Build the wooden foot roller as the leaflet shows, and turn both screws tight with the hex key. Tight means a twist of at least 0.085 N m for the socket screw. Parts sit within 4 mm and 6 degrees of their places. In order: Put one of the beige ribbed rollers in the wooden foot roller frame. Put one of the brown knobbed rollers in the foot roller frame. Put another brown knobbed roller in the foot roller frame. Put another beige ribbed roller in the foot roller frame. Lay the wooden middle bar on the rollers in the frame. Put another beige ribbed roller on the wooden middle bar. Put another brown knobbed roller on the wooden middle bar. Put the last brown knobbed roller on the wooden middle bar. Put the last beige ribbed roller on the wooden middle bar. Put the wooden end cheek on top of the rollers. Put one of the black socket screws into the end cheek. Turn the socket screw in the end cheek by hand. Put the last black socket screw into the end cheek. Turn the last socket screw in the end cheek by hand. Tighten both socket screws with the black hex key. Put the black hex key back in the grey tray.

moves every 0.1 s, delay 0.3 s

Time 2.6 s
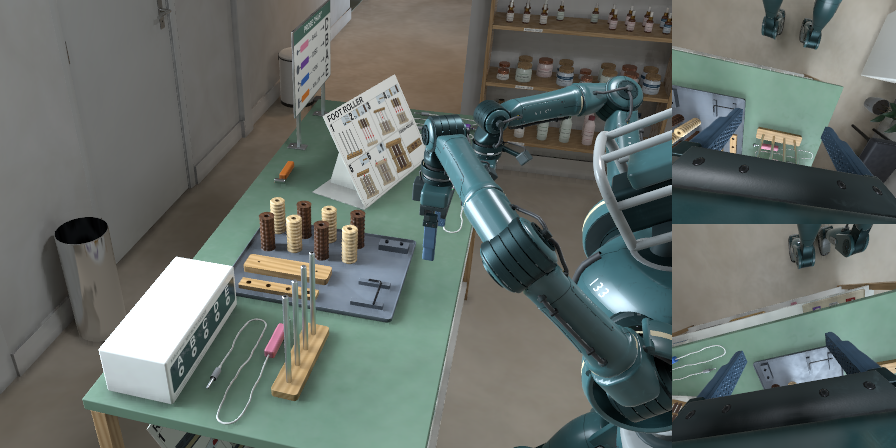C532 R584703596500600500470500404110e657644614 L547677521499600499472499404110e565636449

hold
B501497504
B502490515
B504482529
B506475539
B506473542
B505476538
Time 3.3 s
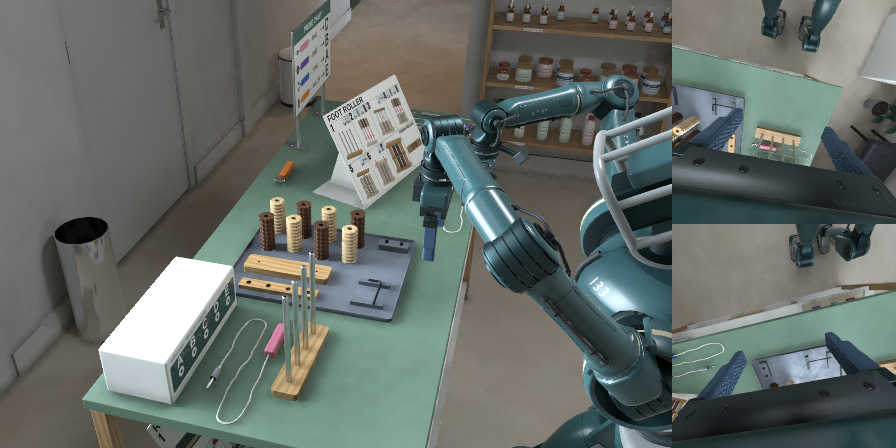C532 R581703596500600501473501404110e655644616 L547677520499600500474499403110e566636450

B504483527
B502492512
B501498503
B500500501
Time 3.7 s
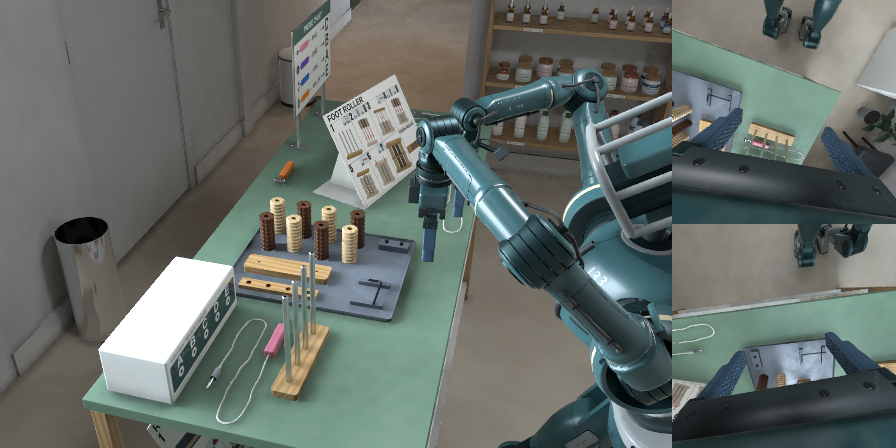C532 R571703599500600500484500401110e642644626 L545677520500600499485499401110e572636451

B500499503
B500497505
B501495507
B502494509
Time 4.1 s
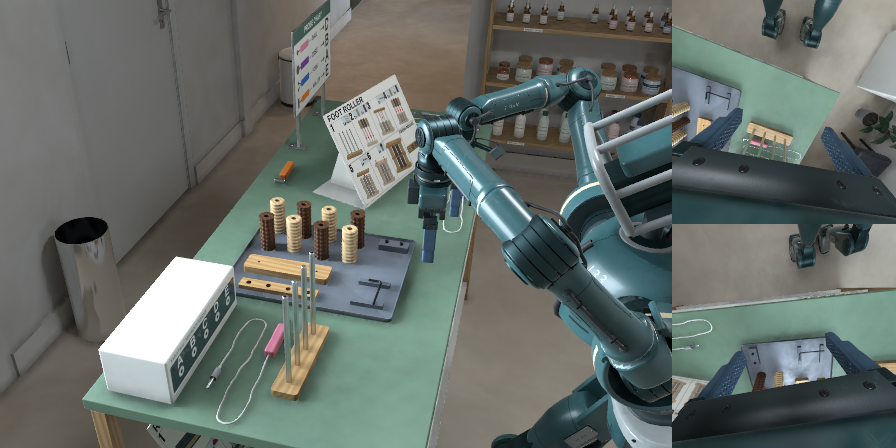C532 R569703599500600500486500401110e639644628 L544677519500600499487499401110e573636452

B502493511
B501493512
B501492513
B502491513
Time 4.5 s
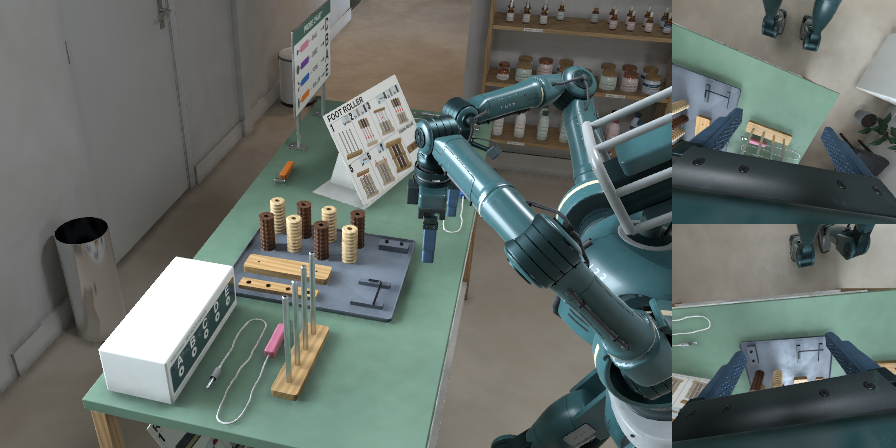C532 R567703600500600500488500401110e636644630 L544677519500600499489499401110e574636452

B502490514
B502490515
B502490516
B503490517
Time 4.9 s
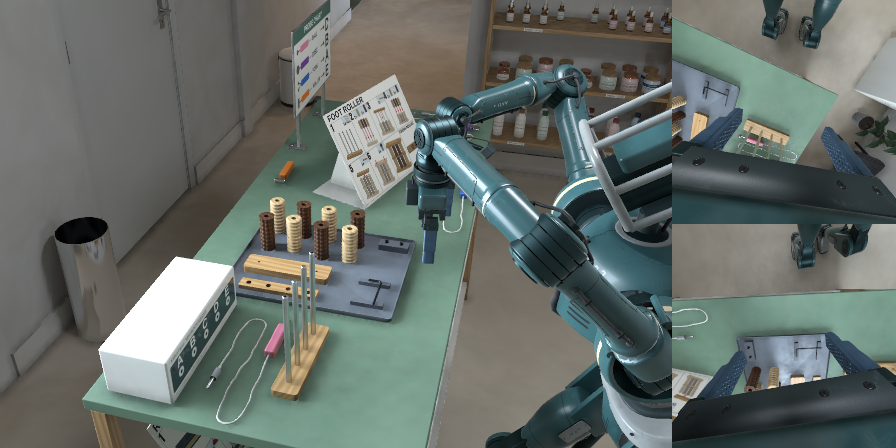C532 R563703600500600500491500400110e632644633 L543677519500600499493499400110e576636453

B503489517
B502489517
B502489517
B502489517
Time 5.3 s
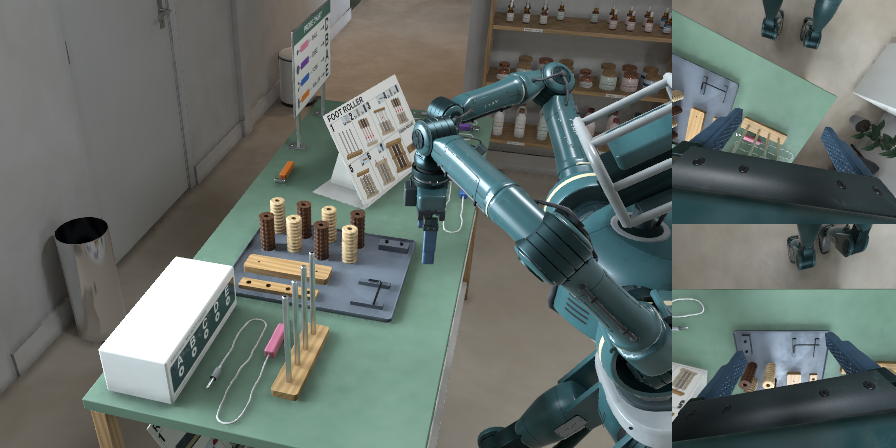C532 R559703600500600500496500400110e626644636 L543677518500600499497499400110e578636454

B502489517
B502490516
B502490516
B502491515
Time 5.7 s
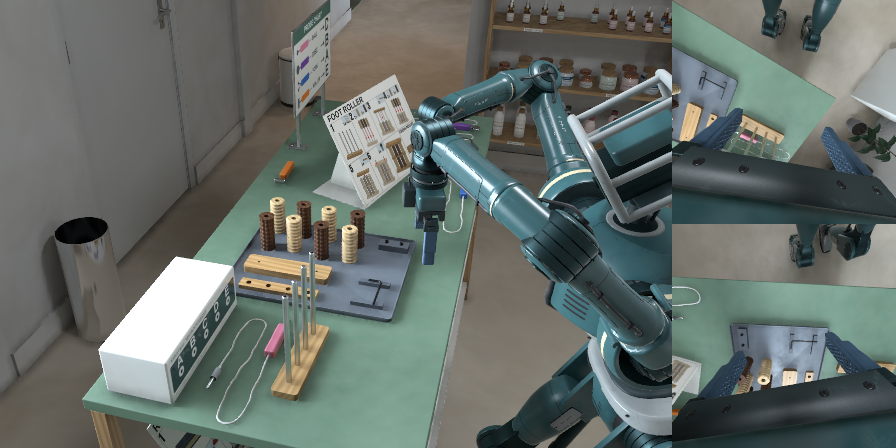C532 R554703601500600500501500400110e619644640 L542677518500600499502499400110e580636455

B502491514
B502492512
B502492512
B501494510
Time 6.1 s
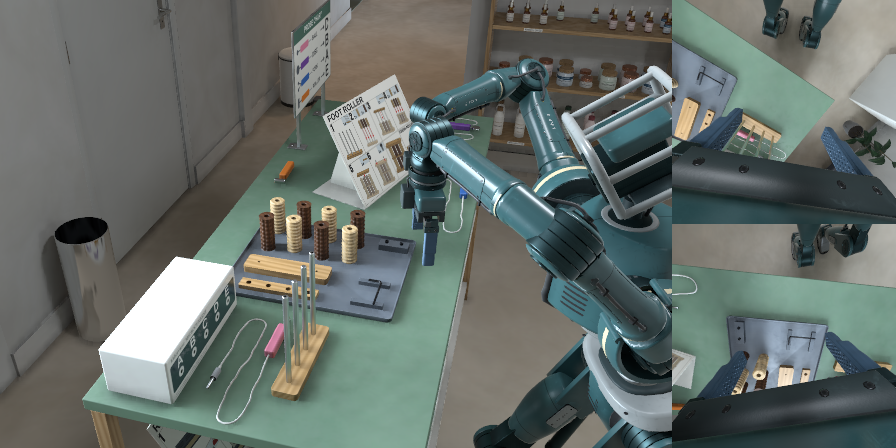C532 R550703600500600500506500400110e613644642 L541677517500600499507499400110e583636456

B501495509
B501495507
B501496506
B501497504
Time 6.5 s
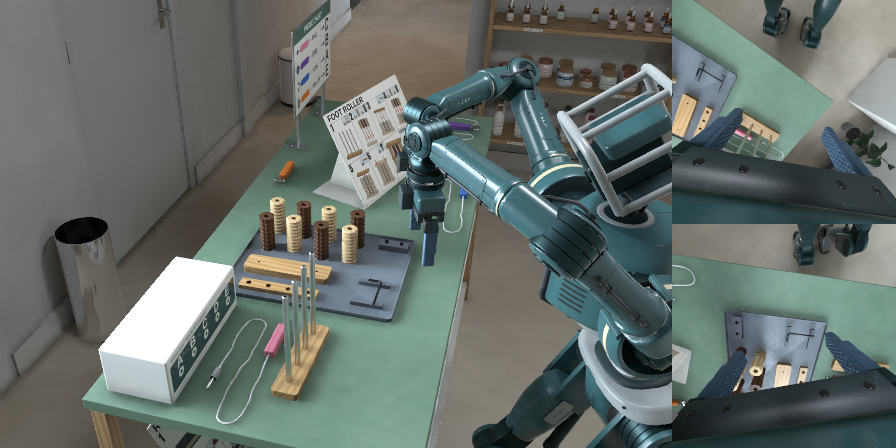C532 R546703600500600500509500400110e608644644 L541677517500600499510499401110e584636457

hold
B500499501
hold
B500499501
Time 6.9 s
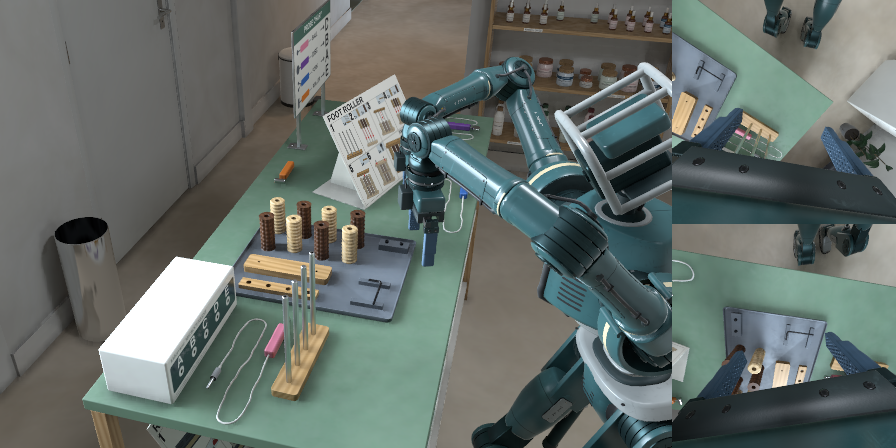C532 R545703600500600500510500401110e605644645 L540677516500600499512499401110e585636458

B500499502
B500499503
B500498504
B501497504
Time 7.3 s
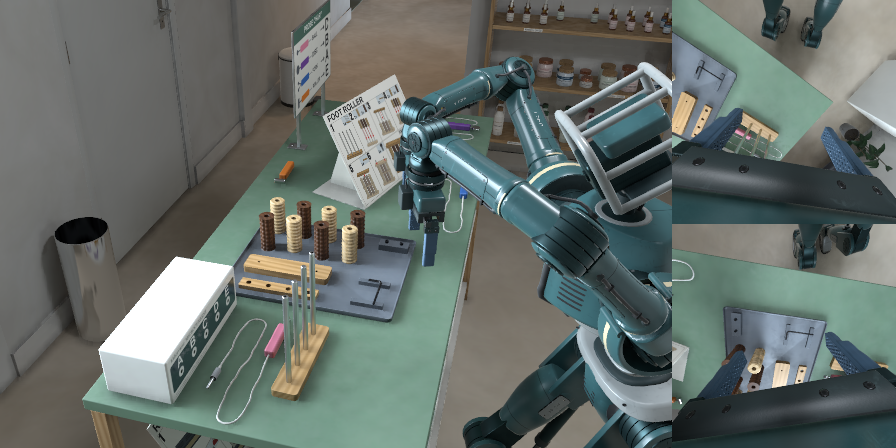C532 R545703600500600500511500401110e605644645 L541677516500600499512499401110e585636458

B501497505
B501497505
B501496506
B501496506
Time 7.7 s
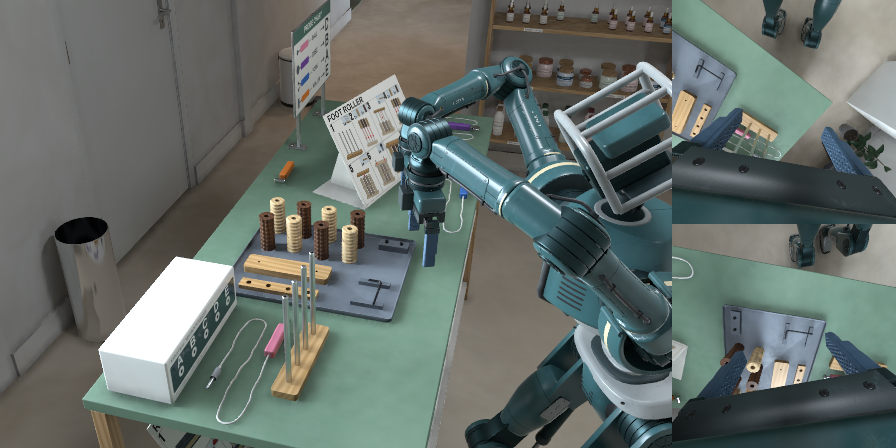C532 R544703600500600500512500401110e604644646 L540677516500600499513499401110e586636458

B501496507
B501495507
B501495508
B501495508
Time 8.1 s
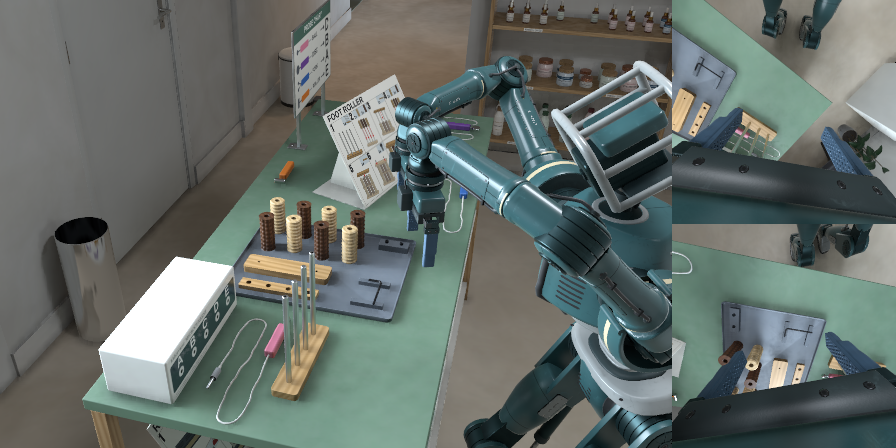C532 R542703600500600500513500401110e601644647 L540677516500600499515499401110e586636459

B501495508
B501494508
B501494509
B501495509
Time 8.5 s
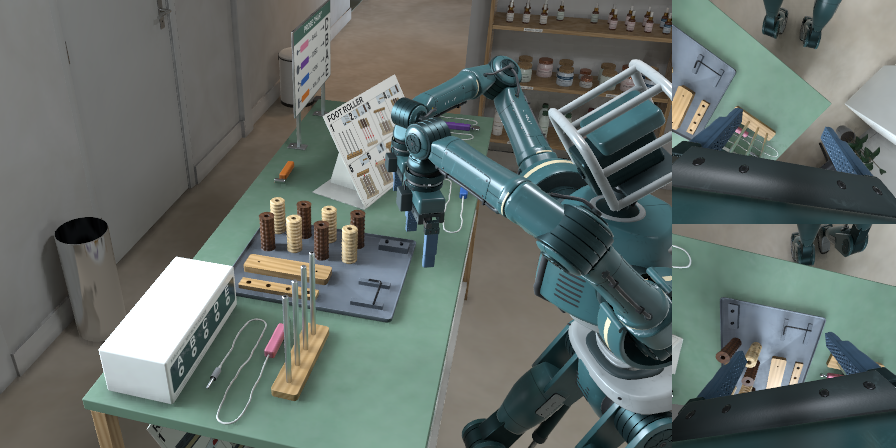C532 R540703599500600500516500401110e598644647 L540677516500600499517499401110e587636459

B501495509
B501495508
B501494508
B501494508
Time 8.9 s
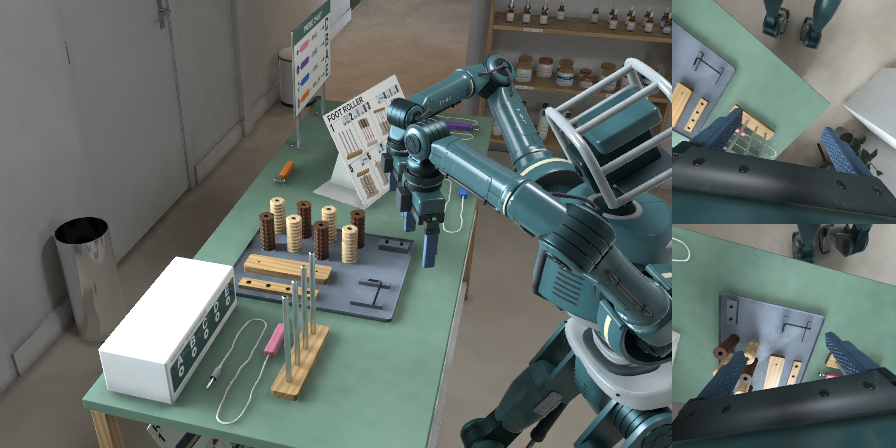C532 R537703599500600500518500402110e594644649 L540677515500600499519499402110e588636460

B501495508
B501495508
B501496508
B501496507
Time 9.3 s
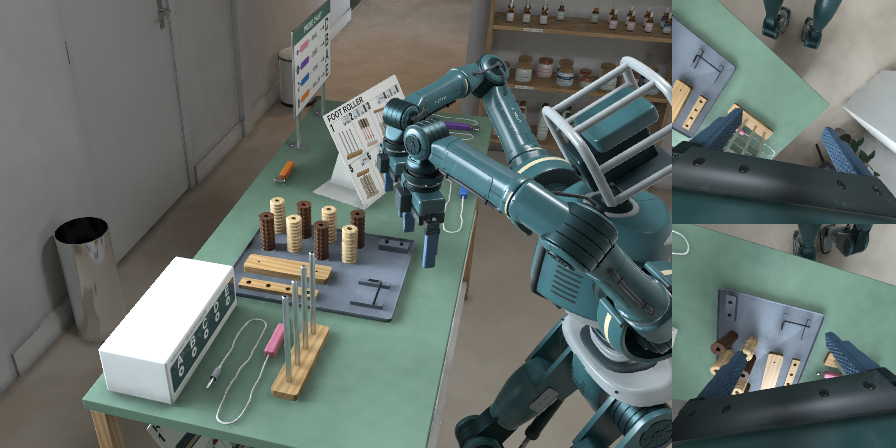C532 R535703599500600500520500402110e591644650 L539677515500600499522499402110e589636461

B501496506
B501496506
B501496505
B500497505
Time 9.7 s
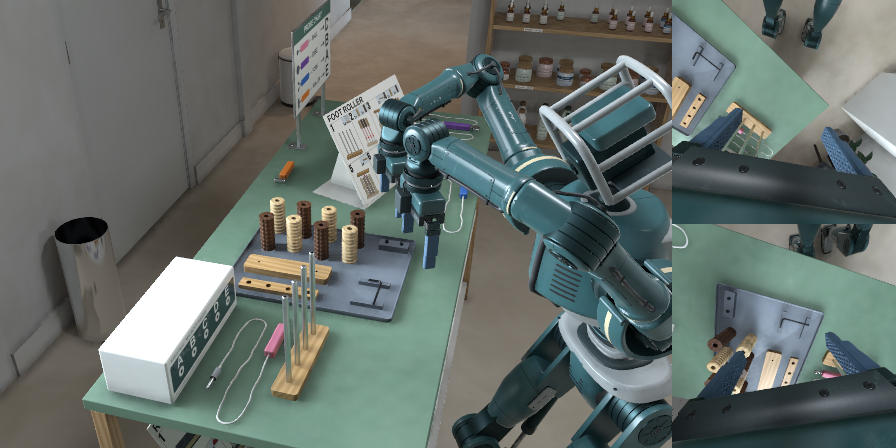C532 R533703598500600500523500403110e588644650 L539677514500600499524499403110e590636462

B500497504
B500498504
hold
B501499502
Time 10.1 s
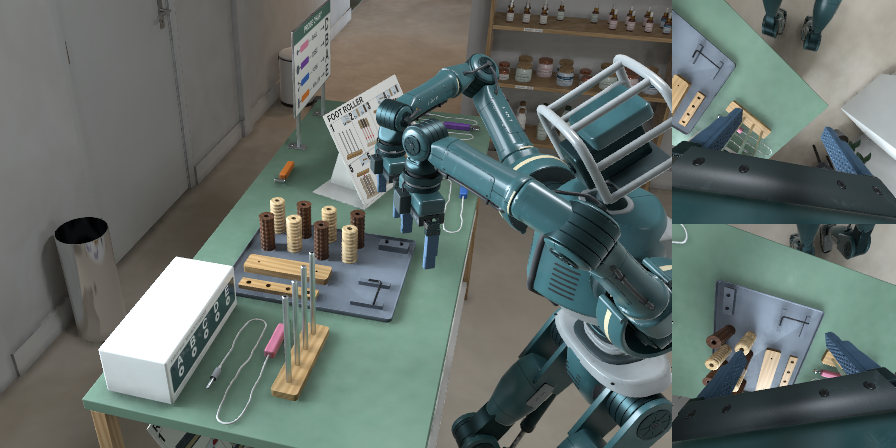C532 R531703598500600500524500403110e585644651 L539677514500600499525499403110e591636462

hold
hold
hold
hold
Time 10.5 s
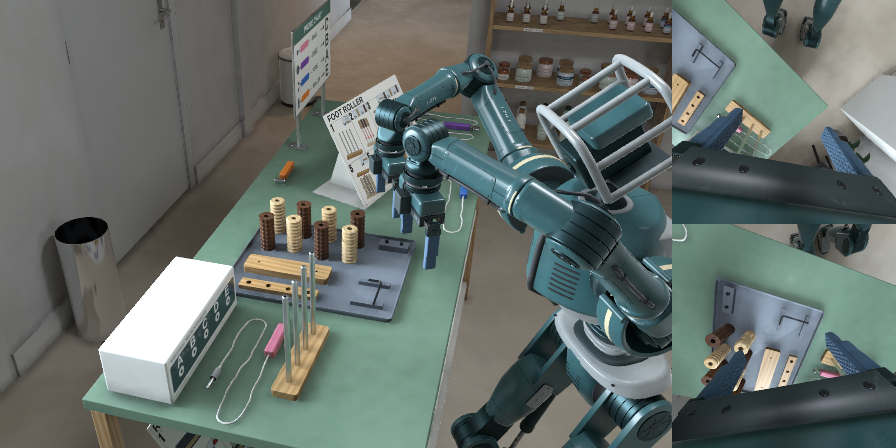C532 R531703597500600500525500403110e584644651 L539677514500600499526499403110e591636463

R499501501500504501460 L502500494
R498503502500509502460 L505501487500499500500
R497505504500516504460 L511502475500497500500
R496506507500523506460 L515503464500496500500
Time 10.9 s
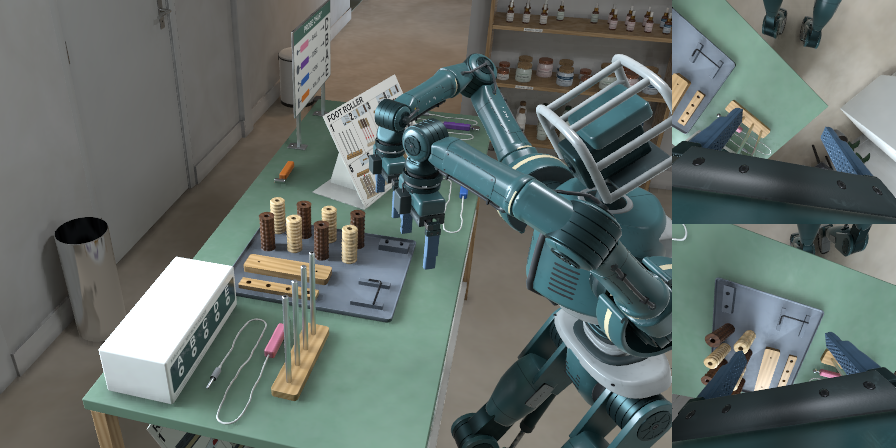C532 R531703598500600500524500403110e584644651 L539677514500600499526499403110e591636463

R495508509499530507467 L519504454500495500500e525502462
R495509510499535508500 L521504449500494500500e530504459
R494510511499536509500 L523504447500494500500e532508459
R494510511498536510500 L523504446500494499500e532512461
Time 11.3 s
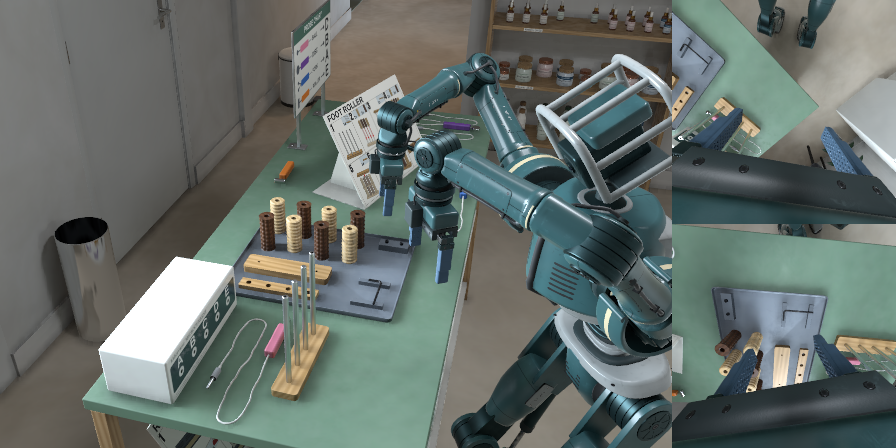C532 R529705600493600501498501400075e586644652 L544678502500600499530500405110e596637454

R494510511496536510500 L523504445499494499500e533514464
R493510511495536510500 L522504446499494500500e534517466
R493510511494536510500 L523504446500494500500e534519469
R494510510493536511500 L523505445500494499500e533521472
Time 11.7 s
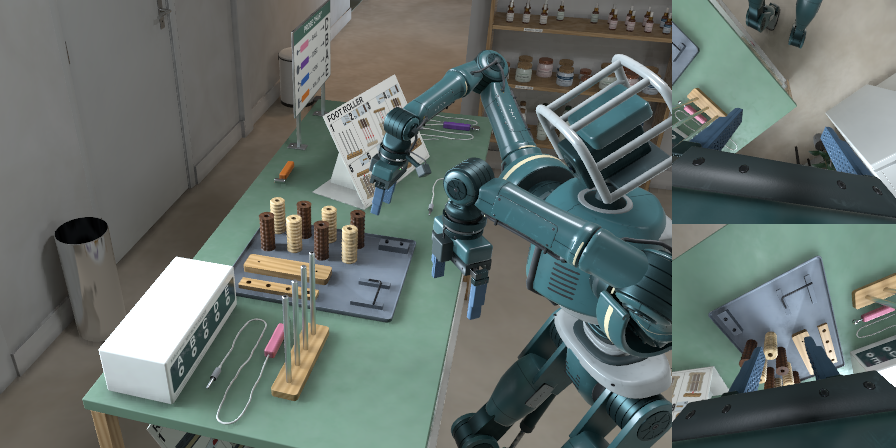C532 R527710604481598504449494414056e591643652 L553680480500600500538500408110e609640437

R494509511492535511500 L522504445499494499500e532523475
R494509511492535511500e506502503 L522504446499494500500e531524478
R494510511490534512500e504505505 L522504446499494500500e530525481
R494510511489534512500e505501502 L522504447499494500500e527525484
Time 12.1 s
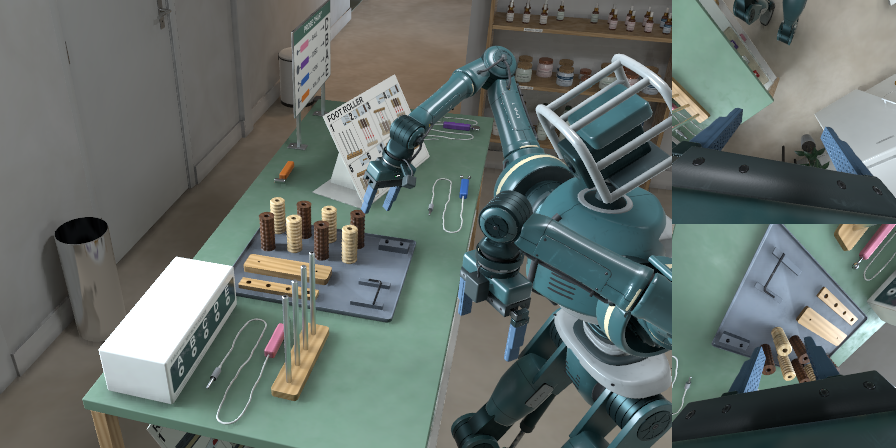C532 R524714609470595508416477451056e595640651 L563682458500600500546500411110e623648423

R494509511488534512500 L520503451500494499500e523522488
R494509511487533513500e502505504 L517503457500495499500e519518492
R493509511486533513500e501514513 L512502469499497500500e515510496
R494510511485532513500e500515513 L508501482499498500500e510503499
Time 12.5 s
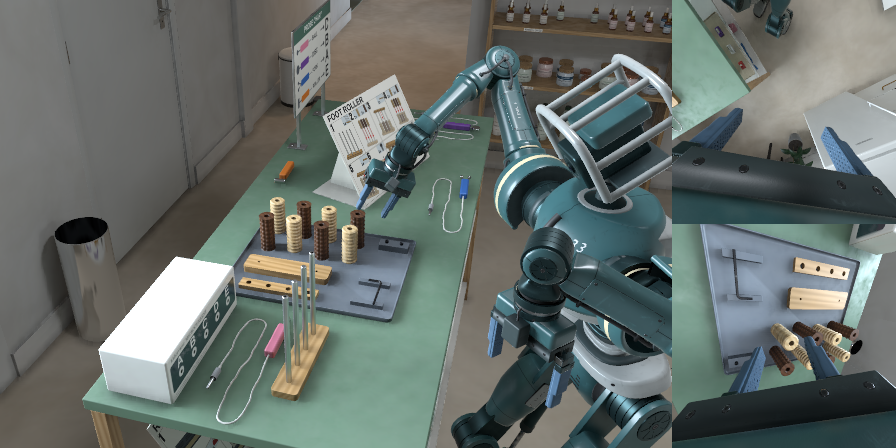C532 R522718613459591511409459500056e598640652 L572684436500600500554500416110e636659415

R494510512484532514500 L503500492
R494509511484531514500
R494509511483530514500
R494509511482530515500
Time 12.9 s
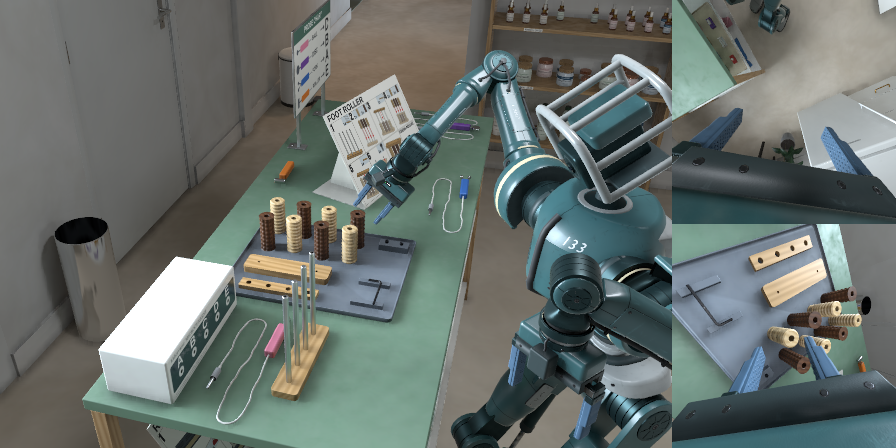C532 R519722618449585514429449549056e598644656 L577685424500600500557500418110e643664413

R494509511480529515500
R495509511479528515500
R495509511479527516500
R495509510479527516500
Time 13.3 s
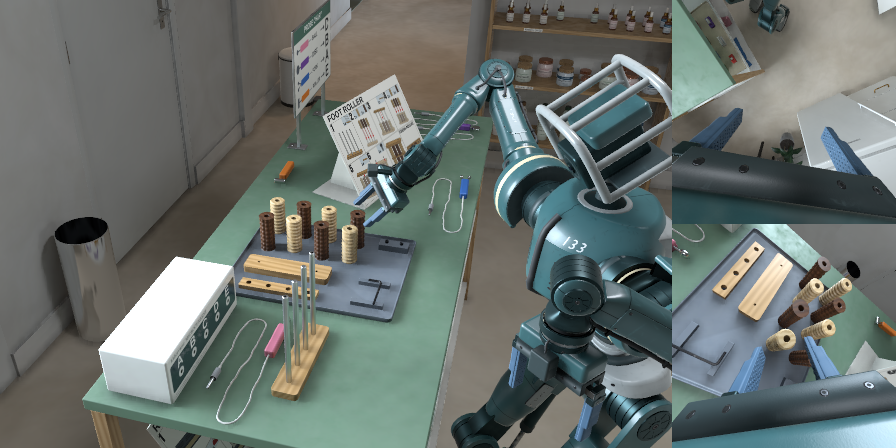C532 R517725622439577518469456584056e598651661 L577685424500600500557500418110e643664413

R495508509480524514500
R495507508483520512500
R497505507488514509500
R499503504493509506500
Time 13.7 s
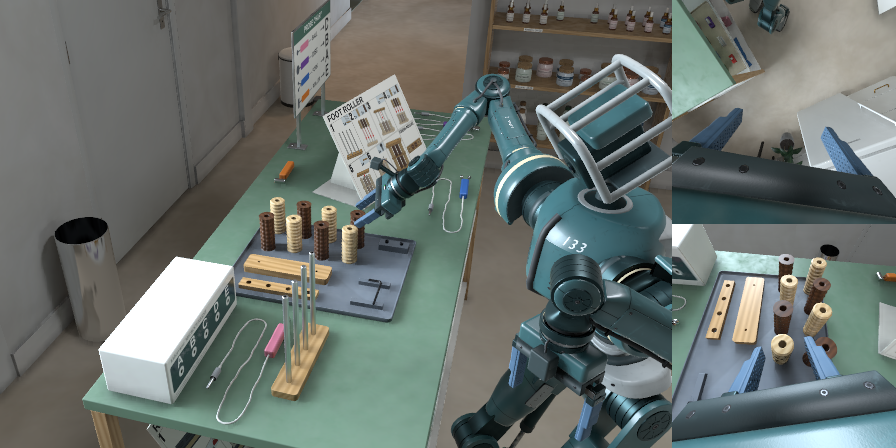C532 R514729626430569521511482598056e599663667 L577685424500600500557500418110e643664413

R499501502497505503500
hold
hold
hold
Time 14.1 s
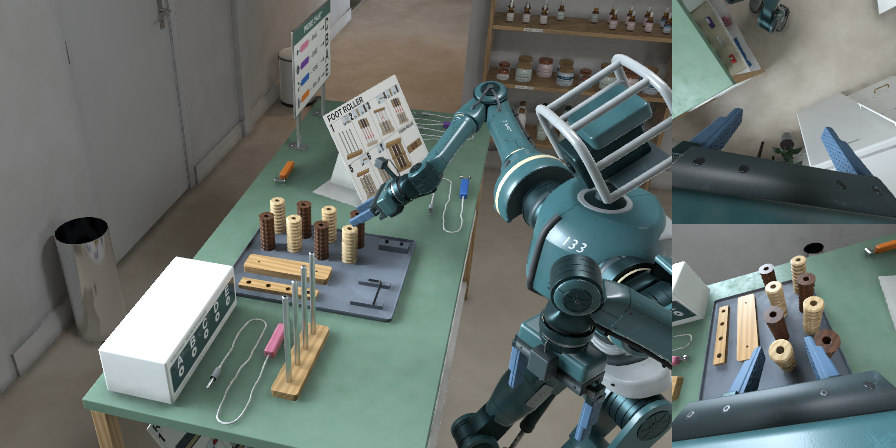C532 R513731629427564523530500595056e599668669 L577685424500600500557500418110e643664413

hold
R496507499
R491514498
R487523497
R487526498
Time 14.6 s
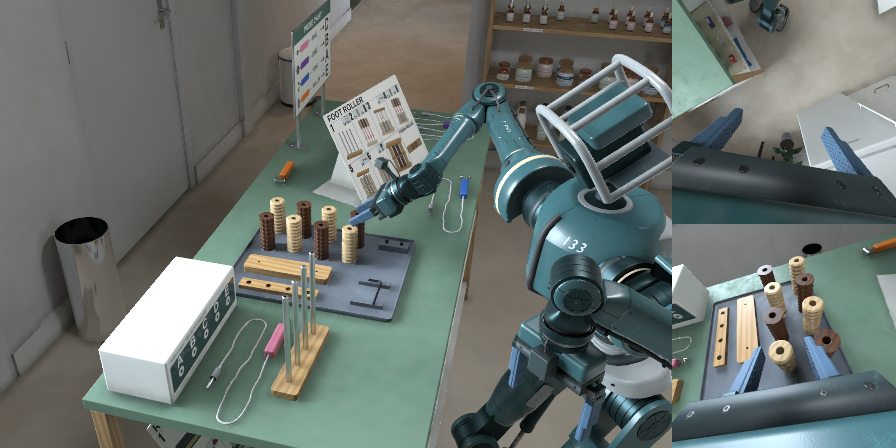C532 R513731629427564524531500595056e599669669 L577685424500600500557500418110e643664413

R491523499
R496516500
R499508500
hold
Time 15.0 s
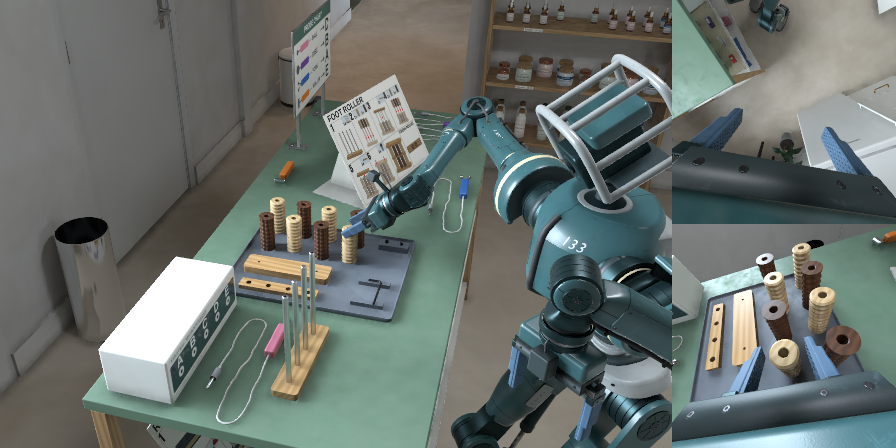C532 R508741628427564524531500595056e593679670 L577685424500600500557500418110e643664413

hold
R500500500499500499474
hold
R499500500500500500500
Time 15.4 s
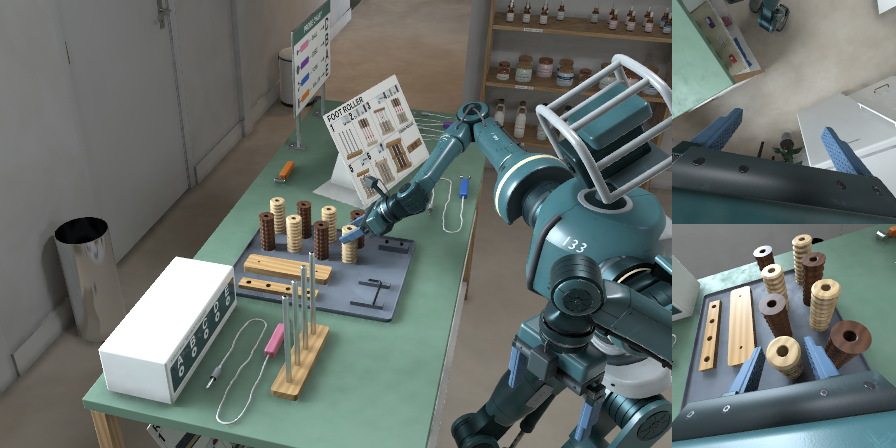C532 R508744628427564524531500595056e591682670 L577685424500600500557500418110e643664413

hold
hold
hold
R500496500
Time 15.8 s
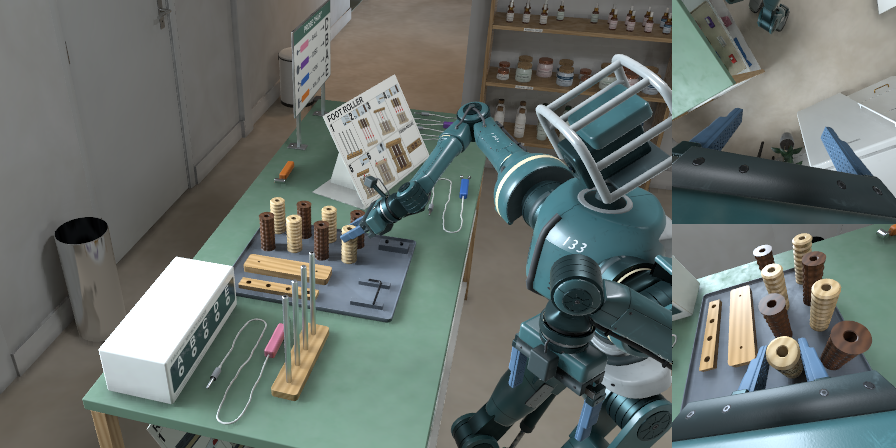C532 R507744628427564524531500595039e591682670 L577685424500600500557500418110e643664413

R500490499
R500481495
R501474488
R501470478
R501469469
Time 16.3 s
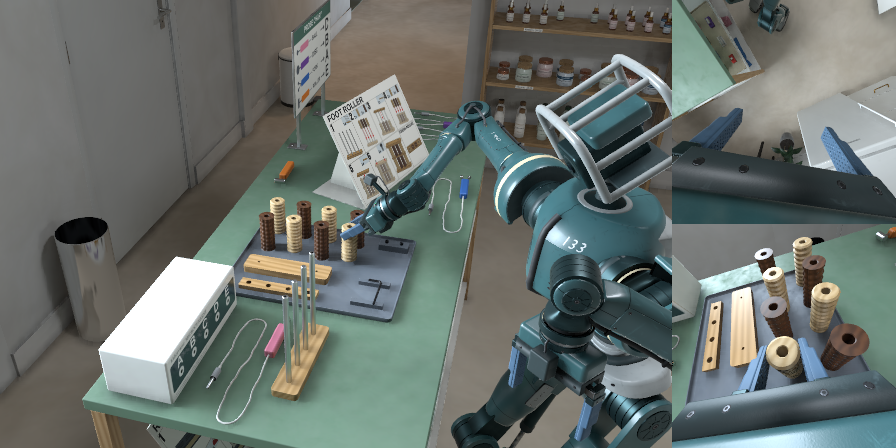C532 R507741628427564524531500595039e592682670 L577685424500600500557500418110e643664413

R501470463
R500472459e452569473
R500472456500500500500e444553462
R500471454e442526458
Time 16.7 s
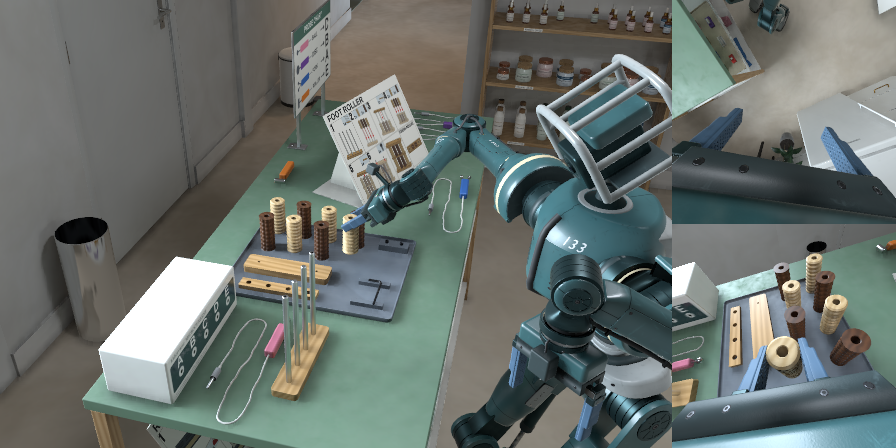C532 R508729618427564524531500595039e588690670 L577685424500600500557500418110e643664413

R501475460501499500500e452502463
R501478467e464481476
R501481471e472464482
R501481471e476453484
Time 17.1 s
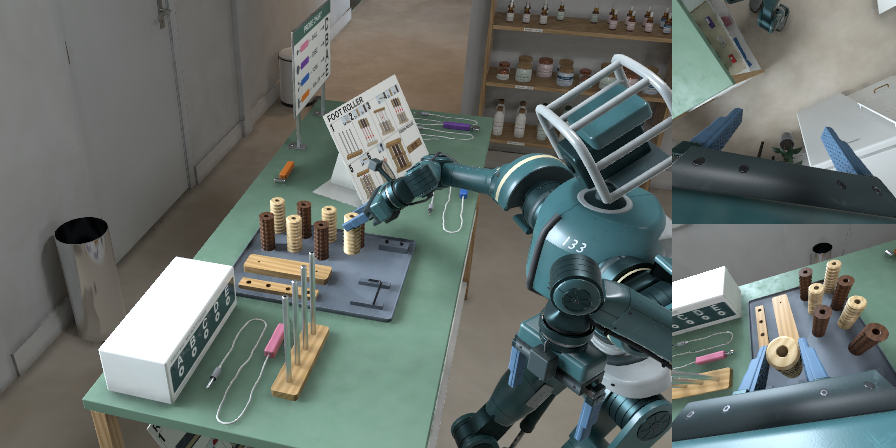C532 R508717600427564523531500595039e567712656 L577685424500600499557499418110e643664413

R501479468e478449481 Le499500500
R501476466e480450476
R501473461e481449468
R501472457e483451462
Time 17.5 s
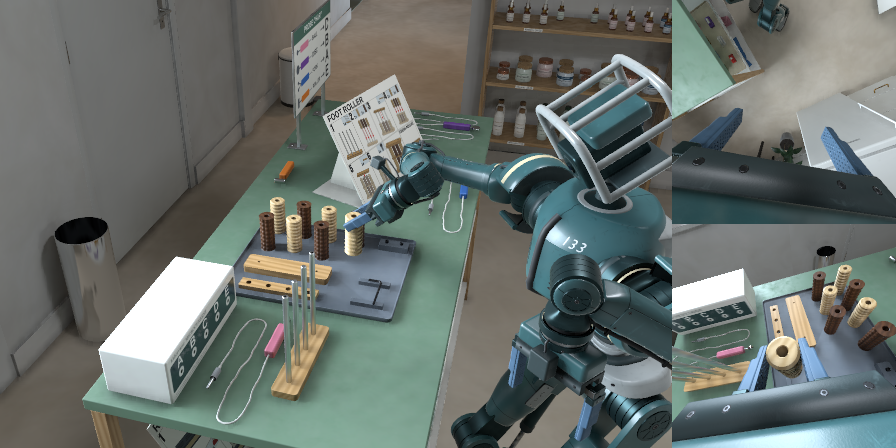C532 R509709587427564524531499595039e553699646 L577685424500600499557499418110e643664413

R501470455e486455457
R501470454e491457456
R502470454e498455457
R502471455e505453458
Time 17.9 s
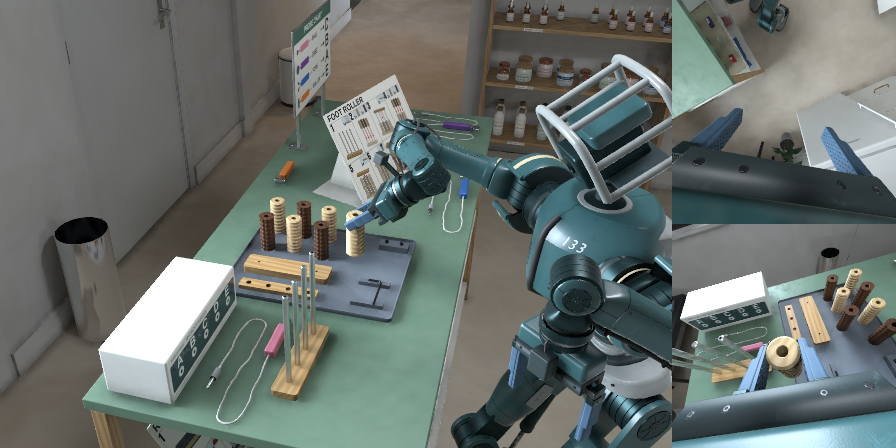C532 R509698570427565524531500595039e545678633 L577685424500600499557499418110e643664413

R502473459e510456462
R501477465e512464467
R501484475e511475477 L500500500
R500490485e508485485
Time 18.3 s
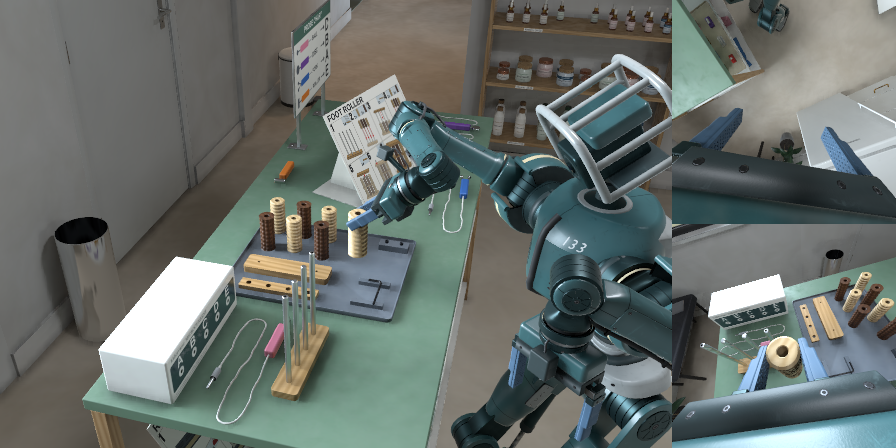C532 R510686551427565524531499595039e544659615 L577685424500600499557499418110e643664413

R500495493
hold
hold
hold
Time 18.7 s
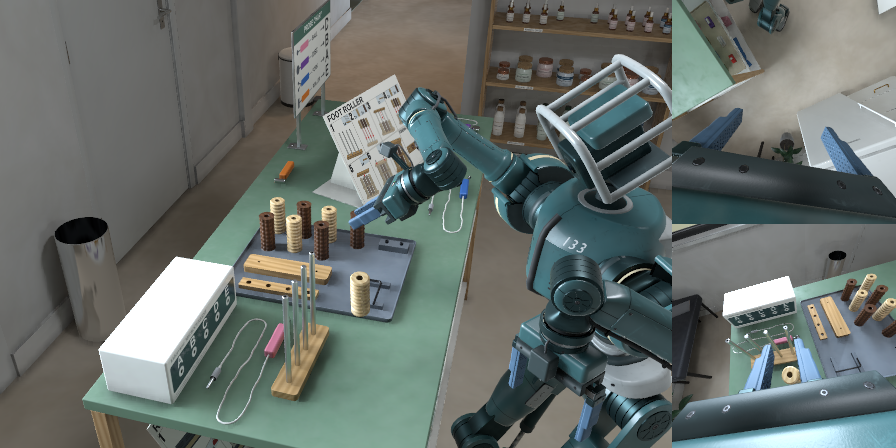C532 R510680542427564523530500595030e548648605 L577685424500600500557500418110e643664413

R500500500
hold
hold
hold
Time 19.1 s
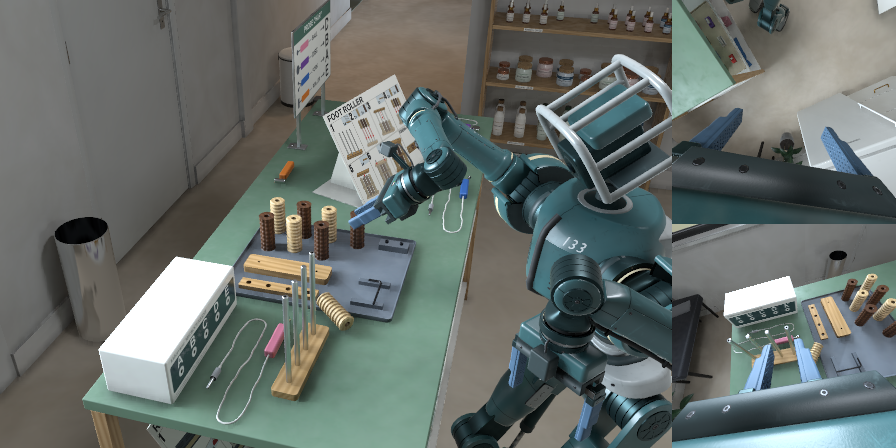C532 R510680542427565523530500595030e548648604 L577685424500600500557500418110e643664413

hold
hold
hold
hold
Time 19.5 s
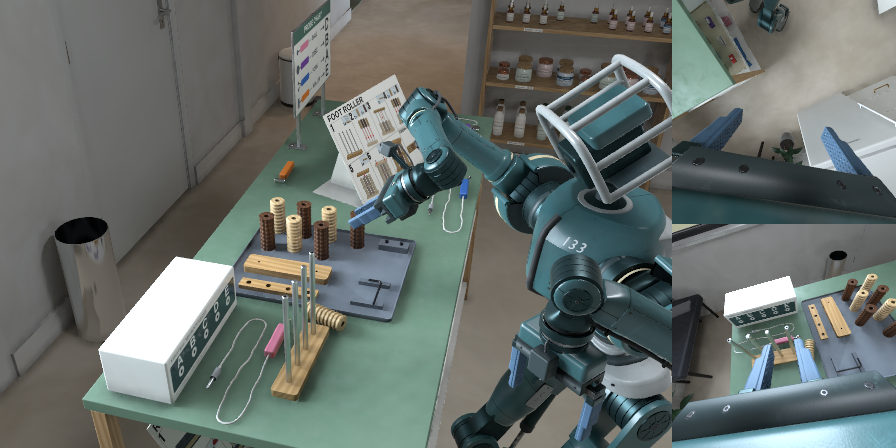C532 R510680542427565523530500595030e548648604 L577685424500600500557500418110e643664413

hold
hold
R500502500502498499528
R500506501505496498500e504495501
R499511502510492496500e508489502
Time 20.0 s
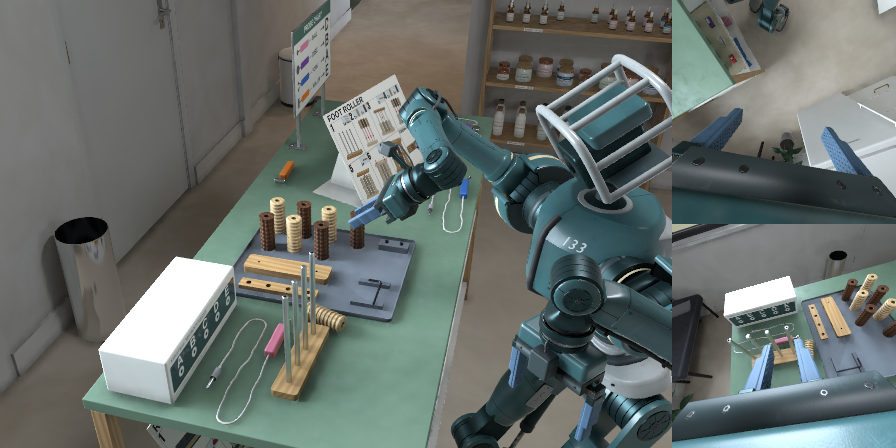C532 R510680542427565523530500595030e548648604 L577685424500600500557500418110e643664413

R499515503514487494500e510487503
R499520504518484492500e505494503
R499523505520482491500e499502503
R498524505521481491500e496506503
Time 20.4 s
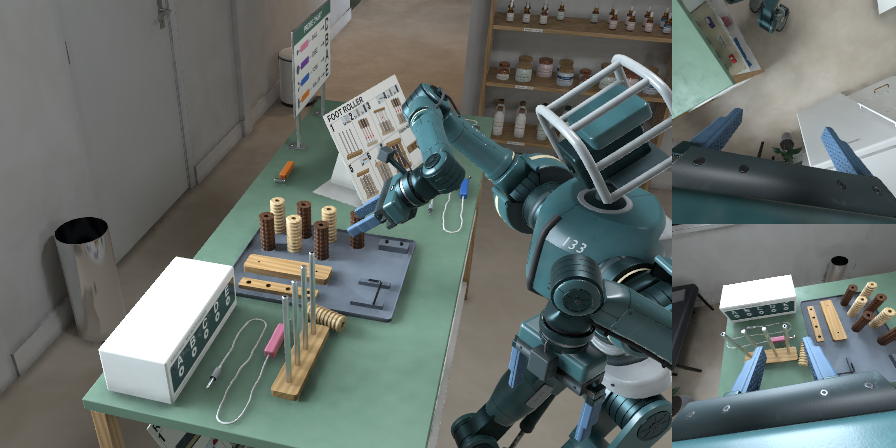C532 R510683542428565524522489597056e550646604 L577685424500600500557500418110e643664413

R498524505521481491500e496506503
R499524505521481491500
R499524505520480490500
R499524505520480490500
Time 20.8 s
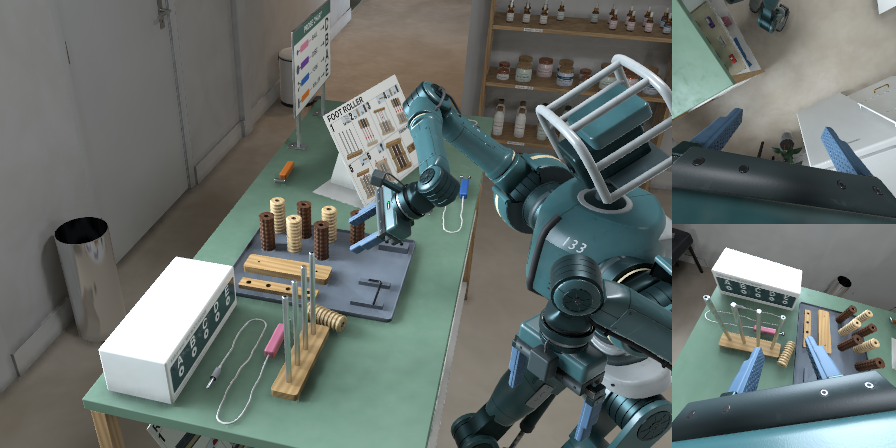C532 R509693544429567524493460592058e550645606 L577685424500600500557500418110e643664413

R498524505520480491500
R499524504520480491500
R499524505520480490500
R499524505520480490500
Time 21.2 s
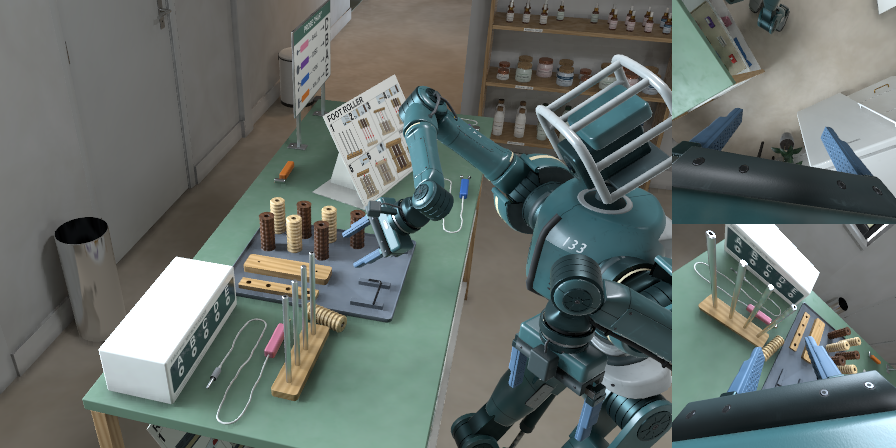C532 R509703547432569524463439570058e549648607 L577685424500600500557500418110e643664413

R498524505520480490500
R498524505520480491500
R499524504519479491500
R499524505519479490500
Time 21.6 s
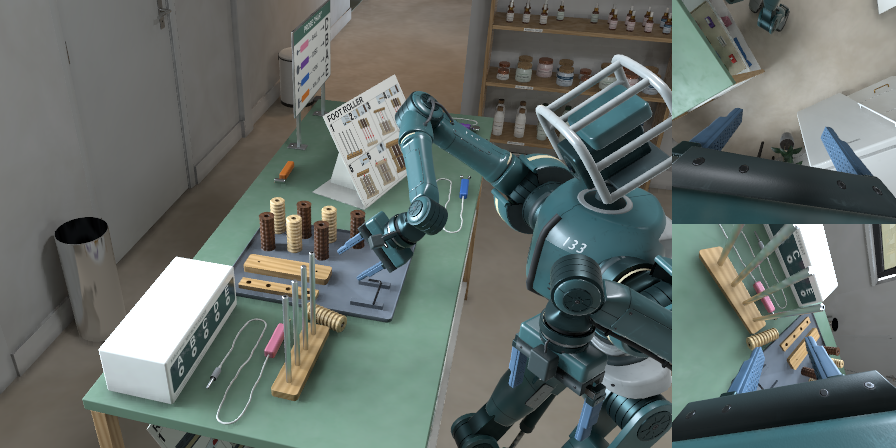C532 R508713549434571525438430536058e547651607 L577685424500600500557500418110e643664413

R499524505519479490500
R499524505519479490500
R499524505519479490500
R498523505519479490500
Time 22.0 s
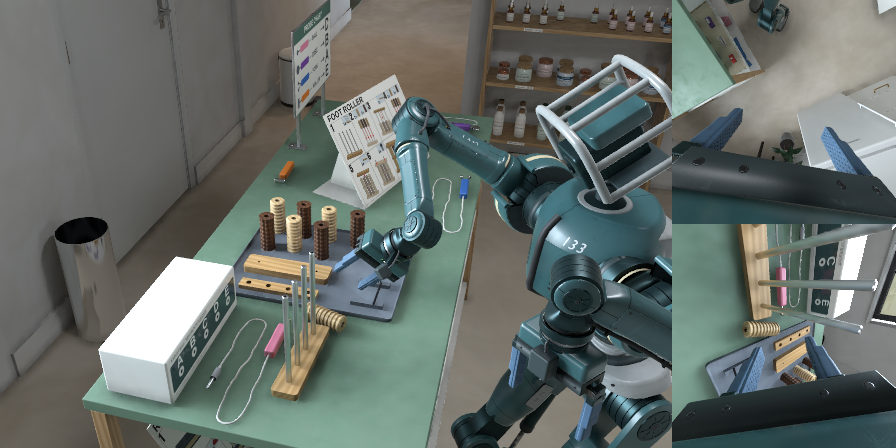C532 R508723551436572526424435495058e545654606 L577685424500600500557500418110e643664413

R498524505518479490500
R499524505518479490500
R499524504518478490500
R499524504518478490500
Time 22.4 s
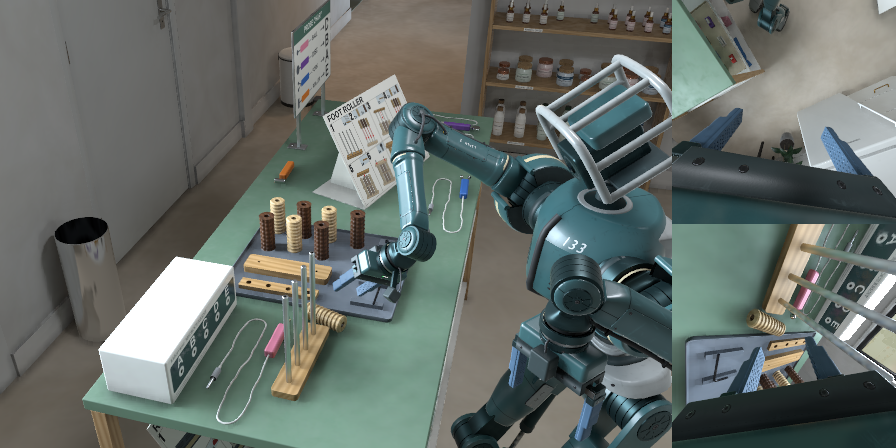C532 R507733553438574527424452456058e543657605 L577685424500600500557500418110e643664413

R499523505518479490500e495510497
R499521505516480491500e494515501
R499519504513483492500e495513502
R499513503509488494500e496511502
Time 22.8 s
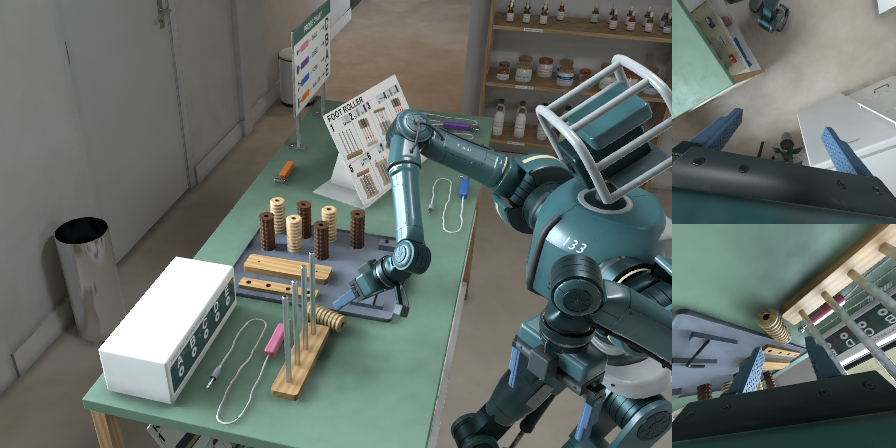C532 R507743555440575527438478424058e541660603 L577685424500600500557500418110e643664413

R499507501506493497500e497509502
R500504501503497498500
hold
R500500500500500500500
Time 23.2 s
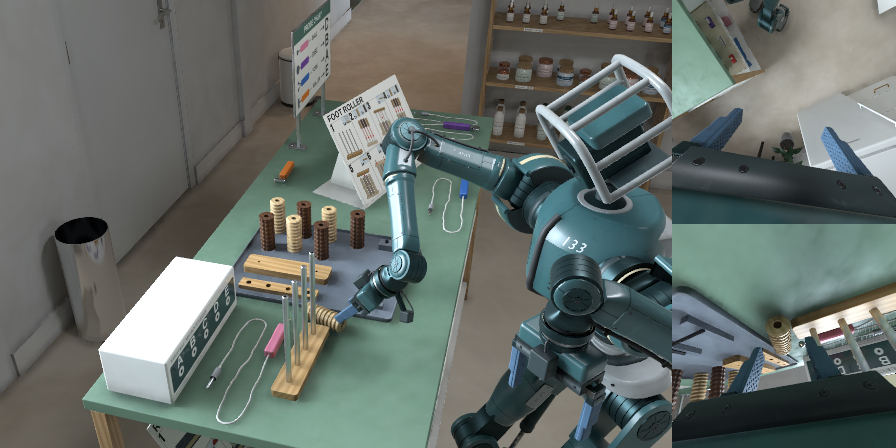C532 R506750556442577527455498411058e539665604 L577685424500600500557500418110e643664413

hold
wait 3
R498504502
R496510504
R495516506e496515506
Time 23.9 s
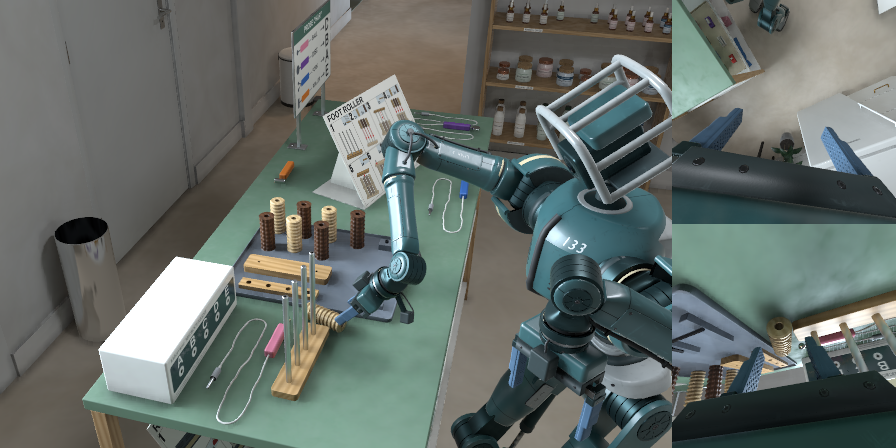C532 R506751556442577528457500410058e539667604 L577685424500600500557500418110e643664413

R494519507e495522509
R494518505e496519507
R495516504
R497512501
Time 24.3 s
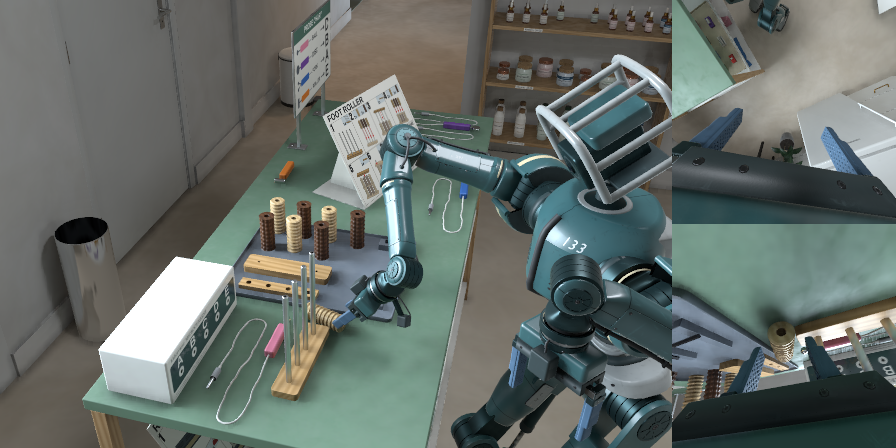C532 R505755558442577528457500410058e538670605 L577685424500600500557500418110e643664413

R498508501
R499504500
hold
hold
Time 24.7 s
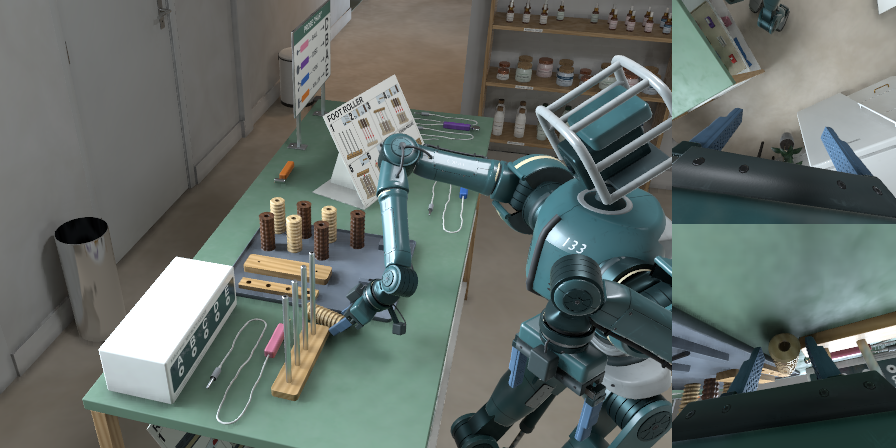C532 R503761559442577528457500410058e537676606 L577685424500600500557500418110e643664413

R500500500500500500472
hold
hold
hold
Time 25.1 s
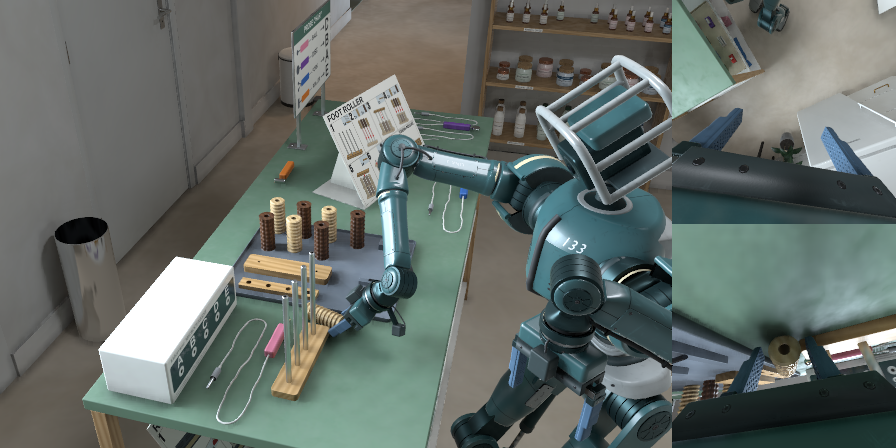C532 R503762559442577528457500410058e536677606 L577685424500600500557500418110e643664413

hold
hold
hold
hold
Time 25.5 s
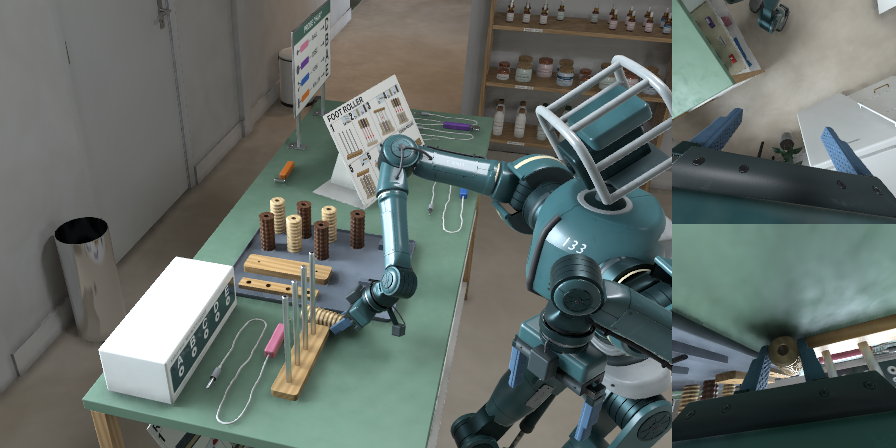C532 R503762559442577528457500410037e536677606 L577685424500600500557500418110e643664413

R501495500500500500490
R502488499
R504480498
R507475497
R511472495
R513472494
R512477495
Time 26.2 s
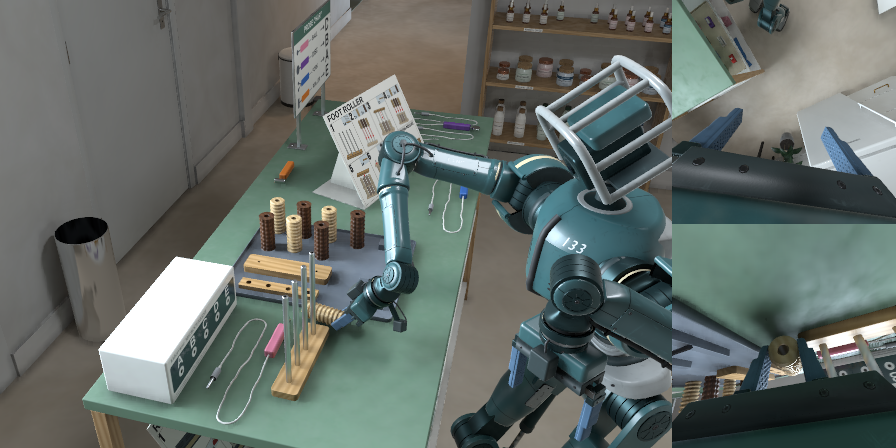C532 R504758559442577528457500410037e537674607 L577685424500600500557500418110e643664413

R509483496
R505489497498502501500
R502492498496505502500
R500490498492509505500
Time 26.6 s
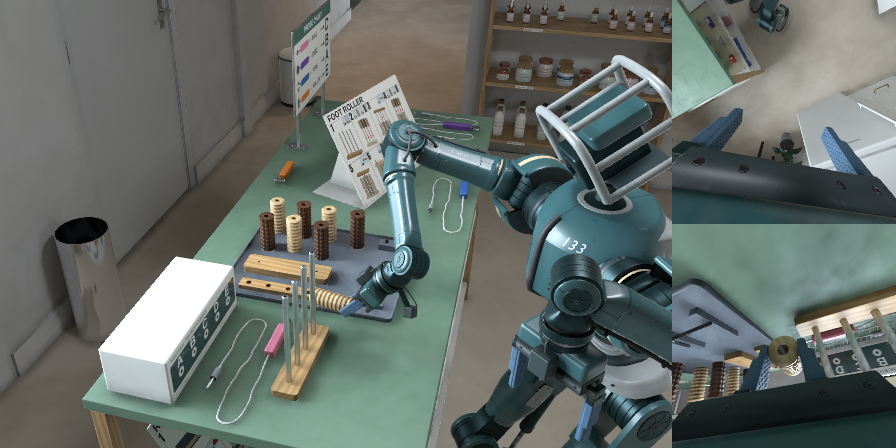C532 R509747557442577528457500410037e539668608 L577685424500600500557500418110e643664413

R500485497489514507500
R501481496485518509500
R501479495483521510500
R501478495482521510500
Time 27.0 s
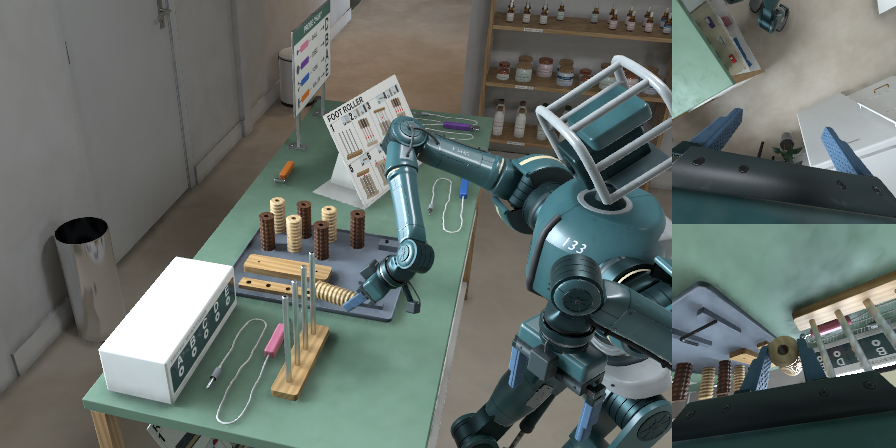C532 R510742556442577527451493413037e540666608 L577685424500600500557500418110e643664413

R500477495482521510500
R500477496482521510500
R500478495482522510500
R501478495482521510500
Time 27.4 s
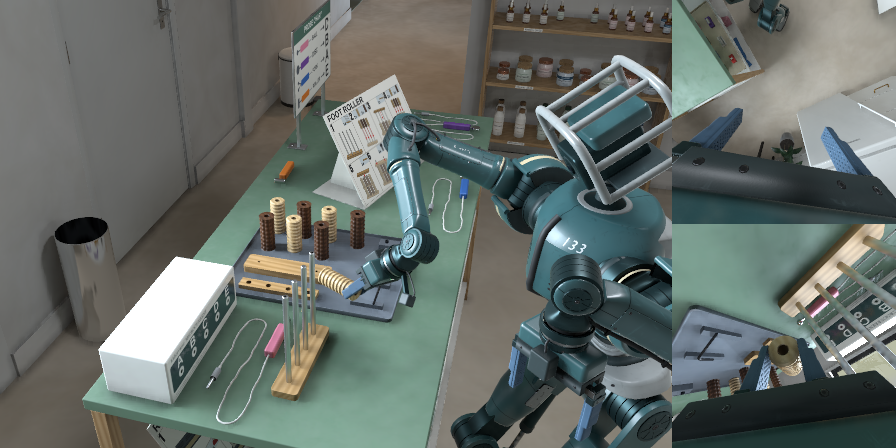C532 R510734554439575526431467435037e540665609 L577685424500600500557500418110e643664413

R501478495482521510500
R501477496481521510500e503492500
R500477496481521510500
R500477495481520510500
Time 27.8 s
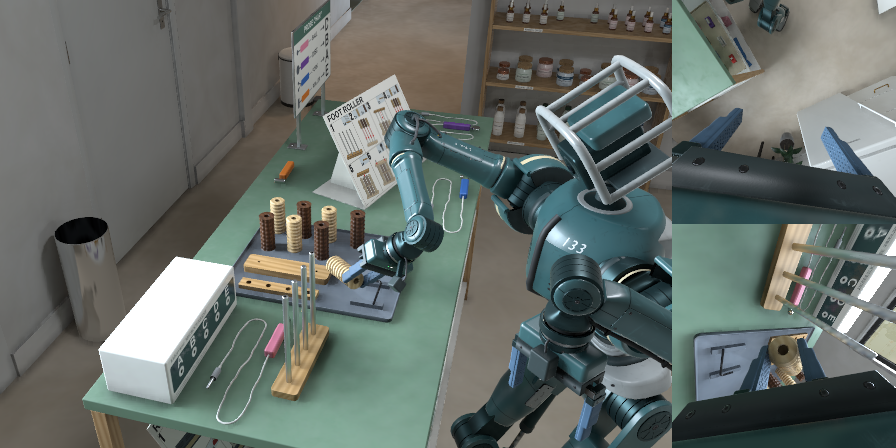C532 R510725552437573526423444470037e541663610 L577685424500600500557500418110e643664413

R501478495481520510500
R501478495480520510500e507484497
R501478495480521510500e508481497
R501477495480520509500e507485497
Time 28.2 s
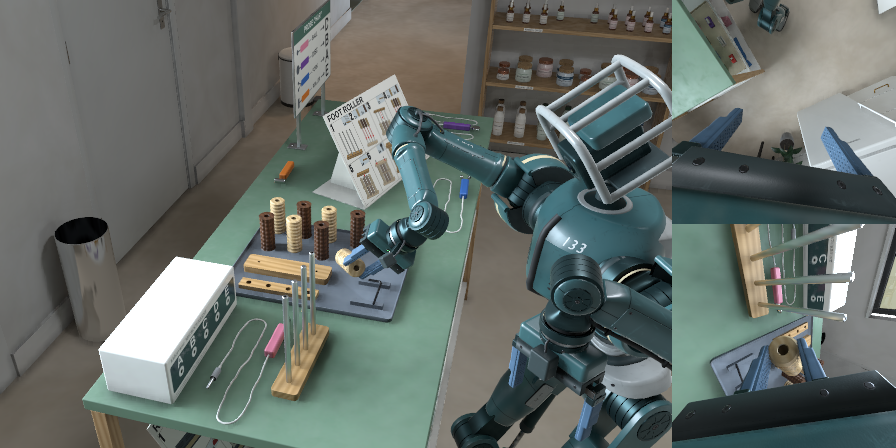C532 R510715550435572525428431511037e542661610 L577685424500600500557500418110e643664413

R501478495480520509500e509483497
R500477496480520509500e509483497
R500477496480520510500e506489497
R501478495480519509500e508487497
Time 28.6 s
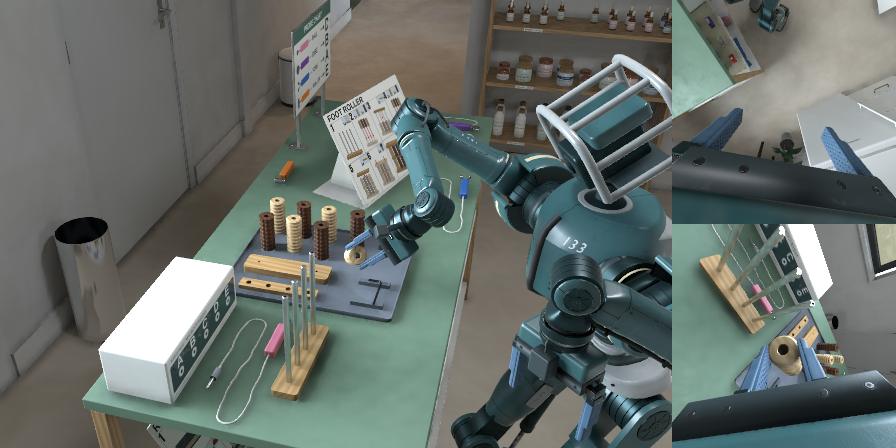C532 R511706548433570524447431550037e545655609 L577685424500600500557500418110e643664413

R501478495480519509500e511483496
R501477495479520509500e510486497
R501477495478519509500e506491498
R500478495479519509500e506492498
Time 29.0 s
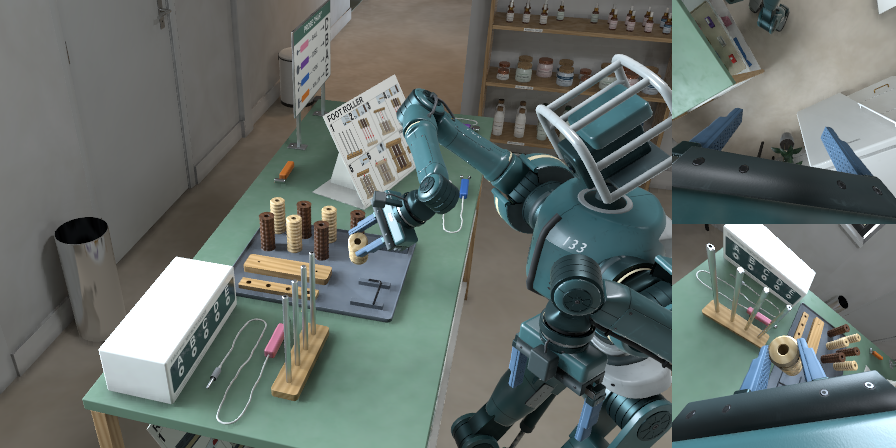C532 R511696546431568523474446580037e548649608 L577685424500600499557499418110e643664413

R500478496479519509500e511485496
R501480496481517508500e512485496
R501482497484514507500
R500488498488510505500
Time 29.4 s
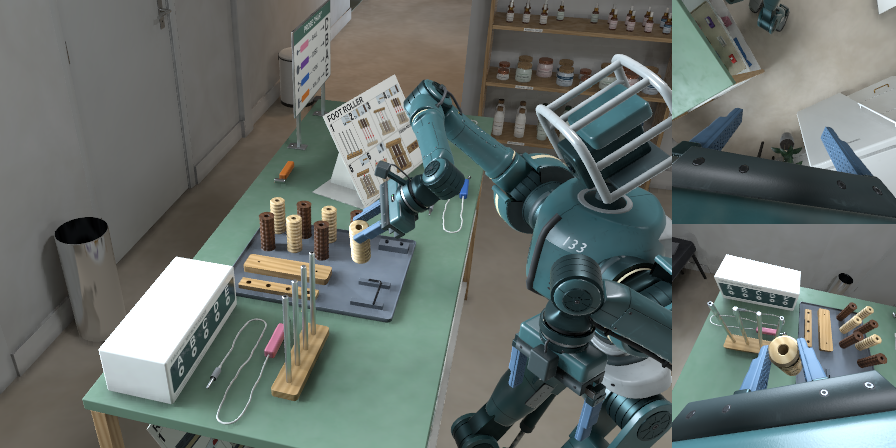C532 R511687544429566522504472596037e551644607 L577685424500600499557499418110e643664413

R500492498492507504500
hold
hold
hold
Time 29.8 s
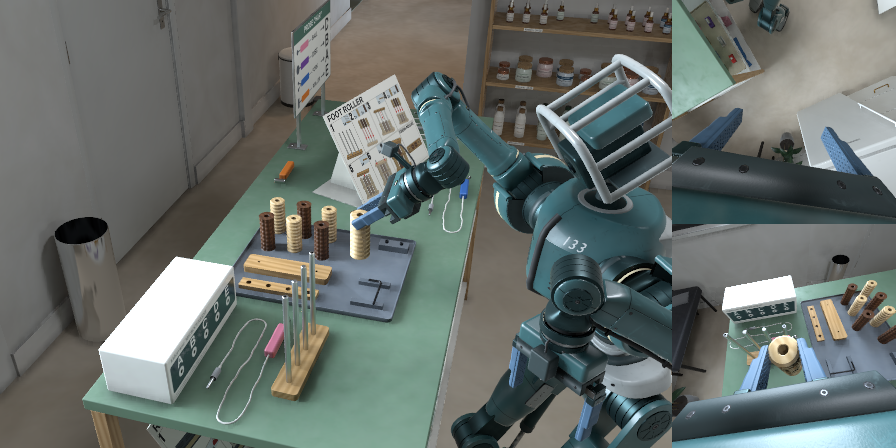C532 R511680543427565522526496597037e555640606 L577685424500600500557500418110e643664413

hold
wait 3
R492500503
R483500505
R472500509
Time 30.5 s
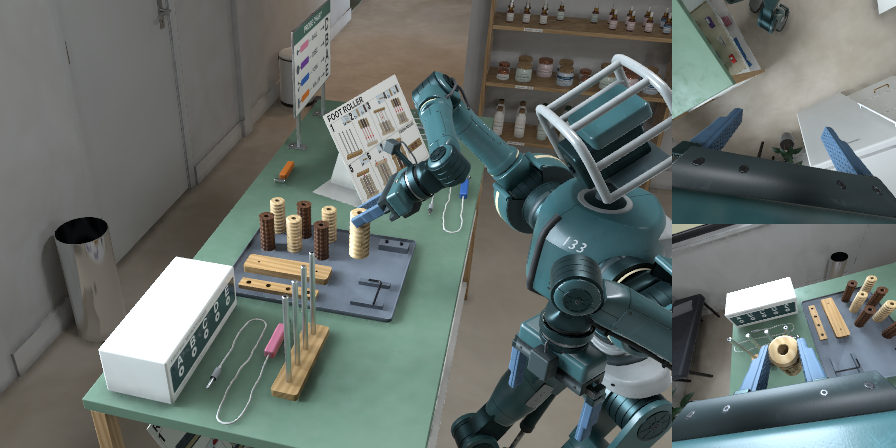C532 R511679542426564522529500596037e555639605 L577685424500600500557500418110e643664413

R465500511499500500500
R461500512
R462500512
R469500510
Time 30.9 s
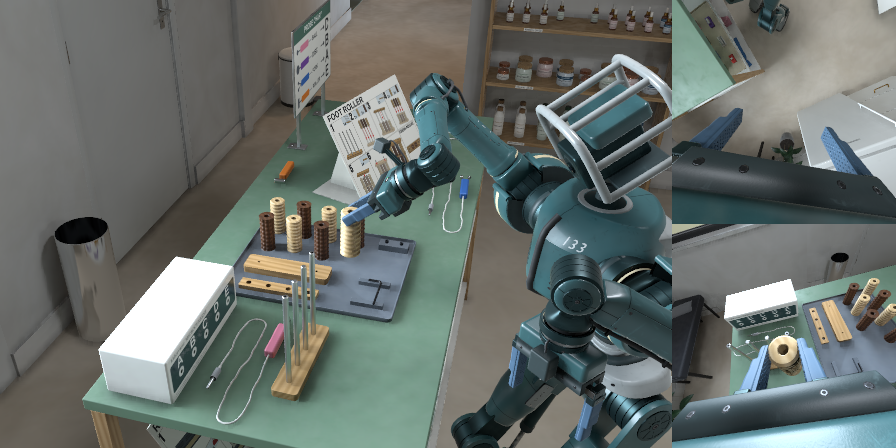C532 R505679544427564522529500596037e554641607 L577685424500600500557500418110e643664413

R478500507
R489504503
R496508501
R500511500
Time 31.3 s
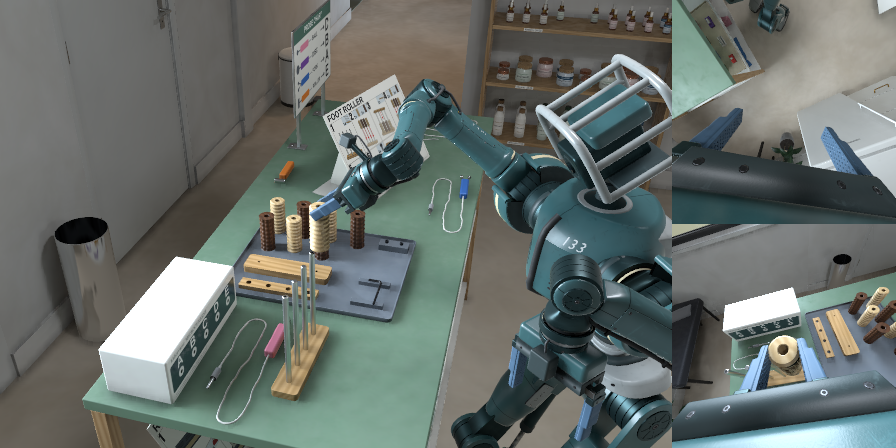C532 R490679549427564522529500596037e551645609 L577685424500600500557500418110e643664413

R501511500
R501507500
hold
hold
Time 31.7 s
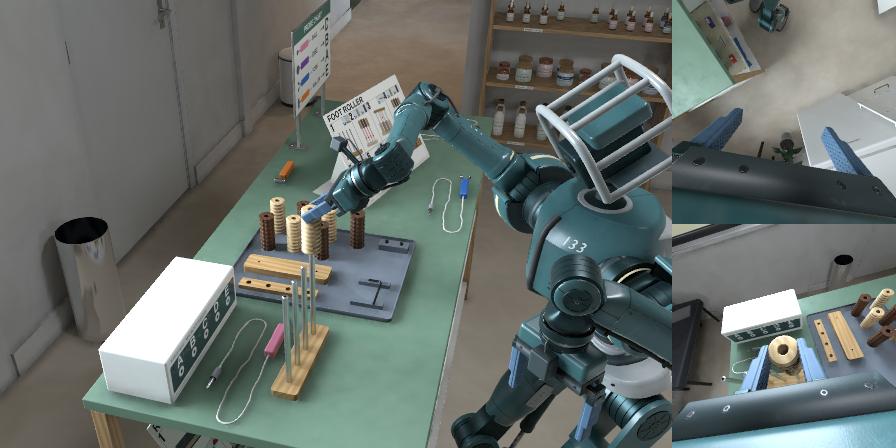C532 R487682550426564522529500596037e550647610 L577685424500600500557500418110e643664413

R500508500
R499518500e498503500
R499531500
R500538499
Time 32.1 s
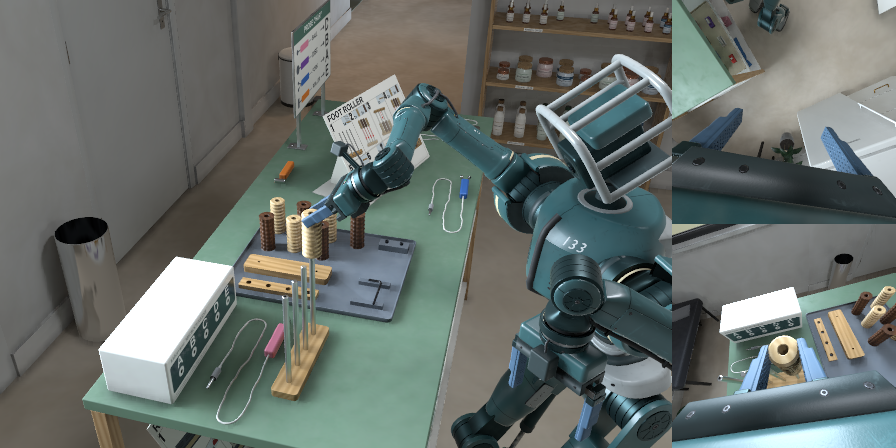C532 R487684550426564522529500596037e549648610 L577685424500600500557500418110e643664413

R500542500
R500542500
R500542499
R500543499e491515495
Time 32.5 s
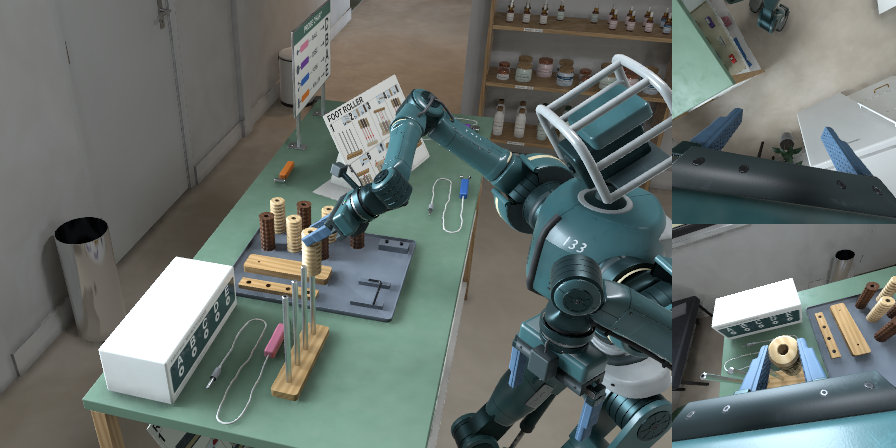C532 R487697550426564522529500596037e547651610 L577685424500600500557500418110e643664413

R500543499
R499541499
R500538499
R500533499
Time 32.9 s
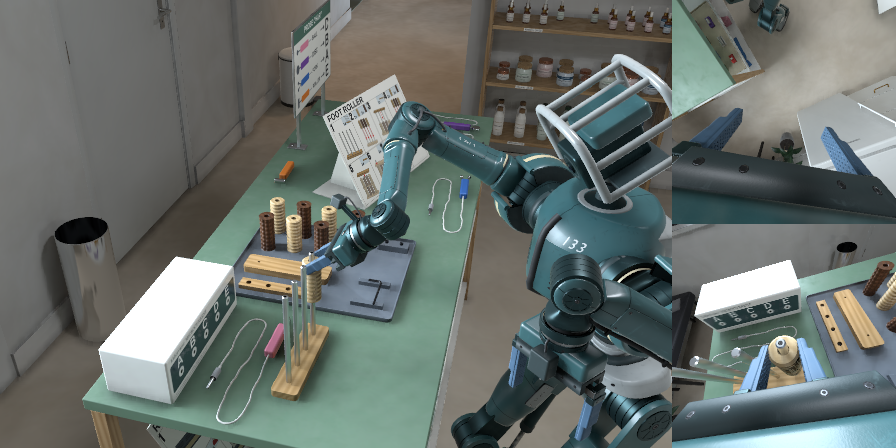C532 R487715550426564522529500596037e543658609 L577685424500600499557499418110e643664413

R500528499
R500523499
R500517499e498505496
R500512500
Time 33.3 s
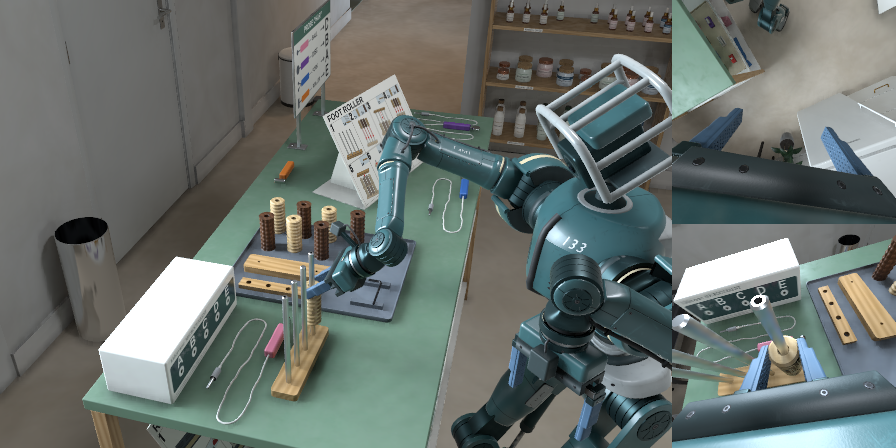C532 R487731550427564522529500596037e540665606 L577685424500600499557500418110e643664413

R500506500
hold
hold
hold
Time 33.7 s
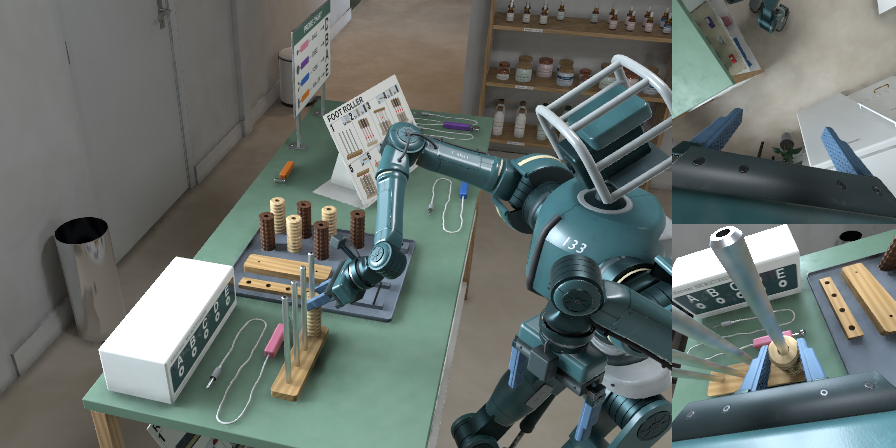C532 R487737549427564522529501596037e538668605 L577685424500600500557500418110e643664413

R500500500500500500510
R500500500500500500506
hold
hold
R502499500
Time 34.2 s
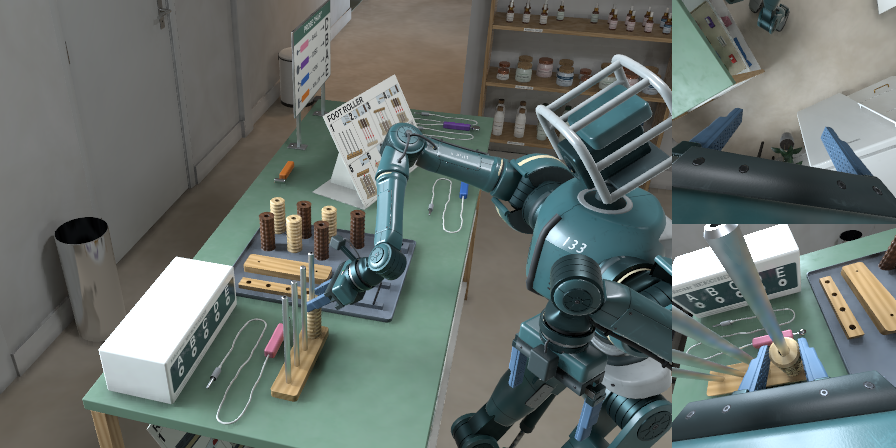C532 R487737549427564521528501596044e538669605 L577685424500600500557500418110e643664413

R504497499
R509492497
R515486495
R519476494500500500513
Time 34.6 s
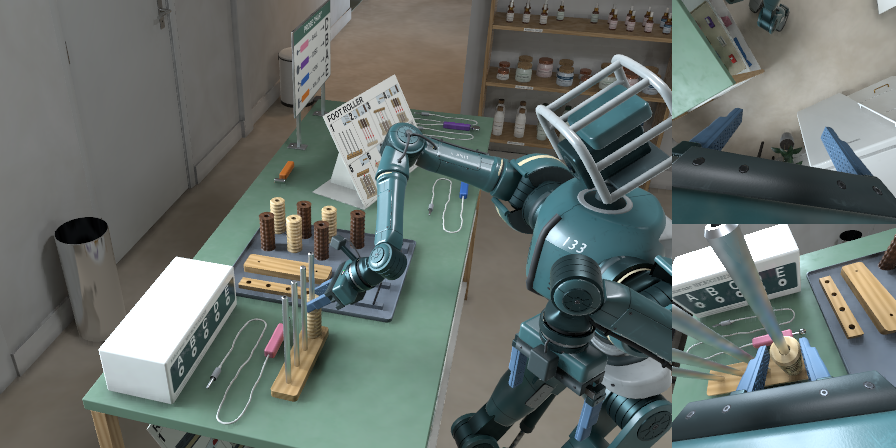C532 R488737549427564521528500596043e538669605 L577685424500600500557500418110e643664413

R519467494500499500500
R515458495500498500500
R510452498500496499500e513474511
R507451503500495499500
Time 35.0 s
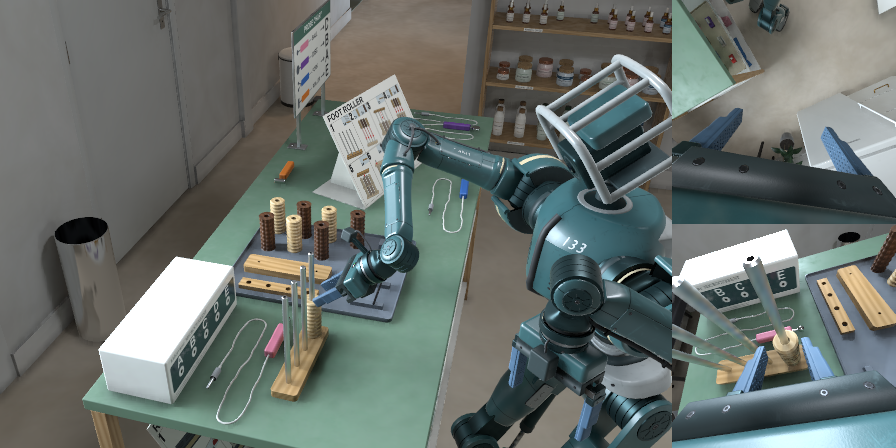C532 R494730547427564521528501596052e539665605 L577685424500600500557500418110e643664413

R505456510500494500500
R505468520500494500500
R506481533500494500500
R508493544500494500500
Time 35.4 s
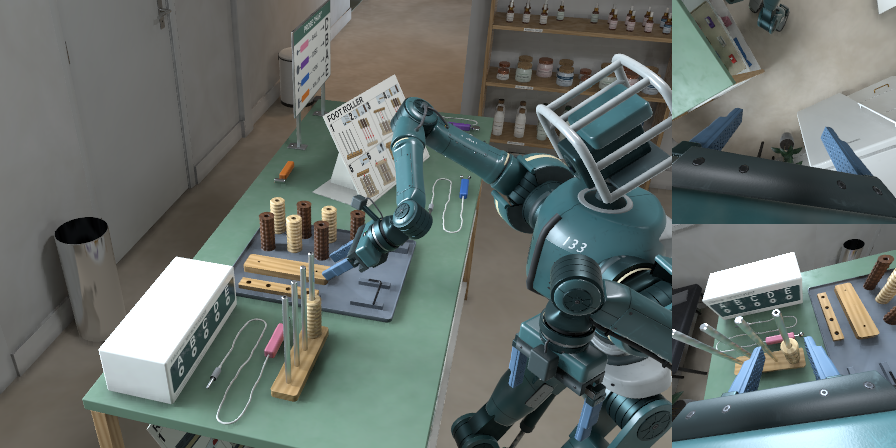C532 R498710547426565517522501597056e544656609 L577685424500600500557500418110e643664413

R509502551500494500500e525514560
R510507555500494500500e531521562
R511509556500493500500e537529562
R512509556500493500500
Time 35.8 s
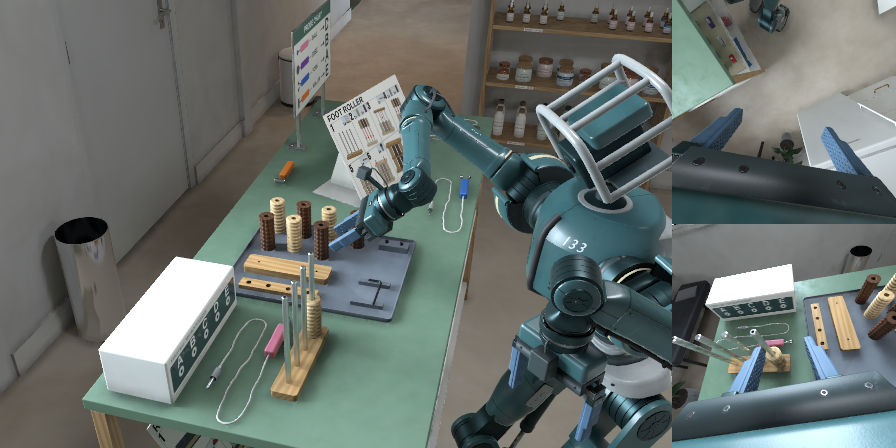C532 R501703562424565510513501599056e551655627 L577685424500600500557500418110e643664413

R512509555500494500500
R512509555501494499500
R511509555500494499500
R512511555500494500500
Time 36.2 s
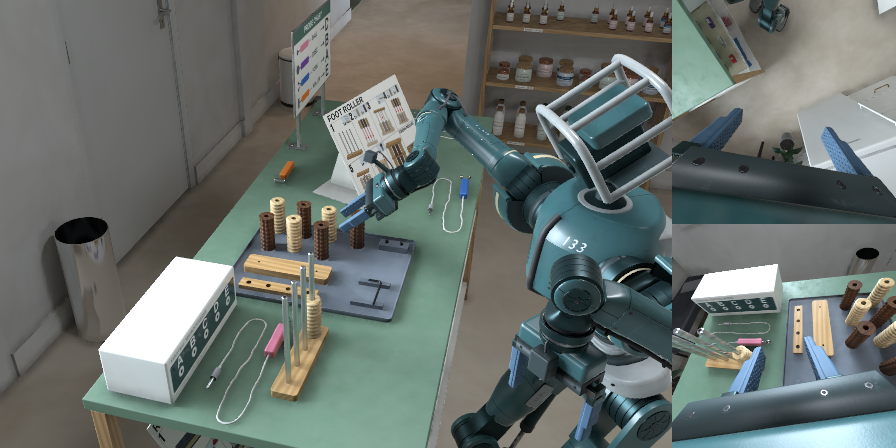C532 R505706585423564502503501600056e566666653 L577685424500600500557500418110e643664413

R512513554500494500500
R511517553500494500500e557564505
R510522551500493500500e554558496
R510527549500493500500e551549490
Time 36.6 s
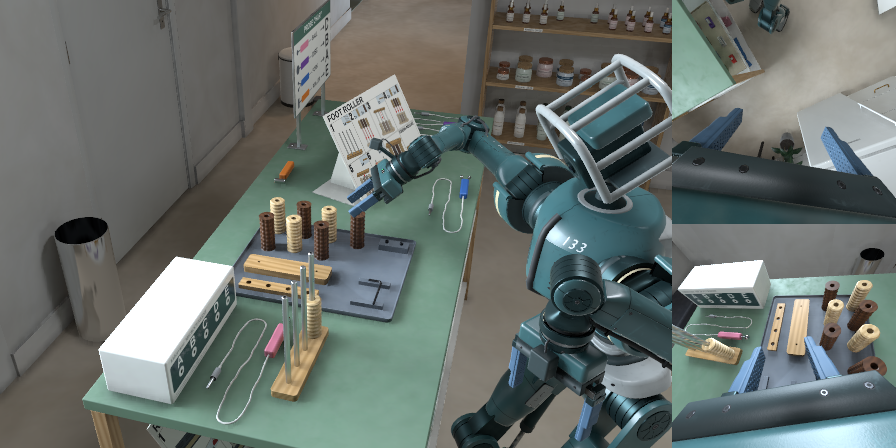C532 R510710608424564495494501600056e589691670 L577685424500600500557500418110e643664413

R510530548501494500500e547537487
R510529545501494500500e540528486
R509527540501494500500e532520488
R507521531500496500500e522513491
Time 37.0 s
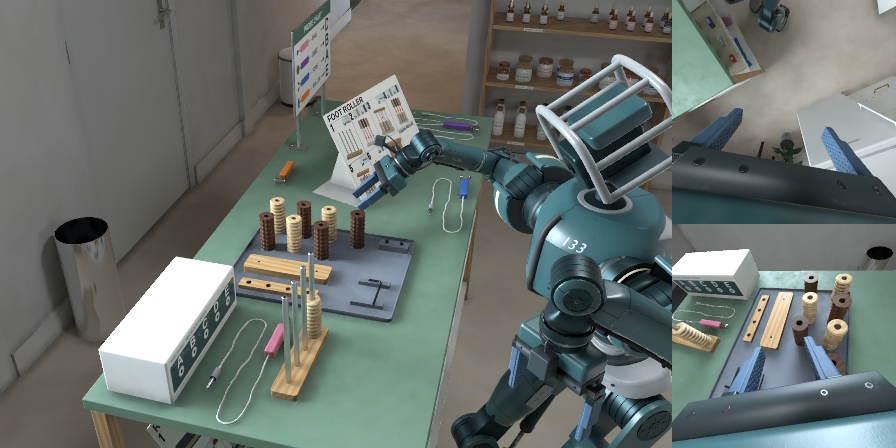C532 R514720629424564488485501599056e612715670 L577685424500600500557500418110e643664413

R504514521500497500500
R502507511
R501503504
hold
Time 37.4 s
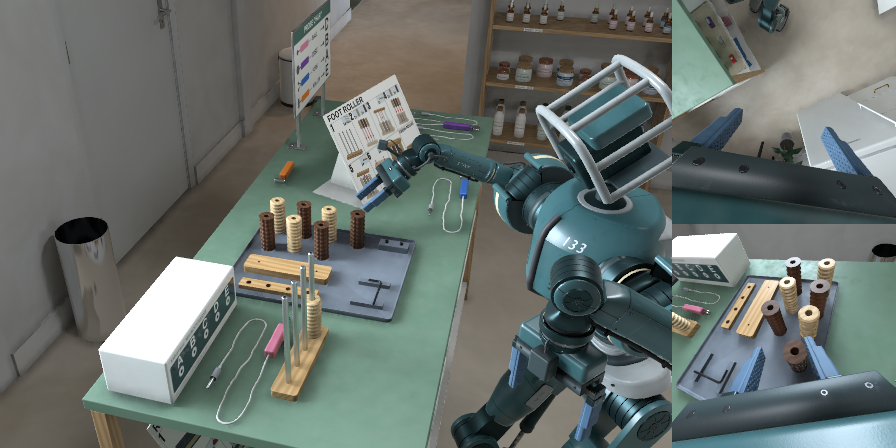C532 R518730644426564483478501598056e626725665 L577685424500600500557500418110e643664413

hold
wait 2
R496507500
R492514499
R489522498e497501500
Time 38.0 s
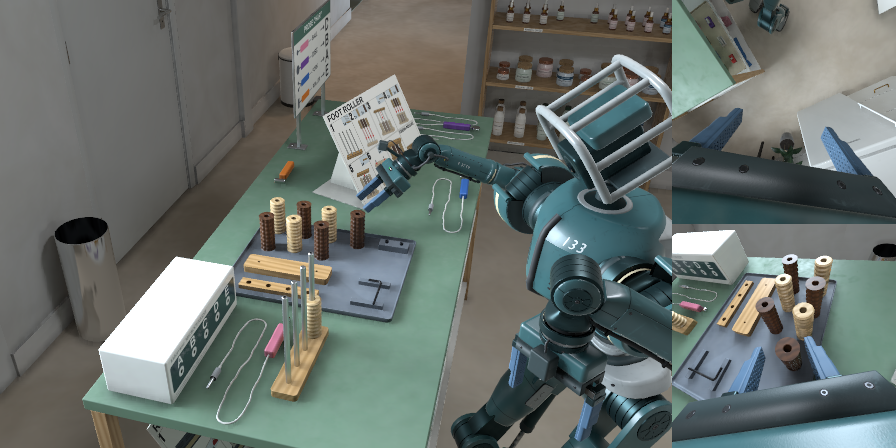C532 R518731646426564482477500597056e627725664 L577685424500600500557500418110e643664413

R489525498e497503499
R492522499e498505498
R496516500
R499508499
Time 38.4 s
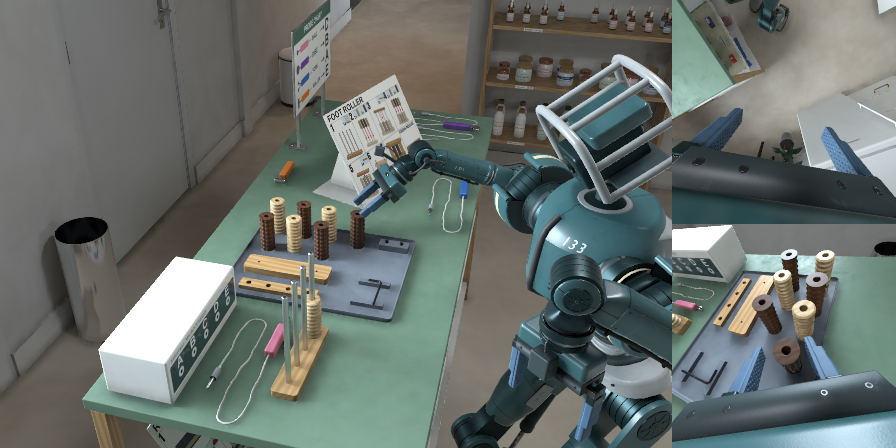C532 R515736646426565482477500597056e626725664 L577685424500600500557500418110e643664413

R500503500
hold
R500500500500500500474
hold
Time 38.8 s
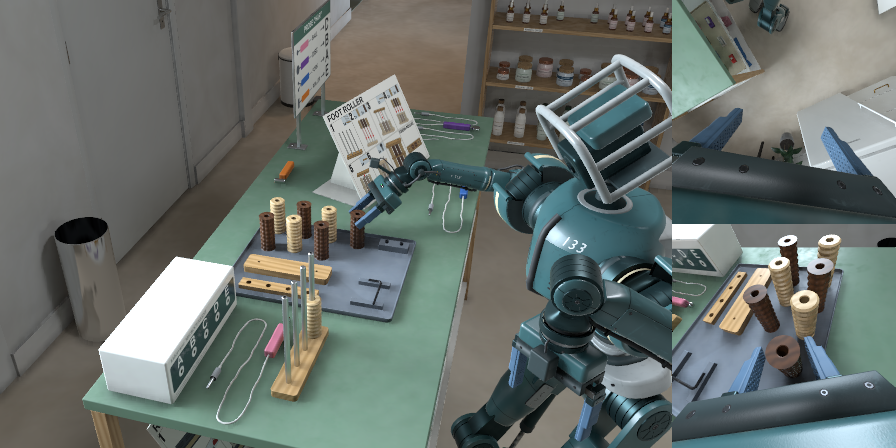C532 R513743645426565482477500597056e626727664 L577685424500600500557500418110e643664413

hold
hold
hold
hold
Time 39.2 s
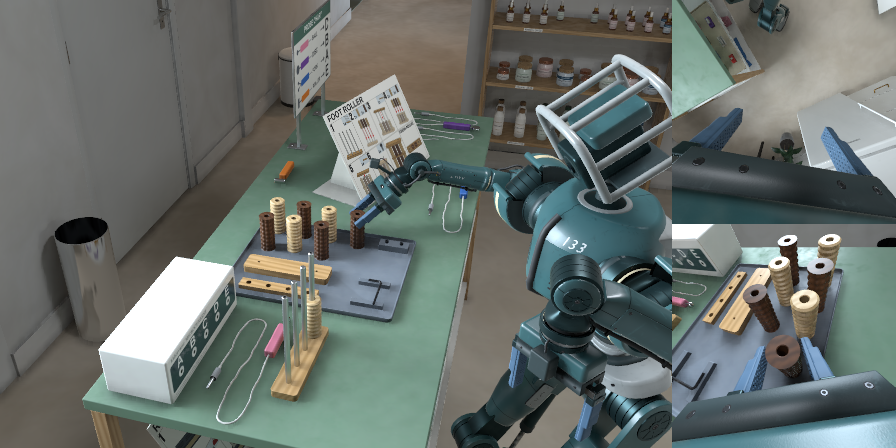C532 R513744645426564482477500597042e626726664 L577685424500600500557500418110e643664413

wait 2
R500496500500500500490
R500490499
R500479494500501500500
R499471488500502500500e490494505
R499465480501503500500e483493506
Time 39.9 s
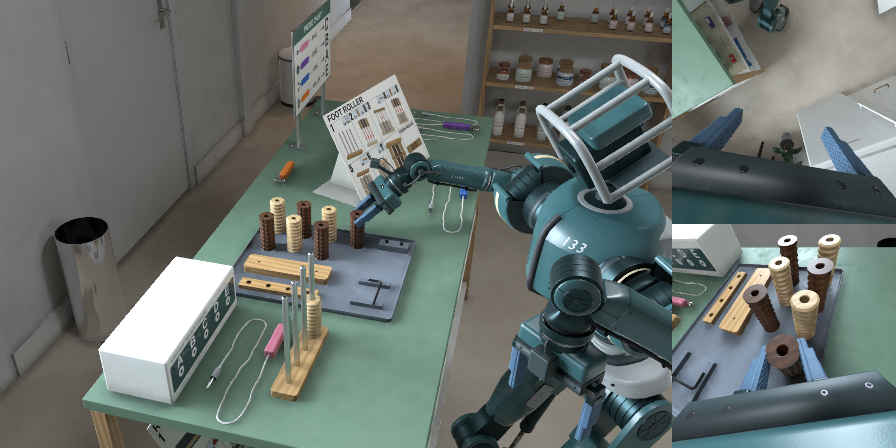C532 R513743645426565482477500597037e626726664 L577685424500600500557500418110e643664413

R498462471501504500500
R498461464500506500500
R497462459500506500500e465475512
R497463457500506500500e459468511
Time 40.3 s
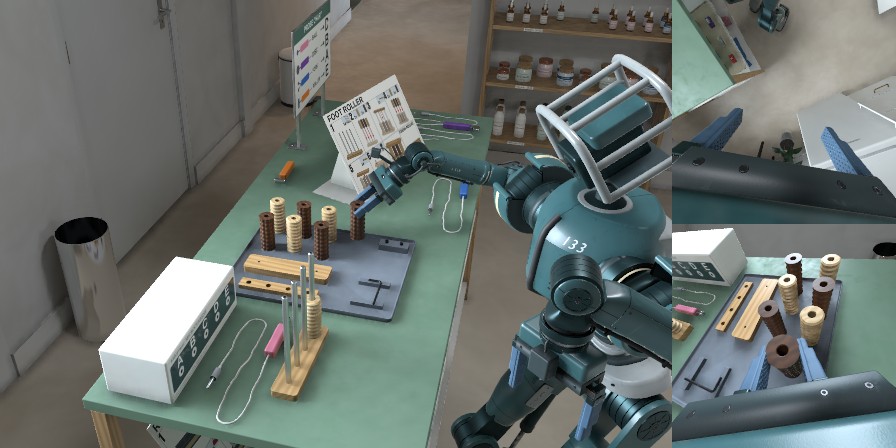C532 R513732641425565484480500598037e622724666 L577685424500600499557499418110e643664413

R497464457500507500500e455459509
R497466456500507500500
R498470454500507500500
R498474451499507500500
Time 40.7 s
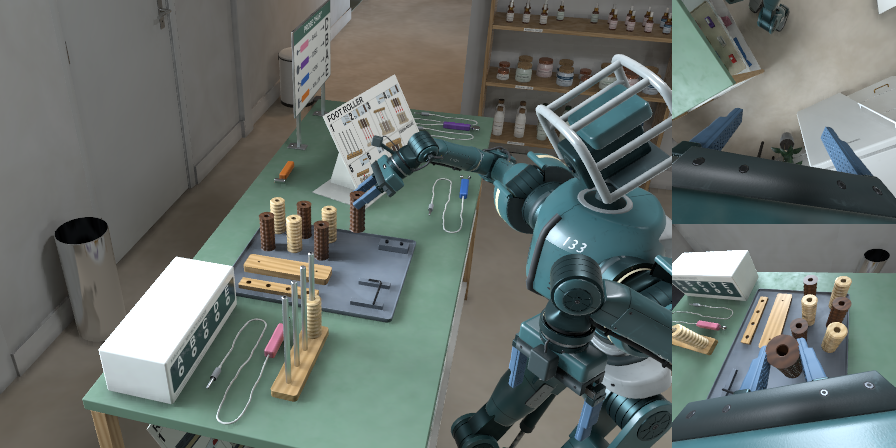C532 R512716624424565491488500599037e608713670 L577685424500600499557499418110e643664413

R497478449499506500500
R496480448500506500500
R497482447500507500500e456433459
R497483446500507501500e461438451
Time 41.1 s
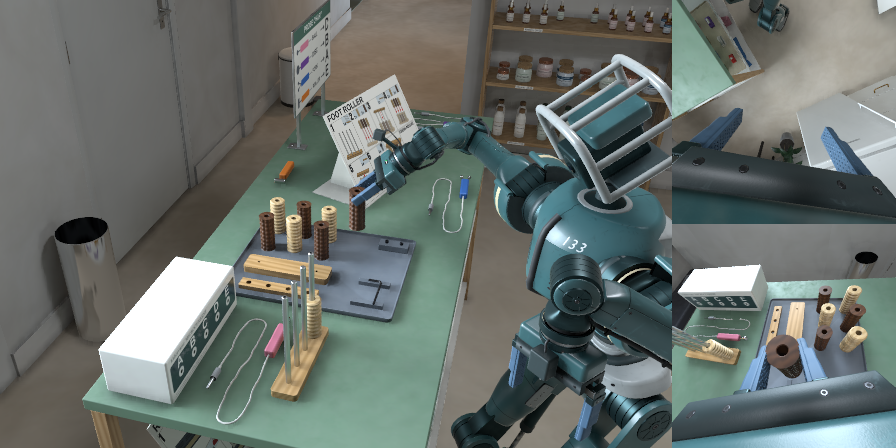C532 R511704605424565498498500600037e587689670 L577685424500600499557499418110e643664413

R497482446500506501500e466447446
R498483446499506500500e471456442
R498483446499506500500e476462440
R497482445500506500500e480469438
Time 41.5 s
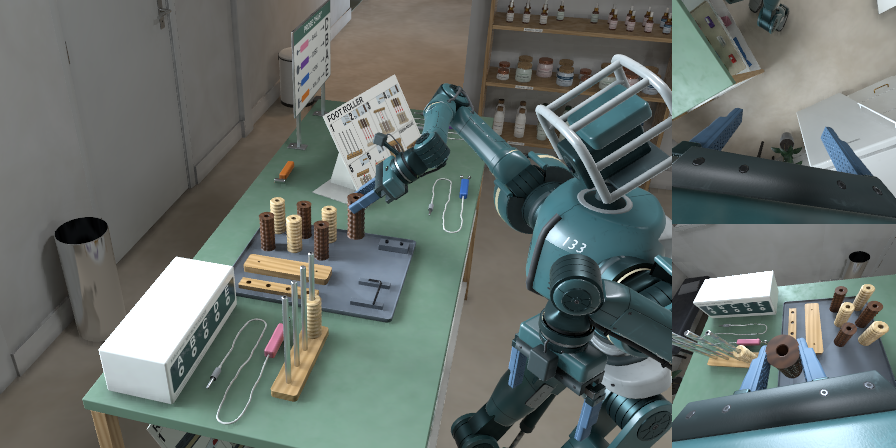C532 R510696583424564506507500600037e569662653 L577685424500600499557499418110e643664413

R497483445500506500500e485475437
R498483446500506500500
R498483447500506501500
R498485452500505501500
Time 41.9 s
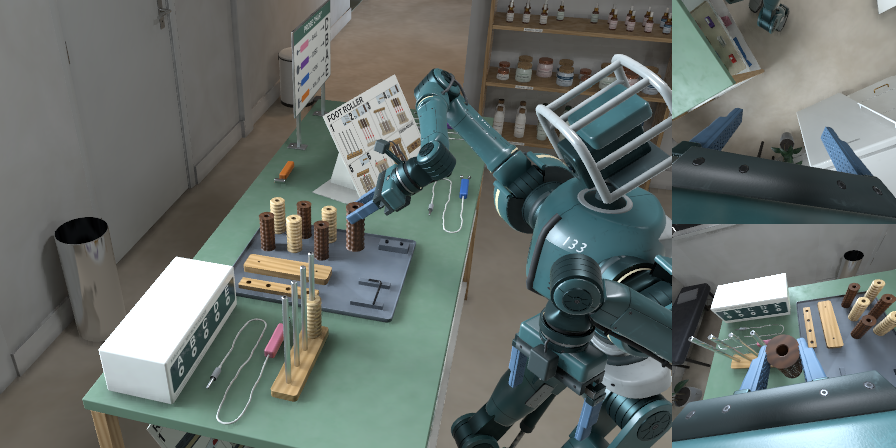C532 R509689561425565513517500599037e558645628 L577685424500600499557499418110e643664413

R498487459500504500500
R499490471499503500500
R499494482
R499498492500501501500
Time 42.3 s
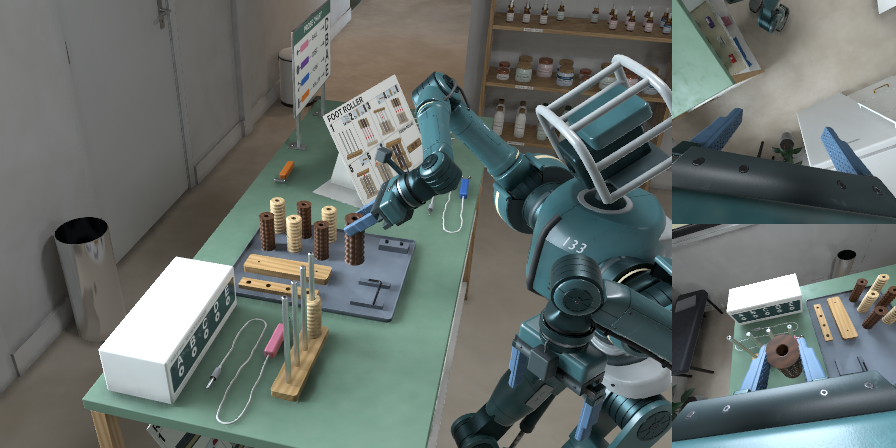C532 R508683539426564520526500597037e555639603 L577685424500600499557499418110e643664413

hold
R500500500
hold
hold
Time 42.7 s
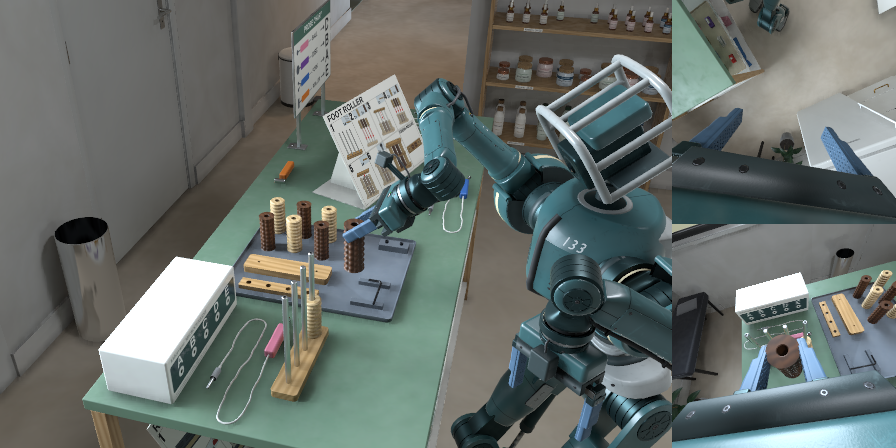C532 R507680530427565522529501596037e555639593 L577685424500600499557499418110e643664413

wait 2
R492500503
R482500505
R471502508
R464502510
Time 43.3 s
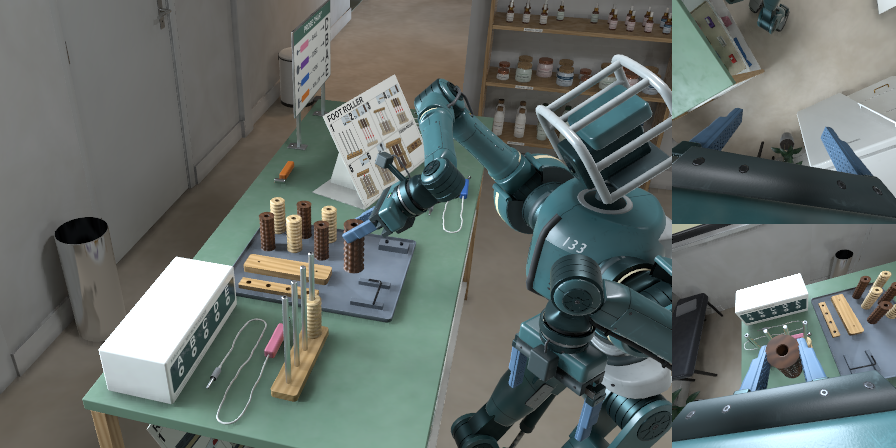C532 R507680530427564522529500596037e555639593 L577685424500600500557500418110e643664413

R461502512499499500500
R461501512e493508505
R468502510
R477502507
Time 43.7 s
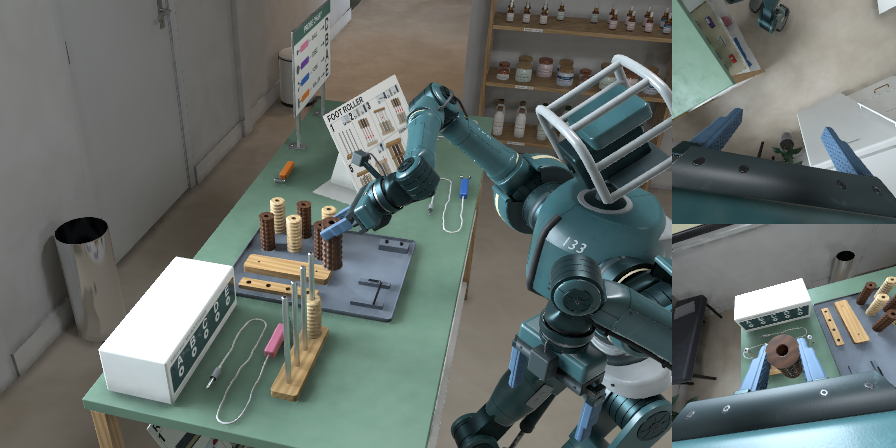C532 R494681534427564522529500596037e553642594 L577685424500600500557500418110e643664413

R488505503
R496508501
R500510500
R501510500
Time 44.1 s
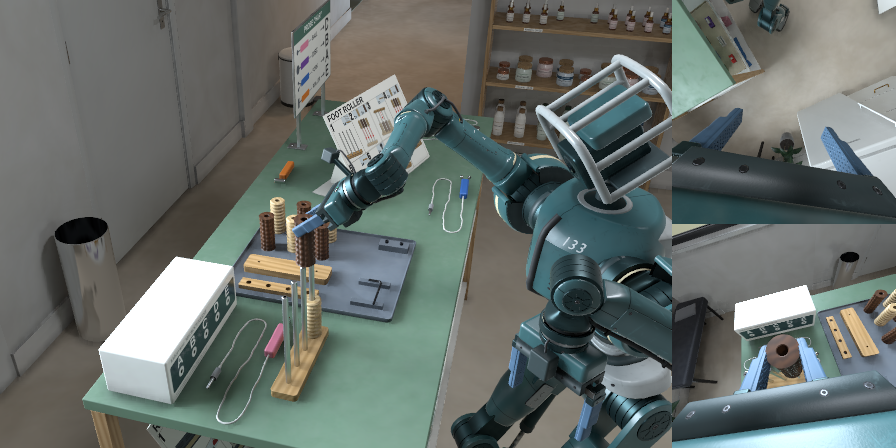C532 R482682537427565521528501596037e550645596 L577685424500600500557500418110e643664413

R500507500
hold
hold
R501500499
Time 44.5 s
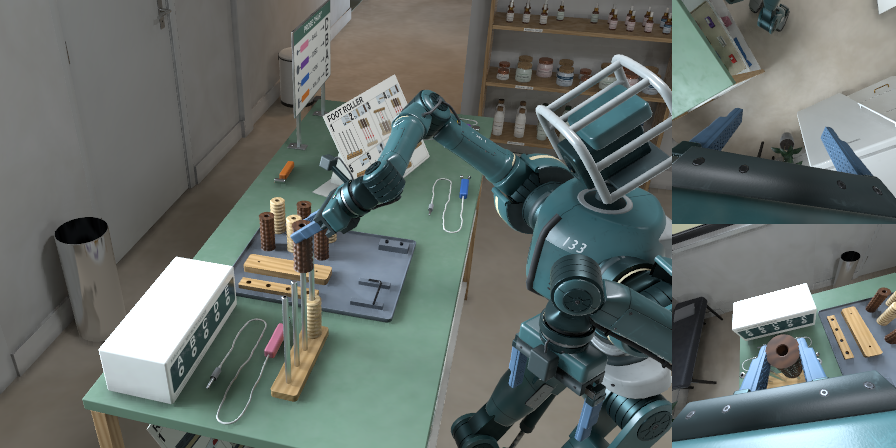C532 R482686537426564521528501596037e549646596 L577685424500600500557500418110e643664413

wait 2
R500508499
R500518499
R500531500
R499538500
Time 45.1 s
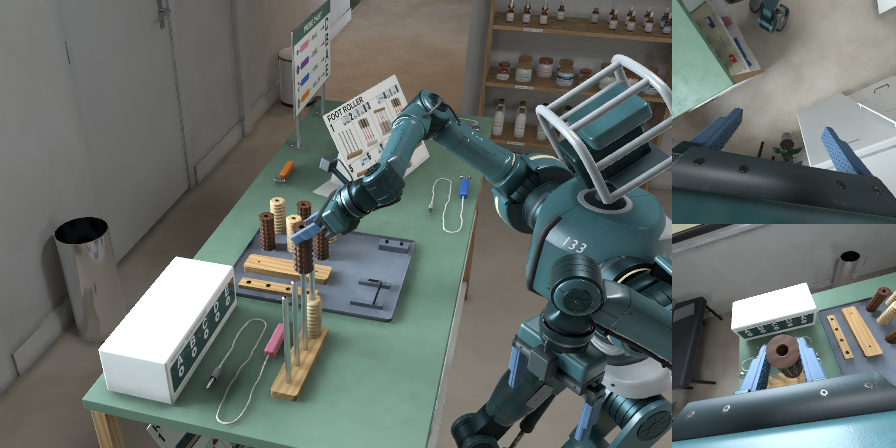C532 R482686537426564521528501596037e549647596 L577685424500600500557500418110e643664413

R500543499
R500542499
R500542499e492514494
R500542498
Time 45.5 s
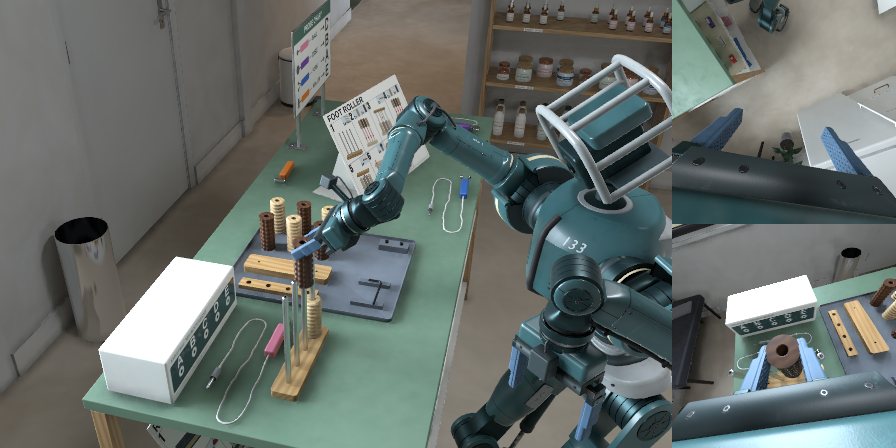C532 R482697537426564521528501596037e546651596 L577685424500600500557500418110e643664413

R500542498
R500542499
R500538499
R500534499500501500500
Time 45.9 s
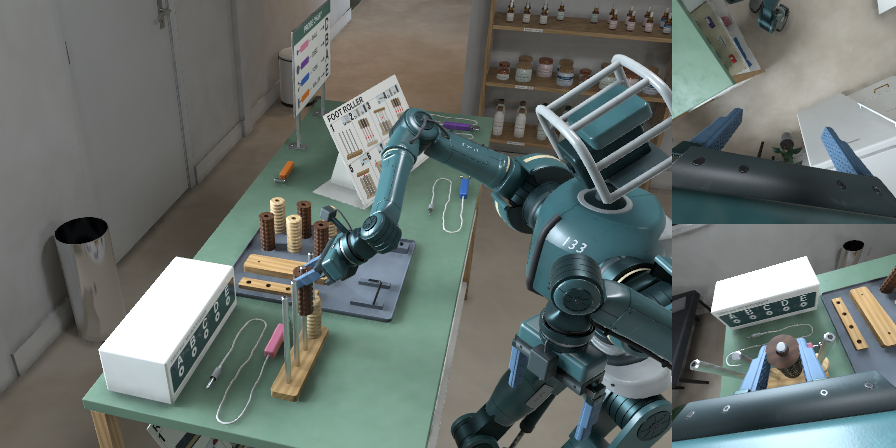C532 R482715537426564521528501596037e542657595 L577685424500600499557500418110e643664413

R500527499
R500523499
R500517500
R500512500e499504497
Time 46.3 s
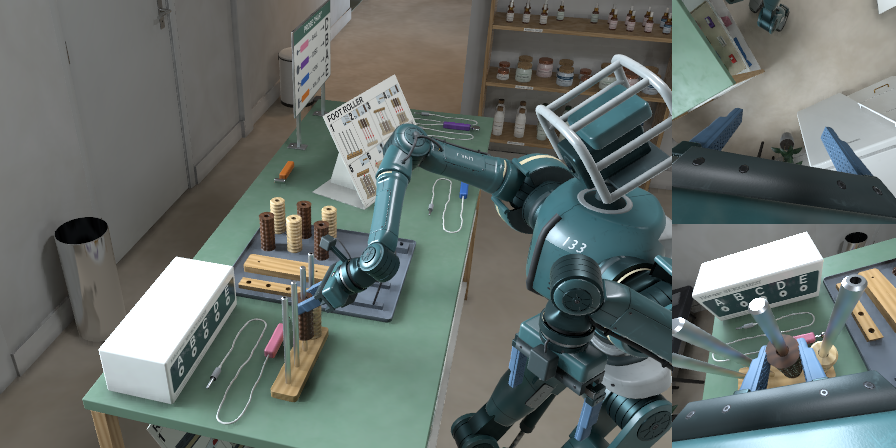C532 R482731537427565521529501596037e539665592 L577685424500600499557500418110e643664413

R500506500e500500498
hold
hold
hold
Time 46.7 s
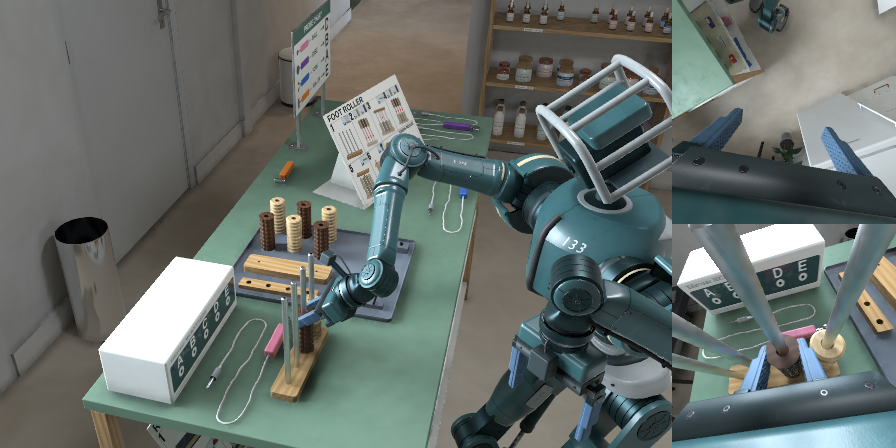C532 R482739537427565522529501596037e538669590 L577685424500600500557500418110e643664413

R500500500500500500510
R500500500500500500506
hold
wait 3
R501499499
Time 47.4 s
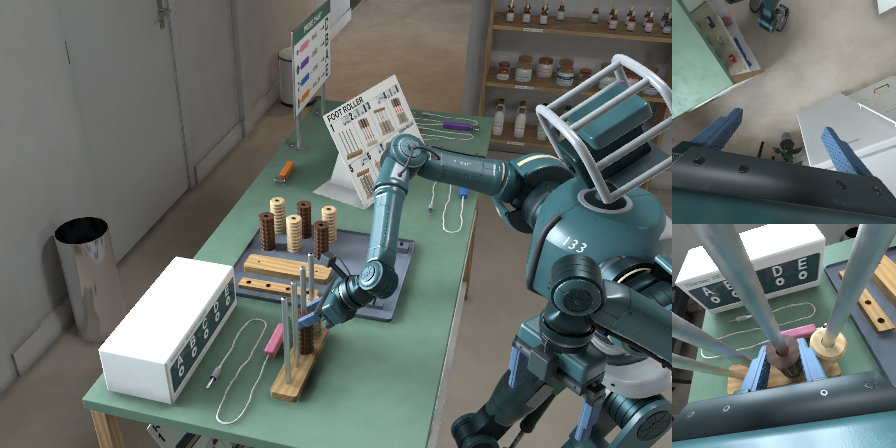C532 R482740537427565522529501596037e538669590 L577685424500600500557500418110e643664413

R504497499
R509493497
R515487496
R521482498500500500513
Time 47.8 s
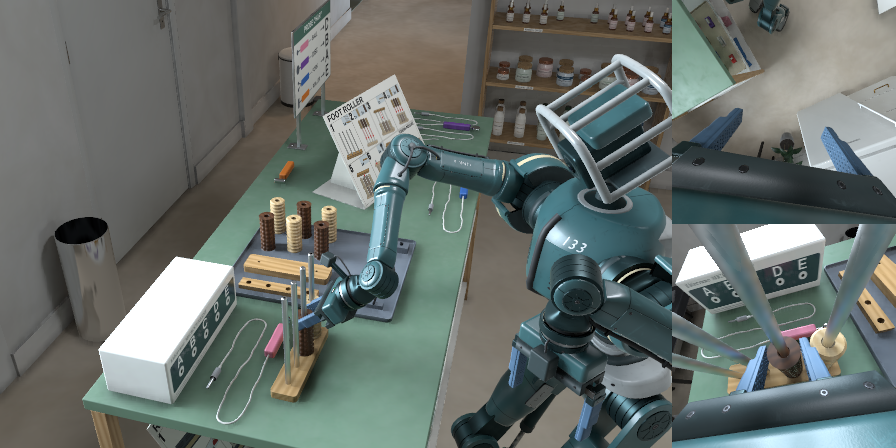C532 R482739537427565522529501596043e538669590 L577685424500600500557500418110e643664413

R525478502500501500500
R527480512500503500500
R529486524500505500500
R528492535500506500500e507485524
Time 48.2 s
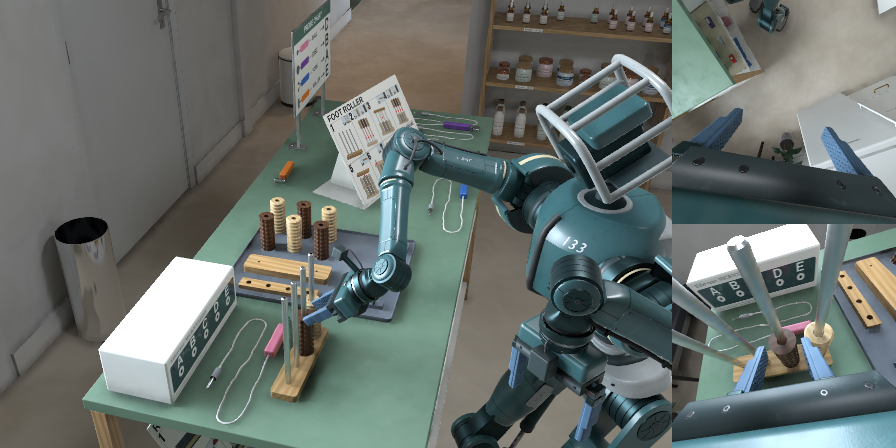C532 R489733536427564521529501596052e539665590 L577685424500600500557500418110e643664413

R525497543500508500500
R516498549501509500500
R505498552501509499500
R494497554500509499500
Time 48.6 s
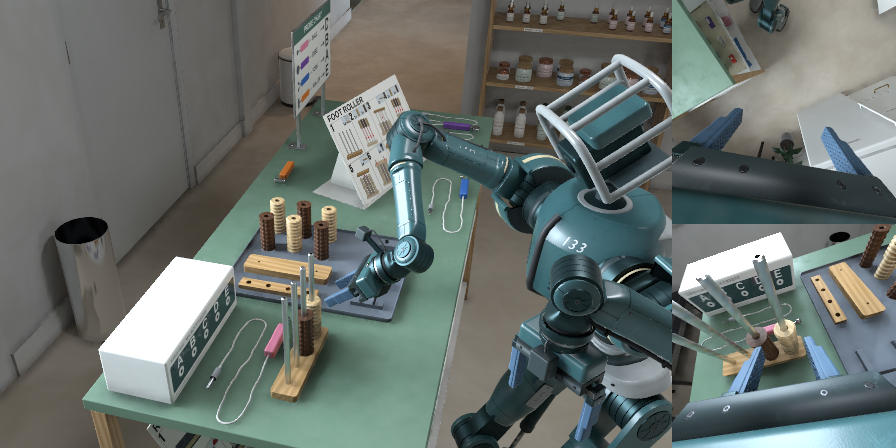C532 R501728546428564526535501594056e541659598 L577685424500600500557500418110e643664413

R487496554500509500500e512500543
R483495554500508500500e512507544
R482494554500508500500e513514545
R482494555500509500500e514516543
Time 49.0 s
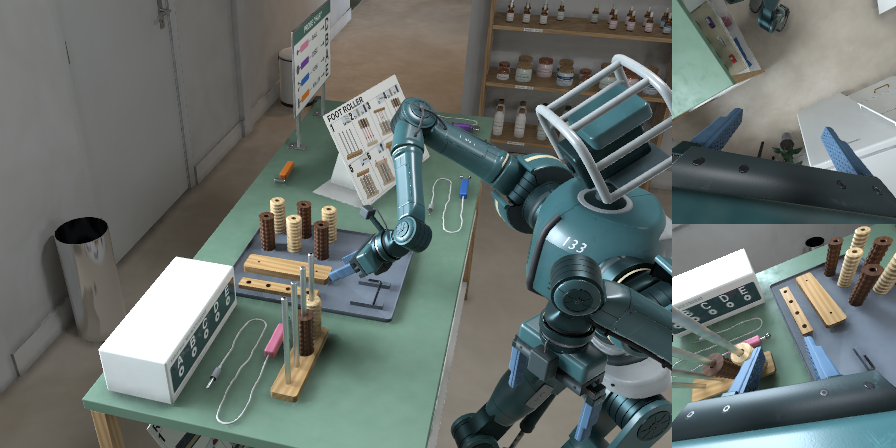C532 R502727568432565535546501589056e544657614 L577685424500600500557500418110e643664413

R482494554501509500500e515519540
R481494553501508500500
R481496552500508500500e516519531
R478497551500508500500e513519525
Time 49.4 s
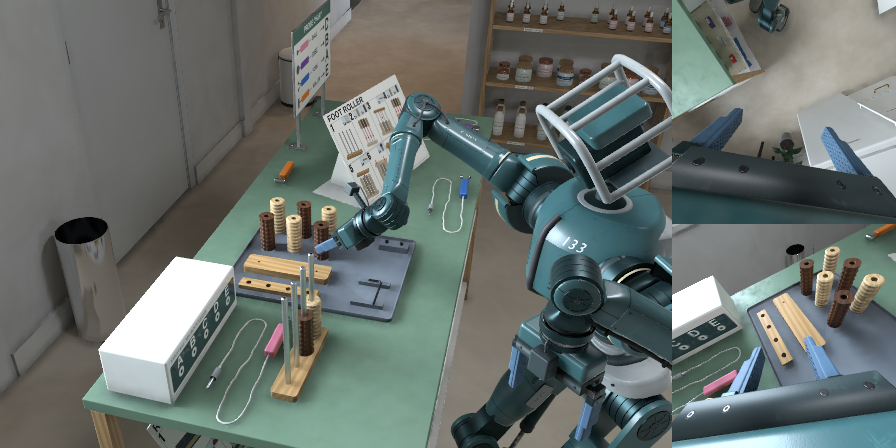C532 R494724590437565543557501582056e550662632 L577685424500600500557500418110e643664413

R475500548500508500500
R470504544500508500500
R466508540500508500500
R462511538500509500500e490512493
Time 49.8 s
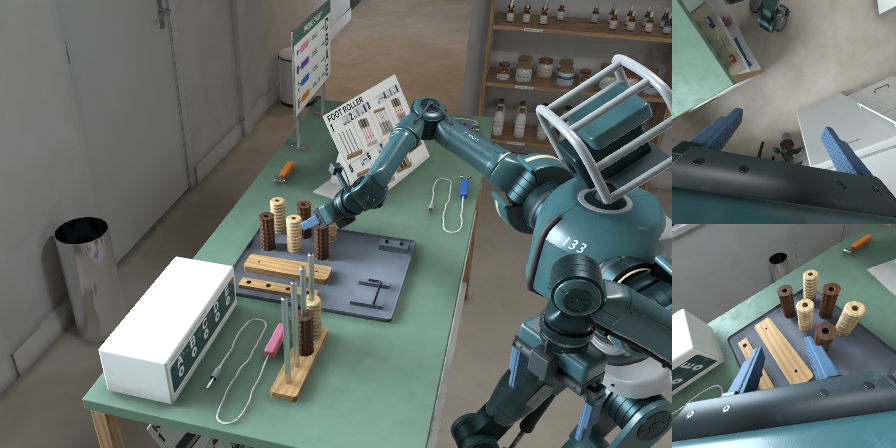C532 R485722612442565550566500575056e556670645 L577685424500600500557500418110e643664413

R460513535500508500500e486512488
R461513532500507501500
R465511528500507501500
R472509521500505501500
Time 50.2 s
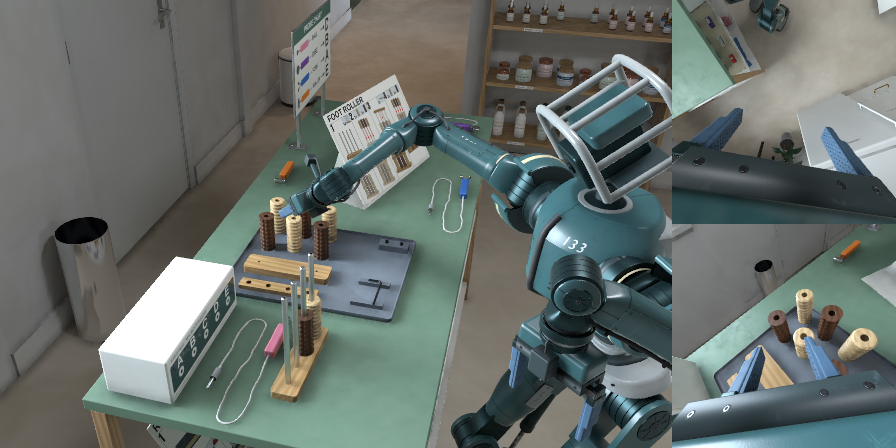C532 R471726629450565557575500566056e555674646 L577685424500600500557500418110e643664413

R481506513500503501500
R489503506
hold
R499500499500500500500
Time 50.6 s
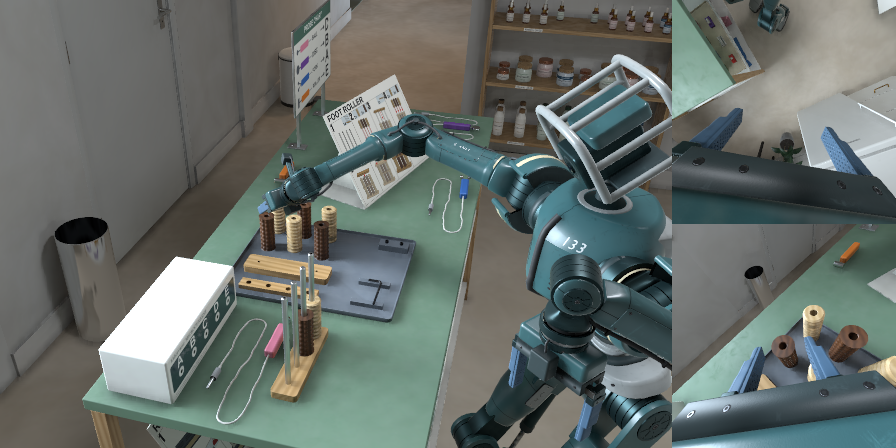C532 R458731640455565561580500559056e549678640 L577685424500600500557500418110e643664413

R500500499
hold
hold
R498507502
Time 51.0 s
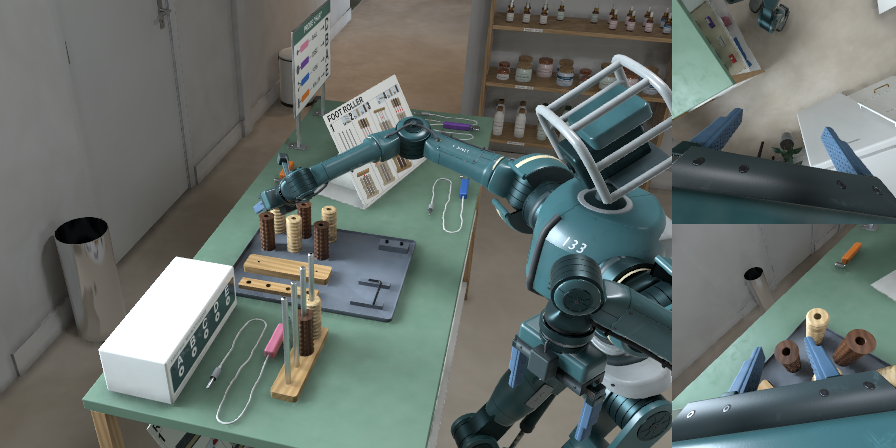C532 R456731642455565562581500559056e548679638 L577685424500600500557500418110e643664413

R496515504
R494523506
R494526506
R496523505
R498516503
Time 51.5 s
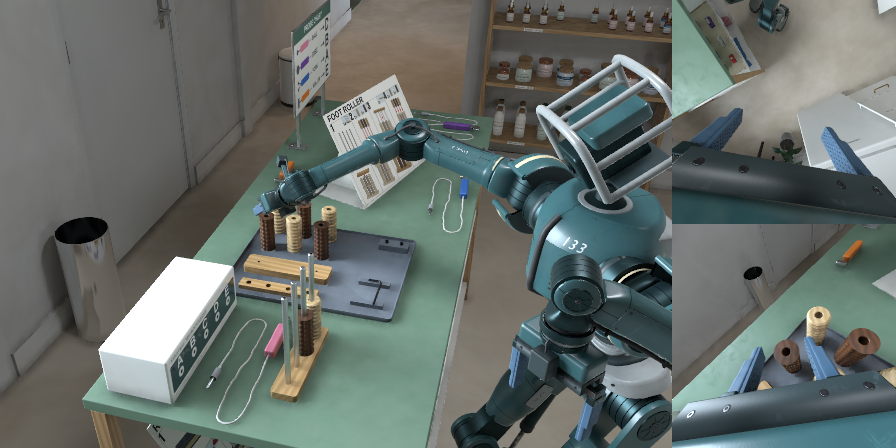C532 R455734642455565562581500559056e547681637 L577685424500600500557500418110e643664413

R499508500
R500502500
hold
R500500500500500500474
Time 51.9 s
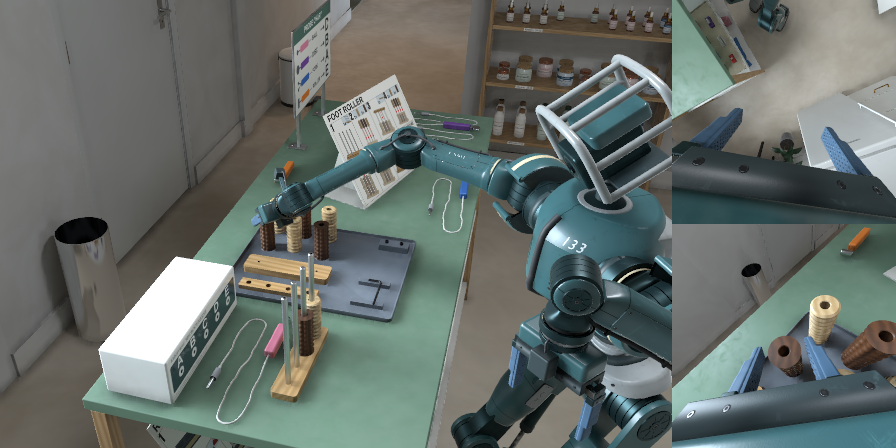C532 R453743644455565562581500559056e545685636 L577685424500600500557500418110e643664413

R500500500
hold
hold
hold
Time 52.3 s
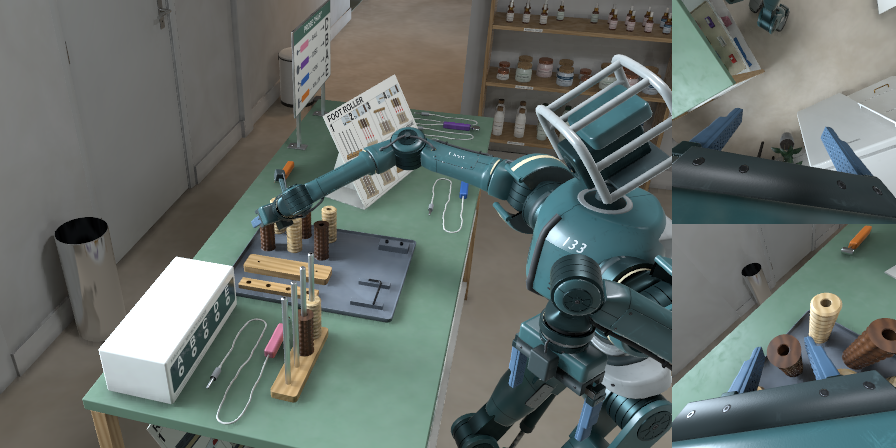C532 R453744644455565562581500559052e545685635 L577685424500600500557500418110e643664413

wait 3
R500495500
R500489499
R499478497
R497468494501499500500
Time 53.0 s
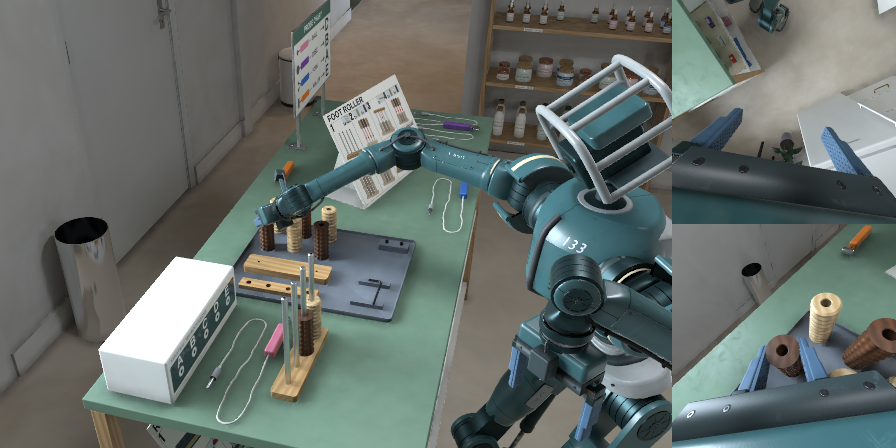C532 R453744644455565562581500559039e545685635 L577685424500600500557500418110e643664413

R494459489501497500500
R491453484500496500500e499479492
R489450481500495500500
R488450479500495500500
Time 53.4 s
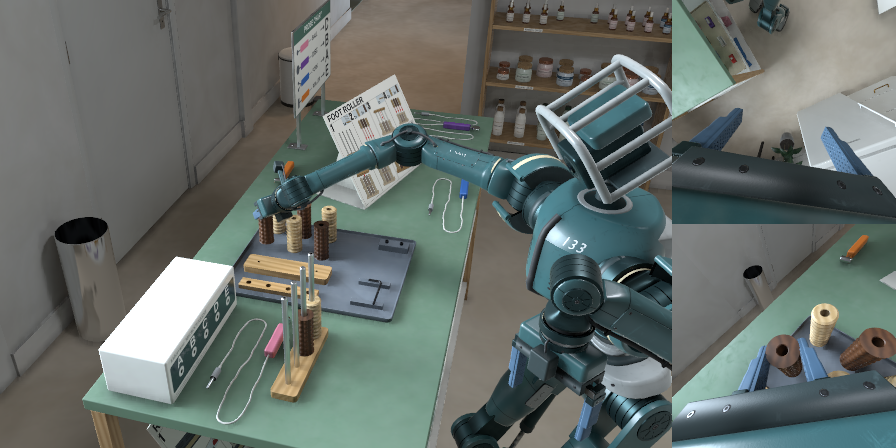C532 R453736643455564562581500559039e546682636 L577685424500600500557500418110e643664413

R488450478500494500500
R488450477500494500500
R488449477500494501500
R489451476500495501500
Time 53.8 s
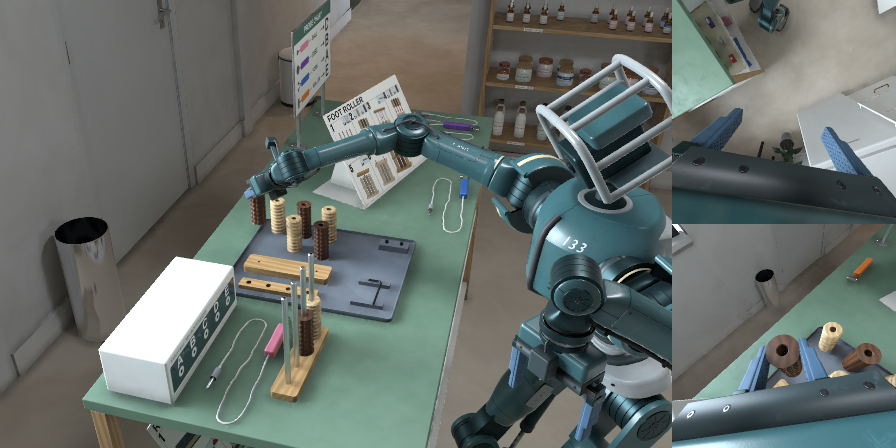C532 R449716636451564559577500564039e545674632 L577685424500600499557500418110e643664413

R492455474500494501500
R496462470500494500500
R503471464500494500500
R510480457500495500500
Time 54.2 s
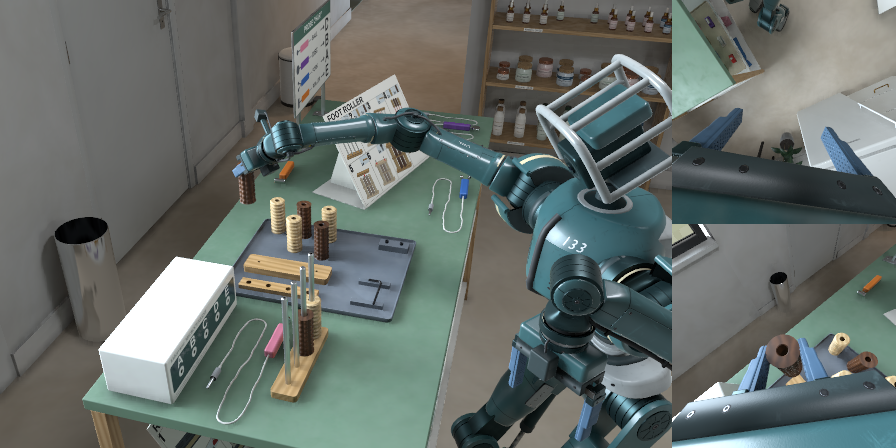C532 R444695626446564554571500570039e543667623 L577685424500600499557499418110e643664413

R516487452500495500500
R519492449500494500500e504487493
R520494448500494500500
R520495448500495500500
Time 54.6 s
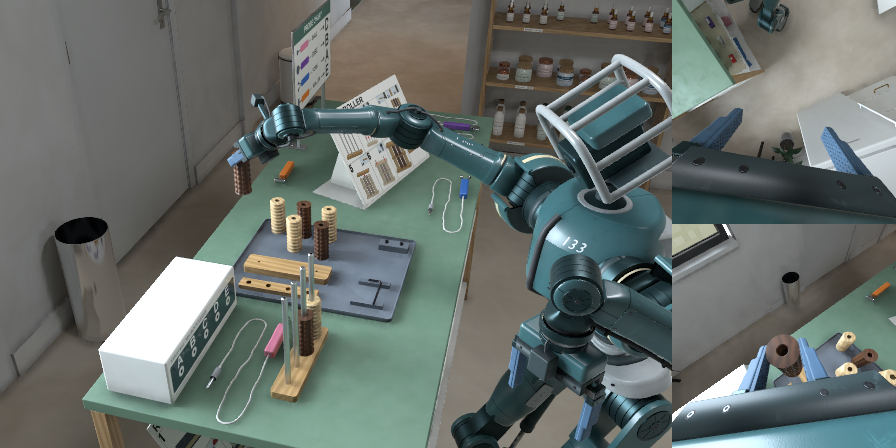C532 R444682611442564550565500576039e543661616 L577685424500600499557499418110e643664413

R520495448500495500500
R521495448500494500500
R521495448500494500500
R521495448500495499500
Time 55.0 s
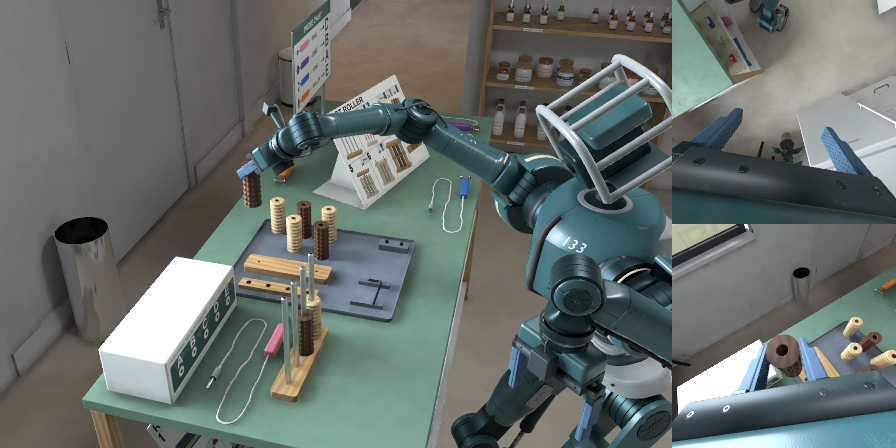C532 R453679590438564545559500581039e544657612 L577685424500600500557500418110e643664413

R520495447500495499500
R520494447500494500500
R521494448500494500500
R521495448500494500500
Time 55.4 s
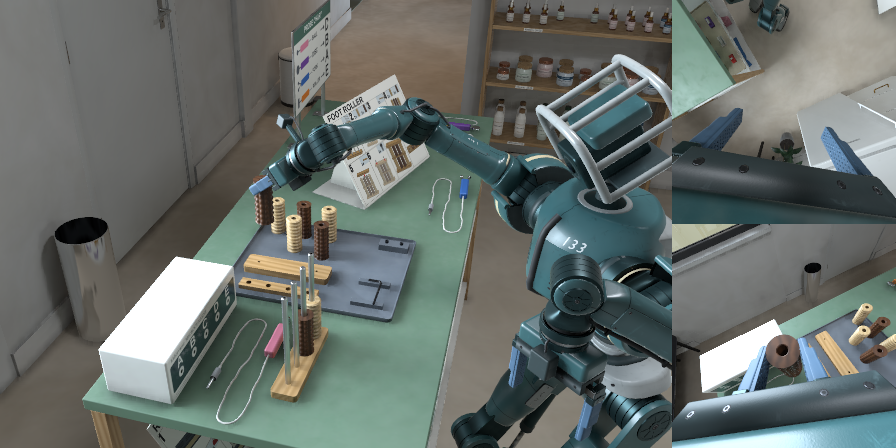C532 R461677568434564540552500585039e545654604 L577685424500600499557499418110e643664413

R521496449500494500500e506493468
R523497450500494500500
R527498455500495500500
R532501460500495500500
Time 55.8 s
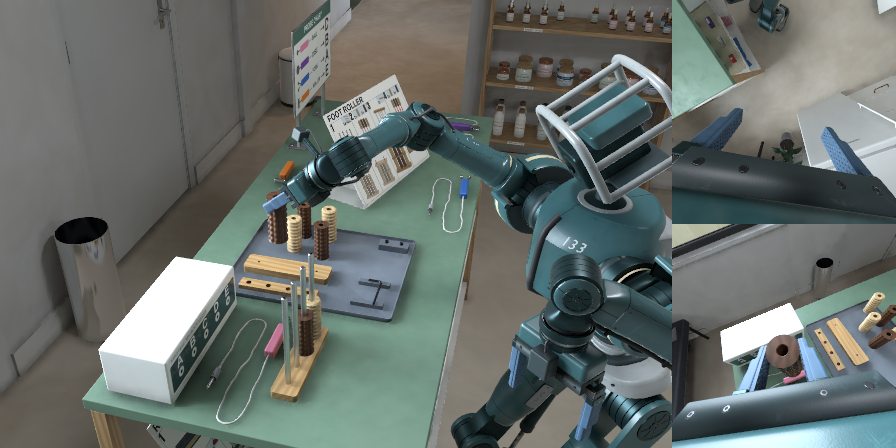C532 R470675546431564534545500589039e545651591 L577685424500600499557499418110e643664413

R538506468500494500500
R542510475500494500500
R542512482500495500500
R538512487500496500500
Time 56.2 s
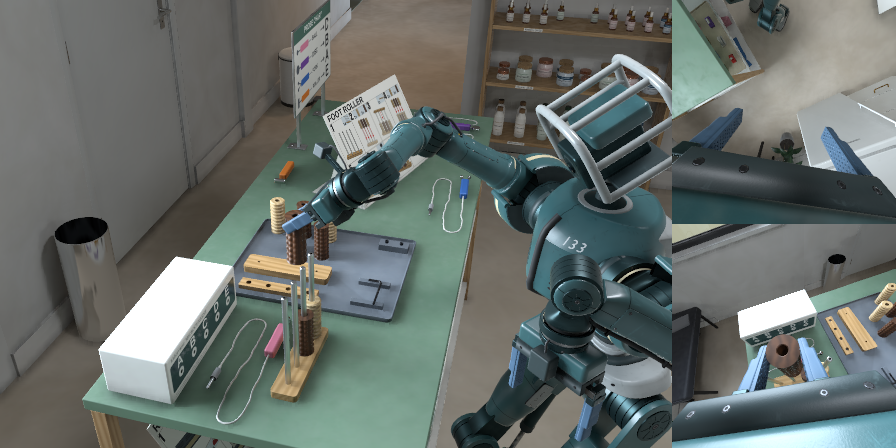C532 R481674527429564529538500593039e549649580 L577685424500600499557499418110e643664413

R528509492500497499500
R517505495
R507502498
R502501499
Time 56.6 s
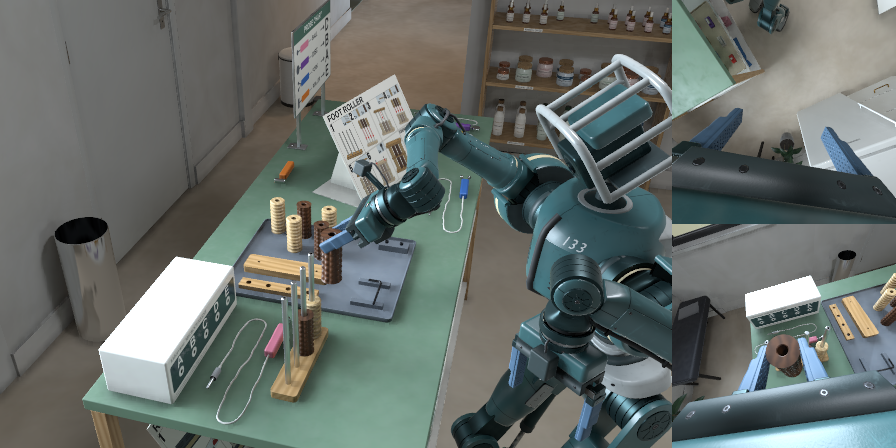C532 R499679518427564523530500595039e550647580 L577685424500600500557500418110e643664413

hold
R500500500
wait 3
R492500502
R482501505
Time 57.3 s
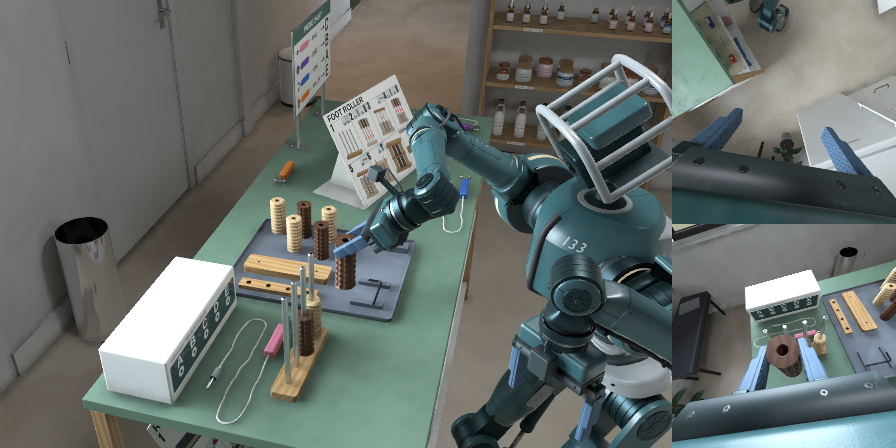C532 R503680517427565522529500596039e550647580 L577685424500600500557500418110e643664413

R471502508
R464502510
R460502511
R461502511499499501500
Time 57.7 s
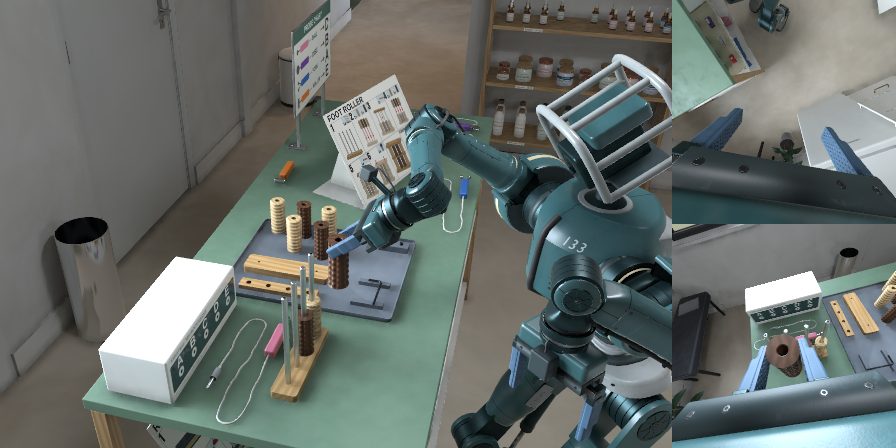C532 R498680518427565522529500596039e550648580 L577685424500600500557500418110e643664413

R468502509
R477502507500500501500
R488505504
R496509501
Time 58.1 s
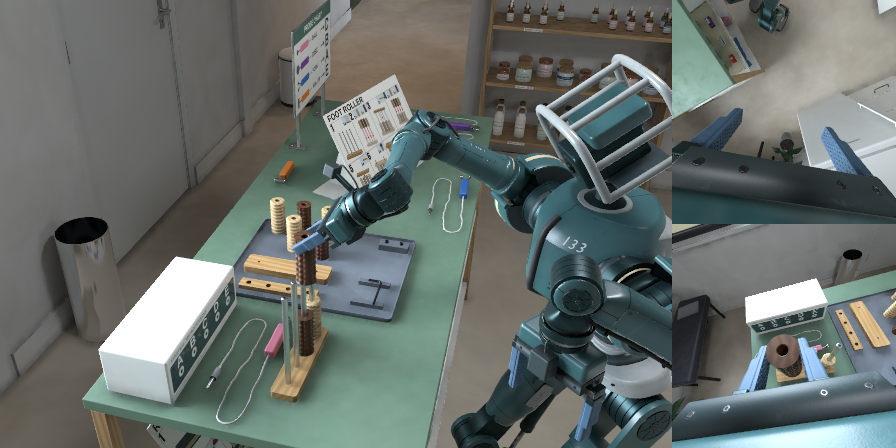C532 R482682523427565521529501596039e547651582 L577685424500600500557500418110e643664413

R500511500
R500510500
R500506500
hold
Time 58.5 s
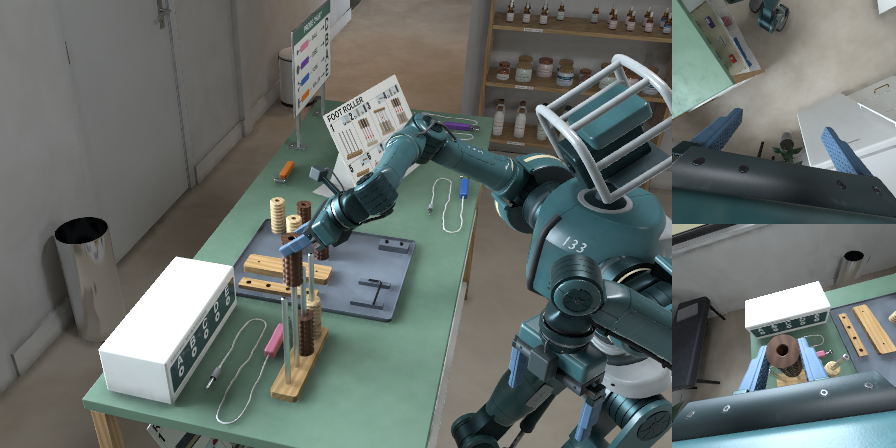C532 R478684524427564522529501596039e545654582 L577685424500600500557500418110e643664413

hold
R500500499
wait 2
R500509499
R499519499
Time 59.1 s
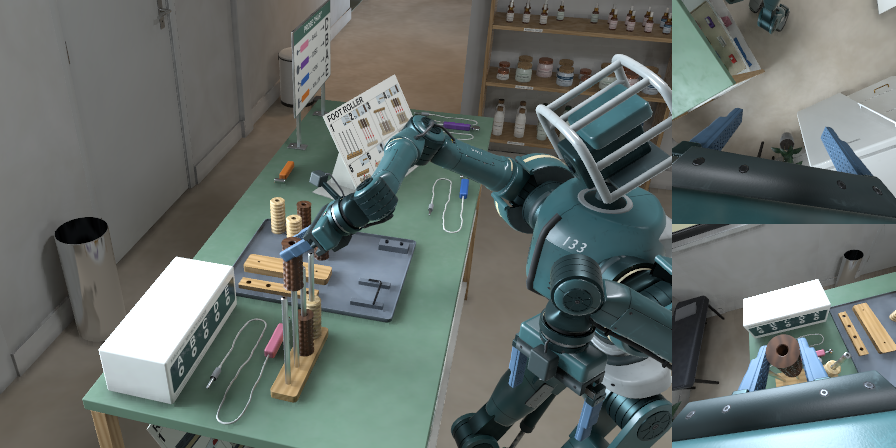C532 R478686524427564522529500596039e545655582 L577685424500600500557500418110e643664413

R499531499
R499538499
R499542499
R499543499e494515500
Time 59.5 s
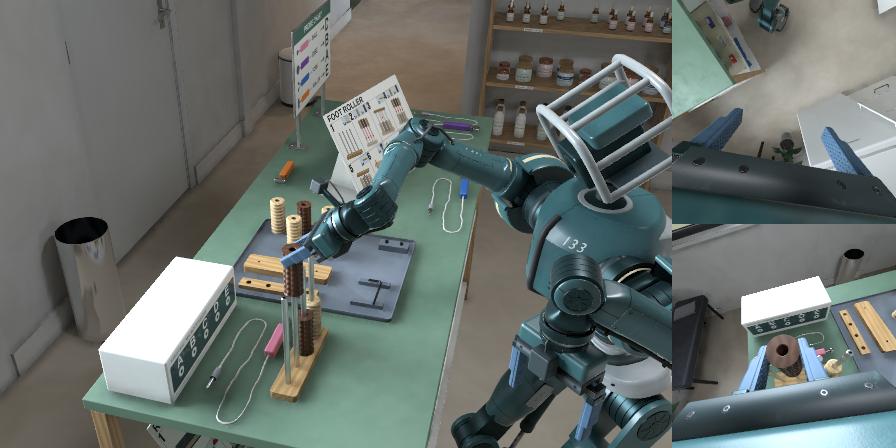C532 R478692524427564522529500596039e544656583 L577685424500600499557500418110e643664413

R499542499
R499543499
R499542499
R499542499
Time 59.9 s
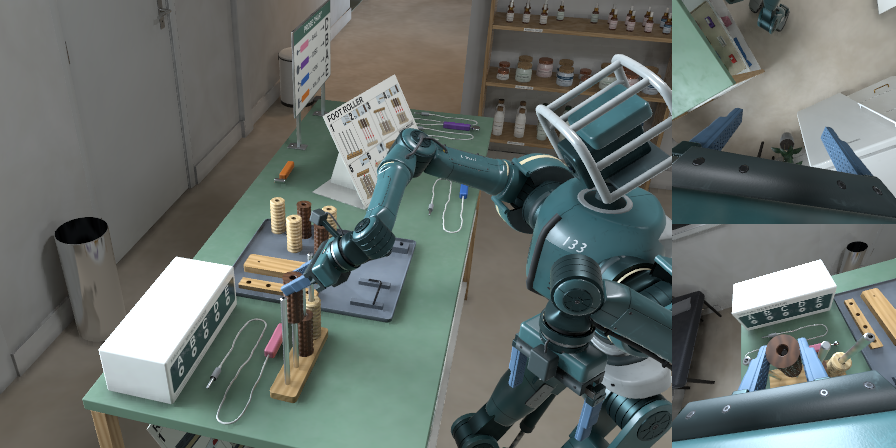C532 R478709524427564522529500596039e541663583 L577685424500600500557500418110e643664413

R499538499
R500534500
R500528500
R500523500
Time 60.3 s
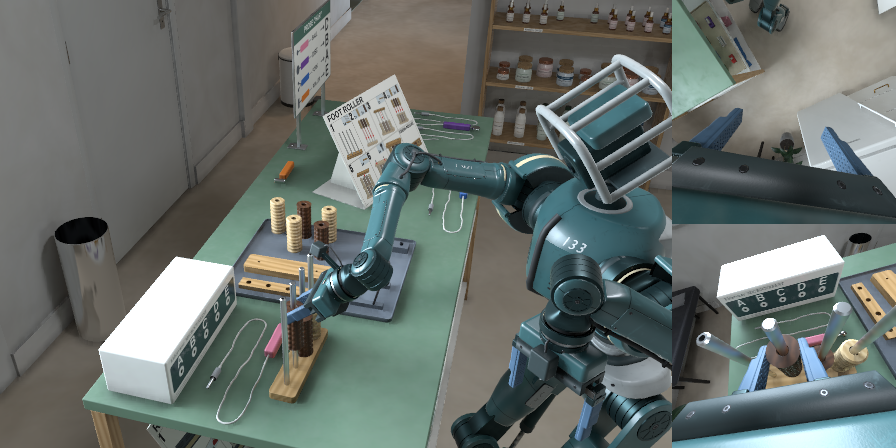C532 R478727524427565522529500596039e538671582 L577685424500600500557500418110e643664413

R499516500
R499512500
hold
R500503500
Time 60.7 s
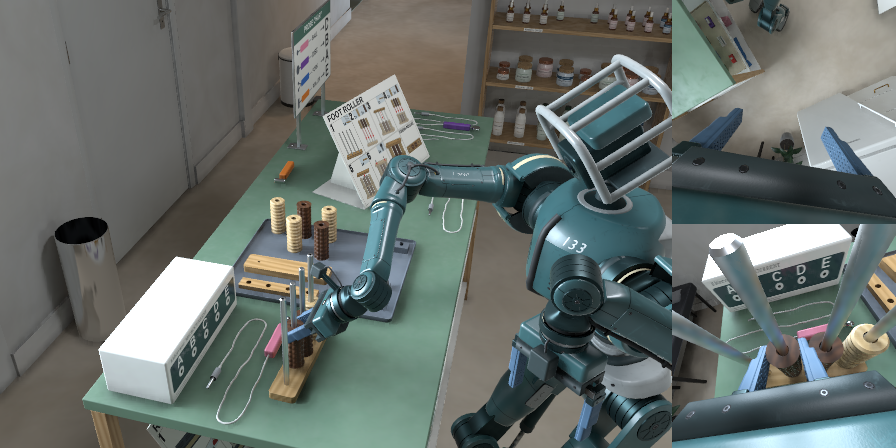C532 R478738524427564522529501596039e537677581 L577685424500600500557500418110e643664413

hold
hold
R500500500500500500510
R500499500500500500504
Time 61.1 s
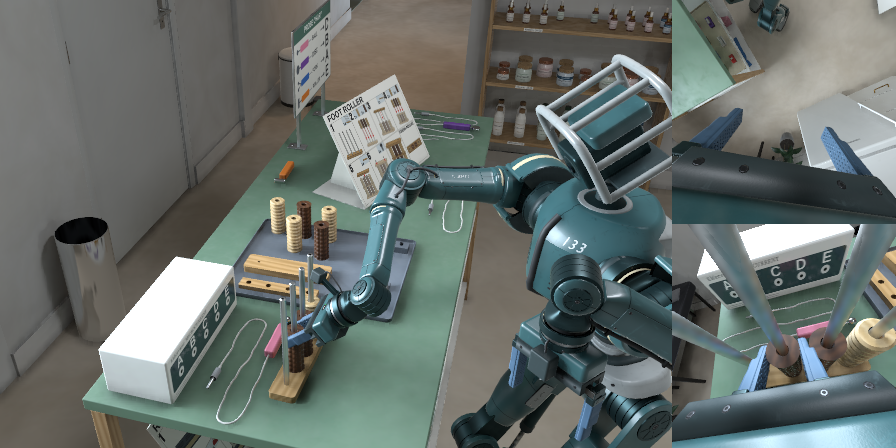C532 R478740524427565522529501596039e537679580 L577685424500600500557500418110e643664413

hold
R502498499
R506496498
R513490496
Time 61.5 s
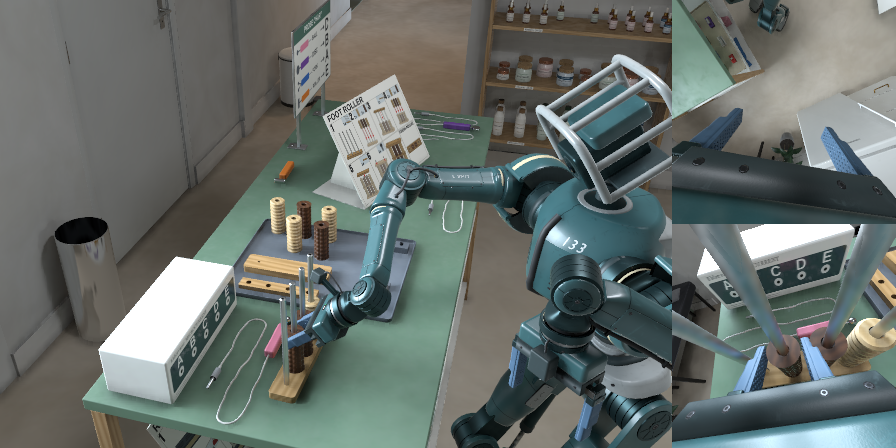C532 R478740524427565522529501596043e537679580 L577685424500600500557500418110e643664413

R519484496500500500513
R523478500e503481506
R526476506500498500500e503477513
R529478516500496500500
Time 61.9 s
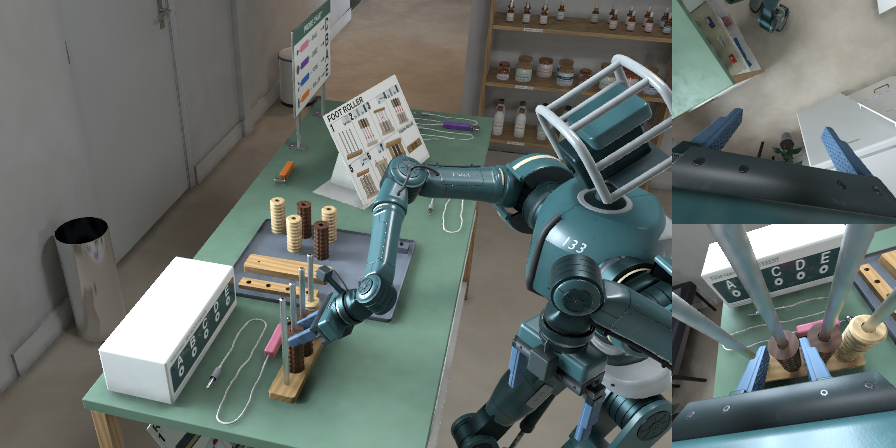C532 R482737522427565522529501596043e537678580 L577685424500600500557500418110e643664413

R531482527500495500500
R529486537500494500500
R525490543500493500500
R518492547501493500500
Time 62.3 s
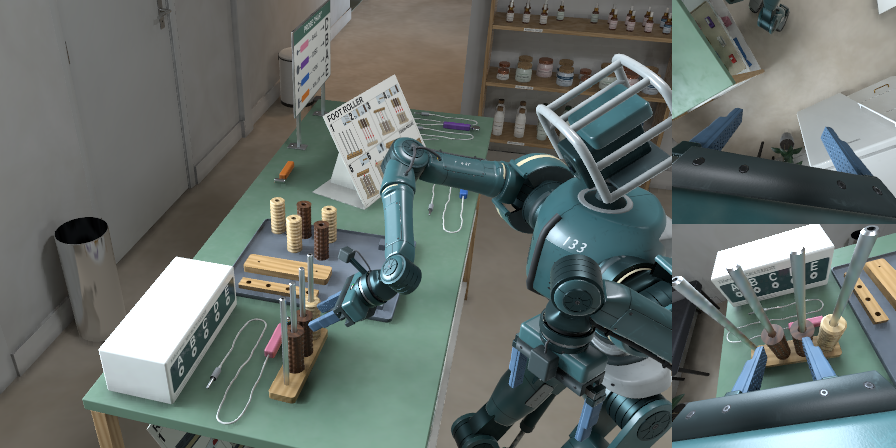C532 R493728527426564518525501597055e538669586 L577685424500600500557500418110e643664413

R510493550501493500500e514492560
R501494553500493500500e519497564
R495494554500492500500e525504568
R492494554500492499500e530510567
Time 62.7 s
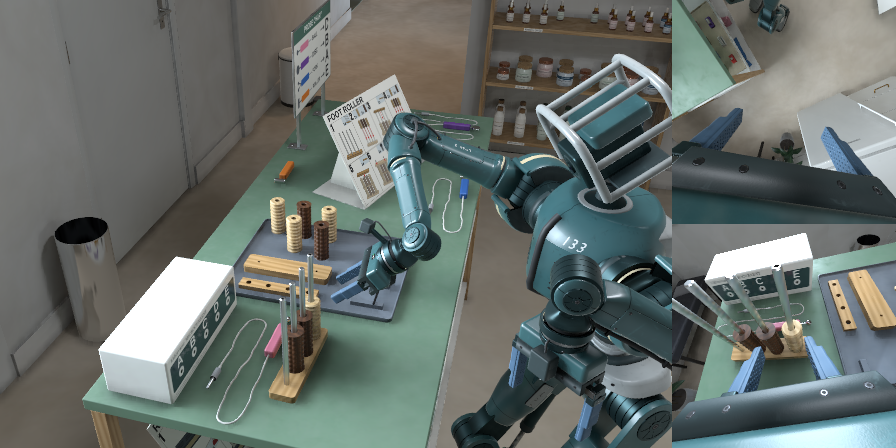C532 R502723544424564511515501599056e540664607 L577685424500600500557500418110e643664413

R491495555501493499500e536515566
R491494555501493500500e541521561
R491494554500492500500e546527556
R491494554500492500500
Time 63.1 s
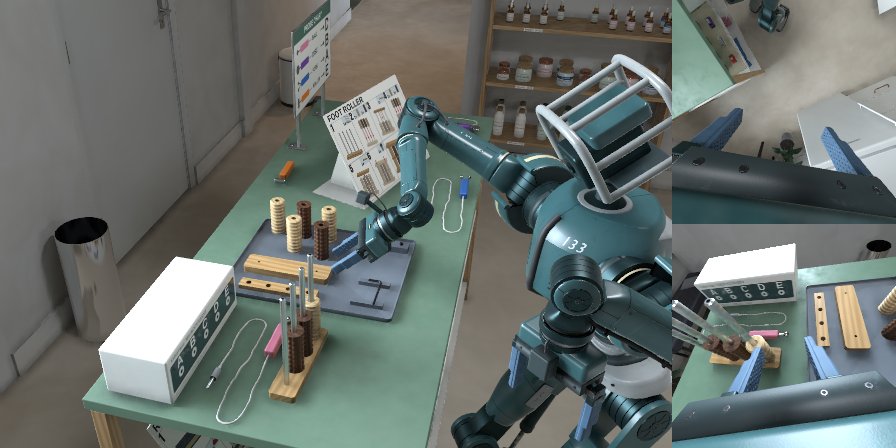C532 R500720567423564502503501600056e550665634 L577685424500600500557500418110e643664413

R491494554500492500500
R490494554500493500500
R490494555500493500500
R490495554500492500500
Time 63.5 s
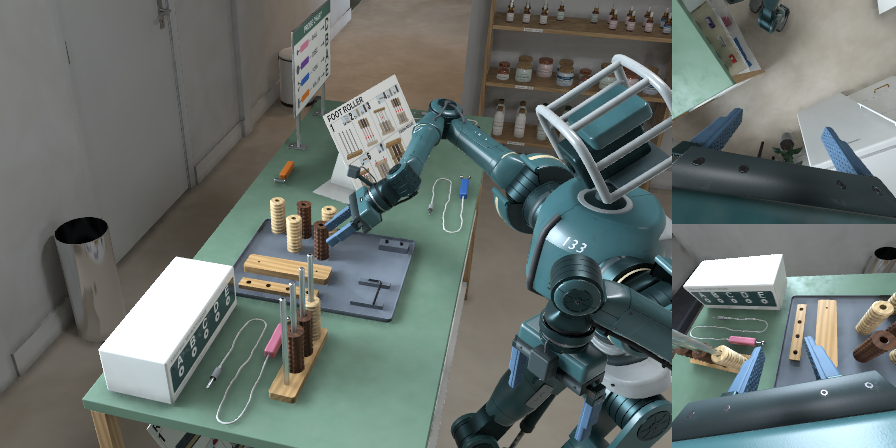C532 R496718589424564494492501600056e568675658 L577685424500600500557500418110e643664413

R489496553500492500500
R486499552501492500500
R482503550501492500500
R478509547500492501500
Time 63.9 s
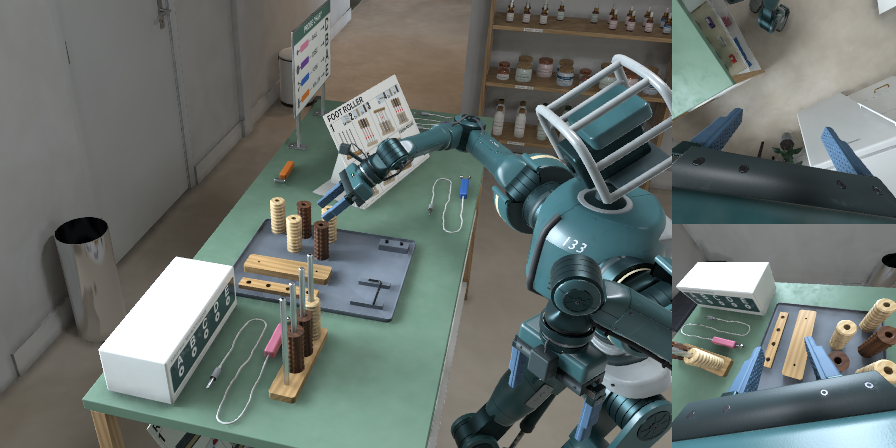C532 R492716612425564485481501598056e587690669 L577685424500600500557500418110e643664413

R475513545500492501500
R473517544501492500500
R471518543501492500500
R470519543500492501500
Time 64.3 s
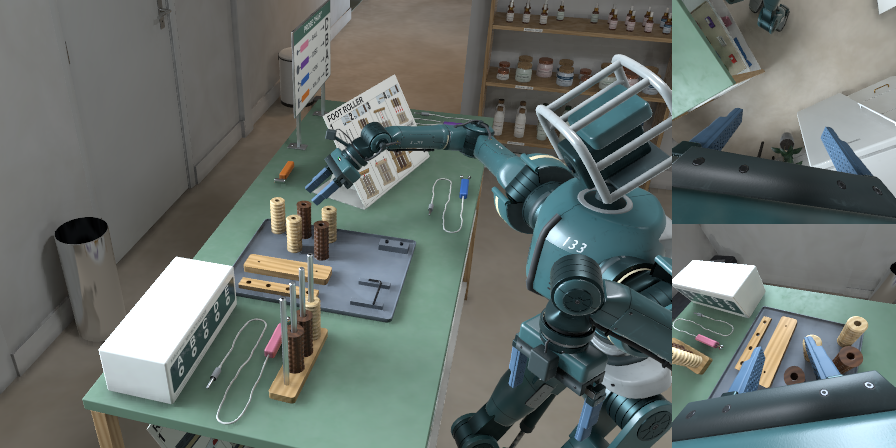C532 R484718633427564477471501596056e593696671 L577685424500600500557500418110e643664413

R471518542500492501500
R473516539501493501500
R477514533501494501500
R483510523
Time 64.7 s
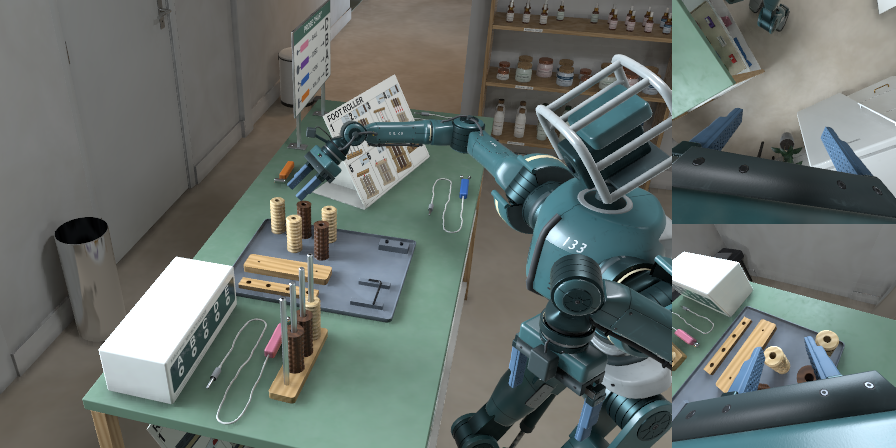C532 R472726651430564469460501592056e587691669 L577685424500600500557500418110e643664413

R489505514500498501500
R495502506
hold
hold
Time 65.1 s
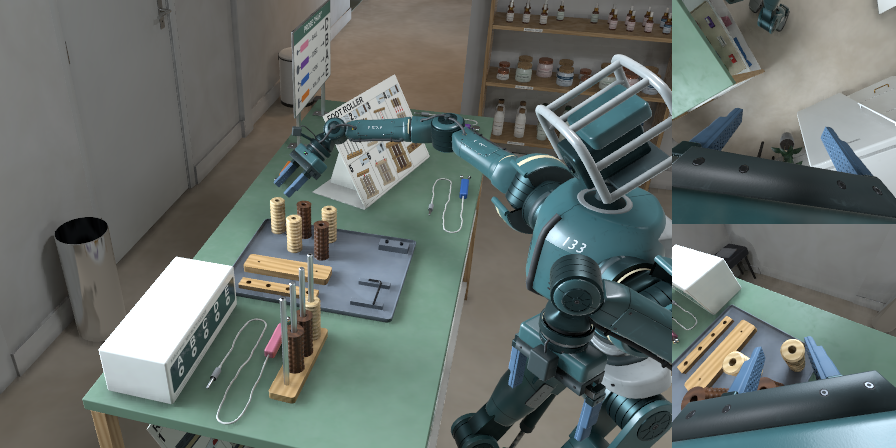C532 R463731663432564464454500589056e574687663 L577685424500600499557500418110e643664413

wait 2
R497507499
R494514498
R491522496500499499500
R491526496
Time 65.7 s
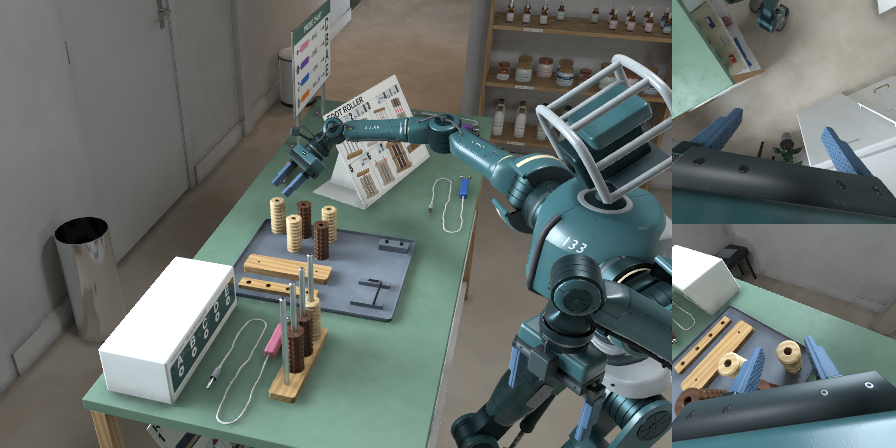C532 R463731664432564464453500588056e571687662 L577685424500600500557500418110e643664413

R493523497
R497516499
R499508499
hold
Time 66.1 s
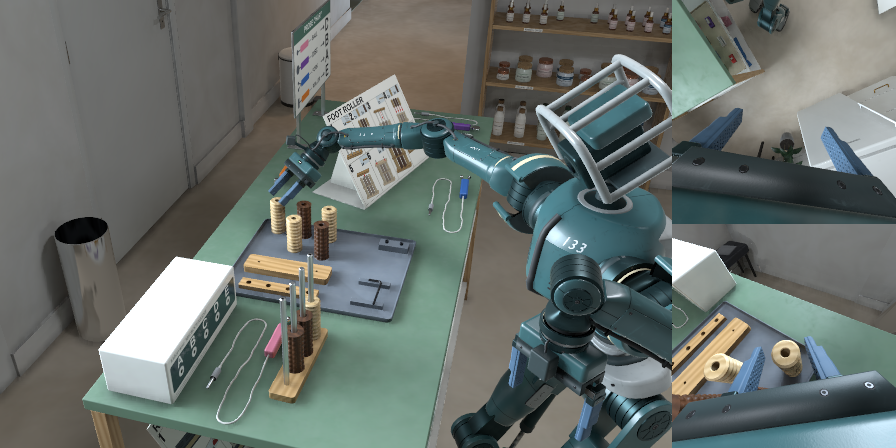C532 R460739663433564463452501588056e566690659 L577685424500600500557500418110e643664413

hold
R500500500500500500474
hold
hold
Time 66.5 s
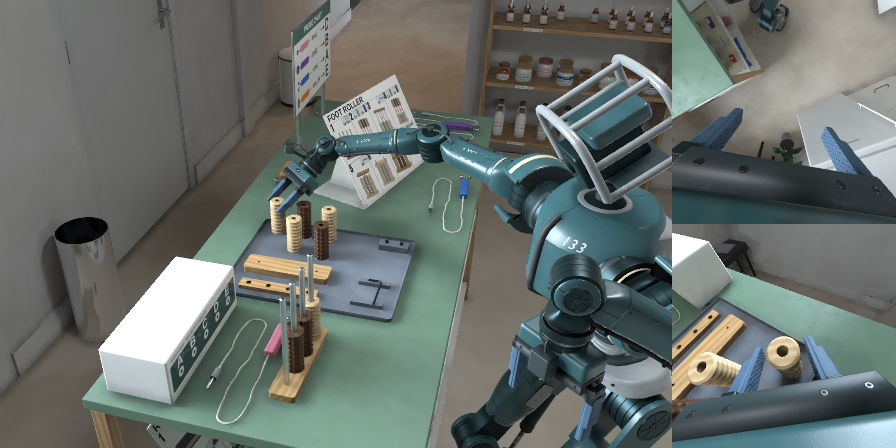C532 R459744662433564463452500588056e564692657 L577685424500600500557500418110e643664413

hold
hold
hold
hold
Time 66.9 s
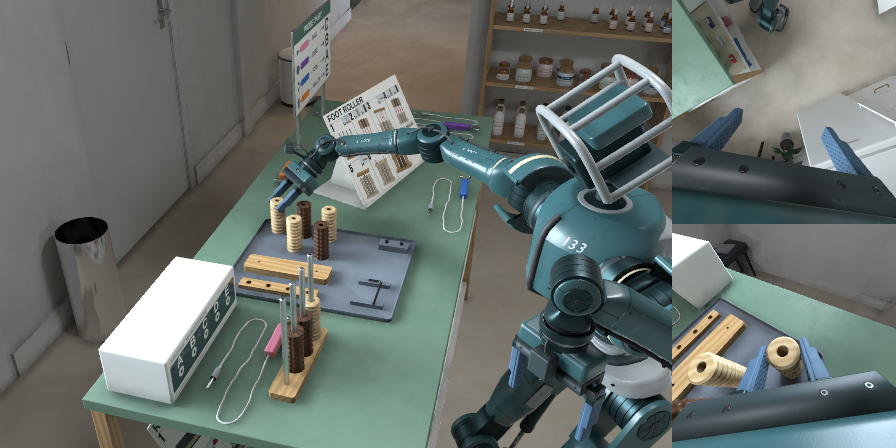C532 R459744662433564463452500588040e564692657 L577685424500600500557500418110e643664413

hold
R500495500
R500489499500501500500
R500478496
R499469491500502500500
R498461483500503500500
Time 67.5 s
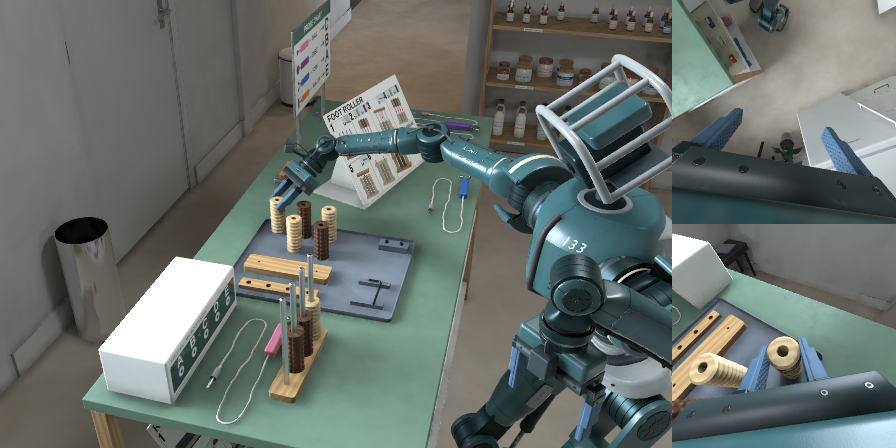C532 R459743662433564463452500588039e565691658 L577685424500600500557500418110e643664413

R497456476500504500500
R496454470500505500500
R495454467500505500500
R495455465500505500500
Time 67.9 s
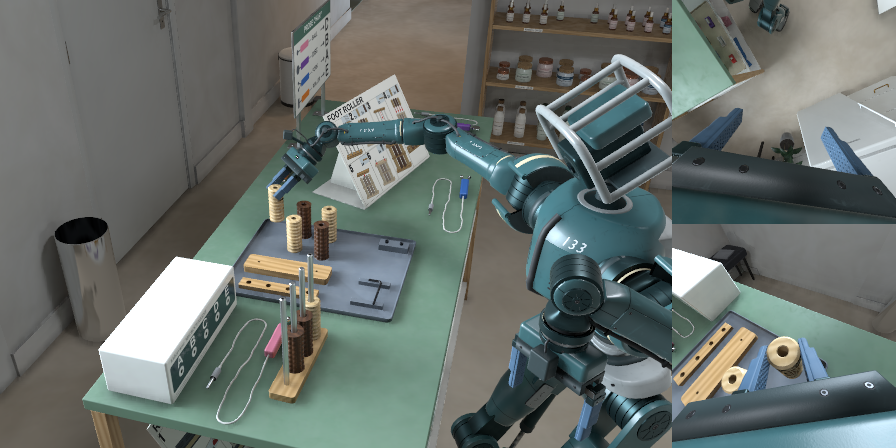C532 R458729657431564466456500590039e568687660 L577685424500600500557499418110e643664413

R495454465500506500500
R495454465500506500500
R496454465500506499500
R496455465500506499500
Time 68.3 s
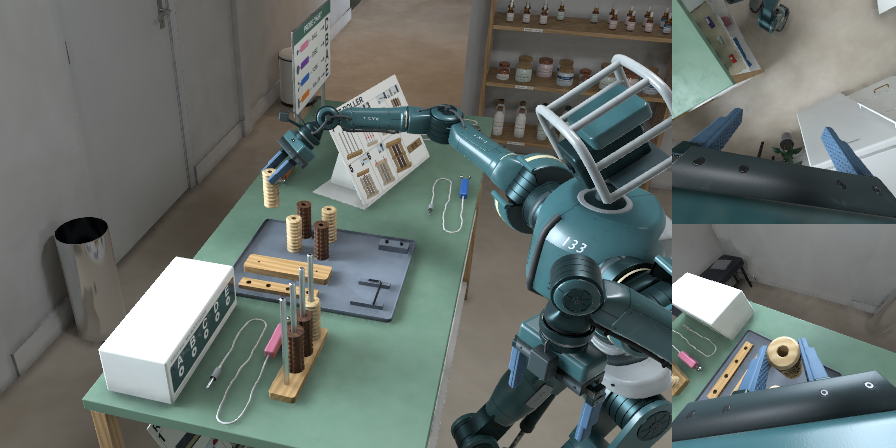C532 R456710643429564471462500593039e570680660 L577685424500600499557499418110e643664413

R495454465500506500500
R495454465500506500500
R495455465499506500500
R497459463499506500500
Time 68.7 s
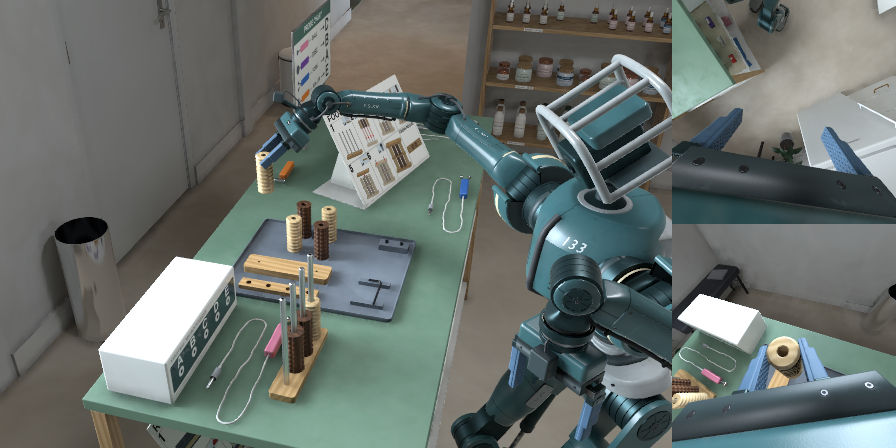C532 R454691629427565478471500596039e567671656 L577685424500600499557499418110e643664413

R499465461500506501500
R504475456501505500500
R508484452500505500500
R511493448500506500500
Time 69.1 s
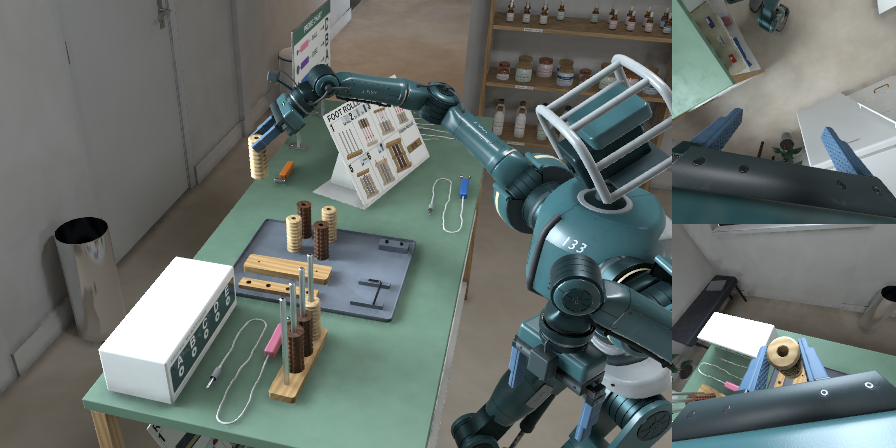C532 R452673614425564484479501598039e562660647 L577685424500600499557499418110e643664413

R513498446500506500500
R514500445500506500500e492486476
R514500445500506500500e492487472
R514501445500506500500e492485467
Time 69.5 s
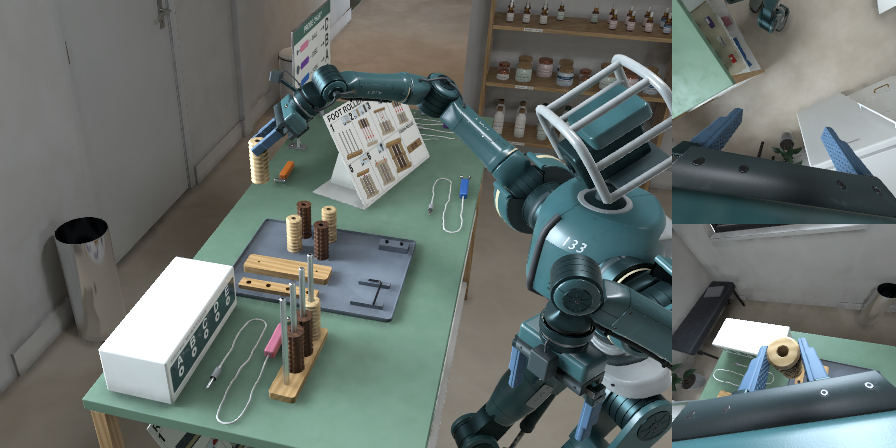C532 R456667593424564490487500599039e560652638 L577685424500600499557499418110e643664413

R514500445500505500500e494484463
R515500445500505500500e495485461
R517502446499506500500e496487459
R520504448499506500500e498488460
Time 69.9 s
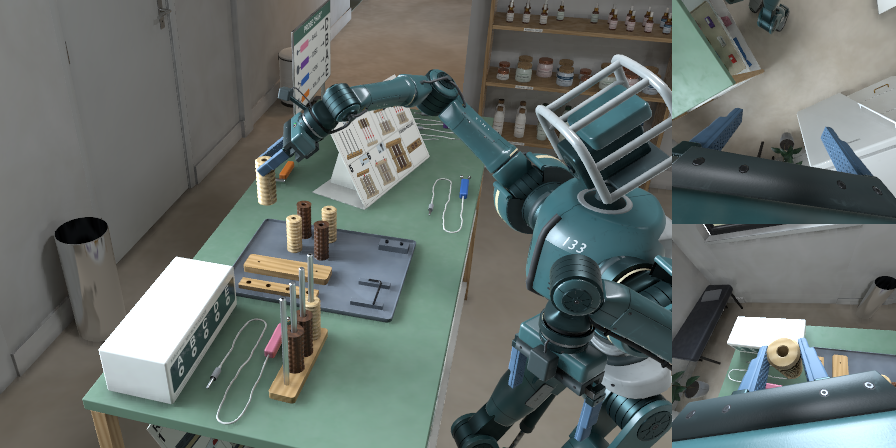C532 R462668570423564497495500600039e557645626 L577685424500600499557499418110e643664413

R523506450500506499500
R527509452500505499500
R530511454500505500500
R532513455500506500500
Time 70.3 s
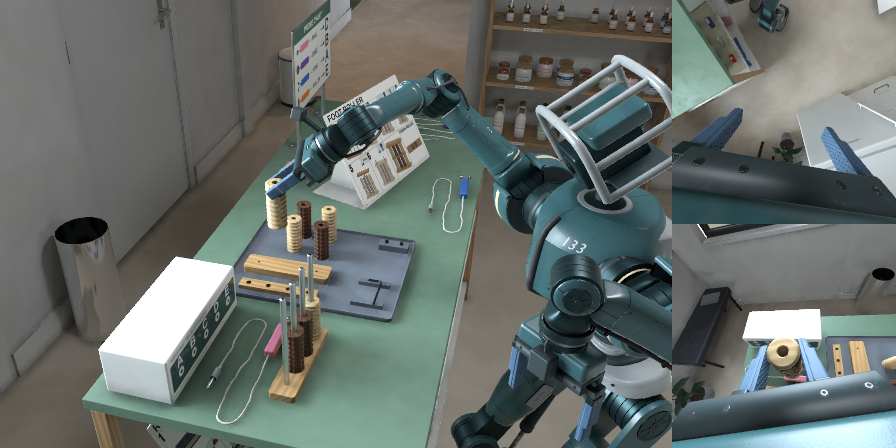C532 R469669548423564502504501600039e556640610 L577685424500600499557499418110e643664413

R533513455500506500500
R533514455500506500500
R532513456500505500500
R530512460500505500500e510501458
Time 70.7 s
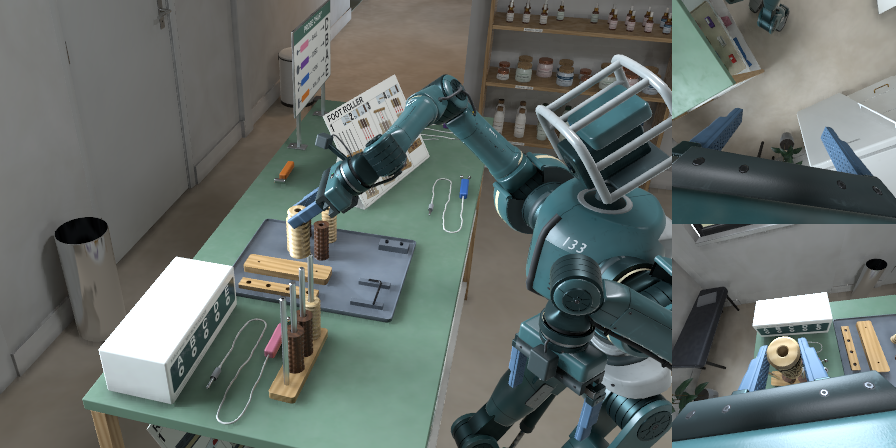C532 R482673529424564509512501599039e557637594 L577685424500600499557499418110e643664413

R526511466500504500500e511502463
R519508476500503500500
R511505485500502500500
R504502493
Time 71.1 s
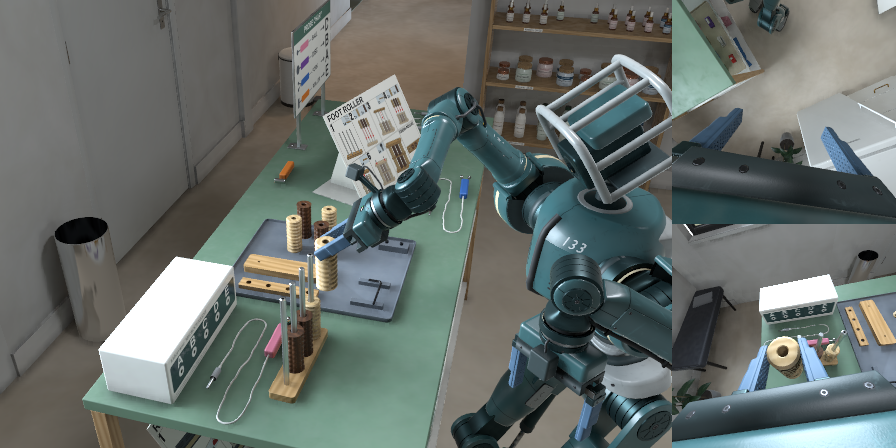C532 R495679511425564515520501598039e560637576 L577685424500600499557499418110e643664413

hold
R500499500
hold
hold
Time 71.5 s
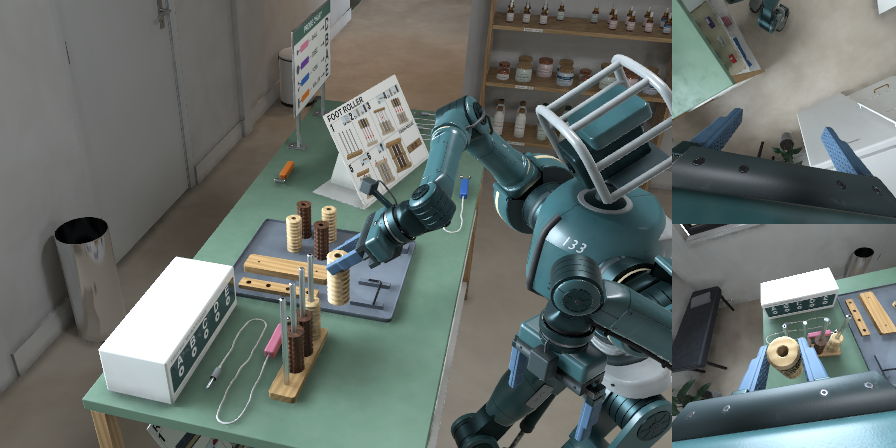C532 R499681506425564517522501598039e563638568 L577685424500600500557500418110e643664413

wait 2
R492500502
R482500504
R469501506
R462502508500501500500
R458502509
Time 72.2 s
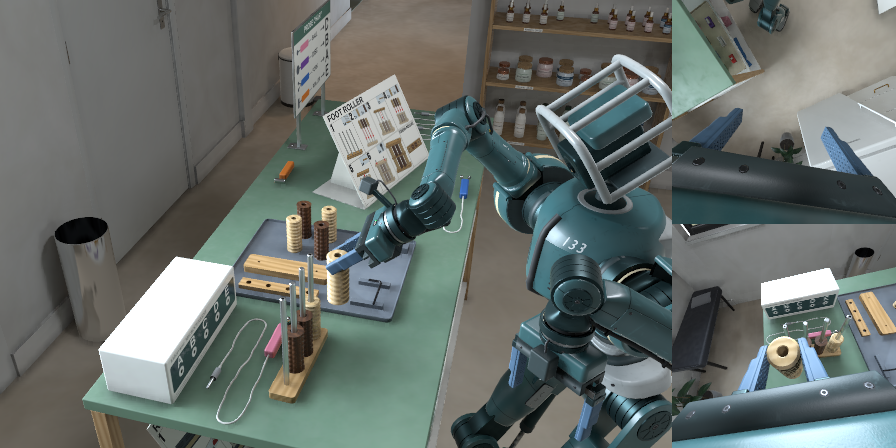C532 R498680506425564516522501598039e562638568 L577685424500600500557500418110e643664413

R459501508
R467501507
R476501504
R488504502
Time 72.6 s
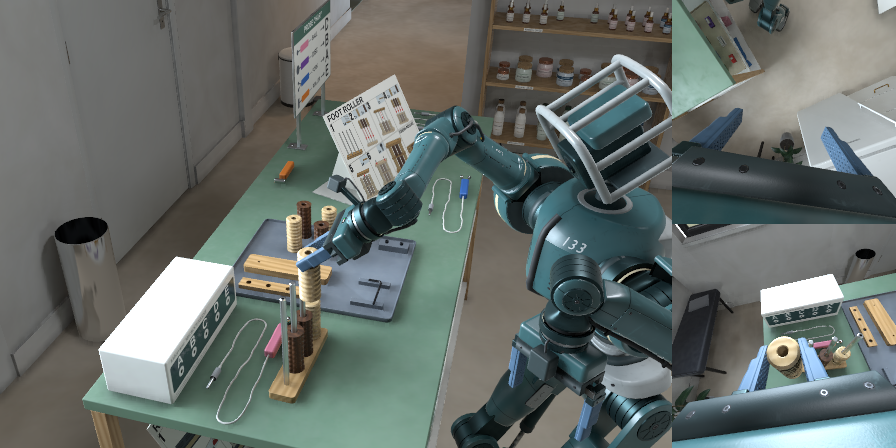C532 R484681509426565517523500597039e557644567 L577685424500600499557500418110e643664413

R496509501
R499511500
R500510500
R500506500
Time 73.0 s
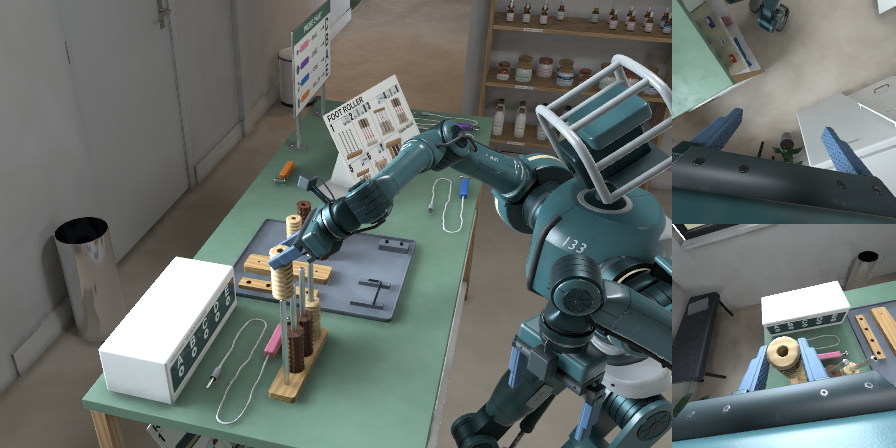C532 R473682511425564517523500597039e554650565 L577685424500600500557500418110e643664413

hold
hold
hold
R501509499
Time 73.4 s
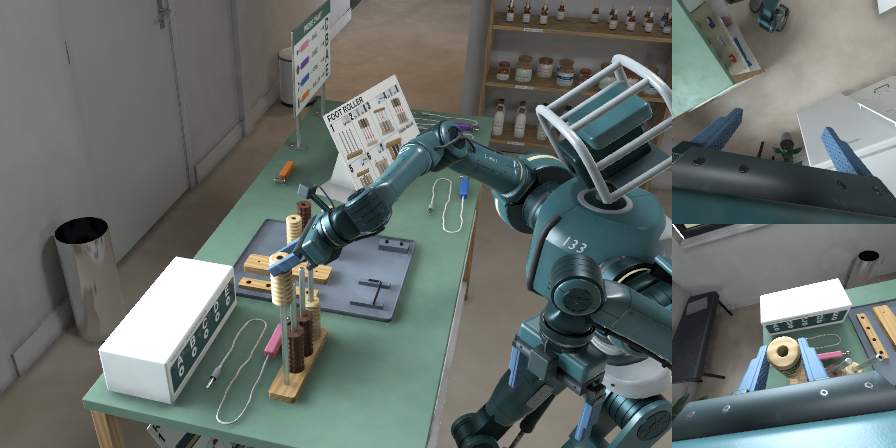C532 R473686511425564518523500597039e553650566 L577685424500600500557500418110e643664413

R500519499
R500531499
R500538499
R500542500e488516502
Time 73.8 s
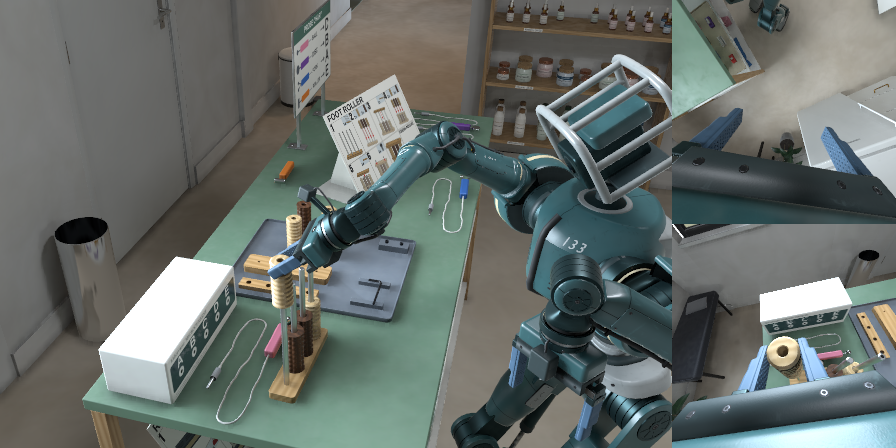C532 R473688511425564518523500597039e553651566 L577685424500600500557500418110e643664413

R499543500e487519501
R499543499
R499542499500500500500
R500542499e490523498
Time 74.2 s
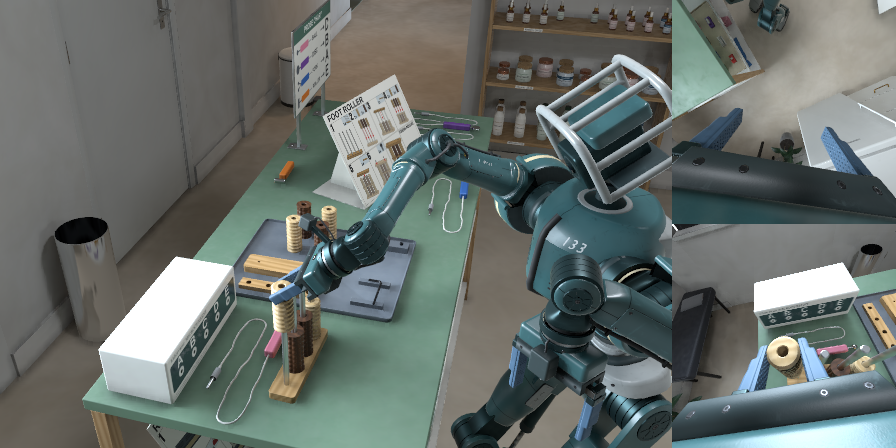C532 R473704511425564517523500597039e550655567 L577685424500600500557500418110e643664413

R499542500e490525499
R499539500e492523498
R500533500e494520496
R500527500e495518498
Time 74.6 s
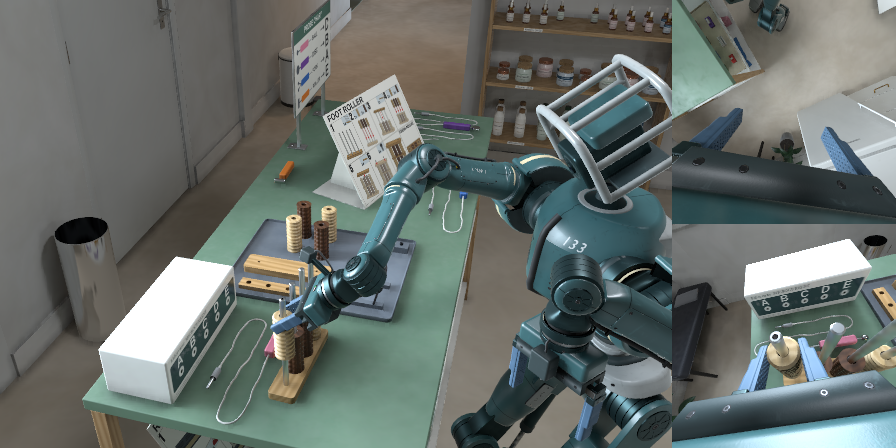C532 R473722511425564517523500597039e546663567 L577685424500600500557500418110e643664413

R499523500e494520500
R499517500
R500512500
R500506500
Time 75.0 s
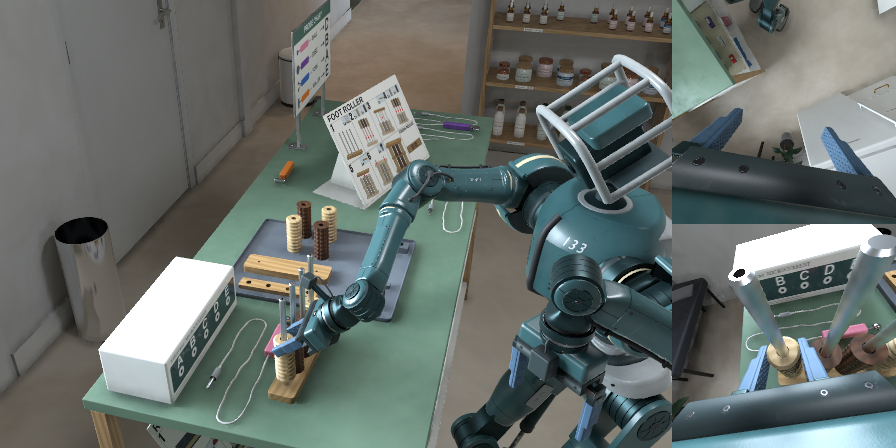C532 R473735511425564517523500597039e543672566 L577685424500600500557500418110e643664413

hold
hold
R499500500500501500510
R499500500500501500504
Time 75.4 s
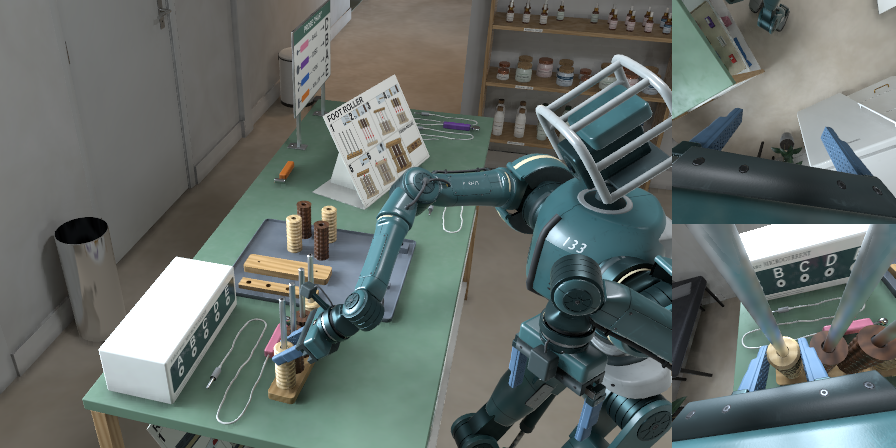C532 R473740511425564517523500597039e542677566 L577685424500600500557500418110e643664413

hold
R503499500
R507496499
R513490497
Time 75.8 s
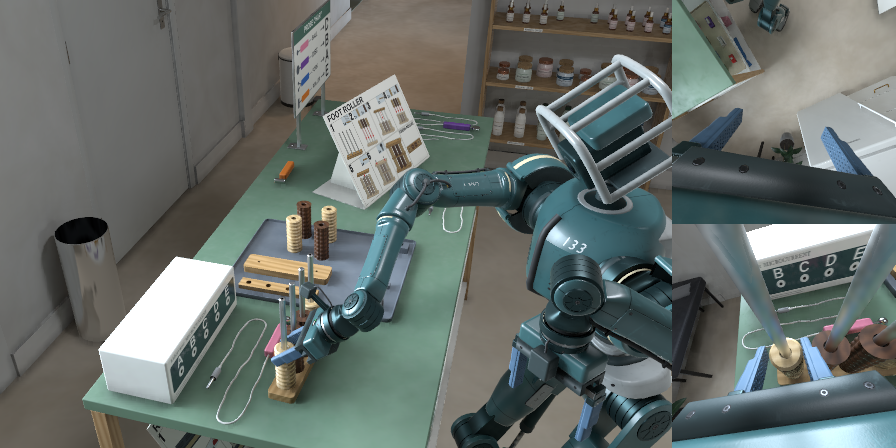C532 R473740511426564518524500597043e542677565 L577685424500600500557500418110e643664413

R518484497500500500511
R525480498
R530478503
R535483510500501499500
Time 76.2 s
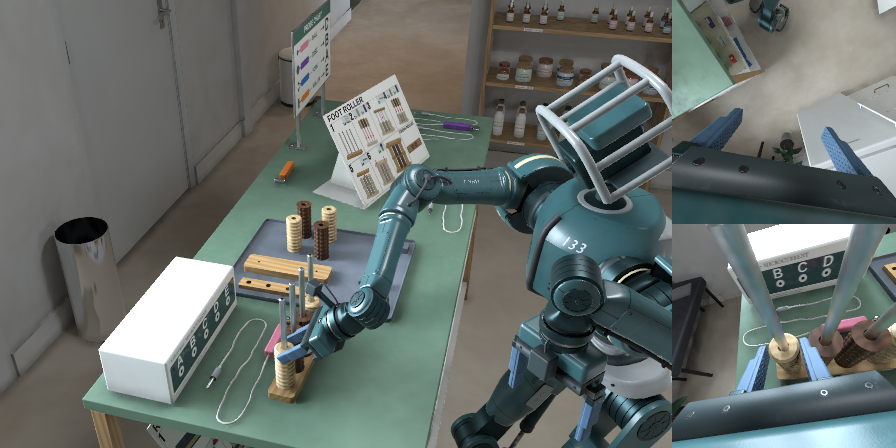C532 R477737510425564518523500597043e542675566 L577685424500600500557500418110e643664413

R538489518500501498500
R537496528500501497500
R532500536500501497500
R522502543500501497500
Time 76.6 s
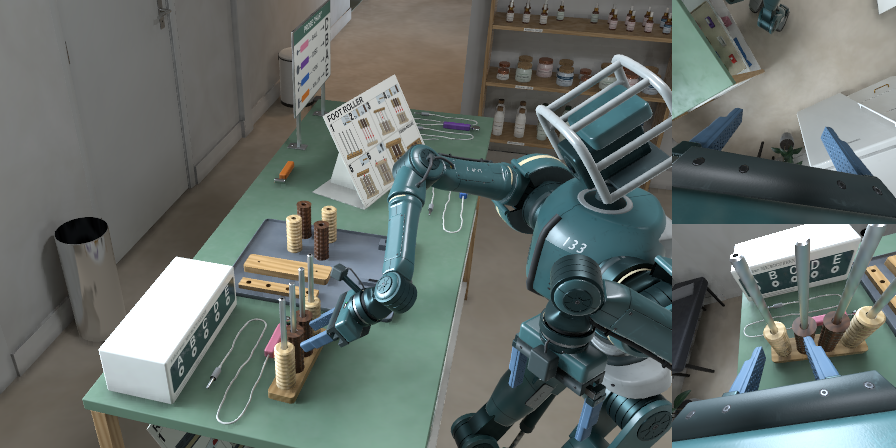C532 R490729512426565518524501597054e543666570 L577685424500600500557500418110e643664413

R513502548500501497500e499487542
R504502553499501497500e501489548
R499502556499501497500
R496501557499502497500
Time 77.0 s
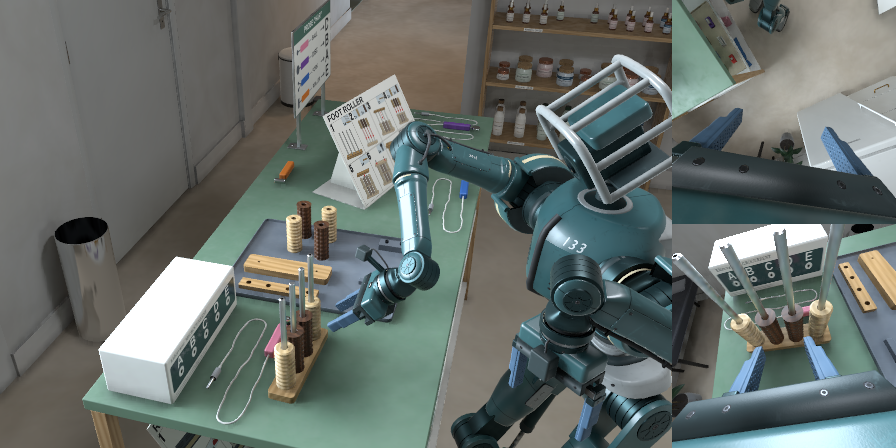C532 R501729528428567518524500597054e543659583 L577685424500600500557500418110e643664413

R496501556500502497500
R493503554500501497500
R490507551500501497500e509517556
R483512548500501497500e507531552
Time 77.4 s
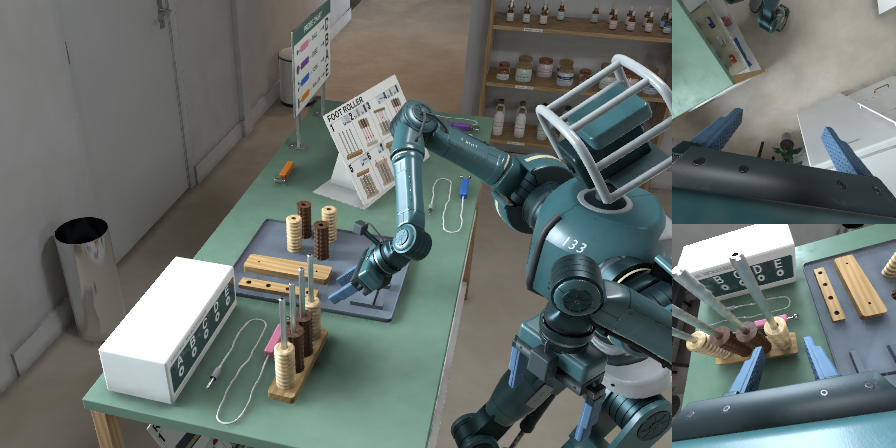C532 R501729551431570518526501597054e544656605 L577685424500600500557500418110e643664413

R476517544499501497500e507532543
R470521540499501497500e507532535
R468522537499501497500
R470522534
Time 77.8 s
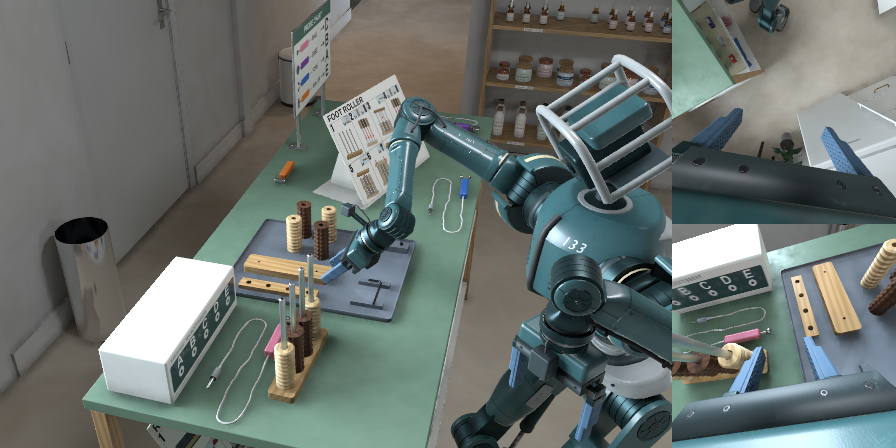C532 R496733571435573518527500596054e547663627 L577685424500600500557500418110e643664413

R473518529500501499500
R482513520500500499500
R489508512500500499500
R495504506
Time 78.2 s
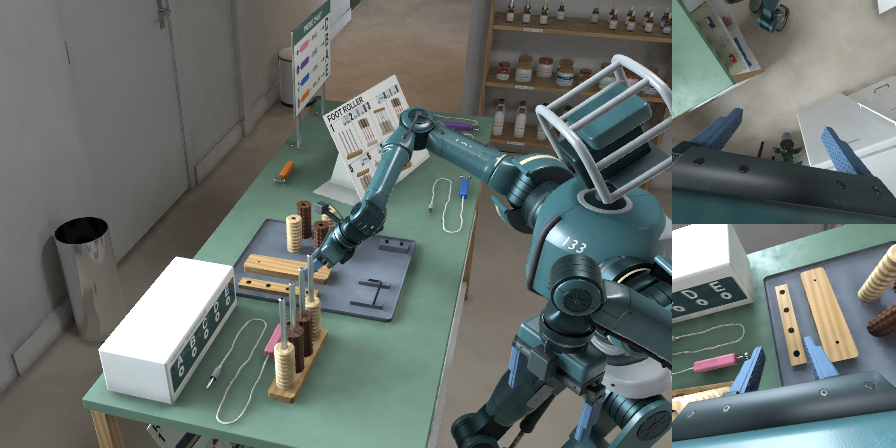C532 R483742586438576518528500596054e550673639 L577685424500600500557500418110e643664413

hold
hold
hold
hold
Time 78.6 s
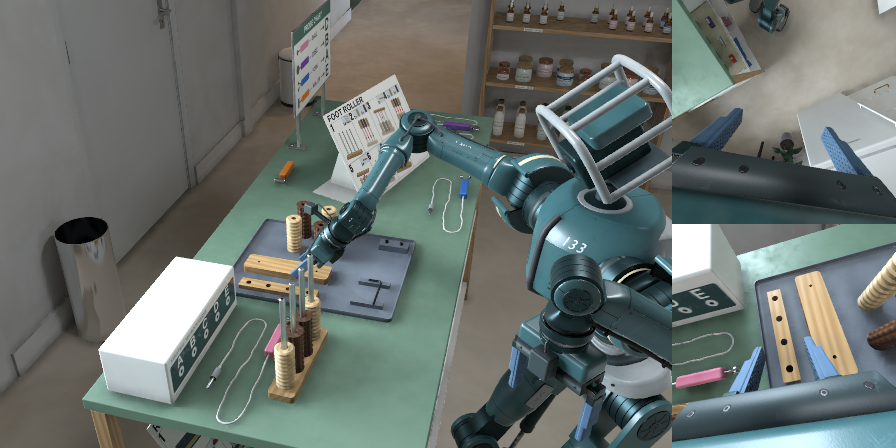C532 R478745591439577518528500596054e550676640 L577685424500600500557500418110e643664413

R500507498
R500516498500499500500
R500525498
R501529498500499500500
R500528498
R500524499
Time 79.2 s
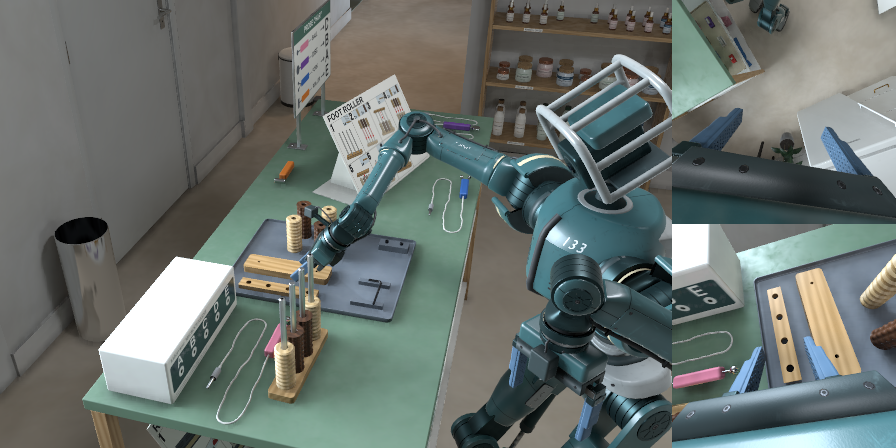C532 R478748591438577518528500596054e549677640 L577685424500600500557500418110e643664413

R500518499
R500512499
R500505500
hold
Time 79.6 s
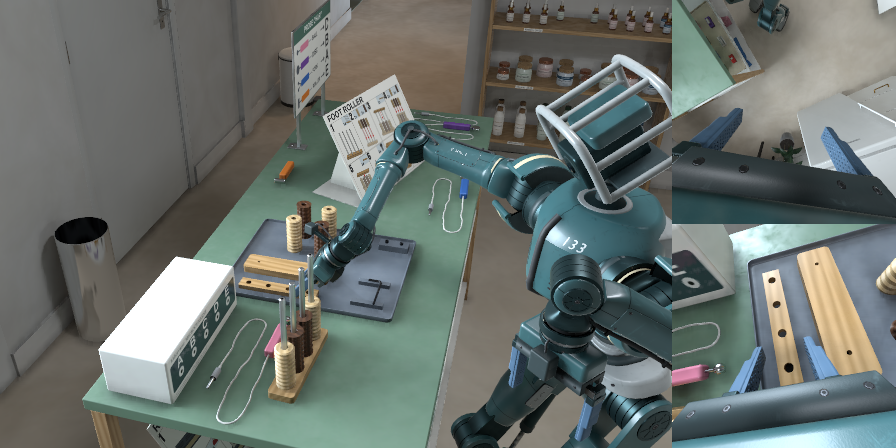C532 R479759590438577518527500596054e547682638 L577685424500600500557500418110e643664413

hold
R500500500500499500466
hold
hold
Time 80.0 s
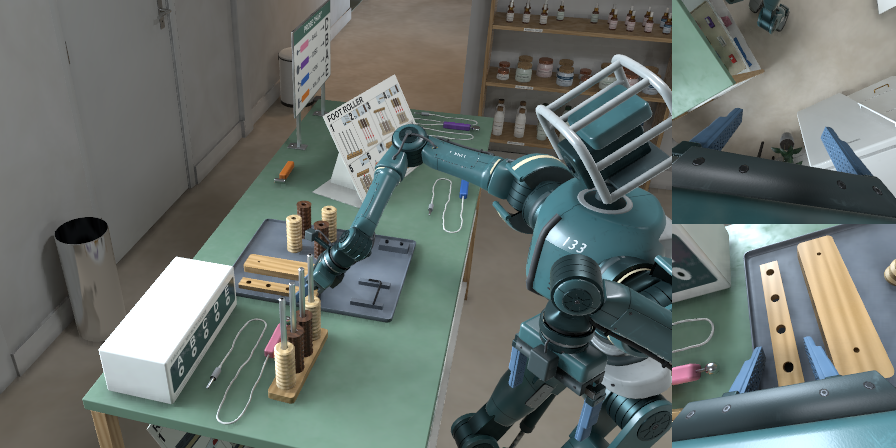C532 R479762590438577517527500596054e547684637 L577685424500600500557500418110e643664413

hold
hold
hold
hold
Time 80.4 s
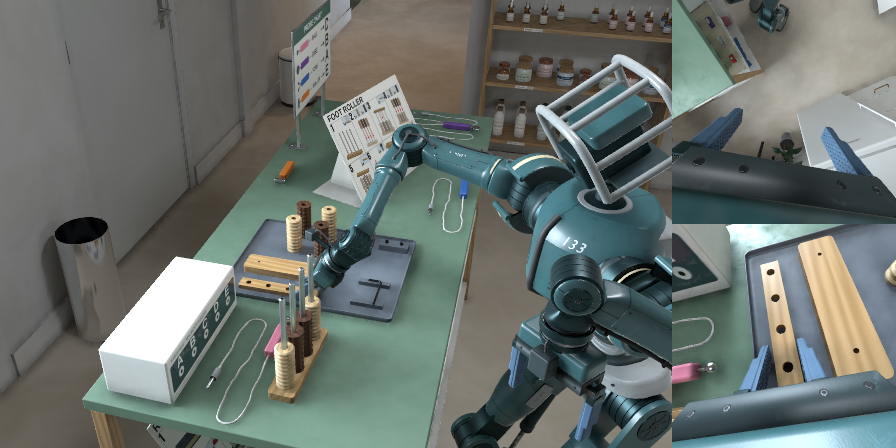C532 R479762590438577517526500597032e547684638 L577685424500600500557500418110e643664413

hold
R500497500
R501492500
R503486500
R506482499
R513482496
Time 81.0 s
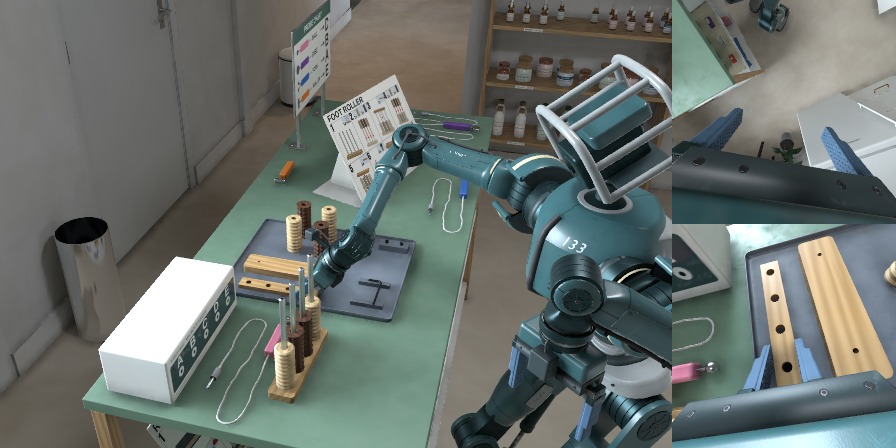C532 R479761590438577517526500597031e547684638 L577685424500600500557500418110e643664413

R521484494
R530489491e505493505
R536494489e503493502
R537499489
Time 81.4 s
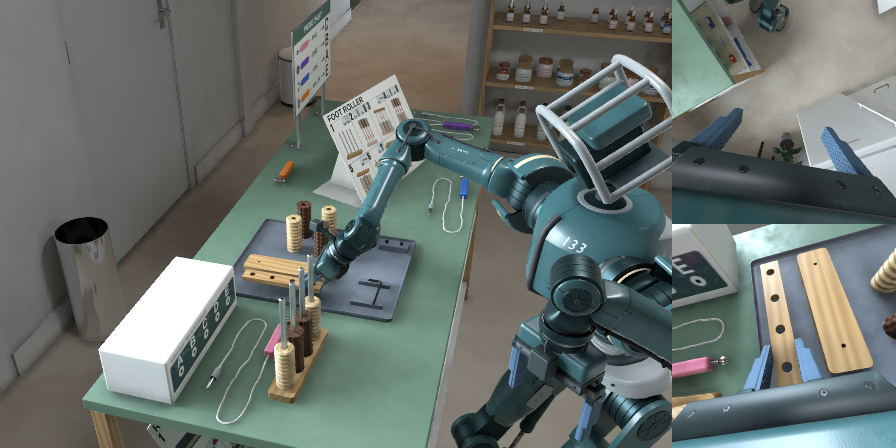C532 R483754589438577517526500597031e549681640 L577685424500600500557500418110e643664413

R533500490
R524501493
R515500496
R507500498
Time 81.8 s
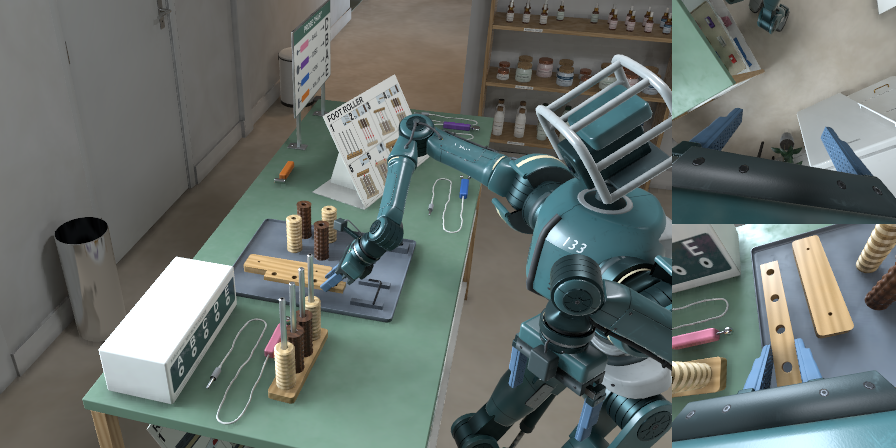C532 R497752585438577517526500597031e550679642 L577685424500600500557500418110e643664413

hold
hold
hold
hold
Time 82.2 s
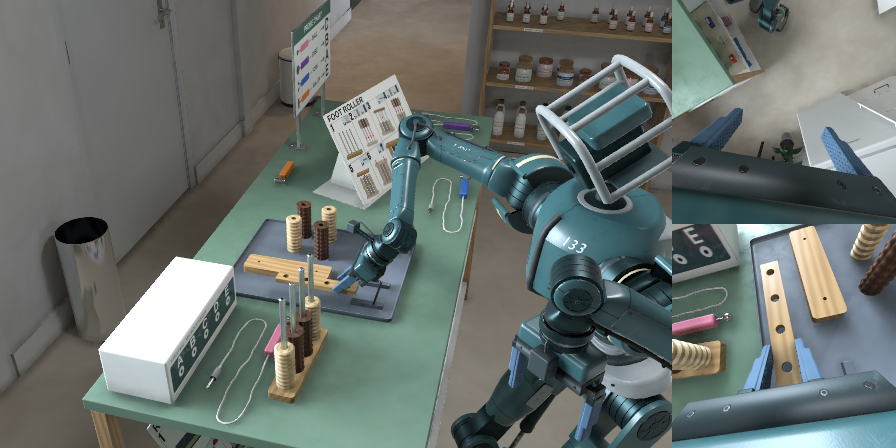C532 R503752583438577517526500597031e550680642 L577685424500600500557500418110e643664413

B499499502
B498498505
B498497508
B497496511
B497495513
B496494514
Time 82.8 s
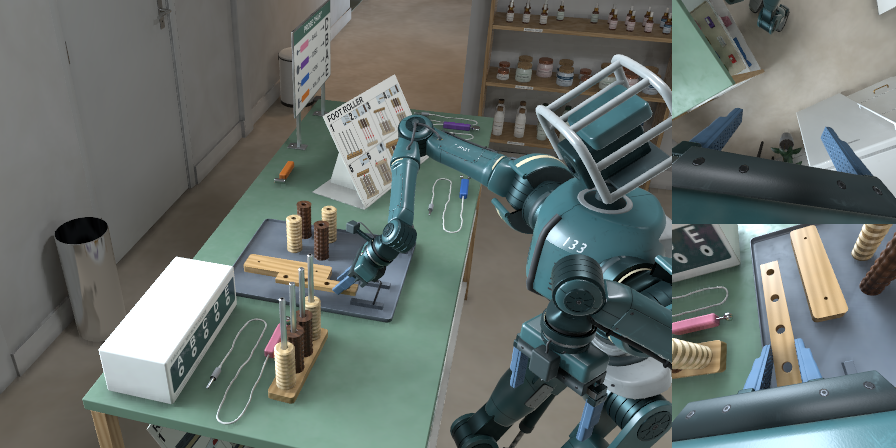C532 R503752583438577516526500597031e550680641 L578685424500600500558500418110e644664413

B496493515
B495493517
B495493518
B495493517
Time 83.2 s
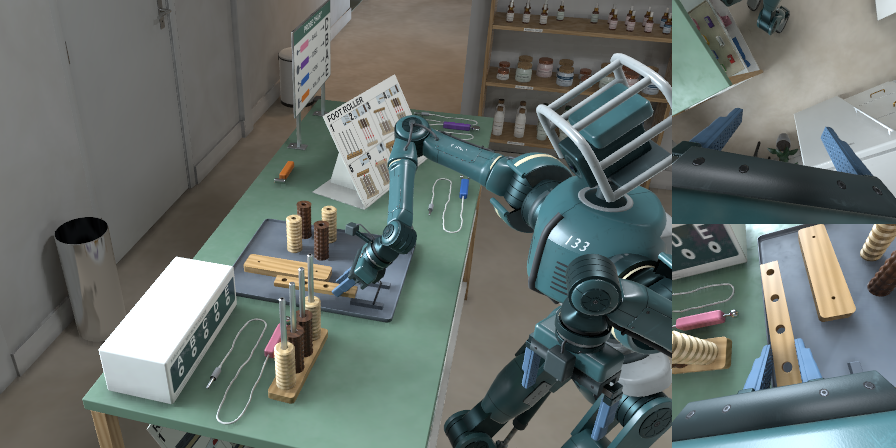C532 R502752580438577514522500598031e547680641 L583685424500600500561500421110e649664416

B495493517
B495493516
B496493515
B496494514
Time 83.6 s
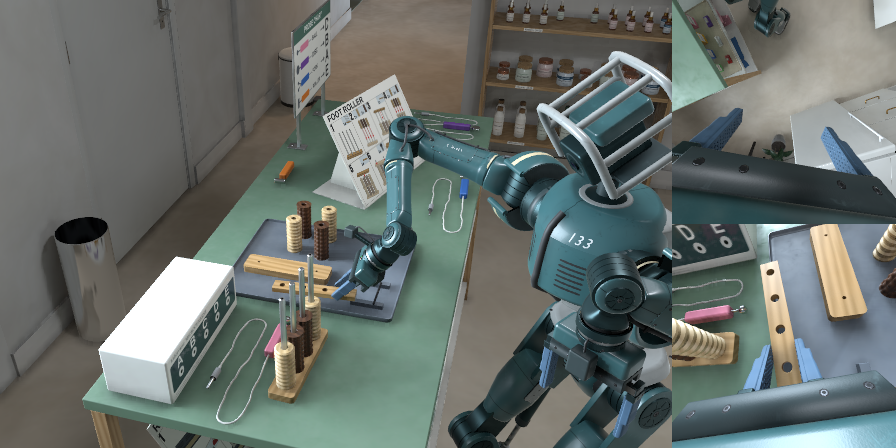C532 R502752577437577511517500598031e544680639 L590685425500600500565500424110e657664420

B497495512
B497497510
B498497507
B499498504
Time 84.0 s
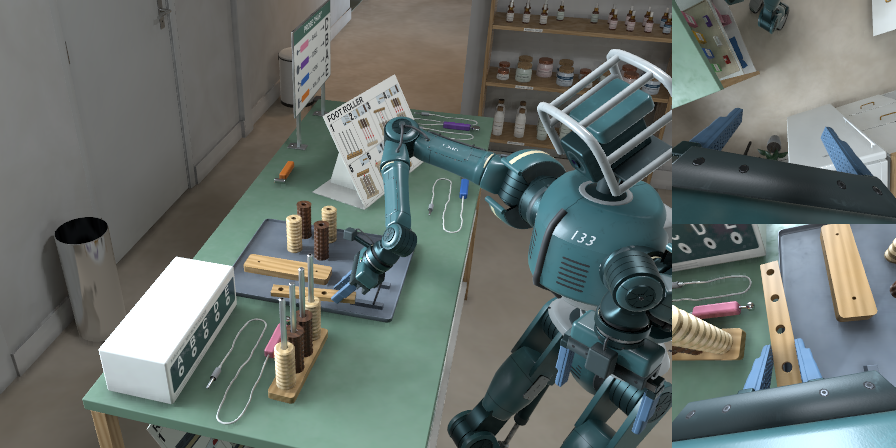C532 R501752574437577508513500599031e541680638 L597685426500600500568500427110e663664424

hold
hold
hold
hold
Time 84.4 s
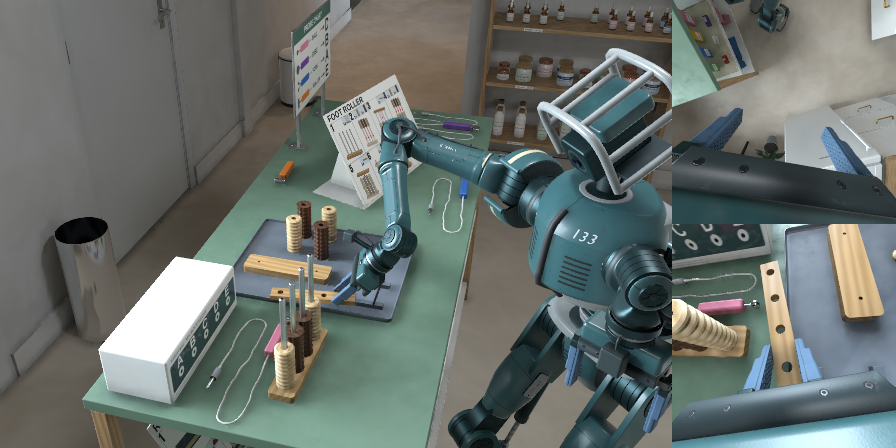C532 R501752572436577507511500599031e539680637 L600685427500600500570500428110e667664426

hold
R498497500500498500500
R495494501500496500500
R490488502500491500500
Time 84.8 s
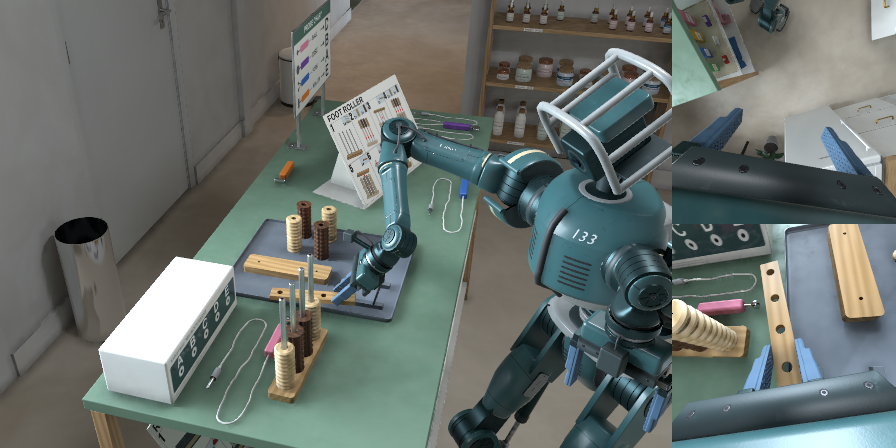C532 R501752572436577507511500599031e539680637 L600685427500600500569500428110e667664426

R486483503500487500500
R483478504500484500500e517503526
R481476504500483500500e518505527
R480474504500482501500e517502522
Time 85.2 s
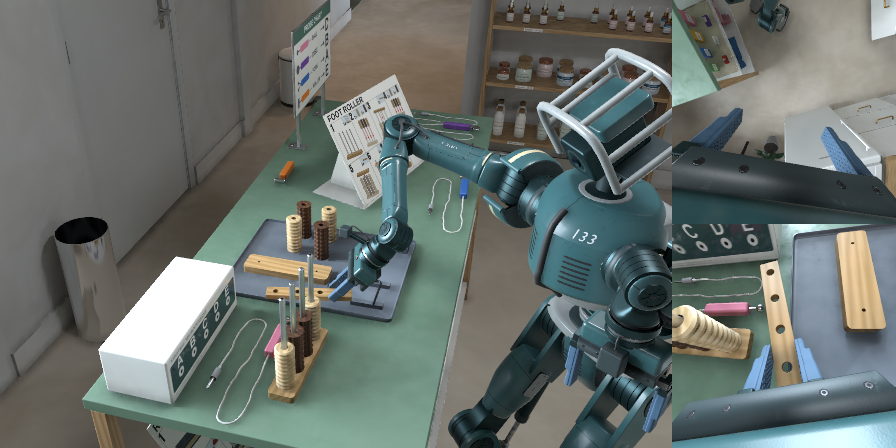C532 R498749573436577501501500600031e541679641 L600685427500600500569500428110e667664426

R481473501499481501500
R483473496500481500500
R484473492500481500500
R485473489500481501500
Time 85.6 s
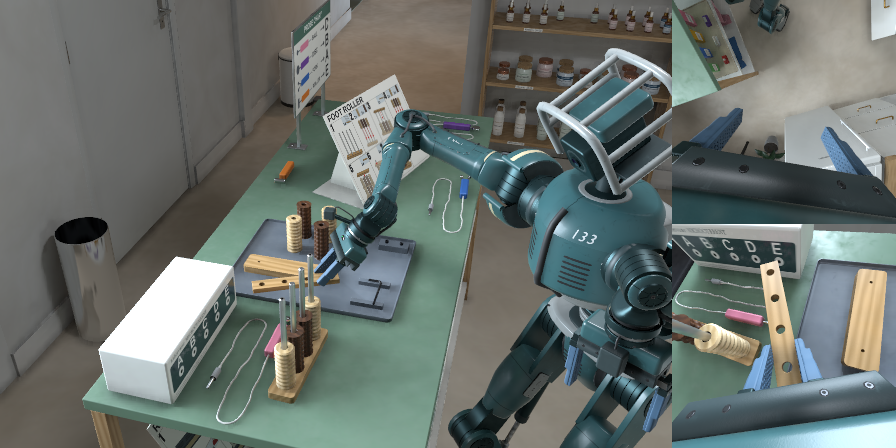C532 R490738574437577485477500597031e548680651 L600685427500600500569500428110e666664426

R486472486500481501500
R487472484500480500500
R488471484500480500500
R488471484500481501500
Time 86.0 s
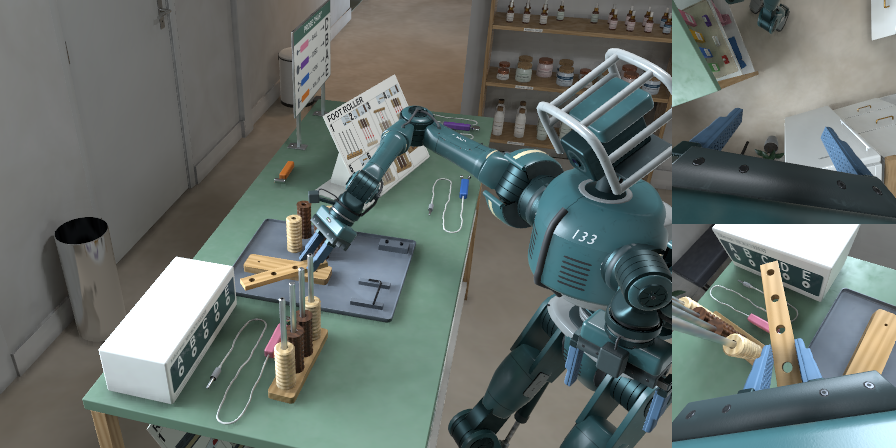C532 R484727571444577469451500587031e551678654 L600685427500600500569500428110e667664426

R489472484500481501500
R489472484500481500500e490491484
R488472485500481500500e490489482
R488471485500481501500e488492479
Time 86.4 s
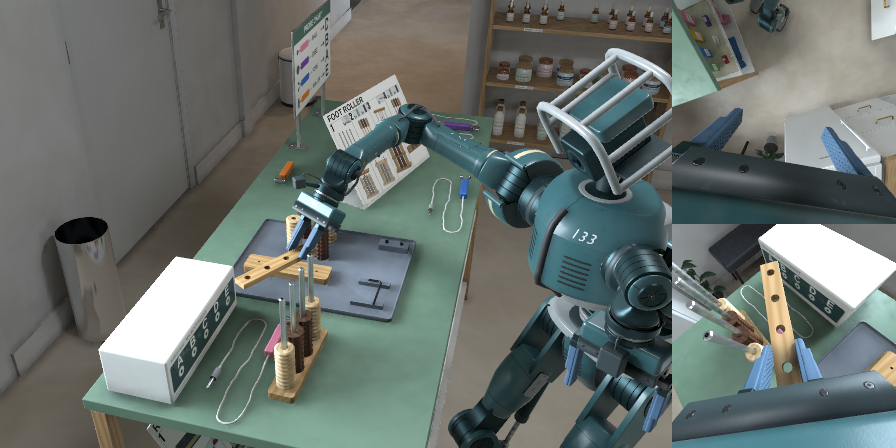C532 R478715564454576455429500571031e549675650 L600685427500600500569500428110e667664426

R489472485500481501500e487495477
R490475486500483501500
R491478488500485500500
R494485492499489500500
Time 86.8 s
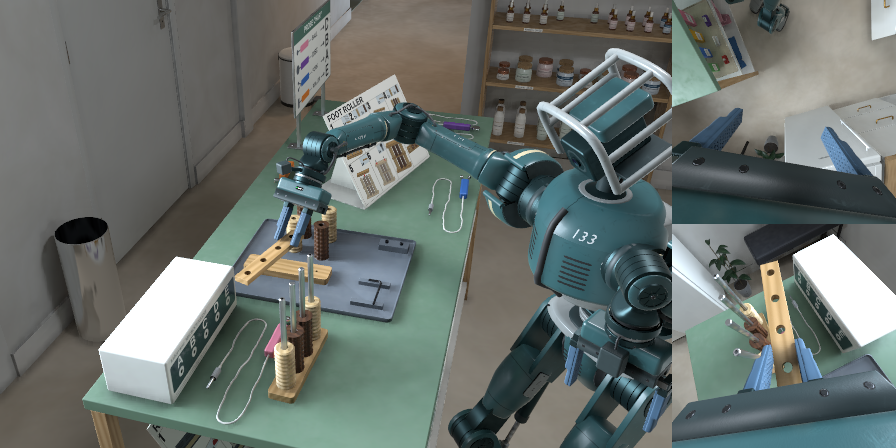C532 R473704558468577444413500549031e544672643 L600685427500600500570500428110e667664426

R497491495499493501500
R499496498
R500498500500499500500
R500499500
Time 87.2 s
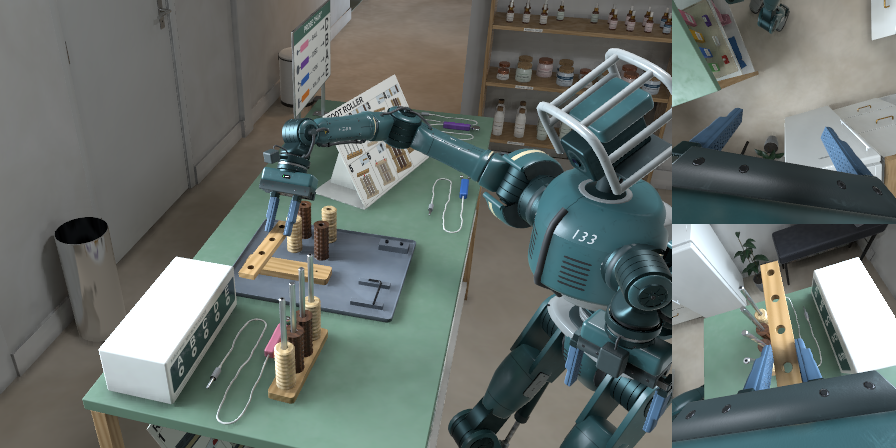C532 R470696553480577439405500532031e539670633 L600685427500600500569500428110e667664426

hold
hold
hold
hold
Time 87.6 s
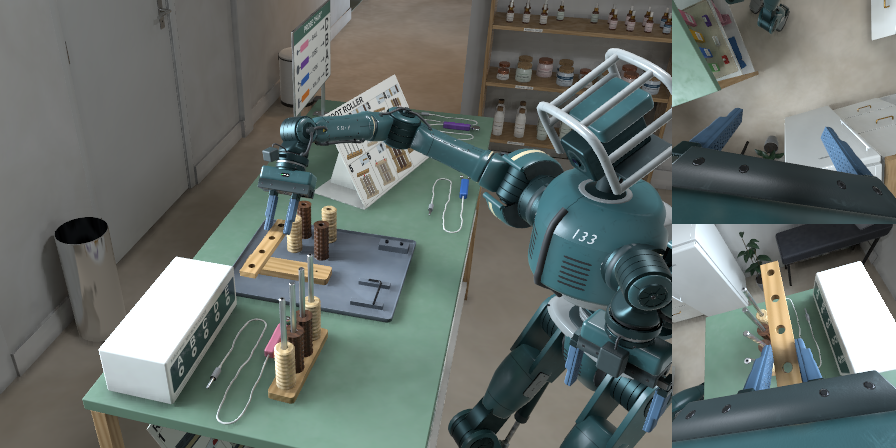C532 R470695553480576438405500530031e539670632 L600685427500600500569500428110e667664426

R504502497
R510504493
R517506487501501500500
R522506484
R524507482
R524508483
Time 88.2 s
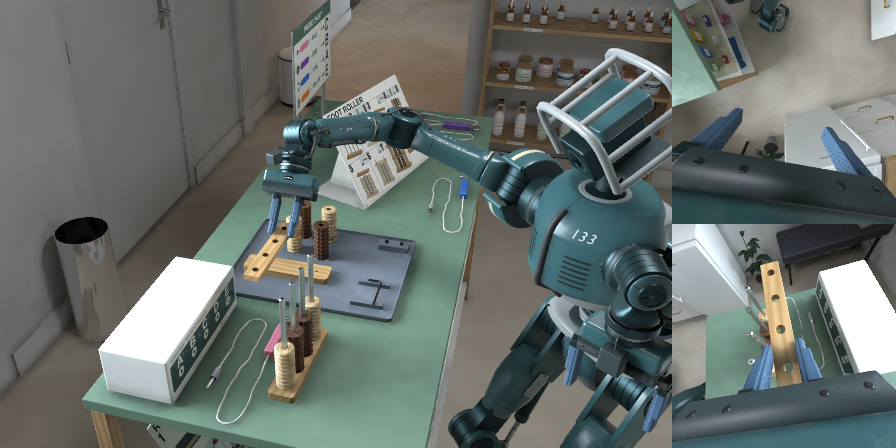C532 R473696551480576439405500530031e539670633 L600685427500600500569500428110e666664426

R520507485500500499500
R514505489
R507506494
R502509498e502498502
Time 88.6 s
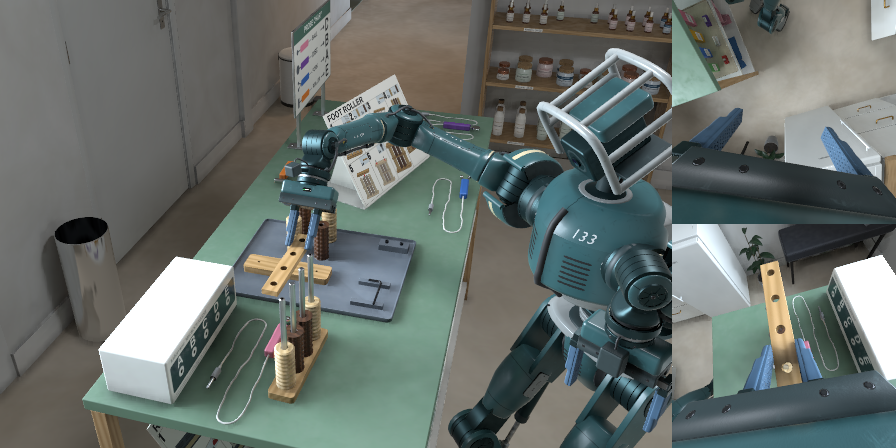C532 R483699544480577439405499531031e540670635 L600685427500600500569500428110e667664426

R500511501e501500502
R500509500
R500506500
hold
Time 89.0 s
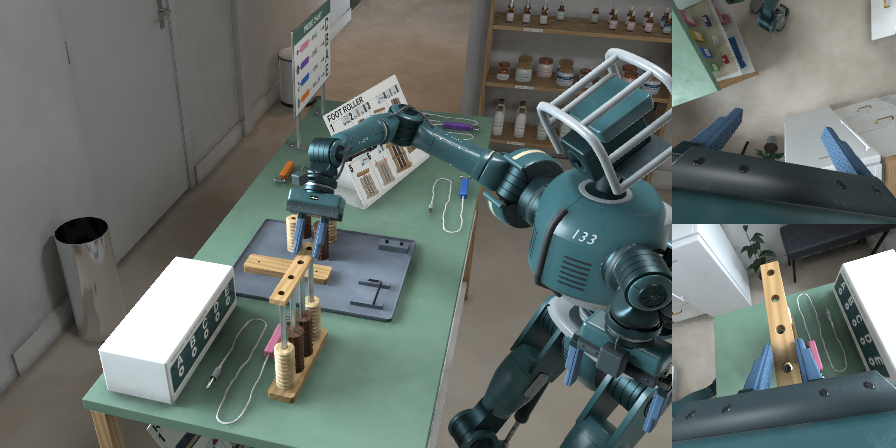C532 R485703542480577439405500531031e540669635 L600685427500600500569500428110e667664426

R500500500500501500500
hold
hold
hold
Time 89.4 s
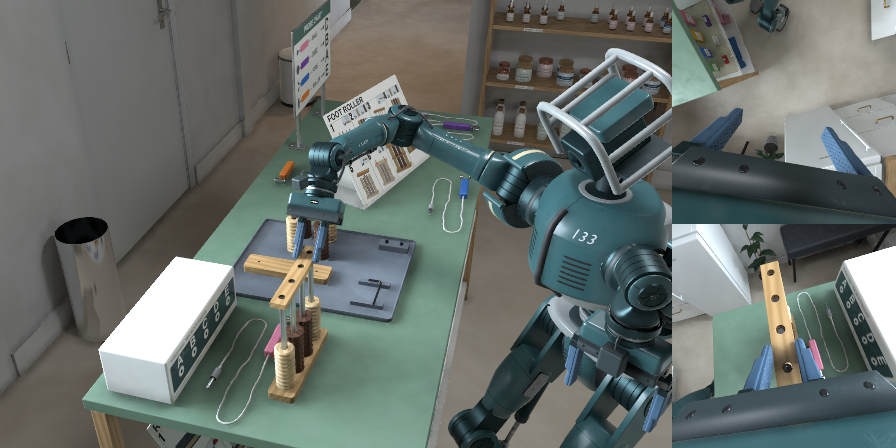C532 R485705542480577439405500531031e540670635 L600685427500600500569500428110e666664426

R500507500
R500515500
R499525500
R499530500
R500533500
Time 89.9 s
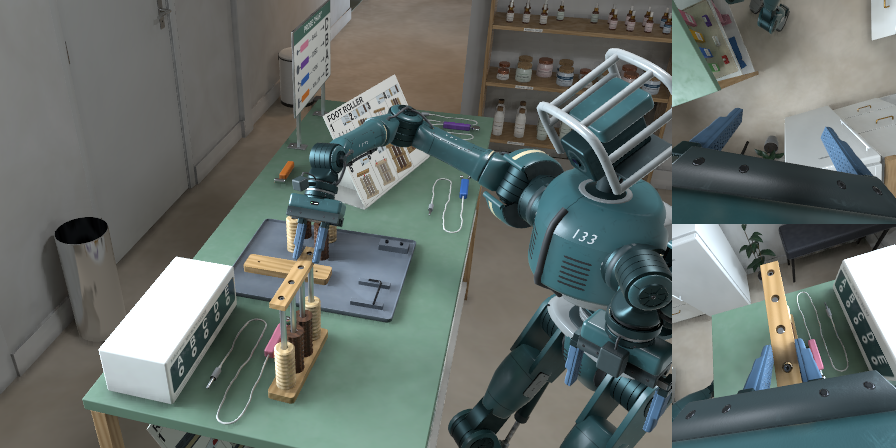C532 R486706542480577440405500532031e540670636 L600685427500600500569500428110e666664426

R500534500
R499531500
R499528500
R499524500
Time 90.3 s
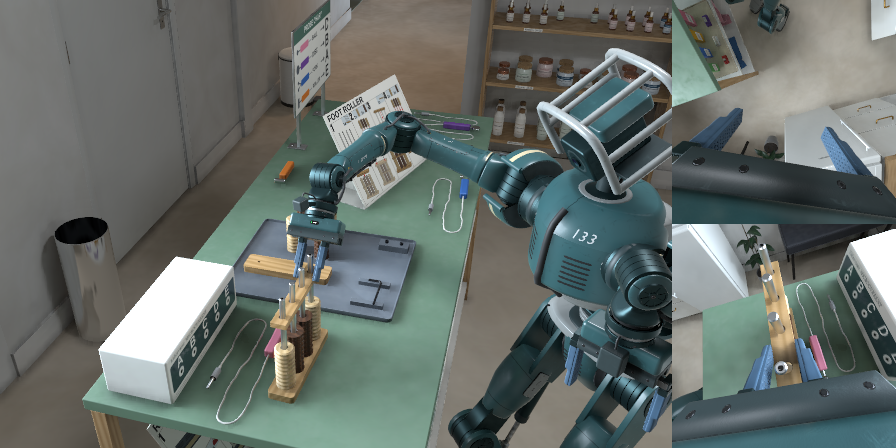C532 R486719542480577439405500531031e540675637 L600685427500600500569500428110e666664426

R500521500
R499514500
R499510500
hold
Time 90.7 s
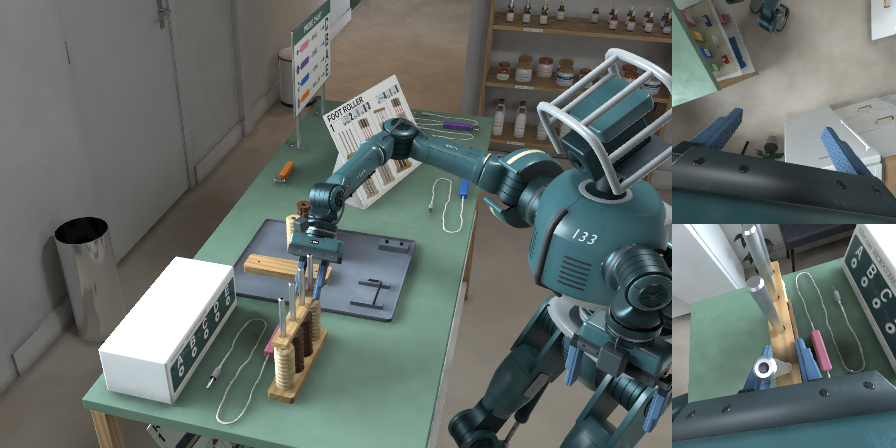C532 R486730542480577439405500531031e539679637 L600685427500600500569500428110e667664426

hold
hold
R499500500500500500513
hold
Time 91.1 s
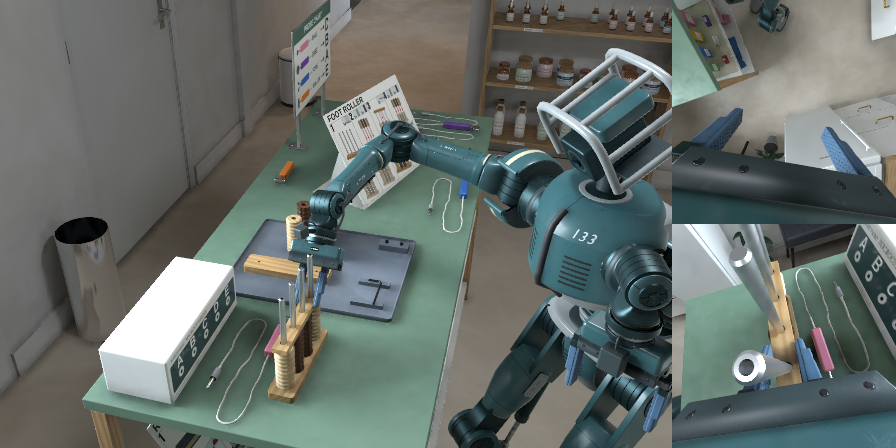C532 R486733542480577439405500531031e538681637 L600685427500600500569500428110e667664426

hold
hold
R501500500
R501498502
R502494505
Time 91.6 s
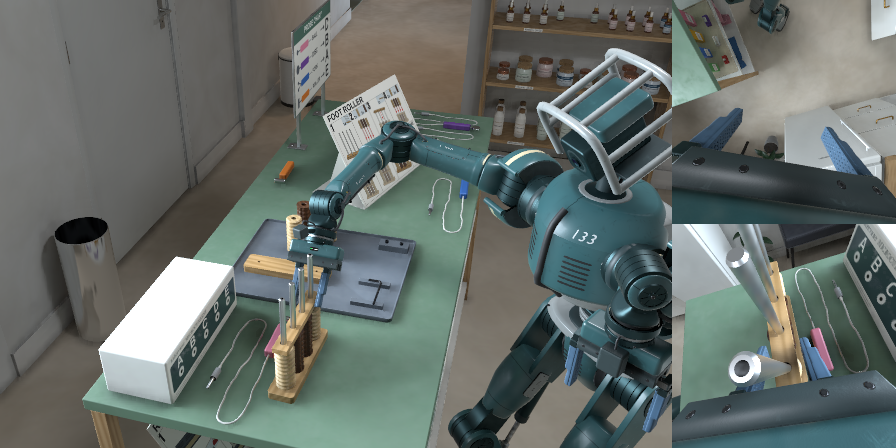C532 R485733542480577439405500531044e538681637 L600685427500600500569500428110e666664426

R503488509e506494509
R505483513e508492512
R507477518
R508473521
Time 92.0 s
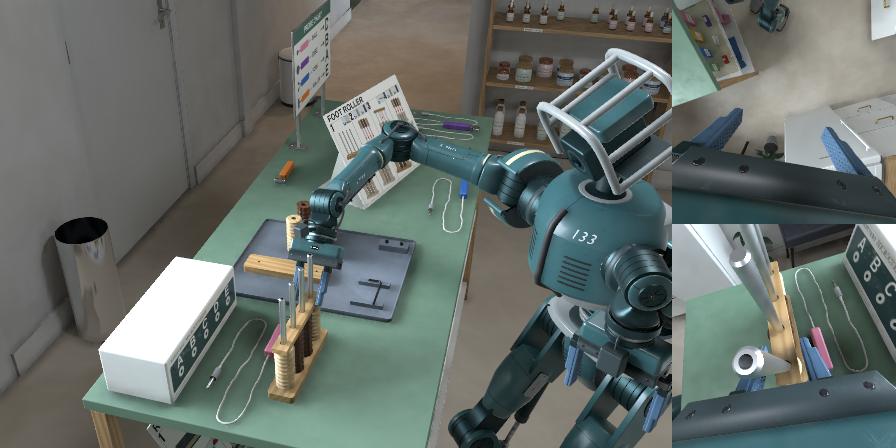C532 R486732543480577439405500531044e539681638 L600685427500600500569500428110e666664426

R507473522
R506476519
R505483514
R503489509
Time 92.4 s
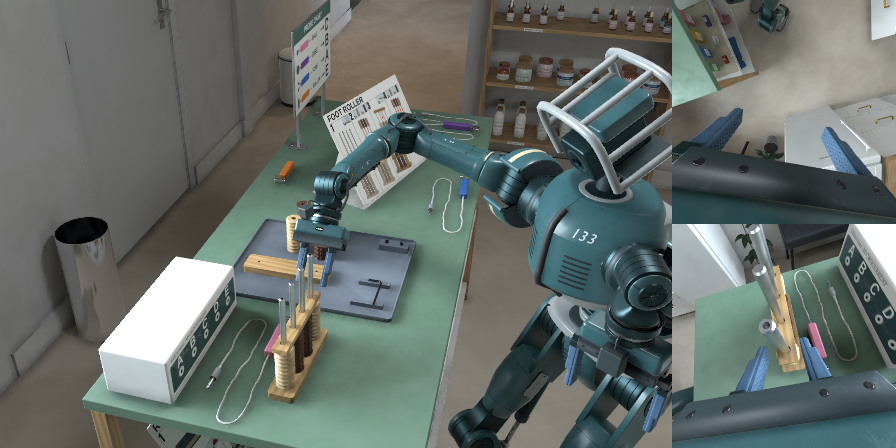C532 R488723550480577439405500531044e543678644 L600685427500600500569500428110e667664426

hold
hold
R500500500
hold
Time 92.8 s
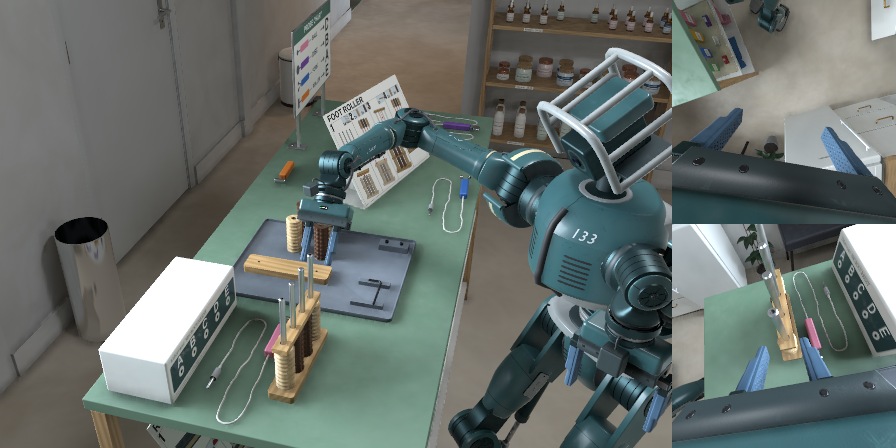C532 R490716556480577439405500532044e547677649 L600685427500600500569500428110e667664426

hold
R500496500e500494500 L500496500e500496500
R500489500e500487500 L500489500e500489500
R500481500e500480500 L500480500e500481500
R500475500e500477500 L500475500e499476501
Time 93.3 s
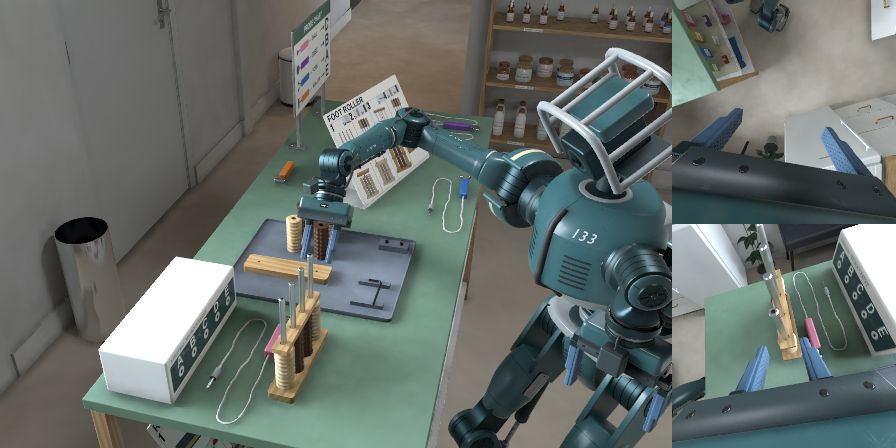C532 R490715556480577439405500531044e547677649 L600685427500600500569500428110e667664426

R500472500e500476499 L500472500e499475501
R500475500e500478500 L500476500e499477500
R500476500e500477500 L500476500e500477500
R500478500e500477500 L500478500e500478500
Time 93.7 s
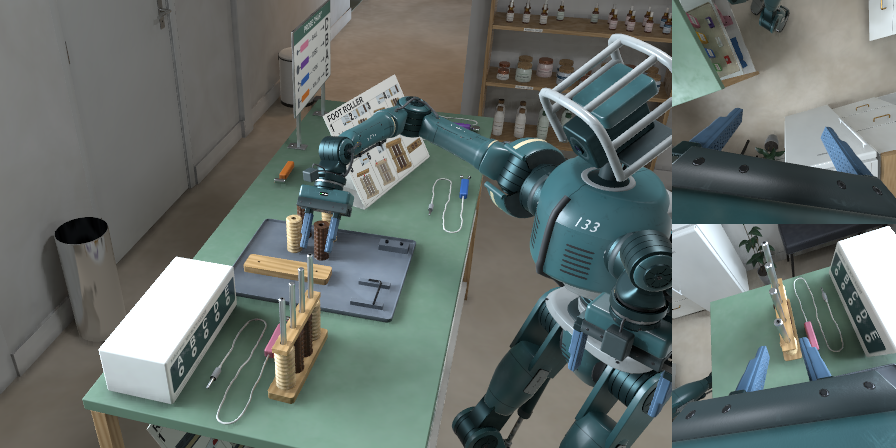C532 R490706556480577439405500531044e547670649 L600676427500600500569500428110e666657426

R500478500e500478500 L500478500e500478500
R500479500e500479500 L500479500e500479500
R500482500e500480500 L500482500e501480500
R500489500e500483500 L500489500e502485499
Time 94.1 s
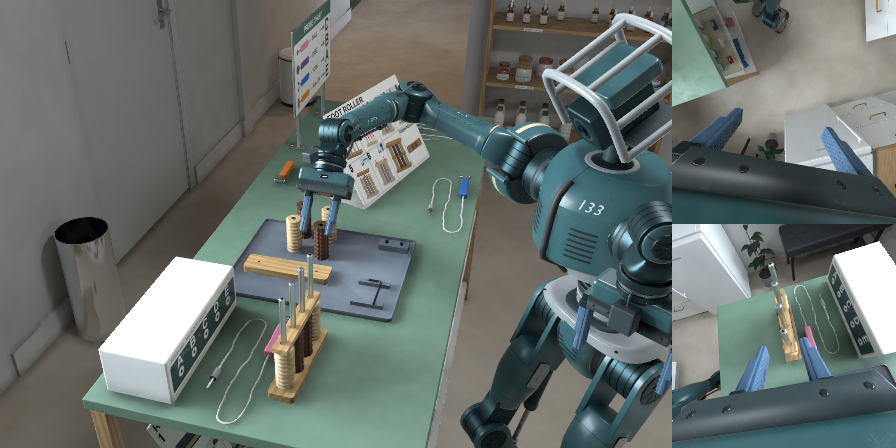C532 R490696556480577439405500531044e547660649 L600666427500600500569500428110e666647426

hold
hold
hold
hold
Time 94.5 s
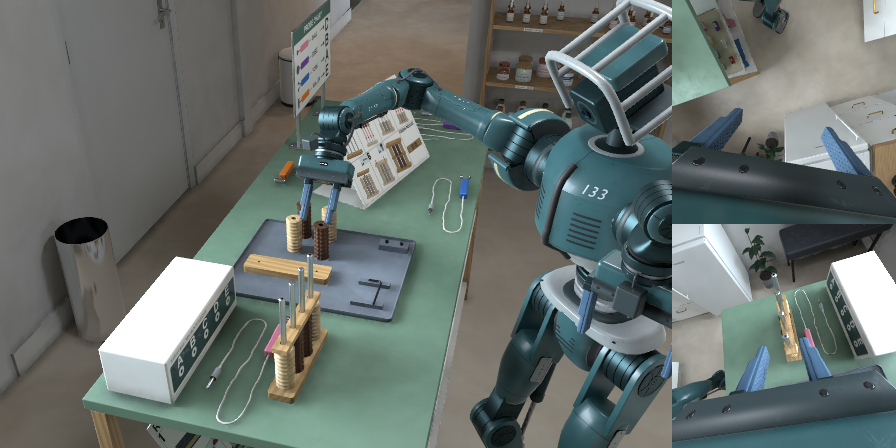C532 R490690556480577439405500531044e547652649 L600660427500600500570500428110e666639426

hold
B501501496
B504506482
B508512464
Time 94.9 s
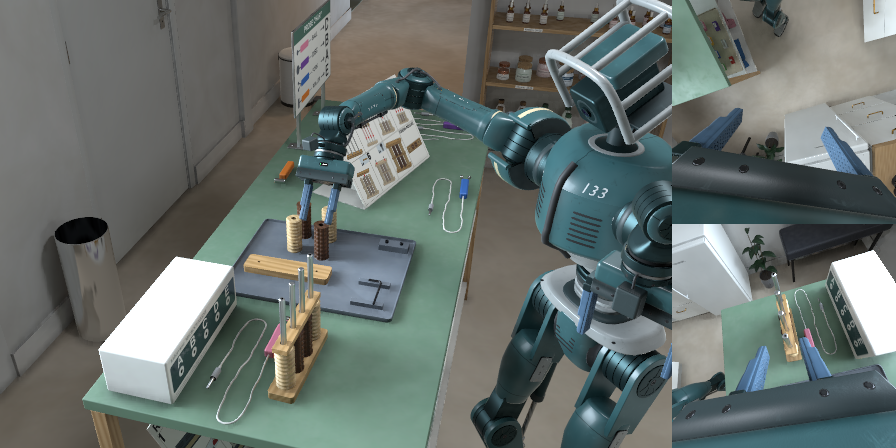C532 R490690556480577439405500531044e547652649 L600660427500600500570500428110e667639426

B512516450
B513517447
B511514454
B507509471
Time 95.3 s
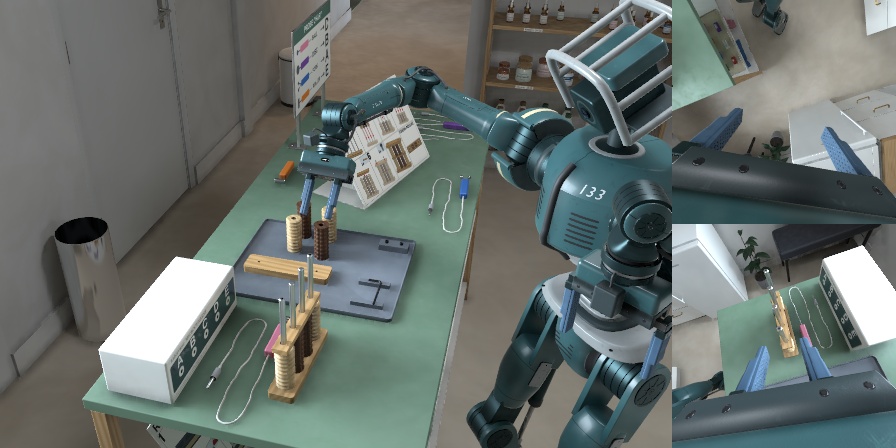C532 R490690563476577441407500538044e551652651 L591660426500600499564500424110e660639422

hold
hold
hold
hold
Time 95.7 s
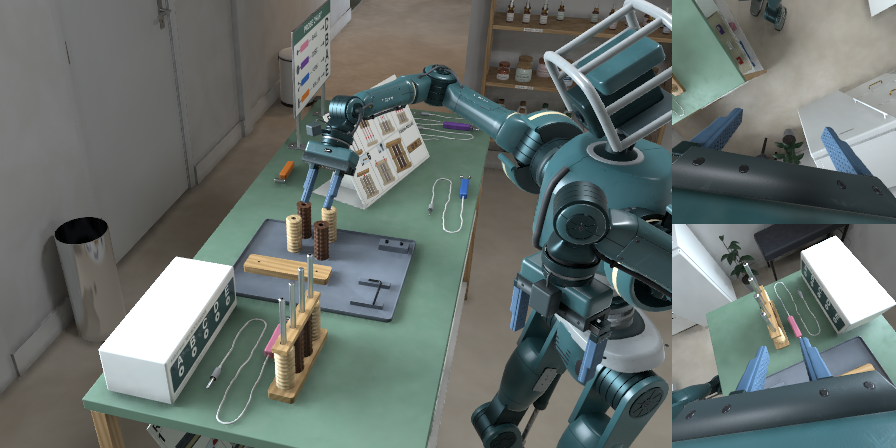C532 R490690574469577444412500548044e563652655 L574660427500600500555499417110e640639414

hold
R500503504500502500512
R501506511500505501500
R502511521499509501500
R503516531499513502500
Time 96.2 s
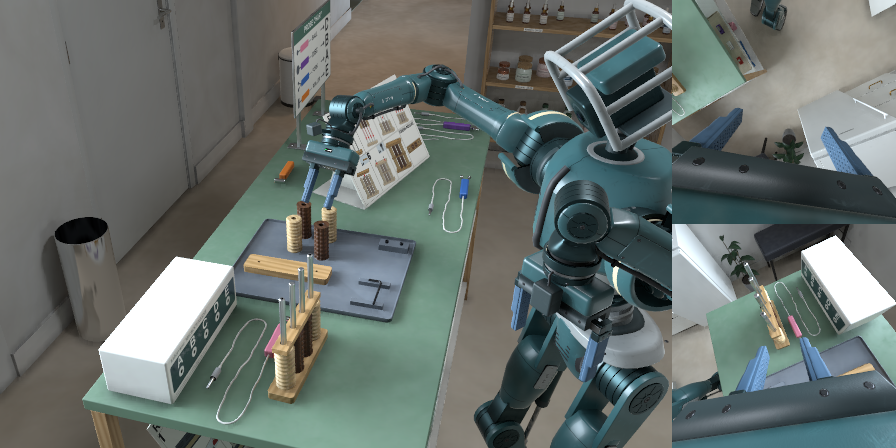C532 R490690573470577444412500548044e562652655 L575660427500600500556499417110e641639414

R504521539499516502500
R505524544498518503500
R505525546498519503500
R505525547499520503500
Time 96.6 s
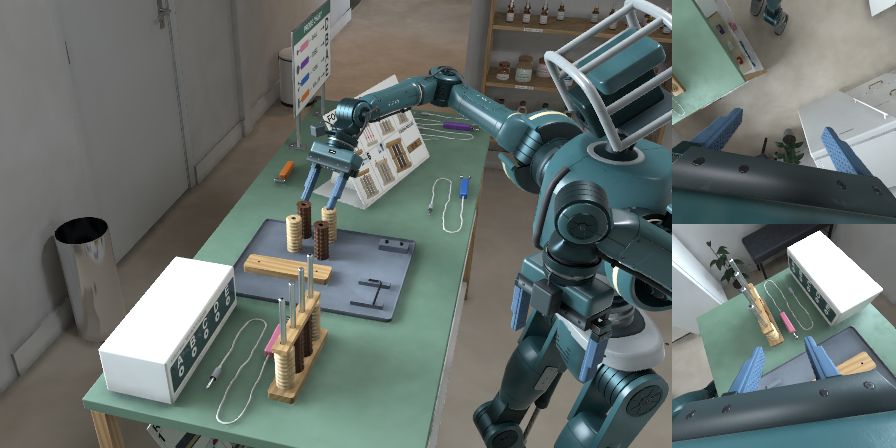C532 R491695581462576447418499558056e568655660 L575660427500600500556500417110e641639414

R504525547499520503500
R505525547498520502500
R505525548498520502500
R506525548499520503500
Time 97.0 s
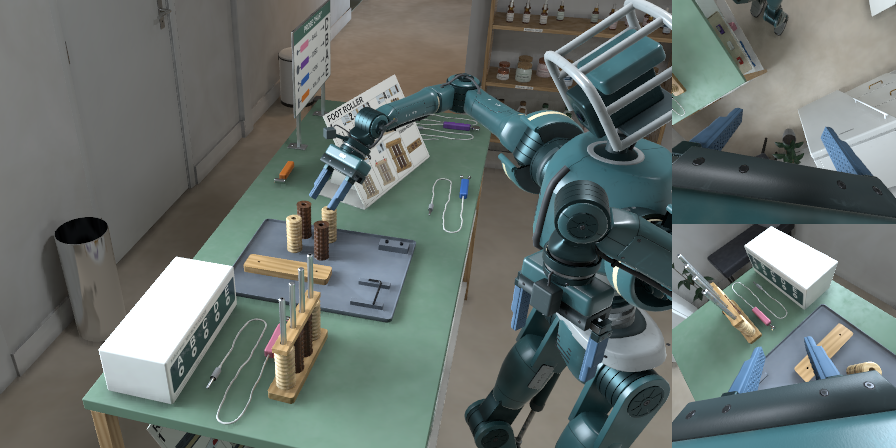C532 R493704600446573458437498578056e582663669 L575660427500600500556500417110e640639414

R506525548499520503500
R506524547499519503500e527512504
R506524548499520503500e522513502
R506524547498520503500
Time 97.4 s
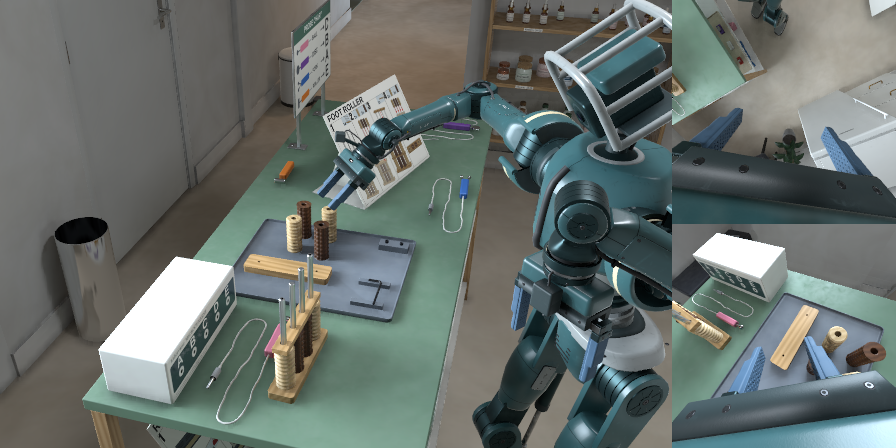C532 R495715620433569474462498592056e596669673 L575660427500600500556500417110e640639414

R506522544498518502500
R506519538499515502500
R504514527500511502500
R503509516500507501500
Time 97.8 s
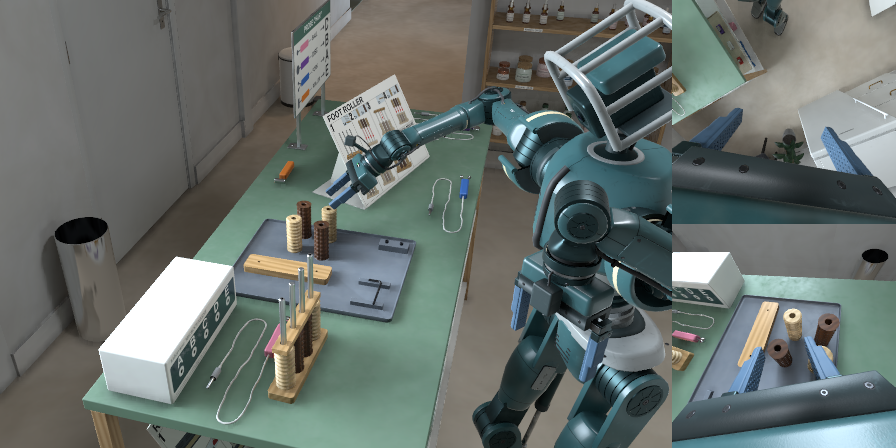C532 R497725640425566492489499599056e605674675 L575660427500600500556500417110e640639414

R501503507
R500501503
hold
hold
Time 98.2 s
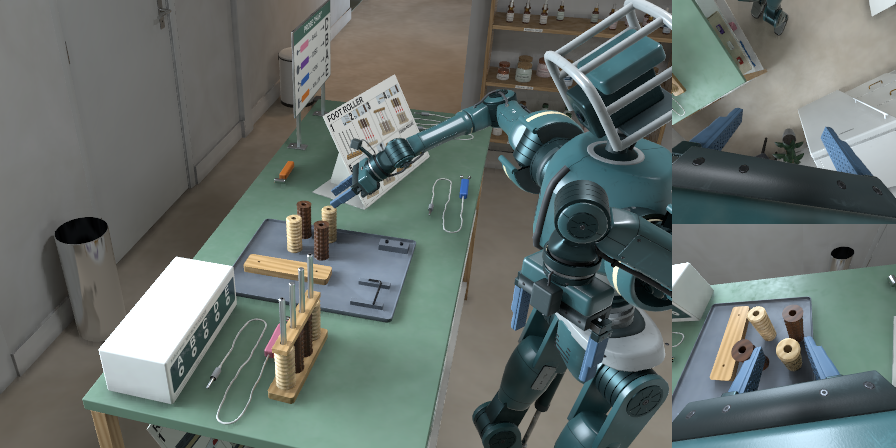C532 R499731651423564504505500600056e609675675 L575660427500600500556500417110e640639414

hold
R496506499
R491514499
R487522500e475488499
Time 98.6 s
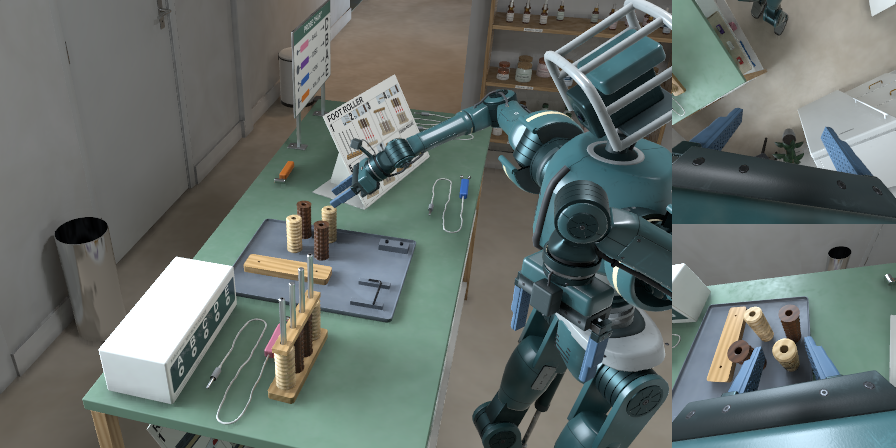C532 R499731652424564505506500600056e609675675 L575660427500600500556500417110e640639414

R488525500500501500500e472485498
R492523499
R496516500
R499508501
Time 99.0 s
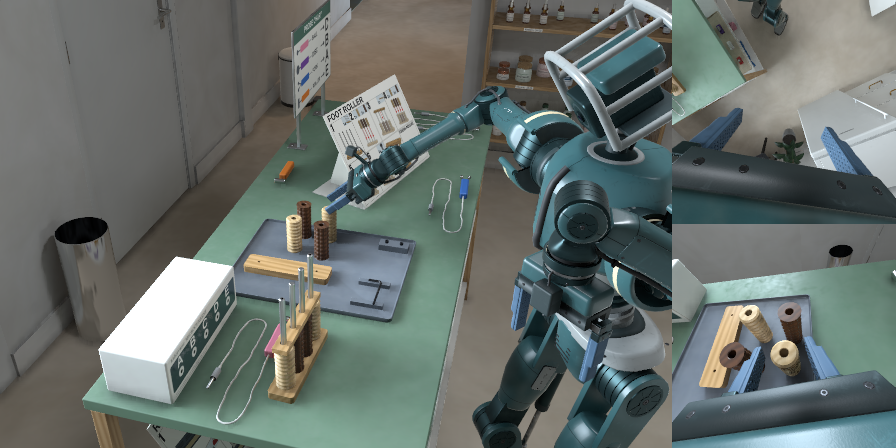C532 R496738652424564505506500600056e603673674 L575660427500600500556500417110e640639414

hold
R500500500
R500500500500500500474
hold
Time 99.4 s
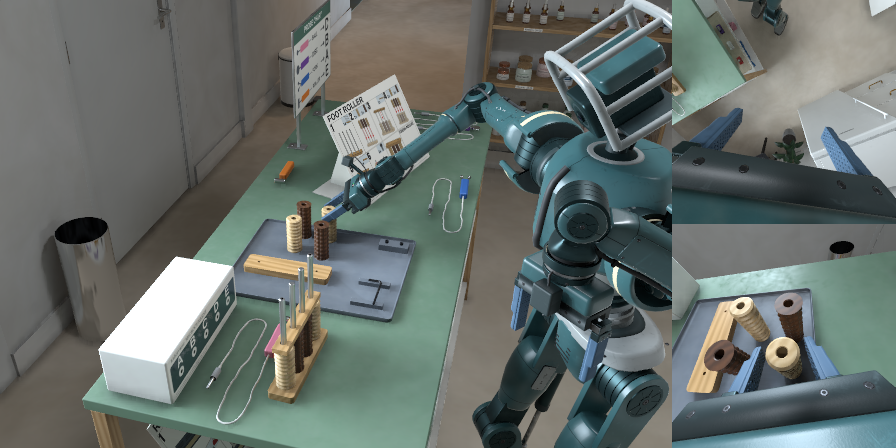C532 R494744652424564505507500600056e596670673 L575660427500600500556500417110e640639414

hold
hold
hold
hold
hold
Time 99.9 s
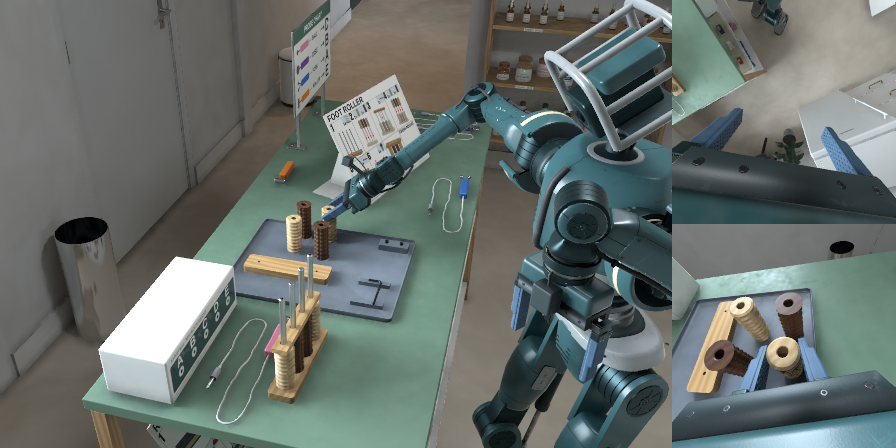C532 R494744652424564505507500600039e596670673 L575660427500600500556500417110e640639414

hold
R500496500
R501490500
R504479500
R508469500
R514462499500501500500e526499504
R518460496500502500500e528498503
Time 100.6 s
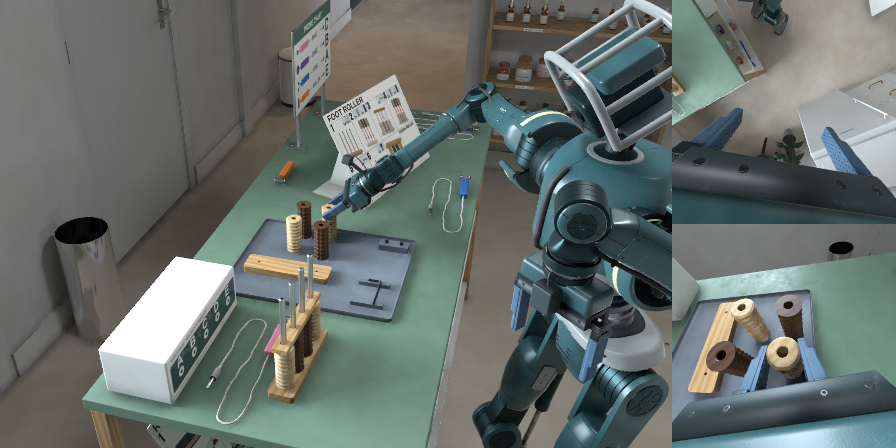C532 R494742652424565505507500600039e597670674 L575660427500600500556500417110e640639414

R518463488501503500500e523501502
R516467478500503500500
R511472467500503500500
R507477458500503500500
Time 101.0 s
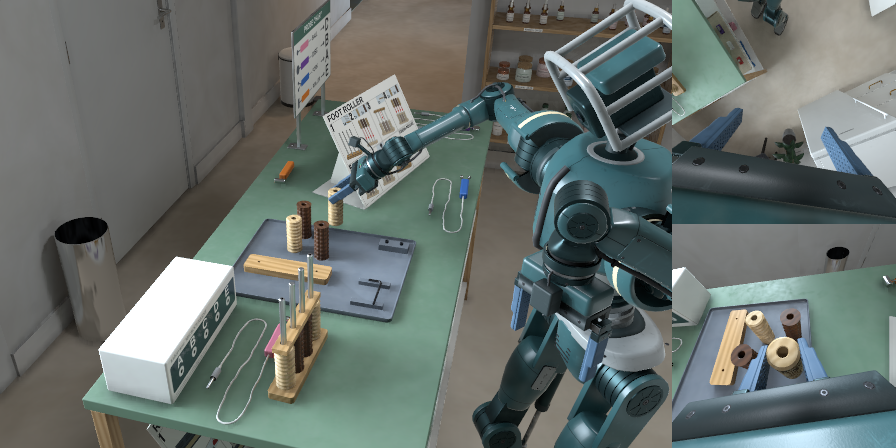C532 R499727652424565506508500600039e608670675 L575660427500600500556500417110e640639414

R504480451500503500500
R503481448500503500500
R502481448500503500500
R502482448500503500500
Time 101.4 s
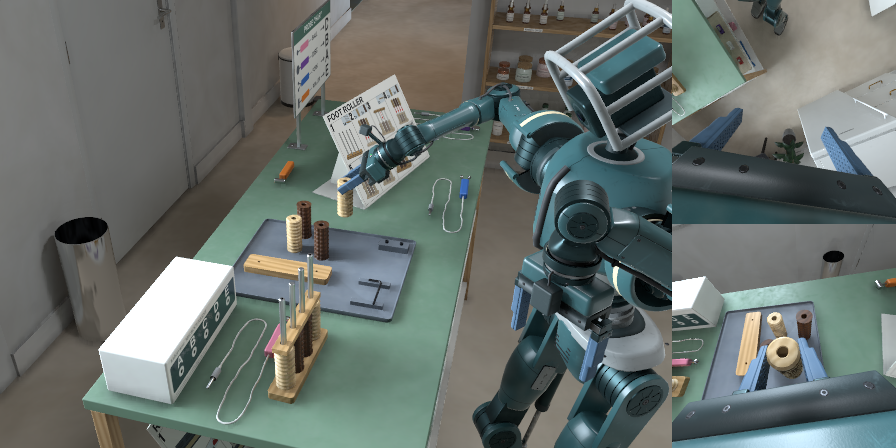C532 R505715639424564510513500599039e608671675 L575660427500600499556499417110e640639414

R502482448500503500500
R502482448500503500500
R502482447500503500500e442481469
R502482447500503500500e444477463
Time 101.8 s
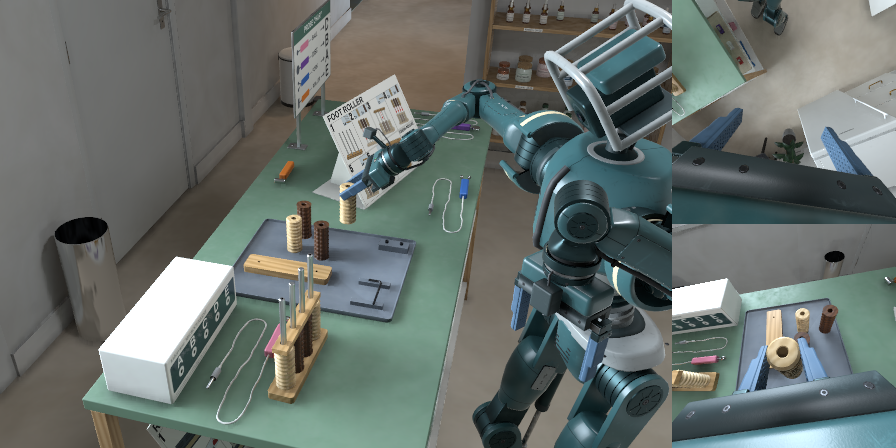C532 R506707618425564513517500599039e590667672 L575660427500600499556499417110e640639414

R502482448501503500500e448473457
R502482448500503500500e453475451
R503482448500502500500e460476448
R503482447500502500500
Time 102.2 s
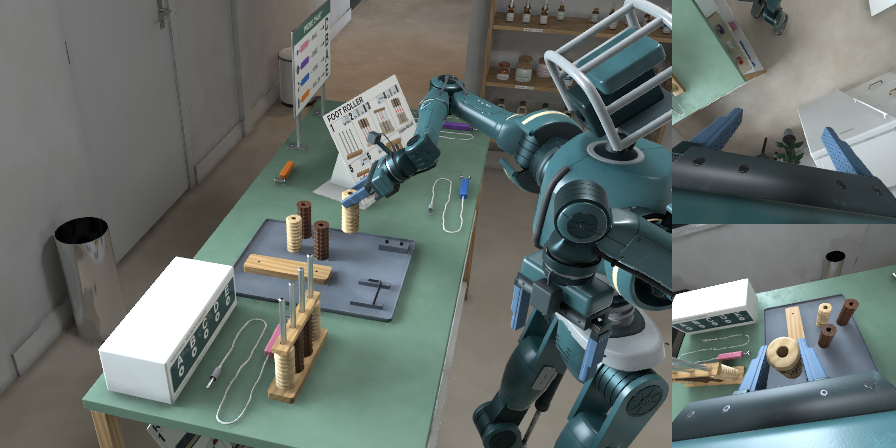C532 R507700596425564516521500598039e567659659 L575660427500600499556499417110e641639414

R503482447500503500500
R502481447e480471442
R503482447500502500500e490460440
R503481449500503501500e497461441
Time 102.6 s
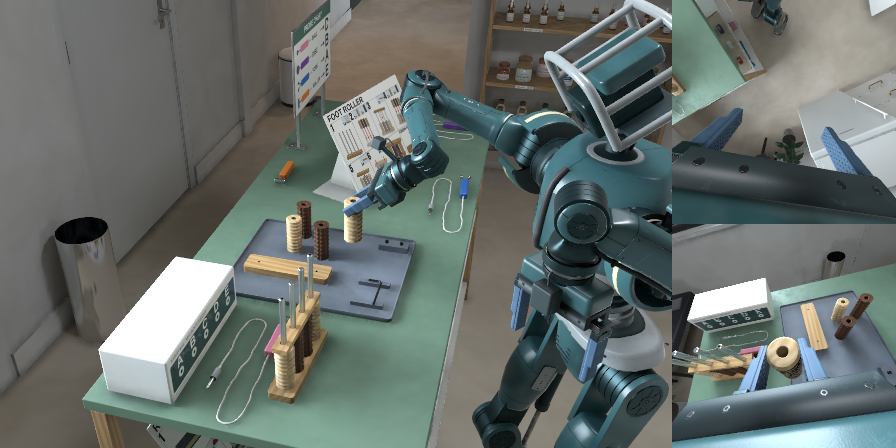C532 R508693574426564520525499597039e549650638 L575660427500600499556499417110e640639414

R503483453e502469446
R502486460500502500500e505477456
R501490472e504487469
R501494482499501500500
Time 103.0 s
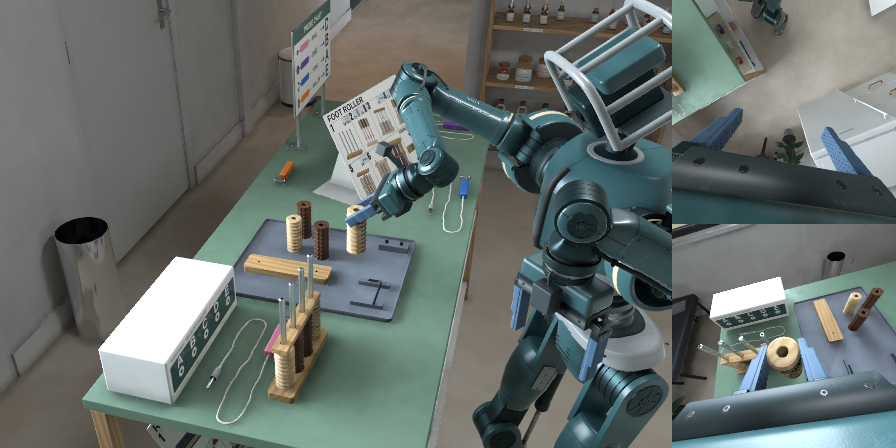C532 R509685552427564523530499596039e543636613 L575660427500600499556499417110e640639414

R500497492
R500499498
hold
hold
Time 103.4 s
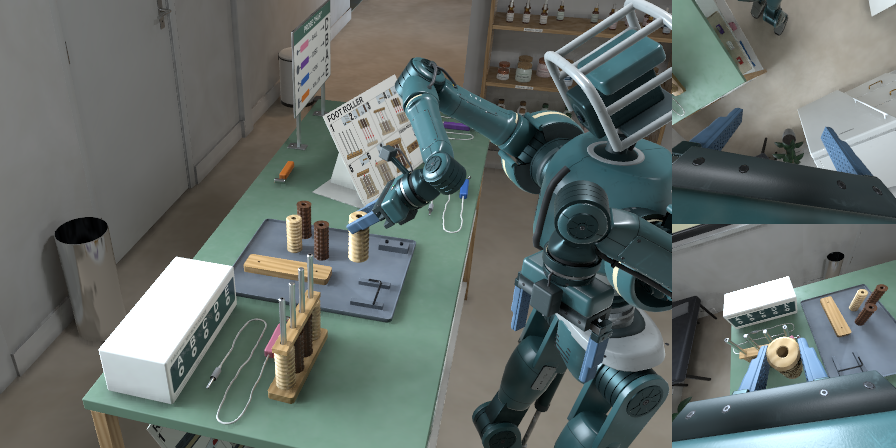C532 R510681539427564525532499595039e545630599 L575660427500600500556500417110e640639414

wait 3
R492500503
R482501507
R471502511
R464501513
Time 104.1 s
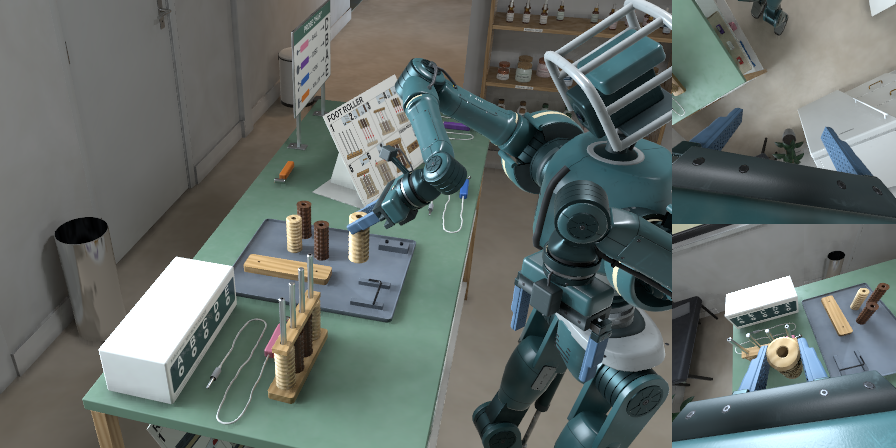C532 R510680539427564524532500595039e545630599 L575660427500600500556500417110e640639414

R461501515500499500500
R462501515
R469501512
R477502509
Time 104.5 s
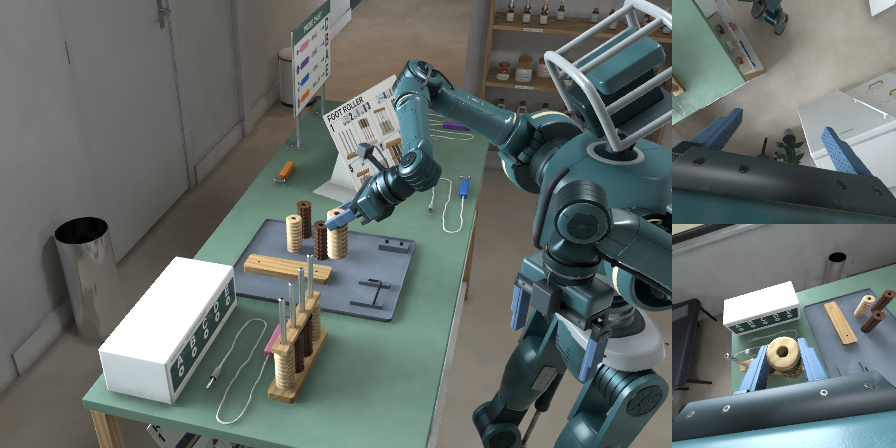C532 R497681543428564525532500595039e544632603 L575660427500600500556500417110e640639414

R488505504
R496508501499499500500
R500510500
R501510500
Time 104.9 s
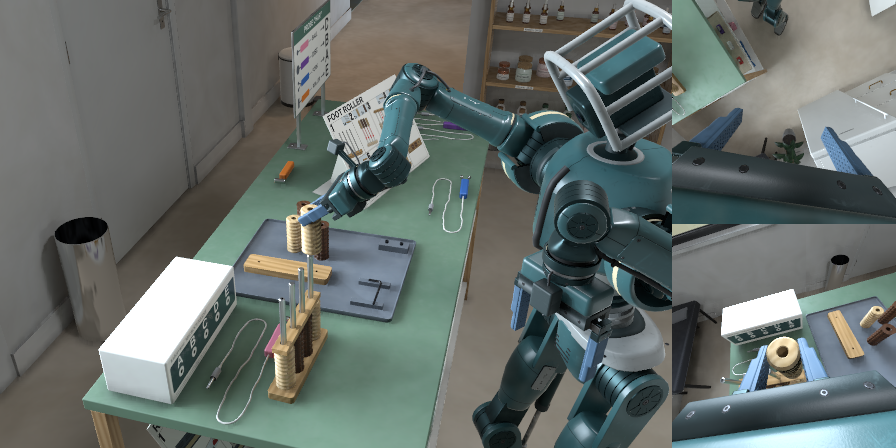C532 R485682548427564524531500595039e543635607 L575660427500600500556500417110e640639414

R501507500
hold
hold
R500500499
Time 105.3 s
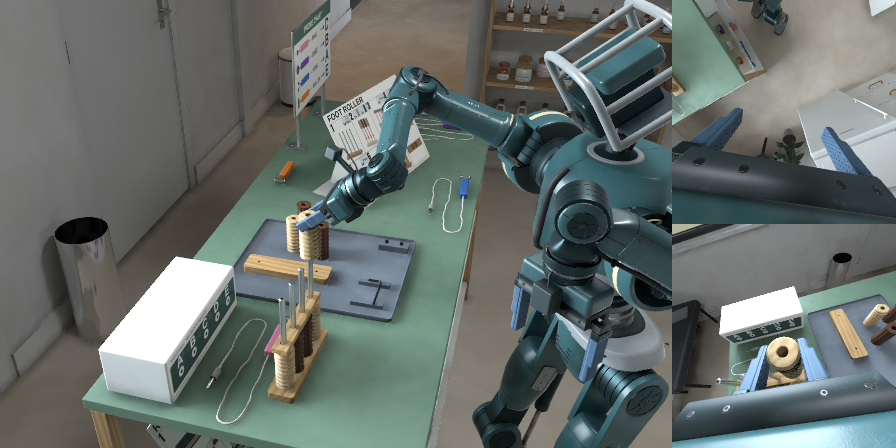C532 R485686548427564523531500595039e542637608 L575660427500600500556500417110e640639414

hold
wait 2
R500508500
R500518499e498504497
R499530499
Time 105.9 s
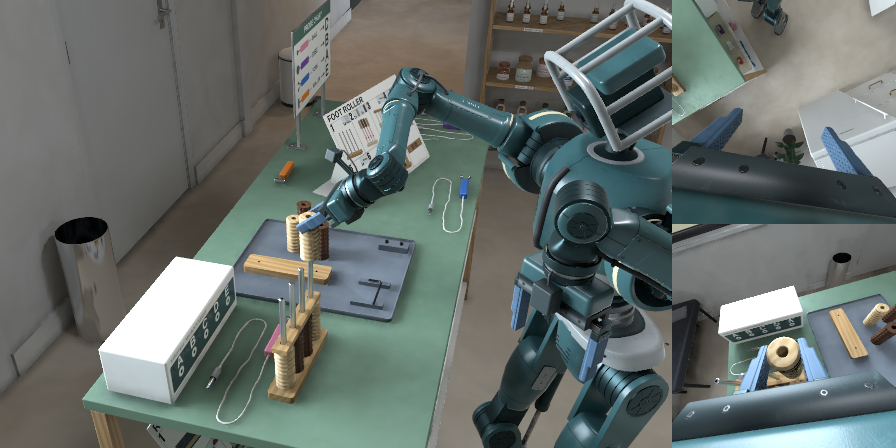C532 R485686548427565523531500595039e542637607 L575660427500600500556500417110e640639414

R499535499
R500536499
R499532499
R499526499
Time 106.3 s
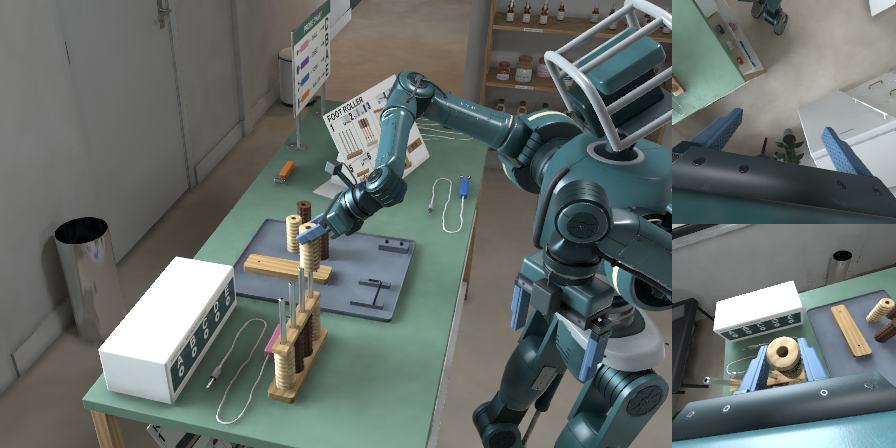C532 R485695548427564523531500595039e541639606 L575660427500600499556500417110e640639414

R500522499
R500517499
R500512499
R500506499
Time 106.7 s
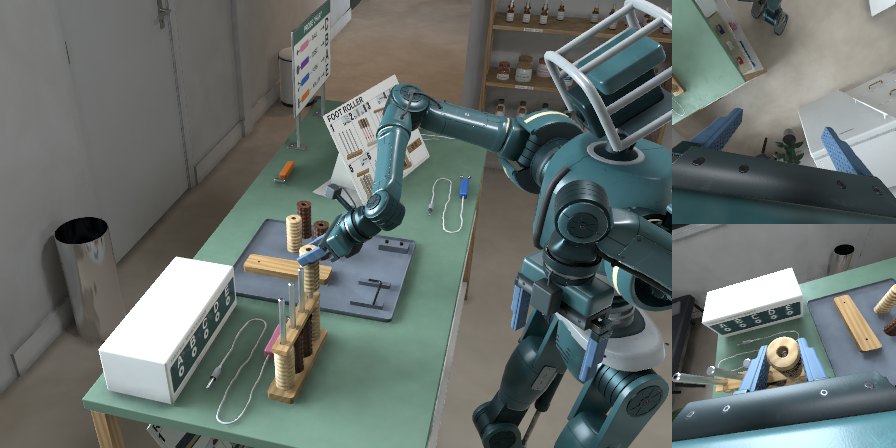C532 R485707548427565523531500595039e539646605 L575660427500600499556500417110e640639414

hold
hold
R500499499500500500510
R500499499500500500504
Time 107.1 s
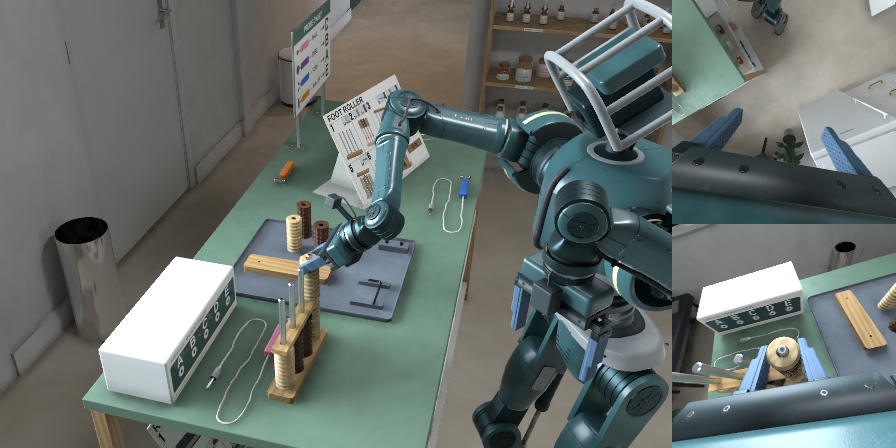C532 R485712548427565523530500595039e538649604 L575660427500600499556500417110e640639414

hold
hold
hold
R502498499
R506496498
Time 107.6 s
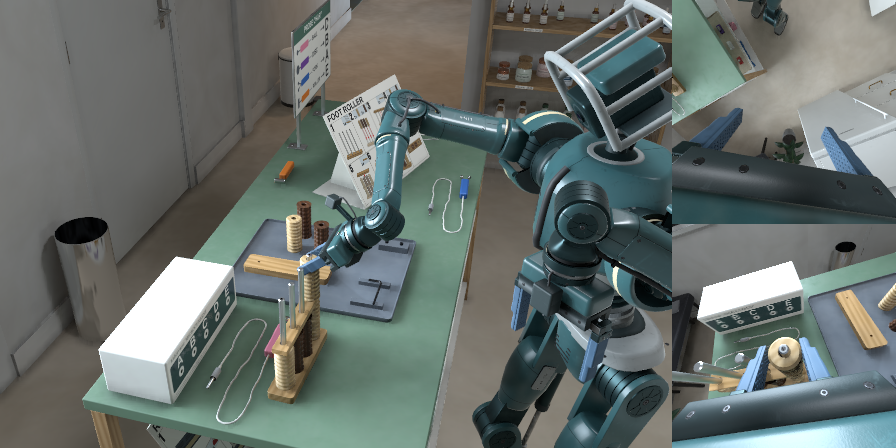C532 R485712548427565523530501595043e538649604 L575660427500600500556500417110e640639414

R512490496
R517485495
R520479499e505483502
R520477506500500500513e506483509
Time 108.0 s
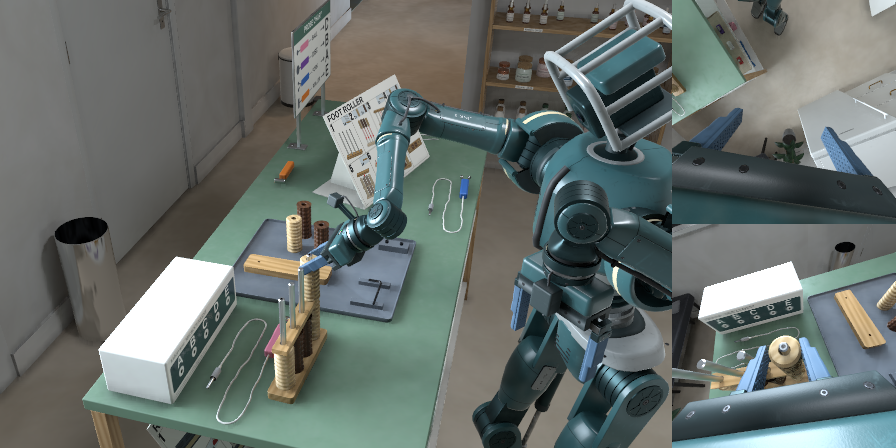C532 R486711547427565523531501595043e538649604 L575660427500600500556500417110e640639414

R517477519500499500500e508485523
R514482532500498500500e511488536
R511486543500497500500
R509490550501497500500
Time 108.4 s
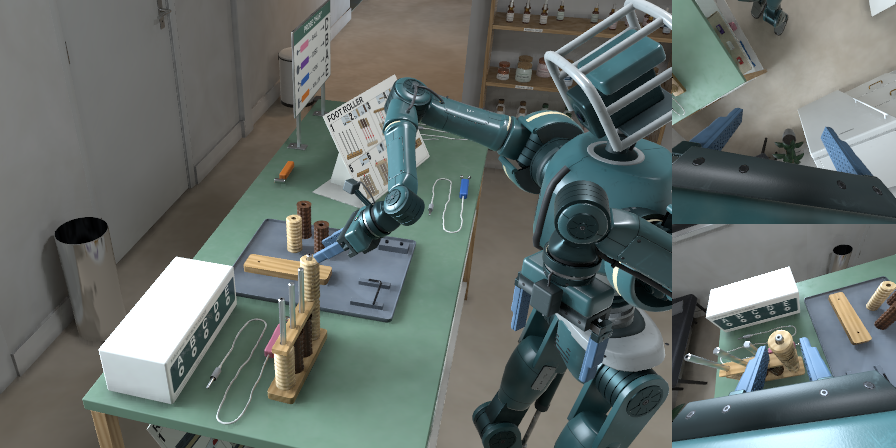C532 R494702548427565522530501595049e540643606 L575660426500600500556500417110e640639414

R507493552501497500500
R505497552500497500500
R501503551500497500500e530511554
R497509551500497500500e532516549
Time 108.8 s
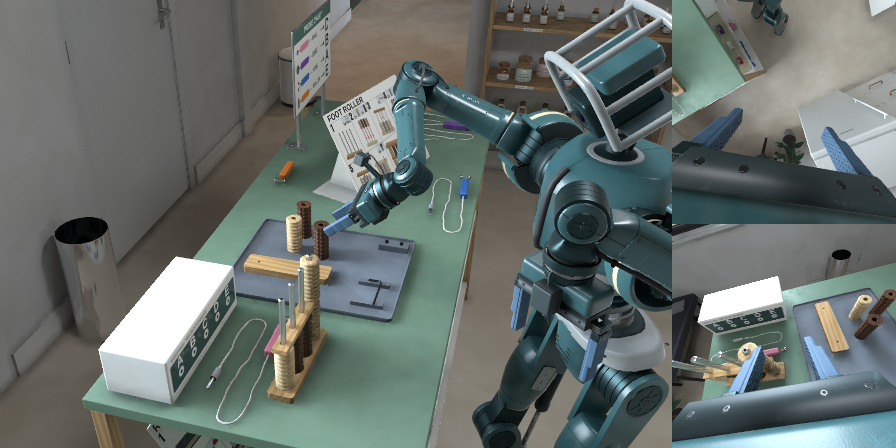C532 R499696566426564520526500597056e546639624 L575660427500600500556500417110e640639414

R493515550500497500500e533520544
R490520549500497500500e533526539
R489522547500497500500e533532535
R489523548500497500500e535534531
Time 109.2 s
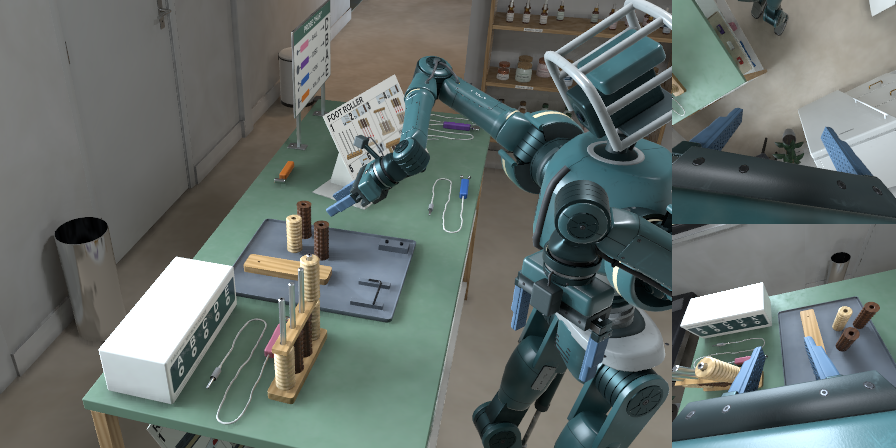C532 R499698588425564516521501598056e558644647 L575660427500600500556500417110e640639414

R488523549500497500500e535530525
R488523548500497500500e534525521
R488523548500497500500e532521517
R488523548500497500500
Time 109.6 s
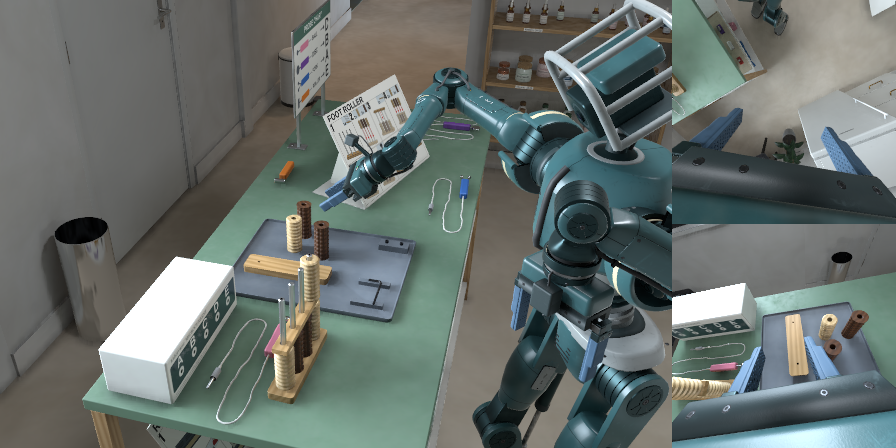C532 R494707608424564512517501599056e572657663 L575660427500600500556500417110e641639414

R489523548500497500500
R489523548500497500500
R488522548500497500500
R488522547500497501500
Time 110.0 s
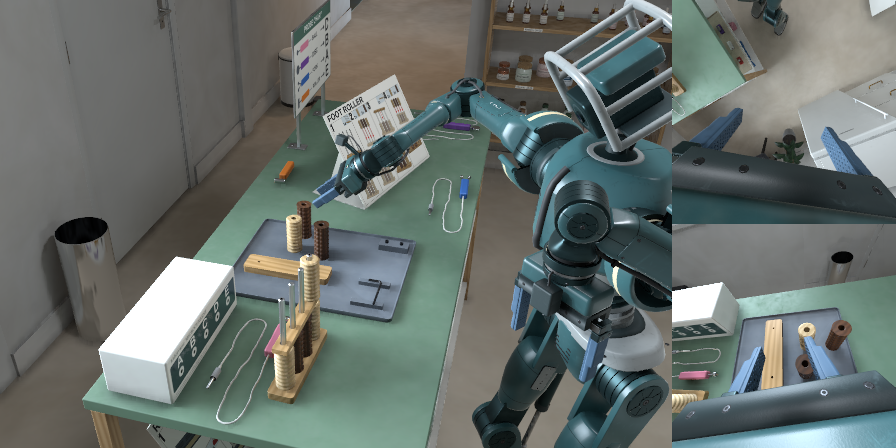C532 R489717628424564509512500599056e585666670 L575660427500600500556500417110e640639414

R490520543500497501500
R492517537500498500500
R494512527500498500500
R496508516
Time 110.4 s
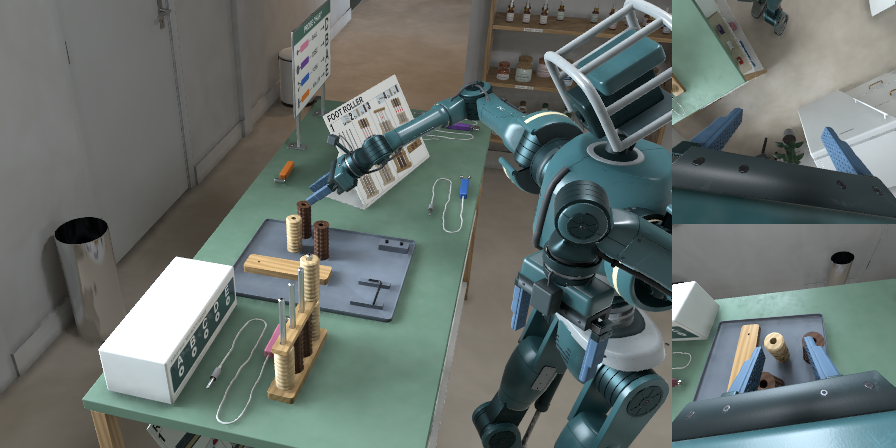C532 R484726647423564506508500600056e592669672 L575660427500600500556500417110e640639414

R498503507
hold
hold
hold
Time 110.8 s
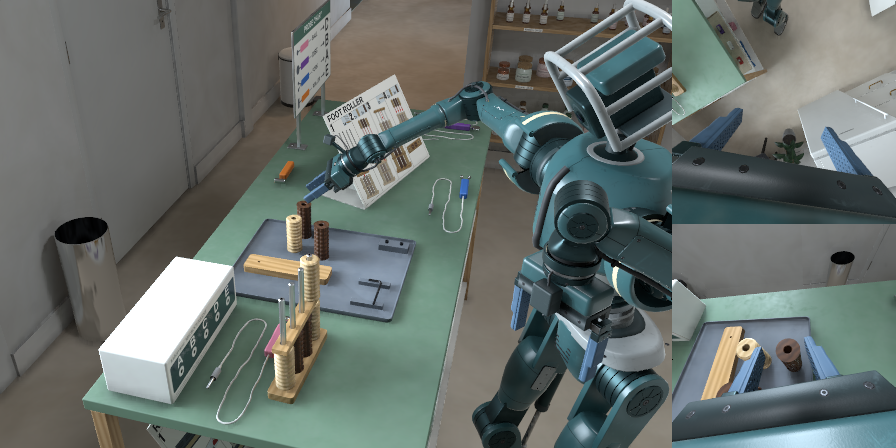C532 R482731657423564504505500600056e592669672 L575660427500600500556500417110e640639414

hold
R496507501
R492515501
R490523501
R490526500
R493523500
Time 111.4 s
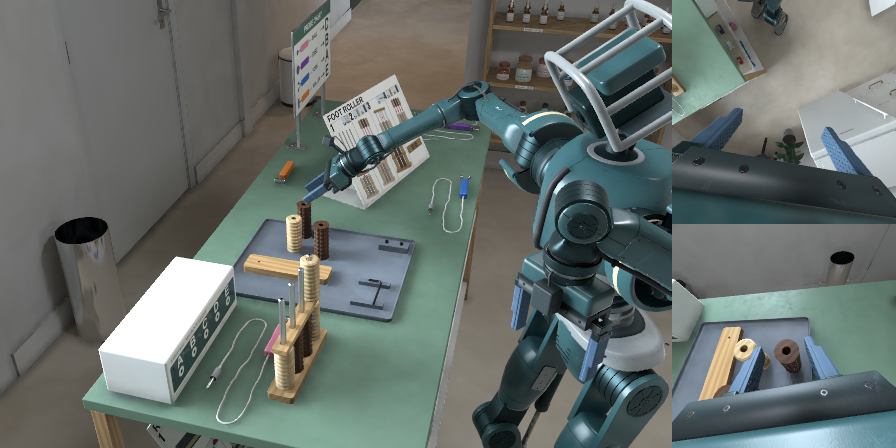C532 R481733658423564504505500600056e591669672 L575660427500600500556500417110e640639414

R496515500
R498507500
hold
hold
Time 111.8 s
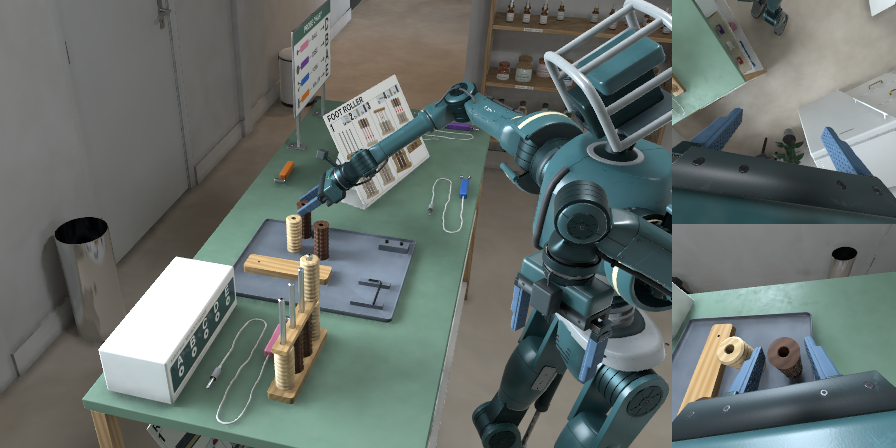C532 R477742658424564504505500600056e583668669 L575660427500600500556500417110e640639414

R500500500501500500474
hold
hold
hold
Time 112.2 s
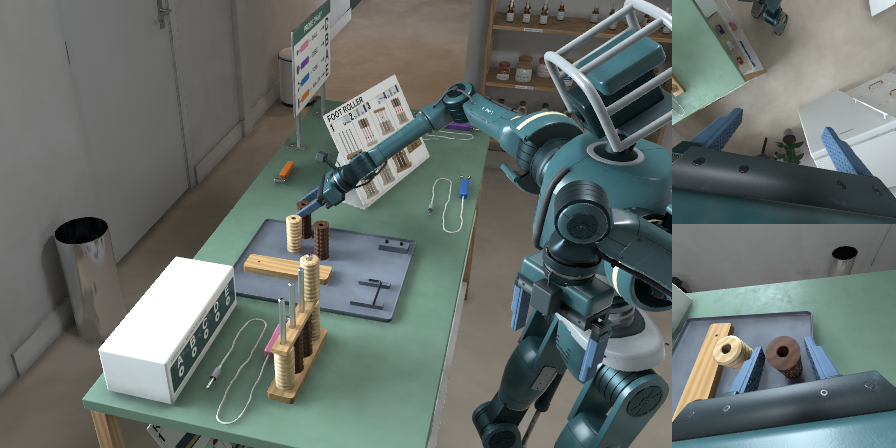C532 R477744658423564504505500600056e582669669 L575660427500600500556500417110e640639414

hold
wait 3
R500495500
R501489501
R503479501
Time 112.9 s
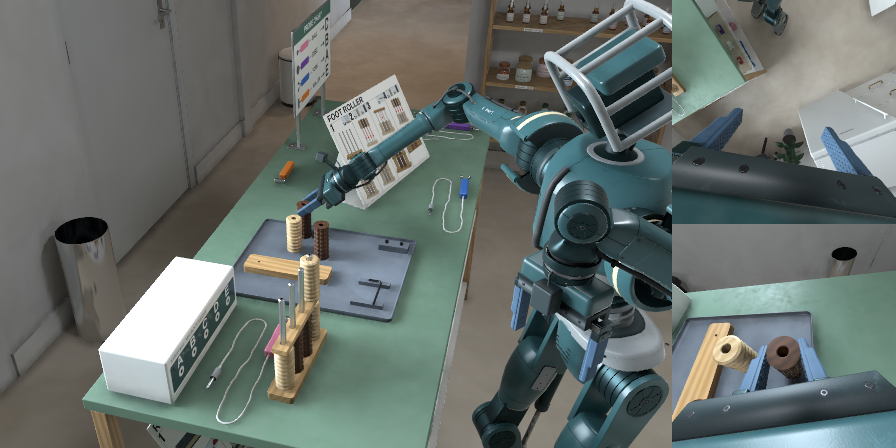C532 R477744658423564504505500600038e582669669 L575660427500600500556500417110e640639414

R507469501499501500500
R511459502
R515454502500501500500
R518454498500502500500
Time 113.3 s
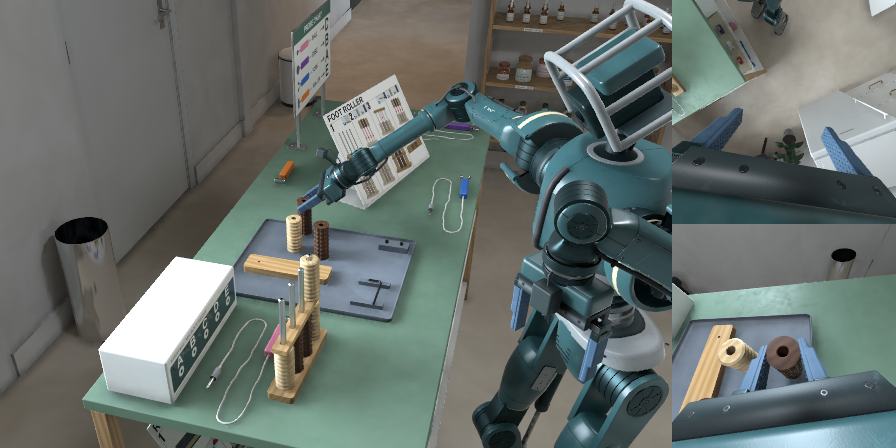C532 R477739658423564504505499600038e584668670 L575660427500600500556500417110e640639414

R518457492
R515465480500502500500
R512473468500503500500
R509480457500503500500
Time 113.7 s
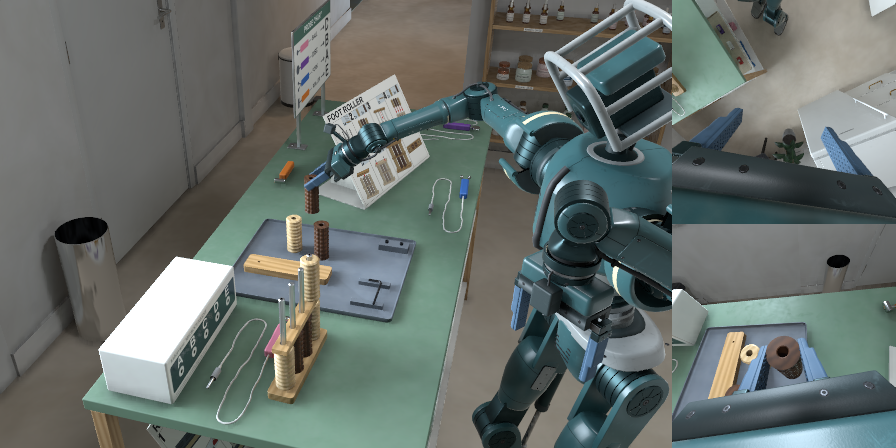C532 R483721658424564506508500600038e596670673 L575660427500600500556500417110e640639414

R508484451500503500500
R507487448500503500500
R507487447500503500500
R507487446
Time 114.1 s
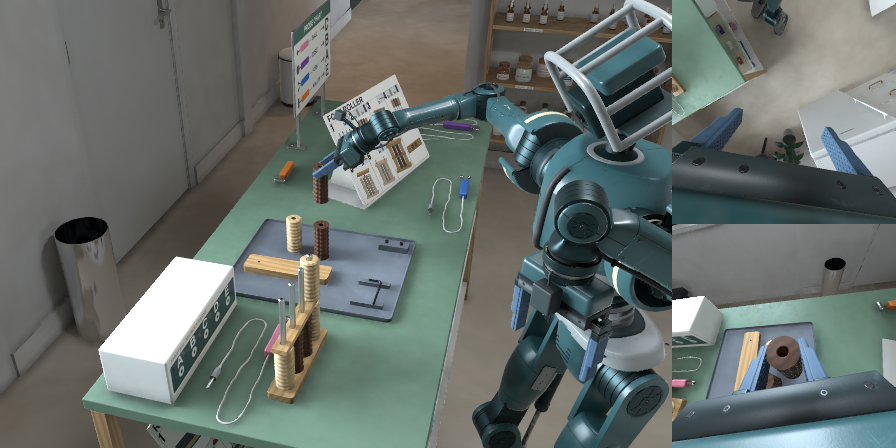C532 R489709647424564509511500599038e598670674 L575660427500600499556499417110e640639414

R507487446500502500500
R508487447500503500500
R508487447500503500500e458482478
R507487447500502499500e457479473
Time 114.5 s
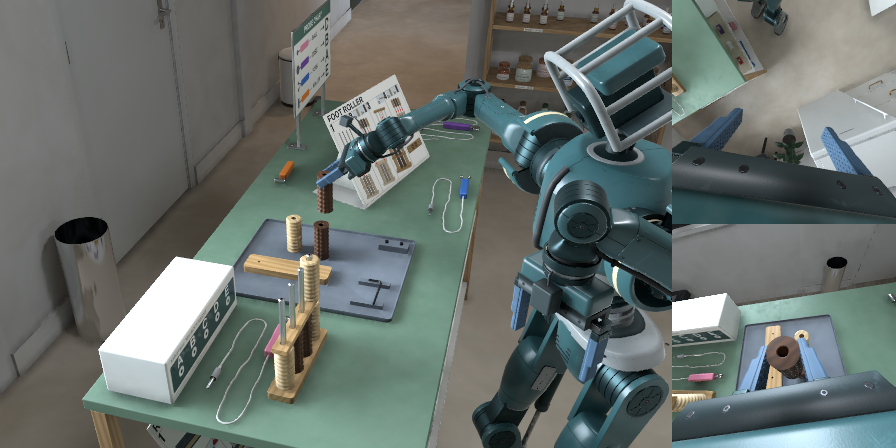C532 R492703625424564511515500599038e587666671 L575660427500600499556499417110e640639414

R507486447500502500500e456479466
R507487447500503500500e458478463
R508487446
R507486447500502500500
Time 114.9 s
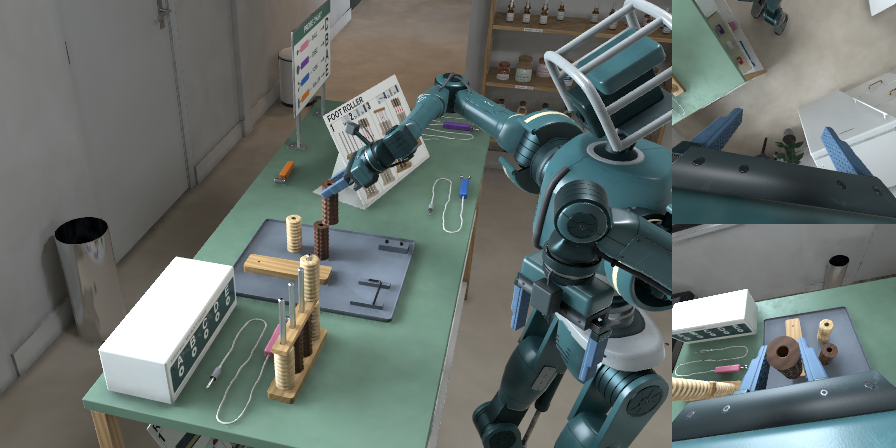C532 R495698602425564514519500598038e570659662 L575660427500600499556499417110e640639414

R508487447500502500500
R508487447500503500500
R508487447e476484446
R507487446500502500500e481484444
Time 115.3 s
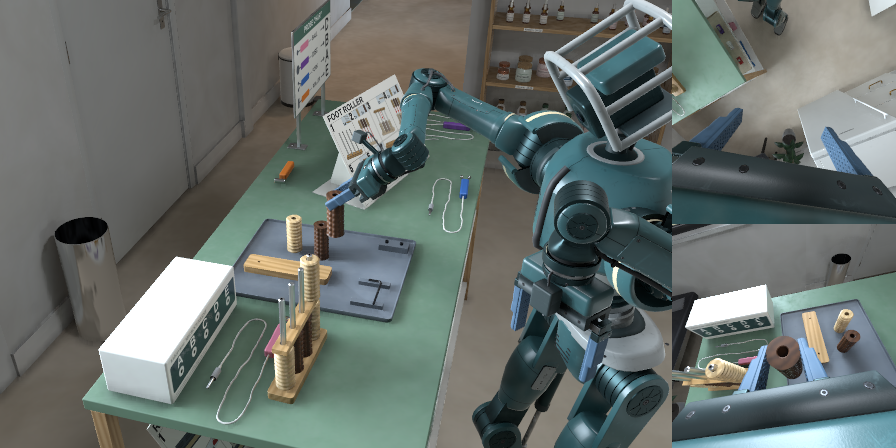C532 R498692580425564517522500598038e553651645 L575660427500600499556499417110e640639414

R507487447500502500500e486485444
R508487446499502500500e493479442
R508486447499502500500e501473443
R507487452500502500500e506475448
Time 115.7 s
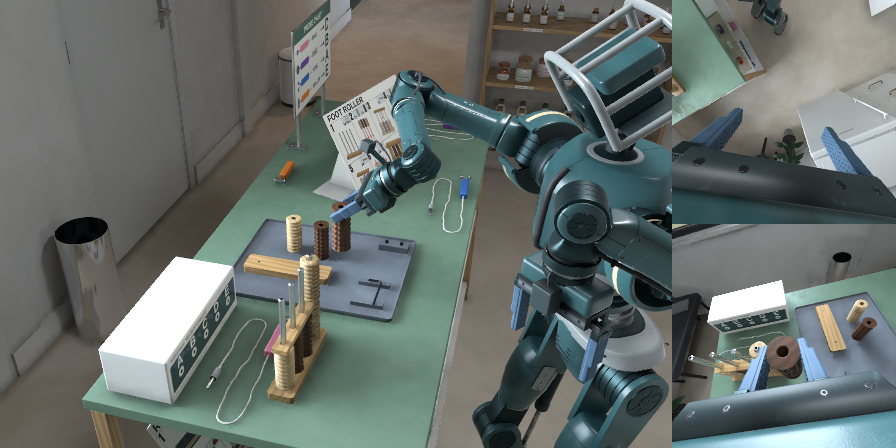C532 R502687558426564520526500597038e543644622 L575660427500600499556499417110e640639414

R506489460500502500500e506485456
R504493471
R503496482
R501498492
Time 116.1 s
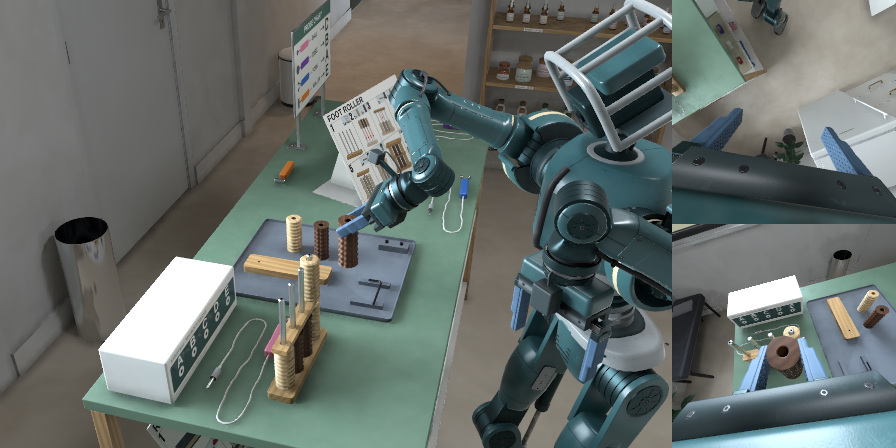C532 R505682536427565522529500596038e542635599 L575660427500600499556499417110e640639414

hold
hold
R500500500500501500500
hold
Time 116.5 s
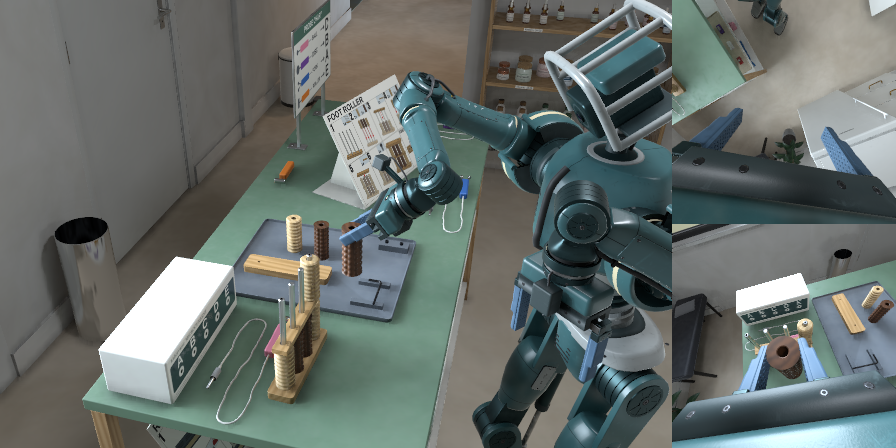C532 R506680528427565523530500595038e543633589 L575660427500600499556499417110e640639414

hold
hold
R492500504
R482500507
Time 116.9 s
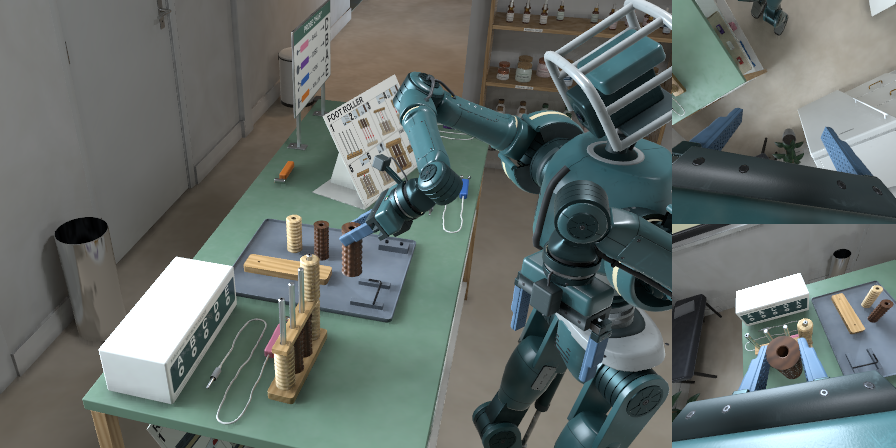C532 R506680528427565523531500595038e543634589 L575660427500600500556500417110e640639414

R471501510
R464503512
R460503513
R461502513499500500500
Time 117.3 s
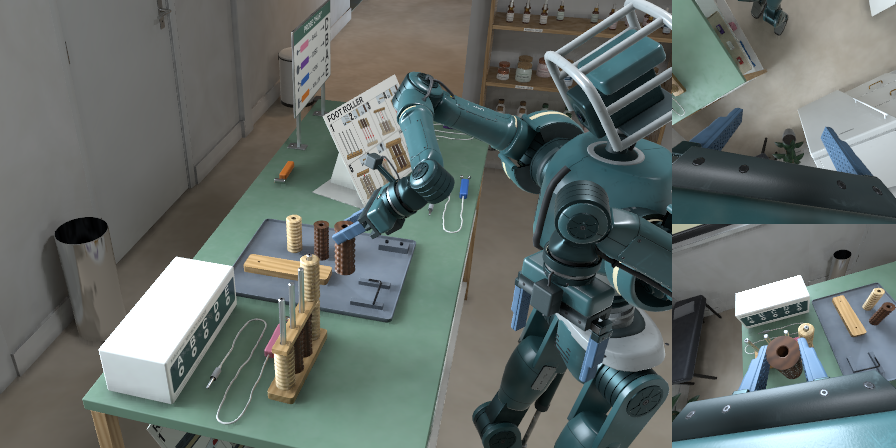C532 R501680529427565523531500595038e543634591 L575660427500600500556500417110e640639414

R469501510
R477502508
R488505504500500501500
R496508501
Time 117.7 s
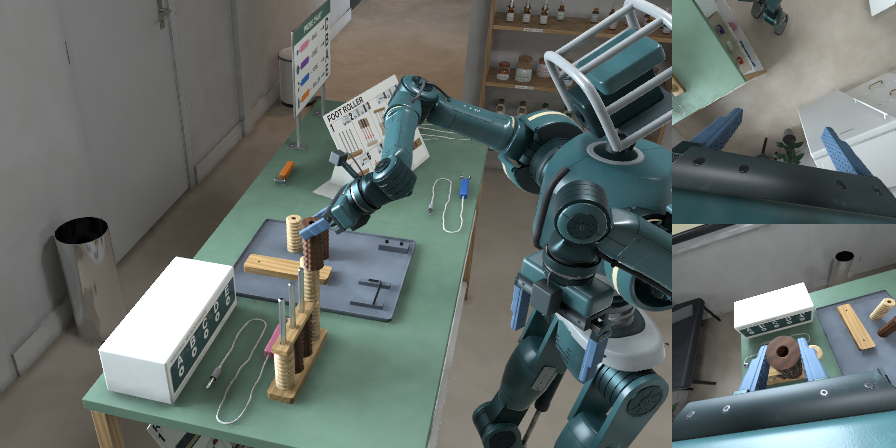C532 R485681535428565523531501595038e541637594 L575660427500600500556500417110e640639414

R500511499
R501511499
R501507500
hold
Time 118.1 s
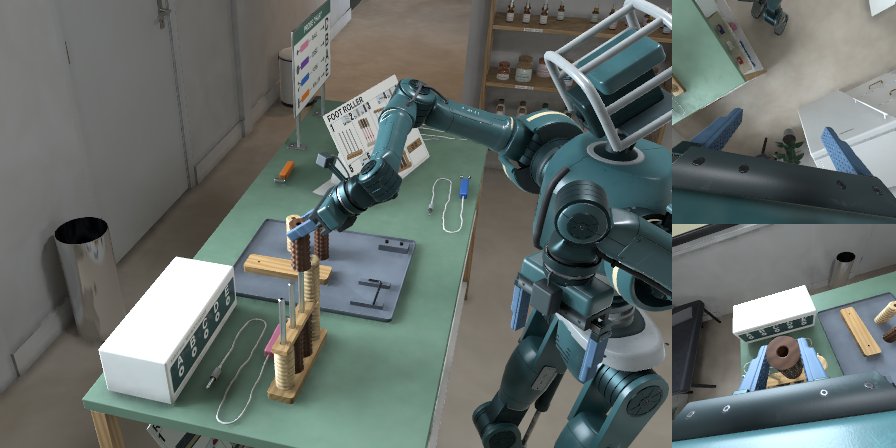C532 R481684536427564523531501595038e540639595 L575660427500600500556500417110e640639414

hold
R500508500
R500517500
R500529500
R500536500
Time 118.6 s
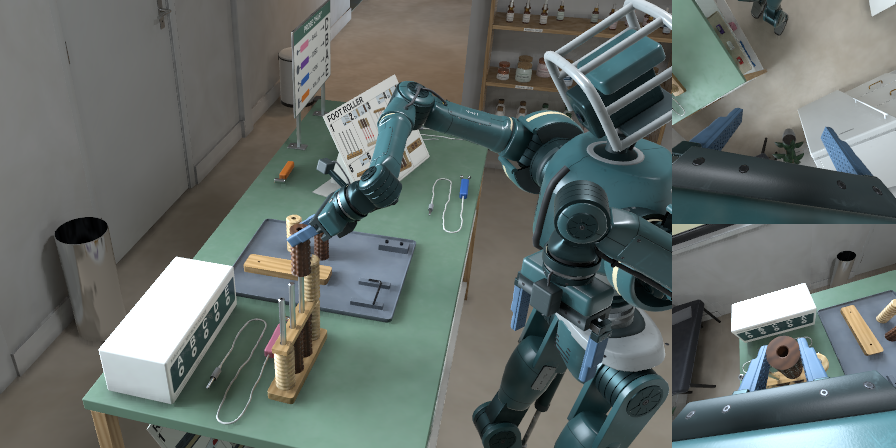C532 R481686536427564523531501595038e540641595 L575660427500600500556500417110e640639414

R500536499e496514495
R500532499
R500526500
R500522500
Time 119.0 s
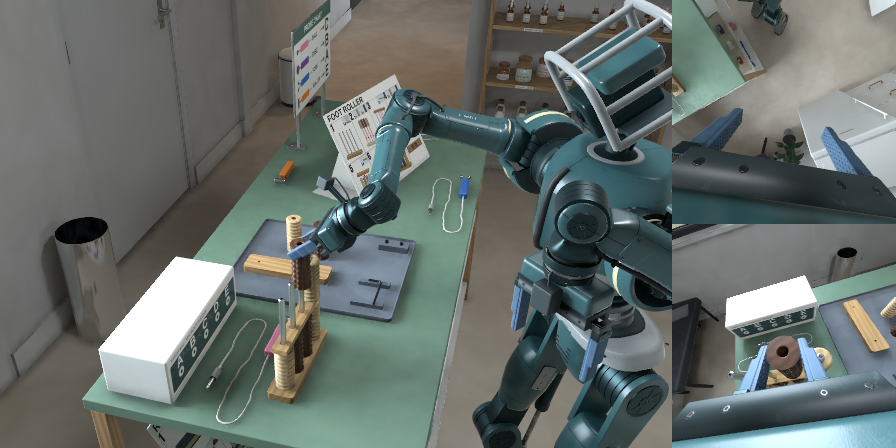C532 R481697536427565523531501595038e538646595 L575660427500600500556500417110e640639414

R500516500
R500511500
R500506500
hold
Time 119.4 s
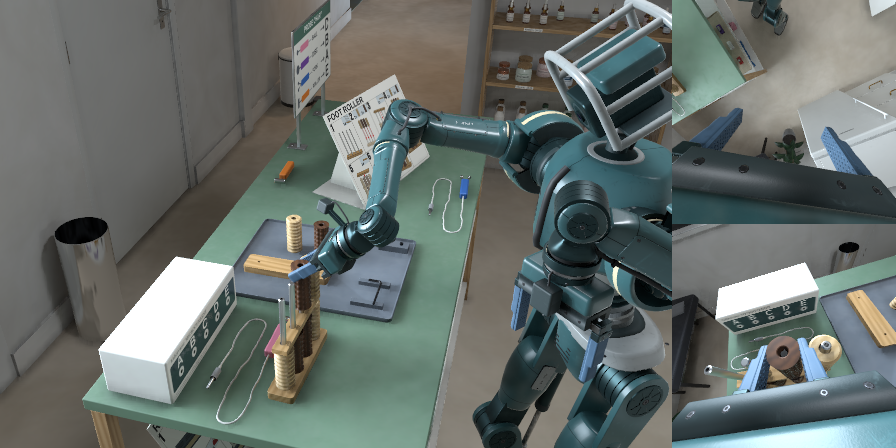C532 R481709536427564523531501595038e537651593 L575660427500600499556500417110e641639414

hold
hold
R500499500500501500510
R500499500500501500504
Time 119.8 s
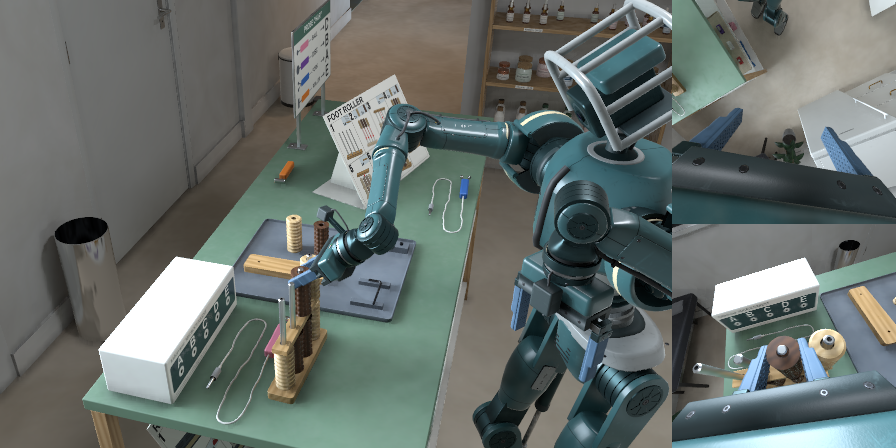C532 R481712536427565523531501595038e537653593 L575660427500600500556500417110e641639414

hold
hold
R502500499
R505498498
R509493497
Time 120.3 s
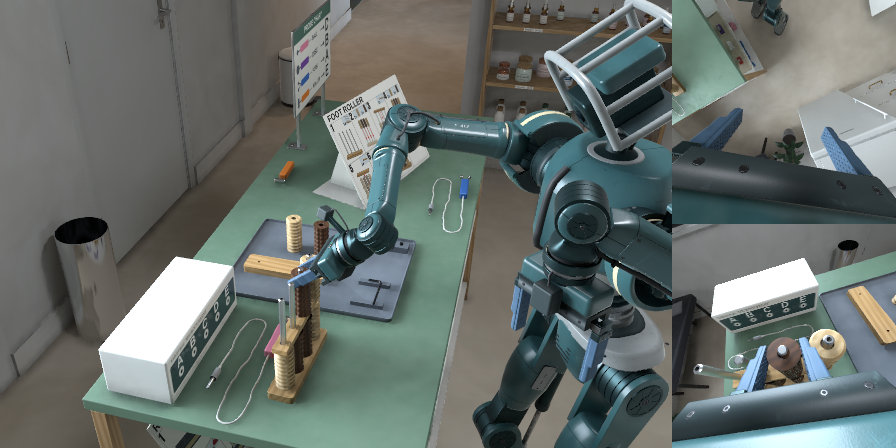C532 R481711536428565524532501595042e537653593 L575660427500600500556500417110e641639414

R514487496
R519481497
R522477501501499500500
R522476511501497500513
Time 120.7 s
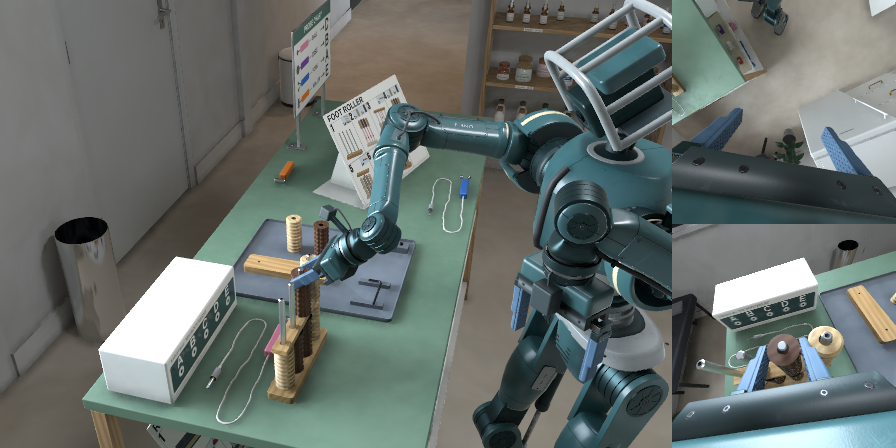C532 R483710535427565524532501595042e537652592 L575660427500600500556500417110e641639414

R520480524500496499500
R519484536500495499500
R518487544500494500500e511487552
R516492548500493500500e515491557
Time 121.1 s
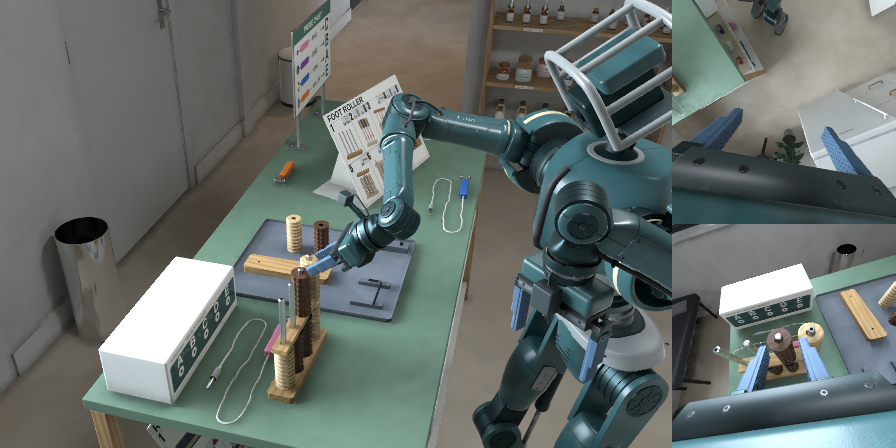C532 R491701536427564523530500595045e538646596 L575660426500600500556500417110e641639414

R513497549500493500500e518498559
R509504550501493500500e521506559
R504511549501493499500e524512557
R499518549500493499500e528518555
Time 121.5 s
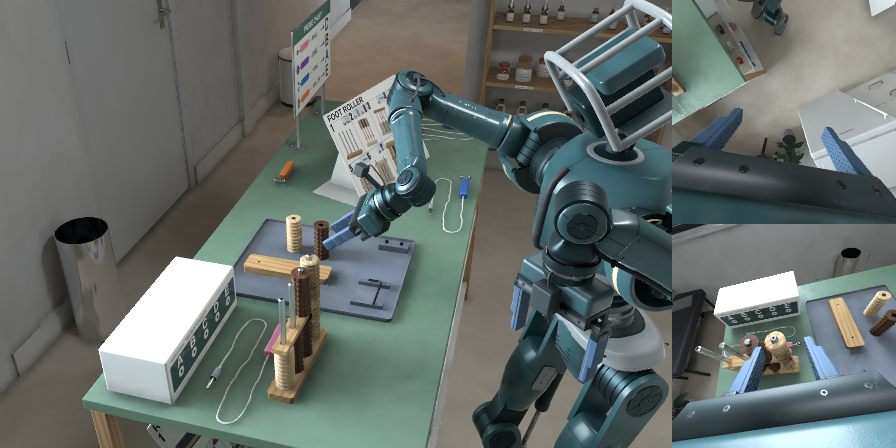C532 R499696553425564516521501598055e542641617 L575660427500600500556500417110e640639414

R496523548500493500500e532522554
R495526548500493500500e536526550
R495526547500493500500e540527546
R495525547500493500500
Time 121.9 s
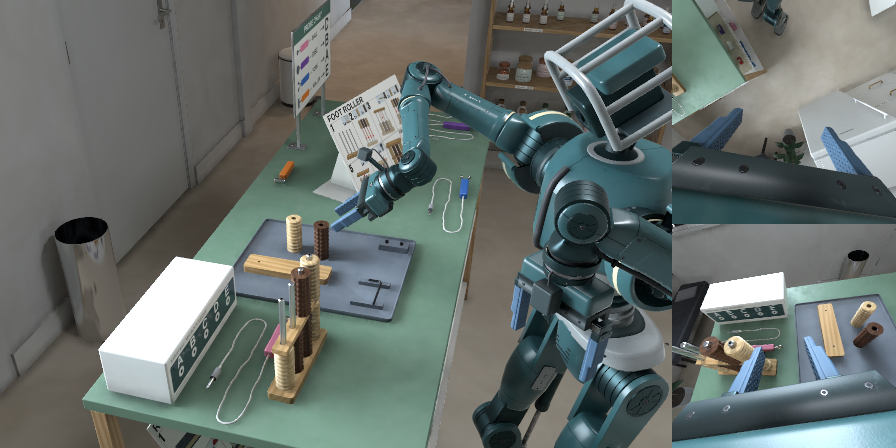C532 R501699573424565508511500599055e552646641 L575660427500600500556500417110e641639414

R495525547500493500500
R495526548500493500500
R495526548500493500500
R495525548500493500500
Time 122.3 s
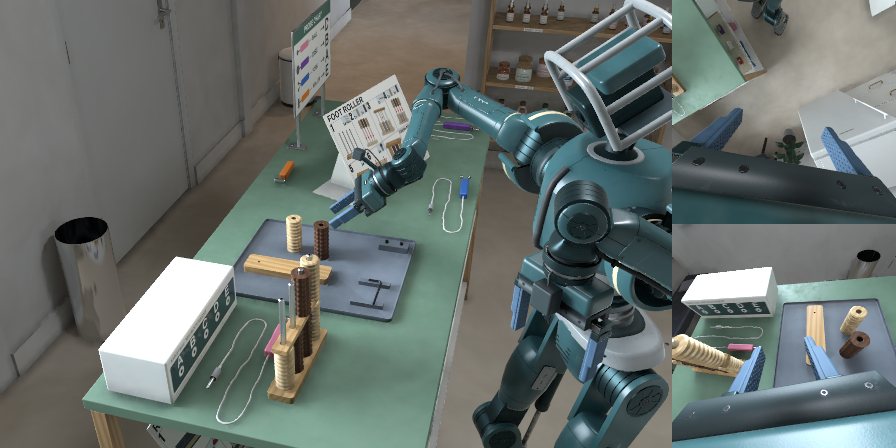C532 R499710593424564500501500600055e568657660 L575660427500600500556500417110e641639414

R495525547500493500500
R495523545500494500500
R496521540500494500500
R497516531500495500500
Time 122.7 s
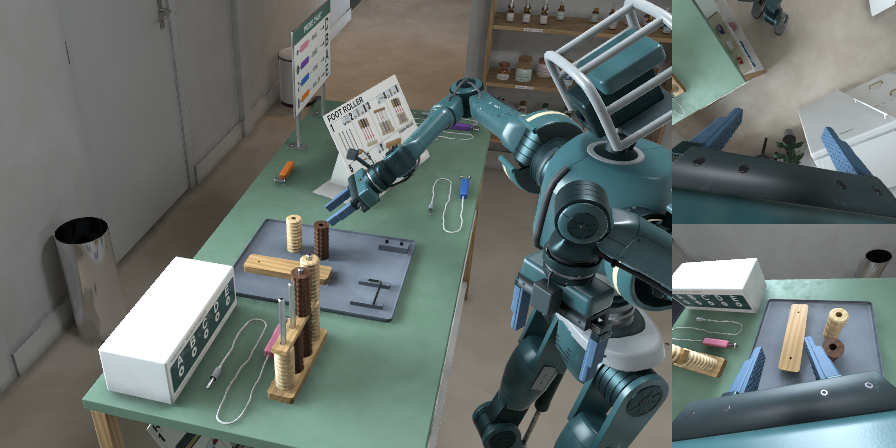C532 R497721613424565492490500600055e587667671 L575660427500600500556500417110e641639414

R498511521500497500500
R498505512
hold
R500500501
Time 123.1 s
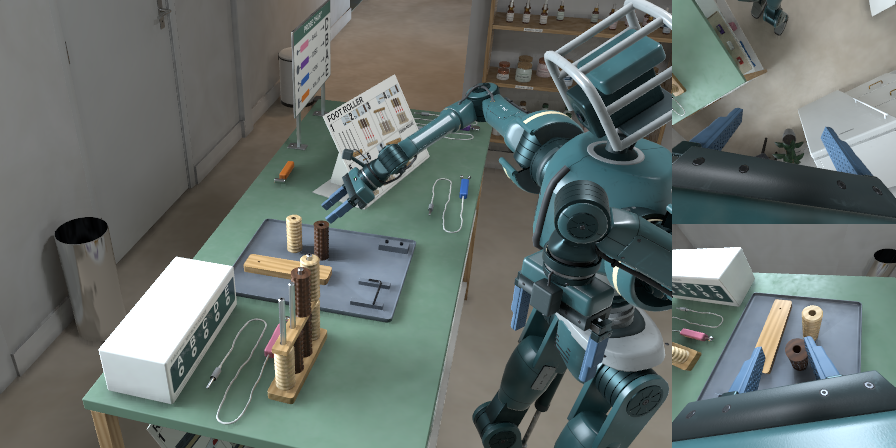C532 R495729629425565486482500598055e597670674 L575660427500600500556500417110e641639414

hold
hold
hold
R496508499500499500500
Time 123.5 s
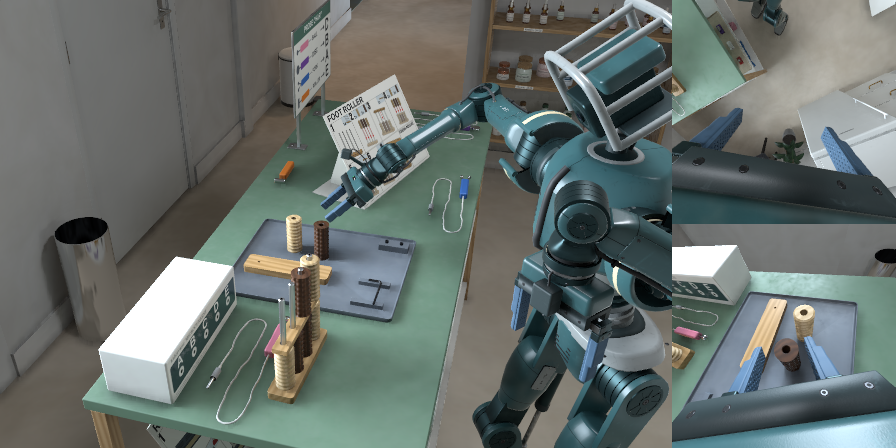C532 R494731632425565485481500598055e598670674 L575660427500600500556500417110e641639414

R492515498
R490523497
R490526497
R493523498500500501500
R496516499
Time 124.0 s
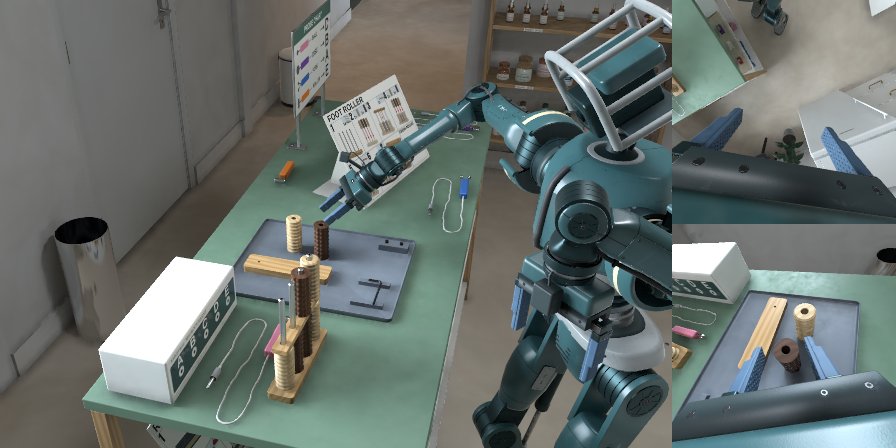C532 R493734632425565485480500598055e595670673 L575660427500600500556500417110e641639414

R499508500
R499502500
hold
R500500500500500500474
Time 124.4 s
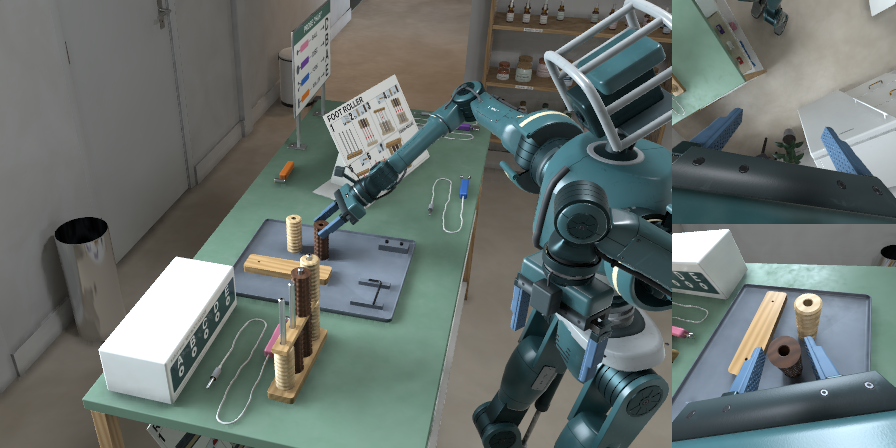C532 R490743631425564484480500598055e587669671 L575660427500600500556500417110e640639414

hold
hold
hold
hold
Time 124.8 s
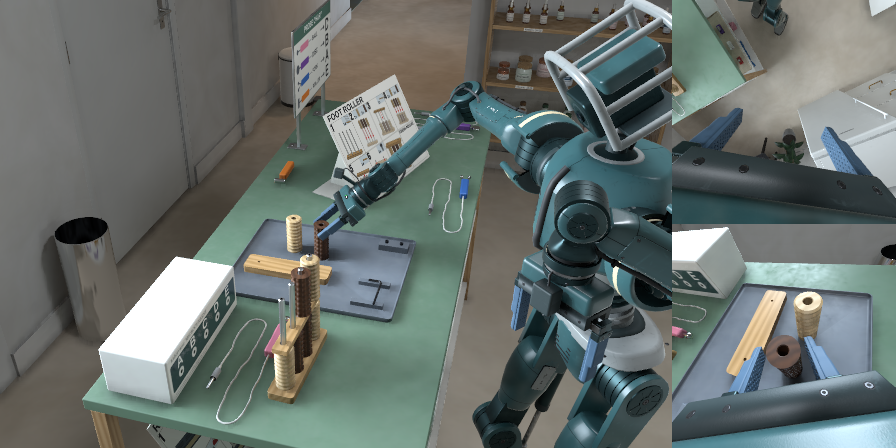C532 R490744631425564484480500598051e587669671 L575660427500600500556500417110e640639414

hold
hold
R500500500500500500490
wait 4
R500496500
R501490498
R502482493500501500500
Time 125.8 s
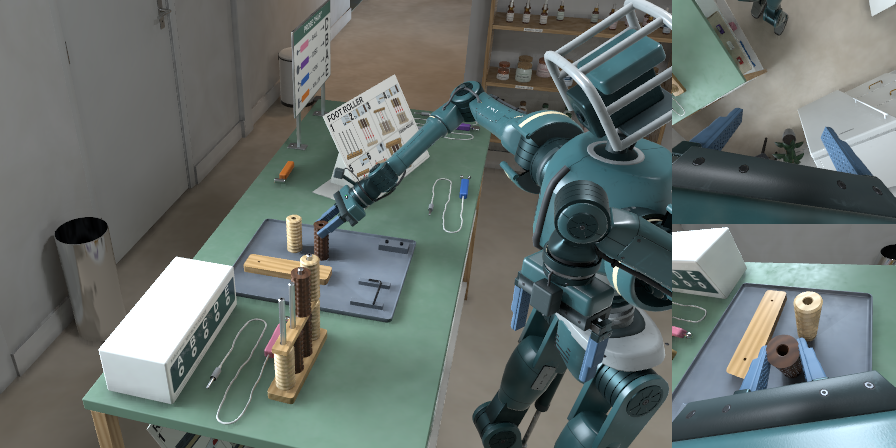C532 R490744631425564484480500598037e587669671 L575660427500600500556500417110e640639414

R504476487500502500500
R507472476500503500500
R509471467500504500500
R511472458500505500500
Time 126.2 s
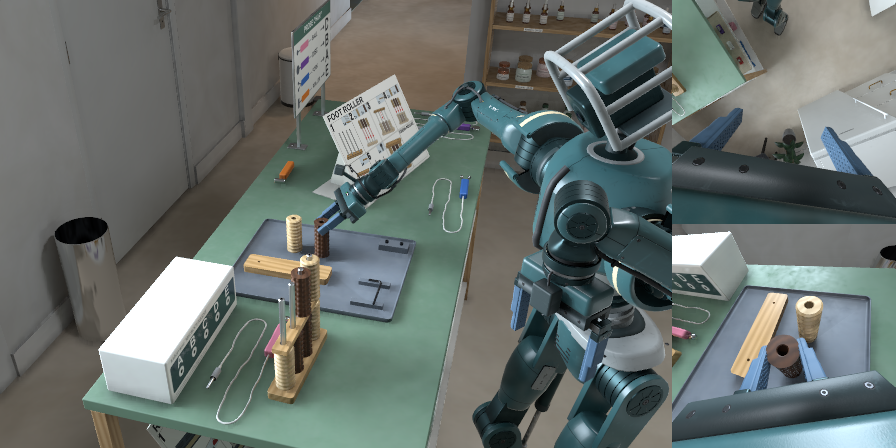C532 R490740630425564485480500598037e589669671 L575660427500600500556500417110e640639414

R513475453500505500500
R514476451500505500500
R514477451500505500500e466494485
R513477451500506500500e461493481
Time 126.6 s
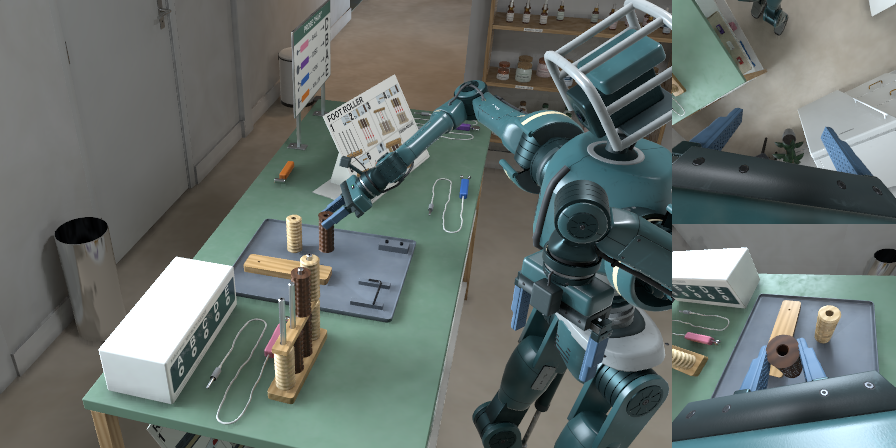C532 R494728617424564489486500599037e588668671 L575660427500600499556499417110e640639414

R513477451500506499500e457491475
R513476451500506500500e454485468
R512476451500505500500
R509476451500505500500
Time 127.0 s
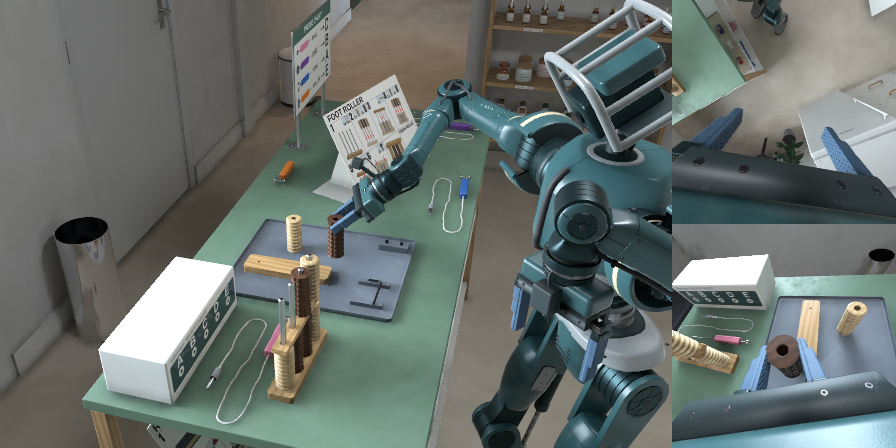C532 R500718597423564495494500600037e574665665 L575660427500600499556499417110e640639414

R506476451500506500500e459476449
R502476450500506500500
R500475450501505500500
R498476449500505500500
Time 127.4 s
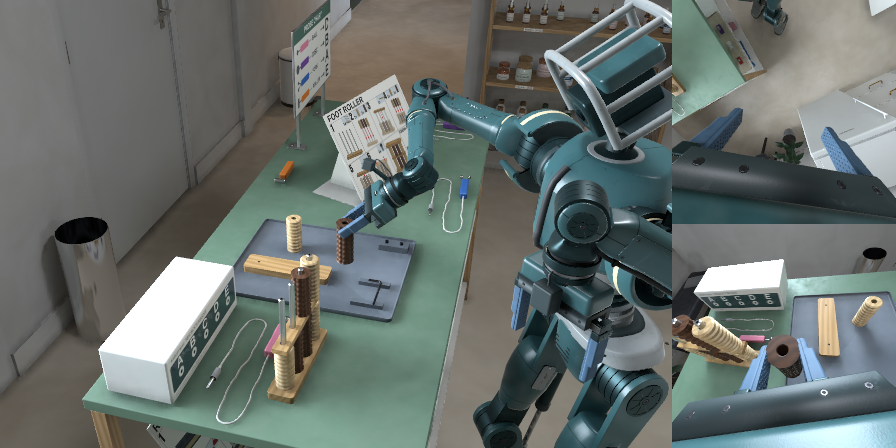C532 R505708577424565501502500600037e556659649 L575660427500600499556499417110e641639414

R497476450500505500500e482483442
R497476450500505500500
R498475449499505501500
R498476449499506501500
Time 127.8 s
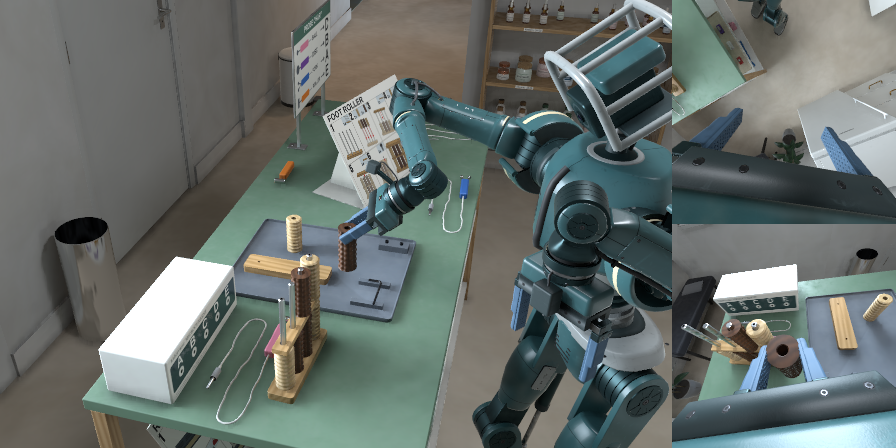C532 R505698556424565508510500600037e543650626 L575660427500600499556499417110e640639414

R497476451500505500500
R497479455500505500500
R498482461500504500500e509486456
R499487472e510485469
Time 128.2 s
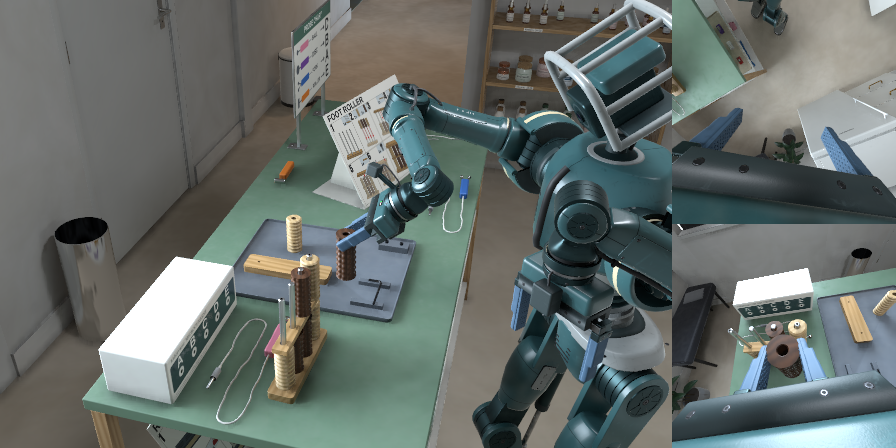C532 R504688535425564514518500598037e539645602 L575660427500600499556499417110e640639414

R499491483499501501500e508487481
R499496493
hold
R500500500
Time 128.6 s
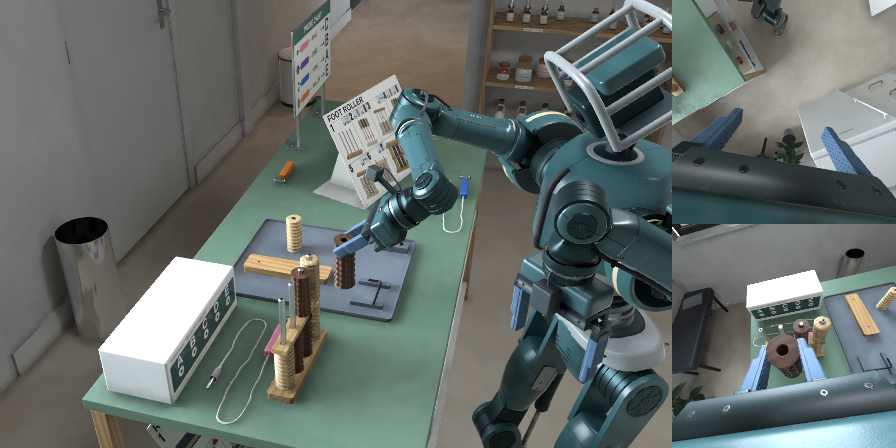C532 R503681518426565519524500597037e542640583 L575660426500600499556499417110e640639414

hold
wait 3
R492500502
R482501505
R471502508
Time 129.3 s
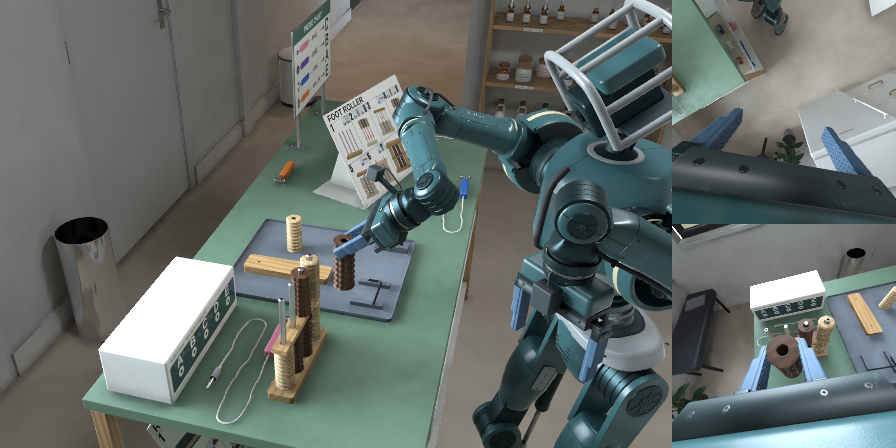C532 R503680516426564518525501597037e543638581 L575660427500600500556500417110e641639414

R463503510
R460502510
R461502510
R468501508
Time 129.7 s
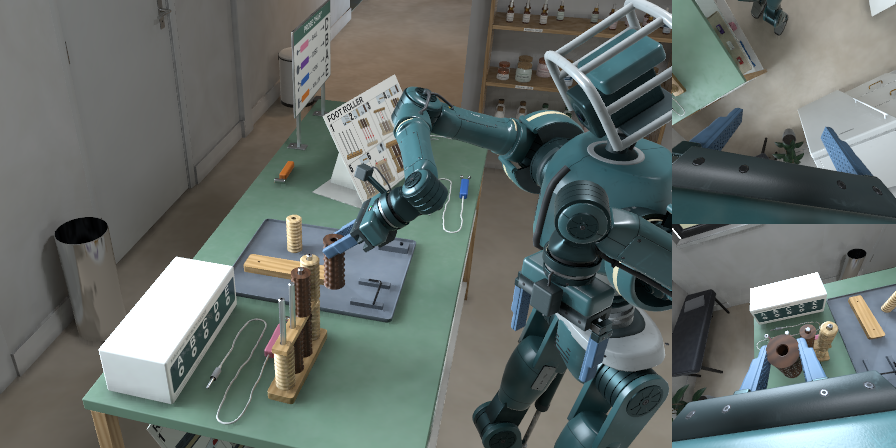C532 R496680518426565519525501597037e542639583 L575660427500600500556500417110e641639414

R476502506
R488504503
R496509501
R500511499
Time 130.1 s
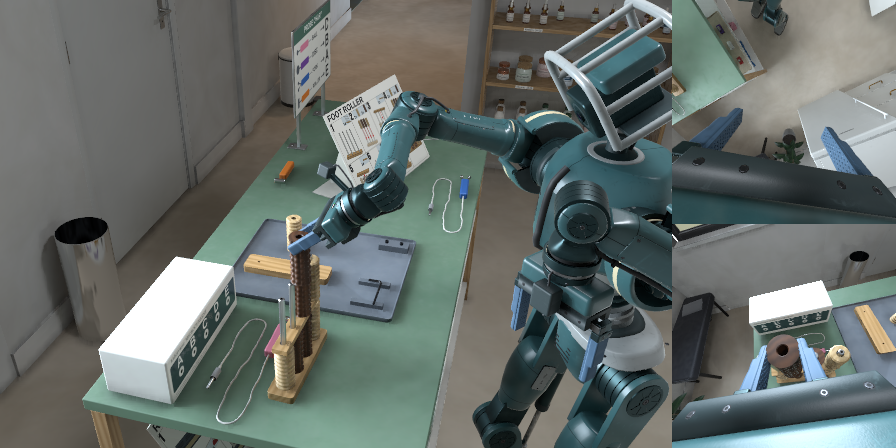C532 R480682522426565519525500597037e541642585 L575660427500600500556500417110e641639414

R500511499
R501506500
hold
hold
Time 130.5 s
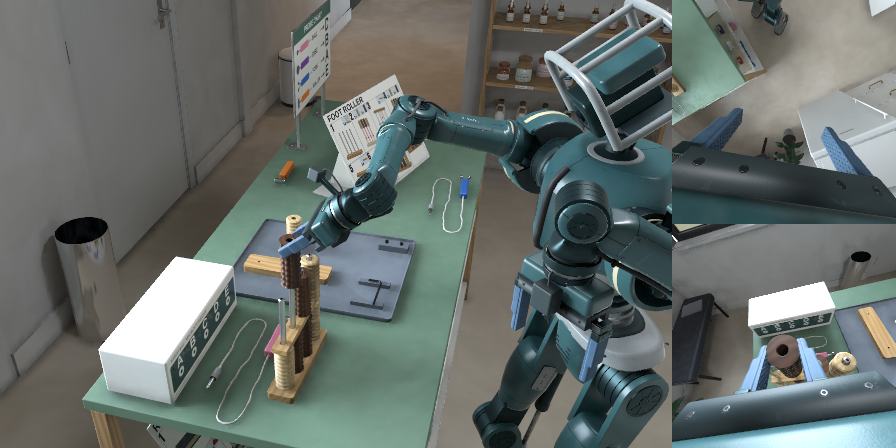C532 R477685523426564518525501597037e540644585 L575660427500600500556500417110e641639414

hold
hold
R500500499
R500504499
R500512499
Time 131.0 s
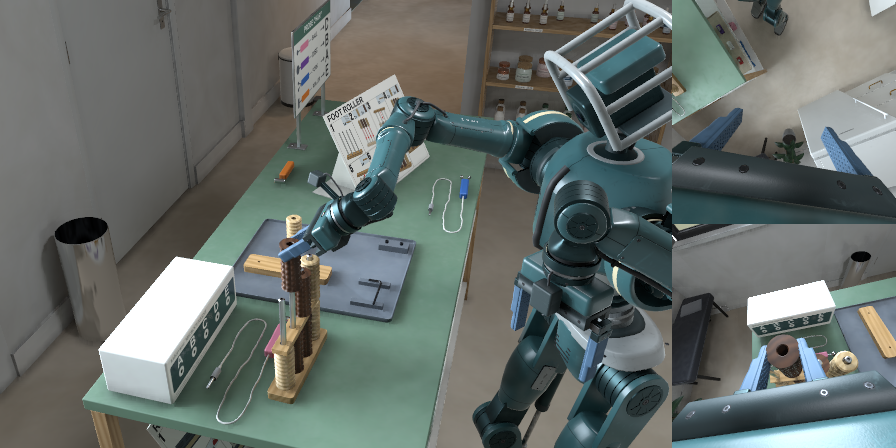C532 R477686523426564519525500597037e540645585 L575660427500600500556500417110e641639414

R500523499
R500533499
R500537499
R500534498
R500529498
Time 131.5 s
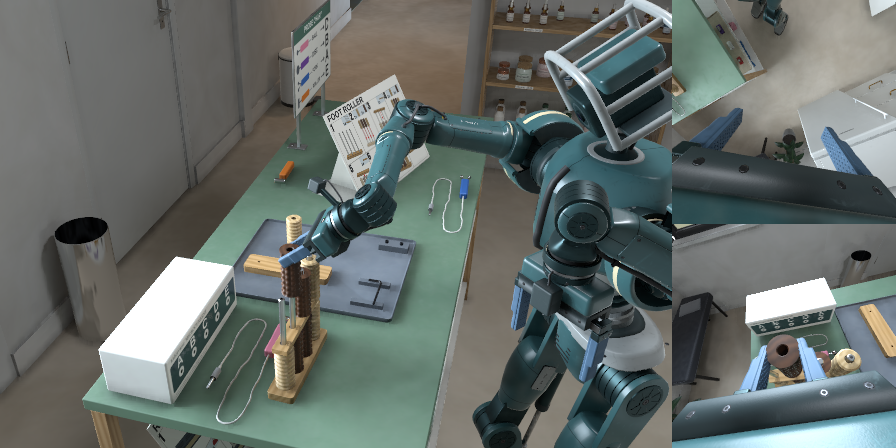C532 R477691523426564519525500597037e539648584 L575660427500600499556500417110e641639414

R500524498
R500520499
R500514499
R500508499
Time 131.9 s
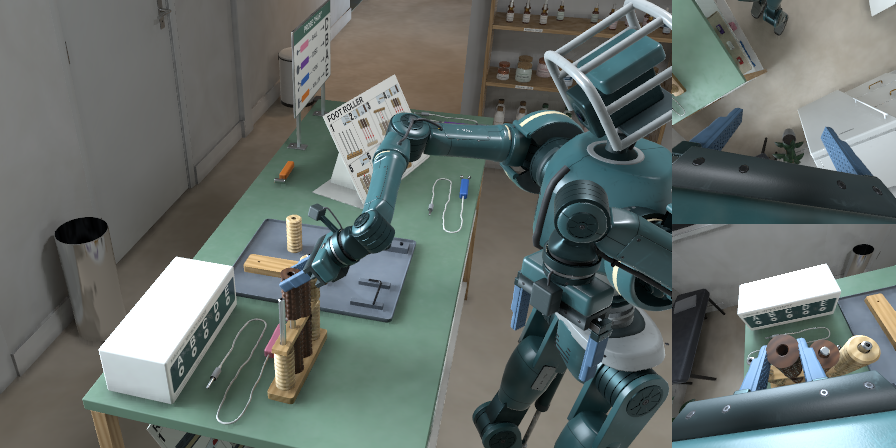C532 R477705523426564519525500597037e538655584 L575660427500600499556499417110e640639414

hold
R500501499
hold
hold
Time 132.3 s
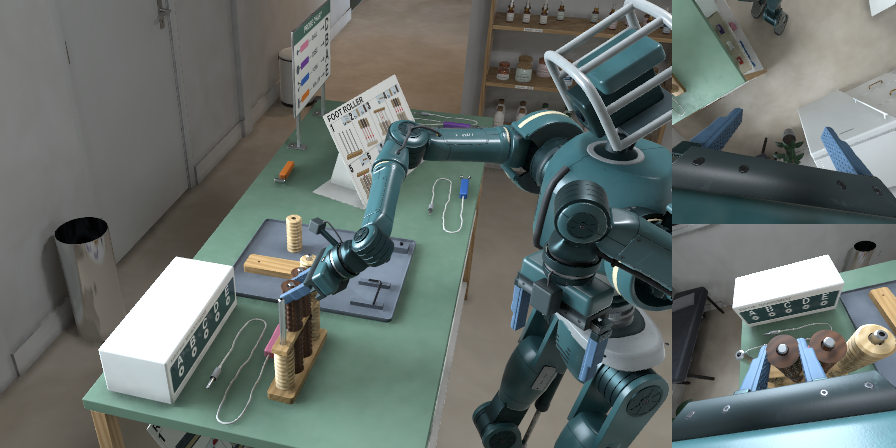C532 R477711523426564519525500597037e537658583 L575660427500600499556500417110e641639414

R500500499500499500510
R500500499500499500506
hold
hold
R501498500
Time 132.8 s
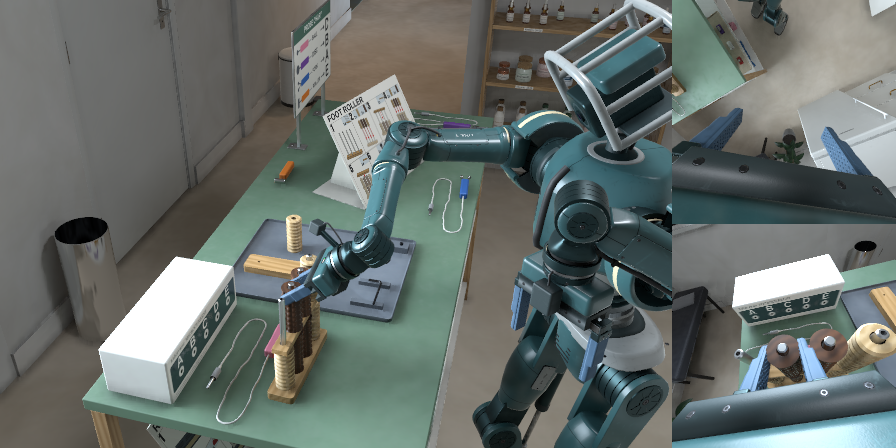C532 R477712523425564518524500597042e537658583 L575660427500600499556500417110e641639414

R504497499
R509493498
R515487497
R519480500500500500513e502483505
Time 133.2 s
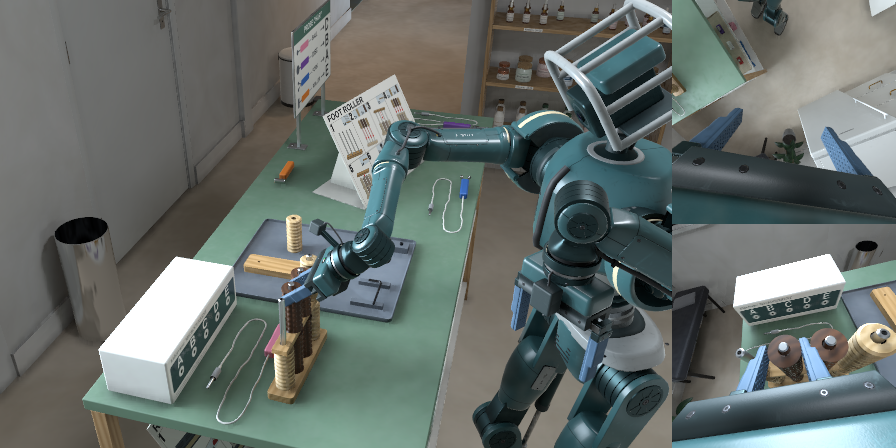C532 R478711523425564518524500597043e537658583 L575660427500600500556500417110e641639414

R521476505
R519477516500499499500
R516480529500498499500
R513484542500497500500
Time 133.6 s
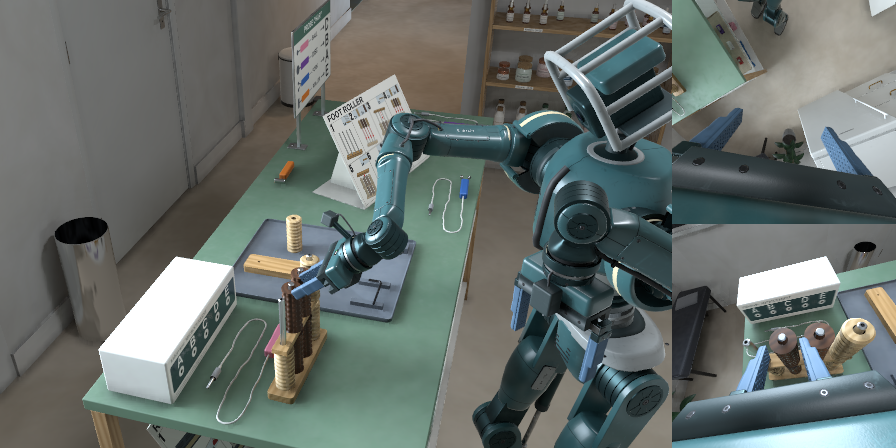C532 R484705522425564518523500597043e538654584 L575660427500600500556500417110e640639414

R511488550500496500500
R509492554500496500500
R506495555500497500500
R503500555501497500500e516499557
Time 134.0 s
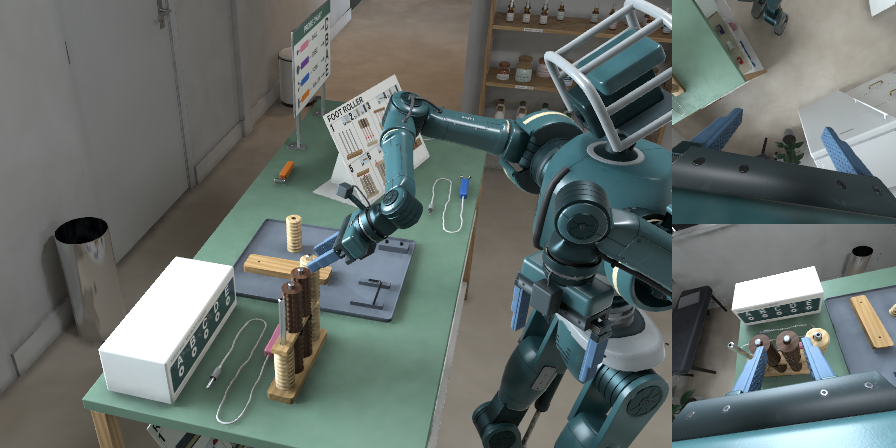C532 R491697535425564515520501598053e538647598 L575660427500600500556500417110e640639414

R499508554501496499500e519504555
R495514552500496499500e522510554
R492519552500496499500e524516550
R490522551500496500500e527518547
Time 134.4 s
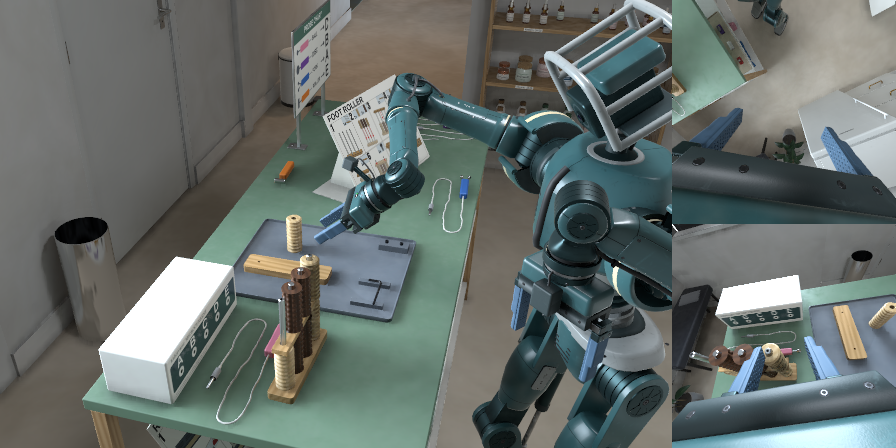C532 R493696558424564511514500599056e542646622 L575660427500600500556500417110e640639414

R489523551500496500500e529518542
R489523551500496500500
R489522551500496500500
R489523551500497500500
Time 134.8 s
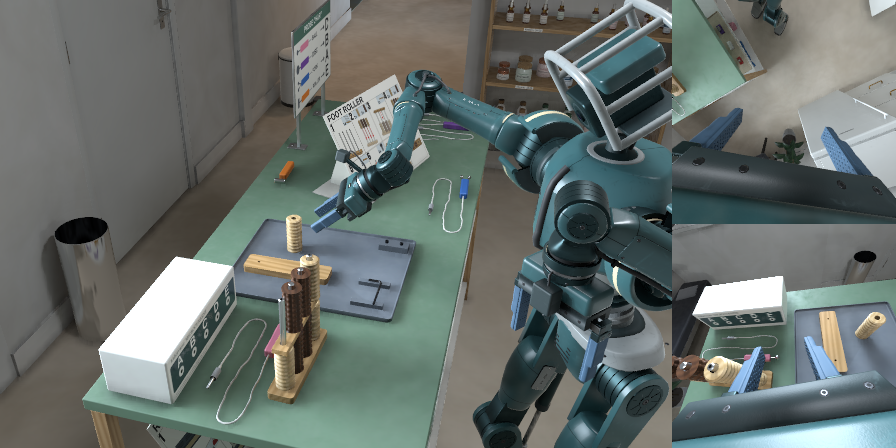C532 R489704579424565506508501600056e552651644 L575660427500600500556500417110e641639414

R489523550500497500500
R489523550500496500500
R489523551500496501500
R489523551500496500500
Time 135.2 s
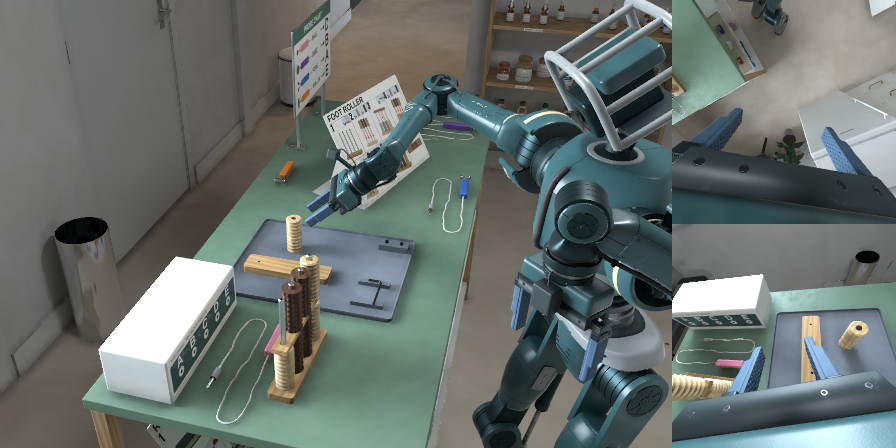C532 R485713600424565502503500600056e566659659 L575660427500600500556500417110e641639414

R489523551500496500500
R490521548500496500500
R491519543500497500500
R493514533500498501500
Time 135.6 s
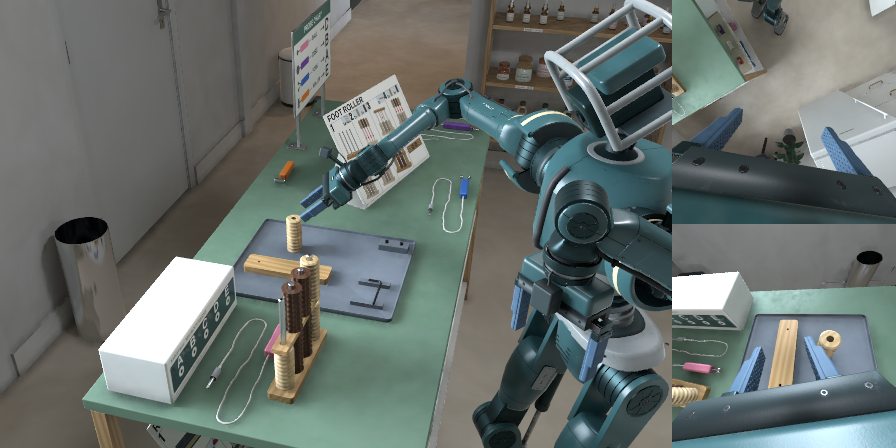C532 R480723621424565497497500600056e577665667 L575660427500600500556500417110e641639414

R495510522500498501500
R498505512
R499502505
hold
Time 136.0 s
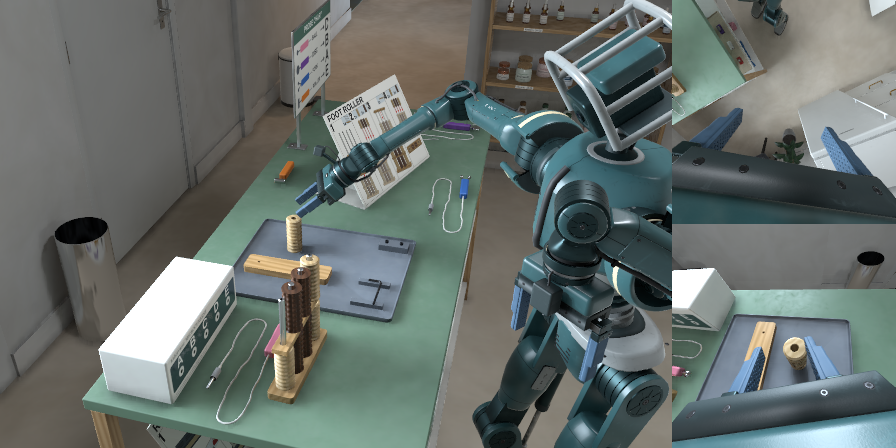C532 R477730637424564494492500600056e582667669 L575660427500600500556500417110e641639414

hold
hold
hold
hold
R496507499
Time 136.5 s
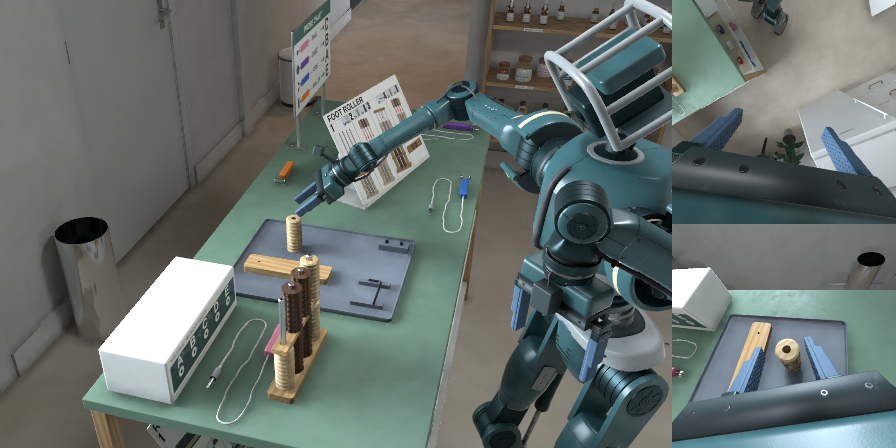C532 R476731640424564494492500600056e583667669 L575660427500600500556500417110e641639414

R492514499
R490523500
R489526500
R492522499
R496515499
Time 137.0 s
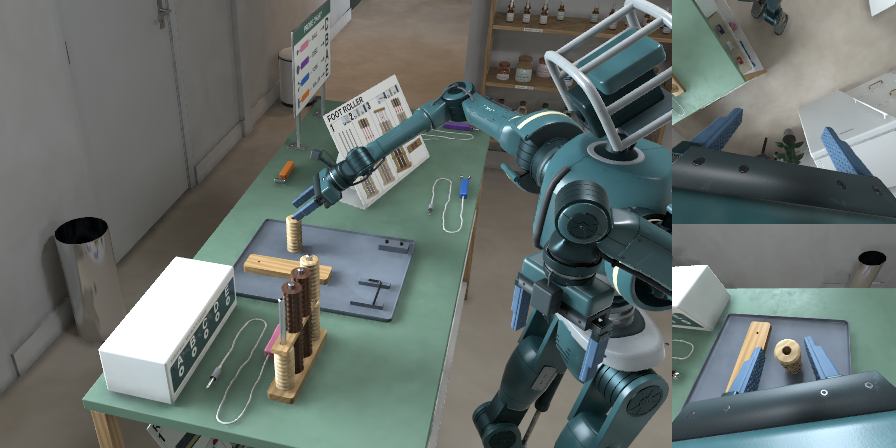C532 R474735639424564493492500600056e580668668 L575660427500600500556500417110e641639414

R499507500
hold
hold
R500500500501500500474
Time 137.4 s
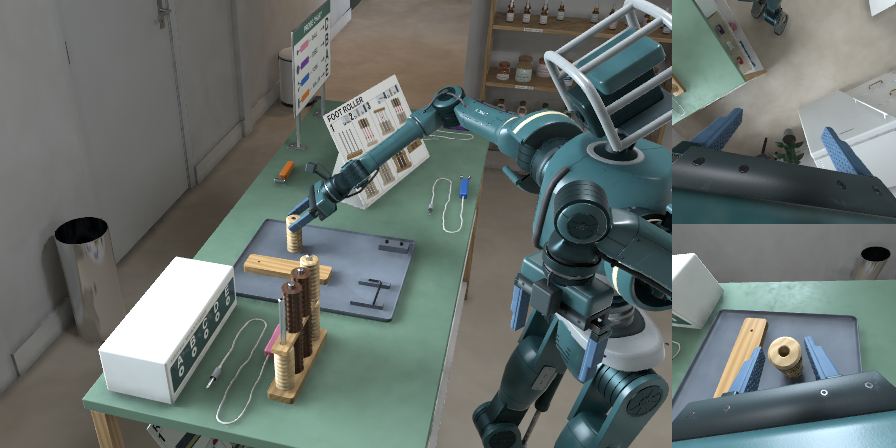C532 R471743639424564493492500600056e574670665 L575660427500600500556500417110e640639414

hold
hold
hold
hold
hold
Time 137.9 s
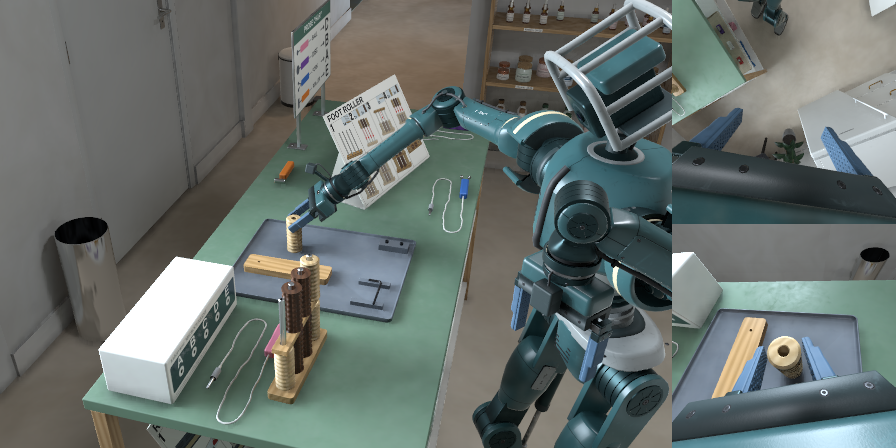C532 R471744639424564494492500600045e574670665 L575660427500600500556500417110e640639414

hold
R500500501500500500490
hold
hold
hold
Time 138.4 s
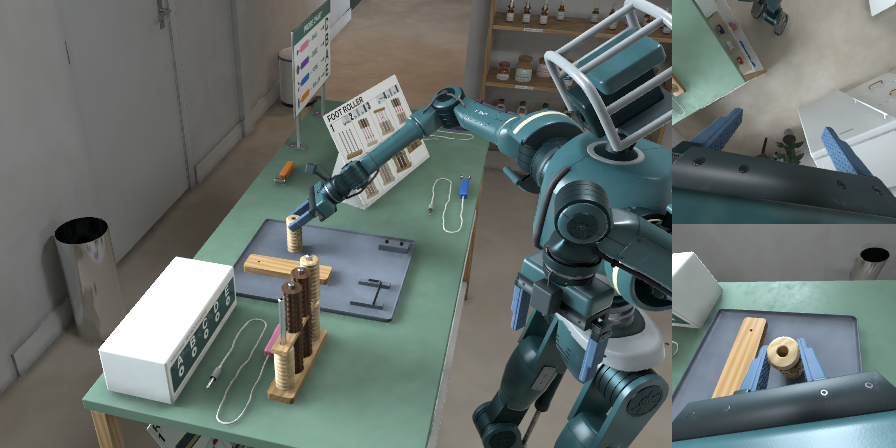C532 R471744639424564494492500600037e574670665 L575660427500600500556500417110e640639414

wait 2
R500496499
R501491498
R503482493500501500500
R506476487
R510473476499502500500
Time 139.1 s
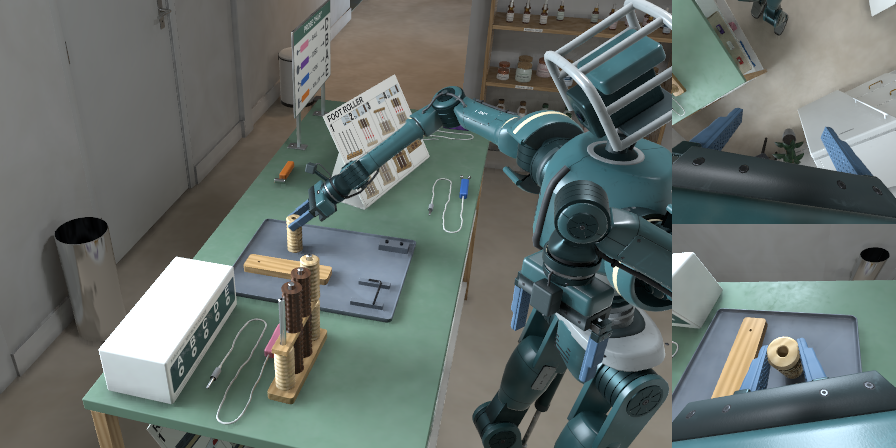C532 R471743639424564494492500600037e574670665 L575660427500600500556500417110e640639414

R514474467499502499500
R517476458500503500500
R519478453500503500500
R520479451500503500500
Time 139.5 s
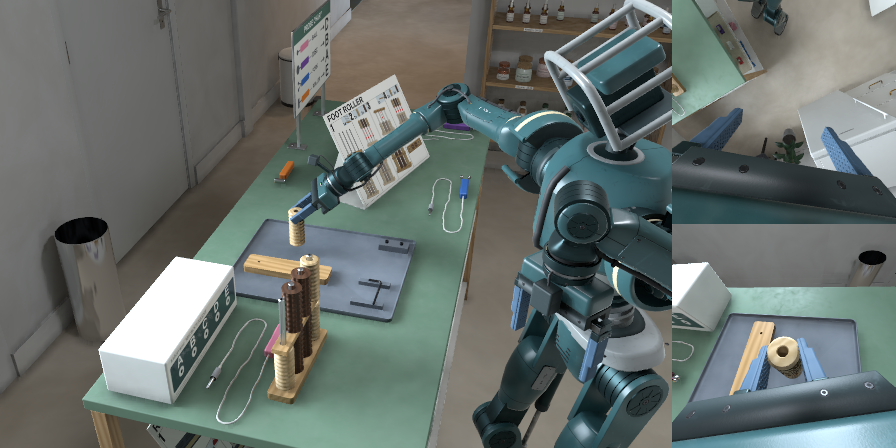C532 R474734634424564495493500600037e578668667 L575660427500600500556500417110e640639414

R520479451500503500500e483493490 Le499500500
R520480451500503500500
R520480451500503500500
R520480452500504499500
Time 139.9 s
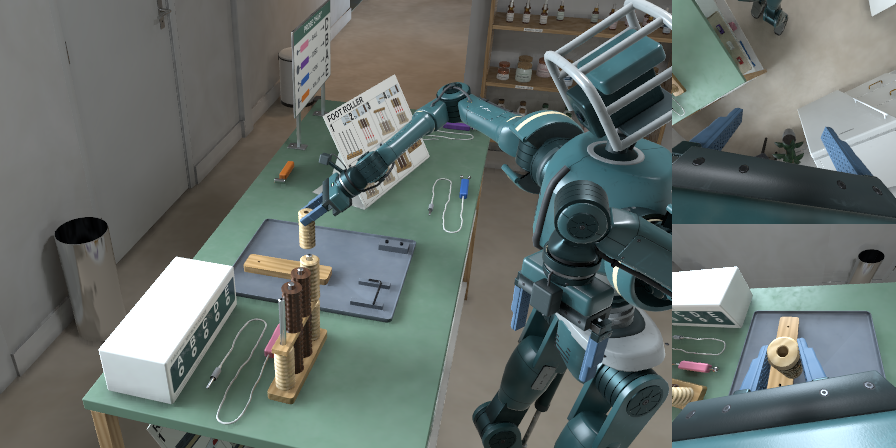C532 R482725615424565498498500600037e576667666 L575660427500600499556499417110e640639414

R520479452500504500500
R520479451500503500500e467487470
R520480451500503500500e466483465
R520480451500503500500e466482458
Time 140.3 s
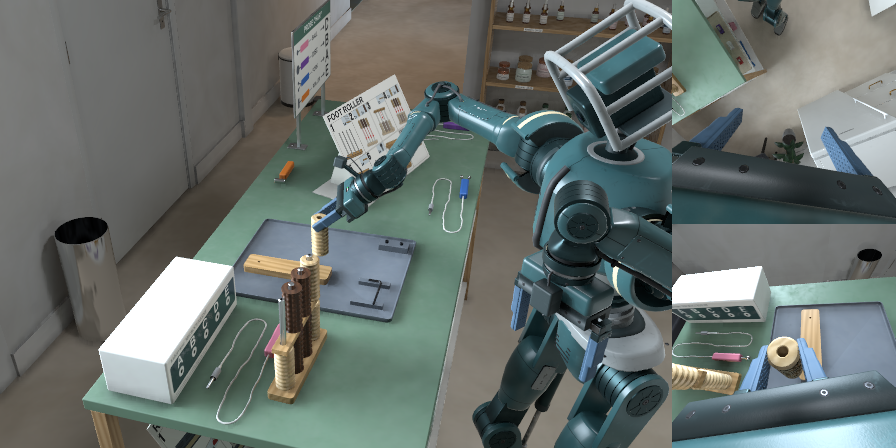C532 R490716595424565502503500600037e566664659 L575660427500600499556499417110e640639414

R520479451500503500500e468484454
R520479451500503500500e471485450
R519479452500504500500e475484448
R515480452500504500500
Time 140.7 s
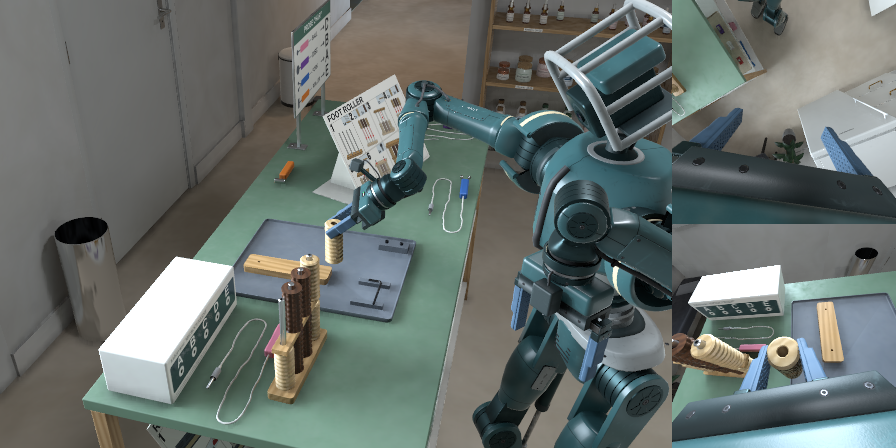C532 R499707575424564505508501600037e552658645 L575660427500600499556499417110e640639414

R510480451500503500500
R503480449500503500500
R497480449500503500500
R492480449500503500500
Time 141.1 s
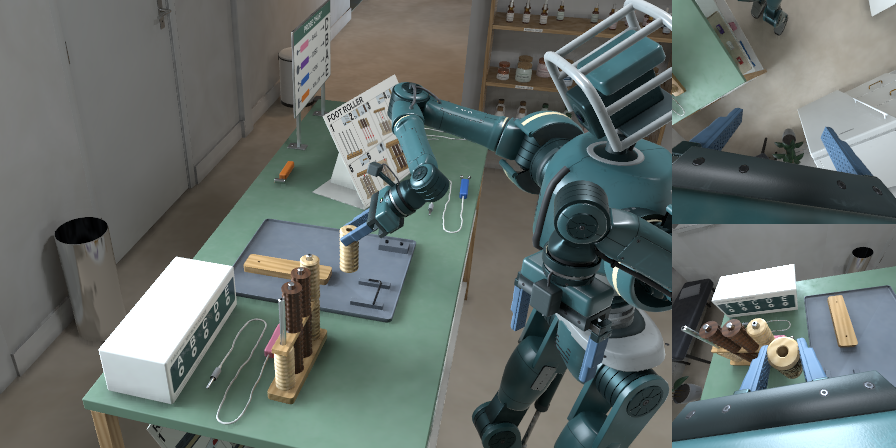C532 R506699555424564510513500599037e541652624 L575660427500600500556499417110e640639414

R488481449500503500500e501489448
R487481449499503500500
R486481449499503501500
R488482454499502501500
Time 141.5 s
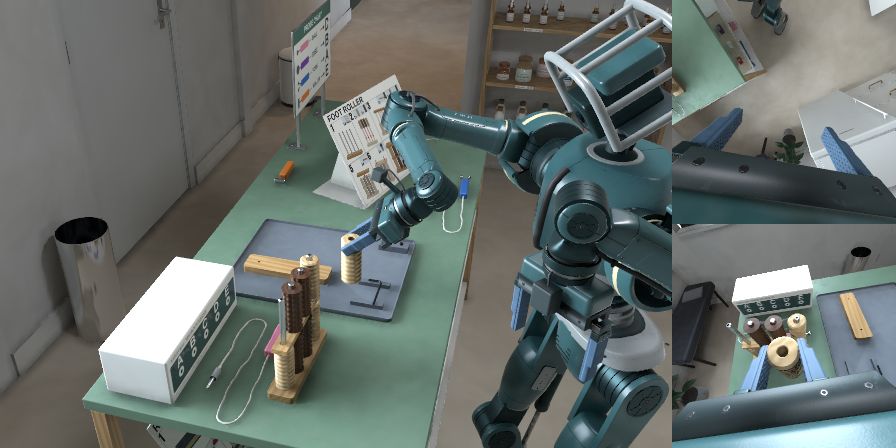C532 R506691534425565514518500598037e538648600 L575660427500600499556499417110e640639414

R489484460500502501500
R492489472
R495493483
R497497493
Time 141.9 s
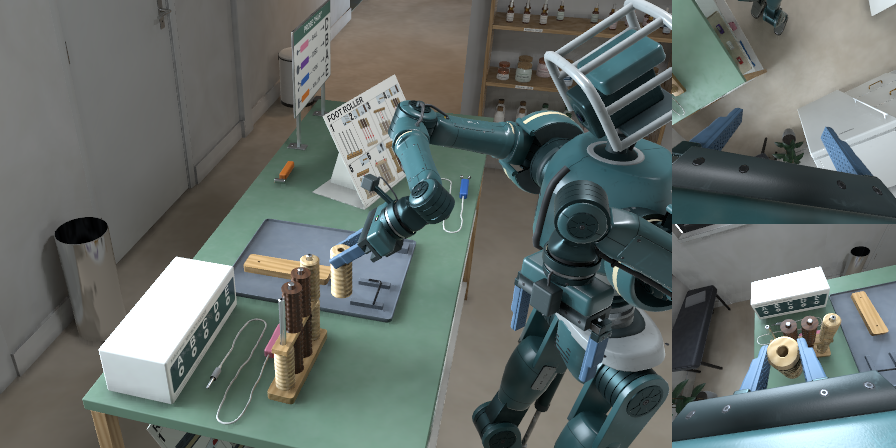C532 R501683513426565517523500597037e541645579 L575660427500600499556499417110e640639414

hold
R499500500
hold
hold
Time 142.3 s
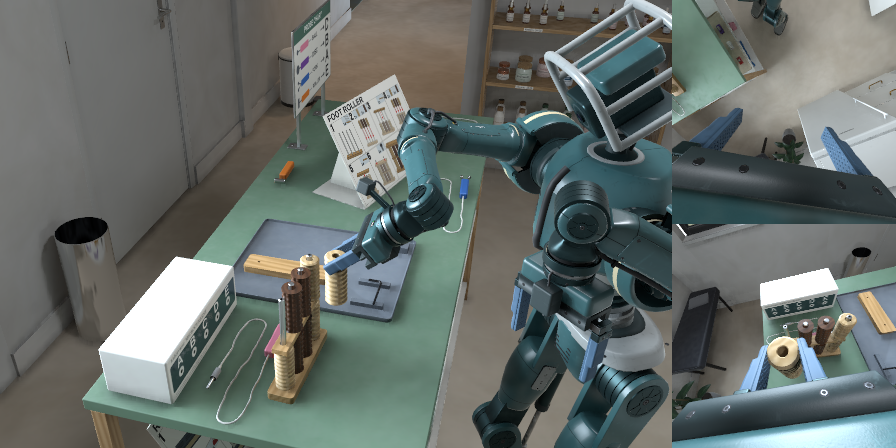C532 R498680504426564518524500597037e544645569 L575660427500600499556499417110e640639414

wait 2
R491500503
R482501505
R470502508
R463502509500501500500
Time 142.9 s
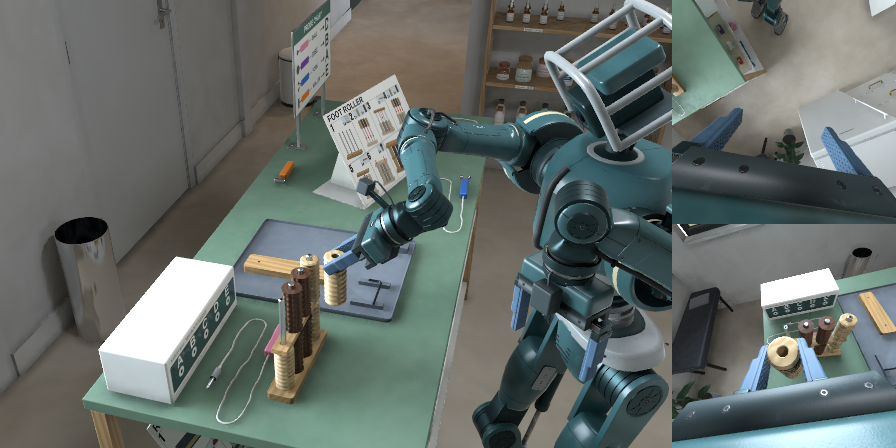C532 R498680504426564518524500597037e544645569 L575660427500600500556500417110e640639414

R459502510
R460502509
R467501508
R477502506
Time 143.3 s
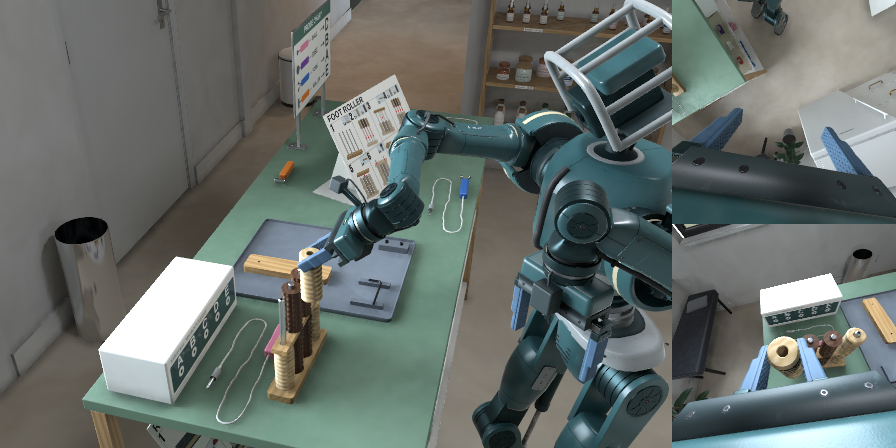C532 R485681508426565519525500597037e543646570 L575660427500600500556500417110e640639414

R488505502
R496509500
R500511499
R500510500
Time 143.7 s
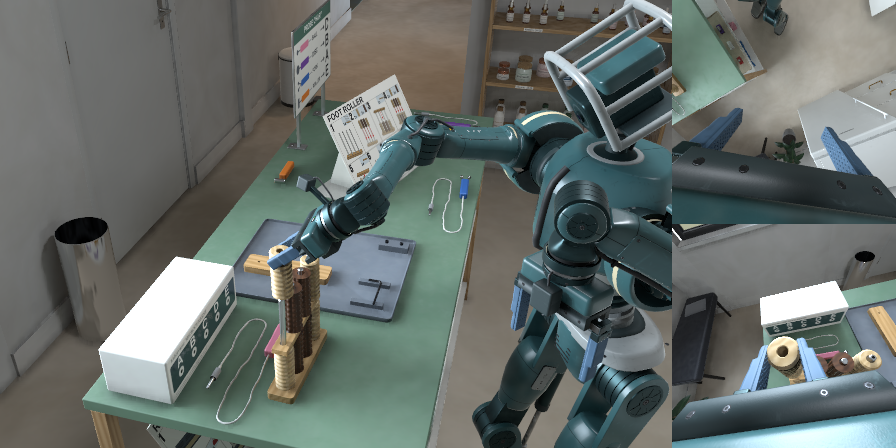C532 R473682511426564519525500597037e543649569 L575660427500600500556500417110e640639414

R500506501
hold
R500500500
hold
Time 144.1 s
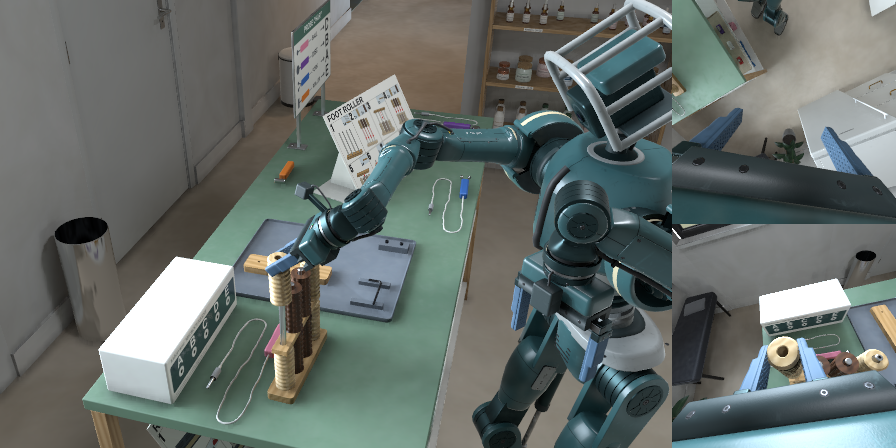C532 R472686511426564519525500597037e543651569 L575660427500600500556500417110e640639414

hold
R500508500
R500518500
R499529500
R499535500
R499536499
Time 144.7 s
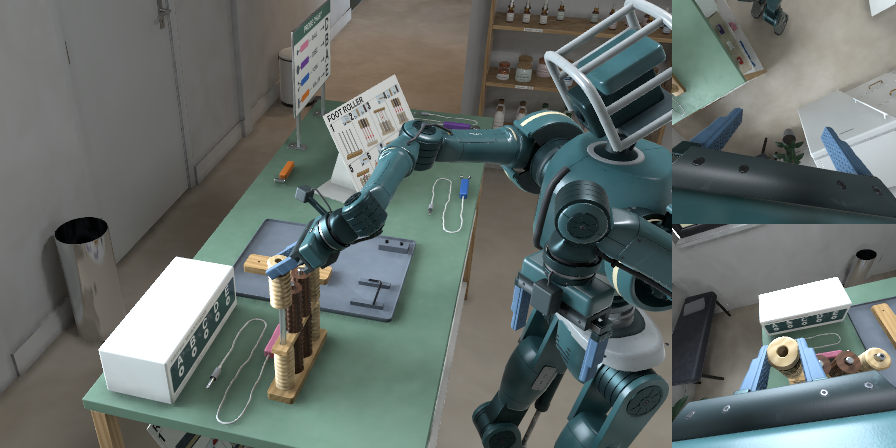C532 R472688511426564519525500597037e542652570 L575660427500600500556500417110e640639414

R500533499
R500527499
R500522499
R499517499
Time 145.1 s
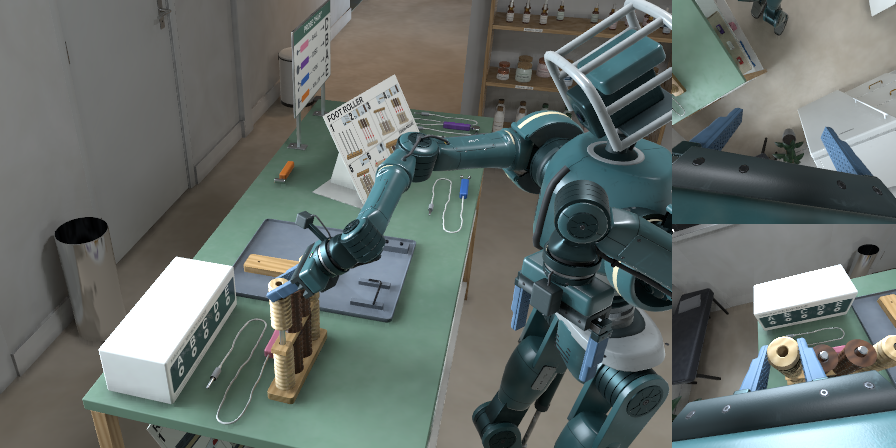C532 R472702511426564519525500597037e541658570 L575660427500600499556500417110e640639414

R499512499
R499506499
hold
R500500499
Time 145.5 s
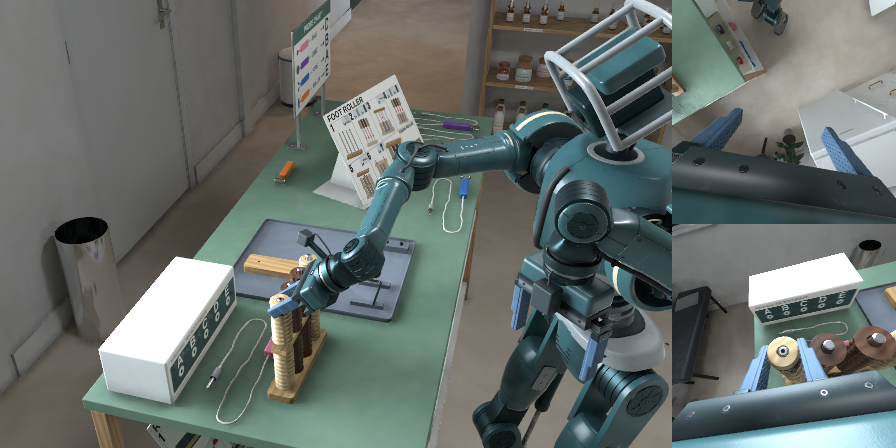C532 R472711511426564519525500597037e541663569 L575660427500600499556500417110e640639414

hold
R499500499
R500500500
hold
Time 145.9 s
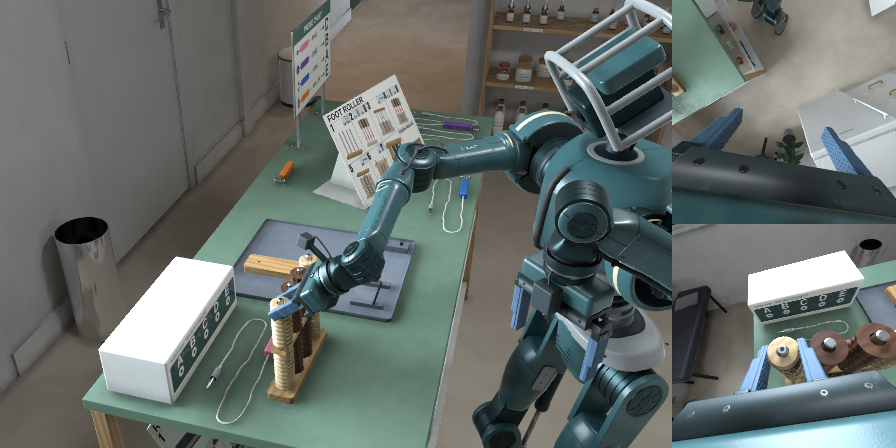C532 R473712511426564519525500597037e541664569 L575660427500600499556500417110e640639414

hold
hold
R499499500500500500510
R499499500500500500506
hold
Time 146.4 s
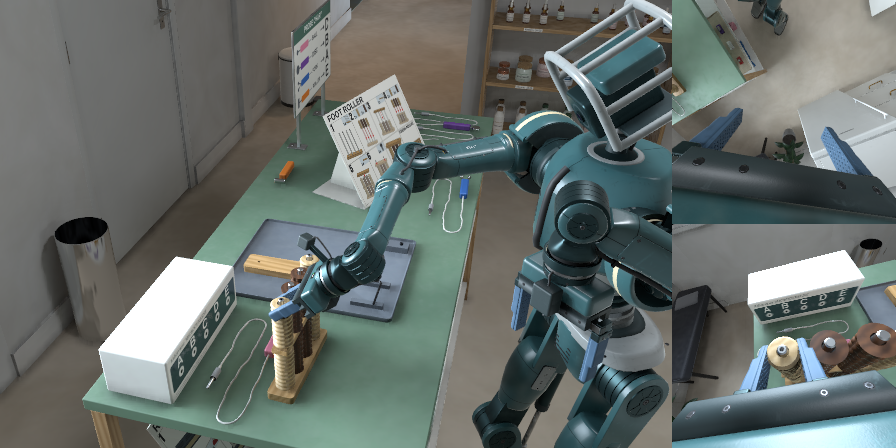C532 R473712511426564519524500597037e541664570 L575660427500600500556500417110e640639414

R502499500
R505497498
R510491497
R516485496500500500537
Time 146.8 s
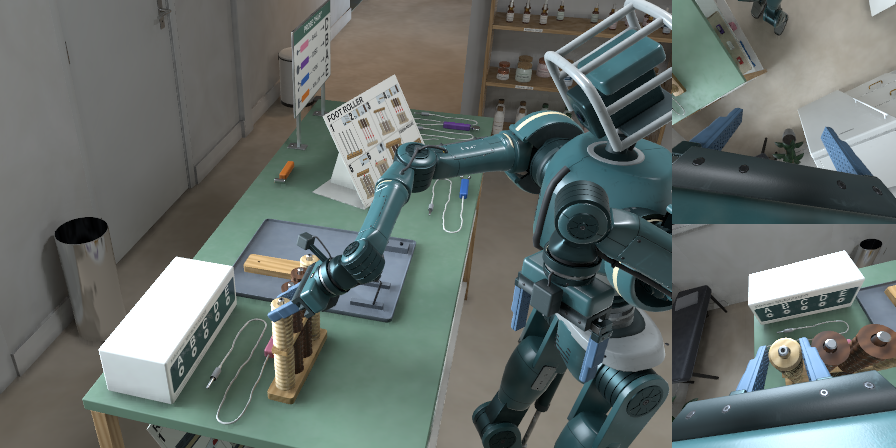C532 R473712511426564519525500597043e541664569 L575660427500600500556500417110e640639414

R519477500
R518472505
R512470517500500499500
R506473528500500498500
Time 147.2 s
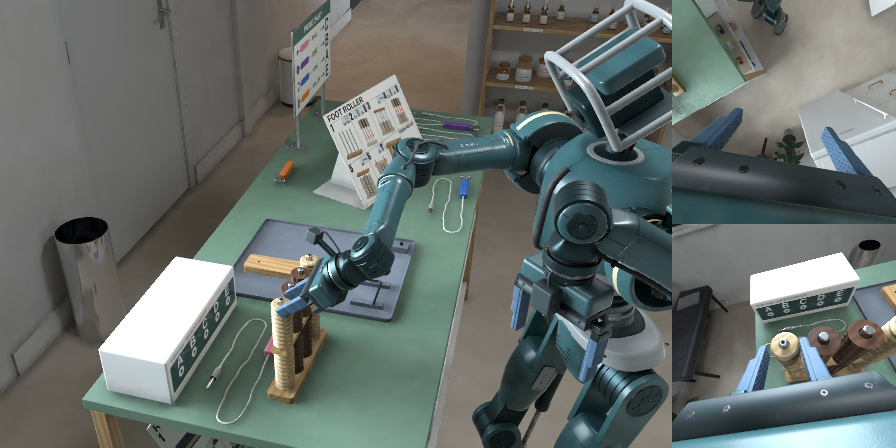C532 R478707509426564519524500597047e541662570 L575660427500600500556500417110e640639414

R499480540
R495489548499501498500
R493497553499501497500
R493504555
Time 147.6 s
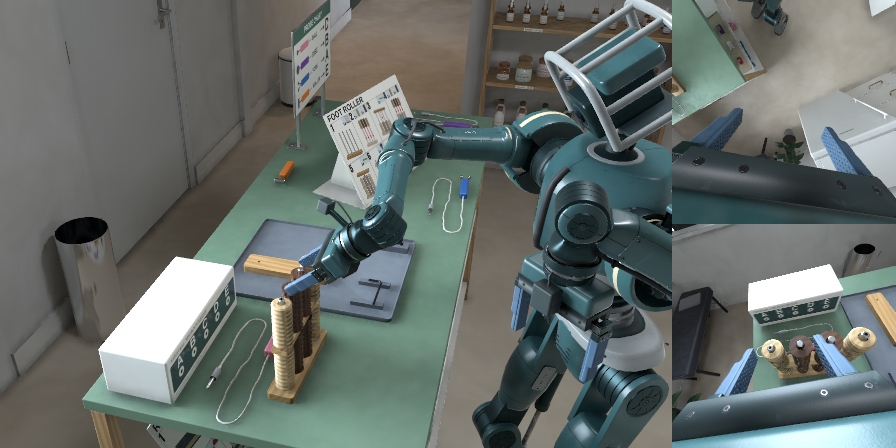C532 R482695518427565518524500597080e539654579 L575660427500600500556500417110e640639414

R494508556500500497500
R494510556
R493510556499501498500
R493510555499501498500e512503547
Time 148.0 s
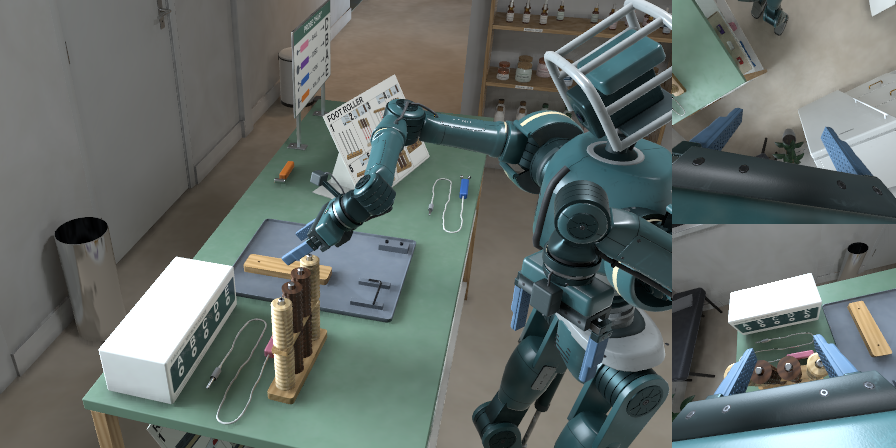C532 R479695540428568518525500597080e537652600 L575660427500600500556500417110e640639414

R493511555500501497500
R494513554500500497500
R494518551
R494524547499501498500
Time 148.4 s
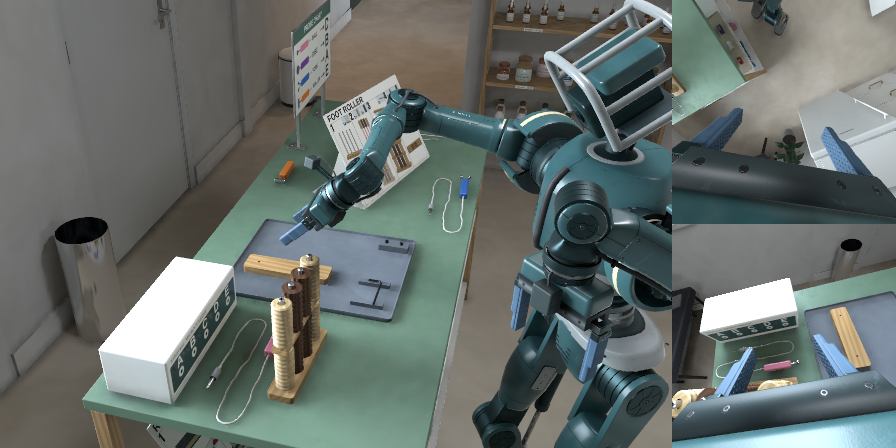C532 R476699563431570518525501597080e540654621 L575660427500600500556500417110e640639414

R495532542499501497500
R495538539e514512523
R496542536500500498500
R496544534500500498500
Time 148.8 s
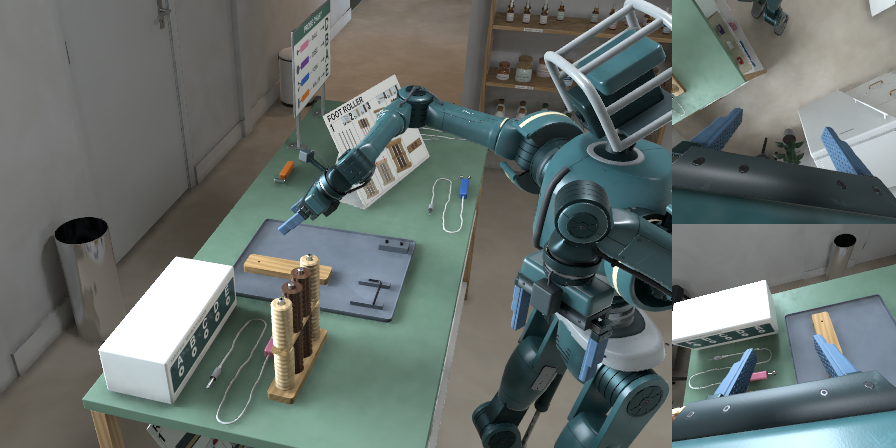C532 R474707583433573517526501597080e547659637 L575660427500600500556500417110e640639414

R496546534500500498500
R496546534499501498500
R497542531499501498500
R497537527
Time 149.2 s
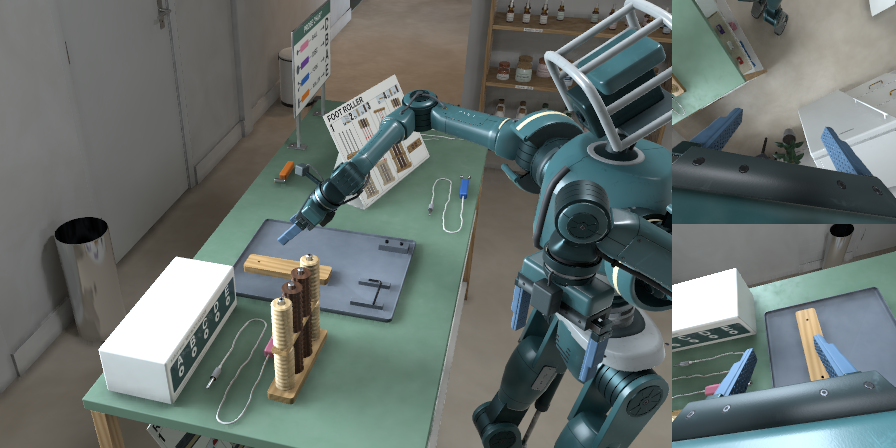C532 R472725598436575517526500597080e552665646 L575660427500600500556500417110e640639414

R498527520500500499500
R499517513
R499508506
hold
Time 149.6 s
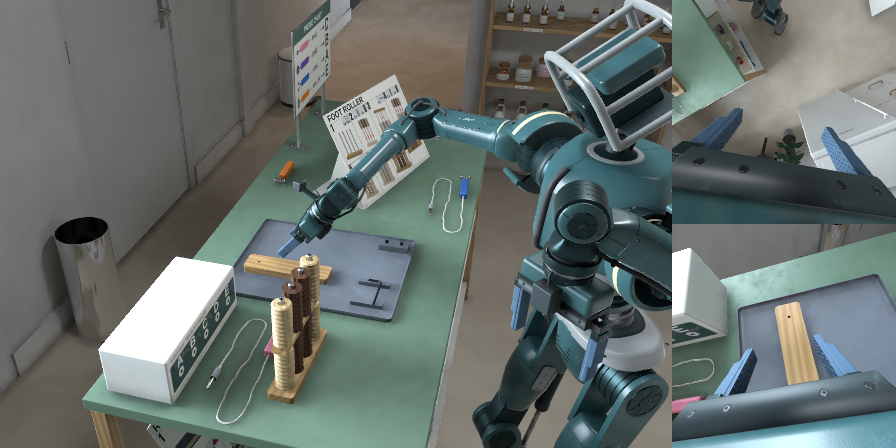C532 R471742611438576517527500596080e555671649 L575660427500600500556500417110e640639414

hold
hold
hold
hold
R496506501e495499495
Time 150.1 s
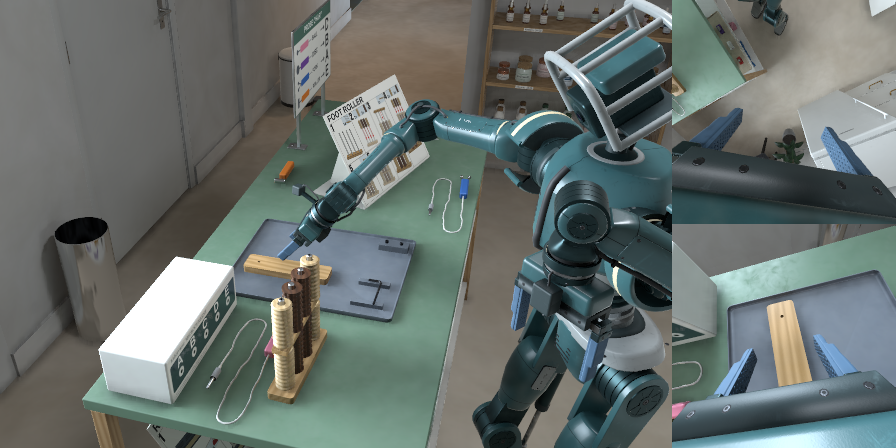C532 R470745613438577517527500596080e556673650 L575660427500600500556500417110e640639414

R491514503
R486522505
R485527505
R488527504500499500500
R493524502
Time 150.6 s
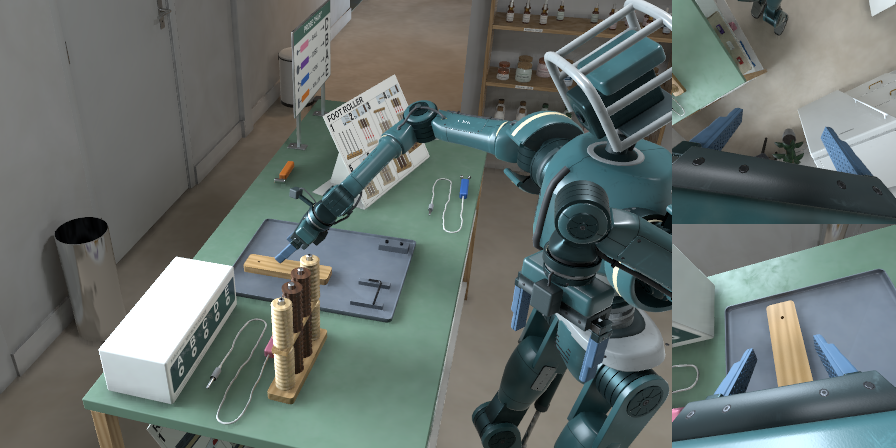C532 R468748614438577517527500596080e554673648 L575660427500600500556500417110e640639414

R497518501
R499512501
R499506500
hold
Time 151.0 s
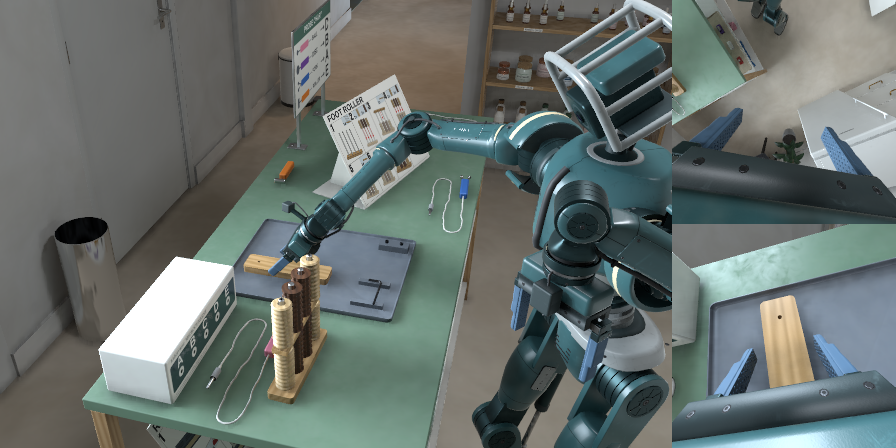C532 R464759615438577517526500597080e551678643 L575660427500600500556500417110e640639414

hold
R501499500500500500466
hold
hold
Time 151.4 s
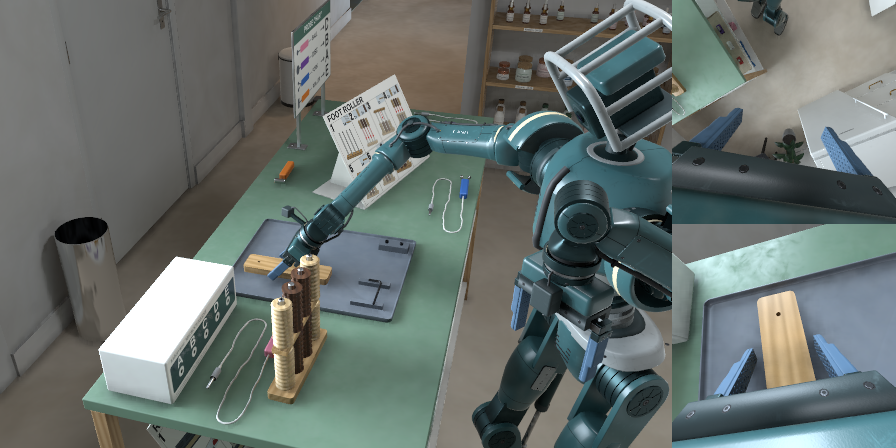C532 R463762615438577517526500597080e551680642 L575660427500600500556500417110e640639414

hold
hold
hold
hold
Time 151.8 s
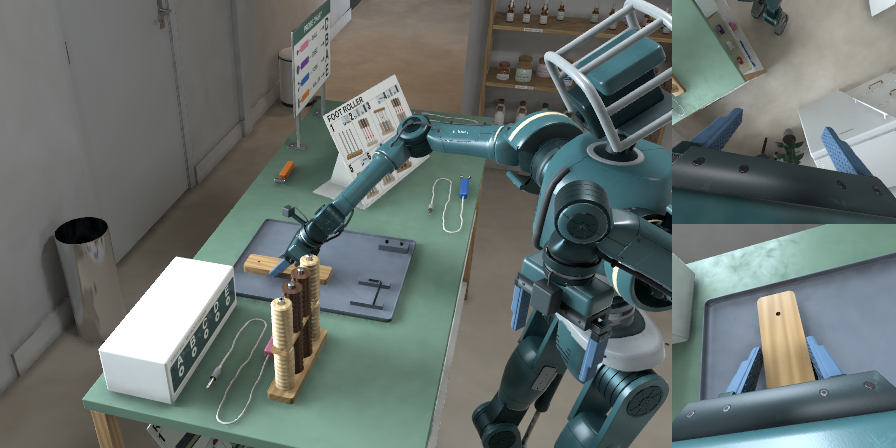C532 R464761615438577517526500597058e551680642 L575660427500600500556500417110e640639414

hold
R499496500
R500491500
R501481498499499500500
R502475494499496500500
R504469489500492500500e505483510
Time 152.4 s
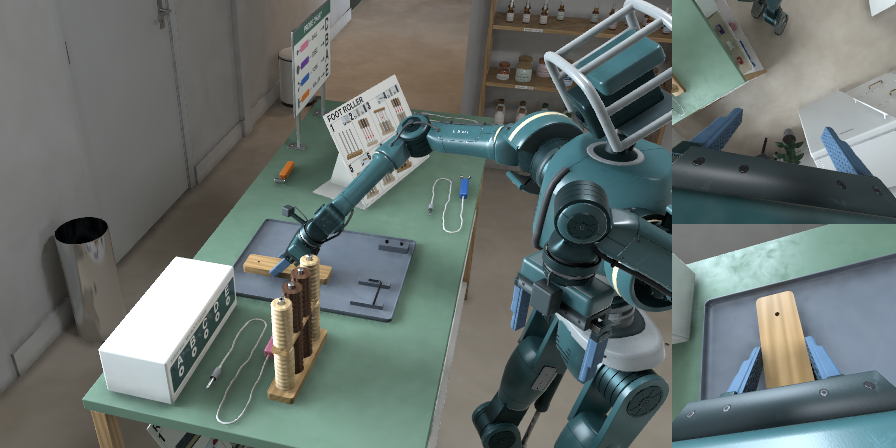C532 R463761615438577517526500597058e551680642 L575660427500600500556500417110e640639414

R507468483500489500500e507483511
R508468478500485500500e507484511
R510471473500483500500e506486509
R511471471500481500500
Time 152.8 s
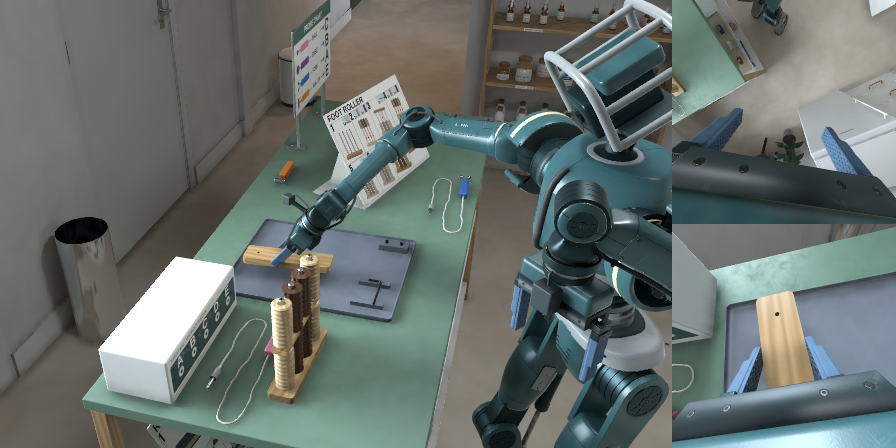C532 R465750612437577511518500598058e553675646 L575660427500600499556499417110e640639414

R511470470500481500500
R509472471500480500500
R507473470500480500500
R502474468500481500500
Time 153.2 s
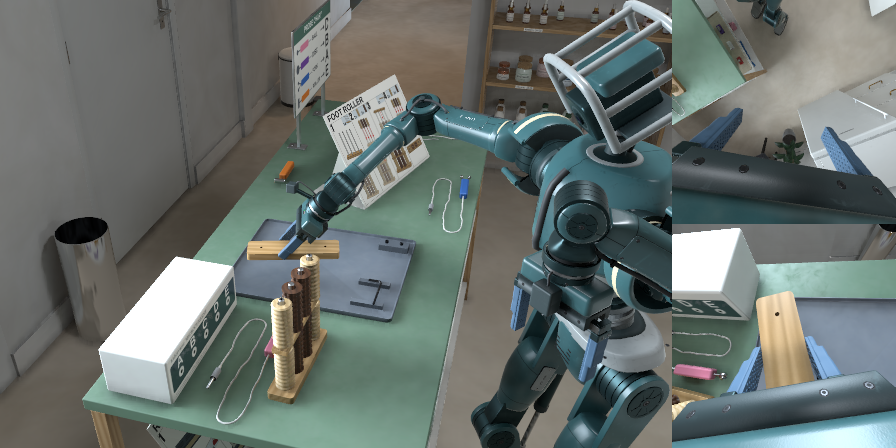C532 R469737601436577495493500600058e556669650 L575660427500600500556500417110e640639414

R499475466500481500500
R496476465500480500500e490489489
R494476466500480500500e488490486
R494477465500481500500e487492484
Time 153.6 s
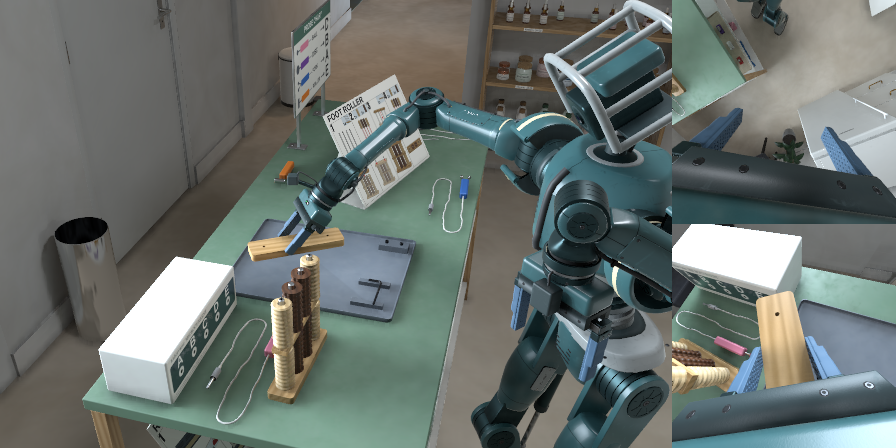C532 R471726588440577478466500594058e557665651 L575660427500600499556500417110e640639414

R494477465500481500500e487494482
R494476465500480500500
R494476466500480500500
R494476466499480501500
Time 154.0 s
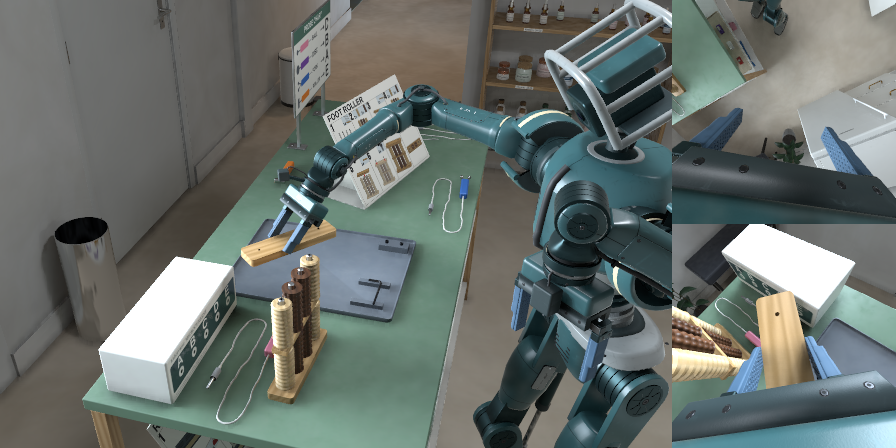C532 R469717574448577462441500581058e552661646 L575660427500600499556499417110e641639414

R494477467500481501500
R494477467500481501500
R495477467500481500500
R496479470500482500500
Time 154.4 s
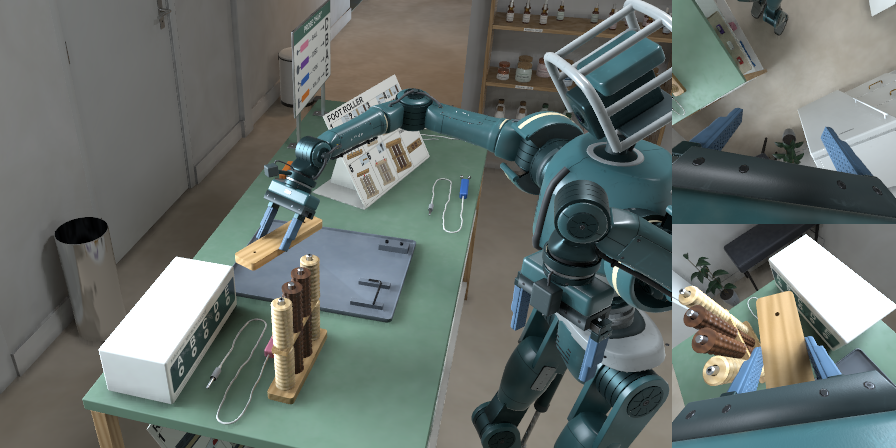C532 R466707560461576449421500561058e546660637 L575660427500600499556500417110e640639414

R496481474500485501500
R497486482500489501500
R498492489500494501500
R499496495500497500500
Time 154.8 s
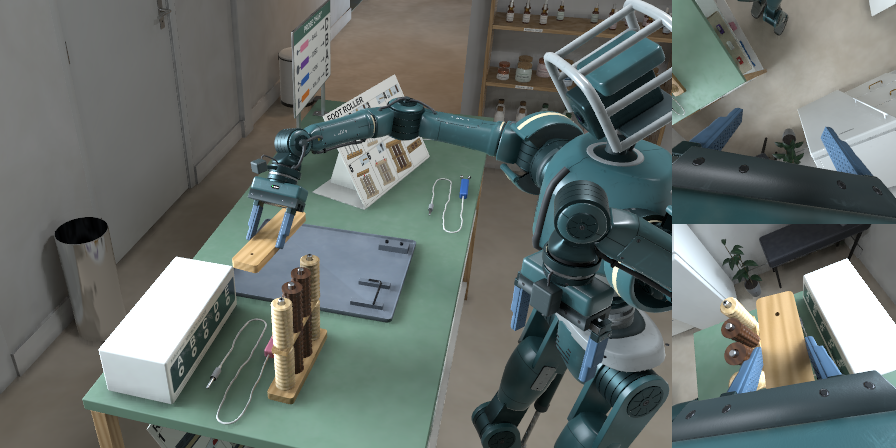C532 R464698547475577441408500539058e540660623 L575660427500600499556499417110e640639414

R500498499500499500500
hold
hold
R500500500
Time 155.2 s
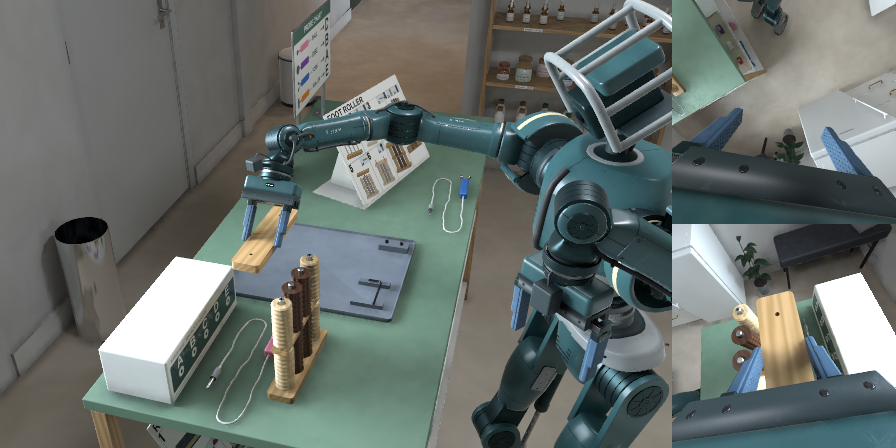C532 R463695542480577439405500531058e538660615 L575660427500600499556499417110e640639414

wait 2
R505501494
R511503486
R518505477500501500500
R522506471
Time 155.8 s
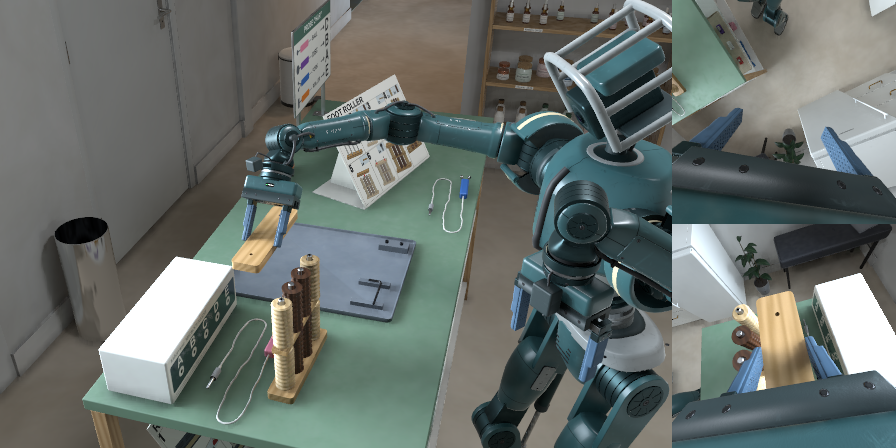C532 R463695542480576439405500531058e538660615 L575660427500600500556500417110e640639414

R524506468
R524506469500501500500
R520506474
R515505482e500495497
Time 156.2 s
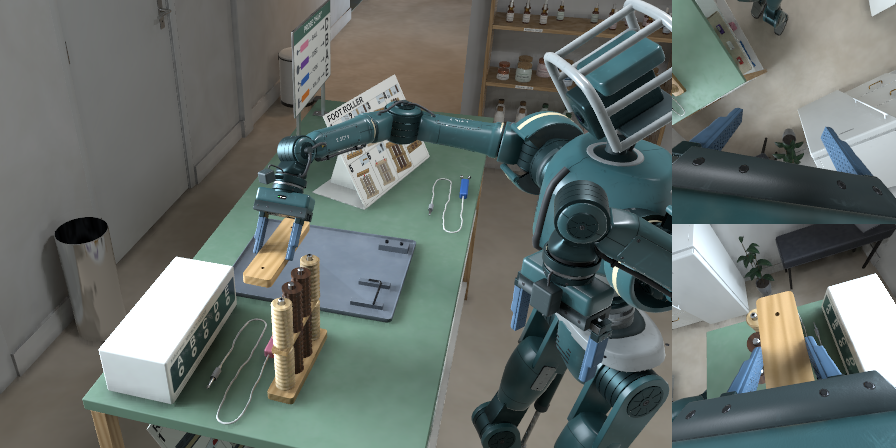C532 R471698532479576439405500532058e538659616 L575660427500600500556500417110e640639414

R508506491
R503508497
R500511500
R500510500
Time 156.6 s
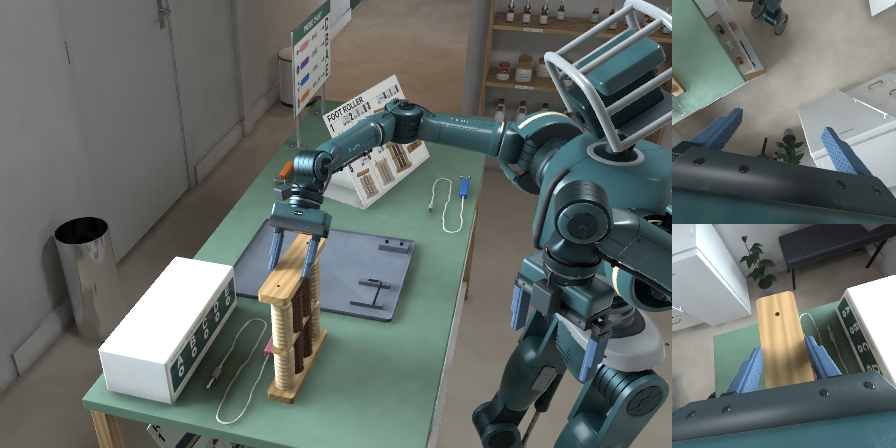C532 R479700522479576439405500533058e538658614 L575660427500600500556500417110e640639414

hold
R499504501
hold
hold
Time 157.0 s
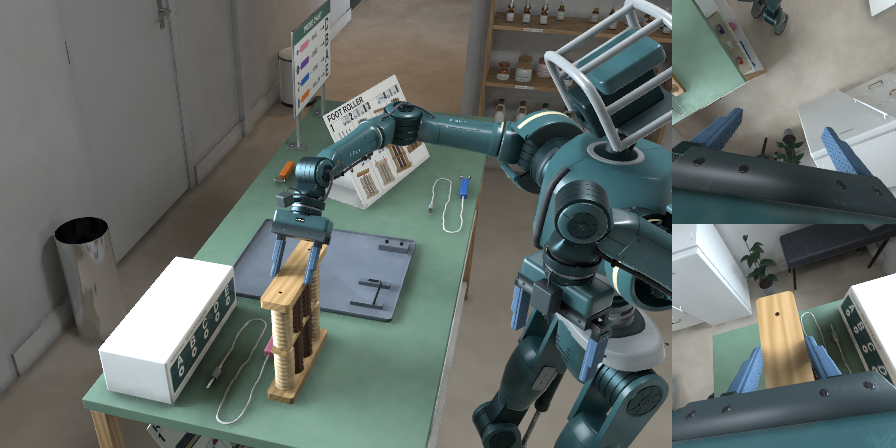C532 R479704522479576439405500532058e538659614 L575660427500600500556500417110e640639414

hold
R499501500
R499503500500501500500
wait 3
R500500500500500500500
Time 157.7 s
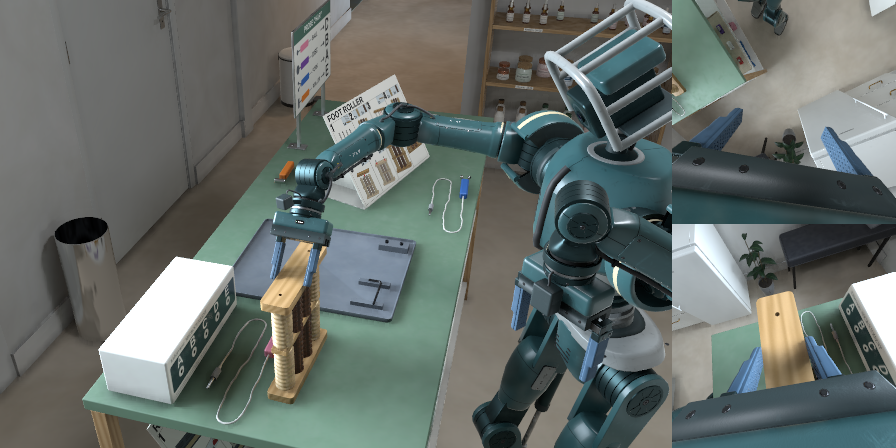C532 R479704522479576439405500532058e538660614 L575660427500600500556500417110e640639414

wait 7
R500500500500500500512
hold
hold
hold
hold
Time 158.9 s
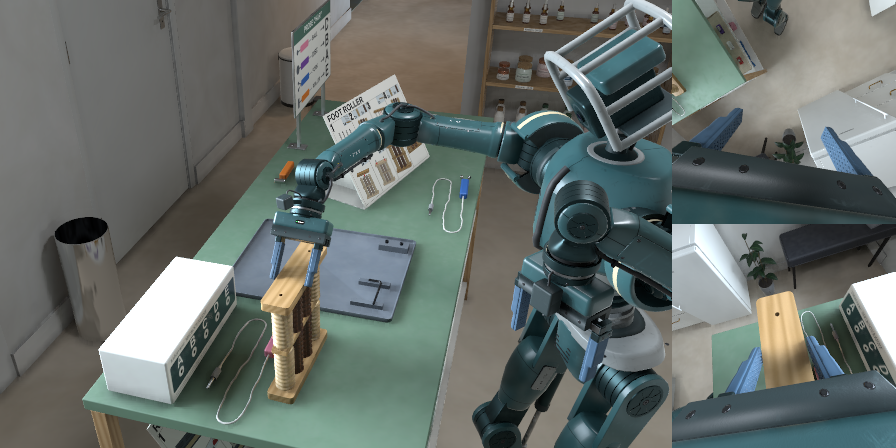C532 R479704522479576439405500532066e538660614 L575660427500600500556500417110e640639414

R500499503
R501496506500501500500
R503488509
R504480511
R504472511
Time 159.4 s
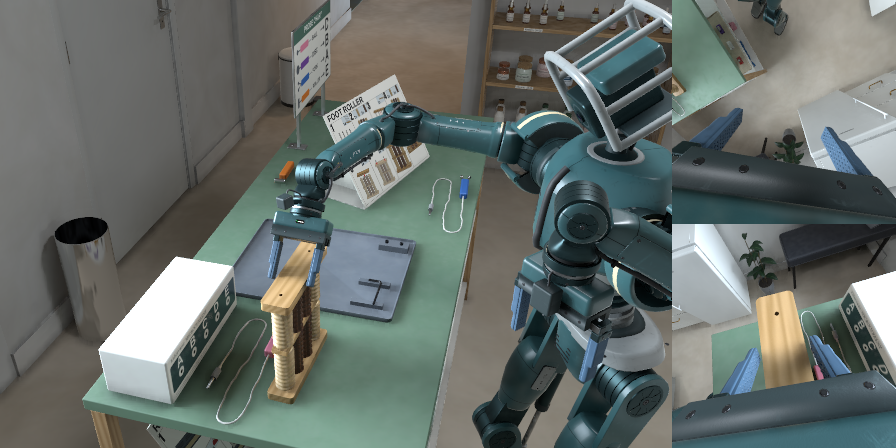C532 R479704523479576439405500532070e538660615 L575660427500600500556500417110e640639414

R504468509
R503466506
R501469503
R500477501
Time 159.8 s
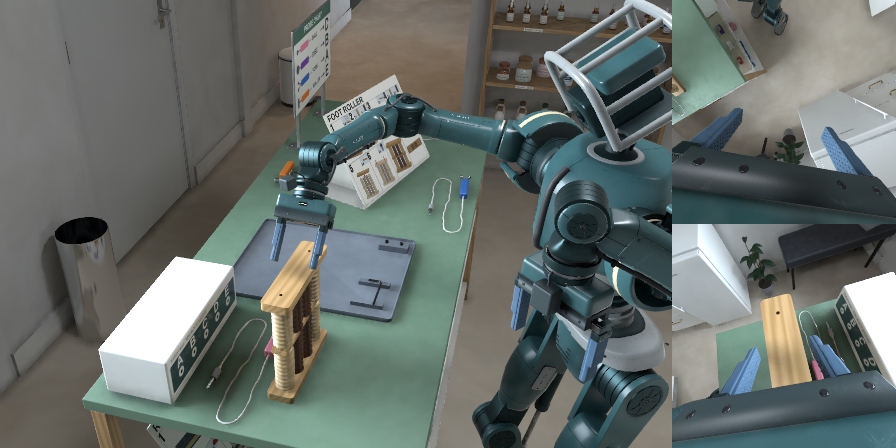C532 R480695527478576439406500533070e539656619 L575660427500600500556500417110e640639414

R501486500
R500494500
R500498500
hold
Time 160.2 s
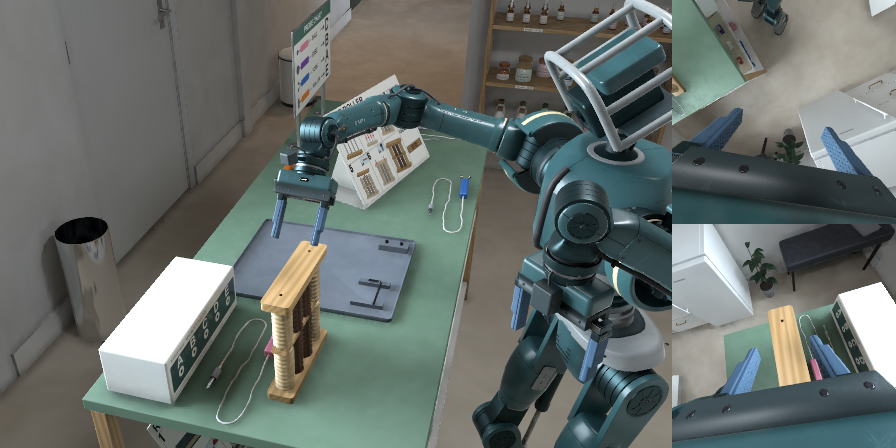C532 R481684528479576439406500533070e540651619 L575660427500600500556500417110e640639414

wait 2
B500501500
B501502499
B502503498
B502504497
B503506497
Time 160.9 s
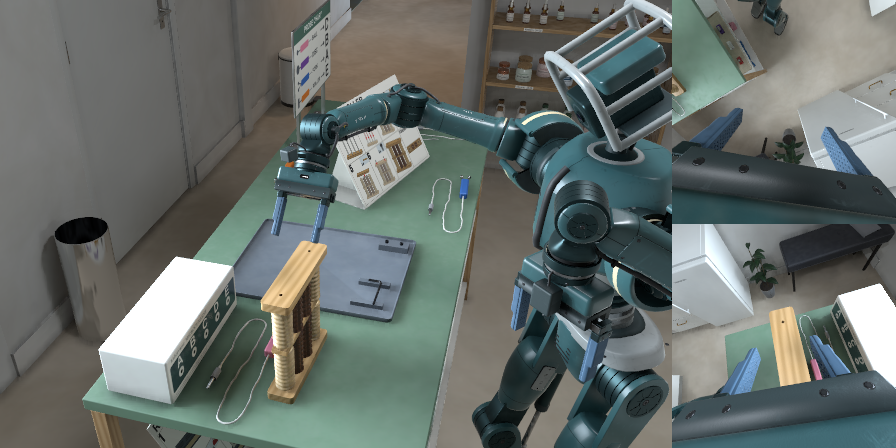C532 R481683528479576439406500533070e540651619 L575660427500600499556500417110e640639414

B503507496
B504508496
B504508495
B504509495
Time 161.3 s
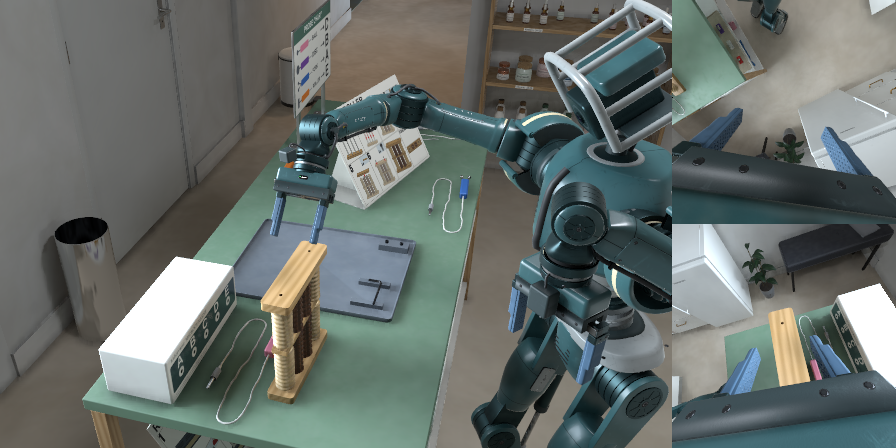C532 R480683528478576439406500534070e540651618 L574660425500600499555499416110e639639412

B504510494
B504510494
B505510494
B505509495
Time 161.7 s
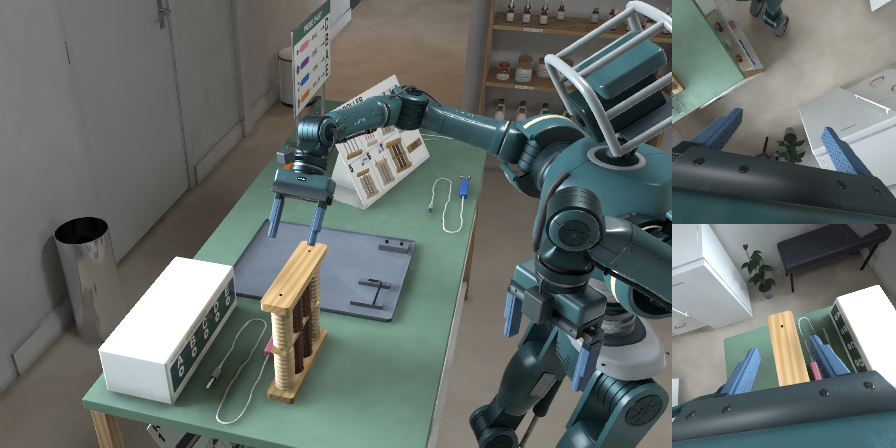C532 R479683526477576440406500535070e541651616 L571660422500600500554499416110e636639408

B505509495
B504509495
B503509495
B503508496
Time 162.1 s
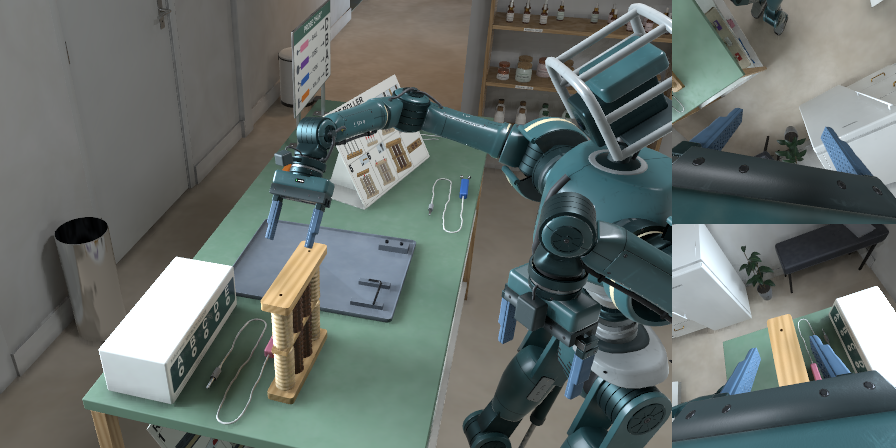C532 R478683524476576440407500537070e541651613 L568660419500600500552500415110e633639404

B503506496
B503505497
B502504498
B501503499
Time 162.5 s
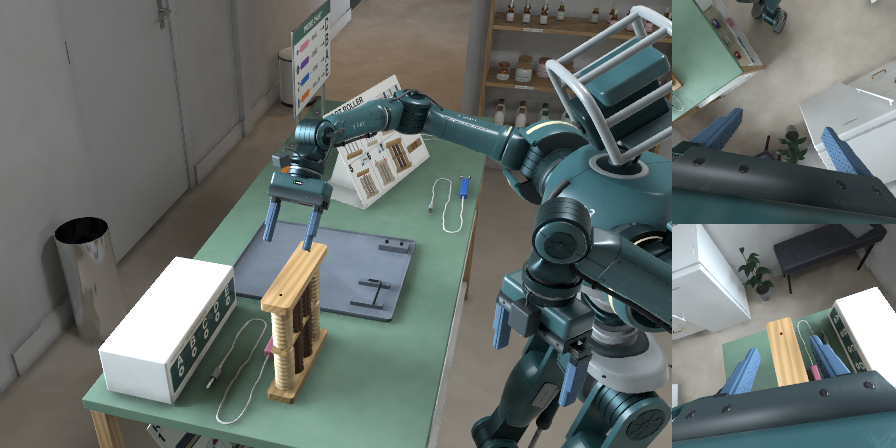C532 R477683522475576440408500538070e541651610 L566660416500600500551500414110e631639400

hold
B501502498
B503507496
B507514492
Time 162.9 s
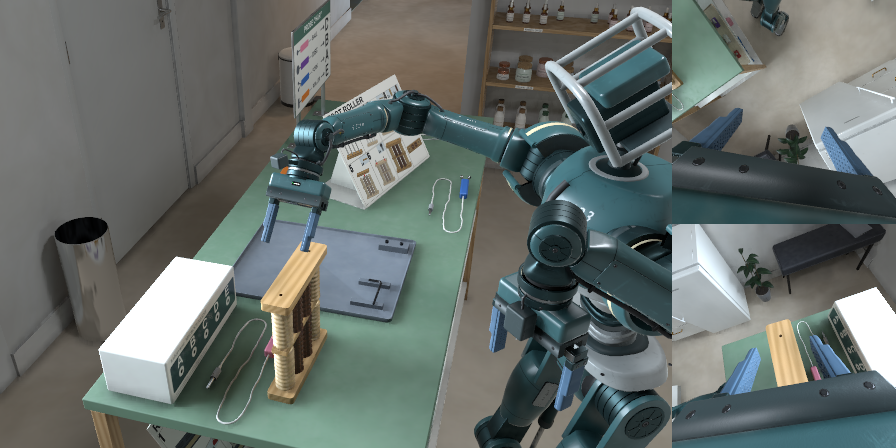C532 R477683522475576440408500539070e541651609 L564660415500600500551500414110e629639398

B510521488
B513527484
B515532482
B517534481
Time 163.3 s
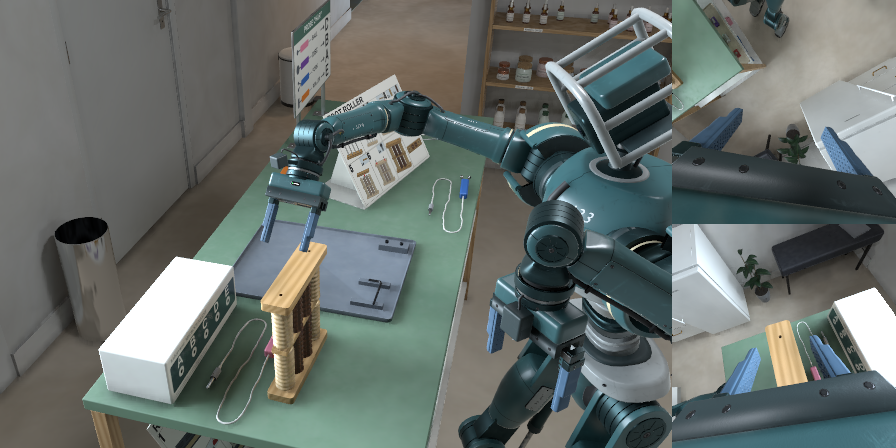C532 R476683521474576441408500540070e541651607 L563660413500600499550499413110e627639395

B517534481
B516533481
B514530483
B512525485
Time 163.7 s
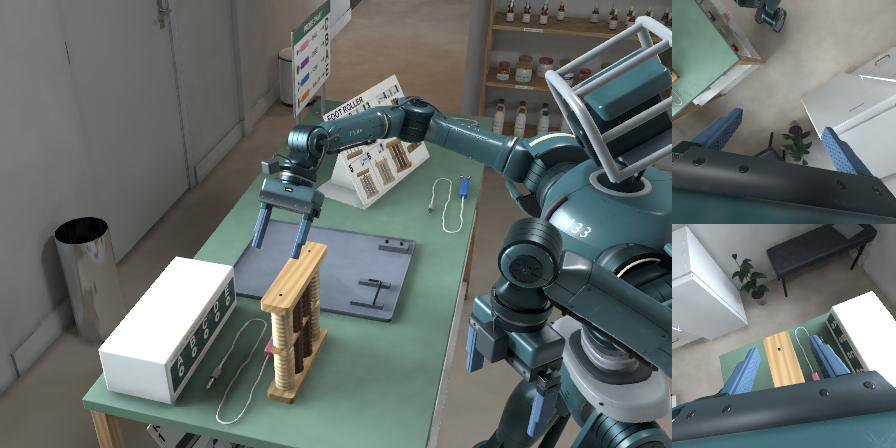C532 R472683515471576442410500544070e542651598 L553660403500600499545499411110e617639383

B509519489
B505512493
hold
hold
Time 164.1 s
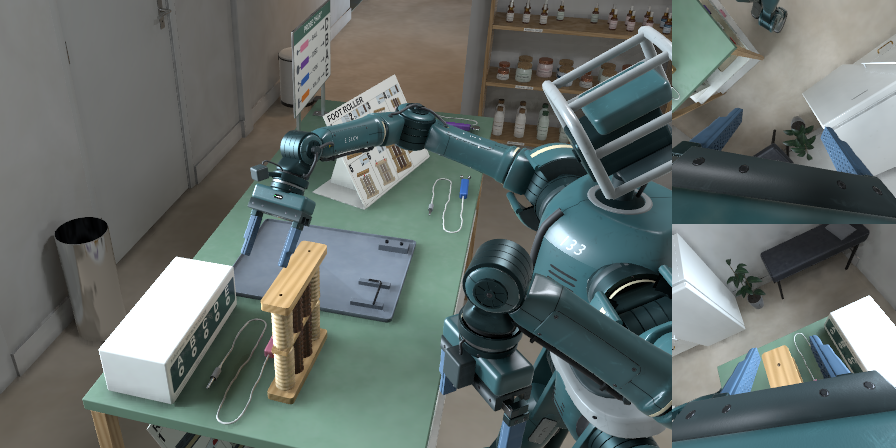C532 R467683510469576444413500549070e541651590 L543660394500600500541500409110e605639370

hold
hold
hold
hold
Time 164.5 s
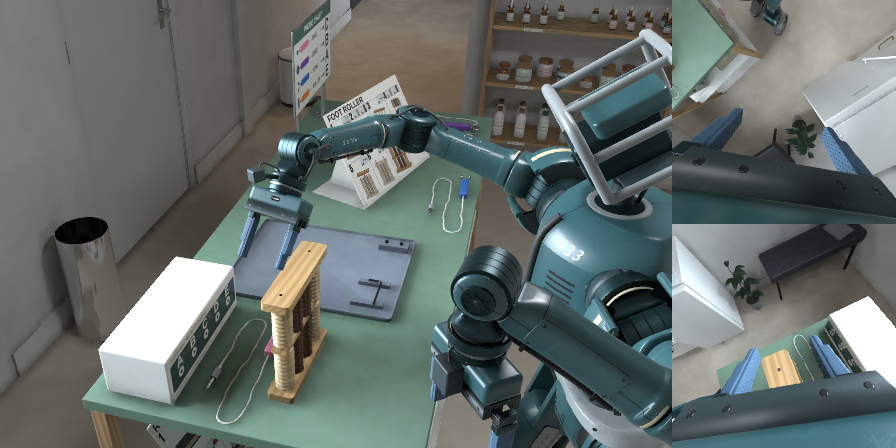C532 R467683509468576444413500550070e541651587 L541660392500600500540500408110e603639367

hold
R500500501500500500460
R503501505501500500460
R506501512501500499460
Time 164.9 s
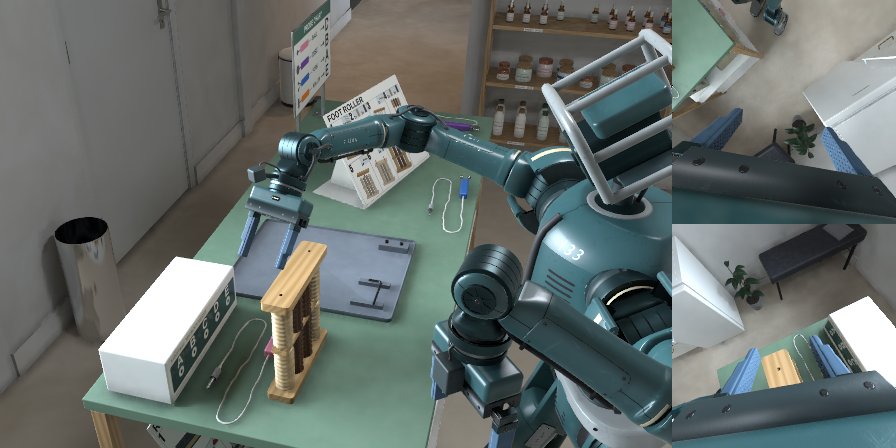C532 R467683509468576444413500550070e541651588 L541660392500600500540500408110e603639367

R512501524502500498467
R518502534504500498500
R523503543505500497500
R526504549506500496500
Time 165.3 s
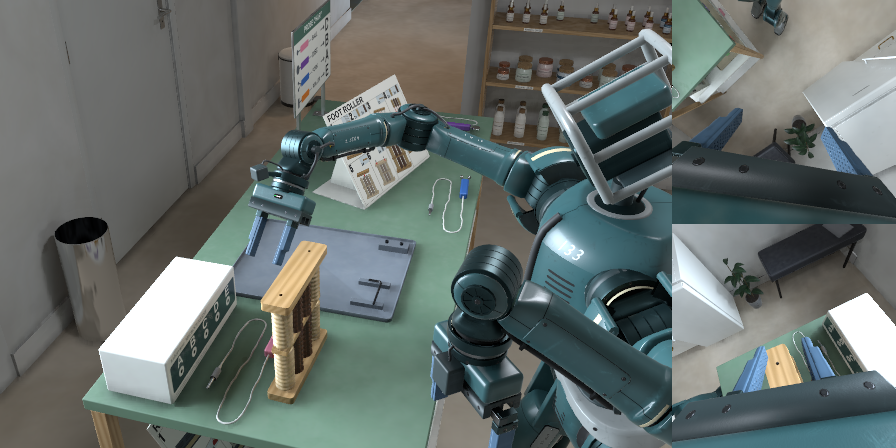C532 R468683512469577445413500550044e542651589 L540660392500600500540500408110e603639367

R527505551506500496500
R527507551506500496500
R526510550506500496500
R526514549506499496500e529504525
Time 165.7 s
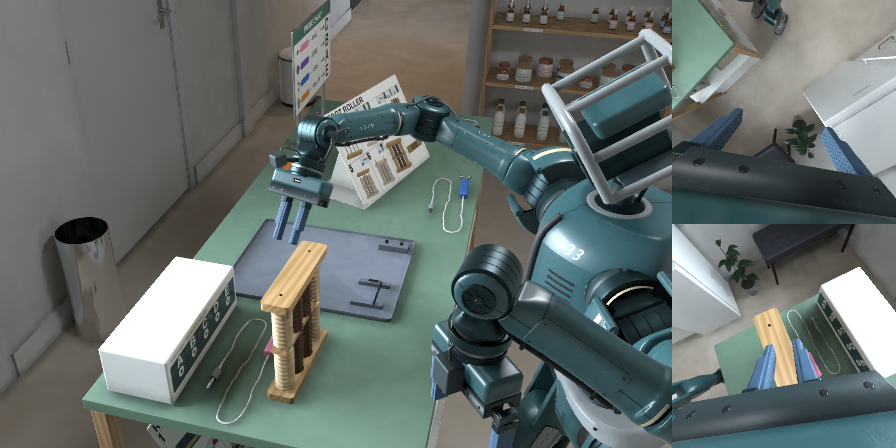C532 R478684531471582451413500550024e550651602 L540660392500600500540500408110e603639367

R525520547506499496500
R524525546506500496500
R523530545507500496500
R522532544507500496500
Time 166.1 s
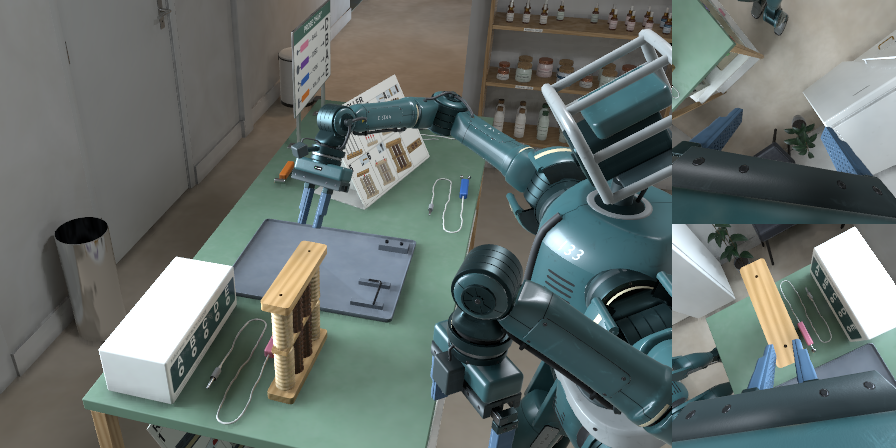C532 R489689551476587458413500550024e562653614 L540660392500600500540500408110e603639367

R522533543506500496500
R522532543506500496500
R523532543506500496500
R523532544506500496500
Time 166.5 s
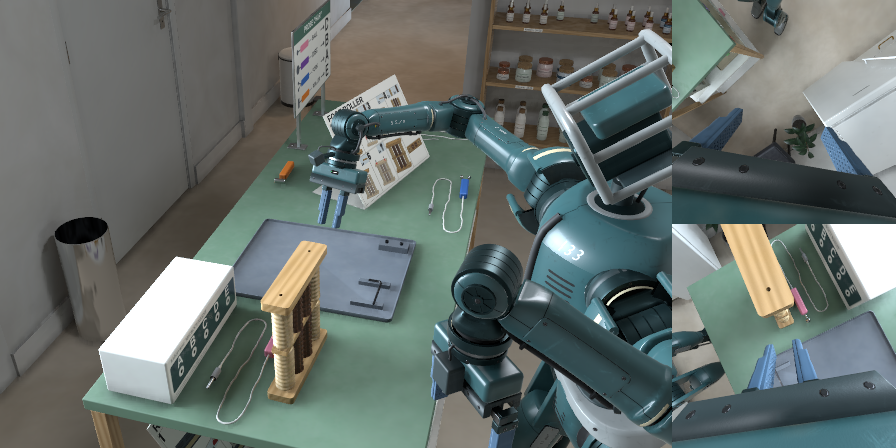C532 R498701570480592466413500550024e574658622 L540660392500600500540500408110e603639367

R522533544506500496500
R522532544506500497500
R522532543506500497500
R523532543506500496500
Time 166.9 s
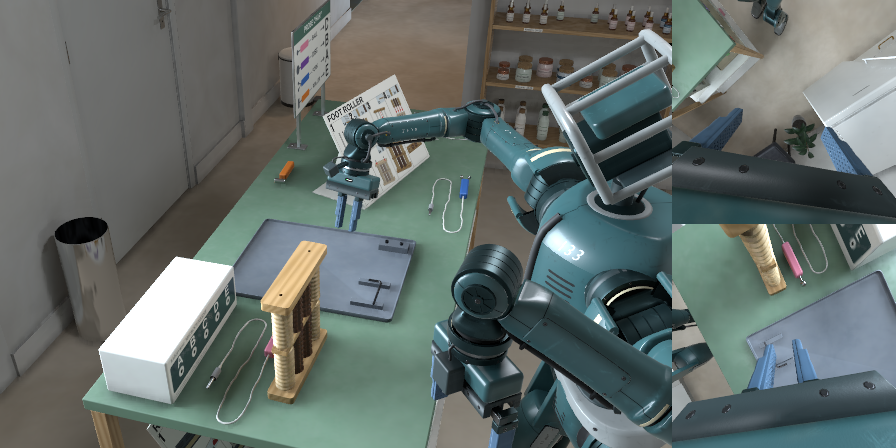C532 R508715588485595474413500550024e585663627 L541660392500600500540500408110e603639367

R522532543506500496500
R522532544507500497500
R523532544507501497500
R523532544506501496500
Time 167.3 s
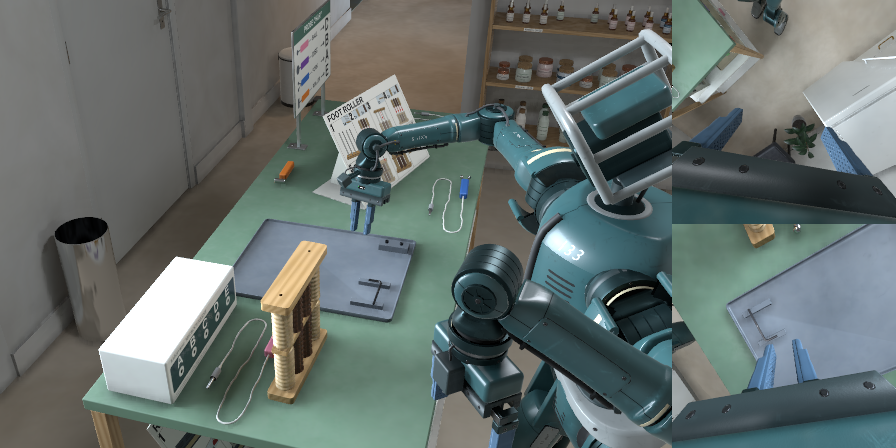C532 R517728606490598482413500549024e595667629 L541660392500600500540500408110e603639367

R522531544506500496500
R522531543506500497500
R520528539506500498500
R517524533505500498500
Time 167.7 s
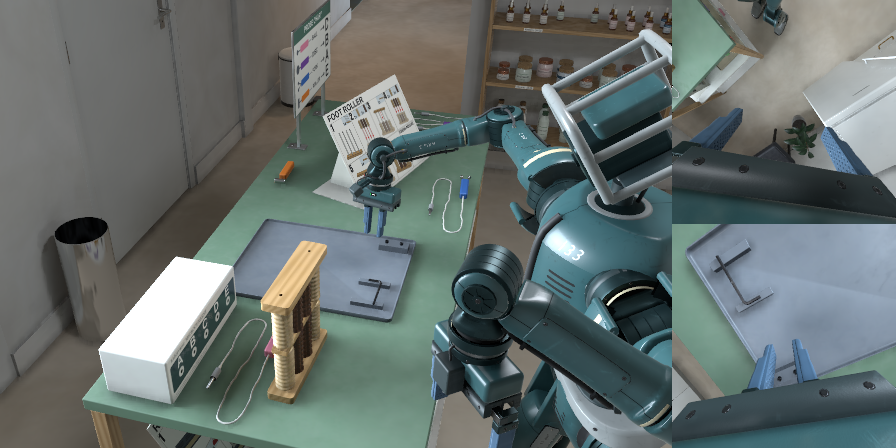C532 R526741625495599491413500550024e601668630 L541660392500600500540500408110e603639367

R512517524504500498500
R508511515
R503505507
hold
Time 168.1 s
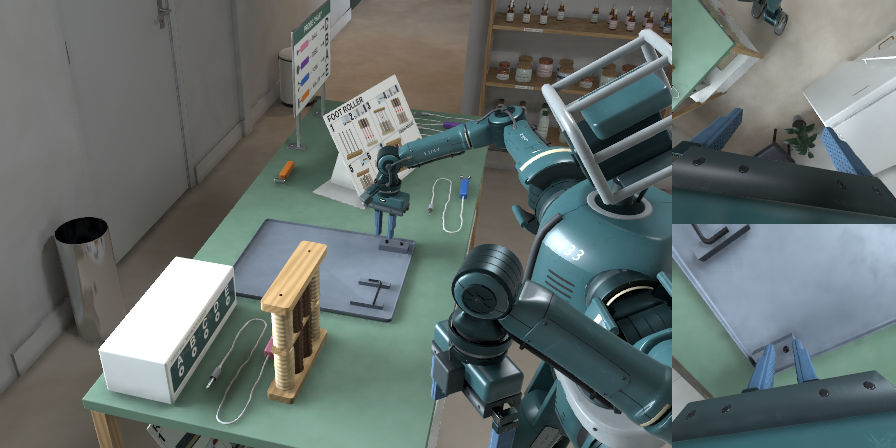C532 R534752640499600498413500550024e604668631 L541660392500600500540500408110e603639367

hold
hold
hold
hold
hold
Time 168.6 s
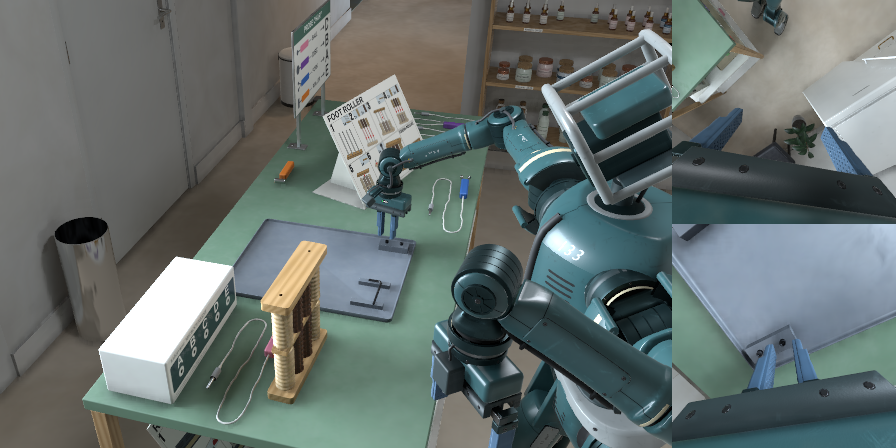C532 R536754643500600500413500550024e603669631 L540660392500600500540500408110e603639367

R501506499
R501511498500500499500
R501509499
hold
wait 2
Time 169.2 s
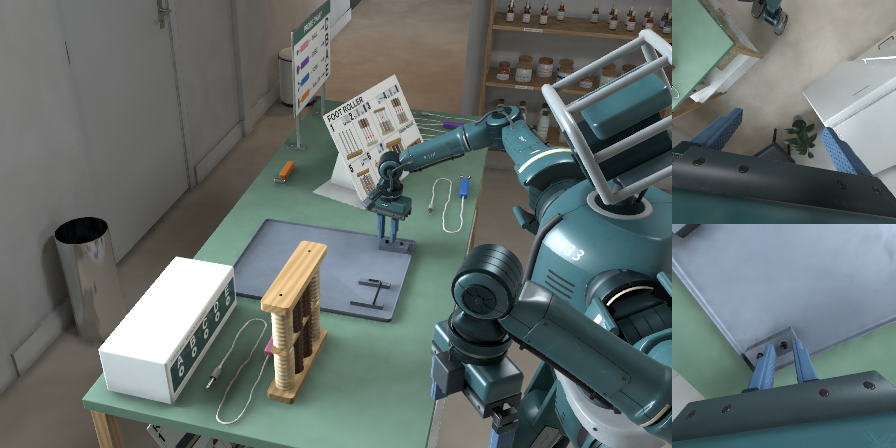C532 R536757642500600500413500550024e602669630 L541660392500600500540500408110e603639367

R500501500
R500504500
R500506500
R500506500
R500506500
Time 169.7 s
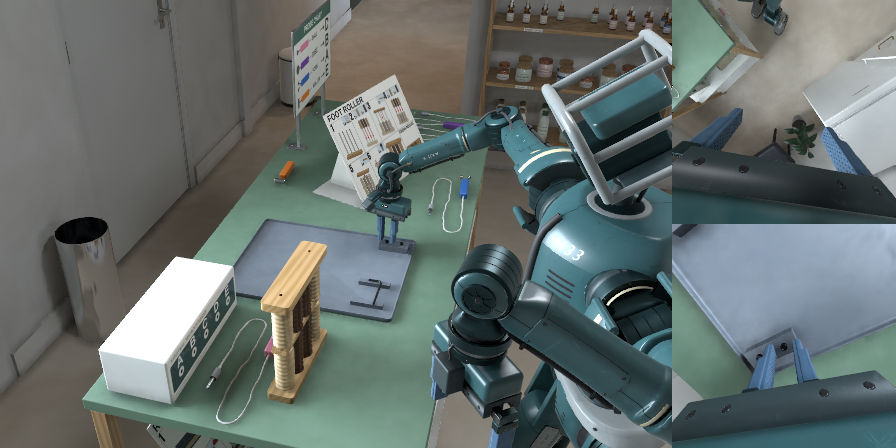C532 R536758643500600500413500550024e602669630 L540660392500600500540500408110e603639367

R500506500
R500500500
hold
hold
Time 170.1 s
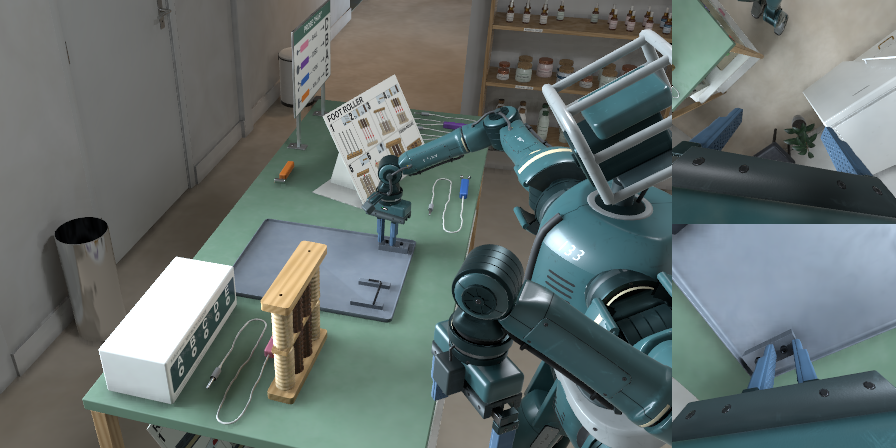C532 R536759643500600500413500550024e601669630 L541660392500600500540500408110e603639367

hold
hold
hold
hold
R500499500501500500476
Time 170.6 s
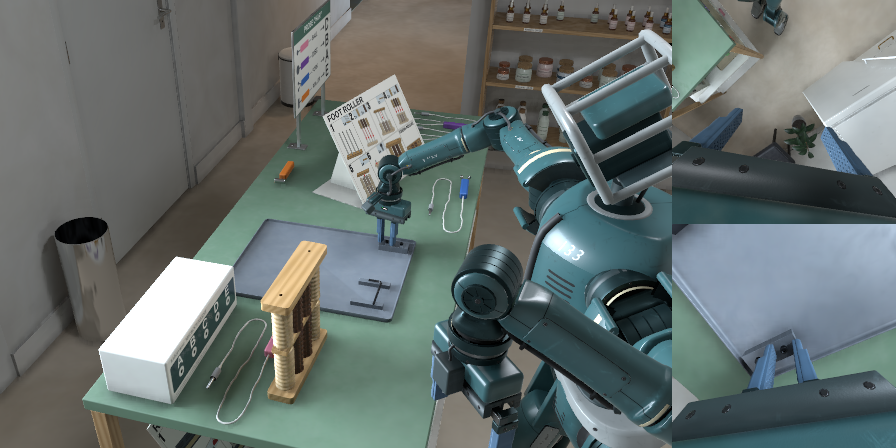C532 R536759642500600500413500550024e601669630 L541660392500600500540500408110e603639367

hold
hold
hold
hold
hold
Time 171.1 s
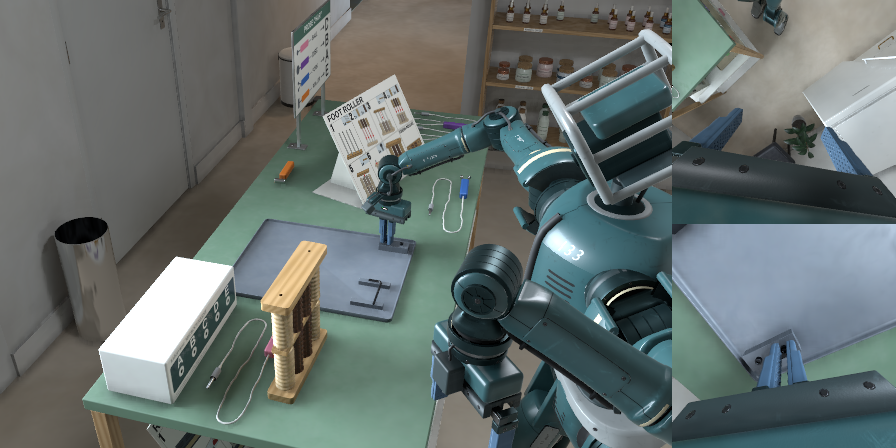C532 R536759642500600501413500550009e601669630 L540660392500600500540500408110e603639367

R500498500
R500495500
R500490500
R500484499499500501500
R498477495499498501500
R495473490500496500500
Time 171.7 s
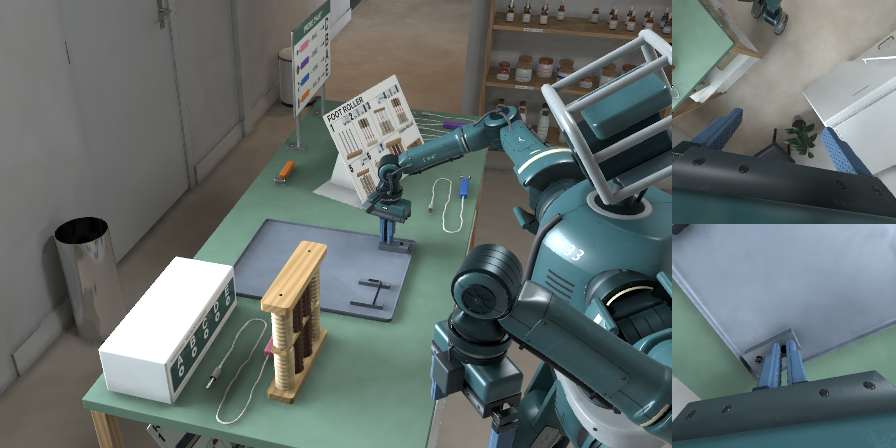C532 R536758643500600501413500550009e602669630 L540660392500600499540500408110e603639367

R489471481500492499500
R484471472500489499500
R479471464500486500500
R477472460500484500500
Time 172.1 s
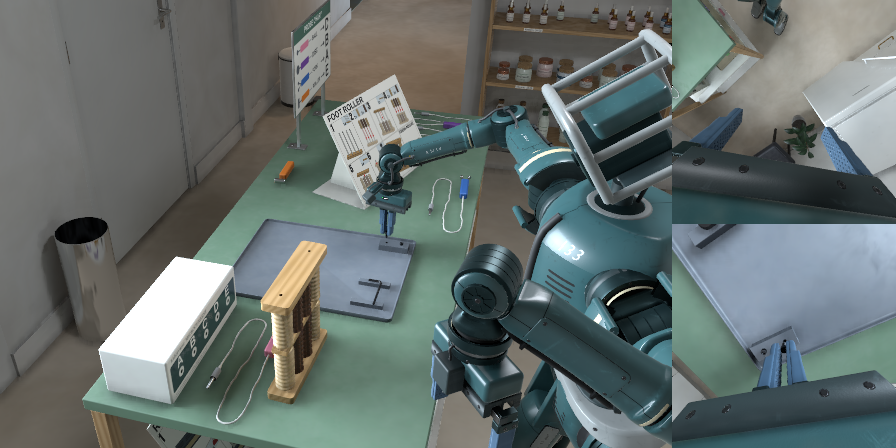C532 R535749641499600500412499547009e605668631 L541660392500600499540500408110e603639367

R476472458500483500500
R475472458500483500500
R476472458500483500500
R476473458500483500500
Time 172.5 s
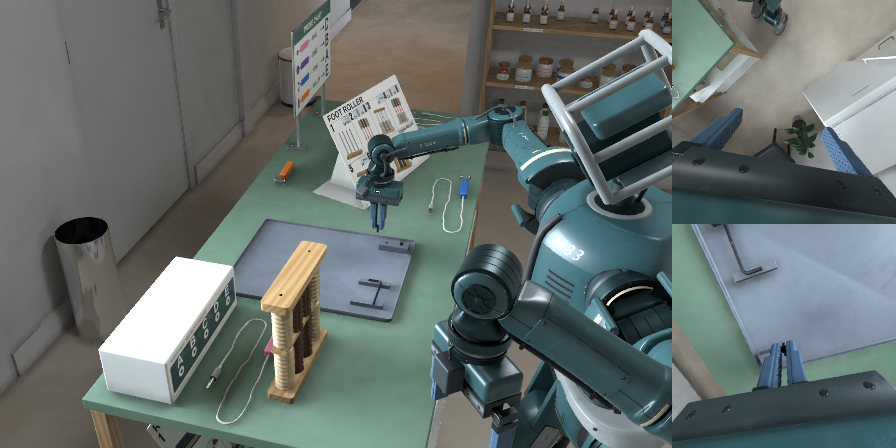C532 R527737627500600500405500530009e601668630 L541660392500600499540500408110e603639367

R476472458500482500500
R476472458500483500500e466490489 Le500500500
R476472458500483500500
R475472459500483500500
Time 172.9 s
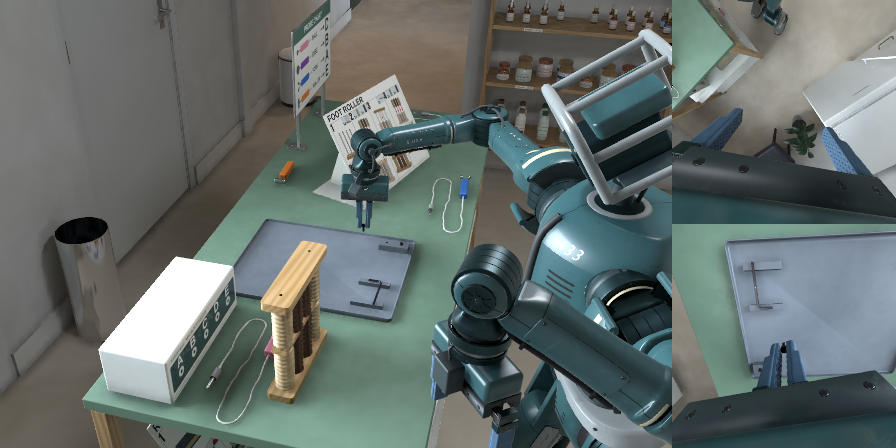C532 R517726609500600500400500506009e590667628 L541660392500600499540499408110e603639367

R476473458499483500500
R475473458499483500500
R476472458500483500500
R476472458500483500500
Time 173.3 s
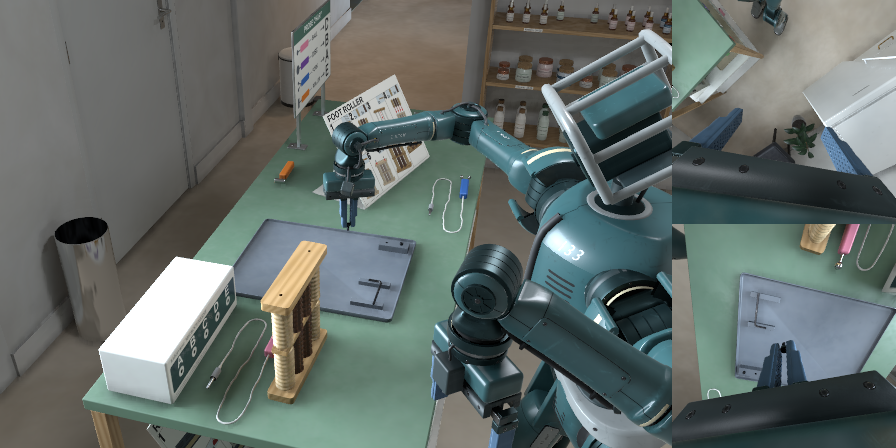C532 R507714592500600500402500481009e575663623 L541660392500600499540499408110e603639367

R476472458500483500500
R476473459500483500500
R477478461500483501500
R479483464500483501500e477487469
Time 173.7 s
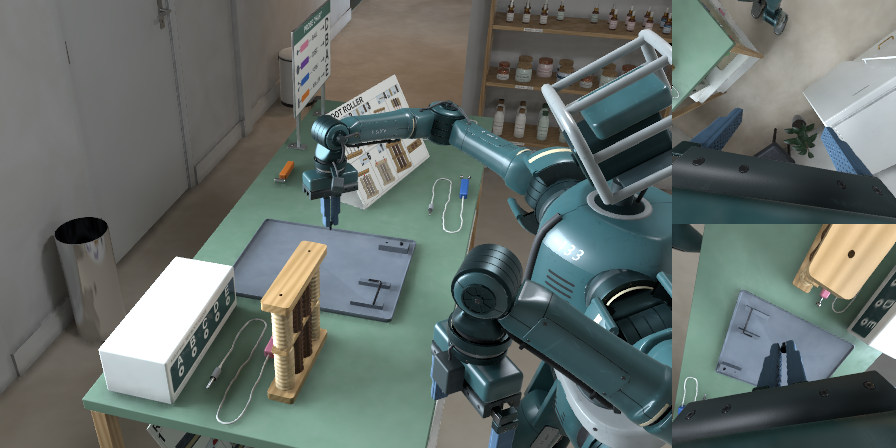C532 R497702574500600500410500457009e560658613 L540660392500600499540499408110e603639367

R483493471500485501500
R488501478500487500500
R492505487500491500500
R495505493500494500500
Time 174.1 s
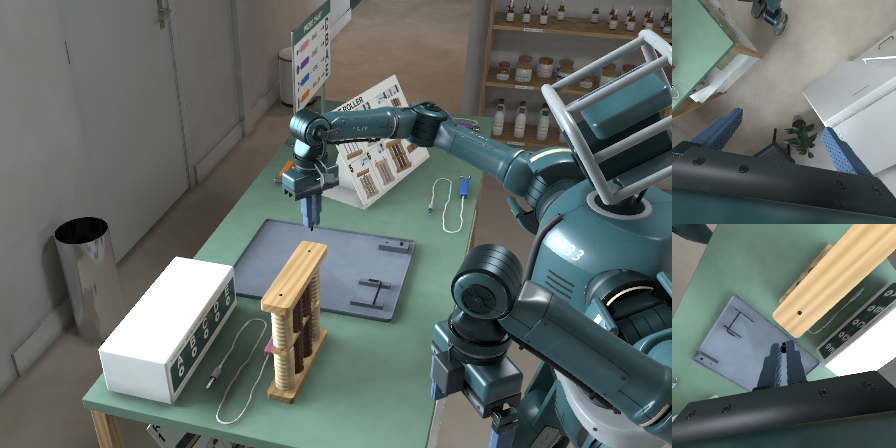C532 R487693558500600500423500436009e548653599 L540660392500600499540499408110e603639367

R498504498
hold
hold
hold
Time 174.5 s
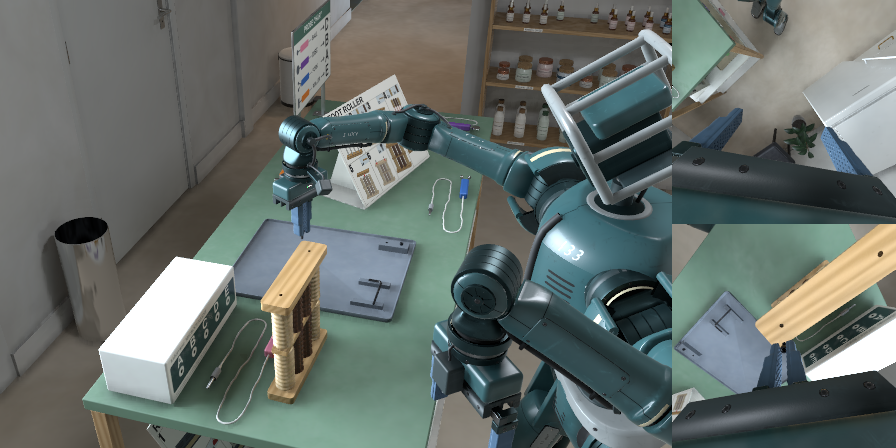C532 R483694551500600500433500426009e544653593 L540660392500600499540499408110e603639367

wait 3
R502501498
R505503496
R508506494
R509507493
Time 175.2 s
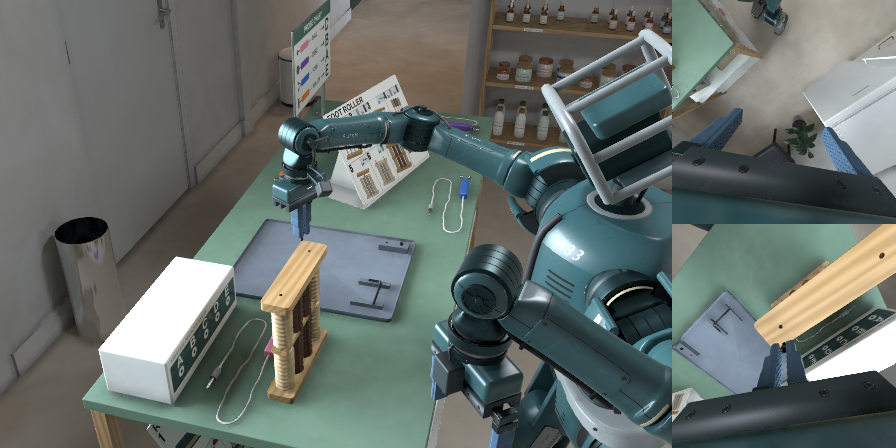C532 R483695551500600500433500426009e544653593 L540660392500600500540500408110e603639367

R507506494
R504504496
R502502498
hold
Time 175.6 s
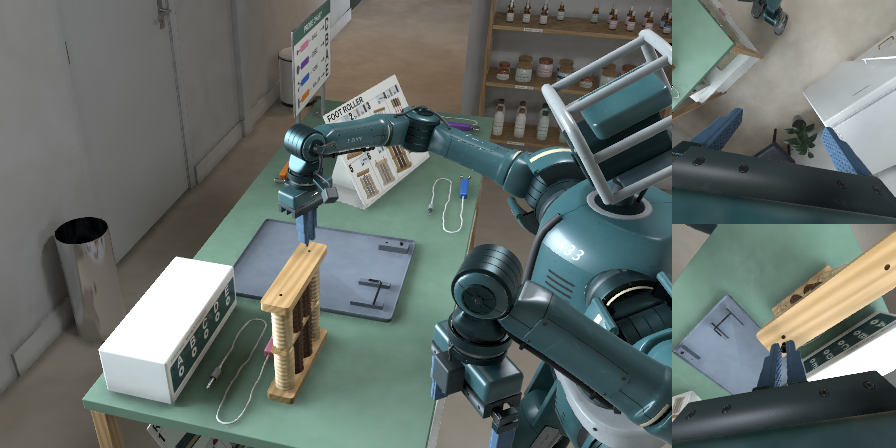C532 R487697548500600500433500425009e545654594 L541660392500600500540500408110e603639367

hold
hold
R499500500
hold
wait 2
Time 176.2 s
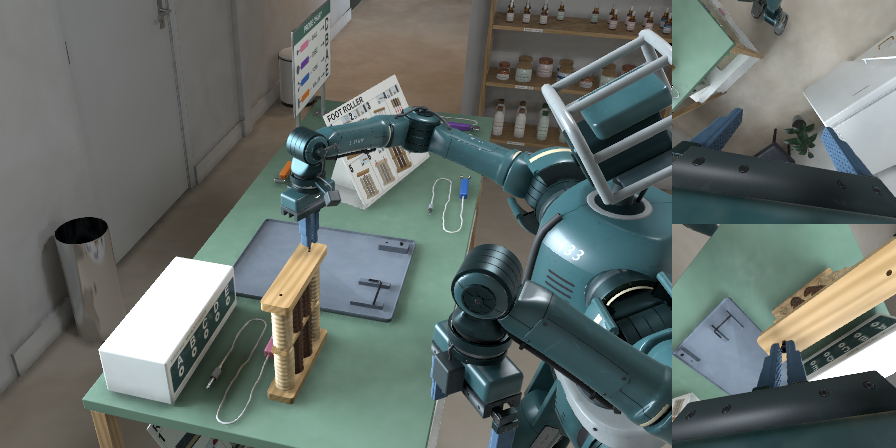C532 R487698548500600500433500426009e545654595 L540660392500600500540500408110e603639367

R500501500
R500503500
R500505500
R500505500
R500505500
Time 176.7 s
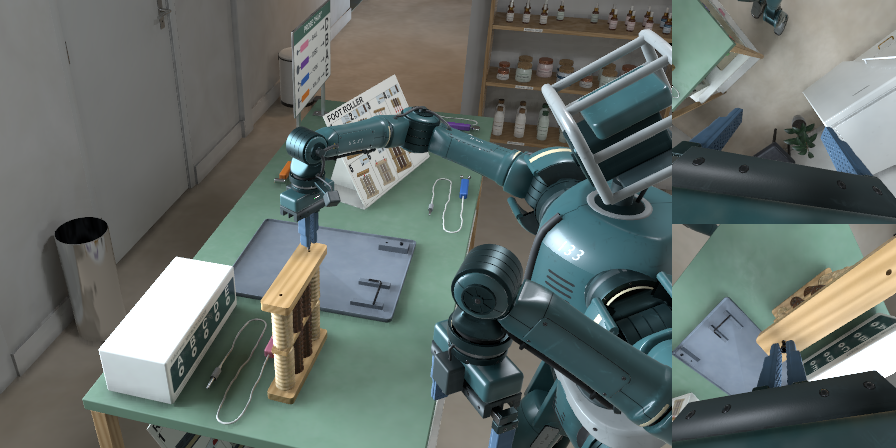C532 R487698547500600500433500425009e545654594 L541660392500600500540500408110e603639367

R500505500
R500505500
R500505500
R500505500
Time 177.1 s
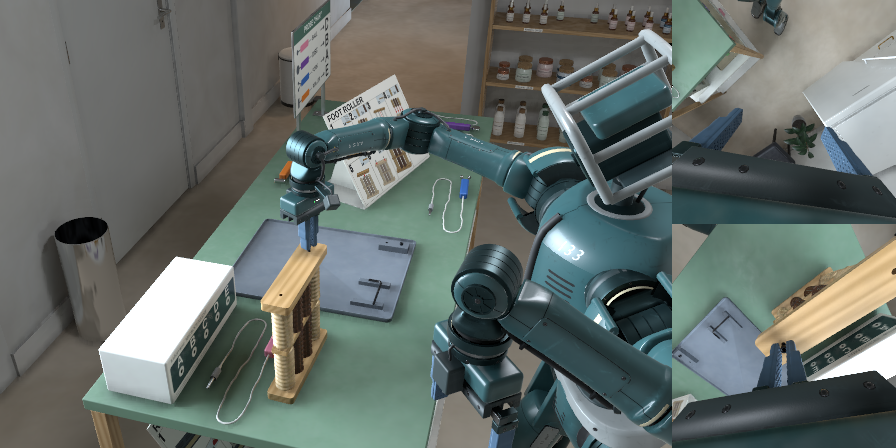C532 R487700547500600500433500426009e545655595 L540660392500600500540500408110e603639367

R500500500
hold
hold
hold
hold
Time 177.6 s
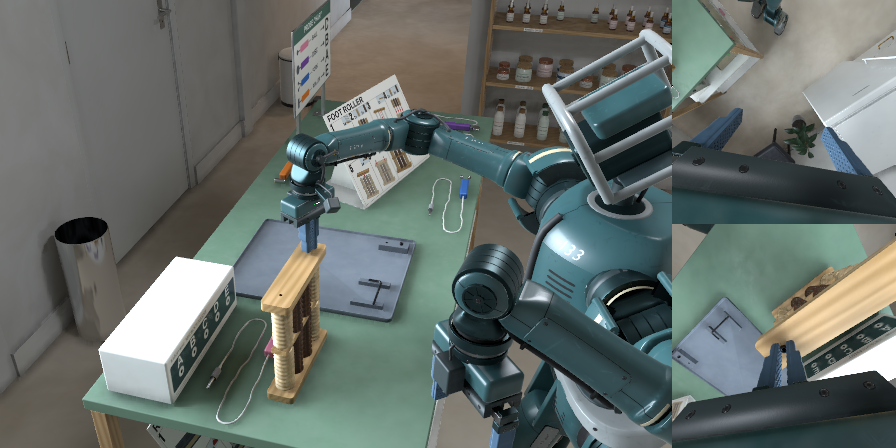C532 R487701548500600500433500426009e545656595 L541660392500600500540500408110e603639367

hold
R499500500500504500508
R499500500500522500500
R499500500500543500500
R499500500500555501500
R500500500500557501500
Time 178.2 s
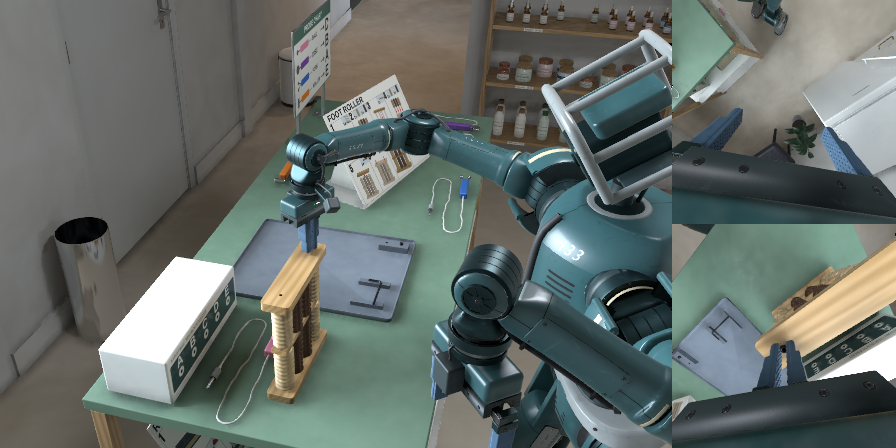C532 R487701548500600500432500427009e545656595 L541660392500600500540500408110e603639367

R500500500500557500500
R500500500500557500500
R500500500500557500500
R500500500500557500500e501495500
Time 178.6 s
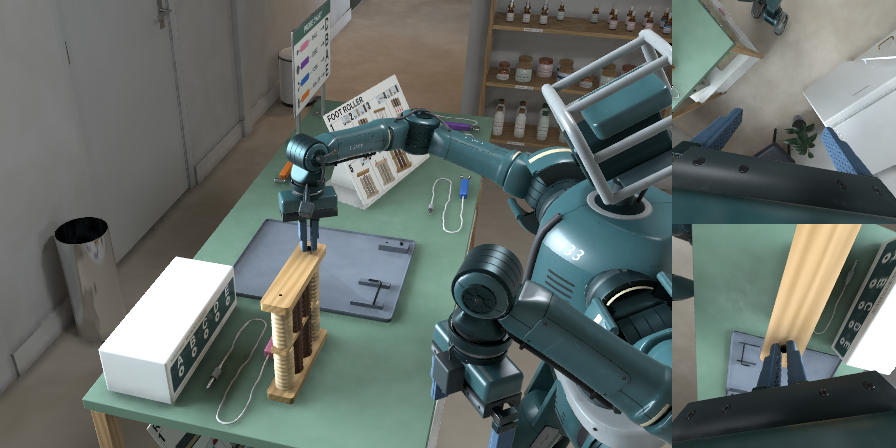C532 R487701548500600500401500488009e545656595 L541660392500600500540500408110e603639367

R500500500500557500500
R500500500500557500500
R500500500500557500500
R500500500500556500500
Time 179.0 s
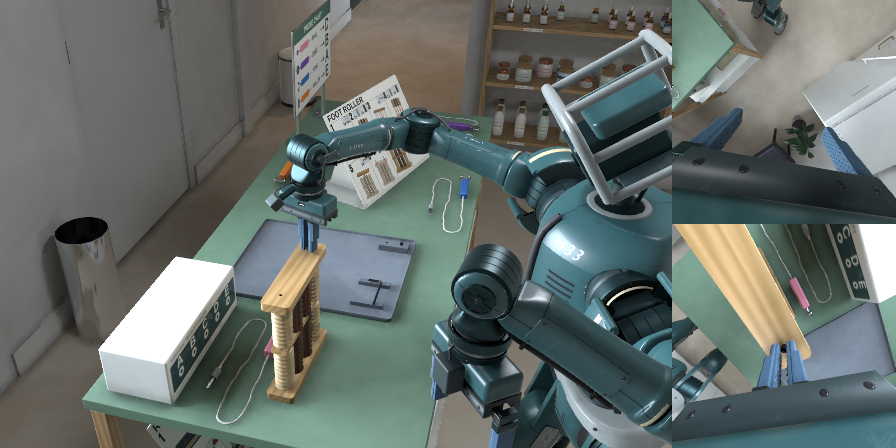C532 R487701548500600500423500564009e545655595 L540660392500600499540500408110e603639367

R500500500500556500500
R500500499500557500500
R500500499500558500500e500496499
R500500499500557500500
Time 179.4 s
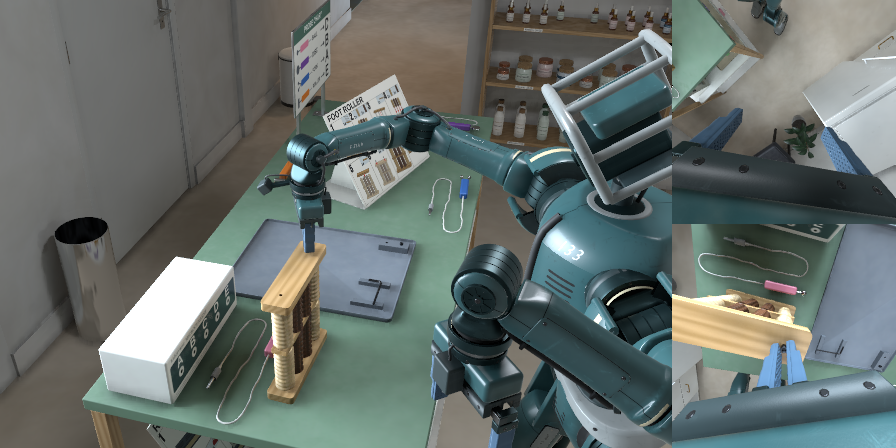C532 R487701548500600500494500600009e545654595 L540660392500600499540500408110e603639367

R500500499499557500500
R500500499499557500500
R500500499500557500500e501495499
R500500499500557500500
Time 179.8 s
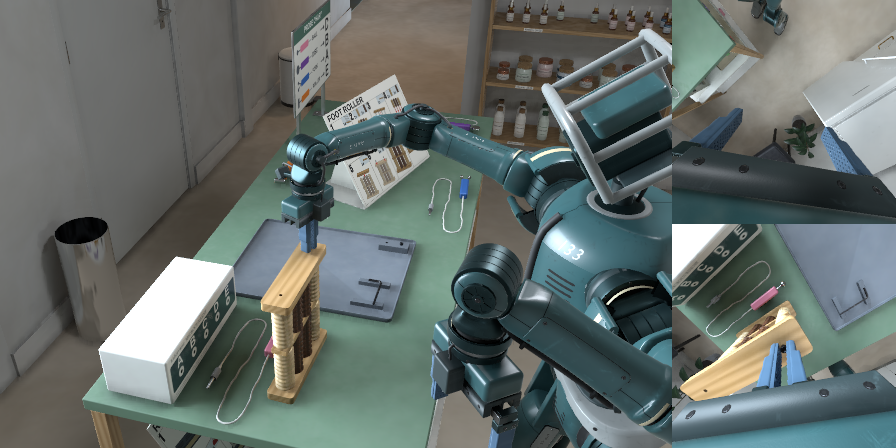C532 R487702548500600500569500573009e545653595 L541660392500600499540500408110e603639367

R499500499500557500500
R499500500499553500500
R500500500499535500500
R500500500499514500510
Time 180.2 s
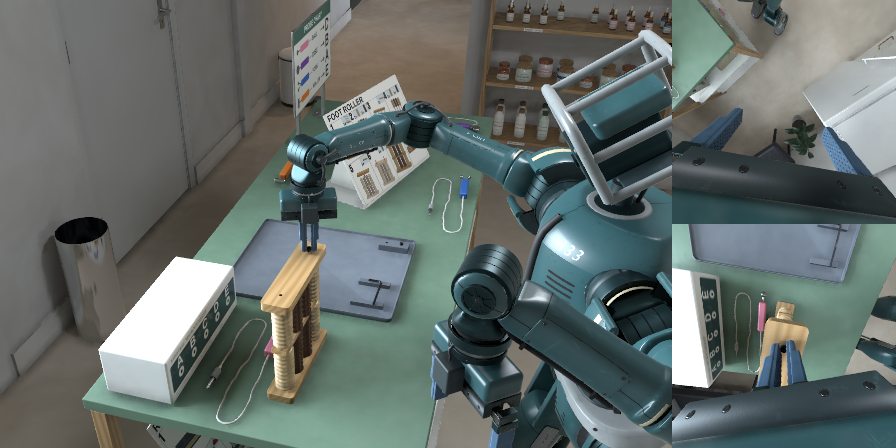C532 R487702548499600501600501500009e546651595 L541660392500600500540500408110e603639367

R500500500500503500507
hold
hold
R500500500500495500500
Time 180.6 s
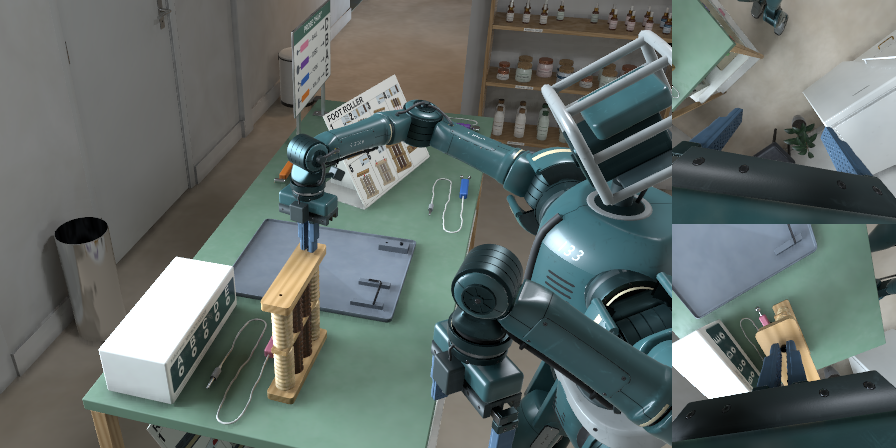C532 R487702548499600500587500450011e546651595 L540660392500600500540500408110e603639367

R500500500500476500500
R500500500500456500500
R500500500500444500500e499502500
R500501500500442500500
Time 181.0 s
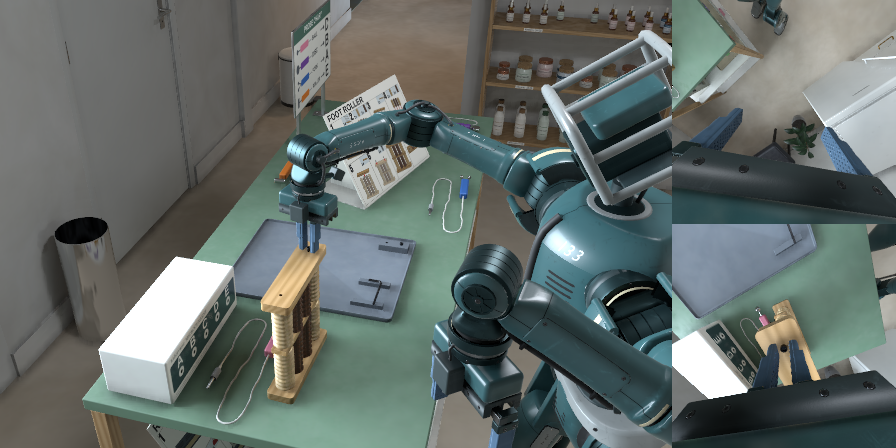C532 R487702548499600500588500452016e546651595 L541660392500600500540500408110e603639367

R500501500500442500500
R500501500500442500500
R499499500500441501500
R500500500500441501500e500500500
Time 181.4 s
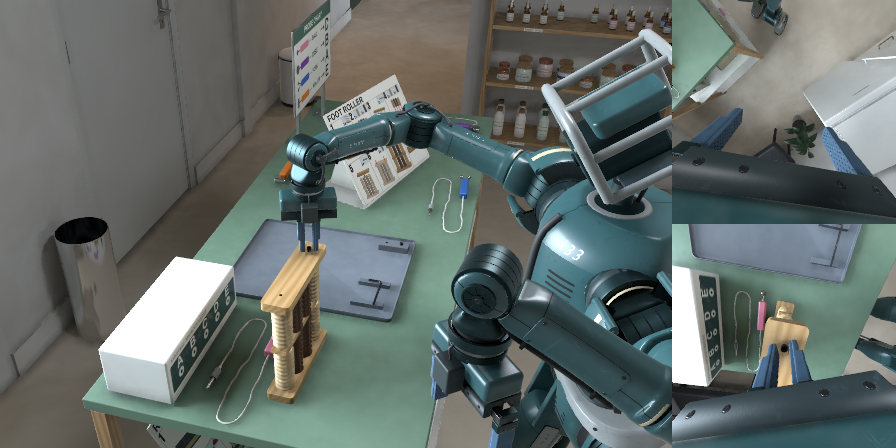C532 R487702548500600500598500521016e545652595 L541660392500600499540500408110e603639367

R500500500500442500500
R500500500501442500500
R500500500500442500500
R500500500500441500500
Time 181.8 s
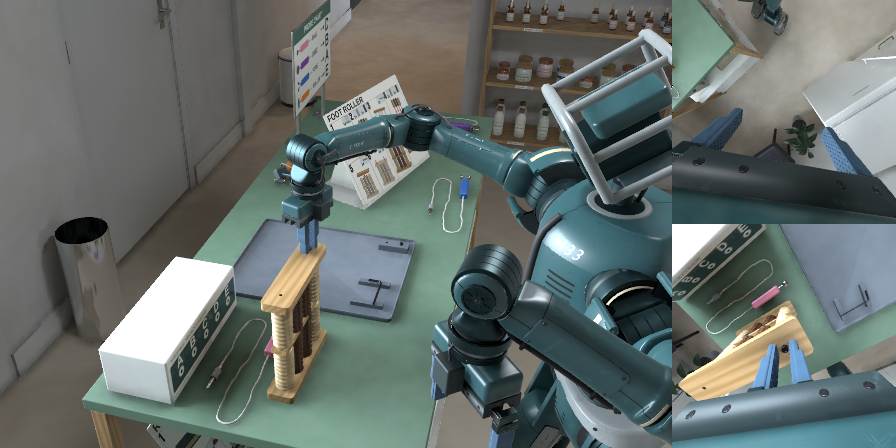C532 R487702548500600500549501587016e545653595 L540660392500600500540500408110e603639367

R500500500500441500500
R500500500500442501500
R500500500500442500500e501500501
R500500500500442500500
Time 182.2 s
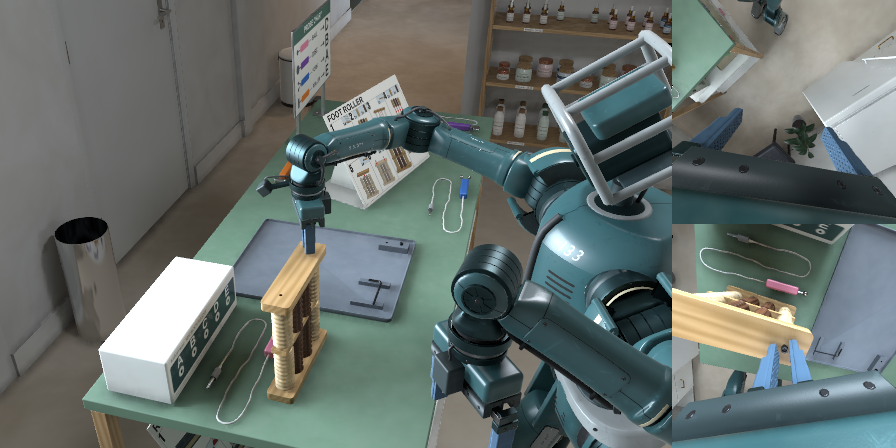C532 R487702548500600500469500595016e545654595 L540660392500600500540500408110e603639367

R500500500500441500500
R500501500500441500500
R500500500500442500500
R500500500500442500500
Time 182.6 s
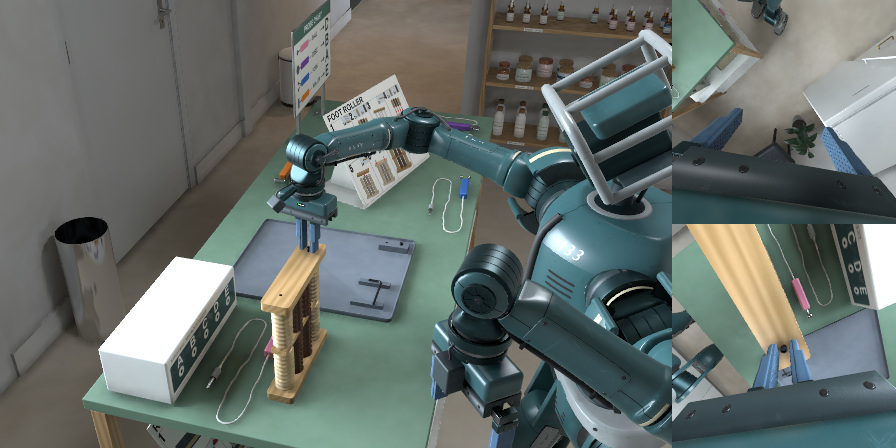C532 R487702548500600500409500541016e545655595 L541660392500600499540500408110e603639367

R500500500500442500500e500500500
R500500500500441500500
R500500500500442500500
R500500500500442500500
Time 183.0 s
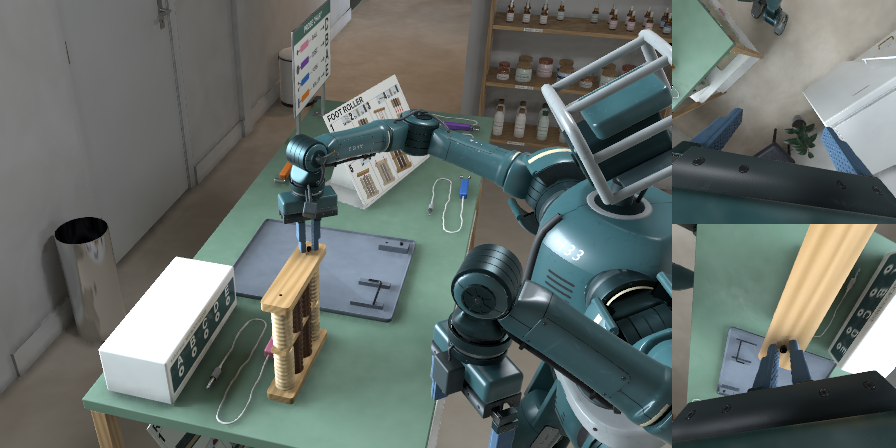C532 R487702548500600500409500459016e544656595 L540660392500600500540500408110e603639367

R500500500500441500500
R500500500500445500500
R500500500500465500500
R500500500500486500500
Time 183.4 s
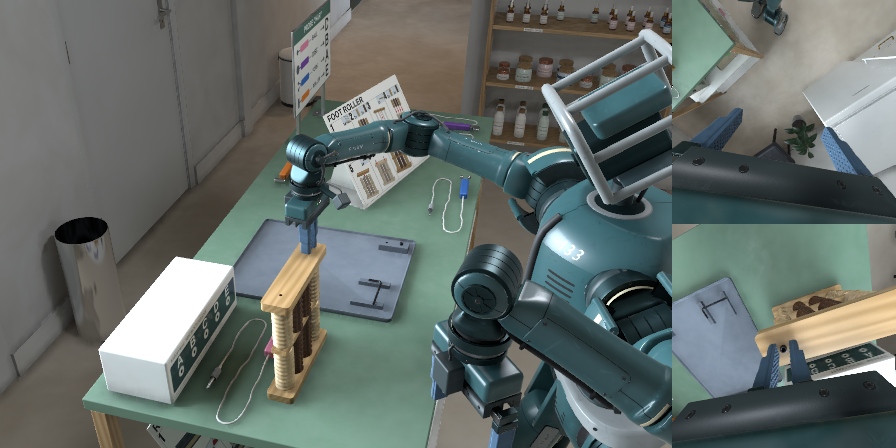C532 R487702548500600500469500405016e544657595 L540660392500600500540500408110e603639367

hold
R500500500500500500493
hold
hold
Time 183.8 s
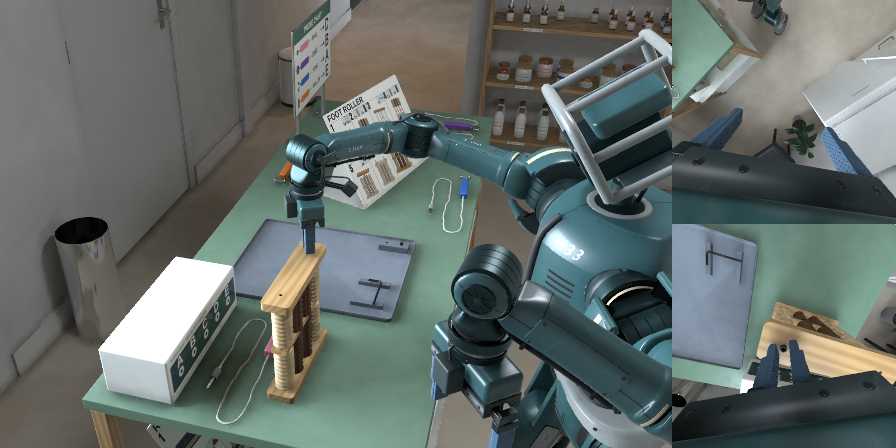C532 R487702548500600500521500402016e544658595 L540660392500600500540500408110e603639367

R500500500500500500497
hold
hold
R500500500500504500500
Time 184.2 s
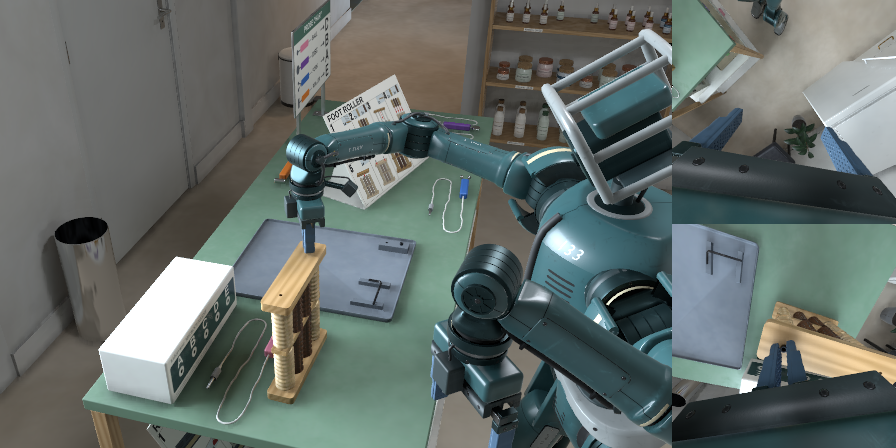C532 R487702548500600500521500402009e544658595 L540660392500600500540500408110e603639367

R500500500500524500500e501496500
R500500500500545500500
R500500500500556500500
R500500499500558500500
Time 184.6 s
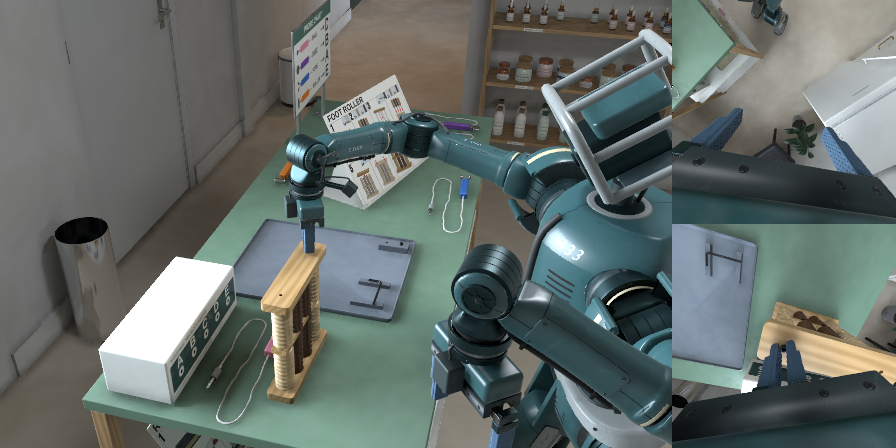C532 R487702548500600500516500401009e544658595 L540660392500600500540500408110e603639367

R500500499500558500500
R500500499500558500500
R500500499500558500500
R500500499500558500500e502494501
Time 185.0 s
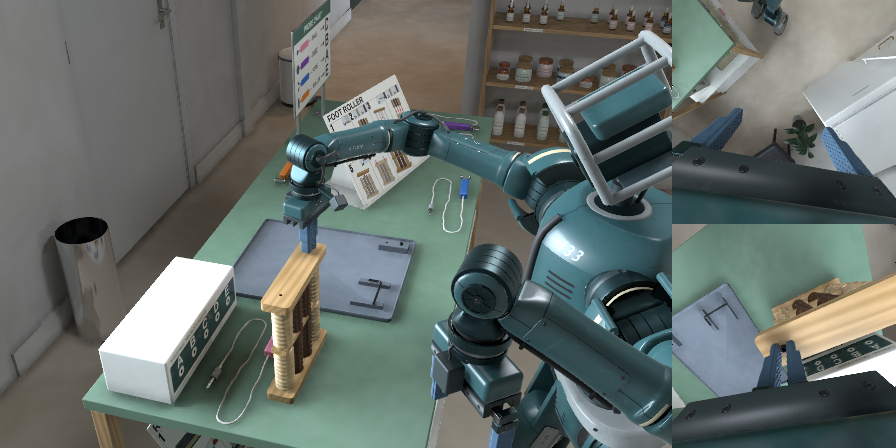C532 R487702548500600500441500419009e545657595 L540660392500600499540500408110e603639368

R500500499499559500500
R500500499499559500500
R500500499500558500500
R499500499500558500500
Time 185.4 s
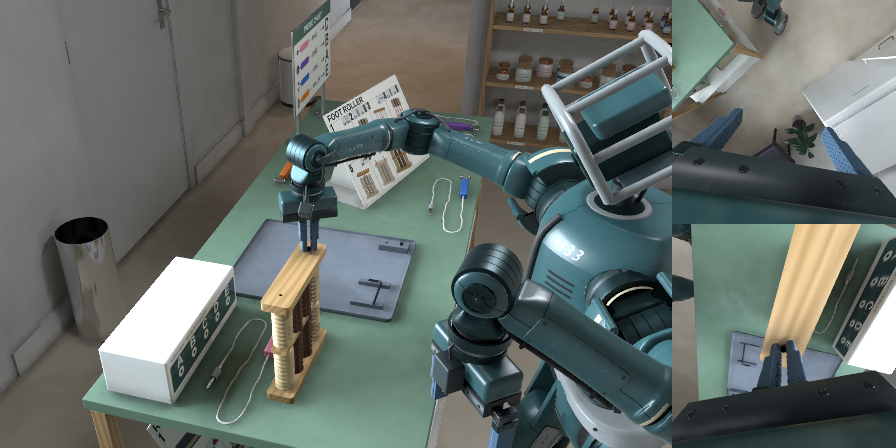C532 R487702548500600500401500489009e545656595 L541660392500600499540500408110e603639368

R499500499500558500500
R499500499500558500500
R499500499500559500500
R499500499500559500500
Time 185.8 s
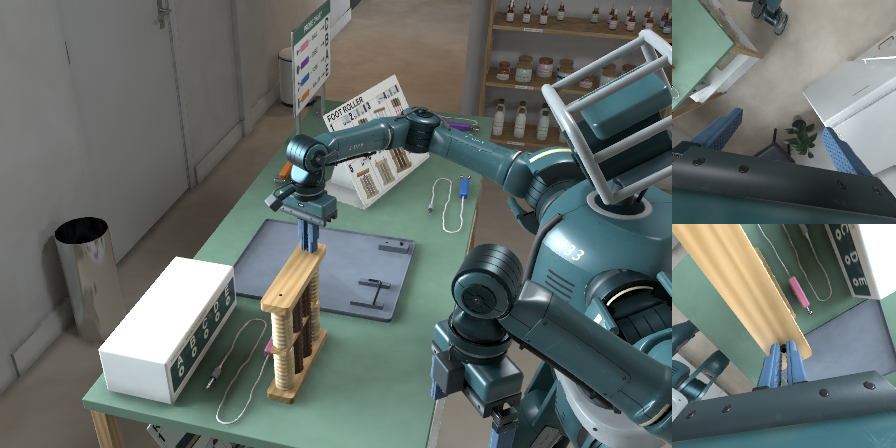C532 R487702548500600500425500567009e545655595 L541660392500600499540500408110e603639367

R499500499500558500500
R499500499500558500500e501496500
R499500499500558501500
R500500500500559500500
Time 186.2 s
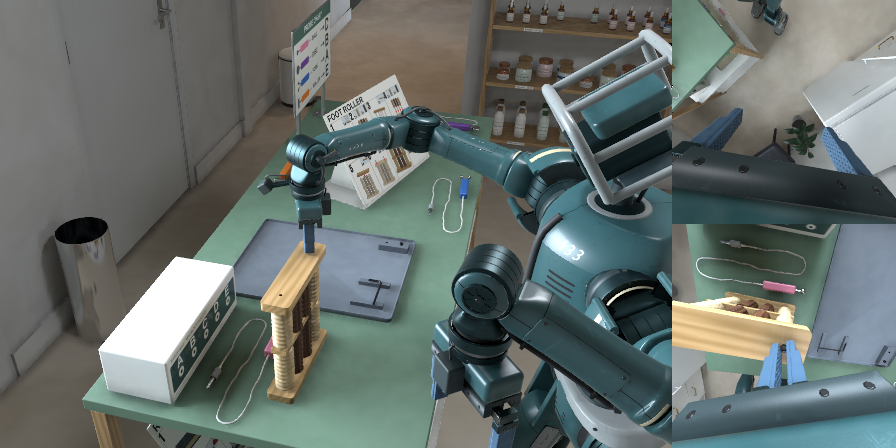C532 R487702548500600500500500600009e545654595 L541660392500600499540500408110e603639367

R500500500500559500500
R499500500500559500500
R499500500500558500500e502494500
R499500500500558500500
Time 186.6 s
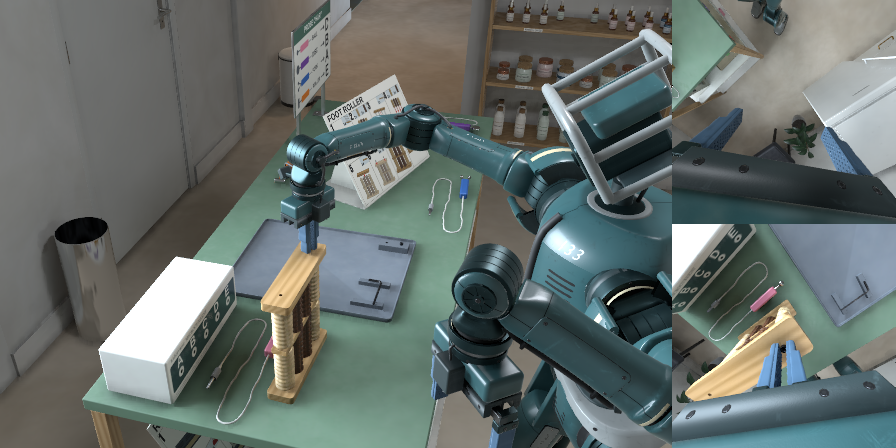C532 R487702548500600500574500567009e545653595 L541660392500600499540500408110e603639367

R500500500500558500500
R500500500500555500500
R500500500500535500500
R500500500500514500500
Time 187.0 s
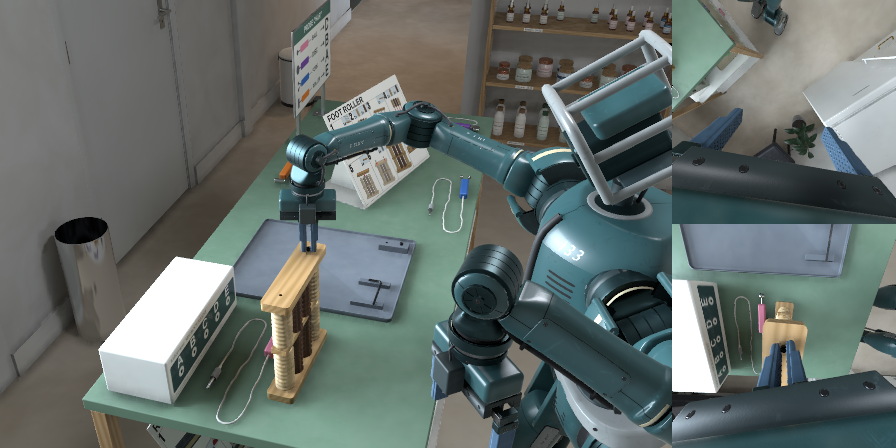C532 R487702548500600500600500490009e545651595 L541660392500600500540500408110e603639367

hold
hold
R500500500500500500507
hold
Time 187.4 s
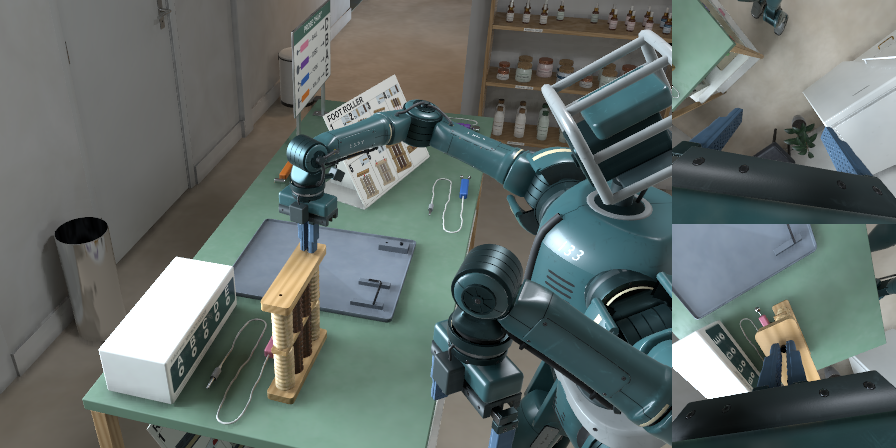C532 R487702548500600500587500450009e546651595 L541660392500600500540500408110e603639367

hold
hold
R500500500500496500500
R500500500500476500500
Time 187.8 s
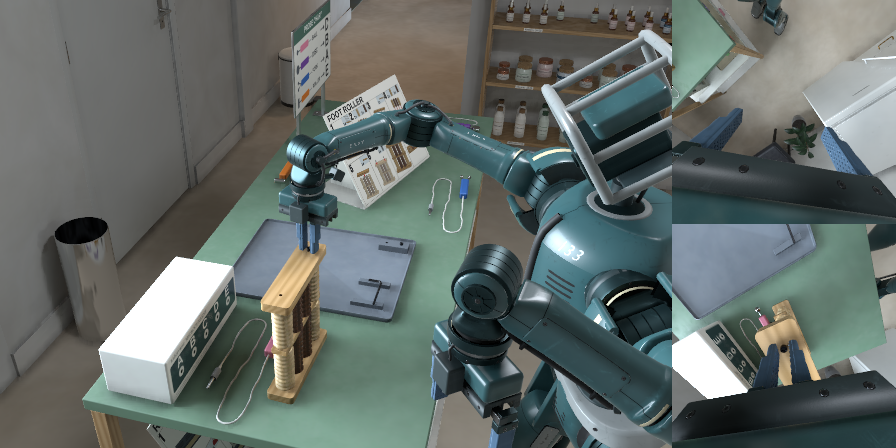C532 R487702548500600500587500450016e546651595 L540660392500600500540500408110e603639367

R500500500500455500500
R500500500500444500500
R500500500500442500500
R500501500500442500500
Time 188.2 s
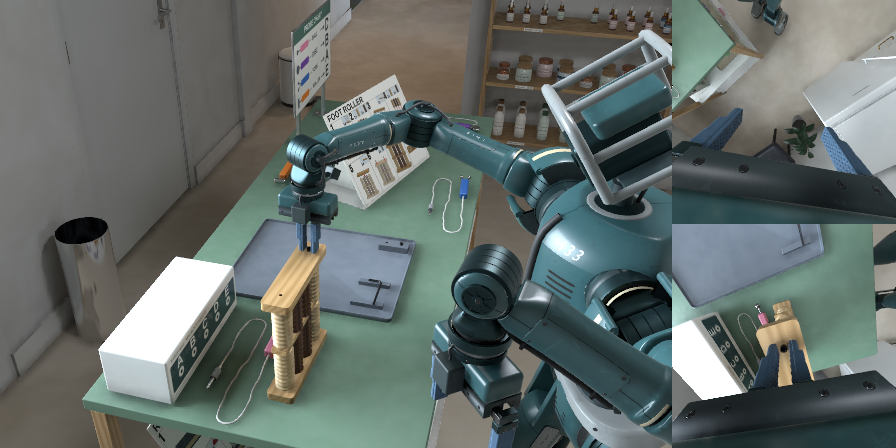C532 R487702548500600500596500470016e546651595 L541660392500600500540500408110e603639367

R500500500500442500500e500500500
R500500500500442501500
R500500500500441501500
R500500500500441500500
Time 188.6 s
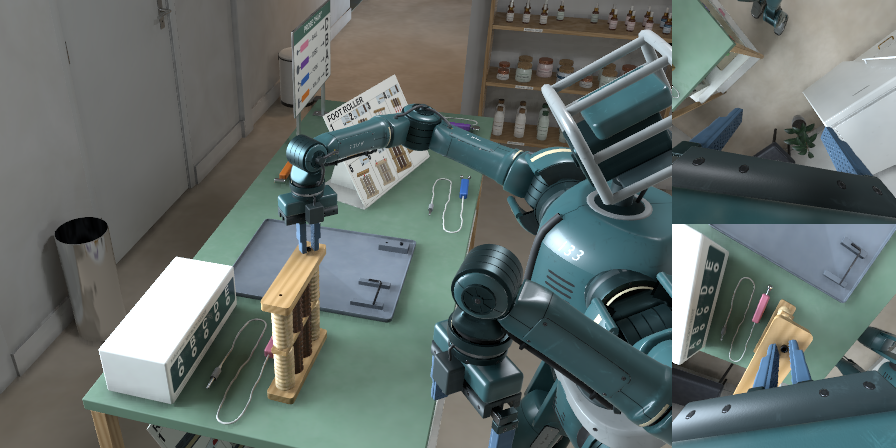C532 R487702548500600500586500550016e545653595 L540660392500600500540500408110e603639367

R500500500500442500500
R500500500500442500500
R500500500500442500500
R500500500500442500500e500500500
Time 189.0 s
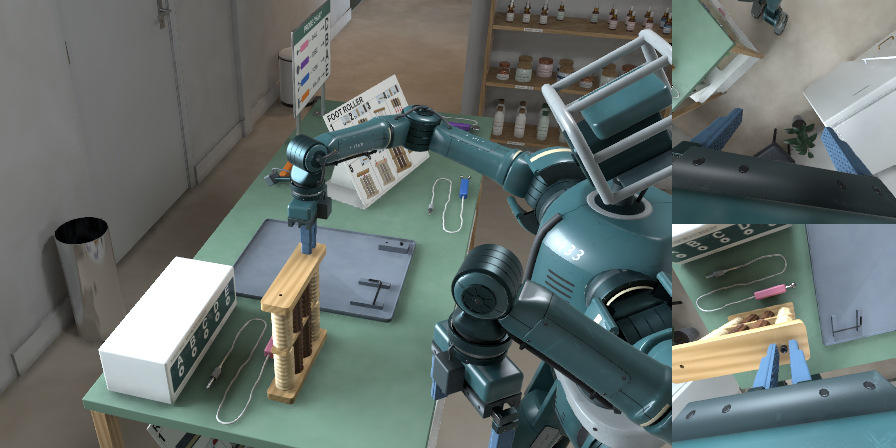C532 R487702548500600500520500598016e545654595 L541660392500600499540500408110e603639367

R500500500500441501500
R500500500500441501500
R500500500500442500500
R500501500500442500500
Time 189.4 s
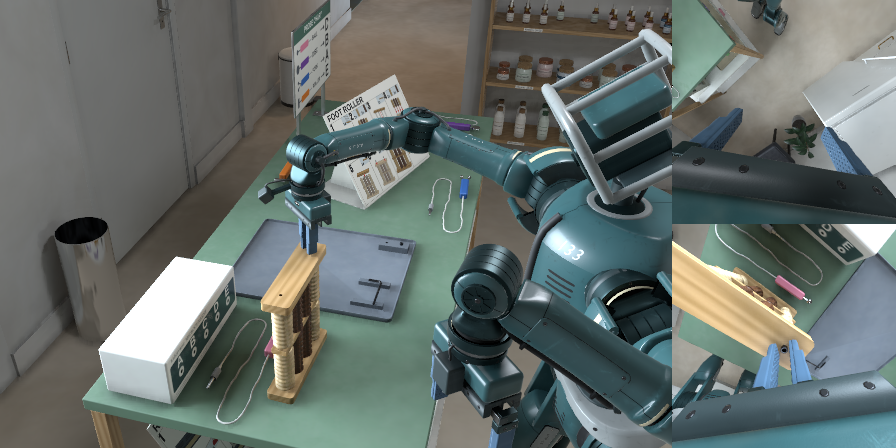C532 R487702548500600500441500581016e545655595 L540660392500600500540500408110e603639367

R500500500500441500500
R500500500500442500500
R500500500500442500500e499500499
R500500500500442500500
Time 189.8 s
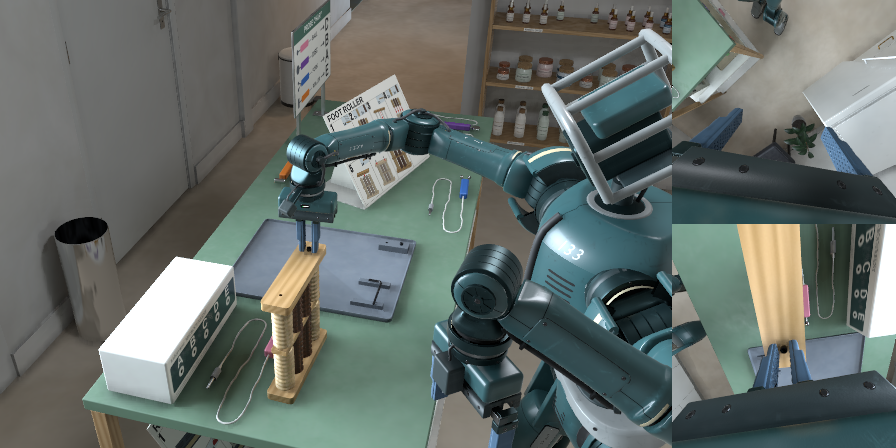C532 R487702548500600500401500510016e545656595 L540660392500600500540500408110e603639367

R500500500500441500500
R500500500500441500500
R500500500500442500500
R500500500500442501500
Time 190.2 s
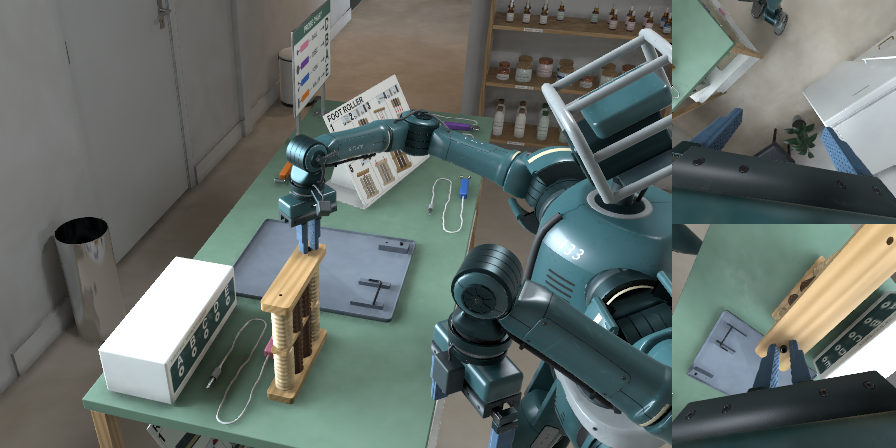C532 R487702548500600500426500433016e545656595 L540660392500600500540500408110e603639367

R500500500500446501500e500498500
R500500500500465500500
R500499500500486500500
hold
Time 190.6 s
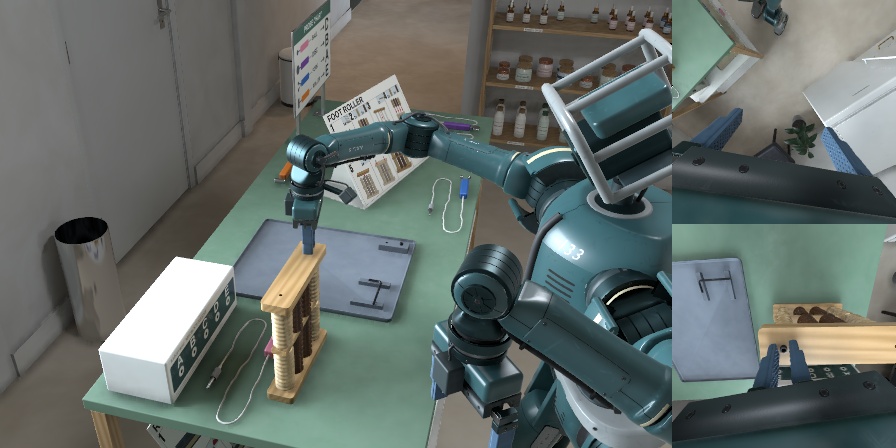C532 R487702548499600500500500400016e544658595 L540660392500600500540500408110e603639367

R500500500500500500493
hold
hold
hold
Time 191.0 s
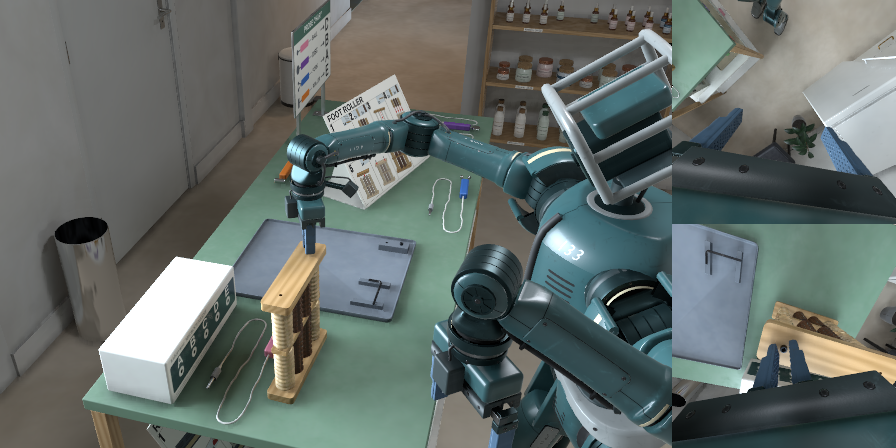C532 R487702548500600500521500402016e545657595 L540660392500600500540500408110e603639367

R500501500500504500500
R500501500500523500497
R500501500500544500500
R500501500500556500500
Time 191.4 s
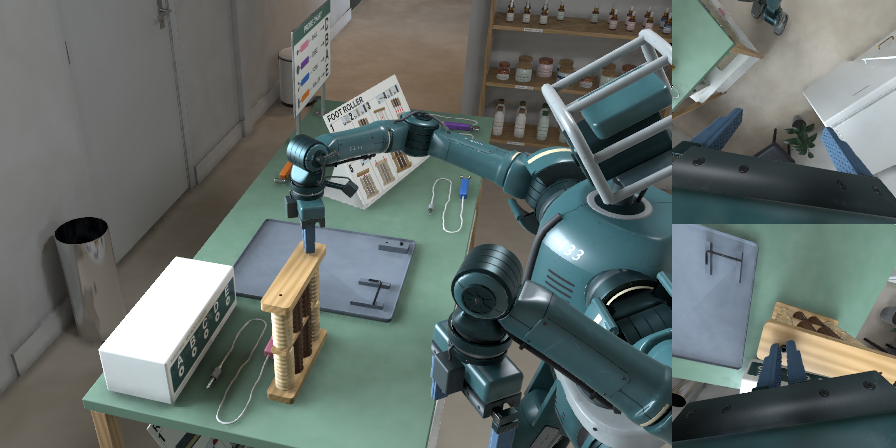C532 R487702548500600500521500402009e545657595 L540660392500600500540500408110e603639367

R500501500500558499500
R500501499500558499500
R500501499500559500500
R500501499500559500500e501495500
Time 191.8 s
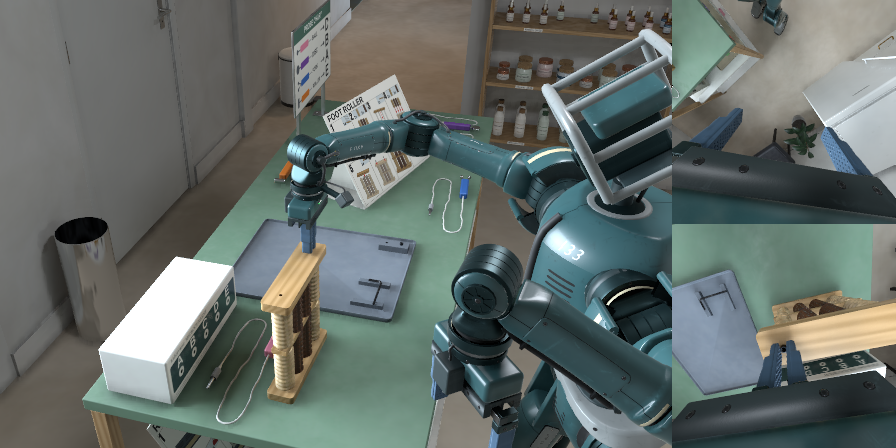C532 R487702548499600500460500409009e545657595 L541660392500600499540500408110e603639367

R500501499500558500500
R500501499500558500500
R500501499499558500500
R499501499499558500500
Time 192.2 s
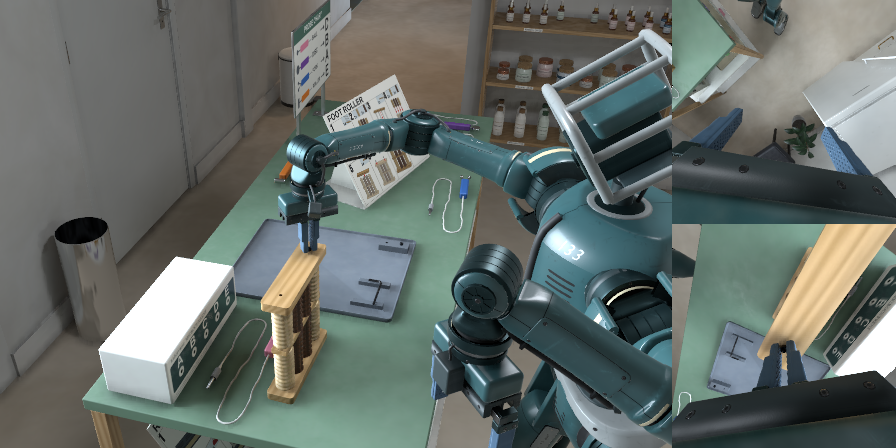C532 R487702548500600500405500469009e545656595 L541660392500600499540500408110e603639367

R499501500500559500500
R500501500500559500500
R500501500500558500500
R499501499500558500500
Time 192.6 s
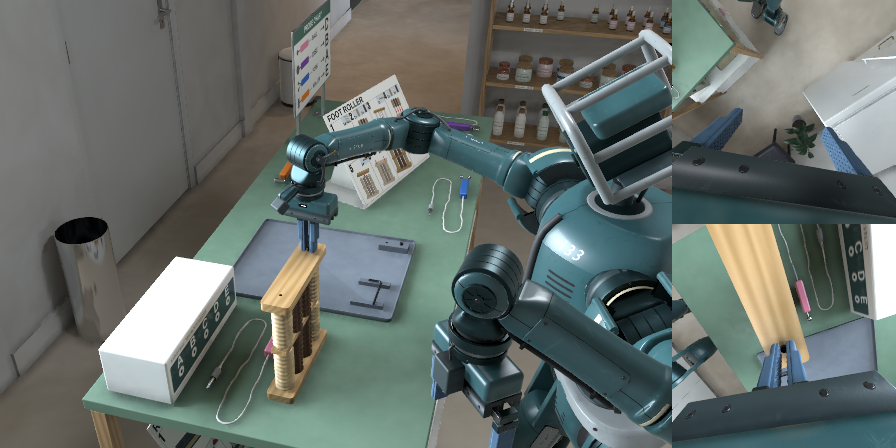C532 R487702548500600500413500549009e545655595 L541660392500600500540500408110e603639367

R499501499500558500500e500496499
R500501499500559500500
R500501500500559500500
R500501500500558500500
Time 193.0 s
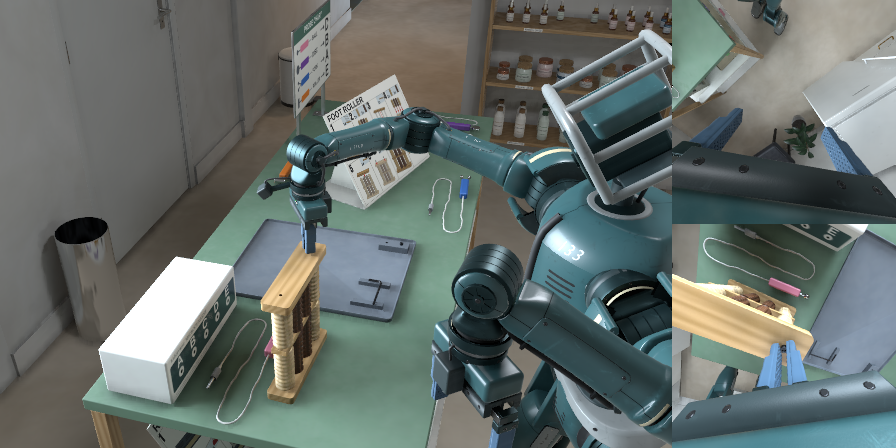C532 R487702548500600500479500598009e545655595 L541660392500600499540500408110e603639367

R500501500500558500500
R499501499500558500500
R499501499499558500500e500496499
R500501499499559500500
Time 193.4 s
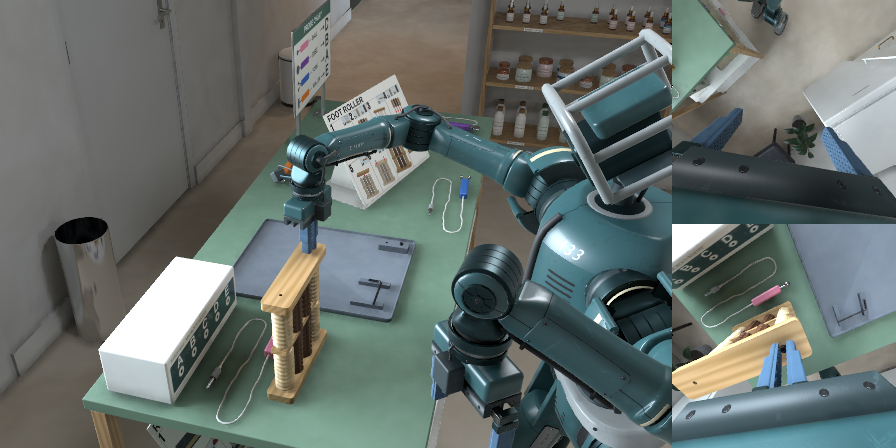C532 R487702548500600500558500581009e545653595 L541660392500600499540500408110e603639367

R500501500500559500500
R499501500500558500500
R499501499500554500500
R500501499500535500500
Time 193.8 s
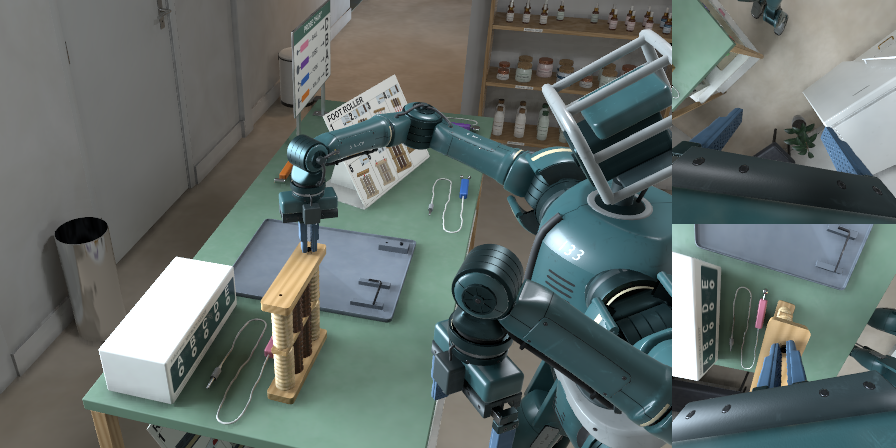C532 R487702548500600500599500511009e545652595 L541660392500600500540500408110e603639367

R500501499500514500500
hold
hold
R499501500499500500507
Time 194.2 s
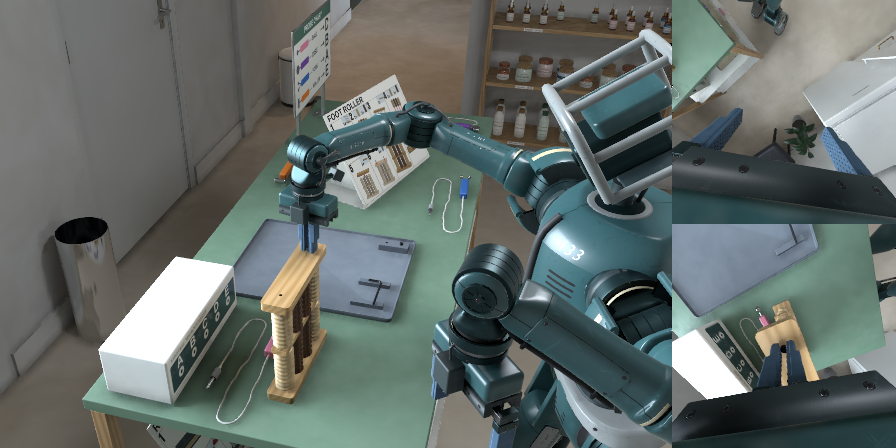C532 R487702548499600501587501451009e545651595 L541660392500600499540500408110e603639367

hold
hold
R500500500500499500500
R501500500500495500500
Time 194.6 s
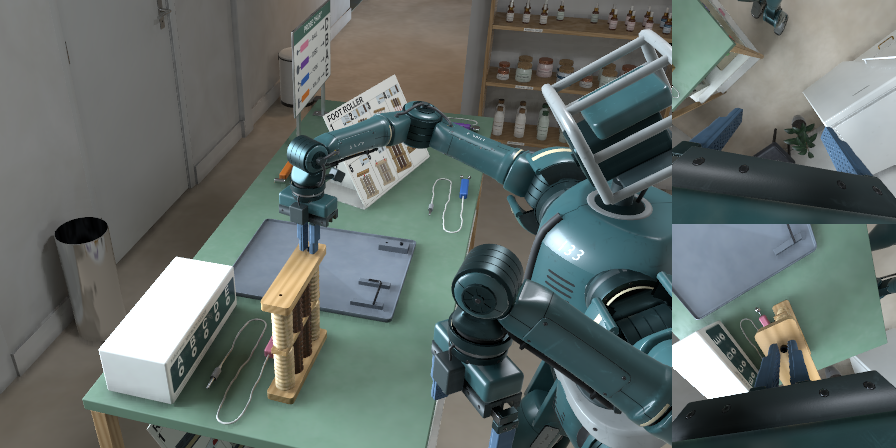C532 R487702548499600500586500450016e545651595 L541660392500600500540500408110e603639367

R500500500500476500500
R500500500500456500500e499500499
R500500500500444500500
R500499500500442500500
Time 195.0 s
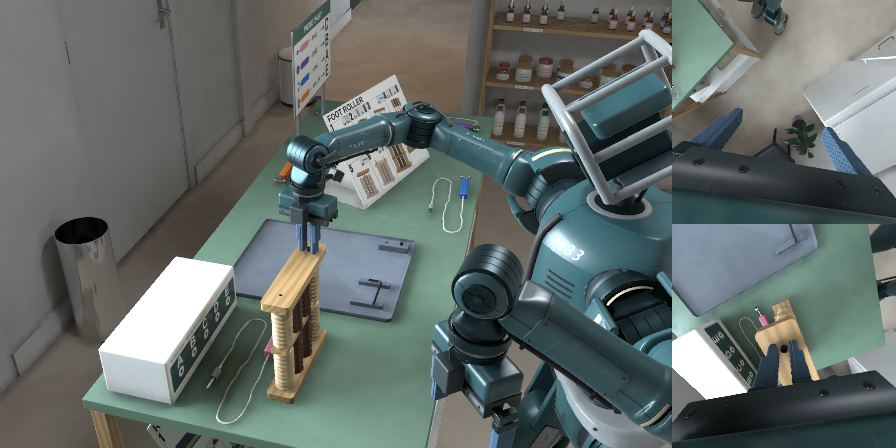C532 R487702548499600500589500455016e545652595 L541660392500600500540500408110e603639367

R500500500500442500500
R500500500500442501500
R500500500500442501500
R500500500500442500500e500500500
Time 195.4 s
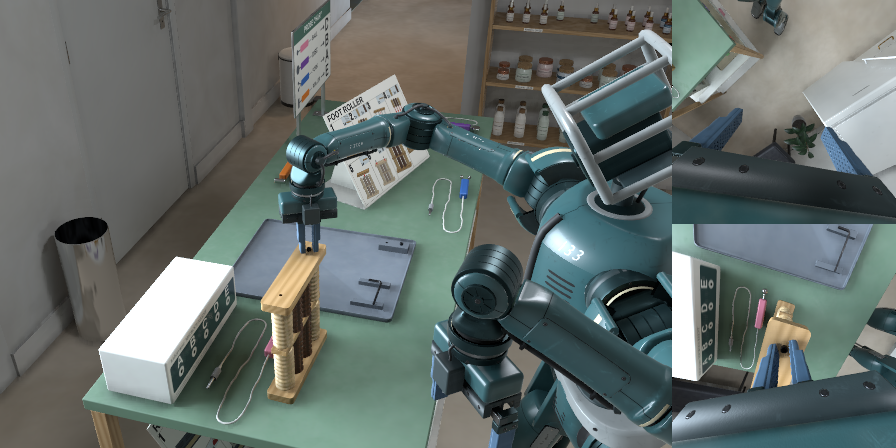C532 R487702548500600500595500531016e545652595 L541660392500600500540500408110e603639367

R500500500500441500500
R500500500500441501500
R500500500500441501500
R500500500500442500500
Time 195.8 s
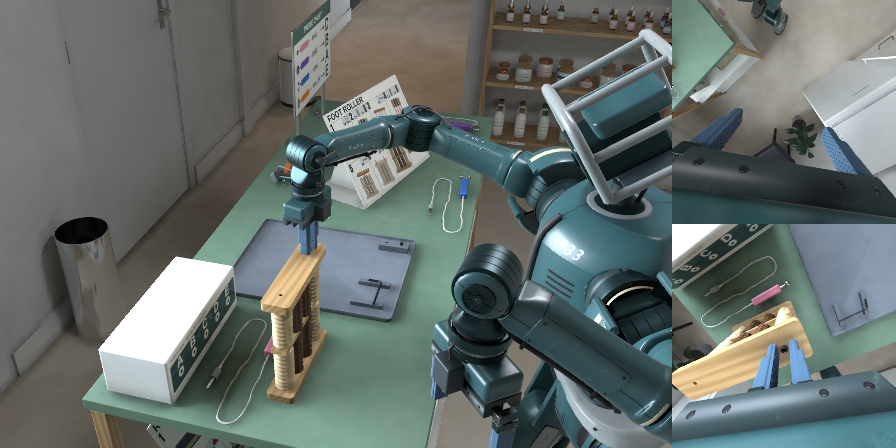C532 R487702548500600500541500591016e545654595 L541660392500600499540500408110e603639367

R500500500500442500500
R500500500500442500500
R500500500500441501500e500499500
R500500500500441501500
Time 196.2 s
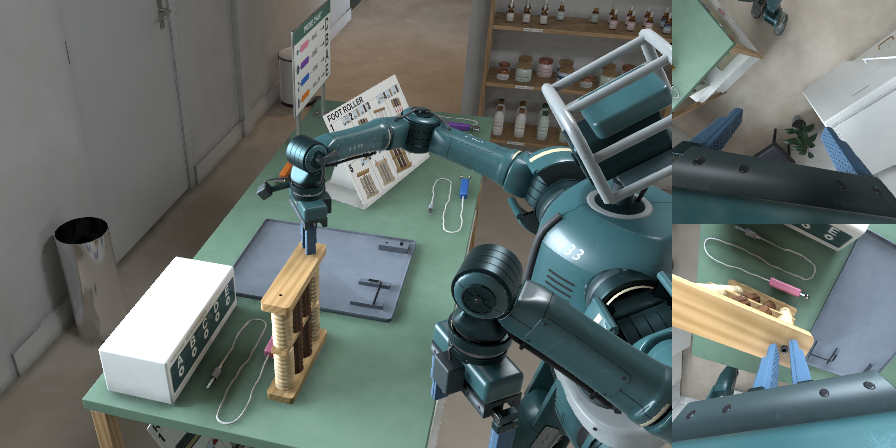C532 R487702548500600500459500591016e545655595 L541660392500600499540500408110e603639367

R500500500500442500500
R500500500500442500500
R500500500500442500500
R500500500500442500500
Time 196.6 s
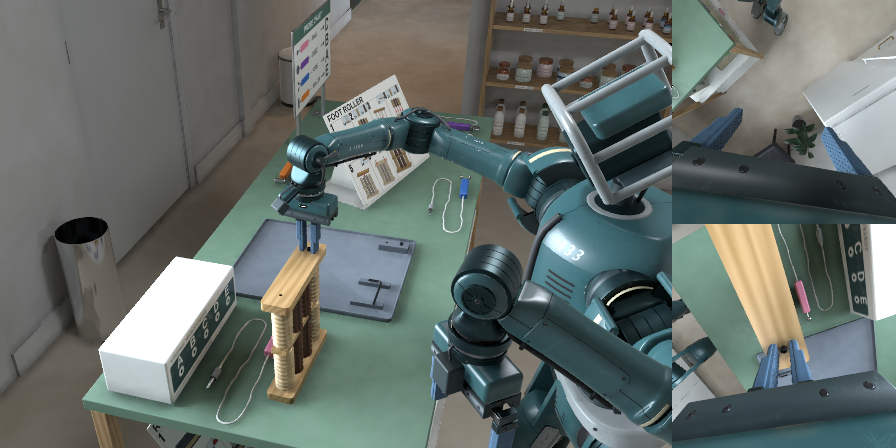C532 R487702548499600500405500530016e545655595 L541660392500600500540500408110e603639367

R500500500500442500500
R500500500500441501500e500498500
R500500500500441501500
R500500500500442500500
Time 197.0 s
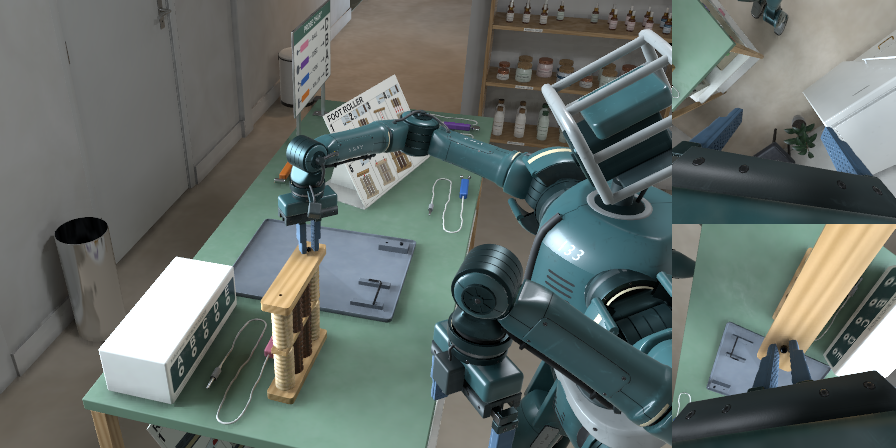C532 R487702548500600500413500450016e545657595 L541660392500600500540500408110e603639367

R500500500501442500500
R500500500500446500500
R500500500500465500500
R500501500500486500500
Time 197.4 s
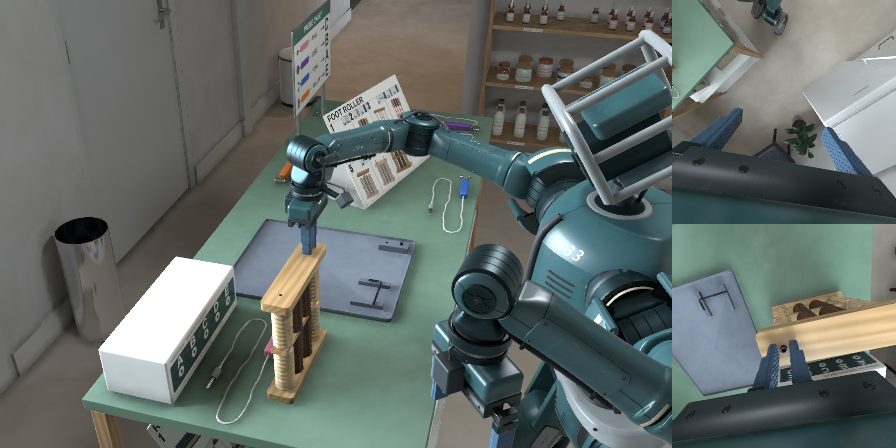C532 R487702548500600500479500402016e545657595 L541660392500600500540500408110e603639367

hold
R500500500500500500493
hold
hold
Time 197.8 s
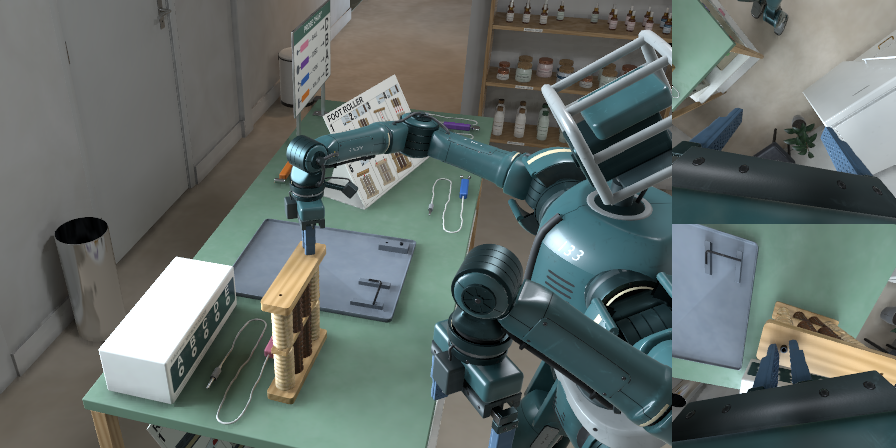C532 R487702548500600500521500402016e544658595 L541660392500600499540500408110e603639367

R500499500500500500497
R500499500500504500500
R500500500500523500500
R500500500500545500500
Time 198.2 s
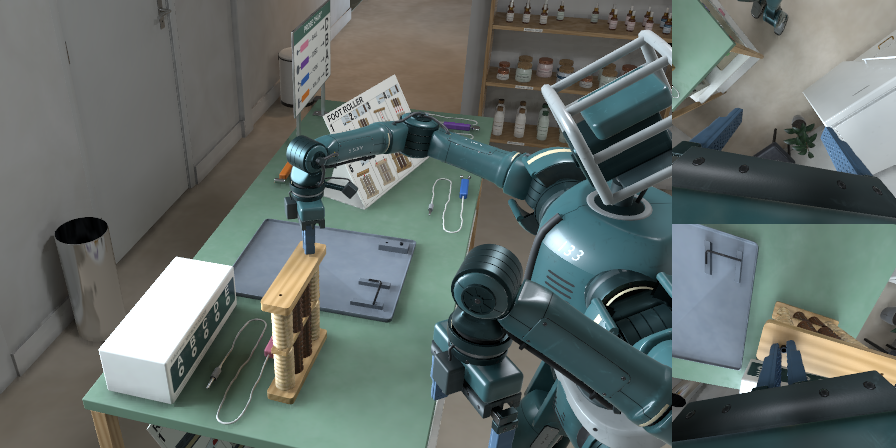C532 R487702548500600500521500402009e544658595 L540660392500600500540500408110e603639367

R500500500500556500500
R500500500500558500500e500497500
R500500499500558500500
R500500499500559500500
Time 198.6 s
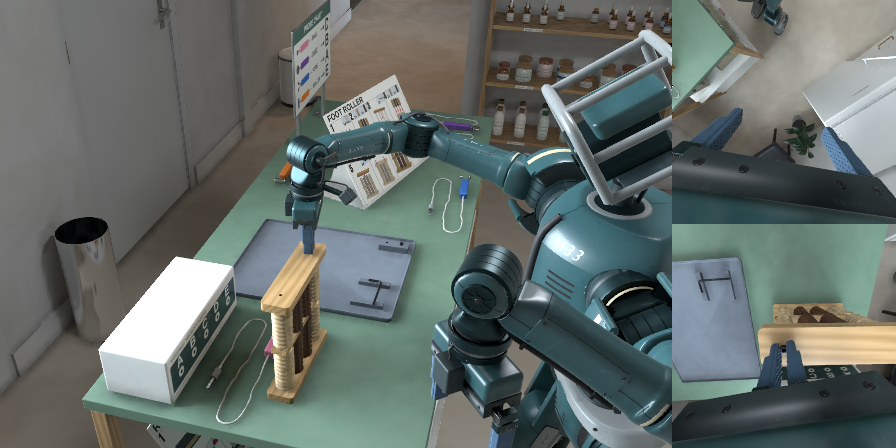C532 R487702548500600500479500402009e544658595 L541660392500600500540500408110e603639367

R500500499500559500500
R500500499500558500500e501496500
R500500499499558500500
R500500499499558500500
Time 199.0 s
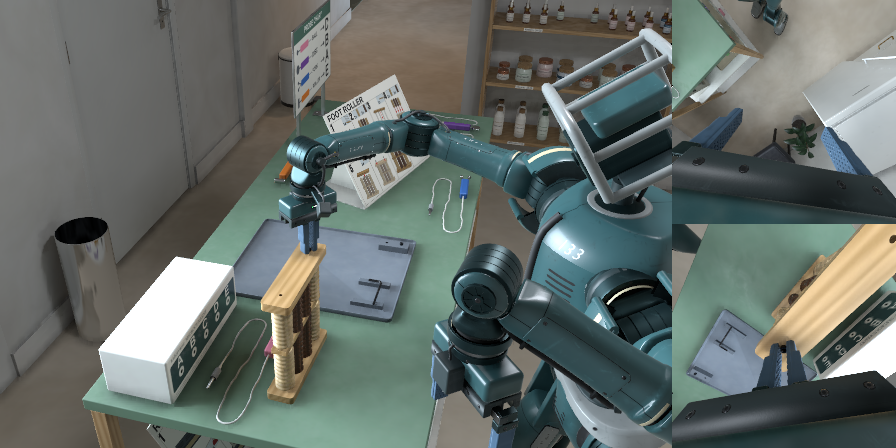C532 R487703548500600500413500450009e545657595 L541660392500600499540499408110e603639367

R499500500500558500500
R499500500500559500500
R500500500500559500500
R500500499500558500500
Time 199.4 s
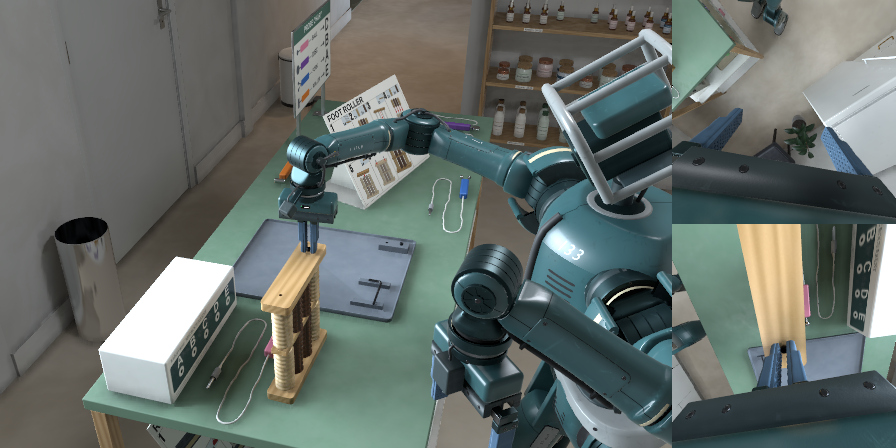C532 R487703548500600500405500530009e545656595 L541660392500600500540500408110e603639367

R500500500500558500500e501495500
R500500500500558500500
R500500500500558500500
R500500500500559500500
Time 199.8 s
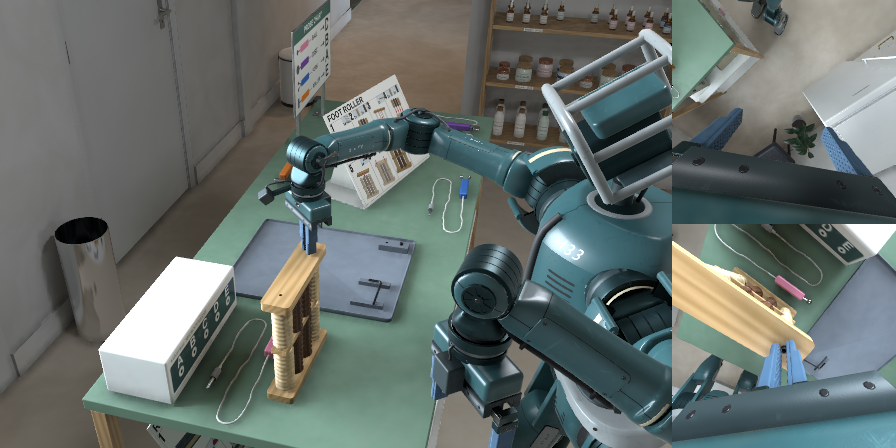C532 R487703548500600500459500591009e545655595 L541660392500600499540500408110e603639367

R500500500500559500500
R500500500500558500500
R500500499500558500500
R500500499500558500500e501494499
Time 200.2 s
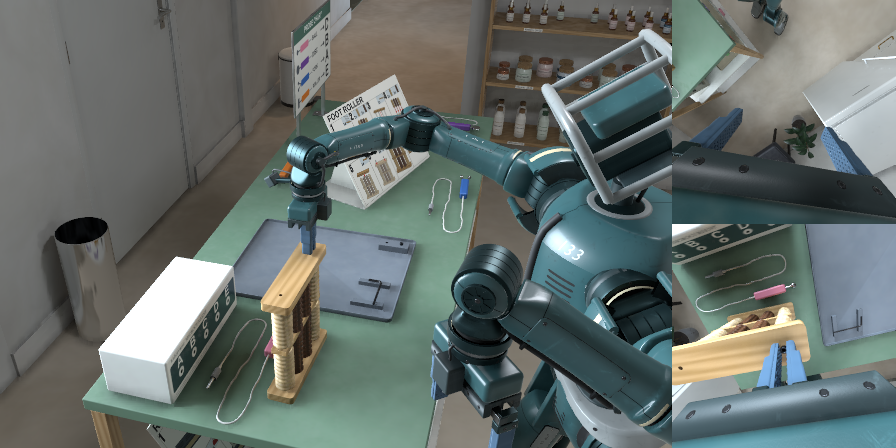C532 R487703548500600500541500591009e545654595 L540660392500600499540500408110e603639367

R500500499500558500500
R500500499500559500500
R499500500499559500500
R499500500499554500500
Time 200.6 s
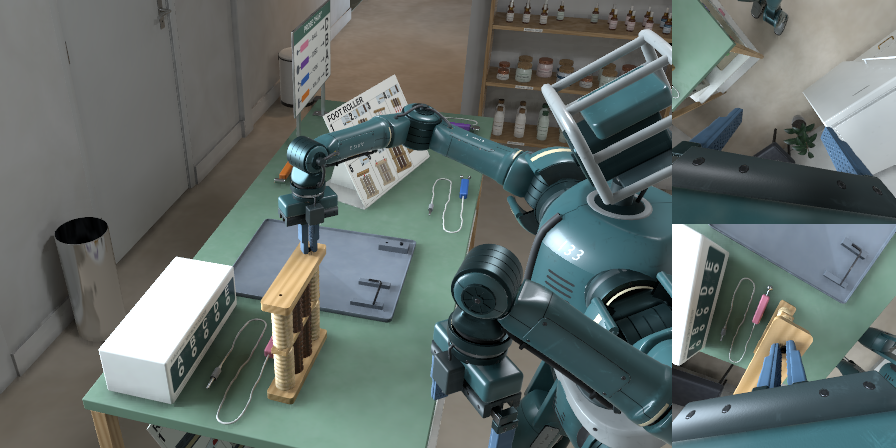C532 R487703548500600500595500532009e545653595 L540660392500600499540499408110e603639367

R500500500500535500500
R500500499500514500500
hold
hold
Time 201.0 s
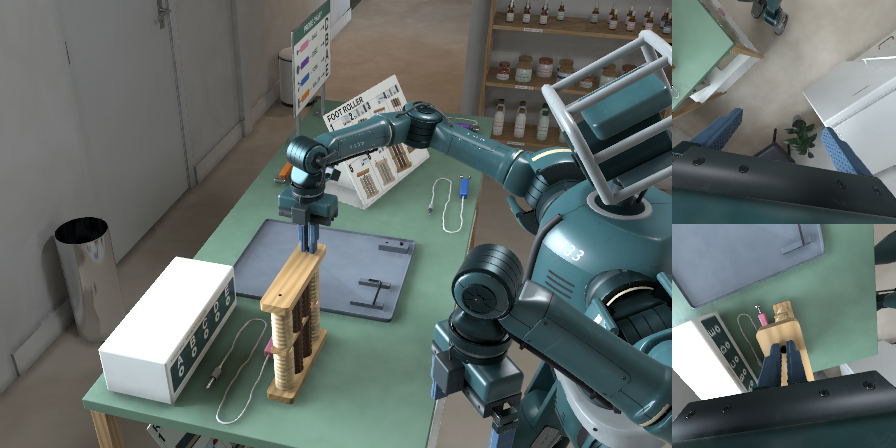C532 R487703548500600500589500455009e546652595 L541660392500600500540500408110e603639367

R499500500500500500507
hold
R500500500
hold
R500500500500496500500
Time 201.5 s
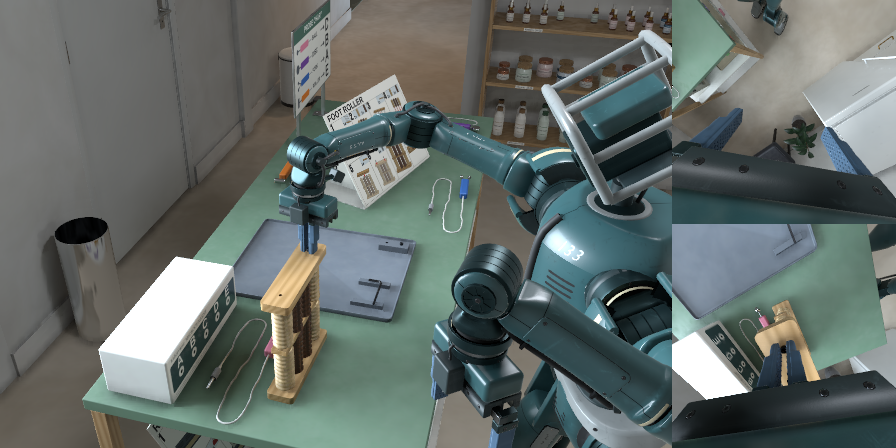C532 R487703548500600500587500450012e545651595 L541660392500600499540500408110e603639367

R500500500500477500500
R500500500500455500500
R500500500500444500500
R500500500500442500500e500500500
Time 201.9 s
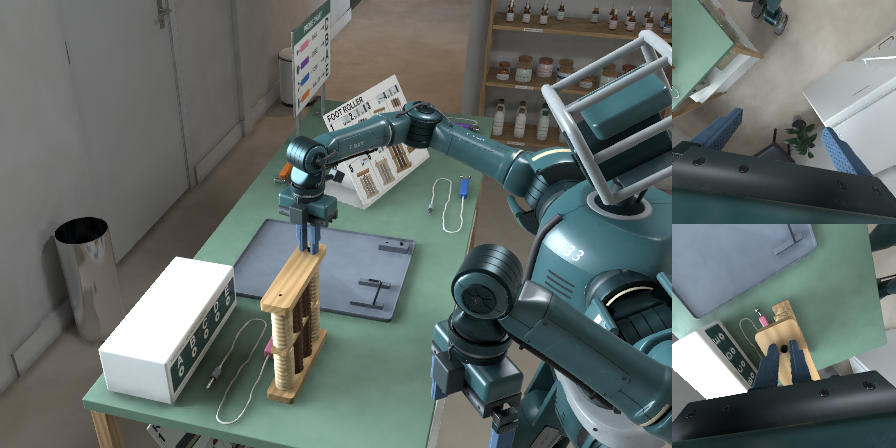C532 R487703548500600500588500452016e545651595 L541660392500600499540500408110e603639367

R500500500500442500500
R500500500500442500500
R500501500500441500500
R500500500500441501500
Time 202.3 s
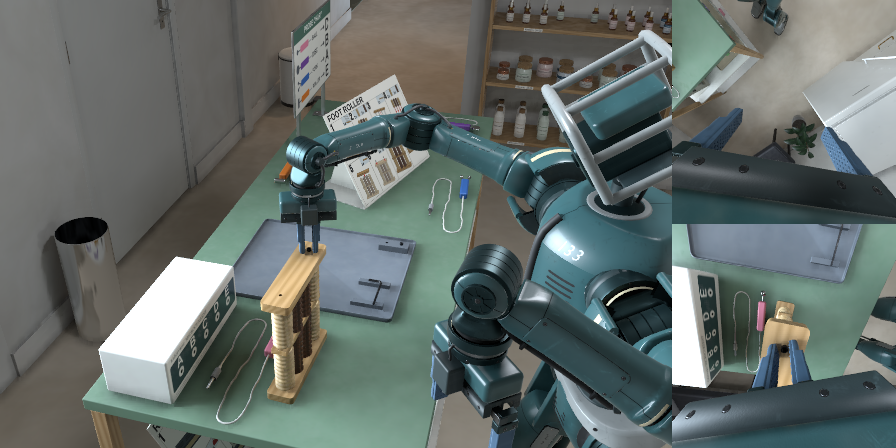C532 R487703548500600500598500521016e545653595 L540660392500600500540500408110e603639367

R500500500500442501500
R500500500500442500500
R500500500500442500500
R500500500500441500500e500500500
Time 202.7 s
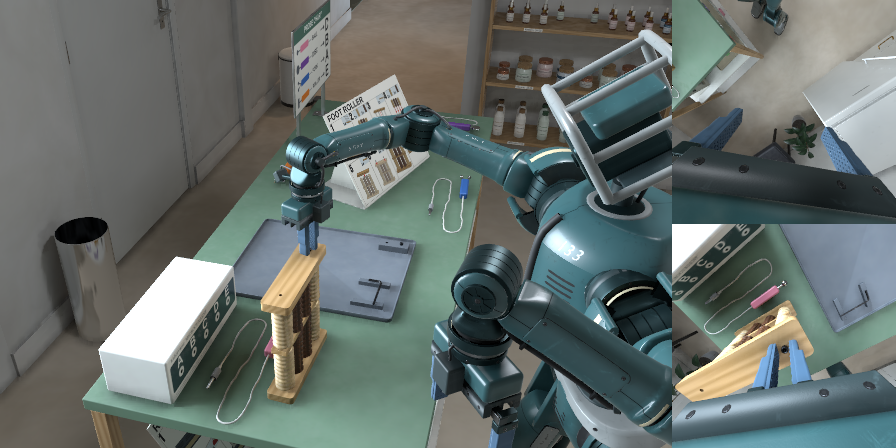C532 R487703547500600500549500587016e545654595 L540660392500600500540500408110e603639367

R500500500500441500500
R500500500500442500500
R500500500500442501500
R500501500500442501500
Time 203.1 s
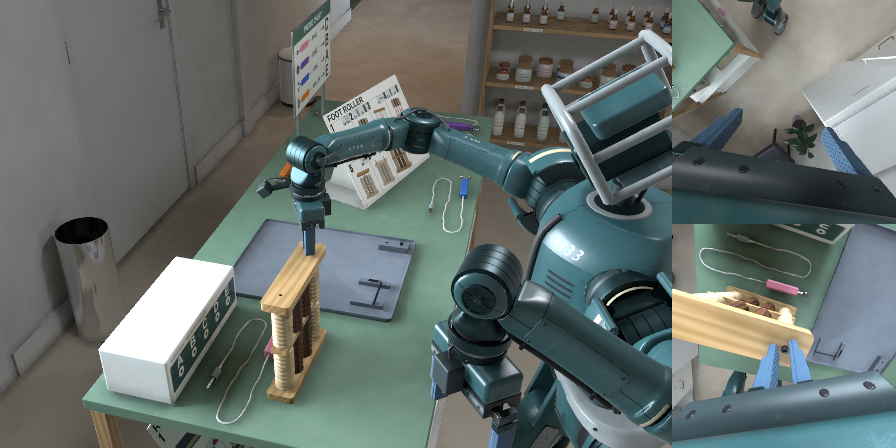C532 R487703548500600500469500595016e545655595 L540660392500600500540500408110e603639367

R500500500500442500500
R500500500500442500500e500500500
R500500500500441500500
R500500501500441500500
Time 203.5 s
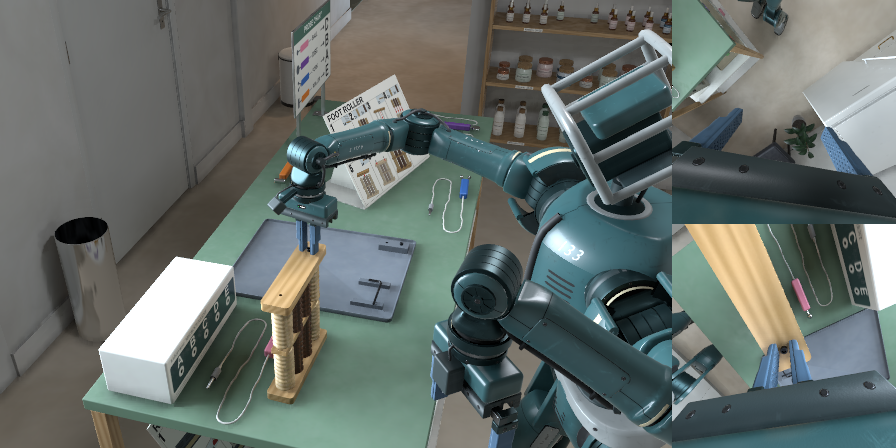C532 R487703547499600500409499540016e545656595 L540660392500600500540500408110e603639367

R500500501500442500500
R500500500500442500500
R500500499500441500500
R500500499500441500500e500498499
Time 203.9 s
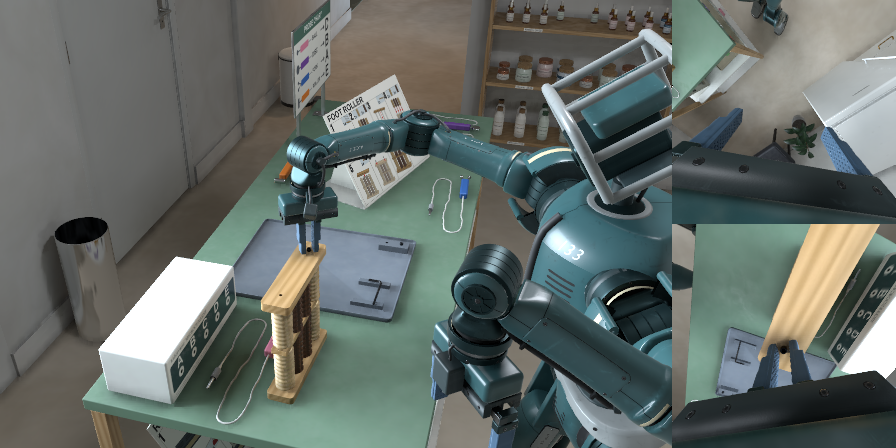C532 R487703548500600500409500459016e545657595 L541660392500600500540500408110e603639367

R500500500500442500500
R500500500500446501500
R500500500500465501500
R500500500500486500500
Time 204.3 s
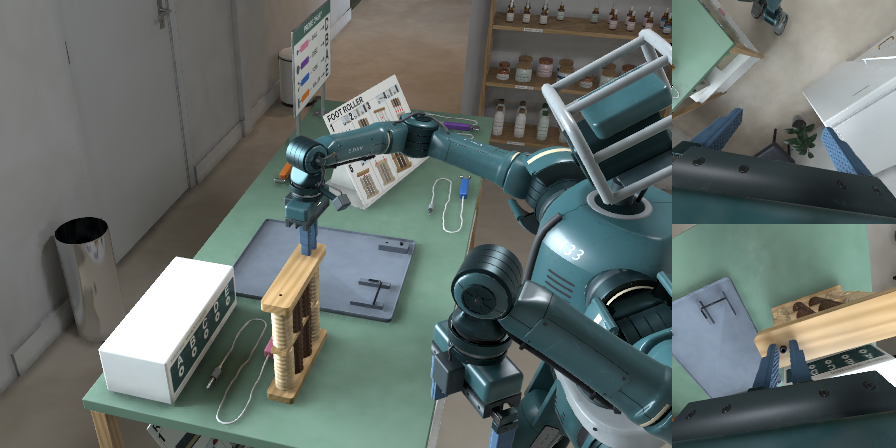C532 R487703547500600500470500405016e544657595 L541660392500600500540500408110e603639367

hold
R500500500500500500493
hold
hold
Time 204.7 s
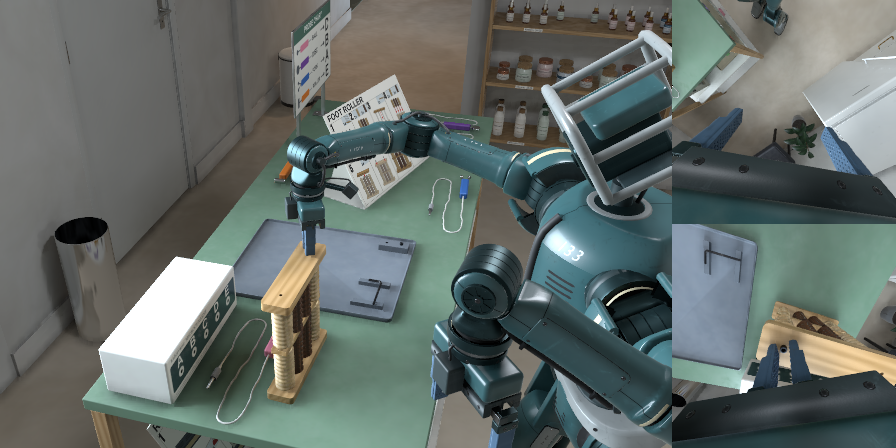C532 R487703548500600500521500402016e545657595 L541660392500600500540500408110e603639368

hold
R500500500500504500500
R500500500500523500500
R500500500500545500500
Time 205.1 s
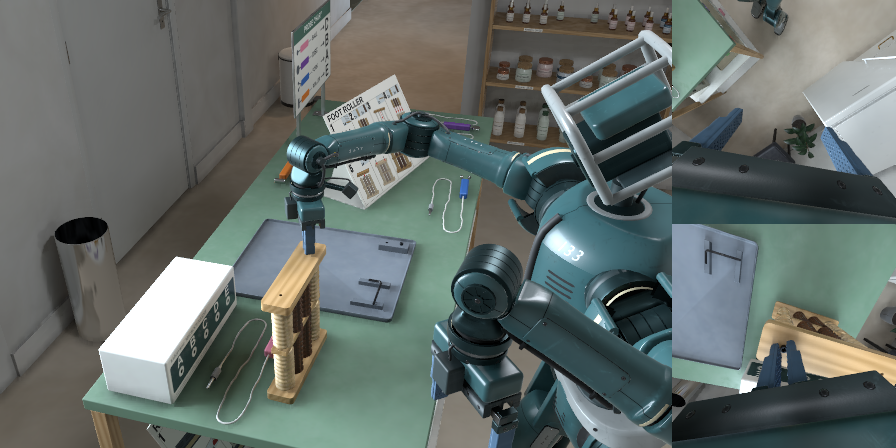C532 R487703548500600500521500402009e545657595 L540660392500600499540500408110e603639368

R500500500500556499500
R500500500500558499500
R500500499500558500500
R500501499500559500500e501497501
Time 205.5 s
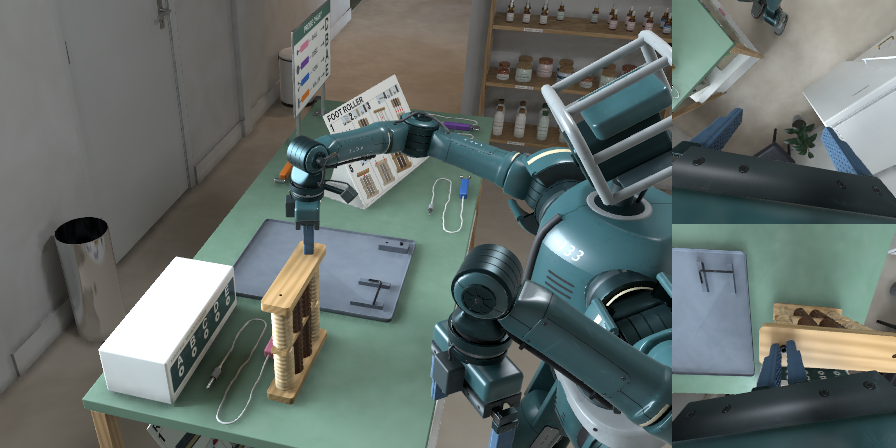C532 R487703548499600500490500401009e545657595 L540660392500600500540500408110e603639367

R500501499500559500500
R500501499500558500500
R500501499500558500500
R500500499500558500500
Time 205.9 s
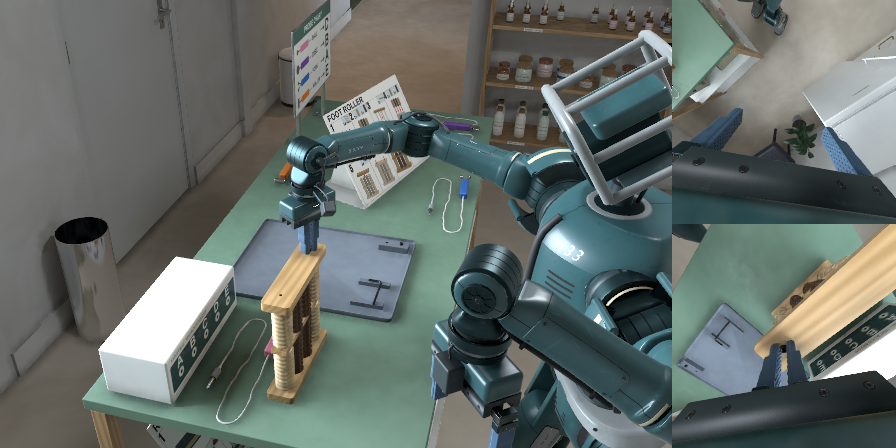C532 R487703548500600500419500441009e545657595 L541660392500600499540500408110e603639367

R500501499500558500500
R499501499500559500500e501497500
R499501500499559500500
R500501500500558500500
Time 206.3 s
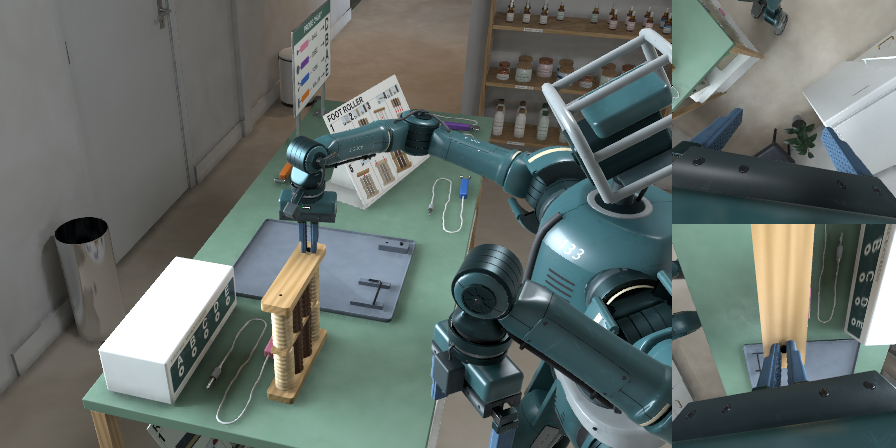C532 R487703548500600500402500520009e545656595 L541660392500600499540500408110e603639367

R500501500500558500500
R500501500500559500500
R500501500500559500500e501495500
R500501500500558500500
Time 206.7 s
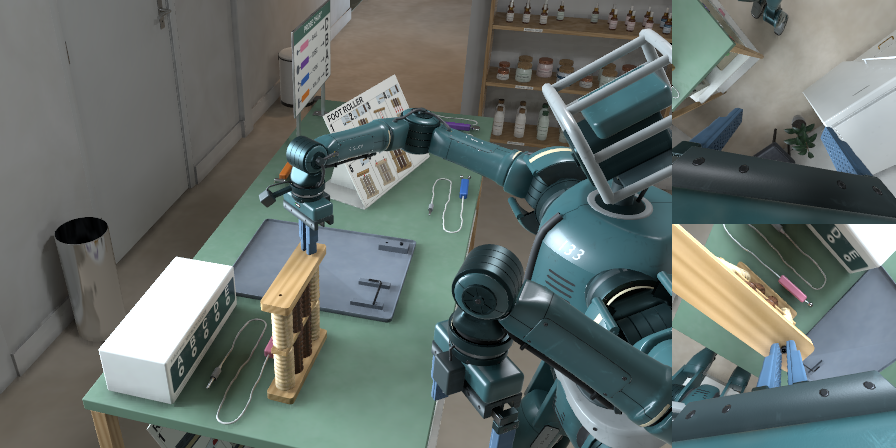C532 R487703548500600500449500586009e545655595 L541660392500600500540500408110e603639367

R500501500500558500500
R500501499500558500500
R500501499500559500500
R500501499499559500500
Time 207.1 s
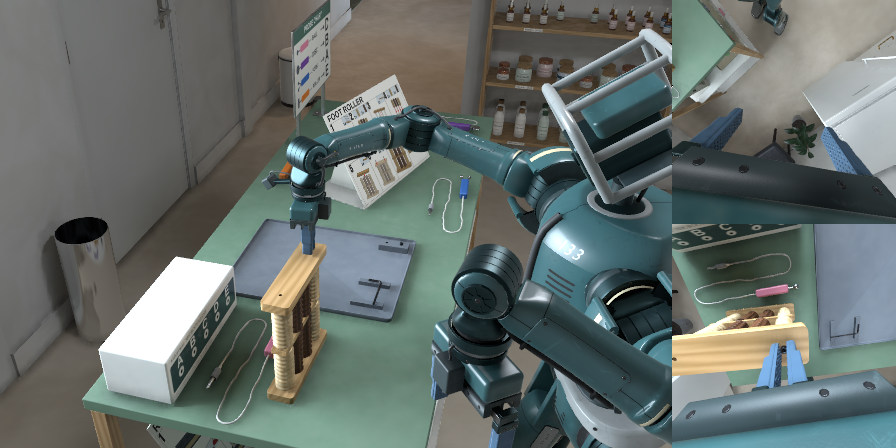C532 R487703548500600500531500595009e545654595 L541660392500600500540500408110e603639367

R500501499499558500500
R500501499499558500500e500495499
R500501499500559499500
R499501499500555499500
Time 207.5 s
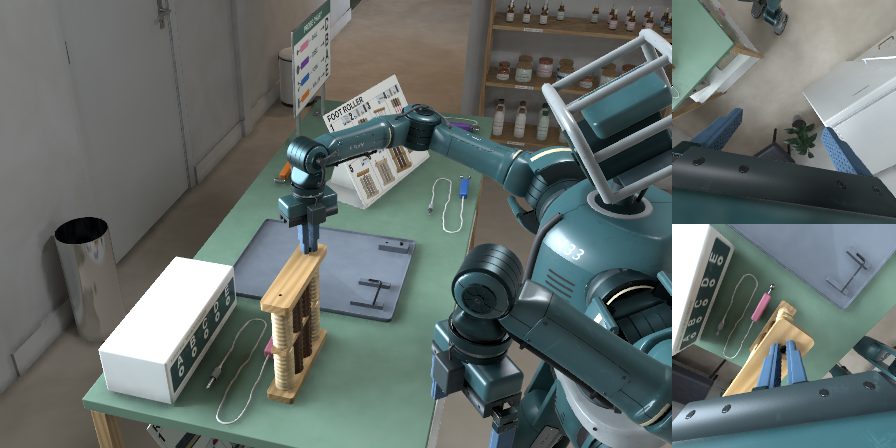C532 R487703548499600500591500541009e545653595 L541660392500600499540500408110e603639367

R499501499500535500500
R499501499500514500500
hold
hold
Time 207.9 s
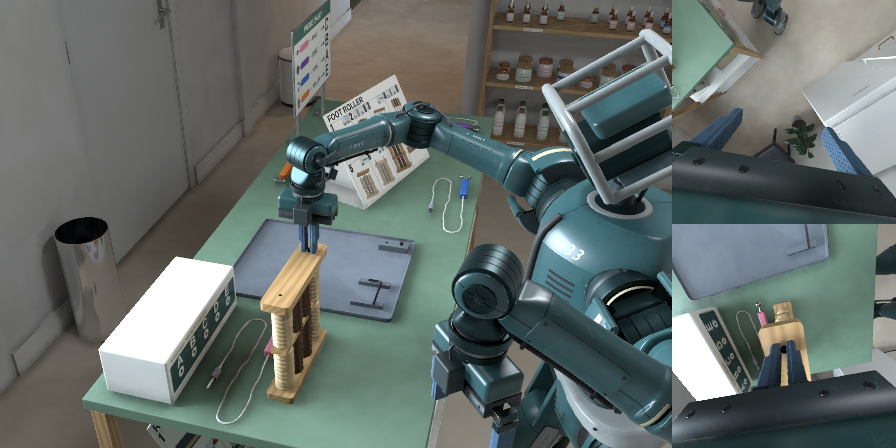C532 R487703548500600500592500461009e545651595 L541660392500600500540500408110e603639367

R500500500500500500500
hold
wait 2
R499500500500500500509
hold
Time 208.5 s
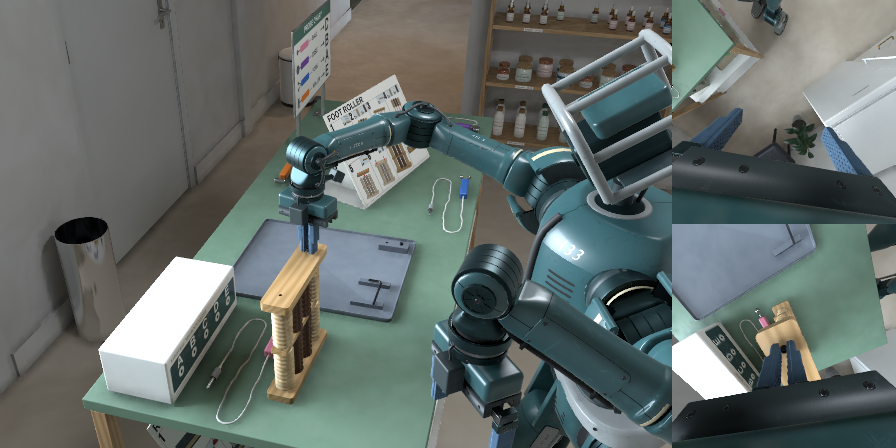C532 R487703548500600501586500450009e545651595 L541660392500600500540500408110e603639367

hold
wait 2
R500491500499499500500
R501480500499499501506
R502479503500496501500
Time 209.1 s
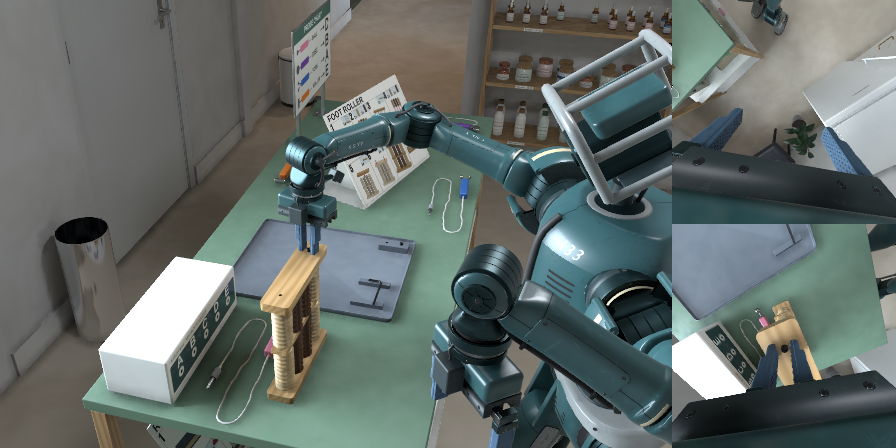C532 R487703548500600501586500450018e545651595 L541660392500600500540500408110e603639367

R504487506500492500500
R508489514500484499500
R513486521500475500500
R517484527500467500500
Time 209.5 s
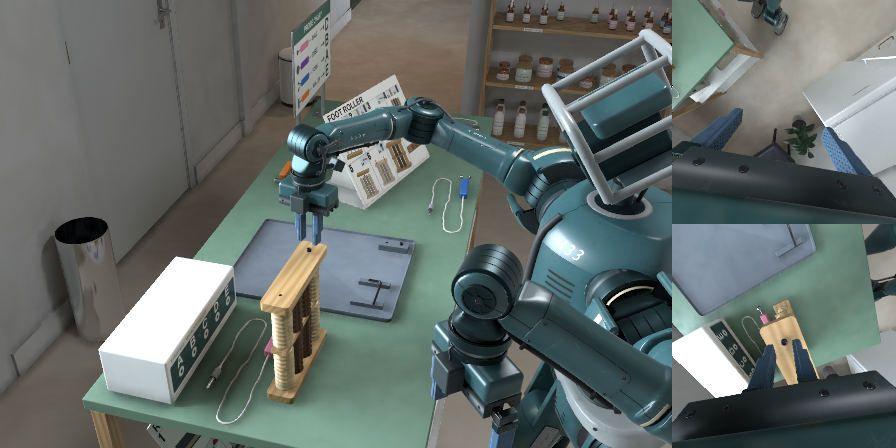C532 R488696548499600500588501453024e546649595 L541660392500600500540500408110e603639367

R519487531500461500500
R520497533500459500500
R520508533500458500500
R520518532500459500500
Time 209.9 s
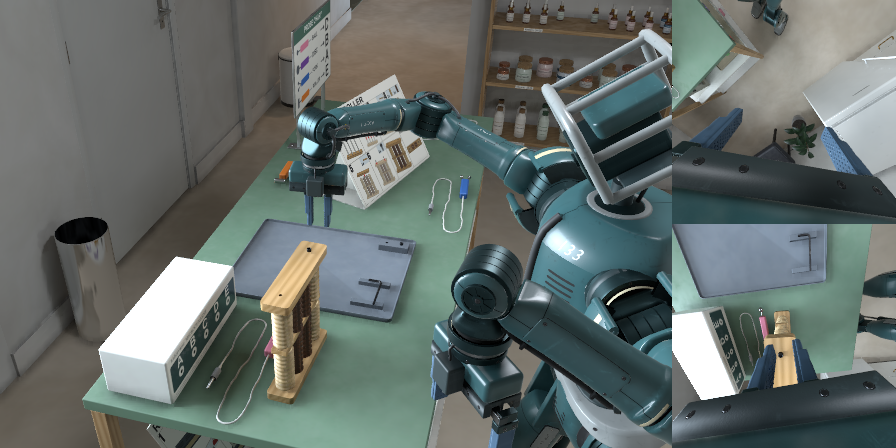C532 R493691557500600500599500490024e551649601 L541660392500600500540500408110e603639367

R519524532500459500500
R519527532500458500500e527513522
R519527532500458500500
R519527531500458500500
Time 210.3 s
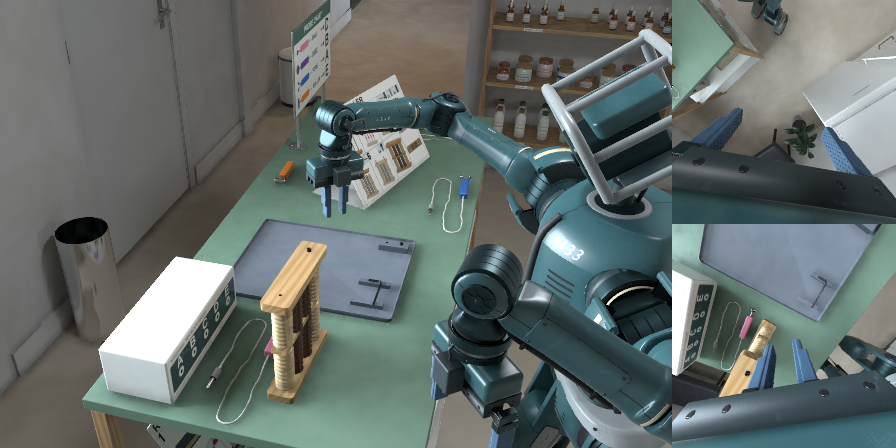C532 R501695571500600499588501548024e561653612 L541660392500600500540500408110e603639367

R519528531500459500500
R519528532500459501500
R519527532500458501500
R520527532500458500500
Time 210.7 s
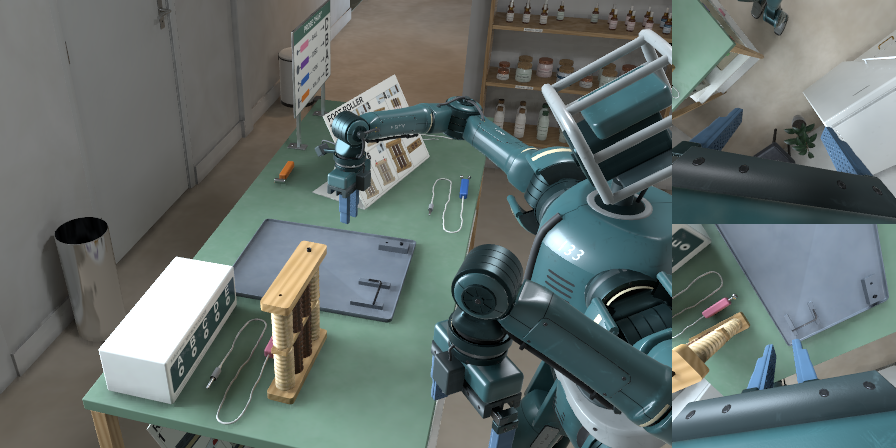C532 R509706584500600499545501589024e572659621 L541660392500600500540500408110e603639367

R519527531501458500500
R519527531500458501500
R519527532500459501500
R520527532500459500500
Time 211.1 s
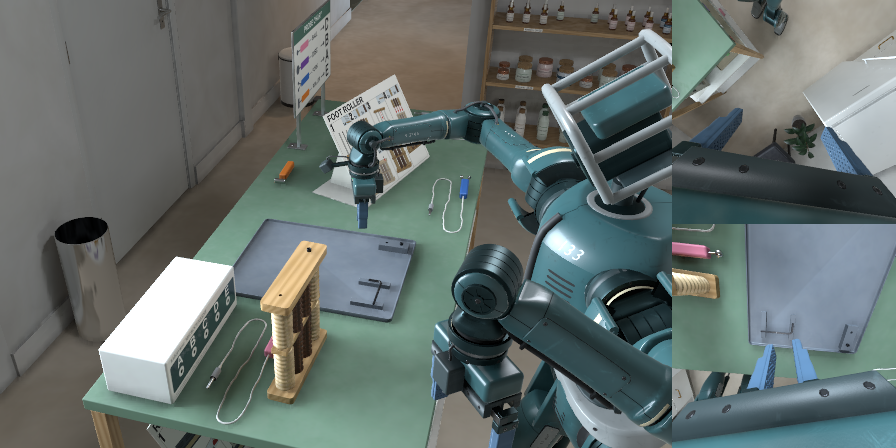C532 R517717598500600499488501599024e585664627 L541660392500600500540500408110e603639367

R519528532501458500500
R519527532500458500500
R519527532500458501500
R519527532500458501500
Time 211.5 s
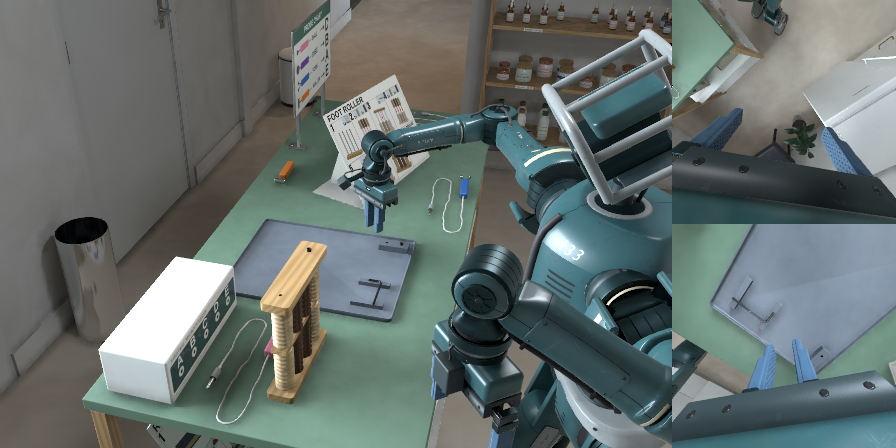C532 R526729611500600499434500575024e597667630 L541660392500600500540500408110e603639367

R519527531500459501500
R519527531500459500500e515504500 Le500500500
R519527531501459501500
R517525529501461501500
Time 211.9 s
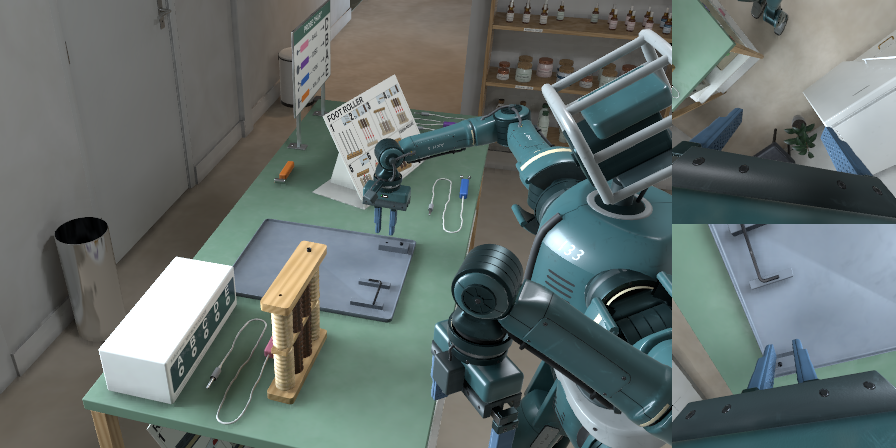C532 R533740624500600499403500525024e606668631 L541660392500600500540500408110e603639367

R517523526500466500500
R511516519500475500500
R507510512500484500500
R503504506501491500500
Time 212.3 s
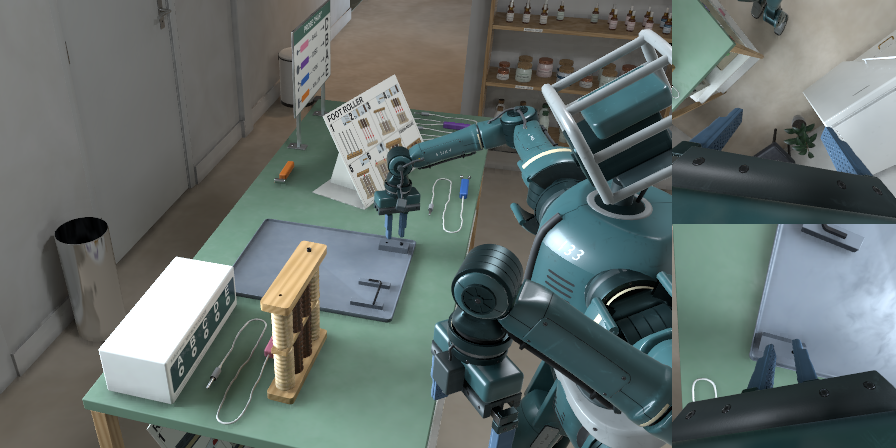C532 R541751637500600500405500469024e611669631 L541660392500600500540500408110e603639367

hold
R500500500
hold
hold
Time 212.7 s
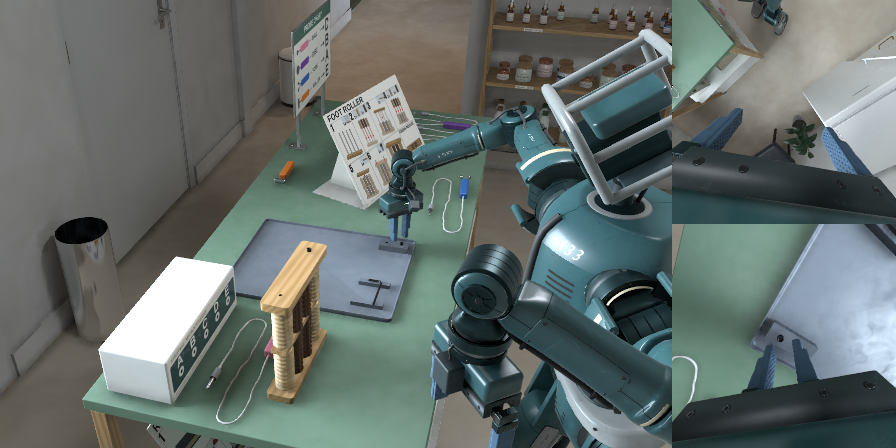C532 R544755642500600500414500449024e611668631 L541660392500600500540500408110e603639367

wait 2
R501503499
R503507497
R503509496
R503508496
hold
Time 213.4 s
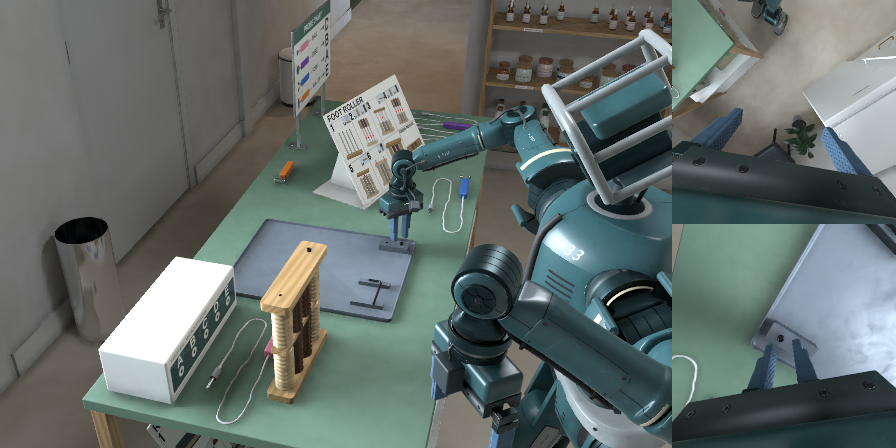C532 R544755641500600500414500450024e611668631 L540660392500600500540500408110e603639367

hold
hold
R500501500
R500504500
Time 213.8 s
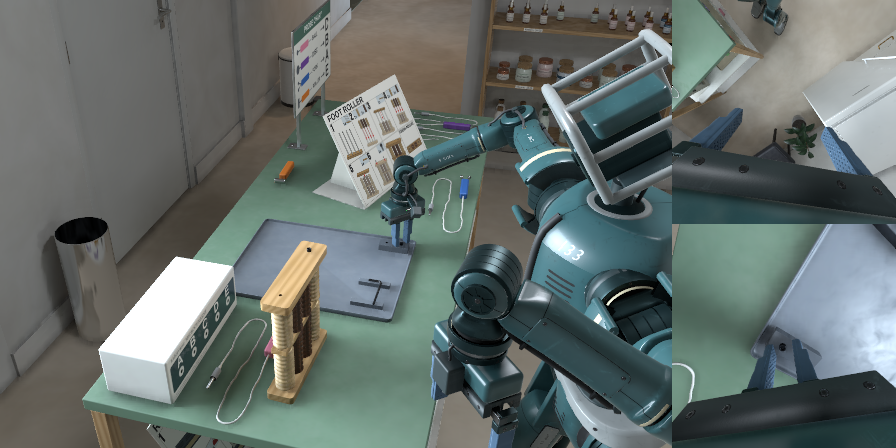C532 R545758640500600500414500449024e611668631 L540660392500600500540500408110e603639367

R501506500
R501506500
R500500500
hold
hold
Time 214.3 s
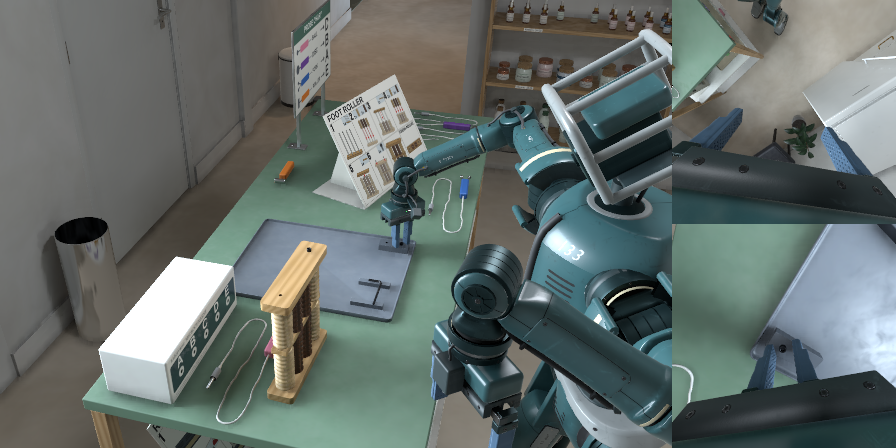C532 R545759640500600500414500450024e611668631 L541660392500600500540500408110e603639367

hold
hold
hold
R501500500
R501499500500501500476
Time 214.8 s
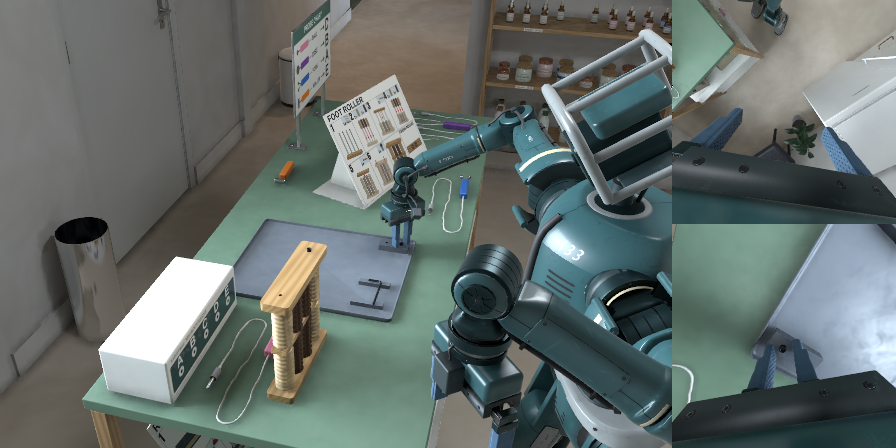C532 R545759640500600500414500450024e611668631 L541660392500600500540500408110e603639367

hold
hold
hold
hold
hold
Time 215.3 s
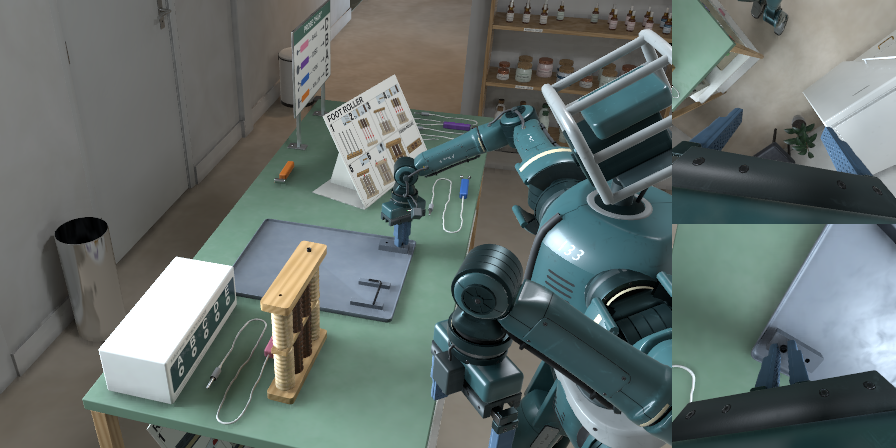C532 R546759640500600500413500450009e611668631 L541660392500600500540500408110e603639367

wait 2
R500498500
R500495500
R500489499
R500484498
R498477495500499500500
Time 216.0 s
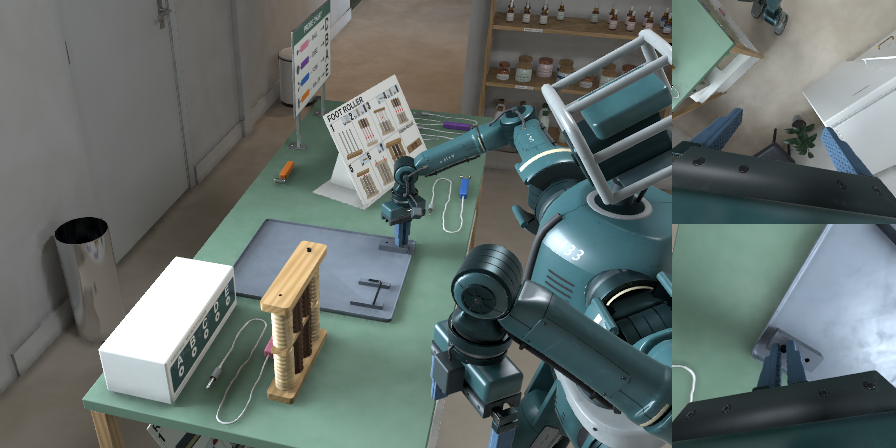C532 R546758640500600500413500450009e611668631 L540660392500600499540500408110e603639367

R494471490
R489468481499498500500
R483467472499498500500
R479468465500497500500
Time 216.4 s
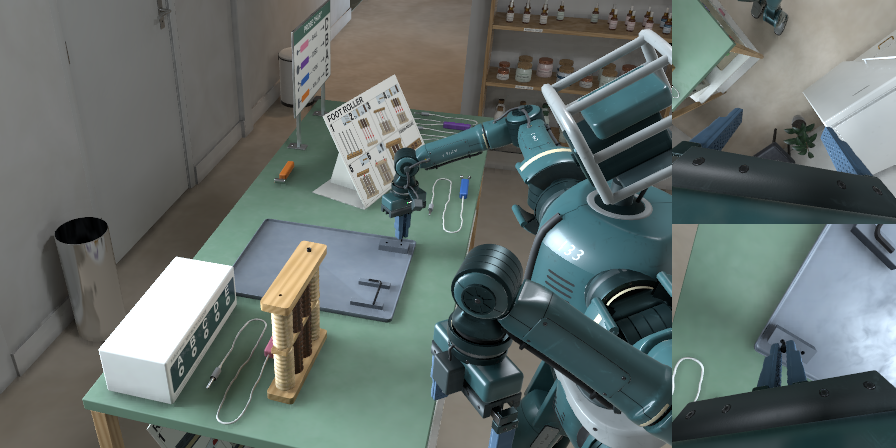C532 R545750639500600500414500450009e614668631 L541660392500600499540500408110e603639367

R476468461500497500500
R476469459500497500500
R476468459500497500500
R476468459500497499500
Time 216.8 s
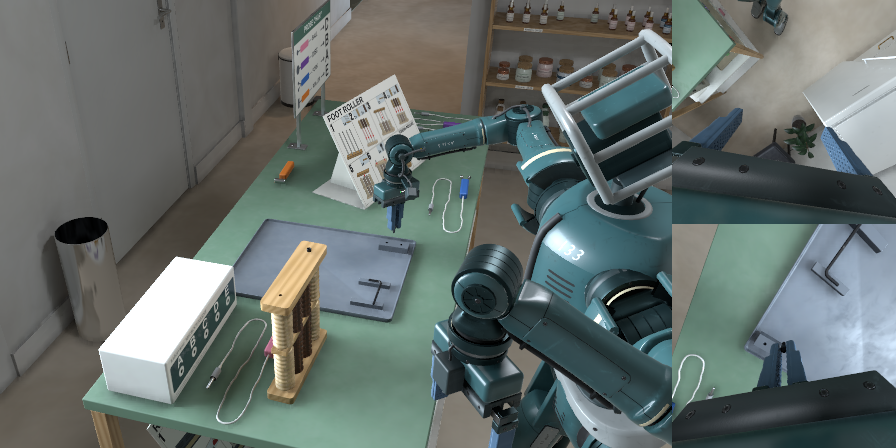C532 R538737626499600500415499447009e612668631 L541660392500600499540499408110e603639367

R475468460500497499500
R475468459500497500500
R476468459500497500500
R476469459500496500500e462489489
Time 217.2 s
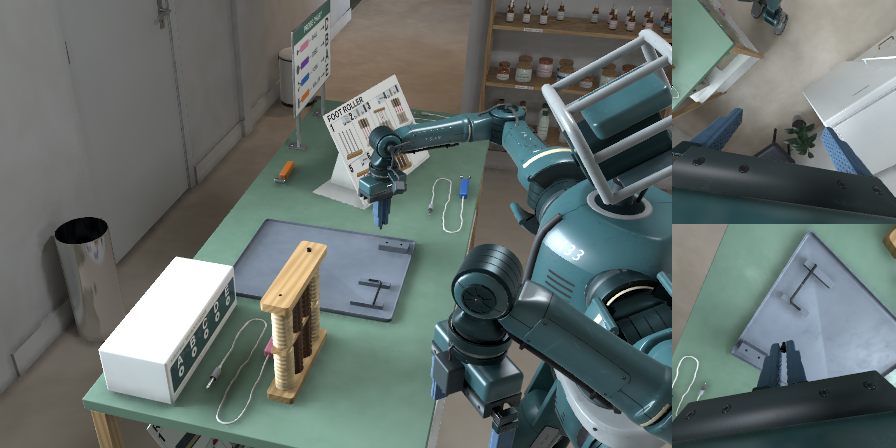C532 R527724609500600500417500444009e602667630 L541660392500600499540499408110e603639367

R475469459499496500500e461487487
R475468460500497500500e459485483
R475468460500497500500e461485481
R475468459500497500500
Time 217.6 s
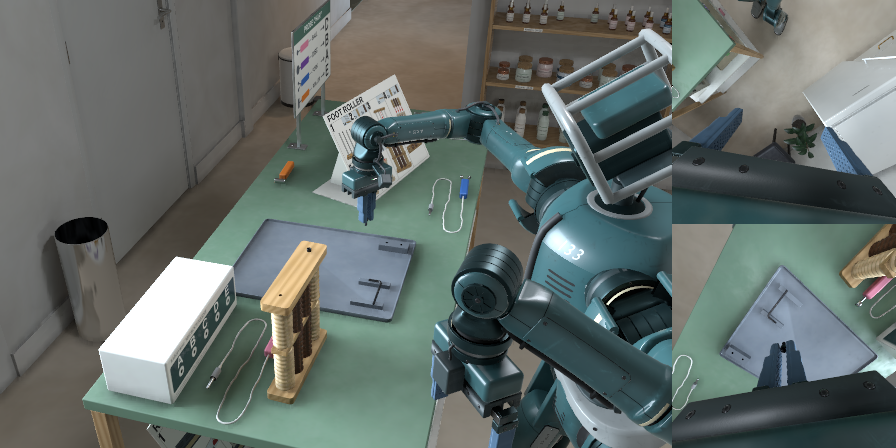C532 R517710592500600500420500439009e586664627 L541660392500600499540499408110e603639367

R475468459500497500500
R476468459500497500500
R476469459500497501500
R475473459500497501500
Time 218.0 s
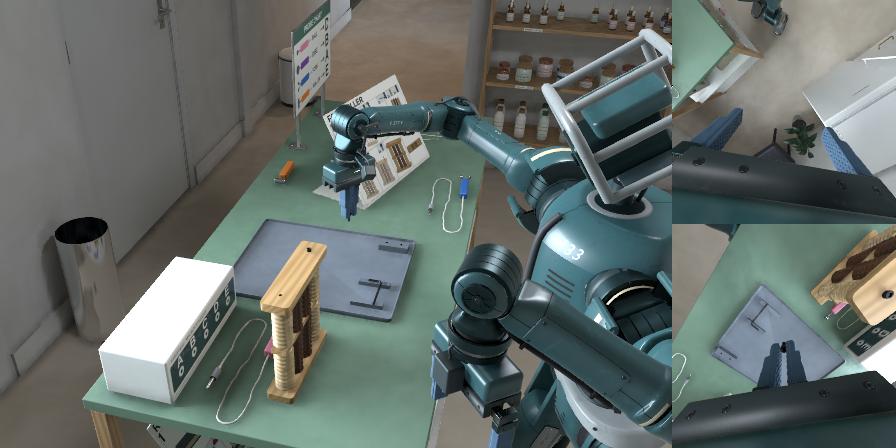C532 R507697575500600500423500436009e569658619 L541660392500600499540499408110e603639367

R474478458500497501500
R474487456500497500500
R473498455500497500500
R472507455500497500500
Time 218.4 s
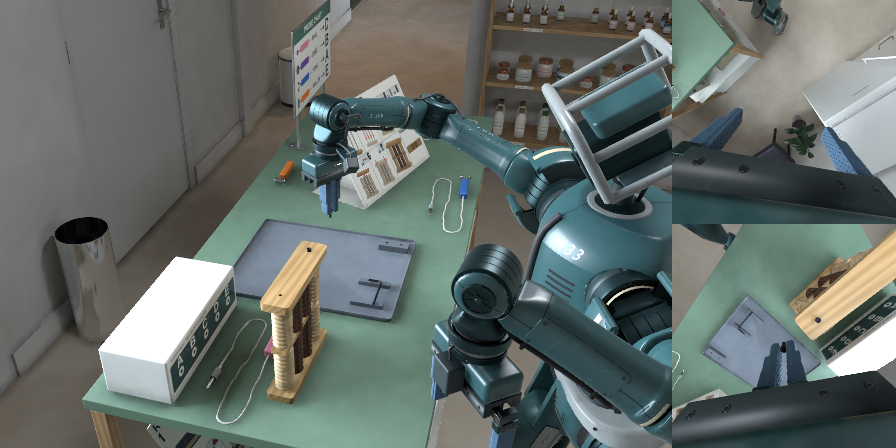C532 R496685558500600500426500433009e554651606 L541660392500600499540499408110e603639367

R472514455500497501500
R471517454499497501500
R472517454499497501500
R474516458500497501500
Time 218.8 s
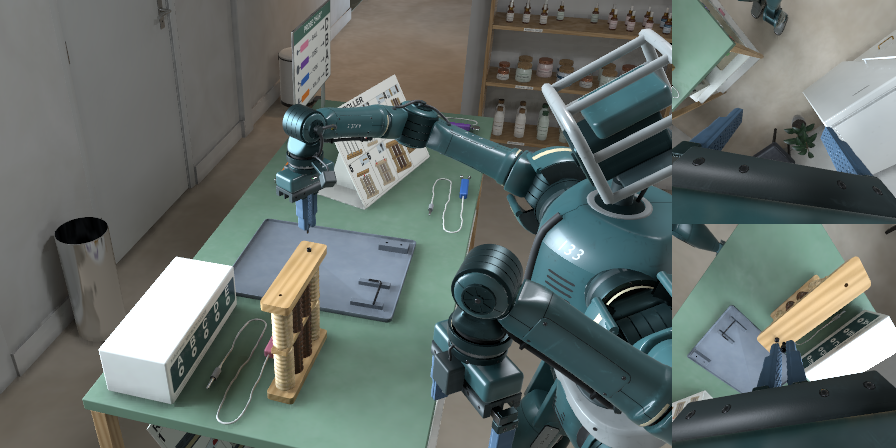C532 R485685539501600500429501430009e542648588 L540660392500600499540499408110e603639367

R477514464500497501500
R483511474
R489507484500499501500
R495503494
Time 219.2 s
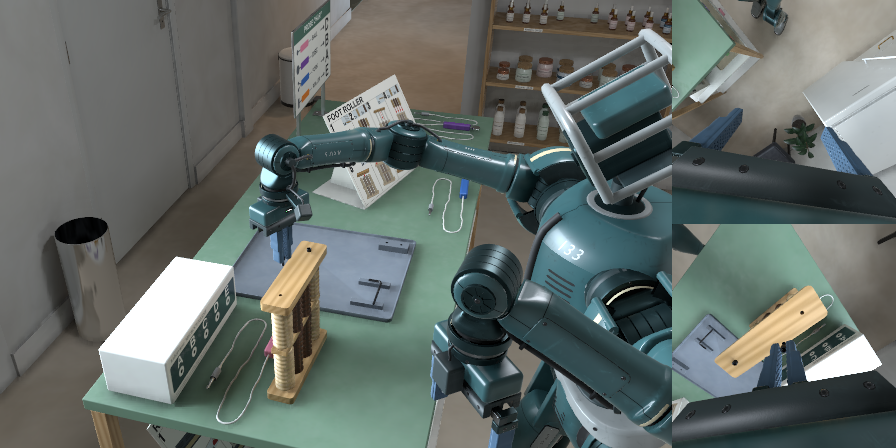C532 R474691521500600500432500427009e534650567 L540660392500600499540499408110e603639367

hold
hold
hold
hold
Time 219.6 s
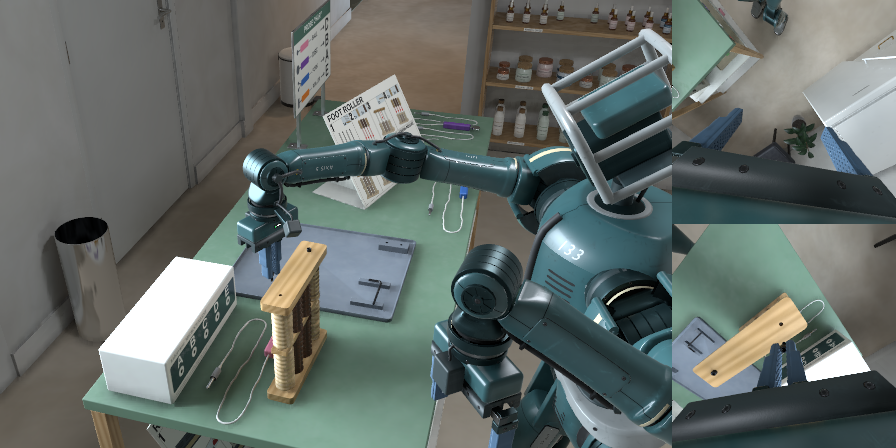C532 R471694515500600500433500426009e533651555 L540660392500600499540500408110e603639367

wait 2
R502502498
R505504495
R508506492
R509507491
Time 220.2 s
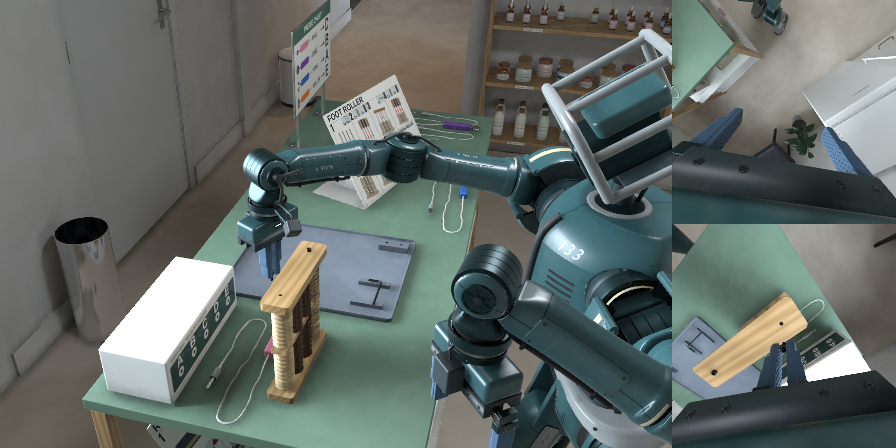C532 R471694515500600500433499426009e533651555 L540660392500600500540500408110e603639367

R507507492
R505506495
hold
hold
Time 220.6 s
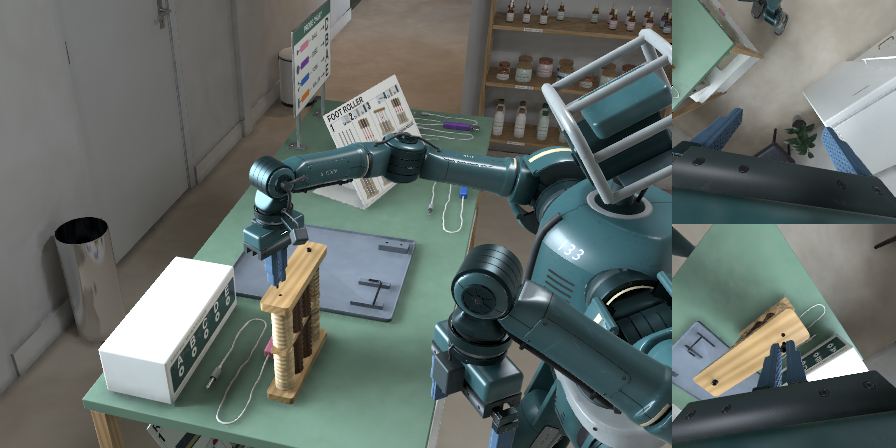C532 R474696511499600500433499426009e533652557 L541660392500600500540500408110e603639367

hold
R500501499
R500503499
R500505500
R500505501
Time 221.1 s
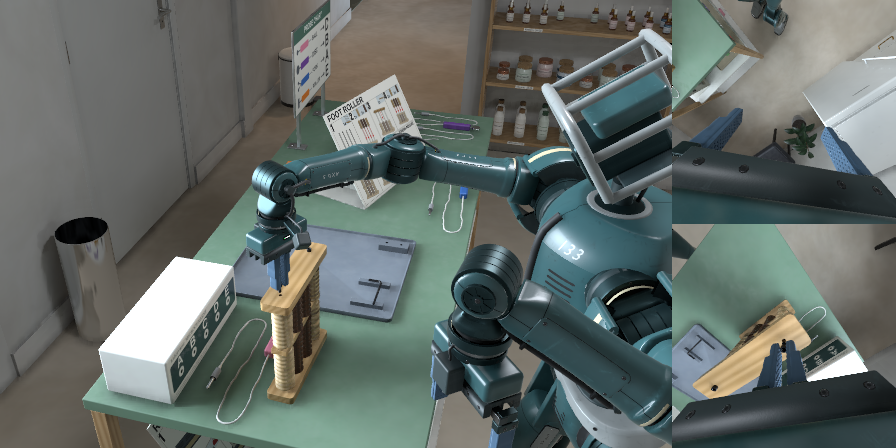C532 R475697511500600499433499426009e533653558 L540660392500600500540500408110e603639367

R500505500
R500505500
R499505499
R499505500
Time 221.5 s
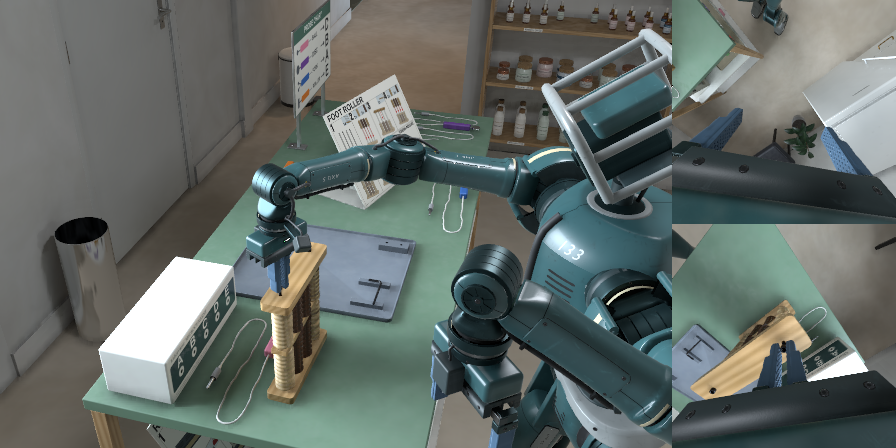C532 R475699511500600500433499426009e533654558 L540660392500600500540500408110e603639367

R500505500
R500505500
R500500500
hold
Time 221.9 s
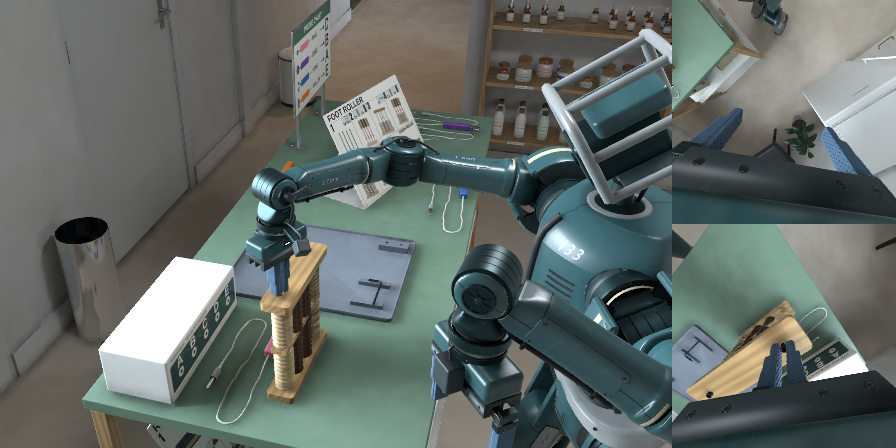C532 R475701510500600499433499426009e532655558 L541660392500600500540500408110e603639367

hold
hold
hold
hold
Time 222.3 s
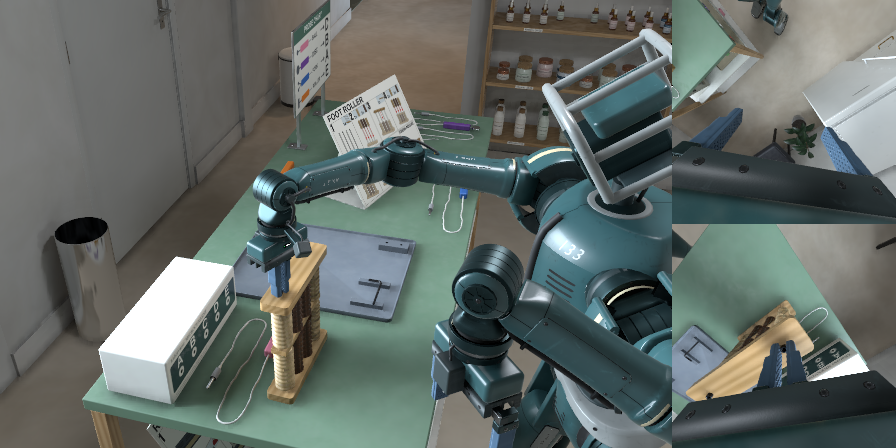C532 R475701511500600500433499426009e532655558 L541660392500600500540500408110e603639367

R499500499500523500508
R499500499500545500500
R500500499500556500500
R500500499500557500500
R499500500500557500500
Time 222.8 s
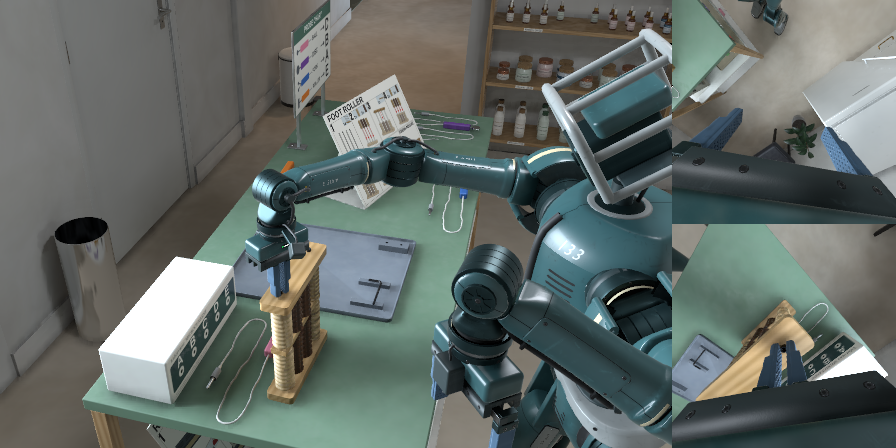C532 R475701511500600500419500442009e532655558 L541660392500600499540500408110e603639367

R499500500500557500500
R499500499500557500500
R500500499500557500500
R500500499500557500500
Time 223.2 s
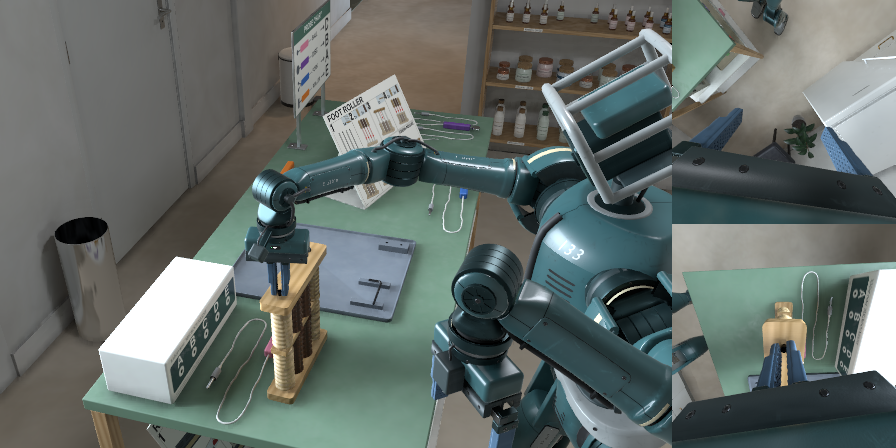C532 R475702511500600500402500519009e532655558 L541660392500600499540500408110e603639367

R499500500500557500500
R499500500500557500500
R499500500500557500500
R500500500500557500500
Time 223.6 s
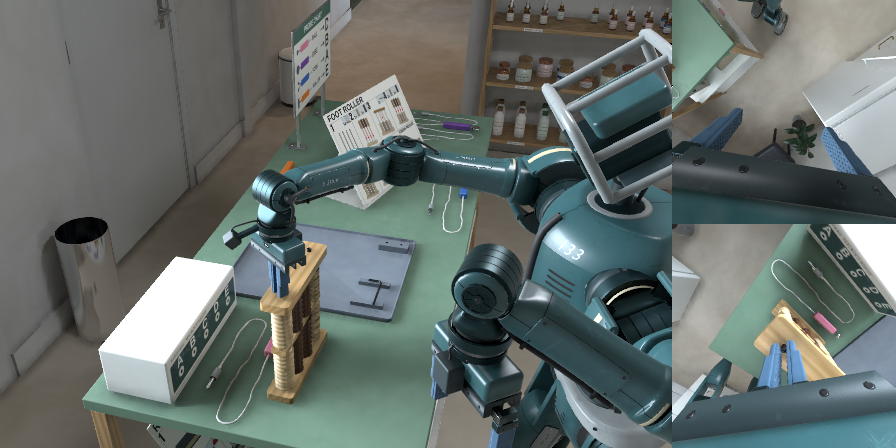C532 R475702510500600500446500584009e532654558 L541660392500600499540500408110e603639367

R500500500500557500500
R499500500500557500500
R499500500500557500500
R499500499500557500500
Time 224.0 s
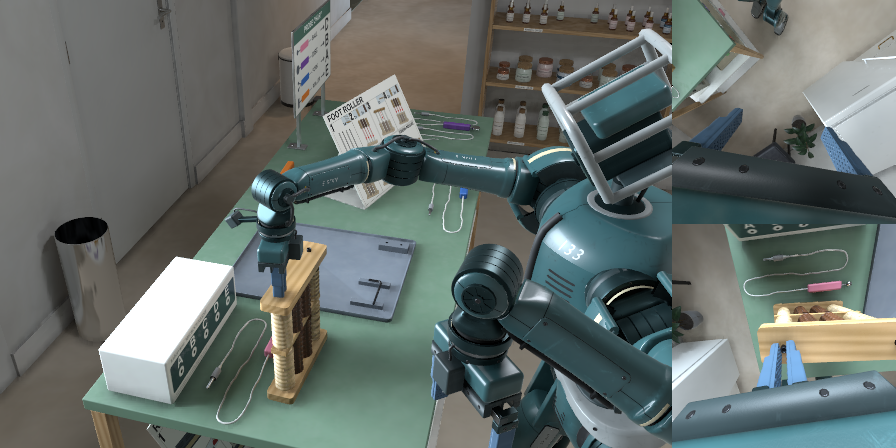C532 R475702511500600500525500597009e533654558 L541660392500600499540500408110e603639367

R500500499500557500500
R500500499500557500500
R499500499500557500500
R499500499500557500500
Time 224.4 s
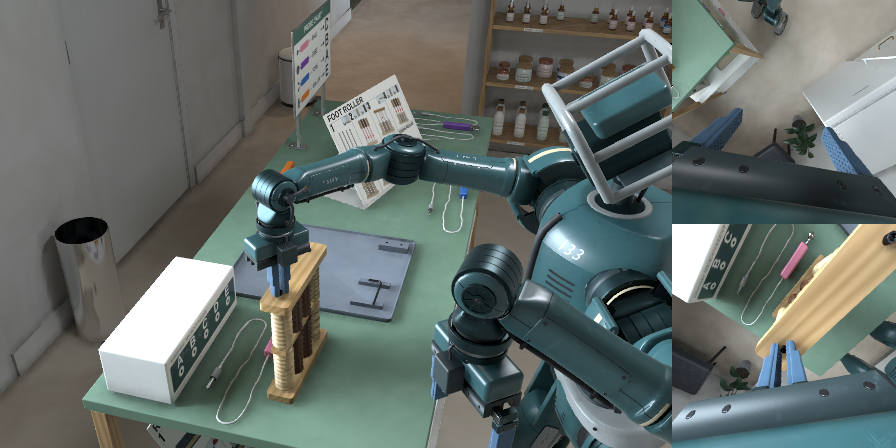C532 R475702511500600500588500548009e533654558 L541660392500600499540500408110e603639367

R499500499500553500500
R500500499500535500500
R500500499500514500510
R500500499500502500507
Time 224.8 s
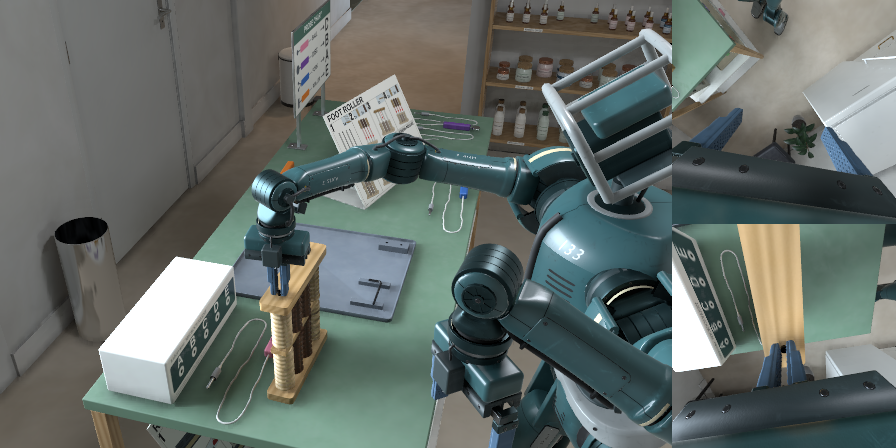C532 R475702511500600500595500469009e533653558 L541660392500600499540500408110e603639367

hold
hold
R500501501500496500500
R500501501500477500500
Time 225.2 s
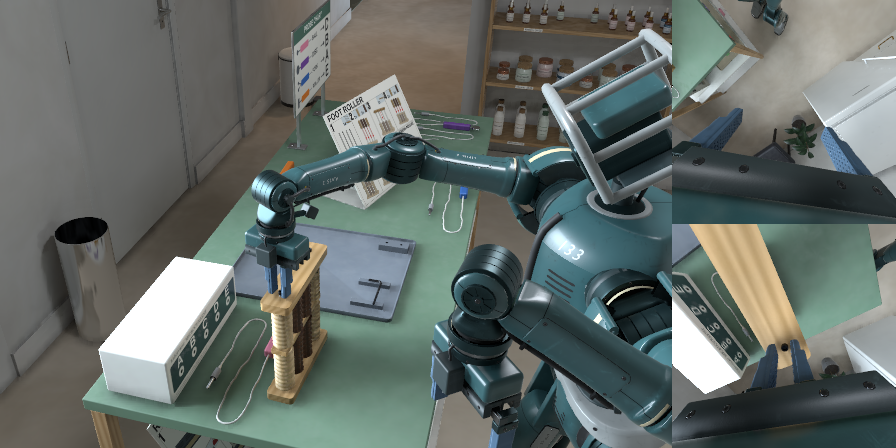C532 R475702510500600500586500450016e533653557 L540660392500600500540500408110e603639367

R500500500500456500500
R500500500500444500500
R500500500499442500500
R500500500499441500500
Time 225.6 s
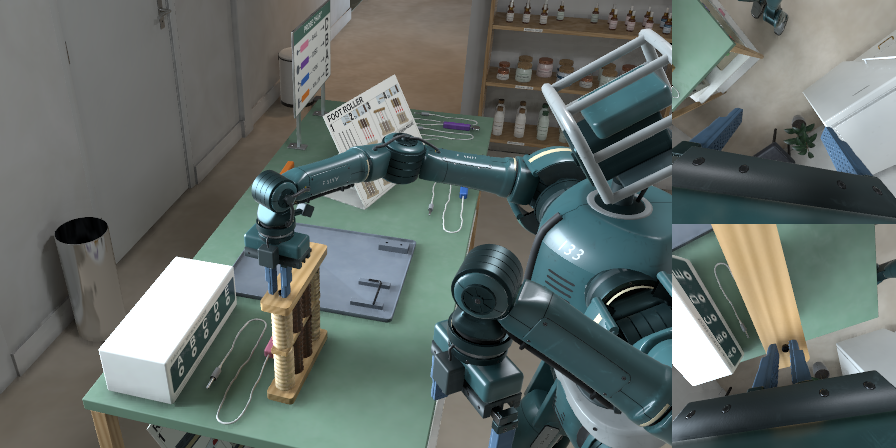C532 R475702511500600500595500469016e533653558 L540660392500600500540500408110e603639367

R500500500500441501500
R500500500500442501500
R500500500500442500500
R500500500500442500500
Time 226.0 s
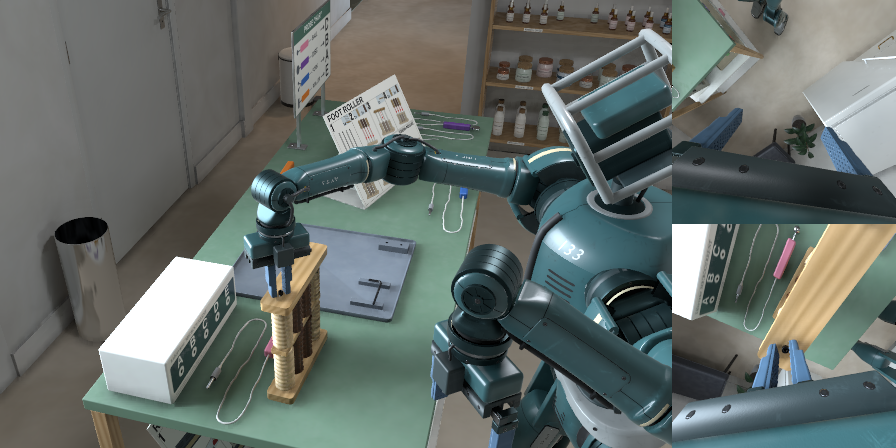C532 R475702511500600500587500550016e533654558 L540660392500600500540500408110e603639367

R500500499500441500500
R500500500500441500500
R500500500500442500500
R500500500500442501500
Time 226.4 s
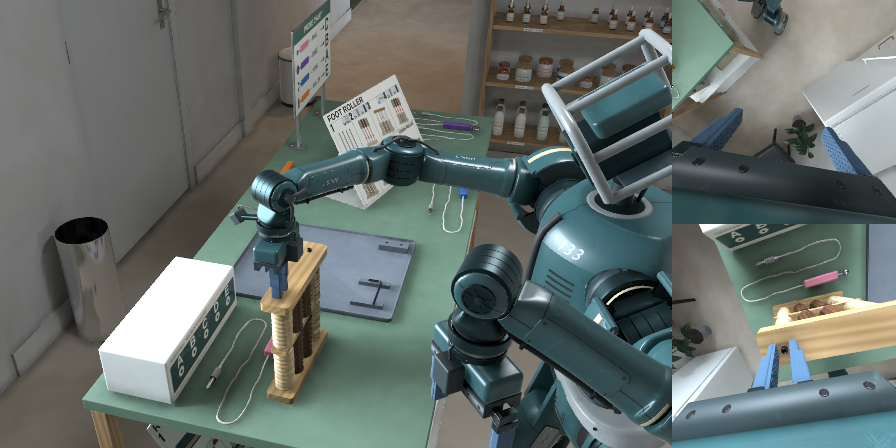C532 R475702510500600500521500598016e533654558 L540660392500600500540500408110e603639367

R500500500499442501500
R500500500499441500500
R500500500500441500500
R500500500500442500500
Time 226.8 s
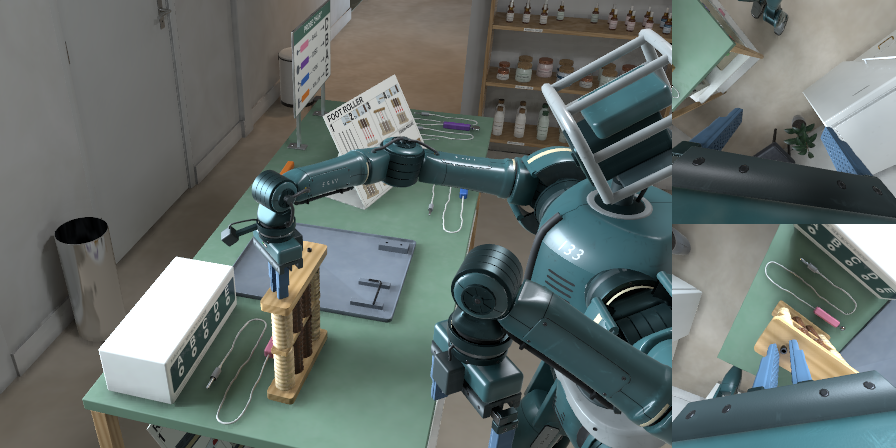C532 R475702510500600500441500581016e532655558 L540660392500600500540500408110e603639367

R500500500500442500500
R500500500500442500500
R500500500500442501500
R500500500500442501500
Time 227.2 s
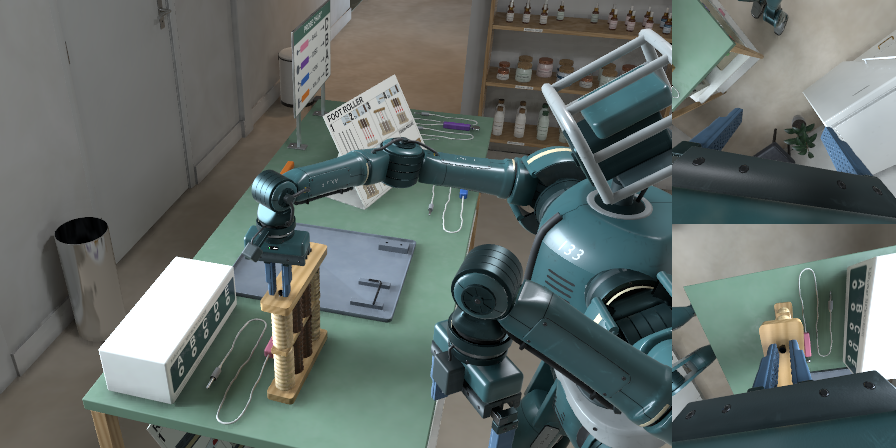C532 R475702510500600500401500511016e532656558 L540660392500600500540500408110e603639367

R500500500500441500500
R500500500500441500500
R500500500500442500500
R500500500500442500500
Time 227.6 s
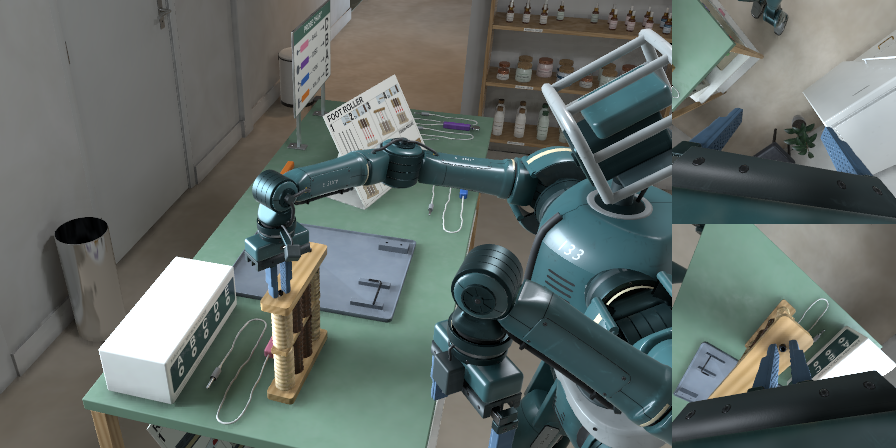C532 R475702511500600500425500434016e532656558 L541660392500600500540500408110e603639367

R500500500500445500500
R500500500500465500500
R500500500500486500500
hold
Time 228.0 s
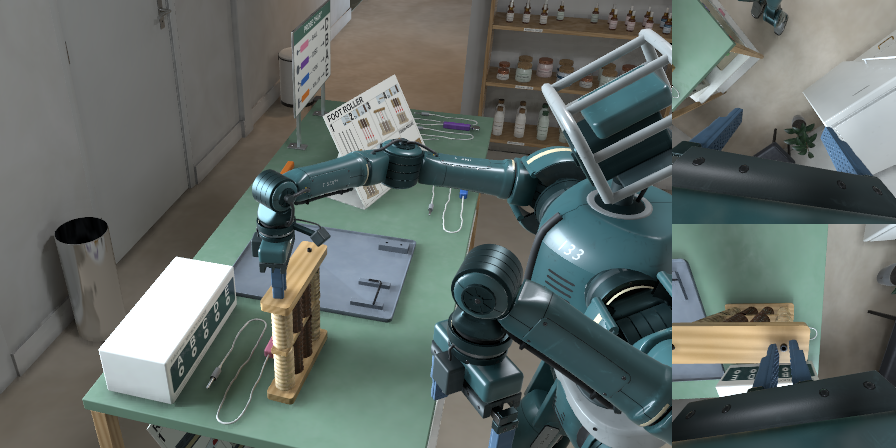C532 R475702510500600500499500400016e532656558 L541660392500600500540500408110e603639367

R500501500500500500493
hold
hold
R500500500500500500497
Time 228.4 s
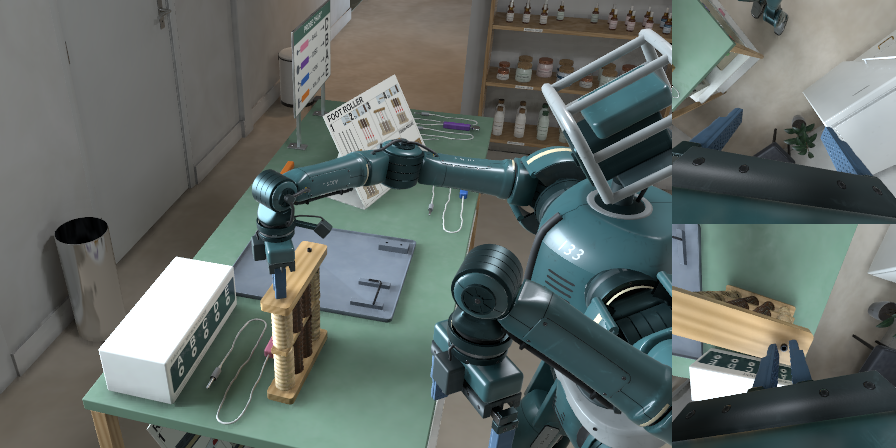C532 R475702510500600500521500402016e532656558 L540660392500600500540500408110e603639367

hold
hold
R500500500500504500500
R500500501500524500500
R500500500500545500500
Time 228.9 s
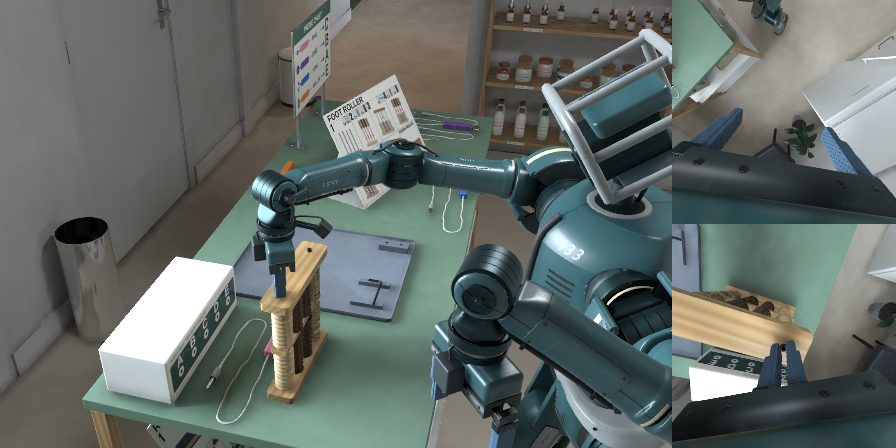C532 R475702510500600500521500402009e532656558 L540660392500600500540500408110e603639367

R500500500500556500500
R500500500500558499500
R499500500500558499500
R499500499500558500500
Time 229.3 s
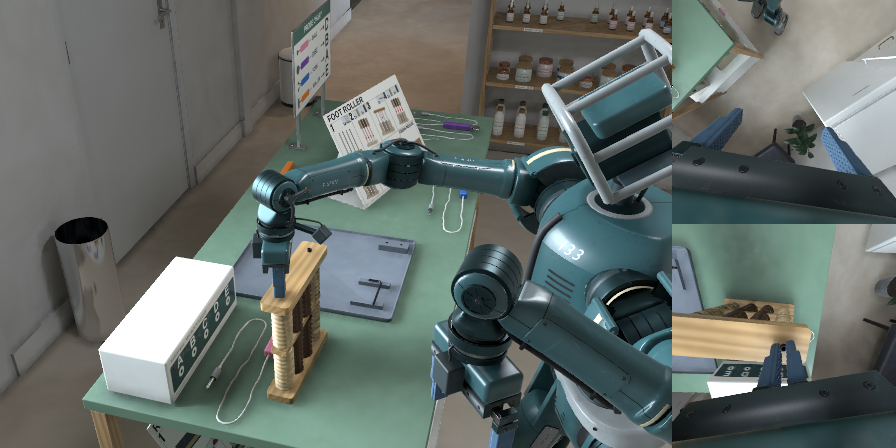C532 R475702510500600500489500401008e532656558 L540660392500600500540500408110e603639367

R500500499500558500500
R500500499500558500500e500497500
R499500499500559500500
R499500498500559500500
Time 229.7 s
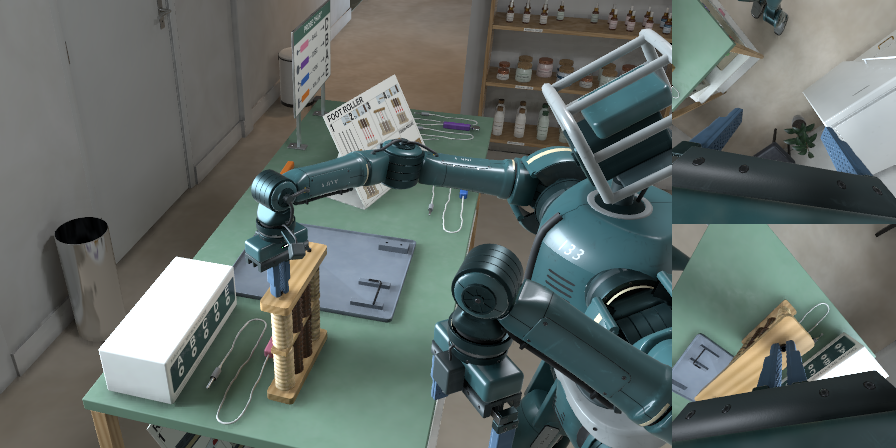C532 R475702511500600500419500441008e532656558 L541660392500600499540500408110e603639367

R499500498500558500500
R499500498500558500500
R499500498500558501500
R499501498500558501500
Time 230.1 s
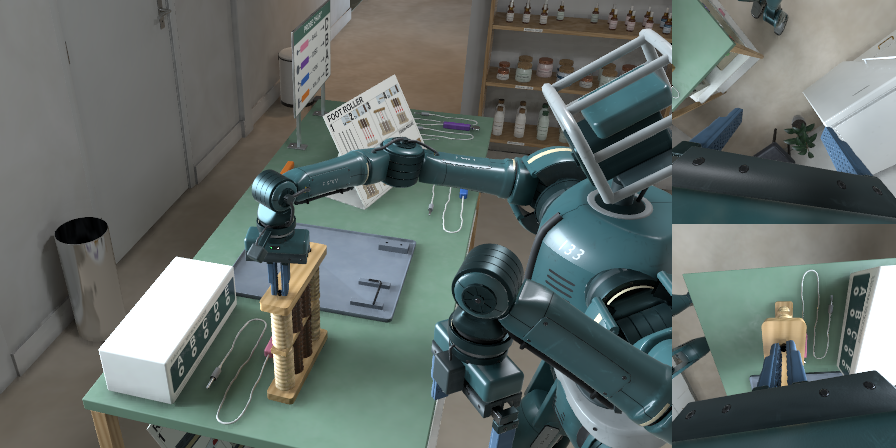C532 R475702511501600500402500521008e532655558 L541660392500600499540500408110e603639367

R499501499500559500500
R499501499499559500500
R499501499500558500500
R499501499500558500500
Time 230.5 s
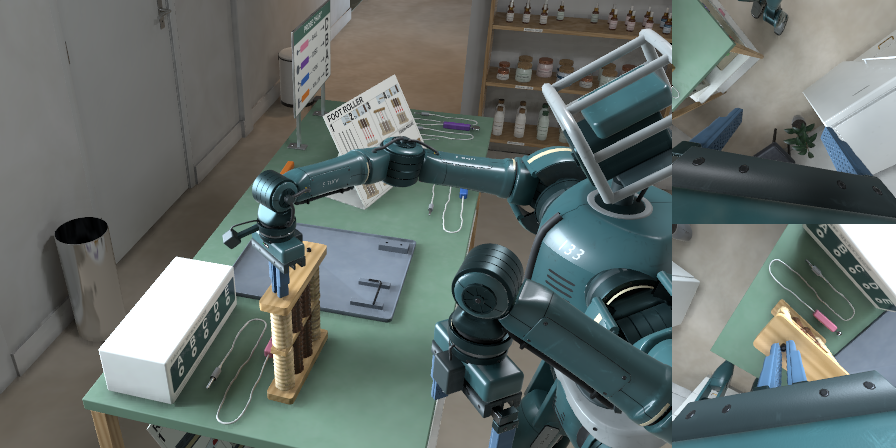C532 R475702511500600500450500587008e532655558 L541660392500600499540500408110e603639367

R499501500500558500500
R499501500500559500500
R499501500500559500500
R499501500500559500500
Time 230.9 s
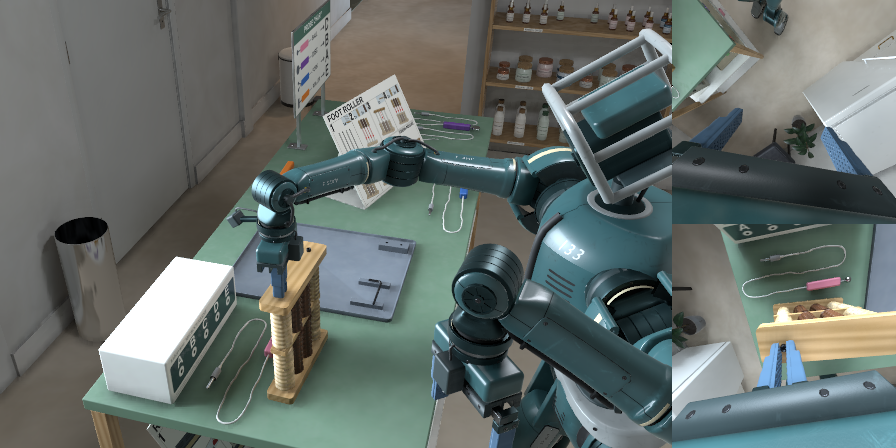C532 R475702510500600500531500595008e532655558 L541660392500600499540500408110e603639367

R499501501500558500500
R499501501500558500500e501495501
R500501501500558500500
R500501501500555499500
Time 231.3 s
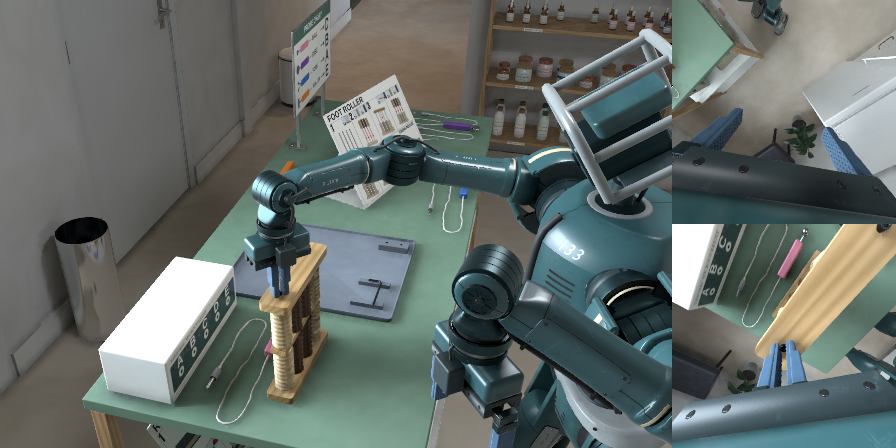C532 R475702510500600500591500541008e533654558 L541660392500600500540500408110e603639367

R499501501500536499500
hold
R500500501
hold
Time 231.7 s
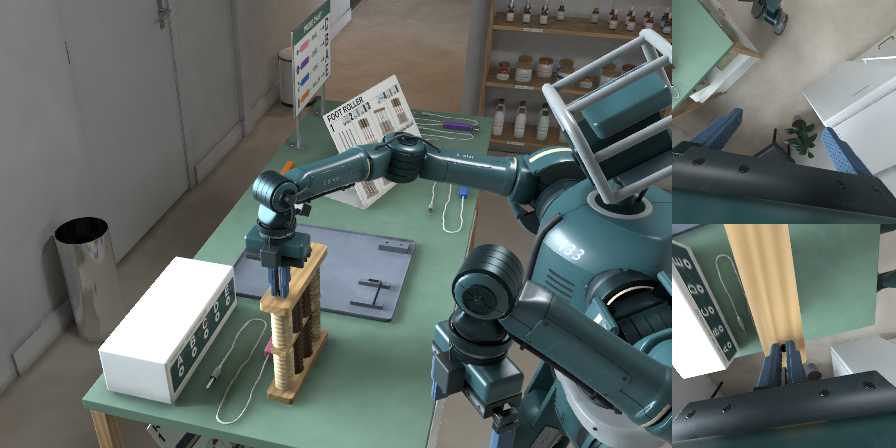C532 R475702510500600499592500461008e533653558 L541660392500600500540500408110e603639367

R500500501501500500507
hold
hold
R500500500
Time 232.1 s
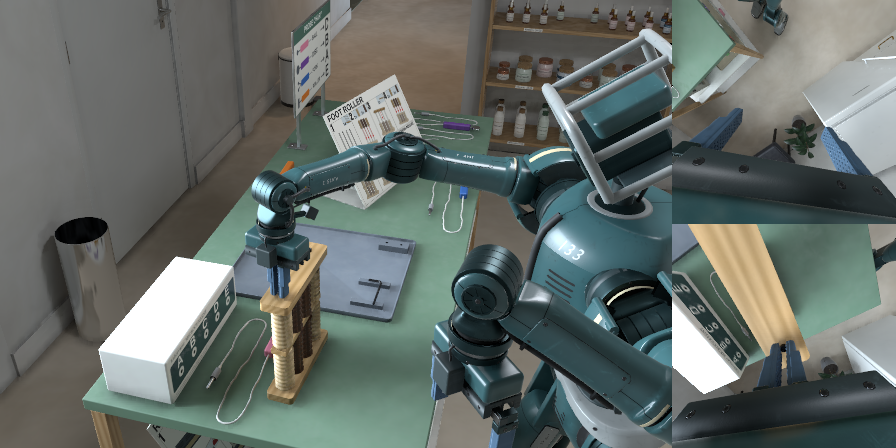C532 R475702510500600499587499450008e533653558 L541660392500600500540500408110e603639367

R500500500500496500500
R500500500500476500500
R500500500499455500500
R500500500499444500500
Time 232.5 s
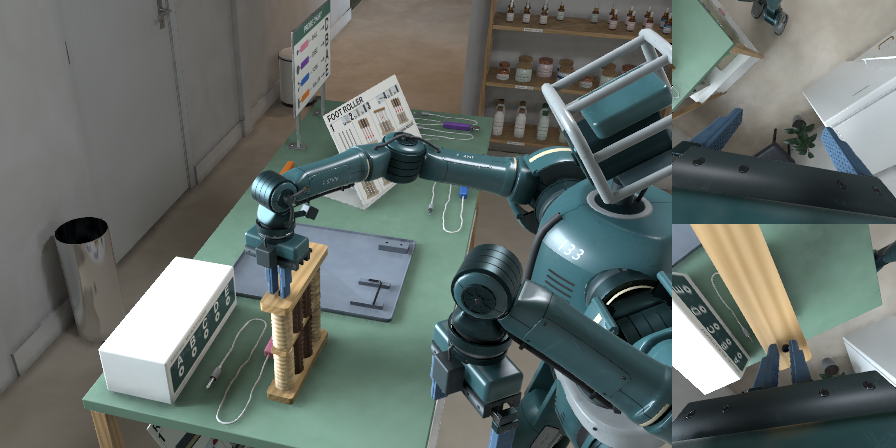C532 R475702511500600500586500450015e533653558 L540660392500600500540500408110e603639367

R500500500500442501500
R500500500500442501500
R500500500500442500500
R500500500500442500500
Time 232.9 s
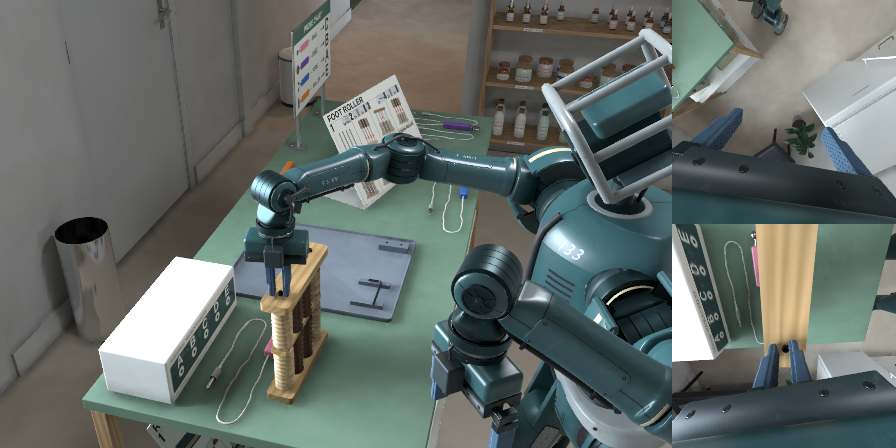C532 R475702510500600499600500500015e533653558 L540660392500600500540500408110e603639367

R500500499500441501500
R500500500500441501500
R500501500500442500500
R500501500500442500500
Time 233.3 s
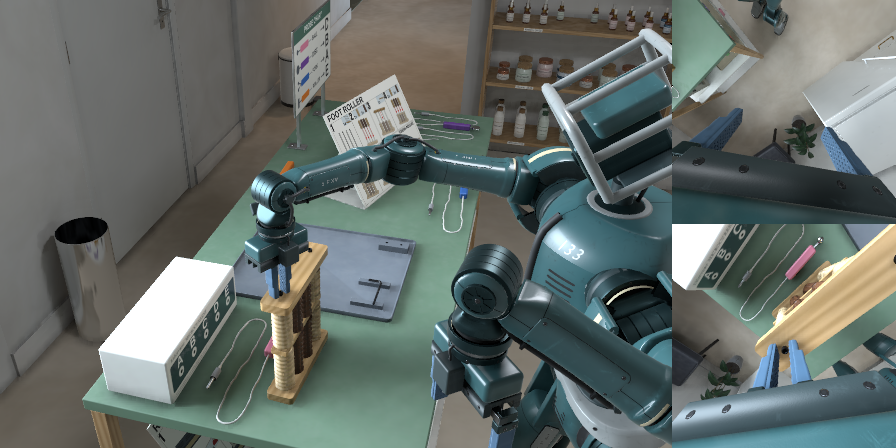C532 R475702510500600500567500574015e533654558 L540660392500600500540500408110e603639367

R500500500500442500500
R500500500500441500500
R500500500500441500500
R500500500500442500500
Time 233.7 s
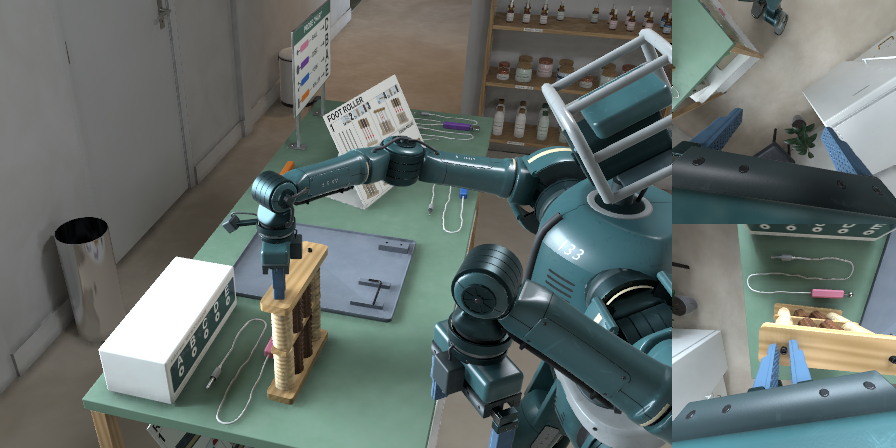C532 R475702510500600500490500599015e532655558 L540660392500600500540500408110e603639367

R500500500499442500500
R500500500499441500500
R500500500500442501500
R500500500500442501500
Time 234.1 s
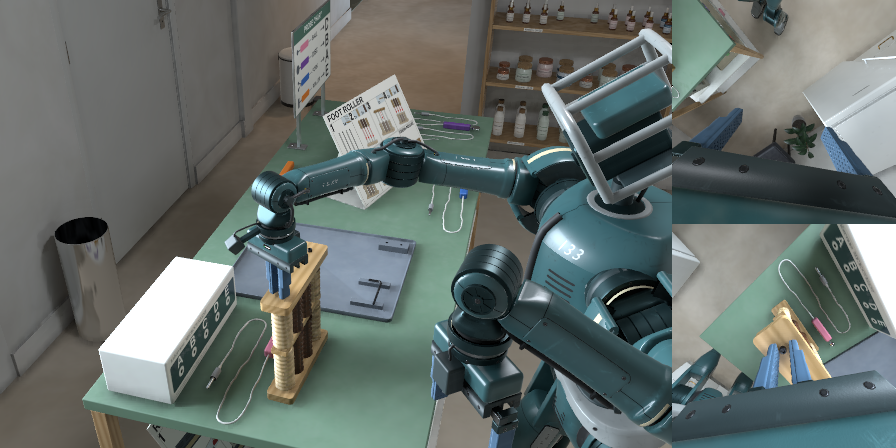C532 R475702510500600500419500559015e532655558 L540660392500600500540500408110e603639367

R500500500500442500500
R500500500500442500500
R500500500500441500500
R500500500500441500500
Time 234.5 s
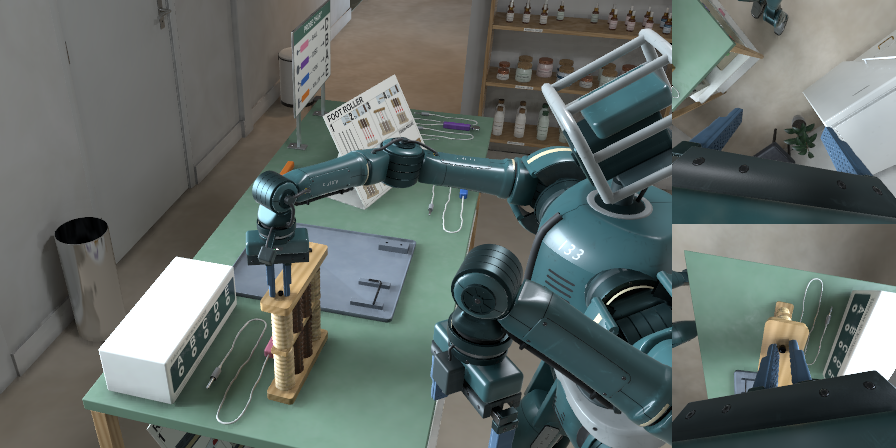C532 R475702510500600500402500479015e532656558 L540660392500600500540500408110e603639367

R500500500500442500500
R500500500500442500500
R500500500500445500500
R500500500500465500500
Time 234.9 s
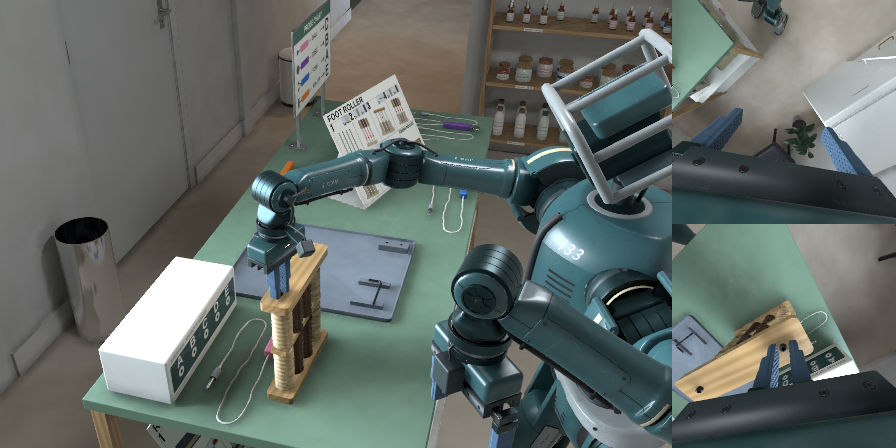C532 R475702511500600500450500413015e532656558 L540660392500600500540500408110e603639367

R500500500500486500500
hold
R500500500500500500493
hold
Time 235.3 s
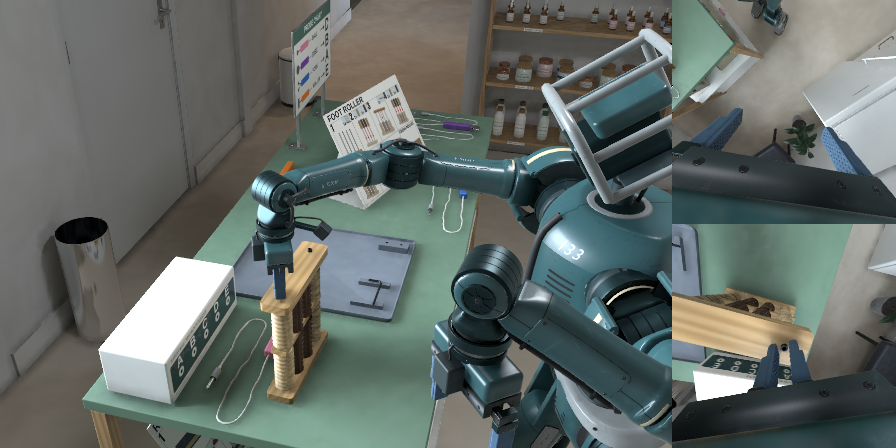C532 R475702510500600500519500402015e532656558 L540660392500600500540500408110e603639367

hold
hold
R500500501500504500500
R500500501500523500500
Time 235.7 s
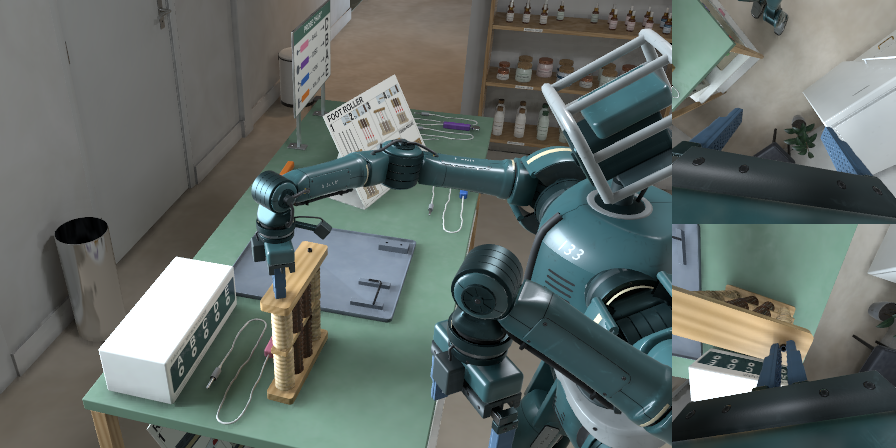C532 R475702510500600500521500402009e532656558 L540660392500600500540500408110e603639367

R500500501500545500500
R500500500500556500500
R500500500500558500500
R500500500500558500500
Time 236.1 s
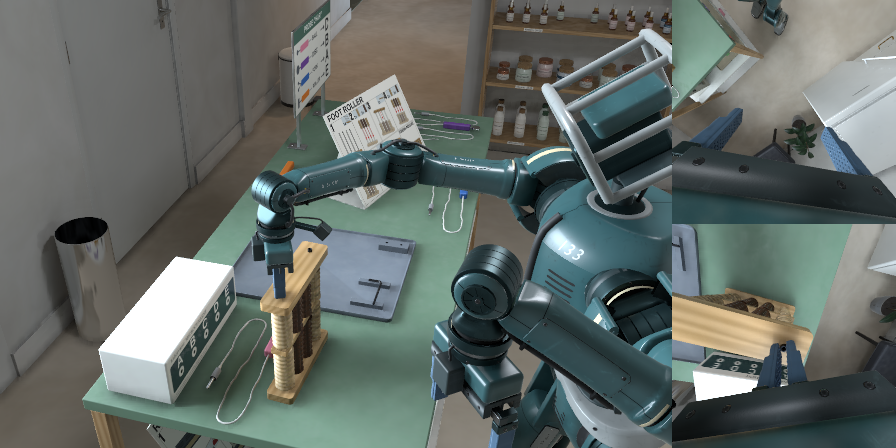C532 R475702510500600500508500400009e532656558 L540660392500600500540500408110e603639367

R500500500500559500500
R500500499500558499500
R499500499500558499500
R499500499500558500500
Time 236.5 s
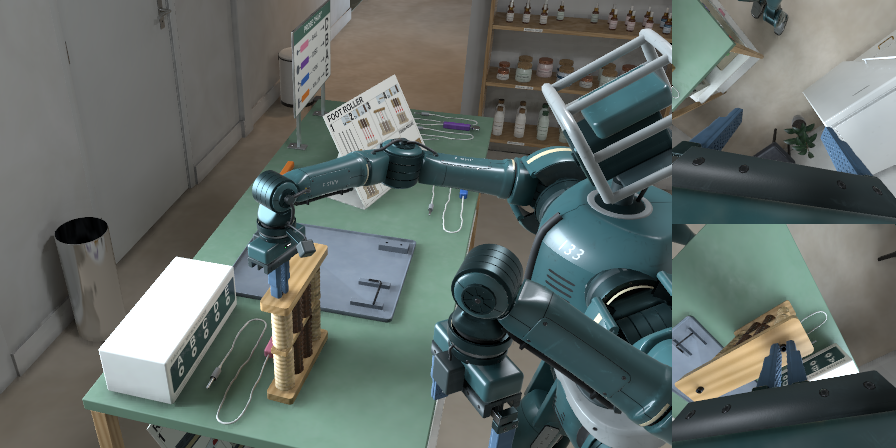C532 R475702511500600500433500426009e532656558 L541660392500600499540500408110e603639367

R499500499500559501500
R499501498500559500500
R499501498500558500500
R500501499500558500500e500495500
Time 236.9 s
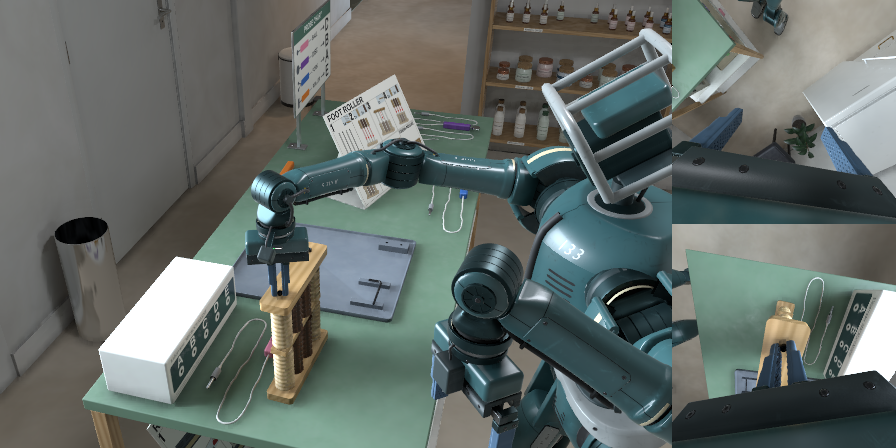C532 R475702511501600500400501500009e532656558 L541660392500600499540500408110e603639367

R499500499500558500500
R499500500500558500500
R499500500500558500500
R500500500500559500500
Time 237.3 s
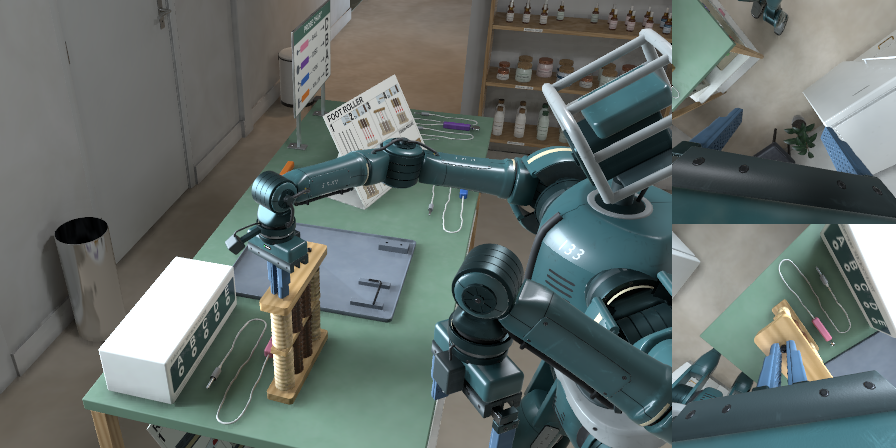C532 R475702510500600500433500574009e532655558 L541660392500600499540500408110e603639367

R500500500500559500500
R499500500500558500500
R499500500500558500500
R500500500501558500500
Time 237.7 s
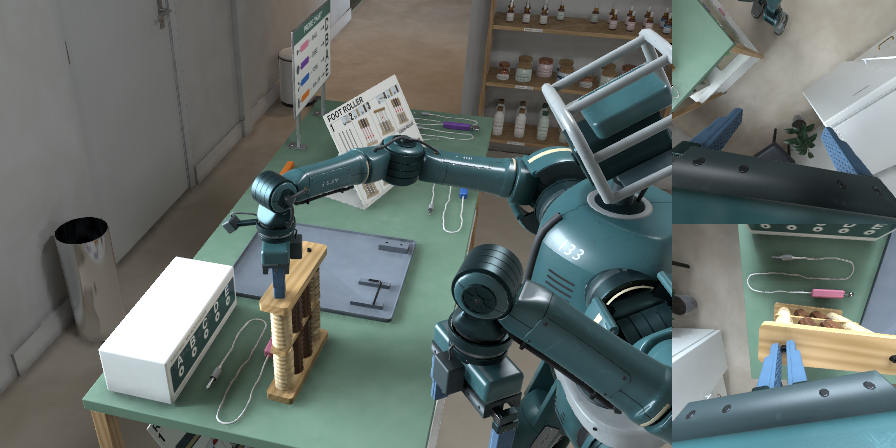C532 R475702510500600500510500599009e533654558 L541660392500600500540500408110e603639367

R500501500501559500500
R500501500500559500500
R499501500500558500500
R499500500500558499500
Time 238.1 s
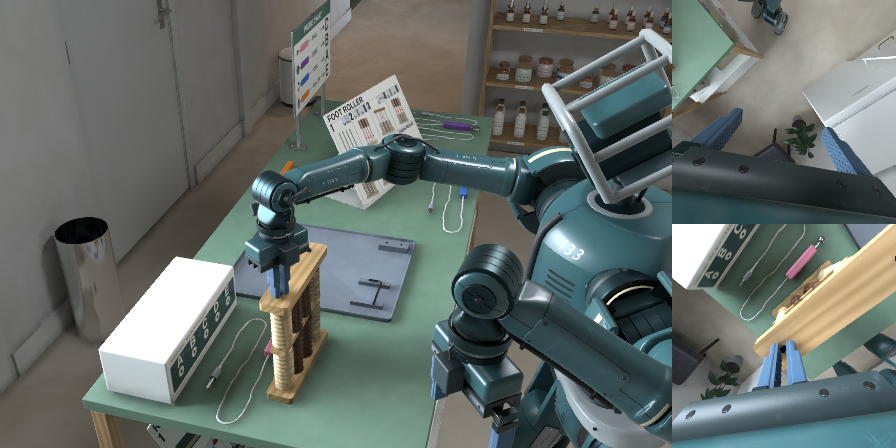C532 R475702510500600500581500559009e533654558 L541660392500600499540500408110e603639367

R500501500500555499500
R500500500500535500500
R499500500500514500500
R499500500
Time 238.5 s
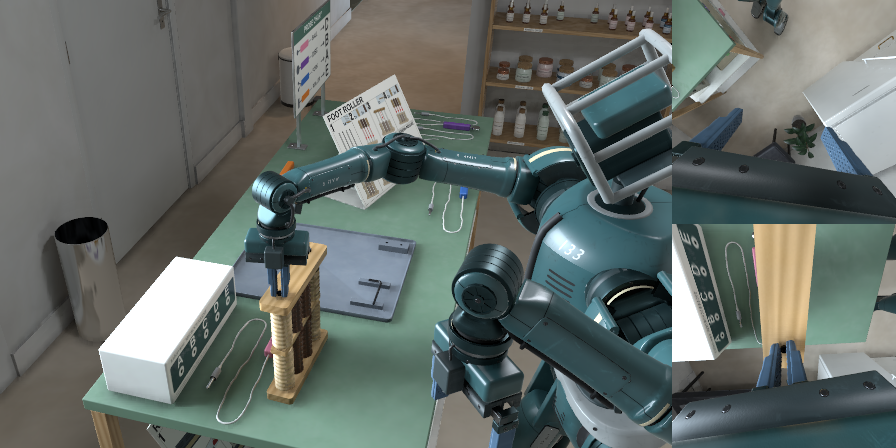C532 R475702511500600500598500479009e533653558 L541660392500600499540500408110e603639367

hold
R500500500500500501507
hold
hold
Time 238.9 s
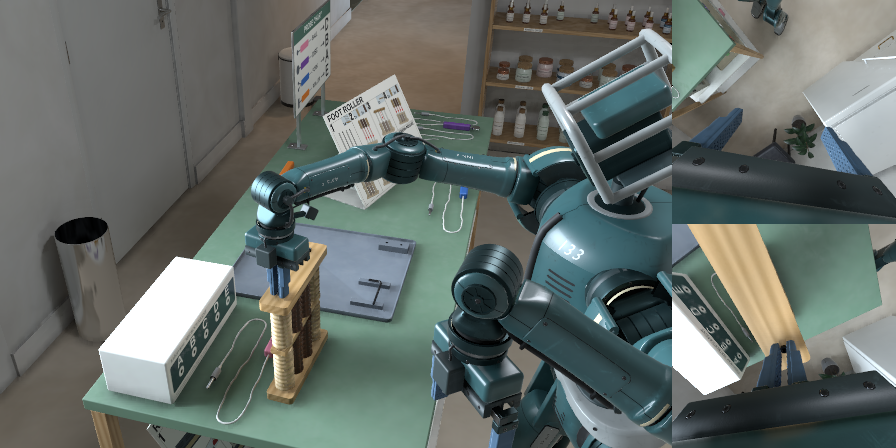C532 R475702511500600500586500450009e533653557 L541660392500600500540500408110e603639367

hold
R500500499500496500500
R500501499500476500500
R500501500500455500500
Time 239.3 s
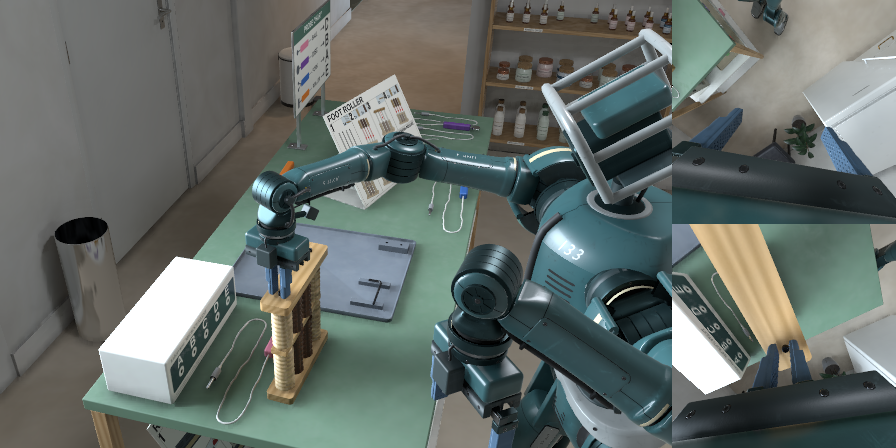C532 R475702511500600500586500450016e533653558 L540660392500600500540500408110e603639367

R500500500500444500500
R500500500500442500500
R500500500500442500500
R500500500500442500500
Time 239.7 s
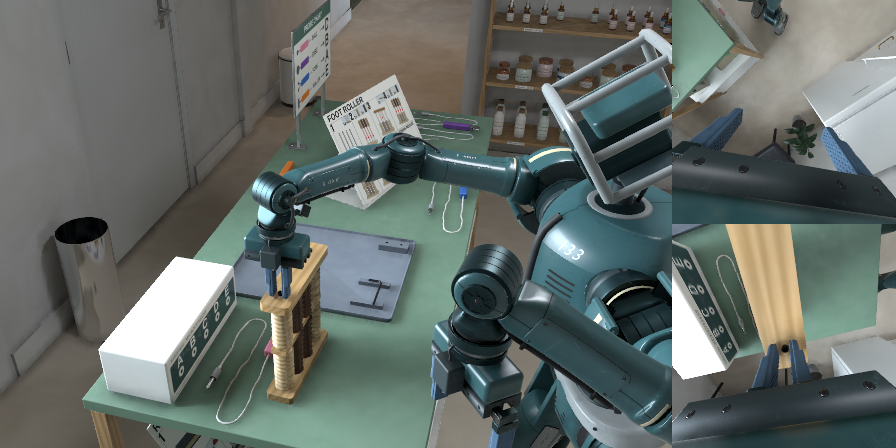C532 R475703510500600500598500480016e533653558 L540660392500600500540500408110e603639367

R500500500500441500500
R500500500500441500500
R500500500500442500500
R500500500500442501500
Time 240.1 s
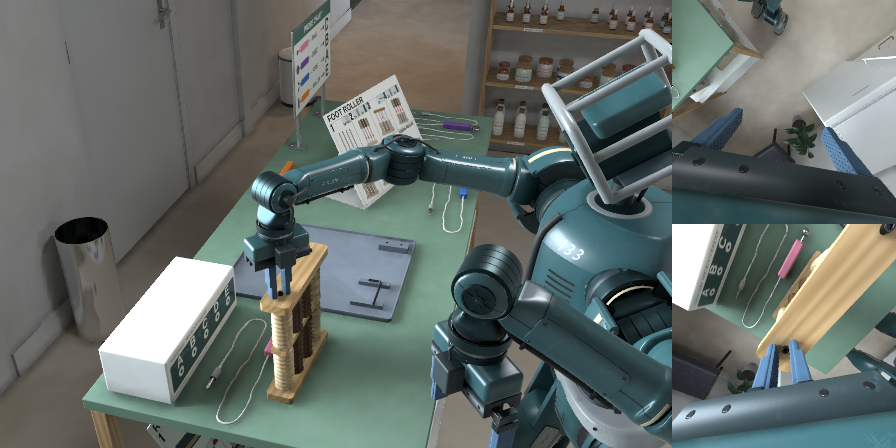C532 R475702510500600500581500559016e533654558 L540660392500600500540500408110e603639367

R500500500499442501500
R500500501499442500500
R500500500500442500500
R500500500500441501500
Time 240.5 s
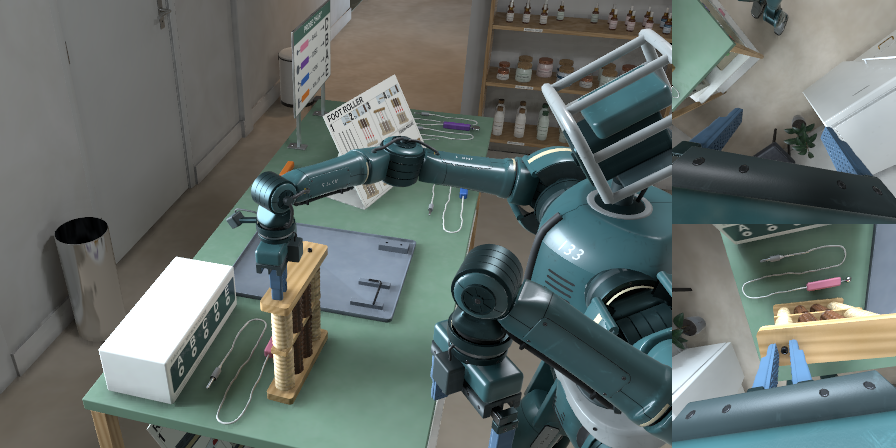C532 R475702510500600500511500599016e532655558 L540660392500600500540500408110e603639367

R500500500500441501500
R500500500500441500500
R500500499500442500500
R500500499500442500500
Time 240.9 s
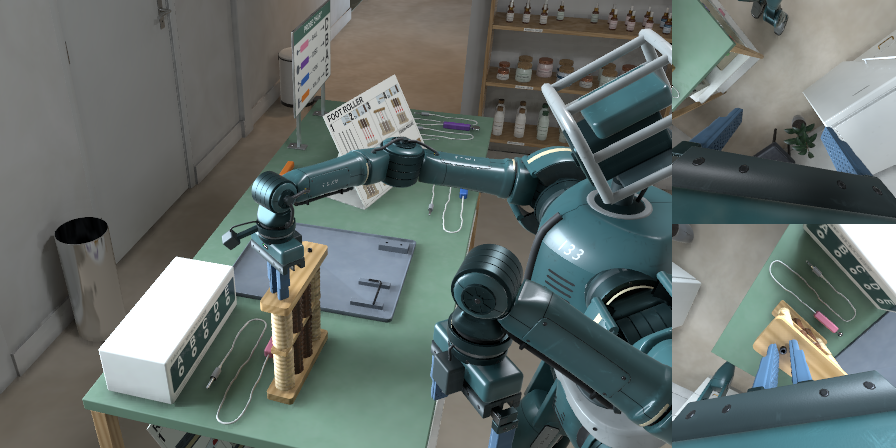C532 R475702510500600500433500575016e532655558 L540660392500600500540500408110e603639367

R500500501500442500500
R500500501500442500500
R500500501500441500500
R500500500500441500500
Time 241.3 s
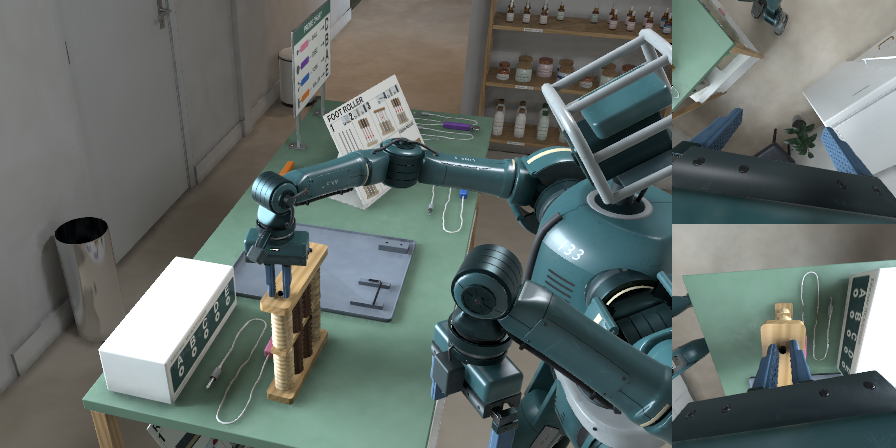C532 R475702510500600500400500500016e532656558 L540660392500600500540500408110e603639367

R500500499500442500500
R500500499500442501500
R500500500499441500500
R500500501500445500500
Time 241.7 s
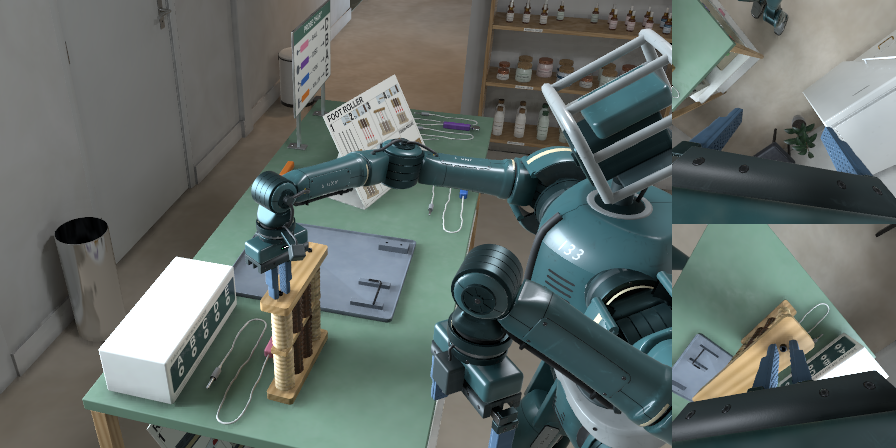C532 R475702511500600500433500426016e532656558 L540660392500600500540500408110e603639367

R500500500500465500500
R500500500500486500500
hold
R500501500500500500492
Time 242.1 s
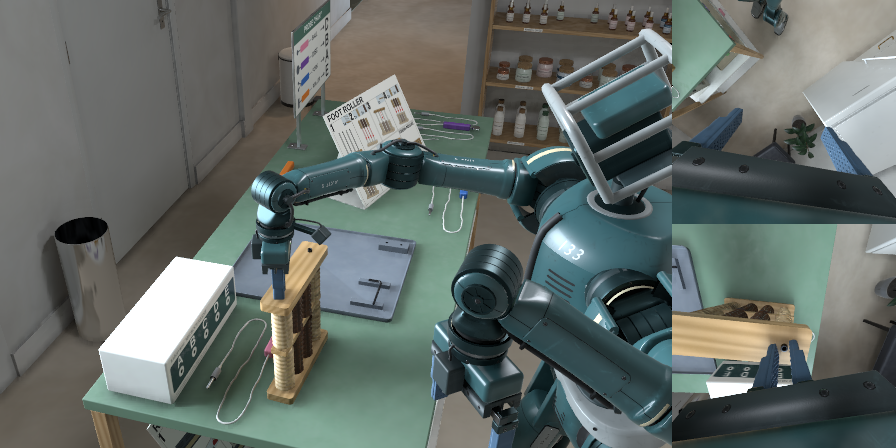C532 R475702511500600500509500400016e532657558 L540660392500600500540500408110e603639367

hold
hold
hold
R500500501500504500500
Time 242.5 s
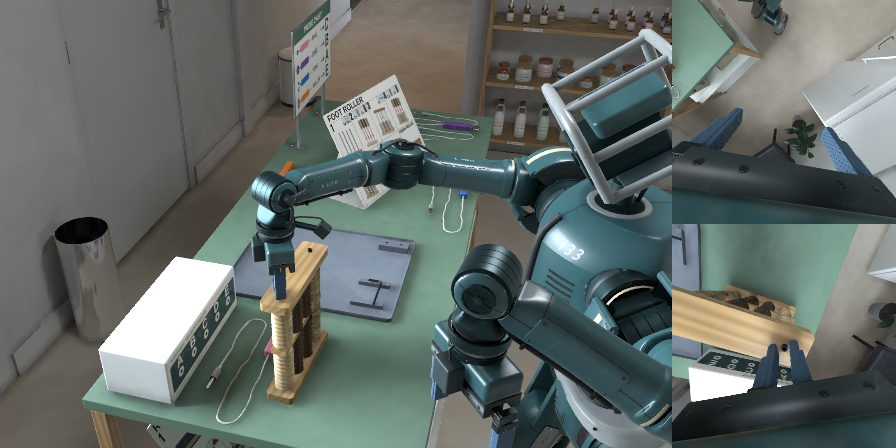C532 R475702511500600500521500402014e532657558 L540660392500600500540500408110e603639367

R500500501500524500500
R500500501500545500500
R500500500500556500500
R500500500500558500500
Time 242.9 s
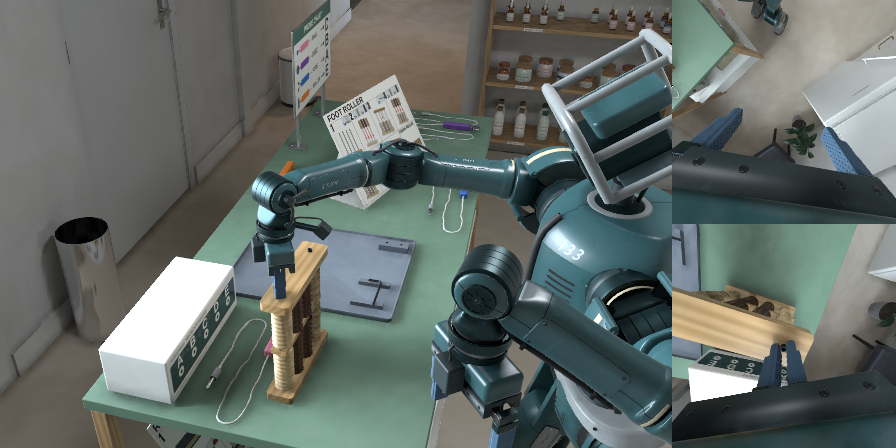C532 R475702510500600500519500402009e532657558 L541660392500600500540500408110e603639367

R500500500500558499500
R500500500500558499500
R500500499500559500500
R499500499500558500500
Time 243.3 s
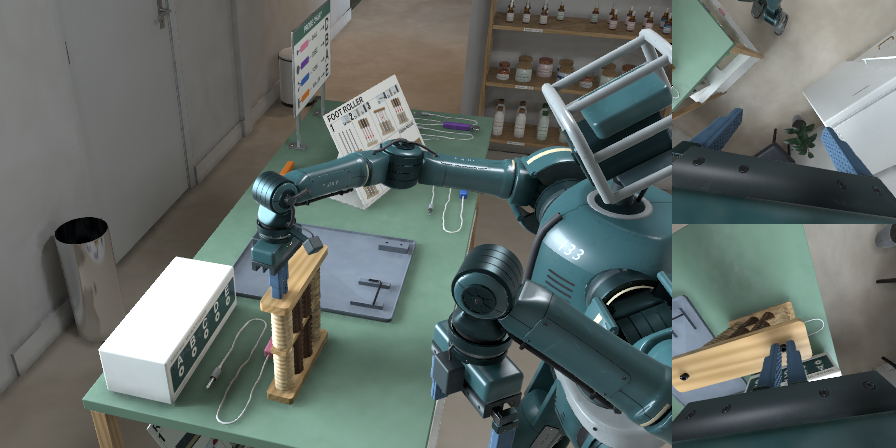C532 R475702511500600500450499414009e532657558 L541660392500600500540500408110e603639367

R499500499500558500500
R499500499500558500500
R500500499500558500500
R500500499500559500500
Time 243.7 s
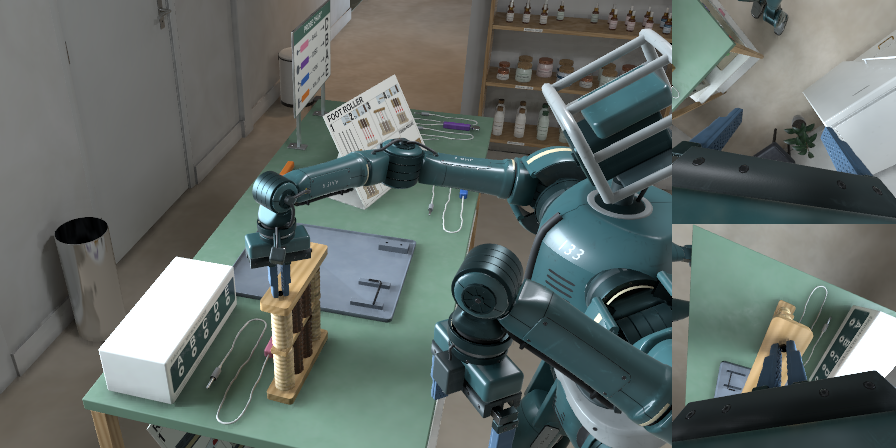C532 R475702511500600500402500479009e532656558 L541660392500600499540500408110e603639367

R499500499500559500500e501496500
R499500499500558500500
R499500499500558500500
R499500499500559500500
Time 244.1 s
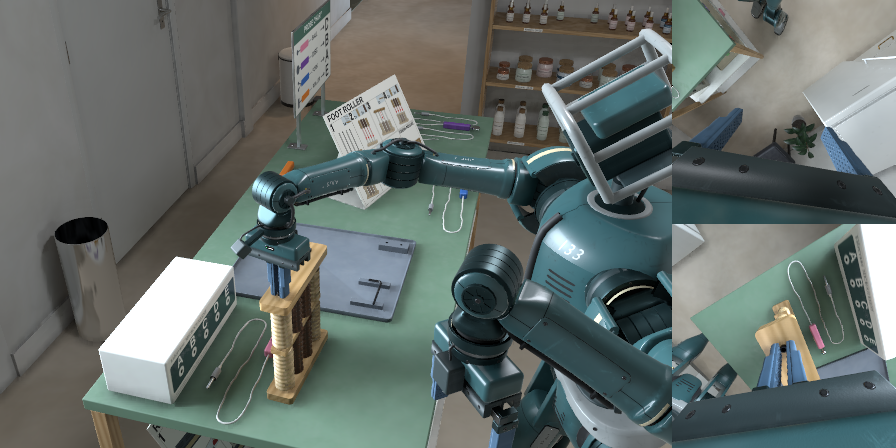C532 R475702511500600500419500559009e532656558 L541660392500600499540500408110e603639367

R499500499500559500500
R500500500500558500500
R500501500500558500500
R499501500500558500500
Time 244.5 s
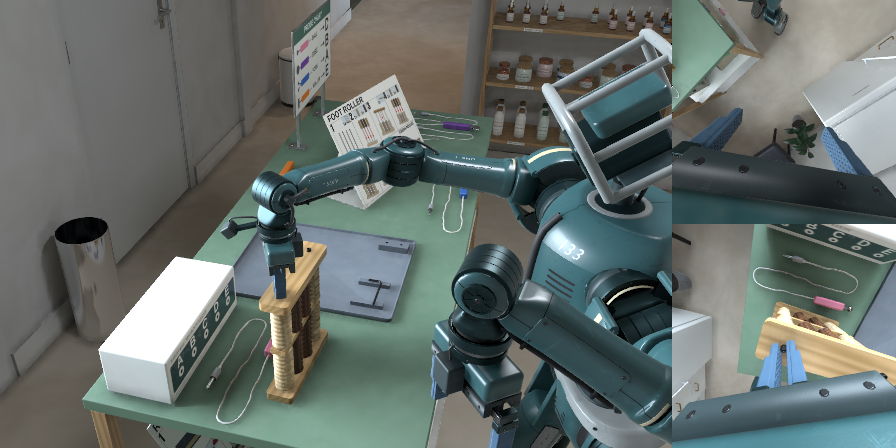C532 R475703511500600500490500599009e532655558 L541660392500600499540500408110e603639367

R499501500500558500500
R500501500500558500500
R500501500500559499500
R499501501500559499500
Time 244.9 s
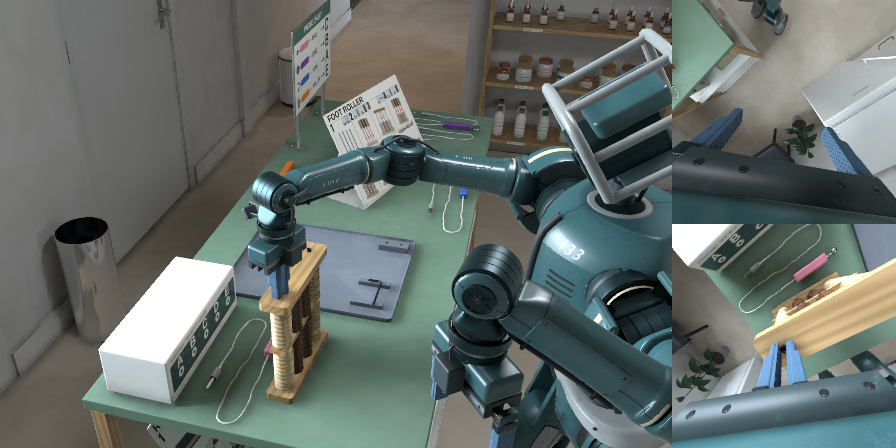C532 R475703510500600500567500574009e533654558 L541660392500600500540500408110e603639367

R499500501500558499500
R500500501501554500500
R500500501501535500500
R500500500500514500500
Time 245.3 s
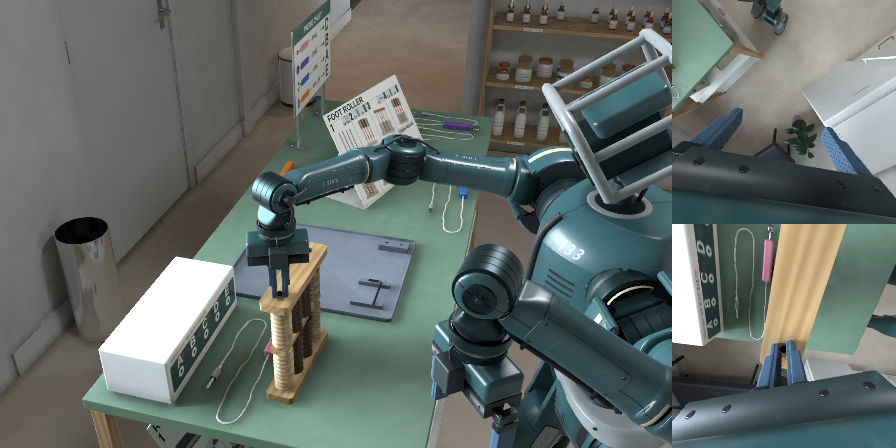C532 R475703510500600499600500500009e533654558 L541660392500600500540500408110e603639367

hold
hold
R500500501500500500507
hold
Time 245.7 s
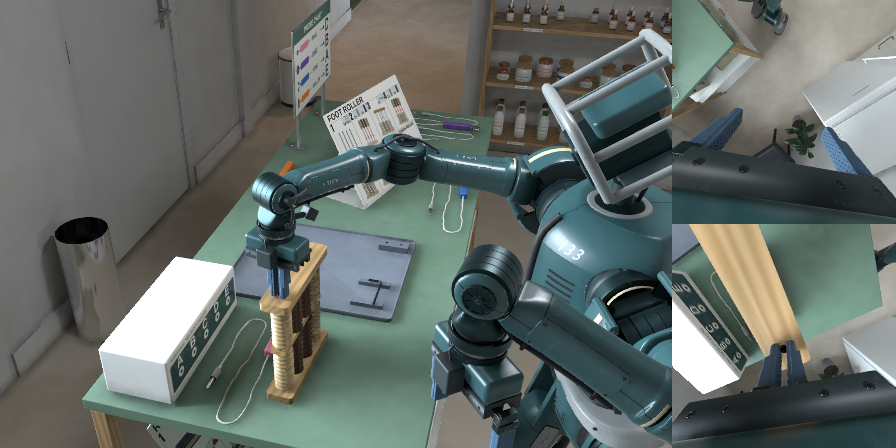C532 R475703510500600500587500450009e533654558 L541660392500600500540500408110e603639367

hold
R500500499
R500500499500496500500
R500500499500476500500
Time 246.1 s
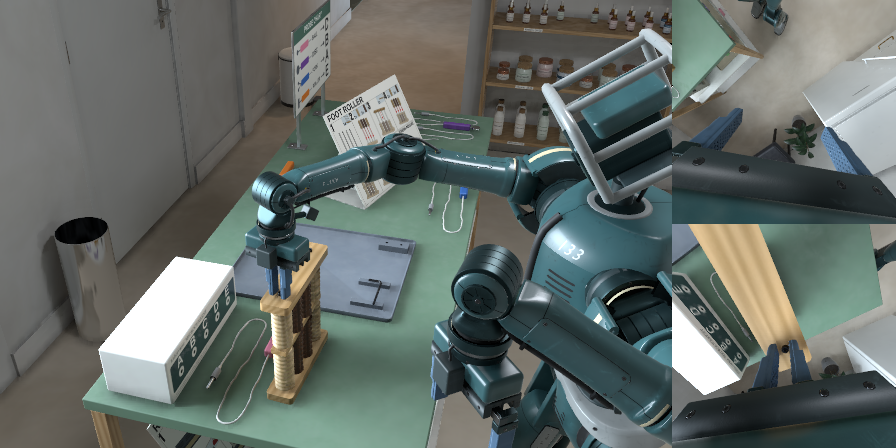C532 R475703511500600500586500450016e533654558 L540660392500600500540500408110e603639367

R500500500500455500500
R500500500500444500500
R500500500500442501500
R500501500500442501500
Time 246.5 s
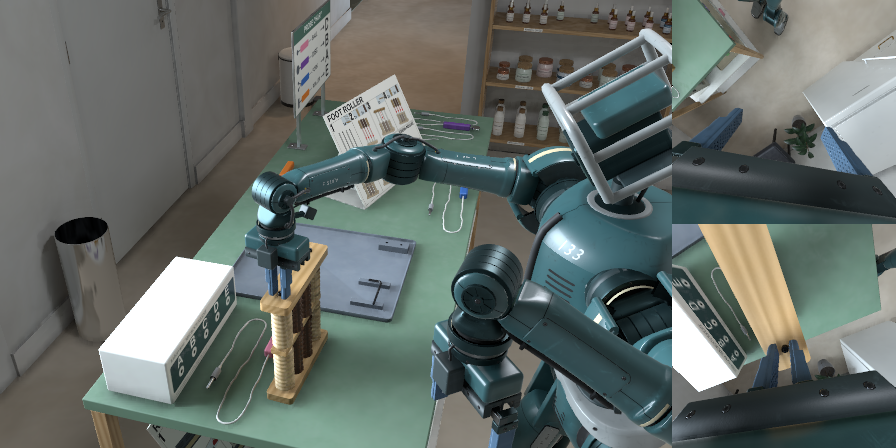C532 R475703510500600500592500462016e533654558 L540660392500600500540500408110e603639367

R500501501500442500500
R500500500500442500500
R500500500500441500500
R500500500500441500500
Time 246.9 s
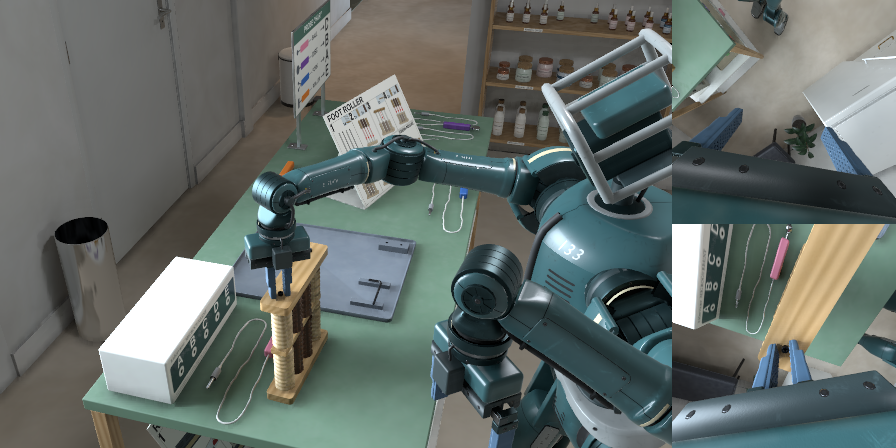C532 R475703510500600500591500541016e533654558 L541660392500600500540500408110e603639367

R500500500500442500500
R500500500500442501500
R500500500499442501500
R500500500499442500500
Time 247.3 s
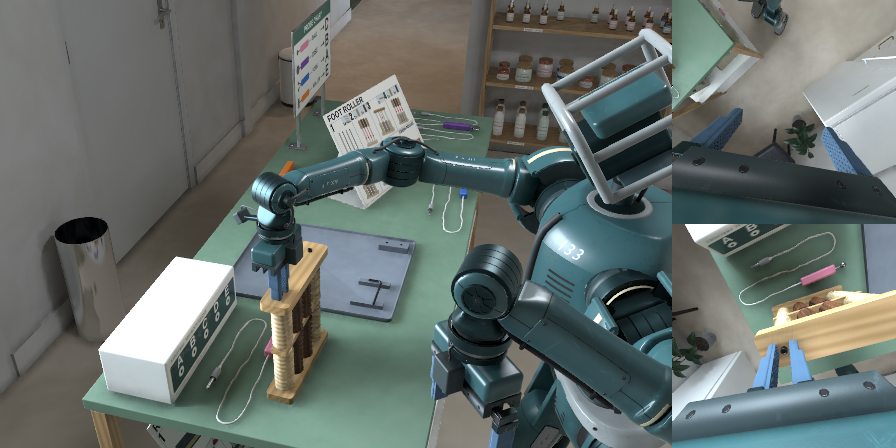C532 R475703511500600500531500595016e532655558 L540660392500600500540500408110e603639367

R500500500500442500500
R500500499500441500500
R500500500500441500500
R500500500500442500500
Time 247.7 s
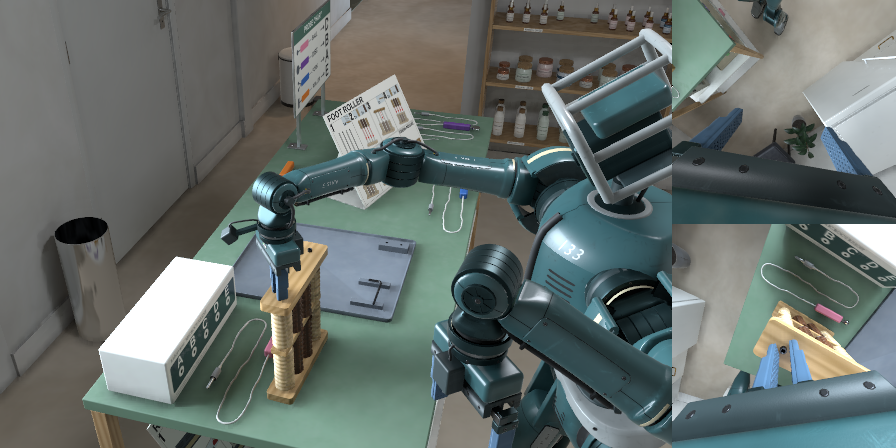C532 R475703511500600500450500587016e532656558 L541660392500600499540500408110e603639367

R500500500500442501500
R500500500500441501500
R500500501500441500500
R500500500500442500500
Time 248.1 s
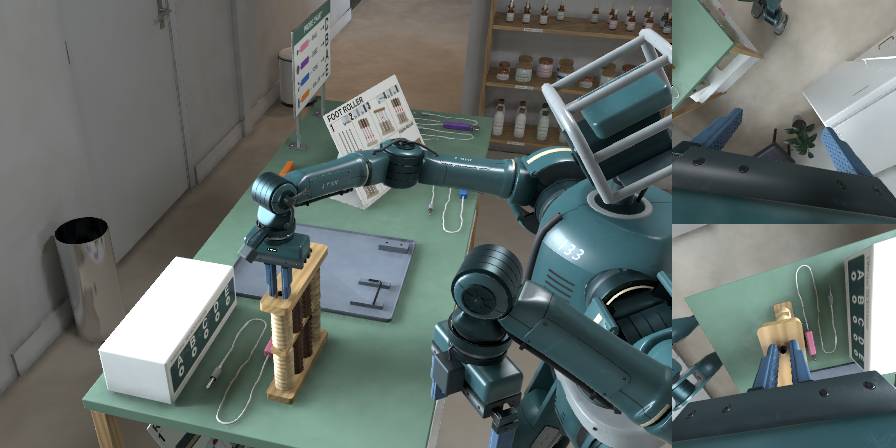C532 R475703510500600500402500521016e532656558 L540660392500600500540500408110e603639367

R500500499500442500500
R500500500500442500500
R500500500500441500500
R500500500500441500500
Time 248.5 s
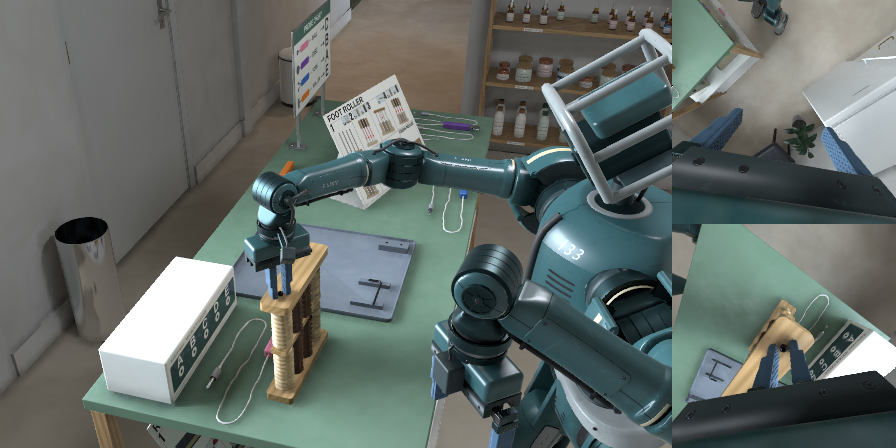C532 R475703511500600500419500441016e532656558 L540660392500600500540500408110e603639367

R500500500500446500500
R500500500500465500500
hold
hold
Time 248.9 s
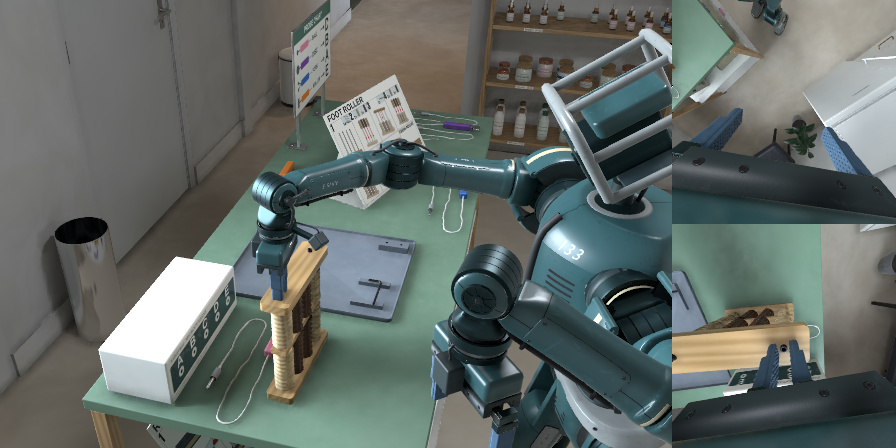C532 R475703510500600500490500401016e532657558 L540660392500600500540500408110e603639367

R500500500500500500493
hold
hold
R499500501500500500497
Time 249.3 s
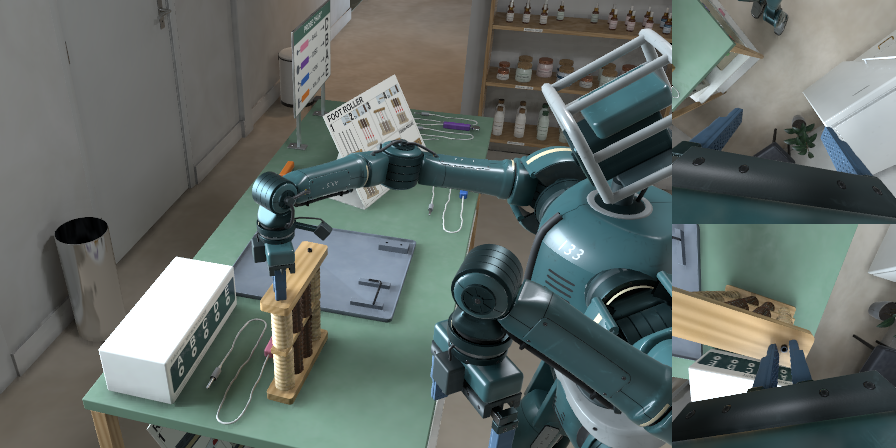C532 R475703510500600500521500402016e532657558 L540660392500600500540500408110e603639367

hold
hold
R500500500500504500500
R500500500500524500500
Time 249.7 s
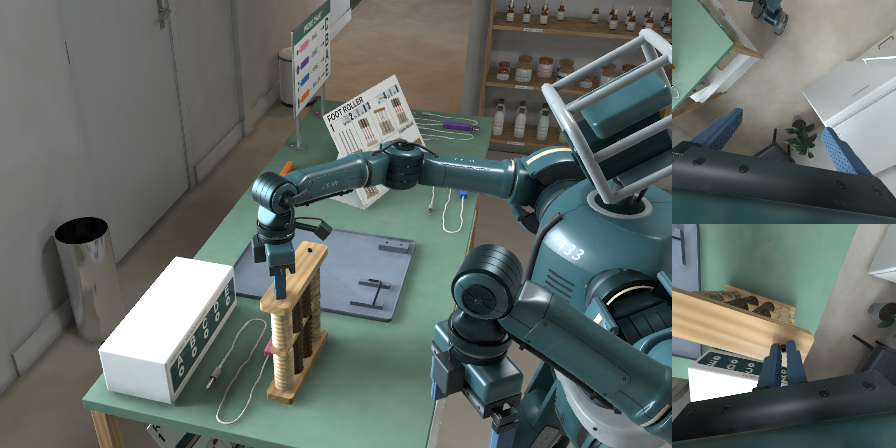C532 R475703510500600500521500402009e532657558 L541660392500600500540500408110e603639367

R500500500500545500500
R500500500500556500500
R500500500500558500500
R499500500500558500500
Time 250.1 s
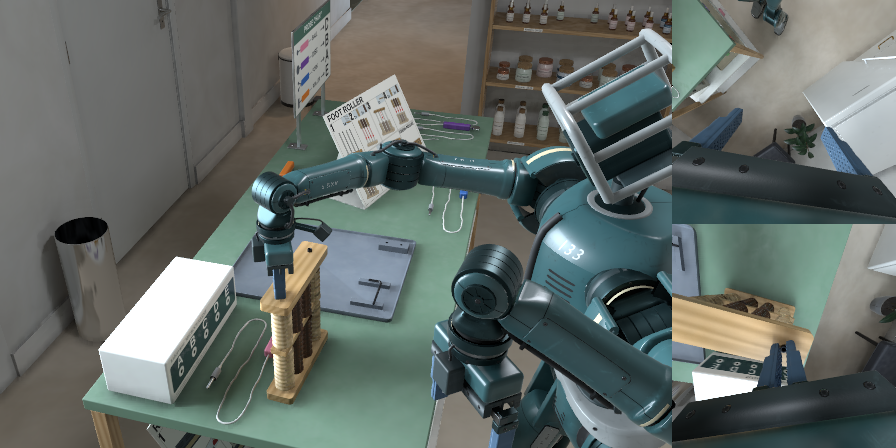C532 R475703510500600500508500400009e532657558 L541660392500600500540500408110e603639367

R499501500500558499500
R500501500500558499500
R500501499500559500500
R499501499500559500500
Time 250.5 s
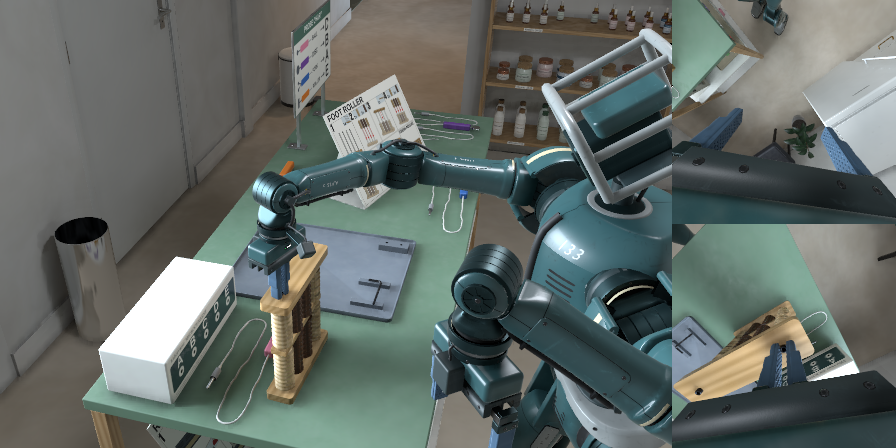C532 R475703511500600500433500426009e532657558 L541660392500600499540500408110e603639367

R499501499500558500500e501495500
R500501499500558500500
R499501499500558500500
R499501499500559500500
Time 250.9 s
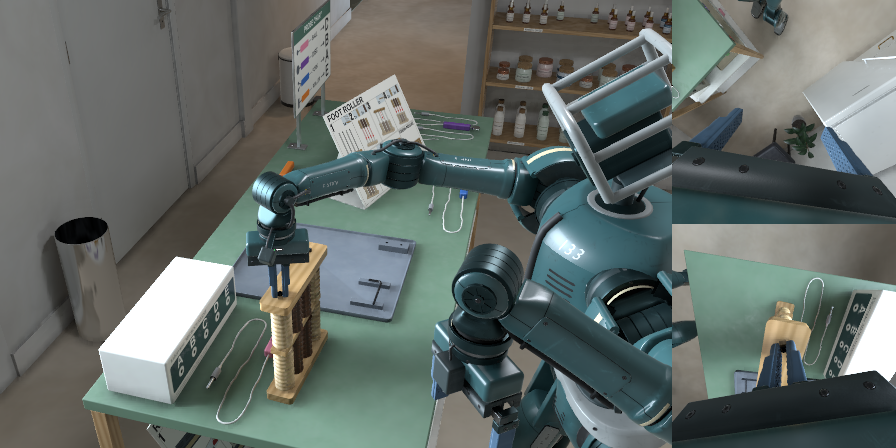C532 R475703511500600500400500500009e532657558 L541660392500600499540500408110e603639367

R499501499500559500500
R499501499500558500500
R499501499500558500500
R499501499500558500500
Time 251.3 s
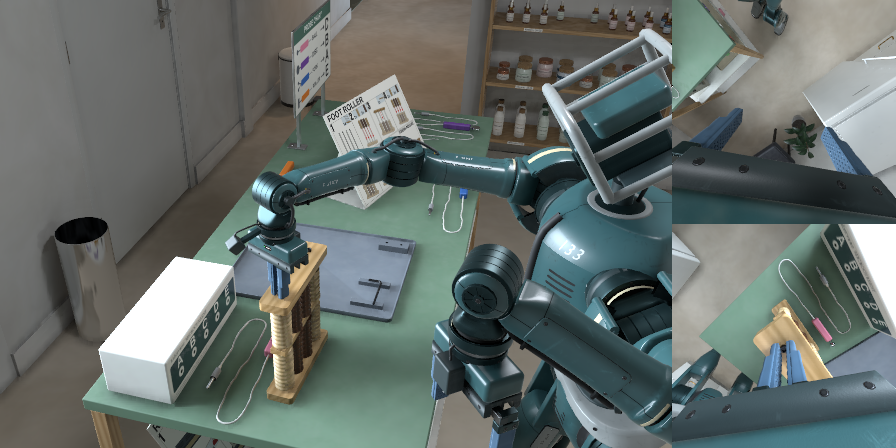C532 R475703511500600500433500575009e532655558 L541660392500600500540500408110e603639367

R499501500500559500500
R499501500500559500500
R499501500500559500500
R499501500500558500500
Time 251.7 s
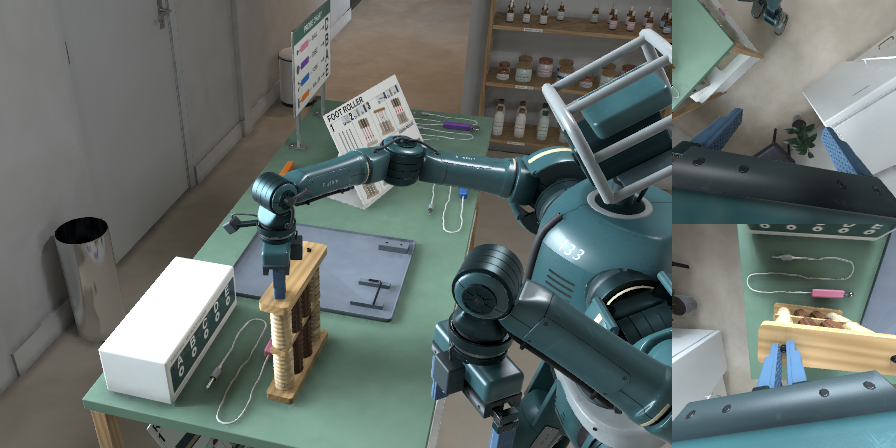C532 R475703510500600500510500599009e533655558 L541660392500600499540500408110e603639367

R499501500500558500500
R500501500500558500500
R500501500500559500500
R499501501500559500500
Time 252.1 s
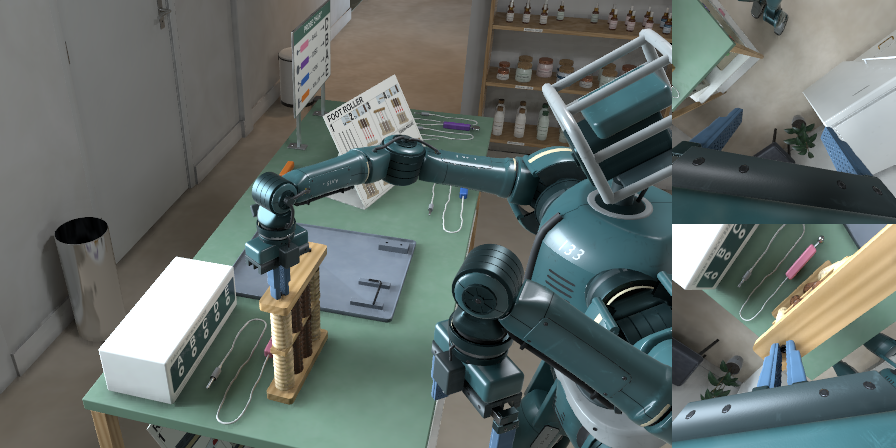C532 R475703510500600500581500559009e533654558 L541660392500600500540500408110e603639367

R499501501500555500500
R499501500500535500500
R500501500500514500500
hold
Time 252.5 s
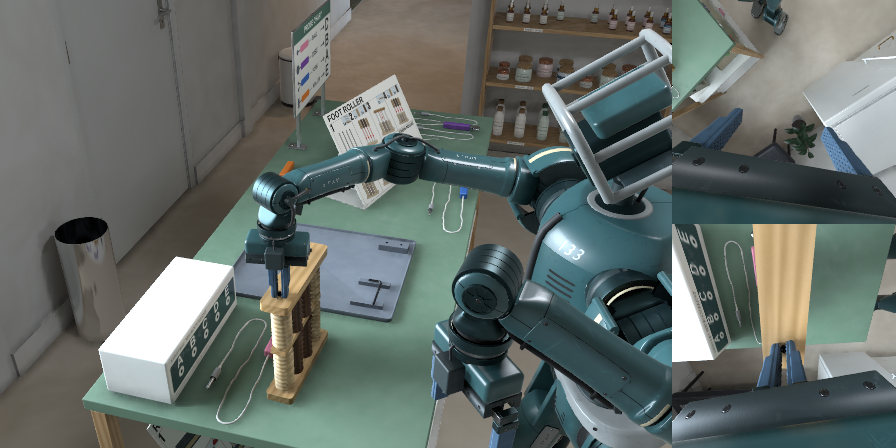C532 R475703510500600500598500479008e533653558 L541660392500600500540500408110e603639367

hold
R499501501500500500509
hold
hold
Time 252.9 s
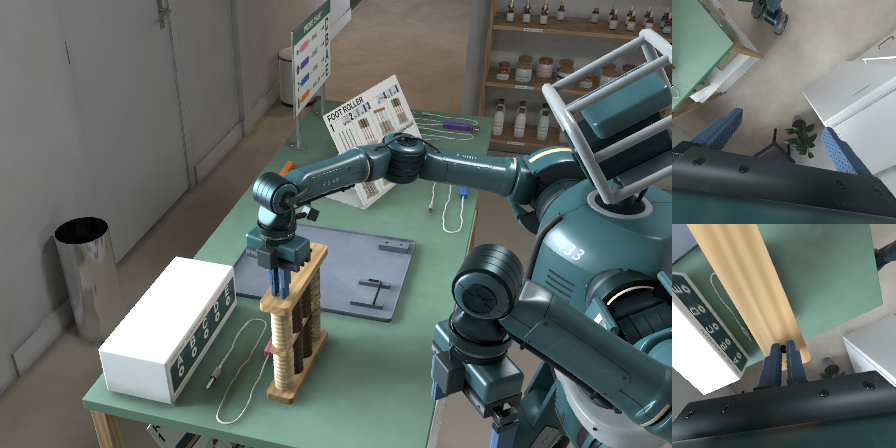C532 R475703510500600500586500450008e533653558 L541660392500600500540500408110e603639367

hold
R500499500
R500489500
R500479500500499500506
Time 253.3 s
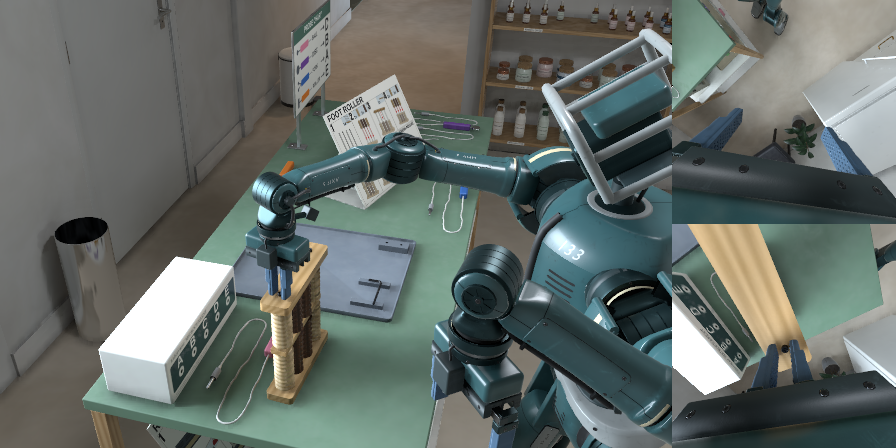C532 R475703510500600500586500450017e533653558 L541660392500600500540500408110e603639367

R502481503499496500500
R505490508498492501500
R510495517497485502500
R515493525495478504500
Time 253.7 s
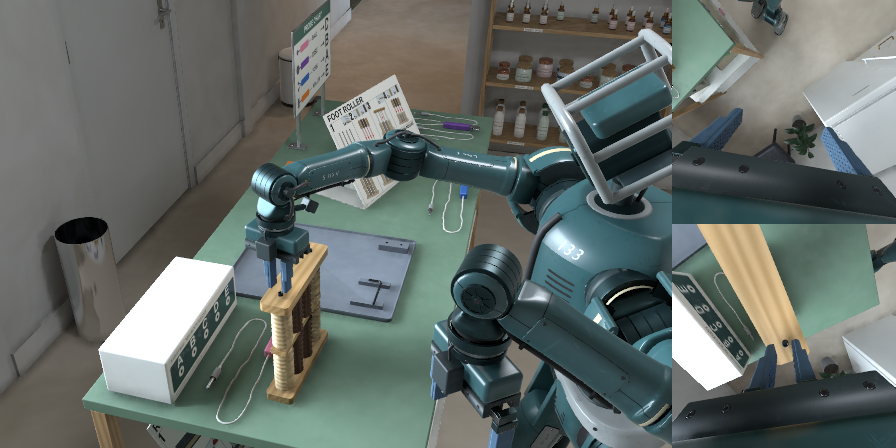C532 R475697511500600500587500450023e533651557 L540660392500600500540500408110e603639367

R520491532494472505500
R523490536493469505500
R524489537493467505500
R524489537493467506500
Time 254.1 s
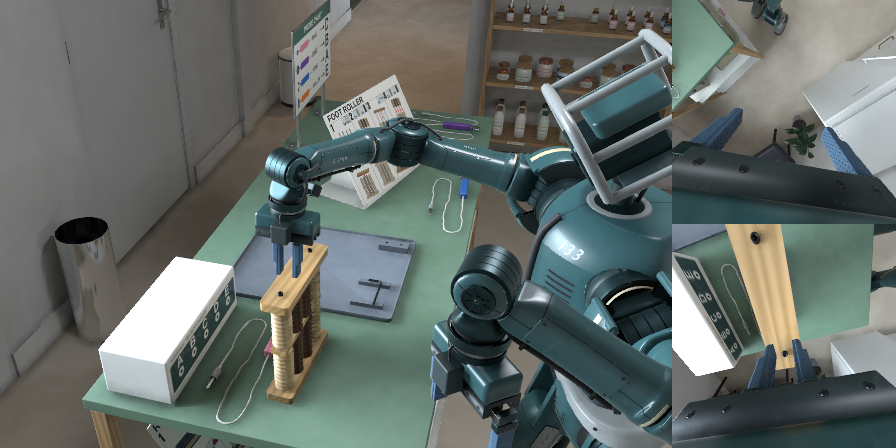C532 R479694518496600494596502473023e535650570 L540660392500600500540500408110e603639367

R524489537494467508500
R524490537494467509500
R523492536494467509500
R522496535494468510500
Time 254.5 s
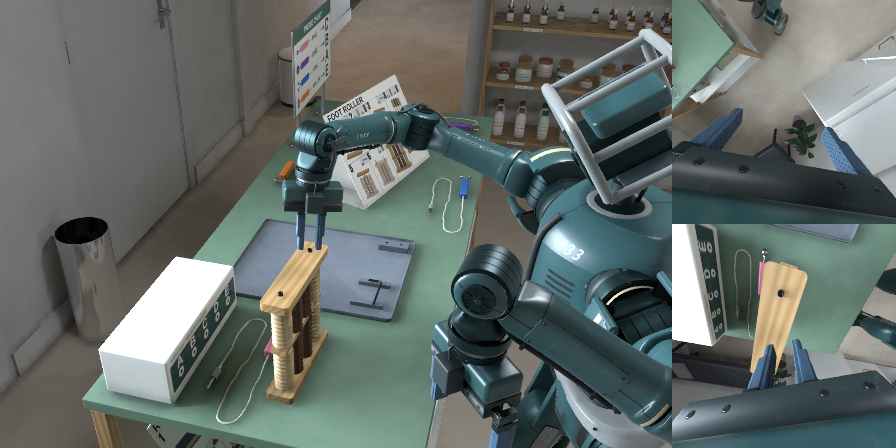C532 R489690534493598481598511519023e544652593 L540660392500600500540500408110e603639367

R520504532495468512500
R519513530496468513500
R517522527496469514500
R515529525495470515500
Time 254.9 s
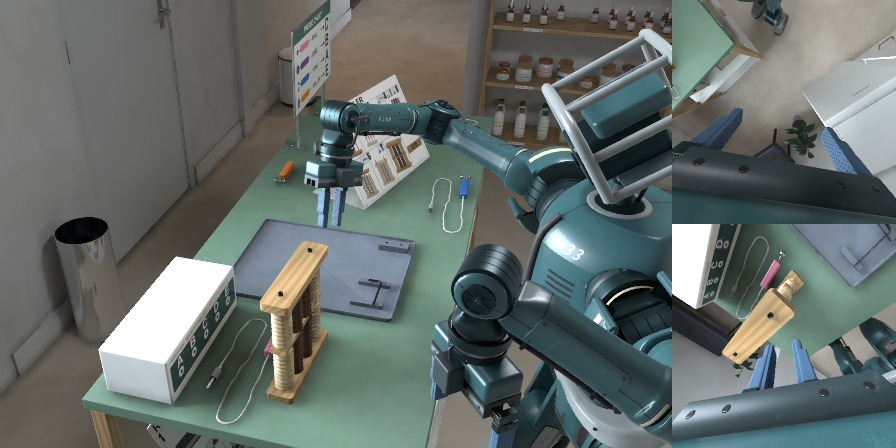C532 R499687549490595469576527559023e557657610 L540660392500600500540500408110e603639367

R515534523495470516500
R515535523496470517500
R514536522497470518500
R514537522497471519500
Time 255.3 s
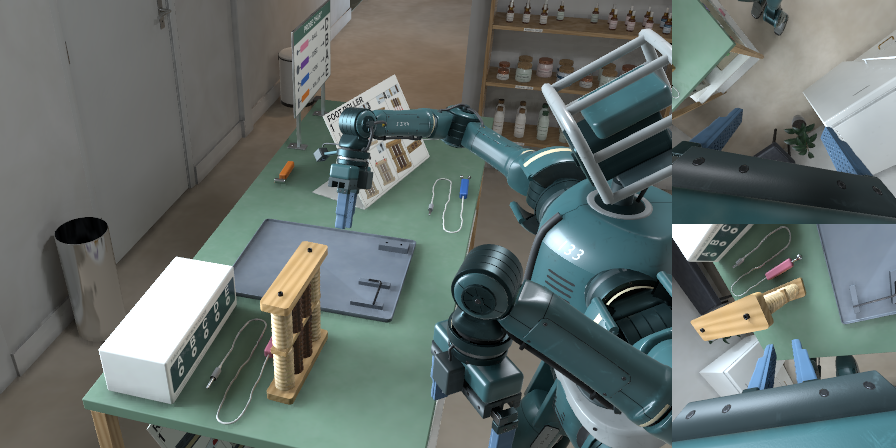C532 R506697560487590458537544582023e572664621 L540660392500600500540500408110e603639367

R514537522497472520500
R514536523497472521500
R514535523497473522500
R514536523497474523500
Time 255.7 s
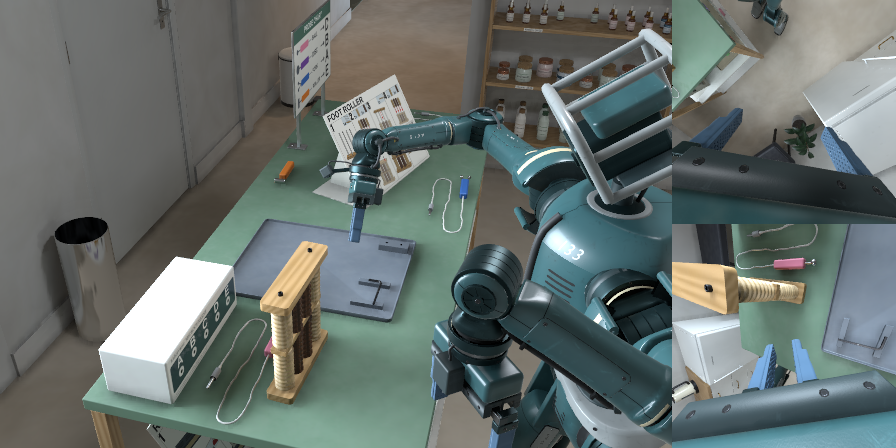C532 R512712569484583447488551585023e587668628 L540660392500600500540500408110e603639367

R514536523498474524500
R514536523499475525500
R514535523499476526500
R514535522498477526500
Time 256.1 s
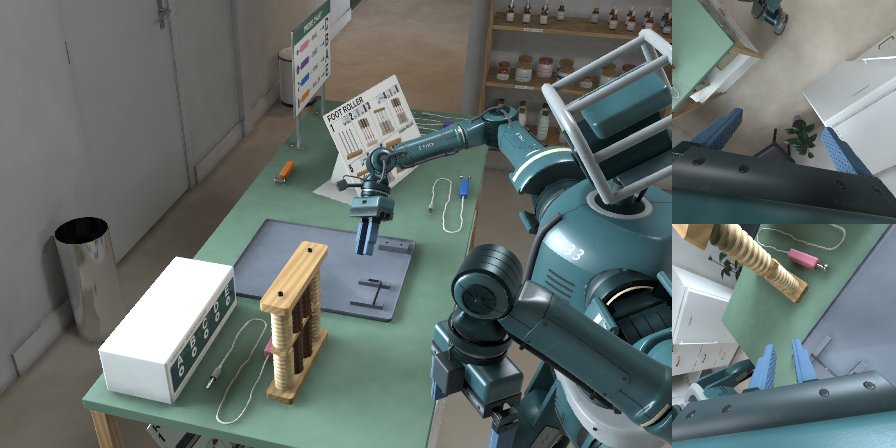C532 R518727579481575437442544569023e598668630 L541660392500600500540500408110e603639367

R513532520499479524500
R511528518499482521500
R508519513500487516500
R505512507500491510500
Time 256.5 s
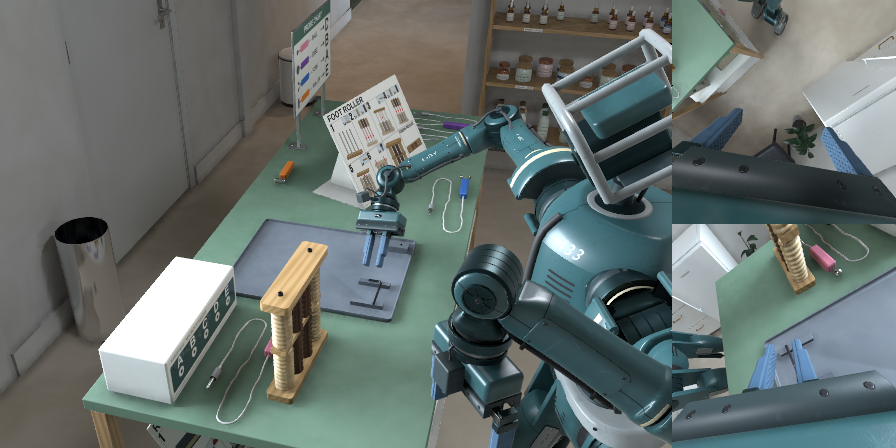C532 R524742588479566428412519543023e601668630 L541660392500600500540500408110e603639367

R502505503
R501502501500498501500
hold
hold
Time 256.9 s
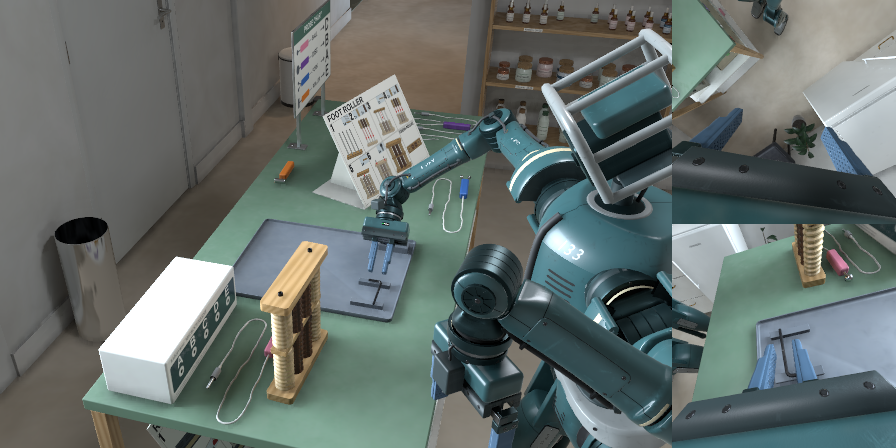C532 R527749593479562424404501527023e599671630 L541660392500600500540500408110e603639367

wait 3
R500508495500500500496
R500516490
R500523486
R500525487
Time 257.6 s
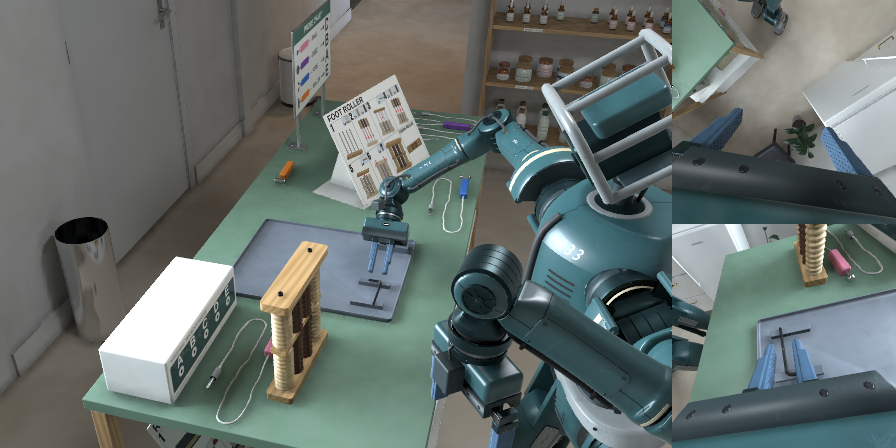C532 R527749593479562424404500527023e599671630 L540660392500600500540500408110e603639367

R500521490
R500514495e491505498
R500507498e494500499
hold
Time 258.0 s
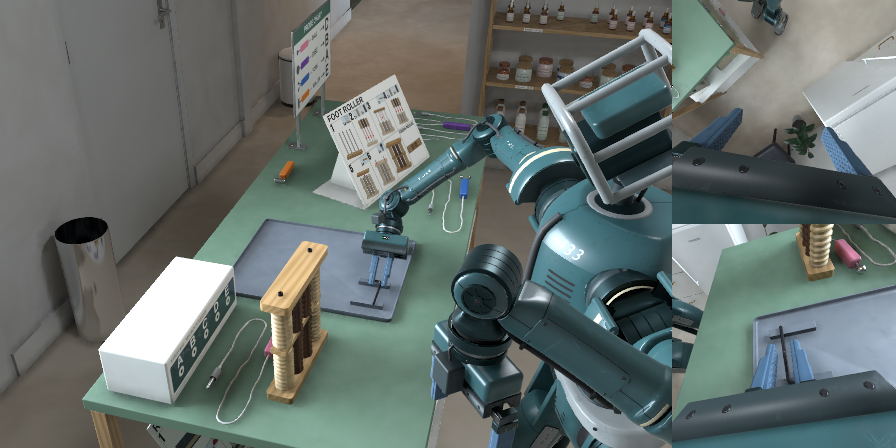C532 R527758588479562424404501527019e595674629 L540660392500600500540500408110e603639367

R500500500
hold
hold
R500502500
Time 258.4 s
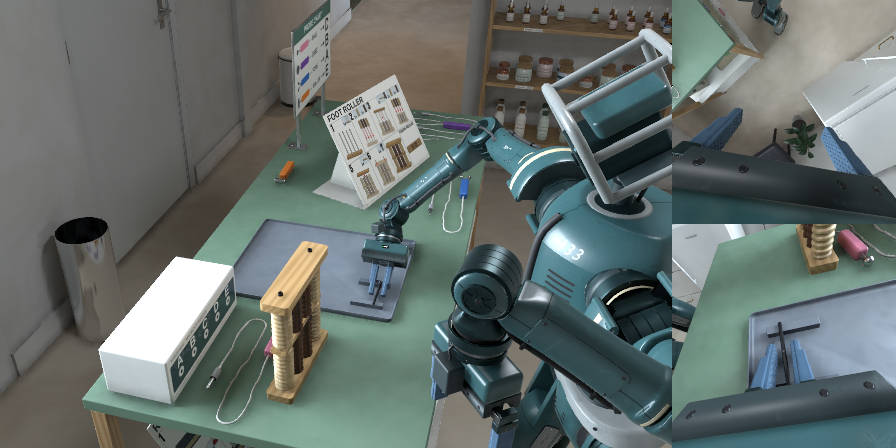C532 R527761587479561424404500527019e593675629 L540660392500600500540500408110e603639367

R500504500
R500505500
R500505500
R501500500
hold
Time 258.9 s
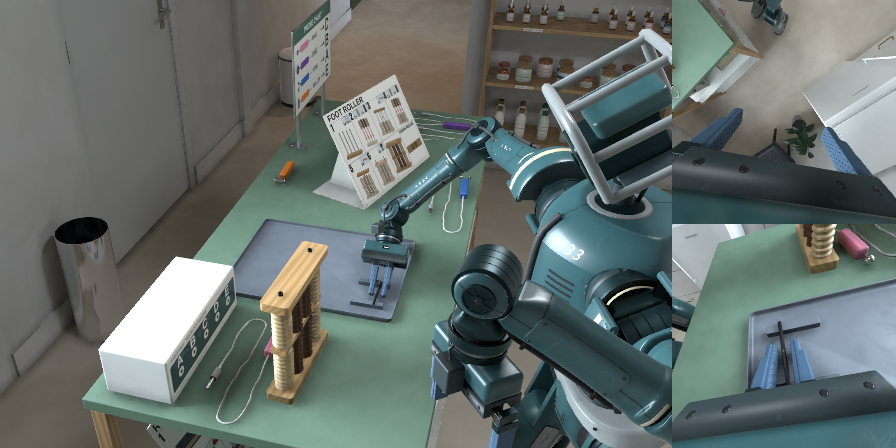C532 R527762587479562424404500527019e592676628 L541660392500600500540500408110e603639367

hold
hold
hold
hold
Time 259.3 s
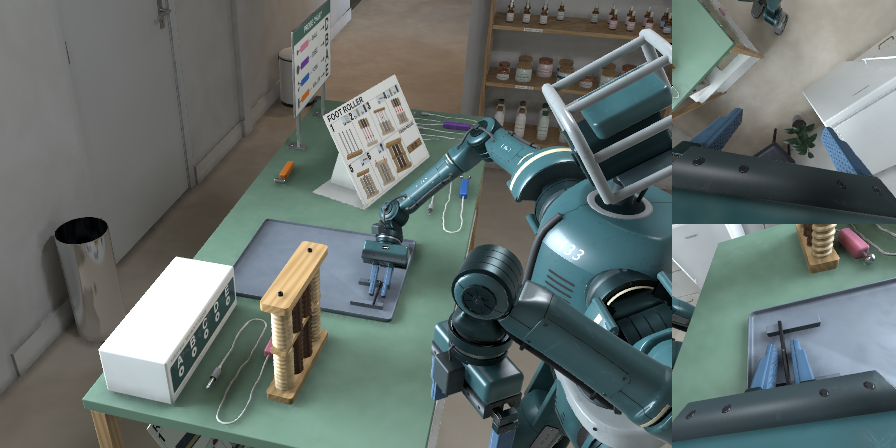C532 R527762587479561424404501527020e592676628 L540660392500600499540500408110e603639367

R500499501
R500498501500500501480
hold
R500500500500500500500
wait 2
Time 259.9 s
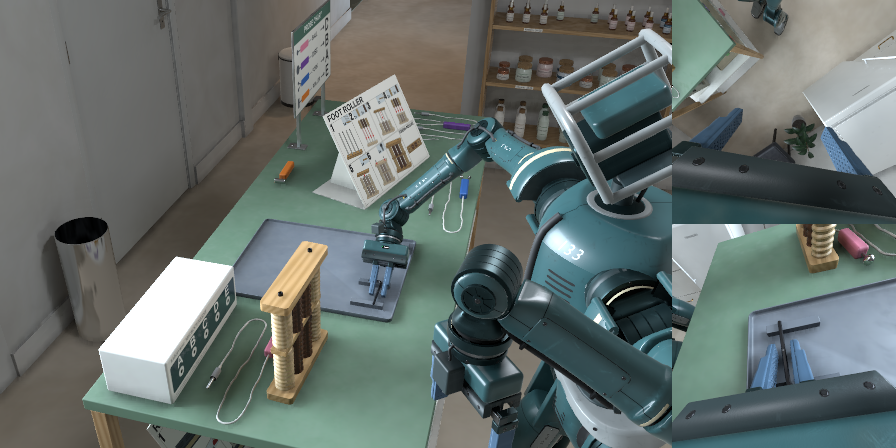C532 R527762587479561424404500527014e593676629 L540660392500600500540500408110e603639367

hold
R500495500
R500490500
R500483500
R501479500
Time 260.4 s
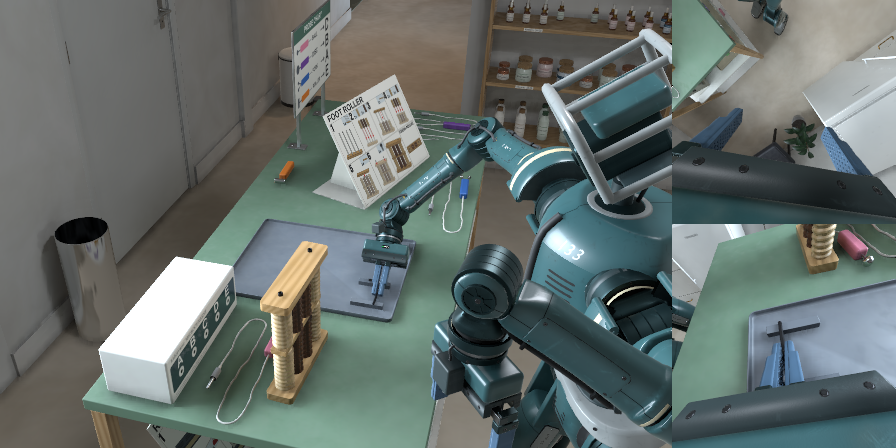C532 R527762587479561424404500527005e593676629 L541660392500600500540500408110e603639367

R500480501
R500485500
R499489497501498502500
R497489493503497505500
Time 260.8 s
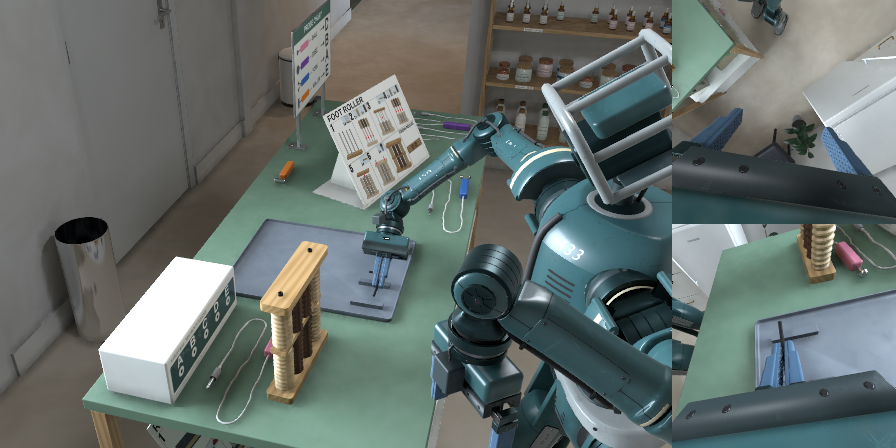C532 R527754587479562424404500527005e596673629 L541660392500600500540500408110e603639367

R493484487505494510500
R491477481507490514500
R488470476509487518500
R487466473511486521500
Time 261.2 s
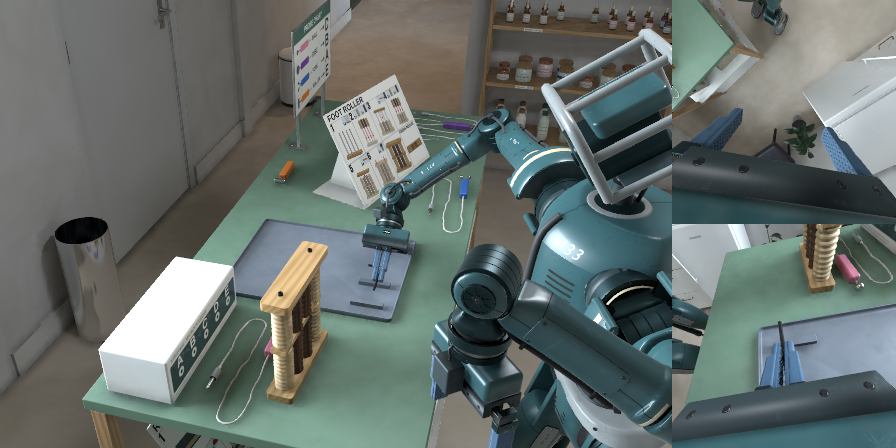C532 R526749585478563425403495524005e599671630 L540660392500600499540500408110e603639367

R486464471511485522500
R486464472511485521500
R486465472512485520500
R486465471512484520500
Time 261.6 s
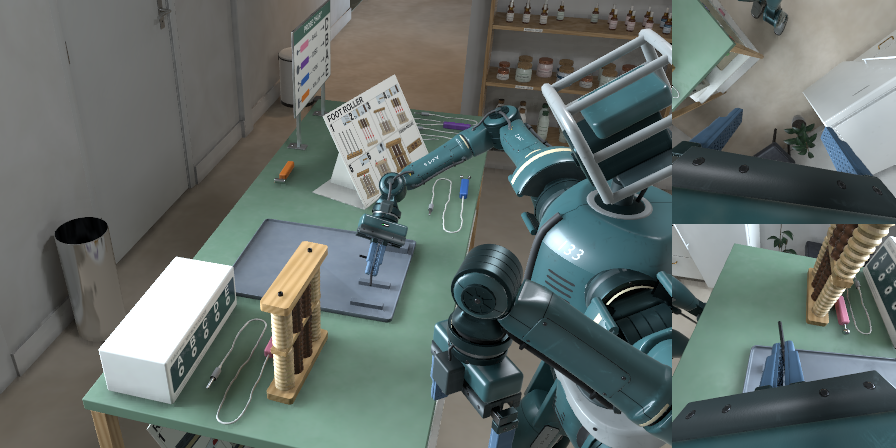C532 R521737575474566430406466503005e601669630 L540660392500600499540499408110e603639367

R486465471512484520500
R486465472513484520500
R486464472513483519500
R486464471514483519500
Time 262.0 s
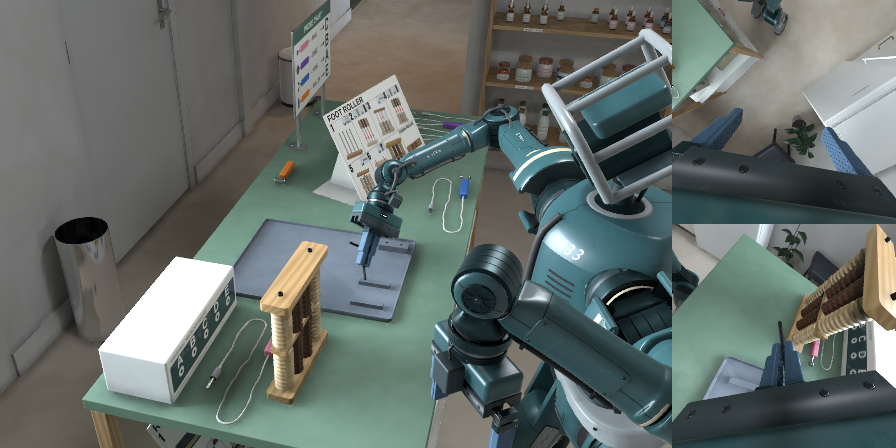C532 R515722563470570435422443475005e599668630 L541660392500600499540499408110e603639367

R486464471514483518500
R486464472514483518500e467495491
R486464472514483518500e466492489
R486465471515483517500e464490485
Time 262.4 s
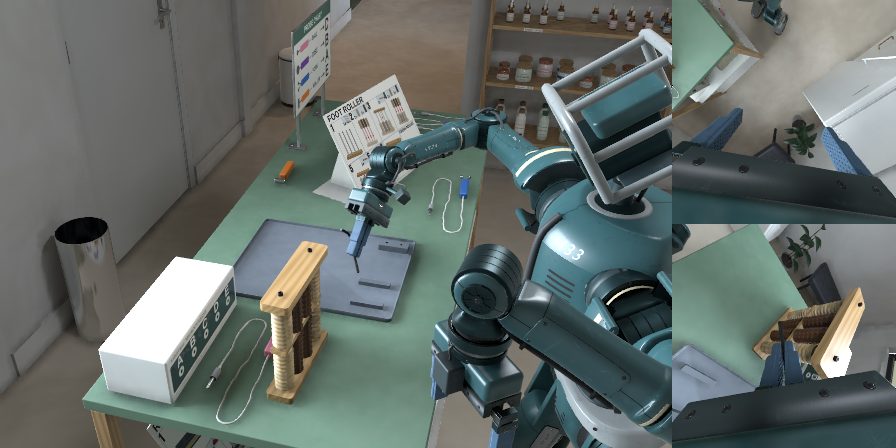C532 R509707551465573441450432446005e590669628 L540660392500600499540499408110e603639367

R486465471515482516500e463487482
R484466472515482516500e463485479
R482472472516482516500e464486477
R480479472516482516500e464487473
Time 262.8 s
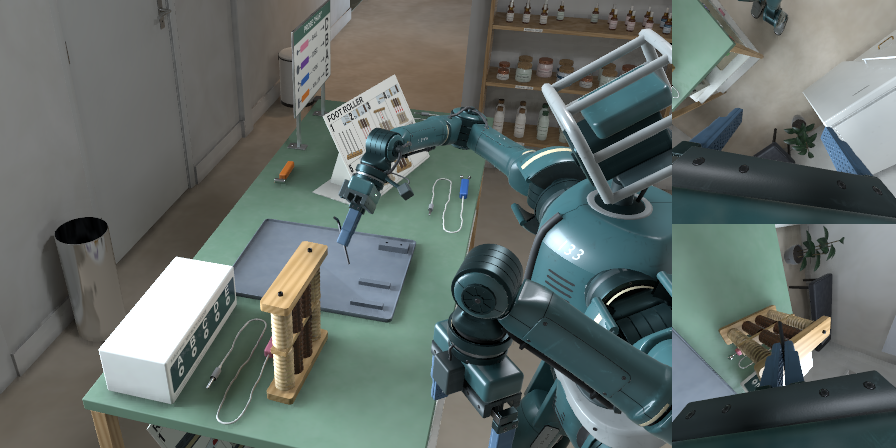C532 R503692539461575447483437424005e576666624 L541660392500600499540499408110e603639367

R475490472516482515500
R470500473516482514500
R465509473516482514500
R464514474517482513500
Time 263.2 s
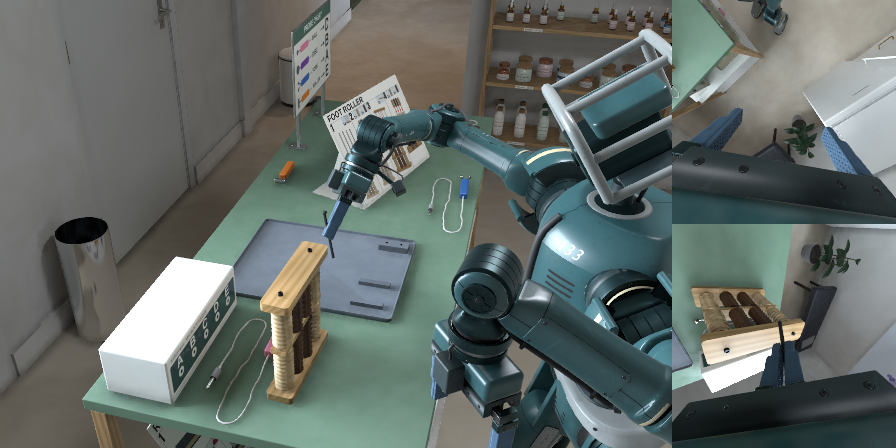C532 R496681527457577453518457412005e561660614 L541660392500600499540499408110e603639367

R466515476516483512500
R471513480513486511500
R479509486509490508500
R487506491506494505500
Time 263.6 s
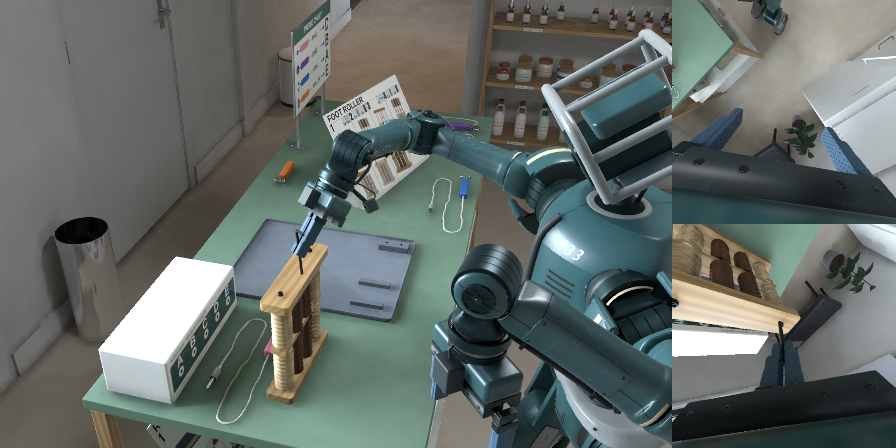C532 R481685516453579460547484413005e548659601 L540660392500600499540499408110e603639367

R494502496
hold
R500500501500499500500
hold
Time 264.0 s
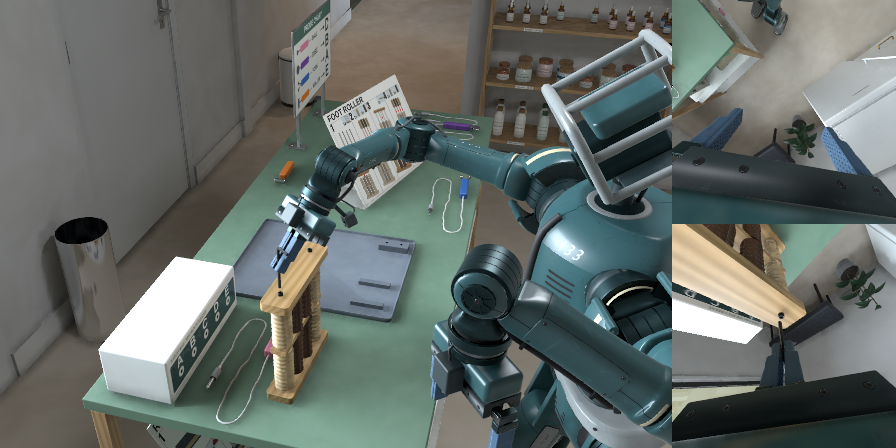C532 R474688510451579464559500419005e542659592 L540660392500600499540499408110e603639367

R500500500
hold
hold
R501501500
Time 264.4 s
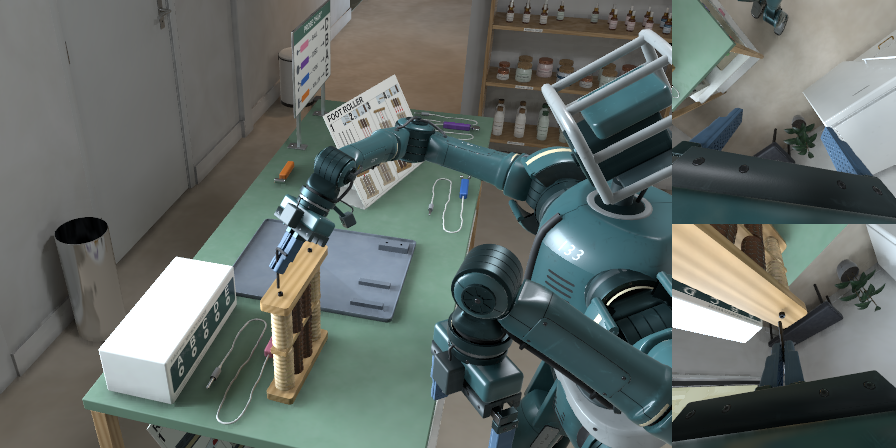C532 R473688510451579463560500420005e542659592 L540660392500600500540500408110e603639367

R501503500
R501505500
R501506500
R501506500
R501505500
R500500500
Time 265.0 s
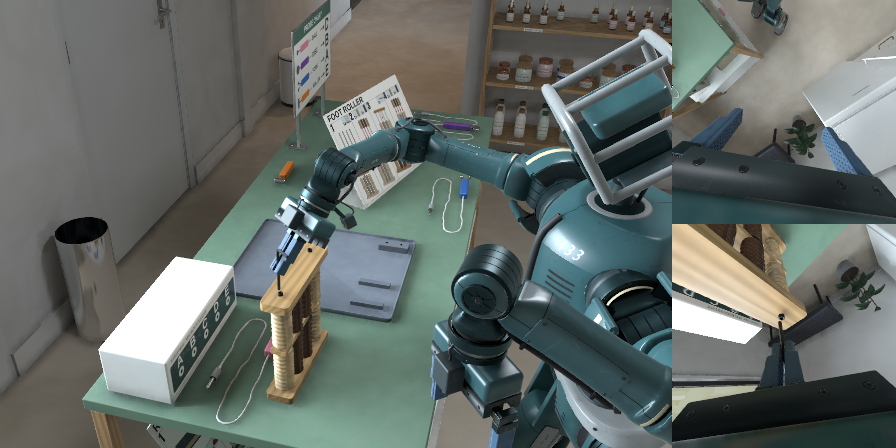C532 R474689510451579463560500420005e542659592 L540660392500600500540500408110e603639367

hold
hold
hold
hold
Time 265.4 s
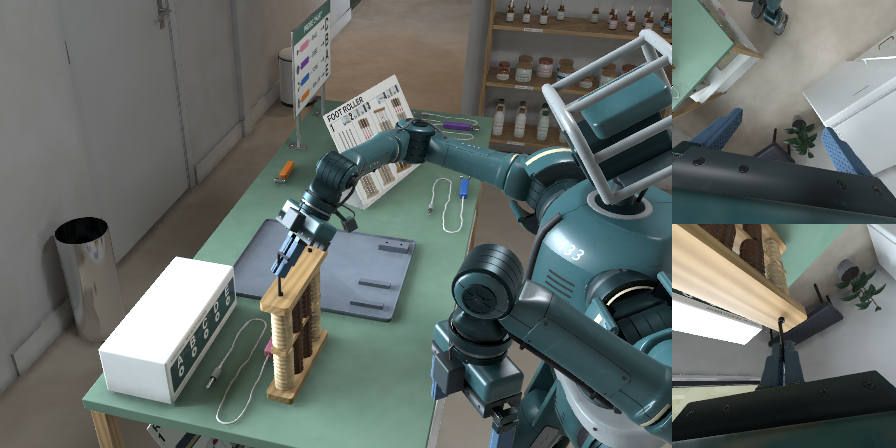C532 R474691510450579463560500420005e542660592 L541660392500600500540500408110e603639367

hold
hold
R500500499
R500499498
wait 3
R500501500
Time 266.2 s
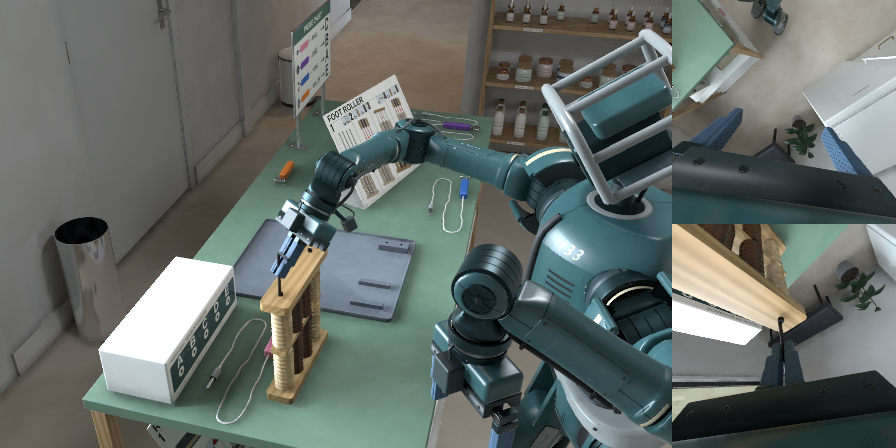C532 R474691510451579463560500420005e542660592 L540660392500600500540500408110e603639367

R500502500
R500503500
R500503500
hold
hold
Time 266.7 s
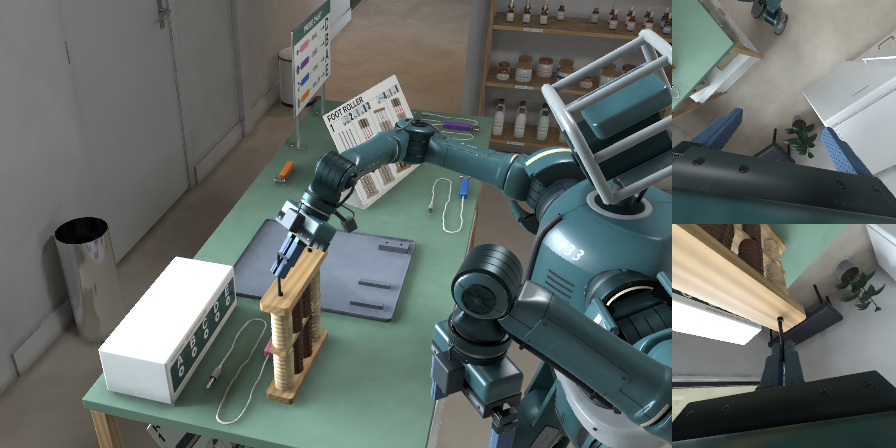C532 R474691510451579463560500420005e542660592 L541660392500600500540500408110e603639367

R500504500
hold
hold
R501503500
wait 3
R501503501
R502502501
hold
hold
R500502501
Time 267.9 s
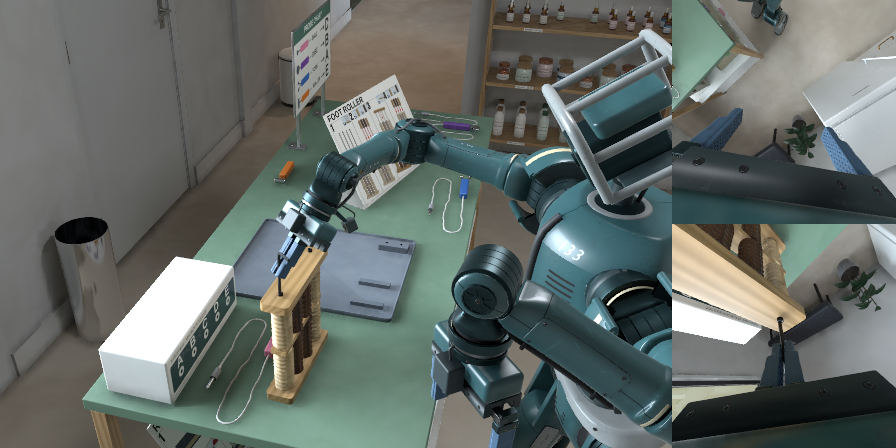C532 R474691510450578463560500420005e542660592 L541660392500600500540500408110e603639367

hold
hold
R500503501
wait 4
R500503501501504499500
R500504501501509499500
R500504502501512499500
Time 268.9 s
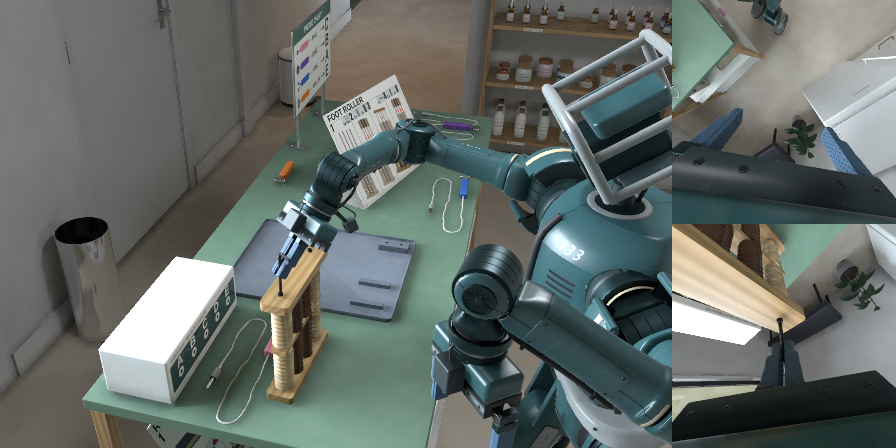C532 R475691510450578463560500420005e542660592 L541660392500600500540500408110e603639367

R500504502501514499500
R500503502501514499500
R500503502501514499500
R500504502501515499500
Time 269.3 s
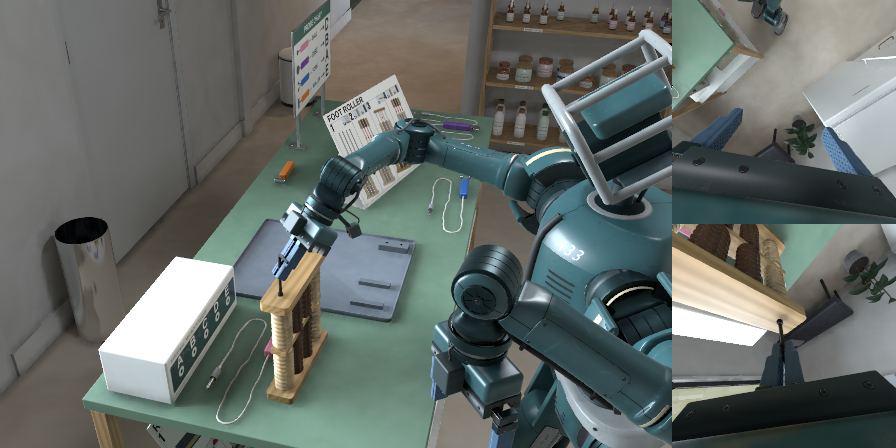C532 R474692510446579469550500413005e542659591 L540660392500600500540500408110e603639367

R500504502501515500500
R500504502501512500500
R499504502501509499500
R499505502500506499500
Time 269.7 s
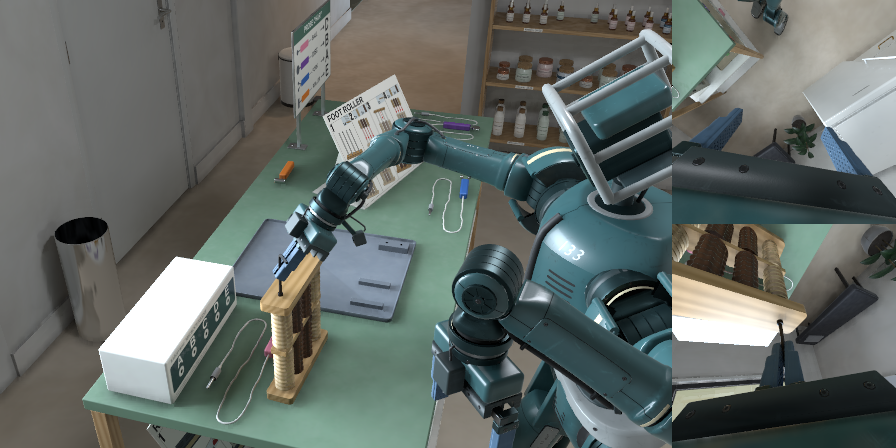C532 R474692510442579481531500405005e540658588 L541660392500600500540500408110e603639367

R499505502500505499500
R499505502501505499500
R499505502501505499500
R499504502501507499500
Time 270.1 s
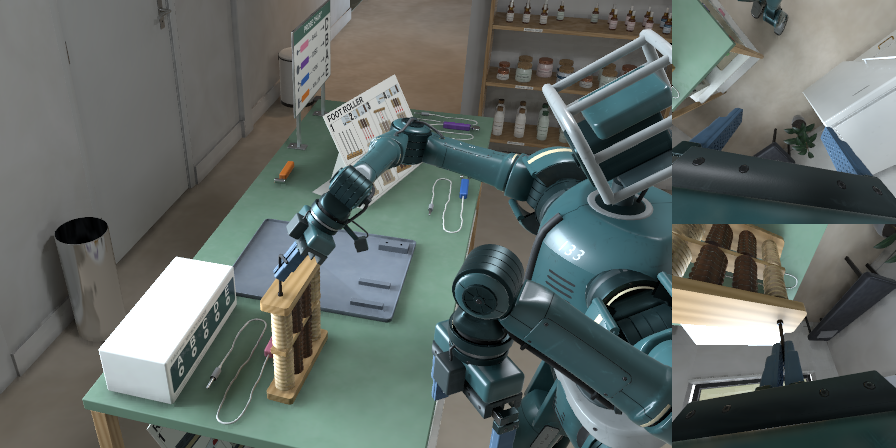C532 R475692510440579487520499402004e539657585 L541660392500600500540500408110e603639367

R499504502501511499500
R499505502501514499500
R500505503501514500500
R499504503501514499500
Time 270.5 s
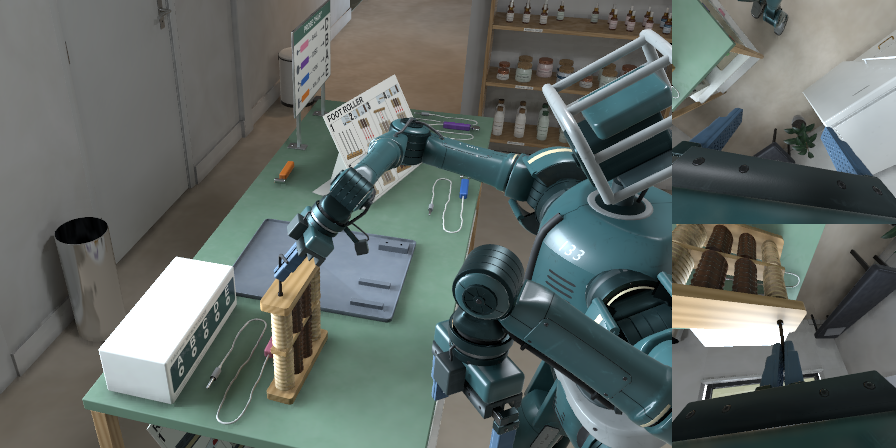C532 R475692510439579492512499401004e538656583 L541660392500600500540500408110e603639367

R499504503501515499500
R500504503501515499500
R499504503501515499500
R499504503501513499500
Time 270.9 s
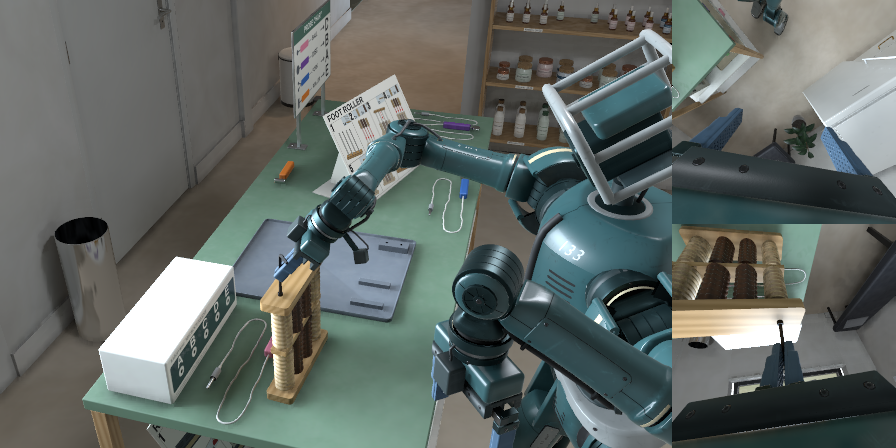C532 R475692510439579504493500400004e536655578 L541660392500600500540500408110e603639367

R499504503501509499500
R500504503501506500500
R499500501500500500500
hold
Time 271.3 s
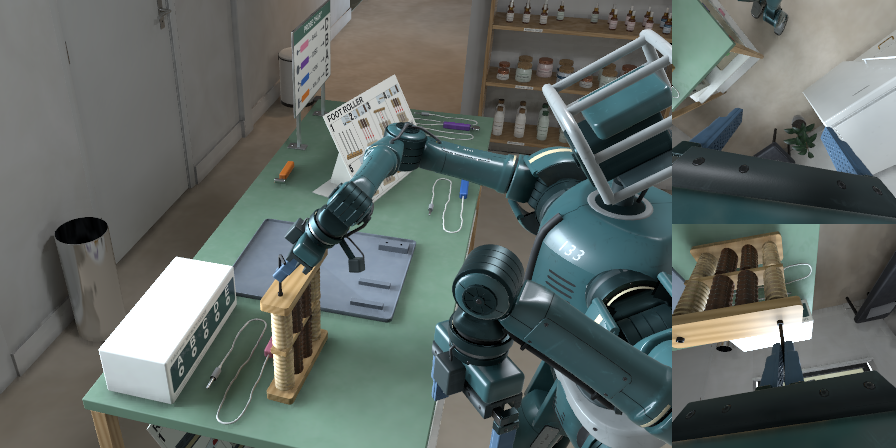C532 R475692510441579515475500403004e535654572 L541660392500600500540500408110e603639367

hold
hold
hold
hold
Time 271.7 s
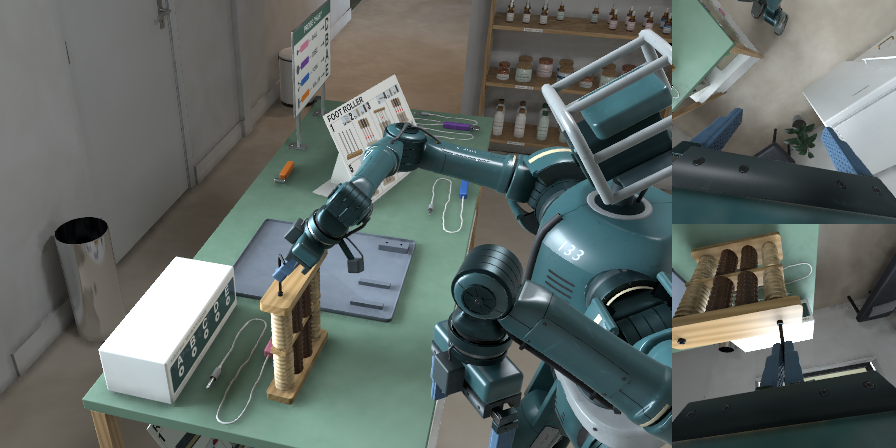C532 R474692510441580515474499403004e535654571 L541660392500600500540500408110e603639367

R500501501500505500500
R500502501500511500500
R500503501501515500500
R500504501501516500500
R500504501500512499500
R500504501500505499500
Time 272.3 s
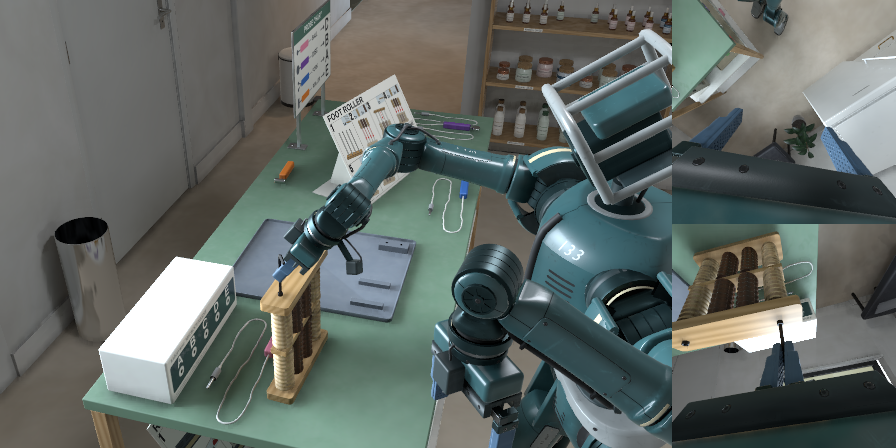C532 R474692510443580519467499405004e534653569 L541660392500600500540500408110e603639367

hold
hold
hold
R500504501501503499500
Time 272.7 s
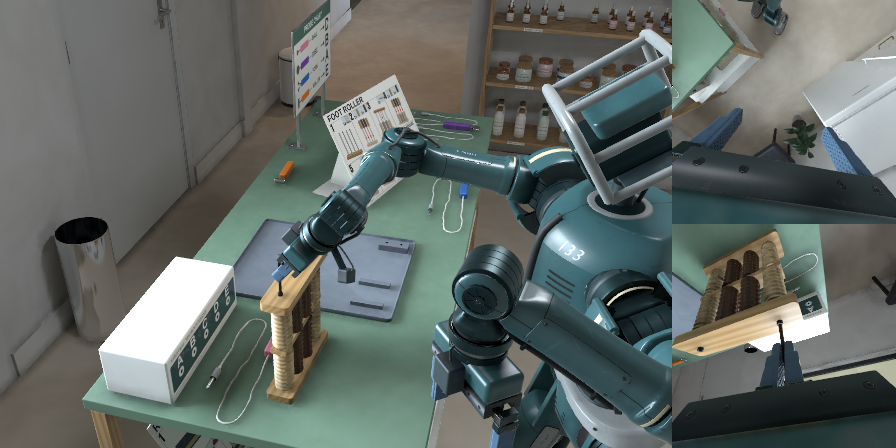C532 R474692510446579528453499412004e533653564 L541660392500600500540500408110e603639367

R500504501500510499500
R501504501500514499500
R501504501501510499500
hold
R501504501500501499500
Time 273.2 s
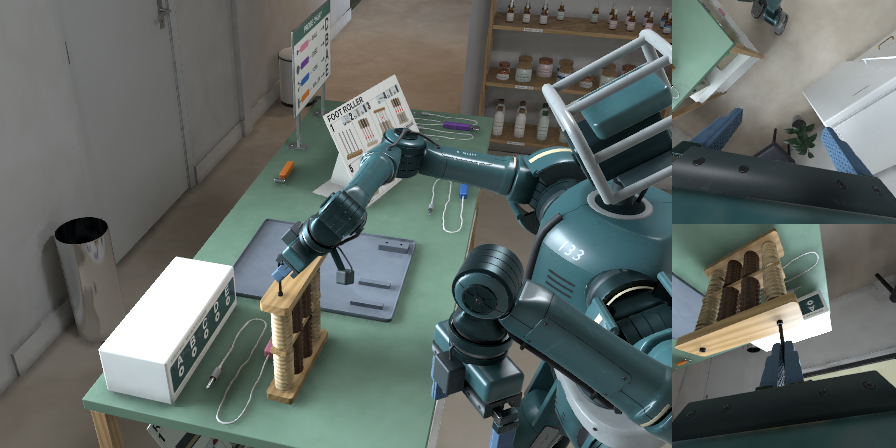C532 R474692510448579531449499414004e533653562 L541660392500600500540500408110e603639367

hold
hold
R500504500502495499500
R500503499504490499500
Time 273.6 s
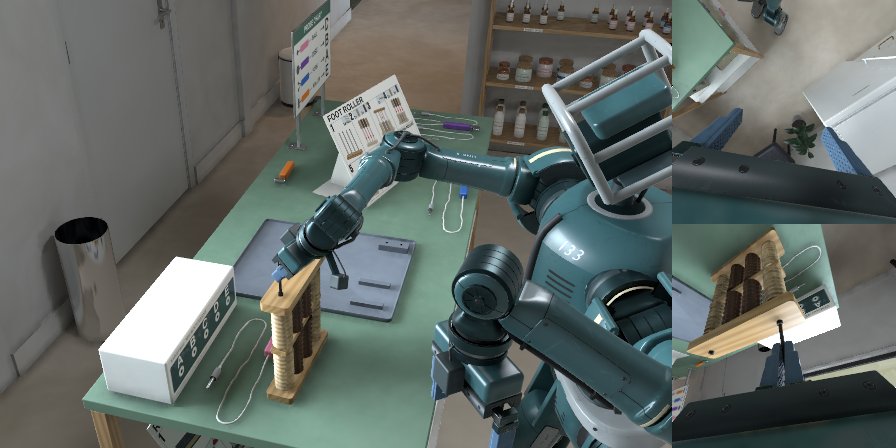C532 R474692511450579535442499419004e533653559 L541660392500600500540500408110e603639367

R500502500503489499500
R500501500501492499500
R501501500500494499500
R501500500500496500500
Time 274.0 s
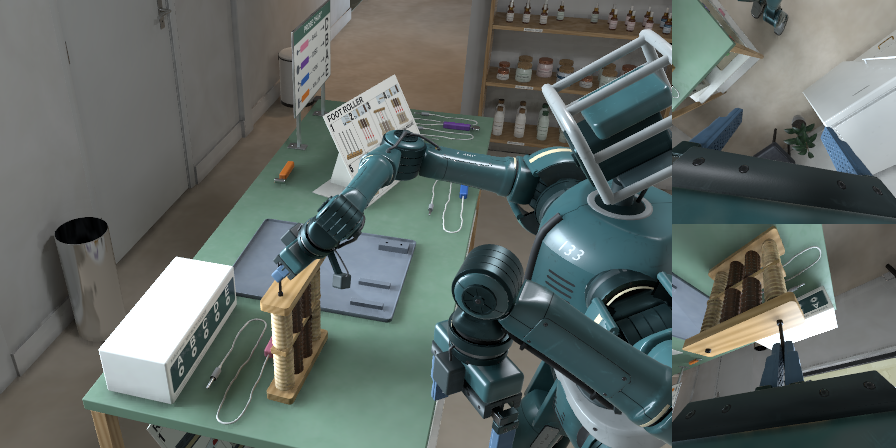C532 R474692510448578533447501415004e533653561 L541660392500600500540500408110e603639367

R501499500501496500500
R500498500501497499500
R500494500
R500492500
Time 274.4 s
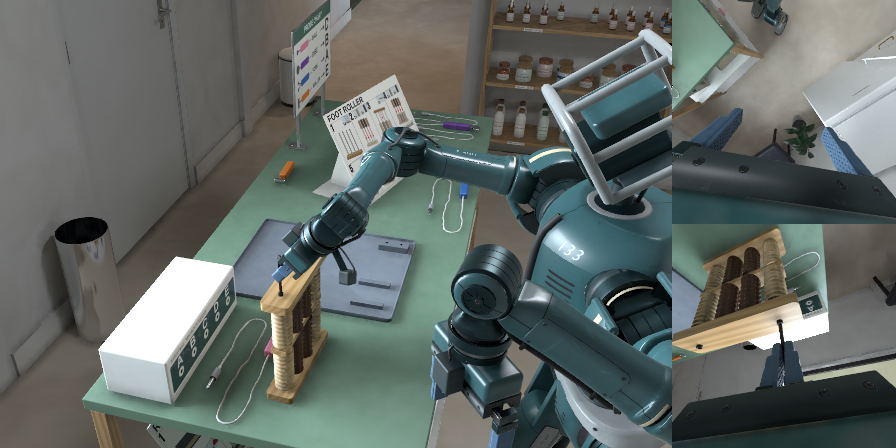C532 R474692510445578529455501411004e534652564 L540660392500600500540500408110e603639367

R501494500
hold
hold
hold
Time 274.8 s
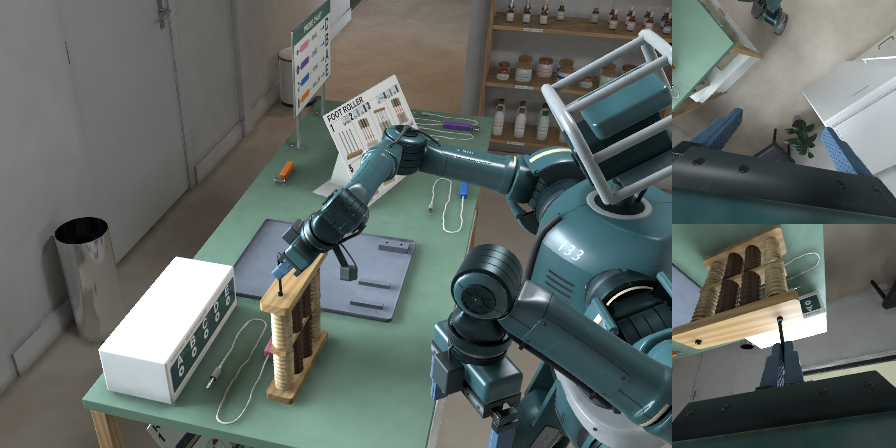C532 R474690510445579528457502410004e534651564 L540660392500600500540500408110e603639367

R501499502500498500500
R502497506500495500500
R503495512499491500500
R504493517499488500500
R506492522500484500500
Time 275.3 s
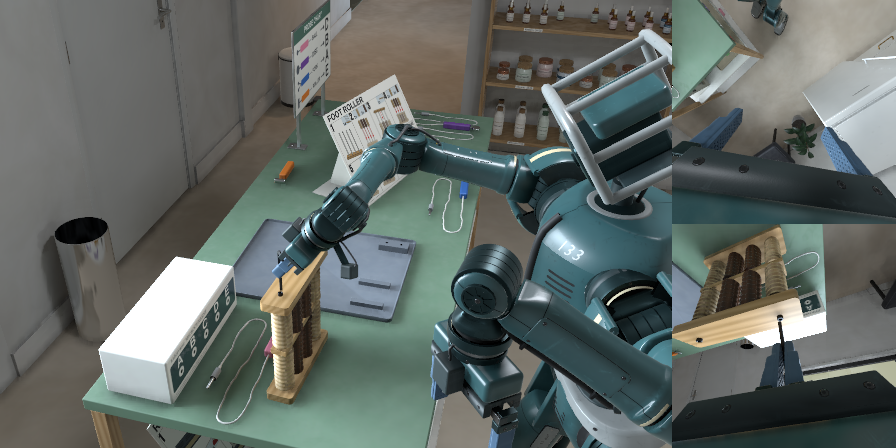C532 R475689510445579528458503409004e534651565 L540660392500600500540500408110e603639367

R507491524500482500500
R508491525500481500500
R508492525500481500500
R509496525500481500500
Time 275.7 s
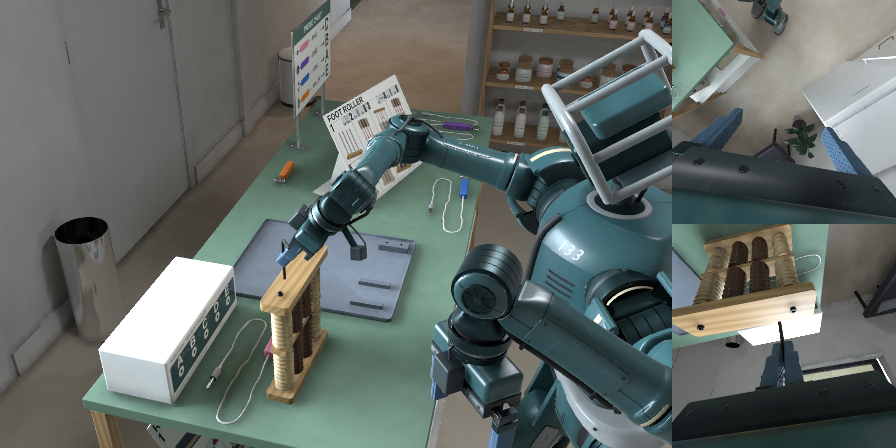C532 R476686517441578517474502403004e537651577 L540660392500600500540500408110e603639367

R508499526499481500500
R509503526499481500500
R509505525500481500500
R509508525500481500500
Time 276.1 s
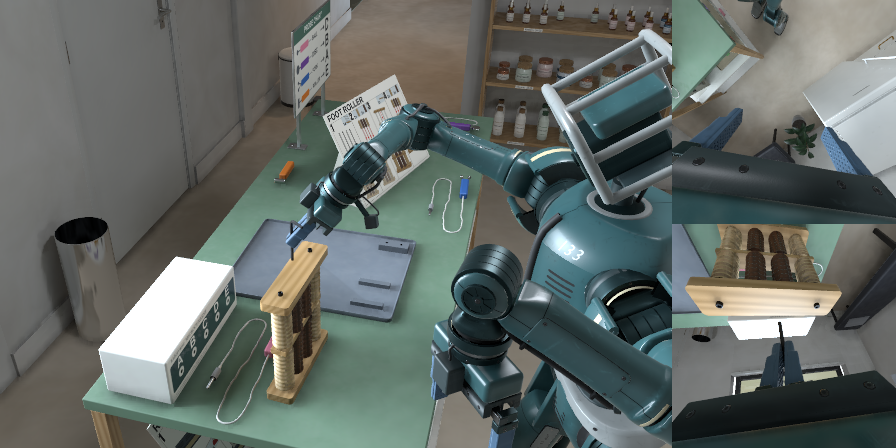C532 R480683527438578500502502400004e545652595 L540660392500600500540500408110e603639367

R509509525500481500500
R508509523500483500500
R508507519500486500500
R505505514500490499500
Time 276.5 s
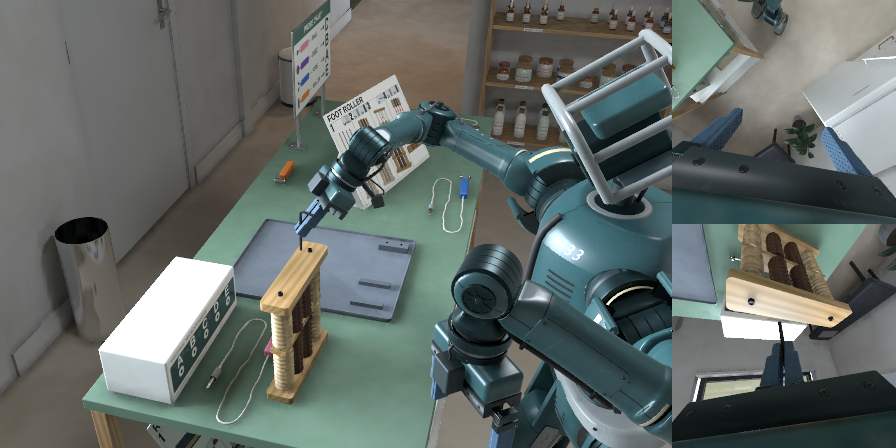C532 R483685538440578483529501404004e556657609 L541660392500600500540500408110e603639367

R503503509500493499500
hold
hold
R500500500
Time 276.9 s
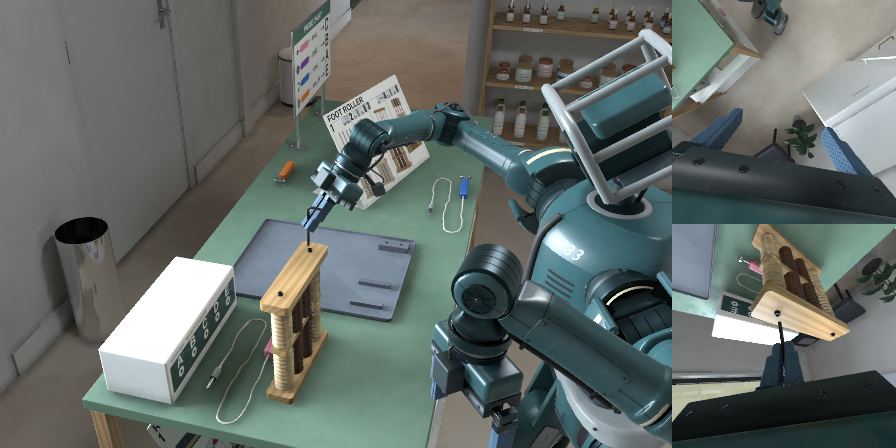C532 R487688546445578471548501412004e566661617 L541660392500600500540500408110e603639367

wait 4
R500501500
R500503500
R500506499
R499506499
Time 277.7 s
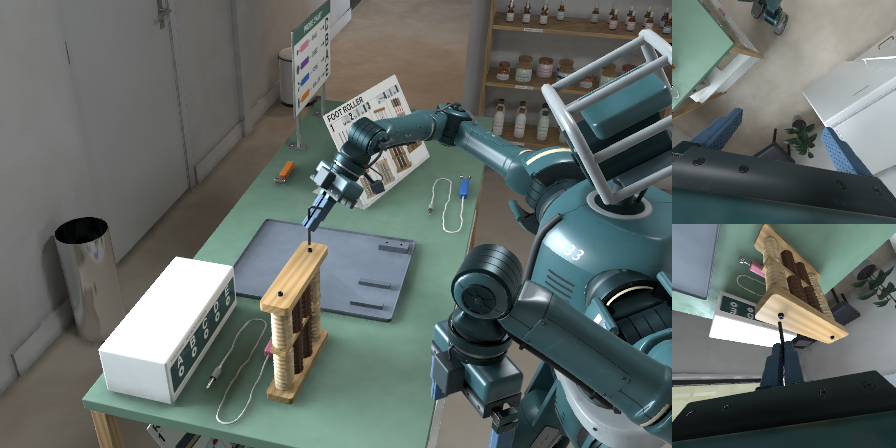C532 R487688547446578469550501414004e567661618 L540660392500600500540500408110e603639367

R499506499
R500505500
R500500500
hold
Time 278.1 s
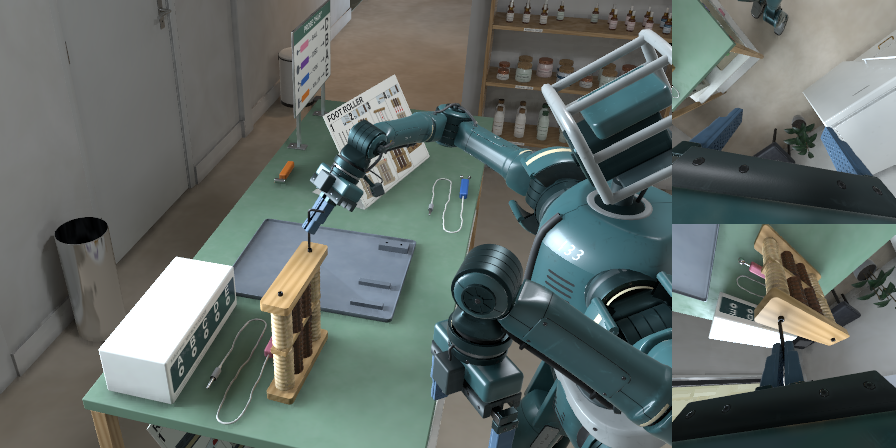C532 R487690547446578469550501414004e566662618 L540660392500600499540500408110e603639367

hold
hold
hold
hold
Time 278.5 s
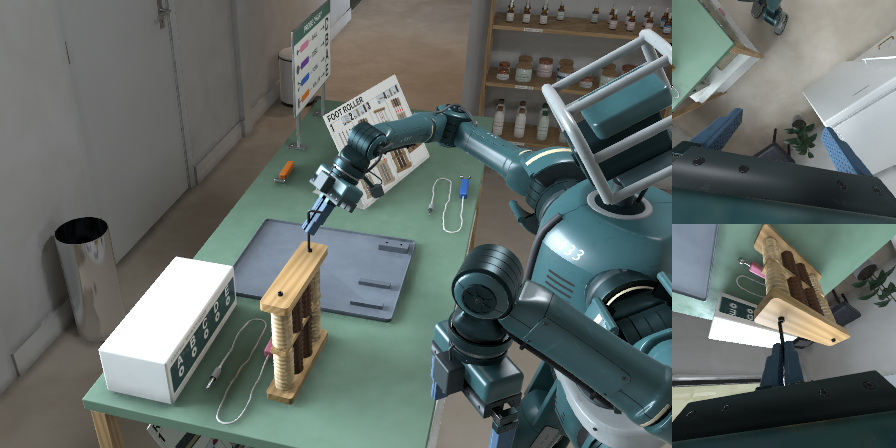C532 R486691547446578469550501414004e566662618 L540660392500600499540500408110e603639367

R502500499
R503499499
R503499499
hold
hold
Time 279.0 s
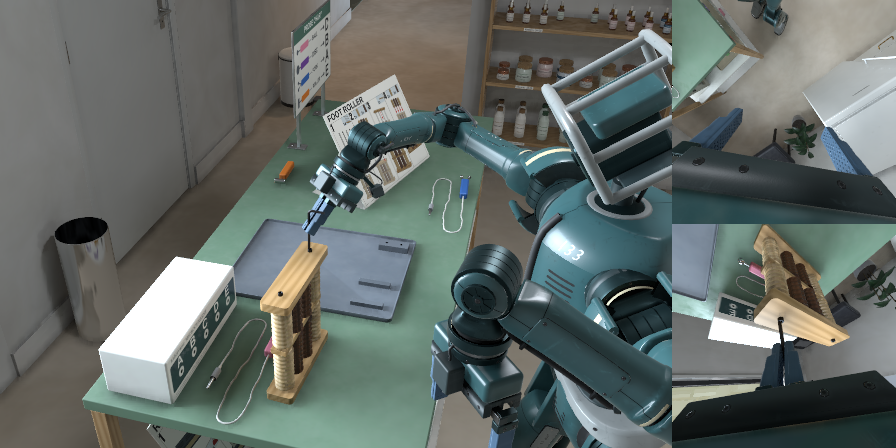C532 R487691547446578469550501414004e566662618 L540660392500600500540500408110e603639367

hold
R499500501
hold
R499500500
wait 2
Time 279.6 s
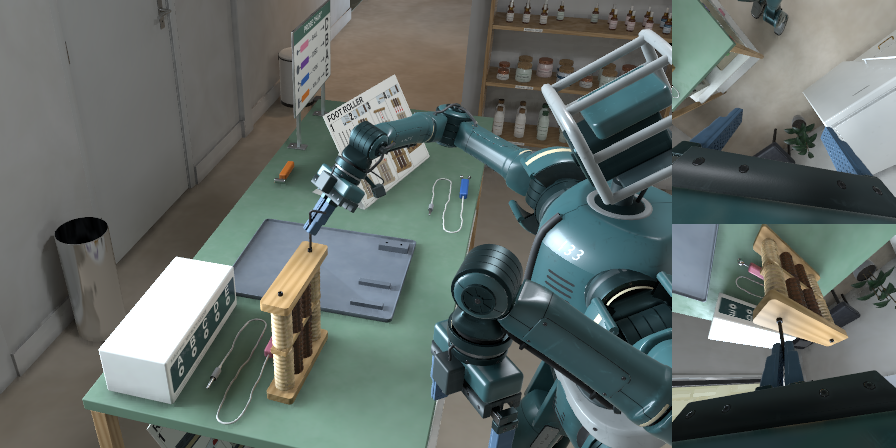C532 R487690547446578469550501414004e567662618 L540660392500600500540500408110e603639367

hold
R500501500
R500502500
R500503500
hold
R500503500
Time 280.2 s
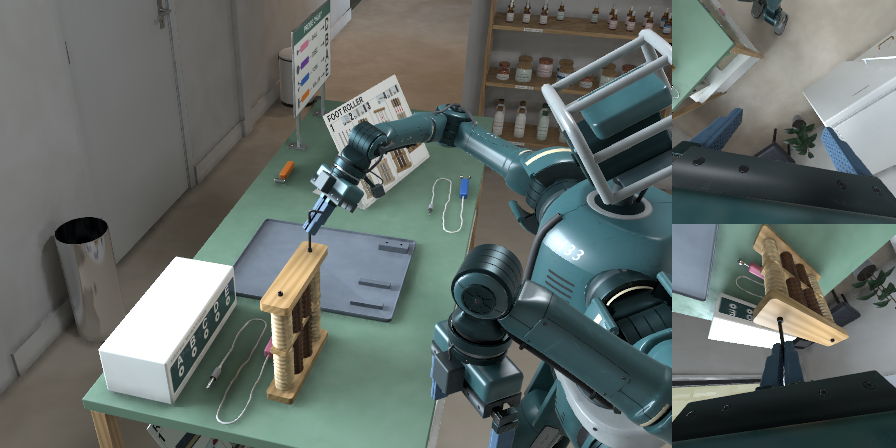C532 R487690547446578469550501414004e566662618 L540660392500600500540500408110e603639367

hold
hold
hold
R501503500
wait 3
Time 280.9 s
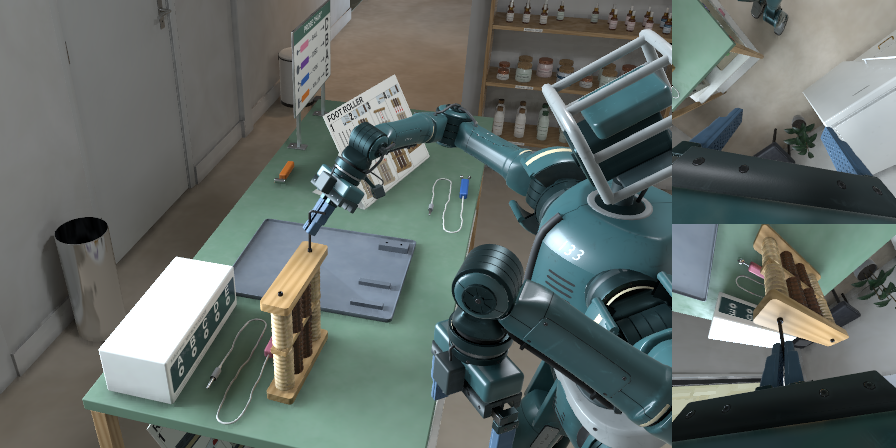C532 R487691547445578469550501414004e567662618 L541660392500600500540500408110e603639367

R501502499
R502502499
hold
hold
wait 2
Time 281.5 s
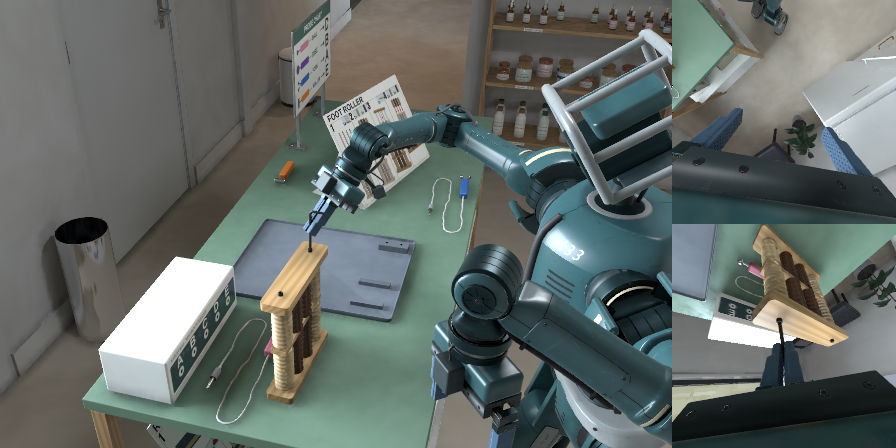C532 R487691547446578469550501414004e567662618 L540660392500600500540500408110e603639367

R500502501
hold
hold
R501503500
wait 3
R500503501500503499500
R500504501500508499500
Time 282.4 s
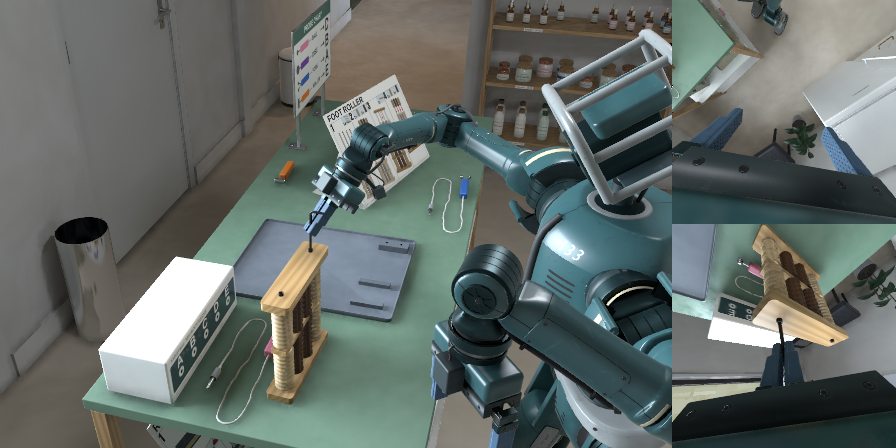C532 R488691547445578469550501414004e567662618 L541660392500600500540500408110e603639367

R501504501501513499500
R501504501501515499500
R501504501500515499500
R501505501500514499500
R501505502500515499500
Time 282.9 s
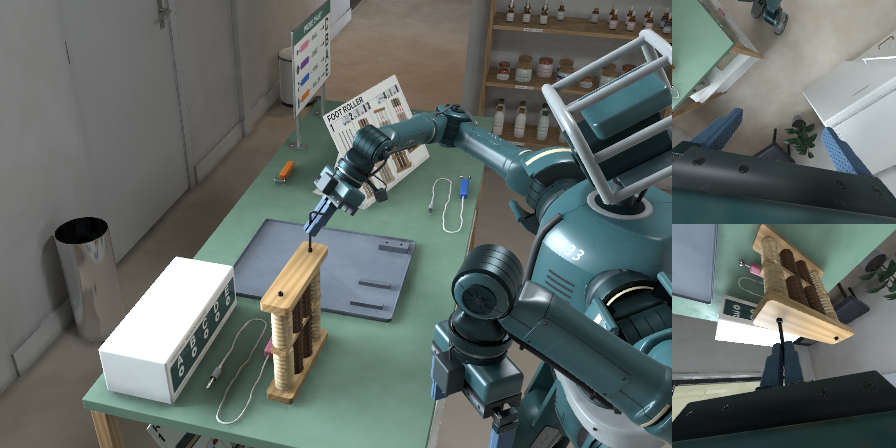C532 R487691547442577475541501409004e566662618 L541660392500600500540500408110e603639367

R500504501501515498500
R500504501501515498500
R501504502500515499500
R501504502500515499500
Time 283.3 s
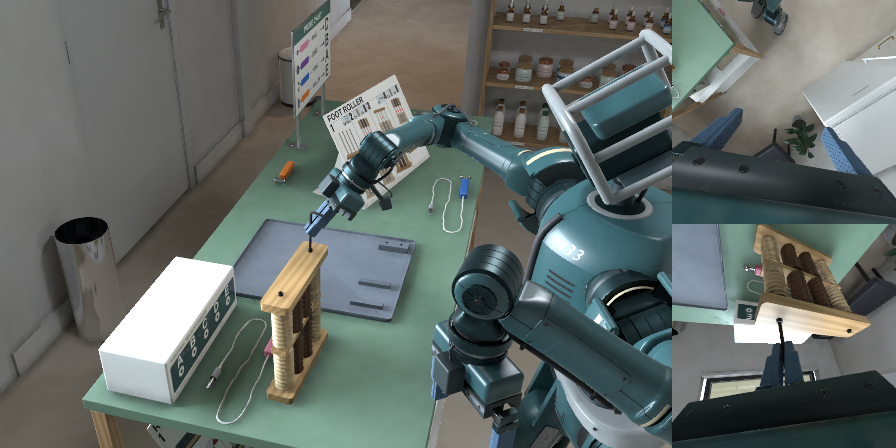C532 R487691547437577487522501402004e563661615 L541660392500600500540500408110e603639367

R501503502500515499500
R501502502500515499500
R501503502500515499500
R500504502500515499500
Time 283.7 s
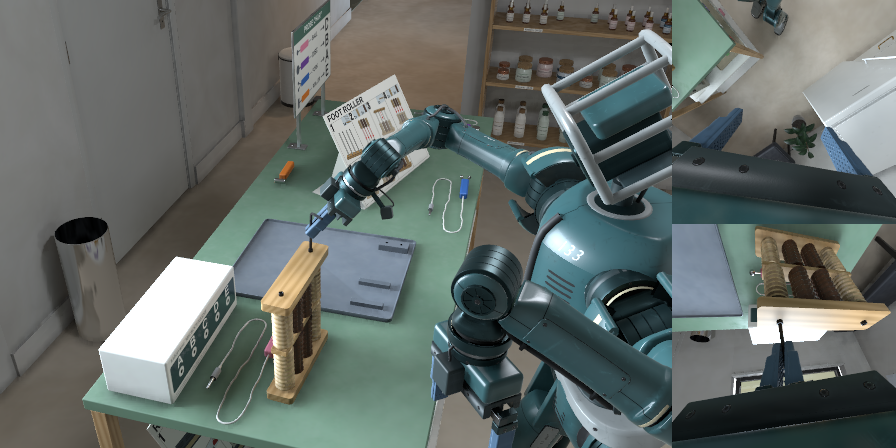C532 R487691547436577500501501400004e559660612 L540660392500600500540500408110e603639367

R501504502500515499500
R501504502501515499500
R501504502501515499500
R501504502500515499500
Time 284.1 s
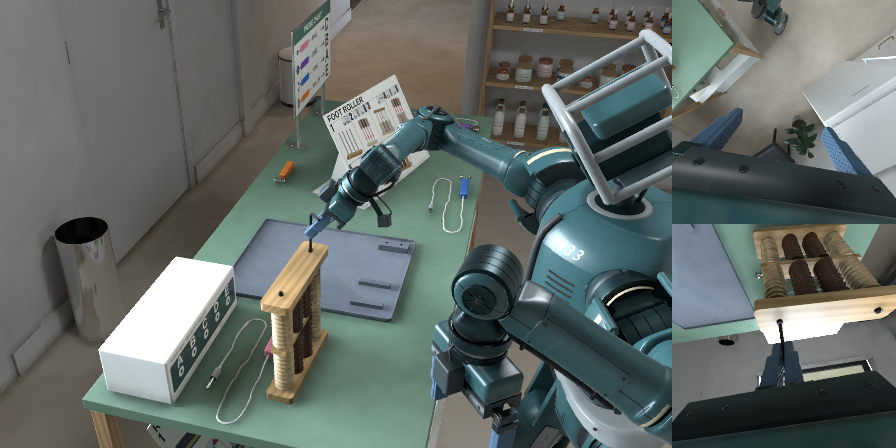C532 R487691547438577513480500402004e554659607 L541660392500600500540500408110e603639367

R501504502500515499500
R500500501500496500500
hold
R500500501
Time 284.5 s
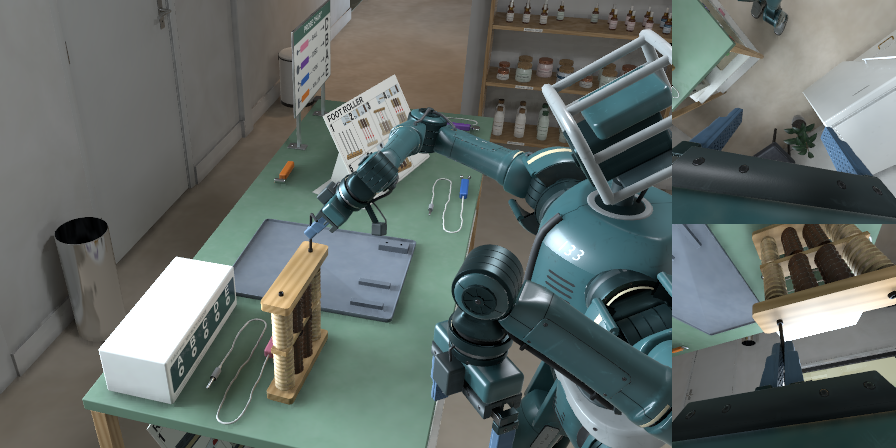C532 R488691547441577525461500408004e549658602 L541660392500600500540500408110e603639367

hold
hold
R500501500501503499500
R501502501500508500500
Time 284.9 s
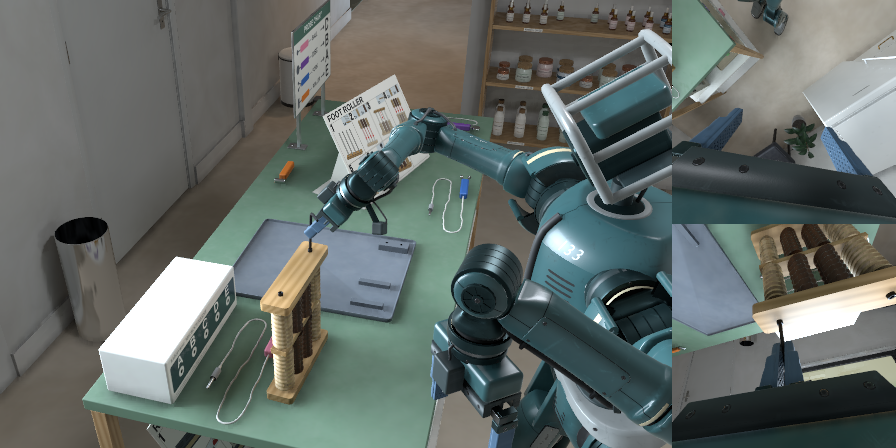C532 R487691547440577522465499406004e550659603 L541660392500600499540499408110e603639367

R501502501500513500500
R501503501500516500500
R500503501500514499500
R500504501500508499500
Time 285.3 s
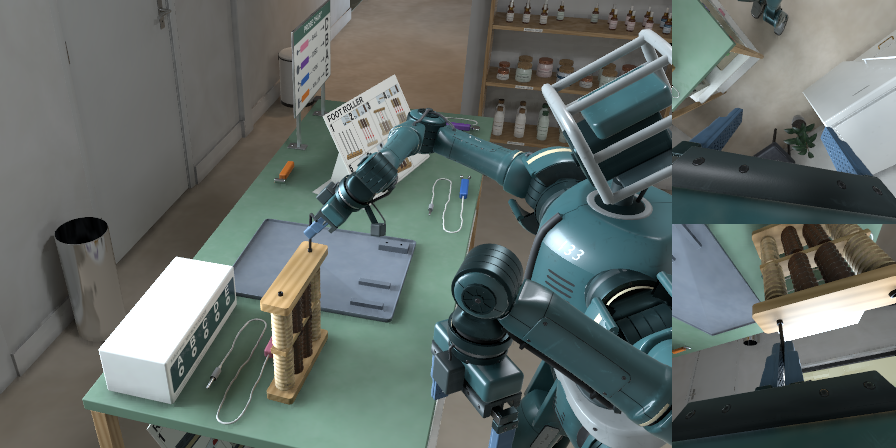C532 R487691547441576526460500408004e549658601 L541660392500600499540500408110e603639367

hold
hold
R500503501500495499500
R500503501500490498500
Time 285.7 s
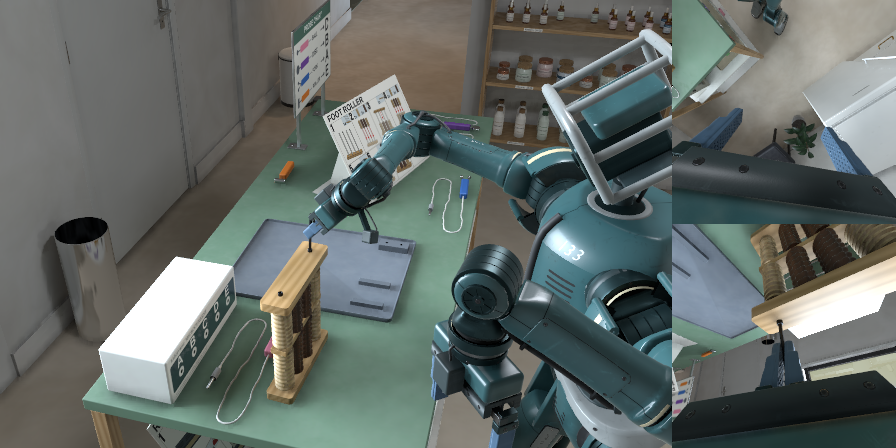C532 R487691547446576535445500417004e545658597 L541660392500600500540500408110e603639367

R500502501499489498500
R500501501500492498500
R500500501500495499500
R500499501500496499500
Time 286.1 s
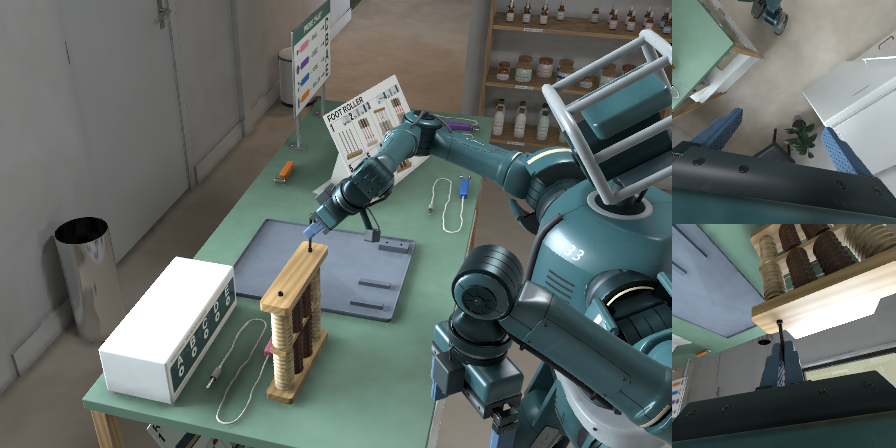C532 R487691547444576532450500413004e547658599 L541660392500600500540500408110e603639367

R501498501500496500500
R501497500
R500494500501499500500
R500492500
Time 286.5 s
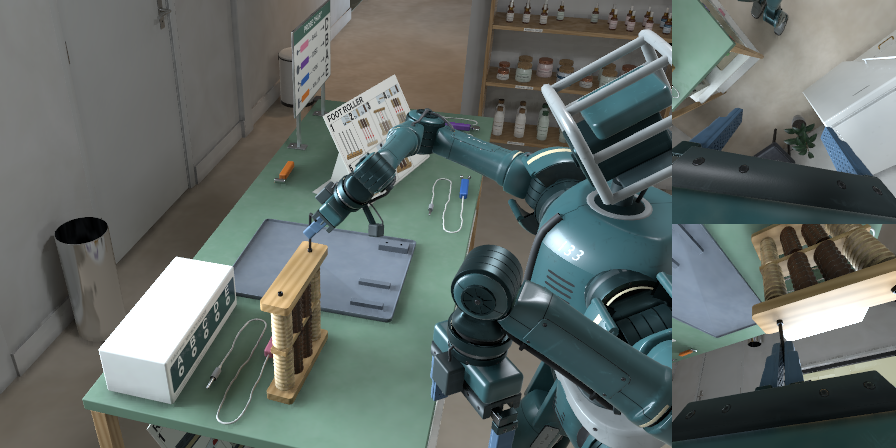C532 R487691547442578526459500409004e549658601 L540660392500600500540500408110e603639367

R500494500
hold
hold
hold
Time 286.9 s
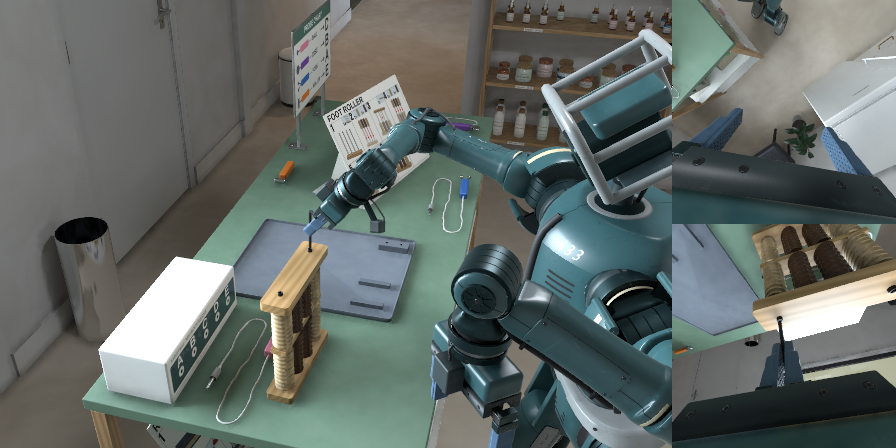C532 R487689547442577525461500408004e549658602 L540660392500600500540500408110e603639367

R503498503497501500500
R507495507494502500500
R512491514489504500500
R517488520484507500500
R522488525480509500500
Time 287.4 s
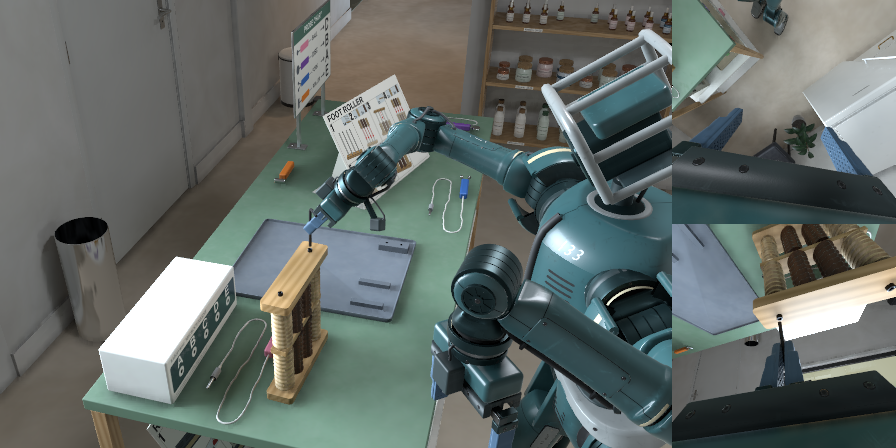C532 R488689548442578524460499408004e550657602 L540660392500600500540500408110e603639367

R523492527477510499500
R522503525476511498500
R520515522476512497500
R518527519477511496500
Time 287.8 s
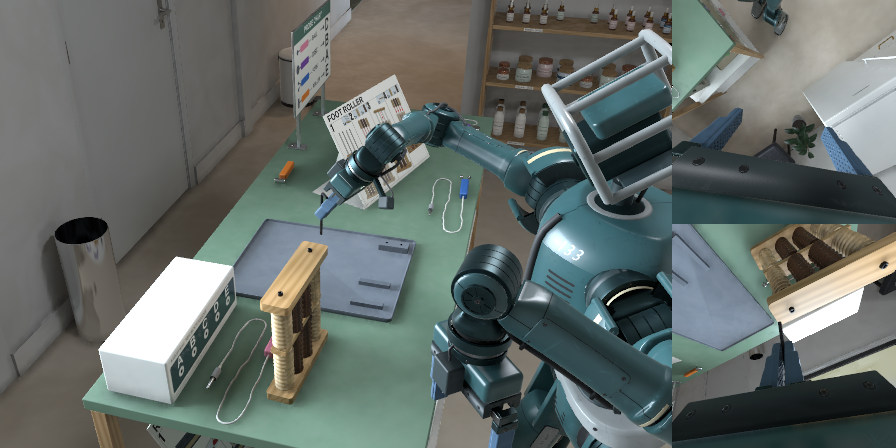C532 R494684555443582513452480414004e559659612 L540660392500600500540500408110e603639367

R516534517477511495500
R516539517477511493500
R516540516477511492500
R516540516478511492500
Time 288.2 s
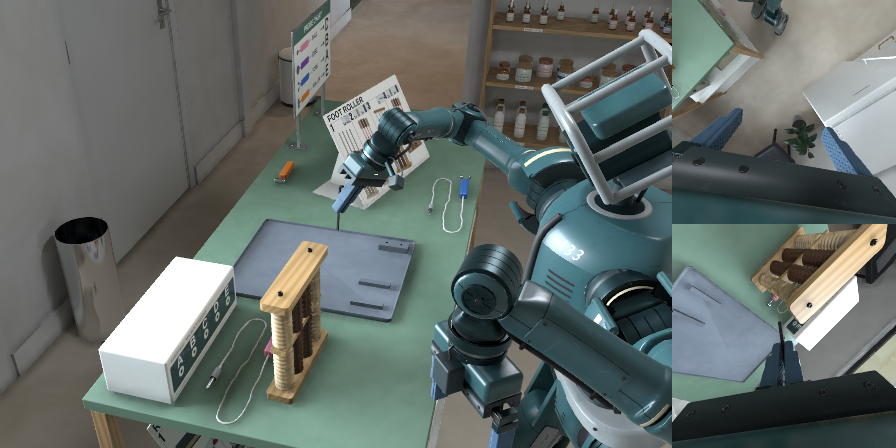C532 R503689565447585493439456434004e578664624 L540660392500600500540500408110e603639367

R516540516478512491500
R516540516479511489500
R516540516479511488500
R516540516480511488500
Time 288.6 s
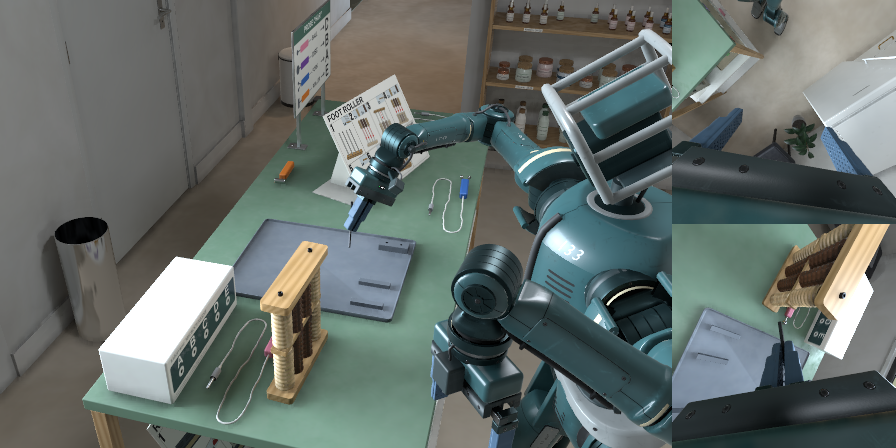C532 R509706572454584473425446462004e596667630 L540660392500600500540500408110e603639367

R516540517480510487500
R516539517480510486500
R516538517481509485500
R516538516482509484500
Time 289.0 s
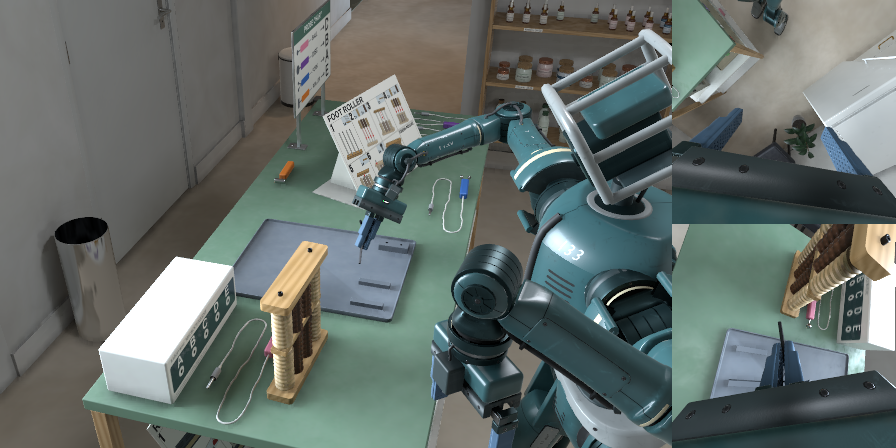C532 R516722578461581455412453491004e606666631 L540660392500600500540500408110e603639367

R516538516482508483500
R515535514484508484500
R512529513487506486500
R508520509491504490500
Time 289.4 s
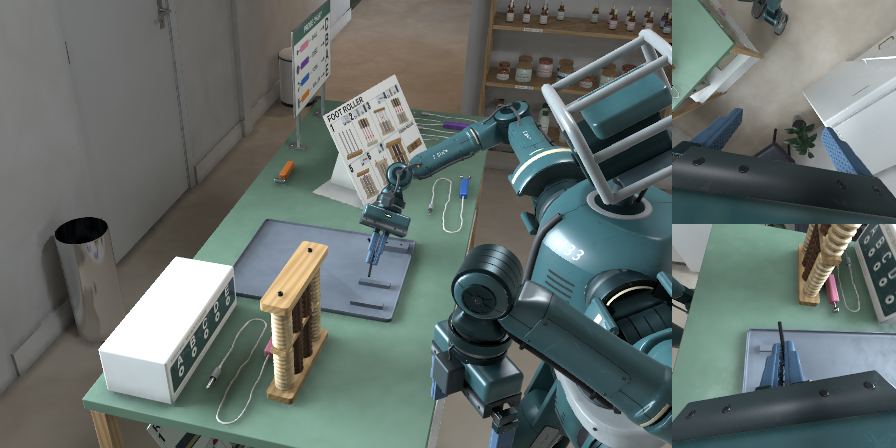C532 R523739586471573439405474514004e606666631 L541660392500600500540500408110e603639367

R505513505494503494500
R503506502
hold
R500500500500500500500
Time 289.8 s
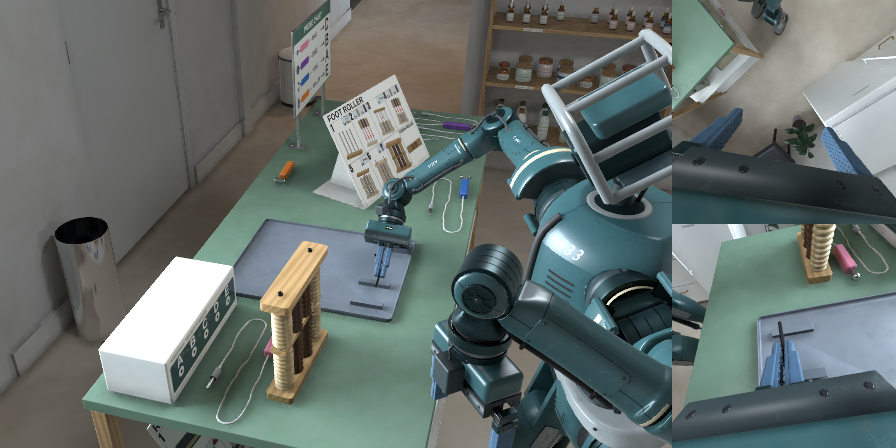C532 R528751591479565427403497526004e600670630 L540660392500600500540500408110e603639367

hold
hold
hold
hold
R498504496
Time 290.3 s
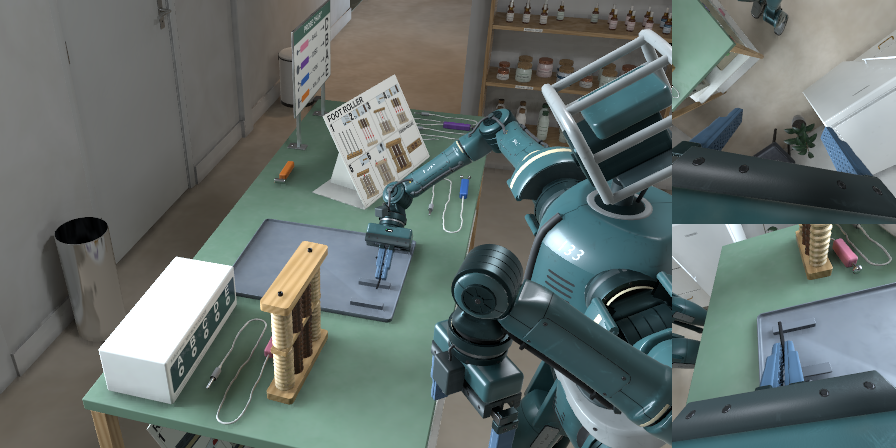C532 R529753592479564426404500527004e599671630 L540660392500600500540500408110e603639367

R496509492
R494516488499501499500
R494518488
R496515492500501500500
R498510496
R499505498
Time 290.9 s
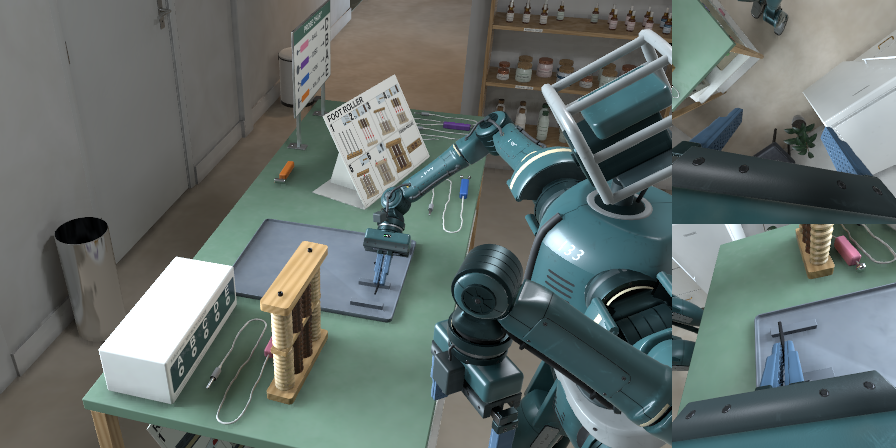C532 R528756589479564426404501527004e597673630 L541660392500600500540500408110e603639367

hold
hold
R500501501
R500503501
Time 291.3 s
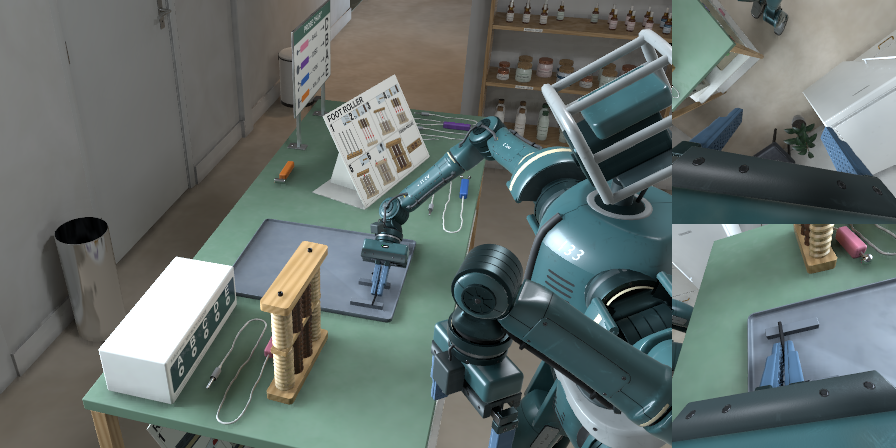C532 R527761586479564426404501528004e594675629 L541660392500600500540500408110e603639367

R500505500e495498500
R500500500e500500500
hold
hold
hold
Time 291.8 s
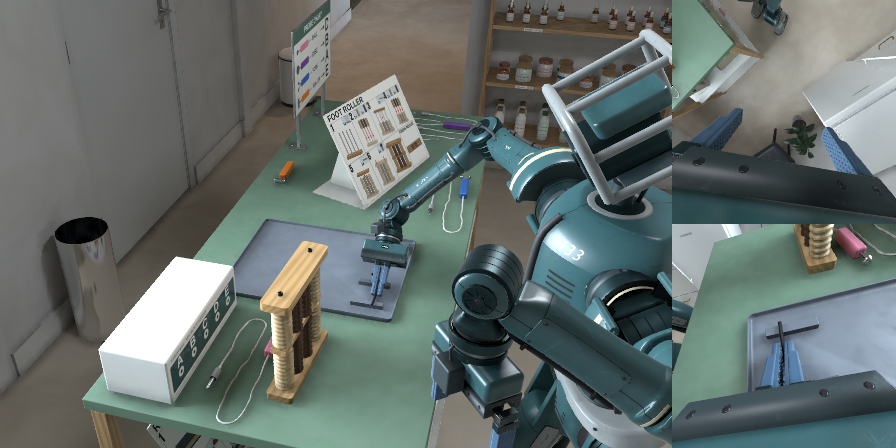C532 R527761586478563425404500528004e593675629 L541660392500600500540500408110e603639367

hold
hold
R500500500500500500526
hold
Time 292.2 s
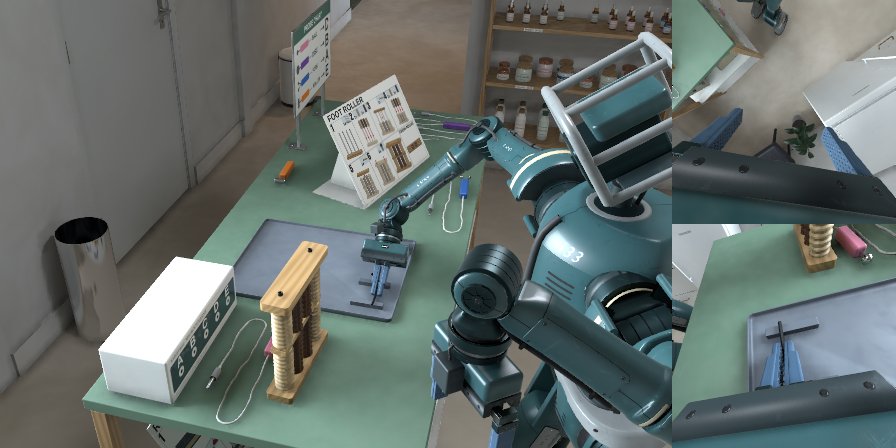C532 R527761586479564426404501528004e594675629 L541660392500600500540500408110e602639368

hold
hold
hold
hold
hold
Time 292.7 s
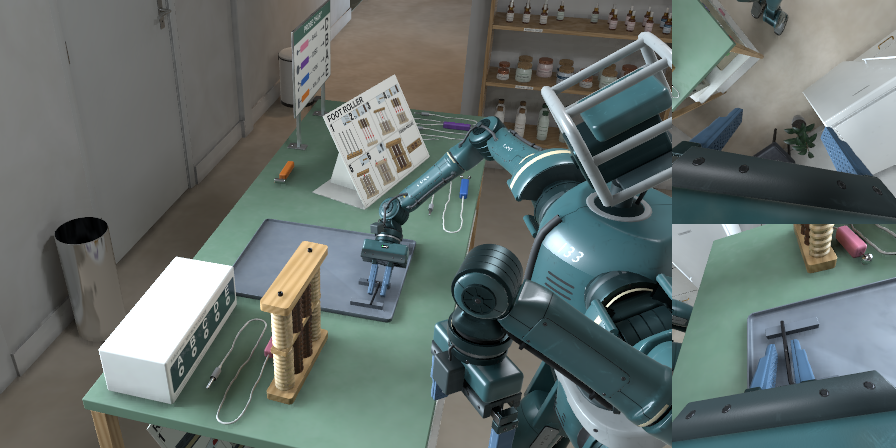C532 R527761586479564426404501528025e594675629 L541660392500600500540500408110e603639368

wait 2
R500497501
R500494501
R501487504
R502481507500500500530
R504475514
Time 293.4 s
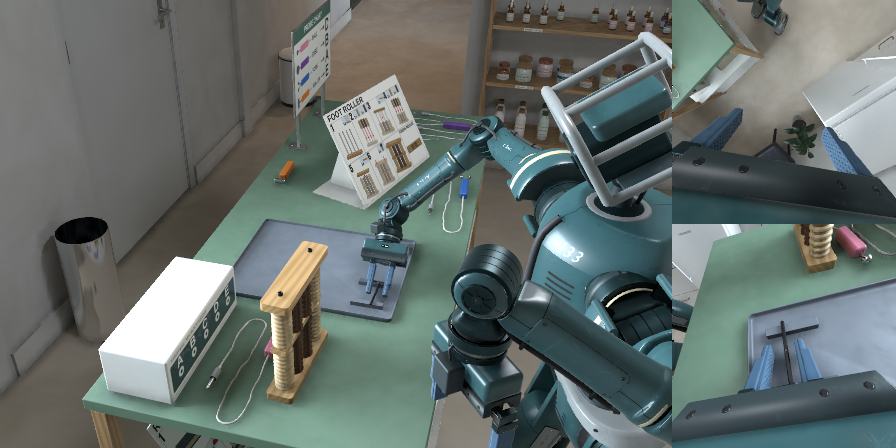C532 R527760587479564426404501528030e594675629 L540660392500600500540500408110e603639368

R507471520
R508467527e519485502
R510466531e519486502
R509467532e517489501
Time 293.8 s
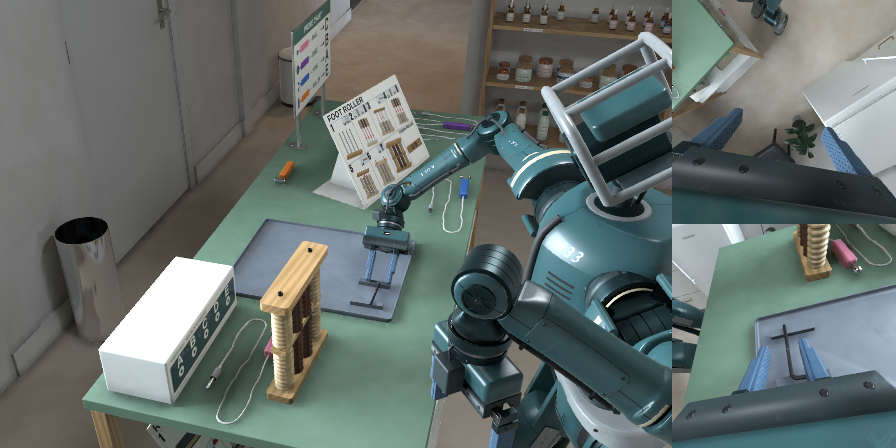C532 R528752591478564426404501529044e598672630 L540660392500600500540500408110e603639368

R509473528e514493499
R506480520e508495499
R504488513
R502494506
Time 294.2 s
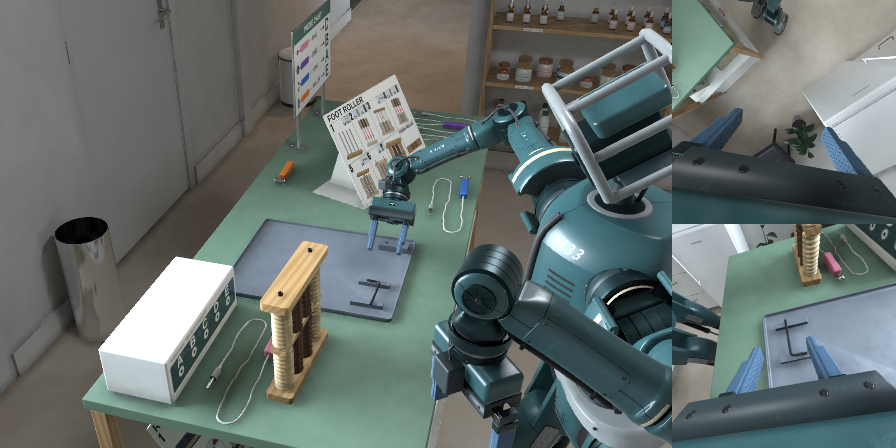C532 R531738603478564426404501529060e607667631 L541660392500600499540500408110e603639367

hold
hold
hold
hold
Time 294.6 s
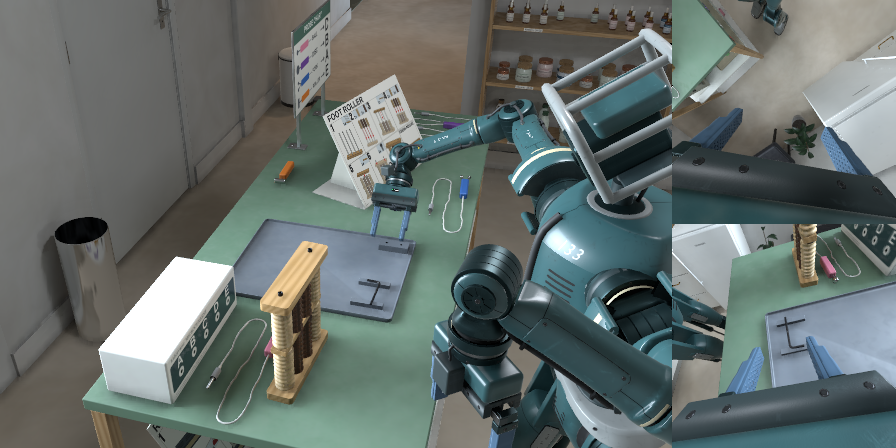C532 R533734608478564426404501529060e609665631 L541660392500600500540500408110e603639367

hold
hold
hold
hold
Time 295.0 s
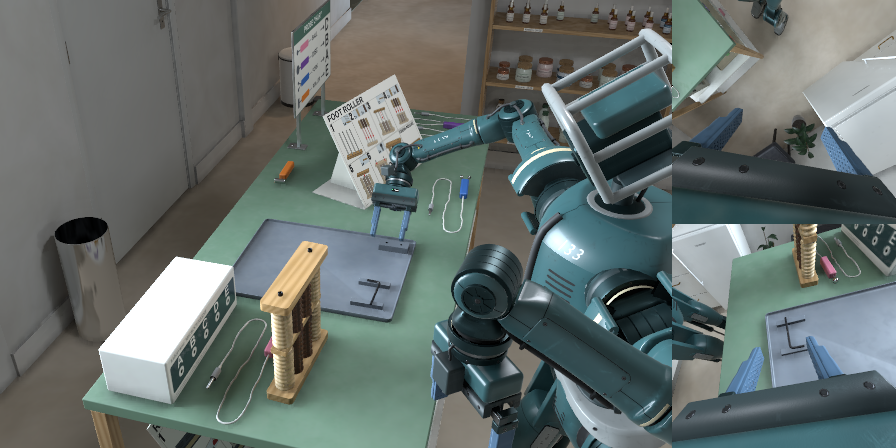C532 R533734608479564426404501529060e609665631 L540660392500600500540500408110e603639367

hold
hold
hold
hold
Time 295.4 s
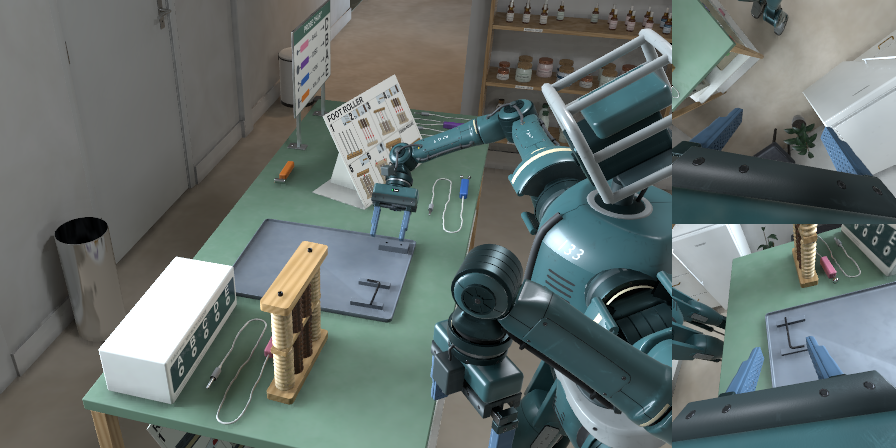C532 R533734608479564426404501529060e609665631 L540660392500600500540500408110e603639367

done
